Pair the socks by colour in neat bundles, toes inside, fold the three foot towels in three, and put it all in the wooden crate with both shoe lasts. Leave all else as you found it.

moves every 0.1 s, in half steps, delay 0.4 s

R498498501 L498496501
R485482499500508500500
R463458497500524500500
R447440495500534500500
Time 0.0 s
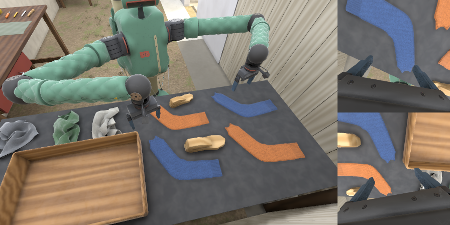C554 R473651345500600500412500453110e350615363 L604668416500600500412500453110e645631534

R443436492500536500500 L497496503
R443436492500536500500
R445440491500534500500e473484519
R445436491500536500500
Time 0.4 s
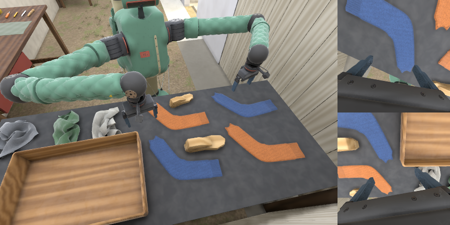C554 R468646344500600500407500463110e347615365 L604668416500600500412500453110e645631534

R444436493500536500500
R446438493500534500500
R446438493500534500500
R443438492500536500500
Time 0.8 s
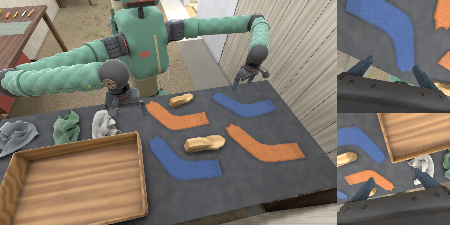C554 R457633342500600500401500488110e339612370 L604668416500600500412500453110e645631534

R444436493500536500500e483484517
R444436493500536500500e483470523
R446436493501536502500e482456531
R446436493499536503500e483450534
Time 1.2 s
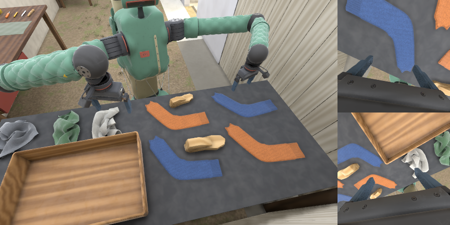C554 R444619339501600500401500517110e331609375 L604668416500600500412500453110e645631534

R446436493498536501500e482448537
R446436493500536500500e483448539
R444436493500536500500e486454535
R446438493500534500500e492470524
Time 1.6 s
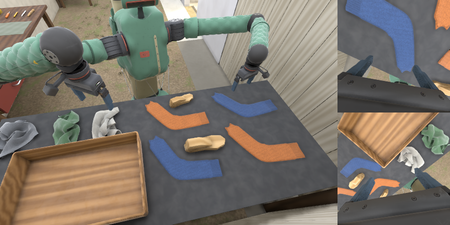C554 R434608338500600501408500539110e327604380 L604667416500600500412500453110e645631534

R446436493498534501500e495472521
R460454496498526501500e499474515
R481476501
R496494501
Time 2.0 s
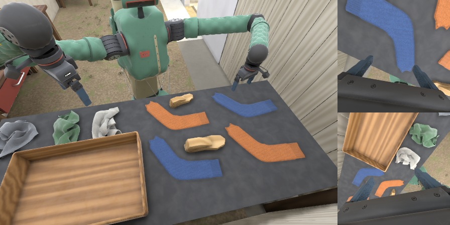C554 R422595336500600500422500562110e322594389 L604668416500600500412500453110e645631534

hold
hold
hold
R500496504
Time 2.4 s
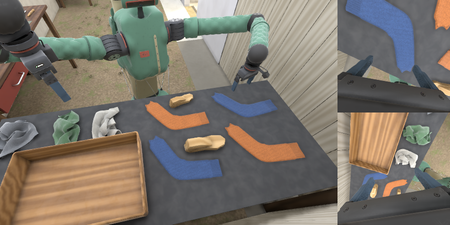C554 R416587335500600500432500573110e319590394 L604667416500600500412500453110e645631534

R500494506
R500494506
hold
hold
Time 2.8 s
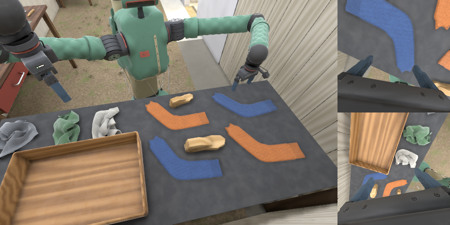C554 R416587334500600500431500573110e319590394 L604668416500600500412500453110e645631534

R526522505500502500495 L484498463500504500495
R550550507500504500489 L467498425500508500489
R561564503e526498479 L457500405500512500500
R559566503502504499495e526496479 L457498405500512500495
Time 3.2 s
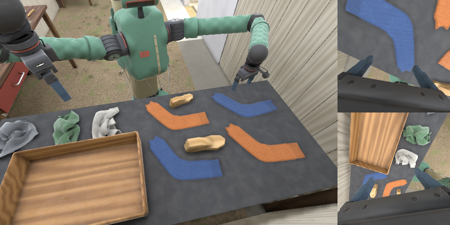C554 R416587335500600500431500573110e319590394 L604667416500600500412500453110e645631534

R559560510500504500500e528496479 L460496411500510500500
R557558510499504498494e529498476 L460494412497510499494
R559558510499504498500 L460496412497510499500
R561562509500504500495 L459496409498512501495e463490396
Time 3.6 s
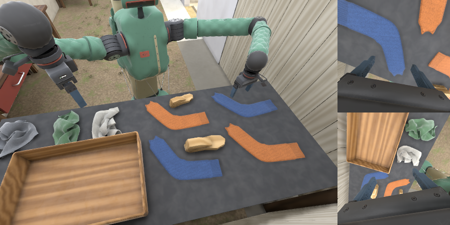C554 R426598335500600500433500574094e322590391 L598668401500600501409500458094e643630520

R560562507500504500500 L461498408498510501500
R560562507500504500494 L461496408498510501494
R560558507499504498500e542494471 L460498411499510498500
R560560507499504498495e544494470 L460496411499512498495
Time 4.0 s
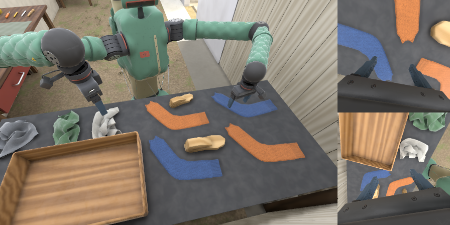C554 R438611336500600500435500576083e326590388 L589667381500600501406500465083e638628500

R559560508500504500500e548496469 L460494412498512501500
R559560508500504500494e552500467 L462496412498510501494
R561560509e554502467 L461498410497510499500
R560560507499504498495e556504466 L461496410497510499495
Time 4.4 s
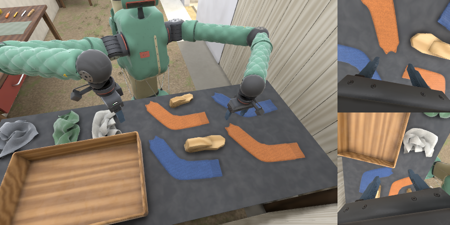C554 R451625337500600500438500578072e333589383 L580668361500600501404500473072e629626480

R560560507e558504467 L460496412498510501500
R561560509500504500494 L459496409498512501494
R560560507500504500500 L461498410499512498500
R560560507499504498495 L461496410499510498495
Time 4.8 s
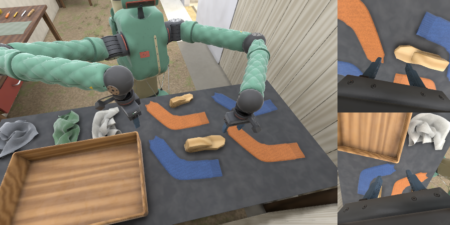C554 R463638338500600500439500580061e342589378 L572667342500600500402500480061e618625462

R560560507499504498500 L460496411498510501500e398506412
R556562507 L462500416498510501500
R534568504500502500500e548520473 L472524449497506499500
R510578503e526530477 L481554484
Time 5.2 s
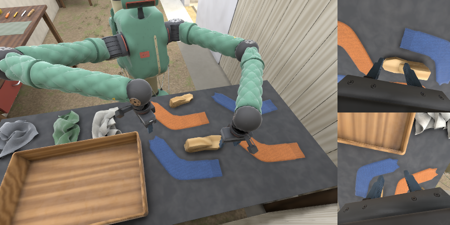C554 R476652339500600501442499581050e352589372 L564667322500600501401500488050e603625445

R496582500e511538479 L488566502
R494582500e509540479 L486566503
R491586499e511542479 L484570502
R493580498e514540480 L485566501
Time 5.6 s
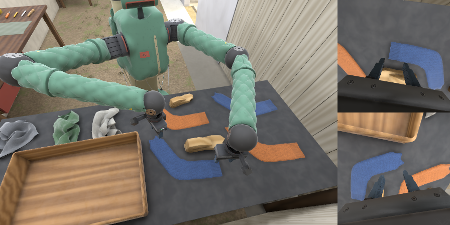C554 R485667339500600501444499583050e362591367 L557671307500600501400500494050e586626431

R496546500 L491538504
R499514503
L501494504
hold
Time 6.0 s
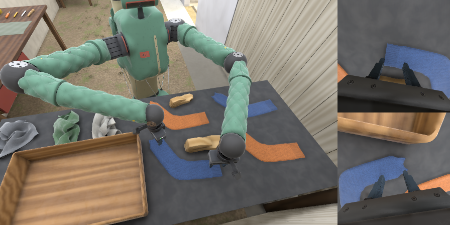C554 R483685339500600501444499583050e363598364 L553686307500600500400500494050e587633430

R501498502 L501500502
R500512500 L499512503
R501524502 L500524504
R501532502 L500532506
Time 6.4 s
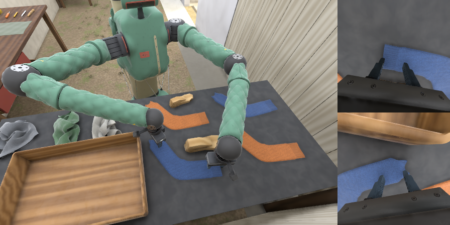C554 R483689339500600500444500583050e363600363 L553689307500600500400500494050e587636430

R501528502 L500528504
R501516504 L500516504
R501502504
hold
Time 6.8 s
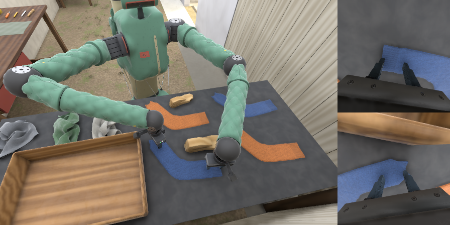C554 R483694338500600501444500583050e364603362 L553694307500600500400500494050e588639430

hold
hold
R501498502500500500492 L499500503500500500492
hold
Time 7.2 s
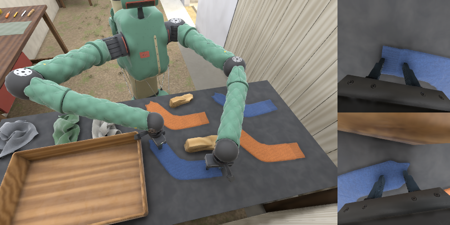C554 R483697338500600500444500583050e364604361 L553696308500600500400500494050e588640430

hold
hold
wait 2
R499498503500500500493 L501500502500500500493
hold
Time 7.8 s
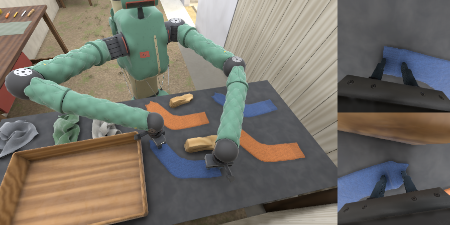C554 R483697338500600500444500583042e364604361 L553697308500600500400500494042e588640430

hold
hold
R501498504498500501493 L501500504500500500493
hold
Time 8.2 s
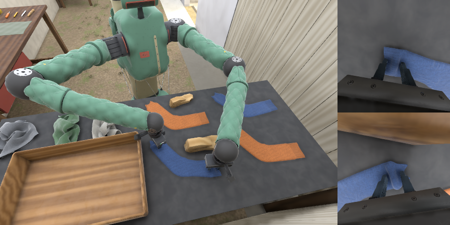C554 R483697338501600500444500583035e364604361 L553697307500600500400500494035e587640430

hold
R501498502
R501498502501500502493 L501500502500500500492
hold
hold
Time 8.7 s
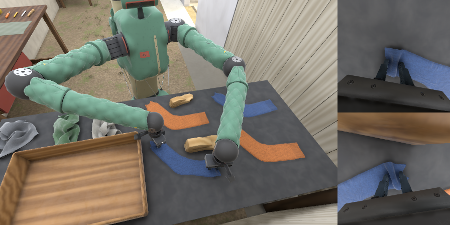C554 R483697338500600500444501583028e364604361 L553697307501600500400501494029e587640430

hold
R501498502500500500492 L501500504498500501493
hold
hold
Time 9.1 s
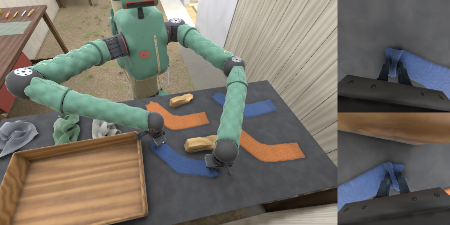C554 R483697338500600500444500583022e364604361 L553697307501600500400501494021e587640430

hold
R499498503500500500495 L501500502500500500494
hold
R499498503500500500497
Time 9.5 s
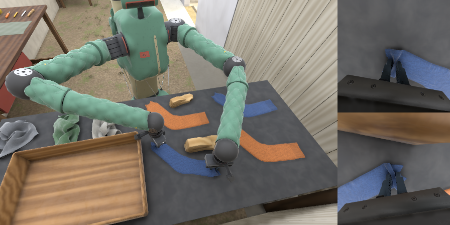C554 R483697338500600500444500583014e364604361 L553697307500600500400500494014e588640430

hold
R501498504 L501500504500500500495
hold
hold
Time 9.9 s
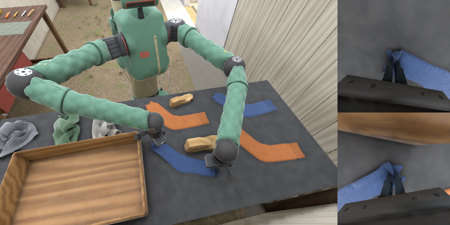C554 R483697338500600500444500583008e364604361 L553697307500600500400500494007e588640430

hold
hold
hold
hold
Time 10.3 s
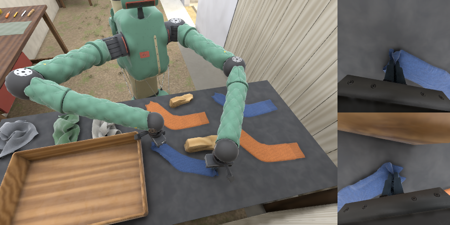C554 R483696338500600500444500583004e364604361 L553697307500600500400500494003e588640430

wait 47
R501484502 L501486502
R501470502 L501472502e480490486
R499462503e507490502 L500460504
R500458504e507486502 L501454504
R501438504e508480503 L502438506
R504422505e507480506 L504424505
R504414505e505478507 L506412504
R504412505e507474508 L504412505
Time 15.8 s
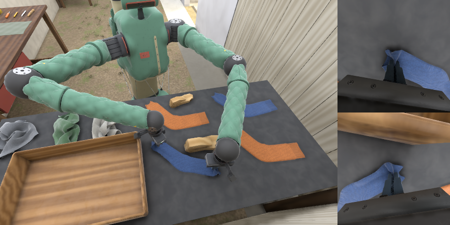C554 R483692338500600500444500583004e363602362 L553693307500600500400500494003e588637430

R504412505 L504410505
R506410504 L506412504
R506412504 L507412506
R504414505e514474508 L505414507
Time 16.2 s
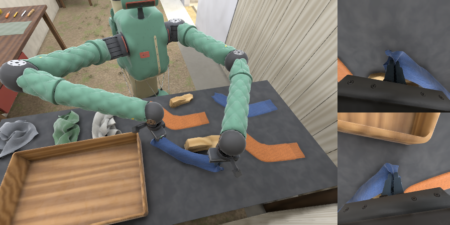C554 R484678339500600500444500583004e362596365 L553678308500600500400500494003e587629431

R504412505e514472510 L504410505
R505416507e515476507 L504418505
R502448506e515488501 L504448505
R501482502 L501482504
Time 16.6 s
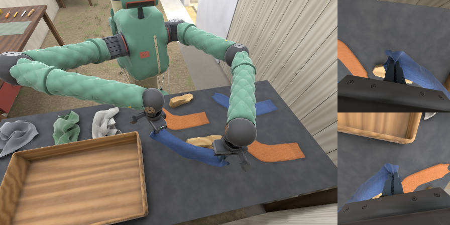C554 R485660339500600500444500583004e362590368 L554660308500600500400500494003e585621431

hold
hold
hold
hold
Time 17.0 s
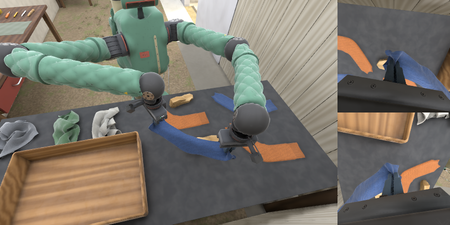C554 R485644340500600500443500583004e362584371 L555644309500600500400500494003e582613431

R500494506 L500494506
L501492508
hold
hold
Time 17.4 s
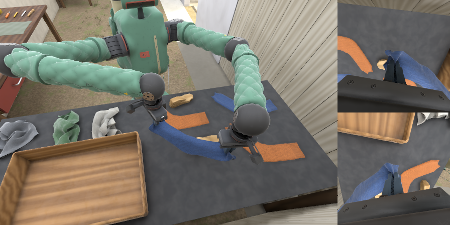C554 R485645339500600500444500583004e362584371 L555645308500600500400500494003e582614431

hold
L501496504
hold
hold
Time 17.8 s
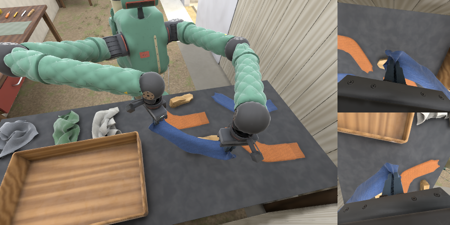C554 R485644340500600500444500583004e362584371 L555644309500600500400500494003e583613431

R531496520500498500500 L530496527500498500500
R561496537500496500500 L560496550500494500500e547510529
R582496546500494500500 L582496563501494502500e561510543
R579496545500494500500 L577498561501494502500e554512540
R576498542500494500500 L572498560500494500500e552512542
R573496539500494500500 L567496558500494500500e548512542
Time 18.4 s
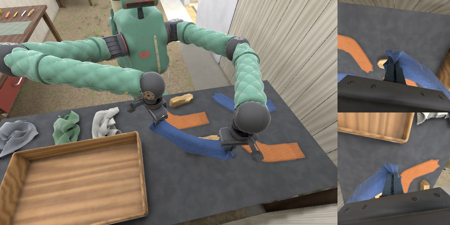C554 R487644341500600500443500582004e364583370 L556644311501600500400501493003e585613433

R573496541499492498500 L570494559500494500500e548514542
R576496542499492498500 L575496561500492500500e549516544
R576498542500494500500 L574498560500492500500e544516541
R577498544500494500500 L574498560501494502500e540512543
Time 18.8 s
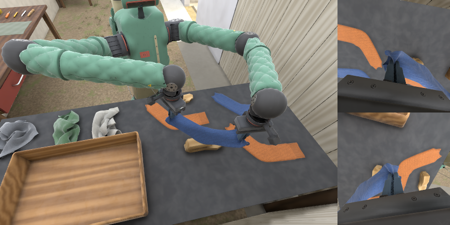C554 R504644350500600500440500580004e379579369 L572644323500600500401500489003e600614445

R576496542500494500500 L571498558501494502500e538512543
R576496542500494500500 L572496560500494500500e537510548
R573496541500494500500 L570496559500494500500
R573498541499494498500e587504503 L570496559500494500500
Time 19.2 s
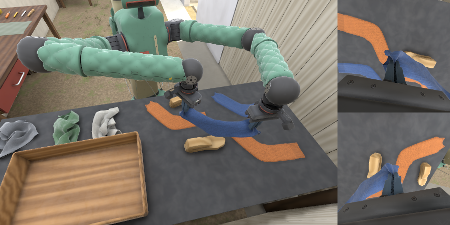C554 R519644358500600500436500577004e393577368 L587644335500600499401500484003e612615457

R573498541499494498500e586504506 L569498557502494499500
R573496541499492498500e588508507 L569496557502492499500
R573496541500492500500e588512507 L571496557500492500500
R571500541500494500500e589514509 L571500557500494500500
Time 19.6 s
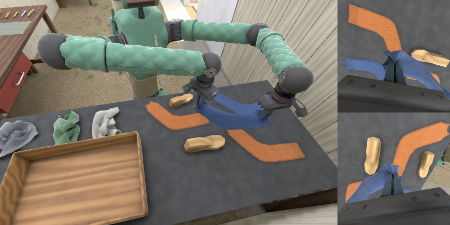C554 R536644366499600500432499574004e410575369 L603644347500600499402500480003e622615471

R569514542e585520508 L567512554
R566528543e582526507 L563528549
R561536543e580528508 L561536543
R561536543e581528510 L561536543
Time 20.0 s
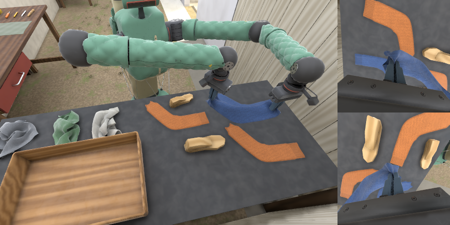C554 R552644375500600500429500570004e426574372 L618644359500600500403500475003e629617483

R560536546e582530512 L559534544
R557532543e576530514 L557530543
R536520527 L537518529
hold
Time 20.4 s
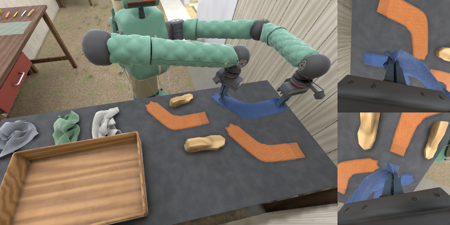C554 R567650384499600500428500569004e441576375 L633650370500600500403500474003e635621494

hold
L493494498
hold
hold
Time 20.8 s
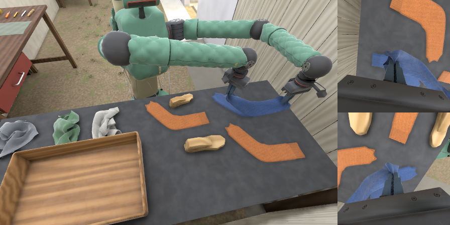C554 R579657392499600500428499569004e454579378 L645657378499600500403499474003e638625502

L498498501
R497498499 L497498497
L495498498
hold
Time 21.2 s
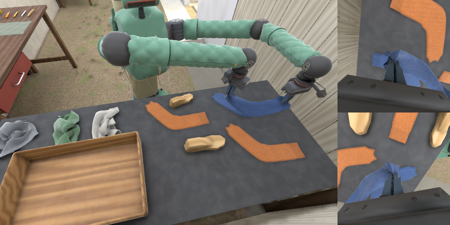C554 R578657392500600500428500569004e454579378 L644656378500600500403500474003e638625502

hold
hold
hold
hold
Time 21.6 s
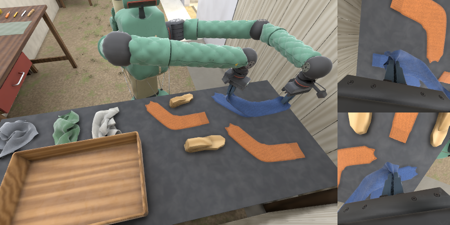C554 R578657392500600500428500569004e454579378 L645657377500600500403500474003e638625502

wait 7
R497516499 L498516501
R497536499 L497534499
R497548499 L497546497
R499546503 L498544501
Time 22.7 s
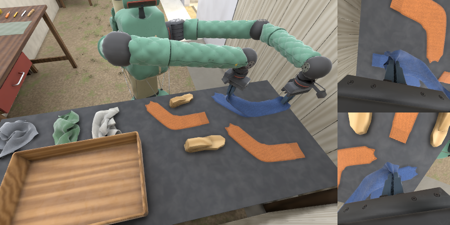C554 R578657391500600500428500569004e454579378 L644657377500600500403500474003e638625502

R499538515e523524498 L500538517
R501530532 L503528531
R505526541 L505526541e509518524
R507528540 L505528541e509518529
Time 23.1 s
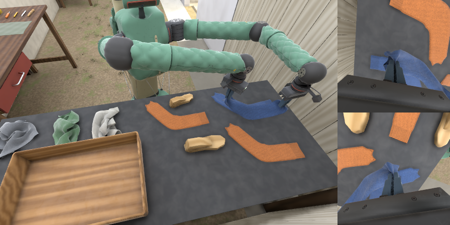C554 R578665391500600500428500569004e455582376 L644665377500600500403500474003e639628502

R506530538 L504530539e508518527
R506530538 L506532538
R506530538 L506528538
R505530541 L504528539
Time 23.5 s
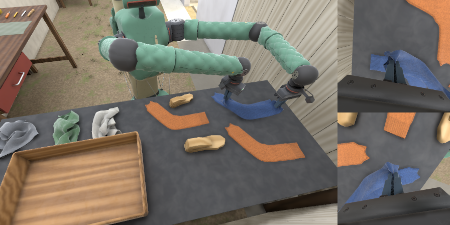C554 R580672398500600500428500569004e458584377 L646672384500600500403500474003e641632508

R504532539 L505530536
R505536536 L505536536
R505538535e535526508 L505538536
R505540535e535524508 L505538535
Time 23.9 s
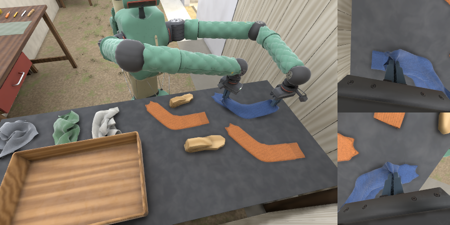C554 R581679405500600500428500569004e462586378 L647679391500600500403500474003e643634517

R505538535e537528507 L505538536
R504536533e534530506 L504534533
R502522523 L502520521
L498504507
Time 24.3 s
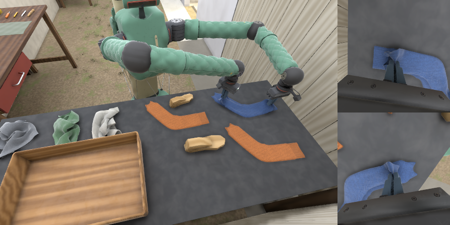C554 R583687413500600500428500569004e467588379 L649688399500600500403500474003e644638525

hold
hold
hold
hold
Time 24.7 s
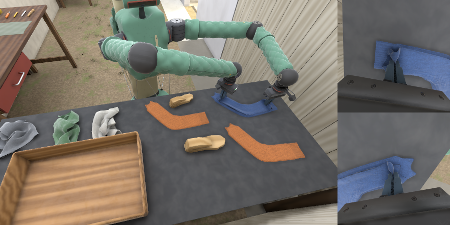C554 R584694418500600500428500569004e472591381 L650694404500600500403500474003e645641531

hold
R496496500 L496496500
hold
hold
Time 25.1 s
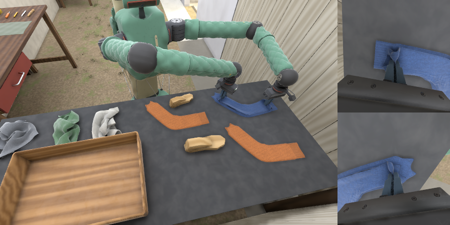C554 R584694418500600500428500569004e472591381 L650694404500600500403500474003e645641531

hold
hold
hold
hold
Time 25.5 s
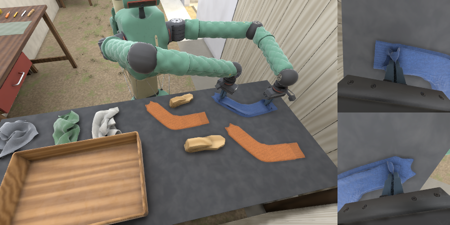C554 R584694418500600500428500569004e472591381 L650694404500600500403500474003e645641531

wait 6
R496500501500500500503 L501498502500500500510
R495502504500500500511 L503500501500500500512
R491502505 L505500502
R490498508499500498513 L506498504500498500519
R488496509 L508496505
R486496509500500500511 L508496505499500498511
R488498507 L510496503
R489498506500500500511 L510496503500500500511
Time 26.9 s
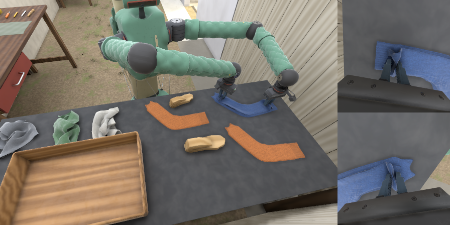C554 R583695419500600500428500569024e472591381 L651695404500600500403500474025e645641531

R488496509 L510496503
R488492509 L508492505
R491466505 L504466505e499492492
R494440502500500500504 L501438502500500500505e498478488
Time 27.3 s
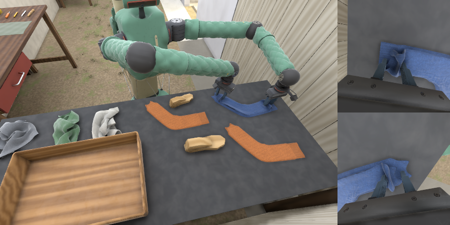C554 R581695420500600500428500569047e471590381 L653695405500600500404500473046e645642532

R494426502e492480507 L498424501
R494428502e494482507 L498424501
R499424503e494480507 L500424500
R498432501e496488506 L499432503
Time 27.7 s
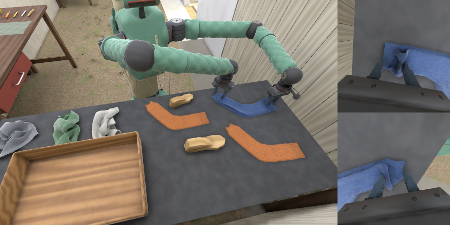C554 R580690422500600500428500569053e469588381 L655691406500600500404500473053e645641532

R496456501e501496504 L498454501
R496482501500500500503 L498480501499500498503
hold
L498498501500500500500
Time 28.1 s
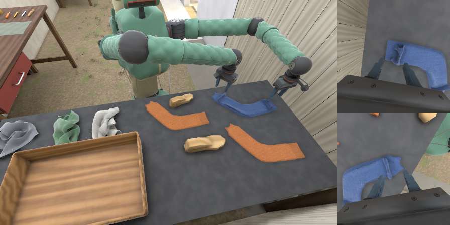C554 R579675422500600500428500569053e465581382 L656675406500600500404500473053e645634531

hold
hold
hold
hold
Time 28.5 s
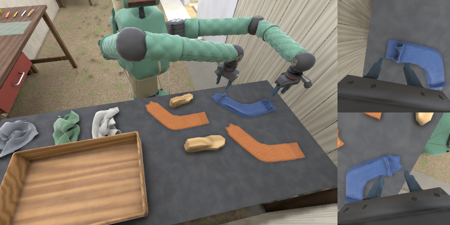C554 R579672422500600500428500569056e464579383 L656672406500600500404500473056e645633531

R504530499499494498505 L518490508500500500497
R509564496499488496511 L538484516
R513584495496484495500e537556490 L548480520
R511576494496486495500e534548494 L546480519
R503560497497490497500e530542495 L544478520
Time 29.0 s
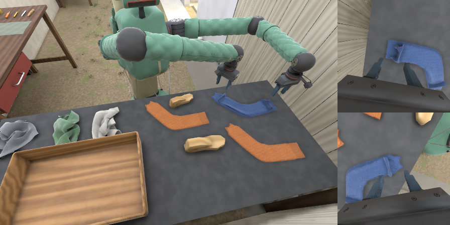C554 R579672422500600500428500569056e464579383 L656672406500600500404500474056e645633531

R500538500e521534494 L544480520
R496532501e520530497 L546480521
R498528501 L548480520499500498497
R498514501 L546480519
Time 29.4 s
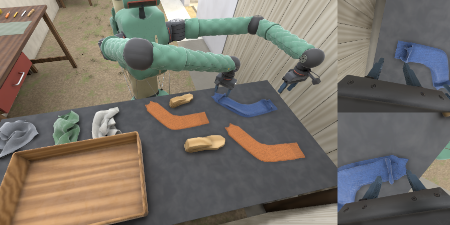C554 R582689421503600498421503562067e469587381 L666669410499600500404499473053e645633533

R498504501 L546480519
L543480518
L543480518
L526486512
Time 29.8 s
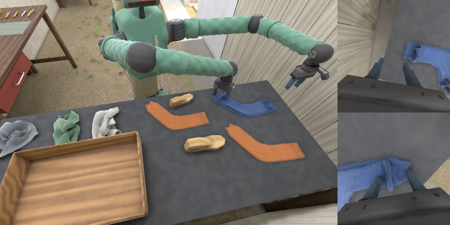C554 R582696421503600498421504561066e471590381 L677665414500600500404500473051e645632535

hold
hold
hold
hold
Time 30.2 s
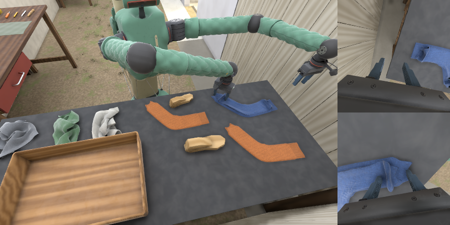C554 R582696421503600497421504561066e471590381 L686662417500600500404500473050e645631535

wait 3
R499498498500500500492
R503498497500500500485
R505498496
R503498497499500498493
R503498497
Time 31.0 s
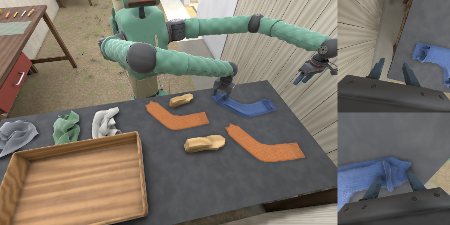C554 R582696421503600498421504561066e471590381 L686662417500600500404500473050e645631535

R503498497499500498492 L496494500
R503498497
R503498497500500500493
R505498496
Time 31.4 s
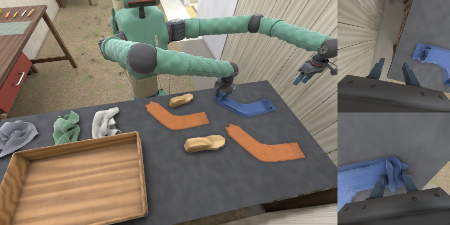C554 R583696420503600497421504561044e472591381 L686662417500600500404500473050e645631535

R505498496499500498493
R504498494
R502498495499500498492
R503498497
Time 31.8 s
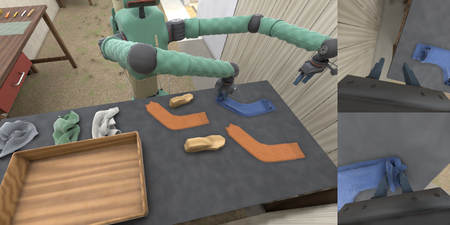C554 R584696419504600497421505561029e472591381 L686662417500600500404500473050e645631535

R503498497500500500494
R505498496
R505498496497500499495
R503498497
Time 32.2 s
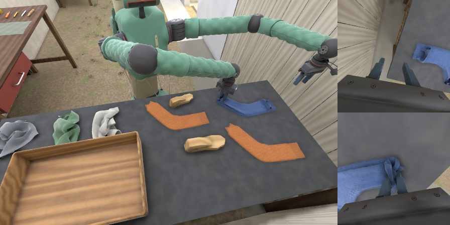C554 R586696418505600497421506561015e472592380 L686662417500600500404500473050e645631535

R503498497
hold
hold
hold
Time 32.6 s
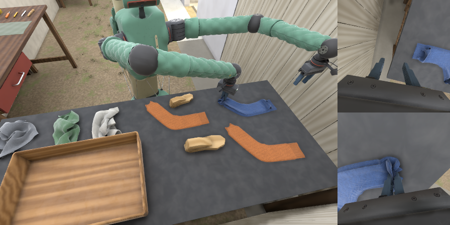C554 R587696417505600496421506561006e473592381 L686662417500600500404500473050e645631535

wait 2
R501480497504496505500
R509462495508492510500
R516454492511490511500e526524505
R523456487509490514500
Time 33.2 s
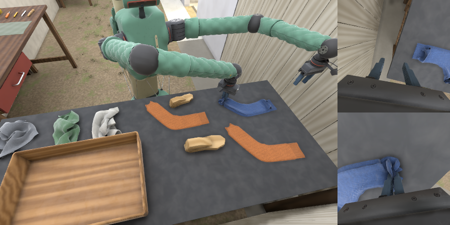C554 R588696416505600496421507561006e473592381 L686662417500600500404500473050e645631535

R532460482509490514500
R538468477508490514500
R543476473507490512500
R544482475507490512500
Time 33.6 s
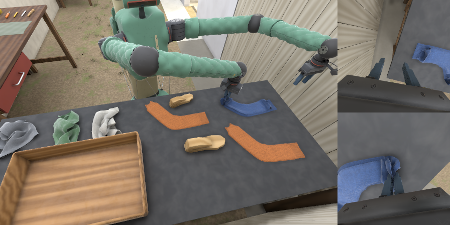C554 R590691415500600501418499557006e474594381 L686662417500600500404500473050e645631535

R527488486505494507500
R509494495
hold
hold
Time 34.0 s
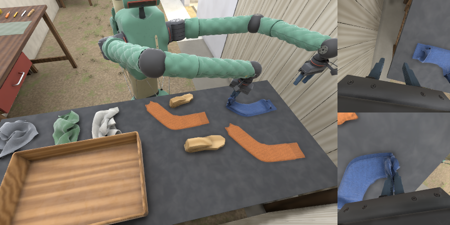C554 R598684410489599506415488551006e482599384 L686662417500600500404500473050e645631535

hold
hold
hold
R517498489505494507500
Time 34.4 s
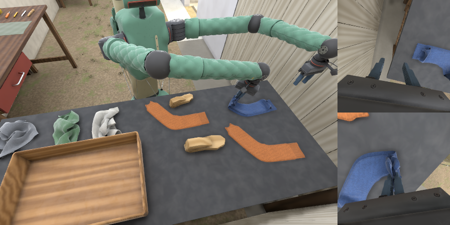C554 R602683408486599508414484548006e486602386 L686662417500600500404500474050e645631535

R538498477507490512500e569552540
R548506473508490514500e585560553
R544512475506490515500
R533516479506490515500
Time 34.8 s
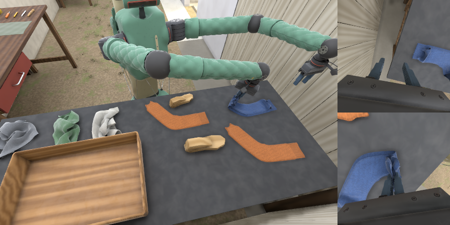C554 R602683408486599508414484548006e486602386 L686662417500600500404500473050e645631535

R525520482505490513500
R520528486505490513500
R516534492505490513500
R507524497504492509500
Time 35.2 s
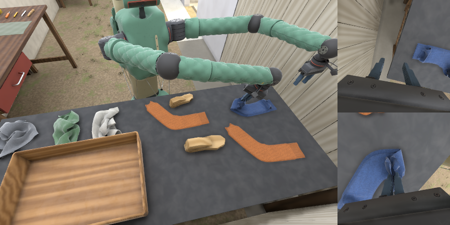C554 R611685403476596512413473541006e498610394 L686662417500600500404500473050e645631535

hold
hold
hold
hold
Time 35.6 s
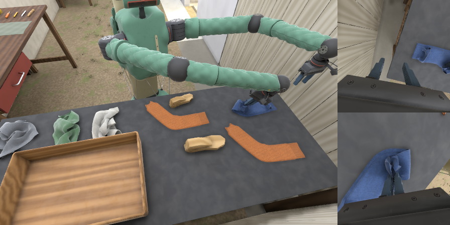C554 R617691400465593514414462534006e509622403 L686662417500600500404500474050e645631535

R494498502500500500510
R493496503500500500513
R489494504
R489492504500500500520
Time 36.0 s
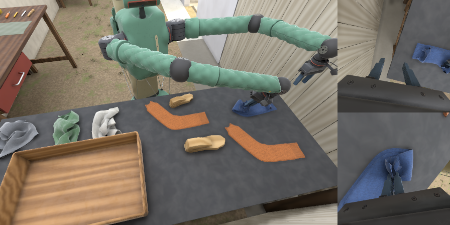C554 R617692400464592514414461532006e510623404 L686662417500600500404500474050e645631535

R489494504
R491492504
R500478500
R507462497
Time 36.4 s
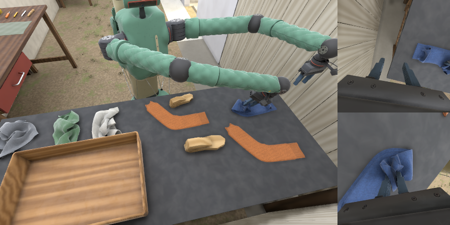C554 R616692400464592514414461532019e510623403 L686662417500600500404500473050e645631535

R511454496
R511454496500500500503e534536538
R510458498e535570530
R504470499e529590521
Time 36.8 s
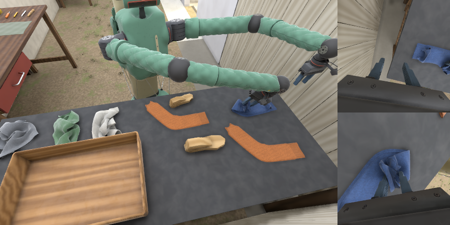C554 R616690400464592514414461532028e509622402 L686662417500600500404500473050e645631535

R499482496e526582522
R495492498e523552526
Re522526530
hold
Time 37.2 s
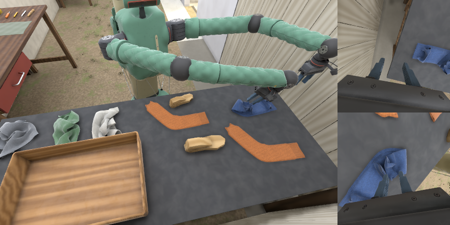C554 R619680399464592514414461532031e512625405 L686662417500600500404500473050e645631535

hold
hold
hold
R470482494496502491506 L481504496
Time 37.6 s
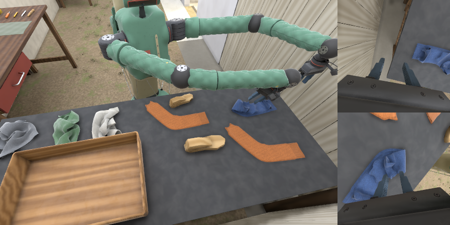C554 R619678399464592514414461532031e512634404 L686662417500600500404500474050e645630535

R443468490492504484513e430468422 L467512491501500502503
R426460481492506479500e412438414 L456514487
R427458487492506479519e417438429 L455514489501500502504
R431458488493506481500e421460438 L460516492
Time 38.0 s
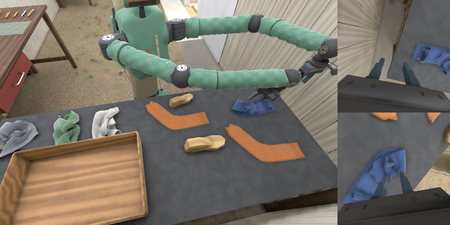C554 R619678399464592514414461533031e512634404 L686662417500600500404500473050e645631535

R431462488494506483503e420478443 L462522491498500501506
R423472478497504486500e421488444 L461520487498500501500
R415480468499500492503 L459518488499500503500
R409484462499498496500 L457516488
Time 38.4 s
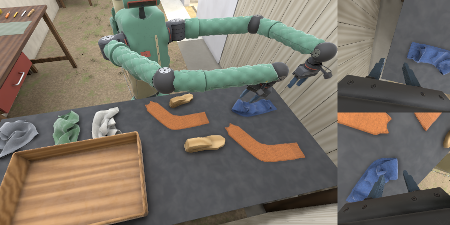C554 R605671396478597509410476538050e493623385 L678666415499600500404499473050e645632535

R407486463499500496503 L457516488501500502503e499506485
R410484466499500496500 L460516490
R410484466499500496503 L460516490
R409484464499498496500e419500467 L460518490499500503500
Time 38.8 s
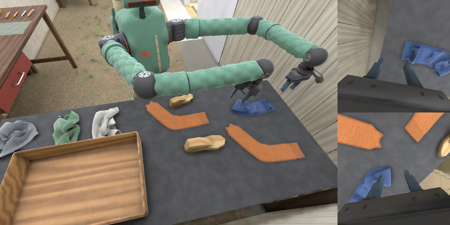C554 R589666390486599506409485540056e473617371 L670671412498600499404498473056e645634535

R411486463499498496503e420500470 L459518488499500503503
R412486465499500496500e422504474 L462516489
R413488467499500496503e421508477 L464518490
R412484465499498496500e419510479 L476520494
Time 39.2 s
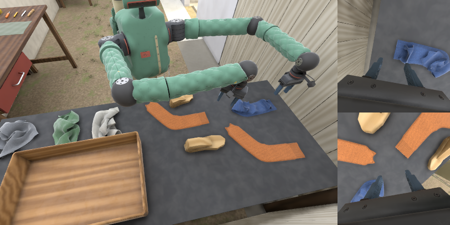C554 R571663382490599504409489540062e453617362 L662675410498600500404498473059e645635535

R409484464499498496503e416508483 L489524498
R409486464499500496500e418508486 L496526501
R409484464499500496503 L499524503
R412484465499500496500 L499512503
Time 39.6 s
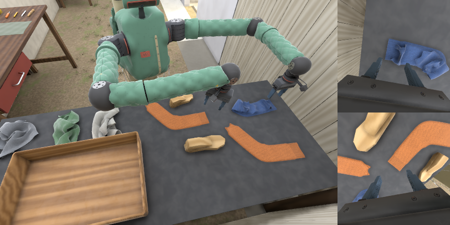C554 R552661375493600503408492539068e434615355 L654679407497600499404497473062e645636534

R412486465499498496503
R412488465499498496500e420510498
R412486465499500496503e417508502
R412484465499500496500e416510504
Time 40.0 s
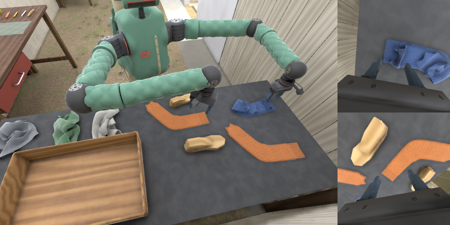C554 R534658367496600502408496538074e413616352 L654685407496600499404496473062e645638534

R417488467499498496500
R447492479
R477496491
hold
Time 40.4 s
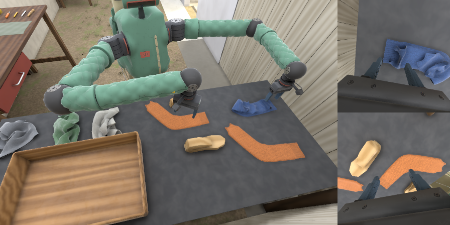C554 R515656359499600501407499538080e393617352 L654685407496600499404496473062e645639534

hold
L496510500
R496496501 L493522498
L491530499
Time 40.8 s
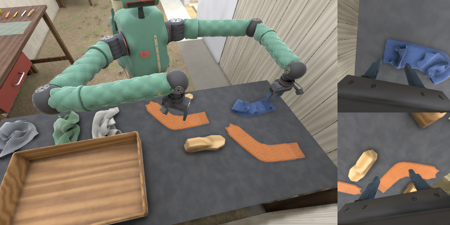C554 R507655355501600500407500537080e381618353 L654685407496600499404496473062e645639534

L494530500
L494530500
L494528500498500501493
L494516500
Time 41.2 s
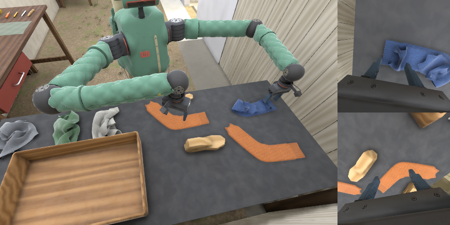C554 R507655355500600500407500537080e381618353 L653689407497600499404496473062e645640534

L492502501500500500492
L491496499
L490498497501500502493
L490498497
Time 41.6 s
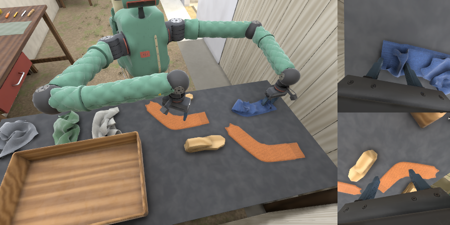C554 R507655355500600500407500537080e381618353 L653696407496600499404496473055e645642534

L491496499498500501492
L489496500
L489496500500500500494
L489498498501500502500
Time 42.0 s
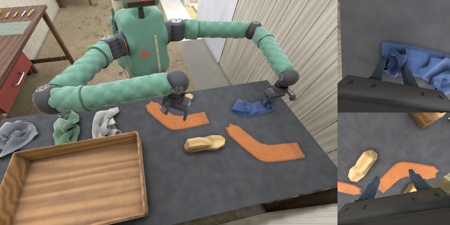C554 R507655355500600500407500537080e381618353 L651696406495600499404495473042e645643534

L491498499501500502493
L491496499
L491496499498500501492
L491498499
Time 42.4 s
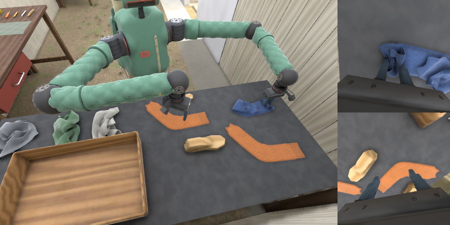C554 R507655355500600500407500537080e381618353 L650696406495600499404495473028e645643534

L491498499500500500495
L491498499
L491498499e499498485
L491498499499500503500e499496485
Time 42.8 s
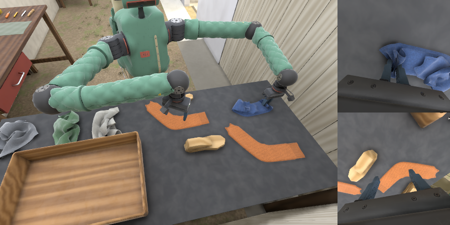C554 R507655355500600500407500537080e381618353 L648696405494600498404494473013e645643533

L491498499e499500485
L494498500e499508487
hold
hold
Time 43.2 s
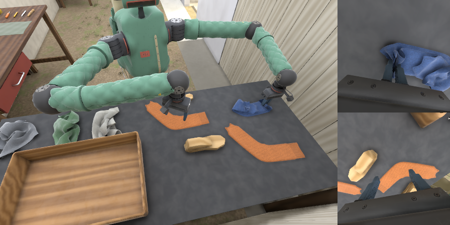C554 R507655355500600500407500537080e381618353 L647696405494600498404494473008e645643533

hold
hold
hold
L492474501503506490500
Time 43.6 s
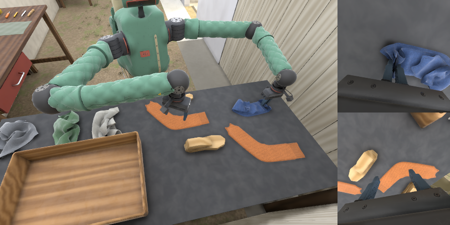C554 R507655355500600500407500537080e381618353 L646696405493600498404493473008e645642533

L485452499506510481500
L473442497504514477500
L464446496504514477500
L456452496504514477500e495472470
L448460494505514479500e495478464
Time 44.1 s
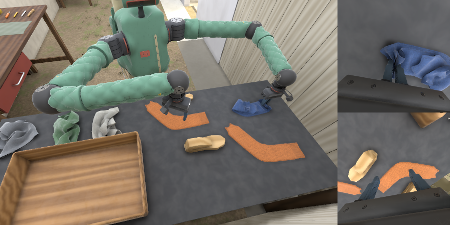C554 R507655355500600500407500537080e381618353 L646695405495600499403495475008e645642533

L442468494502514478500e494484462
L436474494502514478500e494484462
L434484495502514478500
L436492494502514478500
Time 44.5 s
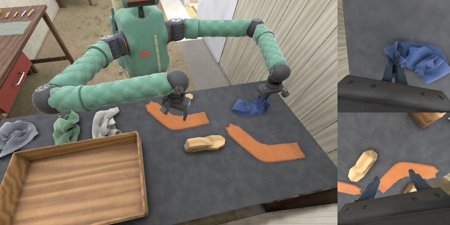C554 R507655355500600500407500537080e381618353 L639684404512599501402512485008e645636529

L438502494500514477500
L444508493500514478500
L451516495500512478500
L460522496498512477500
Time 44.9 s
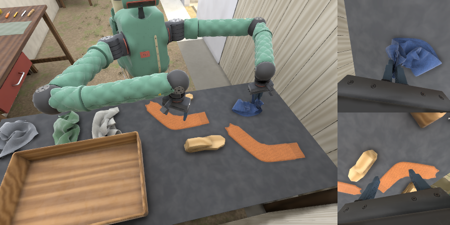C554 R507655355500600500407500537080e381618353 L627679403528596501404528495008e644632524

L470526499498514477500e496504474
L481524501498514479500e496502478
L489516500499510485500
hold
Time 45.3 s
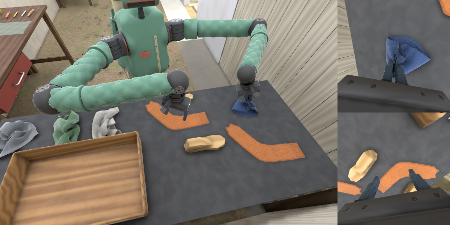C554 R507655355500600500407500537080e382618353 L616682401543590498410543504008e643631518

hold
hold
hold
hold
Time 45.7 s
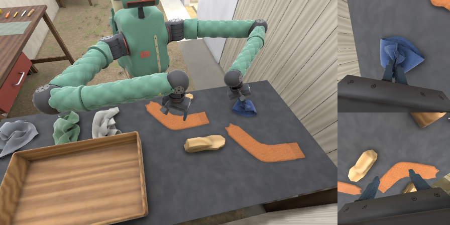C554 R507655355500600500407500537080e382618353 L611687401555583492418556511008e642632515

hold
L499498503
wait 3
L490498502
L482500503
L477502502
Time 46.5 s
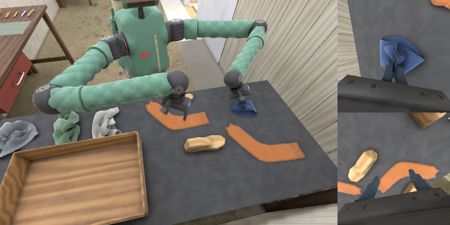C554 R507655355500600500407500537080e382618353 L612687401555583492418556511008e642632515

L482500503
L488498502
L494498502
hold
hold
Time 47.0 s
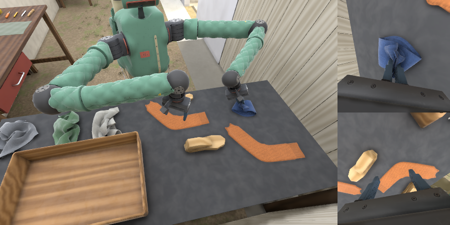C554 R507655355500600500407500537080e382618353 L609688401555583492418556511008e642632514

hold
L500494500500500500505
L503492501500500500511
L504492500
L504494500500500500509
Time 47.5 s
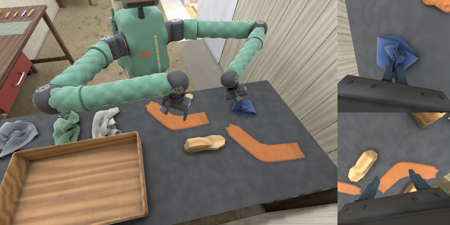C554 R507655355500600500407500537080e382618353 L608688401555583492418556511008e642632513

L502494499
L500490500
L486472503
L472452504
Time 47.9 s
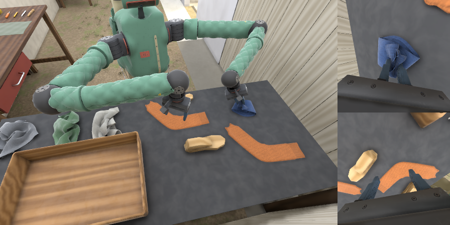C554 R507655355500600500407500537080e382618353 L609688401555583492418556511028e642632514

L464440505e491474478
L468444506501498502504
L497452508501496513500
L529464508501496525509
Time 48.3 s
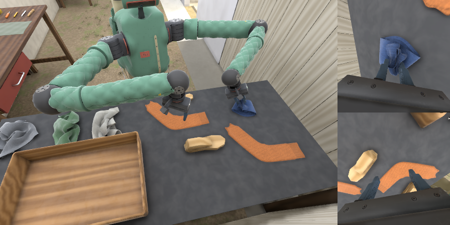C554 R507655355500600500407500537080e382618353 L607684401555583492418556511028e642631514

L549468509503496531500
L549468509503494531504
L547466506501494532500
L545468506501494532505
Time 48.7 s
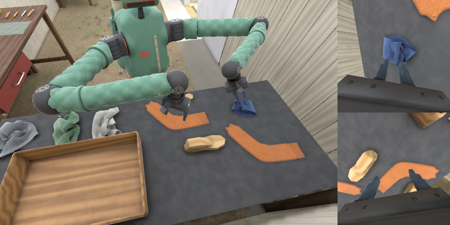C554 R507655355500600500407500537080e382618353 L604674402550586493414551510037e641627513

L546466508504494533500e503502518
L543466507504496533504
L545464506503496531500
L543466507502494529500
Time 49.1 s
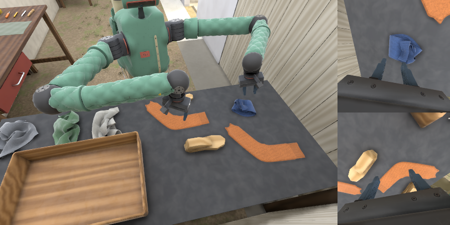C554 R507655355500600500407500537080e382618353 L615667404529596496405529508046e643628522

L525478503501496519500
hold
L496496501
hold
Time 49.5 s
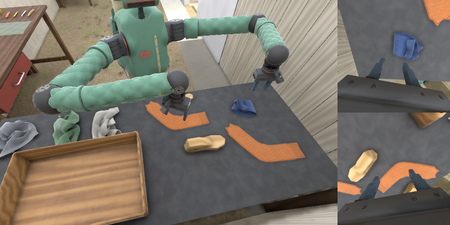C554 R507655355500600500407500537080e381618353 L625661405505600500400505504050e644629528

hold
hold
L492514495500500500490
L485530489500498500480
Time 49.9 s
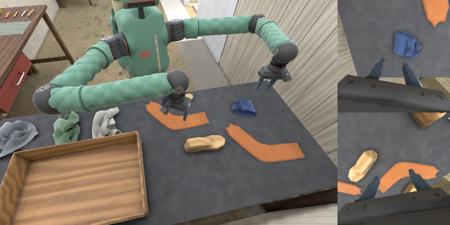C554 R507655355500600500407500537080e381618353 L627659406499600500400499503050e644629529

L482536486
L482536486499498498480
L481536488e498512473
L481536488500498500490e498506477
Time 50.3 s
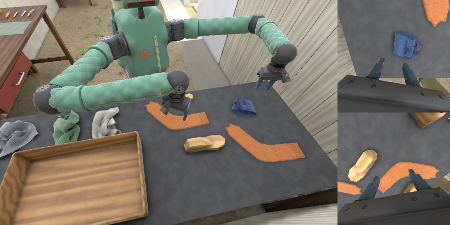C554 R507655355500600500407500537080e381618353 L627662405499600500400499503050e644630529

L482536487500498500500e498510477
L482538486500498500490
L482536486500498500500
L482534487
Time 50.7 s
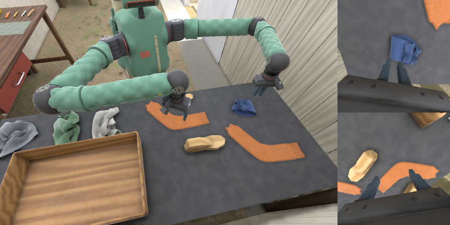C554 R507655355500600500407500537080e381618353 L623670402500600500400500502011e644632526

L486534492
L493532498
L498532501
L498532501
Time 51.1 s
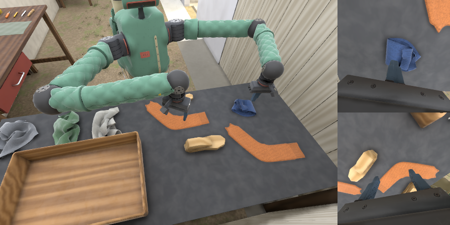C554 R507655355500600500407500537080e382619353 L620679399500600500400500500000e644634523

L498532501
L498530501
L498518501
hold
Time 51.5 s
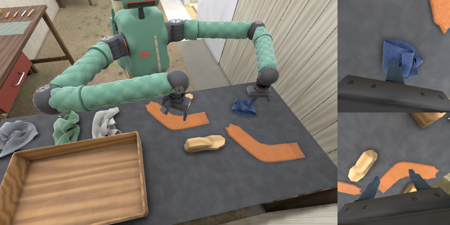C554 R507655355500600500407500537080e382619353 L619686398500600500400500500000e644637522

hold
hold
L496496501500500500510
L494496500499500498509
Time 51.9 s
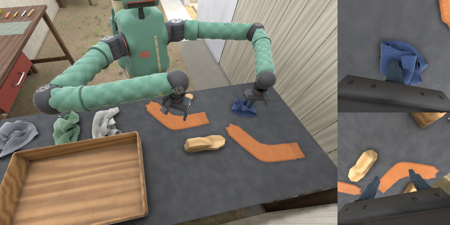C554 R507655355500600500407500537080e381619353 L619692398500600500400500500000e644640522

L490498502499500498517e498496488
Re507502497 L487498501
L487496501501500497515e498502484
L487496501e499506485
L488502502499500498509
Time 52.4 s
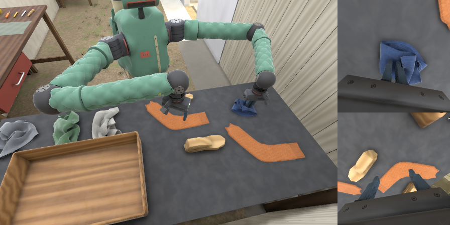C554 R507655355500600500407500537080e381619353 L619692398500600500400500500010e644640522

L487496501
L487496501501498497508
L487498501
L487498501499500498509
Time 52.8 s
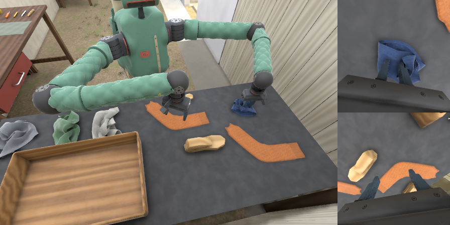C554 R507655355500600500407500537080e381618353 L616692398502600500400502500033e644639521

L488498502
L488498502499500498508
L487498501
L487498501501500497509
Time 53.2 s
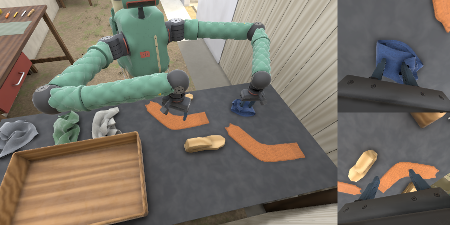C554 R507655355500600500407500537080e381618353 L614692398503600500400503499050e644639521

L487498501
L487496501499500498508
L487496501
L487498501499500498509
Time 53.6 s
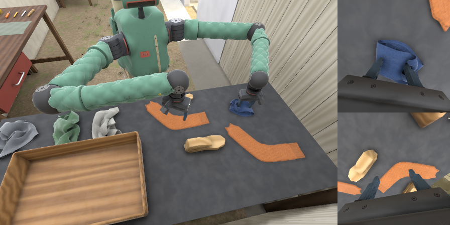C554 R507655355500600500407500537080e381618353 L612692398504600500400504499067e644639520

L485498501
L487498501
hold
hold
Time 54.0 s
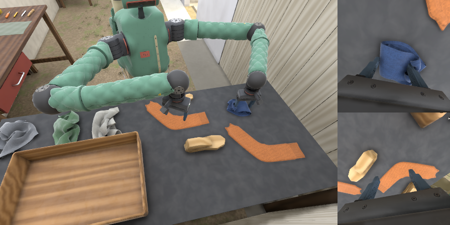C554 R507655355500600500407500537080e381618353 L610692398505600500400505499083e644639519

L496496501
hold
hold
L498498501501500497500
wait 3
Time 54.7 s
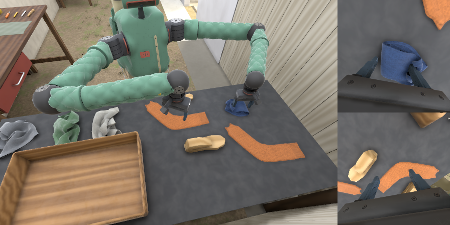C554 R507655355500600500407500537080e381618353 L609692398505600500400505499084e644639519

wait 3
L496494501499500492500
L494490502500500483497
L494486500500500478500
L494488500499500481486
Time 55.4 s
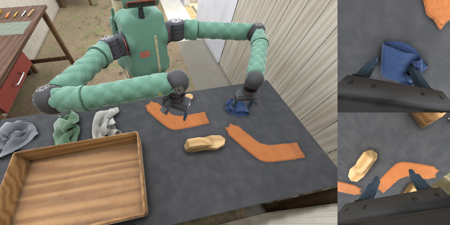C554 R507655355500600500407500537080e381618353 L609692398506600500400506499084e644638518

L492492501499500487500
L490496502501500491489
L485498501500500494500
L483498500500500496489
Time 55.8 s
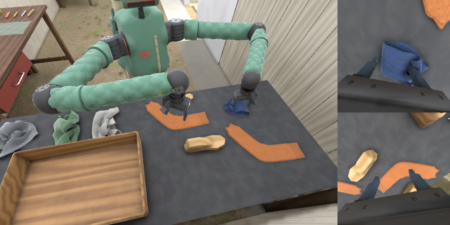C554 R507655355500600500407500537080e381618353 L608691398516599500401516500081e643637517

L483498500500500496500
L485498501499500498500
L490500502500500511500e499502496
L496502501500500523500
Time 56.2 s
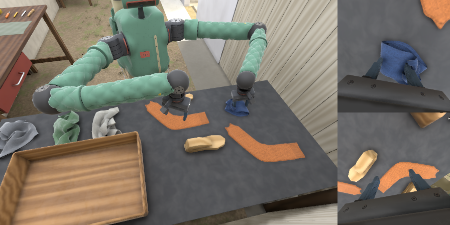C554 R507655355500600500407500537080e382618353 L606691398523597500403523499059e643636515

L498504501499500532500
L498504501500500534500
L499506503499500532500
L498504501499500532500
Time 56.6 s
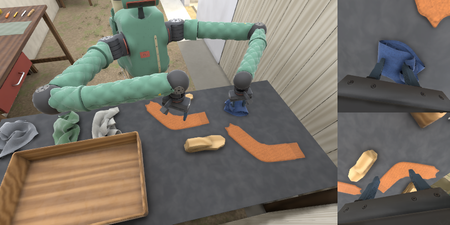C554 R507655355500600500407500537080e382618353 L604691398522598500402522500048e642635514

L498502501499500532500
L498502501499500530500
L498502501499500520500
hold
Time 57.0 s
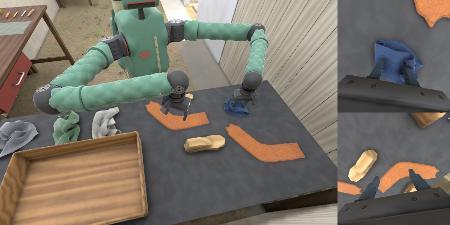C554 R507655355500600500407500537080e382619353 L604693398498600500400498500048e644639518

hold
hold
hold
L492504501502500499505
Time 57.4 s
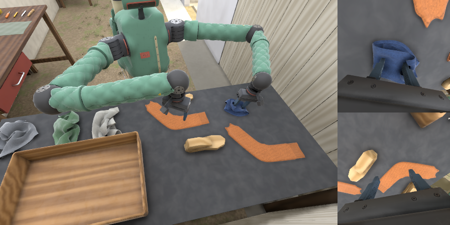C554 R507655355500600500407500537080e382619353 L604693398479598499402479499048e644643522

L490504502501500497511
L487504501500502496500
L490504502500502494510
L490504502500500496500
L492504501500500496506
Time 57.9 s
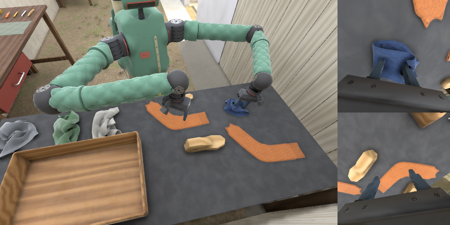C554 R507655355500600500407500537080e382619353 L604693398478598500402478499048e644643521

L490504502500500496500
L490504502500500496506
L490504502499500496500
L490504502500500496507
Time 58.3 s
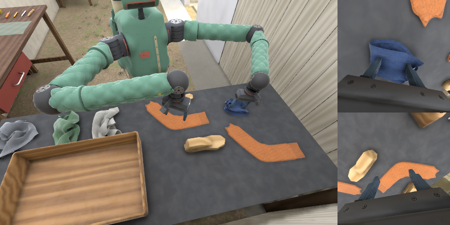C554 R507655355500600500407500537080e382619353 L602693398482598500402482500065e644643520

L490504502500500496500
L489504500500500496500
hold
L493502503500500500497
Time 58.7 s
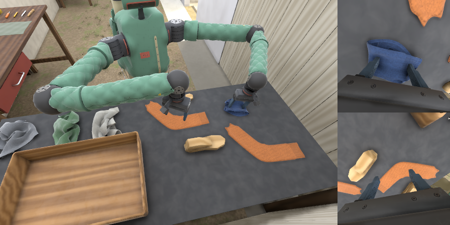C554 R507655355500600500407500537080e382619353 L601693398486599500401486500076e644642520

L494502502500500500509
hold
hold
hold
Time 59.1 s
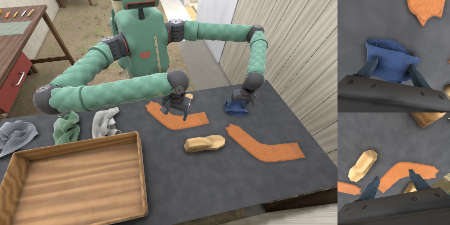C554 R507655355500600500407500537080e382619353 L600693398489599500401489499083e644642518

hold
hold
hold
R525504503500506500496 L496478501
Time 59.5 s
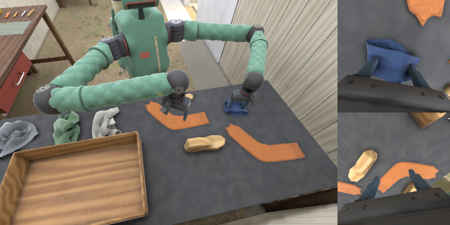C554 R507655355500600500407500537080e382619353 L599693398489599500401489499082e644642519

R551510504500510500492 L496454501
R564514506500510500500 L498442501
R564512506499510498496 L501440497500500500495e495480482
R565512507499512498500 L521454477e493482471
R562510506500512500496 L543476456501498497495e491488459
R563512504500510500500e572502498 L558490444
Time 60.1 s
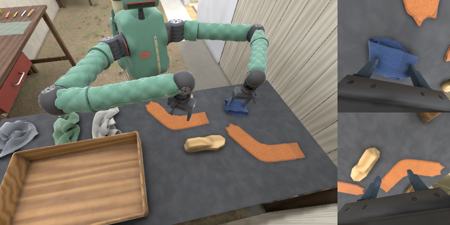C554 R514657356500600500409500541072e387619352 L599688398489599500401489499082e644641519

R563514504499510498496 L559490441500498496495
R564512506497512499500 L559490441498496494500
R563512508500512500496 L559490441498496494495
R562510506500510500500 L560490443
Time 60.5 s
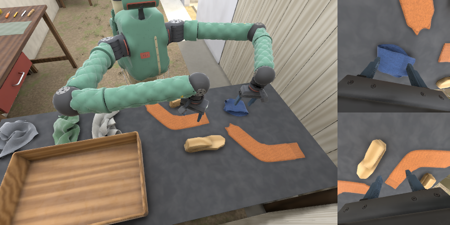C554 R528660357500600500413500549064e401619351 L606680391489599500401489499072e643637515

R562512504499510498496 L559490441500498496494
R563512504499512498500e574508508 L561488440500496494500e477496434
R564512506499512498496 L559488441500496494495e474492433
R562510506499510498500 L558488444
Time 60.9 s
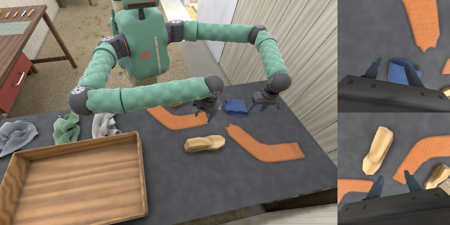C554 R542663358500600500417500556056e414619352 L619679379492600500400492496062e640635506

R562512506500510500496 L560490443500498494495
R562512504500512500500 L560490443
R562512506499512498496 L557488442498496494495
R564512506499512498500 L557488442498496494500e456494412
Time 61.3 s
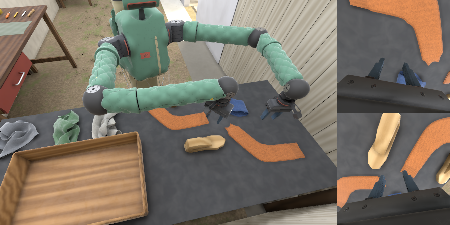C554 R556666359500600500422500562048e427619354 L632677367494600500400494494051e637634495

R564512506499510498496 L559488441500496494495
R564510506497510499500e578512526 L561488440
R560514505498510501500e575514527 L556494444500498496500
R544528504500508500500e564524521 L542510452
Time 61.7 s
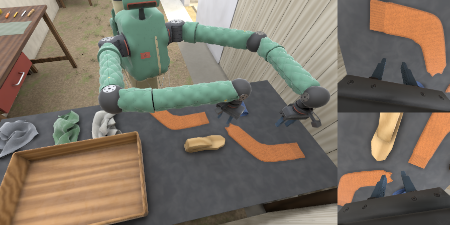C554 R570669359500600500427500568040e441621356 L645676354496600500400496492041e631633482

R524544502 L524532463
R515552501499500498500 L516544468499500496500
R513550501 L514544469
R514544503 L510536475
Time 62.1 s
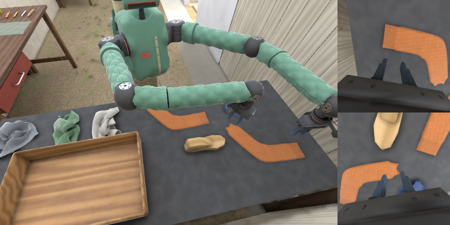C554 R583673360500600500432500574036e455621361 L658675342498600501400498491036e621631465

R511538502 L507532480
R509530501 L504526488500500500500
R503516501 L498514494
R498502501 L493502505
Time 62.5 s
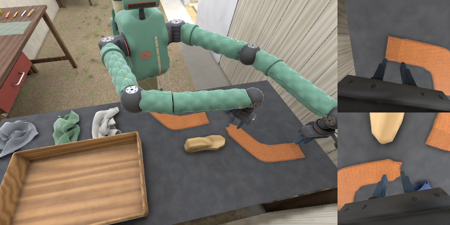C554 R587684360500600500433500574036e459627362 L662684334499600500400499491036e612635453

hold
hold
hold
hold
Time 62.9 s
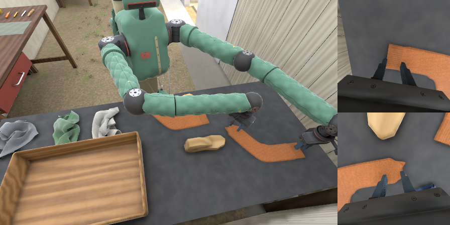C554 R589690360500600500433500574036e462632363 L664689331499600501400499491036e603638443

R496498500
R496498500
hold
hold
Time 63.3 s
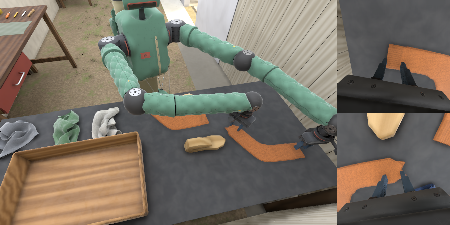C554 R589690361500600500433500574036e462631363 L664689331499600500400499491036e604638443

R502510499e520516507 L491510510
R504524499e520524507 L491526510
R506532500e523526509 L492534512
R504528500e520526507 L493530511
R503514501e515522507 L493514509
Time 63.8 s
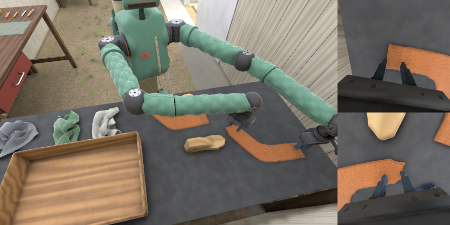C554 R589690360500600500433500574036e461632362 L664689331499600500400499491036e604638443

R498502501500500500494e517520506 L490500508499500498494
R500502500 L490500508
R501500497500500500490 L492498507500500500492
R501500497 L489500504
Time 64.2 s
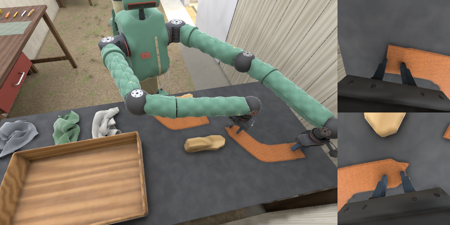C554 R591696360500600500433500574036e463634363 L664696331499600501400499491036e606642445

R500500496500500500492 L487498505500500500494
R502500495 L487498505
R503500497500500500494 L488498507500500500494
R503500497 L487498505
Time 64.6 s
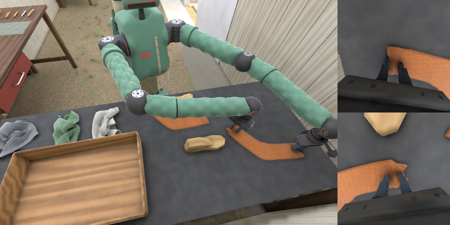C554 R591697360500600500433500574026e464634363 L664696331500600500400500491023e606642446

R501500497500500500496 L489498504500500500496
R501500497 L486498503
R500500496499500498495 L486498503500500500495
R502500495 L489498504
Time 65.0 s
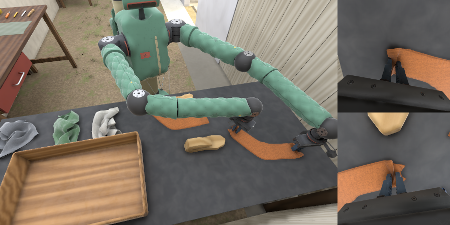C554 R592697359500600500433500574012e465635364 L662696331500600500400500491012e607642447

R500500496 L489498504
hold
hold
hold
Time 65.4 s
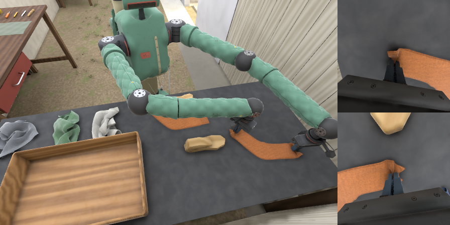C554 R593697358500600500433500574003e465635364 L661696331500600500400500491004e608642448

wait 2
R495482504 L492480507
R495462508 L489460511
R492450512 L489446515
R490446514 L489442517e485482489
R485442516 L486440518e488478492
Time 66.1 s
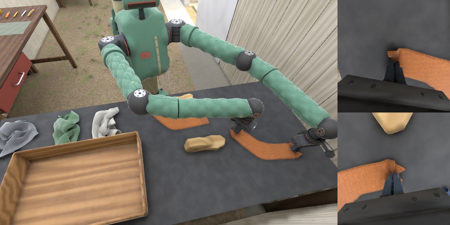C554 R593697357501600500433501574003e466635364 L661696331500600500400500490004e608642448

R481436522 L481434522
R479432523e501474504 L477432524
R480432525e498472505 L478434526
R479432523 L480432525
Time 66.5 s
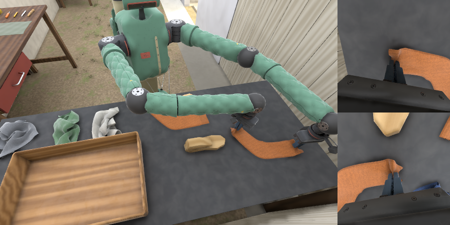C554 R592688359501600499433501574003e464631364 L659688333500600500400500491004e612637452

R477432524 L478430526
R477434524 L478430526
R475432524 L474432523e493476498
R458434520 L458436520
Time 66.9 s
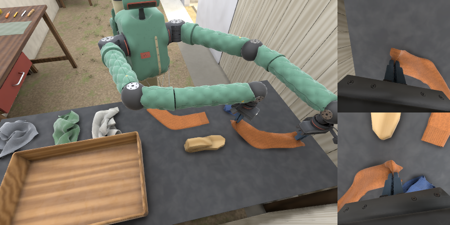C554 R588675364501600499433501574003e461623364 L656675338500600500400500491004e617631459

R440440512 L439438515
R429440510e455478487 L429440510500500500500
R426442509e453478488 L428440508
R429442510501500502500e451480491 L429442510
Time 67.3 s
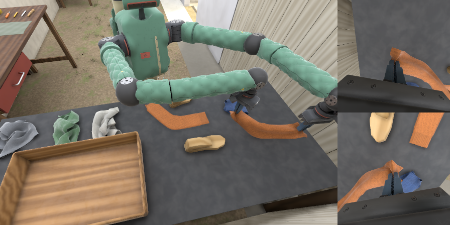C554 R584661369501600499433501574003e457616363 L651661343500600500400500491004e620624465

R429448510 L430446512
R417466508 L419464512
R401484505500498500500 L406484512500498500500e495498493
R396498503502496499500 L399496511500496500500e495502493
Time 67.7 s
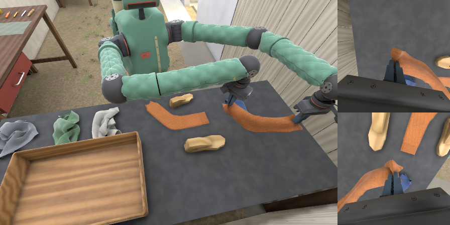C554 R571649371501600499433501574003e445609361 L638649345500600500400500490004e621619469

R394498504503496501500 L397498511e495504491
R397498505501496502500 L400496512501496502500e492508484
R397498505 L400496512e490508478
R395498506500496500500 L400498512500496500500e488504479
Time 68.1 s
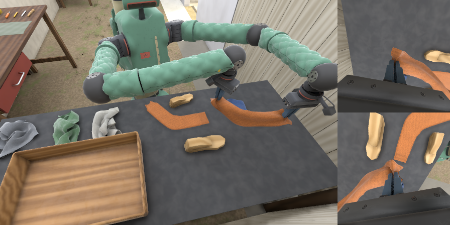C554 R554642372501600499432501574003e429606357 L622642347500600500401500490004e621615471

R397498505 L402498512500496500500e485500478
R394498504501496502500 L399496511
R396498503501496502500 L399496511501498502500
R394498504e406518506 L398498513501496502500
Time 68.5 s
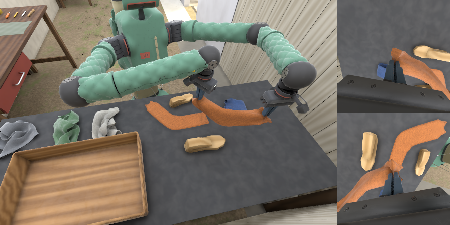C554 R532643373501600499430501572003e409608354 L601642349500600500401500487004e621615471

R397498505503496501500e405518510 L402498512500496500500
R397496505 L400496512500496500500
R400498506500496500500 L402496514
R400496506 L404498513501498502500e472496466
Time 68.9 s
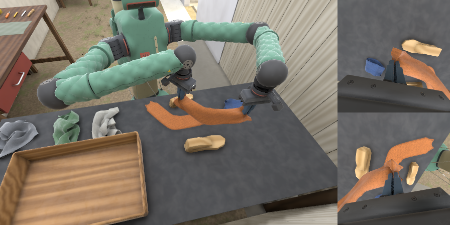C554 R510643373501600499428501570003e388611354 L580642351500600500401500485004e619613469

R403500505501496502500 L408502511500498500500
R428516497501498502500 L432516502
R456534491 L455534494
R470546488 L470546488501498502500
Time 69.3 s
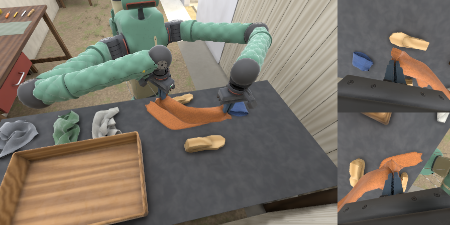C554 R489643374501600500427501568003e366614358 L559641353500600500402500482004e616612464

R472546487e465528509 L470546488
R465544488 L465544488
R467540491 L469540491498500501500
R479526495 L479524495
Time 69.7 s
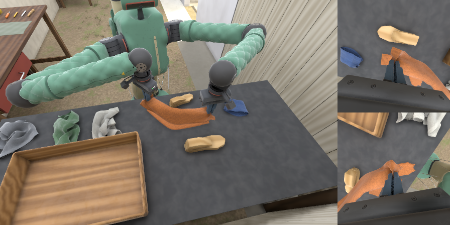C554 R472647373501600500426500567003e351619362 L544645354501600500402501481004e611612458

L494506500
hold
hold
hold
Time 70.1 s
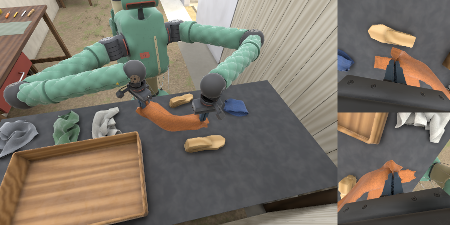C554 R466657370501600500426500567003e342625365 L537656350500600500402500480004e609617453

hold
R501496504
hold
hold
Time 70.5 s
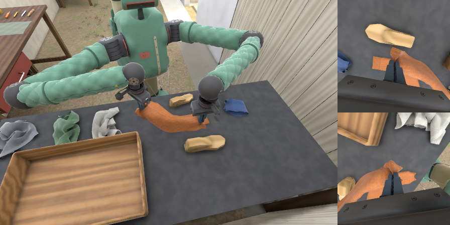C554 R465658370500600500426500567003e341626365 L536657350500600500402500480004e608617453

hold
hold
hold
R505526513 L504526511e504516499
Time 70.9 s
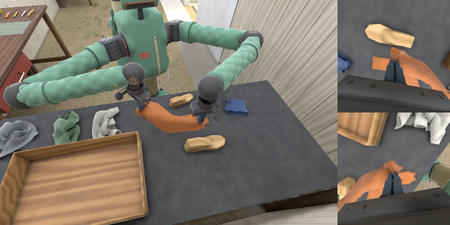C554 R465658370500600500426500567003e341626365 L536657350500600500402500480004e608617453

R510552526 L507552523e513526506
R514552536 L510552532
R513534540 L511534541
R513524544 L513524546
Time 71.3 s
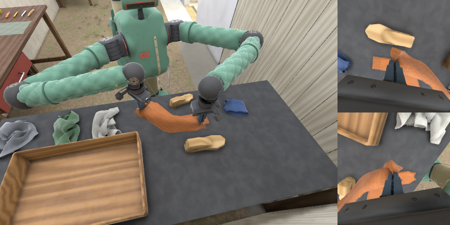C554 R465658370500600500426500567003e342626365 L536657350500600500402500480004e608617453

R513522546 L513524546
R513524544 L512524543
R513526544 L512528543
R510528539 L510528539
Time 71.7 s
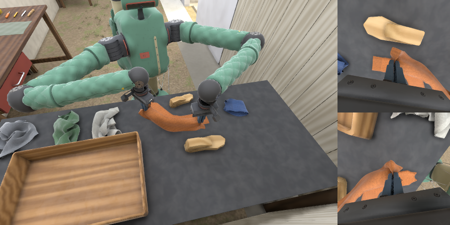C554 R468669377500600500426500567003e343629364 L538667357500600500402500480004e613621457

R509528535 L510528537
R511530534e522508490 L509530535
R511530534 L509532535
R509530535 L511532534
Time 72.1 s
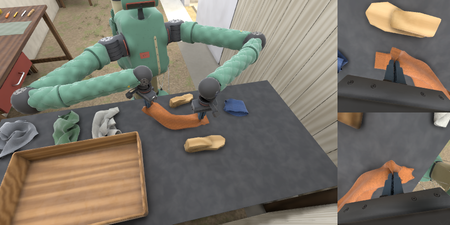C554 R470674386500600500426500567003e347630362 L540673366500600500402500480004e619625463

R508532533 L510532532e512520515
R509538529 L507536529e512518515
R507542525 L507540525
R507544523 L507544523
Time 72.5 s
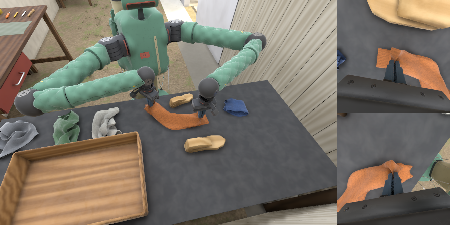C554 R472681393500600500426500567003e351631360 L542680373500600500402500480004e623629469

R506540521 L508542521
R503524514 L503524514
hold
L499496503
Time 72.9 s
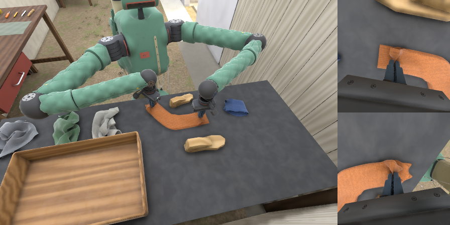C554 R474690398500600500426500567003e354635358 L544689378500600500402500480004e626632473

R501496502
hold
hold
R503498503 L503498501
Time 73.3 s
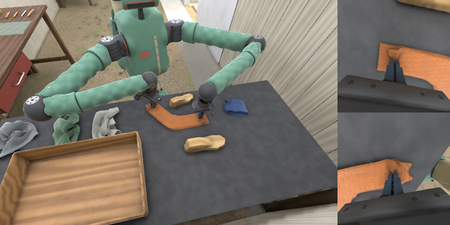C554 R474695400500600500426500567003e356638357 L544694380500600500402500480004e628635475

L503498503
hold
hold
hold
R503500503 L501502502
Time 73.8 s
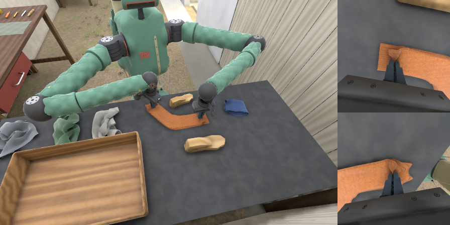C554 R474695400500600500426500567003e356638357 L544694380500600500402500480004e628635475

R507502506 L501506504
R507504508 L502510506
R507504506500500500510 L502510506500500500510
R504502505500500500504 L502504506500500500503
R500500504500500500508 L501500504500500500508
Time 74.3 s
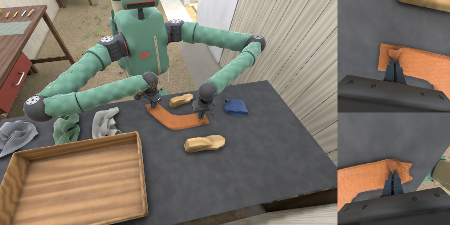C554 R475695400500600500426500567003e357638357 L545694380500600500402500480004e628636475

R496500506 L506500504
R495500508500500500506 L508500503500500500510
R495498508 L508500503
R495500508500500500508 L508500503500500500507
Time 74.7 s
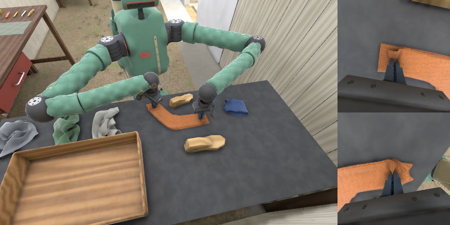C554 R476696401500600500426500567011e359638356 L545696381500600500402500480006e628637476

R495500508 L510498505
R495498508500500500507 L510498505500500500508
R493500509 L510498503
R493500509500500500507 L508498503500500500507
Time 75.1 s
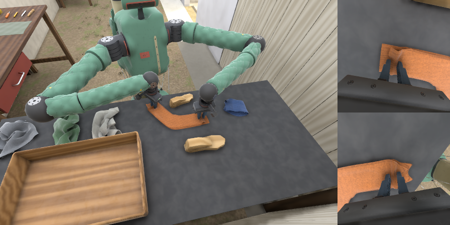C554 R475696402500600500426500567018e358638356 L546696381500600500402500481018e629637476

R493498509 L508498503
R494496507 L508496503
R496486506 L505486502
R500476504 L501474504e496488495
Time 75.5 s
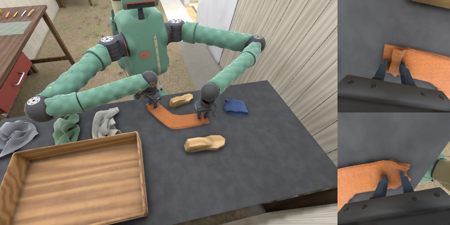C554 R473696403501600500426501567039e357639357 L548696381500600500402500481040e630637478

R501468502 L499468503
R501468502 L501468502
R501480502 L501480502
hold
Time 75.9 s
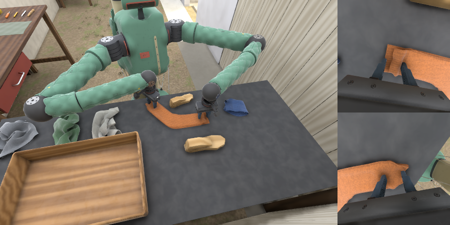C554 R472695404501600500426501567040e356638357 L549695382500600500402500481040e630637479

hold
hold
Re502496499
R499498503
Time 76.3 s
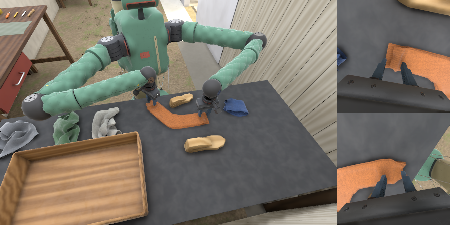C554 R472690404501600500426501567040e356636357 L549690382500600500402500481040e630634479

Re504496499 Le498496494
Re503496497 Le498494494
R501498502e505492496 L501498502e497492493
Re505494496 Le498494494
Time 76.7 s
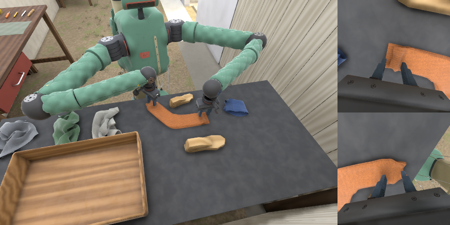C554 R473690404501600500426500567040e356635357 L549690382500600500402500481040e630634479

Re503490497 Le498490494
Re503488497 Le497488493
Re505486496 Le497484493
Re503484497 Le497484493
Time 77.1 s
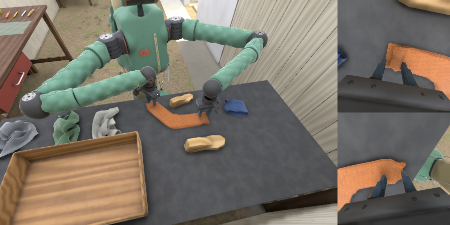C554 R472690404500600500426500567040e356633357 L549690382500600500402500481040e630631479

Re506486498 Le497486493
Re506488498 Le497486493
Re506484498 Le497484493
Re506484498 Le497486493
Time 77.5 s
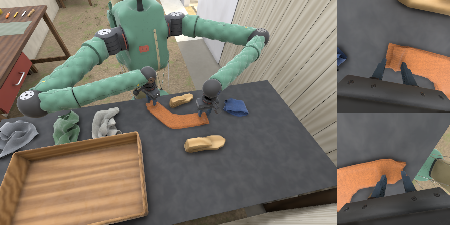C554 R472690404501600500426500567040e356629357 L549690382500600500402500481040e630627479

Re506486498 Le496486491
Re504484499 Le496484491
Re506486500 Le496486491
Re506484500 Le496484491
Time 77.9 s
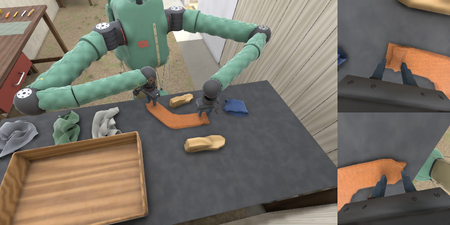C554 R472690404501600500426500567040e357625357 L549690382500600500402500481040e630623478

R501496502e504486500 Le496486491
Re506488500 L499496503e495492493
Re506492500 Le495494493
L501496502
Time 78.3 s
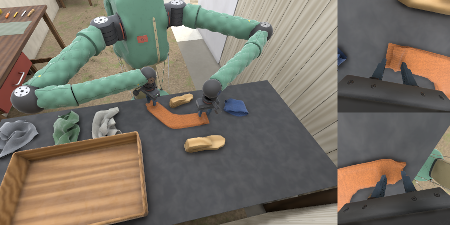C554 R472690404500600500426500567040e357621356 L549690382500600500402500481040e630618478

R501494502e502498499 Le496498495
Re502498499
hold
R500498504
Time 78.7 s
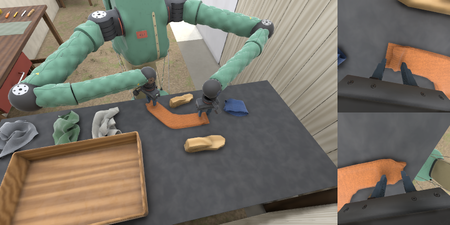C554 R472690404500600500426500567040e357618356 L549690382500600500402500481040e630615477

hold
hold
R499498503500500500505 L501494504
R496500506497500497500 L515488507
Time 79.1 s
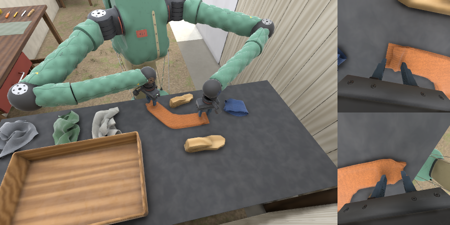C554 R472690404501600500426500567040e357617357 L549690382500600500402500481040e630614477

R493502509493502492509 L530482510
R490502512490502491500 L534480511
R489504511490502491500 L537478512
R494510507 L537478512
R499518503 L534478511
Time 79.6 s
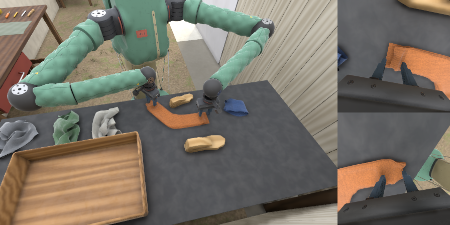C554 R472690404501600499426502567045e357618357 L551689382500600500402500481040e630614478

R501524502501500502500 L536478510
R501522502501500502494 L536480510
R503512501 L537478512e510490520
R504502499499500498490 L535478512e509490518
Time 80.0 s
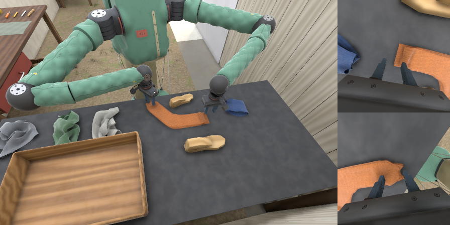C554 R470692406507600493427510568050e353620358 L558685384500600500402500481040e633612484

R506500498 L535478512e507490519
R503498497499500498492 L536480510e506494517
R505498496497500499500 L536480510e506496517
R505498496497500497494 L534478511e507498519
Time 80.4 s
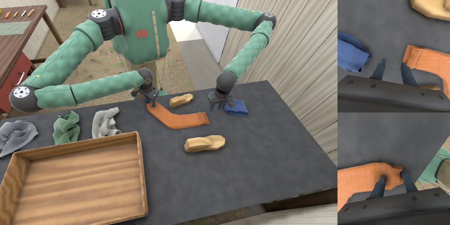C554 R470696406506600494427509568044e354622358 L565682386500600500402500481040e636610490

R506500498 L535478512
R504498499499500498493 L532480511
R504498499497500499500 L520486507
R503498497497500497494
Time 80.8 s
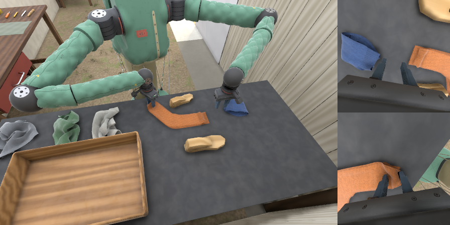C554 R471696405507599493427510568031e354622358 L573678388500600500402500481040e638607495

R503498497
R503500497499500498496
R505500496499500498500
R506498498497500499495
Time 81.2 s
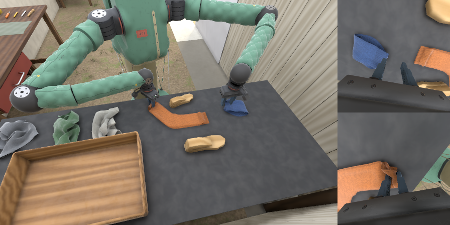C554 R472696404509599492427512568018e354623358 L579674390500600500402500481040e639607500

R503498497497500497500
R503500497
Re504498499
hold
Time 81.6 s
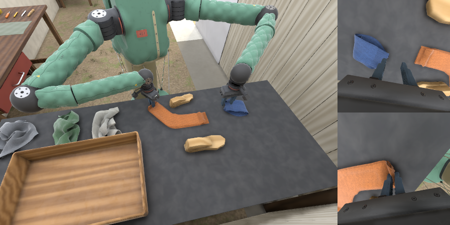C554 R473696403510599491427514567008e354623358 L579674390500600500402500481040e639606500

hold
hold
hold
hold
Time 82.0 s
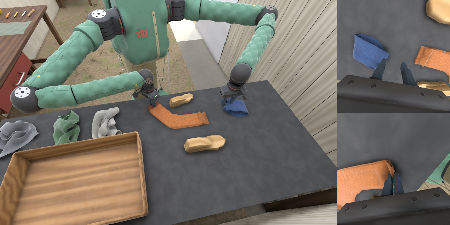C554 R474696402512599489428516567005e354622358 L579674390500600500402500481040e639607500

hold
L498496501
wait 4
R504476499505496507500
R509452495511492511500
R519442488512490515500 L499498503
R528448485512490515500e549462482
R538454477513490517500
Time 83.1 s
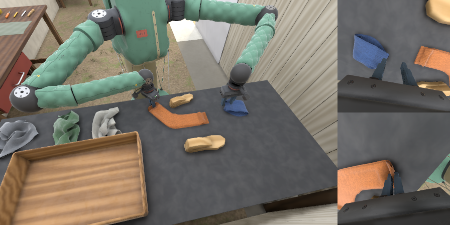C554 R474696402512599489428516567005e354622358 L579674389500600500402500481040e639607500

R542460471513490517500
R549468466513490517500
R553474465510492515500
R558484461510490515500
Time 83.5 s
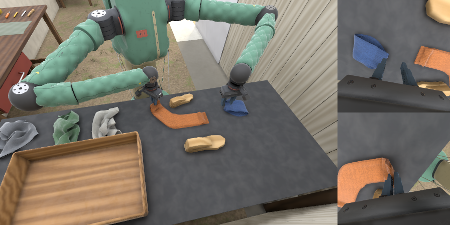C554 R478686400503600498423504563005e361615355 L579674390500600500402500481040e639607500

R558492461510490515500
R558500461510490515500e587500486
R556508462510490515500e586500489
R551516466508490516500e583510492
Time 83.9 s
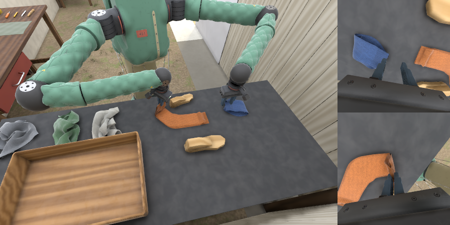C554 R488680393491599507419489558005e374611352 L579674390500600500402500481040e639606500

R547524467508490516500
R537532473508490516500
R530536478509490518500
R518540487509490518500
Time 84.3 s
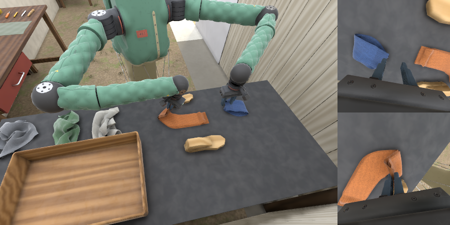C554 R501680384478597513417475550005e391610349 L579674390500600500402500481040e639607500

R512538491508492514500
R503526497505494509500
hold
hold
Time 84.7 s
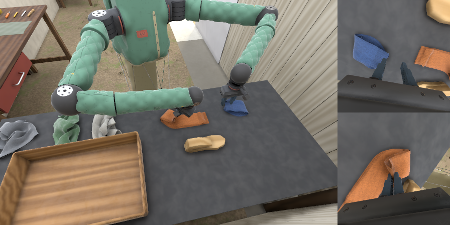C554 R510687378465592518418461542005e406613348 L579674390500600500402500481040e639607500

hold
hold
hold
hold
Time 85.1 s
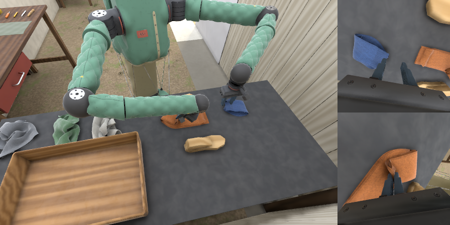C554 R511693377458588520420453537005e412617349 L579674390500600500402500481040e639606500

R496498500
hold
hold
hold
hold
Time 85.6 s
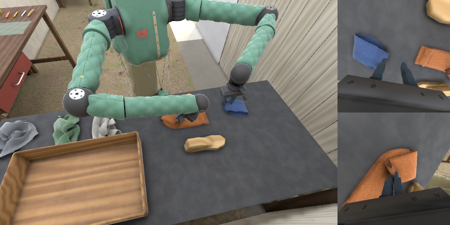C554 R511692377458588520420453537005e412617349 L579674390500600500402500481040e639607500

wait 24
R494496502500500500510
R493496503500500500513
R493494503
R493494503500500500509
R493494503
R493490505
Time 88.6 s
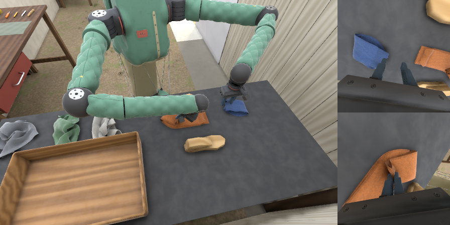C554 R511692377458588520420453537005e411617349 L579674390500600500402500481040e639606500

R504472499
R518452491e526476501
R525440488e532458501
R523438487499500498505e529440502
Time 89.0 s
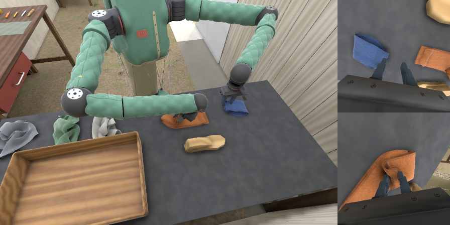C554 R510692377458588520420453537026e410616349 L579674390500600500402500481040e639606500

R503442480494498489500e496440501
R483442468490496480509
R472442461488496475500
R474438459489496472505 L493492498
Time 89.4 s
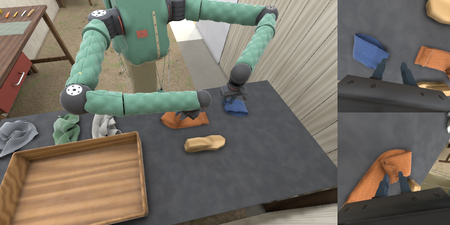C554 R513684376458588520420453537026e413610349 L579674390500600500402500481040e639606501

R475444462490496474500 L477500496499500503500
R473444463488494475506 L460504490
R459454460490490480500 L447506486500500504500
R442464456495488487506e424494509 L446506486500500504500
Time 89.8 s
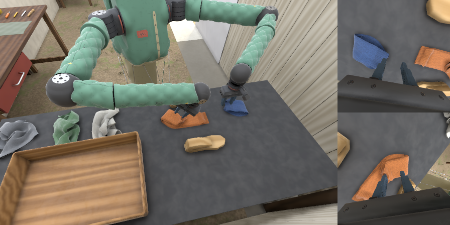C554 R512672369468594514414466538035e405599349 L579674390500600500402500481040e639606500

R433470453498486490500e423498512 L446506486498500505500
R431468454499486492506e424500514 L446504486498500505500e485508461
R432470455497486493500e431502516 L446504486498500507500
R434470455496486491506e432504517 L448504488
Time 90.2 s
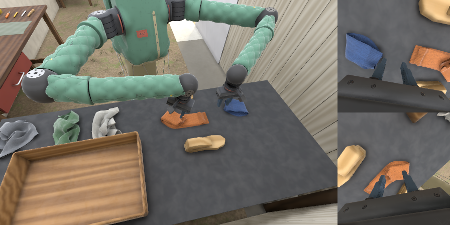C554 R506661361485599505408484535046e388596350 L572675388498600499402498481040e638608496

R435470454496486491500e434506519 L448506488500500504500
R436468456498486490506e435506520 L451508489500500504500
R436470456499486492500 L470522494500500504500
R440472461497486493500 L491536499
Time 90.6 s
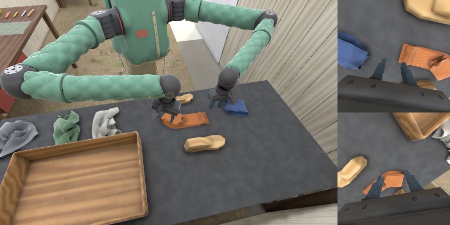C554 R492655351491600503404491526058e370594353 L561677384494600498402493481040e636609490

R464480477 L501544502
R489490493 L501542504
R503496501 L501526504
hold
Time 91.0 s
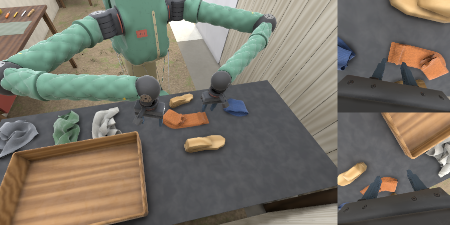C554 R478649341498600501401498516070e354595359 L552680382491600498402491481040e633611483

hold
L499496503
hold
hold
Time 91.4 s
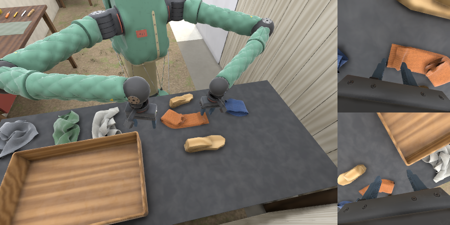C554 R474647337500600500401500512070e349595361 L552688382490600498402490481040e633616483

R503496503 L503498503
R504496505
R504496505 L503498503
hold
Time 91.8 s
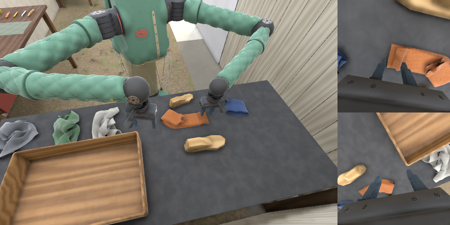C554 R473647337500600500401500512070e349595361 L552688382490600498402490481040e632616483

hold
hold
L500506504
L498516505
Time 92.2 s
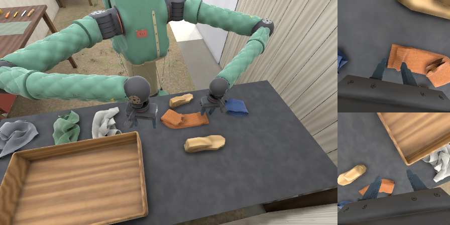C554 R474647338500600500401500512070e349595360 L552689382490600498402490481040e633616483

L498524505
L498524505
L498524505e494514489
L498520505498500501494e495512491
L497510503e495512491
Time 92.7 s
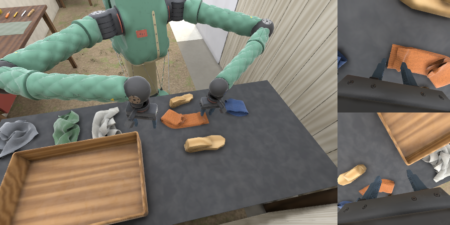C554 R474647338500600500401500512070e349595360 L552690382490600498402490481040e633617483

L495502504499500503489e495508491
L494498502e494508489
L494498502499498503494
L494498500
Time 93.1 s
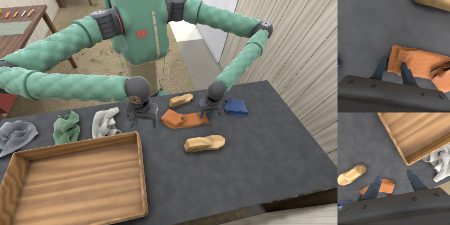C554 R474647338500600500401500512070e349595360 L552696383490600498402490481040e632619483

L496498501501500502494
L494498502
L494500502499500503494
L494500500
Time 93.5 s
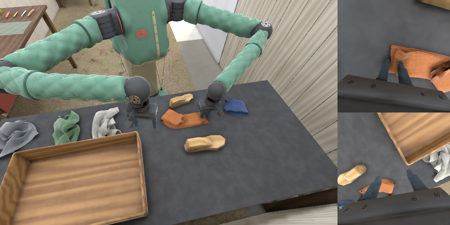C554 R474647338500600500401500512070e349595360 L550696383489599498403489480023e632620483

L496498501499500503497
L494498502
L494500502499500503493
L494500500
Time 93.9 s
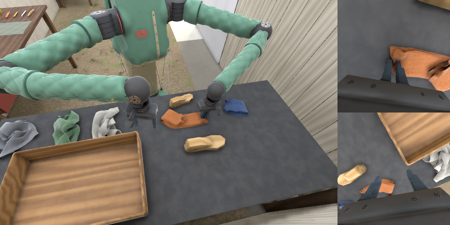C554 R474647338500600500401500512070e349595360 L549696382487599498403487480011e632620483

L494500502501500502500
L496500501501500502500
hold
hold
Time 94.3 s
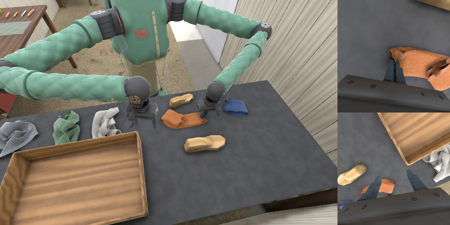C554 R474647338500600500401500512070e349595360 L548696382486599497403485480003e632621483

hold
hold
L496474501501506491500
L490448502502512484500
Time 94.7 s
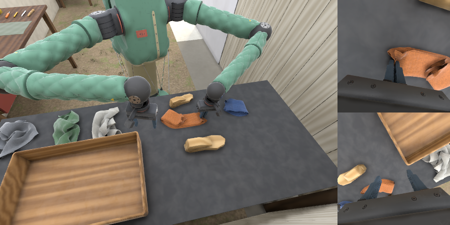C554 R474647338500600500401500512070e349595360 L547696382485599497403484480003e632621483

L479438502501514480500e478456455
L474442504501514480500e475454452
L463448503503516480500
L456452504503516480500
L448458503501514480500
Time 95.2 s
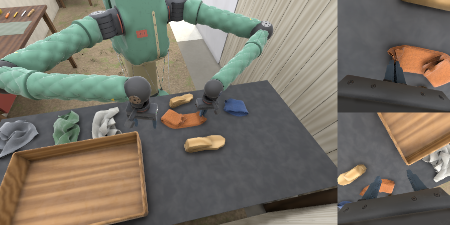C554 R474647338500600500401500512070e349595360 L546690382492600499401491485003e631618480

L444466504499514481500
L438474505499514481500
L433480504499514481500e446472431
L433490504499514481500
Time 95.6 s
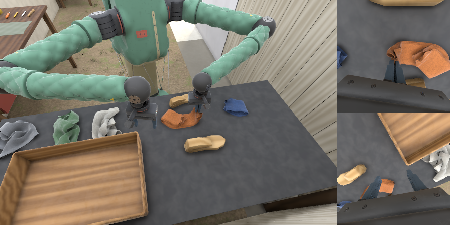C554 R474647338500600500401500512070e349595360 L538680382506600500400506496003e625608470

L433496504498516479500
L436506505498516479500
L439516504497514480500
L446522504495514482500
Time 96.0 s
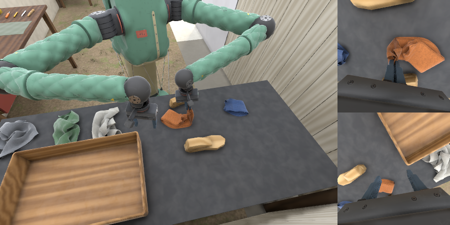C554 R474647338500600500401500512070e349595360 L524675382520598499402520506003e616601457

L450528504495514482500
L459532505495514481500e440502450
L467538504495516481500
L478540504495516481500
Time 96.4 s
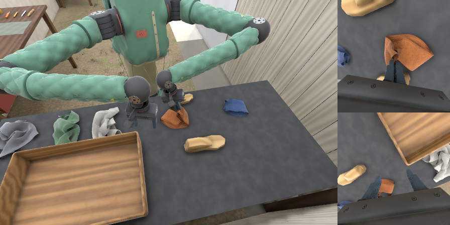C554 R474647338500600500401500512070e350595360 L511678383534594494407534516003e603598444

L486540503495514482500
L494524502496508489500
hold
hold
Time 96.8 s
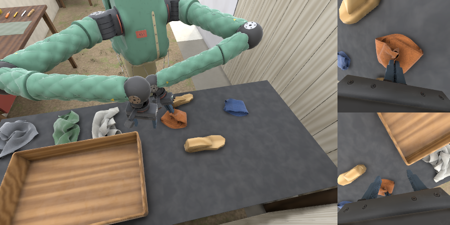C554 R474647338500600500401500512070e350595360 L503686383545588487415547524003e591597433

hold
hold
hold
hold
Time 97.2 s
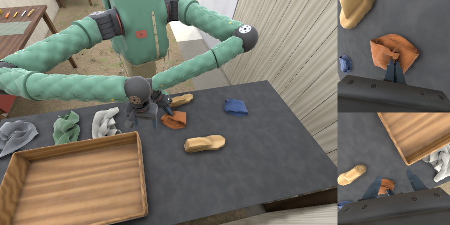C554 R474647338500600500401500512070e350595360 L502690383550585483420553527003e586599429

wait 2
L500496504500500500510
L497496503500500500515
L495494504
L495494504501500502500
L489496506505500513500
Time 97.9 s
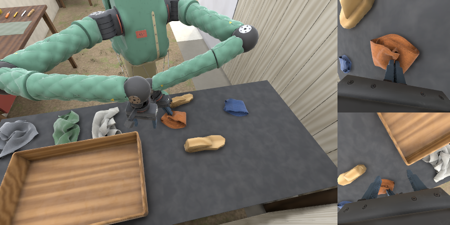C554 R474647338500600500401500512070e350595360 L502690383550585483420553527003e586599429

L484498508507500525504
L482498509510500531500
L480498510510500531500
L478498510507500519500e511520507
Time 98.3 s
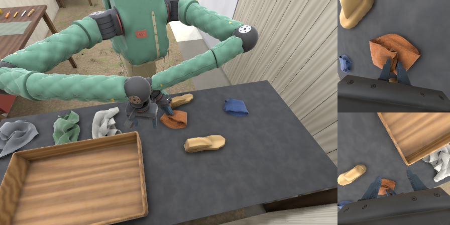C554 R474647338500600500401500512070e350595360 L501690383550585483419553527018e586599429

L475498512
L474496510
L476494511501500502500
L484472508501500508500
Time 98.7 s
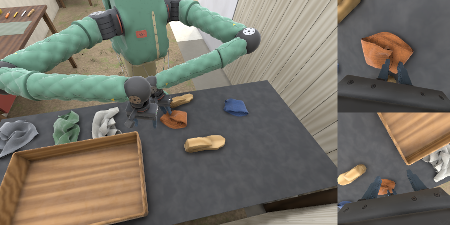C554 R474647338500600500401500512070e350595360 L497690384532594489411534530022e593604434

L493450505503500514500
L497436503505500518500
L502438506506500517508
L532452511505498513500
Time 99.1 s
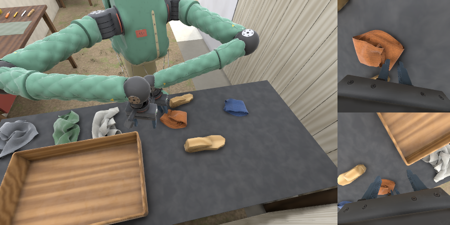C554 R474647338500600500401500512070e350595360 L491689386529595491410531531022e590605432

L568466515504494509517e564494557
L588474518501492508500
L591474519500492506508
L591472519502492506500
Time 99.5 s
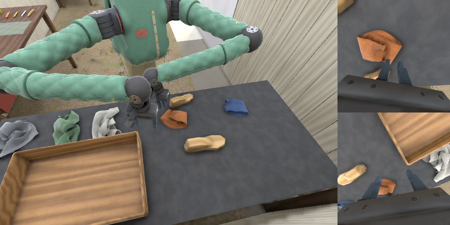C554 R474647338500600500401500512070e350595360 L491678387518598494407519532022e596603436

L588474518501494504509
L590474517501494504500e558498574
L590474517502492506508e554498576
L590474517502492506500e551496577
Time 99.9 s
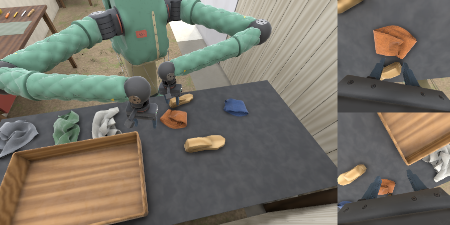C554 R474647338500600500401500512070e350595360 L507672390512599496405513527047e610601450

L591474519500492506509e547502578
L591474519500492506500e543500578
L588474518502494506508
L588476518502494506500
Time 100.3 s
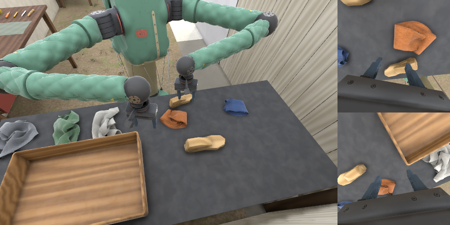C554 R474647338500600500401500512070e349595360 L525667393509600498403509523064e623600467

L587474516501492504509
L588474518501492504500
L584474517501494504500
L554482512501496504500e511498534
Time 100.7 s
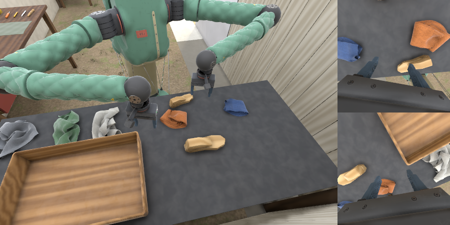C554 R474647338500600500401500512070e349595360 L544662397504600499402504517081e633599485

L519492506
hold
hold
hold
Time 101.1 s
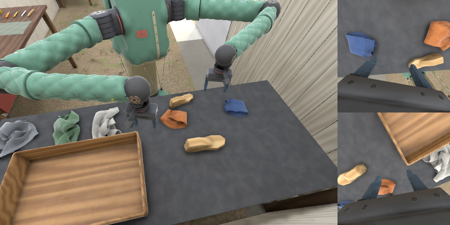C554 R474647338500600500401500512070e349595360 L563657400501600500401501513090e639599500

hold
L497498503
hold
hold
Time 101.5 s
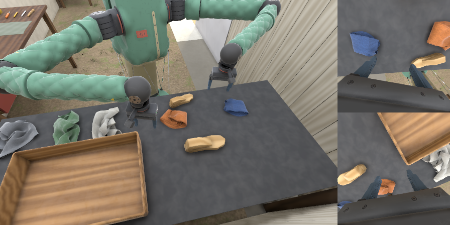C554 R474647338500600500401500512070e349595360 L565657400500600500401500512090e639598502

hold
R527504503500514500500e533498485 L529496519498496501497
R553512503500530500503e557496476 L558492536498492501494
R568514504500536500500 L577490544500488500500
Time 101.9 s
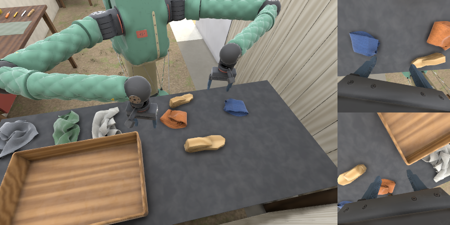C554 R474647338500600500401500512070e349595360 L565657400500600500401500512090e639598502

R568514504500536500505 L575492544500488500500
R565516501500536500500 L570492544500490500500
R560516501499536498500 L568492543500490500495
R560516501499538498500 L569490542500488500500
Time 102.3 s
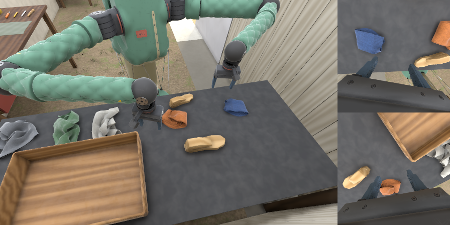C554 R481649338500600500403500526070e355594358 L572656405500600500400500508084e641599509

R561516503500536500503e572502481 L569490540500488500497e505504558
R563514502500534500500 L567490541501490497500e504498556
R562514500497536499500 L569490540501490497497
R560516501499536498500 L569490540500490500500
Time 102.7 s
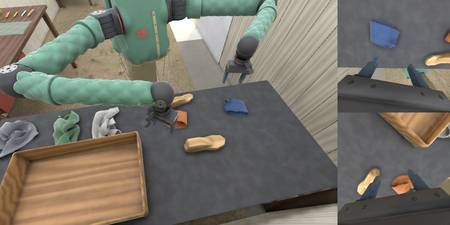C554 R495653338500600500414500551075e367595354 L588655413499600500400499500079e644600525

R560514501500536500504e570506488 L567490541500490500500
R560516501500536500500e577502490 L567490541500488500500
R561514503499536498500 L567490541500488500495
R560516501499536498500 L567492541499490498500
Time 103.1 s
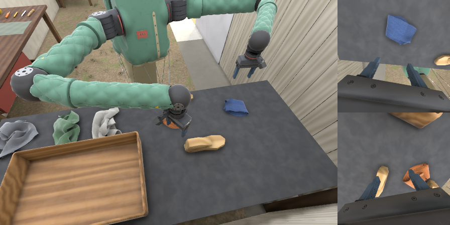C554 R508657338500600500430500572078e380596351 L603654422500600500400500492073e645601540

R560516501500536500503 L569490540499490498497
R558518501500536500500 L569488540502490499500
R552522502500534500500 L567490541502490499500
R543526501499520498500 L567490541500488500500
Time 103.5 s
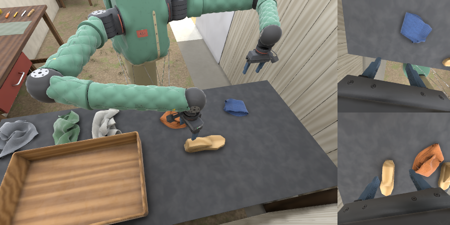C554 R522660338500600500452500587082e394596349 L618652431499600500401499484068e645602553

R534530500499508498500e554516501 L568490543499488498495
R529534502e548520501 L568488543499490498500
R524532502 L562488539500490500500
R513522501 L539492524
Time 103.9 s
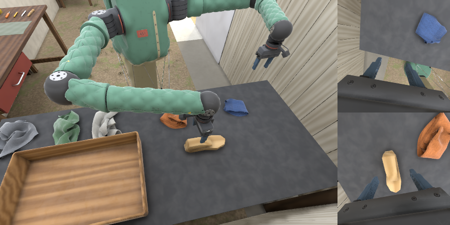C554 R534665338500600500475500597085e407598349 L633651439500600500403500477065e644604564

hold
hold
hold
hold
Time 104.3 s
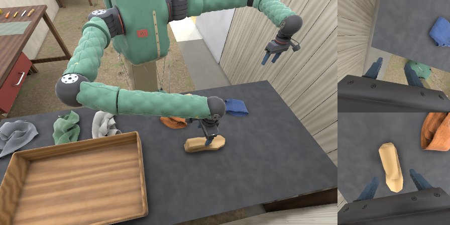C554 R541673338500600500476500597085e414601349 L647649448499600500405499469060e642605573

hold
R496496501
R494496500 L496496500
hold
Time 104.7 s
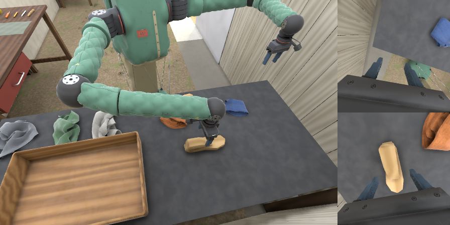C554 R541673338500600500476500597085e414602349 L647649448499600500405499469060e642605574

hold
hold
R499526498500502500493
R501554497500504500485
R501570497500506500500
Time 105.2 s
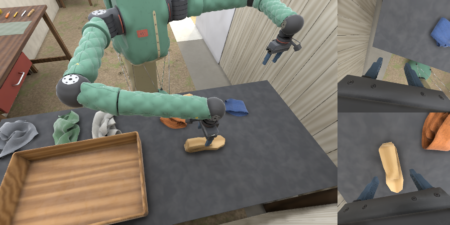C554 R540673338500600500476500597085e414602349 L647650448499600500405499469060e642605574

R500562496500506500500e524536502
R497538499
hold
R499496503
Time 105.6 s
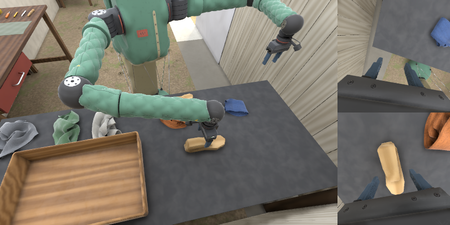C554 R541679338500600500477500597073e415605349 L647649448499600500405499469060e642605574

R499496503497500499460
R498498501499500498460
R497498499500500500460
R498498501500500500460
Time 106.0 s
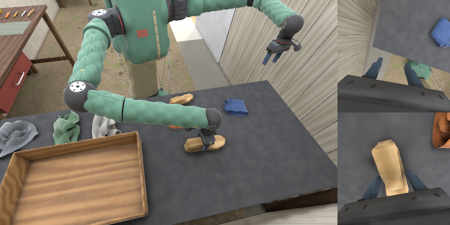C554 R541688337500600500480500598070e416609349 L647650447499600500405499469060e642605574

R498498501500500500490
R498498501500500500490
R496498501500500500490
hold
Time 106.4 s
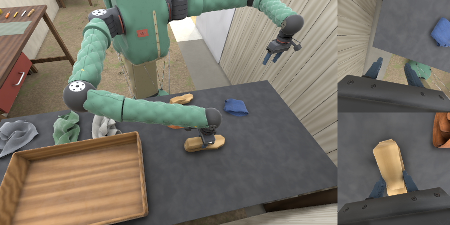C554 R541687337501600500480500598046e416609349 L647649448499600500405499469060e642605574

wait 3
R498480501
R498464501
R491448499
R481442496
R467438491500494500500e483472500 L496494501
R452432486500490500500 Le503498486
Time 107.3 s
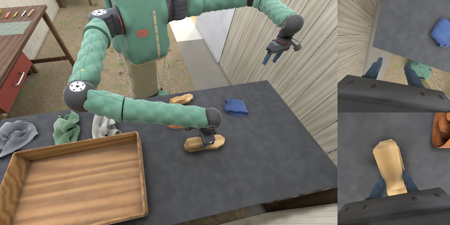C554 R541687337500600500480500598046e416609349 L647650447499600500405499469060e642605574

R440428482500488500500
R432426479500486500500
R427426476500486500500
R429426478500486500500
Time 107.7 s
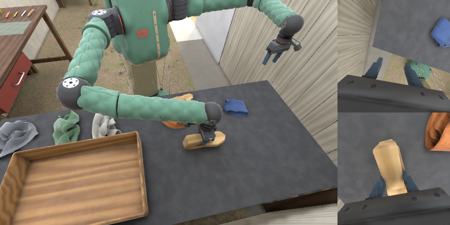C554 R538676336500600500478500598046e412603349 L647649447499600500405499469060e642605574

R427430476500486500500
R423442478500486500500e447480507
R415456474500482500500e435488510
R408470473500478500500e433500510
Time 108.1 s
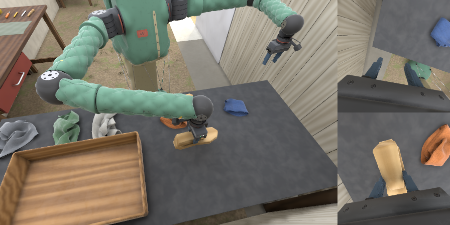C554 R524662332500600500469500595046e398597349 L647649447499600500405499469060e642605574

R405486470500476500500e430510512
R401492469500476500500e428512514
R401496469500476500500e434510517
R401496469500476500500e434512519
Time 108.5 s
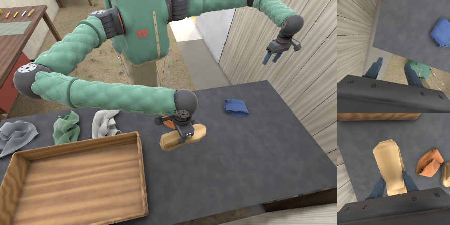C554 R508650327500600500458500591046e383592351 L647649447499600500405499469060e642605574

R401494469500476500500e437510520
R401494469500476500500e436510522
R401496469500476500500e438514523
R398498468500476500500e439514525
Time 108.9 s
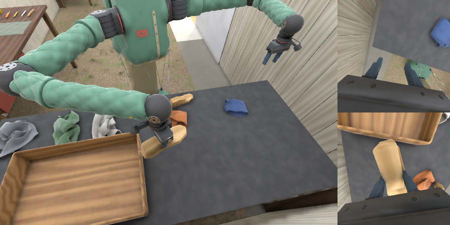C554 R488649320500600500442500582046e365594355 L647649447499600500405499469060e642605574

R398496468500476500500e442512526
R399496470500476500500e444512528
R399496470500476500500e452514525
R398496468500474500500e452512527
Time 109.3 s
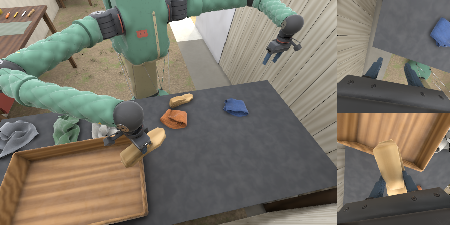C554 R465649312500600500427500568046e345596362 L647649447499600500405499469060e642605574

R402496469500476500500e455508528
R401496469500476500500e459512526
R401494471500476500500e464508524
R401496469500476500500
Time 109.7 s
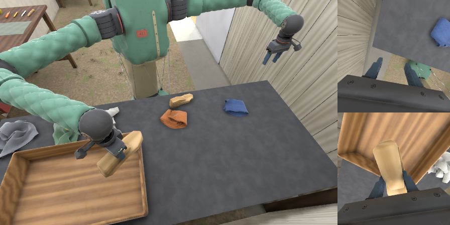C554 R444649305500600500416500554046e332598369 L647649447499600500405499469060e642605574

R401494469500476500500
R399496470500474500500
R399496470500474500500
R401496469498476501500e477502519
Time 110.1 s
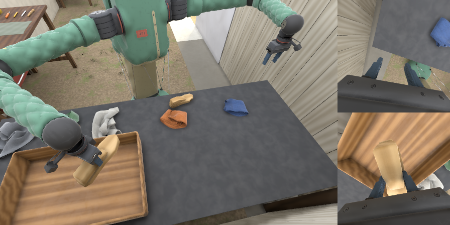C554 R425649299501600500408500539046e323600375 L647649447499600500405499469060e642605574

R401494469498476501500
R401492469500476500500
R401494471500476500500
R401496469500476500500
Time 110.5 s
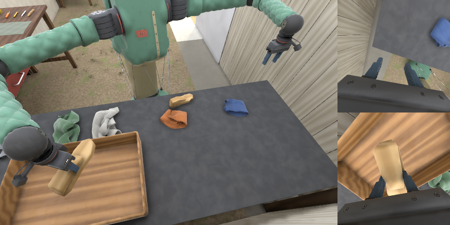C554 R405650292501600500402501522046e314602382 L647649447500600500405500469060e642605574

R403496470498476501500
R401496471498474501500e495498504
R410500472500476500500
R415508474500478500500
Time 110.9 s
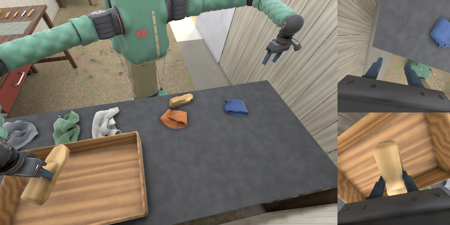C554 R383649285501600500400501504046e308604388 L647649447500600500405500469060e642605574

R429526476499486503500
R445536478
R470524488
R490504497500500500500
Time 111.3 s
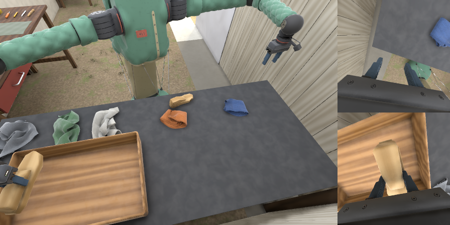C554 R363650278501600500401501485046e305604391 L647649447500600500405500469060e642605574

hold
hold
hold
hold
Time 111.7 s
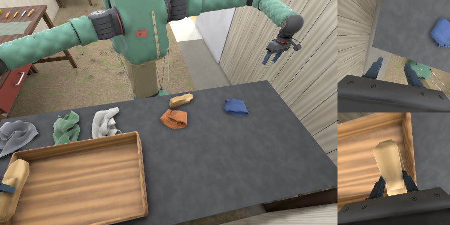C554 R351657274500600500402500479046e304606392 L647649447500600500405500469060e642605574

R503494503
R506494504
hold
hold
hold
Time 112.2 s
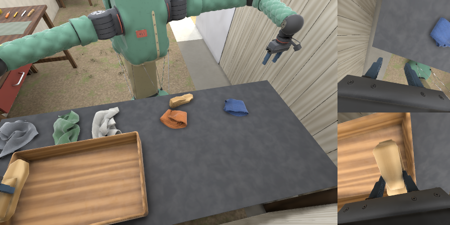C554 R351657274500600500402500479046e304606392 L647649447500600500405500469060e642605574

R501524502
R501554502
R499570503
R501568504e512510487
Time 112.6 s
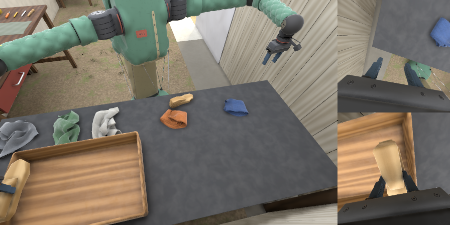C554 R351657274500600500402500479046e304606392 L647649447500600500405500469060e642605574

R501568504e514506486
R501564504
R501544504
R501526504
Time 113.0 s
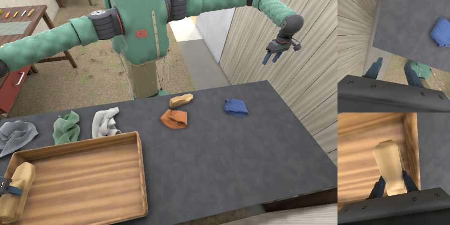C554 R351668274500600500402500479046e304608392 L647649447500600500405500469060e642605574

R501514502
R499512503
R499506503
hold
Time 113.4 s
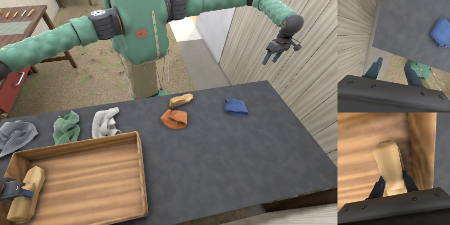C554 R352682274500600500402500479046e305610391 L647649447500600500405500469060e642605574

hold
hold
R501498504
R501502504
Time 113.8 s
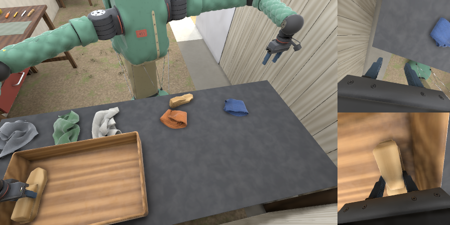C554 R351686274500600500402500479046e305611391 L647649447500600500405500469060e642605574

R501502502
R501502502
hold
hold
R501500502
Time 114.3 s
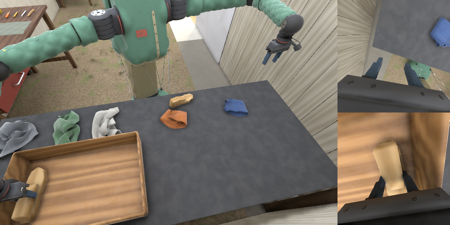C554 R351686274500600500402500479046e305611390 L647649447500600500405500469060e642605574

R501500502500500500518
hold
R501498502
R501496502
R501492502
R499472503
R501446504
R507426512
R514420520
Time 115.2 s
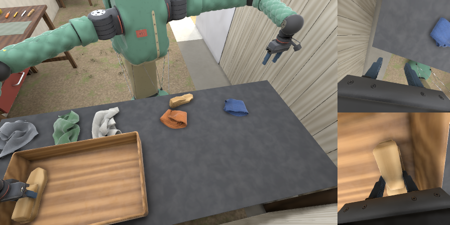C554 R352686274500600500402500479046e305611390 L647649447500600500405500469060e642605574

R519418521
R519418521e504482499
R524424525
R531436531500498500500
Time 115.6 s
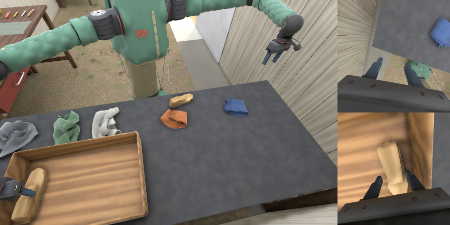C554 R352677274500600500402500479064e304610392 L647649447500600500405500469060e642605574

R545454541500488500500
R556470551500478500500
R568484560500474500500
R574492566500472500500
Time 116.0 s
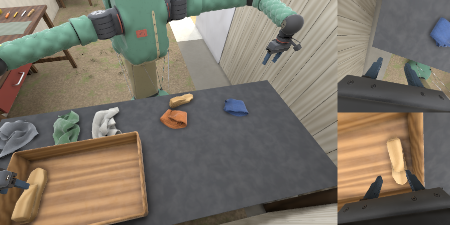C554 R356661278500600500402500479064e302607394 L647649447500600500405500469060e642605574

R579496568502472499500
R577498567502472499503
R577498567502472499500e508494493
R577496567499472498500e512490487
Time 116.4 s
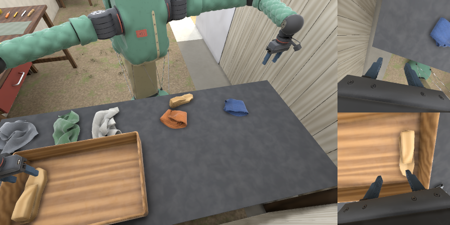C554 R367655288500600499406500467064e300606396 L647649447500600500405500469060e642605574

R579494566499472498500
R577498567502472499500
R577498567502472499500
R579498566500472500500
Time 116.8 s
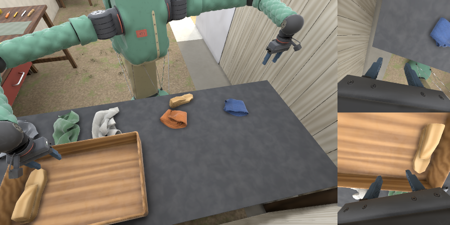C554 R383655302500600500414500448067e299607397 L647649447500600500405500469060e642605574

R579496566500472500500
R576496565502474499500
R577496567502472499500e532490466
R577498567500472500500e532486466
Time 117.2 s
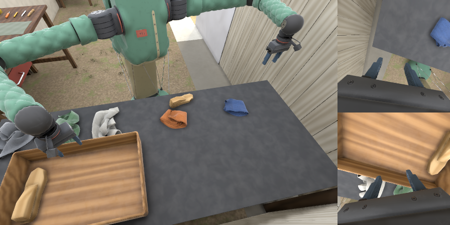C554 R400655316500600500427500432067e301606395 L647649447500600500405500469060e642605574

R574498566499472498500
R576498565501472497500
R576496565502472499500
R577498567500472500503
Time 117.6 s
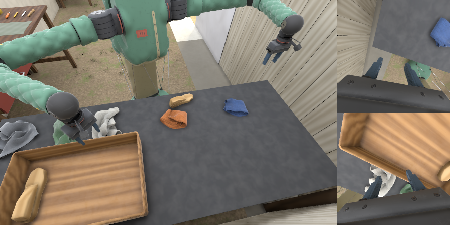C554 R417655330500600500442500418067e305605390 L647649447500600500405500469060e642605574

R574498566500474500500
R574498566500474500500e559488452
R574496566500472500500e567482451
R576496565499472498500e571484451
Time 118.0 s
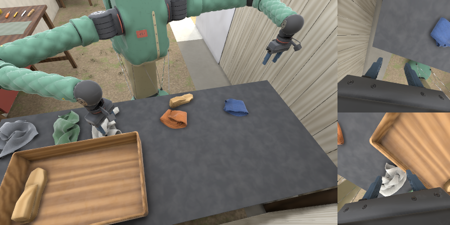C554 R433654343500600500460500408067e313603383 L647649447499600500405499469060e642606574

R574500564501472497500e572494453
R573502562502474499500e576494452
R573508562502476499500e587494452
R570512561500478500500
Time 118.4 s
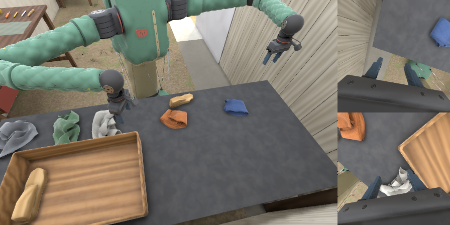C554 R449654357500600499479499402070e324600374 L647649447500600500405499469060e642605574

R568514560500480500500
R570516559499480498500
R569518557501480497500e591502463
R566518556502480499500
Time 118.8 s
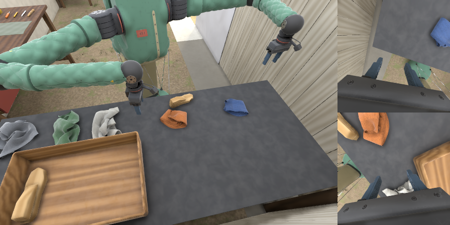C554 R467656372500600500500500400070e343598363 L647649447499600500405499469060e642605574

R569518557500480500500
R569518557499480498500
R566518556499480498500e598508476
R566518556500480500500e605508479
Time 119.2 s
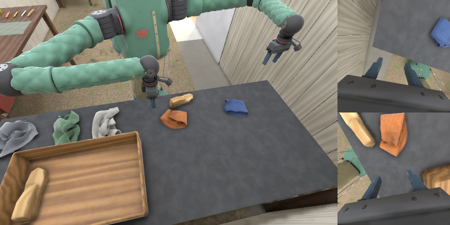C554 R480659383500600500513500401070e357598357 L647649447499600500405499469060e642605574

R569516557500480500500e609510482
R566518556502480499500e605512488
R560524552501480497500
R551532545499482498500
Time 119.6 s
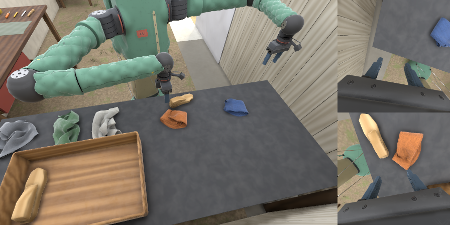C554 R495664394500600500528500404070e377599351 L647649447499600500405499469060e642605574

R535546530499488498500
R520552520
R508538510
R501510502500500500500
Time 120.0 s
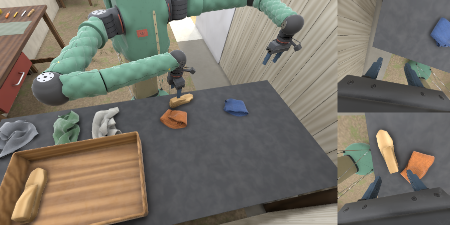C554 R510668406500600500542500409070e398600349 L647649447499600500405499469060e642605574

hold
hold
hold
R498498501
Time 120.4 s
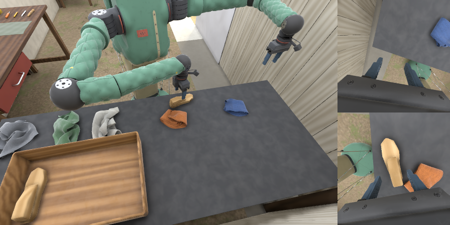C554 R515678411500600500546500411070e407607348 L647649447499600500405499469060e642605574

R496500500
R494500500
hold
hold
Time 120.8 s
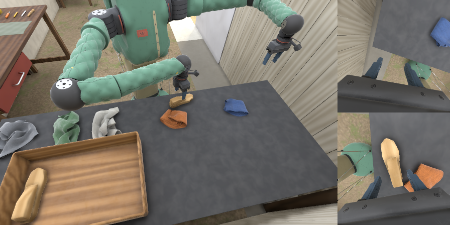C554 R515678411500600500546500411070e407607348 L647649448499600500405499469060e642605574

hold
R497522499500500500493
R495544498500500500486e504526499
R494558496e504532500 Le503502486
R494552496
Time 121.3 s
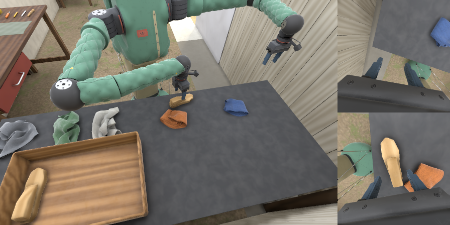C554 R515678410500600500546500411070e406607348 L647649447499600500405499469060e642605574

R495532498
hold
R498496501
R498496501499500498460
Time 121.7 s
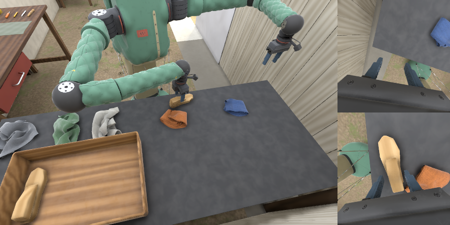C554 R515686410500600500546500411056e406611348 L647649447499600500405499469060e642605574

R498498501500500500460
R498498501500500500460
R498498501500500500465
hold
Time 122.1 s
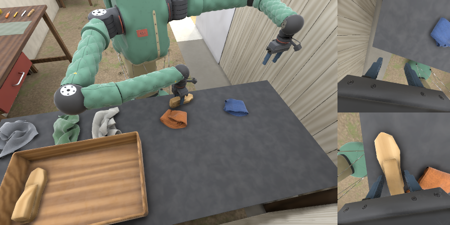C554 R514690409500600500546500411056e406613348 L647649447499600500405499469060e642605574

hold
R498476501
R496456500
R492442495
R483440489500502500500
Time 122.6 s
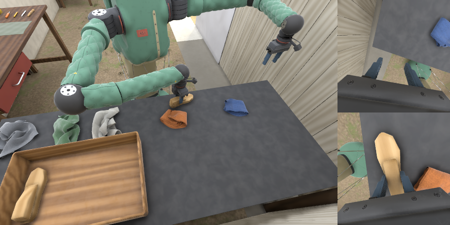C554 R514690409500600500546500411036e406613348 L647649447499600500405499469060e642605574

R467438476500510500500
R454440464500518500500e441468503
R442440456500522500500e423466506
R436436450500524500500e409470509
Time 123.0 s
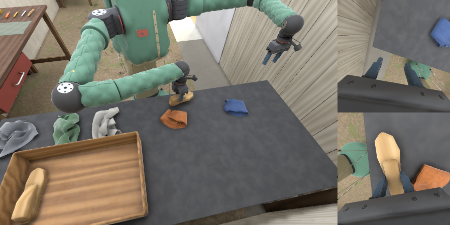C554 R514684409500600500547500411036e405610348 L647649447499600500405499469060e642605574

R433440448500524500500e411476514 Le505498490
R433438446500524500500e408476516
R433444446500522500500e418480521
R431452443500522500500e417490523
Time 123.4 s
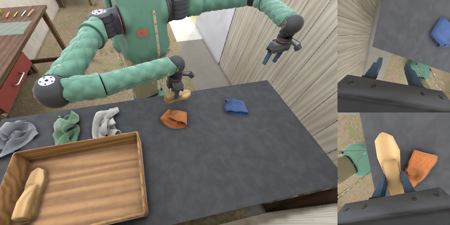C554 R505671402500600500536500407036e392602349 L647649447499600500405499469060e642605574

R428464440500526500500e414496526
R425476439500528500500e413500529
R422488436500530500500e416506532
R425496437500530500500e422512532
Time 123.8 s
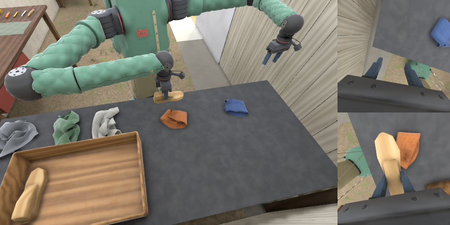C554 R492659391501600500520500402036e371597353 L647649447499600500405499469060e642604574

R424498435500530500500e423516534
R425498437498528501500e427512534
R422496436498528501500e433510536
R422496436500530500500e437512537
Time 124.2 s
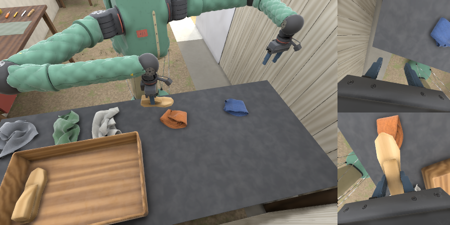C554 R477654377501600500500500400036e351596360 L647649447499600500405499469060e642605574

R422498436500530500500e445512536
R424498435500530500500e449508534
R425496437500528500500
R425496437500528500500
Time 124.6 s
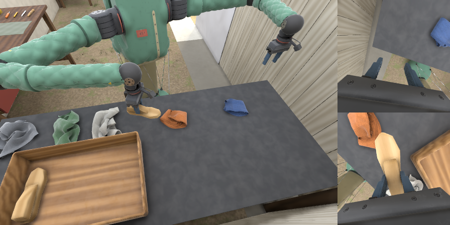C554 R461654363501600500479500402036e334598368 L647649447499600500405499469060e642605574

R422498436498528501500
R421498434498530501500
R421496434500530500500
R422498436500530500500e476506522
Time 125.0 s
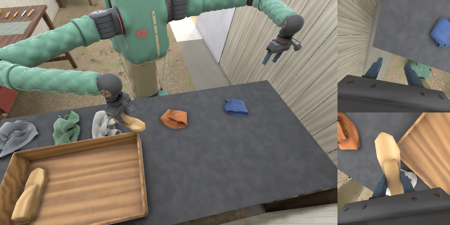C554 R445654349501600500458501409036e321601377 L647649447499600500405499469060e642605574

R425498439500528500500e478498521
R425496437498530501500
R425496437498530501500
R424494435500530500500
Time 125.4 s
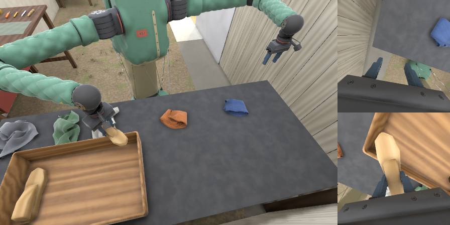C554 R429655335501600500440501420036e312604384 L647649447499600500405499469060e642605574

R425498437500528500500
R425498437498528501500
R425496437498528501500
R427494438500528500500
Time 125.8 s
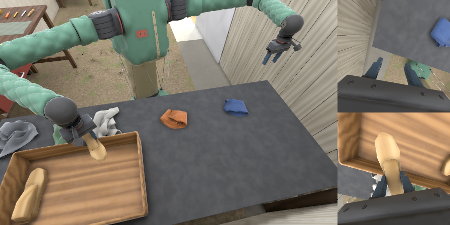C554 R413655321500600500424500435036e306604390 L647649447500600500405499469060e642605574

R425494437500530500500e503498497
R425498437498530501500e506496493
R431502443498528501500e509496490
R436510450498526501500e509500490
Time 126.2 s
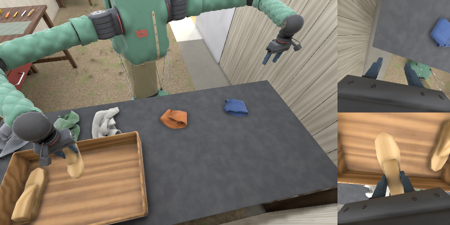C554 R397655308500600500412500452036e303606393 L647649447500600500405500469060e642605574

R446520459498518501500
R456534470
R467546480
R473552487
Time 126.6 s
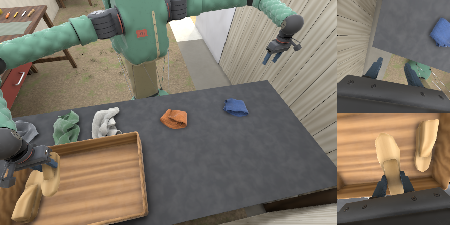C554 R382656294501600500404501472036e303605393 L647649447500600500405500469060e642605574

R483552494
R490552497
R496550501
R499548503
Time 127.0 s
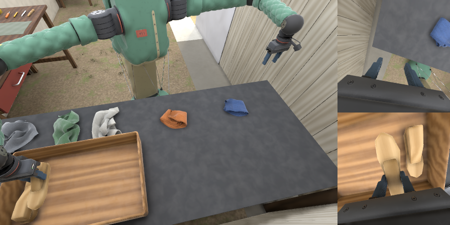C554 R372663286500600500402500480036e303607393 L647649447500600500405500469060e642605574

R501546502
R501542502
R501534502e511502485
R501526502e511500485
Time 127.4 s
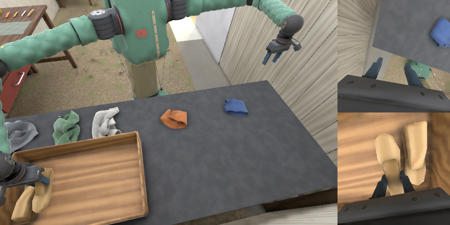C554 R369675285500600500402500480036e303609393 L647649447500600500405500469060e642605574

R501518502e512502487
R501516504e512504487
R501506502
hold
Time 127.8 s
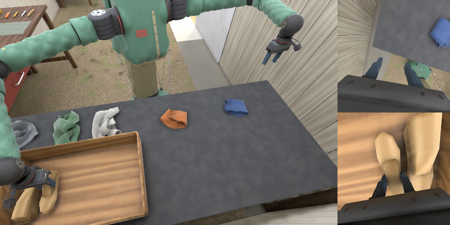C554 R369685285500600500402500480036e303611392 L647649447500600500405500469060e642604574

hold
hold
hold
hold
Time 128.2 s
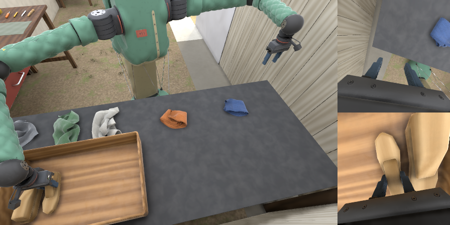C554 R369689285500600500402500480036e304611392 L647649447500600500405500469060e642604574

R501500502500500500515
hold
hold
hold
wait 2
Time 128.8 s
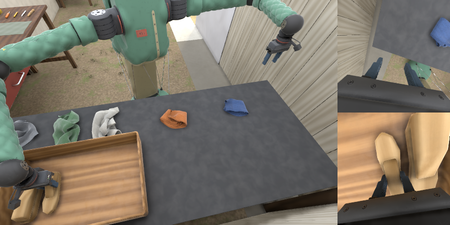C554 R369689285500600500402500480043e304611392 L647649447500600500405500469060e642604574

R500492504
R499478503
R501462502
R501452502
R501448504
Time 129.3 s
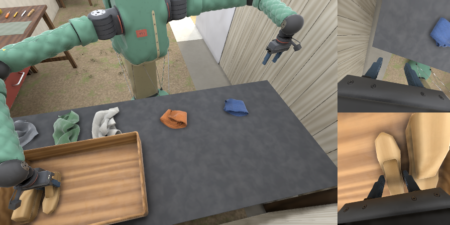C554 R369689285500600500402500480051e304611392 L647649447500600500405500469060e642604574

R506438511
R513426517
R516420520
R519418521
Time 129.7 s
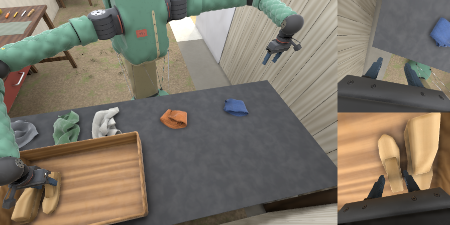C554 R369682285500600500402500480051e303610392 L647649447500600500405500469060e642604574

R524426525
R533436530
R547452540500504500500e508488493
R562470549500510500500e509490490
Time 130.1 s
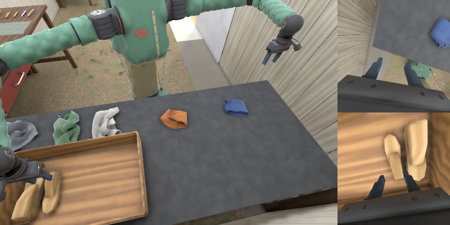C554 R372667288500600499402500480051e302608394 L647649447500600500405500469060e642604574

R573484558502512499500e512494487
R582494563502512499500e515494484
R585496566500512500500
R585498566500512500497
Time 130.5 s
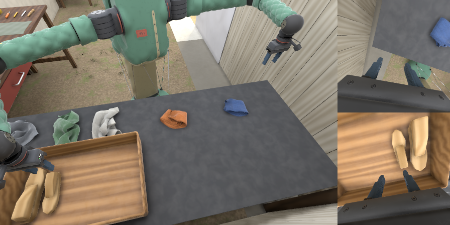C554 R380656295500600499402500482051e301606395 L647649447500600500405500469060e642604574

R582498565502512499500
R582498565501512497500
R584496564499512498500
R582496563500512500500e536488465
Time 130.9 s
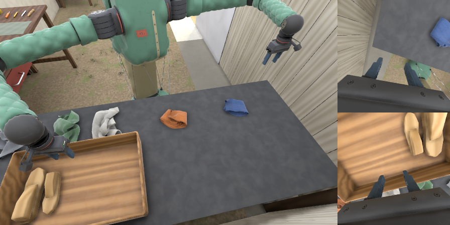C554 R397655308500600499400500491051e303605393 L647649447500600500405500469060e642605574

R582498565502512499500e541488461
R582496565502512499500e543492460
R582498565502512499500e545488460
R582498563500512500500
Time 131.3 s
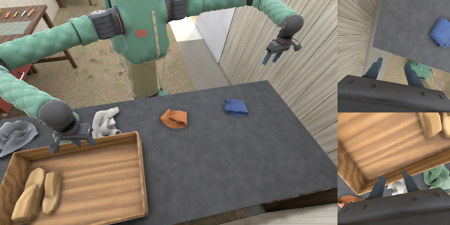C554 R415655321500600499400500500048e306605389 L647649447500600500405500469060e642605574

R582496563499512498500
R580498564499512498500
R582498565502512499500
R582498565502512499497e571484451
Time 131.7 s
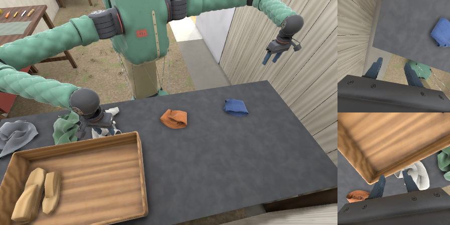C554 R435655336500600500401500510048e316601380 L647649447499600500405499469060e642605574

R579500562500512500500
R578504560499512498500
R574516555501510497500
R573524551502510499500
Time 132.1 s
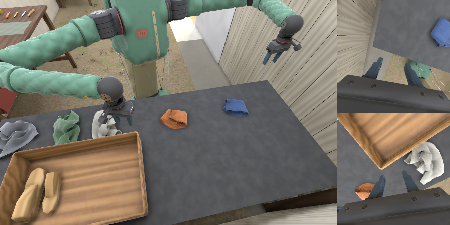C554 R450655348500600500402500518048e324601374 L647649447499600500405499469060e642605574

R572528548500510500500e582502458
R569532546499508498500e586502463
R569536546499508498500
R569536546500510500500
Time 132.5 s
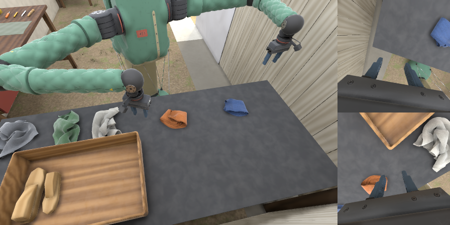C554 R467657360500600500403500526045e338598365 L647649447499600500405499469060e642605574

R571534546500510500500
R569536546501510497500e590516472
R561536541501508497500e581516478
R552534536499508498500e572518481
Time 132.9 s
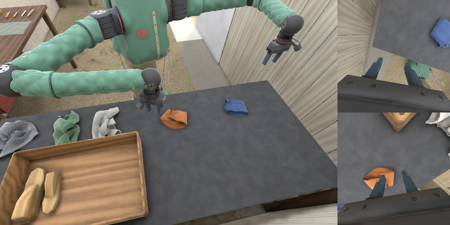C554 R482665370500600500405500532045e355599358 L647649447499600500405499469060e642605574

R536536527
R521538516500502500500
R507538508
R499536503
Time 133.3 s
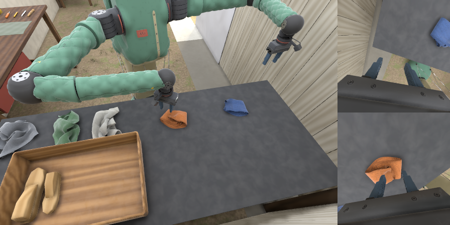C554 R497673379500600500408500539045e372602352 L647649447499600500405499469060e642605574

R498522501
hold
R498498501
hold
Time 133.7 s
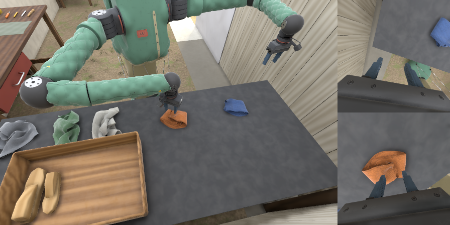C554 R501681382500600500409500541045e380606350 L647649447499600500405499469060e642605574

R498500501499500498497
R496510501499502496497
R496522501498502494500
R494530500498504494500e498520501
R496530500497504493496e498516501
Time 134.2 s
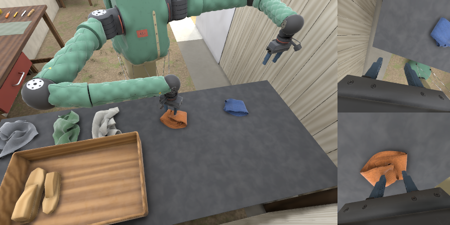C554 R501683382500600500409500540045e380608350 L647649448499600500405499469060e642605574

R496530501497504493500
R496526501495502493494
R496514501
R498506501499500498495
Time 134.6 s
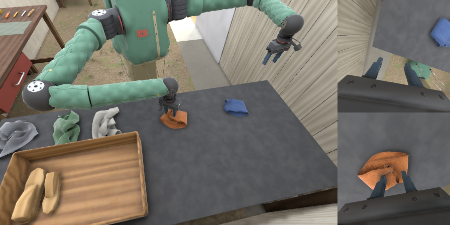C554 R501689382504600498410504542037e379610351 L647649447499600500405499469060e642605574

R500500500
R500498500500500500494
hold
R500498500500500500495
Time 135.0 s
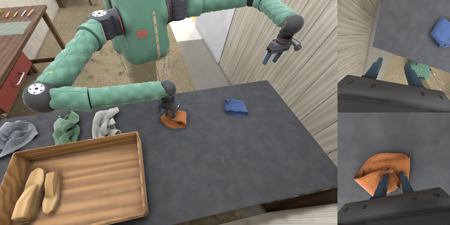C554 R501693382507600496410508543027e377613351 L647649447499600500405499469060e642605574

R500498500
R500498500499500498494
hold
R500498500500500500497
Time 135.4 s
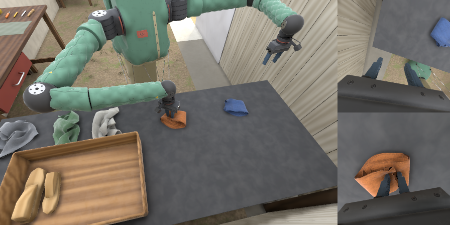C554 R501693381507600496410508544016e377613351 L647649447499600500405499469060e642605574

hold
R500496500500500500495
R500496500
hold
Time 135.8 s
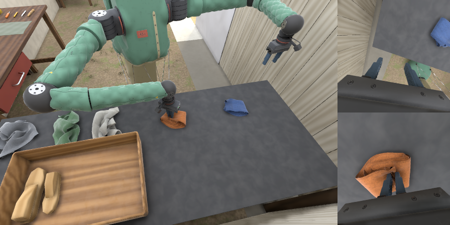C554 R501693381508600496410509544005e377614351 L647649447499600500405499469060e642605574

hold
hold
hold
hold
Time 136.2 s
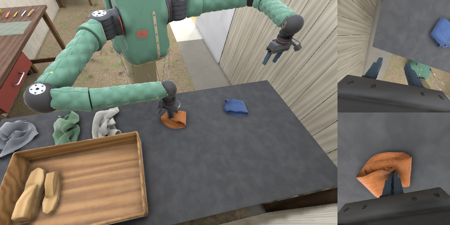C554 R502693381508600496410509543003e378613351 L647649447499600500405499469060e642605574

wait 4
R500488500498500494500
R500476500496500491500
R500470500496500489500
R498472501494500489500
R488480502493500488500
R480486503492500486500
R474492506494500483500
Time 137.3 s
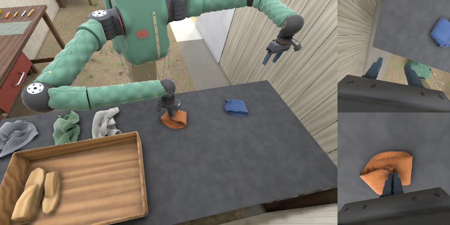C554 R502690381512599494411513543003e376613351 L647649447499600500405499469060e642605574

R474492506494500485500
R475492507492500486500e462506512
R477492507492500486500e462502512
R479498506492500486500
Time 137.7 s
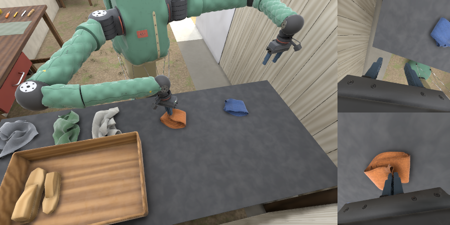C554 R500687381521597490412523542003e370613353 L647649447499600500405499469060e642605574

R482506505495500487500
R484506502496500489500
R482508505494500489500
R482506505493500488500
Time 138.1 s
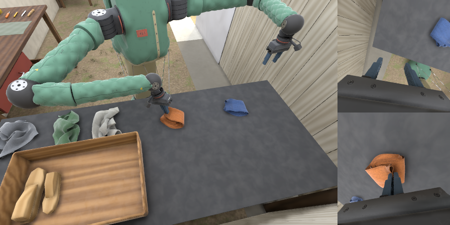C554 R495686382531594485415535541003e360613356 L647649447499600500405499469060e642604574

R484506504495500487500
hold
hold
hold
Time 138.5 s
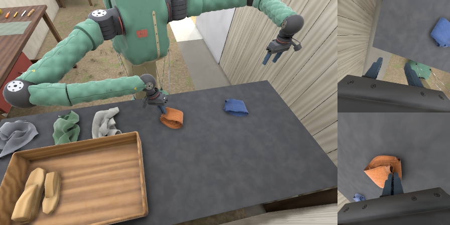C554 R492688383539590481419543539003e352617358 L647649447499600500405499469060e642605574

R498498501
hold
hold
hold
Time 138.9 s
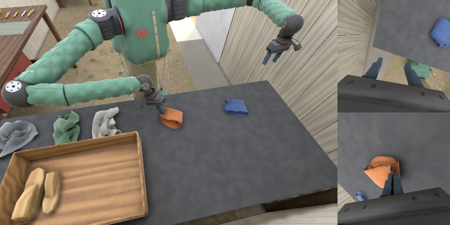C554 R491688383543588480421547538003e348619361 L647649447499600500405499469060e642605574

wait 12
R498504501
R498510501
R498512501
R496512501498500501510
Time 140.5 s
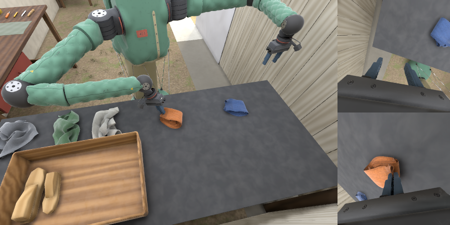C554 R491688383543588480421547539003e348619361 L647649447499600500405499469060e642605574

R496506501498500501507
hold
hold
hold
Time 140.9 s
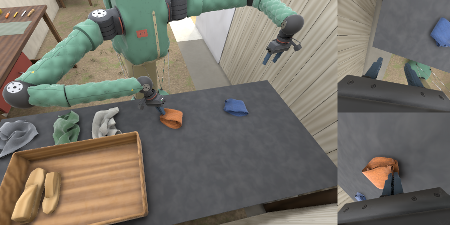C554 R491691383542588480421547539003e348620361 L647649447499600500405499469060e642605574

hold
R498498501500500500510
R498496501
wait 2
R498496501502500499503
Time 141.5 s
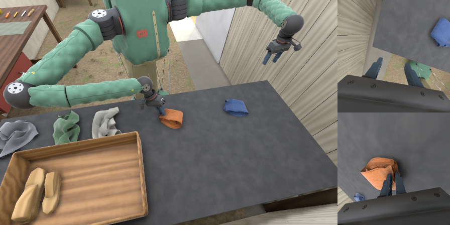C554 R491691383542588479420547538010e348621361 L647649447499600500405499469060e642605574

R497486503505502507500
R495476504508504514503e528472485
R495470504510506520500
R494468502510506520504
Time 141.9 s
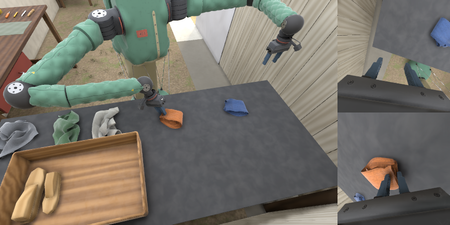C554 R491691383542588479420547538023e348621360 L647649447499600500405499469060e642605574

R493468503510504520500
R493470505512504519511
R501478504508506516500
R511492502506506511511
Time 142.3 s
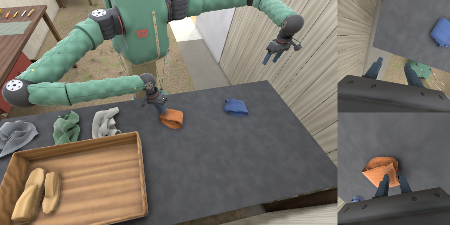C554 R490687384532593484417536543030e352616358 L647649447499600500405499469060e642605574

R516498502505508509500
R516498502505508507500
hold
hold
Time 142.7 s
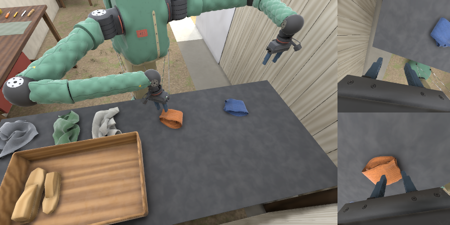C554 R490682385520597489415523548051e359611356 L647649447499600500405499469060e642605574

R496496501500500500500
hold
hold
hold
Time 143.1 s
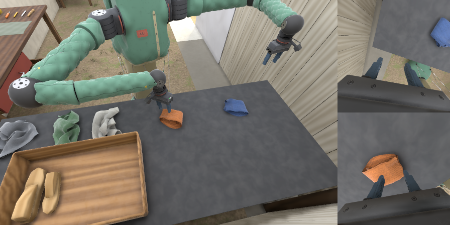C554 R493682385515598491417518552052e365610354 L647650447499600500405499469060e642605574

R498512501500498500500e507502497
R496526501499496498503
R496530501499496496500
R496530501497496497505
R497530503
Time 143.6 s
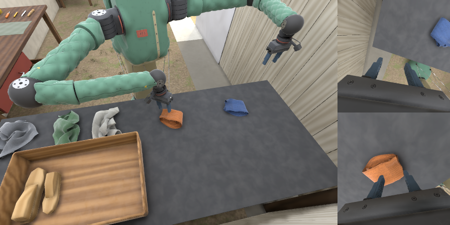C554 R493682385515598491417518552052e365610354 L647649447499600500405499469060e642605574

R497530503499496496500
R497528503
R496526501499498496495
R500516500495498493500
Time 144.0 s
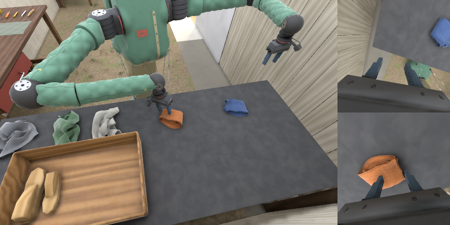C554 R493688385517598490415519550057e365613354 L647649447499600500405499469060e642605574

R502506499495498491489
R506502498494500489500
R505500496494500489494e496506501
R507502495494500489500
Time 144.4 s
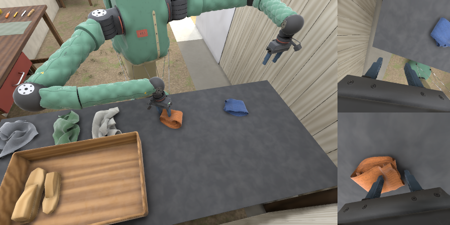C554 R493694385519598490415522548057e364617354 L647649447499600500405499469060e642605574

R506502493496500489492
R507502495496500489500
R505500496494500489493
R507502495
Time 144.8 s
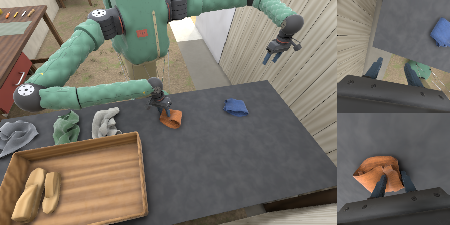C554 R494695385525596486416529546041e362618355 L647649447499600500405499469060e642605574

R505500496499500496492
R505498496
R504496499499500498493
R502496499
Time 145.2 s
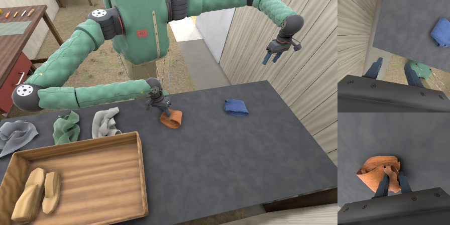C554 R495695384532593483418536545028e360620356 L647649447499600500405499469060e642605574

R502498499500500500494
R504496499
R504496499500500500495
R504496499500500500495
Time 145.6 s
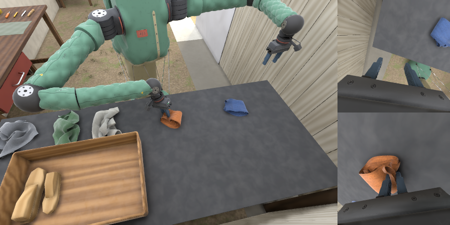C554 R497695383533593482419538545014e360620356 L647649447499600500405499469060e642605574

R502498499500500500495
R500498500500500500495
R500498500500500500495
hold
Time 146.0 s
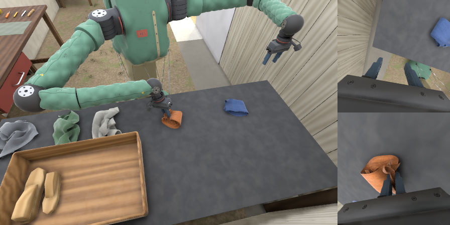C554 R497694382533593482419538544010e361620355 L647649447499600500405499469060e642605574

hold
hold
hold
R502484499504500505500e519482493
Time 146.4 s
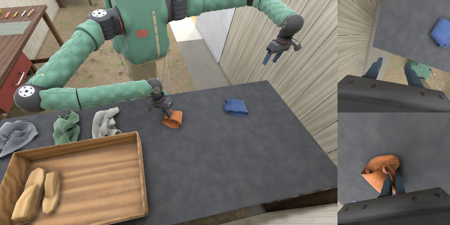C554 R498694382533593482419538544009e362620355 L647649447499600500405499469060e642605574

R506468498509502512500
R509460495508502514500
R509460496508500514500
R512448493508494514500
R515434490508490514500
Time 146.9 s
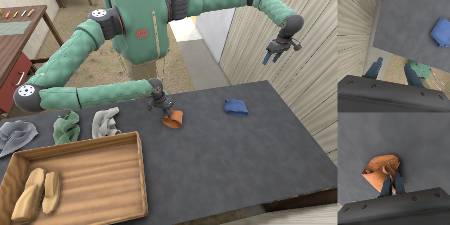C554 R499693382531594483418535545009e363619355 L647649447499600500405499469060e642605574

R517424489508490514500e546452491
R517424489508490514500e548452492
R519424488508490514500e544458492
R518428491508490514500e547460493
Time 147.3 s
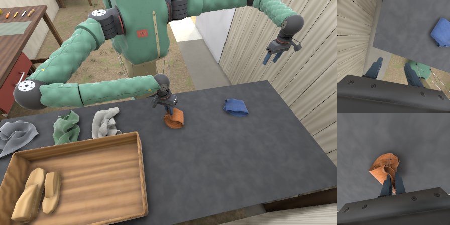C554 R502683380521597489414523545009e369612353 L647649447499600500405499469060e642605574

R509456495504492509500
hold
hold
hold
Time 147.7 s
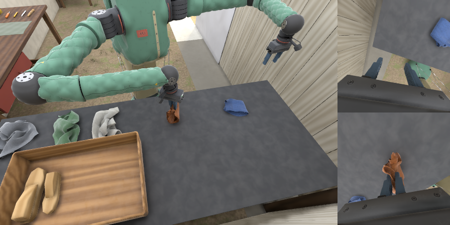C554 R506668378511599496409512539009e376602351 L647649447499600500405499469060e642604574

hold
hold
hold
hold
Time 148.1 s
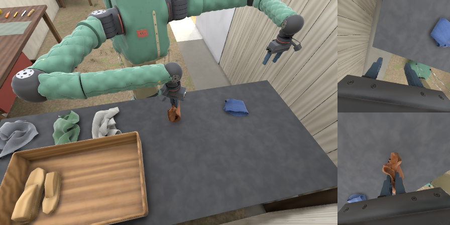C554 R507664377508600497408509537009e379598351 L647649447499600500405499469060e642605574

hold
hold
hold
hold
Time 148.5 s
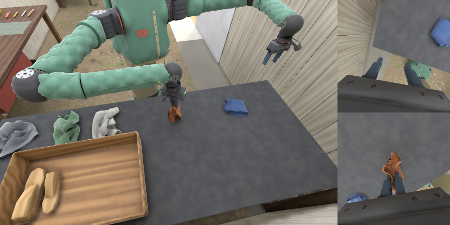C554 R507664377508600497408509537009e379598351 L647649447499600500405499469060e642605574

hold
hold
hold
hold
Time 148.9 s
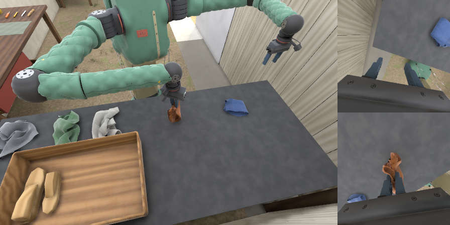C554 R507665377508600497408509537009e379598351 L647649447499600500405499469060e642605574

hold
hold
hold
hold
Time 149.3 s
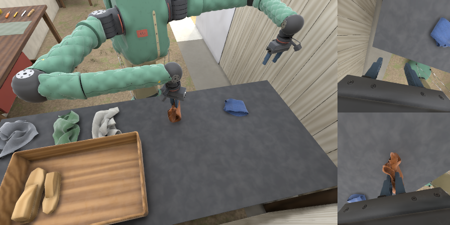C554 R507665377508600497408509537009e379598351 L647649447499600500405499469060e642605574

hold
hold
hold
hold
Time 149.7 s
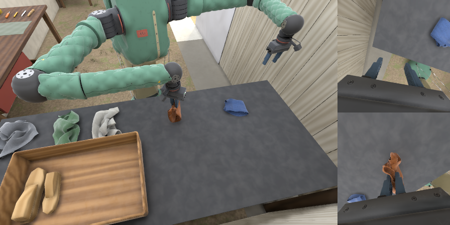C554 R507665377508600497408509537009e379598351 L647649447499600500405499469060e642605574

hold
hold
hold
hold
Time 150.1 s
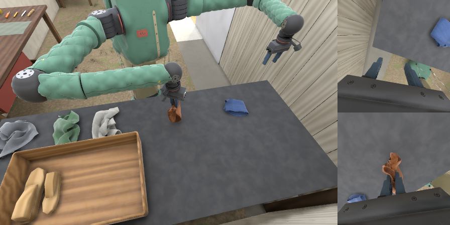C554 R507665377508600497408509537009e379598351 L647649447499600500405499469060e642605574

hold
hold
hold
R484470485500496500500
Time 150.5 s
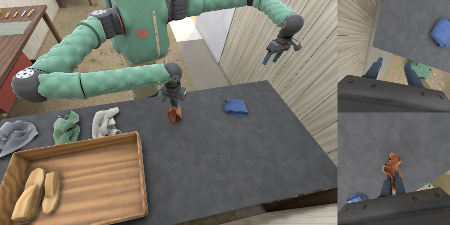C554 R507665377508600497408509537009e379598351 L647649447499600500405499469060e642605574

R470442471500490500500
R462426463500488500500
R462428463501488502500
R464428462501488502500e468476510
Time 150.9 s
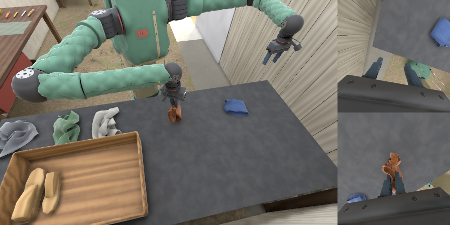C554 R507664377508600497407509537009e379598351 L647649447499600500405499469060e642605574

R464430462500488500500e468476512
R461436459500488500500e468482512
R456446452500488500500e466488513
R452460441500488500500
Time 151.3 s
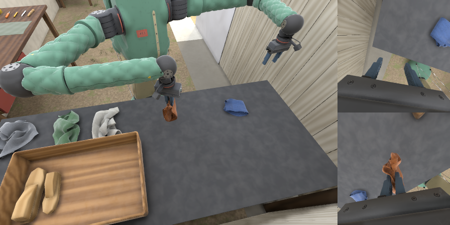C554 R500650369509600498405509529009e371594353 L647649447500600500405499469060e642605574

R447476434500488500500
R442488426500488500500
R438496421498488501500
R437498419498490501500e464512514
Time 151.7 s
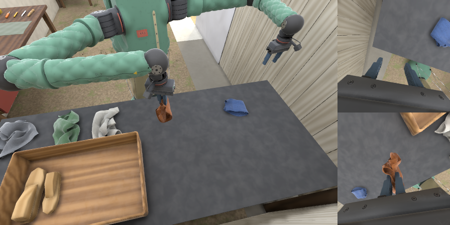C554 R492638360509600498403509521009e361589357 L647649447499600500405499469060e642605574

R438498421498490501500e466512513
R438496421500488500500e470512511
R438498421500488500500e478514509
R439498418498488501500e482508509
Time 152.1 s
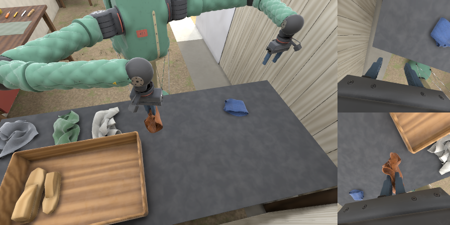C554 R480636344509600499401509512009e351592360 L647649447499600500405499469060e642605574

R436500417498488501500
R437496419498488501500
R438496421500488500500
R437498419500488500500e494504502
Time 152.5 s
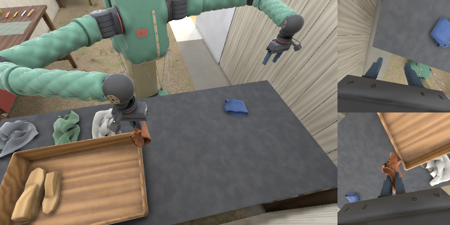C554 R467636326509600500401509505009e342594364 L647649447499600500405499469060e642604574

R436498417498490501500
R439496418498490501500
R437498419498488501500
R438498421498488501500
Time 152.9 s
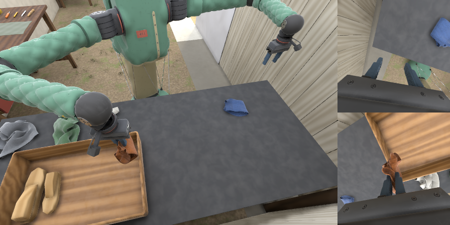C554 R455636309509600501400509496009e338596366 L647649447499600500405499469060e642605574

R438500421498488501500e514500492
R442506426500488500500
R445512433498488501500
R454528451
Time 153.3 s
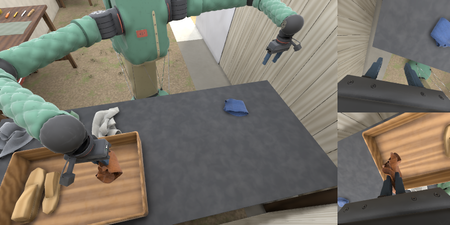C554 R442636291509600501401509488009e336597367 L647649447499600500405499469060e642605574

R459540466
R464554479
R467562487e501522497
R472564489e503520497
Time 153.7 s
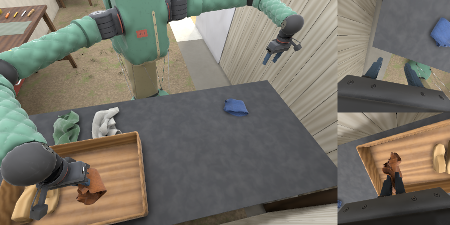C554 R430638276509600502402509480009e337597366 L647649447500600500405499469060e642605574

R476564492e505520496
R481566494501500497500
R486564497502500493500
R487562499501498491500
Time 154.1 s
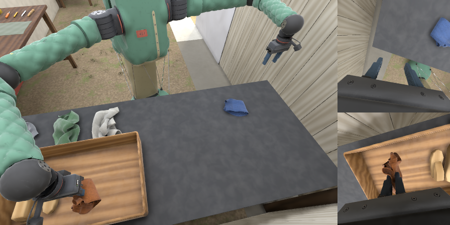C554 R423650271508600502402509480009e336601367 L647649447500600500405500469060e642605574

R487556499502498493500
R482546498502500493500
R478536498501500491500
R473528497499500492500e496510501
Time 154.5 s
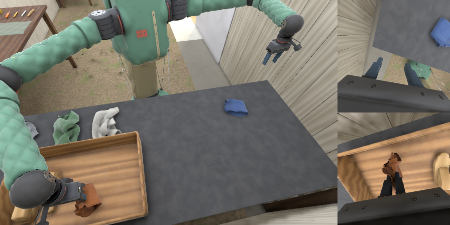C554 R420665270511599503403512481009e334606368 L647649447499600500405499469060e642605574

R471524498501498491500
R471520496501498491500
R471520496501500491500
R473520495501500491500
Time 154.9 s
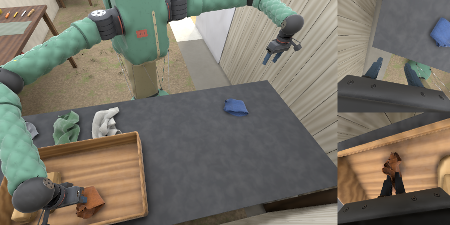C554 R415675269517598504403517481009e331611369 L647649447500600500405499469060e642605574

R473522495501500491500
R473524497501498491500
R478522498501498491500
R478522498501500491500
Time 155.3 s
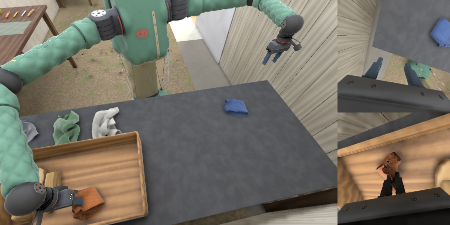C554 R410680268523597504405523481009e328613371 L647649447500600500405500469060e642605574

R478522498501500491500
R478524498501500491500
R480524499501500491500
R480522497501500491500
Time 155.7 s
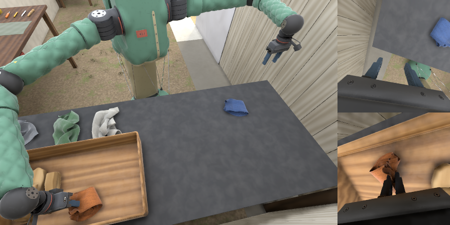C554 R404686267529595506407530481009e325616373 L647649447500600500405500469060e642605574

R480520499502500493500
R487512501
hold
hold
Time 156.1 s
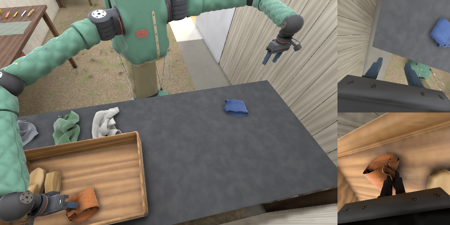C554 R400691266535594507408535481009e324618374 L647649447500600500405500469060e642605574

hold
hold
hold
hold
hold
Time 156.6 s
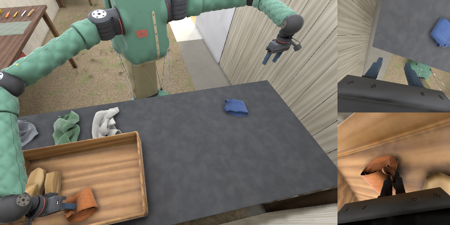C554 R398693266537593507409538482009e324620375 L647649447500600500405499469060e642605574

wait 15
R494500500499500503510
R489500500498500507518
R487500501499500509500
R487502501499500509532
R487502499497500510500
R487498499498498507512e512494493
R485498499500500500500
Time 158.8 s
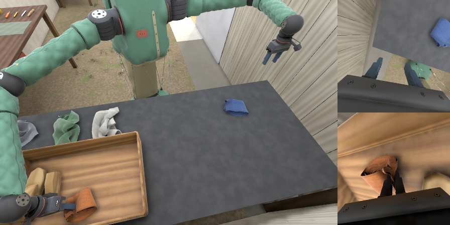C554 R397693265535594507408535482009e324619375 L647649447500600500405500469060e642605574

R484494498500500494496
R484492498501500491500
R485490499503500490497
R485490501503500490500
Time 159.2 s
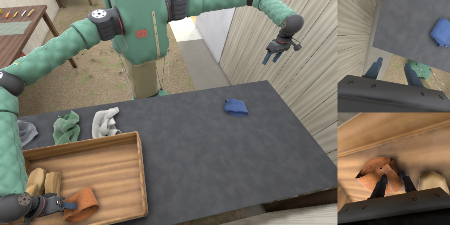C554 R395693265530595506407531481041e324618374 L647649447500600500405499469060e642605574

R487488501502500493500
R489470500498500505500
R492450501496500519500
R492438501495500526500
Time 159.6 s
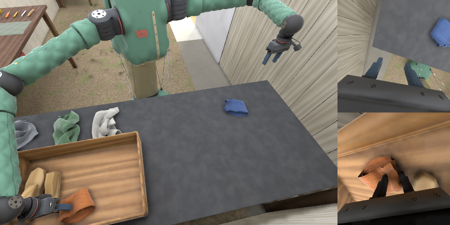C554 R391693264536593507409536482034e323619375 L647649447500600500405500469060e642605574

R497436503494500528508
R518432508495502526500e523470481
R541422512497504520515e526468479
R553418514496506519500e532470477
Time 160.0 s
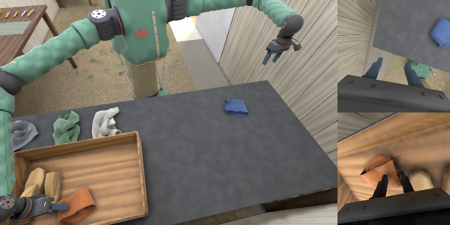C554 R389687264533594507408533481034e322617376 L647649447500600500405500469060e642605574

R555418515496506519506e536470476
R553418516497504520500
R547424516498504518500
R532448511500504511500
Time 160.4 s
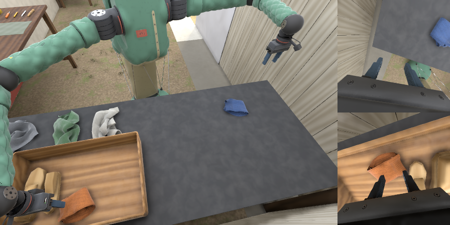C554 R392673265516599503403516482049e323610375 L647649447500600500405500469060e642604574

hold
R498496501500500500500
hold
R499498503
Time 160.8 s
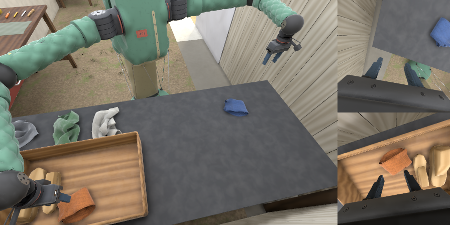C554 R404657268502600500401502485055e328604371 L647649447500600500405500469060e642605574

hold
hold
R531494525500502500500
R563492549500506500500
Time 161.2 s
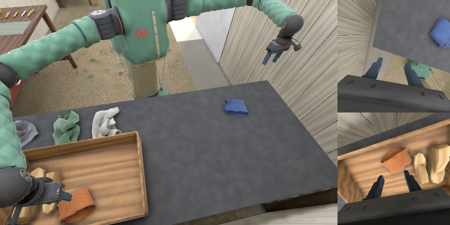C554 R405655268500600500401500486055e329603371 L647649447500600500405500469060e642605574

R578492560500508500500e519494488
R577492561500508500500
R576490559500508500500
R577492561500508500500
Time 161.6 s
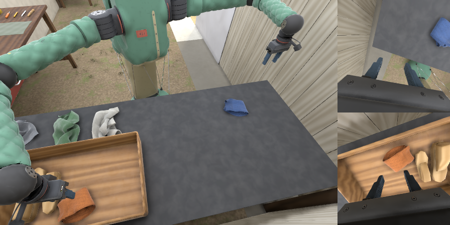C554 R410654271500600500401500487055e329603371 L647649447500600500405500469060e642605574

R576492559500508500500
R576494559502508499500e532496482
R576492559501508497500e535490480
R576492559499508498500
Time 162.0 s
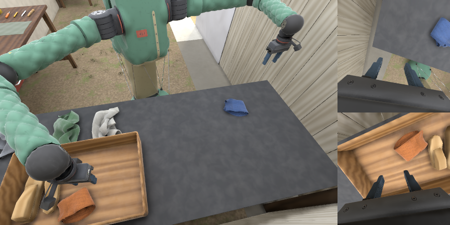C554 R426653284500600500400500493055e331602369 L647649447499600500405499469060e642605574

R575492561500508500500
R573490558502508499500
R575492557502508499500e548494475
R573494558500508500500e552494474
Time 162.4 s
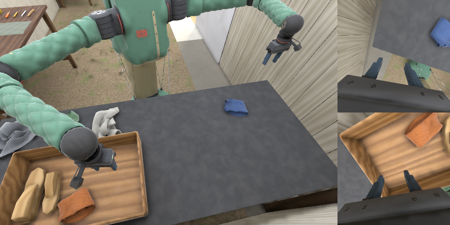C554 R442652296500600500400500499055e335601367 L647649447499600500405499469060e642605574

R573492558500506500500e551492476
R574492560502506499500
R576494559502508499500
R578494560499508498500
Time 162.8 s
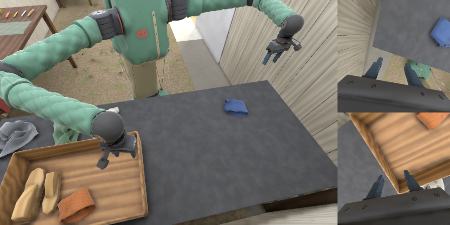C554 R459651308500600500400500505055e343600363 L647649447499600500405499469060e642605574

R577502561499508496500e562498477
R578506564499506496500e564496478
R578508564500506496500e569500478
R581512566500506494500
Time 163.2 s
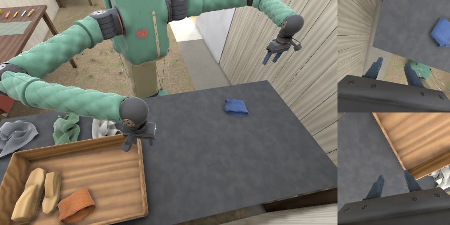C554 R475650320500600500401500511055e352598359 L647649447499600500405499469060e642605574

R580510564498508494500
R581510566498508494500
R581510566500506494500e581504482
R580512564500506494500e582506484
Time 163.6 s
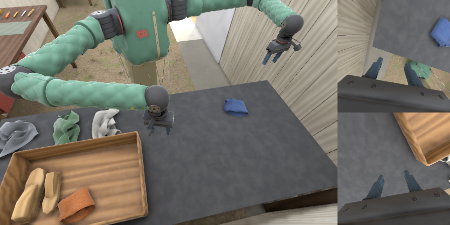C554 R492652334502600499401502516055e364597355 L647649447499600500405499469060e642605574

R581510566500506494500e587504486
R581512566498506494500
R582510565498506494500
R581512566498506494500
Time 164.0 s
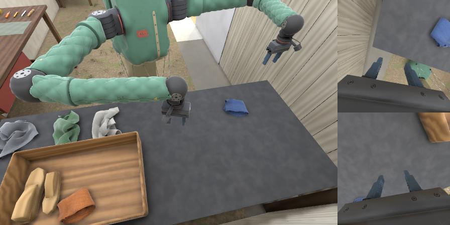C554 R510655347506600498402506521055e378598351 L647649447499600500405499469060e642605574

R578510564500508494500e591506497
R581510567500506494500
R581510566499506496500
R581512566499506496500
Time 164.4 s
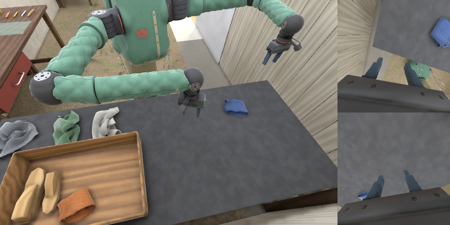C554 R528658361509600496404510525055e395599349 L647649447499600500405499469060e642605574

R582510565500508494500e598510510
R580510564500508494500
R581508566498506494500
R581512566498506494503
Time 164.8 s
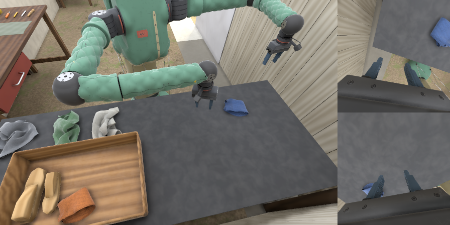C554 R545661375512599495405513530055e413599349 L647649447499600500405499469060e642605574

R581510566498506494500e602514525
R580512564498506494500e601512530
R574516560500506494500e593516531
R562526549500506494500e575524527
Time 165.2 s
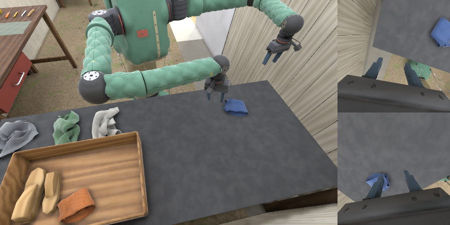C554 R563663388515599494408516534055e432601352 L647649447499600500405499469060e642605574

R547536533497504493500
R532550518496502491500
R519560506496500491500
R510562498497500493500
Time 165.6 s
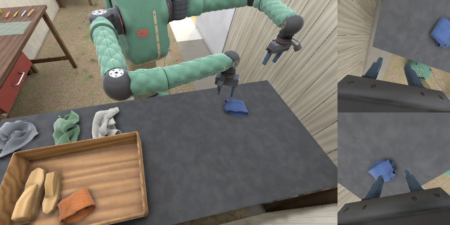C554 R580667401518598492410520539058e451602357 L647650448499600500405499469060e642604574

R504542499498500494500
hold
hold
hold
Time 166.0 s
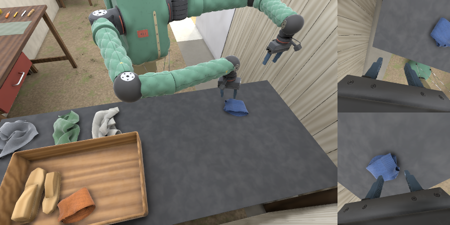C554 R586679405523597490412525539058e458609360 L647649447499600500405499469060e642605573

hold
hold
hold
R497496499
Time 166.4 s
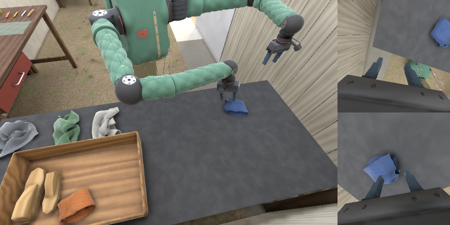C554 R587683404525596489412527539058e458613360 L647649448499600500405499469060e642605574

hold
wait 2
R497508499
R497520497e510512505
R496528495 Le503498490
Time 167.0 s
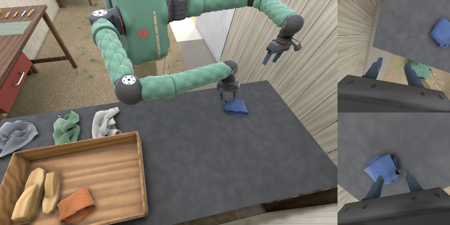C554 R587682404525596489412527539058e458613360 L647649447499600500405499469060e642605574

R498526494
R499526496
R497530497
R497526497
R496524495500500500495
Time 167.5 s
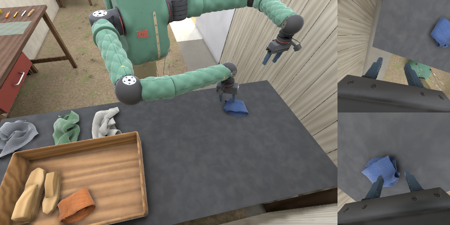C554 R587687403525596489412527539058e458613360 L647650447499600500405499469060e642605574

R499514496499500496500
R501502497498500494491
R504500499497500493500
R504500499495500493496
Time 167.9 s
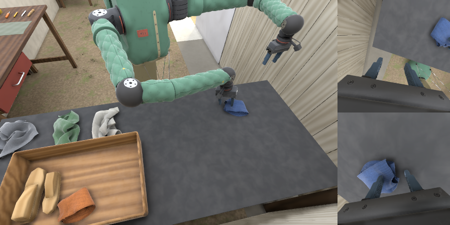C554 R587693402525596489412527539058e458617360 L647649447499600500405499469060e642604574

R502500499495500493500
R502500499497500493495
R506500498496500491500
R506500498496500491492
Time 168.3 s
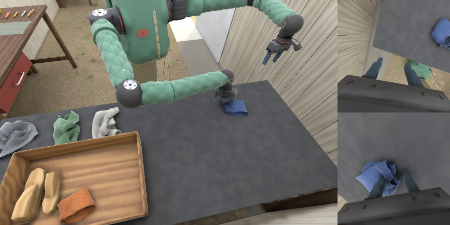C554 R587695402528595488413530539049e457619360 L647649447499600500405499469060e642604574

R506500498
R504496499499500498491
R506496498
R504494499500500500490
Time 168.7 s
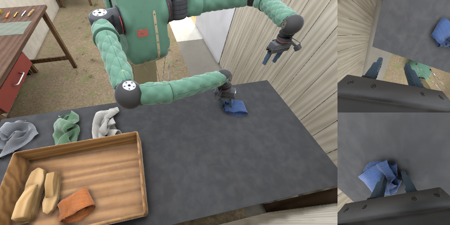C554 R588694401532594485415535538041e456619359 L647649447499600500405499469060e642604574

R504494499
R504494499500500500493
R504496499
R504496499500500500494
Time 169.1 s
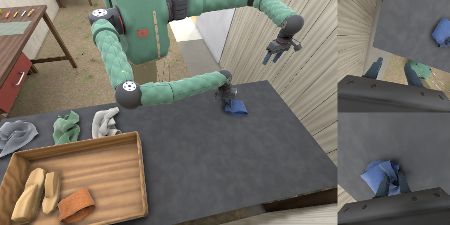C554 R590695401534593485415538538024e457620360 L647650447499600500405499469060e642605574

R504496499500500500495
R504496499500500500495
R503496501500500500495
R500496500500500500495
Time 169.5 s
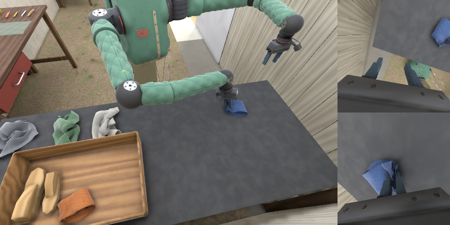C554 R591694400534593485415538538011e457619360 L647649447499600500405499469060e642604574

R498498501
hold
hold
hold
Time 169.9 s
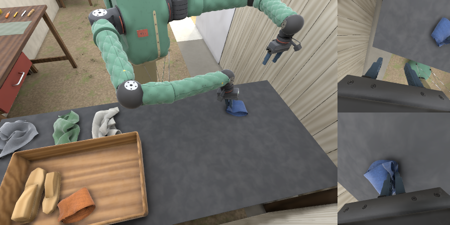C554 R592693400534593484415537538009e458619360 L647649447499600500405499469060e642604574

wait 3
R502484499504498505500
R507472497506496511500
R509464496506494515500e531482514
R509460496506494515500e534478515
R513446495506496515500e539472517
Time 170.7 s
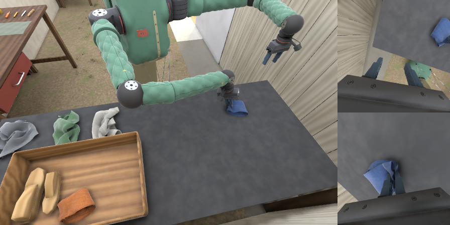C554 R592693400534593484415537538009e458619360 L647649447499600500405499469060e642604574

R516436492506498515500e539474519 Le503510486
R518426491506498515500e542474520
R520420490506496515500e543470524
R518426491506496515500e544470526
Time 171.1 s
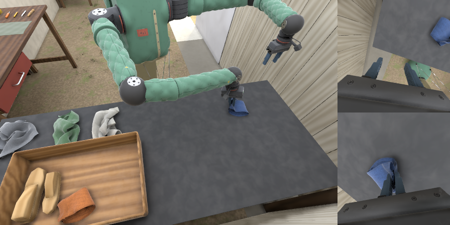C554 R594687399525596490411527536009e462615362 L647649447499600500405499469060e642603574

R519428493505496513500
R509454496
R502482499
R496496500500500500500
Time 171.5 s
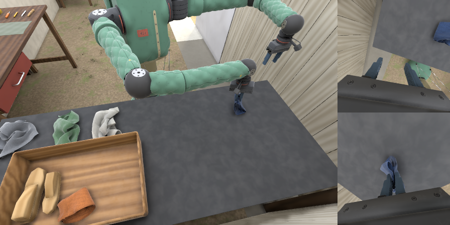C554 R598674397515599494408516535009e469607365 L647649447499600500405499469060e642605574

hold
hold
R499498503
hold
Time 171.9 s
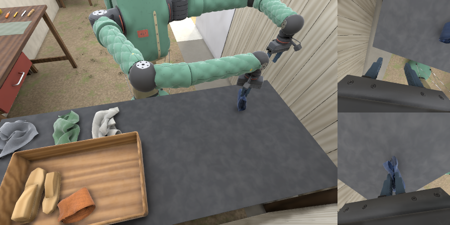C554 R601664396509600497406509534009e473602368 L647649447499600500405499469060e642605574

hold
hold
hold
hold
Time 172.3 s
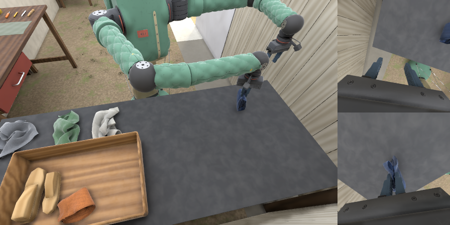C554 R601664396509600497406509534009e473602368 L647649447499600500405499469060e642605574

hold
hold
hold
hold
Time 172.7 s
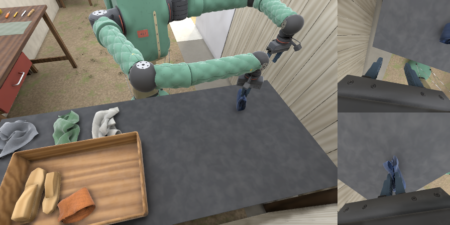C554 R601664396509600497406509534009e473602368 L647649447499600500405499469060e642605574

hold
hold
hold
hold
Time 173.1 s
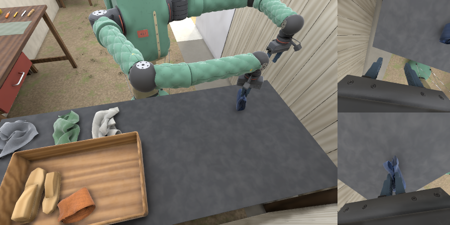C554 R601664396509600497406509534009e473602368 L647649447499600500405499469060e642605574

hold
hold
hold
hold
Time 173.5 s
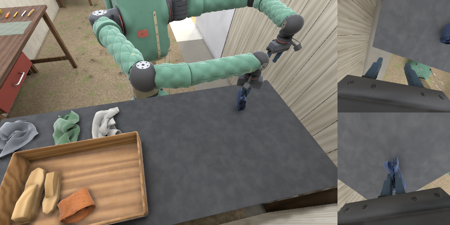C554 R601664396509600497406509534009e473602368 L647649447499600500405499469060e642605574

hold
hold
hold
hold
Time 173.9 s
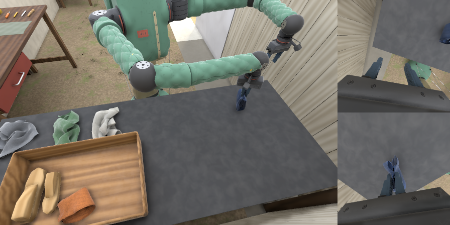C554 R601664396509600497406509534009e473602368 L647649447499600500405499469060e642605574

hold
hold
hold
hold
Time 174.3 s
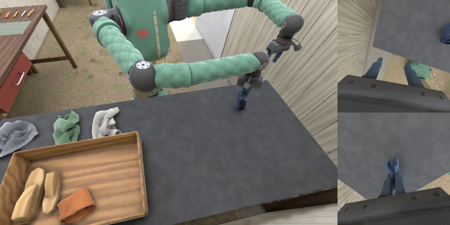C554 R601664396509600497406509534009e473602368 L647649447499600500405499469060e642605574

hold
hold
hold
hold
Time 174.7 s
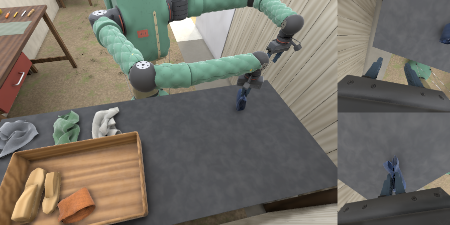C554 R601664396509600497406509534009e473602368 L647649447499600500405499469060e642605574

hold
R467484476500496500500
R435474454500492500500
R420466441500490500500e433492465
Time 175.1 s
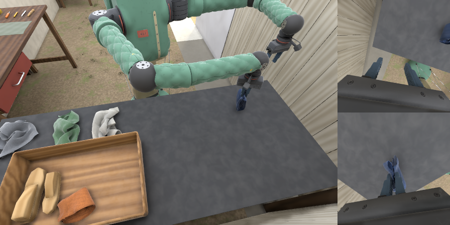C554 R601664396509600497406509534009e473602368 L647649447499600500405499469060e642605574

R421468444501490502500e440490471
R423468444501492502500e436492473
R424470447500492500500e437500475
R423468444500490500500e433496476
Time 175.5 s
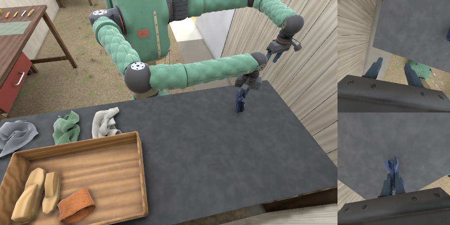C554 R595662391509600497405510531009e466602364 L648650447499600500405499469060e642605573

R423468444501490502500e435492480
R424468446501490502500
R424470446500490500500
R423468444500490500500
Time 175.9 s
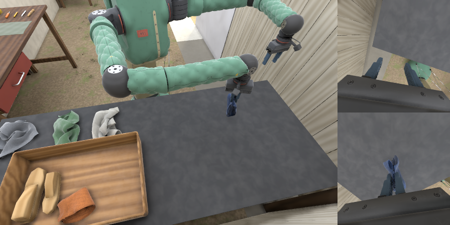C554 R579656379509600497404509525009e449599357 L647649447499600500405499469060e642605574

R423468444500490500500e436498488
R424470446500490500500e439492491
R423468444500490500500
R423468444500490500500
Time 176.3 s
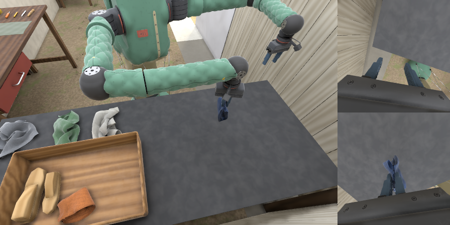C554 R564650367509600498402509518009e433596352 L647649447499600500405499469060e642605574

R421468444498490501500
R421470444499490503500e442498499
R423470444501490502500e442496501
R425472443500490500500e445498502
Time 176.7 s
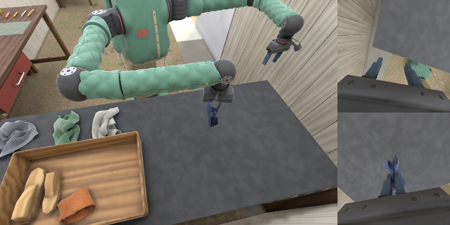C554 R548644355509600499401509511008e416594350 L647649447499600500405499469060e642605574

R424474441500490500500e449502502
R426482440500492500500e454506503
R429488437500492500500e458508503
R430492435500492500500e463508503
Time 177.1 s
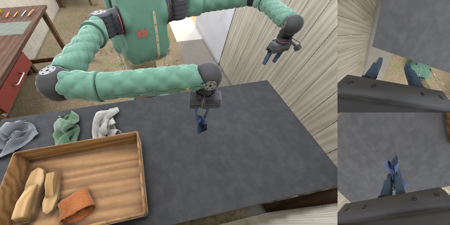C554 R532638343509600500400509504008e401593349 L647649447499600500405499469060e642605574

R431496436500492500500
R429498433498492501500
R429498433498492501500
R430496435500494500500e472508504
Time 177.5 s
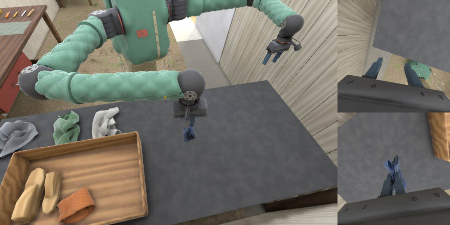C554 R517635330509600500400509498008e387593350 L647649447499600500405499469060e642605574

R430496435500494500500e474502506
R433496436498492501500
R433498436498492501500
R432498434500492500500
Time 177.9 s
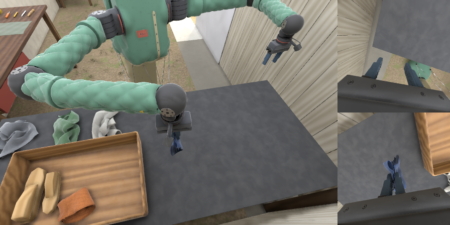C554 R503635316509600501401509493008e377595352 L647649447499600500405499469060e642605574

R430498435500494500500
R433498436500494500500e492506501
R433498436500492500500e491502504
R437504442498492501500e496504501
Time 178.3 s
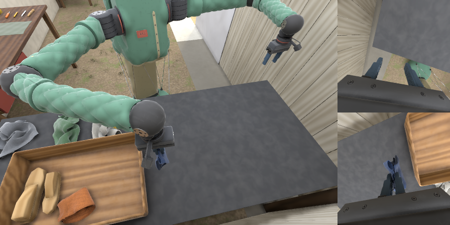C554 R489634301509600501401509488008e370596353 L647649447499600500405499469060e642606574

R440516448498494501500e496512501
R453530460
R462544474500498500500
R472558487
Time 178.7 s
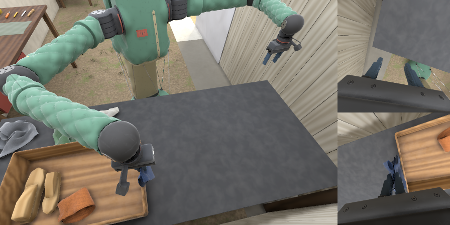C554 R476634287509600502402509483008e364596355 L647649447499600500405499469060e642605574

R476564492
R481566496
R481564496499498498500e503528497
R484560498e500524500
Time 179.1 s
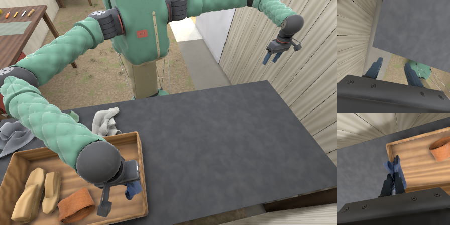C554 R466641278509600502402509481008e361599355 L647649447499600500405499469060e642605574

R487554501500500496500
R492554501500500496500
R494550500500500494500
R491546499500498494500
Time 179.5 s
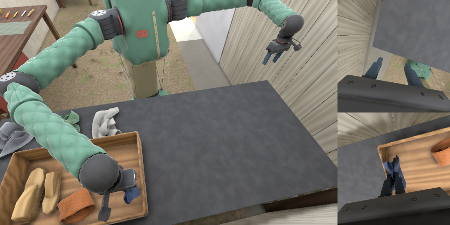C554 R462655277509600502402509480008e358606356 L647649447499600500405499469060e642605574

R487544499502498493500
R480536497502500493500
R475532497501500491500e494516502
R469528497502500489500
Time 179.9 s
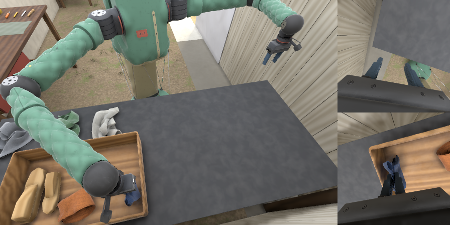C554 R460667277512599502403512480008e356611357 L647649447499600500405499469060e642605574

R466526496502500489500
R464526495502500489500
R468526495502500489500
R468528495502498489500
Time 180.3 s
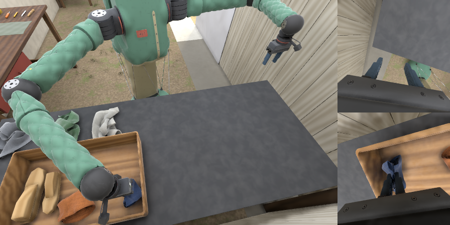C554 R457675276517599503403517480008e352615358 L647649447499600500405499469060e642605574

R468530495502498489500
R470530494502500489500
R471530496502500489500
R471530496502500489500
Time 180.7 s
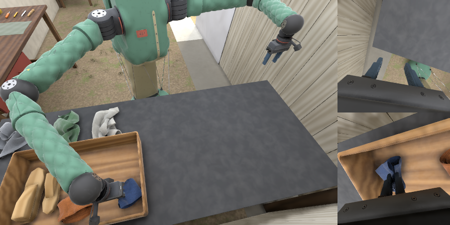C554 R450682275525597505405525481008e346618361 L647649447499600500405499469060e642605574

R473528497502500489500
R482518498
R494506500
hold
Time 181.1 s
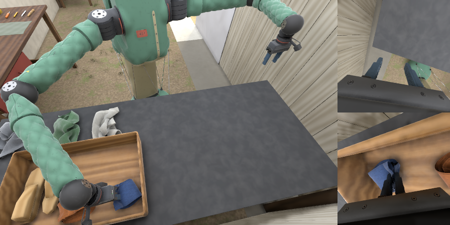C554 R444688273532594507408533481008e342622364 L647649447499600500405499469060e642605574

hold
hold
hold
hold
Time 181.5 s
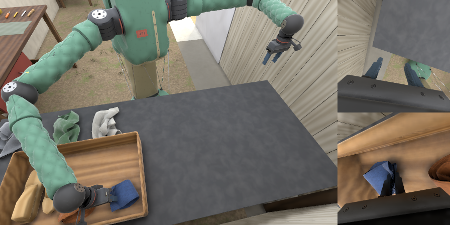C554 R441692272538592508410538481008e339625365 L647649447500600500405499469060e642605574

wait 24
R492502501499500503510
R487502501499500503520
R485502499
R487502499501500502522
R487498499499500503500
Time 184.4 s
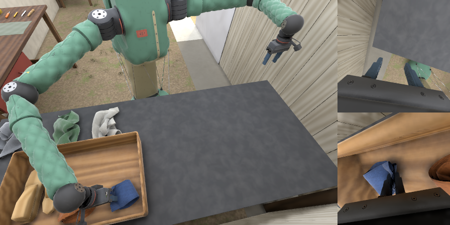C554 R441692272537592508410538481008e339625365 L647649447499600500405499469060e642605574

R487498501
R485496499501500497500
R485492499502500493497e504504499
R484492498502500489500e502504499
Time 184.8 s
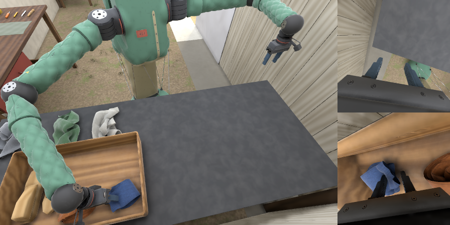C554 R438693272537593507409537481041e338625366 L647649447499600500405499469060e642605574

R485492499502500489500e502506499
R485492499502500489500e502508499
R485488499
R487472499499500509500
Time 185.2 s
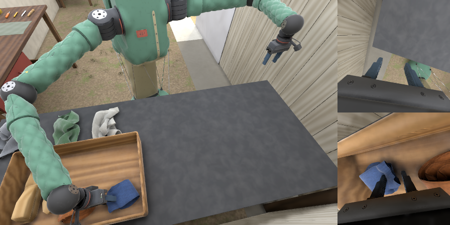C554 R435692271538592508410539481038e337625367 L647649447499600500405499469060e642605574

R491452499495500526497
R496440501492500535500
R494436502491500538503
R504428509495502532500
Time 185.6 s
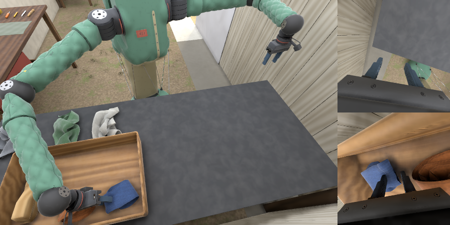C554 R432691271545589509413545482038e334625368 L647649447500600500405500469060e642605574

R511420517497504525510e530462482
R517418521496506519500e528462483
R517412521496506519505e530464482
R517414521496506519500e534466483 Le503500486
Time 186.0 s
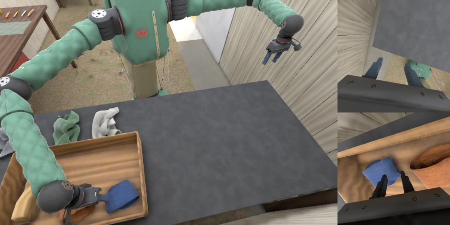C554 R431681271524597505405525480035e337618366 L647649447500600500405500469060e642605574

R516420520498504518500e536468482
R509450514498504511500e530482484
R505478507500502504500e522492490
hold
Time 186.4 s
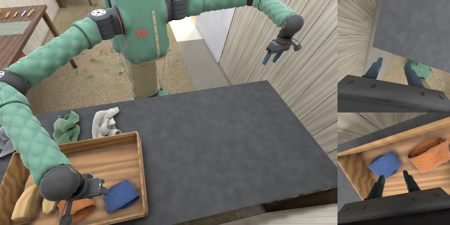C554 R434664274509600501402509484050e340610364 L647649447500600500405499469060e642605574

hold
hold
hold
R499500503
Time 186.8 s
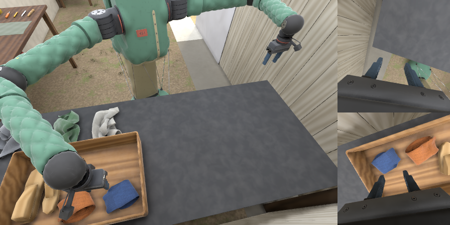C554 R437653277500600499401500486050e342605363 L647650447499600500405499469060e642604574

hold
hold
hold
R489496545500498500500
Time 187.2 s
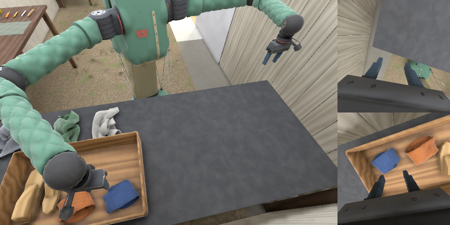C554 R437653277500600500401500486050e343604363 L647649447499600500405499469060e642605574

R481494586500498500497
R475492604500498500500
R476490605502496499500e446500533
R476492605
R478494605502498499497
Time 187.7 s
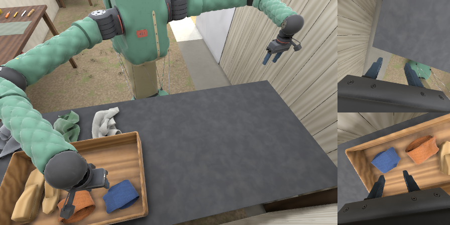C554 R436654280500600500401500486050e340605364 L647650447499600500405499469060e642605574

R479494602502498499500
R477492603502496499500
R477492603e456500536
R476492605500498500497e455496539
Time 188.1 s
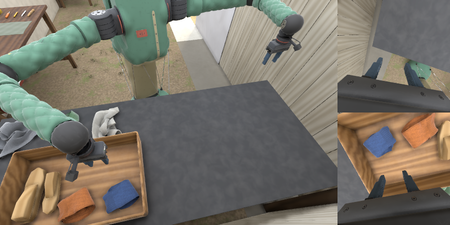C554 R431652302500600499401500484047e326605373 L647649448500600500405499469060e641605574

R477492607500498500500
R478492605502496499500
R477494603
R479494596502498499500
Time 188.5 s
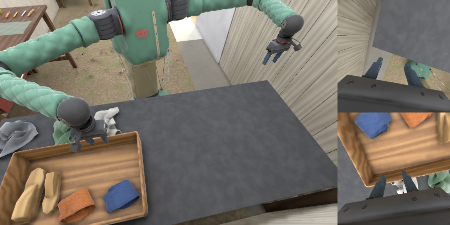C554 R427651322500600500402500482044e315606381 L647649447499600500405499469060e642605574

R487496561
R494496524
R499498503
hold
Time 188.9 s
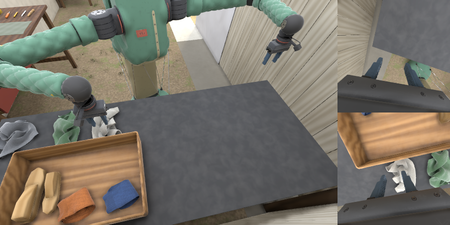C554 R422650344500600499402500480041e305607391 L647649447499600500405499469060e642605574

hold
hold
hold
R499496503
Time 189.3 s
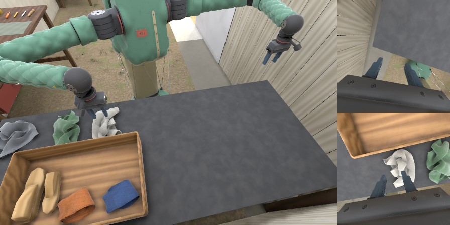C554 R421650352500600500402500480041e302607394 L647649447499600500405499469060e642605573

hold
hold
hold
R494516534506492504497
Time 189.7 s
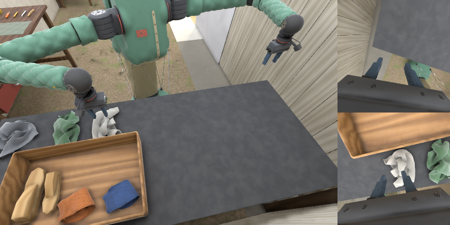C554 R421650352500600500402500480041e302607394 L647649447500600500405499469060e642605574

R490536568511486507500
R489546583514484508500
R489544583516486509500
R489546583516484509500
R489546583516484509500
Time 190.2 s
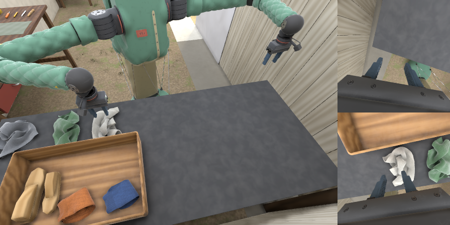C554 R420652357498600503403499476039e302607394 L647649447499600500405499469060e642605574

R489544579516484509500e506504493 Le502502489
R490544574514486508497
R494546562508490505500
R495548553505494502500
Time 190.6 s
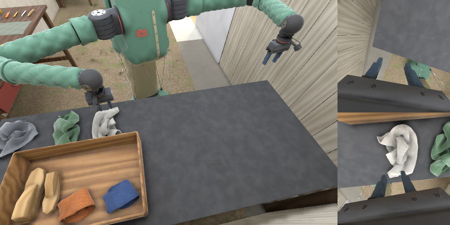C554 R418663374491599512407496465038e300609396 L647649447499600500405499469060e642605574

R497548548505494502500
R497548542504494500500
R498548539503496501500
R497548537503496501500
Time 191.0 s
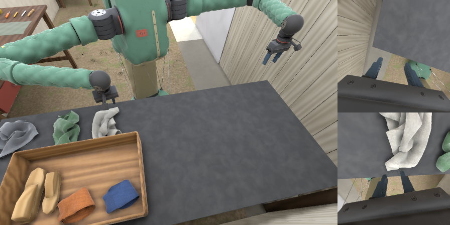C554 R417673388485597519410495456035e300611396 L647649447499600500405499469060e642605573

R498528524
R500508511
hold
R498498501
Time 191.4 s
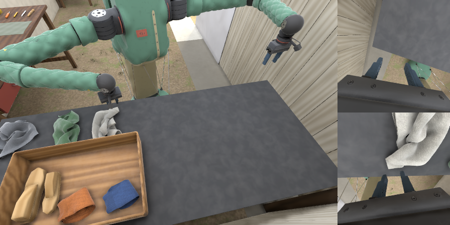C554 R416683397483596521412495453035e301614395 L647649447499600500405499469060e642605573

hold
hold
hold
R499500498
hold
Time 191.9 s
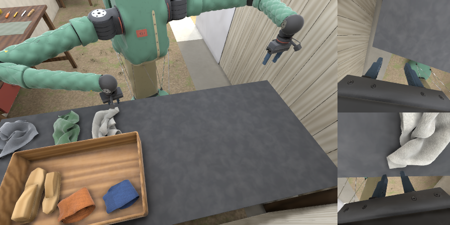C554 R416686399483596522412495452035e301615395 L647649447499600500405499469060e642605573

hold
hold
R496512501
R496526500
R497532499
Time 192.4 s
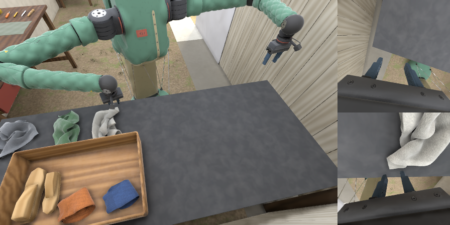C554 R417686399483596522412495452035e301615395 L647649447499600500405499469060e642605573

R497530499
R497530499
R497528499500500500496
R495518498
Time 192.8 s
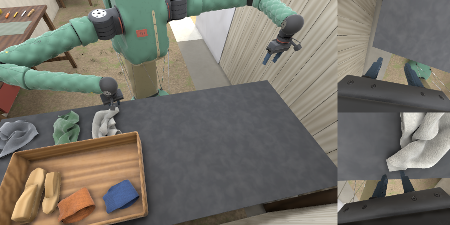C554 R416690399483596522412495452035e301616395 L647649447499600500405499469060e642605573

R493504498498500501490
R493502498
R493502498498498501495
R493502498
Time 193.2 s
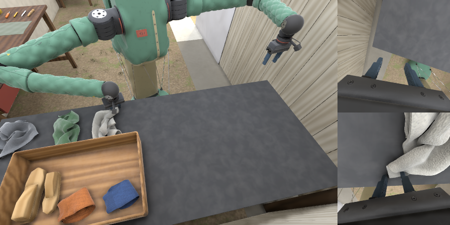C554 R416696398482596522412495452035e302617394 L647649447499600500405499469060e642605573

R493502498501500502495
R493502498501500502500
R493502498498500501495
R490502497498500501500
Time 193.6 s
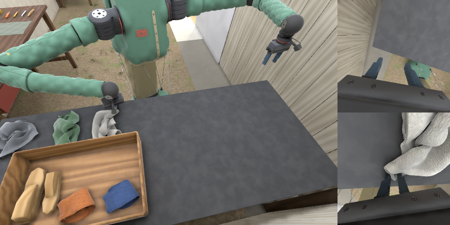C554 R415696398481596521413493451020e302617394 L647649447499600500405499469060e642605573

R491502499499500503497
R491502499e504498494
R493502498e506494493
R491502499500498500500
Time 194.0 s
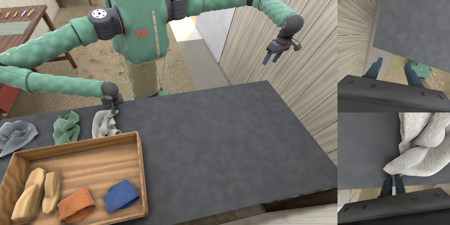C554 R414696397480596520413492451009e302617394 L647649447499600500405499469060e642605573

R491504499499498503500
hold
R496502500
hold
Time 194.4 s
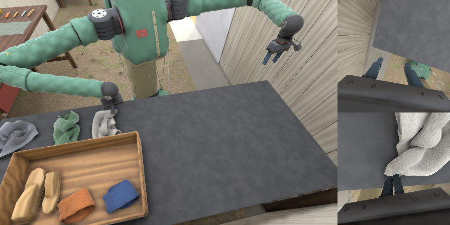C554 R414696397479596520413491451005e302617394 L647649447499600500405499469060e642605573

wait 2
R495484493501502497500
R497468486502502495500
R498458484503502492500
R501452487503502492500
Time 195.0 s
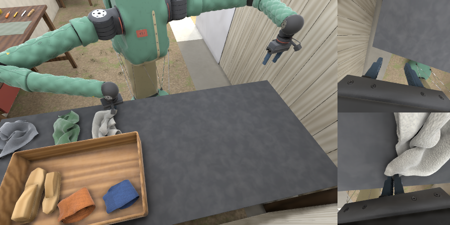C554 R413696396478596519414490451005e302616394 L647649447499600500405499469060e642605573

R502442482500502494500
R503434480495500493500
R502428478495500491500
R502428476495502491500
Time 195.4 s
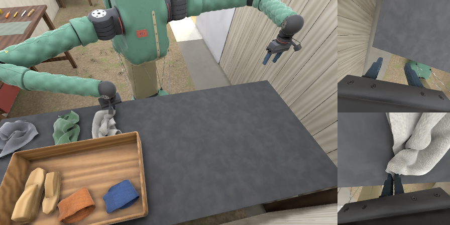C554 R413691394481596521413493451005e300615396 L647649447499600500405499469060e642605573

R502428476495502491500
R502432478493500492500
R499456487
R499484496499500498500
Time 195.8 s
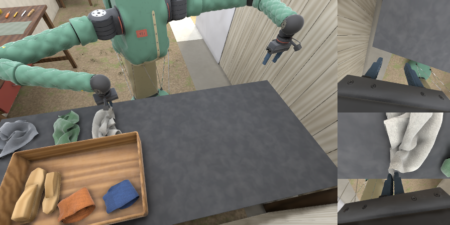C554 R414678390487597519412497452005e297612400 L647649447499600500405499469060e642605573

hold
hold
hold
hold
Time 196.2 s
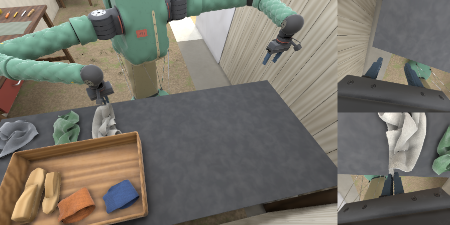C554 R414665385492598515412500453005e295610402 L647649447499600500405499469060e642605573

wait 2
R520468501495498498500 L483492494491510504500
R539438500492494495500 L466488485481518507500
R549422500491492493500e537476456 L461486481478522509500
R548422503491492493500 L461488481476524509503
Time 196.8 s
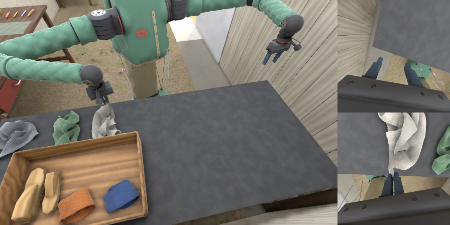C554 R414665385492598515412500453005e295610402 L647649447499600500405499469060e642605573

R548424501489492493500 L461486481476524509500
R548424501489492493500 L459486481476524509500
R548422501491492493500 L458484480476524509500
R548422501491492493500 L457484482476524509500
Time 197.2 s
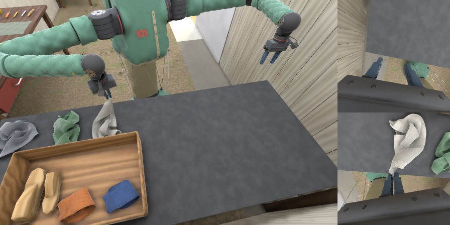C554 R422653385495599510414501449005e299608397 L641647444494599488402492482060e641606576

R548424501491492493500 L457484482476524509500
R548424501489492493500 L459484483478522510500
R549424500489492493500 L459484481478522510500
R556426500491492493500e559456458 L457484482476524509503
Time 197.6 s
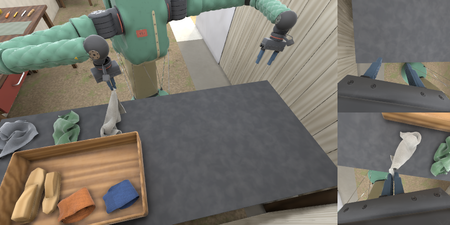C554 R433637385499600502417501444005e307602388 L633645439484595473401484502063e640607580

R563432502493492492500e561458458 L458484484476524509500
R570432505490492491500 L458482484476524509500
R575436506490490491500 L458482484476524509500
R579436504492490490500 L458482484478524510500
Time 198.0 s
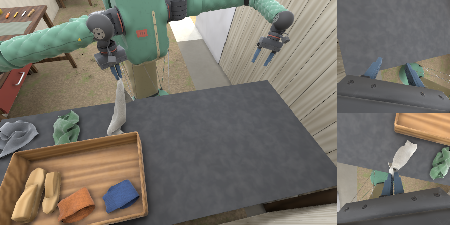C554 R444621385504600494420500440005e318596380 L624642435472588461405479521063e639607582

R581436504492492490500 L458482484478522510500
R579436504492492490500e582458467 L458482484476522509500
R582434507490490491500e585454470 L456482485476524509500
R580436508490490491500e584456474 L456482487476524509500e506498481
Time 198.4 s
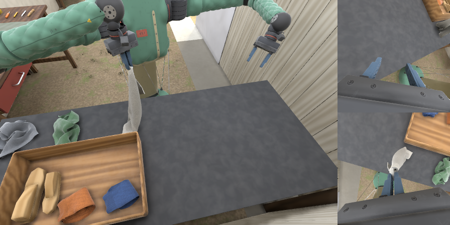C554 R460607386511599489425501434005e332587371 L616640432459578453412478542066e639608584

R581436505492492490500 L456482485476524509500
R581436504492492490500 L456480485476524509503
R581436504492490490500 L454482485478524510500
R579436506490490491500 L456482487478524510500
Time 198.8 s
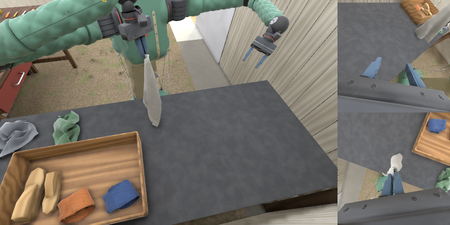C554 R477594387517597484429501430005e349577364 L607637428445567449422481559066e639609583

R580436508490492491500e580462491 L457482488478522509500
R582434507490492491500e581460495 L457482488476522509500
R579434506492492490500e578466498 L457480488476524509500
R575438506492492490500e575472499 L460482490478522509500
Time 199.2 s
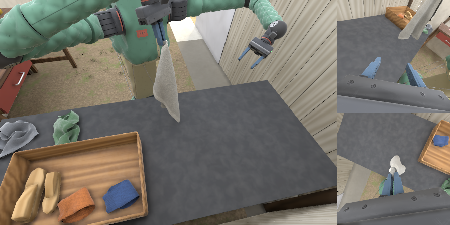C554 R495581387525595480434501425005e366568360 L598634425432554450435487575069e640609579

R546460504495494493500 L474488493485514506500
L489492498
hold
hold
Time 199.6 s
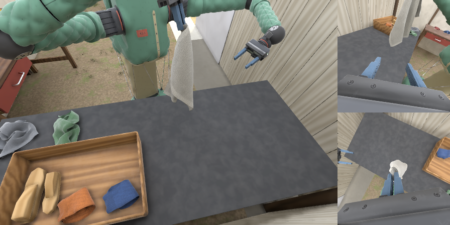C554 R513568389531592476438500421005e382559360 L590630422421541454449498586069e642611574

hold
hold
R500498500 L500500500
L500500500
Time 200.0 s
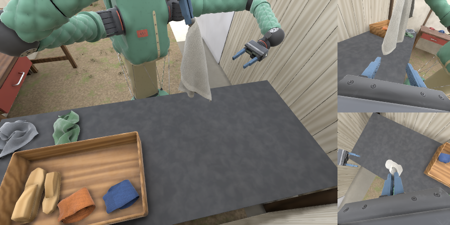C554 R517565389534591475440500420005e387557360 L588629421418537456452501588069e642611572

hold
hold
hold
hold
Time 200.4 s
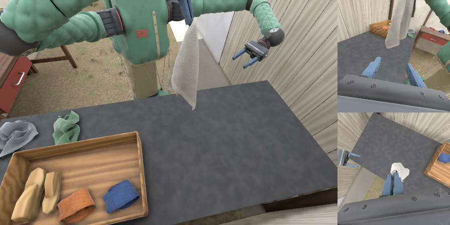C554 R517565389534591475440500420005e388557360 L589630421418537456452500588069e642611572

hold
hold
hold
hold
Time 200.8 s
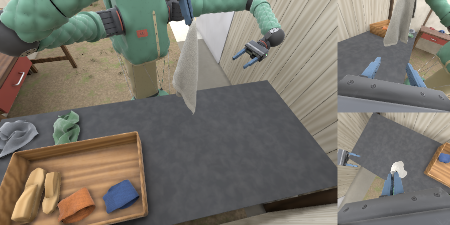C554 R517565389534591475440500420005e388557360 L588630421418537456452500588069e642611572

hold
hold
hold
hold
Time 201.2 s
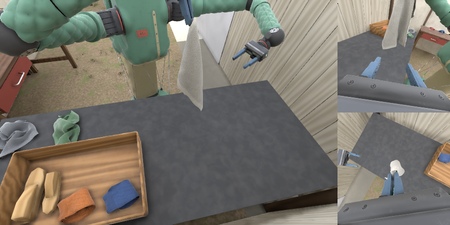C554 R517565389534591475440500420005e388557360 L589630421418537456452500588069e642611572

hold
hold
hold
hold
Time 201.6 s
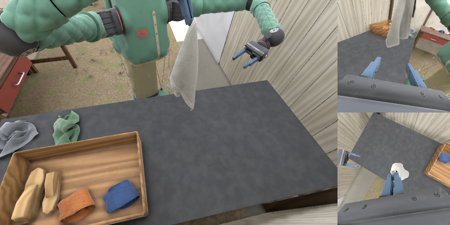C554 R517565389534591475440500420005e388557360 L589630421418537456452500588069e642611572

hold
hold
hold
hold
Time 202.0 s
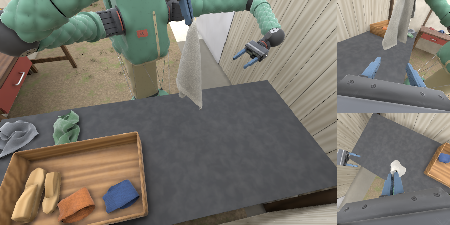C554 R517565389534591475440500420005e388557360 L589630421418537456452500588069e642611572

hold
hold
hold
hold
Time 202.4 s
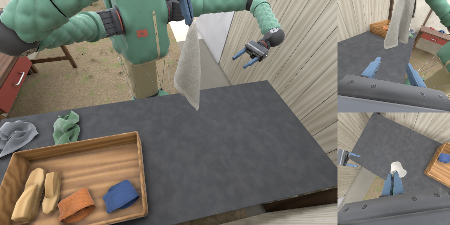C554 R517565389534591475440500420005e388557360 L589630421418537456452500588069e642611572

hold
hold
hold
hold
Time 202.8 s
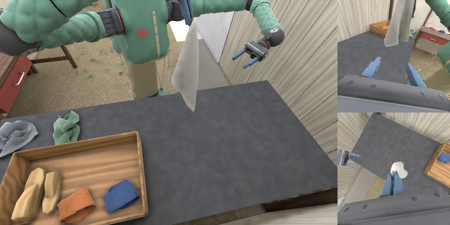C554 R517565389534591475440500420005e388557360 L589630421418537456452500588069e642611572

hold
hold
hold
hold
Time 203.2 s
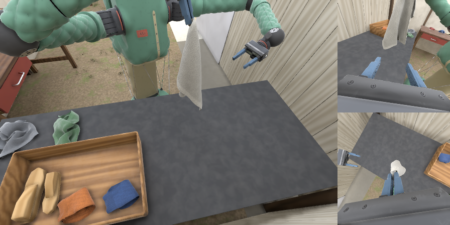C554 R517565389534591475440500420005e388557360 L589630421418537456452500588069e642611572

hold
hold
hold
hold
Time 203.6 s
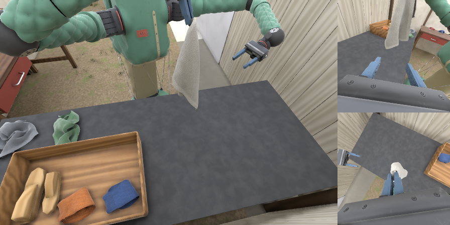C554 R517565389534591475440500420005e388557360 L589630421418537456452500588069e642611572

hold
hold
hold
hold
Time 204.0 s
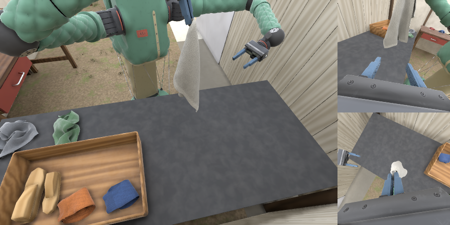C554 R517565389534591475440500420005e388557360 L589630421418537456452500588069e642611572

hold
hold
hold
hold
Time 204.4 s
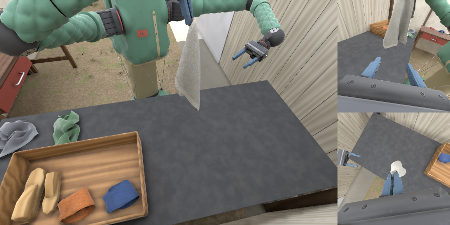C554 R517565389534591475440500420005e388557360 L589630421418537456452500588069e642611572

hold
hold
hold
hold
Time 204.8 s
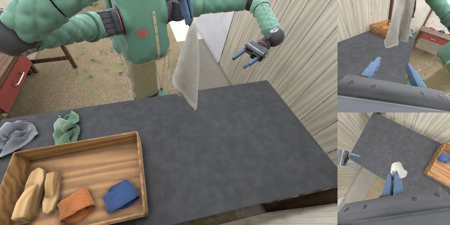C554 R517565389534591475440500420005e388557360 L589630421418537456452500588069e642611572

hold
hold
hold
hold
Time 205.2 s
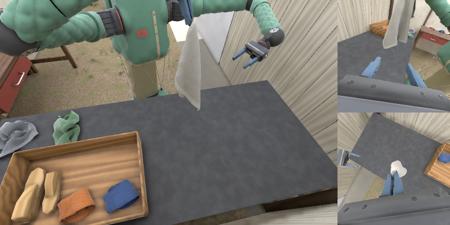C554 R517565389534591475440500420005e388557360 L589630421418537456452500588069e642611572

hold
hold
hold
hold
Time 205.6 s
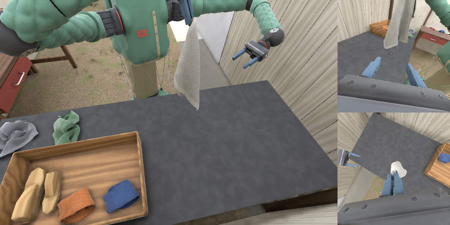C554 R517565389534591475440500420005e388557360 L589630421418537456452500588069e642611572

hold
hold
hold
hold
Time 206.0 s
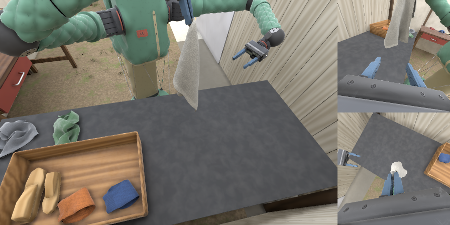C554 R517565389534591475440500420005e388557360 L589630421418537456452500588069e642611572

hold
hold
hold
hold
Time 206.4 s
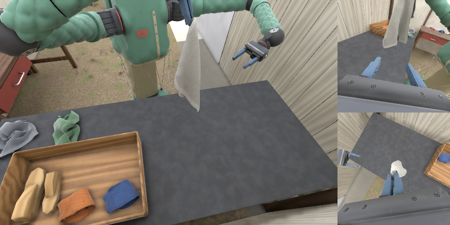C554 R517565389534591475440500420005e388557360 L589630421418537456452500588069e642611572

hold
hold
hold
hold
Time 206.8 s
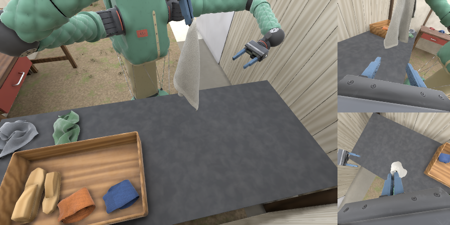C554 R517565389534591475440500420005e388557360 L589630421418537456452500588069e642611572

hold
hold
hold
hold
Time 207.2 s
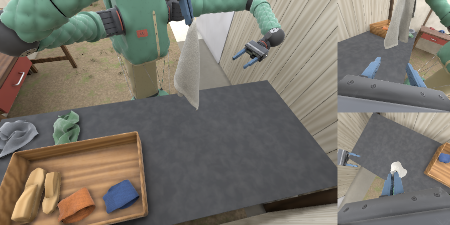C554 R517565389534591475440500420005e388557360 L589630421418537456452500588069e642611572

hold
hold
hold
hold
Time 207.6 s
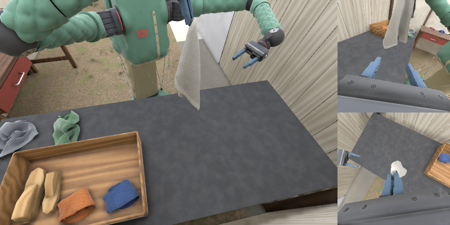C554 R517565389534591475440500420005e388557360 L589630421418537456452500588069e642611572

hold
hold
hold
hold
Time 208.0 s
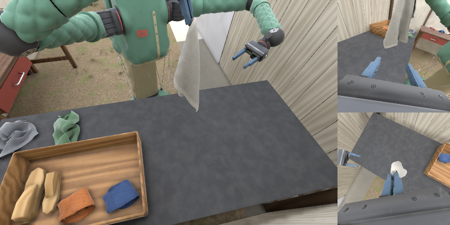C554 R517565389534591475440500420005e388557360 L589630421418537456452500588069e642611572

hold
hold
hold
hold
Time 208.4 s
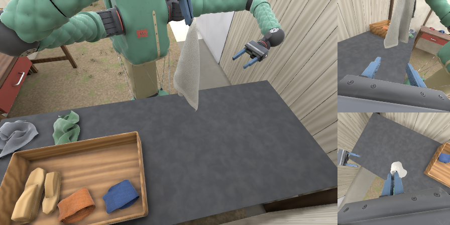C554 R517565389534591475440500420005e388557360 L589630421418537456452500588069e642611572

hold
hold
hold
hold
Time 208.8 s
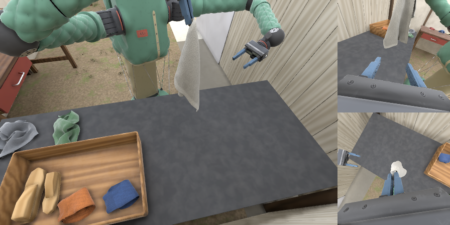C554 R517565389534591475440500420005e388557360 L589630421418537456452500588069e642611572

hold
hold
hold
hold
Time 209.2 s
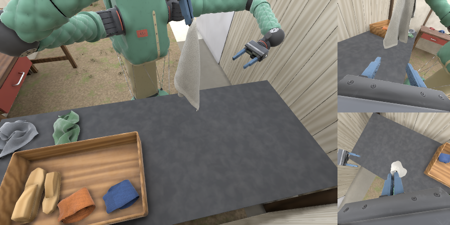C554 R517565389534591475440500420005e388557360 L589630421418537456452500588069e642611572

hold
R497524499 L471510509503494497500
R499552498 L446522514505486496500
R499568496 L434528519504482494500
R499566496 L436526518504482494500
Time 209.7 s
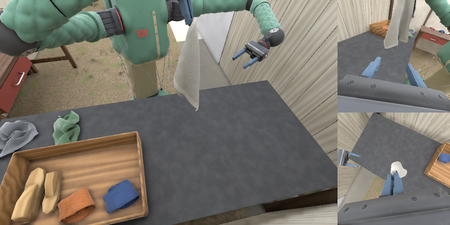C554 R517565389534591475440500420005e388557360 L589630421418537456452500588069e642611572

R499564496e499534487 L438526517504482494500
R500564496e498532488 L438528517504482494500
R500566496 L436528518504482494500
R499560496 L442524518502484495500
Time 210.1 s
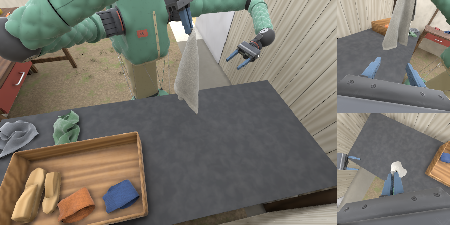C554 R518574388534591475440500420005e387562358 L580634424423540450445499584069e641612576

R497536499 L462516512
R497512499 L482504505501498497500
L496498501
hold
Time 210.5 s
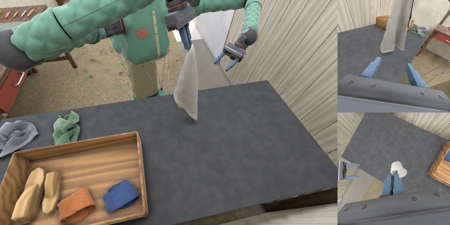C554 R518588387534591475440500420005e386568356 L567640427432545442435499576069e640611580

hold
hold
R494494502 L496496500
L494496500
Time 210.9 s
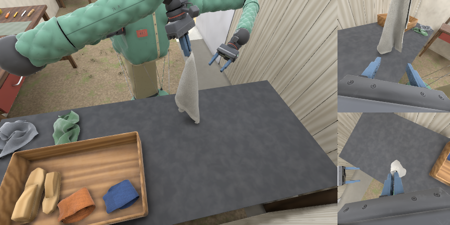C554 R518594387534591475440500420005e386571355 L563643428435547440432500573069e640611580

hold
hold
hold
hold
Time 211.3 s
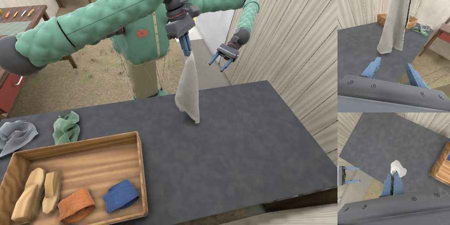C554 R518593387534591475440500420005e385571355 L563643428435547440432500573069e640612580

hold
hold
hold
hold
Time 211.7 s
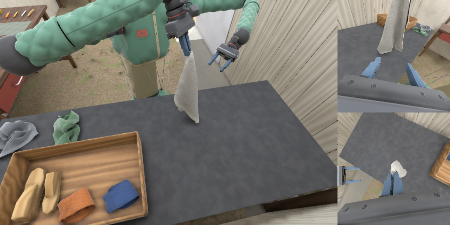C554 R518593387534591475440500420005e385571355 L562643428435547440432500573069e640612580

hold
hold
hold
hold
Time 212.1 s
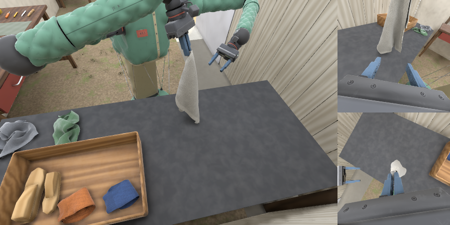C554 R518593387534591475440500420005e385571355 L562643428435547440432500573069e640612580

hold
hold
hold
hold
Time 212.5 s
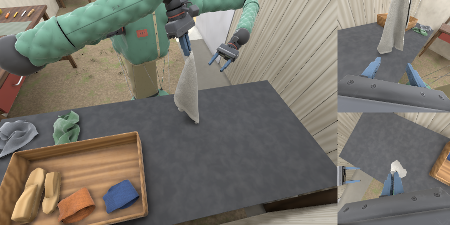C554 R518593387534591475440500420005e385571355 L562643428435547440432500573069e640612580

hold
hold
hold
hold
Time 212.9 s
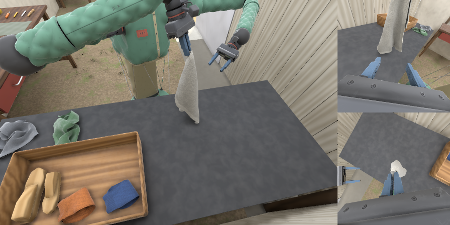C554 R518593387534591475440500420005e385571355 L562643428435547440432500573069e640612580

hold
hold
hold
hold
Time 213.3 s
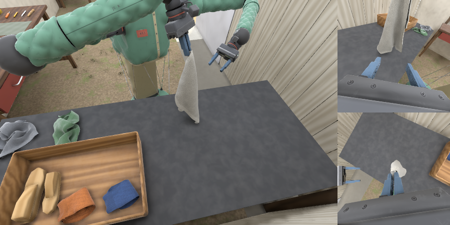C554 R518593387534591475440500420005e385571355 L562643428435547440432500573069e640612580

hold
hold
hold
hold
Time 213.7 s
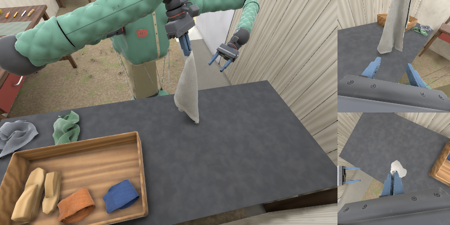C554 R518593387534591475440500420005e385571355 L562643428435547440432500573069e640612580

hold
hold
hold
hold
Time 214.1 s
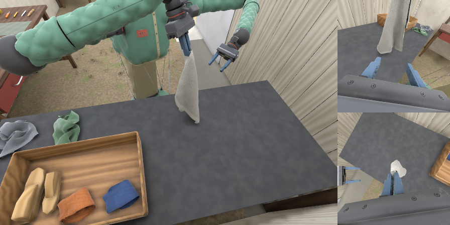C554 R518593387534591475440500420005e385571355 L562643428435547440432500573069e640612580

hold
hold
hold
hold
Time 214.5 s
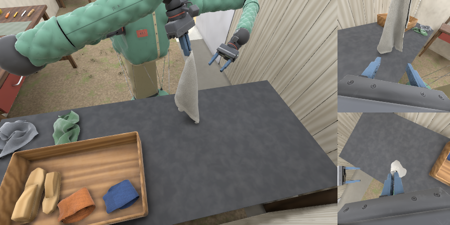C554 R518593387534591475440500420005e385571355 L562643428435547440432500573069e640612580

L465488481495508508489e513500456
L432478462487518518478e521510419
L418476452484524521500e522516395
L423476454486524520483e517532399
L422474459484524521500e513542399
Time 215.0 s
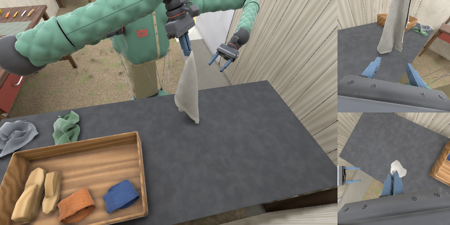C554 R518593387534591475440500420005e385571355 L562642428435546440432500573069e640612580

L428478463486522518500
L437486468490514512500
L447492473e500540434
L455498477
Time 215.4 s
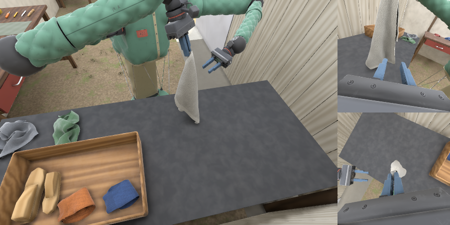C554 R518593386534591475440500420005e385571355 L546638418420530448446499584036e644614563

L458502480
L458502480
L461502481
L474500488
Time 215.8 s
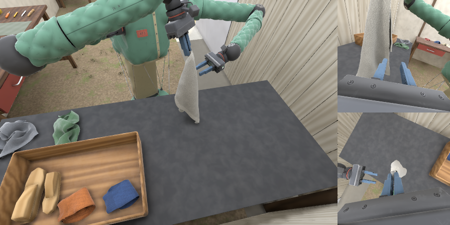C554 R518593387534591475440500420005e386571355 L534636411414521454453500588036e645622547

hold
hold
hold
hold
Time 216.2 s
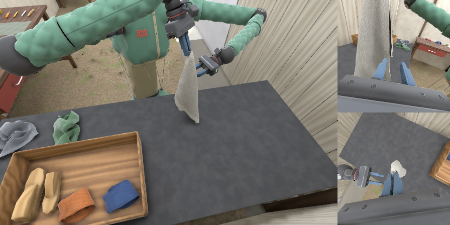C554 R518593387534591475440500420005e385571355 L526637407414521454453500588036e645624537

hold
hold
hold
hold
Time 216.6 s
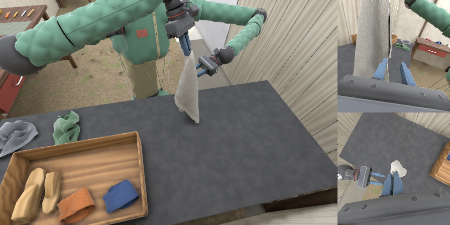C554 R518593387534591475440500420005e386570355 L526637407414521454453500588036e645624536

hold
hold
hold
hold
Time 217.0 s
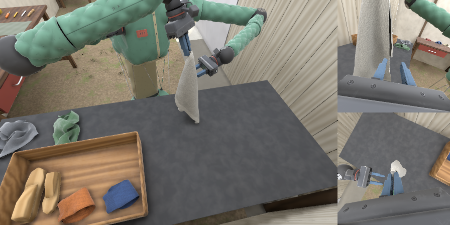C554 R518593387534591475440500420005e386571355 L526637407414521454453500588036e645624536

hold
hold
hold
hold
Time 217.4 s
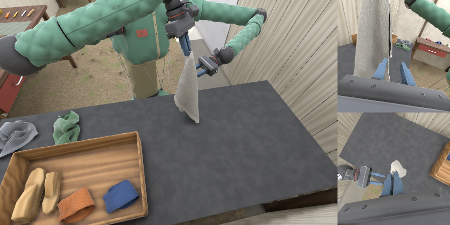C554 R518593387534591475440500420005e386571355 L526637407414521454453500588036e645624536

hold
hold
hold
hold
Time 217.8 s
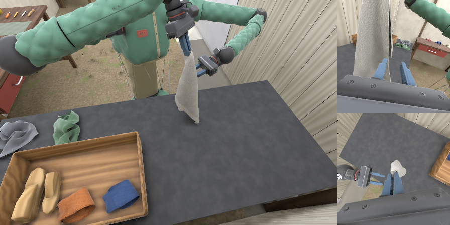C554 R518593387534591475440500420005e386571355 L526637407414521454453500588036e645624536

hold
hold
hold
hold
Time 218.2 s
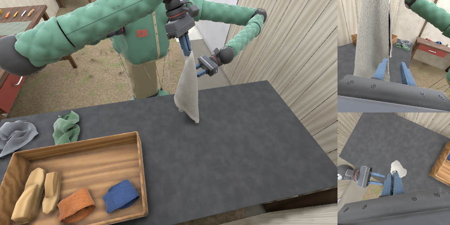C554 R518593387534591475440500420005e386571355 L526637407414521454453500588036e645624536

hold
hold
hold
hold
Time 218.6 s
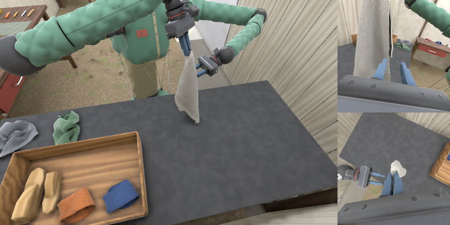C554 R518593387534591475440500420005e386571355 L526637407414521454453500588036e645624536

hold
hold
L482498492500500500497
L468498484e499496458
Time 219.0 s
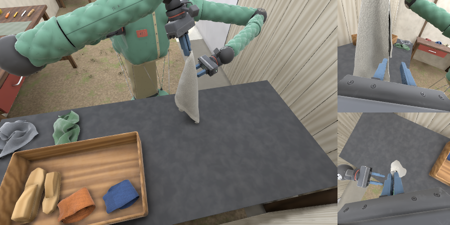C554 R518593387534591475440500420005e386571355 L526637407414521454453500588036e645624536

L460498479500500500497
L461496481500500500495
L467498491
L475496501
L478496504
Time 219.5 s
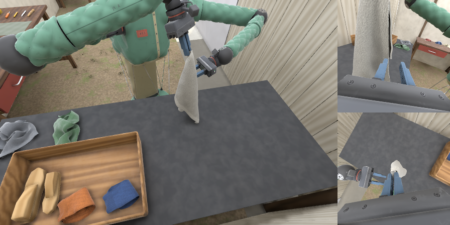C554 R518593387534591475440500420005e385571355 L523637405414520454453500588033e645623532

L480496503499498498492
L485498499
L494498496500500500493
L500498494
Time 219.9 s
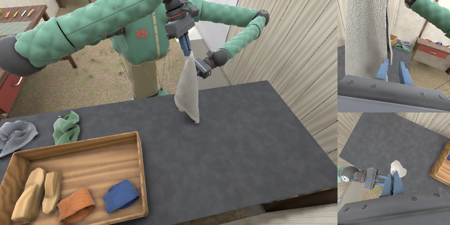C554 R518593387534591475440500420005e386571355 L516637403414520454453500588028e644622525

L502498493500500500495
L502496493
L500496496500500500495
L500498496
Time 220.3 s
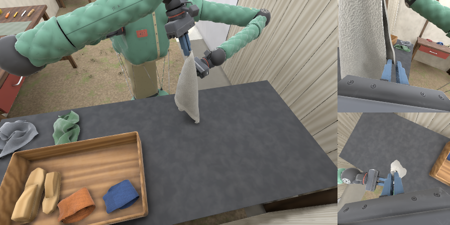C554 R518593387534591475440500420005e386571355 L514637402414520453452500588013e644620523

L500498494
hold
hold
L498498501
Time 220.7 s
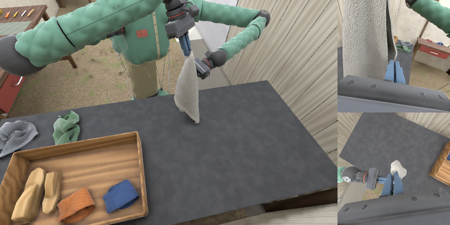C554 R518593387534591475440500420005e386571355 L515637401414520454452500588002e644621522

hold
hold
hold
hold
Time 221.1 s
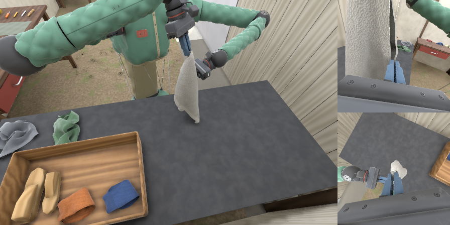C554 R518593387534591475440500420005e386571355 L515637400414520454453500588002e644622522

hold
hold
hold
hold
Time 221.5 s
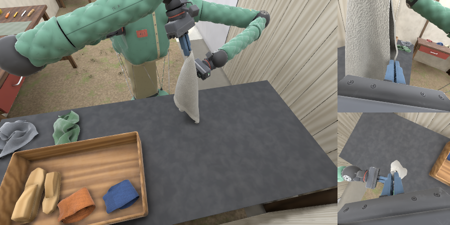C554 R518593387534591475440500420005e386571355 L516637400414520454453500588002e644622522

hold
hold
L498496501501500497500
R497496499504510500500 L504490499502500493500e502476493
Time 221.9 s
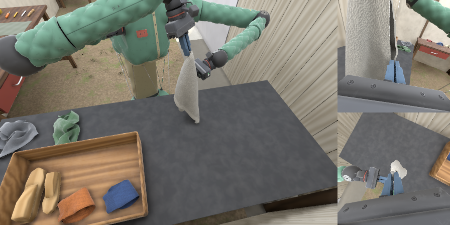C554 R518593387534591475440500420005e386571355 L516637400414520454453500588002e644622522

R499496496509520501500 L512484498505500490500e502460495
R502496493511524500500 L519484499506500487500e501454497
R502496493513526501500 L520490501508500486500
R502494493513526501500 L522490502508500486500
R503494490513526501500 L527490503508500486500
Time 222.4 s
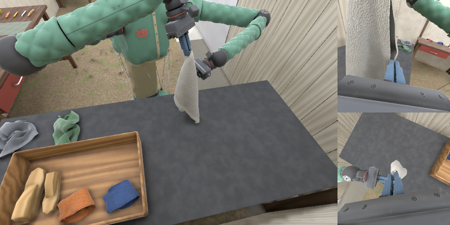C554 R518593387533591475438501422005e386570355 L516637400414522454453500588002e644619522

R503494490513526501500 L531488503506500487500
R502494489513526501500 L535486502506500487500
R502494489511524502500e515498499 L537484503508500486500e500472511
R502496489511524502500e515498499 L540482504508500486500e500472511
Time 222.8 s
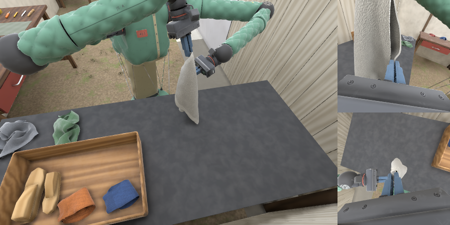C554 R519593385527594478424507435005e389569356 L521634400416532455453500588002e644609523

R502494489513526501500 L542476503508500486500e501474513
R504494488513526501500 L546474502506500487500e501482515
R506494487513526499500 L548470501506500487500e501482513
R504494488513526499500 L549464500506500487500e500480511
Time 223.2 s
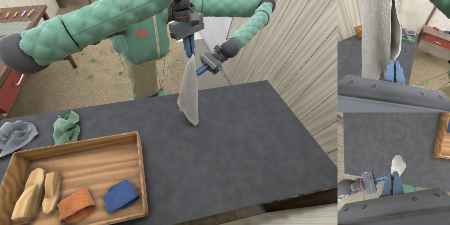C554 R520592382522596483413511451005e391568356 L529632400420542457453500588002e645603527

R503494486511526502500 L551460498508500486500e497474503
R504494488511524502500 L546458497508500486500
R506494487513526501500 L547452495508498486500
R504494488513526501500 L545450494506498487500
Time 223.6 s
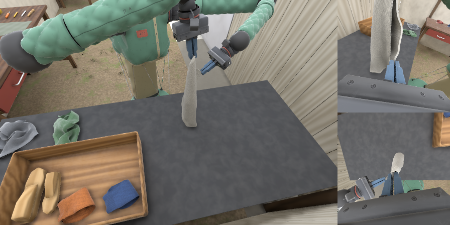C554 R522592379518598488406514470005e393567356 L539627401424551459453500588002e645597532

R503494486513526501500 L541448491506500487500
R503494486513524501500 L536448488506500487500e494470479
R503494486513526501500 L534446487508500486500e493464475
R504494488513526501500 L531448486508500486500e491464471
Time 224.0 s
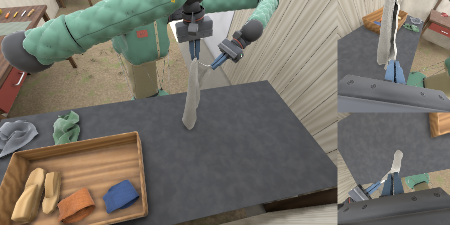C554 R524591376515599494402515489005e395567356 L550619400429560462453500588002e644591534

R504496488511526502500 L527452486508500486500
R504494488511526502500 L522454485506500487500
R504494488513524499500 L518458485506500487500
R503494490513524499500 L515460484506498487500
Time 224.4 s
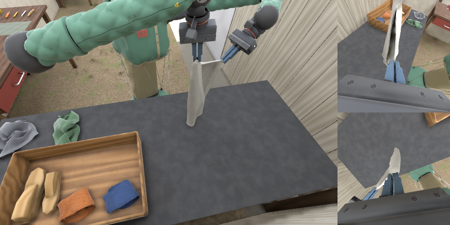C554 R525591373513599502402513512005e397568355 L560607397436569466453500588002e643583532

R503496490513526501500 L511462483506498487500
R501496491513526501500e512502498 L510466486506500487500e484466463
R501496491513526501500 L510468486508500486500
R501494491511526502500 L507470489508500486500
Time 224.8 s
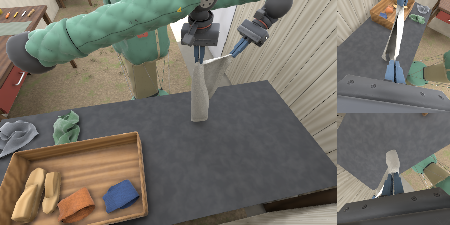C554 R527590371513599508405510528005e398568355 L565600394442575469453500588002e641578528

R500496494513526501500 L505476490508500486500
R500496496511524502500 L505480490506500487500
R499496496507514502500
L498494501
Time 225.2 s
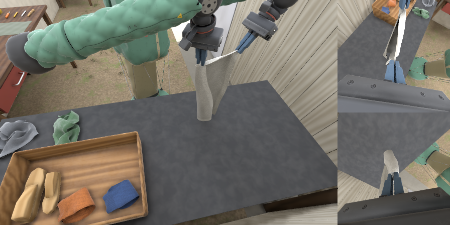C554 R528590368514598515412506546005e398568355 L568593391449582473453500588002e638570523

hold
hold
hold
hold
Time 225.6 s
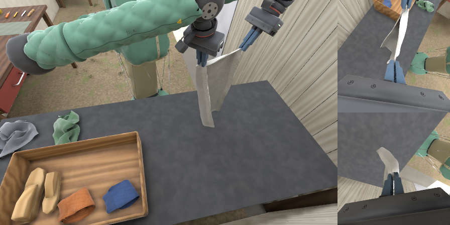C554 R529590367515597520420500560005e398568355 L569589388456586476453500588002e636566518

L496496500
hold
hold
hold
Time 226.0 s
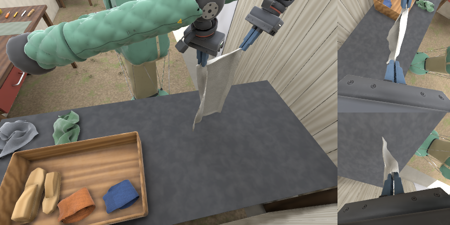C554 R529589367515597520420500560005e398568355 L569589389456586476453500588002e636566519

hold
hold
hold
hold
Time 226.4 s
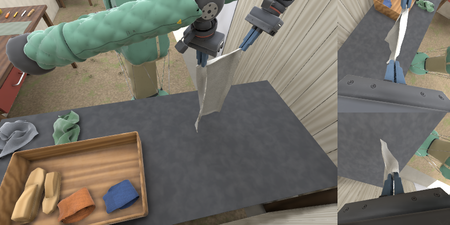C554 R529590367515597520420500560005e398568355 L569589388456586476453500588002e636566518

hold
hold
hold
hold
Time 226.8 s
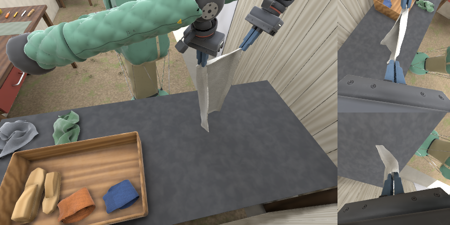C554 R529589367515597520420500560005e398568355 L569589388456586476453500588002e636566518

hold
hold
hold
hold
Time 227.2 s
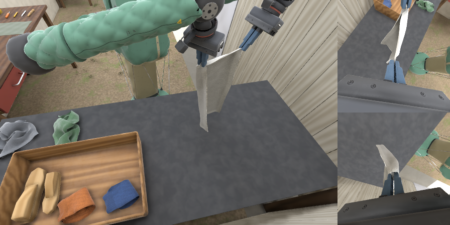C554 R529589367515597520420500560005e398568355 L569589388456586476453500588002e636566518

hold
hold
hold
hold
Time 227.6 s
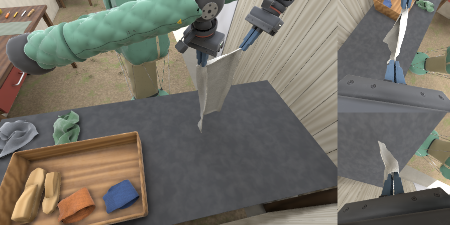C554 R529589367515597520420500560005e398568355 L569589388456586476453500588002e636566518

hold
hold
hold
hold
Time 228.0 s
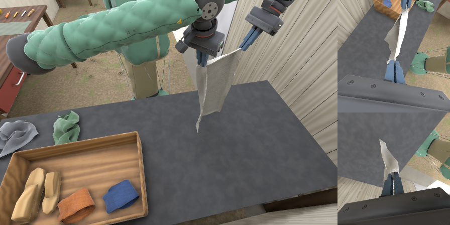C554 R529589367515597520420500560005e398568355 L569589388456586476453500588002e636566518

hold
hold
hold
hold
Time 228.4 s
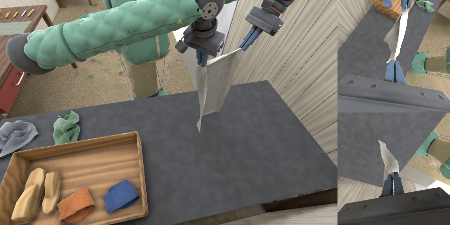C554 R529589367515597520420500560005e398568355 L569589388456586476453500588002e636566518

hold
hold
hold
hold
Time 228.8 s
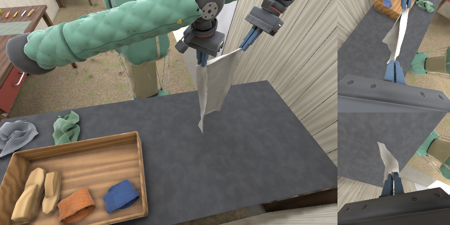C554 R529589367515597520420500560005e398568355 L569589388456586476453500588002e636566518

R502496476499506496500 L503496475499498492500
R509494450495510491500 L509494450497494486500e482480447
R509494434492512490500 L510494436495494482500e477476440
R509494434492512490500 L512492436495494482500e475476441
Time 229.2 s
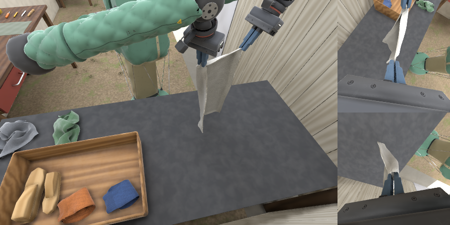C554 R529589367515597520420500560005e398568355 L569589388456586476453500588002e636566518

R511492434492512490500 L516494436495494482500e475480439
R513492433490510491500 L518492435494494483500e474482437
R520494428489508489500 L522494428491494486500e476492436
R525496424491506488500 L524496422488494492500e478500436
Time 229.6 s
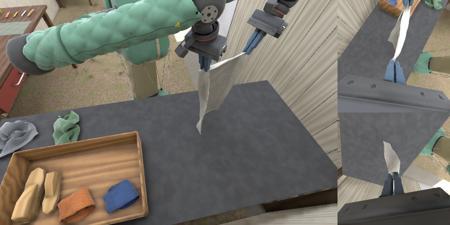C554 R531589358521596516424505564005e397569355 L571589380463589474451505587002e633562512

R528498417489504489500 L528498417489494493500e477504434
R529498414489504489500 L532498415486492492500e477506434
R531496413489504489500 L531496413486494492500e474510431
R529496414489504489500 L530494416486494492500e473510433
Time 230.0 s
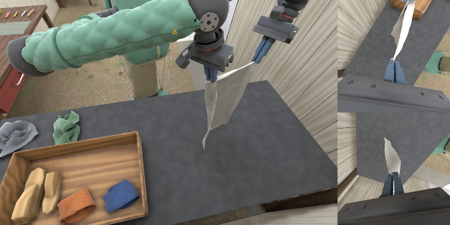C554 R534588343529595509429515569005e398570355 L576588365474592469449514585002e629557502

R527496419489504489500 L529496418486494492500e473512433
R525498426489504489500 L527498424486494492500e473514435
R521502438490504491500 L521502436490494495500e475518441
R516504447493504494500 L519504448490496495500e479520446
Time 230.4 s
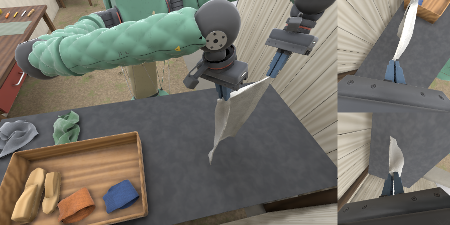C554 R541588325536593502433525570005e403572354 L583588347480590461446523581002e624557491

R513506456493502494500 L513506456492496497500e482522451
R510508464493502494500 L510508464492496497500e483520455
R508512469493502494500 L508510469492496497500e485518461
R506514476493502494500 L504512477492498497500
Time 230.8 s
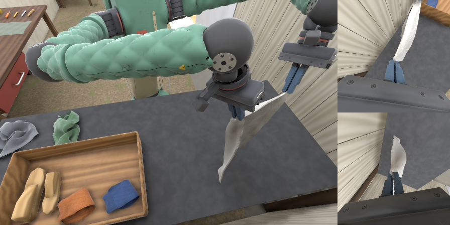C554 R547589308542590495437534570005e408573353 L589589330485587453444532577002e620558481

R502520489 L502520489495498498500
R498526501 L500528500
R497530510 L498532511
R496534517 L496534517
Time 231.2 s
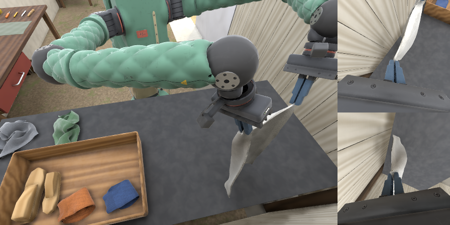C554 R550591300546589491439538569005e411575353 L591591322488585449443537574002e618559476

R493538522e500524496 L493534522e506520498
R491540527e494524496 L489540528
R486540535e487528494 L488542537
R483546545e483530494 L485546544
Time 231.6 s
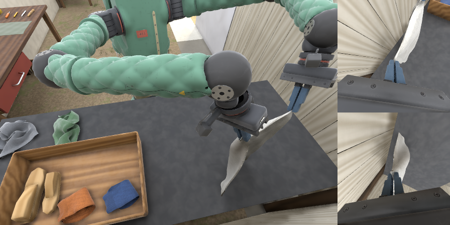C554 R550597299547588489440541569005e410579352 L592597321490584447443539572002e619562476

R483550551e481532494 L482548549
R482554554e479532495 L480552555
R481554557e479532495 L479554557
R478552555e477532496 L478552555
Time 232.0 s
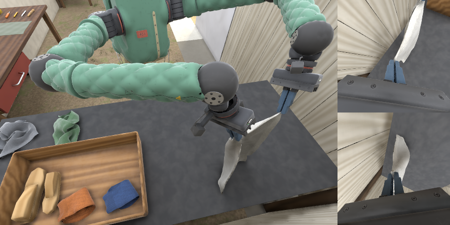C554 R549606304547587489440541569005e404582351 L590606326490584447443539572002e622564481

R479554557e483530496 L481554557
R478554555e480530497 L478552555
R480552555e484528498 L480552555
R479554557 L479556557
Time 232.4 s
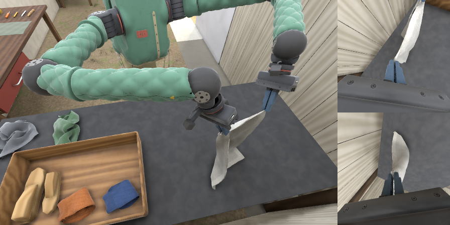C554 R545618315547587489440541569005e396587351 L586618337490584446443539572002e627567489

R481552557 L481554557
R480552555 L478552555
R480554555 L480552555
R478554555e489526500 L479554557e509520514
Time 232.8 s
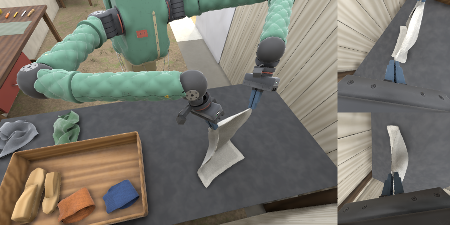C554 R541630326547587489440541569005e389591350 L582630348490584447443539572002e632570497

R479554557e491524499 L479554557
R478552555e491524499 L478550555
R480554555 L479554557
R480552555 L478554555
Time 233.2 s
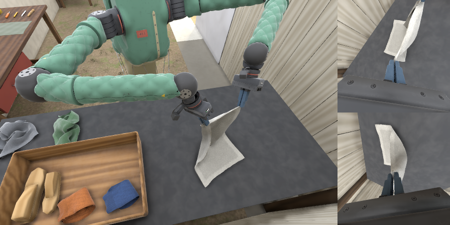C554 R537642338547587489440541569005e384596350 L578641360490584447443539572002e635574504

R481554557 L480556555
R480552555 L480552555
R478554555e497528499 L479552557e509530514
R479554557e499528496 L479554557e506526511
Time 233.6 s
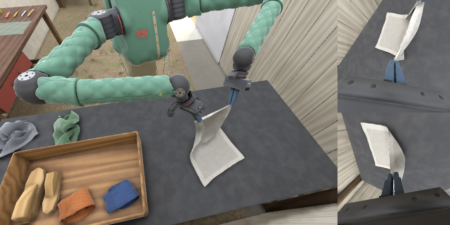C554 R533653349547587489440541569005e381600351 L574653371490584447443539572002e638578510

R480552559e499530498 L478552555
R479550557e501532497 L479548557
R481542557 L479540557
R482536558 L480538559
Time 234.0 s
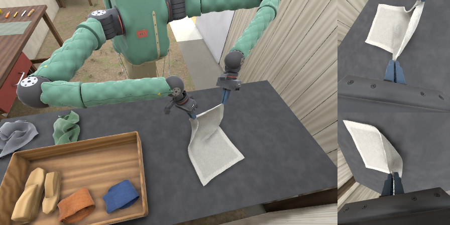C554 R529665361547588489440541569005e378605351 L570665383490584447443539572002e641584515

R482528558 L481528557
R480530559e506524500 L480528559
R482526558e508520499 L482528558
R482526558e508524499 L482528558
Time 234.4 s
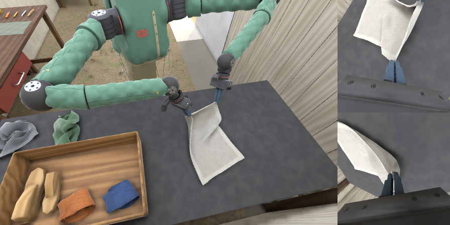C554 R525676373547587489440541569005e377611351 L566676395490584447443539572002e643590521

R480528559e504540500 L482528558
R482524554e501562504 L481524552
R488516535e500554504 L485514534
L492504514
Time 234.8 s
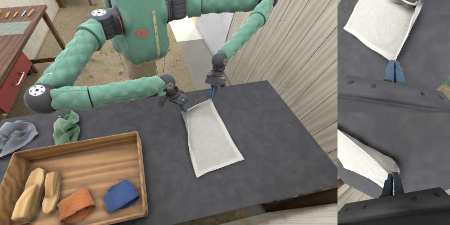C554 R521684387547587489440541569005e378616351 L562683408490584447443539572002e645597530

R498498501
hold
hold
hold
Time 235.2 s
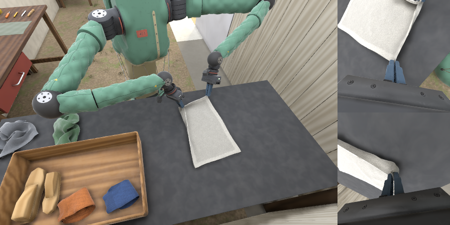C554 R518688395547588489440541569005e378625351 L559688417489584447443539572002e645600534

hold
R498498501 L498496501
hold
hold
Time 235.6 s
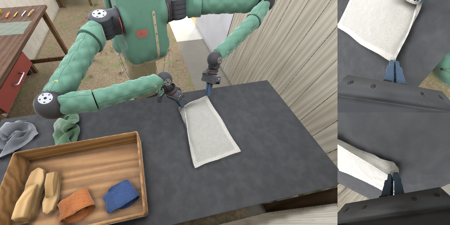C554 R519688395547588489440541569005e378625351 L559688417489584447443539572002e645600534

hold
R495508504503498503500 L497504503501502497500
R492516507507494506500 L497512503500504496500
R490522508507492508500 L497518503502504495500
R491520505507492508505 L497518503502504495500
R493510505
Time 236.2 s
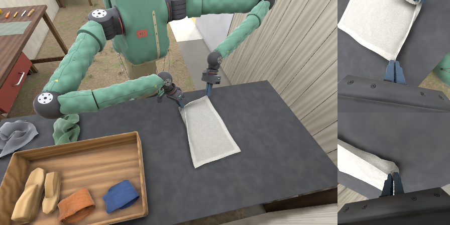C554 R519688395547588489440541569005e378625351 L559688417489584447443539572002e645600534

L496502501
hold
R496496501500500500510
hold
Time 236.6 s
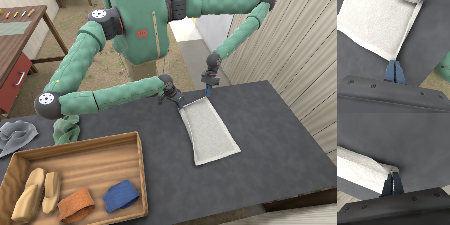C554 R517693397543590496435534567010e379626352 L559692418491585448446539575002e645601532

R496498501500500500510
hold
R495492504500498500500
R484474504503492503500e491476499
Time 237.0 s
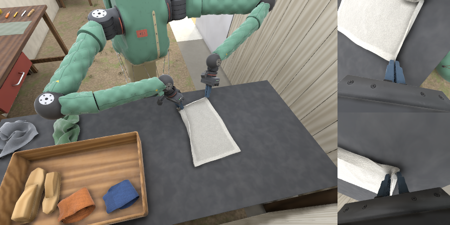C554 R517693397542591496434533567020e379626352 L559692418491585448447539575002e645601532

R471456502505486507500
R465448503505484509500
R465450505506482511500
R474462499502476510500
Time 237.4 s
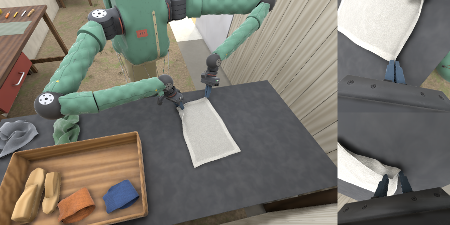C554 R517693397542591497434533567030e378626352 L559692418491585448447539575002e645601532

R483474494497468508503
R486480490494466507500e502478499
R486482490492466507500e506476498
R484482491492466507500e506476498
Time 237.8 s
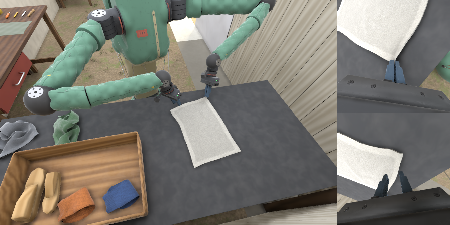C554 R510683398537593505425527560030e373617352 L559692418491585448447539575002e645601532

R485482493492466507500
R484480491492464507500
R484480491492464507500
R486482490492466507503
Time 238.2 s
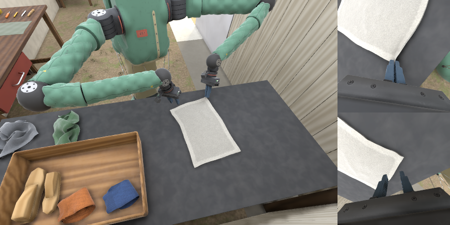C554 R507679396530595509411524540033e372612352 L559692418491585449447539575002e645601532

R486482490492466507500
R486482490492466507500
R483480489492466507500
R484482491492466507500e513480499
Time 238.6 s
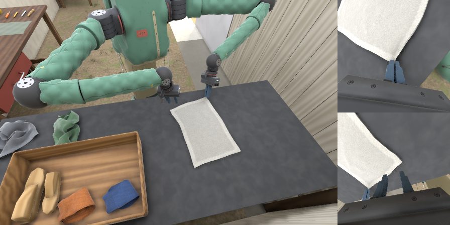C554 R504675394522597510403521514033e373607352 L559692418491585448447539575002e645601532

R484480491492466507500 Le501494491
R486480490490466508500
R485480489492466507503
R485482489492464507500
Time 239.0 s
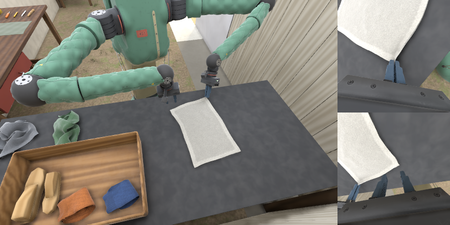C554 R502672391515599509402516488036e373604352 L559692418491585448447539575002e645601532

R484480487492466507504
R485482489492466507500
R485482489492468507500
R489488493495480504500
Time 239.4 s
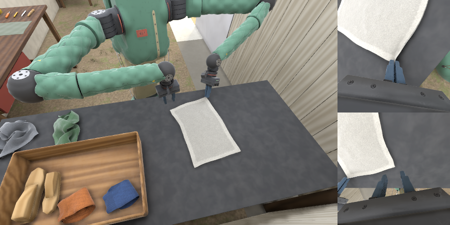C554 R499668389507600506407509463036e375599352 L559692418491585449447539575002e645600531

hold
hold
R498498501498500501500
hold
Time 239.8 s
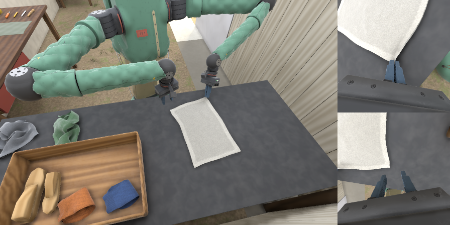C554 R496665387501600501419502441040e375596352 L559692418491585448447539575002e645600532

R499498503500498500500
R500504504500484500500
R502510506498470501500
R505512507498464501500
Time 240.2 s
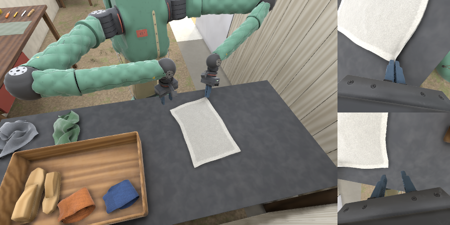C554 R496665386500600500421500439040e375596352 L559692418491585448447539575002e645600532

R505512507498462501497e516504496
R503514507498462501500
R503512507497464499500
R505512509497464499500
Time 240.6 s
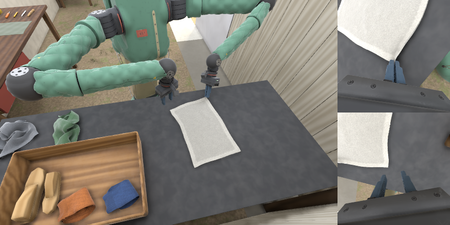C554 R497666387500600499428499430040e376596352 L559692418491585448447539575002e645600532

R505514507498462501500
R503514507498462501500
R505512507498464501500
R505512509498462501500e513506495
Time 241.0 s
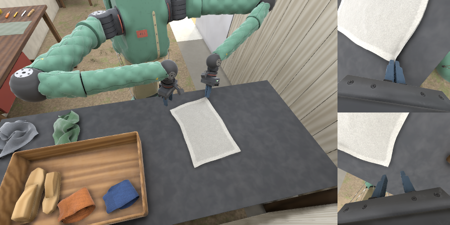C554 R498669388500600498450498414037e379597351 L559692418491585448447539575002e645600532

R505512509498462501497e516502496
R503514507497462499500
R503514507497462499500
R503512507498462501500
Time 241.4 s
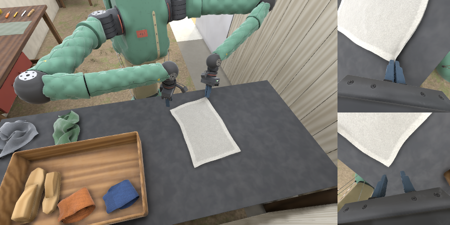C554 R499672389500600497475497403037e381599351 L559692418491585448447539575002e645600532

R505514507498462501500
R507522508498464501500
R510532509498466501500
R511550511500478500500e528526496
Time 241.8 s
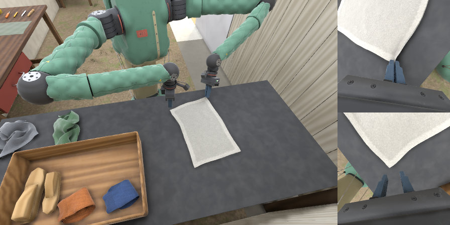C554 R501676391501600495503495400034e383600350 L559692418491585448447539575002e645600532

R512562508
R507556506499498498500
R501542504
R498532501
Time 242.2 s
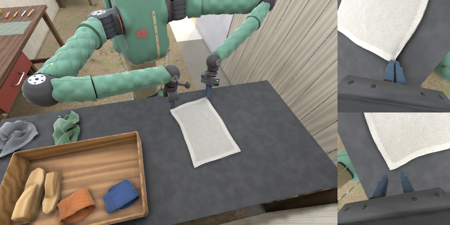C554 R503681392502600494529494405034e387602350 L559692418491585448447539575002e645600532

R498530501500502500494
R497518499
R499504498497500499490
R499500496
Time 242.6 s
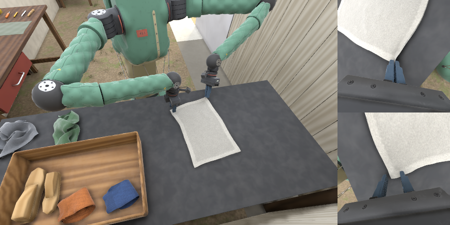C554 R505692393502600494533494406034e390608349 L559692418491585449447539575002e645600531

R499500496499500498495
R500500496
R499500496498500501495
R499500496498500501500
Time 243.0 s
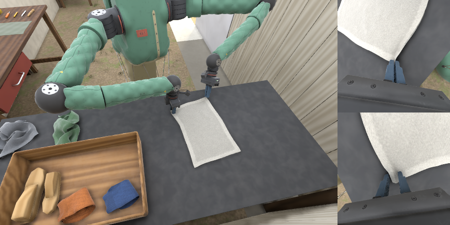C554 R505697393502600494533493406024e391611349 L559692418491585448447539575002e645600531

R499500496497500499496
R499498496
R499500496500500500497
R500500494500500500500
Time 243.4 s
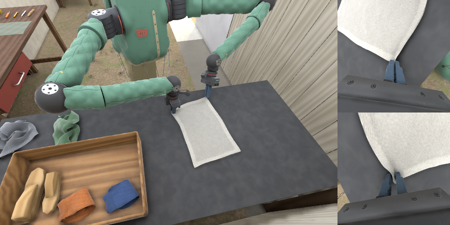C554 R505697392503600493533492406014e391611349 L559692418491585448447539575002e645600531

R500500496497500499500
R499500496
R499500496
R499500496
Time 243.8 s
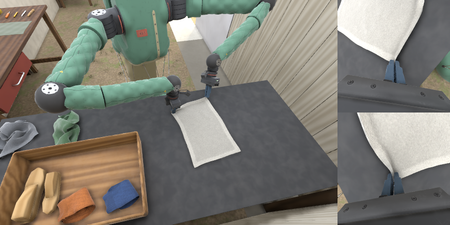C554 R505697391503600492533491406005e391611349 L559692418491585448447539575002e645600531

hold
hold
hold
hold
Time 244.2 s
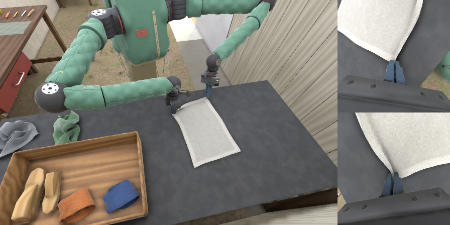C554 R506697390504599491533490406005e391611349 L559692418491585448447539575002e645600531

R501478491505500502500e502488499 L501476491507504502500e500500494
R502458484510500505500e498478501 L504456481515510505500e493452477
R506448476514500503500e496478501 L507450474520510507500e494452474
R505450474514500503500 L509448469520510507500e487440460
R508452469515500505500 L510452464522510507500
R509454469515500505500 L512452459519510506500
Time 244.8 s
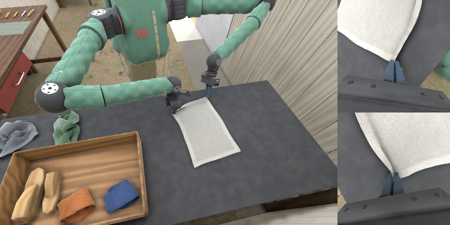C554 R506695389503600492533492406005e391610349 L559691417490586450447538576002e645600531

R510464464515500505500 L512466457522510507500
R513466461513500506500 L514466452520510507500
R513470456512500504500 L515470449520510507500
R513476456514500503500 L516474447520510507500e484496431
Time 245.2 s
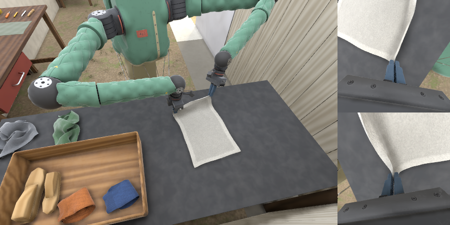C554 R508685384500600502533502406005e389604349 L562680410482592464452523584002e643587525

R513482455515500505500 L515482445522510507500e481498422
R513488455515500505500 L515490445521510505500e480506420
R514492452514500503500 L517498444521510505500e475510413
R514500452512500504500 L517502444519510506500e473514412
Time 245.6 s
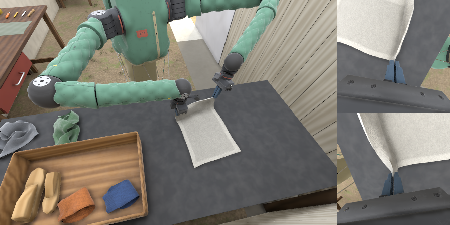C554 R511678375496599512533513406005e390603349 L565674400475595479457508590002e640583516

R515506454513500506500 L515508445519510506500
R513510456513500506500 L516514447519508506500
R512516459514500503500 L516522451521508505500
R512520459514500503500e540526500 L516526451521510505500e463540407
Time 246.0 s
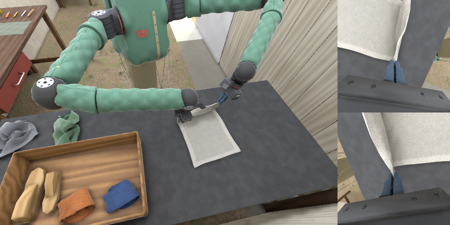C554 R514676365493597523532524409005e393604349 L569672388469595496464492593002e637582501

R512526463513500506500 L513532455521510505500e459540409
R511528466513500506500 L512536459521508505500e455540410
R508534469515502505500 L512542465521508505500
R507536474514500503500 L509542469519508506500
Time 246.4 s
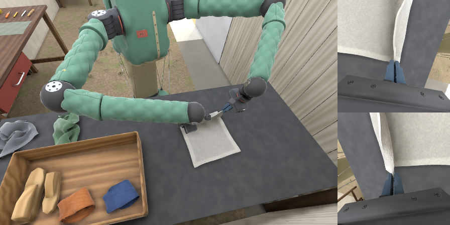C554 R518679355489594533531535412005e398608348 L573675377465593513471476593002e631587485

R507536478512500504500 L507544474519508506500
R506536483512500504500 L505544479519508504500
R503522490508500503500 L502528489513506501500e460540445
R499506498 Le474520465
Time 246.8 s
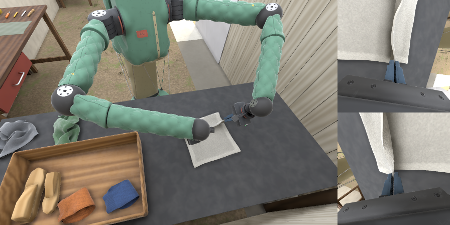C554 R520685348485589543529545416005e405613348 L577684367462588530478461589002e624593469

hold
hold
hold
R500500500
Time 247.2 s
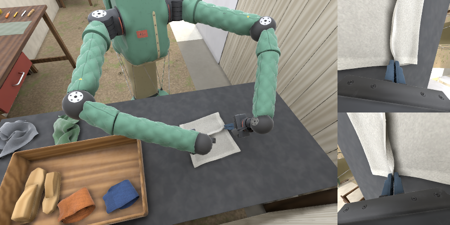C554 R522693343483585550528553420005e410619349 L578693362461582542484449585002e617602458

R502502499 L502500499
R502500499 L503500501
hold
L499498503
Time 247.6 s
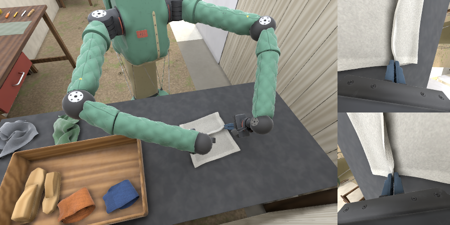C554 R522692344483585550528553420005e410619349 L578692363462582542484449585002e617601458

hold
hold
R497496503500500500506 L498496505500500500510
R498494507500500500517 L498494507500500500520
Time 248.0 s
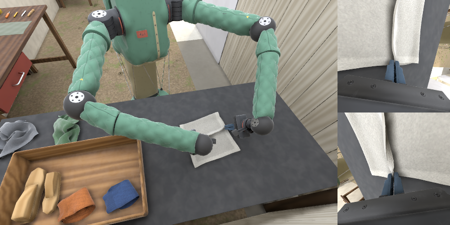C554 R522693343483585550528553420005e411620349 L578693362462582543484449585002e617602458

R497494508 L498492507
R498494505 L498492505
R500494496 L502492495
R505492485e529504502 L507492485
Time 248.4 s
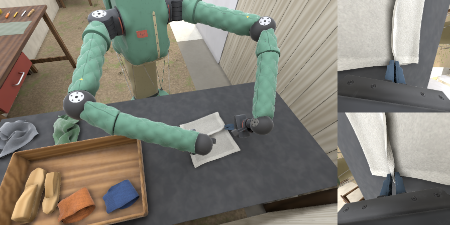C554 R522693344483585550528553420020e411620349 L578693363462582542484449585004e617602458

R507494478e533502502 L507494478
R508490476 L506492476
R508476476 L508476476
R508460476 L509460477e473504468
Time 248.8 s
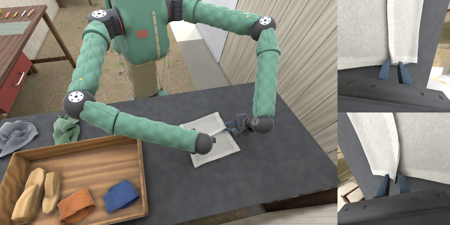C554 R522692343483585550528553420022e411619349 L579692362462582542484449585022e617601458

R506450476 L506450476e470496466
R508452476497500499503 L506452476497500499503e470496466
R512474470490500495500 L506472470491500493500
R515492460480500493503 L508490460483498483506
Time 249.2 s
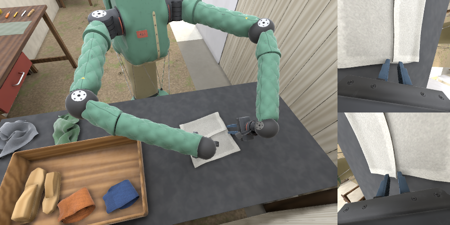C554 R524689338483585550528553420022e414618349 L581689357462582543484449584022e614602455

R515502456476500492500e525492503 L505504457481496477500
R516502458473500491503e524490502 L505504457478496476503
R517502459473500491500e522494502 L506502459478496476500e480508480
R516504458473500491503e520502501 L508506460479496478503e476506475
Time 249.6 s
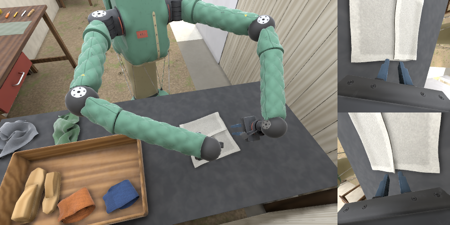C554 R526682332485587546529549418028e416614349 L582682351464585539483453587028e611598452

R519500454473500491500 L509498456477496479500e472490472
R517502455473500491503 L507500457476496477503
R516502458473500491500 L503500458478496476500
R514498458473500491500 L506498459479496478500
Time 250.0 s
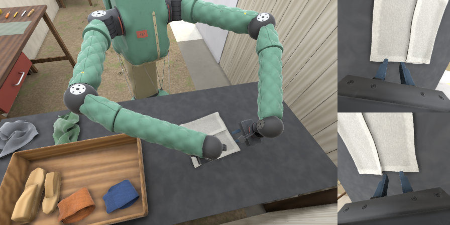C554 R530684322490595529532531410034e416610349 L584684341479595525473470592034e609594450

R508500476483500494500 L503498475486498486500
hold
R501498502
hold
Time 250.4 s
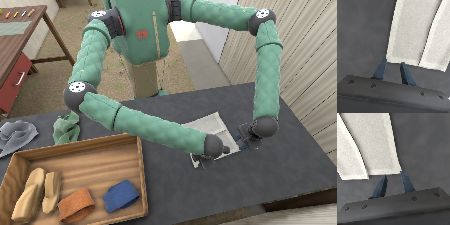C554 R534684312496599510533511406037e417608349 L585684332494599509468490594037e606589448

hold
R499496503
R497494503 L500496504
R498492505
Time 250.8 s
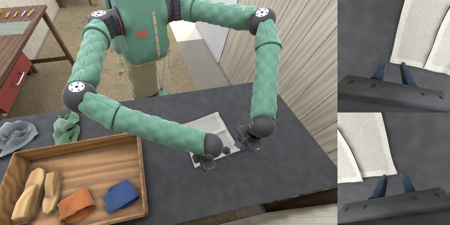C554 R535685310498600505533505406037e416608349 L586684329498600505467495594037e605587447

L500496504
hold
hold
R499510503e520510503 L499508503
R498522505e524516502 L500520504
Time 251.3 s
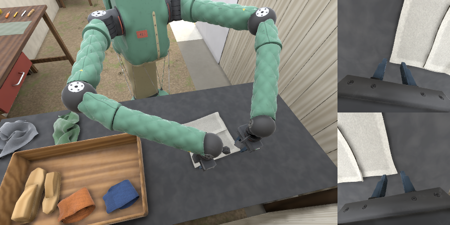C554 R534684310498600505533505406037e416607349 L586684330498600505467495594037e605587447

R498526505e522526500 L500526506
R500526504 L501526504
R498526505 L500526504e485534478
R498526505 L500528504e484536476
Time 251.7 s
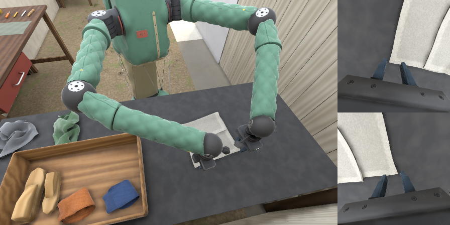C554 R534686310498600505533506406037e416607349 L586686330498600505467495594037e605588447

R498524505 L500526504e487534482
R500522504500500500495 L498524505500500500494
R498514505 L498512507
R498504507500500500490 L498502507502500499489
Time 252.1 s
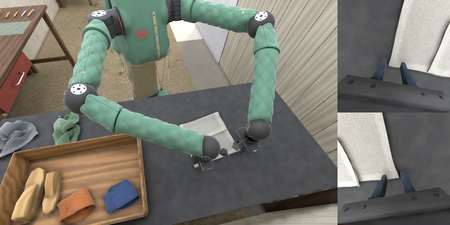C554 R534692311498600505533506406037e416610349 L586692330498600505467495594037e605591447

R497498508502500499500 L498496507
R497498508503500501495 L497498508503500501495
R497498508 L498498507
R498498507500500500495 L498498507501500502494
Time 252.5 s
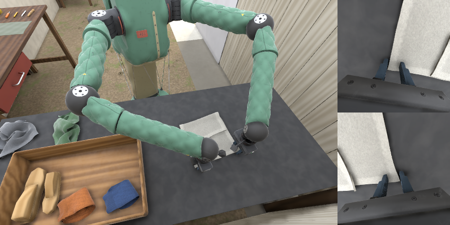C554 R534697312498600506533506406026e417612349 L586696331498600505467494594026e605593446

R498498507502500499500 L497498508
R498498507503500501494 L497498508502500499495
R498498507 L498498507
R498498507501500502497 L498498507503500501497
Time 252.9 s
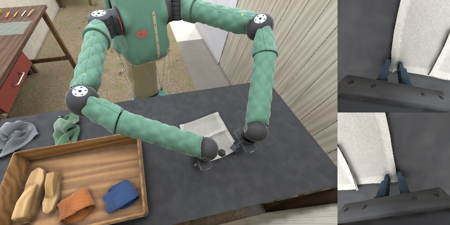C554 R533696313498600507533507406016e416613349 L585696332497600507467493594015e605593446

R497498508 L499498509
R497498508502500499500 L499498509
R497498508 L498498507502500499500
R497498508503500501500 L498498507503500501500
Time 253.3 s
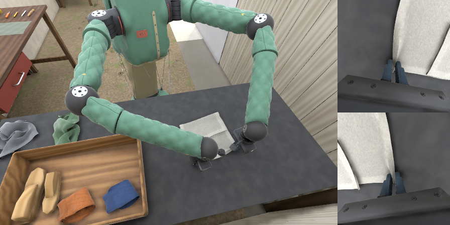C554 R533696314497600508533509406006e416613349 L585696333497600508467492594006e606593446

R498498507
L500498504
hold
hold
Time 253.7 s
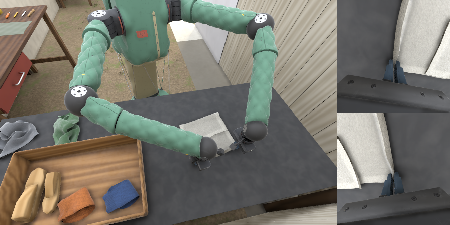C554 R532696315497600509533510406006e415613349 L585696334497600509467490594006e606593447

hold
R497478510495500498500 L497478510495500498500
R496460519488500496500 L494458517488500496500e509478514
R492448524485500495500 L492446524485500495500e516468524
R491450527485500495500 L491450527485500495500e516474524
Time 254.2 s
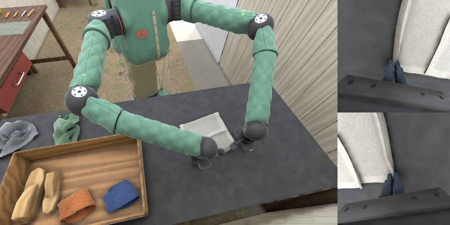C554 R532696315497599510533511406006e416613349 L585696335496599510467490594006e606593447

R491454527485500495500 L492456529485500495500e516476524
R491462531485500495500 L491460531485500495500
R488464535487500494500e483480500 L489464534487500494500
R489466538487500494500 L486466537485500495500
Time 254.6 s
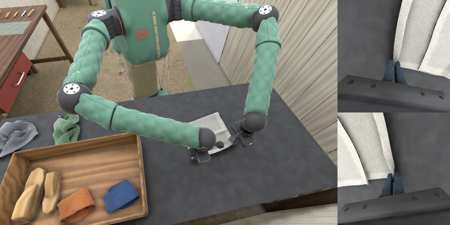C554 R531689319500600502533502406006e411609349 L583689338499600502467498594006e610586452

R485470540486500497500 L486470542486500497500
R487478544486500497500 L487478544486500497500
R487482544485500495500 L487482544487500494500e520504531
R487488544487500494500e490494502 L486488542487500494500e525520533
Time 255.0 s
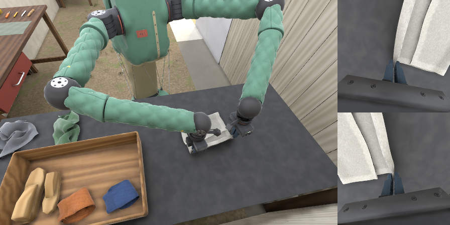C554 R529681325504600492533491406006e404603348 L581681344503600491467509594006e614577461

R487492544487500494500 L484494542486500497500e525520531
R487496544486500497500 L487496544486500497500e519508527
R485504544486500497500 L485502544485500495500
R484508542485500495500 L484508542487500494500
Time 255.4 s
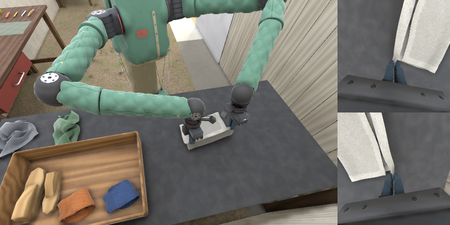C554 R526678334507598481532480408006e399598349 L578677353507598481468520592006e620572470

R485512540487500494500 L485514540487500494500
R487518539487500494500 L485518540485500495500e520534518
R488522537485500495500 L486522537485500495500e527556522
R490528536485500495500 L489528534486500497500e524556519
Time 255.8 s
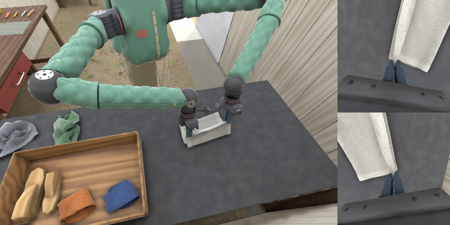C554 R524678343510595471532469410006e395596349 L575677362510595471468531590006e625572479

R491530531486500497500 L490530530485500495500
R491534527486500497500 L489532528485500495500
R491532523485500495500 L490532523485500495500
R493530520487500494500e512526498 L494532517488500496500
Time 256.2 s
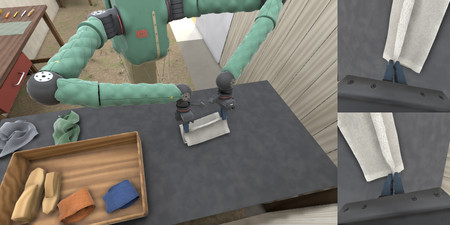C554 R521682350514591461530459414006e394598349 L573682370513591461470541586006e629577486

R495520510492500497500e515514499 L495518510492500497500
R498506505 L498506505
hold
hold
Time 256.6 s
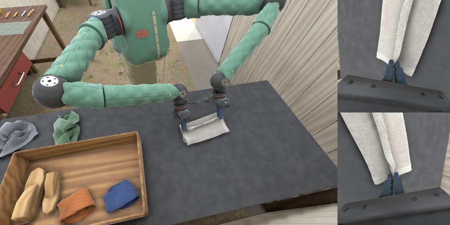C554 R520689356517586452528449419006e395602349 L571689375517586452471551581006e633584489

hold
hold
R497498499
L497498499
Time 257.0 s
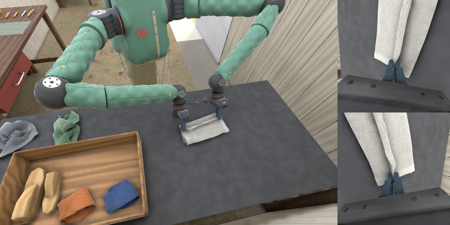C554 R519691357518585450528447420006e396603349 L571691376517585450472553580006e633587490

hold
L498496501
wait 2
R499496498500502500505 L499496498500500500505
R500494496500502500516 L500494496500500500516
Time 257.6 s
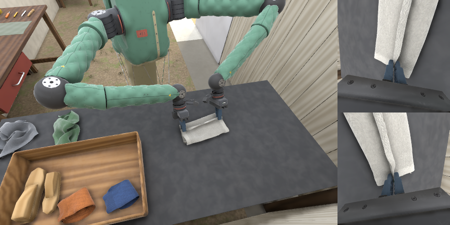C554 R519692356518585450528447420006e396603349 L571691375517585450472553580006e633587489

R500494496 L500494496
R499492498 L499494498
R497492508 L495492508
R493494520 L491492521
R490494525 L491494527
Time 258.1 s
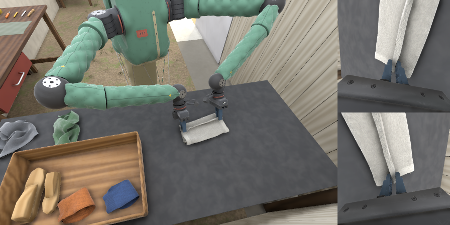C554 R519691356517585450527447420022e396603349 L571691375517585450472553580021e633587489

R488490526 L491492527
R490476525 L490476525
R489462528 L488460526e501480513
R489452528e499478503 L488452526e498472511
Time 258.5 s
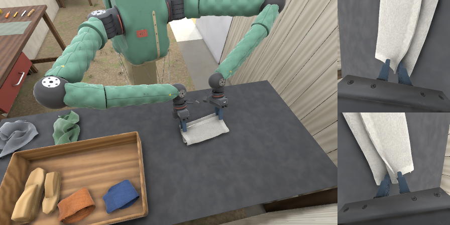C554 R519690357517585450528447420022e396603349 L570690376517585450472553580022e634586490

R488454526500502500503e501478502 L492452529503500501506
R491464510505512496500e501488502 L515456535509498507500
R490482497511524494500 L540462543519496516512
R491486488514530492500 L553464544523494521500
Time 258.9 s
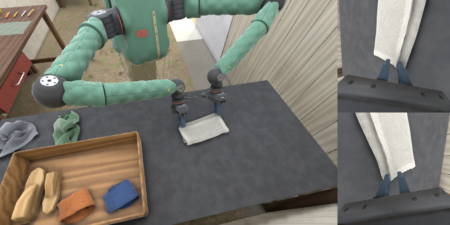C554 R517686362517585450527447420022e395601349 L569686381517585450472553580022e635584494

R491488488515530494504 L553464544525494520505
R489488487515532494500 L553462544525494520500
R488486490514532492500 L551462545525494520506
R488486490514532492500 L552462547525494520500e510504548
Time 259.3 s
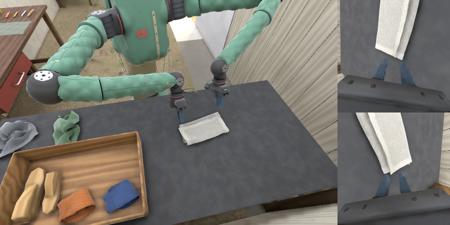C554 R515679365515586452519450416025e393597349 L572677389513589456468546583034e637578504

R489486489514530492504 L549462545525496520505e507502540
R491488488516532492500 L551460545525496520500e507508536
R491488488514532492500 L550462547522494519500e507514536
R489486489514532492500 L544464558509494522500e511524569
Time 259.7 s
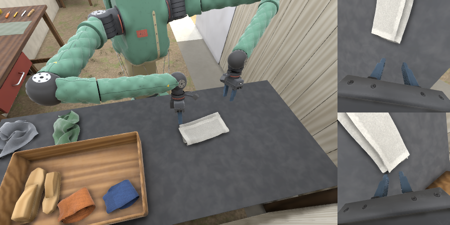C554 R514677362509591459496459409029e391600349 L584670398500596473458525587045e640577519

R490486491514530492504 L536466566494494524500
R490484491514532492500 L535464575487494527500
R492484490514532492500e494508500 L533464575484494525500
R491486488514532492500e494508500 L531466571484494525500
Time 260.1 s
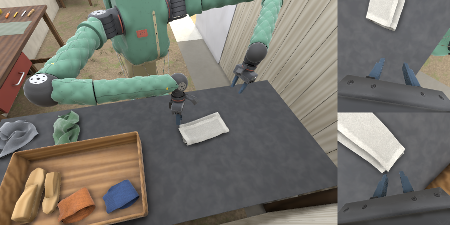C554 R512675359505594467473470409033e388601349 L595662408486598489453503588050e641578531

R491488486516532492505e492510501 L531464571487494527500
R491488486516530492500 L531464570487496527500
R491488488515530494500 L529468566486496525500
R492484490515530494500 L516478541
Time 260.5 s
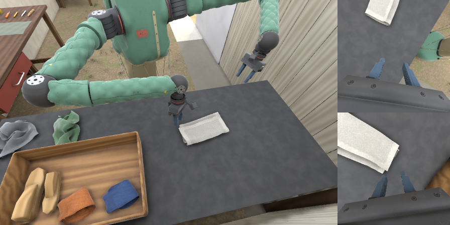C554 R511672357504597476452481415037e385603350 L603656422469593481449501586050e643588556

R492486490514532492504 L504490516498498505500
R491488486514532492500
R492488486514532492500 L497498499
R494484489514530492500
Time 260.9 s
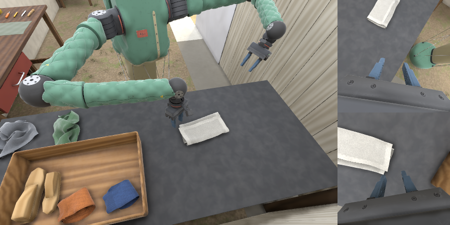C554 R509670355505599486433493427042e381604350 L610649437454583470446500584050e640600580

R493484492514532492504e490504502
R495484491514530492500
R494486489514528492500
R495492493509518495500
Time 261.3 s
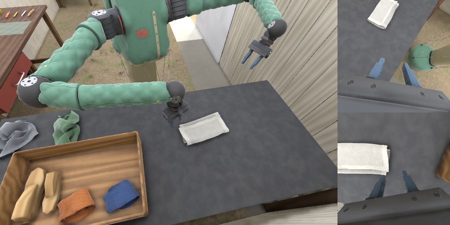C554 R508668352508600495417504444046e377606351 L611648438452582468445500584050e639602583

hold
R498496501500502500500
hold
hold
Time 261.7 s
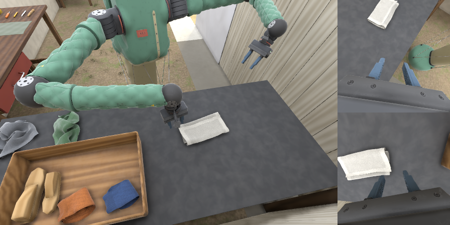C554 R507665350513599504407513464050e374607352 L611648439452582468445500584050e639602583

hold
R496498501
L496496500
R496500501
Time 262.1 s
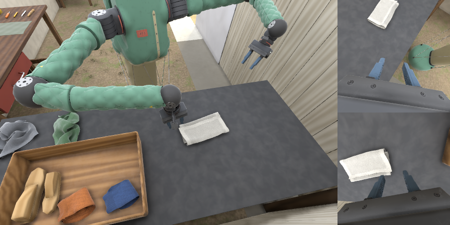C554 R507664349513599505406514468050e373607352 L611648439452582468445500584050e639602583

R496498501 L496496501
L496496501
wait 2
R501506502 L486506480506488500500
R505512502 L475516456515476499500
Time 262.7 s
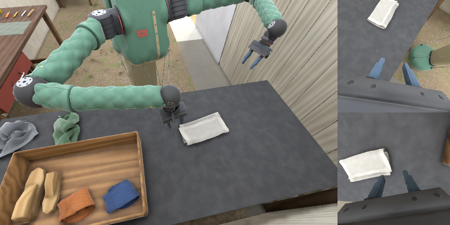C554 R507665349513599505406514468050e373607352 L611648438452582468445500584050e639602583

R509516501501498497500 L468520444517470500500e516458425
R508516499 L469520446517468500500e514460424
R507514502 L470518449516468498500e512464425
R508512503499500498497 L470518449516468498497e510464415
R507514502 L469518447516468498500e508462409
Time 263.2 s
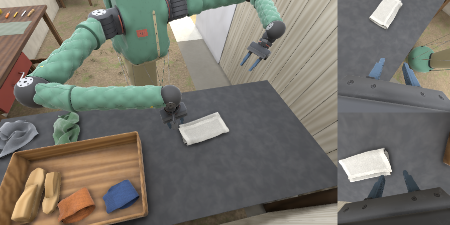C554 R508666350513599505406514468050e373608352 L608650434455583469438496579050e640599578

R506516500 L469518447515470501500e505466406
R509516501 L469520447515470501500e502462409
R509514501501498497500 L470520449516470498500
R507514502 L467518448516468498500e497472403
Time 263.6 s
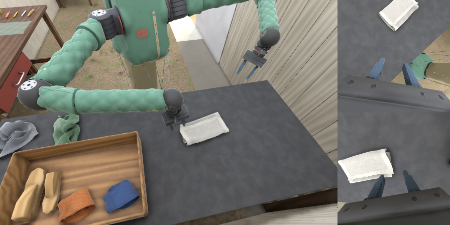C554 R510670350515599505407516467050e375610351 L602655422462587470422487561050e642592564

R507514502 L468518450517468500500e499494406
R510514503 L470520449517468500500e497496407
R510514503499500498497 L470520449516468498497
R507516502499498498497 L468518450515470499497
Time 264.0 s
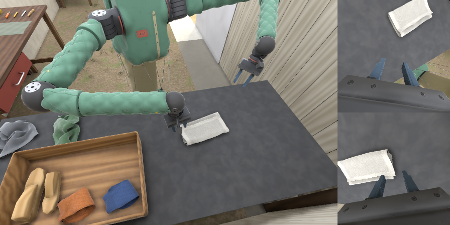C554 R512674350515599506407516467047e377612351 L596660411469591473410481540047e643584547

R507514502 L467518448515470501500
R507514502 L468518450517470500500
R507514502501500497500 L470518449516470498500e471478396
R509514501 L468518450516470498500
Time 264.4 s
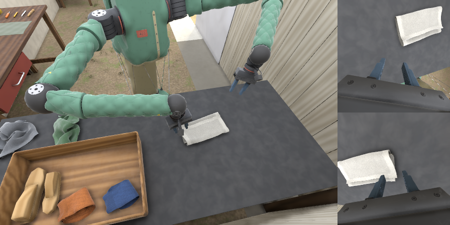C554 R515677350516599506407517466047e379614351 L591665400475594478404478516047e642581529

R509512501 L468516450516468498500
R510514503 L468518450517468500500
R507514502 L471520453515472501500
Re515506499 L474530465508482499500e471508423
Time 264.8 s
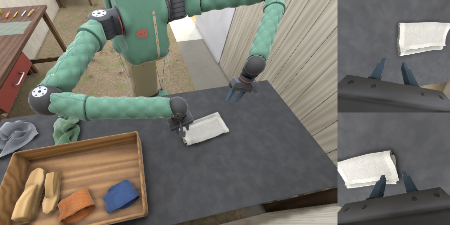C554 R517681350517598506408518465044e381616350 L584670389479597485403478491044e638576511

R501500502 L479540474
L483542479
L485540482
L489524489
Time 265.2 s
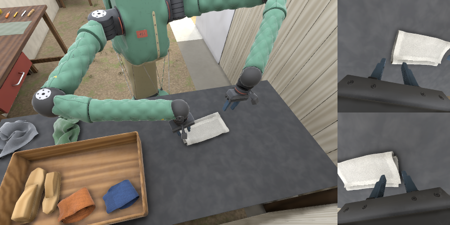C554 R519685350517598506408519465044e383618350 L578674378482598493408480467044e631574493

L495508498
hold
hold
hold
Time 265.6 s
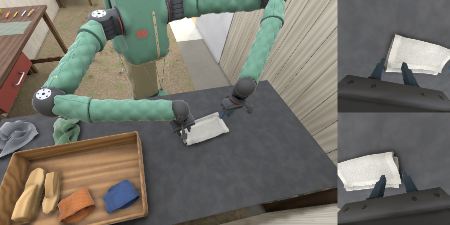C554 R519685350517598506408519465044e383618350 L574684372483598493408481464044e628577483

L501498502
R501496502 L503498501
hold
R501496502
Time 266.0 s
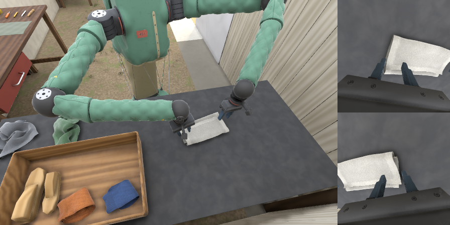C554 R519685350517598506408519465044e383617350 L574684372483598493408481464044e628577483

hold
hold
R501512502500498500500 L500512504
R501526502 L500526504
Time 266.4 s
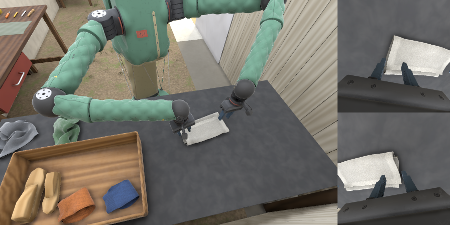C554 R519685350517598506408519465044e383617350 L574684372483598493408481464044e628577483

R501534502 L501536504e502542482
R503532501500500500503 L501532502500500500503e505552485
R501534504 L500534504e502548482
R502530506500500500494 L500530504499500498493e497534480
R504518505500500496500 L496518501499500503500e499530487
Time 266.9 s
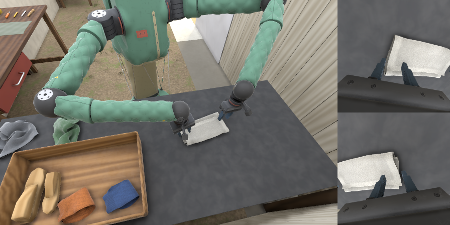C554 R519688350517598507408519465044e384619350 L574687373483598493408481464044e629579483

R506504504501500491488 L494504500497500508493
R506502504505500490500 L494498500495500510500
R505500502505500490494 L496500500495500510494
R506502504504500488500 L495500498495500510500
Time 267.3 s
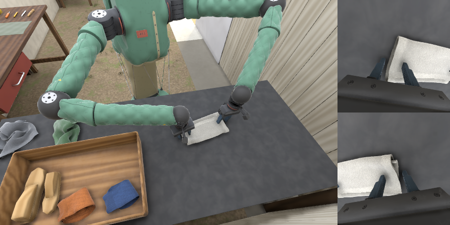C554 R520695350517598507408518465047e385623350 L575695373483598493408482464041e630586482

R506500504504500488493 L493498498496500512494
R508502505504500488500 L491500499496500512500
R508502503505500490494 L493500498495500510493
R506502504503500492500
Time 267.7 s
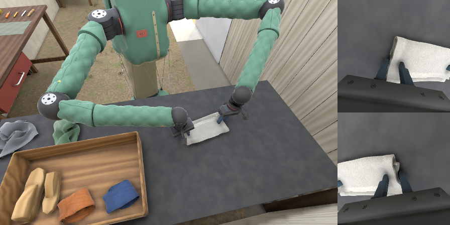C554 R521696351524597509410526465029e382625351 L574696372476597490410474465029e632590485

R503500503500500496492 L496498500499500503493
R504502505 L494498500
R503500503500500500492 L496500500500500500495
R503500503 L496500500
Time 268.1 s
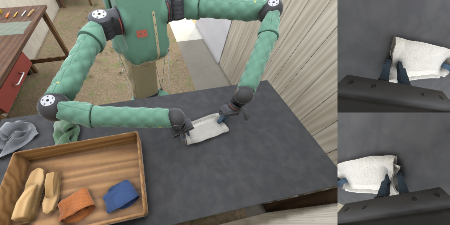C554 R522696351531594512412533466019e380628351 L572695372469594488412467466018e633594487

R503500503500500500493 L496502501
R503500503500500500493 L496502501
R503500503500500500493 L496502500
hold
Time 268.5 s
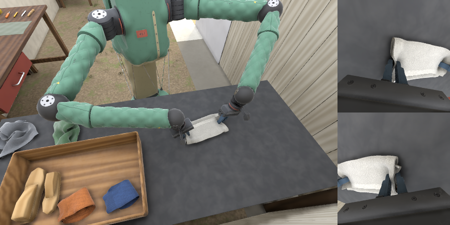C554 R523696351532594512412534466015e380628352 L572695371468594487412465466009e634594487

R501500504 L496502501
hold
hold
hold
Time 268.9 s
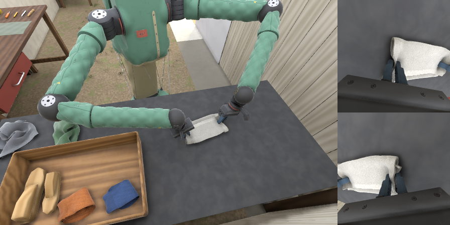C554 R524696351532594512412534466015e380628351 L571695371468594487412465466008e633594487

R501484504e514492497 L496488501
R501470504499500503500 L496472500501500497500
R500462506 L497464499
R498462507499500503500 L498460501500500496500e491480486
R498458505499500503500 L498458501500500496500
R499462503499500503500 L497462499501500497500
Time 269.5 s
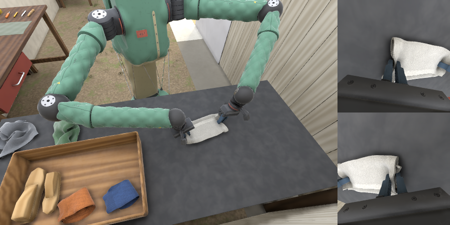C554 R524695352532594512412534466014e381627351 L571694371468594487412465466008e633594487

R499476503499500503500 L498476501
hold
hold
hold
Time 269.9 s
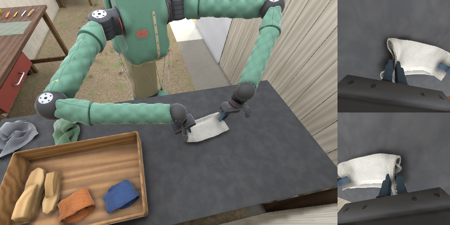C554 R524687352530595512412533466014e381623351 L571687371471595488412468466008e632588487

R483466496499500503500 L483466496501500497500
R467434491e483470500 L469434491e480470471
R457416488499500503500e477462502 L457416488500500496500
R456418487499500503500e475464503 L457416488500500496500
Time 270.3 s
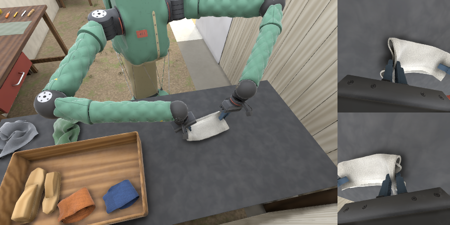C554 R524685352529595511411531466014e382622351 L571684371471595488411468466008e632587487

R461422487500500504500 L460420485501500497500
R461424487500500504500 L463424486503500497500
R458424486498500505500 L458424484e472464461
R452436486 L453434484501500497500e469464458
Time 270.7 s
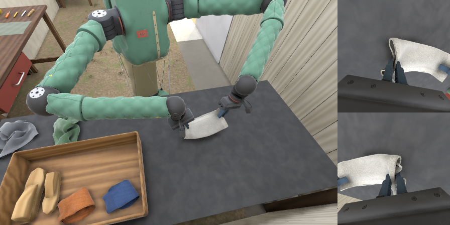C554 R519674351528595510411530466014e377616351 L566674369472595489411470465008e630580485

R441444486499504503500 L445442478501502497500
R432456485501506502500 L435456475499506498500
R426464479500508500500 L429464471500508500500
R424472480500508500500 L428472469500508500500e457496437
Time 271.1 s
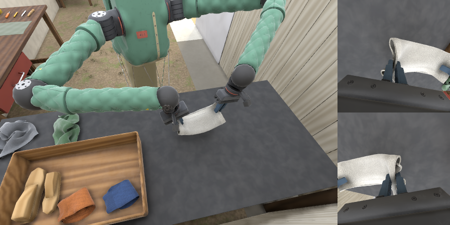C554 R510658347525596510410527465014e370608352 L557658365475596490410473465008e625572481

R419476479500508500500 L424476469500508500500e451494433
R418478480501508502500 L421478468498508501500e451500433
R418484480 L420484470500506500500e448504432
R416490476499502503500 L418488469e441502428
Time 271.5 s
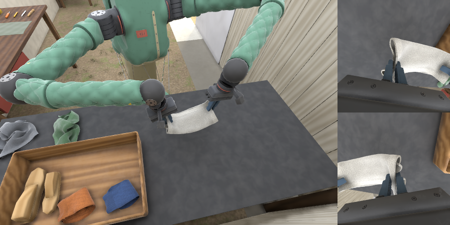C554 R497649344525596508409527469014e358605356 L544648360476597491409474468008e619566473

R414494475499502503500 L415494468499502498500e437502430
R413496473500502504500 L415496468499502498500e435504431
R410496472500502504500 L411498470499502498500
R413496473499504503500 L413496469499502498500
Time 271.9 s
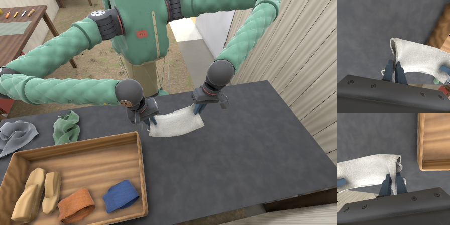C554 R479645338525596508407526473014e343604363 L528644352475597493407474473008e609563461

R413498473499504503500 L413496469499502498500e424512430
R412498471499502503500 L413496469499502498500e419508433
R410496472500502504500 L411496470499502498500e418512435
R411496474498502505500 L414496471499502498500e418518437
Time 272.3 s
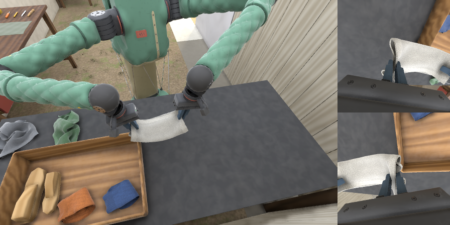C554 R461645332524597507406525474014e329605371 L509644345477597494407476474008e596562449

R411496474 L411496470499504498500e414520438
R413498473499502503500 L413496469499502498500e411520442
R413498473499504503500 L413498469499502498500e410524444
R410496472 L411496470499502498500e407526446
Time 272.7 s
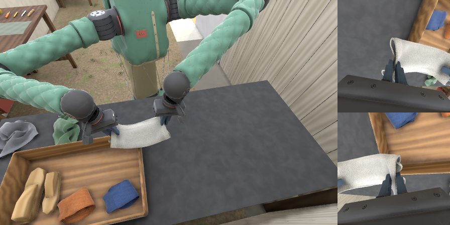C554 R442645326522597506406523476014e317606379 L491644338478597494406477475008e582561437

R410496472500502504500 L411496470499502498500e403528447
R413496473500502504500 L413496469499502498500e402530452
R413496473 L413498469499504498500e397532454
R413496473499502503500 L416498470499502496500
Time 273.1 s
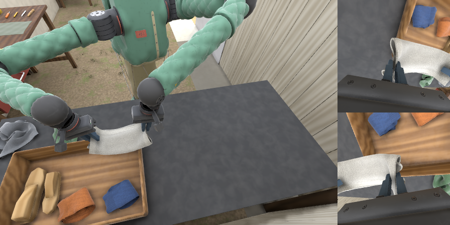C554 R423645319521598505405521478014e308607388 L472644330480598495405479477008e565562427

R421504477499504503500 L424504473499502496500
R431514481500504504500 L431514477499502498500
R455532487498502505500 L453532484499502498500e425546471
R473548491498500505500 L473548491500500496500e438546477
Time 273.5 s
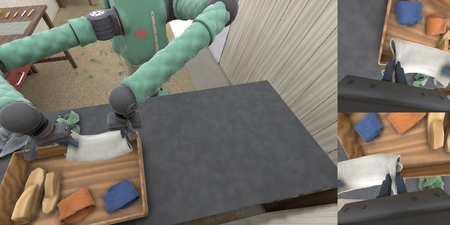C554 R401645312519598504404520479014e299607397 L451644322481598496404481479008e543566417

R489562498498500505500 L490562497500500496500e456550480
R499570503498500505500 L499572503500500496500e467556480
R501574504498500505500 L501576504500500496500e469556482
R501576504500500504500 L501576504500500496500e469560482
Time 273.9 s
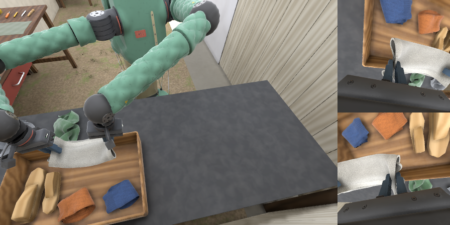C554 R389649308517598504403517481014e296608401 L438648317483599497404483480008e532570413

R501570502500500504500 L499572503500500496500e466558483
R501566502498500505500 L501566502500500494500
R501556502498500505500 L501558504
R500550504 L504550505499500496500e482562487
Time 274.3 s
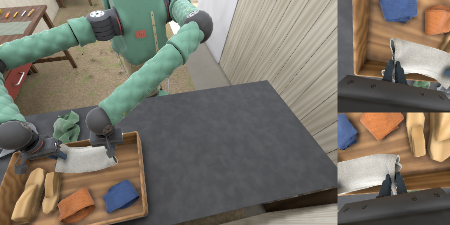C554 R388665307513599503403513480014e296610401 L437663317487599498403486480008e528577411

R499542503499500503500 L503542503e487568488
R499538503499500503500 L503538503501500497500e481566488
R499536503500500504500 L503538503500500496500e475556490
R499534503 L501534504e474542493
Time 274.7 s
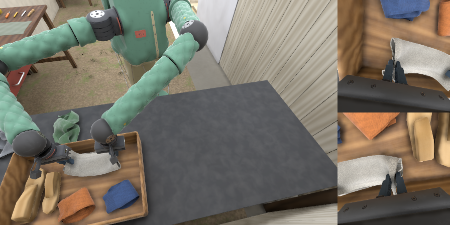C554 R387679307510599502402510480014e297612400 L437678317490599498403490480008e525585409

R501520502 L501522504499500498500e474530495
R501506504
hold
hold
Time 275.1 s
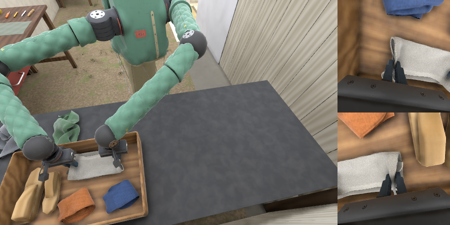C554 R387689307508600502402508480014e298613399 L437687317492600498402492479008e525594407

hold
hold
hold
R503494503
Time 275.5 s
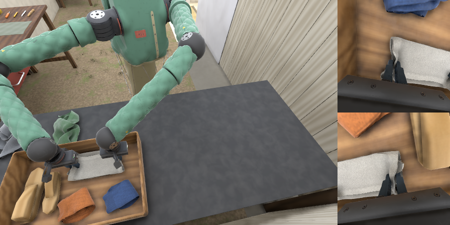C554 R387692307507600502402507480014e298614398 L437691317493600498402493479007e524595407

R503494503
hold
hold
R496496501500500500510 L503496503500500500510
R494494500500500500520 L508494503500500500526
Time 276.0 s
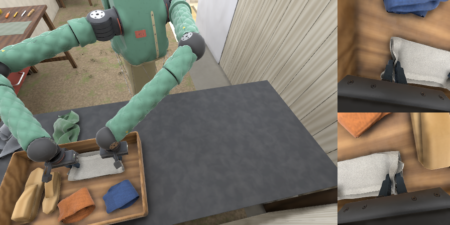C554 R387692307507600502402508480014e298614398 L437691317493600498402493479007e524595407

R492494501 L510494505
R492492501 L511492507500500500512
R489490500 L513490506
R487486501498500501496 L513486506500500500497
R485484501 L513486506
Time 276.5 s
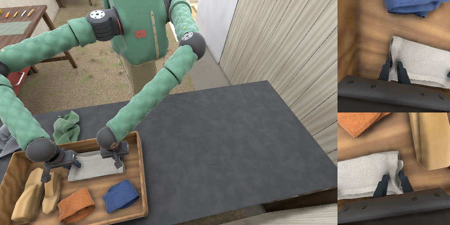C554 R386692307507600502402508480034e298614399 L438690317493600498402493479030e524595407

R485480501500500500500 L513482506
R491464499 L512466504
R496448500 L508450503
R499440503 L504440505e487484501
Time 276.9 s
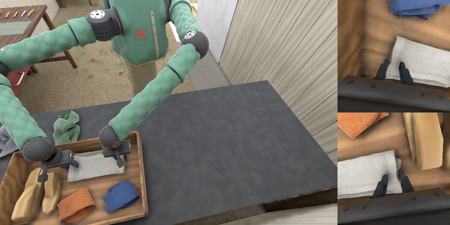C554 R384690307507600501402507480034e297613400 L441689317493600499402493479030e527594408

R500436504500500500505 L502436506499500498504e483482500
R508418503500500504500 L494420502500500496500e470476501
R517404504498500507510 L485404499502500493510e453468501
R522396507497500510500 L480394499501500491500e445464502
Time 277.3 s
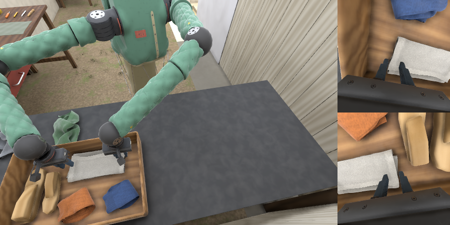C554 R382683306507600502402507480030e296613401 L443682318493600499402493479030e530590409

R520400507497500510500e522482473 L481398501501500491500e445470502
R513434506 L490434502e459490499
R505472502
hold
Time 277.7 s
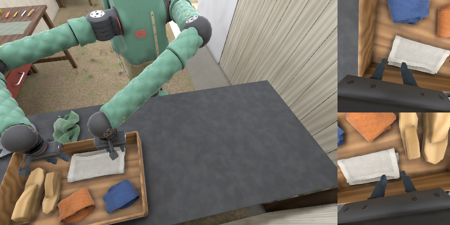C554 R384666307504600501402504480040e296611401 L441665317497600499402496479040e527581410

hold
hold
L501494504
R500494506
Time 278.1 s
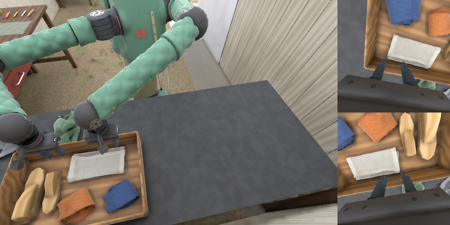C554 R386655307501600500402501480040e298608399 L439654317500600499402500479040e523574411

L501496504
hold
hold
R482498526501502502500 L533492526496508500500
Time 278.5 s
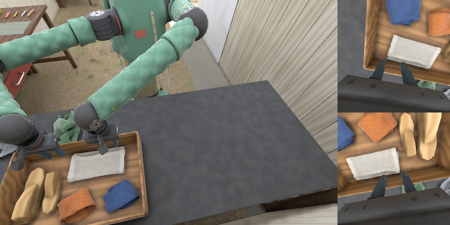C554 R386655307501600500402501480040e298608399 L439654317500600499402500479040e523574411

R465498550 L567486547491514499500e577478518
R458496563500504500500 L587482559487516501500e595468526
R458496565500504500500 L585482560487516501500e590470530
R457498561500504500500 L580484557490516502500e587478531
R454502558500504500500 L581486555489518500500e588482535
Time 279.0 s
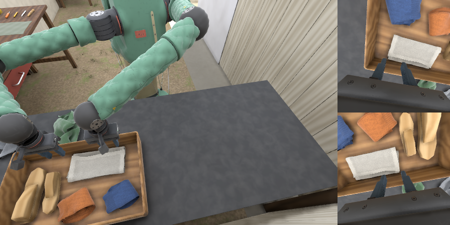C554 R385655309500600500402500481040e297608400 L441654319500600499402500481040e526572412

R454502558502504499500 L581488557489518500500e588484539
R456500559502504499500 L580486557489516500500e585486543
R456498559500504500500 L581484557489516500500e584486547
R457498561500504500500 L581484557488516502500e582490548
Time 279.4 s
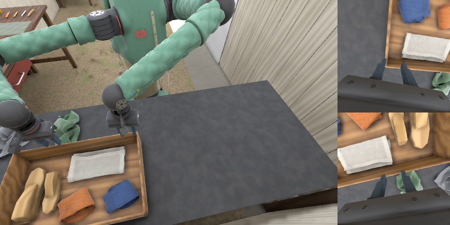C554 R376655322500600500401500483040e288609413 L458651330499599489400498493040e549562420

R456498559500504500500 L581484557487518501500e582492552
R458498559500504500500 L580484557489516500500e578498554
R456500559500504500500 L579486556489516500500e577502556
R454500560502504499500 L581484557489516500500e580502564
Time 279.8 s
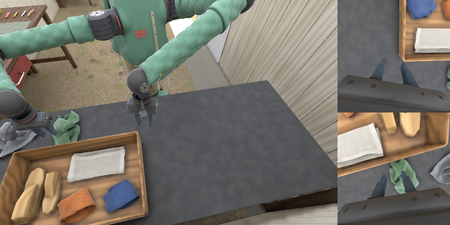C554 R366656333501600500401500486040e280611427 L475649342497598481400498506040e569556432

R458500559503504501500 L578486558489516500500e576504565
R458500559501504502500 L578488558488518502500e579510573
R456500559500504500500 L578490560487518505500e587522582
R456498559500504500500 L575490561485518510500e592536591
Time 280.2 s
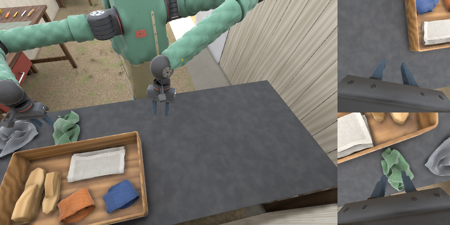C554 R356657346501600499401501489040e274612442 L492646354494596473402499518040e588553446

R456498559500504500500 L573492562483520513500e593544597
R459498556500504500500 L574492564482520513500e589550605
R475500535 L574494564482520515500e583558612
L574494564482520515500e577564618
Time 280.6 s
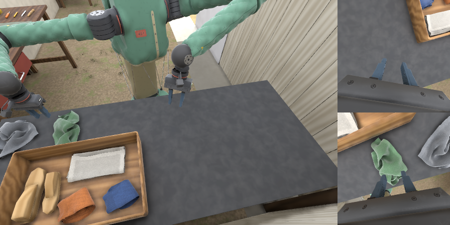C554 R347657358501600500400501492040e270613458 L508644366488593465405499531040e607554464

R500498500 L574494564483520513500e570566621
L574492564483520513500e563572626
L572492567482520513500e551574628
L573492568482520513500e544578633
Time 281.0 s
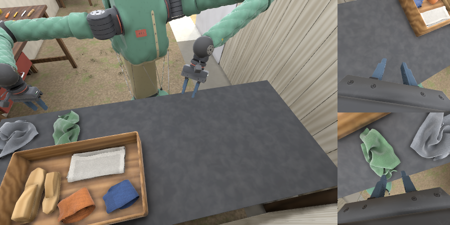C554 R339657368501600500400501494040e268614473 L523642379473586456411495545040e626564488

L572490567482520513500e531576627
L574492566482522513500e522574626
R501498502 L574492566482522513500
L572492567482520513500
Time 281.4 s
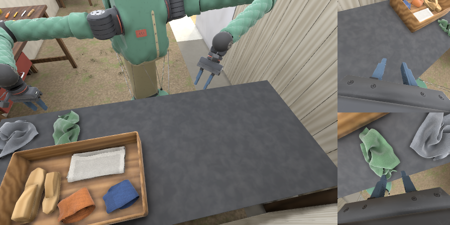C554 R339658368501600500400501494040e268614472 L539641392459576450419494558040e640578517

L574492566482520513500
L575490568482522513500
L571490567482522513500e486534593
Re500492494 L569492564483520513500
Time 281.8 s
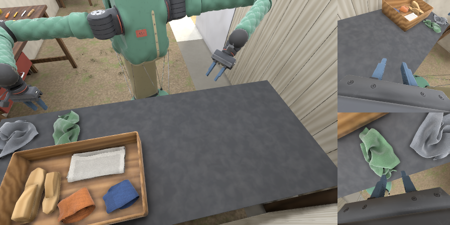C554 R339657368501600500400501494040e268614472 L554640406444565448429495570040e645594545

L544494541488512509500
L517496517
hold
hold
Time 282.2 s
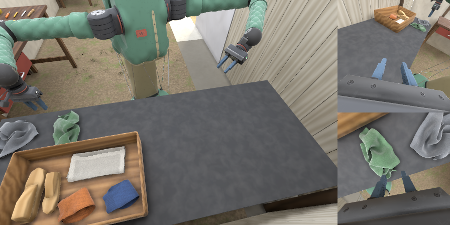C554 R339658368501600500400501494040e268614472 L570638420431552450441499580040e643606569

hold
hold
hold
R499498503
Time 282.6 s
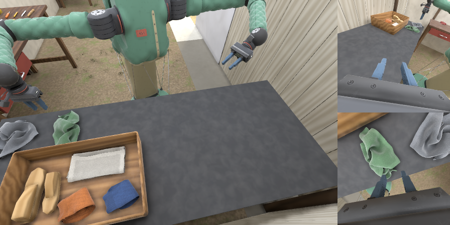C554 R339657368501600500400501494040e268613472 L575638425426546451445501583040e641607575

hold
hold
hold
R498502505496488495500
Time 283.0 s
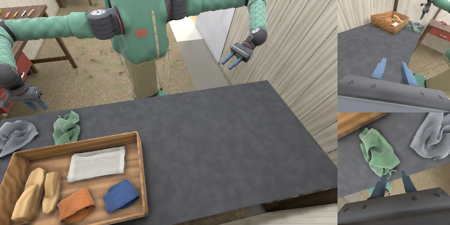C554 R339658368501600500400501494040e268613472 L575638425426547451445501583040e641607576

R494510507491474488497
R491512510488468485500
R491512510488468485500e500520539
R493512509490468485500e500524534
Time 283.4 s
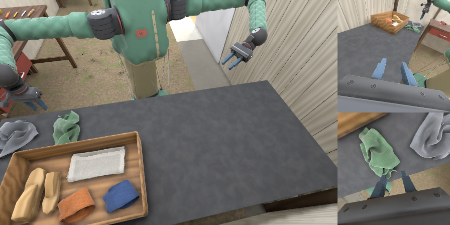C554 R339658368501600500400501493040e268613472 L575638425426547451445500583040e641607575

R495512508490466485500e501524532
R493512509490468485500e502522533
R493512509488468485497e503520531
R492514512488468485500e504524528
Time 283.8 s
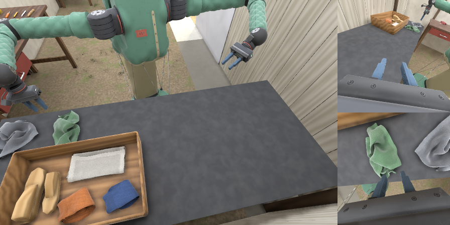C554 R337661369512599494405510471037e268616481 L575638425426547451445501583040e641607575

R493512511490468485500e502526529
R493510511490468485500e504524522
R493510511490466485497e505526518
R492512512488466485500
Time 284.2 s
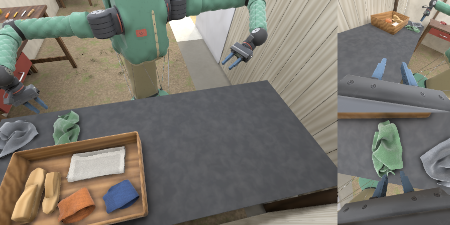C554 R336664371525596491416516448034e268621489 L575638425426547451445500583040e641607575

R492510512488468485500
R492512512490468485500
R492512512490468485500e505530509
R493510511490468485500
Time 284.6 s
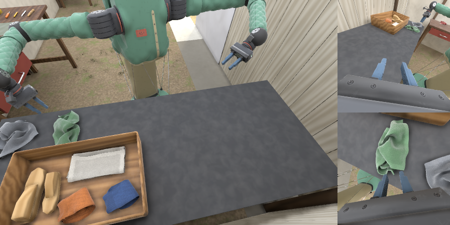C554 R334667373538592491434520428031e269626495 L575638425426547451445500583040e641607575

R492510514490468485496
R492510514489468487500
R492512514489468487495
R494512513490466485500e504528494
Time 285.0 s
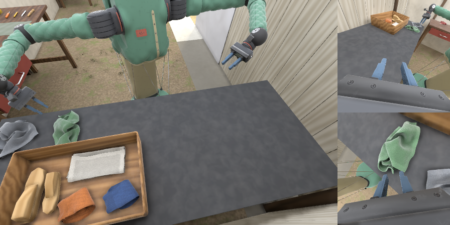C554 R332670375550587494455520413031e270632498 L575638425426547451445501583040e641607575

R496514512490468485500e505528490
R504518509495480491500e503520492
R509522507e501506497
R513524506
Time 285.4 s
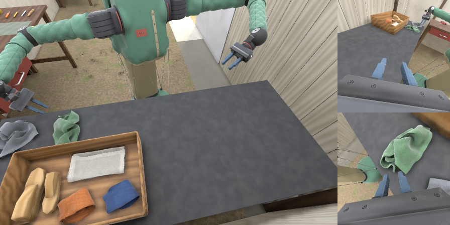C554 R331673377559581501479517404026e271637500 L575638425426547451445501583040e641607575

R514524503
R519526504
R517524504
R510514503
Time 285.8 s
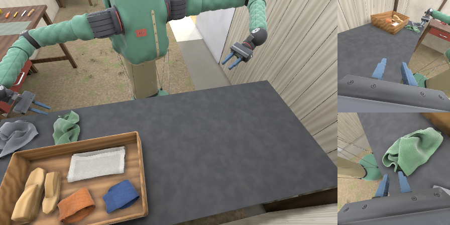C554 R332678379563577506492514401026e272641499 L575638425426547451445501583040e641607575

hold
R501498502
hold
hold
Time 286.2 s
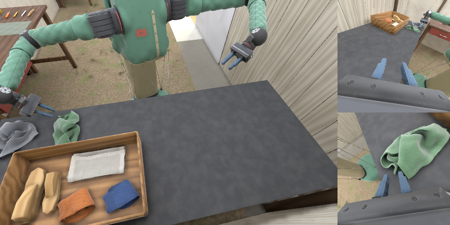C554 R335684379563577506492514401026e272641499 L575638425426547451445500583040e641607575

R501496502
hold
R502496499
hold
R501498502
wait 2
R507512502500500500494e502510493
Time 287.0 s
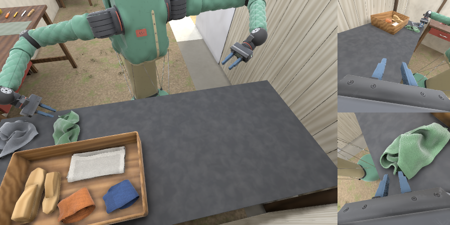C554 R335684379563577506492514401026e272641498 L575638425426547451445501583040e641607575

R513524501
R518526502
R518520502
R517520504
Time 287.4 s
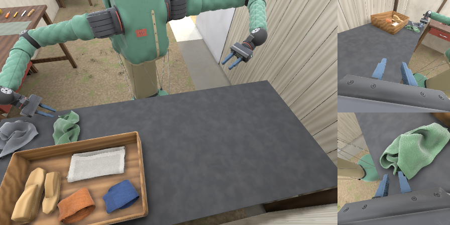C554 R335684379563577506492514401026e272641498 L575638425426547451445501583040e641607575

R517518504
R510508503
hold
hold
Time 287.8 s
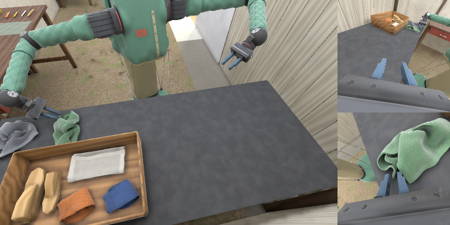C554 R339690379563577506492514401020e272642497 L575638425426547451445501583040e641607575

R501498502498500501493
hold
hold
hold
R501498502500500500495
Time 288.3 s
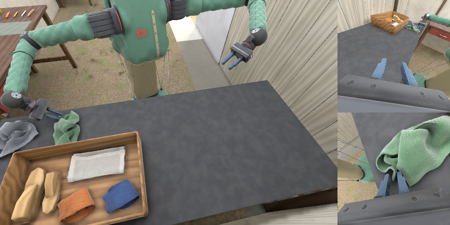C554 R341692379563577506492514401020e272642497 L575638425426547451445501583040e641607575

hold
hold
hold
R499498503500500500495
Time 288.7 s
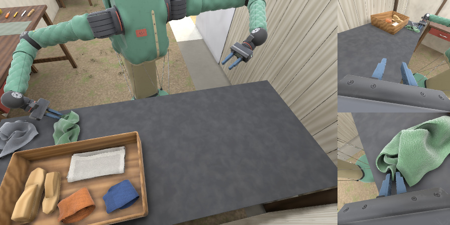C554 R341692379563578506492514401006e272642497 L575638425426547451445501583040e641607575

hold
R501498502
hold
R501496502
hold
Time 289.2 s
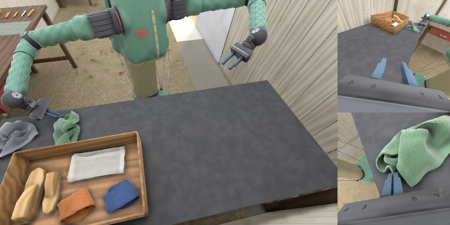C554 R341692379563578506492514401003e272642497 L575638425426547451445501583040e641607575

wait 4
R504472500498502505500e499498498
R510446498495504510500e497488497
R515434499496504512500e495480491
R515436501497504514500e494480489
R517434500497504514500e494480485
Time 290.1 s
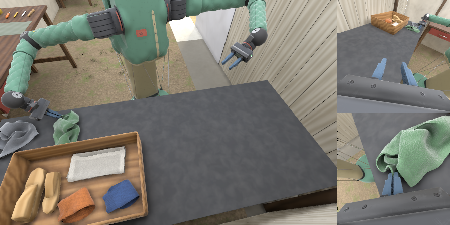C554 R341692379563578506492514401003e272642497 L575638425426547451445501583040e641607575

R520432497496506512500e495480481
R526428496495506510500e494478474
R533426498497506510500e494482468
R539422496499506509500e493484460
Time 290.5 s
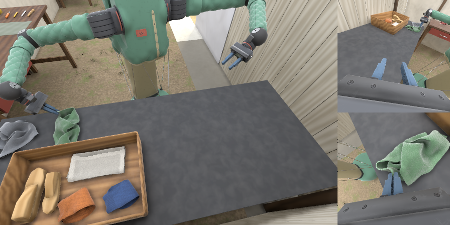C554 R344679378555584501487510401003e272639496 L575638425426547451445501583040e641607575

R541418495498506507500e495482453
R544418496498506507500e495480448
R544418496498506507500e496478444
R544420496498506507500e498478439
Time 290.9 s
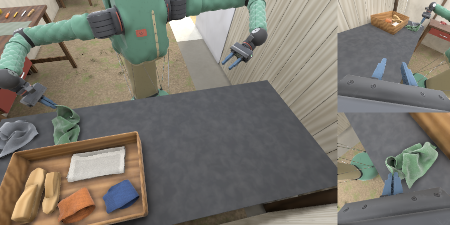C554 R350664377548588497482507402003e270635492 L575638425426547451445501583040e641607575

R544420496499506509500e498478432
R544418496497506510500e503476424
R544420496498508507500e504474426
R548420497498508507500e507470418
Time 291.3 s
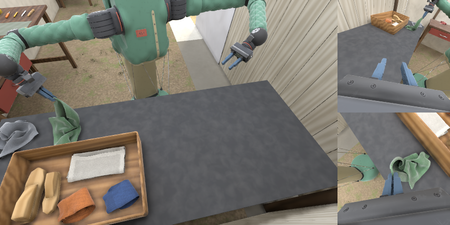C554 R360645376542591494477504403003e269630480 L575638425426547451445500583040e641607575

R552428502498506507500
R563434504
R574442508
R582448512500500500500
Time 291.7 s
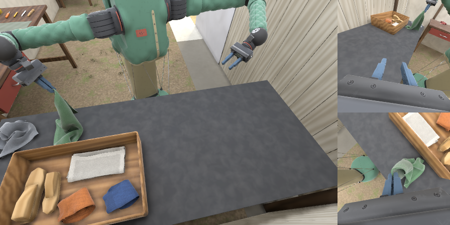C554 R368631375536593492473502404003e270626469 L575638425426547451445501583040e641607575

R585452515e526468405
R585456515e531468402
R587456516e535466401
R586458517
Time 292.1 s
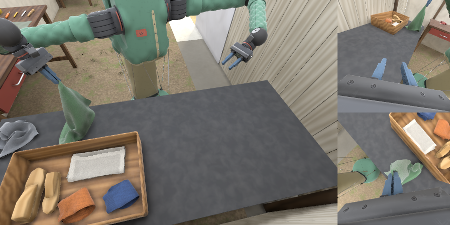C554 R382618375533594490471500404003e272620452 L575638425426547451445500583040e641607575

R587454516
R587454514
R587456514
R587456514
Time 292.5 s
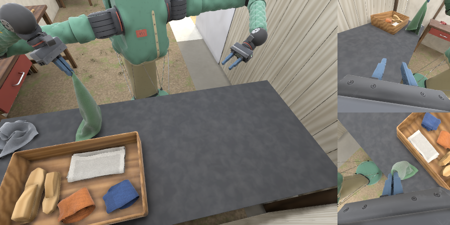C554 R400609378533594490471501404003e278613433 L575638425426547451445500583040e641607576

R587456514
R585456515e571444415
R585456515e572446419
R585458515e578446423
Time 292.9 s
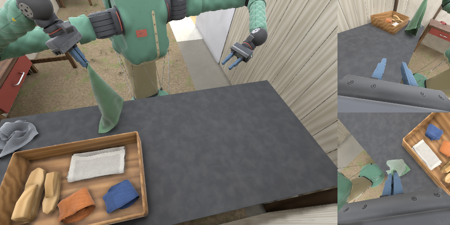C554 R419600381533594491471501404003e288605413 L575638425426547451445500583040e641607576

R587466514
R588472512
R588480507
R589488504
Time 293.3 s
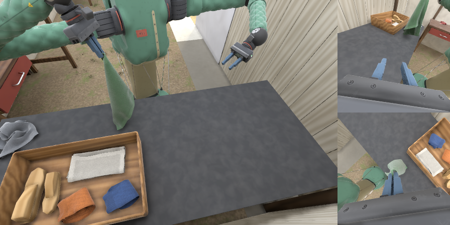C554 R437591383533594490471501404003e302593395 L575638425426547451445501583040e641607576

R590492506e590462444
R590494506e592462450
R588492505e592466454
R590494506e596472455
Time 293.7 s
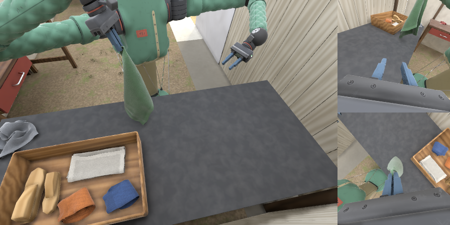C554 R456587385533594491471501404003e320584380 L576638425426547451445500583040e641607576

R589494504e596472461
R589494504e595476464
R591492504e601474468
R589494504e596478472
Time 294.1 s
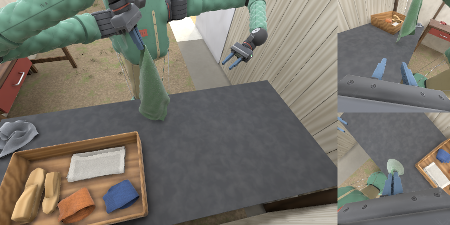C554 R476586386533594491471501404003e339575370 L576638425426546451445500583040e641607576

R588494505e598478478
R581496504
R574500502
R558508499
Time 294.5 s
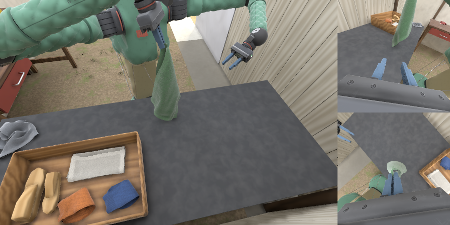C554 R496585387533594491471501404003e358569363 L576638425426546451445500583040e641607576

R540514498
R526520496
R519522495
R517524494
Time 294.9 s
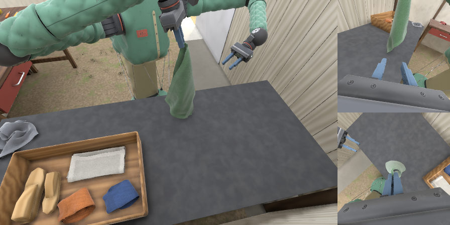C554 R513585387533594491471501404003e376565359 L576638425426546451445500583040e641607576

R518522495e523508493
R510514498
hold
hold
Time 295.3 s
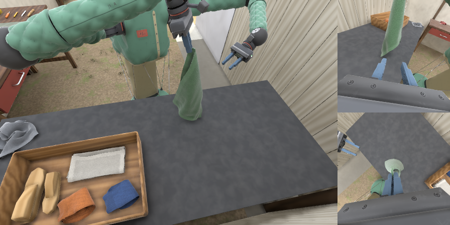C554 R520590386533594491471501404003e383566357 L576638425426547451445501583040e641607576

hold
hold
hold
R496498500
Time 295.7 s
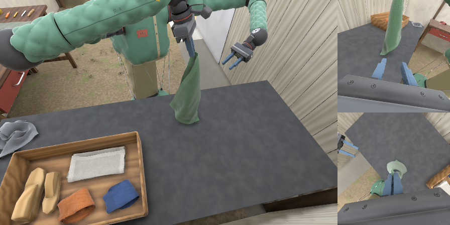C554 R522593386533594490471501404003e385567357 L576638425426546451445500583040e641607576

R494498500
hold
hold
hold
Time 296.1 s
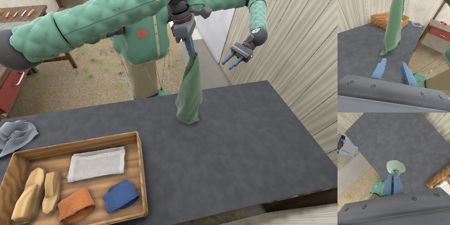C554 R522593386533594490471501404003e385567357 L576638425426546451445501583040e641607576

hold
hold
hold
hold
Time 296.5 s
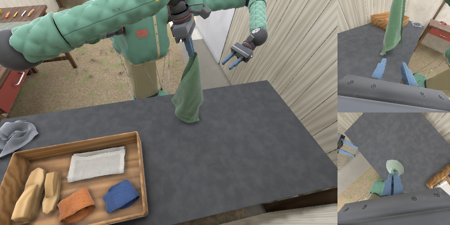C554 R522593386533594490471501404003e384567357 L576638425426546451445501583040e641607576

hold
hold
hold
hold
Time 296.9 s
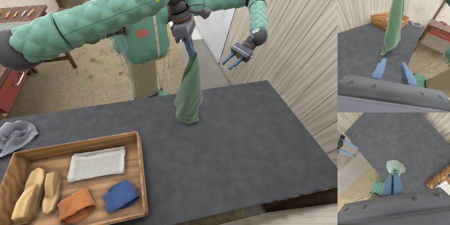C554 R522593386533594490471501404003e385567357 L576638425426546451445500583040e641607576

hold
hold
hold
hold
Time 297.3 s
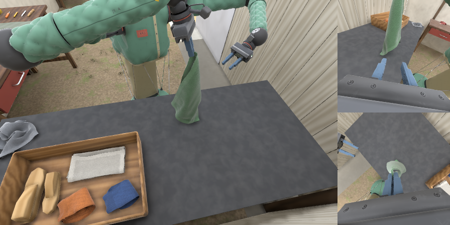C554 R522593386533594490471501404003e384567357 L576638425426546451445501583040e641607576

hold
hold
hold
hold
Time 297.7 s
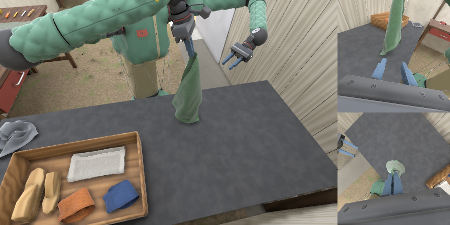C554 R522593386533594490471501404003e384567357 L576638425426546451445500583040e641607576

hold
hold
hold
hold
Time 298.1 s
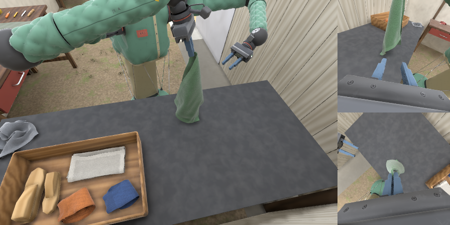C554 R522593386533594490471501404003e384567357 L576638425426546451445500583040e641607576

hold
hold
hold
hold
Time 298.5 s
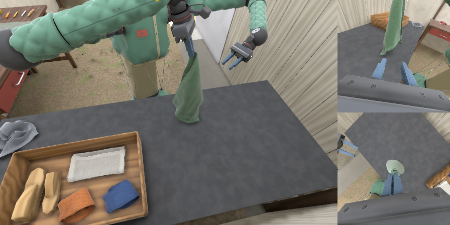C554 R522593386533594490471501404003e384567357 L576638425426546451445500583040e641607576

hold
hold
hold
hold
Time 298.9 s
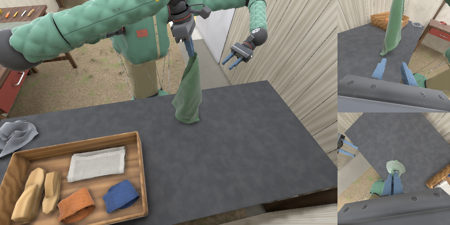C554 R522593386533594490471501404003e385567357 L576638425426546451445501583040e641607576

hold
hold
hold
hold
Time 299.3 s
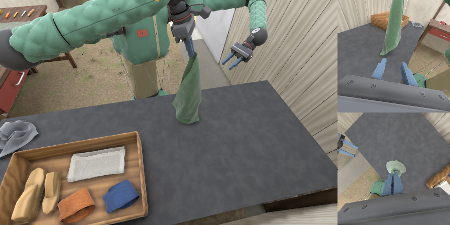C554 R522593386533594490471501404003e384567357 L576638425426546451445500583040e641607576

hold
hold
hold
hold
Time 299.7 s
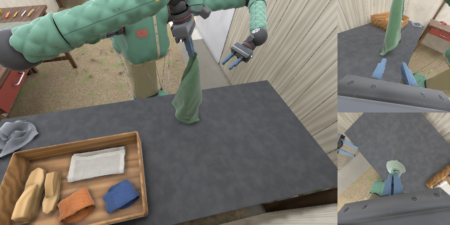C554 R522593386533594490471501404003e384567357 L576638425426546451445500583040e641607576

hold
hold
hold
hold
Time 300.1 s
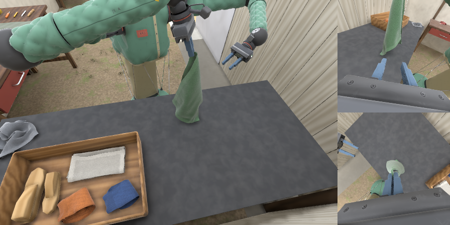C554 R522593386533594490471501404003e384567357 L576638425426546451445500583040e641607576

hold
hold
hold
hold
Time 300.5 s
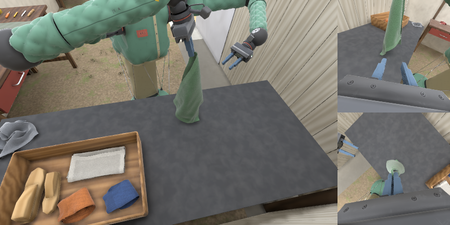C554 R522593386533594490471501404003e384567357 L576638425426546451445501583040e641607576

hold
hold
R494492500501514502500 L499500498
R492488501504528505500 L500502494502500499500
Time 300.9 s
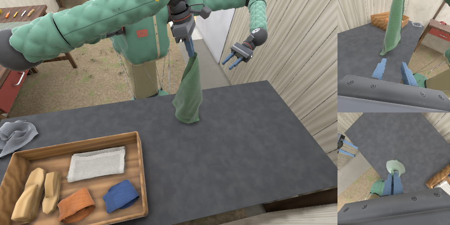C554 R522593386533594490471501404003e384567357 L576638425426546451445500583040e641607576

R493486503504534505500 L501502491
R494488502504536505500 L501502491501502497500
R493488503504534505500 L501502491
R492486501504534505500 L501502491
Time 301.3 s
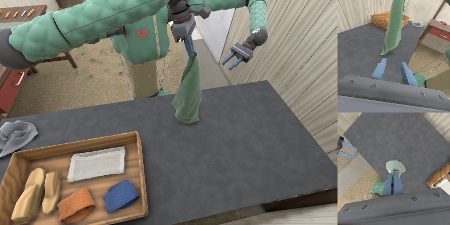C554 R521593385532594489465501406003e385566357 L576638425426547451445500583040e641607576

R492486501504534505500e518474508 L501502491
R493488503507534506500 L502502493
R491486504504534505500 L502502493501500497500
R493486503504534505500 L501502491
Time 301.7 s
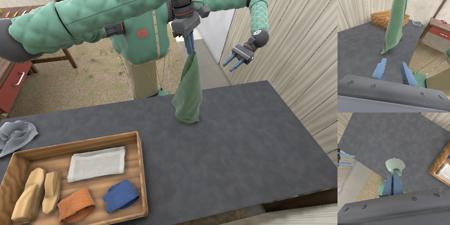C554 R520591386524596485442502418003e388561358 L577639423426548452446500584040e642607573

R493486503504534505500 L501502491
R493488503506534504500 L501502491
R491490504506532504500e518482508 L501502491
R491490504504534505500 L501502491
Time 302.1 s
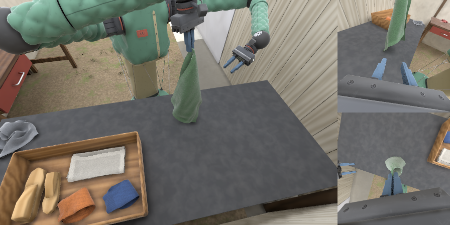C554 R519588386517597483424502435003e390555361 L578640421427549453446500584040e642607571

R491492504503534503500 L502500493501502497500
R490496502504534500500 L503500492
R491498499506534498500 L503502490
R491500499506532498500 L501504491
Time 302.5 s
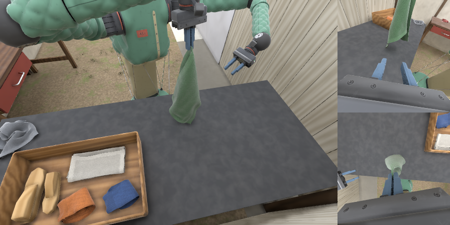C554 R518587386509598484410501455003e392551363 L579642419427549453446500584040e643607569

R490500502506534498500 L501502491
R491500504506534498500 L502502493501500497500
R493500503504532499500e507492502 L502500493
R492502501504532500500e507492502 L501500491
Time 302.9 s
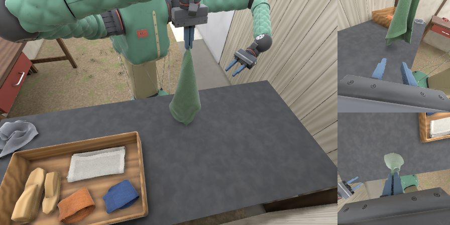C554 R517586386505599486402502479003e393548364 L580643417427550454447500585040e643607567

R492500501506534500500e505494502 L501502491
R489502500506534498500 L501504491
R490500502504534499500 L501502491501500497500
R492500501504532499500 L501500491
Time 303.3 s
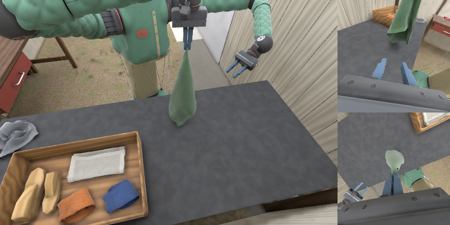C554 R516587386503599488400503503003e392547365 L581643415427551454447500585040e644607565

R492500501506532498500 L502502493
R492500501506534498500 L502502493500502500500
R492500501506534498500 L501502491
R492500501504532500500 L501502491502500499500
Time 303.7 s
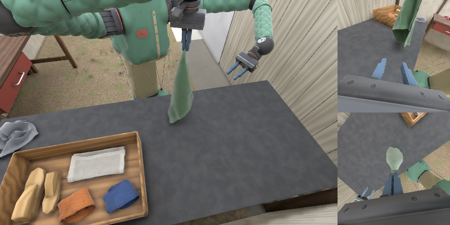C554 R515588386501600492404503527003e391545366 L581645413428552454447500585040e644607562

R492502501506534500500e503494503 L501502491501500497500
R493502503506534498500e503494503 L501502491
R492502501504534499500 L503502490
R494508500504530499500 L503502492
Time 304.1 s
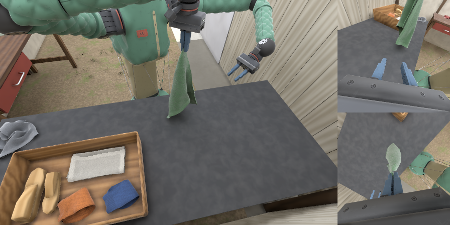C554 R514589386500600496413502550003e390544366 L582646411427552455448500585040e644607560

R496516500504520499500 L502502493
R497522497 L501502491501500497500
R499526496 L500500489
R500532496 L501500491
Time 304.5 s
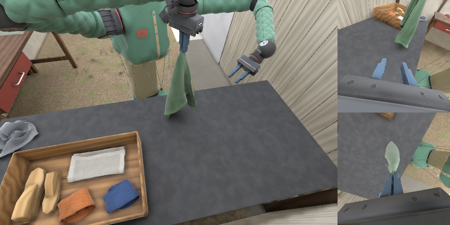C554 R513590386500600499428501569003e388542368 L583647409428552455448500585040e645607558

R499534498 L502502493
R499532498 L503502492502502499500
R500530494 L503502490
R502530489e515516490 L501502491
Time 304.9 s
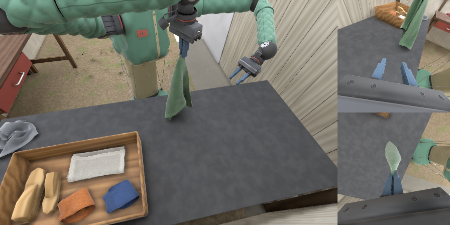C554 R513595385500600500432500573003e387544366 L584648407428553456448500585040e645607556

R505530485e518514491 L501502491499500498500
R506526483 L501500491
R509524479 L501502491501500497500
R510524477 L501502491
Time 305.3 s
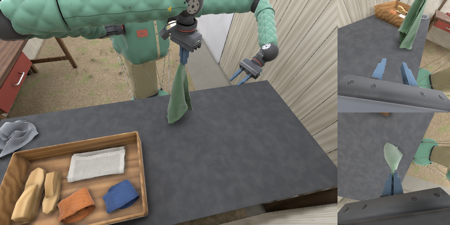C554 R514603384500600500432500573003e388547365 L585649405428554457448500586040e645607553

R510524475 L501502491
R512524474 L502502493
R512522474 L502502493
R512518474 L502502493501500497500
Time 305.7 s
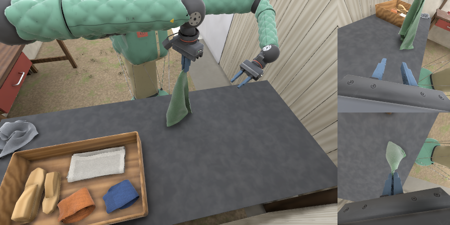C554 R516609380500600501432500573003e390550363 L586650403428555457449500586040e645607551

R513512472 L503502490
R514510469 L501500491
R515508466e528510494 L501500491500502500500
R516504464 L501502491
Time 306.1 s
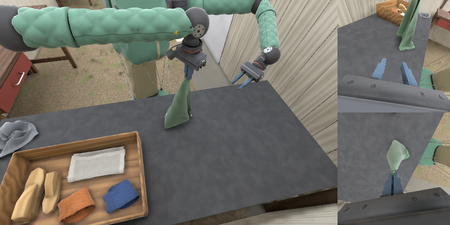C554 R519614374500600501432500573003e392553361 L587651401428555457449500586040e645607549

R516500464 L501502491501500497500
R516502464e523512493 L502502493e500496477
R515502466e531514492 L501500491
R514502469 L502500493
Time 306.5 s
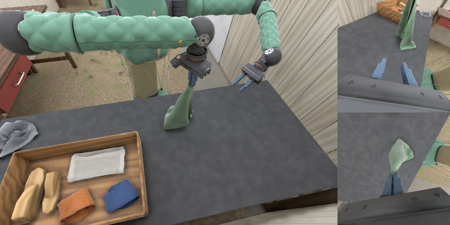C554 R523617367500600501432500573003e396556360 L588652398428556458449500586040e646608547

R509502479 L500498496
L497498499
hold
hold
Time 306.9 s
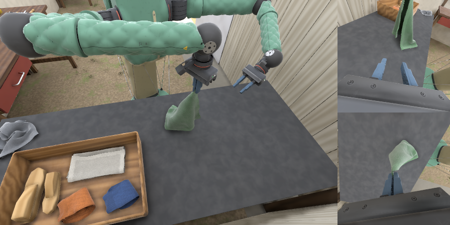C554 R527618360500600501432500573003e399557359 L589653396429557458449500586040e646607545

hold
hold
hold
L496496500
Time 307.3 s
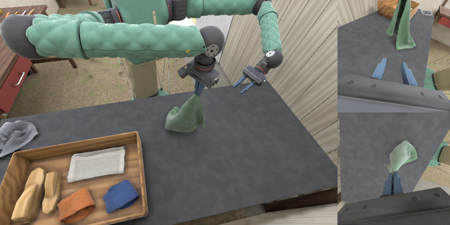C554 R528618358500600500432500573003e400558359 L589654396429557458449500586040e646607544

L496496500
R496496501
hold
hold
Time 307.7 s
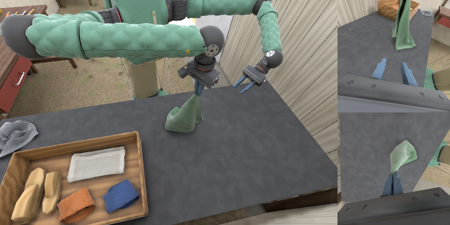C554 R528618358500600500432500573003e401558359 L589654396429557458449500586040e646607544

hold
hold
hold
hold
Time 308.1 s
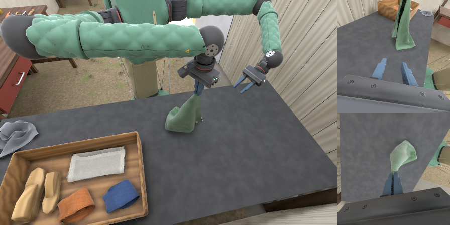C554 R528618358500600500432500573003e400558359 L589654396429557458449500586040e646607544

hold
L472504472501514497500
L448512443500526496500
L435518424500530496500e489508359
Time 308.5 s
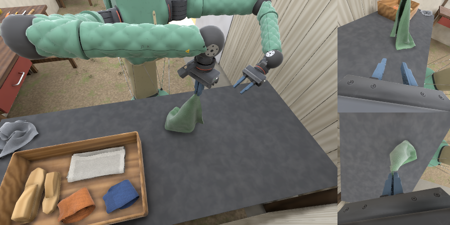C554 R528618358500600500432500573003e400558359 L589654396429557458449500586040e646607544

L438516427502530495500e482504363
L440512431500530494500e476508364
L438514434500530494500e470510370
L438512432500530496500e463512362
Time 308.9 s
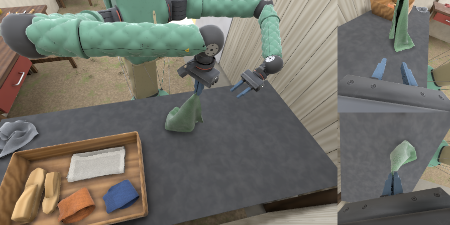C554 R528618358500600500432500573003e400558359 L582656388426558467460500592040e645607533

L440516433502530495500e454518363
L442514437500530494500e452514373
L443520447500528494500e450516386
L450518463501518497500e459516415
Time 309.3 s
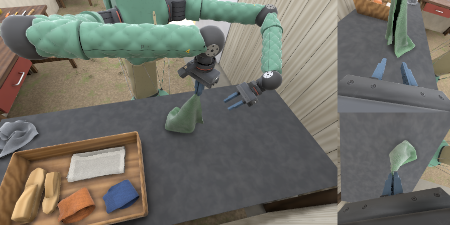C554 R528618358500600500432500573003e401557359 L570659373422561485481501598040e641607507

L455522478e472518444
L461524493
L463524499
L477514502
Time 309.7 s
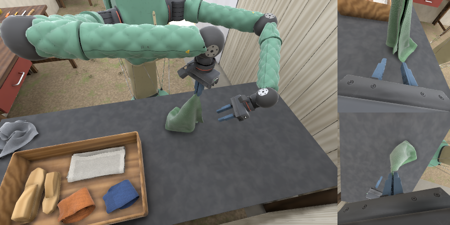C554 R528618358500600500432500573003e401557359 L558664360423564502502500600040e633609483

hold
L498498501
hold
hold
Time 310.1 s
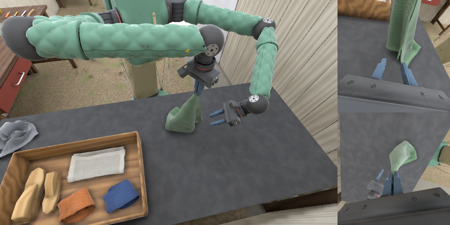C554 R528618358500600500432500573003e401558359 L551669358423564503503500600040e629611477

hold
hold
hold
hold
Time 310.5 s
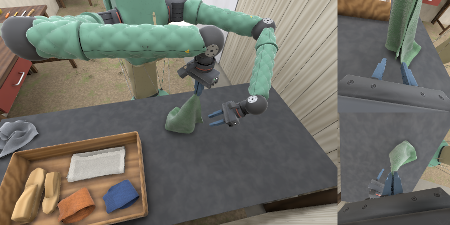C554 R528618358500600500432500573003e401558359 L550669358423564503503500600040e629612476

hold
hold
hold
hold
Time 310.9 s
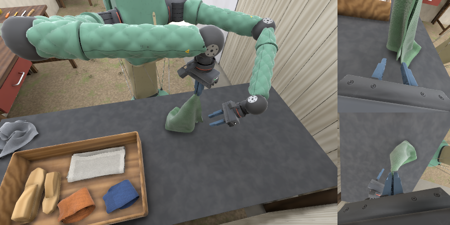C554 R528618358500600500432500573003e401558359 L550669358423564503503500600040e629612477

hold
hold
hold
hold
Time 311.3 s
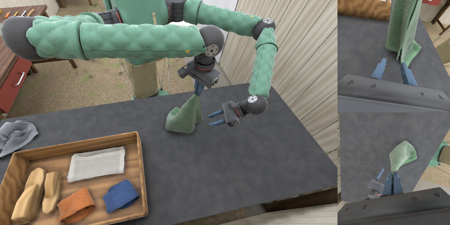C554 R528618358500600500432500573003e401558359 L550669358423564503503500600040e629612477

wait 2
L489506504499500498497
L479514508
L475516507
L475516507
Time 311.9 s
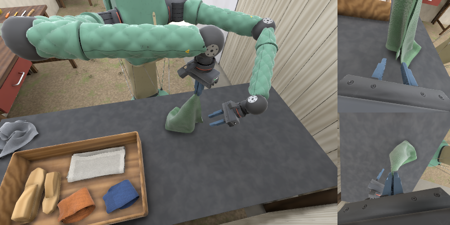C554 R528618358500600500432500573003e401558359 L550669358423564503503500600040e629612477

L474516506498500501496
L472518506
L472518506500500500500e488514479
L474518506
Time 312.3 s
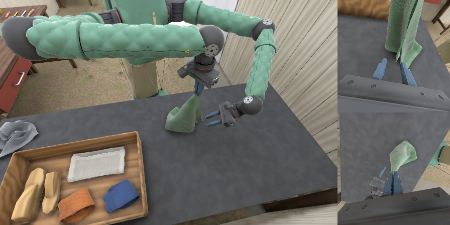C554 R528618358500600500432500573003e401558359 L547673359423564503503500600037e629613476

L482510503
hold
hold
L499496503500500500492
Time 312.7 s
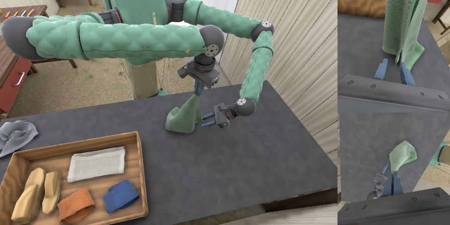C554 R528618358500600500432500573003e401558359 L542677360423564502503500600033e628615475

hold
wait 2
L498498501500500500492
hold
L496496501500500500492
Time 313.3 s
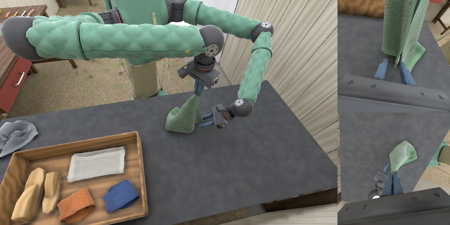C554 R528618358500600500432500573003e401558359 L540678360423564502503500600033e628616475

L496496501
L498498501500500500495
L498498501500500500495
hold
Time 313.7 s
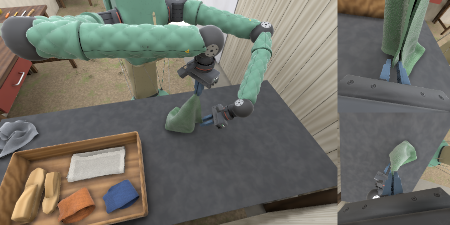C554 R528618358500600500432500573003e401558359 L540678360423564502503500600017e628616474

hold
hold
hold
hold
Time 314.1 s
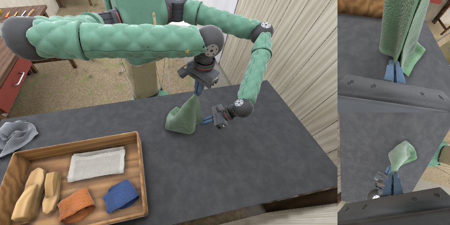C554 R528618358500600500432500573003e401558359 L540678360423564503503500600003e628616474

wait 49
R496484501 L513478512500494496500
R492472501501500497500 L529456521501490491500
R491464504503498497500e503508497 L539440528502488489500e517454532
R491464504503498497500e502502499 L537440529503488490500e515454528
R492466501503500497500 L540438527503488490500e515458533
R493466498503500497500 L540434527503488490500e512458532
R492468501 L539432528503490490500e510456532
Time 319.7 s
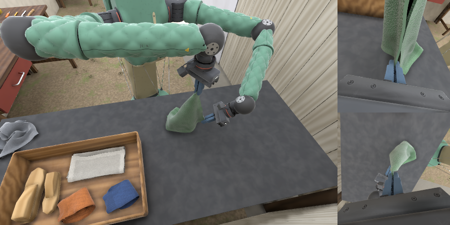C554 R528616357501600501432500573003e400557360 L543674362425566500499500600003e630613478

R492468501503500497500 L540428527503490490500
R492464501 L541422529502488489500
R490466502503498497500 L541420529502488489500e507456536
R490466502 L537414531503488490500e504454533
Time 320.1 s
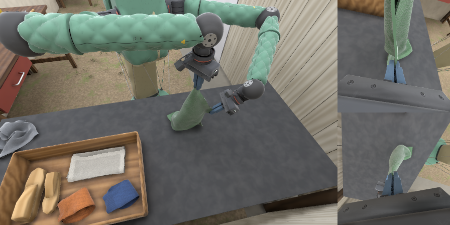C554 R526609358503600503431500572003e397556360 L551662368430571495491498600003e634601488

R491466499503500497500 L537412529503488490500e502460529
R491468499503500497500 L533410526503490490500e499458526
R491466499503498497500 L530408523503490490500e497458520
R490468502 L523406521503488490500e494458519
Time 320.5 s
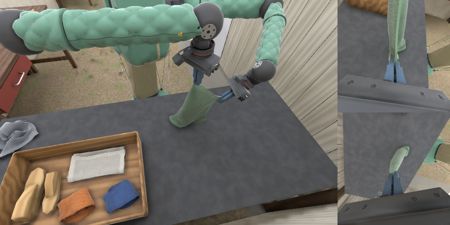C554 R525603358505600505430500572003e395555361 L561646374436576490482498598003e637591499

R490466502503500497500 L521402522503488490500e493458515
R490468502503500497500 L519404521503488490500e490456512
R491470499 L515406516502488489500e489458504
R492478501502498499500 L509416514502488489500e487460501
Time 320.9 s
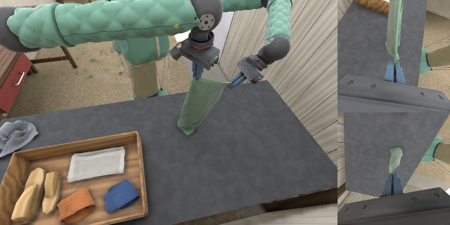C554 R524596358507599507430500571003e393554362 L568628379442581487474497597003e638581508

R494484500503498497500 L509422512503488490500e486462497
R496492500 L506432511503488490500e485464495
R496496500503500497500 L504440509503490490500e486468492
L501444508503490490500e486468490
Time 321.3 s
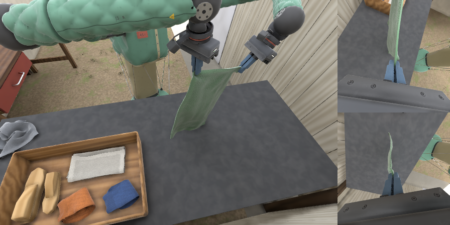C554 R523590358509599509429500571003e392553362 L573609383450585483465498594003e636571514

R494498502502500499500 L500450506503490490500
L500466504502492493500
R496496500500500500500
R496498500
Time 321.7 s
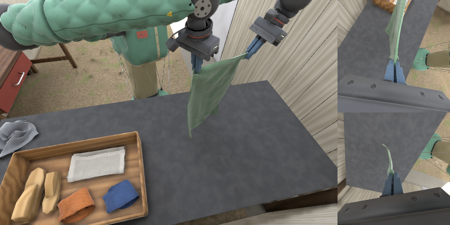C554 R523588358512599511429500570003e391553362 L574594385457588481457499590003e634562516

hold
hold
hold
hold
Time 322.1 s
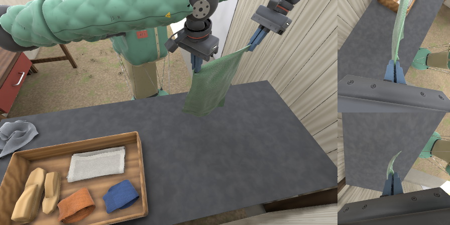C554 R522588358513598513428500570003e391554362 L574588386463591480453500588003e632557517

hold
hold
hold
hold
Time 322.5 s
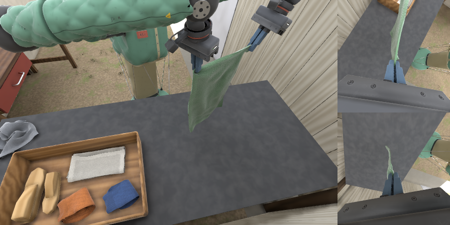C554 R523588358513598513428500570003e391554362 L575588386463591480453500588003e632557517

hold
hold
hold
hold
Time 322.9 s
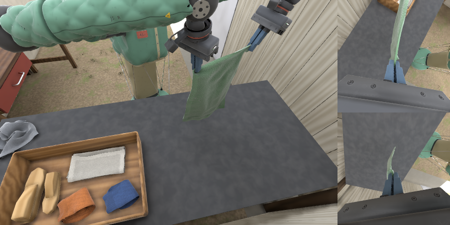C554 R523588358513598513428500570003e391554362 L575588386463591480453500588003e632557517

hold
hold
hold
hold
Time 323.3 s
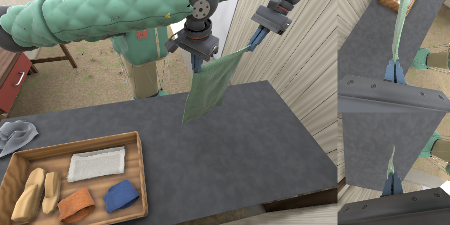C554 R523588358513598513428500570003e391554362 L575588386463591480453500588003e632557517

hold
hold
hold
hold
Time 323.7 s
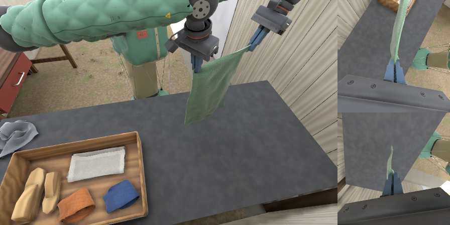C554 R523588358513598513428500570003e391554362 L575588386463591480453500588003e632557517

hold
hold
hold
hold
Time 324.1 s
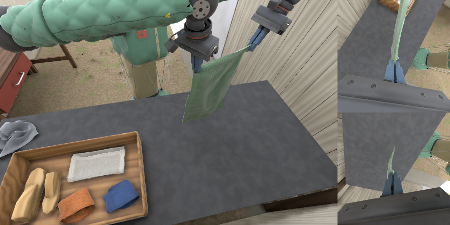C554 R523588358513598513428500570003e391554362 L575588386463591480453500588003e632557517

hold
hold
hold
hold
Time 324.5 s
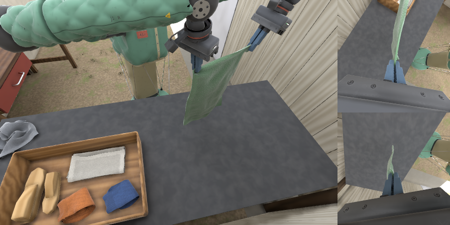C554 R523588358513598513428500570003e391554362 L575588386463591480453500588003e632557517

hold
hold
hold
hold
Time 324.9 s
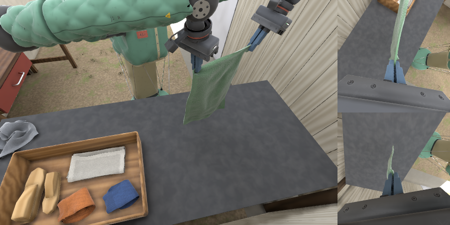C554 R523588358513598513428500570003e391554362 L575588386463591480453500588003e632557517

hold
hold
hold
hold
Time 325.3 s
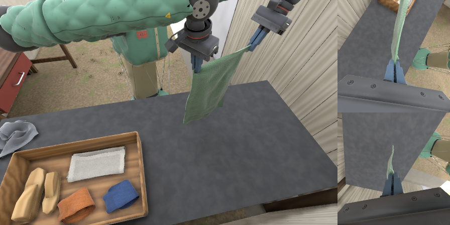C554 R523588358513598513428500570003e391554362 L575588386463591480453500588003e632557517

hold
hold
hold
R506498472494500496500 L510498475495498493500
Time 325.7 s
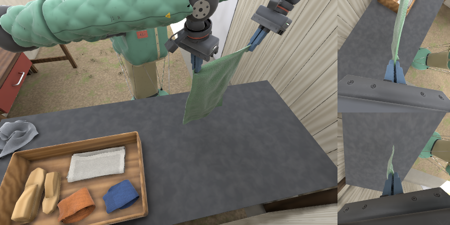C554 R523588358513598513428500570003e391554362 L575588386463591480453500588003e632557517

R518498446489498489500 L521498447492494484500e482486453
R522500429486498486500 L527498430490492480500e477480445
R521500426487500488500 L525496426488492481500e476482443
R524498422488502490500 L529498425489494487500e479494439
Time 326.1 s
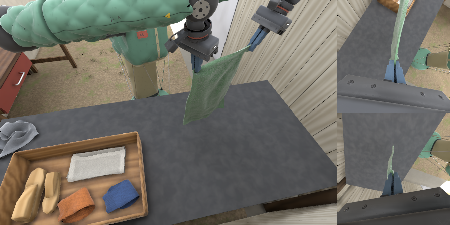C554 R523588358513598513428500570003e391554362 L575588386463591480453500588003e632557517

R527498419488502490500 L530498422490496491500e481504432
R529498414488502492500 L534498414489496493500e479508427
R528498410490502491500 L531498413489496493500e476508426
R529498408490504491500 L532498411489496493500e475510422
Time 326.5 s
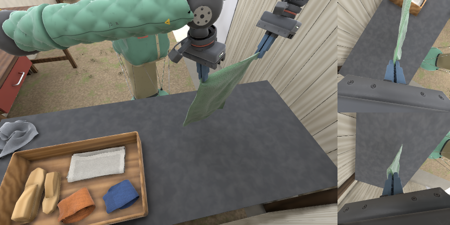C554 R528588345521598506428511568003e392556361 L580588372475593473449511585003e628553509

R526498411490504491500 L531498413489496493500e473512425
R525498414488504492500 L530498416487494494500e472512425
R524500422488502492500 L527502424489496493500
R519502433491502493500 L522502434489496493500
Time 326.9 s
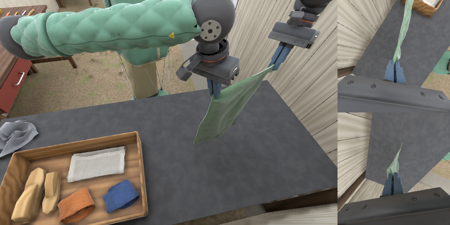C554 R535588327528596499430521568003e398559359 L587588355480592466447519583003e624553497

R514504441493502494500e545520494 L519506443492496495500
R512508453494502496500 L515508454492498497500
R510508460494502496500 L513508461494498496500
R507514467494502496500 L510512470494498496500
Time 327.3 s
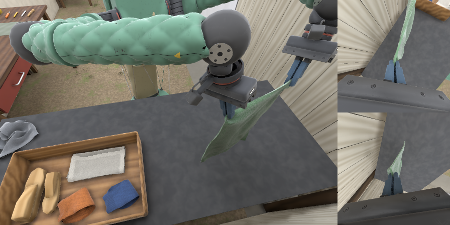C554 R541588309533594493432529568003e405561358 L593588337485590459446527580003e619553486

R503516473494502496500 L507518478494498496500e488520464
R499522487 L505522490495498498500e494520474
R497526499 L502526499e499522481
R495532508 L499534509e503524486
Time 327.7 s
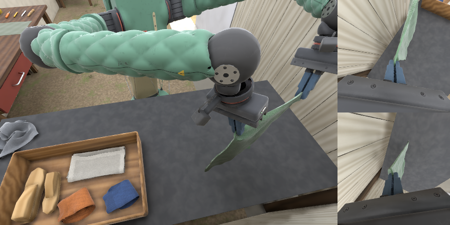C554 R544590299537592490434534567003e410563357 L597590326488588455445532577003e616556478

R492536514 L498538516
R490542519 L494542524
R490544525e495524493 L494542528
R488546535e489522493 L490546536
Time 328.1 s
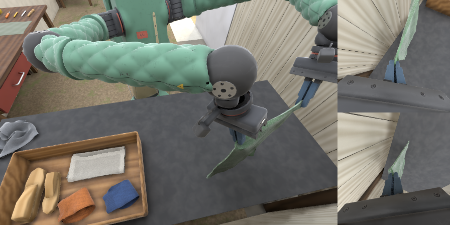C554 R545595295539591488435536567003e410566356 L598595323490587452445535576003e616557477

R482548543e483522494 L485550546
R479550551 L481554552
R478554555 L481556557e522524524
R476556556 L481556557e520520524
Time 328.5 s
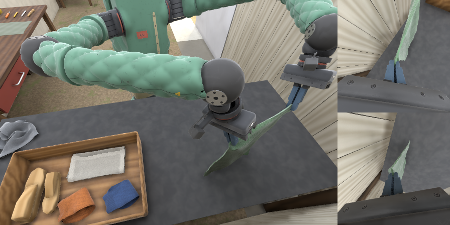C554 R544604299539591488435537567003e406569355 L597603327490587452445535576003e620559480

R478556555 L481556557
R476558556 L480558559
R478556555 L479556557
R476558556e483522496 L480558559e517524521
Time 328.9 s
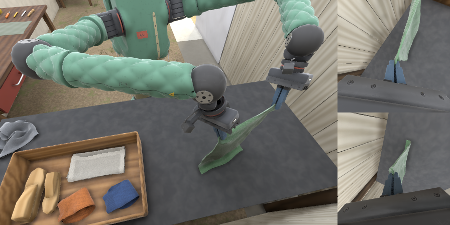C554 R541615309539591487436537567003e398572354 L593614337490587452445535575003e625562489

R479556557e486520497 L479556557e516522520
R478554555e488522496 L480554559e516522520
R476556556e490524495 L480556559e515524518
R479556557e490526495 L479556557e513522518
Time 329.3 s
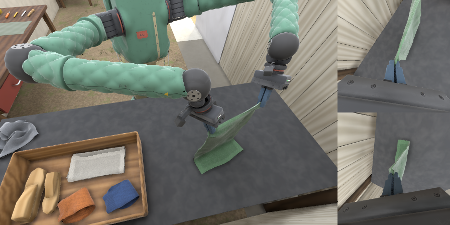C554 R537627320539591487436537567003e391576354 L589626348490587452445535575003e630565497

R477558558e492526495 L479558557
R478556555e496524495 L479556557
R477556558e496524495 L478556560
R479556557e496524495 L478556560
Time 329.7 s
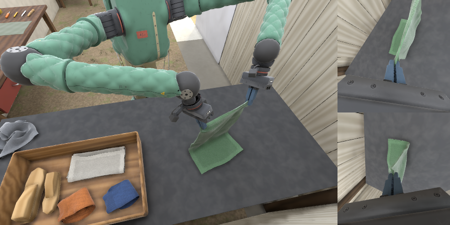C554 R533638332539591487436537567003e386578354 L585638360490587452445535575003e633567504

R479554557 L477556558
R476558556 L477558558
R476556556 L479556557
R477558558e504528494 L478558560
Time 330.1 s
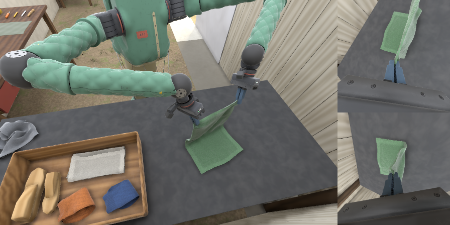C554 R529651343539591487435537567003e382582353 L581650371490587452445535575003e636571511

R479556557e504524494 L478556560
R477554558e504526494 L478554560
R478550560e506528493 L480552559e517562523
R480544559e506528493 L478546560
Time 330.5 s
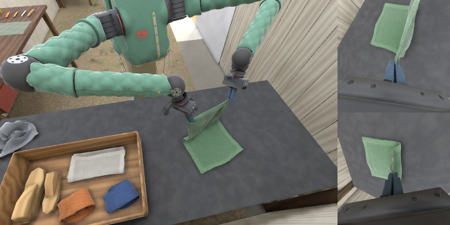C554 R525662355539591487435536567003e380586353 L577662383490587452445535575003e639576516

R480540559e509524495 L479540562
R479536562e509522495 L479534562
R479530562e509522495 L479530562
R479528562e513524495 L479530562
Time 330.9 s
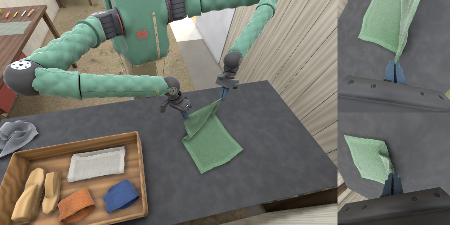C554 R521673367539591487436537567003e380590352 L573673394490587452445535575003e642584523

R480528559e513524495 L480528561
R480530561e515526494 L479530562
R481528557e506542493 L481528557
R486518537e502540495 L486516537
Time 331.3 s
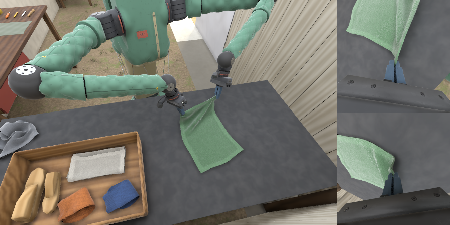C554 R517681379539591487436537567003e380594351 L569681406490587452445535575003e644590530

Re501524497 L492506518
hold
hold
hold
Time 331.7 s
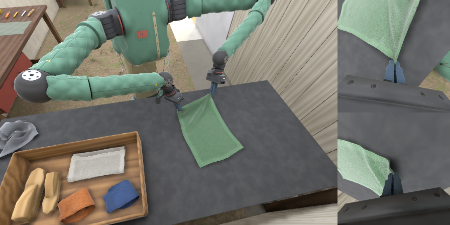C554 R514687391539591487435537567003e382599351 L566687418490587452445535575003e645595537

hold
R495480491504500505500e504478500 L496480489508504503500
R492462479509500512500 L495464476515508507500e500482466
R496454472513500517500 L499454470518510508500e497486465
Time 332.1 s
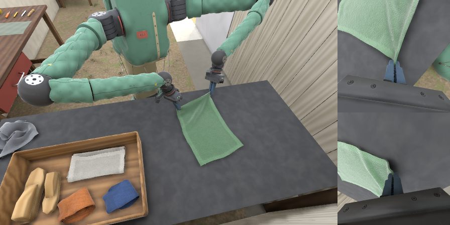C554 R513688392538591488435536567003e382602350 L565688420490587452445535576003e645597539

R504460471513500517500 L505462473519508510500
R509458469513500517500 L508456465518508508500
R508462465515500516500 L509460462518510508500
R508466460515500516500 L512466457518510508500
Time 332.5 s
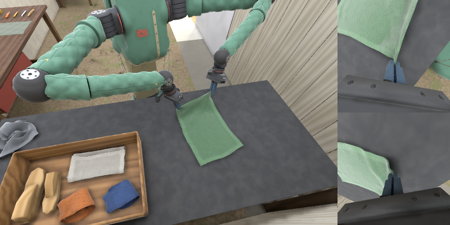C554 R513684389534594492434530569003e381597351 L565683417486590459446528580003e645593536

R510470458515500516500 L513470455519510510500
R512478457515500516500e535492497 L514476452519508510500e490490433
R513482455515500516500 L517480449518508508500e485488427
R514486452513500517500 L516486447518510508500
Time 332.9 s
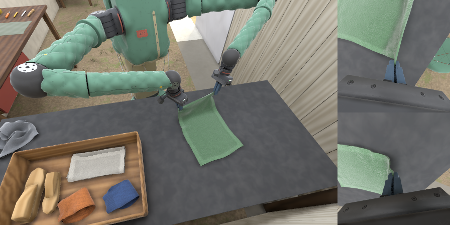C554 R515676382522597502431515571003e384591351 L567676409477593472450514586003e644589529

R513492450515498516500 L516492447518510508500
R513498450515500516500 L516498447518508508500
R513506450515500516500 L517504444518508508500
R512514453515500516500e557520493 L516510447520508507500e475518411
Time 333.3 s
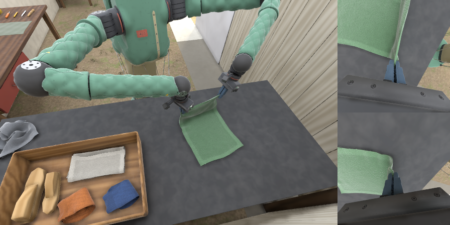C554 R518672373511599512430499571003e389589351 L571672399470594486455499589003e641586518

R512518453515500516500 L517516449519508506500e473518412
R512520453513500517500 L516522451517510506500e470526411
R512528457513500517500 L515528454518510508500e469536413
R509532462515500516500 L513532456518508508500
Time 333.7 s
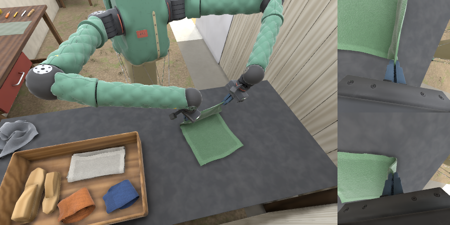C554 R522673362500597523431483570003e397592350 L575673387463593501462484591003e638588504

R508536465514500514500 L511534462517508506500
R507540467514500514500 L511540466519508506500
R506542472514500514500 L508540471519508506500
R503546475515500516500 L508544476518508508500e456552418
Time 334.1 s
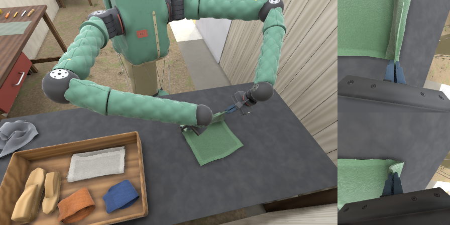C554 R525679352489594533433468567003e407595349 L579678376459589516469469590003e633592488

R504544481514500514500 L505542479517508506500e455546427
R501526491509498507500 L502526489510504503500
R497506497503500503500 L499508498504502500500
hold
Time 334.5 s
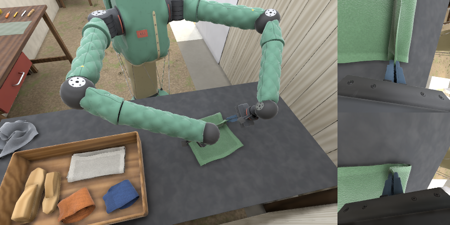C554 R527688346480588544437454563003e417603349 L581687369455584531477455586003e627600474

R497498503
hold
hold
R499500496 L501498497
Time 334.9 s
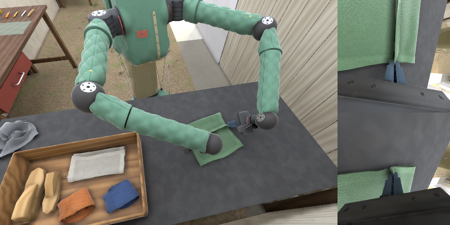C554 R528693343476584549440448560003e423608350 L582692367454580538480449584003e623604466

R502498493 L503498492
R502498489 L505498490
R502500489498498501510 L505498490500500500508
R499498492500498500508 L502496493
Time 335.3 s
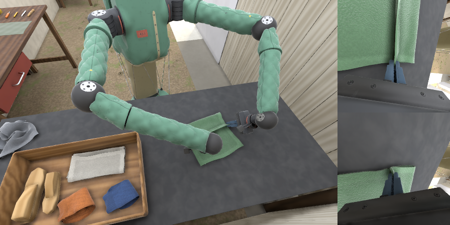C554 R528693343476584549440448561003e423609350 L582692367454580538480449584003e623605466

R496496500500500500515 L498494501499500498519
R493494505 L496492506
R494492507 L497492508500500500500
R497492499 L500492500
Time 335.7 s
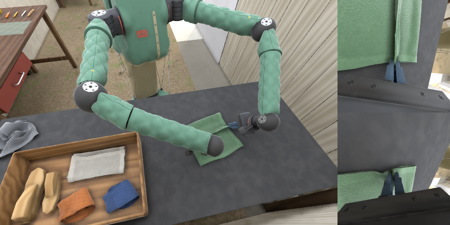C554 R529693341475584548440448560013e425609350 L583693364454580538480449584010e622606464

R503494486 L504494488
R507494478 L507494480
R509494477 L507494478e472514459
R509482477e541506506 L508482476
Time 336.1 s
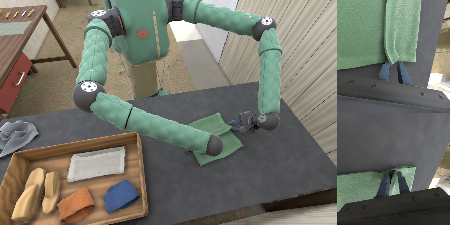C554 R528692342475584548440448560022e424609350 L583692365454581537480450584022e622605465

R509464477e537496507 L508464476
R509452477e539492507 L509452477
R509452479 L507450478
R509460484 L506460483
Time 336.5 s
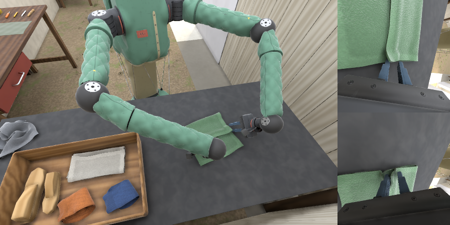C554 R530692337475584549440447560022e427609350 L585691361454580538480449584022e620606462

L501482491
hold
hold
L497496503
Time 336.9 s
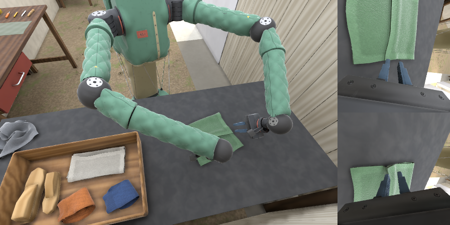C554 R533683332476584548440448560022e430605351 L587682355454580538480450584022e617602459

hold
R496498501497500499504 L497496503497500497503
R496502506488506496500 L493504503491498486500
R497508508477512491508 L490508502483496479506e499486498
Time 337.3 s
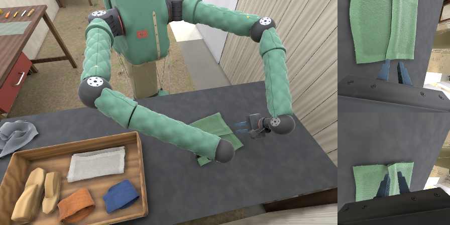C554 R533682332475584548440448560022e431604351 L587682355454580538480449584022e617602458

R495508510472512489500 L486508503479496474500e500476500
R495508510470512490503 L485506501479496472500
R495510510470514490500 L485512501481496473500
R497510508472514487504 L489510500481496473505
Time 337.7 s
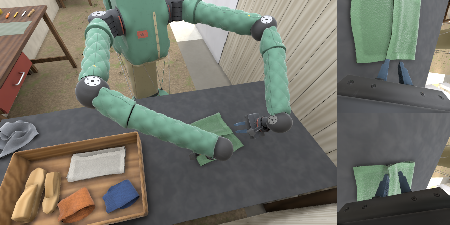C554 R533683332478587544441452565030e429603351 L586683355459585534477454586028e618601459

R497508508472514487500 L490510502479496474500
R495508510470514490503e487484501 L488506502479498472503e492474497
R495508510470514490500e492482501 L487508505479498474500e488472492
R497504508473512491500 L488504502482496475500
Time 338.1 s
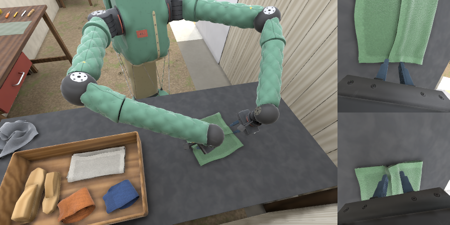C554 R532685334489596526445472579037e420598350 L584685355476595520467473590033e620593463

R496502506485506495500 L494500502490498485500
L496500501496500495500
hold
hold
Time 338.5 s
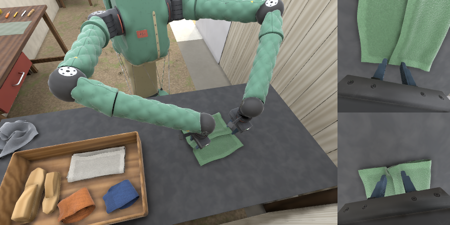C554 R532688336498600506452494587040e413593350 L582687355495600504462494592036e620585466

hold
L499494503
L499494503
hold
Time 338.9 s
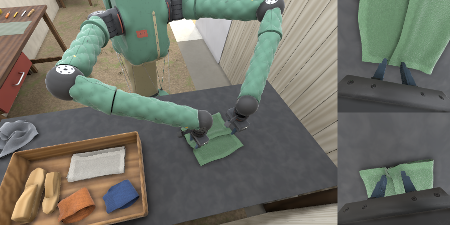C554 R532688336499600502453498588040e412591350 L581688355499600501461498592036e620582466

L499496503
hold
hold
L499498503
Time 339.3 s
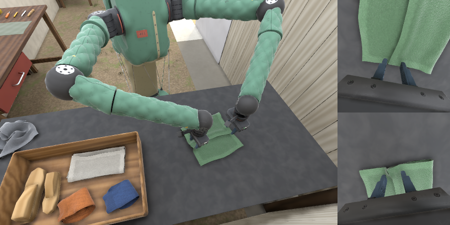C554 R531688336499600502453498588040e412591350 L581688356499600501461498592036e620582466

R499504503 L501508502
R499514503 L500518500
R498522501 L501522497
R498522501 L501524497
R498522501 L500524500
R499518503 L498520501e490524480
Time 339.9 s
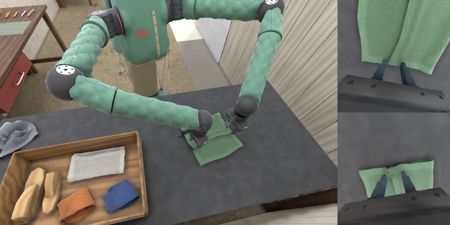C554 R531689336499600502453498588040e412591350 L582689356499600501461498592036e620583466

R499510503 L501510502e488514479
Le491516482
R498498501
L498500501
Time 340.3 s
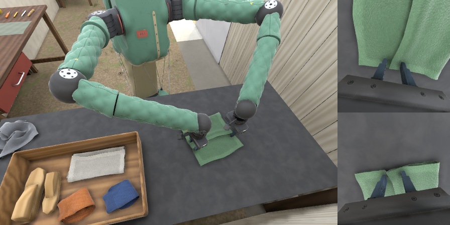C554 R531695336499600502453498588040e413595349 L582695355499600501461498592036e619587464

hold
hold
R497498503503500501494 L497498503502500499495
R498498505503500501490 L498498505503500501490
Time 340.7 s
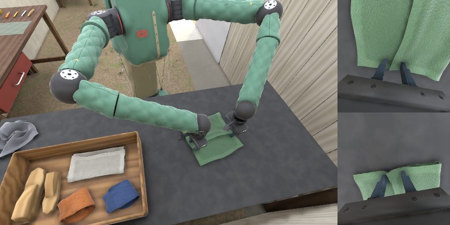C554 R531695336499600502453498588040e413595349 L582695355499600501461498592036e619586464

R497498508503500501500 L496500506503500501500
R497498508503500501493 L497500508503500501490
R497498508 L497498508
R497498508503500501494 L497498508503498501495
R497498508503500501500 L497498508504498500500
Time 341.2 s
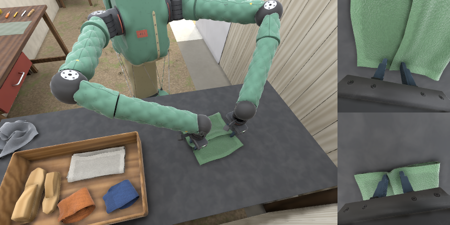C554 R531695336499600503453497588030e413596349 L582695355499600503461497592030e619587464

R497498508503500501494 L497500508504500500495
R497498508503500501500 L496500506
R495498508503500501496 L496498506503500501497
R495498508503500503500e515510501 L497498508503500503500
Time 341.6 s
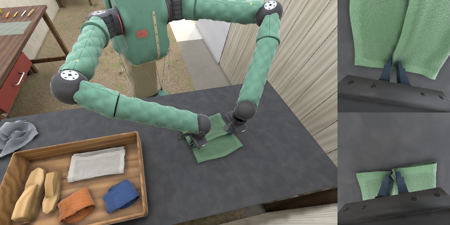C554 R531695338498600505453495588017e413596349 L581695356498600504461495592015e619587464

R495500508e515508501 L497500508
R497500508503500501500 L497500508503500501500
R496498506503500501500 L497498508504500500500
R497500503503500501500
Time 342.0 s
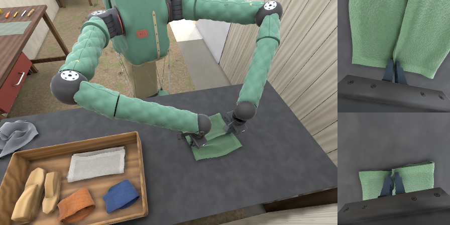C554 R530695339497600507453493588008e413596349 L581695357497600507461493592007e619587464

hold
hold
R499498503
hold
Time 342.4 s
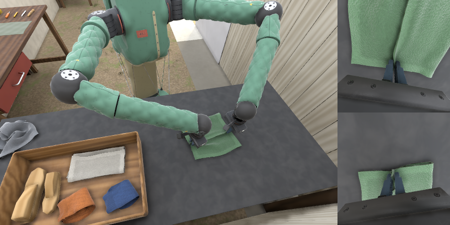C554 R530695340496600509453490588008e413596349 L581695358496599509461490591007e619588464

hold
R497492503 L497494503
R498486505 L498490505
R498482505 L498486505500500500495
R497480503 L499484503
L499482503
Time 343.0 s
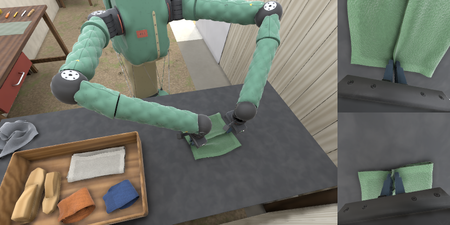C554 R530695340495599509453490588008e414596349 L581695358496599510461490591007e619588464

L499484503
R499498503
L498494501
hold
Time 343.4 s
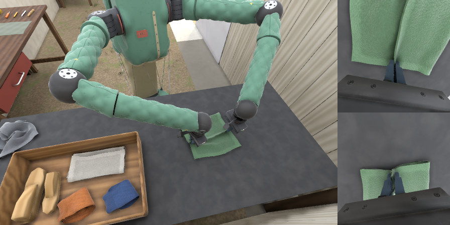C554 R529692340495599509453490588008e413595350 L580693359496599510461489591003e620587465

hold
hold
hold
R498498501
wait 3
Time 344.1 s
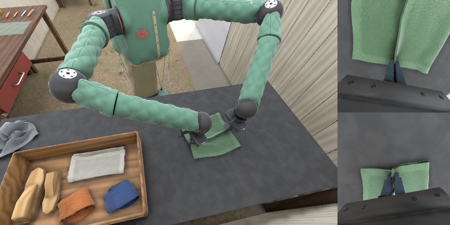C554 R529692341495599509453490588008e413594350 L580692359496599510461489591003e620586465

R500498500500500500496
R500500500500500500506
R500502500
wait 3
R498498501
R500498500
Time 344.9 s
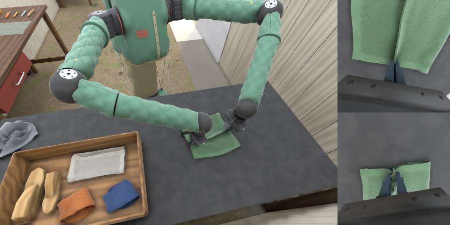C554 R530693340495599509453489588014e413595349 L580692359496599510461489591003e620586465

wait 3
R497494503
R497492503
R499490503
R498490501
R498492501500500500496
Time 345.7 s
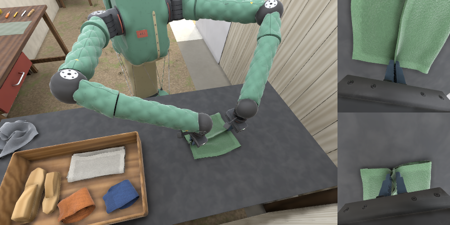C554 R530693340495599509453489588014e413595350 L580692359496599510461489591003e620586465

R497496503
hold
hold
R498496501500500500497
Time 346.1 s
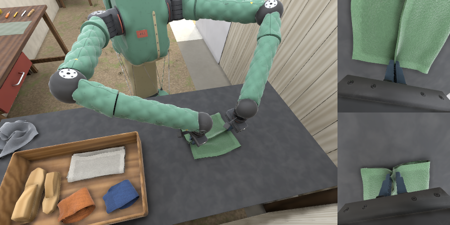C554 R530692340495599509453489588014e413594350 L580692359496599510461489591003e620586465

hold
R499496503
hold
R497496503
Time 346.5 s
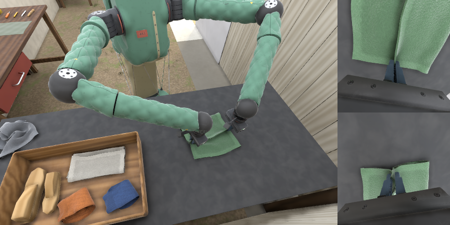C554 R530691340495599509453489588010e413594350 L580692359496599510461489591003e620586465

hold
hold
hold
hold
hold
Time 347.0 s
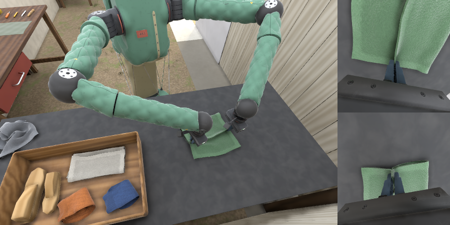C554 R530691341495599510453489588006e413594350 L580692359496599510461489591003e620586465

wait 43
R499496503
R499494503
hold
hold
R497496503
hold
hold
hold
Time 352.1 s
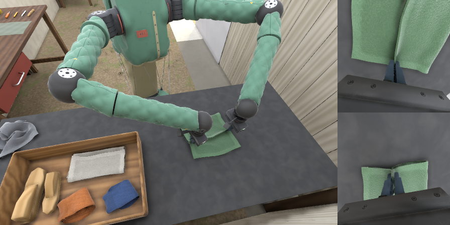C554 R529691341495599510453489588006e412594350 L580692359496599510461489591003e620586465

R501498497
R502498495500500500511
R502496495
R500496496500500500518
R502496495
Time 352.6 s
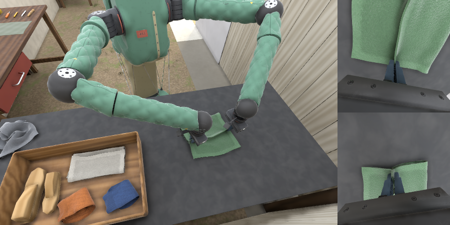C554 R529691341495599510453489588006e412594350 L580692359496599510461489591003e620586465

Re520506501
R501494497 Le490508485
hold
hold
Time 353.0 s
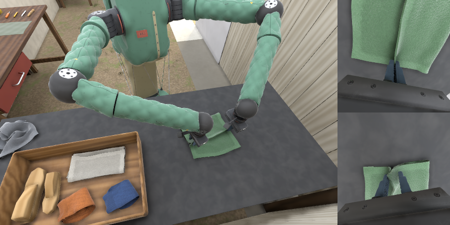C554 R530691339495599510453489588026e413594350 L580692359496599510461489591003e620586465

R499496503
hold
hold
R500490500499500498496
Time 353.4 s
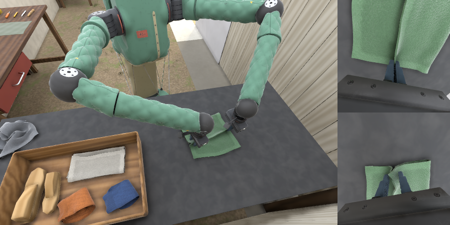C554 R530690339495599510453489588026e414593350 L580692359496599509461490591003e619585465

R499486498499500498490
R497488499
hold
R498496501500500500495
hold
R498496501
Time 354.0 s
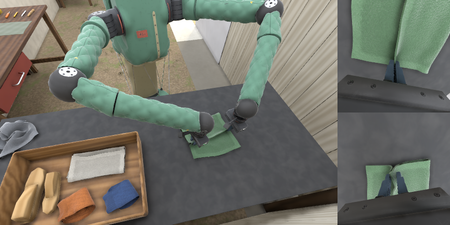C554 R531689338496599509453490588016e413593350 L580692359496599510461489591003e619585465

hold
R498496501500500500497
R498496501500500500497
R498496501500500500497
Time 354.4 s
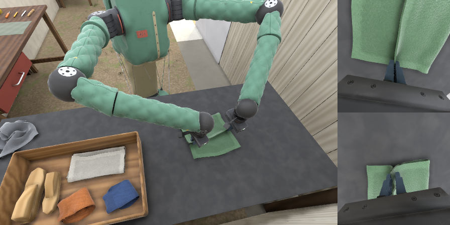C554 R531689338496599510453490588011e413593350 L580692359496599510461489591003e619585465

hold
hold
hold
hold
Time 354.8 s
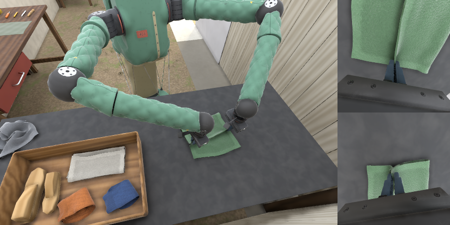C554 R530688338496599510453489588003e413593350 L580692359496599510461489591003e619585465

R497496503
R495494504
R495492504
R497492503
hold
R499496503
hold
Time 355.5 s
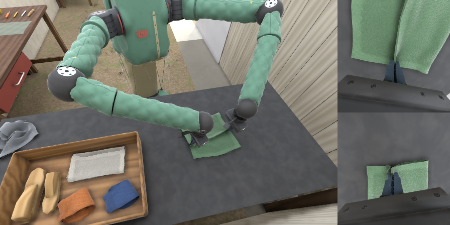C554 R530688338496599510453489588003e413593350 L580692359496599510461489591003e619585465

hold
R497484508503500503500 L495478508503500501500
R492470514506498504500 L492458514507500502500
R491462516508496503500 L491446516510500503500
R489462517508496505500 L492446518510500505500e493492492
R490464519508498505500 L490448519508500505500e493490494
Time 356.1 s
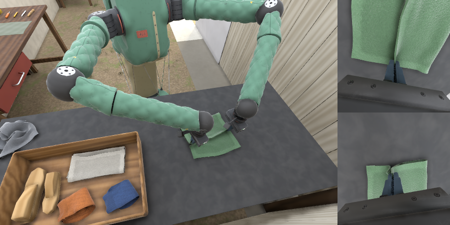C554 R530688339496599510453489588003e412592350 L580692359496599510461489591003e619585465

R490466523508498503500 L489452521508500503500
R487468527505496502500 L487456527
R486468531500494500500 L484456532500500500500
R484468536497492499500e494486502 L483458539
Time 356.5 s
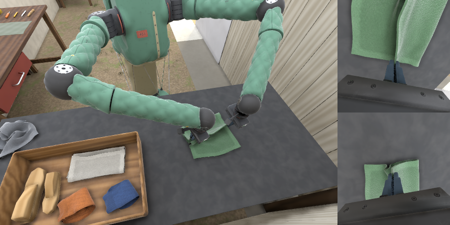C554 R528681341492599514452484586003e412590350 L579683362493599515461483591003e620581467

R481468539497492499500e494486502 L481462541497500499500
R481472539497494499500e492492501 L480464542
R481476539497494499500e492494501 L478470543497500499500
R481482539497494497500e490492502 L480476542492500497500
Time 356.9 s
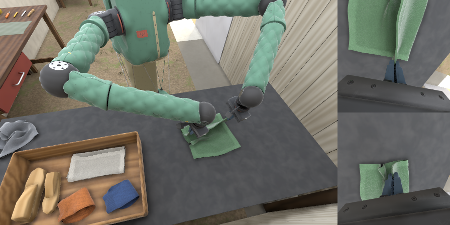C554 R526675346490598517450480584003e409587350 L576674367492598518461481590003e621576471

R480486544493494494500e484492502 L478482545490500495500
R478488545491494493500 L477488547487500494500e511488528
R478492545489492493500 L475492548485500495500e508486527
R478498545491492493500 L477498547485500495500e510492526
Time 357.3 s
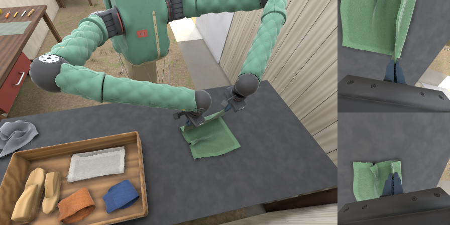C554 R522669355491599514445483582003e404581351 L572666376493599515461484591003e624570480

R478502543491494493500 L477502545485500495500
R479508540491496493500 L477510545487500494500
R480516542491496493500 L478518545489500493500
R481522541493496494500 L478526545489500493500
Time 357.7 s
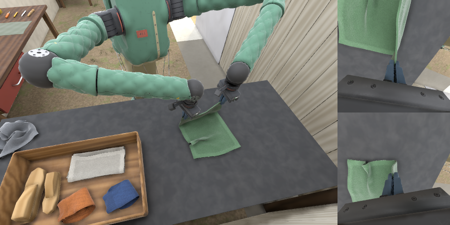C554 R518668363495600508441491580003e399578352 L568665385497600506461493592003e626567487

R481526539493496494500 L480528542487500494500e505508509
R484524532493498494500 L483526534488500496500
R490518523493498494500 L488522524490500497500
R498512507499500498500 L497514508500500500500
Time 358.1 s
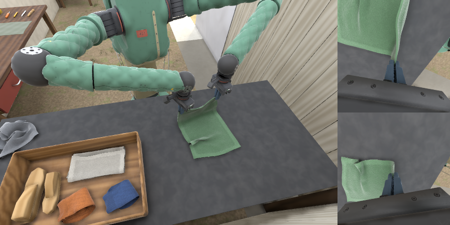C554 R514670372500600501438499578003e395578352 L563667394501600497461503592003e629566494

R505506490506502504500 L505506490508500503500
R511500472509502507500 L512500474513500506500
R516496464509502507500e526508496 L515496466515500505500
R517494461509502507500 L516494464515500505500
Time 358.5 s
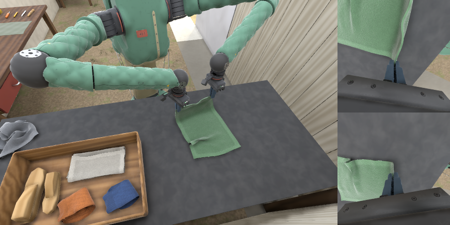C554 R511675379504600496436506577003e393580352 L560673401504599489461512591003e631567497

R517496461510504509500 L516496464515500505500e486514456
R518502463510504509500 L516502464515500507500e484520453
R516506464512506508500 L516508462515500507500e485526448
R516512462512506508500 L517514461517500506500e483530444
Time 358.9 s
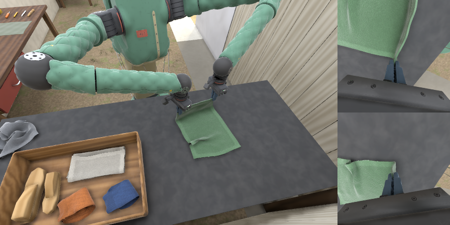C554 R514676374500600501437499578003e396581352 L563674397501600497461503592003e630568493

R516516462512506508500 L517516461518500508500
R516518464512506508500 L516518462518500508500
R516518464514506510500 L516520464517500506500
R515522466515508511500 L516522464518500508500
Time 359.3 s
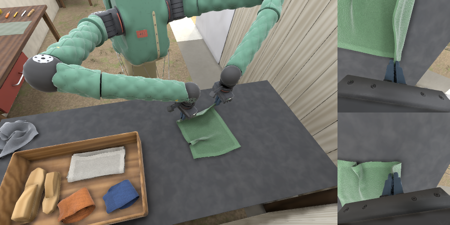C554 R518677366494599509440489579003e401583351 L567675389496600508461491592003e627571486

R512524470518510513500 L516524464520500507500e471544434
R512526470519510512500 L515528466523500509500e467548431
R511526472519508512500 L511528468521500509500e466550434
R508526476517508511500 L511530472518500508500
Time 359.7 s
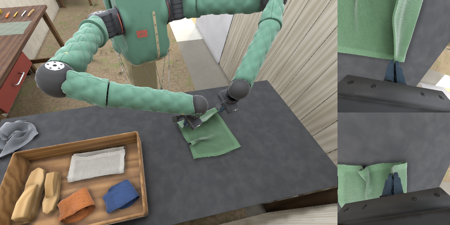C554 R522681358487597520445477580003e407589350 L570679380491597521462477590003e624577476

R508524482514506508500 L510528477515500505500
R506522483511504507500e544536503 L509526479512500504500
R506520487511504507500 L507524485512500504500
R503512492 L503514490
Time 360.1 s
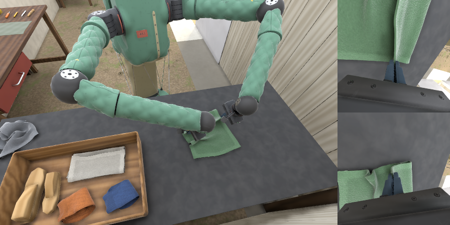C554 R525687351481592534453461579003e415596350 L574686373484592536464461585003e619584465

L501504497503500501500
R498496501
hold
hold
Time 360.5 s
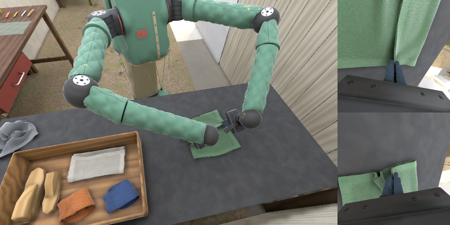C554 R526692347477587543458451577003e421602350 L576692368481587545466451580003e615592457

hold
R498498501502500499510 L499498503500500500510
R497496503502500499507 L497496503500500500507
R496494506500500500517 L498494505500500500517
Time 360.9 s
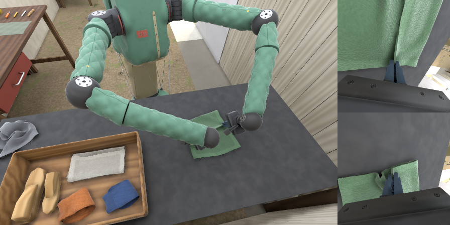C554 R527693347477587544459451577003e422603350 L576693367480587546466450580003e615593456

L497492508
R498492505 L498492507
R500484500 L499484498
R502474493 L502474493
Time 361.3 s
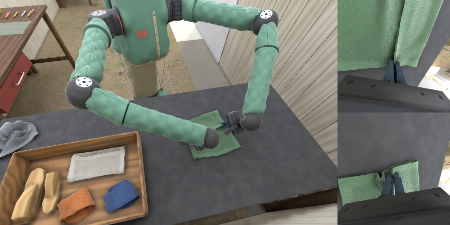C554 R526693347477587544459450576013e421603350 L576693368480587546466450580013e615593457

R502466489 L503466490e483500479
R503462490 L505462490e485498482
R503460490 L505460490e484498480
R503464492 L503464492
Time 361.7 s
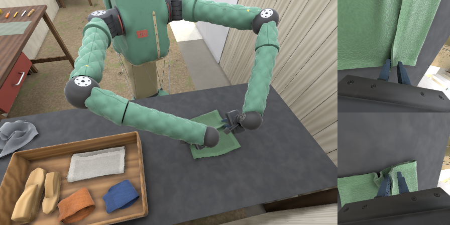C554 R526692347477587544459450576020e421602350 L576691368480587546466450580020e615592457

R502476495 L500476496
hold
hold
hold
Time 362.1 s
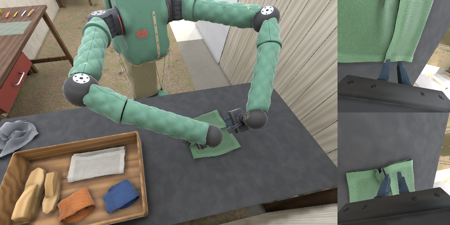C554 R527685345477587544459450576020e421599350 L577684365480587546466450580020e614589457

R499496503
hold
hold
R499496503
L498498501
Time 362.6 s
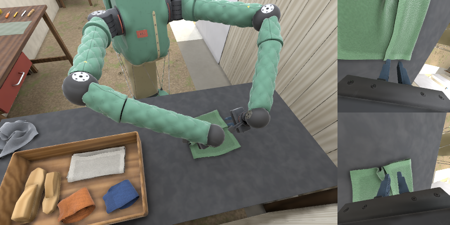C554 R528682344477587544459450576020e421598350 L578682365480587546466450580020e614588457

hold
hold
R504504481488506496504 L512504474488504496504
R511510462475512490508 L522510447475508490508e479514472
R513512450470514488500e505494502 L528512434470510488500e477516468
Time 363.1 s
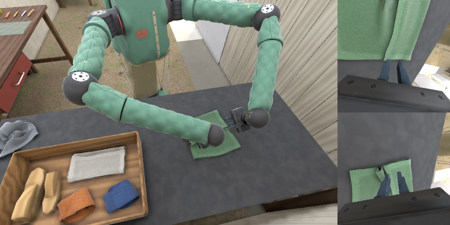C554 R528682344477587544459450576020e421598350 L578682365480587546466450580020e614588457

R513512450470514488503 L528510432468510489504e480520471
R513510450470516488500 L529512431469510491500e482522475
R514510452470514488504 L530512433468510489503e481522473
R514510452470514488500 L526510434468510489500e484526474
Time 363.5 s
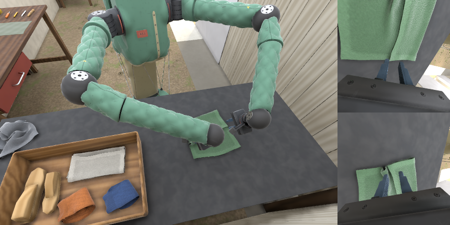C554 R529683340481591538461458582028e420597350 L580683359484591539467458584028e613588455

R513508456472512487500 L525508437470510490500e484528476
R508502471482508492500 L517504459481508494500e485524478
hold
L501498502497500499500
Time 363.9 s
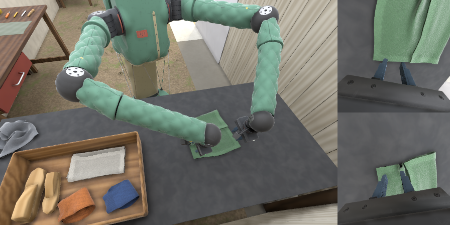C554 R532686329492598519467480592035e418593350 L586686345493598519471480594035e611588453

hold
L499496503
hold
hold
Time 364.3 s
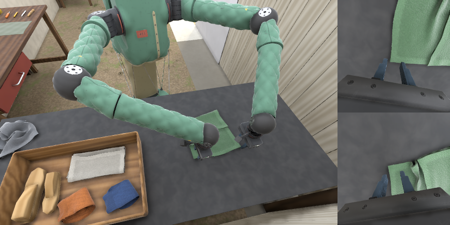C554 R534688322499600506472494596035e418591350 L590688336498600506476494597035e610589452

R499500503
R498500501
hold
hold
hold
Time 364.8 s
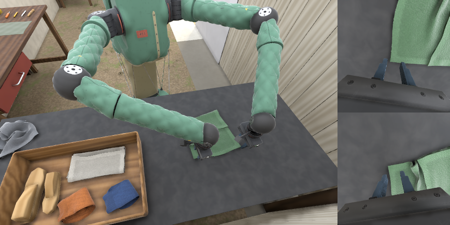C554 R534688323499600506472494596035e418591350 L590688336498600505476494597035e610589452

R499508503 L498508501
R501520502 L496520500
R500526500 L496528500
R500526500 L496526500
R501526502 L496524501
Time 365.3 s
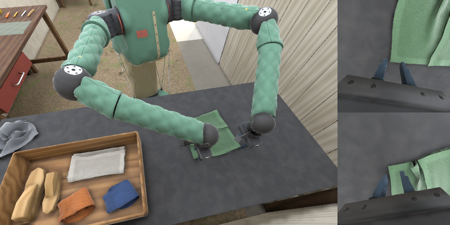C554 R534688322499600506472494596035e418591350 L590688336498600505476494597035e610589452

R501524504500500500495 L496520501500500500495
R500512504 L497512503
R498502505500500500495 L498502505500500500490
R498500507 L497498508502500499500
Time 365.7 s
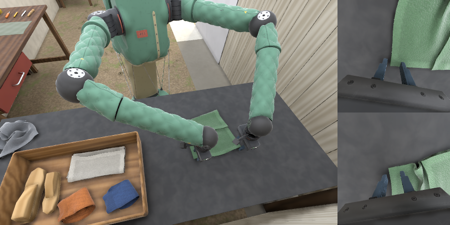C554 R534693322499600506472494596035e419595350 L589693335498600506476494597035e610593451

R498500507502500499495 L498500507502500499495e485514482
R498500507 L498500505
R497500508503500501495 L498498505503500501495
L498498507
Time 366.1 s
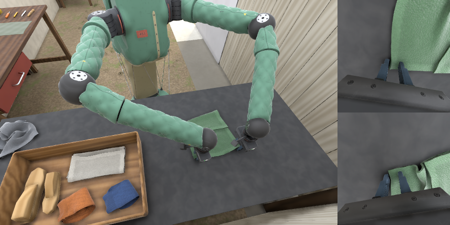C554 R534696323498600506472494596025e419597350 L589696336498600506476494597025e610595450

R498500507503500501495 L499500509502500499496
R497500510 L497498510502500499500
R497500510502500499497 L497500510503500501496
Re520508501
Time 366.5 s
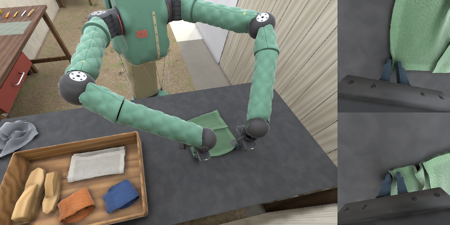C554 R534696324498600507472492596015e419597350 L588696336498600507476492597014e609594450

R498500507 L498500507
R497500510501500502500 L499500509
R497500510503500501500 L499500509502500499500
L498500507
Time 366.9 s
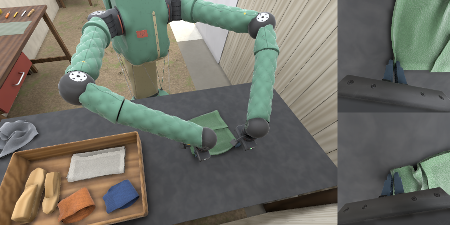C554 R534696325498600509472491596006e419597350 L588696337498600509476491597006e609594450

hold
hold
hold
hold
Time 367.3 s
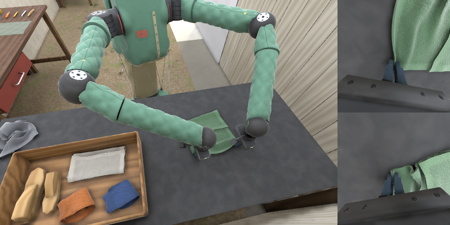C554 R534696326498599510473490596006e419596350 L588696338498600510476490597006e610594451

R504494494503498501500 L501496504503498501500
R510488486504496500500 L505490502505496502500
R513486482504496500500 L506488500505494502500
R512484481504496500500 L506486500504494500495
R511486483505494502500 L504486500504494500500
R511488485505494502500 L506488500505494502500
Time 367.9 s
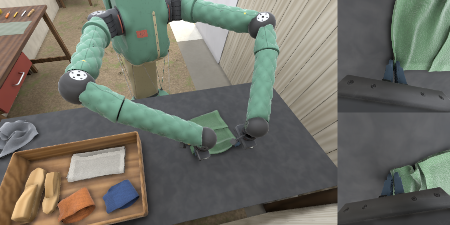C554 R534696325497599511472489595006e420597350 L588696339497599510475489596006e609594450

R513492484505494502500 L508492499505492502500
R514492482505494502500 L507492497505492502500
R513492482505494502500 L507490497505492502500
R513492484505494502500 L507490497507492502500
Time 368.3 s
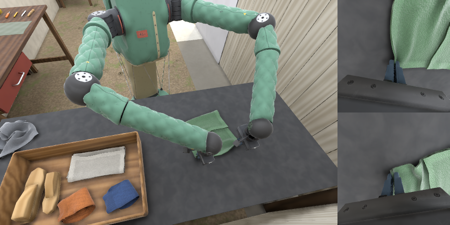C554 R537694321496599514469485594006e423598350 L589694338496599514471485595003e609594450

R505494492503496501500
hold
hold
R499496503
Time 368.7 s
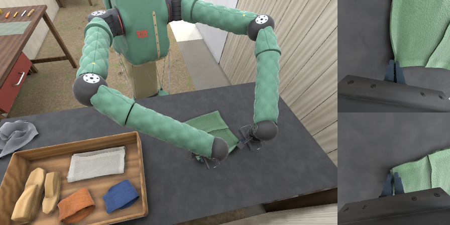C554 R540693317494598518465481592006e429601351 L591693337493598518467481592003e608595448

hold
hold
L501498502
hold
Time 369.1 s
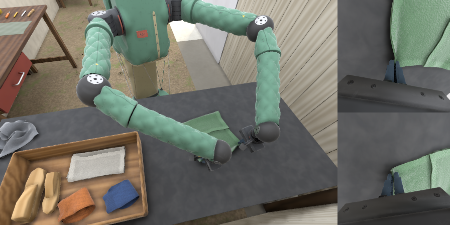C554 R541693316493598519464479591006e431601351 L592693337492598519465479591003e607596447

L501496502
hold
hold
hold
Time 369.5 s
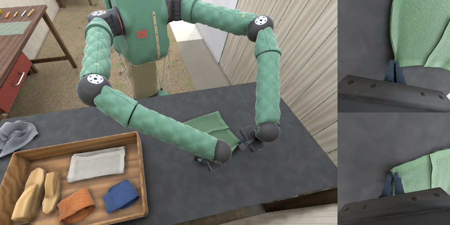C554 R541693316493598519464479591006e431601351 L592693337492598519465479591003e607596447

R495480508495498498500 L495480508494500496500e494496496
R490462519490496495500 L491462516487500494500e509478514
R487450527487494494500 L488450524485500495500e516468524
R485450529487494494500 L487454528485500495500e518478525
R484458532487496494500 L485460529485500495500e519482527
R483464534490496495500 L486466531485500495500e520484529
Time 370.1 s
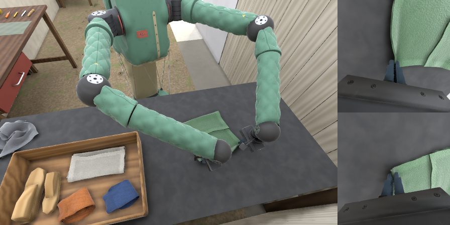C554 R541692316493598518463481591006e430600351 L592692337493598518465481592003e608594448

R483468539490496495500 L483468534485500495500e518478530
R480468542489496493500 L483470539485500495500
R478472545487494494500e477478502 L480472542485500495500
R477478545487494494500e480476503 L478478545485500495500
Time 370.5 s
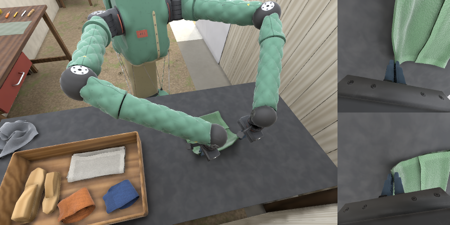C554 R538682322497600508459491591006e421591351 L589683343497600507464493593003e614584458

R478484549489496493500 L478484545485500495500
R476490550489496493500 L477490545485500495500
R475496548490496495500 L478496545487500494500e511490524
R477502547490496495500 L478500543487500494500
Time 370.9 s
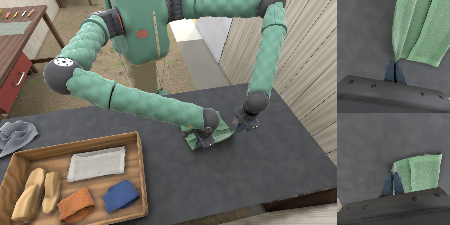C554 R534676330501600500456501590006e413584351 L586677350501600496465504593003e619577468

R475506548489496493500 L476506543485500495500e518514525
R477510547489494493500 L476512543485500495500e528540528
R479516546489494493500 L480516544485500493500
R480522544489496493500 L483520541485500493500
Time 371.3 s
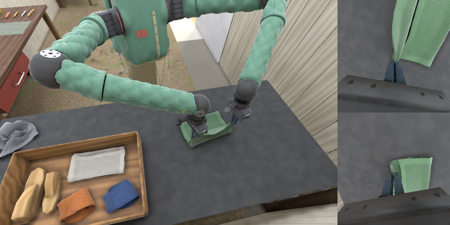C554 R530675340505599491453510588006e406579352 L581675360505599485465515592003e623572477

R479528540489496493500e495508498 L483524534485502495500
R480530538489496493500e499514496 L482528532485502495500
R485532534489494493500e492544490 L484532530485500495500
R486536531489494493500e477594483 L485534527485500495500e515550507
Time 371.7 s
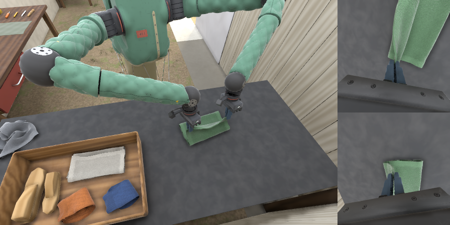C554 R525677350510598483450520585006e401577352 L577678369509596475466527590003e628574485

R486540525488496492500e462636480 L488538524485500493500e521572511
R487538518488496492500e463642486 L490536519485500495500e519568510
R493522509e481592494 L491520510490500497500
hold
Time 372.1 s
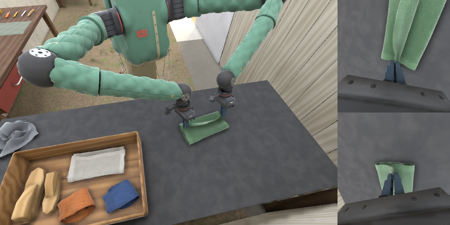C554 R521684358516596476449529581006e398580352 L574684375513593465468538587003e631577489

L499496503
hold
hold
hold
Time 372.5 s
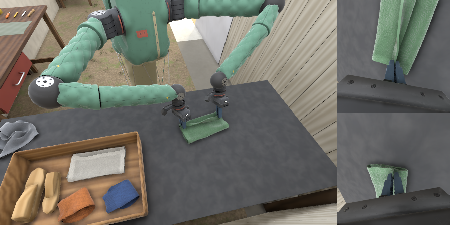C554 R519692362521593470448537577006e391604349 L572691379516588456469547583003e635588493

R494490502499496498500 L500490504497500497500
R493480503497492499500 L500482506492500497500
R491474504498490501500 L501476508490500497500
R491478505500490500500 L502478510490500495500
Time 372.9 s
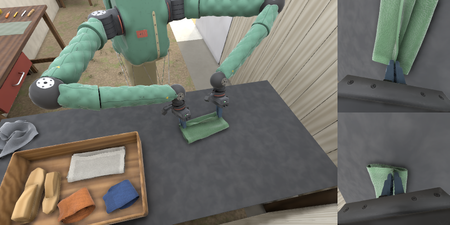C554 R519691362521593470448537577006e390604349 L572691379516588456469547583003e635588493

R492492507499492498500 L500490511490500495500
R493504509497494499500 L496502512487500494500
R492510512497494497500 L497508514485500495500
R492508514497494497500 L495510515487500494500e505522502
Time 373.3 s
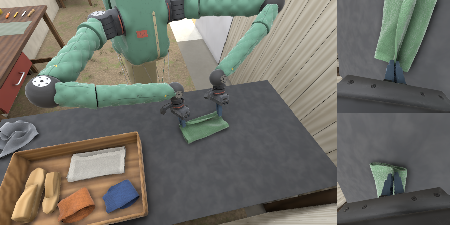C554 R518688362523593470444538574006e388603349 L572688380517586452470551580003e636588495

R493504509497496499500
L497500503497498497500
hold
R498498501 L501498502
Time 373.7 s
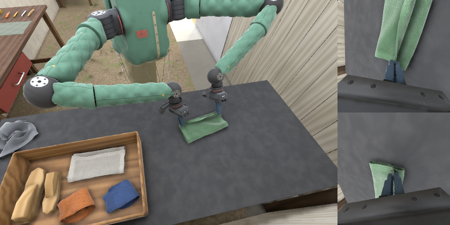C554 R517689364526592470441540570006e386603350 L572689383520581444472559576003e637591499

hold
hold
R498498501500500500505 L501498502500500500510
R499498498 L500498500500500500508
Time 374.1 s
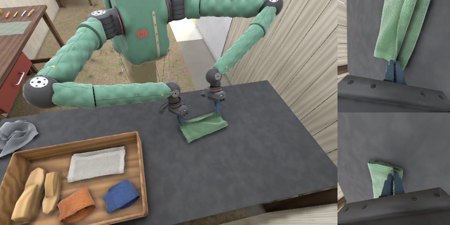C554 R517689365527591469440541569006e385604350 L571689383521579442472561574003e638592499

R500498496500500500516 L500498496499500498519
R502498495 L502498493
R503500497 L500498496500498500500
R498498507501496504500e515496499 L497496508506494504500
R493496520504492505500e508490499 L493496520509490507500
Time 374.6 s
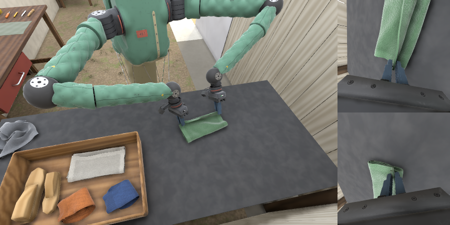C554 R517689365527591470440541569020e385604350 L571689383521579442472561574011e638592499

R488494526505490507500 L490494525509488507500
R488494524505490507500 L488492526512486508500
R491476521508488510500 L491476521515482511500
R492456514509484512500 L494456513519476516500
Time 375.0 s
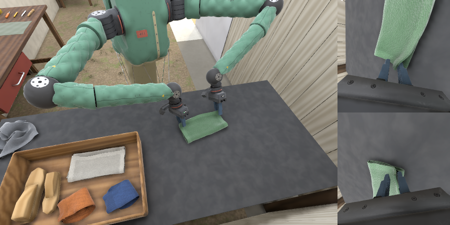C554 R518690365526592471438539568022e386603350 L571689383521581445469559575022e637592498

R493444511509480514500 L495444510522474517500e489462487
R493446511509482514500 L493448511521476516500e488466485
R495466508507488508500 L494466507512486510500e491482486
R497486503 L497486503506494504500e496498489
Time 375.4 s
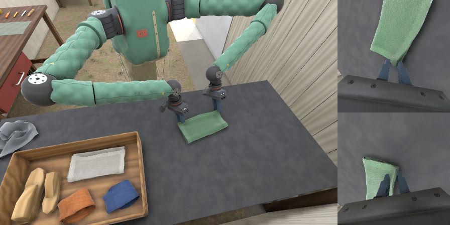C554 R516687369523595477431532564022e386600350 L570686388521587455457550575022e637590498

hold
hold
R500500496499490503503 L500500496502486506503
R503502490499478503505e508502499 L503502492504472511505
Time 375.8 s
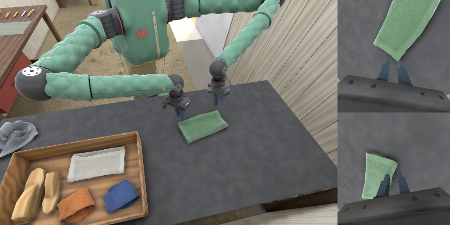C554 R515678371518597485422523558022e386594350 L569678389517593468442536573022e636583498

R505504485501472502500 L505504490506466515500
R505504485500472500500 L505504490506466515500
R503504486500474500500 L507502489506466515500e494512479
R504504488501474502505 L505504490505468513505
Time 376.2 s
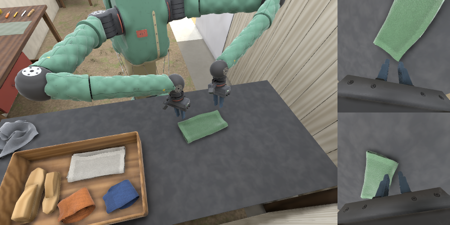C554 R515678370517597485419522554027e386594350 L569679389517594471436533569027e635583497

R504504488501472502500 L505502490505466513500
R504504488503472501500 L505504490506466515500
R504504488502472499500 L505502490506466515500
R506504487500474500505e512510498 L505504490506468515504
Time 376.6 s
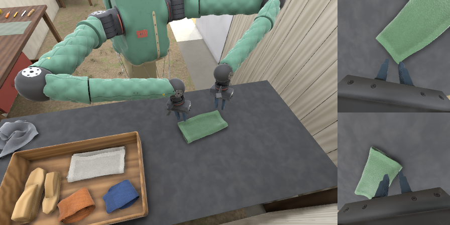C554 R516680367519598489409522537032e385594350 L571680386513597479418522552032e635585495

R506504487501474502500e514506497 L504504488506466515500
R504502488501472502500e512506498 L504502488506466515503
R504504488501472502500 L502502489506468515500
R504504488500472500504 L504504488506466515500e496516484
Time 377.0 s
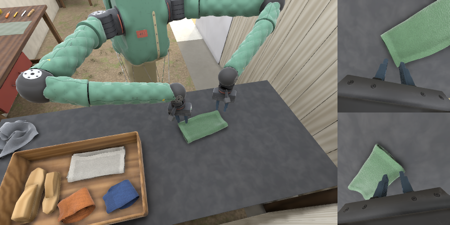C554 R518681364520598495404521518037e385596350 L572681384507599485406511531036e635588493

R504504488500474500500 L504504488505466513500
R503504486501474502503 L504502488505466513505
R504502488501472502500 L503502490506468515500
R504502488501472502500 L504502488506466515500
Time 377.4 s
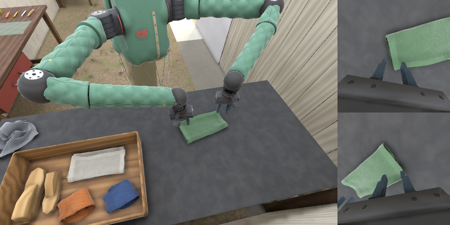C554 R519683361519598499402519498041e386596350 L573683381499600490400499507039e635591492

R503504486500472500500 L504502488506466515500
R504504488500474500500 L502502489505468513500e498518488
R501502491 L502500493503480507500e494508485
R499498498500496500503 L499498498501494502503
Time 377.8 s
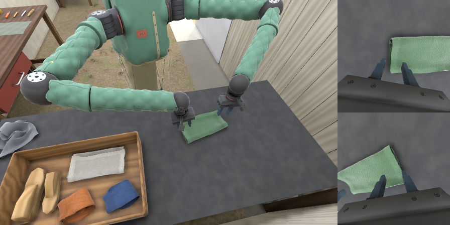C554 R520684358518598504404518478044e387598350 L575684378490599493402489482044e635593491

hold
hold
hold
hold
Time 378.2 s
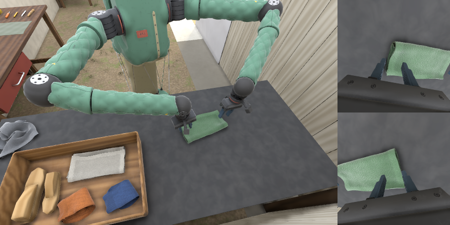C554 R521685355517598506408518465044e388600350 L575685376484598494408483464044e635595491

hold
R496512501e512508498 L496512501
R496526501 L496526501499500503500
R496534501 L497534503
R498534501 L499534503
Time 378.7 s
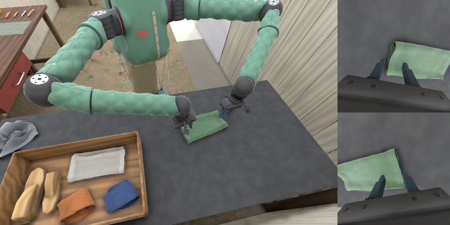C554 R521685355517598506408518465047e388600350 L575685376484599494408483464047e635595491

R498532501 L497534503
R496530501500500500494 L496530501498500501494
R499518503500500496500 L494518502498500505500
R501504504503500490488 L494504500497500508492
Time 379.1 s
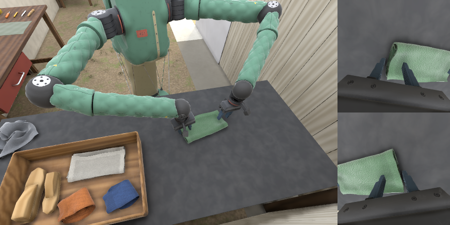C554 R521691355517598506408518465047e389602349 L575691376483598493408482465047e635597490

R503502503505500490500 L493502498497500510500
R505502502505500490493 L493502498497500510494
R508502503504498488500e496520500 L490502497495500510500
R506502504504500488494 L490502497495500510494
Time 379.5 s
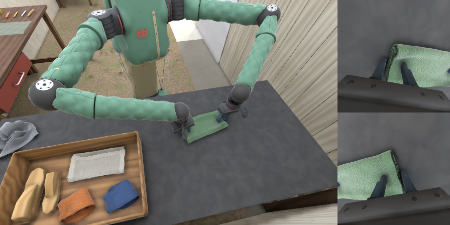C554 R521696355519598507408520465035e389606349 L574696376480598492409479465036e635601490

R506502504504500488500 L490502497496500512500
R506502504505500490493 L491502499496500512493
R506502504503500492500 L491502499
R506502504500500496493 L493502498497500503492
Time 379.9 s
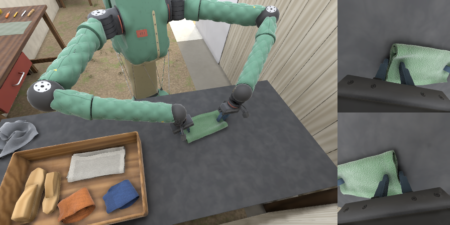C554 R522696356527596510410528466024e386608349 L573695376474596490410472465025e636604492

L491502499
R501502504500500500495 L494500500500500500495
R501502504 L494500500
R501502502500500500495 L496502500500500500495
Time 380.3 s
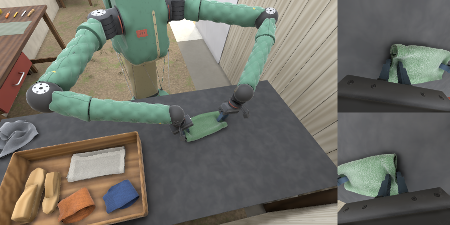C554 R523696356532594512412534467013e383611350 L572695375468594488412466466013e637607494

R501502504 L494502500500500500495
hold
R501504502 L496502500
hold
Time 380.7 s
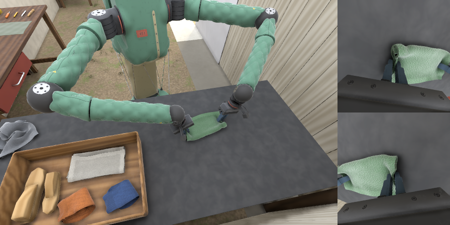C554 R524695356533594512412535466007e383611350 L572695375468594487413465466007e637607494

L496502501
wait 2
R499488503501500502500 L496488501501500497500
R499474503499500503500 L496472501e495488487
R501464502499500503500 L496462500501500497500e492480486
R499460503499500503500 L496458501501500497500
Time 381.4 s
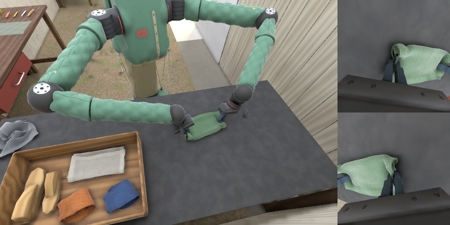C554 R524695356533594512413535466007e384611350 L571695375468594487413465466007e637607493

R499462503499500503500e515484499 L495460504500500496500e496498491
R501458502499500503500 L496456501e496486491
R501474502 L497476503
L498492501502500499500
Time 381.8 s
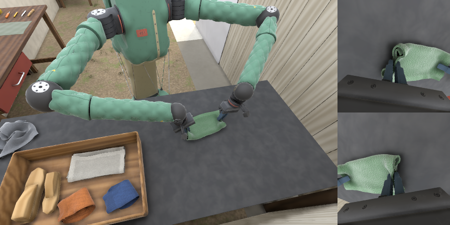C554 R524691356531594512412533466006e384608350 L571691374469594488412467466007e637603493

R498498501
hold
hold
hold
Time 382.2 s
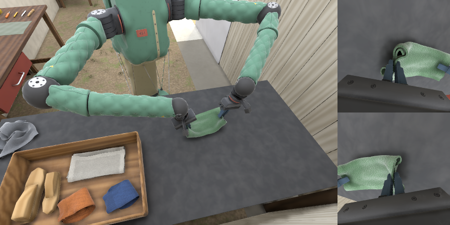C554 R525685357529595511411531466006e385604350 L570684375471595488411469466007e637600494

R496492501 L496492501
R483466496498500501500 L483466496
R468438489499500503500 L469436491501500497500
R458420486499500503500 L459420488500500496500e479462463
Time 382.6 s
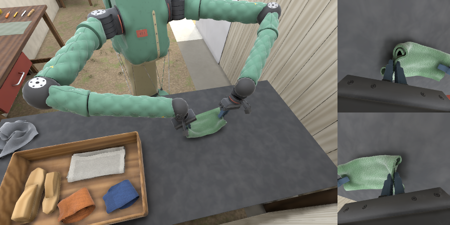C554 R525685357529595511411531466006e385604350 L570684374471595489411469465007e636600493

R456418487499500503500e471464509 L456418487500500496500
R458420486499500503500 L458418486501500497500
R461420487500500504500 L460420485501500497500
R456430487500500504500 L459428483503500497500
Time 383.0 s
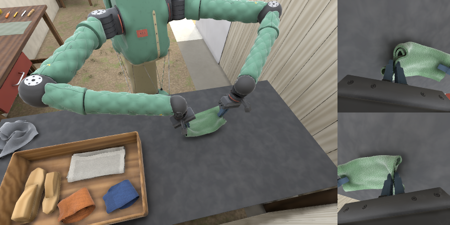C554 R522679355528595511411530466006e381601350 L568678373472595489411470465007e636597491

R453434484497500503500 L454436481503500497500
R442444483499502503500e460482513 L444442476501504497500e467474446
R435456482501506502500e453488516 L436456473500506500500e466482444
R426466481500508500500e443498519 L430466469498508501500e461488436
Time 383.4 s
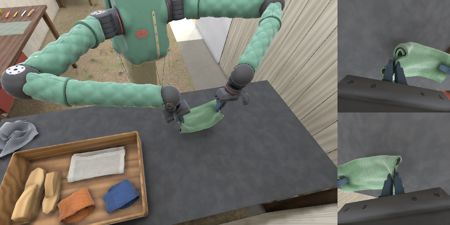C554 R513662352526596510410528466006e373593353 L559661370474596490410472465007e632587486

R421472479500506500500e436506522 L425472466500508500500
R419476477500506500500e438510523 L423474465500508500500
R418480476501508502500e441510525 L421478466500506500500
R418484476499506503500e443510526 L421484468499504498500
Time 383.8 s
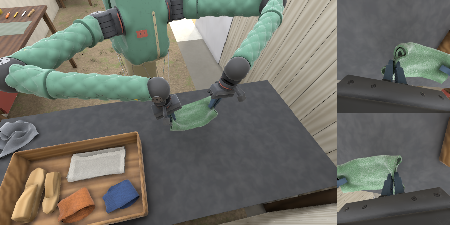C554 R501651348525596509409527468006e362589357 L548650365476597491409474467007e626581478

R415488474499504503500e446510527 L417490467499504498500
R412494471 L414494466
R411496470500502504500 L412496465499502498500
R411498470500502504500 L413498467499502498500e432504429
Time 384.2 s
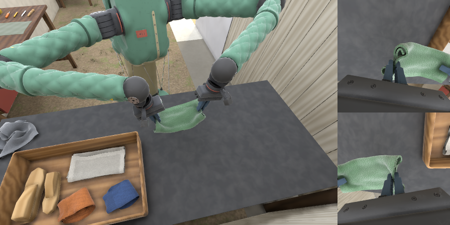C554 R484646343526596508408527472006e346590363 L532645357475597493408474472007e617577465

R412498471500504504500 L413496467499504498500e425502428
R412498471 L414496466e425504432
R412496471499502503500 L413496467499502498500
R412496471499502503500 L414496466499502498500
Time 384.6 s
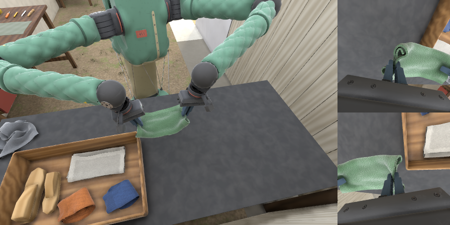C554 R466645336524597507407525474006e331592370 L514644349477597494407476473007e606576451

R412496471500504504500e463510531 L413496467499504498500e416512436
R413496469500504504500e466508530 L415498468499502498500e413508439
R411494468e466512530 L413496467499502498500e406510439
R412498471499502503500e468516529 L414496466499502496500e406516444
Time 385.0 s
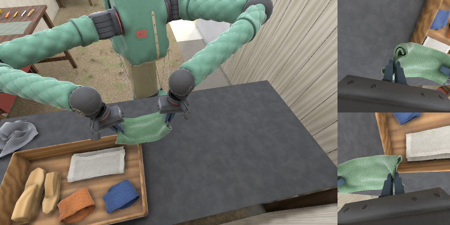C554 R447645329523597506406524475006e319596379 L495644341478597494406477475007e591574439

R412498471500504504500e472514528 L414496466499504496500e402518445
R411496470e473512525 L413496467e399520449
R411494470497502503500 L413496467499502498500e396520452
R412496471497502503500 L413496467499502498500e393524455
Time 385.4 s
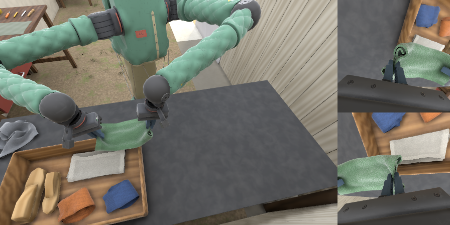C554 R428645322521598506405522477006e309599387 L476644333479598495405479476007e575574428

R411496470500504504500 L412496465499502498500e387526457
R411496470500504504500 L413496467499502498500e385528462
R419496473 L420496470499502498500e389528467
R447496484 L448496481
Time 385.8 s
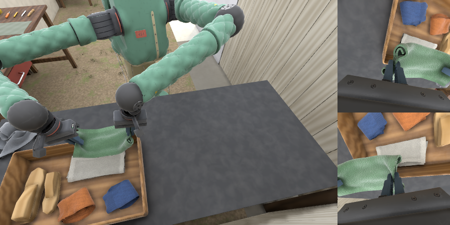C554 R409645315520598505404520478006e302602395 L457644325481598496404481478007e556575419

hold
R503496503 L505496502
hold
L500496504500502500500
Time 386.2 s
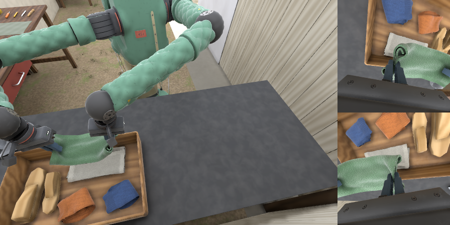C554 R390645308518598504404518480006e296604401 L439644318483598497404482479006e536578412

hold
hold
hold
hold
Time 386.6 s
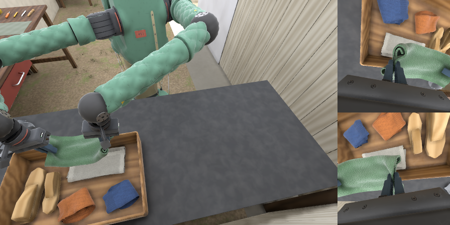C554 R388645308518598504404518480006e296604401 L437644317483598496404482479006e534578412

hold
hold
R501524502499502503500 L501526504499500498500
R499552503500502504500 L501554504500500496500
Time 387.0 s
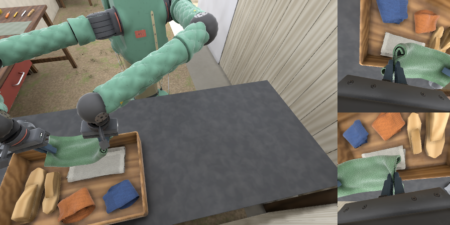C554 R387646307518598504404518480006e296604402 L436644317483598497404482480006e533578411

R501568502500500504500 L501568502500502494500e469546486
R501568502500500504500 L501566502500502494500e467542487
R501564504498500505500 L501566504500500496500e469544486
R502562506498500505500 L501566504500500496500e467546487
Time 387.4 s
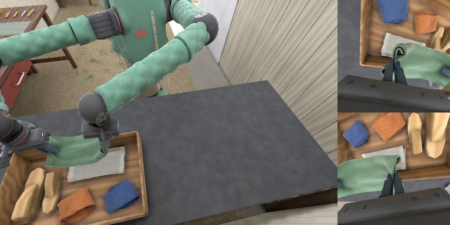C554 R388647307517598503403517480006e296604401 L437646317483598496404483480006e534579411

R502564506498500507500 L503564503500500496500
R501564504 L501564504500500496500
R499556503500502504500 L501556504500500496500
R496546501500502504500 L501544504500500496500
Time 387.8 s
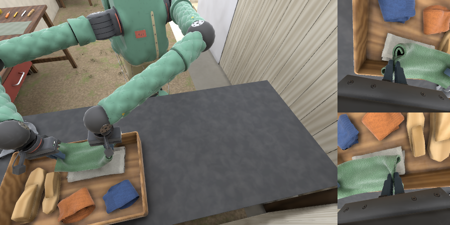C554 R388662307514599503403514480006e296606401 L436661317487599497403486480006e531586410

R499540503 L503540503500500496500
R499538503499500503500 L503538503e469534492
R499538503497500503500 L501540504500500496500
R501536502497500503500 L503536503
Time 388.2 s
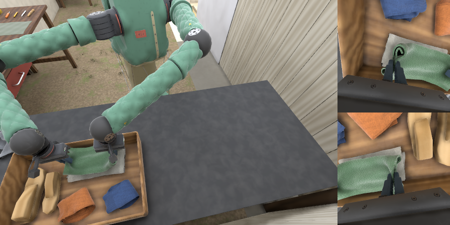C554 R388676308510599503403511480006e297608400 L436675317490599498403489480006e529593408

R501522504499500503500 L501522504
hold
hold
hold
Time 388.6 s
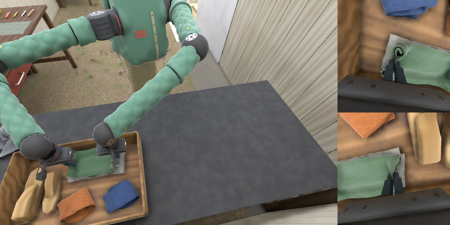C554 R387686307508600502402508481006e298609399 L437684317492600499402492479006e527597407

L501498502
hold
hold
hold
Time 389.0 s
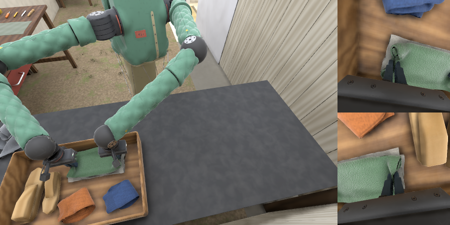C554 R387689308507600501402507481006e298610398 L437687317493600499402493479006e526599407

hold
R496496501500500500511 L506496504500500500511
R494496500500500500528 L510496505500500500528
R492494501 L510494505
R492492501500500500509 L510494505500500500526
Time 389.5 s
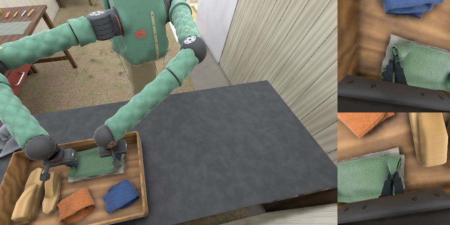C554 R387689307507600501402507481006e298610398 L437688317493600499402493479006e526599407

R489488500 L513490506
R487486501500500500496 L515486507499500498524
R487484501 L515484507
R487482501 L513482506
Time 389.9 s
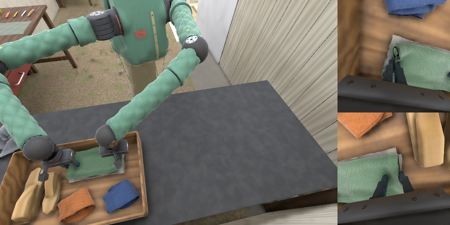C554 R386688307507600501402508480034e298610399 L438687317493600499402493479006e528599407

R489466500 L510466505e491496499
R496450501 L506450504e490484502
R499438503 L503440503
R500438504499500503505 L503438503500500500505
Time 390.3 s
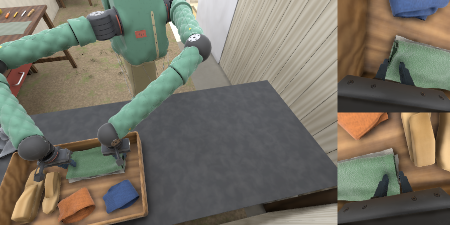C554 R383686307508600502402508480030e297610400 L441685318493600498402493479030e530597408

R508428503500500504500 L496428501501500497500
R517416504498500507505 L487416499502500493510e452472499
R521406505499500509500e520478475 L478408500503500490500e438464500
R517414506499500509500 L481414501501500491500e439470497
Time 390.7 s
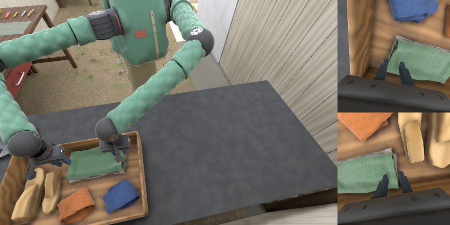C554 R382676306507600501402508481030e296609402 L442675318494600498402493479030e532591409

R513444506 L490446502
R506478504499500503500 L499476503
L501498502502500499500
hold
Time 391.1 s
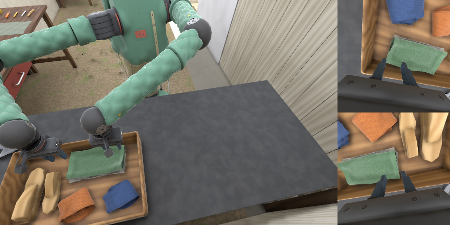C554 R385660307502600501402502480040e297606400 L439658317498600500402498479040e528583410

hold
hold
hold
R504494505 L502494506
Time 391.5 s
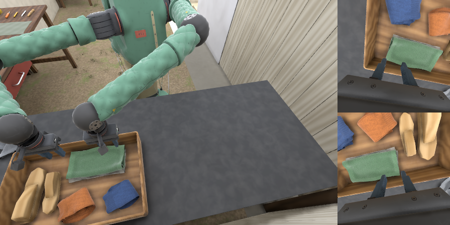C554 R386655307501600500402501480040e298604399 L438654317500600500402500479040e525579410

R504494505 L502494506
R504494505 L502494506
hold
hold
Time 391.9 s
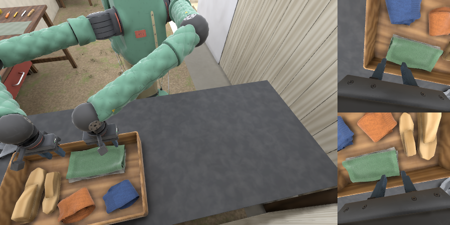C554 R386655307501600500402501480040e298604399 L438654317500600500402500479040e524579410

R465494526500512500500 L533490520494508500500
R429494549500524500500 L564482538489514500500e570480514
R408492563500530500500 L582474546487518501500e588472522
R413492563500530500497 L578474547489518500503e582480524
R412496561500530500500 L579478545489518500500e581484527
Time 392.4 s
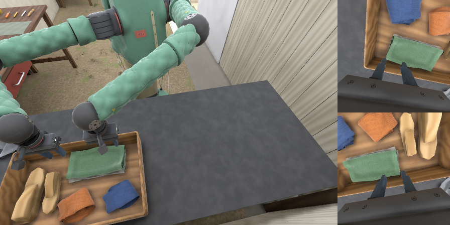C554 R386655307501600500402501480040e298604399 L438654317500600500402500479040e525579410

R414498556503530501500 L576480542489518500500e577486528
R412498555503530501500 L578480543489516500500e579488532
R412498557500530500500 L579480545489516500500e578488537
R417500557500530500500 L578482547489518500500e577492539
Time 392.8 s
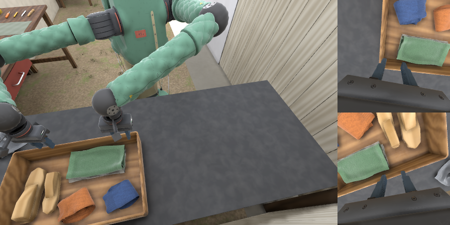C554 R370654318501600499400501500039e287610415 L453650326500600492400499491040e545571416

R419506557501528502500 L578484547489518500500e578496541
R423516551501526502500 L579490549487520505500e589506548
R423526546500526500500 L581494549485522510503e600520556
R429532544500526500500 L583498550485524512500e605532563
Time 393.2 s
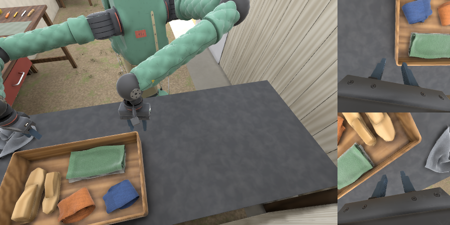C554 R351655330501600500402501522037e278617433 L469646334498599484400499504043e564565425

R430536542500526500500 L584500552483524513500e604536570
R437542537500526500500 L580502553483524513500e599540574
R440550534501524502497 L581504555483526513500e599548580
R449556530503520503500e497510531 L580504553485524512500e594552584
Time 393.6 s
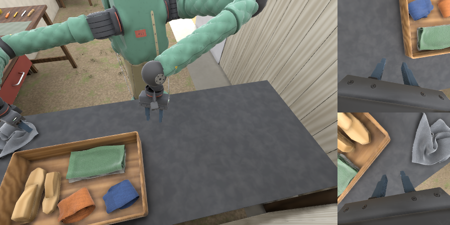C554 R332659341501600500410501543037e272624454 L487645346490596473402496521044e591566442

R456562525504516505496e497506520 L583504554485524512500e589558588
R463566521505512507500e498500511 L583504554483524513500e583560595
R468564517505510507500e499496503 L583502554483524513500e576560597
R483538511 L581502555483524513500e568562600
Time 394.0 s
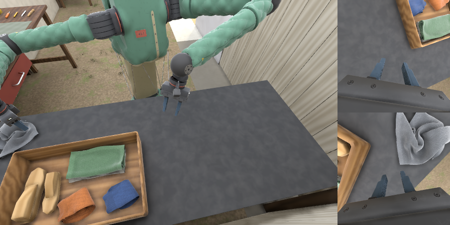C554 R321668348500600500418500557037e270627464 L502645355478591466407492537046e608571456

R493512505501502502500 L581502555483526513500e563568604
L578500554483524513500e554568603
L581502557483524513503e546568604
L581502557483524513500e536568600
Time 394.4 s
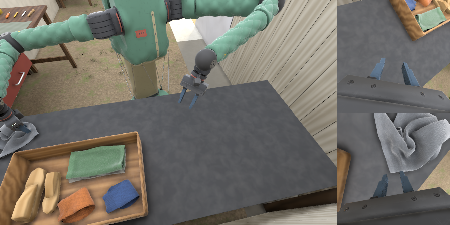C554 R312682352497600504424495565033e270628469 L519646366464584460416489553046e627582478

L583502556483526513500e529568598
Re500496489 L581502555483526513500e525564593
L581500555483524513500e517556590
L581502557483524513500
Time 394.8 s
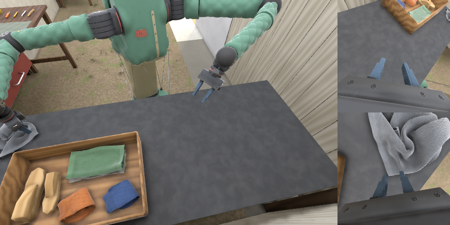C554 R311684352496600504425494565033e270628469 L536647377449575458428490569047e639596502

L583506560483526513500
L582500559483526513500
L576500554485524510500e501526558
R501498502 L547500533489514506500
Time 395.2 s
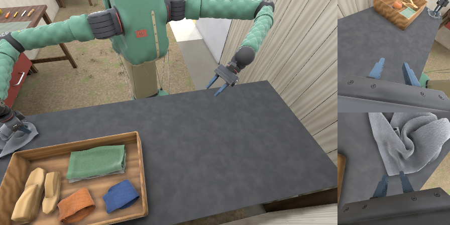C554 R311683352496600504425494565033e270628469 L554648389435565460442493581049e645609524

L516498513
hold
hold
hold
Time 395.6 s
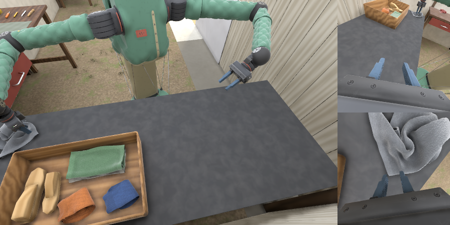C554 R311684352496600504425494565033e270628469 L571649401424555466458499591049e646617542

hold
L503500501
hold
hold
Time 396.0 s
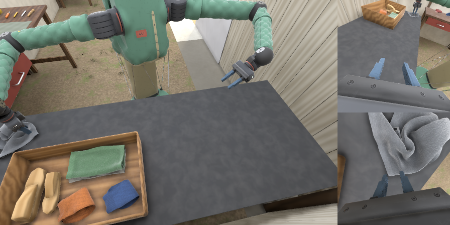C554 R311684352496600504425494565033e270628469 L573649402422553466460500592049e645618543

hold
R502526495500488500500
R507554489500480500500
R505552492500484500500 L501500502
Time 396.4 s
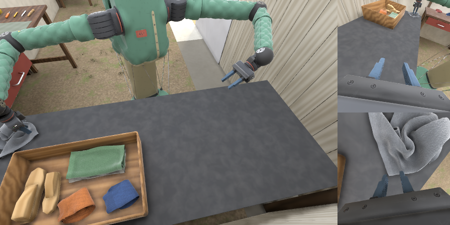C554 R312684352496600504425494565033e270628469 L573649402422553466460500592049e645618543

R502534499
R500522504e503504490
R500520504498500501496
R499510503
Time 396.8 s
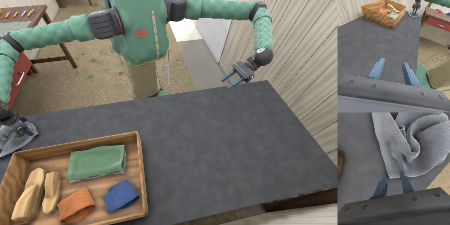C554 R312690351496600504420494560033e270627467 L573649402422553466460500592049e645618543

R498504505500500500490
R496506506500500500490
R497506503501500502497
R496504506
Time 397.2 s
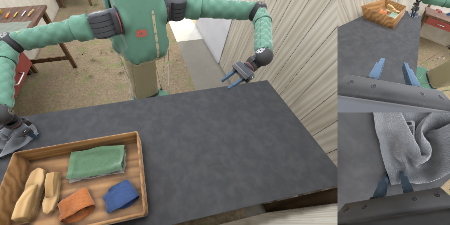C554 R312696351495600504418494557033e270627466 L573649402422553466460500592049e645618543

R496506506502500499494
R494506507502500499500
R496506506501500502496
R494506507
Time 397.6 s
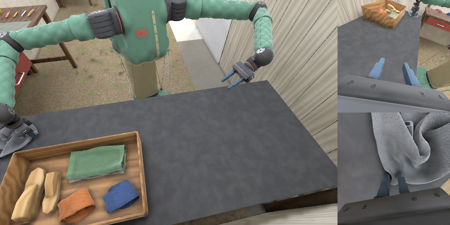C554 R312696351494600504418493557020e270627466 L573649402422553466460500592049e645618543

R496506506500500500497
R494506507
R494506507501500502500
R492506507
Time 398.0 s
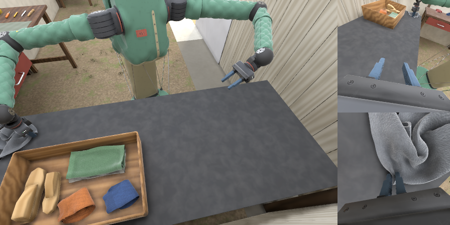C554 R311696352493600505418491557011e270626466 L573649402422553466460500592049e645618543

R494506507
R494506507
R496506506503500501500
hold
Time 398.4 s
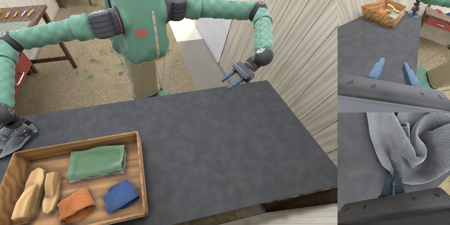C554 R310696352493600505418491557007e270626466 L573649402422553466460500592049e645618543

hold
hold
hold
R498492505497500499500
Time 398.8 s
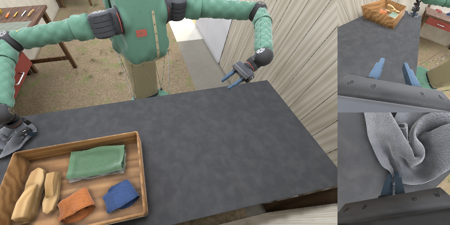C554 R310696352492600506418490557007e270626467 L573649402422553466460500592049e645618543

R498480505497500497500e500508506
R500470506497500497500e501510504
R504462505497500497500
R508456503497500497500
R511450502498500494500
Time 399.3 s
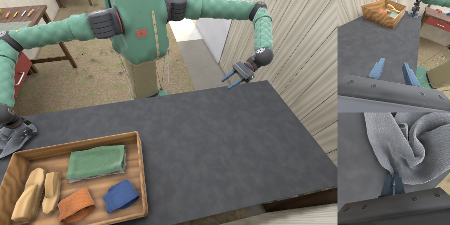C554 R309695352492600506418490557007e270626467 L573649402422553466460500592049e645618543

R517436500498494494500e502504493
R521426498499486496500e502502484
R525414497499482498500e501496480
R529408498497482499500e502492476
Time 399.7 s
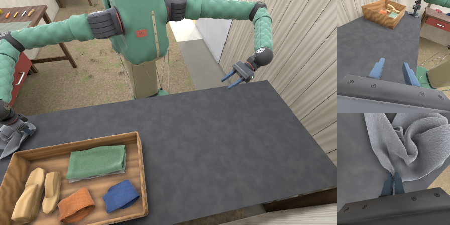C554 R310689353495600504418493557007e270627470 L573649402422553466460500592049e645618543

R533402496497482497500e502492471
R531402497499482496500e501478470
R532404499499482496500e502464465
R537406501499482496500e502454465
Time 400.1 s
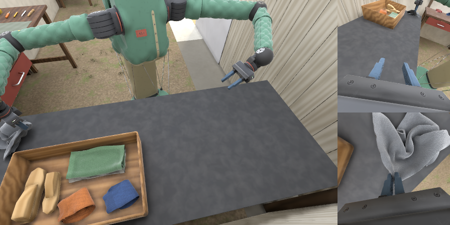C554 R314675352497600502414496550007e270628469 L573649402422553466460500592049e645618543

R542408503496478501500e501452468
R544408504493474505500e501444474
R548414507489474506500e503460473 Le500502494
R549412509489474506500e503458473
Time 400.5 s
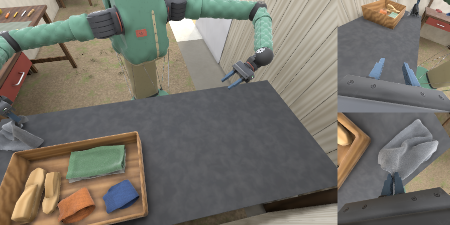C554 R320655351499600500408499539007e270624464 L573649402422553466460500592049e645617543

R549420511491472505500
R550414507491472505500e507456467 Le500500494
R550416507489474506500e508444471
R547420510491476505500e509442473
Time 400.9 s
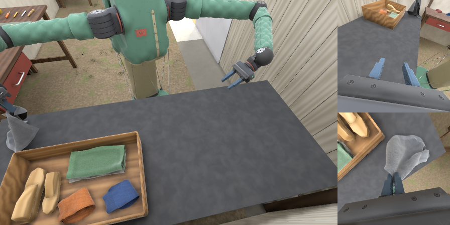C554 R330636351498600495402499522007e270614460 L573649402422553466460500592049e645617543

R531450508495484504500e506474476
R512476504e504486483
hold
hold
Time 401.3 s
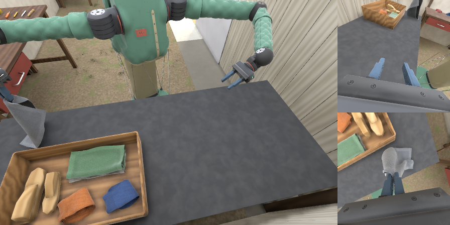C554 R340619353495599487400495502007e271605456 L573649402422553466460500592049e645618543

hold
hold
hold
R501498502
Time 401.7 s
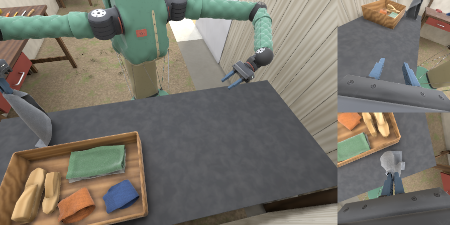C554 R344613354494599485400493495006e271601454 L573649402422553466460500592049e645618543

R501498502
hold
hold
hold
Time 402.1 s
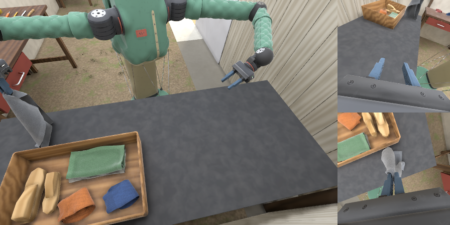C554 R344613354494599485400493496006e272601454 L573649402422553466460500592049e645618543

hold
hold
hold
hold
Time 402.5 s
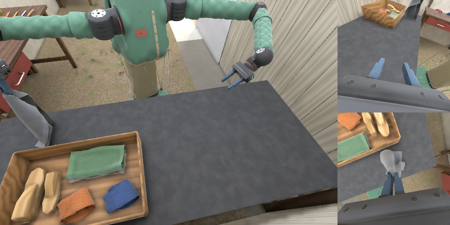C554 R344613353494599485400493496006e272601454 L573649402422553466460500592049e645618543

hold
hold
hold
hold
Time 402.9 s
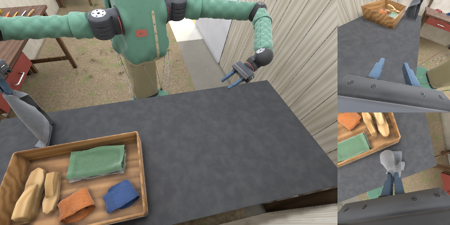C554 R344613353494599485400493496006e272601454 L573649402422553466460500592049e645618543

hold
hold
hold
hold
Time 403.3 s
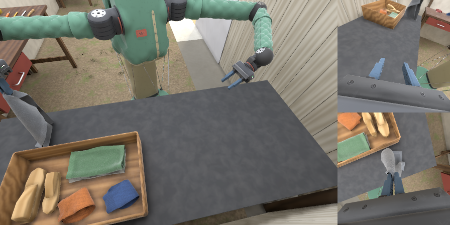C554 R344613353494599485400493496006e272601454 L573649402422553466460500592049e645618543

hold
hold
hold
hold
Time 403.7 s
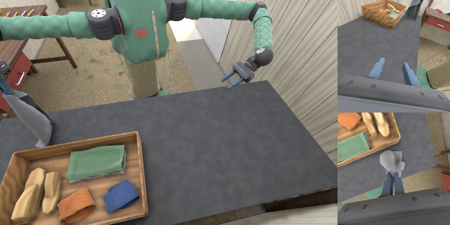C554 R344613353494599485400493496006e272601454 L573649402422553466460500592049e645618543

hold
hold
hold
hold
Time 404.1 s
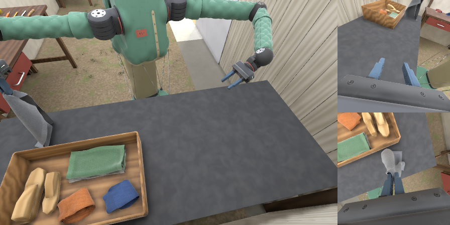C554 R344613353494599485400493496006e272601454 L573649402422553466460500592049e645618543

hold
hold
hold
hold
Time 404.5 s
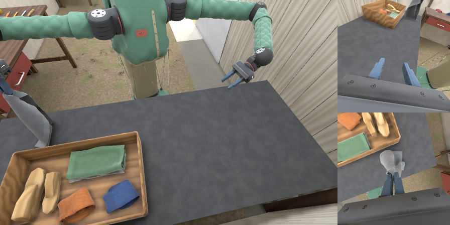C554 R344613353494599485400493496006e272601454 L573649402422553466460500592049e645618543

hold
hold
hold
hold
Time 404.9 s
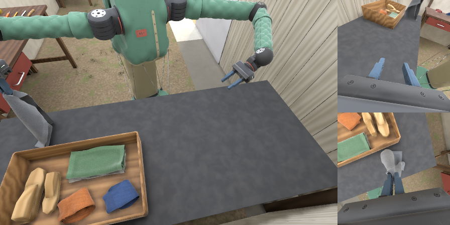C554 R344613353494599485400493496006e272601454 L573649402422553466460500592049e645618543

hold
R535486508496486501500
R567476513495474504500
R585472515496468506500
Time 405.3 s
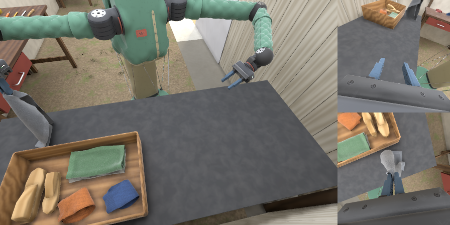C554 R344613353494599485400493496006e272601454 L573649402422553466460500592049e645618543

R585474515496468506500
R586472517495468504500e526512422
R583472516497468503500
R581472516497468503500
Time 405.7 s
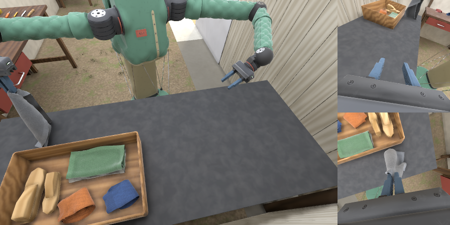C554 R350611354494598482401492487006e272601450 L573649402422553466460500592049e645618543

R583474516495468504500
R583474516495470504500
R585472515495470504500
R586472517495468504500
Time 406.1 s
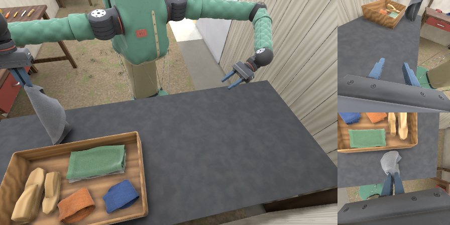C554 R368606357495598479407488465006e277603436 L573649402422553466460500592049e645618543

R584472517495468504500
R582472518497470503500
R584472519499470503500
R584472519499468503500e571494411
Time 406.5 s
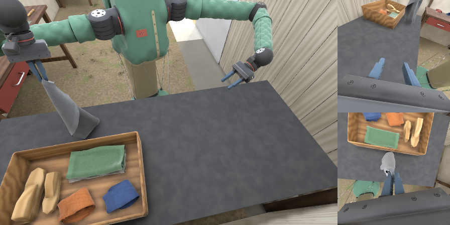C554 R385601360498597474418483445006e284604420 L573649402422553466460500592049e645618543

R582474520499470503500e568486421
R582472520499470503500e572480424
R582474520501470502500e573480427
R582474520501470502500e572480432
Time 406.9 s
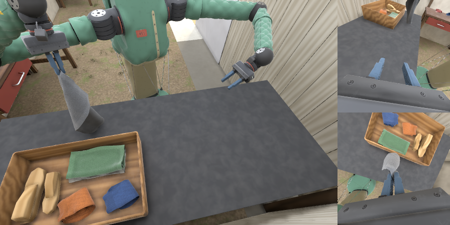C554 R403595363501596472433480429006e296605402 L573649402422553466460500592049e645618543

R582474520499470503500e571470439
R582472520499470503500e568456448
R581472521499470503500e562446459
R581474521499470503500e557444465
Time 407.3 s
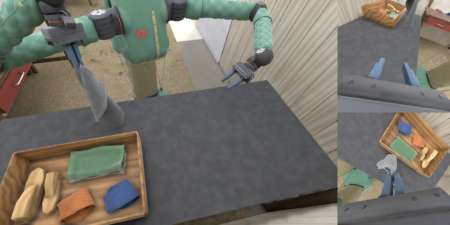C554 R420590366505596472451478416006e309601387 L573649402422553466460500592049e645618543

R580474519498470501500e558440472
R577476518500470500500e559442475
R577478518501470502500e566452471
R573480517501472504500e563452474
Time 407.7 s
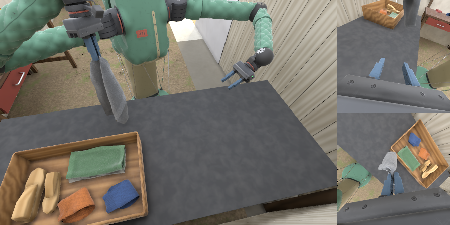C554 R438586370509596474471477407006e323592376 L573649402422553466460500592049e645618544

R570484514501476504500e562456477
R563486514501480504500e564468476
R561488513501480504500
R560490511501480504500
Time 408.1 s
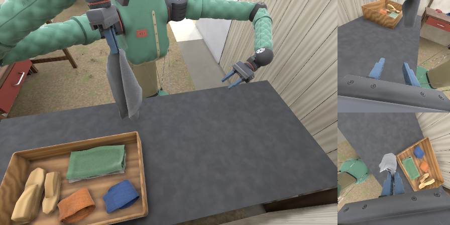C554 R455581374512596476492477403006e335580371 L573649402422553466460500592049e645618544

R562490511504480505500e565472480
R560492511504480505500e557458491
R559490514501480504500e560466490
R559490514501480504500e568482483
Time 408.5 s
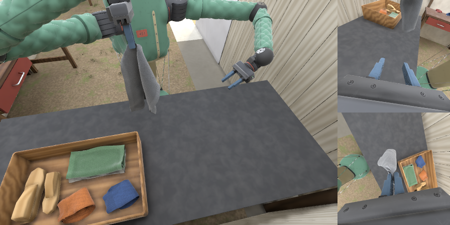C554 R469578376513597479509478403006e348572367 L573649402422553466460500592049e645618544

R558490512504480505500
R557492510504480505500
R557494508503480503500
R553494510501480504500
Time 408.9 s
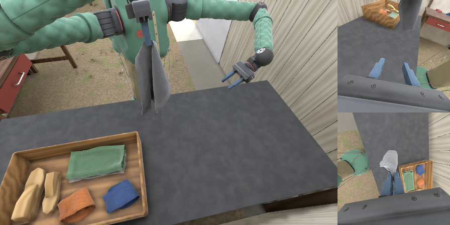C554 R483577379511598483524481405006e360564364 L573649402422553466460500592049e645618544

R549498511501482504500
R540504510504488505500e554500490
R535512508506496504500e548502492
R529516504506500504500
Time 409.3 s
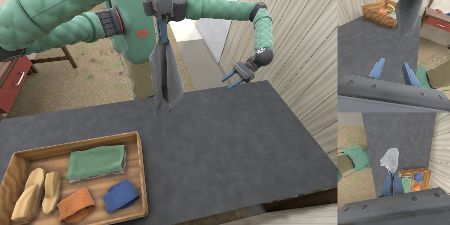C554 R496576381510599487538484409006e374561361 L573650402422553466460500592049e645618544

R525520503506500504500
R522522502505500502500
R521522505505500502500
R522522507506500504495
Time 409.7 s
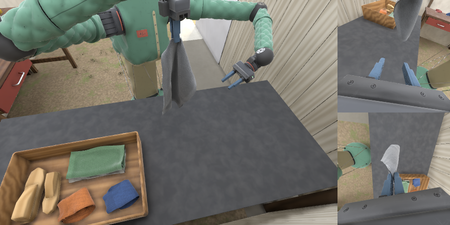C554 R506577382507599491547489412006e385560359 L573649402422553466460500592049e645618544

R521524505506500504500
R523524504506500504500
R520520503506500504500
R511512502
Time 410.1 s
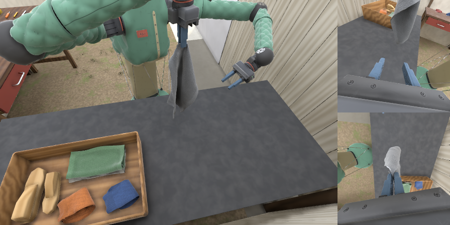C554 R512582383504600495547493412006e391562358 L573649402422553466460500592049e645618544

hold
hold
hold
hold
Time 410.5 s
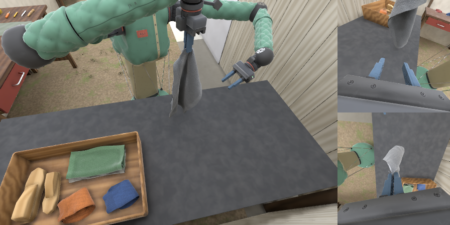C554 R517588384501600499547499412004e398564356 L573649402422553466460500592049e645618544

hold
hold
hold
hold
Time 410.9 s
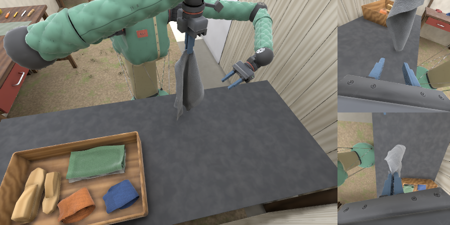C554 R518588384501600500547499412004e398565356 L573649402422553466460500592049e645618544

R494496500
hold
R494498500
hold
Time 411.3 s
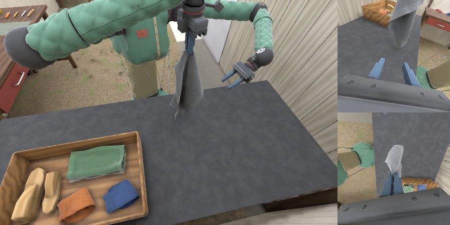C554 R518588384501600500547499412004e398565356 L573649402422553466460500592049e645618544

hold
hold
hold
hold
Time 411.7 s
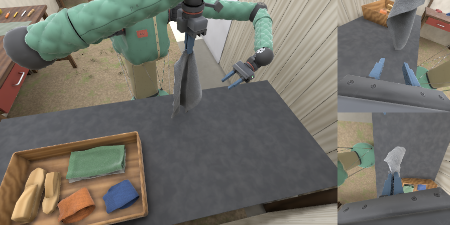C554 R517588383501600500547499412004e398565356 L573649402422553466460500592049e645618544

hold
hold
hold
hold
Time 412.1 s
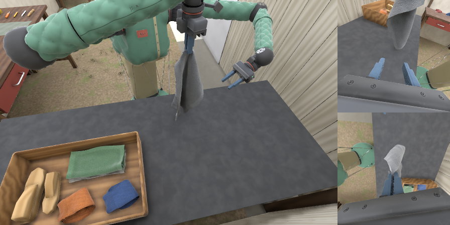C554 R517588383501600500547499412004e398565356 L573649402422553466460500592049e645618544

hold
hold
hold
hold
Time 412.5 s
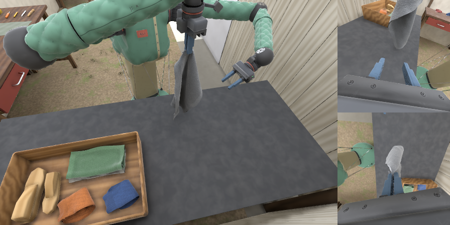C554 R517588383501600500547499412004e398565356 L573649402422553466460500592049e645618544

hold
hold
hold
hold
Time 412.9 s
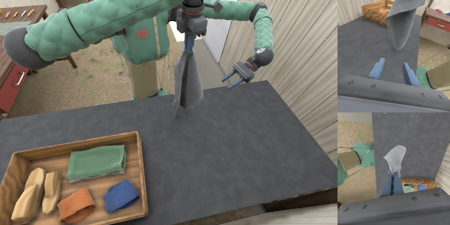C554 R517588383501600500547499412004e398565356 L573649402422553466460500592049e645618544

hold
hold
hold
hold
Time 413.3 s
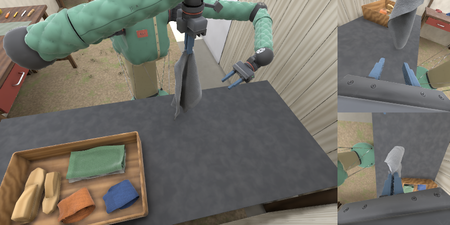C554 R517588383501600500547499412004e398565356 L573649402422553466460500592049e645618544

hold
hold
hold
hold
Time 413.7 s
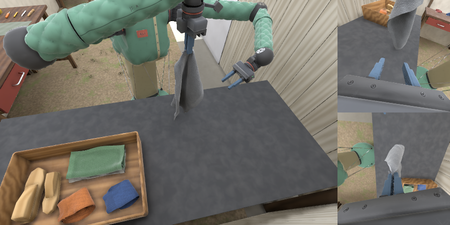C554 R517588383501600500547499412004e398565356 L573649402422553466460500592049e645618544

hold
hold
hold
hold
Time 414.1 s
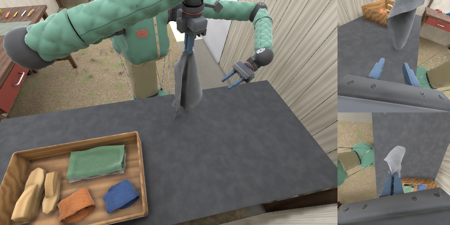C554 R517588383501600500547499412004e398565356 L573649402422553466460500592049e645618544

hold
hold
hold
hold
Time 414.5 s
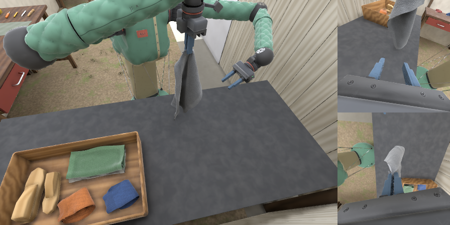C554 R517588383501600500547499412004e398565356 L573649402422553466460500592049e645618544

hold
hold
hold
hold
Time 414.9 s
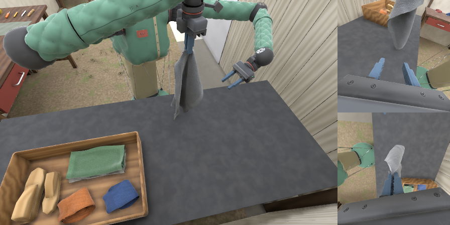C554 R517588383501600500547499412004e398565356 L573649402422553466460500592049e645618544

hold
hold
hold
hold
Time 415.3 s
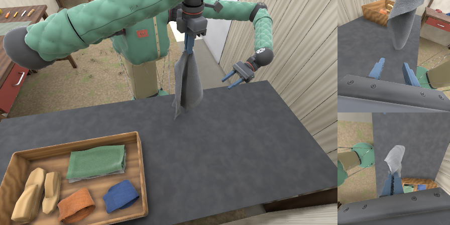C554 R517588383501600500547499412004e398565356 L573649402422553466460500592049e645618544

hold
hold
hold
hold
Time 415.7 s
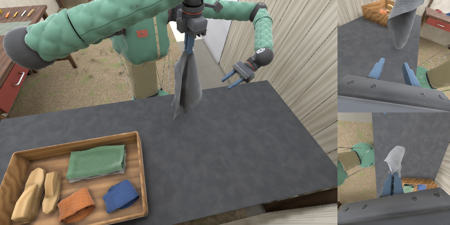C554 R517588383501600500547499412004e398565356 L573649402422553466460500592049e645618544

hold
hold
hold
hold
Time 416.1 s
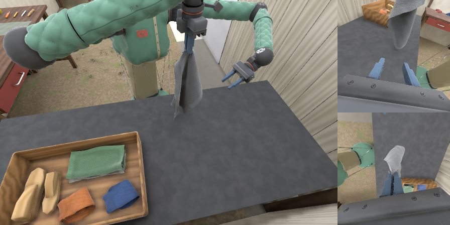C554 R517588383501600500547499412004e398565356 L573649402422553466460500592049e645618544

hold
hold
hold
R503496490500510500500 L487492499497490503500
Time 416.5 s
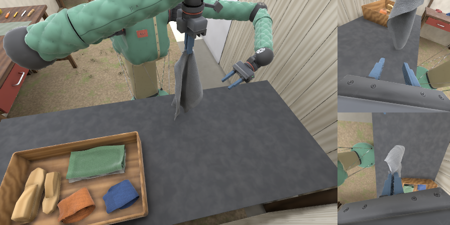C554 R517588383501600500547499412004e398565356 L573649402422553466460500592049e645618544

R509496479500522500500e515496501 L477488496496478506497
R513496473502528499500e518492502 L471486496496472506500
R513496473500528500500 L471486496495472504500
R512498474500528500500 L473486495495472504500
R512498474500528500500 L473488495495474504500
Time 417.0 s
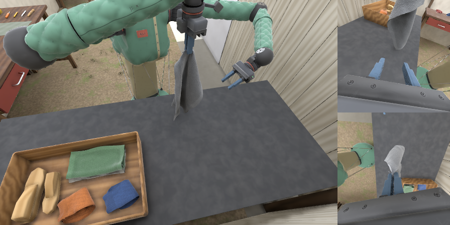C554 R518588383501600500545499411004e398565356 L573649402423552464458500591049e645618544

R513498473500528500500 L474486495495474504500e501484502
R513496472499528498500e520498501 L474486495495472504496
R512496474499528498500 L475486497496472506500e499480498
R510492475500528500500 L473484497496472506500e500482494
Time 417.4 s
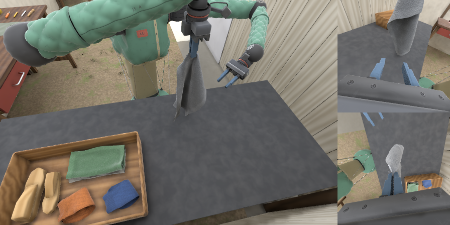C554 R521588377500600500526500403004e400563357 L567647401430548447441501580046e645617549

R511502479500526500500 L473492497495476504500e502486489
R511498479499524498500 L477488496495478504500e500480483
R509498479500522500500 L479490495497478503500e502492482
R509496477500522500500 L481490496497478503497e502518482
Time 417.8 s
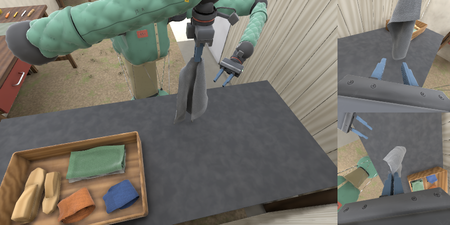C554 R525588371501600500506500400004e401561358 L562644399440544433426501567042e645611552

R511494479500522500500e516502498 L481488494495480504500e502540482
R511496479499524498500 L483490494497482503500
R512496476497526499500 L483490489496484501500
R512500474498528501500 L484490487496484500500
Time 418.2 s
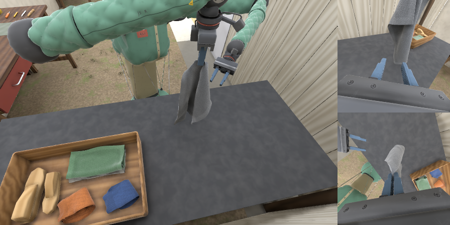C554 R527589366500600500488500401004e404560358 L558643398451540422415501553042e645608551

R510500477500528500500 L485488484496484500500
R510502481500520500500 L488490485498484501500
R508504482499514498500 L488490485498484501500
R508506486500510500500 L486490486496486501500
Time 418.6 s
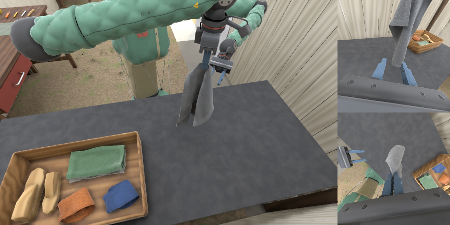C554 R530588361501600500471500404004e406559358 L555641397461537416409500542039e645616548

R508508486500510500500 L488490485496486500497
R508508486500510500500 L488490485497486499500
R508510486500510500500e521508498 L488488485498484501500
R507510489499510498500e519506499 L486490486496484501500
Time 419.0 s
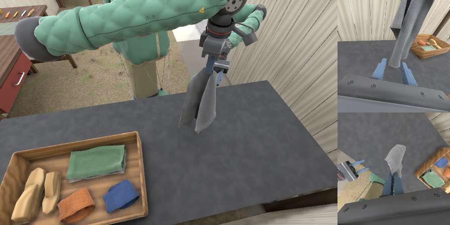C554 R533589356500600500457500410004e409559358 L553640393471535411405500531039e645622542

R505510492499510498500 L488490485496484500500
R503510492 L488490485497486499500
R503512492 L488490485498486501500e494516457
R502514493 L486490486496486501500e491514454
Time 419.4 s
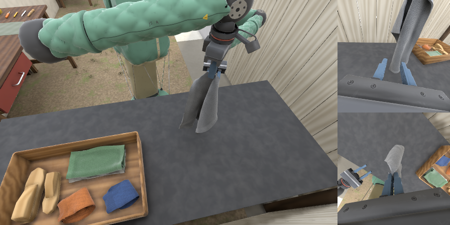C554 R536592353500600500451500413004e411560358 L551638390480533408402500521036e645626535

R500514496 L489490487496484500500
R499514498 L487488488496484500500
R499514496 L488488485498486501497
R499514496 L488490485498486501500
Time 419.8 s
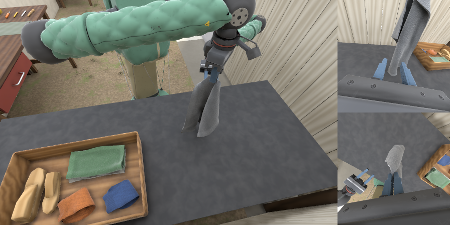C554 R537595351501600500447500415004e412561358 L549637387490531405401500510036e643630526

R499514496 L489492487497486499500
L491494493497490499500
R498500501
hold
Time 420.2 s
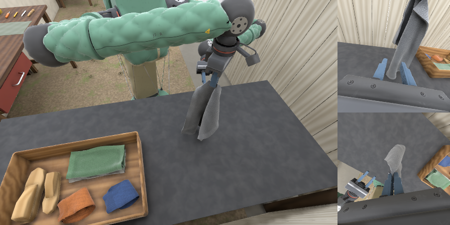C554 R538599350501600500447500415004e412563357 L547635383501529404400500499036e641633517

hold
hold
hold
hold
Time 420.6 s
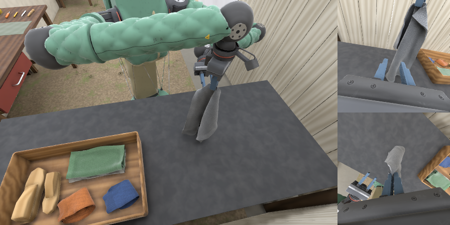C554 R538601349501600500447500415004e412564357 L546634381507527404400500492033e640635510

hold
L496496501
L494496500
hold
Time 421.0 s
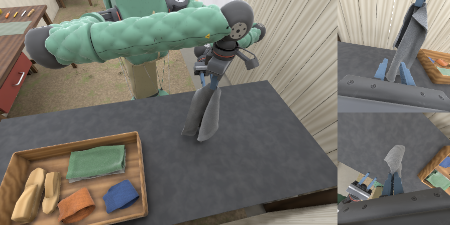C554 R538601349501600500447500415004e412564357 L546634382507527404400500492033e640635510

hold
hold
hold
hold
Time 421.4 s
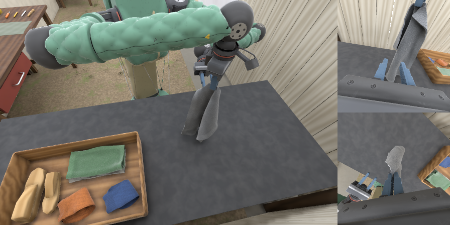C554 R538601349501600500447500415004e412564357 L546634381507527404400500492033e640635510

hold
hold
hold
hold
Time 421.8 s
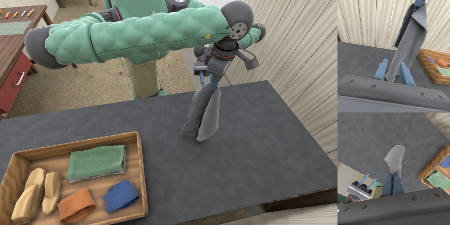C554 R538601349501600500447500415004e412564357 L546634381507527404400500492033e640635510

hold
hold
hold
hold
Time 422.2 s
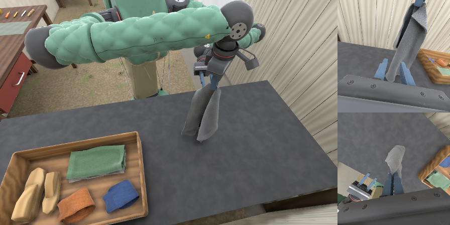C554 R538601349501600500447500415004e412564357 L545634381507527404400500492033e640635510

hold
hold
hold
hold
hold
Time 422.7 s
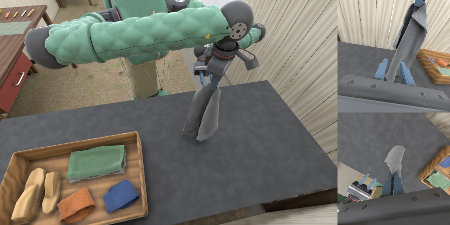C554 R538601349501600500447500415004e412564357 L545634381507527404400500492033e640635510

hold
L499500481498496501497
L503502463496492500500
L505506451493490498500e484522459
L507506450493490498496e485520461
L507504452493490498500e482522460
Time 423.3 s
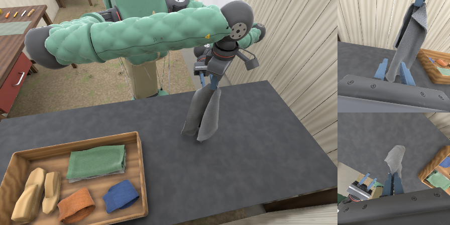C554 R538601349501600500447500415004e412564357 L546634381507527404400500492033e640635510

L504504456494490500500e483522461
L502502465496494500500
L501500474
L500500478
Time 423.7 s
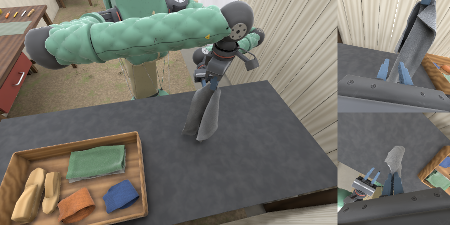C554 R538601349501600500447500415004e412564357 L547636371514523404401500486026e637639502

L500500477
L500500477
L498500479
L498500488
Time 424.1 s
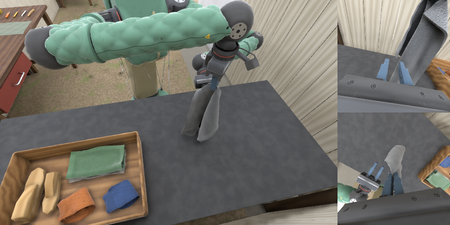C554 R538601349501600500447500415004e413564357 L548637364518521404402500482026e634641497

L497498497
hold
hold
hold
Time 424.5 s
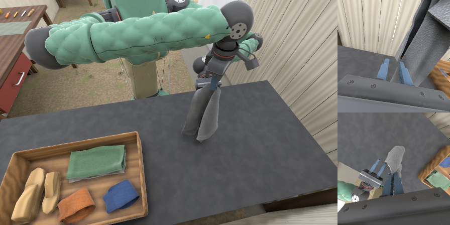C554 R538601349501600500447500415004e412564357 L549638359518521404402500482026e633642494

hold
L499500492
L502502482
L503502475e495502487
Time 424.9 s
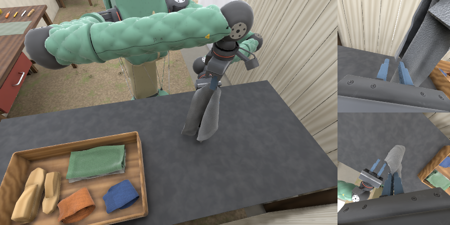C554 R538601349501600500447500415004e412564357 L549638359517521404402500482026e633642493

L502502476e494500485
L500502478e492504484
L503502480500500500493e492506486
L499498487
L496496495500500500487
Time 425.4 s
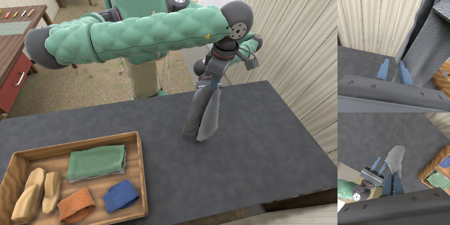C554 R538601349501600500447500415004e412564357 L550639355518521404402500482026e632643492

L495496498
L496496500500500500482
L496498500
L496498500500500500495
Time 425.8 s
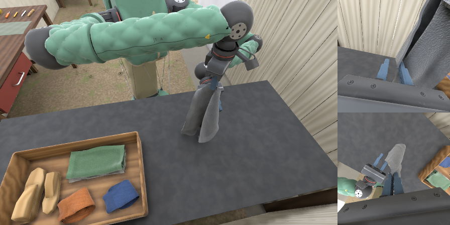C554 R538601349501600500447500415004e412564357 L551640351517521404402500482026e631643490

L496498500
hold
hold
L499496503
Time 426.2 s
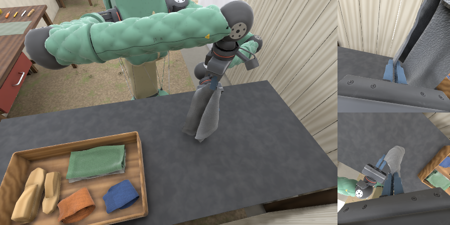C554 R538601349501600500447500415004e412564357 L550639351517521404402500482007e631643489

hold
L499496503
hold
hold
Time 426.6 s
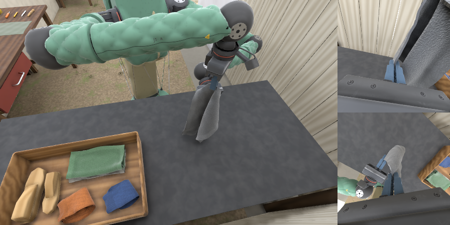C554 R538601349501600500447500415004e412564357 L550640350517521404402500482003e631643489

hold
hold
hold
hold
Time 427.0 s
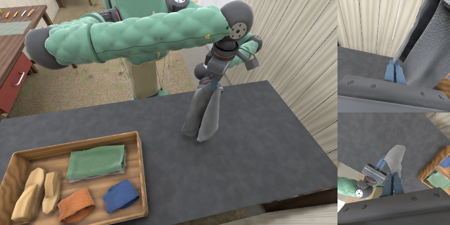C554 R538601349501600500447500415004e412564357 L550639351517521404402500482003e631643489

hold
hold
hold
hold
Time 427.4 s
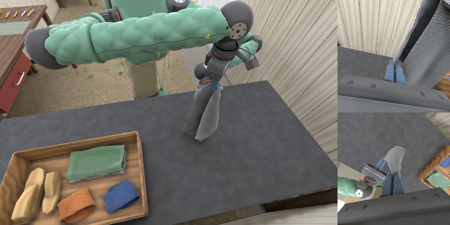C554 R538601349501600500447500415004e412564357 L550639351517521404402500482003e631643489

hold
hold
hold
hold
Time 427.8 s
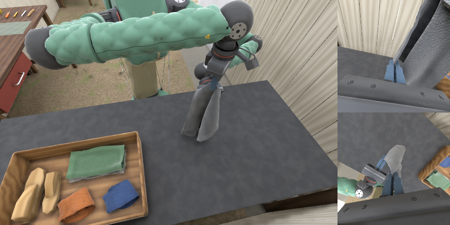C554 R538601349501600500447500415004e412564357 L550639351517521404402500482003e631643489

hold
hold
hold
hold
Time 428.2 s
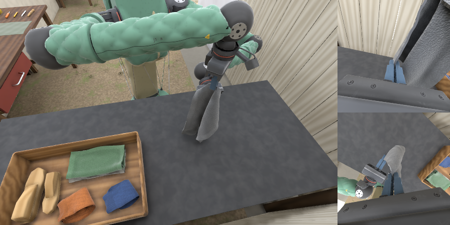C554 R538601349501600500447500415004e412564357 L550639351517521404402500482003e631643489

hold
hold
hold
hold
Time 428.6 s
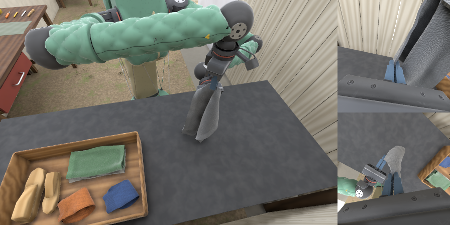C554 R538601349501600500447500415004e412564357 L550639351517521404402500482003e631643489

hold
hold
hold
hold
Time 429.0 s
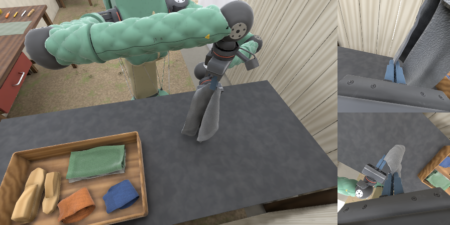C554 R538601349501600500447500415004e412564357 L550639351517521404402500482003e631643489

hold
hold
hold
hold
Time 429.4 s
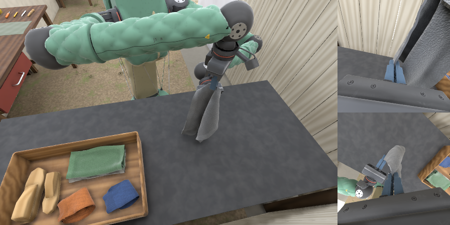C554 R538601349501600500447500415004e412564357 L550639351517521404402500482003e631643489

hold
hold
hold
hold
hold
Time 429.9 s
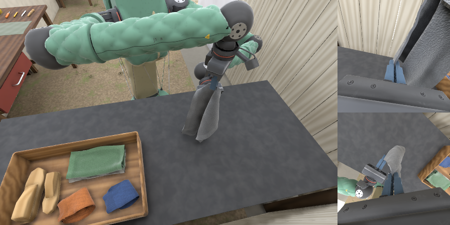C554 R538601349501600500447500415004e412564357 L550639351517521404402500482003e631643489

R495492504500492500500 L506484511507512495500
R491486505500482500500 L513472518516522492500
R490480508499478498500e504504499 L520462524520526490500
R491480510499478498500e504504499 L518466525520528490500
R492482507499478498500e506506498 L520466524522528490500
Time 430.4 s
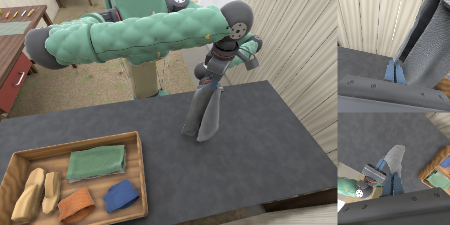C554 R538601349501600500447500415004e412564357 L550639351517521404402500482003e631643489

R492484507501476497500e505510496 L522464524522528490500
R491484505501476497500 L522462524522528490500
R489484506499476498500 L523460526520526490500
R489484506499476498500 L521456526520526490500
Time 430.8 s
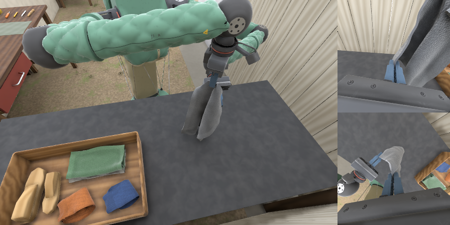C554 R537598350501600500460500408004e411563357 L554634355503532405400507499003e637629498

R490482508499476498500 L519452527522526490500
R489482506501476497500 L518450525522528490500e499432515
R491482505501476497500 L516448526522528490500e497444510
R491484505499478498500e506506498 L516444524520528490500
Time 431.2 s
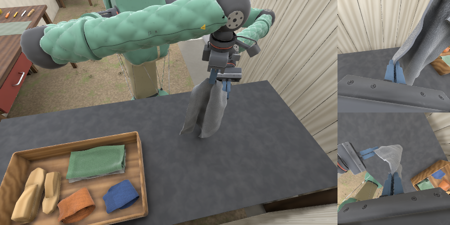C554 R536595351503600500476501403004e410564357 L559627360488546412403513520003e642611508

R492482507499476498500e506504498 L513444523522528490500
R490482508499476498500e503508497 L509444522522526490500
R490486508501478497500e505514496 L504444522520526490500
R491484505501478497500e506508498 L505444519520528490500
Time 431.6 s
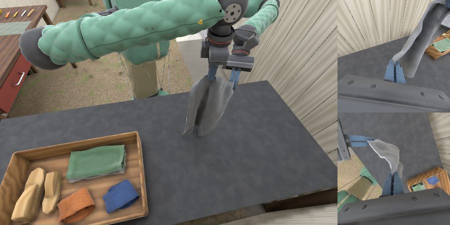C554 R535592353504600501493502400004e408565356 L564617365476560423410515540003e642597514

R491484505499476498500 L505446518520528490500
R493488505499476498500 L501450515522526490500
R495490504499476498500 L501450513521526488500
R494494502499476496500 L499456509520526490500
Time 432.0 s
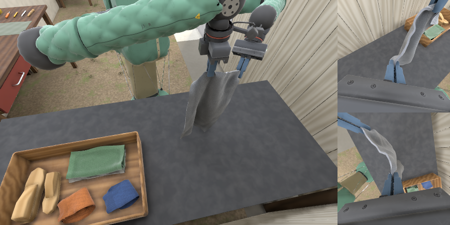C554 R533589354506600502510501400004e407565356 L567605370467572439420514559003e641590513

R495494504499476496500 L501458508520526490500
R497496503501478497500 L498460507520528490500
R496498501501480497500 L498464507518526491500
R496498501499486498500 L498478505512516493500
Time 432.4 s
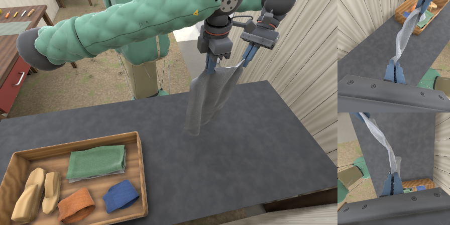C554 R533587354507600503526501404004e407565356 L568595373463582457434509575003e639584507

hold
hold
hold
hold
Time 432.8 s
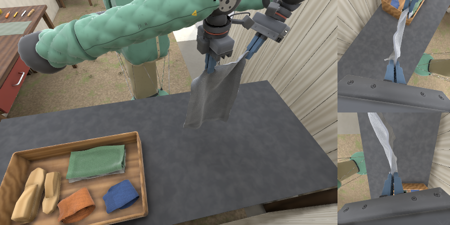C554 R532587355508600504541500409004e406567355 L569587374462589477451501587003e635579498

hold
L496498500
hold
hold
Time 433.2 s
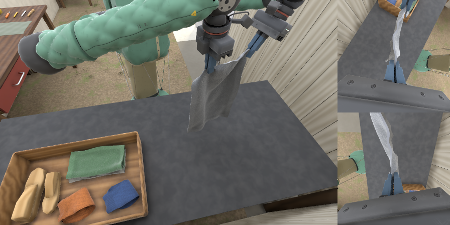C554 R532587355508600504544500410004e406568355 L569586374463591480453500588003e634577496

hold
hold
hold
hold
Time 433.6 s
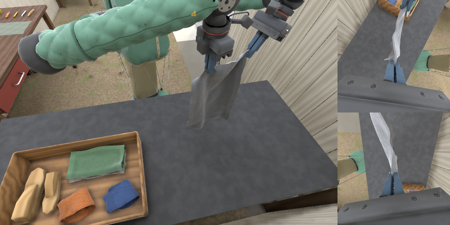C554 R532587355508600504544500410004e406568355 L569587374463591480453500588003e634578496

hold
hold
hold
hold
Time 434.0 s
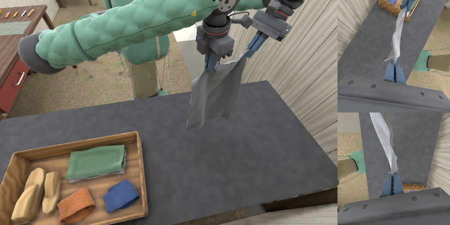C554 R532587355508600504544500410004e406568355 L569587374463591480453500588003e634578496

hold
hold
hold
hold
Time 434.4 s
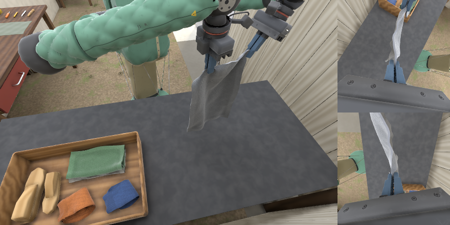C554 R532587355508600504544500410004e406568355 L569587374463591480453500588003e634578496

hold
hold
hold
hold
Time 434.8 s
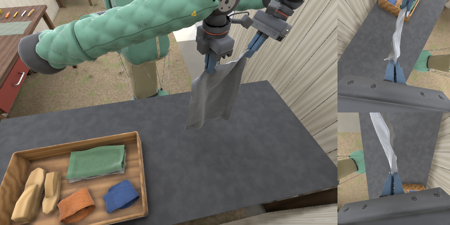C554 R532587355508600504544500410004e406568355 L569587374463591480453500588003e634578496

hold
hold
hold
hold
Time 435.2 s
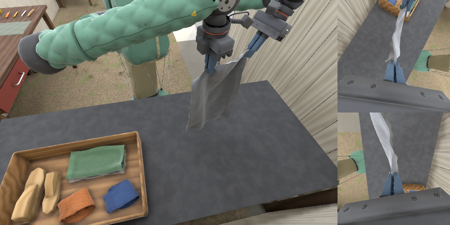C554 R532587355508600504544500410004e406568355 L569587374463591480453500588003e634578496

hold
hold
hold
hold
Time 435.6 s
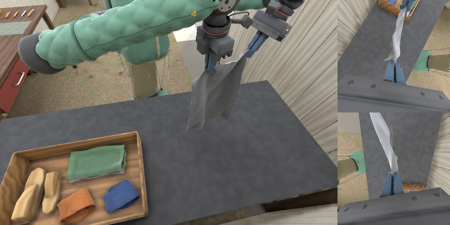C554 R532587355508600504544500410004e406568355 L569587374463591480453500588003e634578496

hold
hold
hold
hold
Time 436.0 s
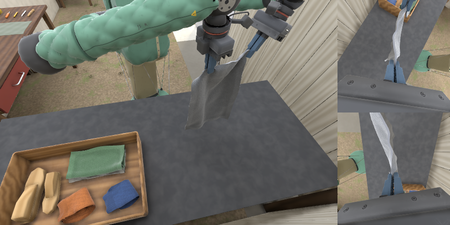C554 R532587355508600504544500410004e406568355 L569587374463591480453500588003e634578496

hold
hold
hold
hold
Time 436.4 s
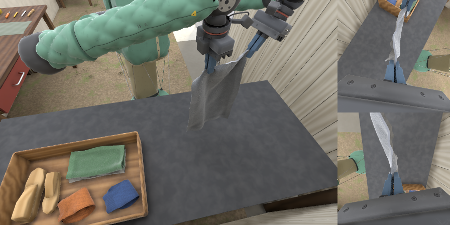C554 R532587355508600504544500410004e406568355 L569587374463591480453500588003e634578496

hold
hold
R510498481492498497500 L510496481495496493500e494498483
R526498460486496492500 L526498460491494488500e489492476
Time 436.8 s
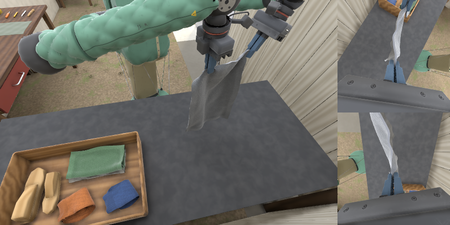C554 R532587355508600504544500410004e406568355 L569587374463591480453500588003e634578496

R534498449484496491500 L534498449488492485500e487492473
R535498446482498492500 L535498446486492486500e487496473
R538496443484500491500 L536496443487494488500
R539496440486500492500e541506501 L539496440488496492500
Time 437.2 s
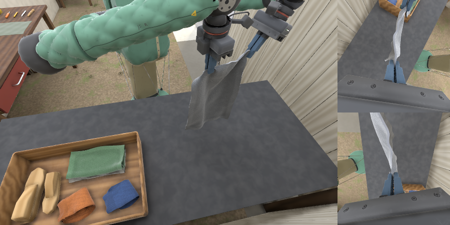C554 R533587353509600502544498410004e407567355 L570587373464591479452502588003e634577496

R542496435487500494500e548502503 L542496435489496493500
R542496435487500494500e551504504 L542496435489494493500
R543496432488502492500e555510503 L543496432489494493500
R541496433488502492500e553512503 L541498433489496493500
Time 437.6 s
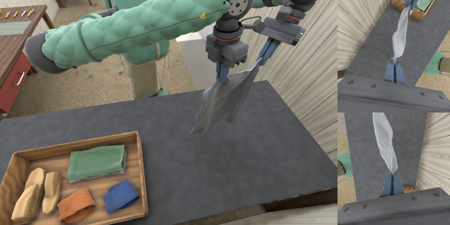C554 R541587342515599491545486412004e412567356 L578587361474592469448513585003e631575492

R540496436487502494500 L540498436489496493500
R539500440487500494500 L537500441489494493500
R532504449489500493500 L532502449492496495500
R526506456492500495500 L529506457492496497500e481508462
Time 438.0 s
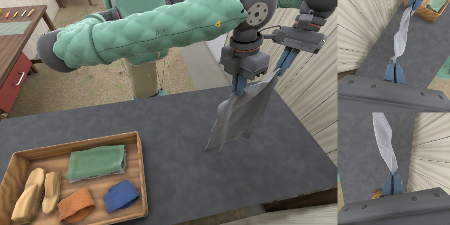C554 R551587328518597484544477413004e420567357 L588587347478590462446521582003e629575486

R521508464494502496500 L521508464492496497500e483508468
R518510469494502496500 L516510470494498496500
R515514473492500497500 L515514473494498496500
R511518479492500497500e528518500 L511518479494498496500
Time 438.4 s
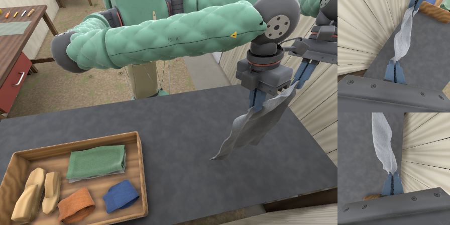C554 R560588315522595477543469415004e428568357 L596588334483588456445528578003e625576479

R507524491e521518498 L507522489
R501526502 L500526500
R493532511 L495530510
R490534514 L491534516
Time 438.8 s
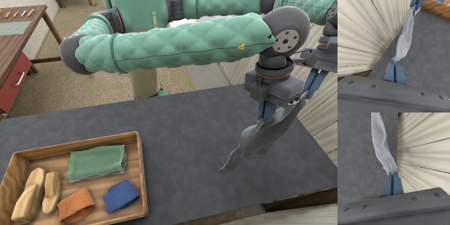C554 R565591308524593473541465416004e432570358 L601591327486587452444533576003e624577475

R488538519 L488538519
R488540524 L486540525
R482544532e490528491 L482542532
R479546540e484526491 L479546540e516528520
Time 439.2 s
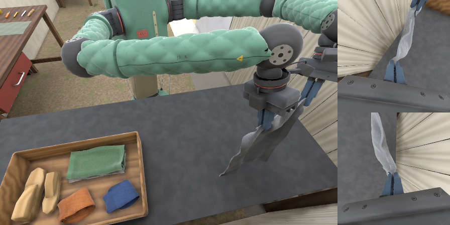C554 R566597307525592471541463417004e432572357 L602597326487586451444535575003e625580476

R475550548e481530490 L474550549e518528525
R473552553e481534490 L472550551e519530527
R471554554e481534490 L471554554e519532527
R475552552e484532491 L472552551e516532526
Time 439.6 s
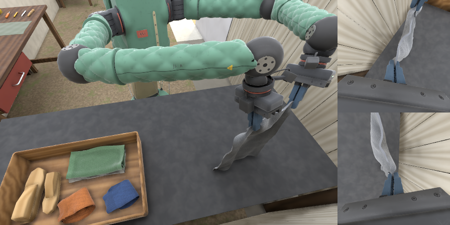C554 R564607312525592471541462417004e427576355 L600606331487586451444535575003e629585481

R472554551e484532491 L473554553e516532526
R473554553e484534491 L472554551e514530525
R472552551e486532492 L472552551
R473554553e489532493 L471554554
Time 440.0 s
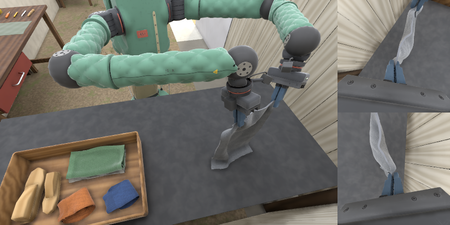C554 R559618322525592470541462417004e419580353 L595618341487586450444535575003e634589490

R473552553e487530494 L473552553
R473554553 L475552552
R475554552 L472552551
R473554553 L472554551
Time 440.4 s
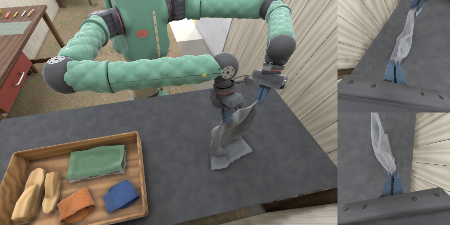C554 R554630333525592471541462417004e413585351 L590630352487586451444535575003e638593499

R472552551 L472552551
R471554554 L471554554e507522523
R473554553e497528497 L471554554
R475554552e497524497 L473552553
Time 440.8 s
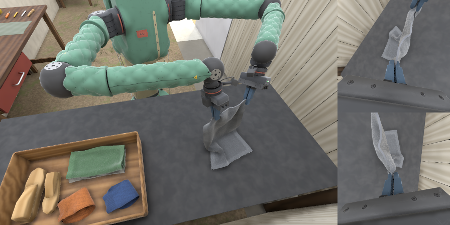C554 R549642344525592471541462417004e408590350 L585641363487586451444535575003e641599507

R475552552 L473552553
R473556553 L473554553
R473554553 L473554553
R472552551 L472552551
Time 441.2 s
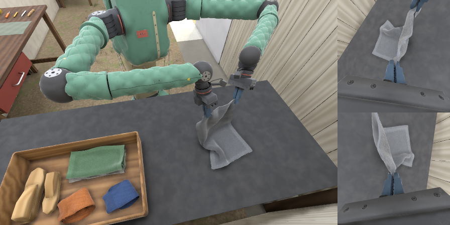C554 R543654355525592471541462417004e405595349 L579653374487586450444535575003e643603514

R472550551 L472550551
R473548553 L471548554
R474542555e506528500 L472542556e502520523
R473536557e506522500 L472536556e502514521
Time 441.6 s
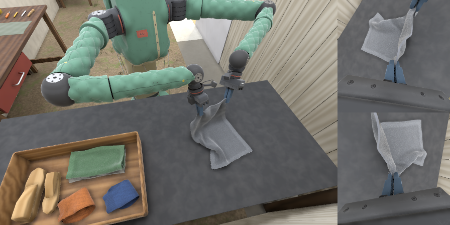C554 R538666366525592471541462417004e403600349 L574665385487586451444535575003e644608521

R473530557e504520499 L472530556
R472528556e504524499 L472528556
R473528557 L470528556
R472526556 L470526556
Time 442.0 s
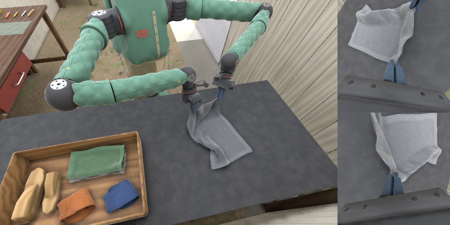C554 R533676377525592471541462417004e403606348 L569676396487586451444535575003e645613528

R470528556 L471528558
R473524553 L473524553
R484514536e511512500 L482514532
R492504512
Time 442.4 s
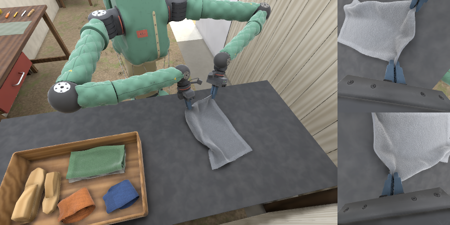C554 R528683389525592471541462417004e403610348 L563682408487586451444535575003e645615534

hold
hold
R498496501 L496496501
hold
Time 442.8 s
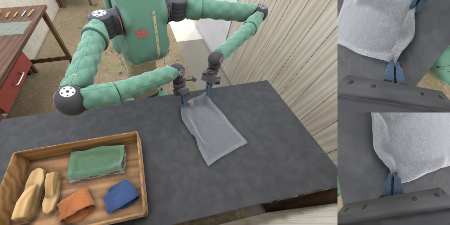C554 R523688399525592471541462417004e405614348 L558688418487586451444535575003e645619539

R499496503
R501496502 L497496503
hold
L498496501
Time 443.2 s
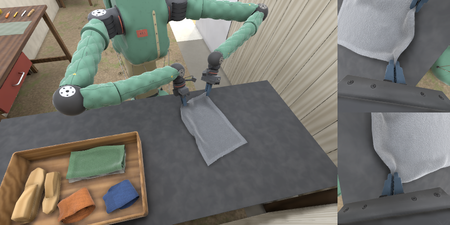C554 R523688399525592471541463417004e405614348 L558688418487586451444535575003e645618539

hold
hold
hold
hold
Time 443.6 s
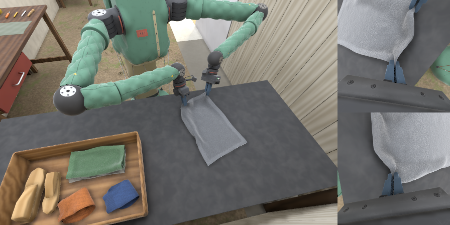C554 R523688399525592471541463417004e405614348 L558688418487586451444535575003e645618540

R502480493508500503500 L502482493506502504500
R505464485514500508500 L505466485514506508500
R509458477518498508500 L509458479517508506500
R512460474518498508500 L512460476517508506500
R515462471518498508500 L513464472518506508500
R516464468519498510500 L514464469518508508500e499478458
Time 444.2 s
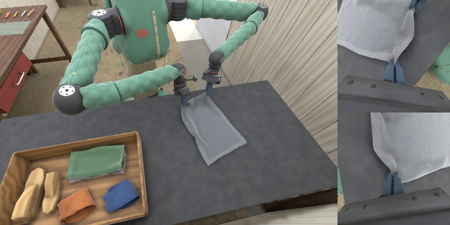C554 R523686398523594474541466415004e405613348 L559686417484587453444531577003e645618539

R516468464519498510500 L517470466516508509500e498480456
R519472461519498510500 L520472462516508509500
R521478460518498508500 L519478461518508508500
R520484458518498508500 L520482458518508508500
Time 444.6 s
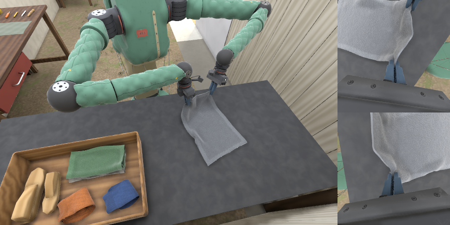C554 R526678392517598487545480413004e403609348 L561678412477591466447518583003e645613534

R522490455518498508500 L518488457518506508500
R521492454519498510500 L520494458515506507500
R523498453519498510500 L522500455515508507500
R523504455516498509500e539512500 L522504455518508508500e487508432
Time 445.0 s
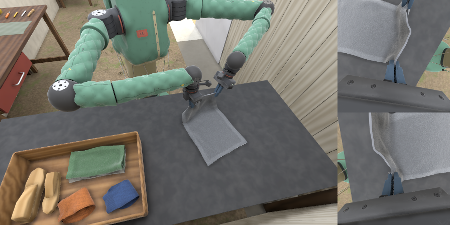C554 R531673384510599501547496412004e404607348 L566673403470593479452504588003e645609525

R522510455516498509500e544514503 L522510455518508508500e483510427
R520514456517498511500e546522504 L520516458518506508500e484510429
R519522459519498510500e547532506 L519522461517506506500e482516430
R520526458518500508500 L520526462517508506500
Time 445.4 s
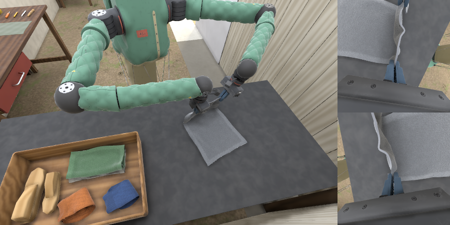C554 R536673374503599514548511413004e409610348 L571673394463593493457490590003e643609515

R518528463518498508500 L517530466515508507500
R516534468517498511500 L514534469516506509500
R515536471519498510500 L513536472518506508500
R512538474518498508500 L512540474518508508500
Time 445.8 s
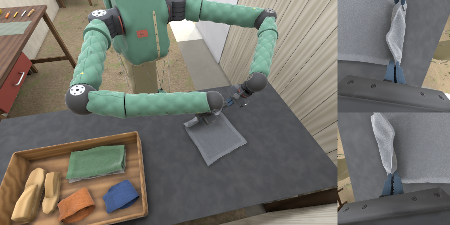C554 R541677364495596527548526416004e416612349 L576677385458590507462476589003e640610502

R509540477518498508500 L509542477517508506500
R508538482516498509500e553536516 L506540483515506507500e469530435
R503524492 L503522490510504505500
R499504498
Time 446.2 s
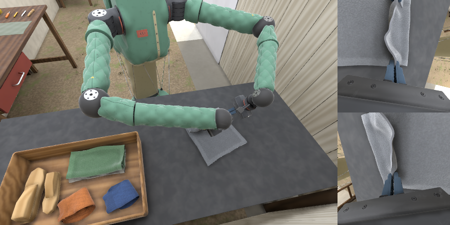C554 R545685357488591540546540421004e425619350 L580685378452586520469462587003e636616491

R496494501500500500500
hold
hold
hold
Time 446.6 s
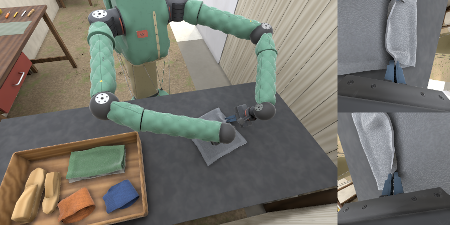C554 R547692354484586548545550426004e432625352 L581693375450581530474453584003e631620481

R499500498 L499500498
R499500498 L501500497
hold
hold
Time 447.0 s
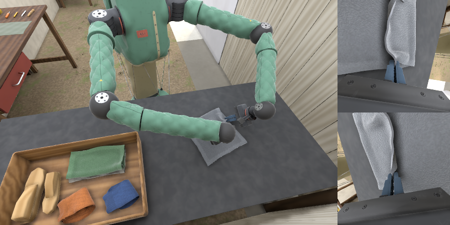C554 R547692354484586548545550426004e432625352 L581692375450581530474453584003e631620481

hold
R497496503500500500510
R495496504500500500516
R495496504
R495492504497500499500
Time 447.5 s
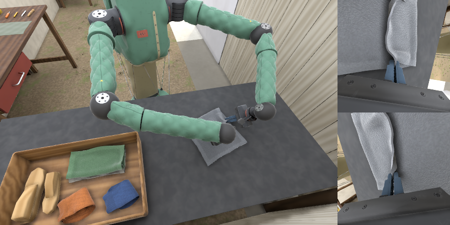C554 R547692353484586548545550426004e432625352 L582693374450581530474453584003e631620481

R499480498485500495500
R502466493474502493500
R497462497469502492500
R491466505469502492500e485460495
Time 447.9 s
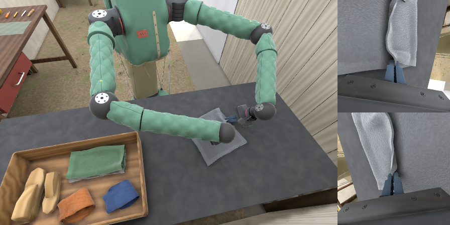C554 R547692354484587547545549425004e432625352 L582693374450581530474453584003e631620481

R490468508469502492500
R489468506472502494500
R491480504483500496500
R496490501493500498500
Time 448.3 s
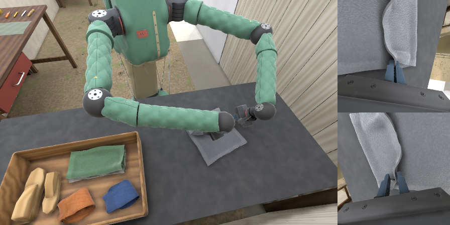C554 R547686353488594531546533418020e428619351 L582693374450581530474453584003e631620481

hold
hold
hold
R497496503
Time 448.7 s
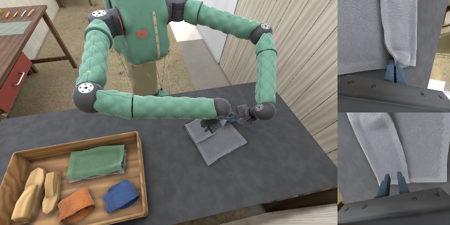C554 R545682354493599515546517413020e423611350 L582693374450581530474453584003e631621481

R495496504
R495494504
hold
hold
hold
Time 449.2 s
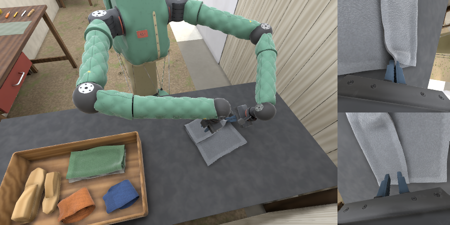C554 R545682354492599515546517413020e423611350 L582693374450581530474453584003e631621481

R499498487 L501496502
R501500474497500499503 L505496502
R500502466 L509496501
R500504466497500499504 L509496501500500500510
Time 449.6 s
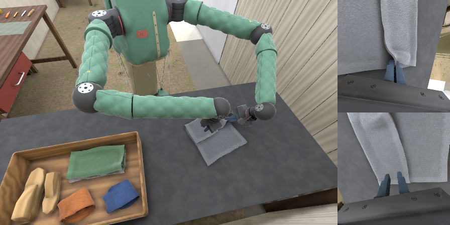C554 R545681355492599515546517413020e423611350 L582693374450581530474453584003e631621481

R502502465497498499500 L503496503500500500507
R502502467497498497500 L498494505500500500517
R502502467497500497500e520504503 L496494506
R501502468e519504504 L496492506
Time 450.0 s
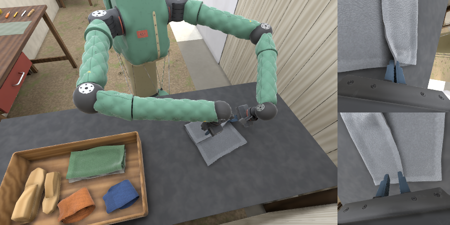C554 R546682349493599514546516413024e424611350 L584693374450581530474453584003e631621481

R501500468497500499503e519512504 L498484501
R500504466497500499500e519518504 L503474492499500498500
R502502465495500498500e522514502 L505466485496498489500e490486480
R502500465e521512505 L506458481491496482500e492468479
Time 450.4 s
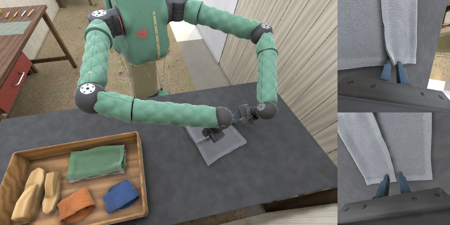C554 R547683342494599512547514413024e424611350 L584692375450581530474453584020e632620482

R500500466e521514505 L506456481487496477500
R498504467497498499503e521518505 L509466479487496477504
R502500467e524512506 L516480462489496476500
R502502467497500497500e527508505 L523500442489496476507
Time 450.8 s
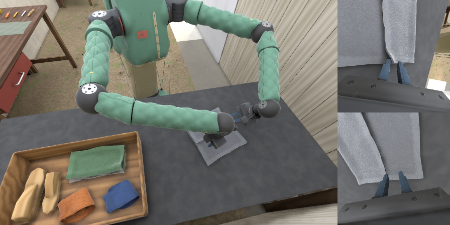C554 R548684334495599510547511413027e425612350 L585687373453584528471456585020e632618482

R502504465e526514505 L526514432490496474500
R500504466497500499503 L528512432490494474504
R502502467496500500500 L526510432488494475500
R502498467495500498500 L526508432488496475503
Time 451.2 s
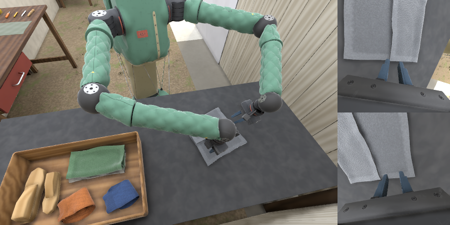C554 R548685327496600509548510413030e427612350 L588682366467593519463469587027e631610480

R501498468 L525508437489496476500
R499500468497498499500 L523508438489496476500e457502437
R499500481 L516506462
L505500485497498493500
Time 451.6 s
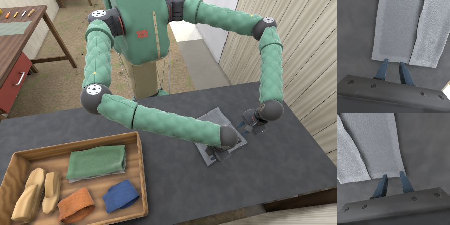C554 R549687319496600507548508412033e429613351 L594685352484598511455483588034e626607471

hold
hold
hold
hold
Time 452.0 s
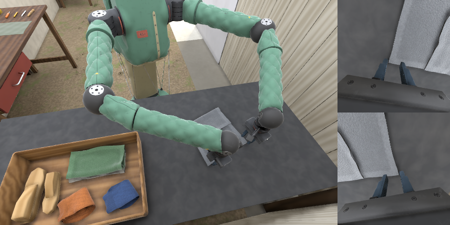C554 R549687314497600506549506413033e431614351 L599688341496600506452493587034e620606462

hold
R500498500 L497496503
R498498501
hold
hold
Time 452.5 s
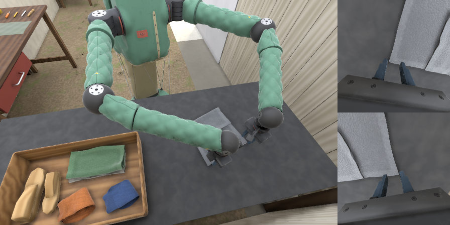C554 R549687314497600505549506413033e431614351 L599687341497600505451494587034e620606462

hold
R498510501 L498508501
R500522500 L498520501
R500528500 L499528498
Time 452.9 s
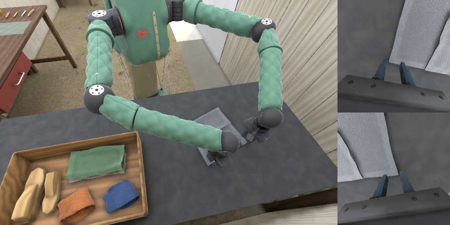C554 R550687314497600505549506413033e431614351 L599687342497600505451494587034e620606462

R500528500e524522508 L499528498
R498526501 L500528500
R499522503499500498496 L499524503500500500496
R497514503 L497514503
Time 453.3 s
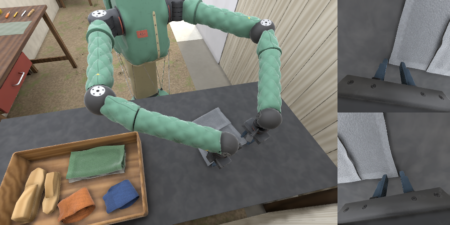C554 R550691314497600505549506413033e431615351 L599690341497600505451494587034e620607462

R495504504500500500495 L495502504500500500491
R496500506 L494498507
R496500506503500501495 L496500506503500501495
R496500506 L496498506
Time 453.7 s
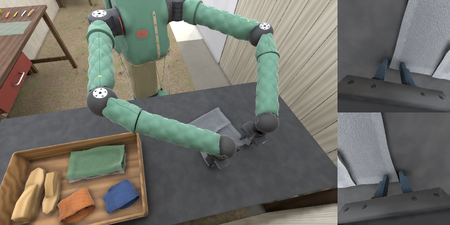C554 R550697314498600505549506413029e432618352 L599696341497600505451494587033e620611461

R496500506503500501495 L495500504503500501494
R494498507 L496498506
R494500507501500502495 L496498506500500500495
R494500507 L494498507500500500500
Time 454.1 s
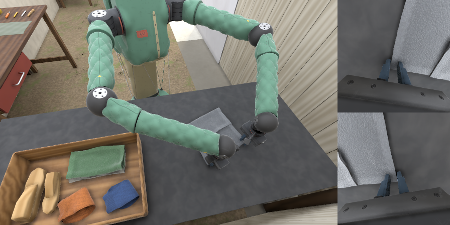C554 R550697315497600506549507413020e432618352 L599696342496600507451492587020e620611461

R496500506502500499497 L494500507503500501497
R496500506 L496500506
R494500507503500501500 L496500506e487506483
R495500508 L497498508e488508481
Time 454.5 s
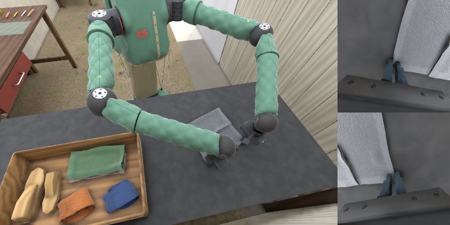C554 R549696316496600507549508413011e432618352 L598696343496600507451492587009e620611462

Re521512505 L497498508503500501500
R495500504
R495500504501500502500
R497502503501500502495 L497500503
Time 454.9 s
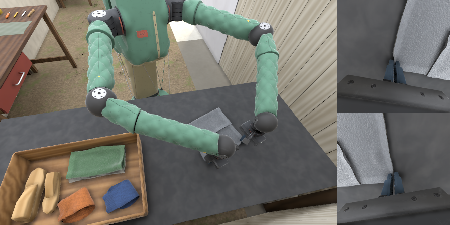C554 R549696316496600509548510413006e431618352 L598696343495600508451491587004e620611462

hold
hold
hold
hold
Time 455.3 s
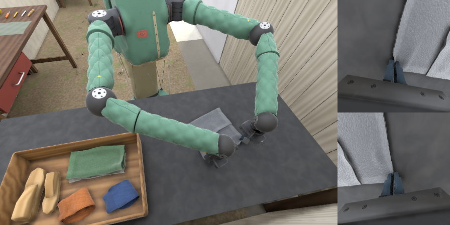C554 R548696317495599509548510413006e431618351 L597696344494599509451489587004e620610462

hold
R495478508494500496500 L495476508494500496500
R490458514491500493500 L491454516489500493500
R486448520488500492500 L489442521489500493500
R485450523486500492500 L486448525489500493500
R486460525487500494500e480480497 L485456527488500492500
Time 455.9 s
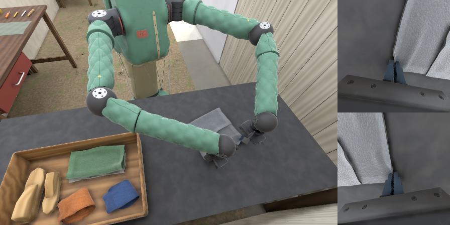C554 R548696317495599509548510413003e432618352 L597696344495599509451490587004e620610462

R487464527489500493500 L483464528489500493500e512488519
R485466529489500493500 L484466530487500494500e512484521
R482466531489500493500 L482464532487500494500
R479476536489498493500 L479474540489500493500
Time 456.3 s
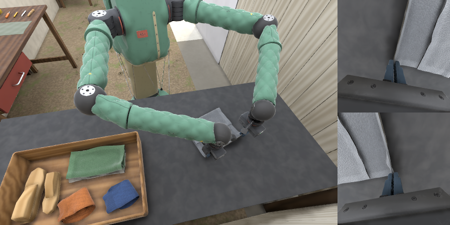C554 R546687321501600500549499413003e423613350 L595686349500600500451500587004e625604469

R479474536489500493500 L480474538489500493500
R480480538489500493500 L478478538488498492500
R480484538486500492500 L477484541488498492500
R479490540487500494500 L477488541489500493500e511498524
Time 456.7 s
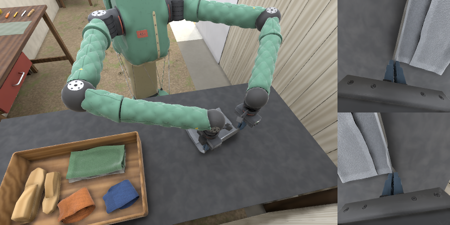C554 R543681327505599491548490413003e416607349 L592680355505599491451510587004e629599477

R477494541489500493500 L478492543487500494500e512500525
R479498540489498493500 L477498541487500494500e511504524
R481502539489498493500 L477504541489500493500e506504517
R481506539488500492500 L477508541489500493500
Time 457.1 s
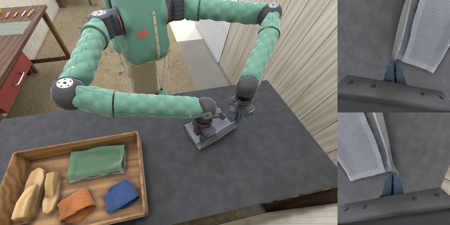C554 R539677335510598482548479415003e409604349 L587676363510598482451520585004e633597485

R480512538488500492500 L478510538489500493500
R479514536489500493500 L478514538489500493500
R481520535487500494500 L479520536488500492500
R484522532487500494500 L483524534488500492500
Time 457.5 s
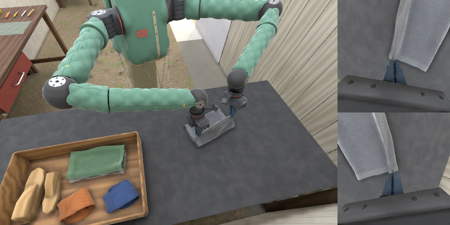C554 R535677343515595474547470417003e403603348 L583676372515595474453530583004e636595493

R485524529489500493500 L482526531489500493500
R487526527488500492500 L483528528489500493500
R487528522488500492500 L486528525486500492500
R488530519486498492500e502524499 L489530521486498492500e503524501
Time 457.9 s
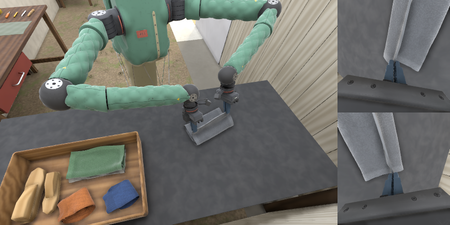C554 R532681351520592466545460420003e399605348 L579680379520592466454540580004e638598498

R489530517487498494500e504522500 L489530517489498493500e500514494
R493518511492500497500 L493518509494500496500e500516494
hold
hold
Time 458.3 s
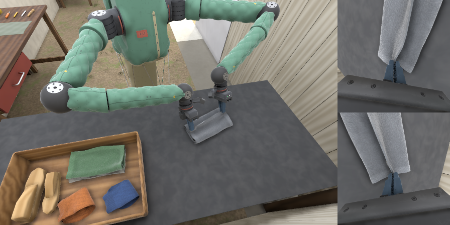C554 R529687356524587458543452424003e397609348 L576687385524587458456549575004e640602502

hold
R499498498499500498510 L497496499500500500507
R500498494499500498519 L500498496500500500518
R502498493500500500500 L502498493
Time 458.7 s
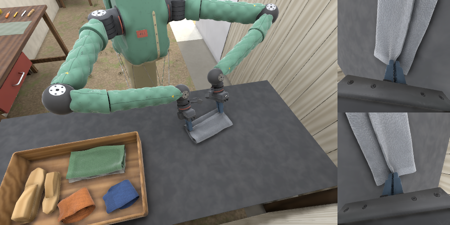C554 R528691357526585454542447426003e397612348 L575691387526585454457553573004e640605502

hold
R494496507504504500500 L494496507503496501500
R487496518509510501500 L489496517507492506500
R485496523511512502500 L485494523507490508500
R485492523512512504500 L485492523509490507500
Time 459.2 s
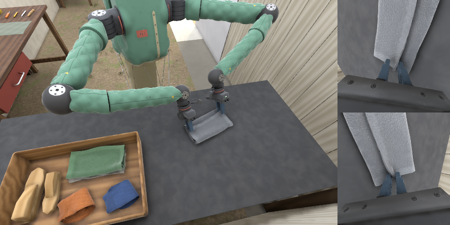C554 R529691356527585454542447426022e397612348 L576691386526585454457553573022e640605502

R487476518517514504500 L487476518512486510500
R490456514521518505500 L492456512514482514500
R493446509521522505500e511478500 L491444510516480515500e496474489
R493448511521522505500 L491446510516482515500e496474491
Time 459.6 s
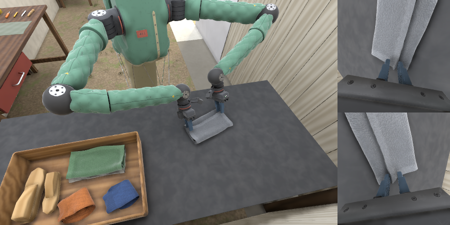C554 R527691359524587457538451422022e397612348 L574690388525588459452548573022e640605502

R494464507514514503500 L494464507511490511500e493486488
hold
R498496501
hold
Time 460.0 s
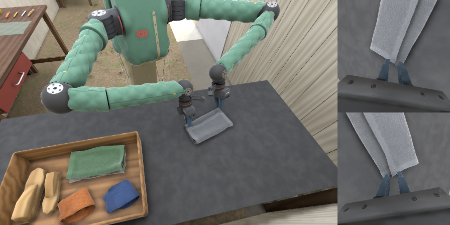C554 R526684362516593467529464411022e397609348 L573683391521593470439536571022e639601502

R498498501500502500503 L498498501500496500503
R499500498504512499500 L499498498501486504500
R500502494509524496500 L502500495502474510504
R501504491513530495500 L503502492502468512500
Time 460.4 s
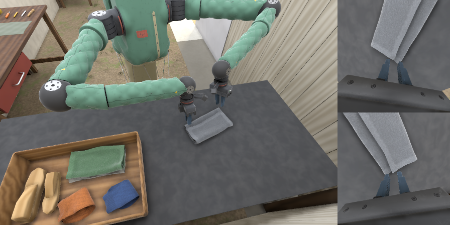C554 R525680363512595472524470408022e397607348 L572679392518595476435530570022e639598502

R501504491512532498504 L506502493502468512500
R502502493512532498500 L504502494502468512500
R502500493511532496500e508516499 L504502494502468512505e497510486
R502502493513532495500 L504502494502466512500
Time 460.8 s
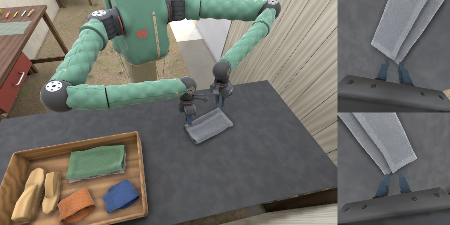C554 R525680362511596474516473405025e398608348 L573680391516596478427527563026e639599501

R502502493513530495504 L503500492502468512500
R501502491513532495500 L503502492503468514500
R501500491511532496500 L503502492503468514504
R502502493511532496500 L504502494502466512500
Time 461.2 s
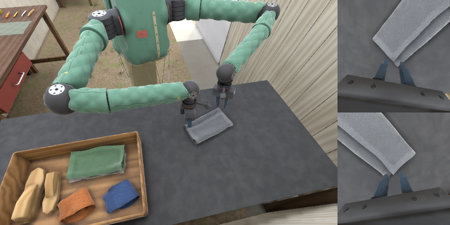C554 R526681360508598481492482402029e398611348 L574681390512598483412518544031e639601500

R503502492511530496505e509518501 L503500492502468512500
R503502492511530496500 L503500492502468512500
R503500492511530496500 L503502492502468512504
R502504493514532497500 L503504492502466512500
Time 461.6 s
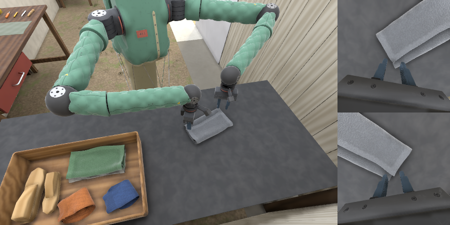C554 R527682358507599488469491405033e398615348 L575682388506599488403509522035e639604500

R503502492513532495504e509518501 L503500492502466512500e496512489
R503502492513532495500 L503500492502468512500
R502500493511532496500 L502500493503468514504
R502500493511532496500 L503500490503468514500
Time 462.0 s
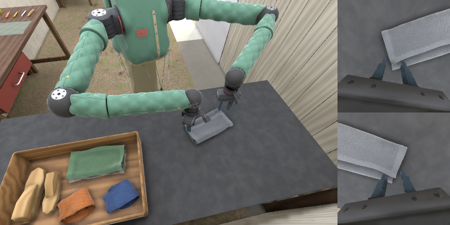C554 R528683356508600495449500414038e398617349 L577683386500600490400500498039e639606499

R503500492511530496504 L503500490502468512503
R503502490513530495500 L503500490502468512500
R503500492511528496500 L503500492502470512500e499508492
R502498495507520497500 L502500495501480508500
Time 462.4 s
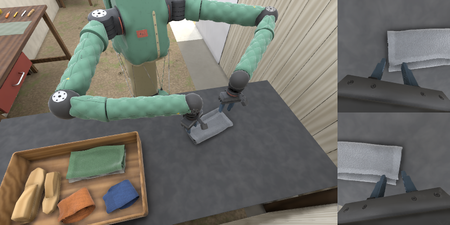C554 R529684355511599502430509429042e397620349 L578684384493599492404491474043e639608500

hold
R496498501
hold
hold
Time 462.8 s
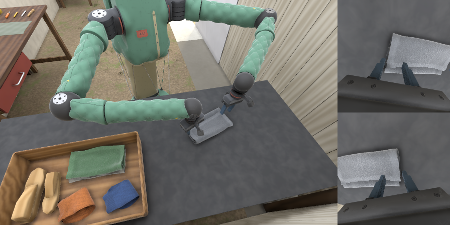C554 R530685353514599508417517447046e396623349 L579684382486599491414483453046e639610501

hold
R498512501 L498512501
R497526499e509514501 L499526503
R496534500 L501536502
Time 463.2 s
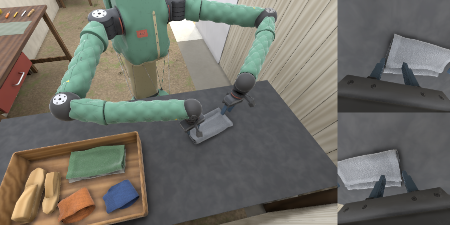C554 R530685352515598509415518450046e395624349 L579684382484598491415482450046e640609501

R496532500 L501534502
R496534500 L501534502
R497530499499500498495 L500530500499500503495
R499518503502500495500 L497518499498500505500
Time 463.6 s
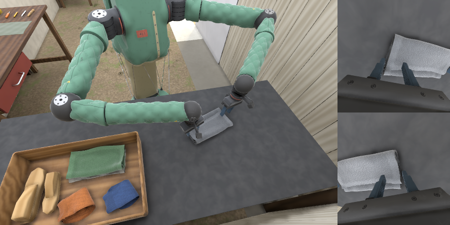C554 R530689352515598509415518450046e396625349 L579688382485598491415482450046e640611501

R501506504505500492490 L494506500494500507489
R503502503507500491500 L493500498493500509500
R503500503507500489494 L493500498495500508494
R507502506505500490500 L490502497495500510500
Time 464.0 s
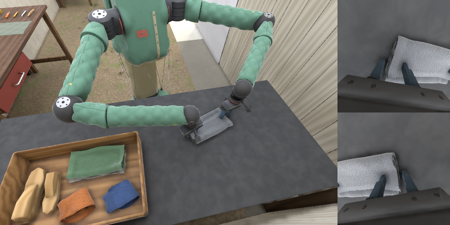C554 R530696352516598509415518450041e395628350 L580696382483598490416481450041e639615501

R506502504505500490493 L490500497495500510494
R507502506507500489500 L490502495493500511500
R506502504507500489493 L490500497493500509493
R504502505 L490502497496500506500
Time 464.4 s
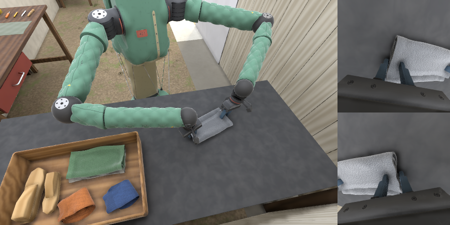C554 R531696352523596513417526451030e393631350 L579696381477596486417474451030e640617503

R503500503501500497494 L493500498499500503493
L491500499
R501502504500500500495 L494500500500500500494
L493500498
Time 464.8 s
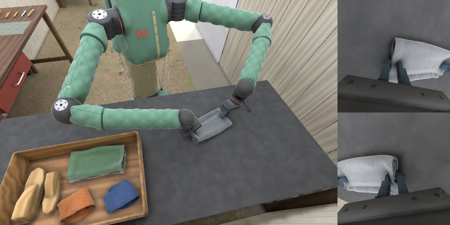C554 R532696353529594517419534452017e390634351 L578695381471594482419466452019e641619505

R501502504500500500495 L494502500500500500495
R501502504500500500495 L494502500500500500495
L494502500
R499502503 Le495498482
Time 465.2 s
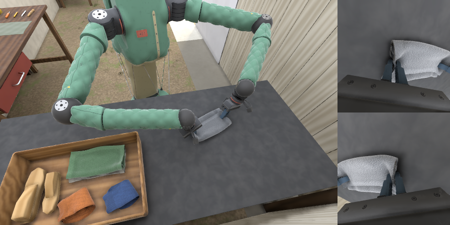C554 R533695354529594517419534452010e391634351 L577695380470594482419465452010e641620505

Re508500499
hold
hold
hold
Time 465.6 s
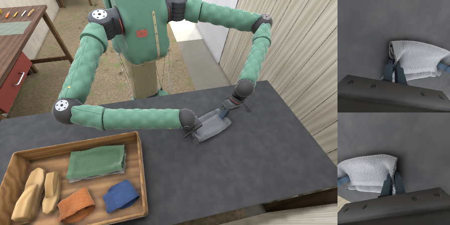C554 R533695354530594517419534452008e391634351 L576695380470594482420465452007e640620505

hold
R499488503 L496488501501500497500
R500472504499500503500 L496474500
R500462504 L496462500503500497500
R500458504499500503500 L498458501503500497500
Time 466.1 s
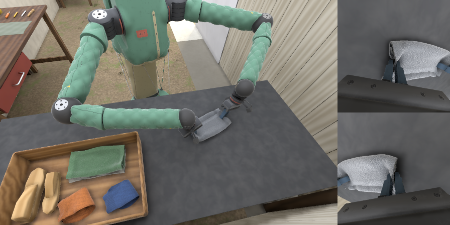C554 R533695354529594517419534452008e391633351 L576695380470594482420465452007e640618505

R499458503 L496458501
R499462503499500503500 L496462500501500497500
R498476501 L497474499
R498490501
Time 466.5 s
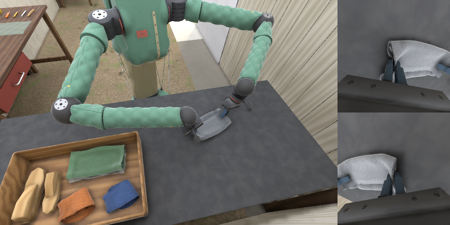C554 R534691354528594517419533452008e392631350 L576691379471594483419467451007e640616504

hold
hold
hold
R481466494498500501500 L481466496499502498500
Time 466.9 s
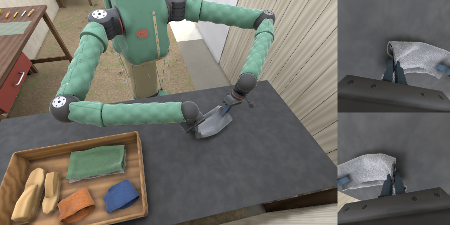C554 R534684354527595516418531452008e393628350 L576684379473595484419469451007e640613503

R463434488e482468498 L464434490500502496500
R456418485498500501500e476460498 L454416485
R455418487499500503500e478466500 L454418485503500497500
R456420485e477464500 L458420486503500497500
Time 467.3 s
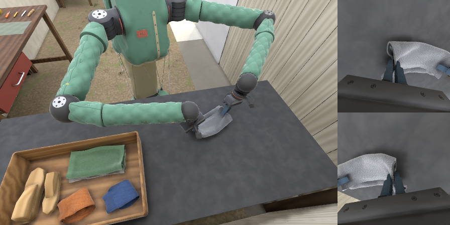C554 R534685354526595516418531452008e393628350 L576684379473595484419469451007e640613503

R458420484500500504500e479466502 L458422484e479464450
R454428485498500505500e475474503 L455428483501500497500
R447432486497502503500e472474504 L451430478501500497500
R436444484499506503500e456480508 L441444473501506497500
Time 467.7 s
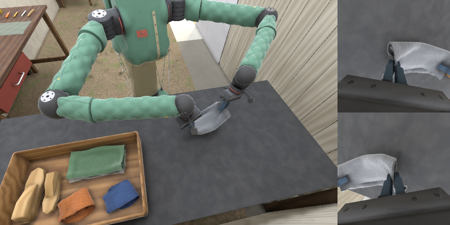C554 R526670352525596515418529451008e386620350 L568669377475596485418471451007e639607498

R427456483501512502500e444486511 L432456468501512497500
R418462480500514500500 L427462461500516500500
R414474483500516500500 L427474459500516500500
R414478481500516500500 L422476459500516500500
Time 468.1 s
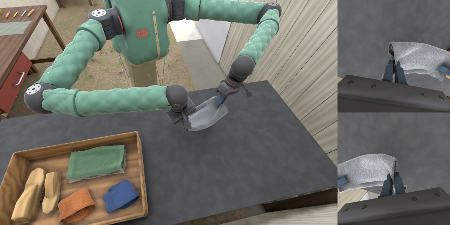C554 R516655348523596513417527451008e378612351 L559654372477596486417473451007e635598490

R413480480500514500500 L420478460498514501500e451496422
R408484477501510502500 L417484461500510500500e447494422
R409488475501508502500 L416490464499508498500e442494421
R408494471499506503500 L409494462499506498500
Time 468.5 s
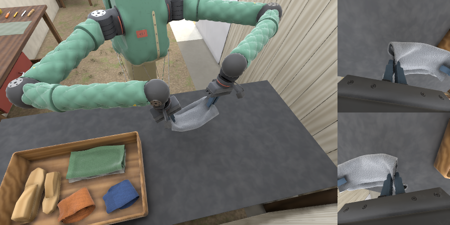C554 R500648344524596511413526459008e362609355 L545647364476597489412474459007e628594476

R405496470500506504500e439502532 L409496462499504498500
R405498470500506504500e442500533 L409498462499504498500
R406496472e443500535 L409496464499506496500
R408498473499504503500e446506533 L409496464
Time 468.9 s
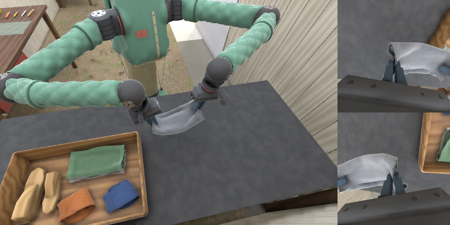C554 R481645338525597509410526466008e345609361 L527644355476597492409475466007e617592460

R405496470500506504500e450504536 L407496463499506498500
R408498471500506504500e451502536 L411498463501506497500
R407496469499506503500 L411498463
R407494469499506503500 L409494464499504498500
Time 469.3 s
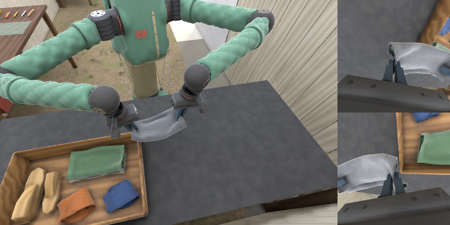C554 R461645331523597508408524469008e330608370 L508644347478597493408476469007e604590446

R405494470500506504500 L409496464499506498500e406504439
R406496472500506504500 L409496462499506498500e401502441
R406498472 L409496462499504498500e394508442
R408498471499504503500 L407498465499504496500e392512447
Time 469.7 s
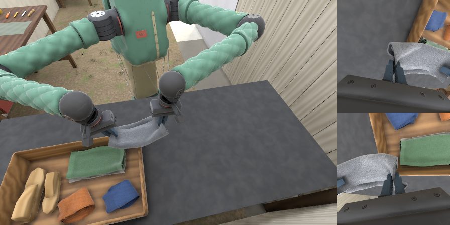C554 R441645324521597507407523472008e318608379 L488644338479598494407478472007e588589432

R407496469497506503500 L409496462499506496500e390514452
R407496469497506503500 L409496462499506498500e387512457
R408496471500506504500 L411498463499504498500e382512459
R405496470500506504500 L409496464499504498500e374514462
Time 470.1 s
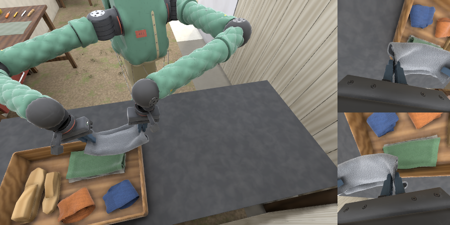C554 R420645317520598506405521475008e308608388 L468644329480598495405480475007e570589421

R413496473 L414496466499504498500e376518468
R445496485499504503500 L445496480499504498500
R481494496
hold
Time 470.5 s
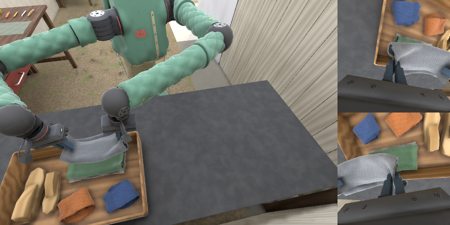C554 R400645310518598504404519479008e300608396 L448644320482598496404482478007e549589413

R506494504
hold
hold
hold
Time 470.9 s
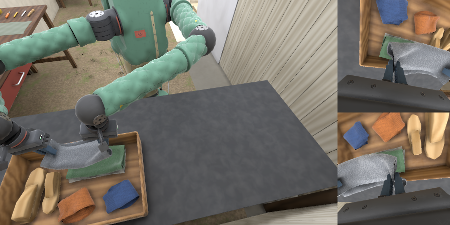C554 R388645306517598504403518481008e297608399 L436644315483599497404483480007e534590409

L500496504
R501496504500500500500 L502496506
hold
hold
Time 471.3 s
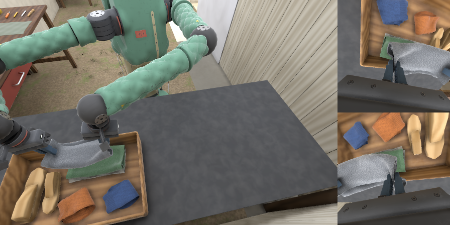C554 R388645306517599503403517481008e297608400 L436644315483598497404483480007e534590409

hold
R501530502499502503500 L501530502499502498500
R501564502500502504500 L501564504500502496500
R501582502498500507500 L501584504502500493500e468548489
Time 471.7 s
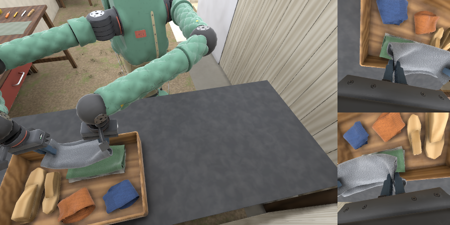C554 R388645306517598504404517480008e297608400 L436644316483599497404483480007e535590409

R501578502498500507500 L501578502502500493500e467542491
R501578504498500507500 L500580504500500494500e466548489
R501576504498500507500 L501576504500500494500e467552491
R501558504 L503560503500500494500e467544493
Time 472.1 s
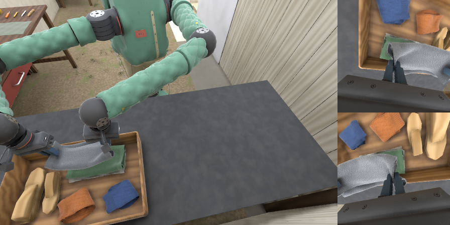C554 R388652306516599503403516481008e297609400 L437651316484599497403484480007e534594409

R499548503499502503500 L503548503e470536494
R499540503497502503500 L503542503500502496500e468532495
R499540503498500505500 L501540504
R499540503500500504500 L501540504500500496500
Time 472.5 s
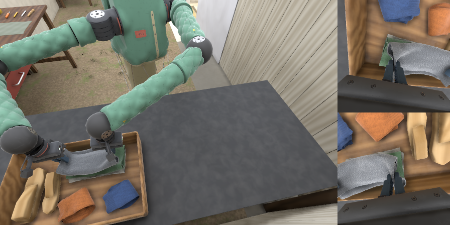C554 R388669306511599503403511480008e297611399 L436668315489599498403489480007e532601408

R501536502500500504500 L503536503
R501522502 L501522504
L501506504499500498500
hold
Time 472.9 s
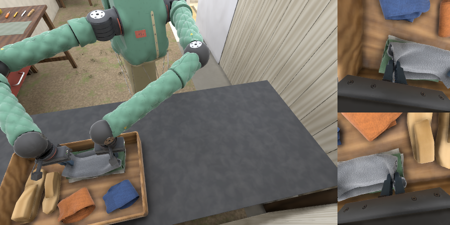C554 R388680306509600502402509480008e298613399 L437679316491600498402491480007e530605407

hold
hold
hold
R500484504
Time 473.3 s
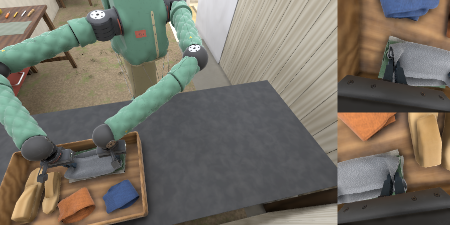C554 R388685306507600502402507480008e298614398 L437684316493600499402493480007e529609407

R500470506
R501462508
R499464509
R498476511
R498490516
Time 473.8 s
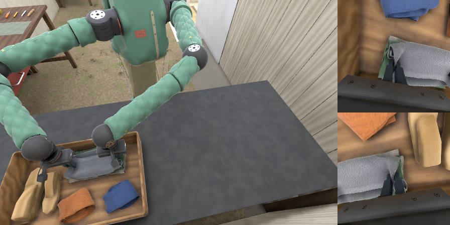C554 R388685306507600502402507480008e298614398 L437684316493600499402493480007e529609407

R496498519
R496500517
R499504509
R501510502
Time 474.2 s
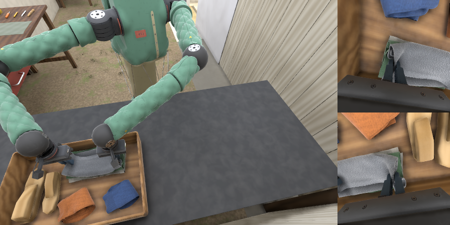C554 R388678307507600501402507480008e297613399 L437684316493600498402493480007e529608407

R503512497
R502512495
R502510493
R503506490
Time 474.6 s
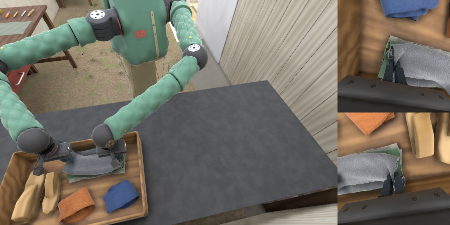C554 R387679310507600501402507480008e296613401 L437684316493600498402493480007e529608407

R503504490
R503506490
R502506489
R505506490
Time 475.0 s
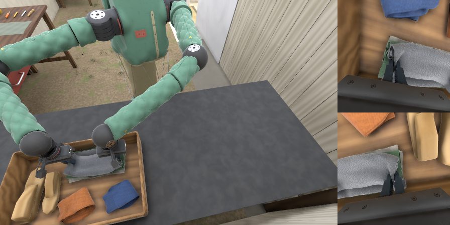C554 R387683308507600502402507480008e297614399 L437684316493600498402493480007e529608407

R504502494
hold
hold
hold
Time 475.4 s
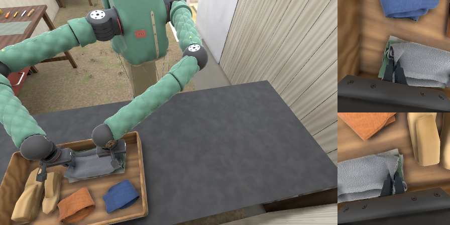C554 R388685306507600502402507480008e298614398 L437684316493600498402493480007e529608407

R496496501500500500509 L506496504500500500510
R492496501500500500526 L508496505500500500527
R491494499 L510496505
R492492501 L510494505500500500510
R490488502500500500497 L512488504
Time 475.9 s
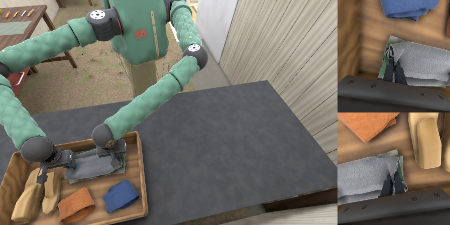C554 R388685305507600502402507480008e299614397 L437684316493600498402493480007e529608407

R487486501 L515486505500500500497
R487484501498500501496 L515484507
R487482501 L515482505e491496499
R492466501e503494492 L510466505
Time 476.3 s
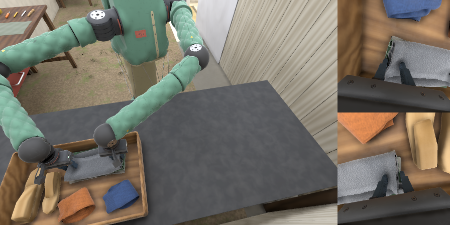C554 R386685304507600502402507480034e299614398 L439684316493600499402493480033e531608407

R496450501 L506448504
R498436501 L503438503
R500438504500500500505 L501440504500500500505
R508432503500500504500 L494434502500500496500
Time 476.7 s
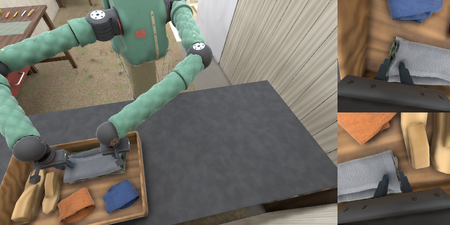C554 R383682304507600501402507480030e297613400 L442681317493600499402493480030e534605408

R517428504498500507509 L485428499502500493510
R521424505499500509500 L478424500503500490500e433468493
R517428506499500509500 L483428500501500491500e438468494
R513454506 L490454502500500494500
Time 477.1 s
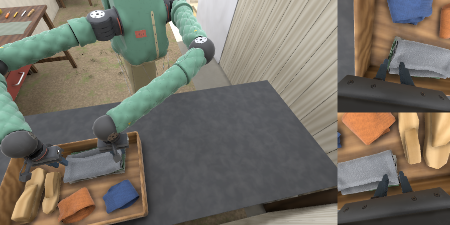C554 R383672304507600501402507480031e297612400 L442670317493600499402493480030e535600408

R506480504499500503500 L497482503
hold
hold
hold
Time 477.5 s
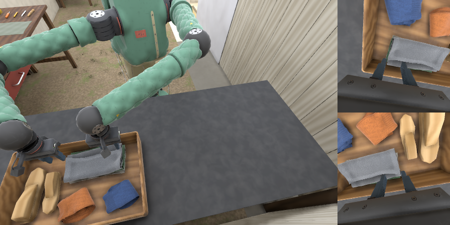C554 R386657304501600500402501480040e299610397 L439656316499600500402499480040e528591408

R501496504 L501496504
R505496507 L504496505
hold
L503496503
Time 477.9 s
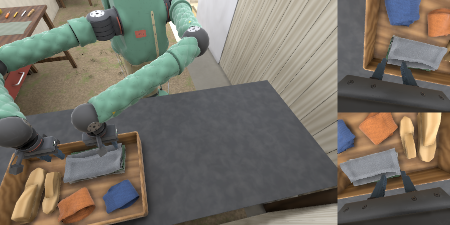C554 R387655304500600500402500480040e300610397 L438654316500600500402500480040e527590408

hold
hold
R500476517497500499510 L514478525497500499510
R498456533493500498520 L528458545493500498520
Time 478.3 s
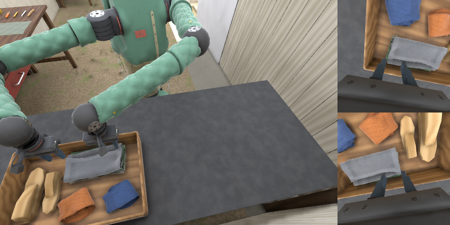C554 R387655305500600500402500480040e300610397 L439654316500600500402500480040e527590408

R499444543491500499500 L536444555491500499500
R501446542491500499518 L532446556491500499520e544466515
R500452539493500498500 L533454554493500498500e541468517
R498458539493500498505 L536458555493500498505e546470519
R499466541495500498500 L542466559496502500500e555478522
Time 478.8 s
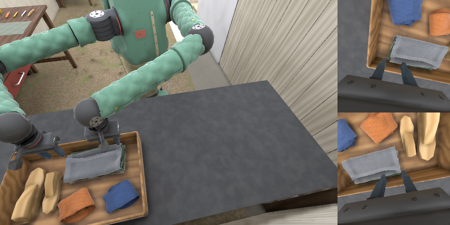C554 R387652307501600498402501480052e298609399 L441651320501600498402500480050e533586410

R502470544496500500505 L546470566496506500505
R503474548496500500500 L552476570496508500500
R504478550495500498505 L552478570496508500505
R503482548495500498500 L552480570496506500500e561488530
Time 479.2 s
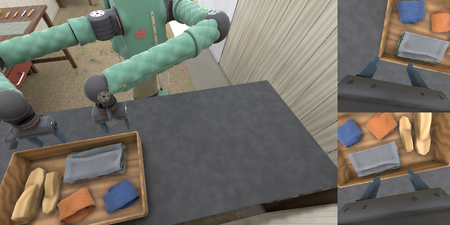C554 R386642316502600492402500480075e293608405 L448641331502600491402500480075e547577415

R503482546496500500505 L552482570496506500505e562488534
R503482548496500500500 L554482569496506500500e563492536
R503482548496500500505 L554482569496506500505e559492537
R503480548493500498500 L555482571496506500500e558490540
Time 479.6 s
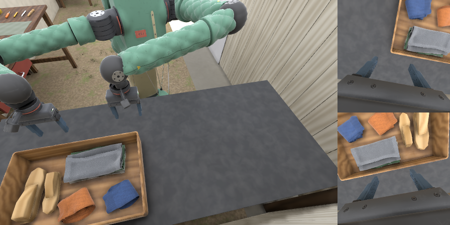C554 R387637325503599488402500480085e289608410 L458636345502599487401500484085e563572422

R503480548493500498505 L553482572496508500505
R502480551 L555480571496508500500
R503482546497500499500 L552482568496506500500
R502488529497500499500 L531488542
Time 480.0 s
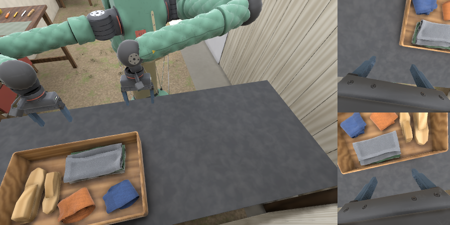C554 R387634335503599484402500480095e286608416 L469632359501599483401499489095e578568432

L511494517
L501498502501500497500
hold
hold
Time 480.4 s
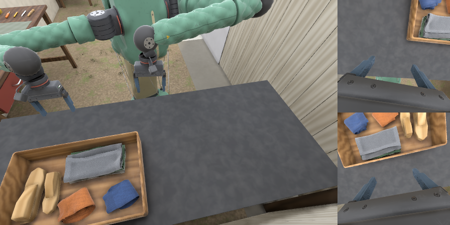C554 R388630344504598480402500480100e283608422 L481629374500598479400499494100e593566443

L501496504
R505492507
R505492507
hold
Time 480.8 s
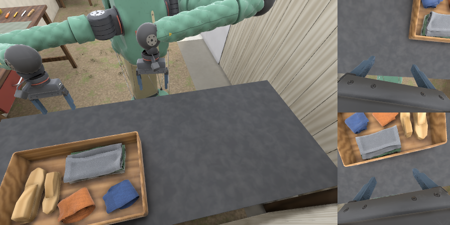C554 R387630345505598480402501480100e282608423 L482629375502598479400500494100e593565444

hold
hold
hold
hold
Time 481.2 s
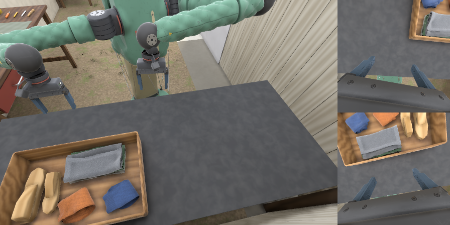C554 R388630346505598480402501480100e283608422 L482629376501598479400500494100e594565444

hold
hold
hold
hold
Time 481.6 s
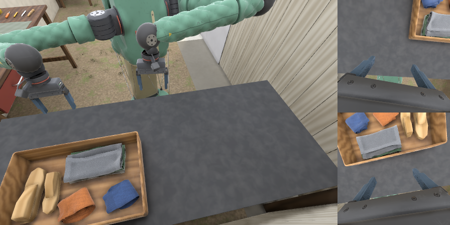C554 R388630346505598480402501480100e283608422 L482629375501598479400500494100e593565444

hold
hold
hold
hold
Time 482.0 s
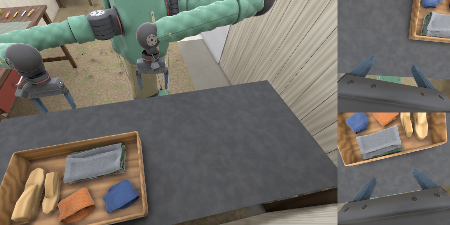C554 R388630346505598480402501480100e283608422 L482629375501598479400500494100e593565444

done
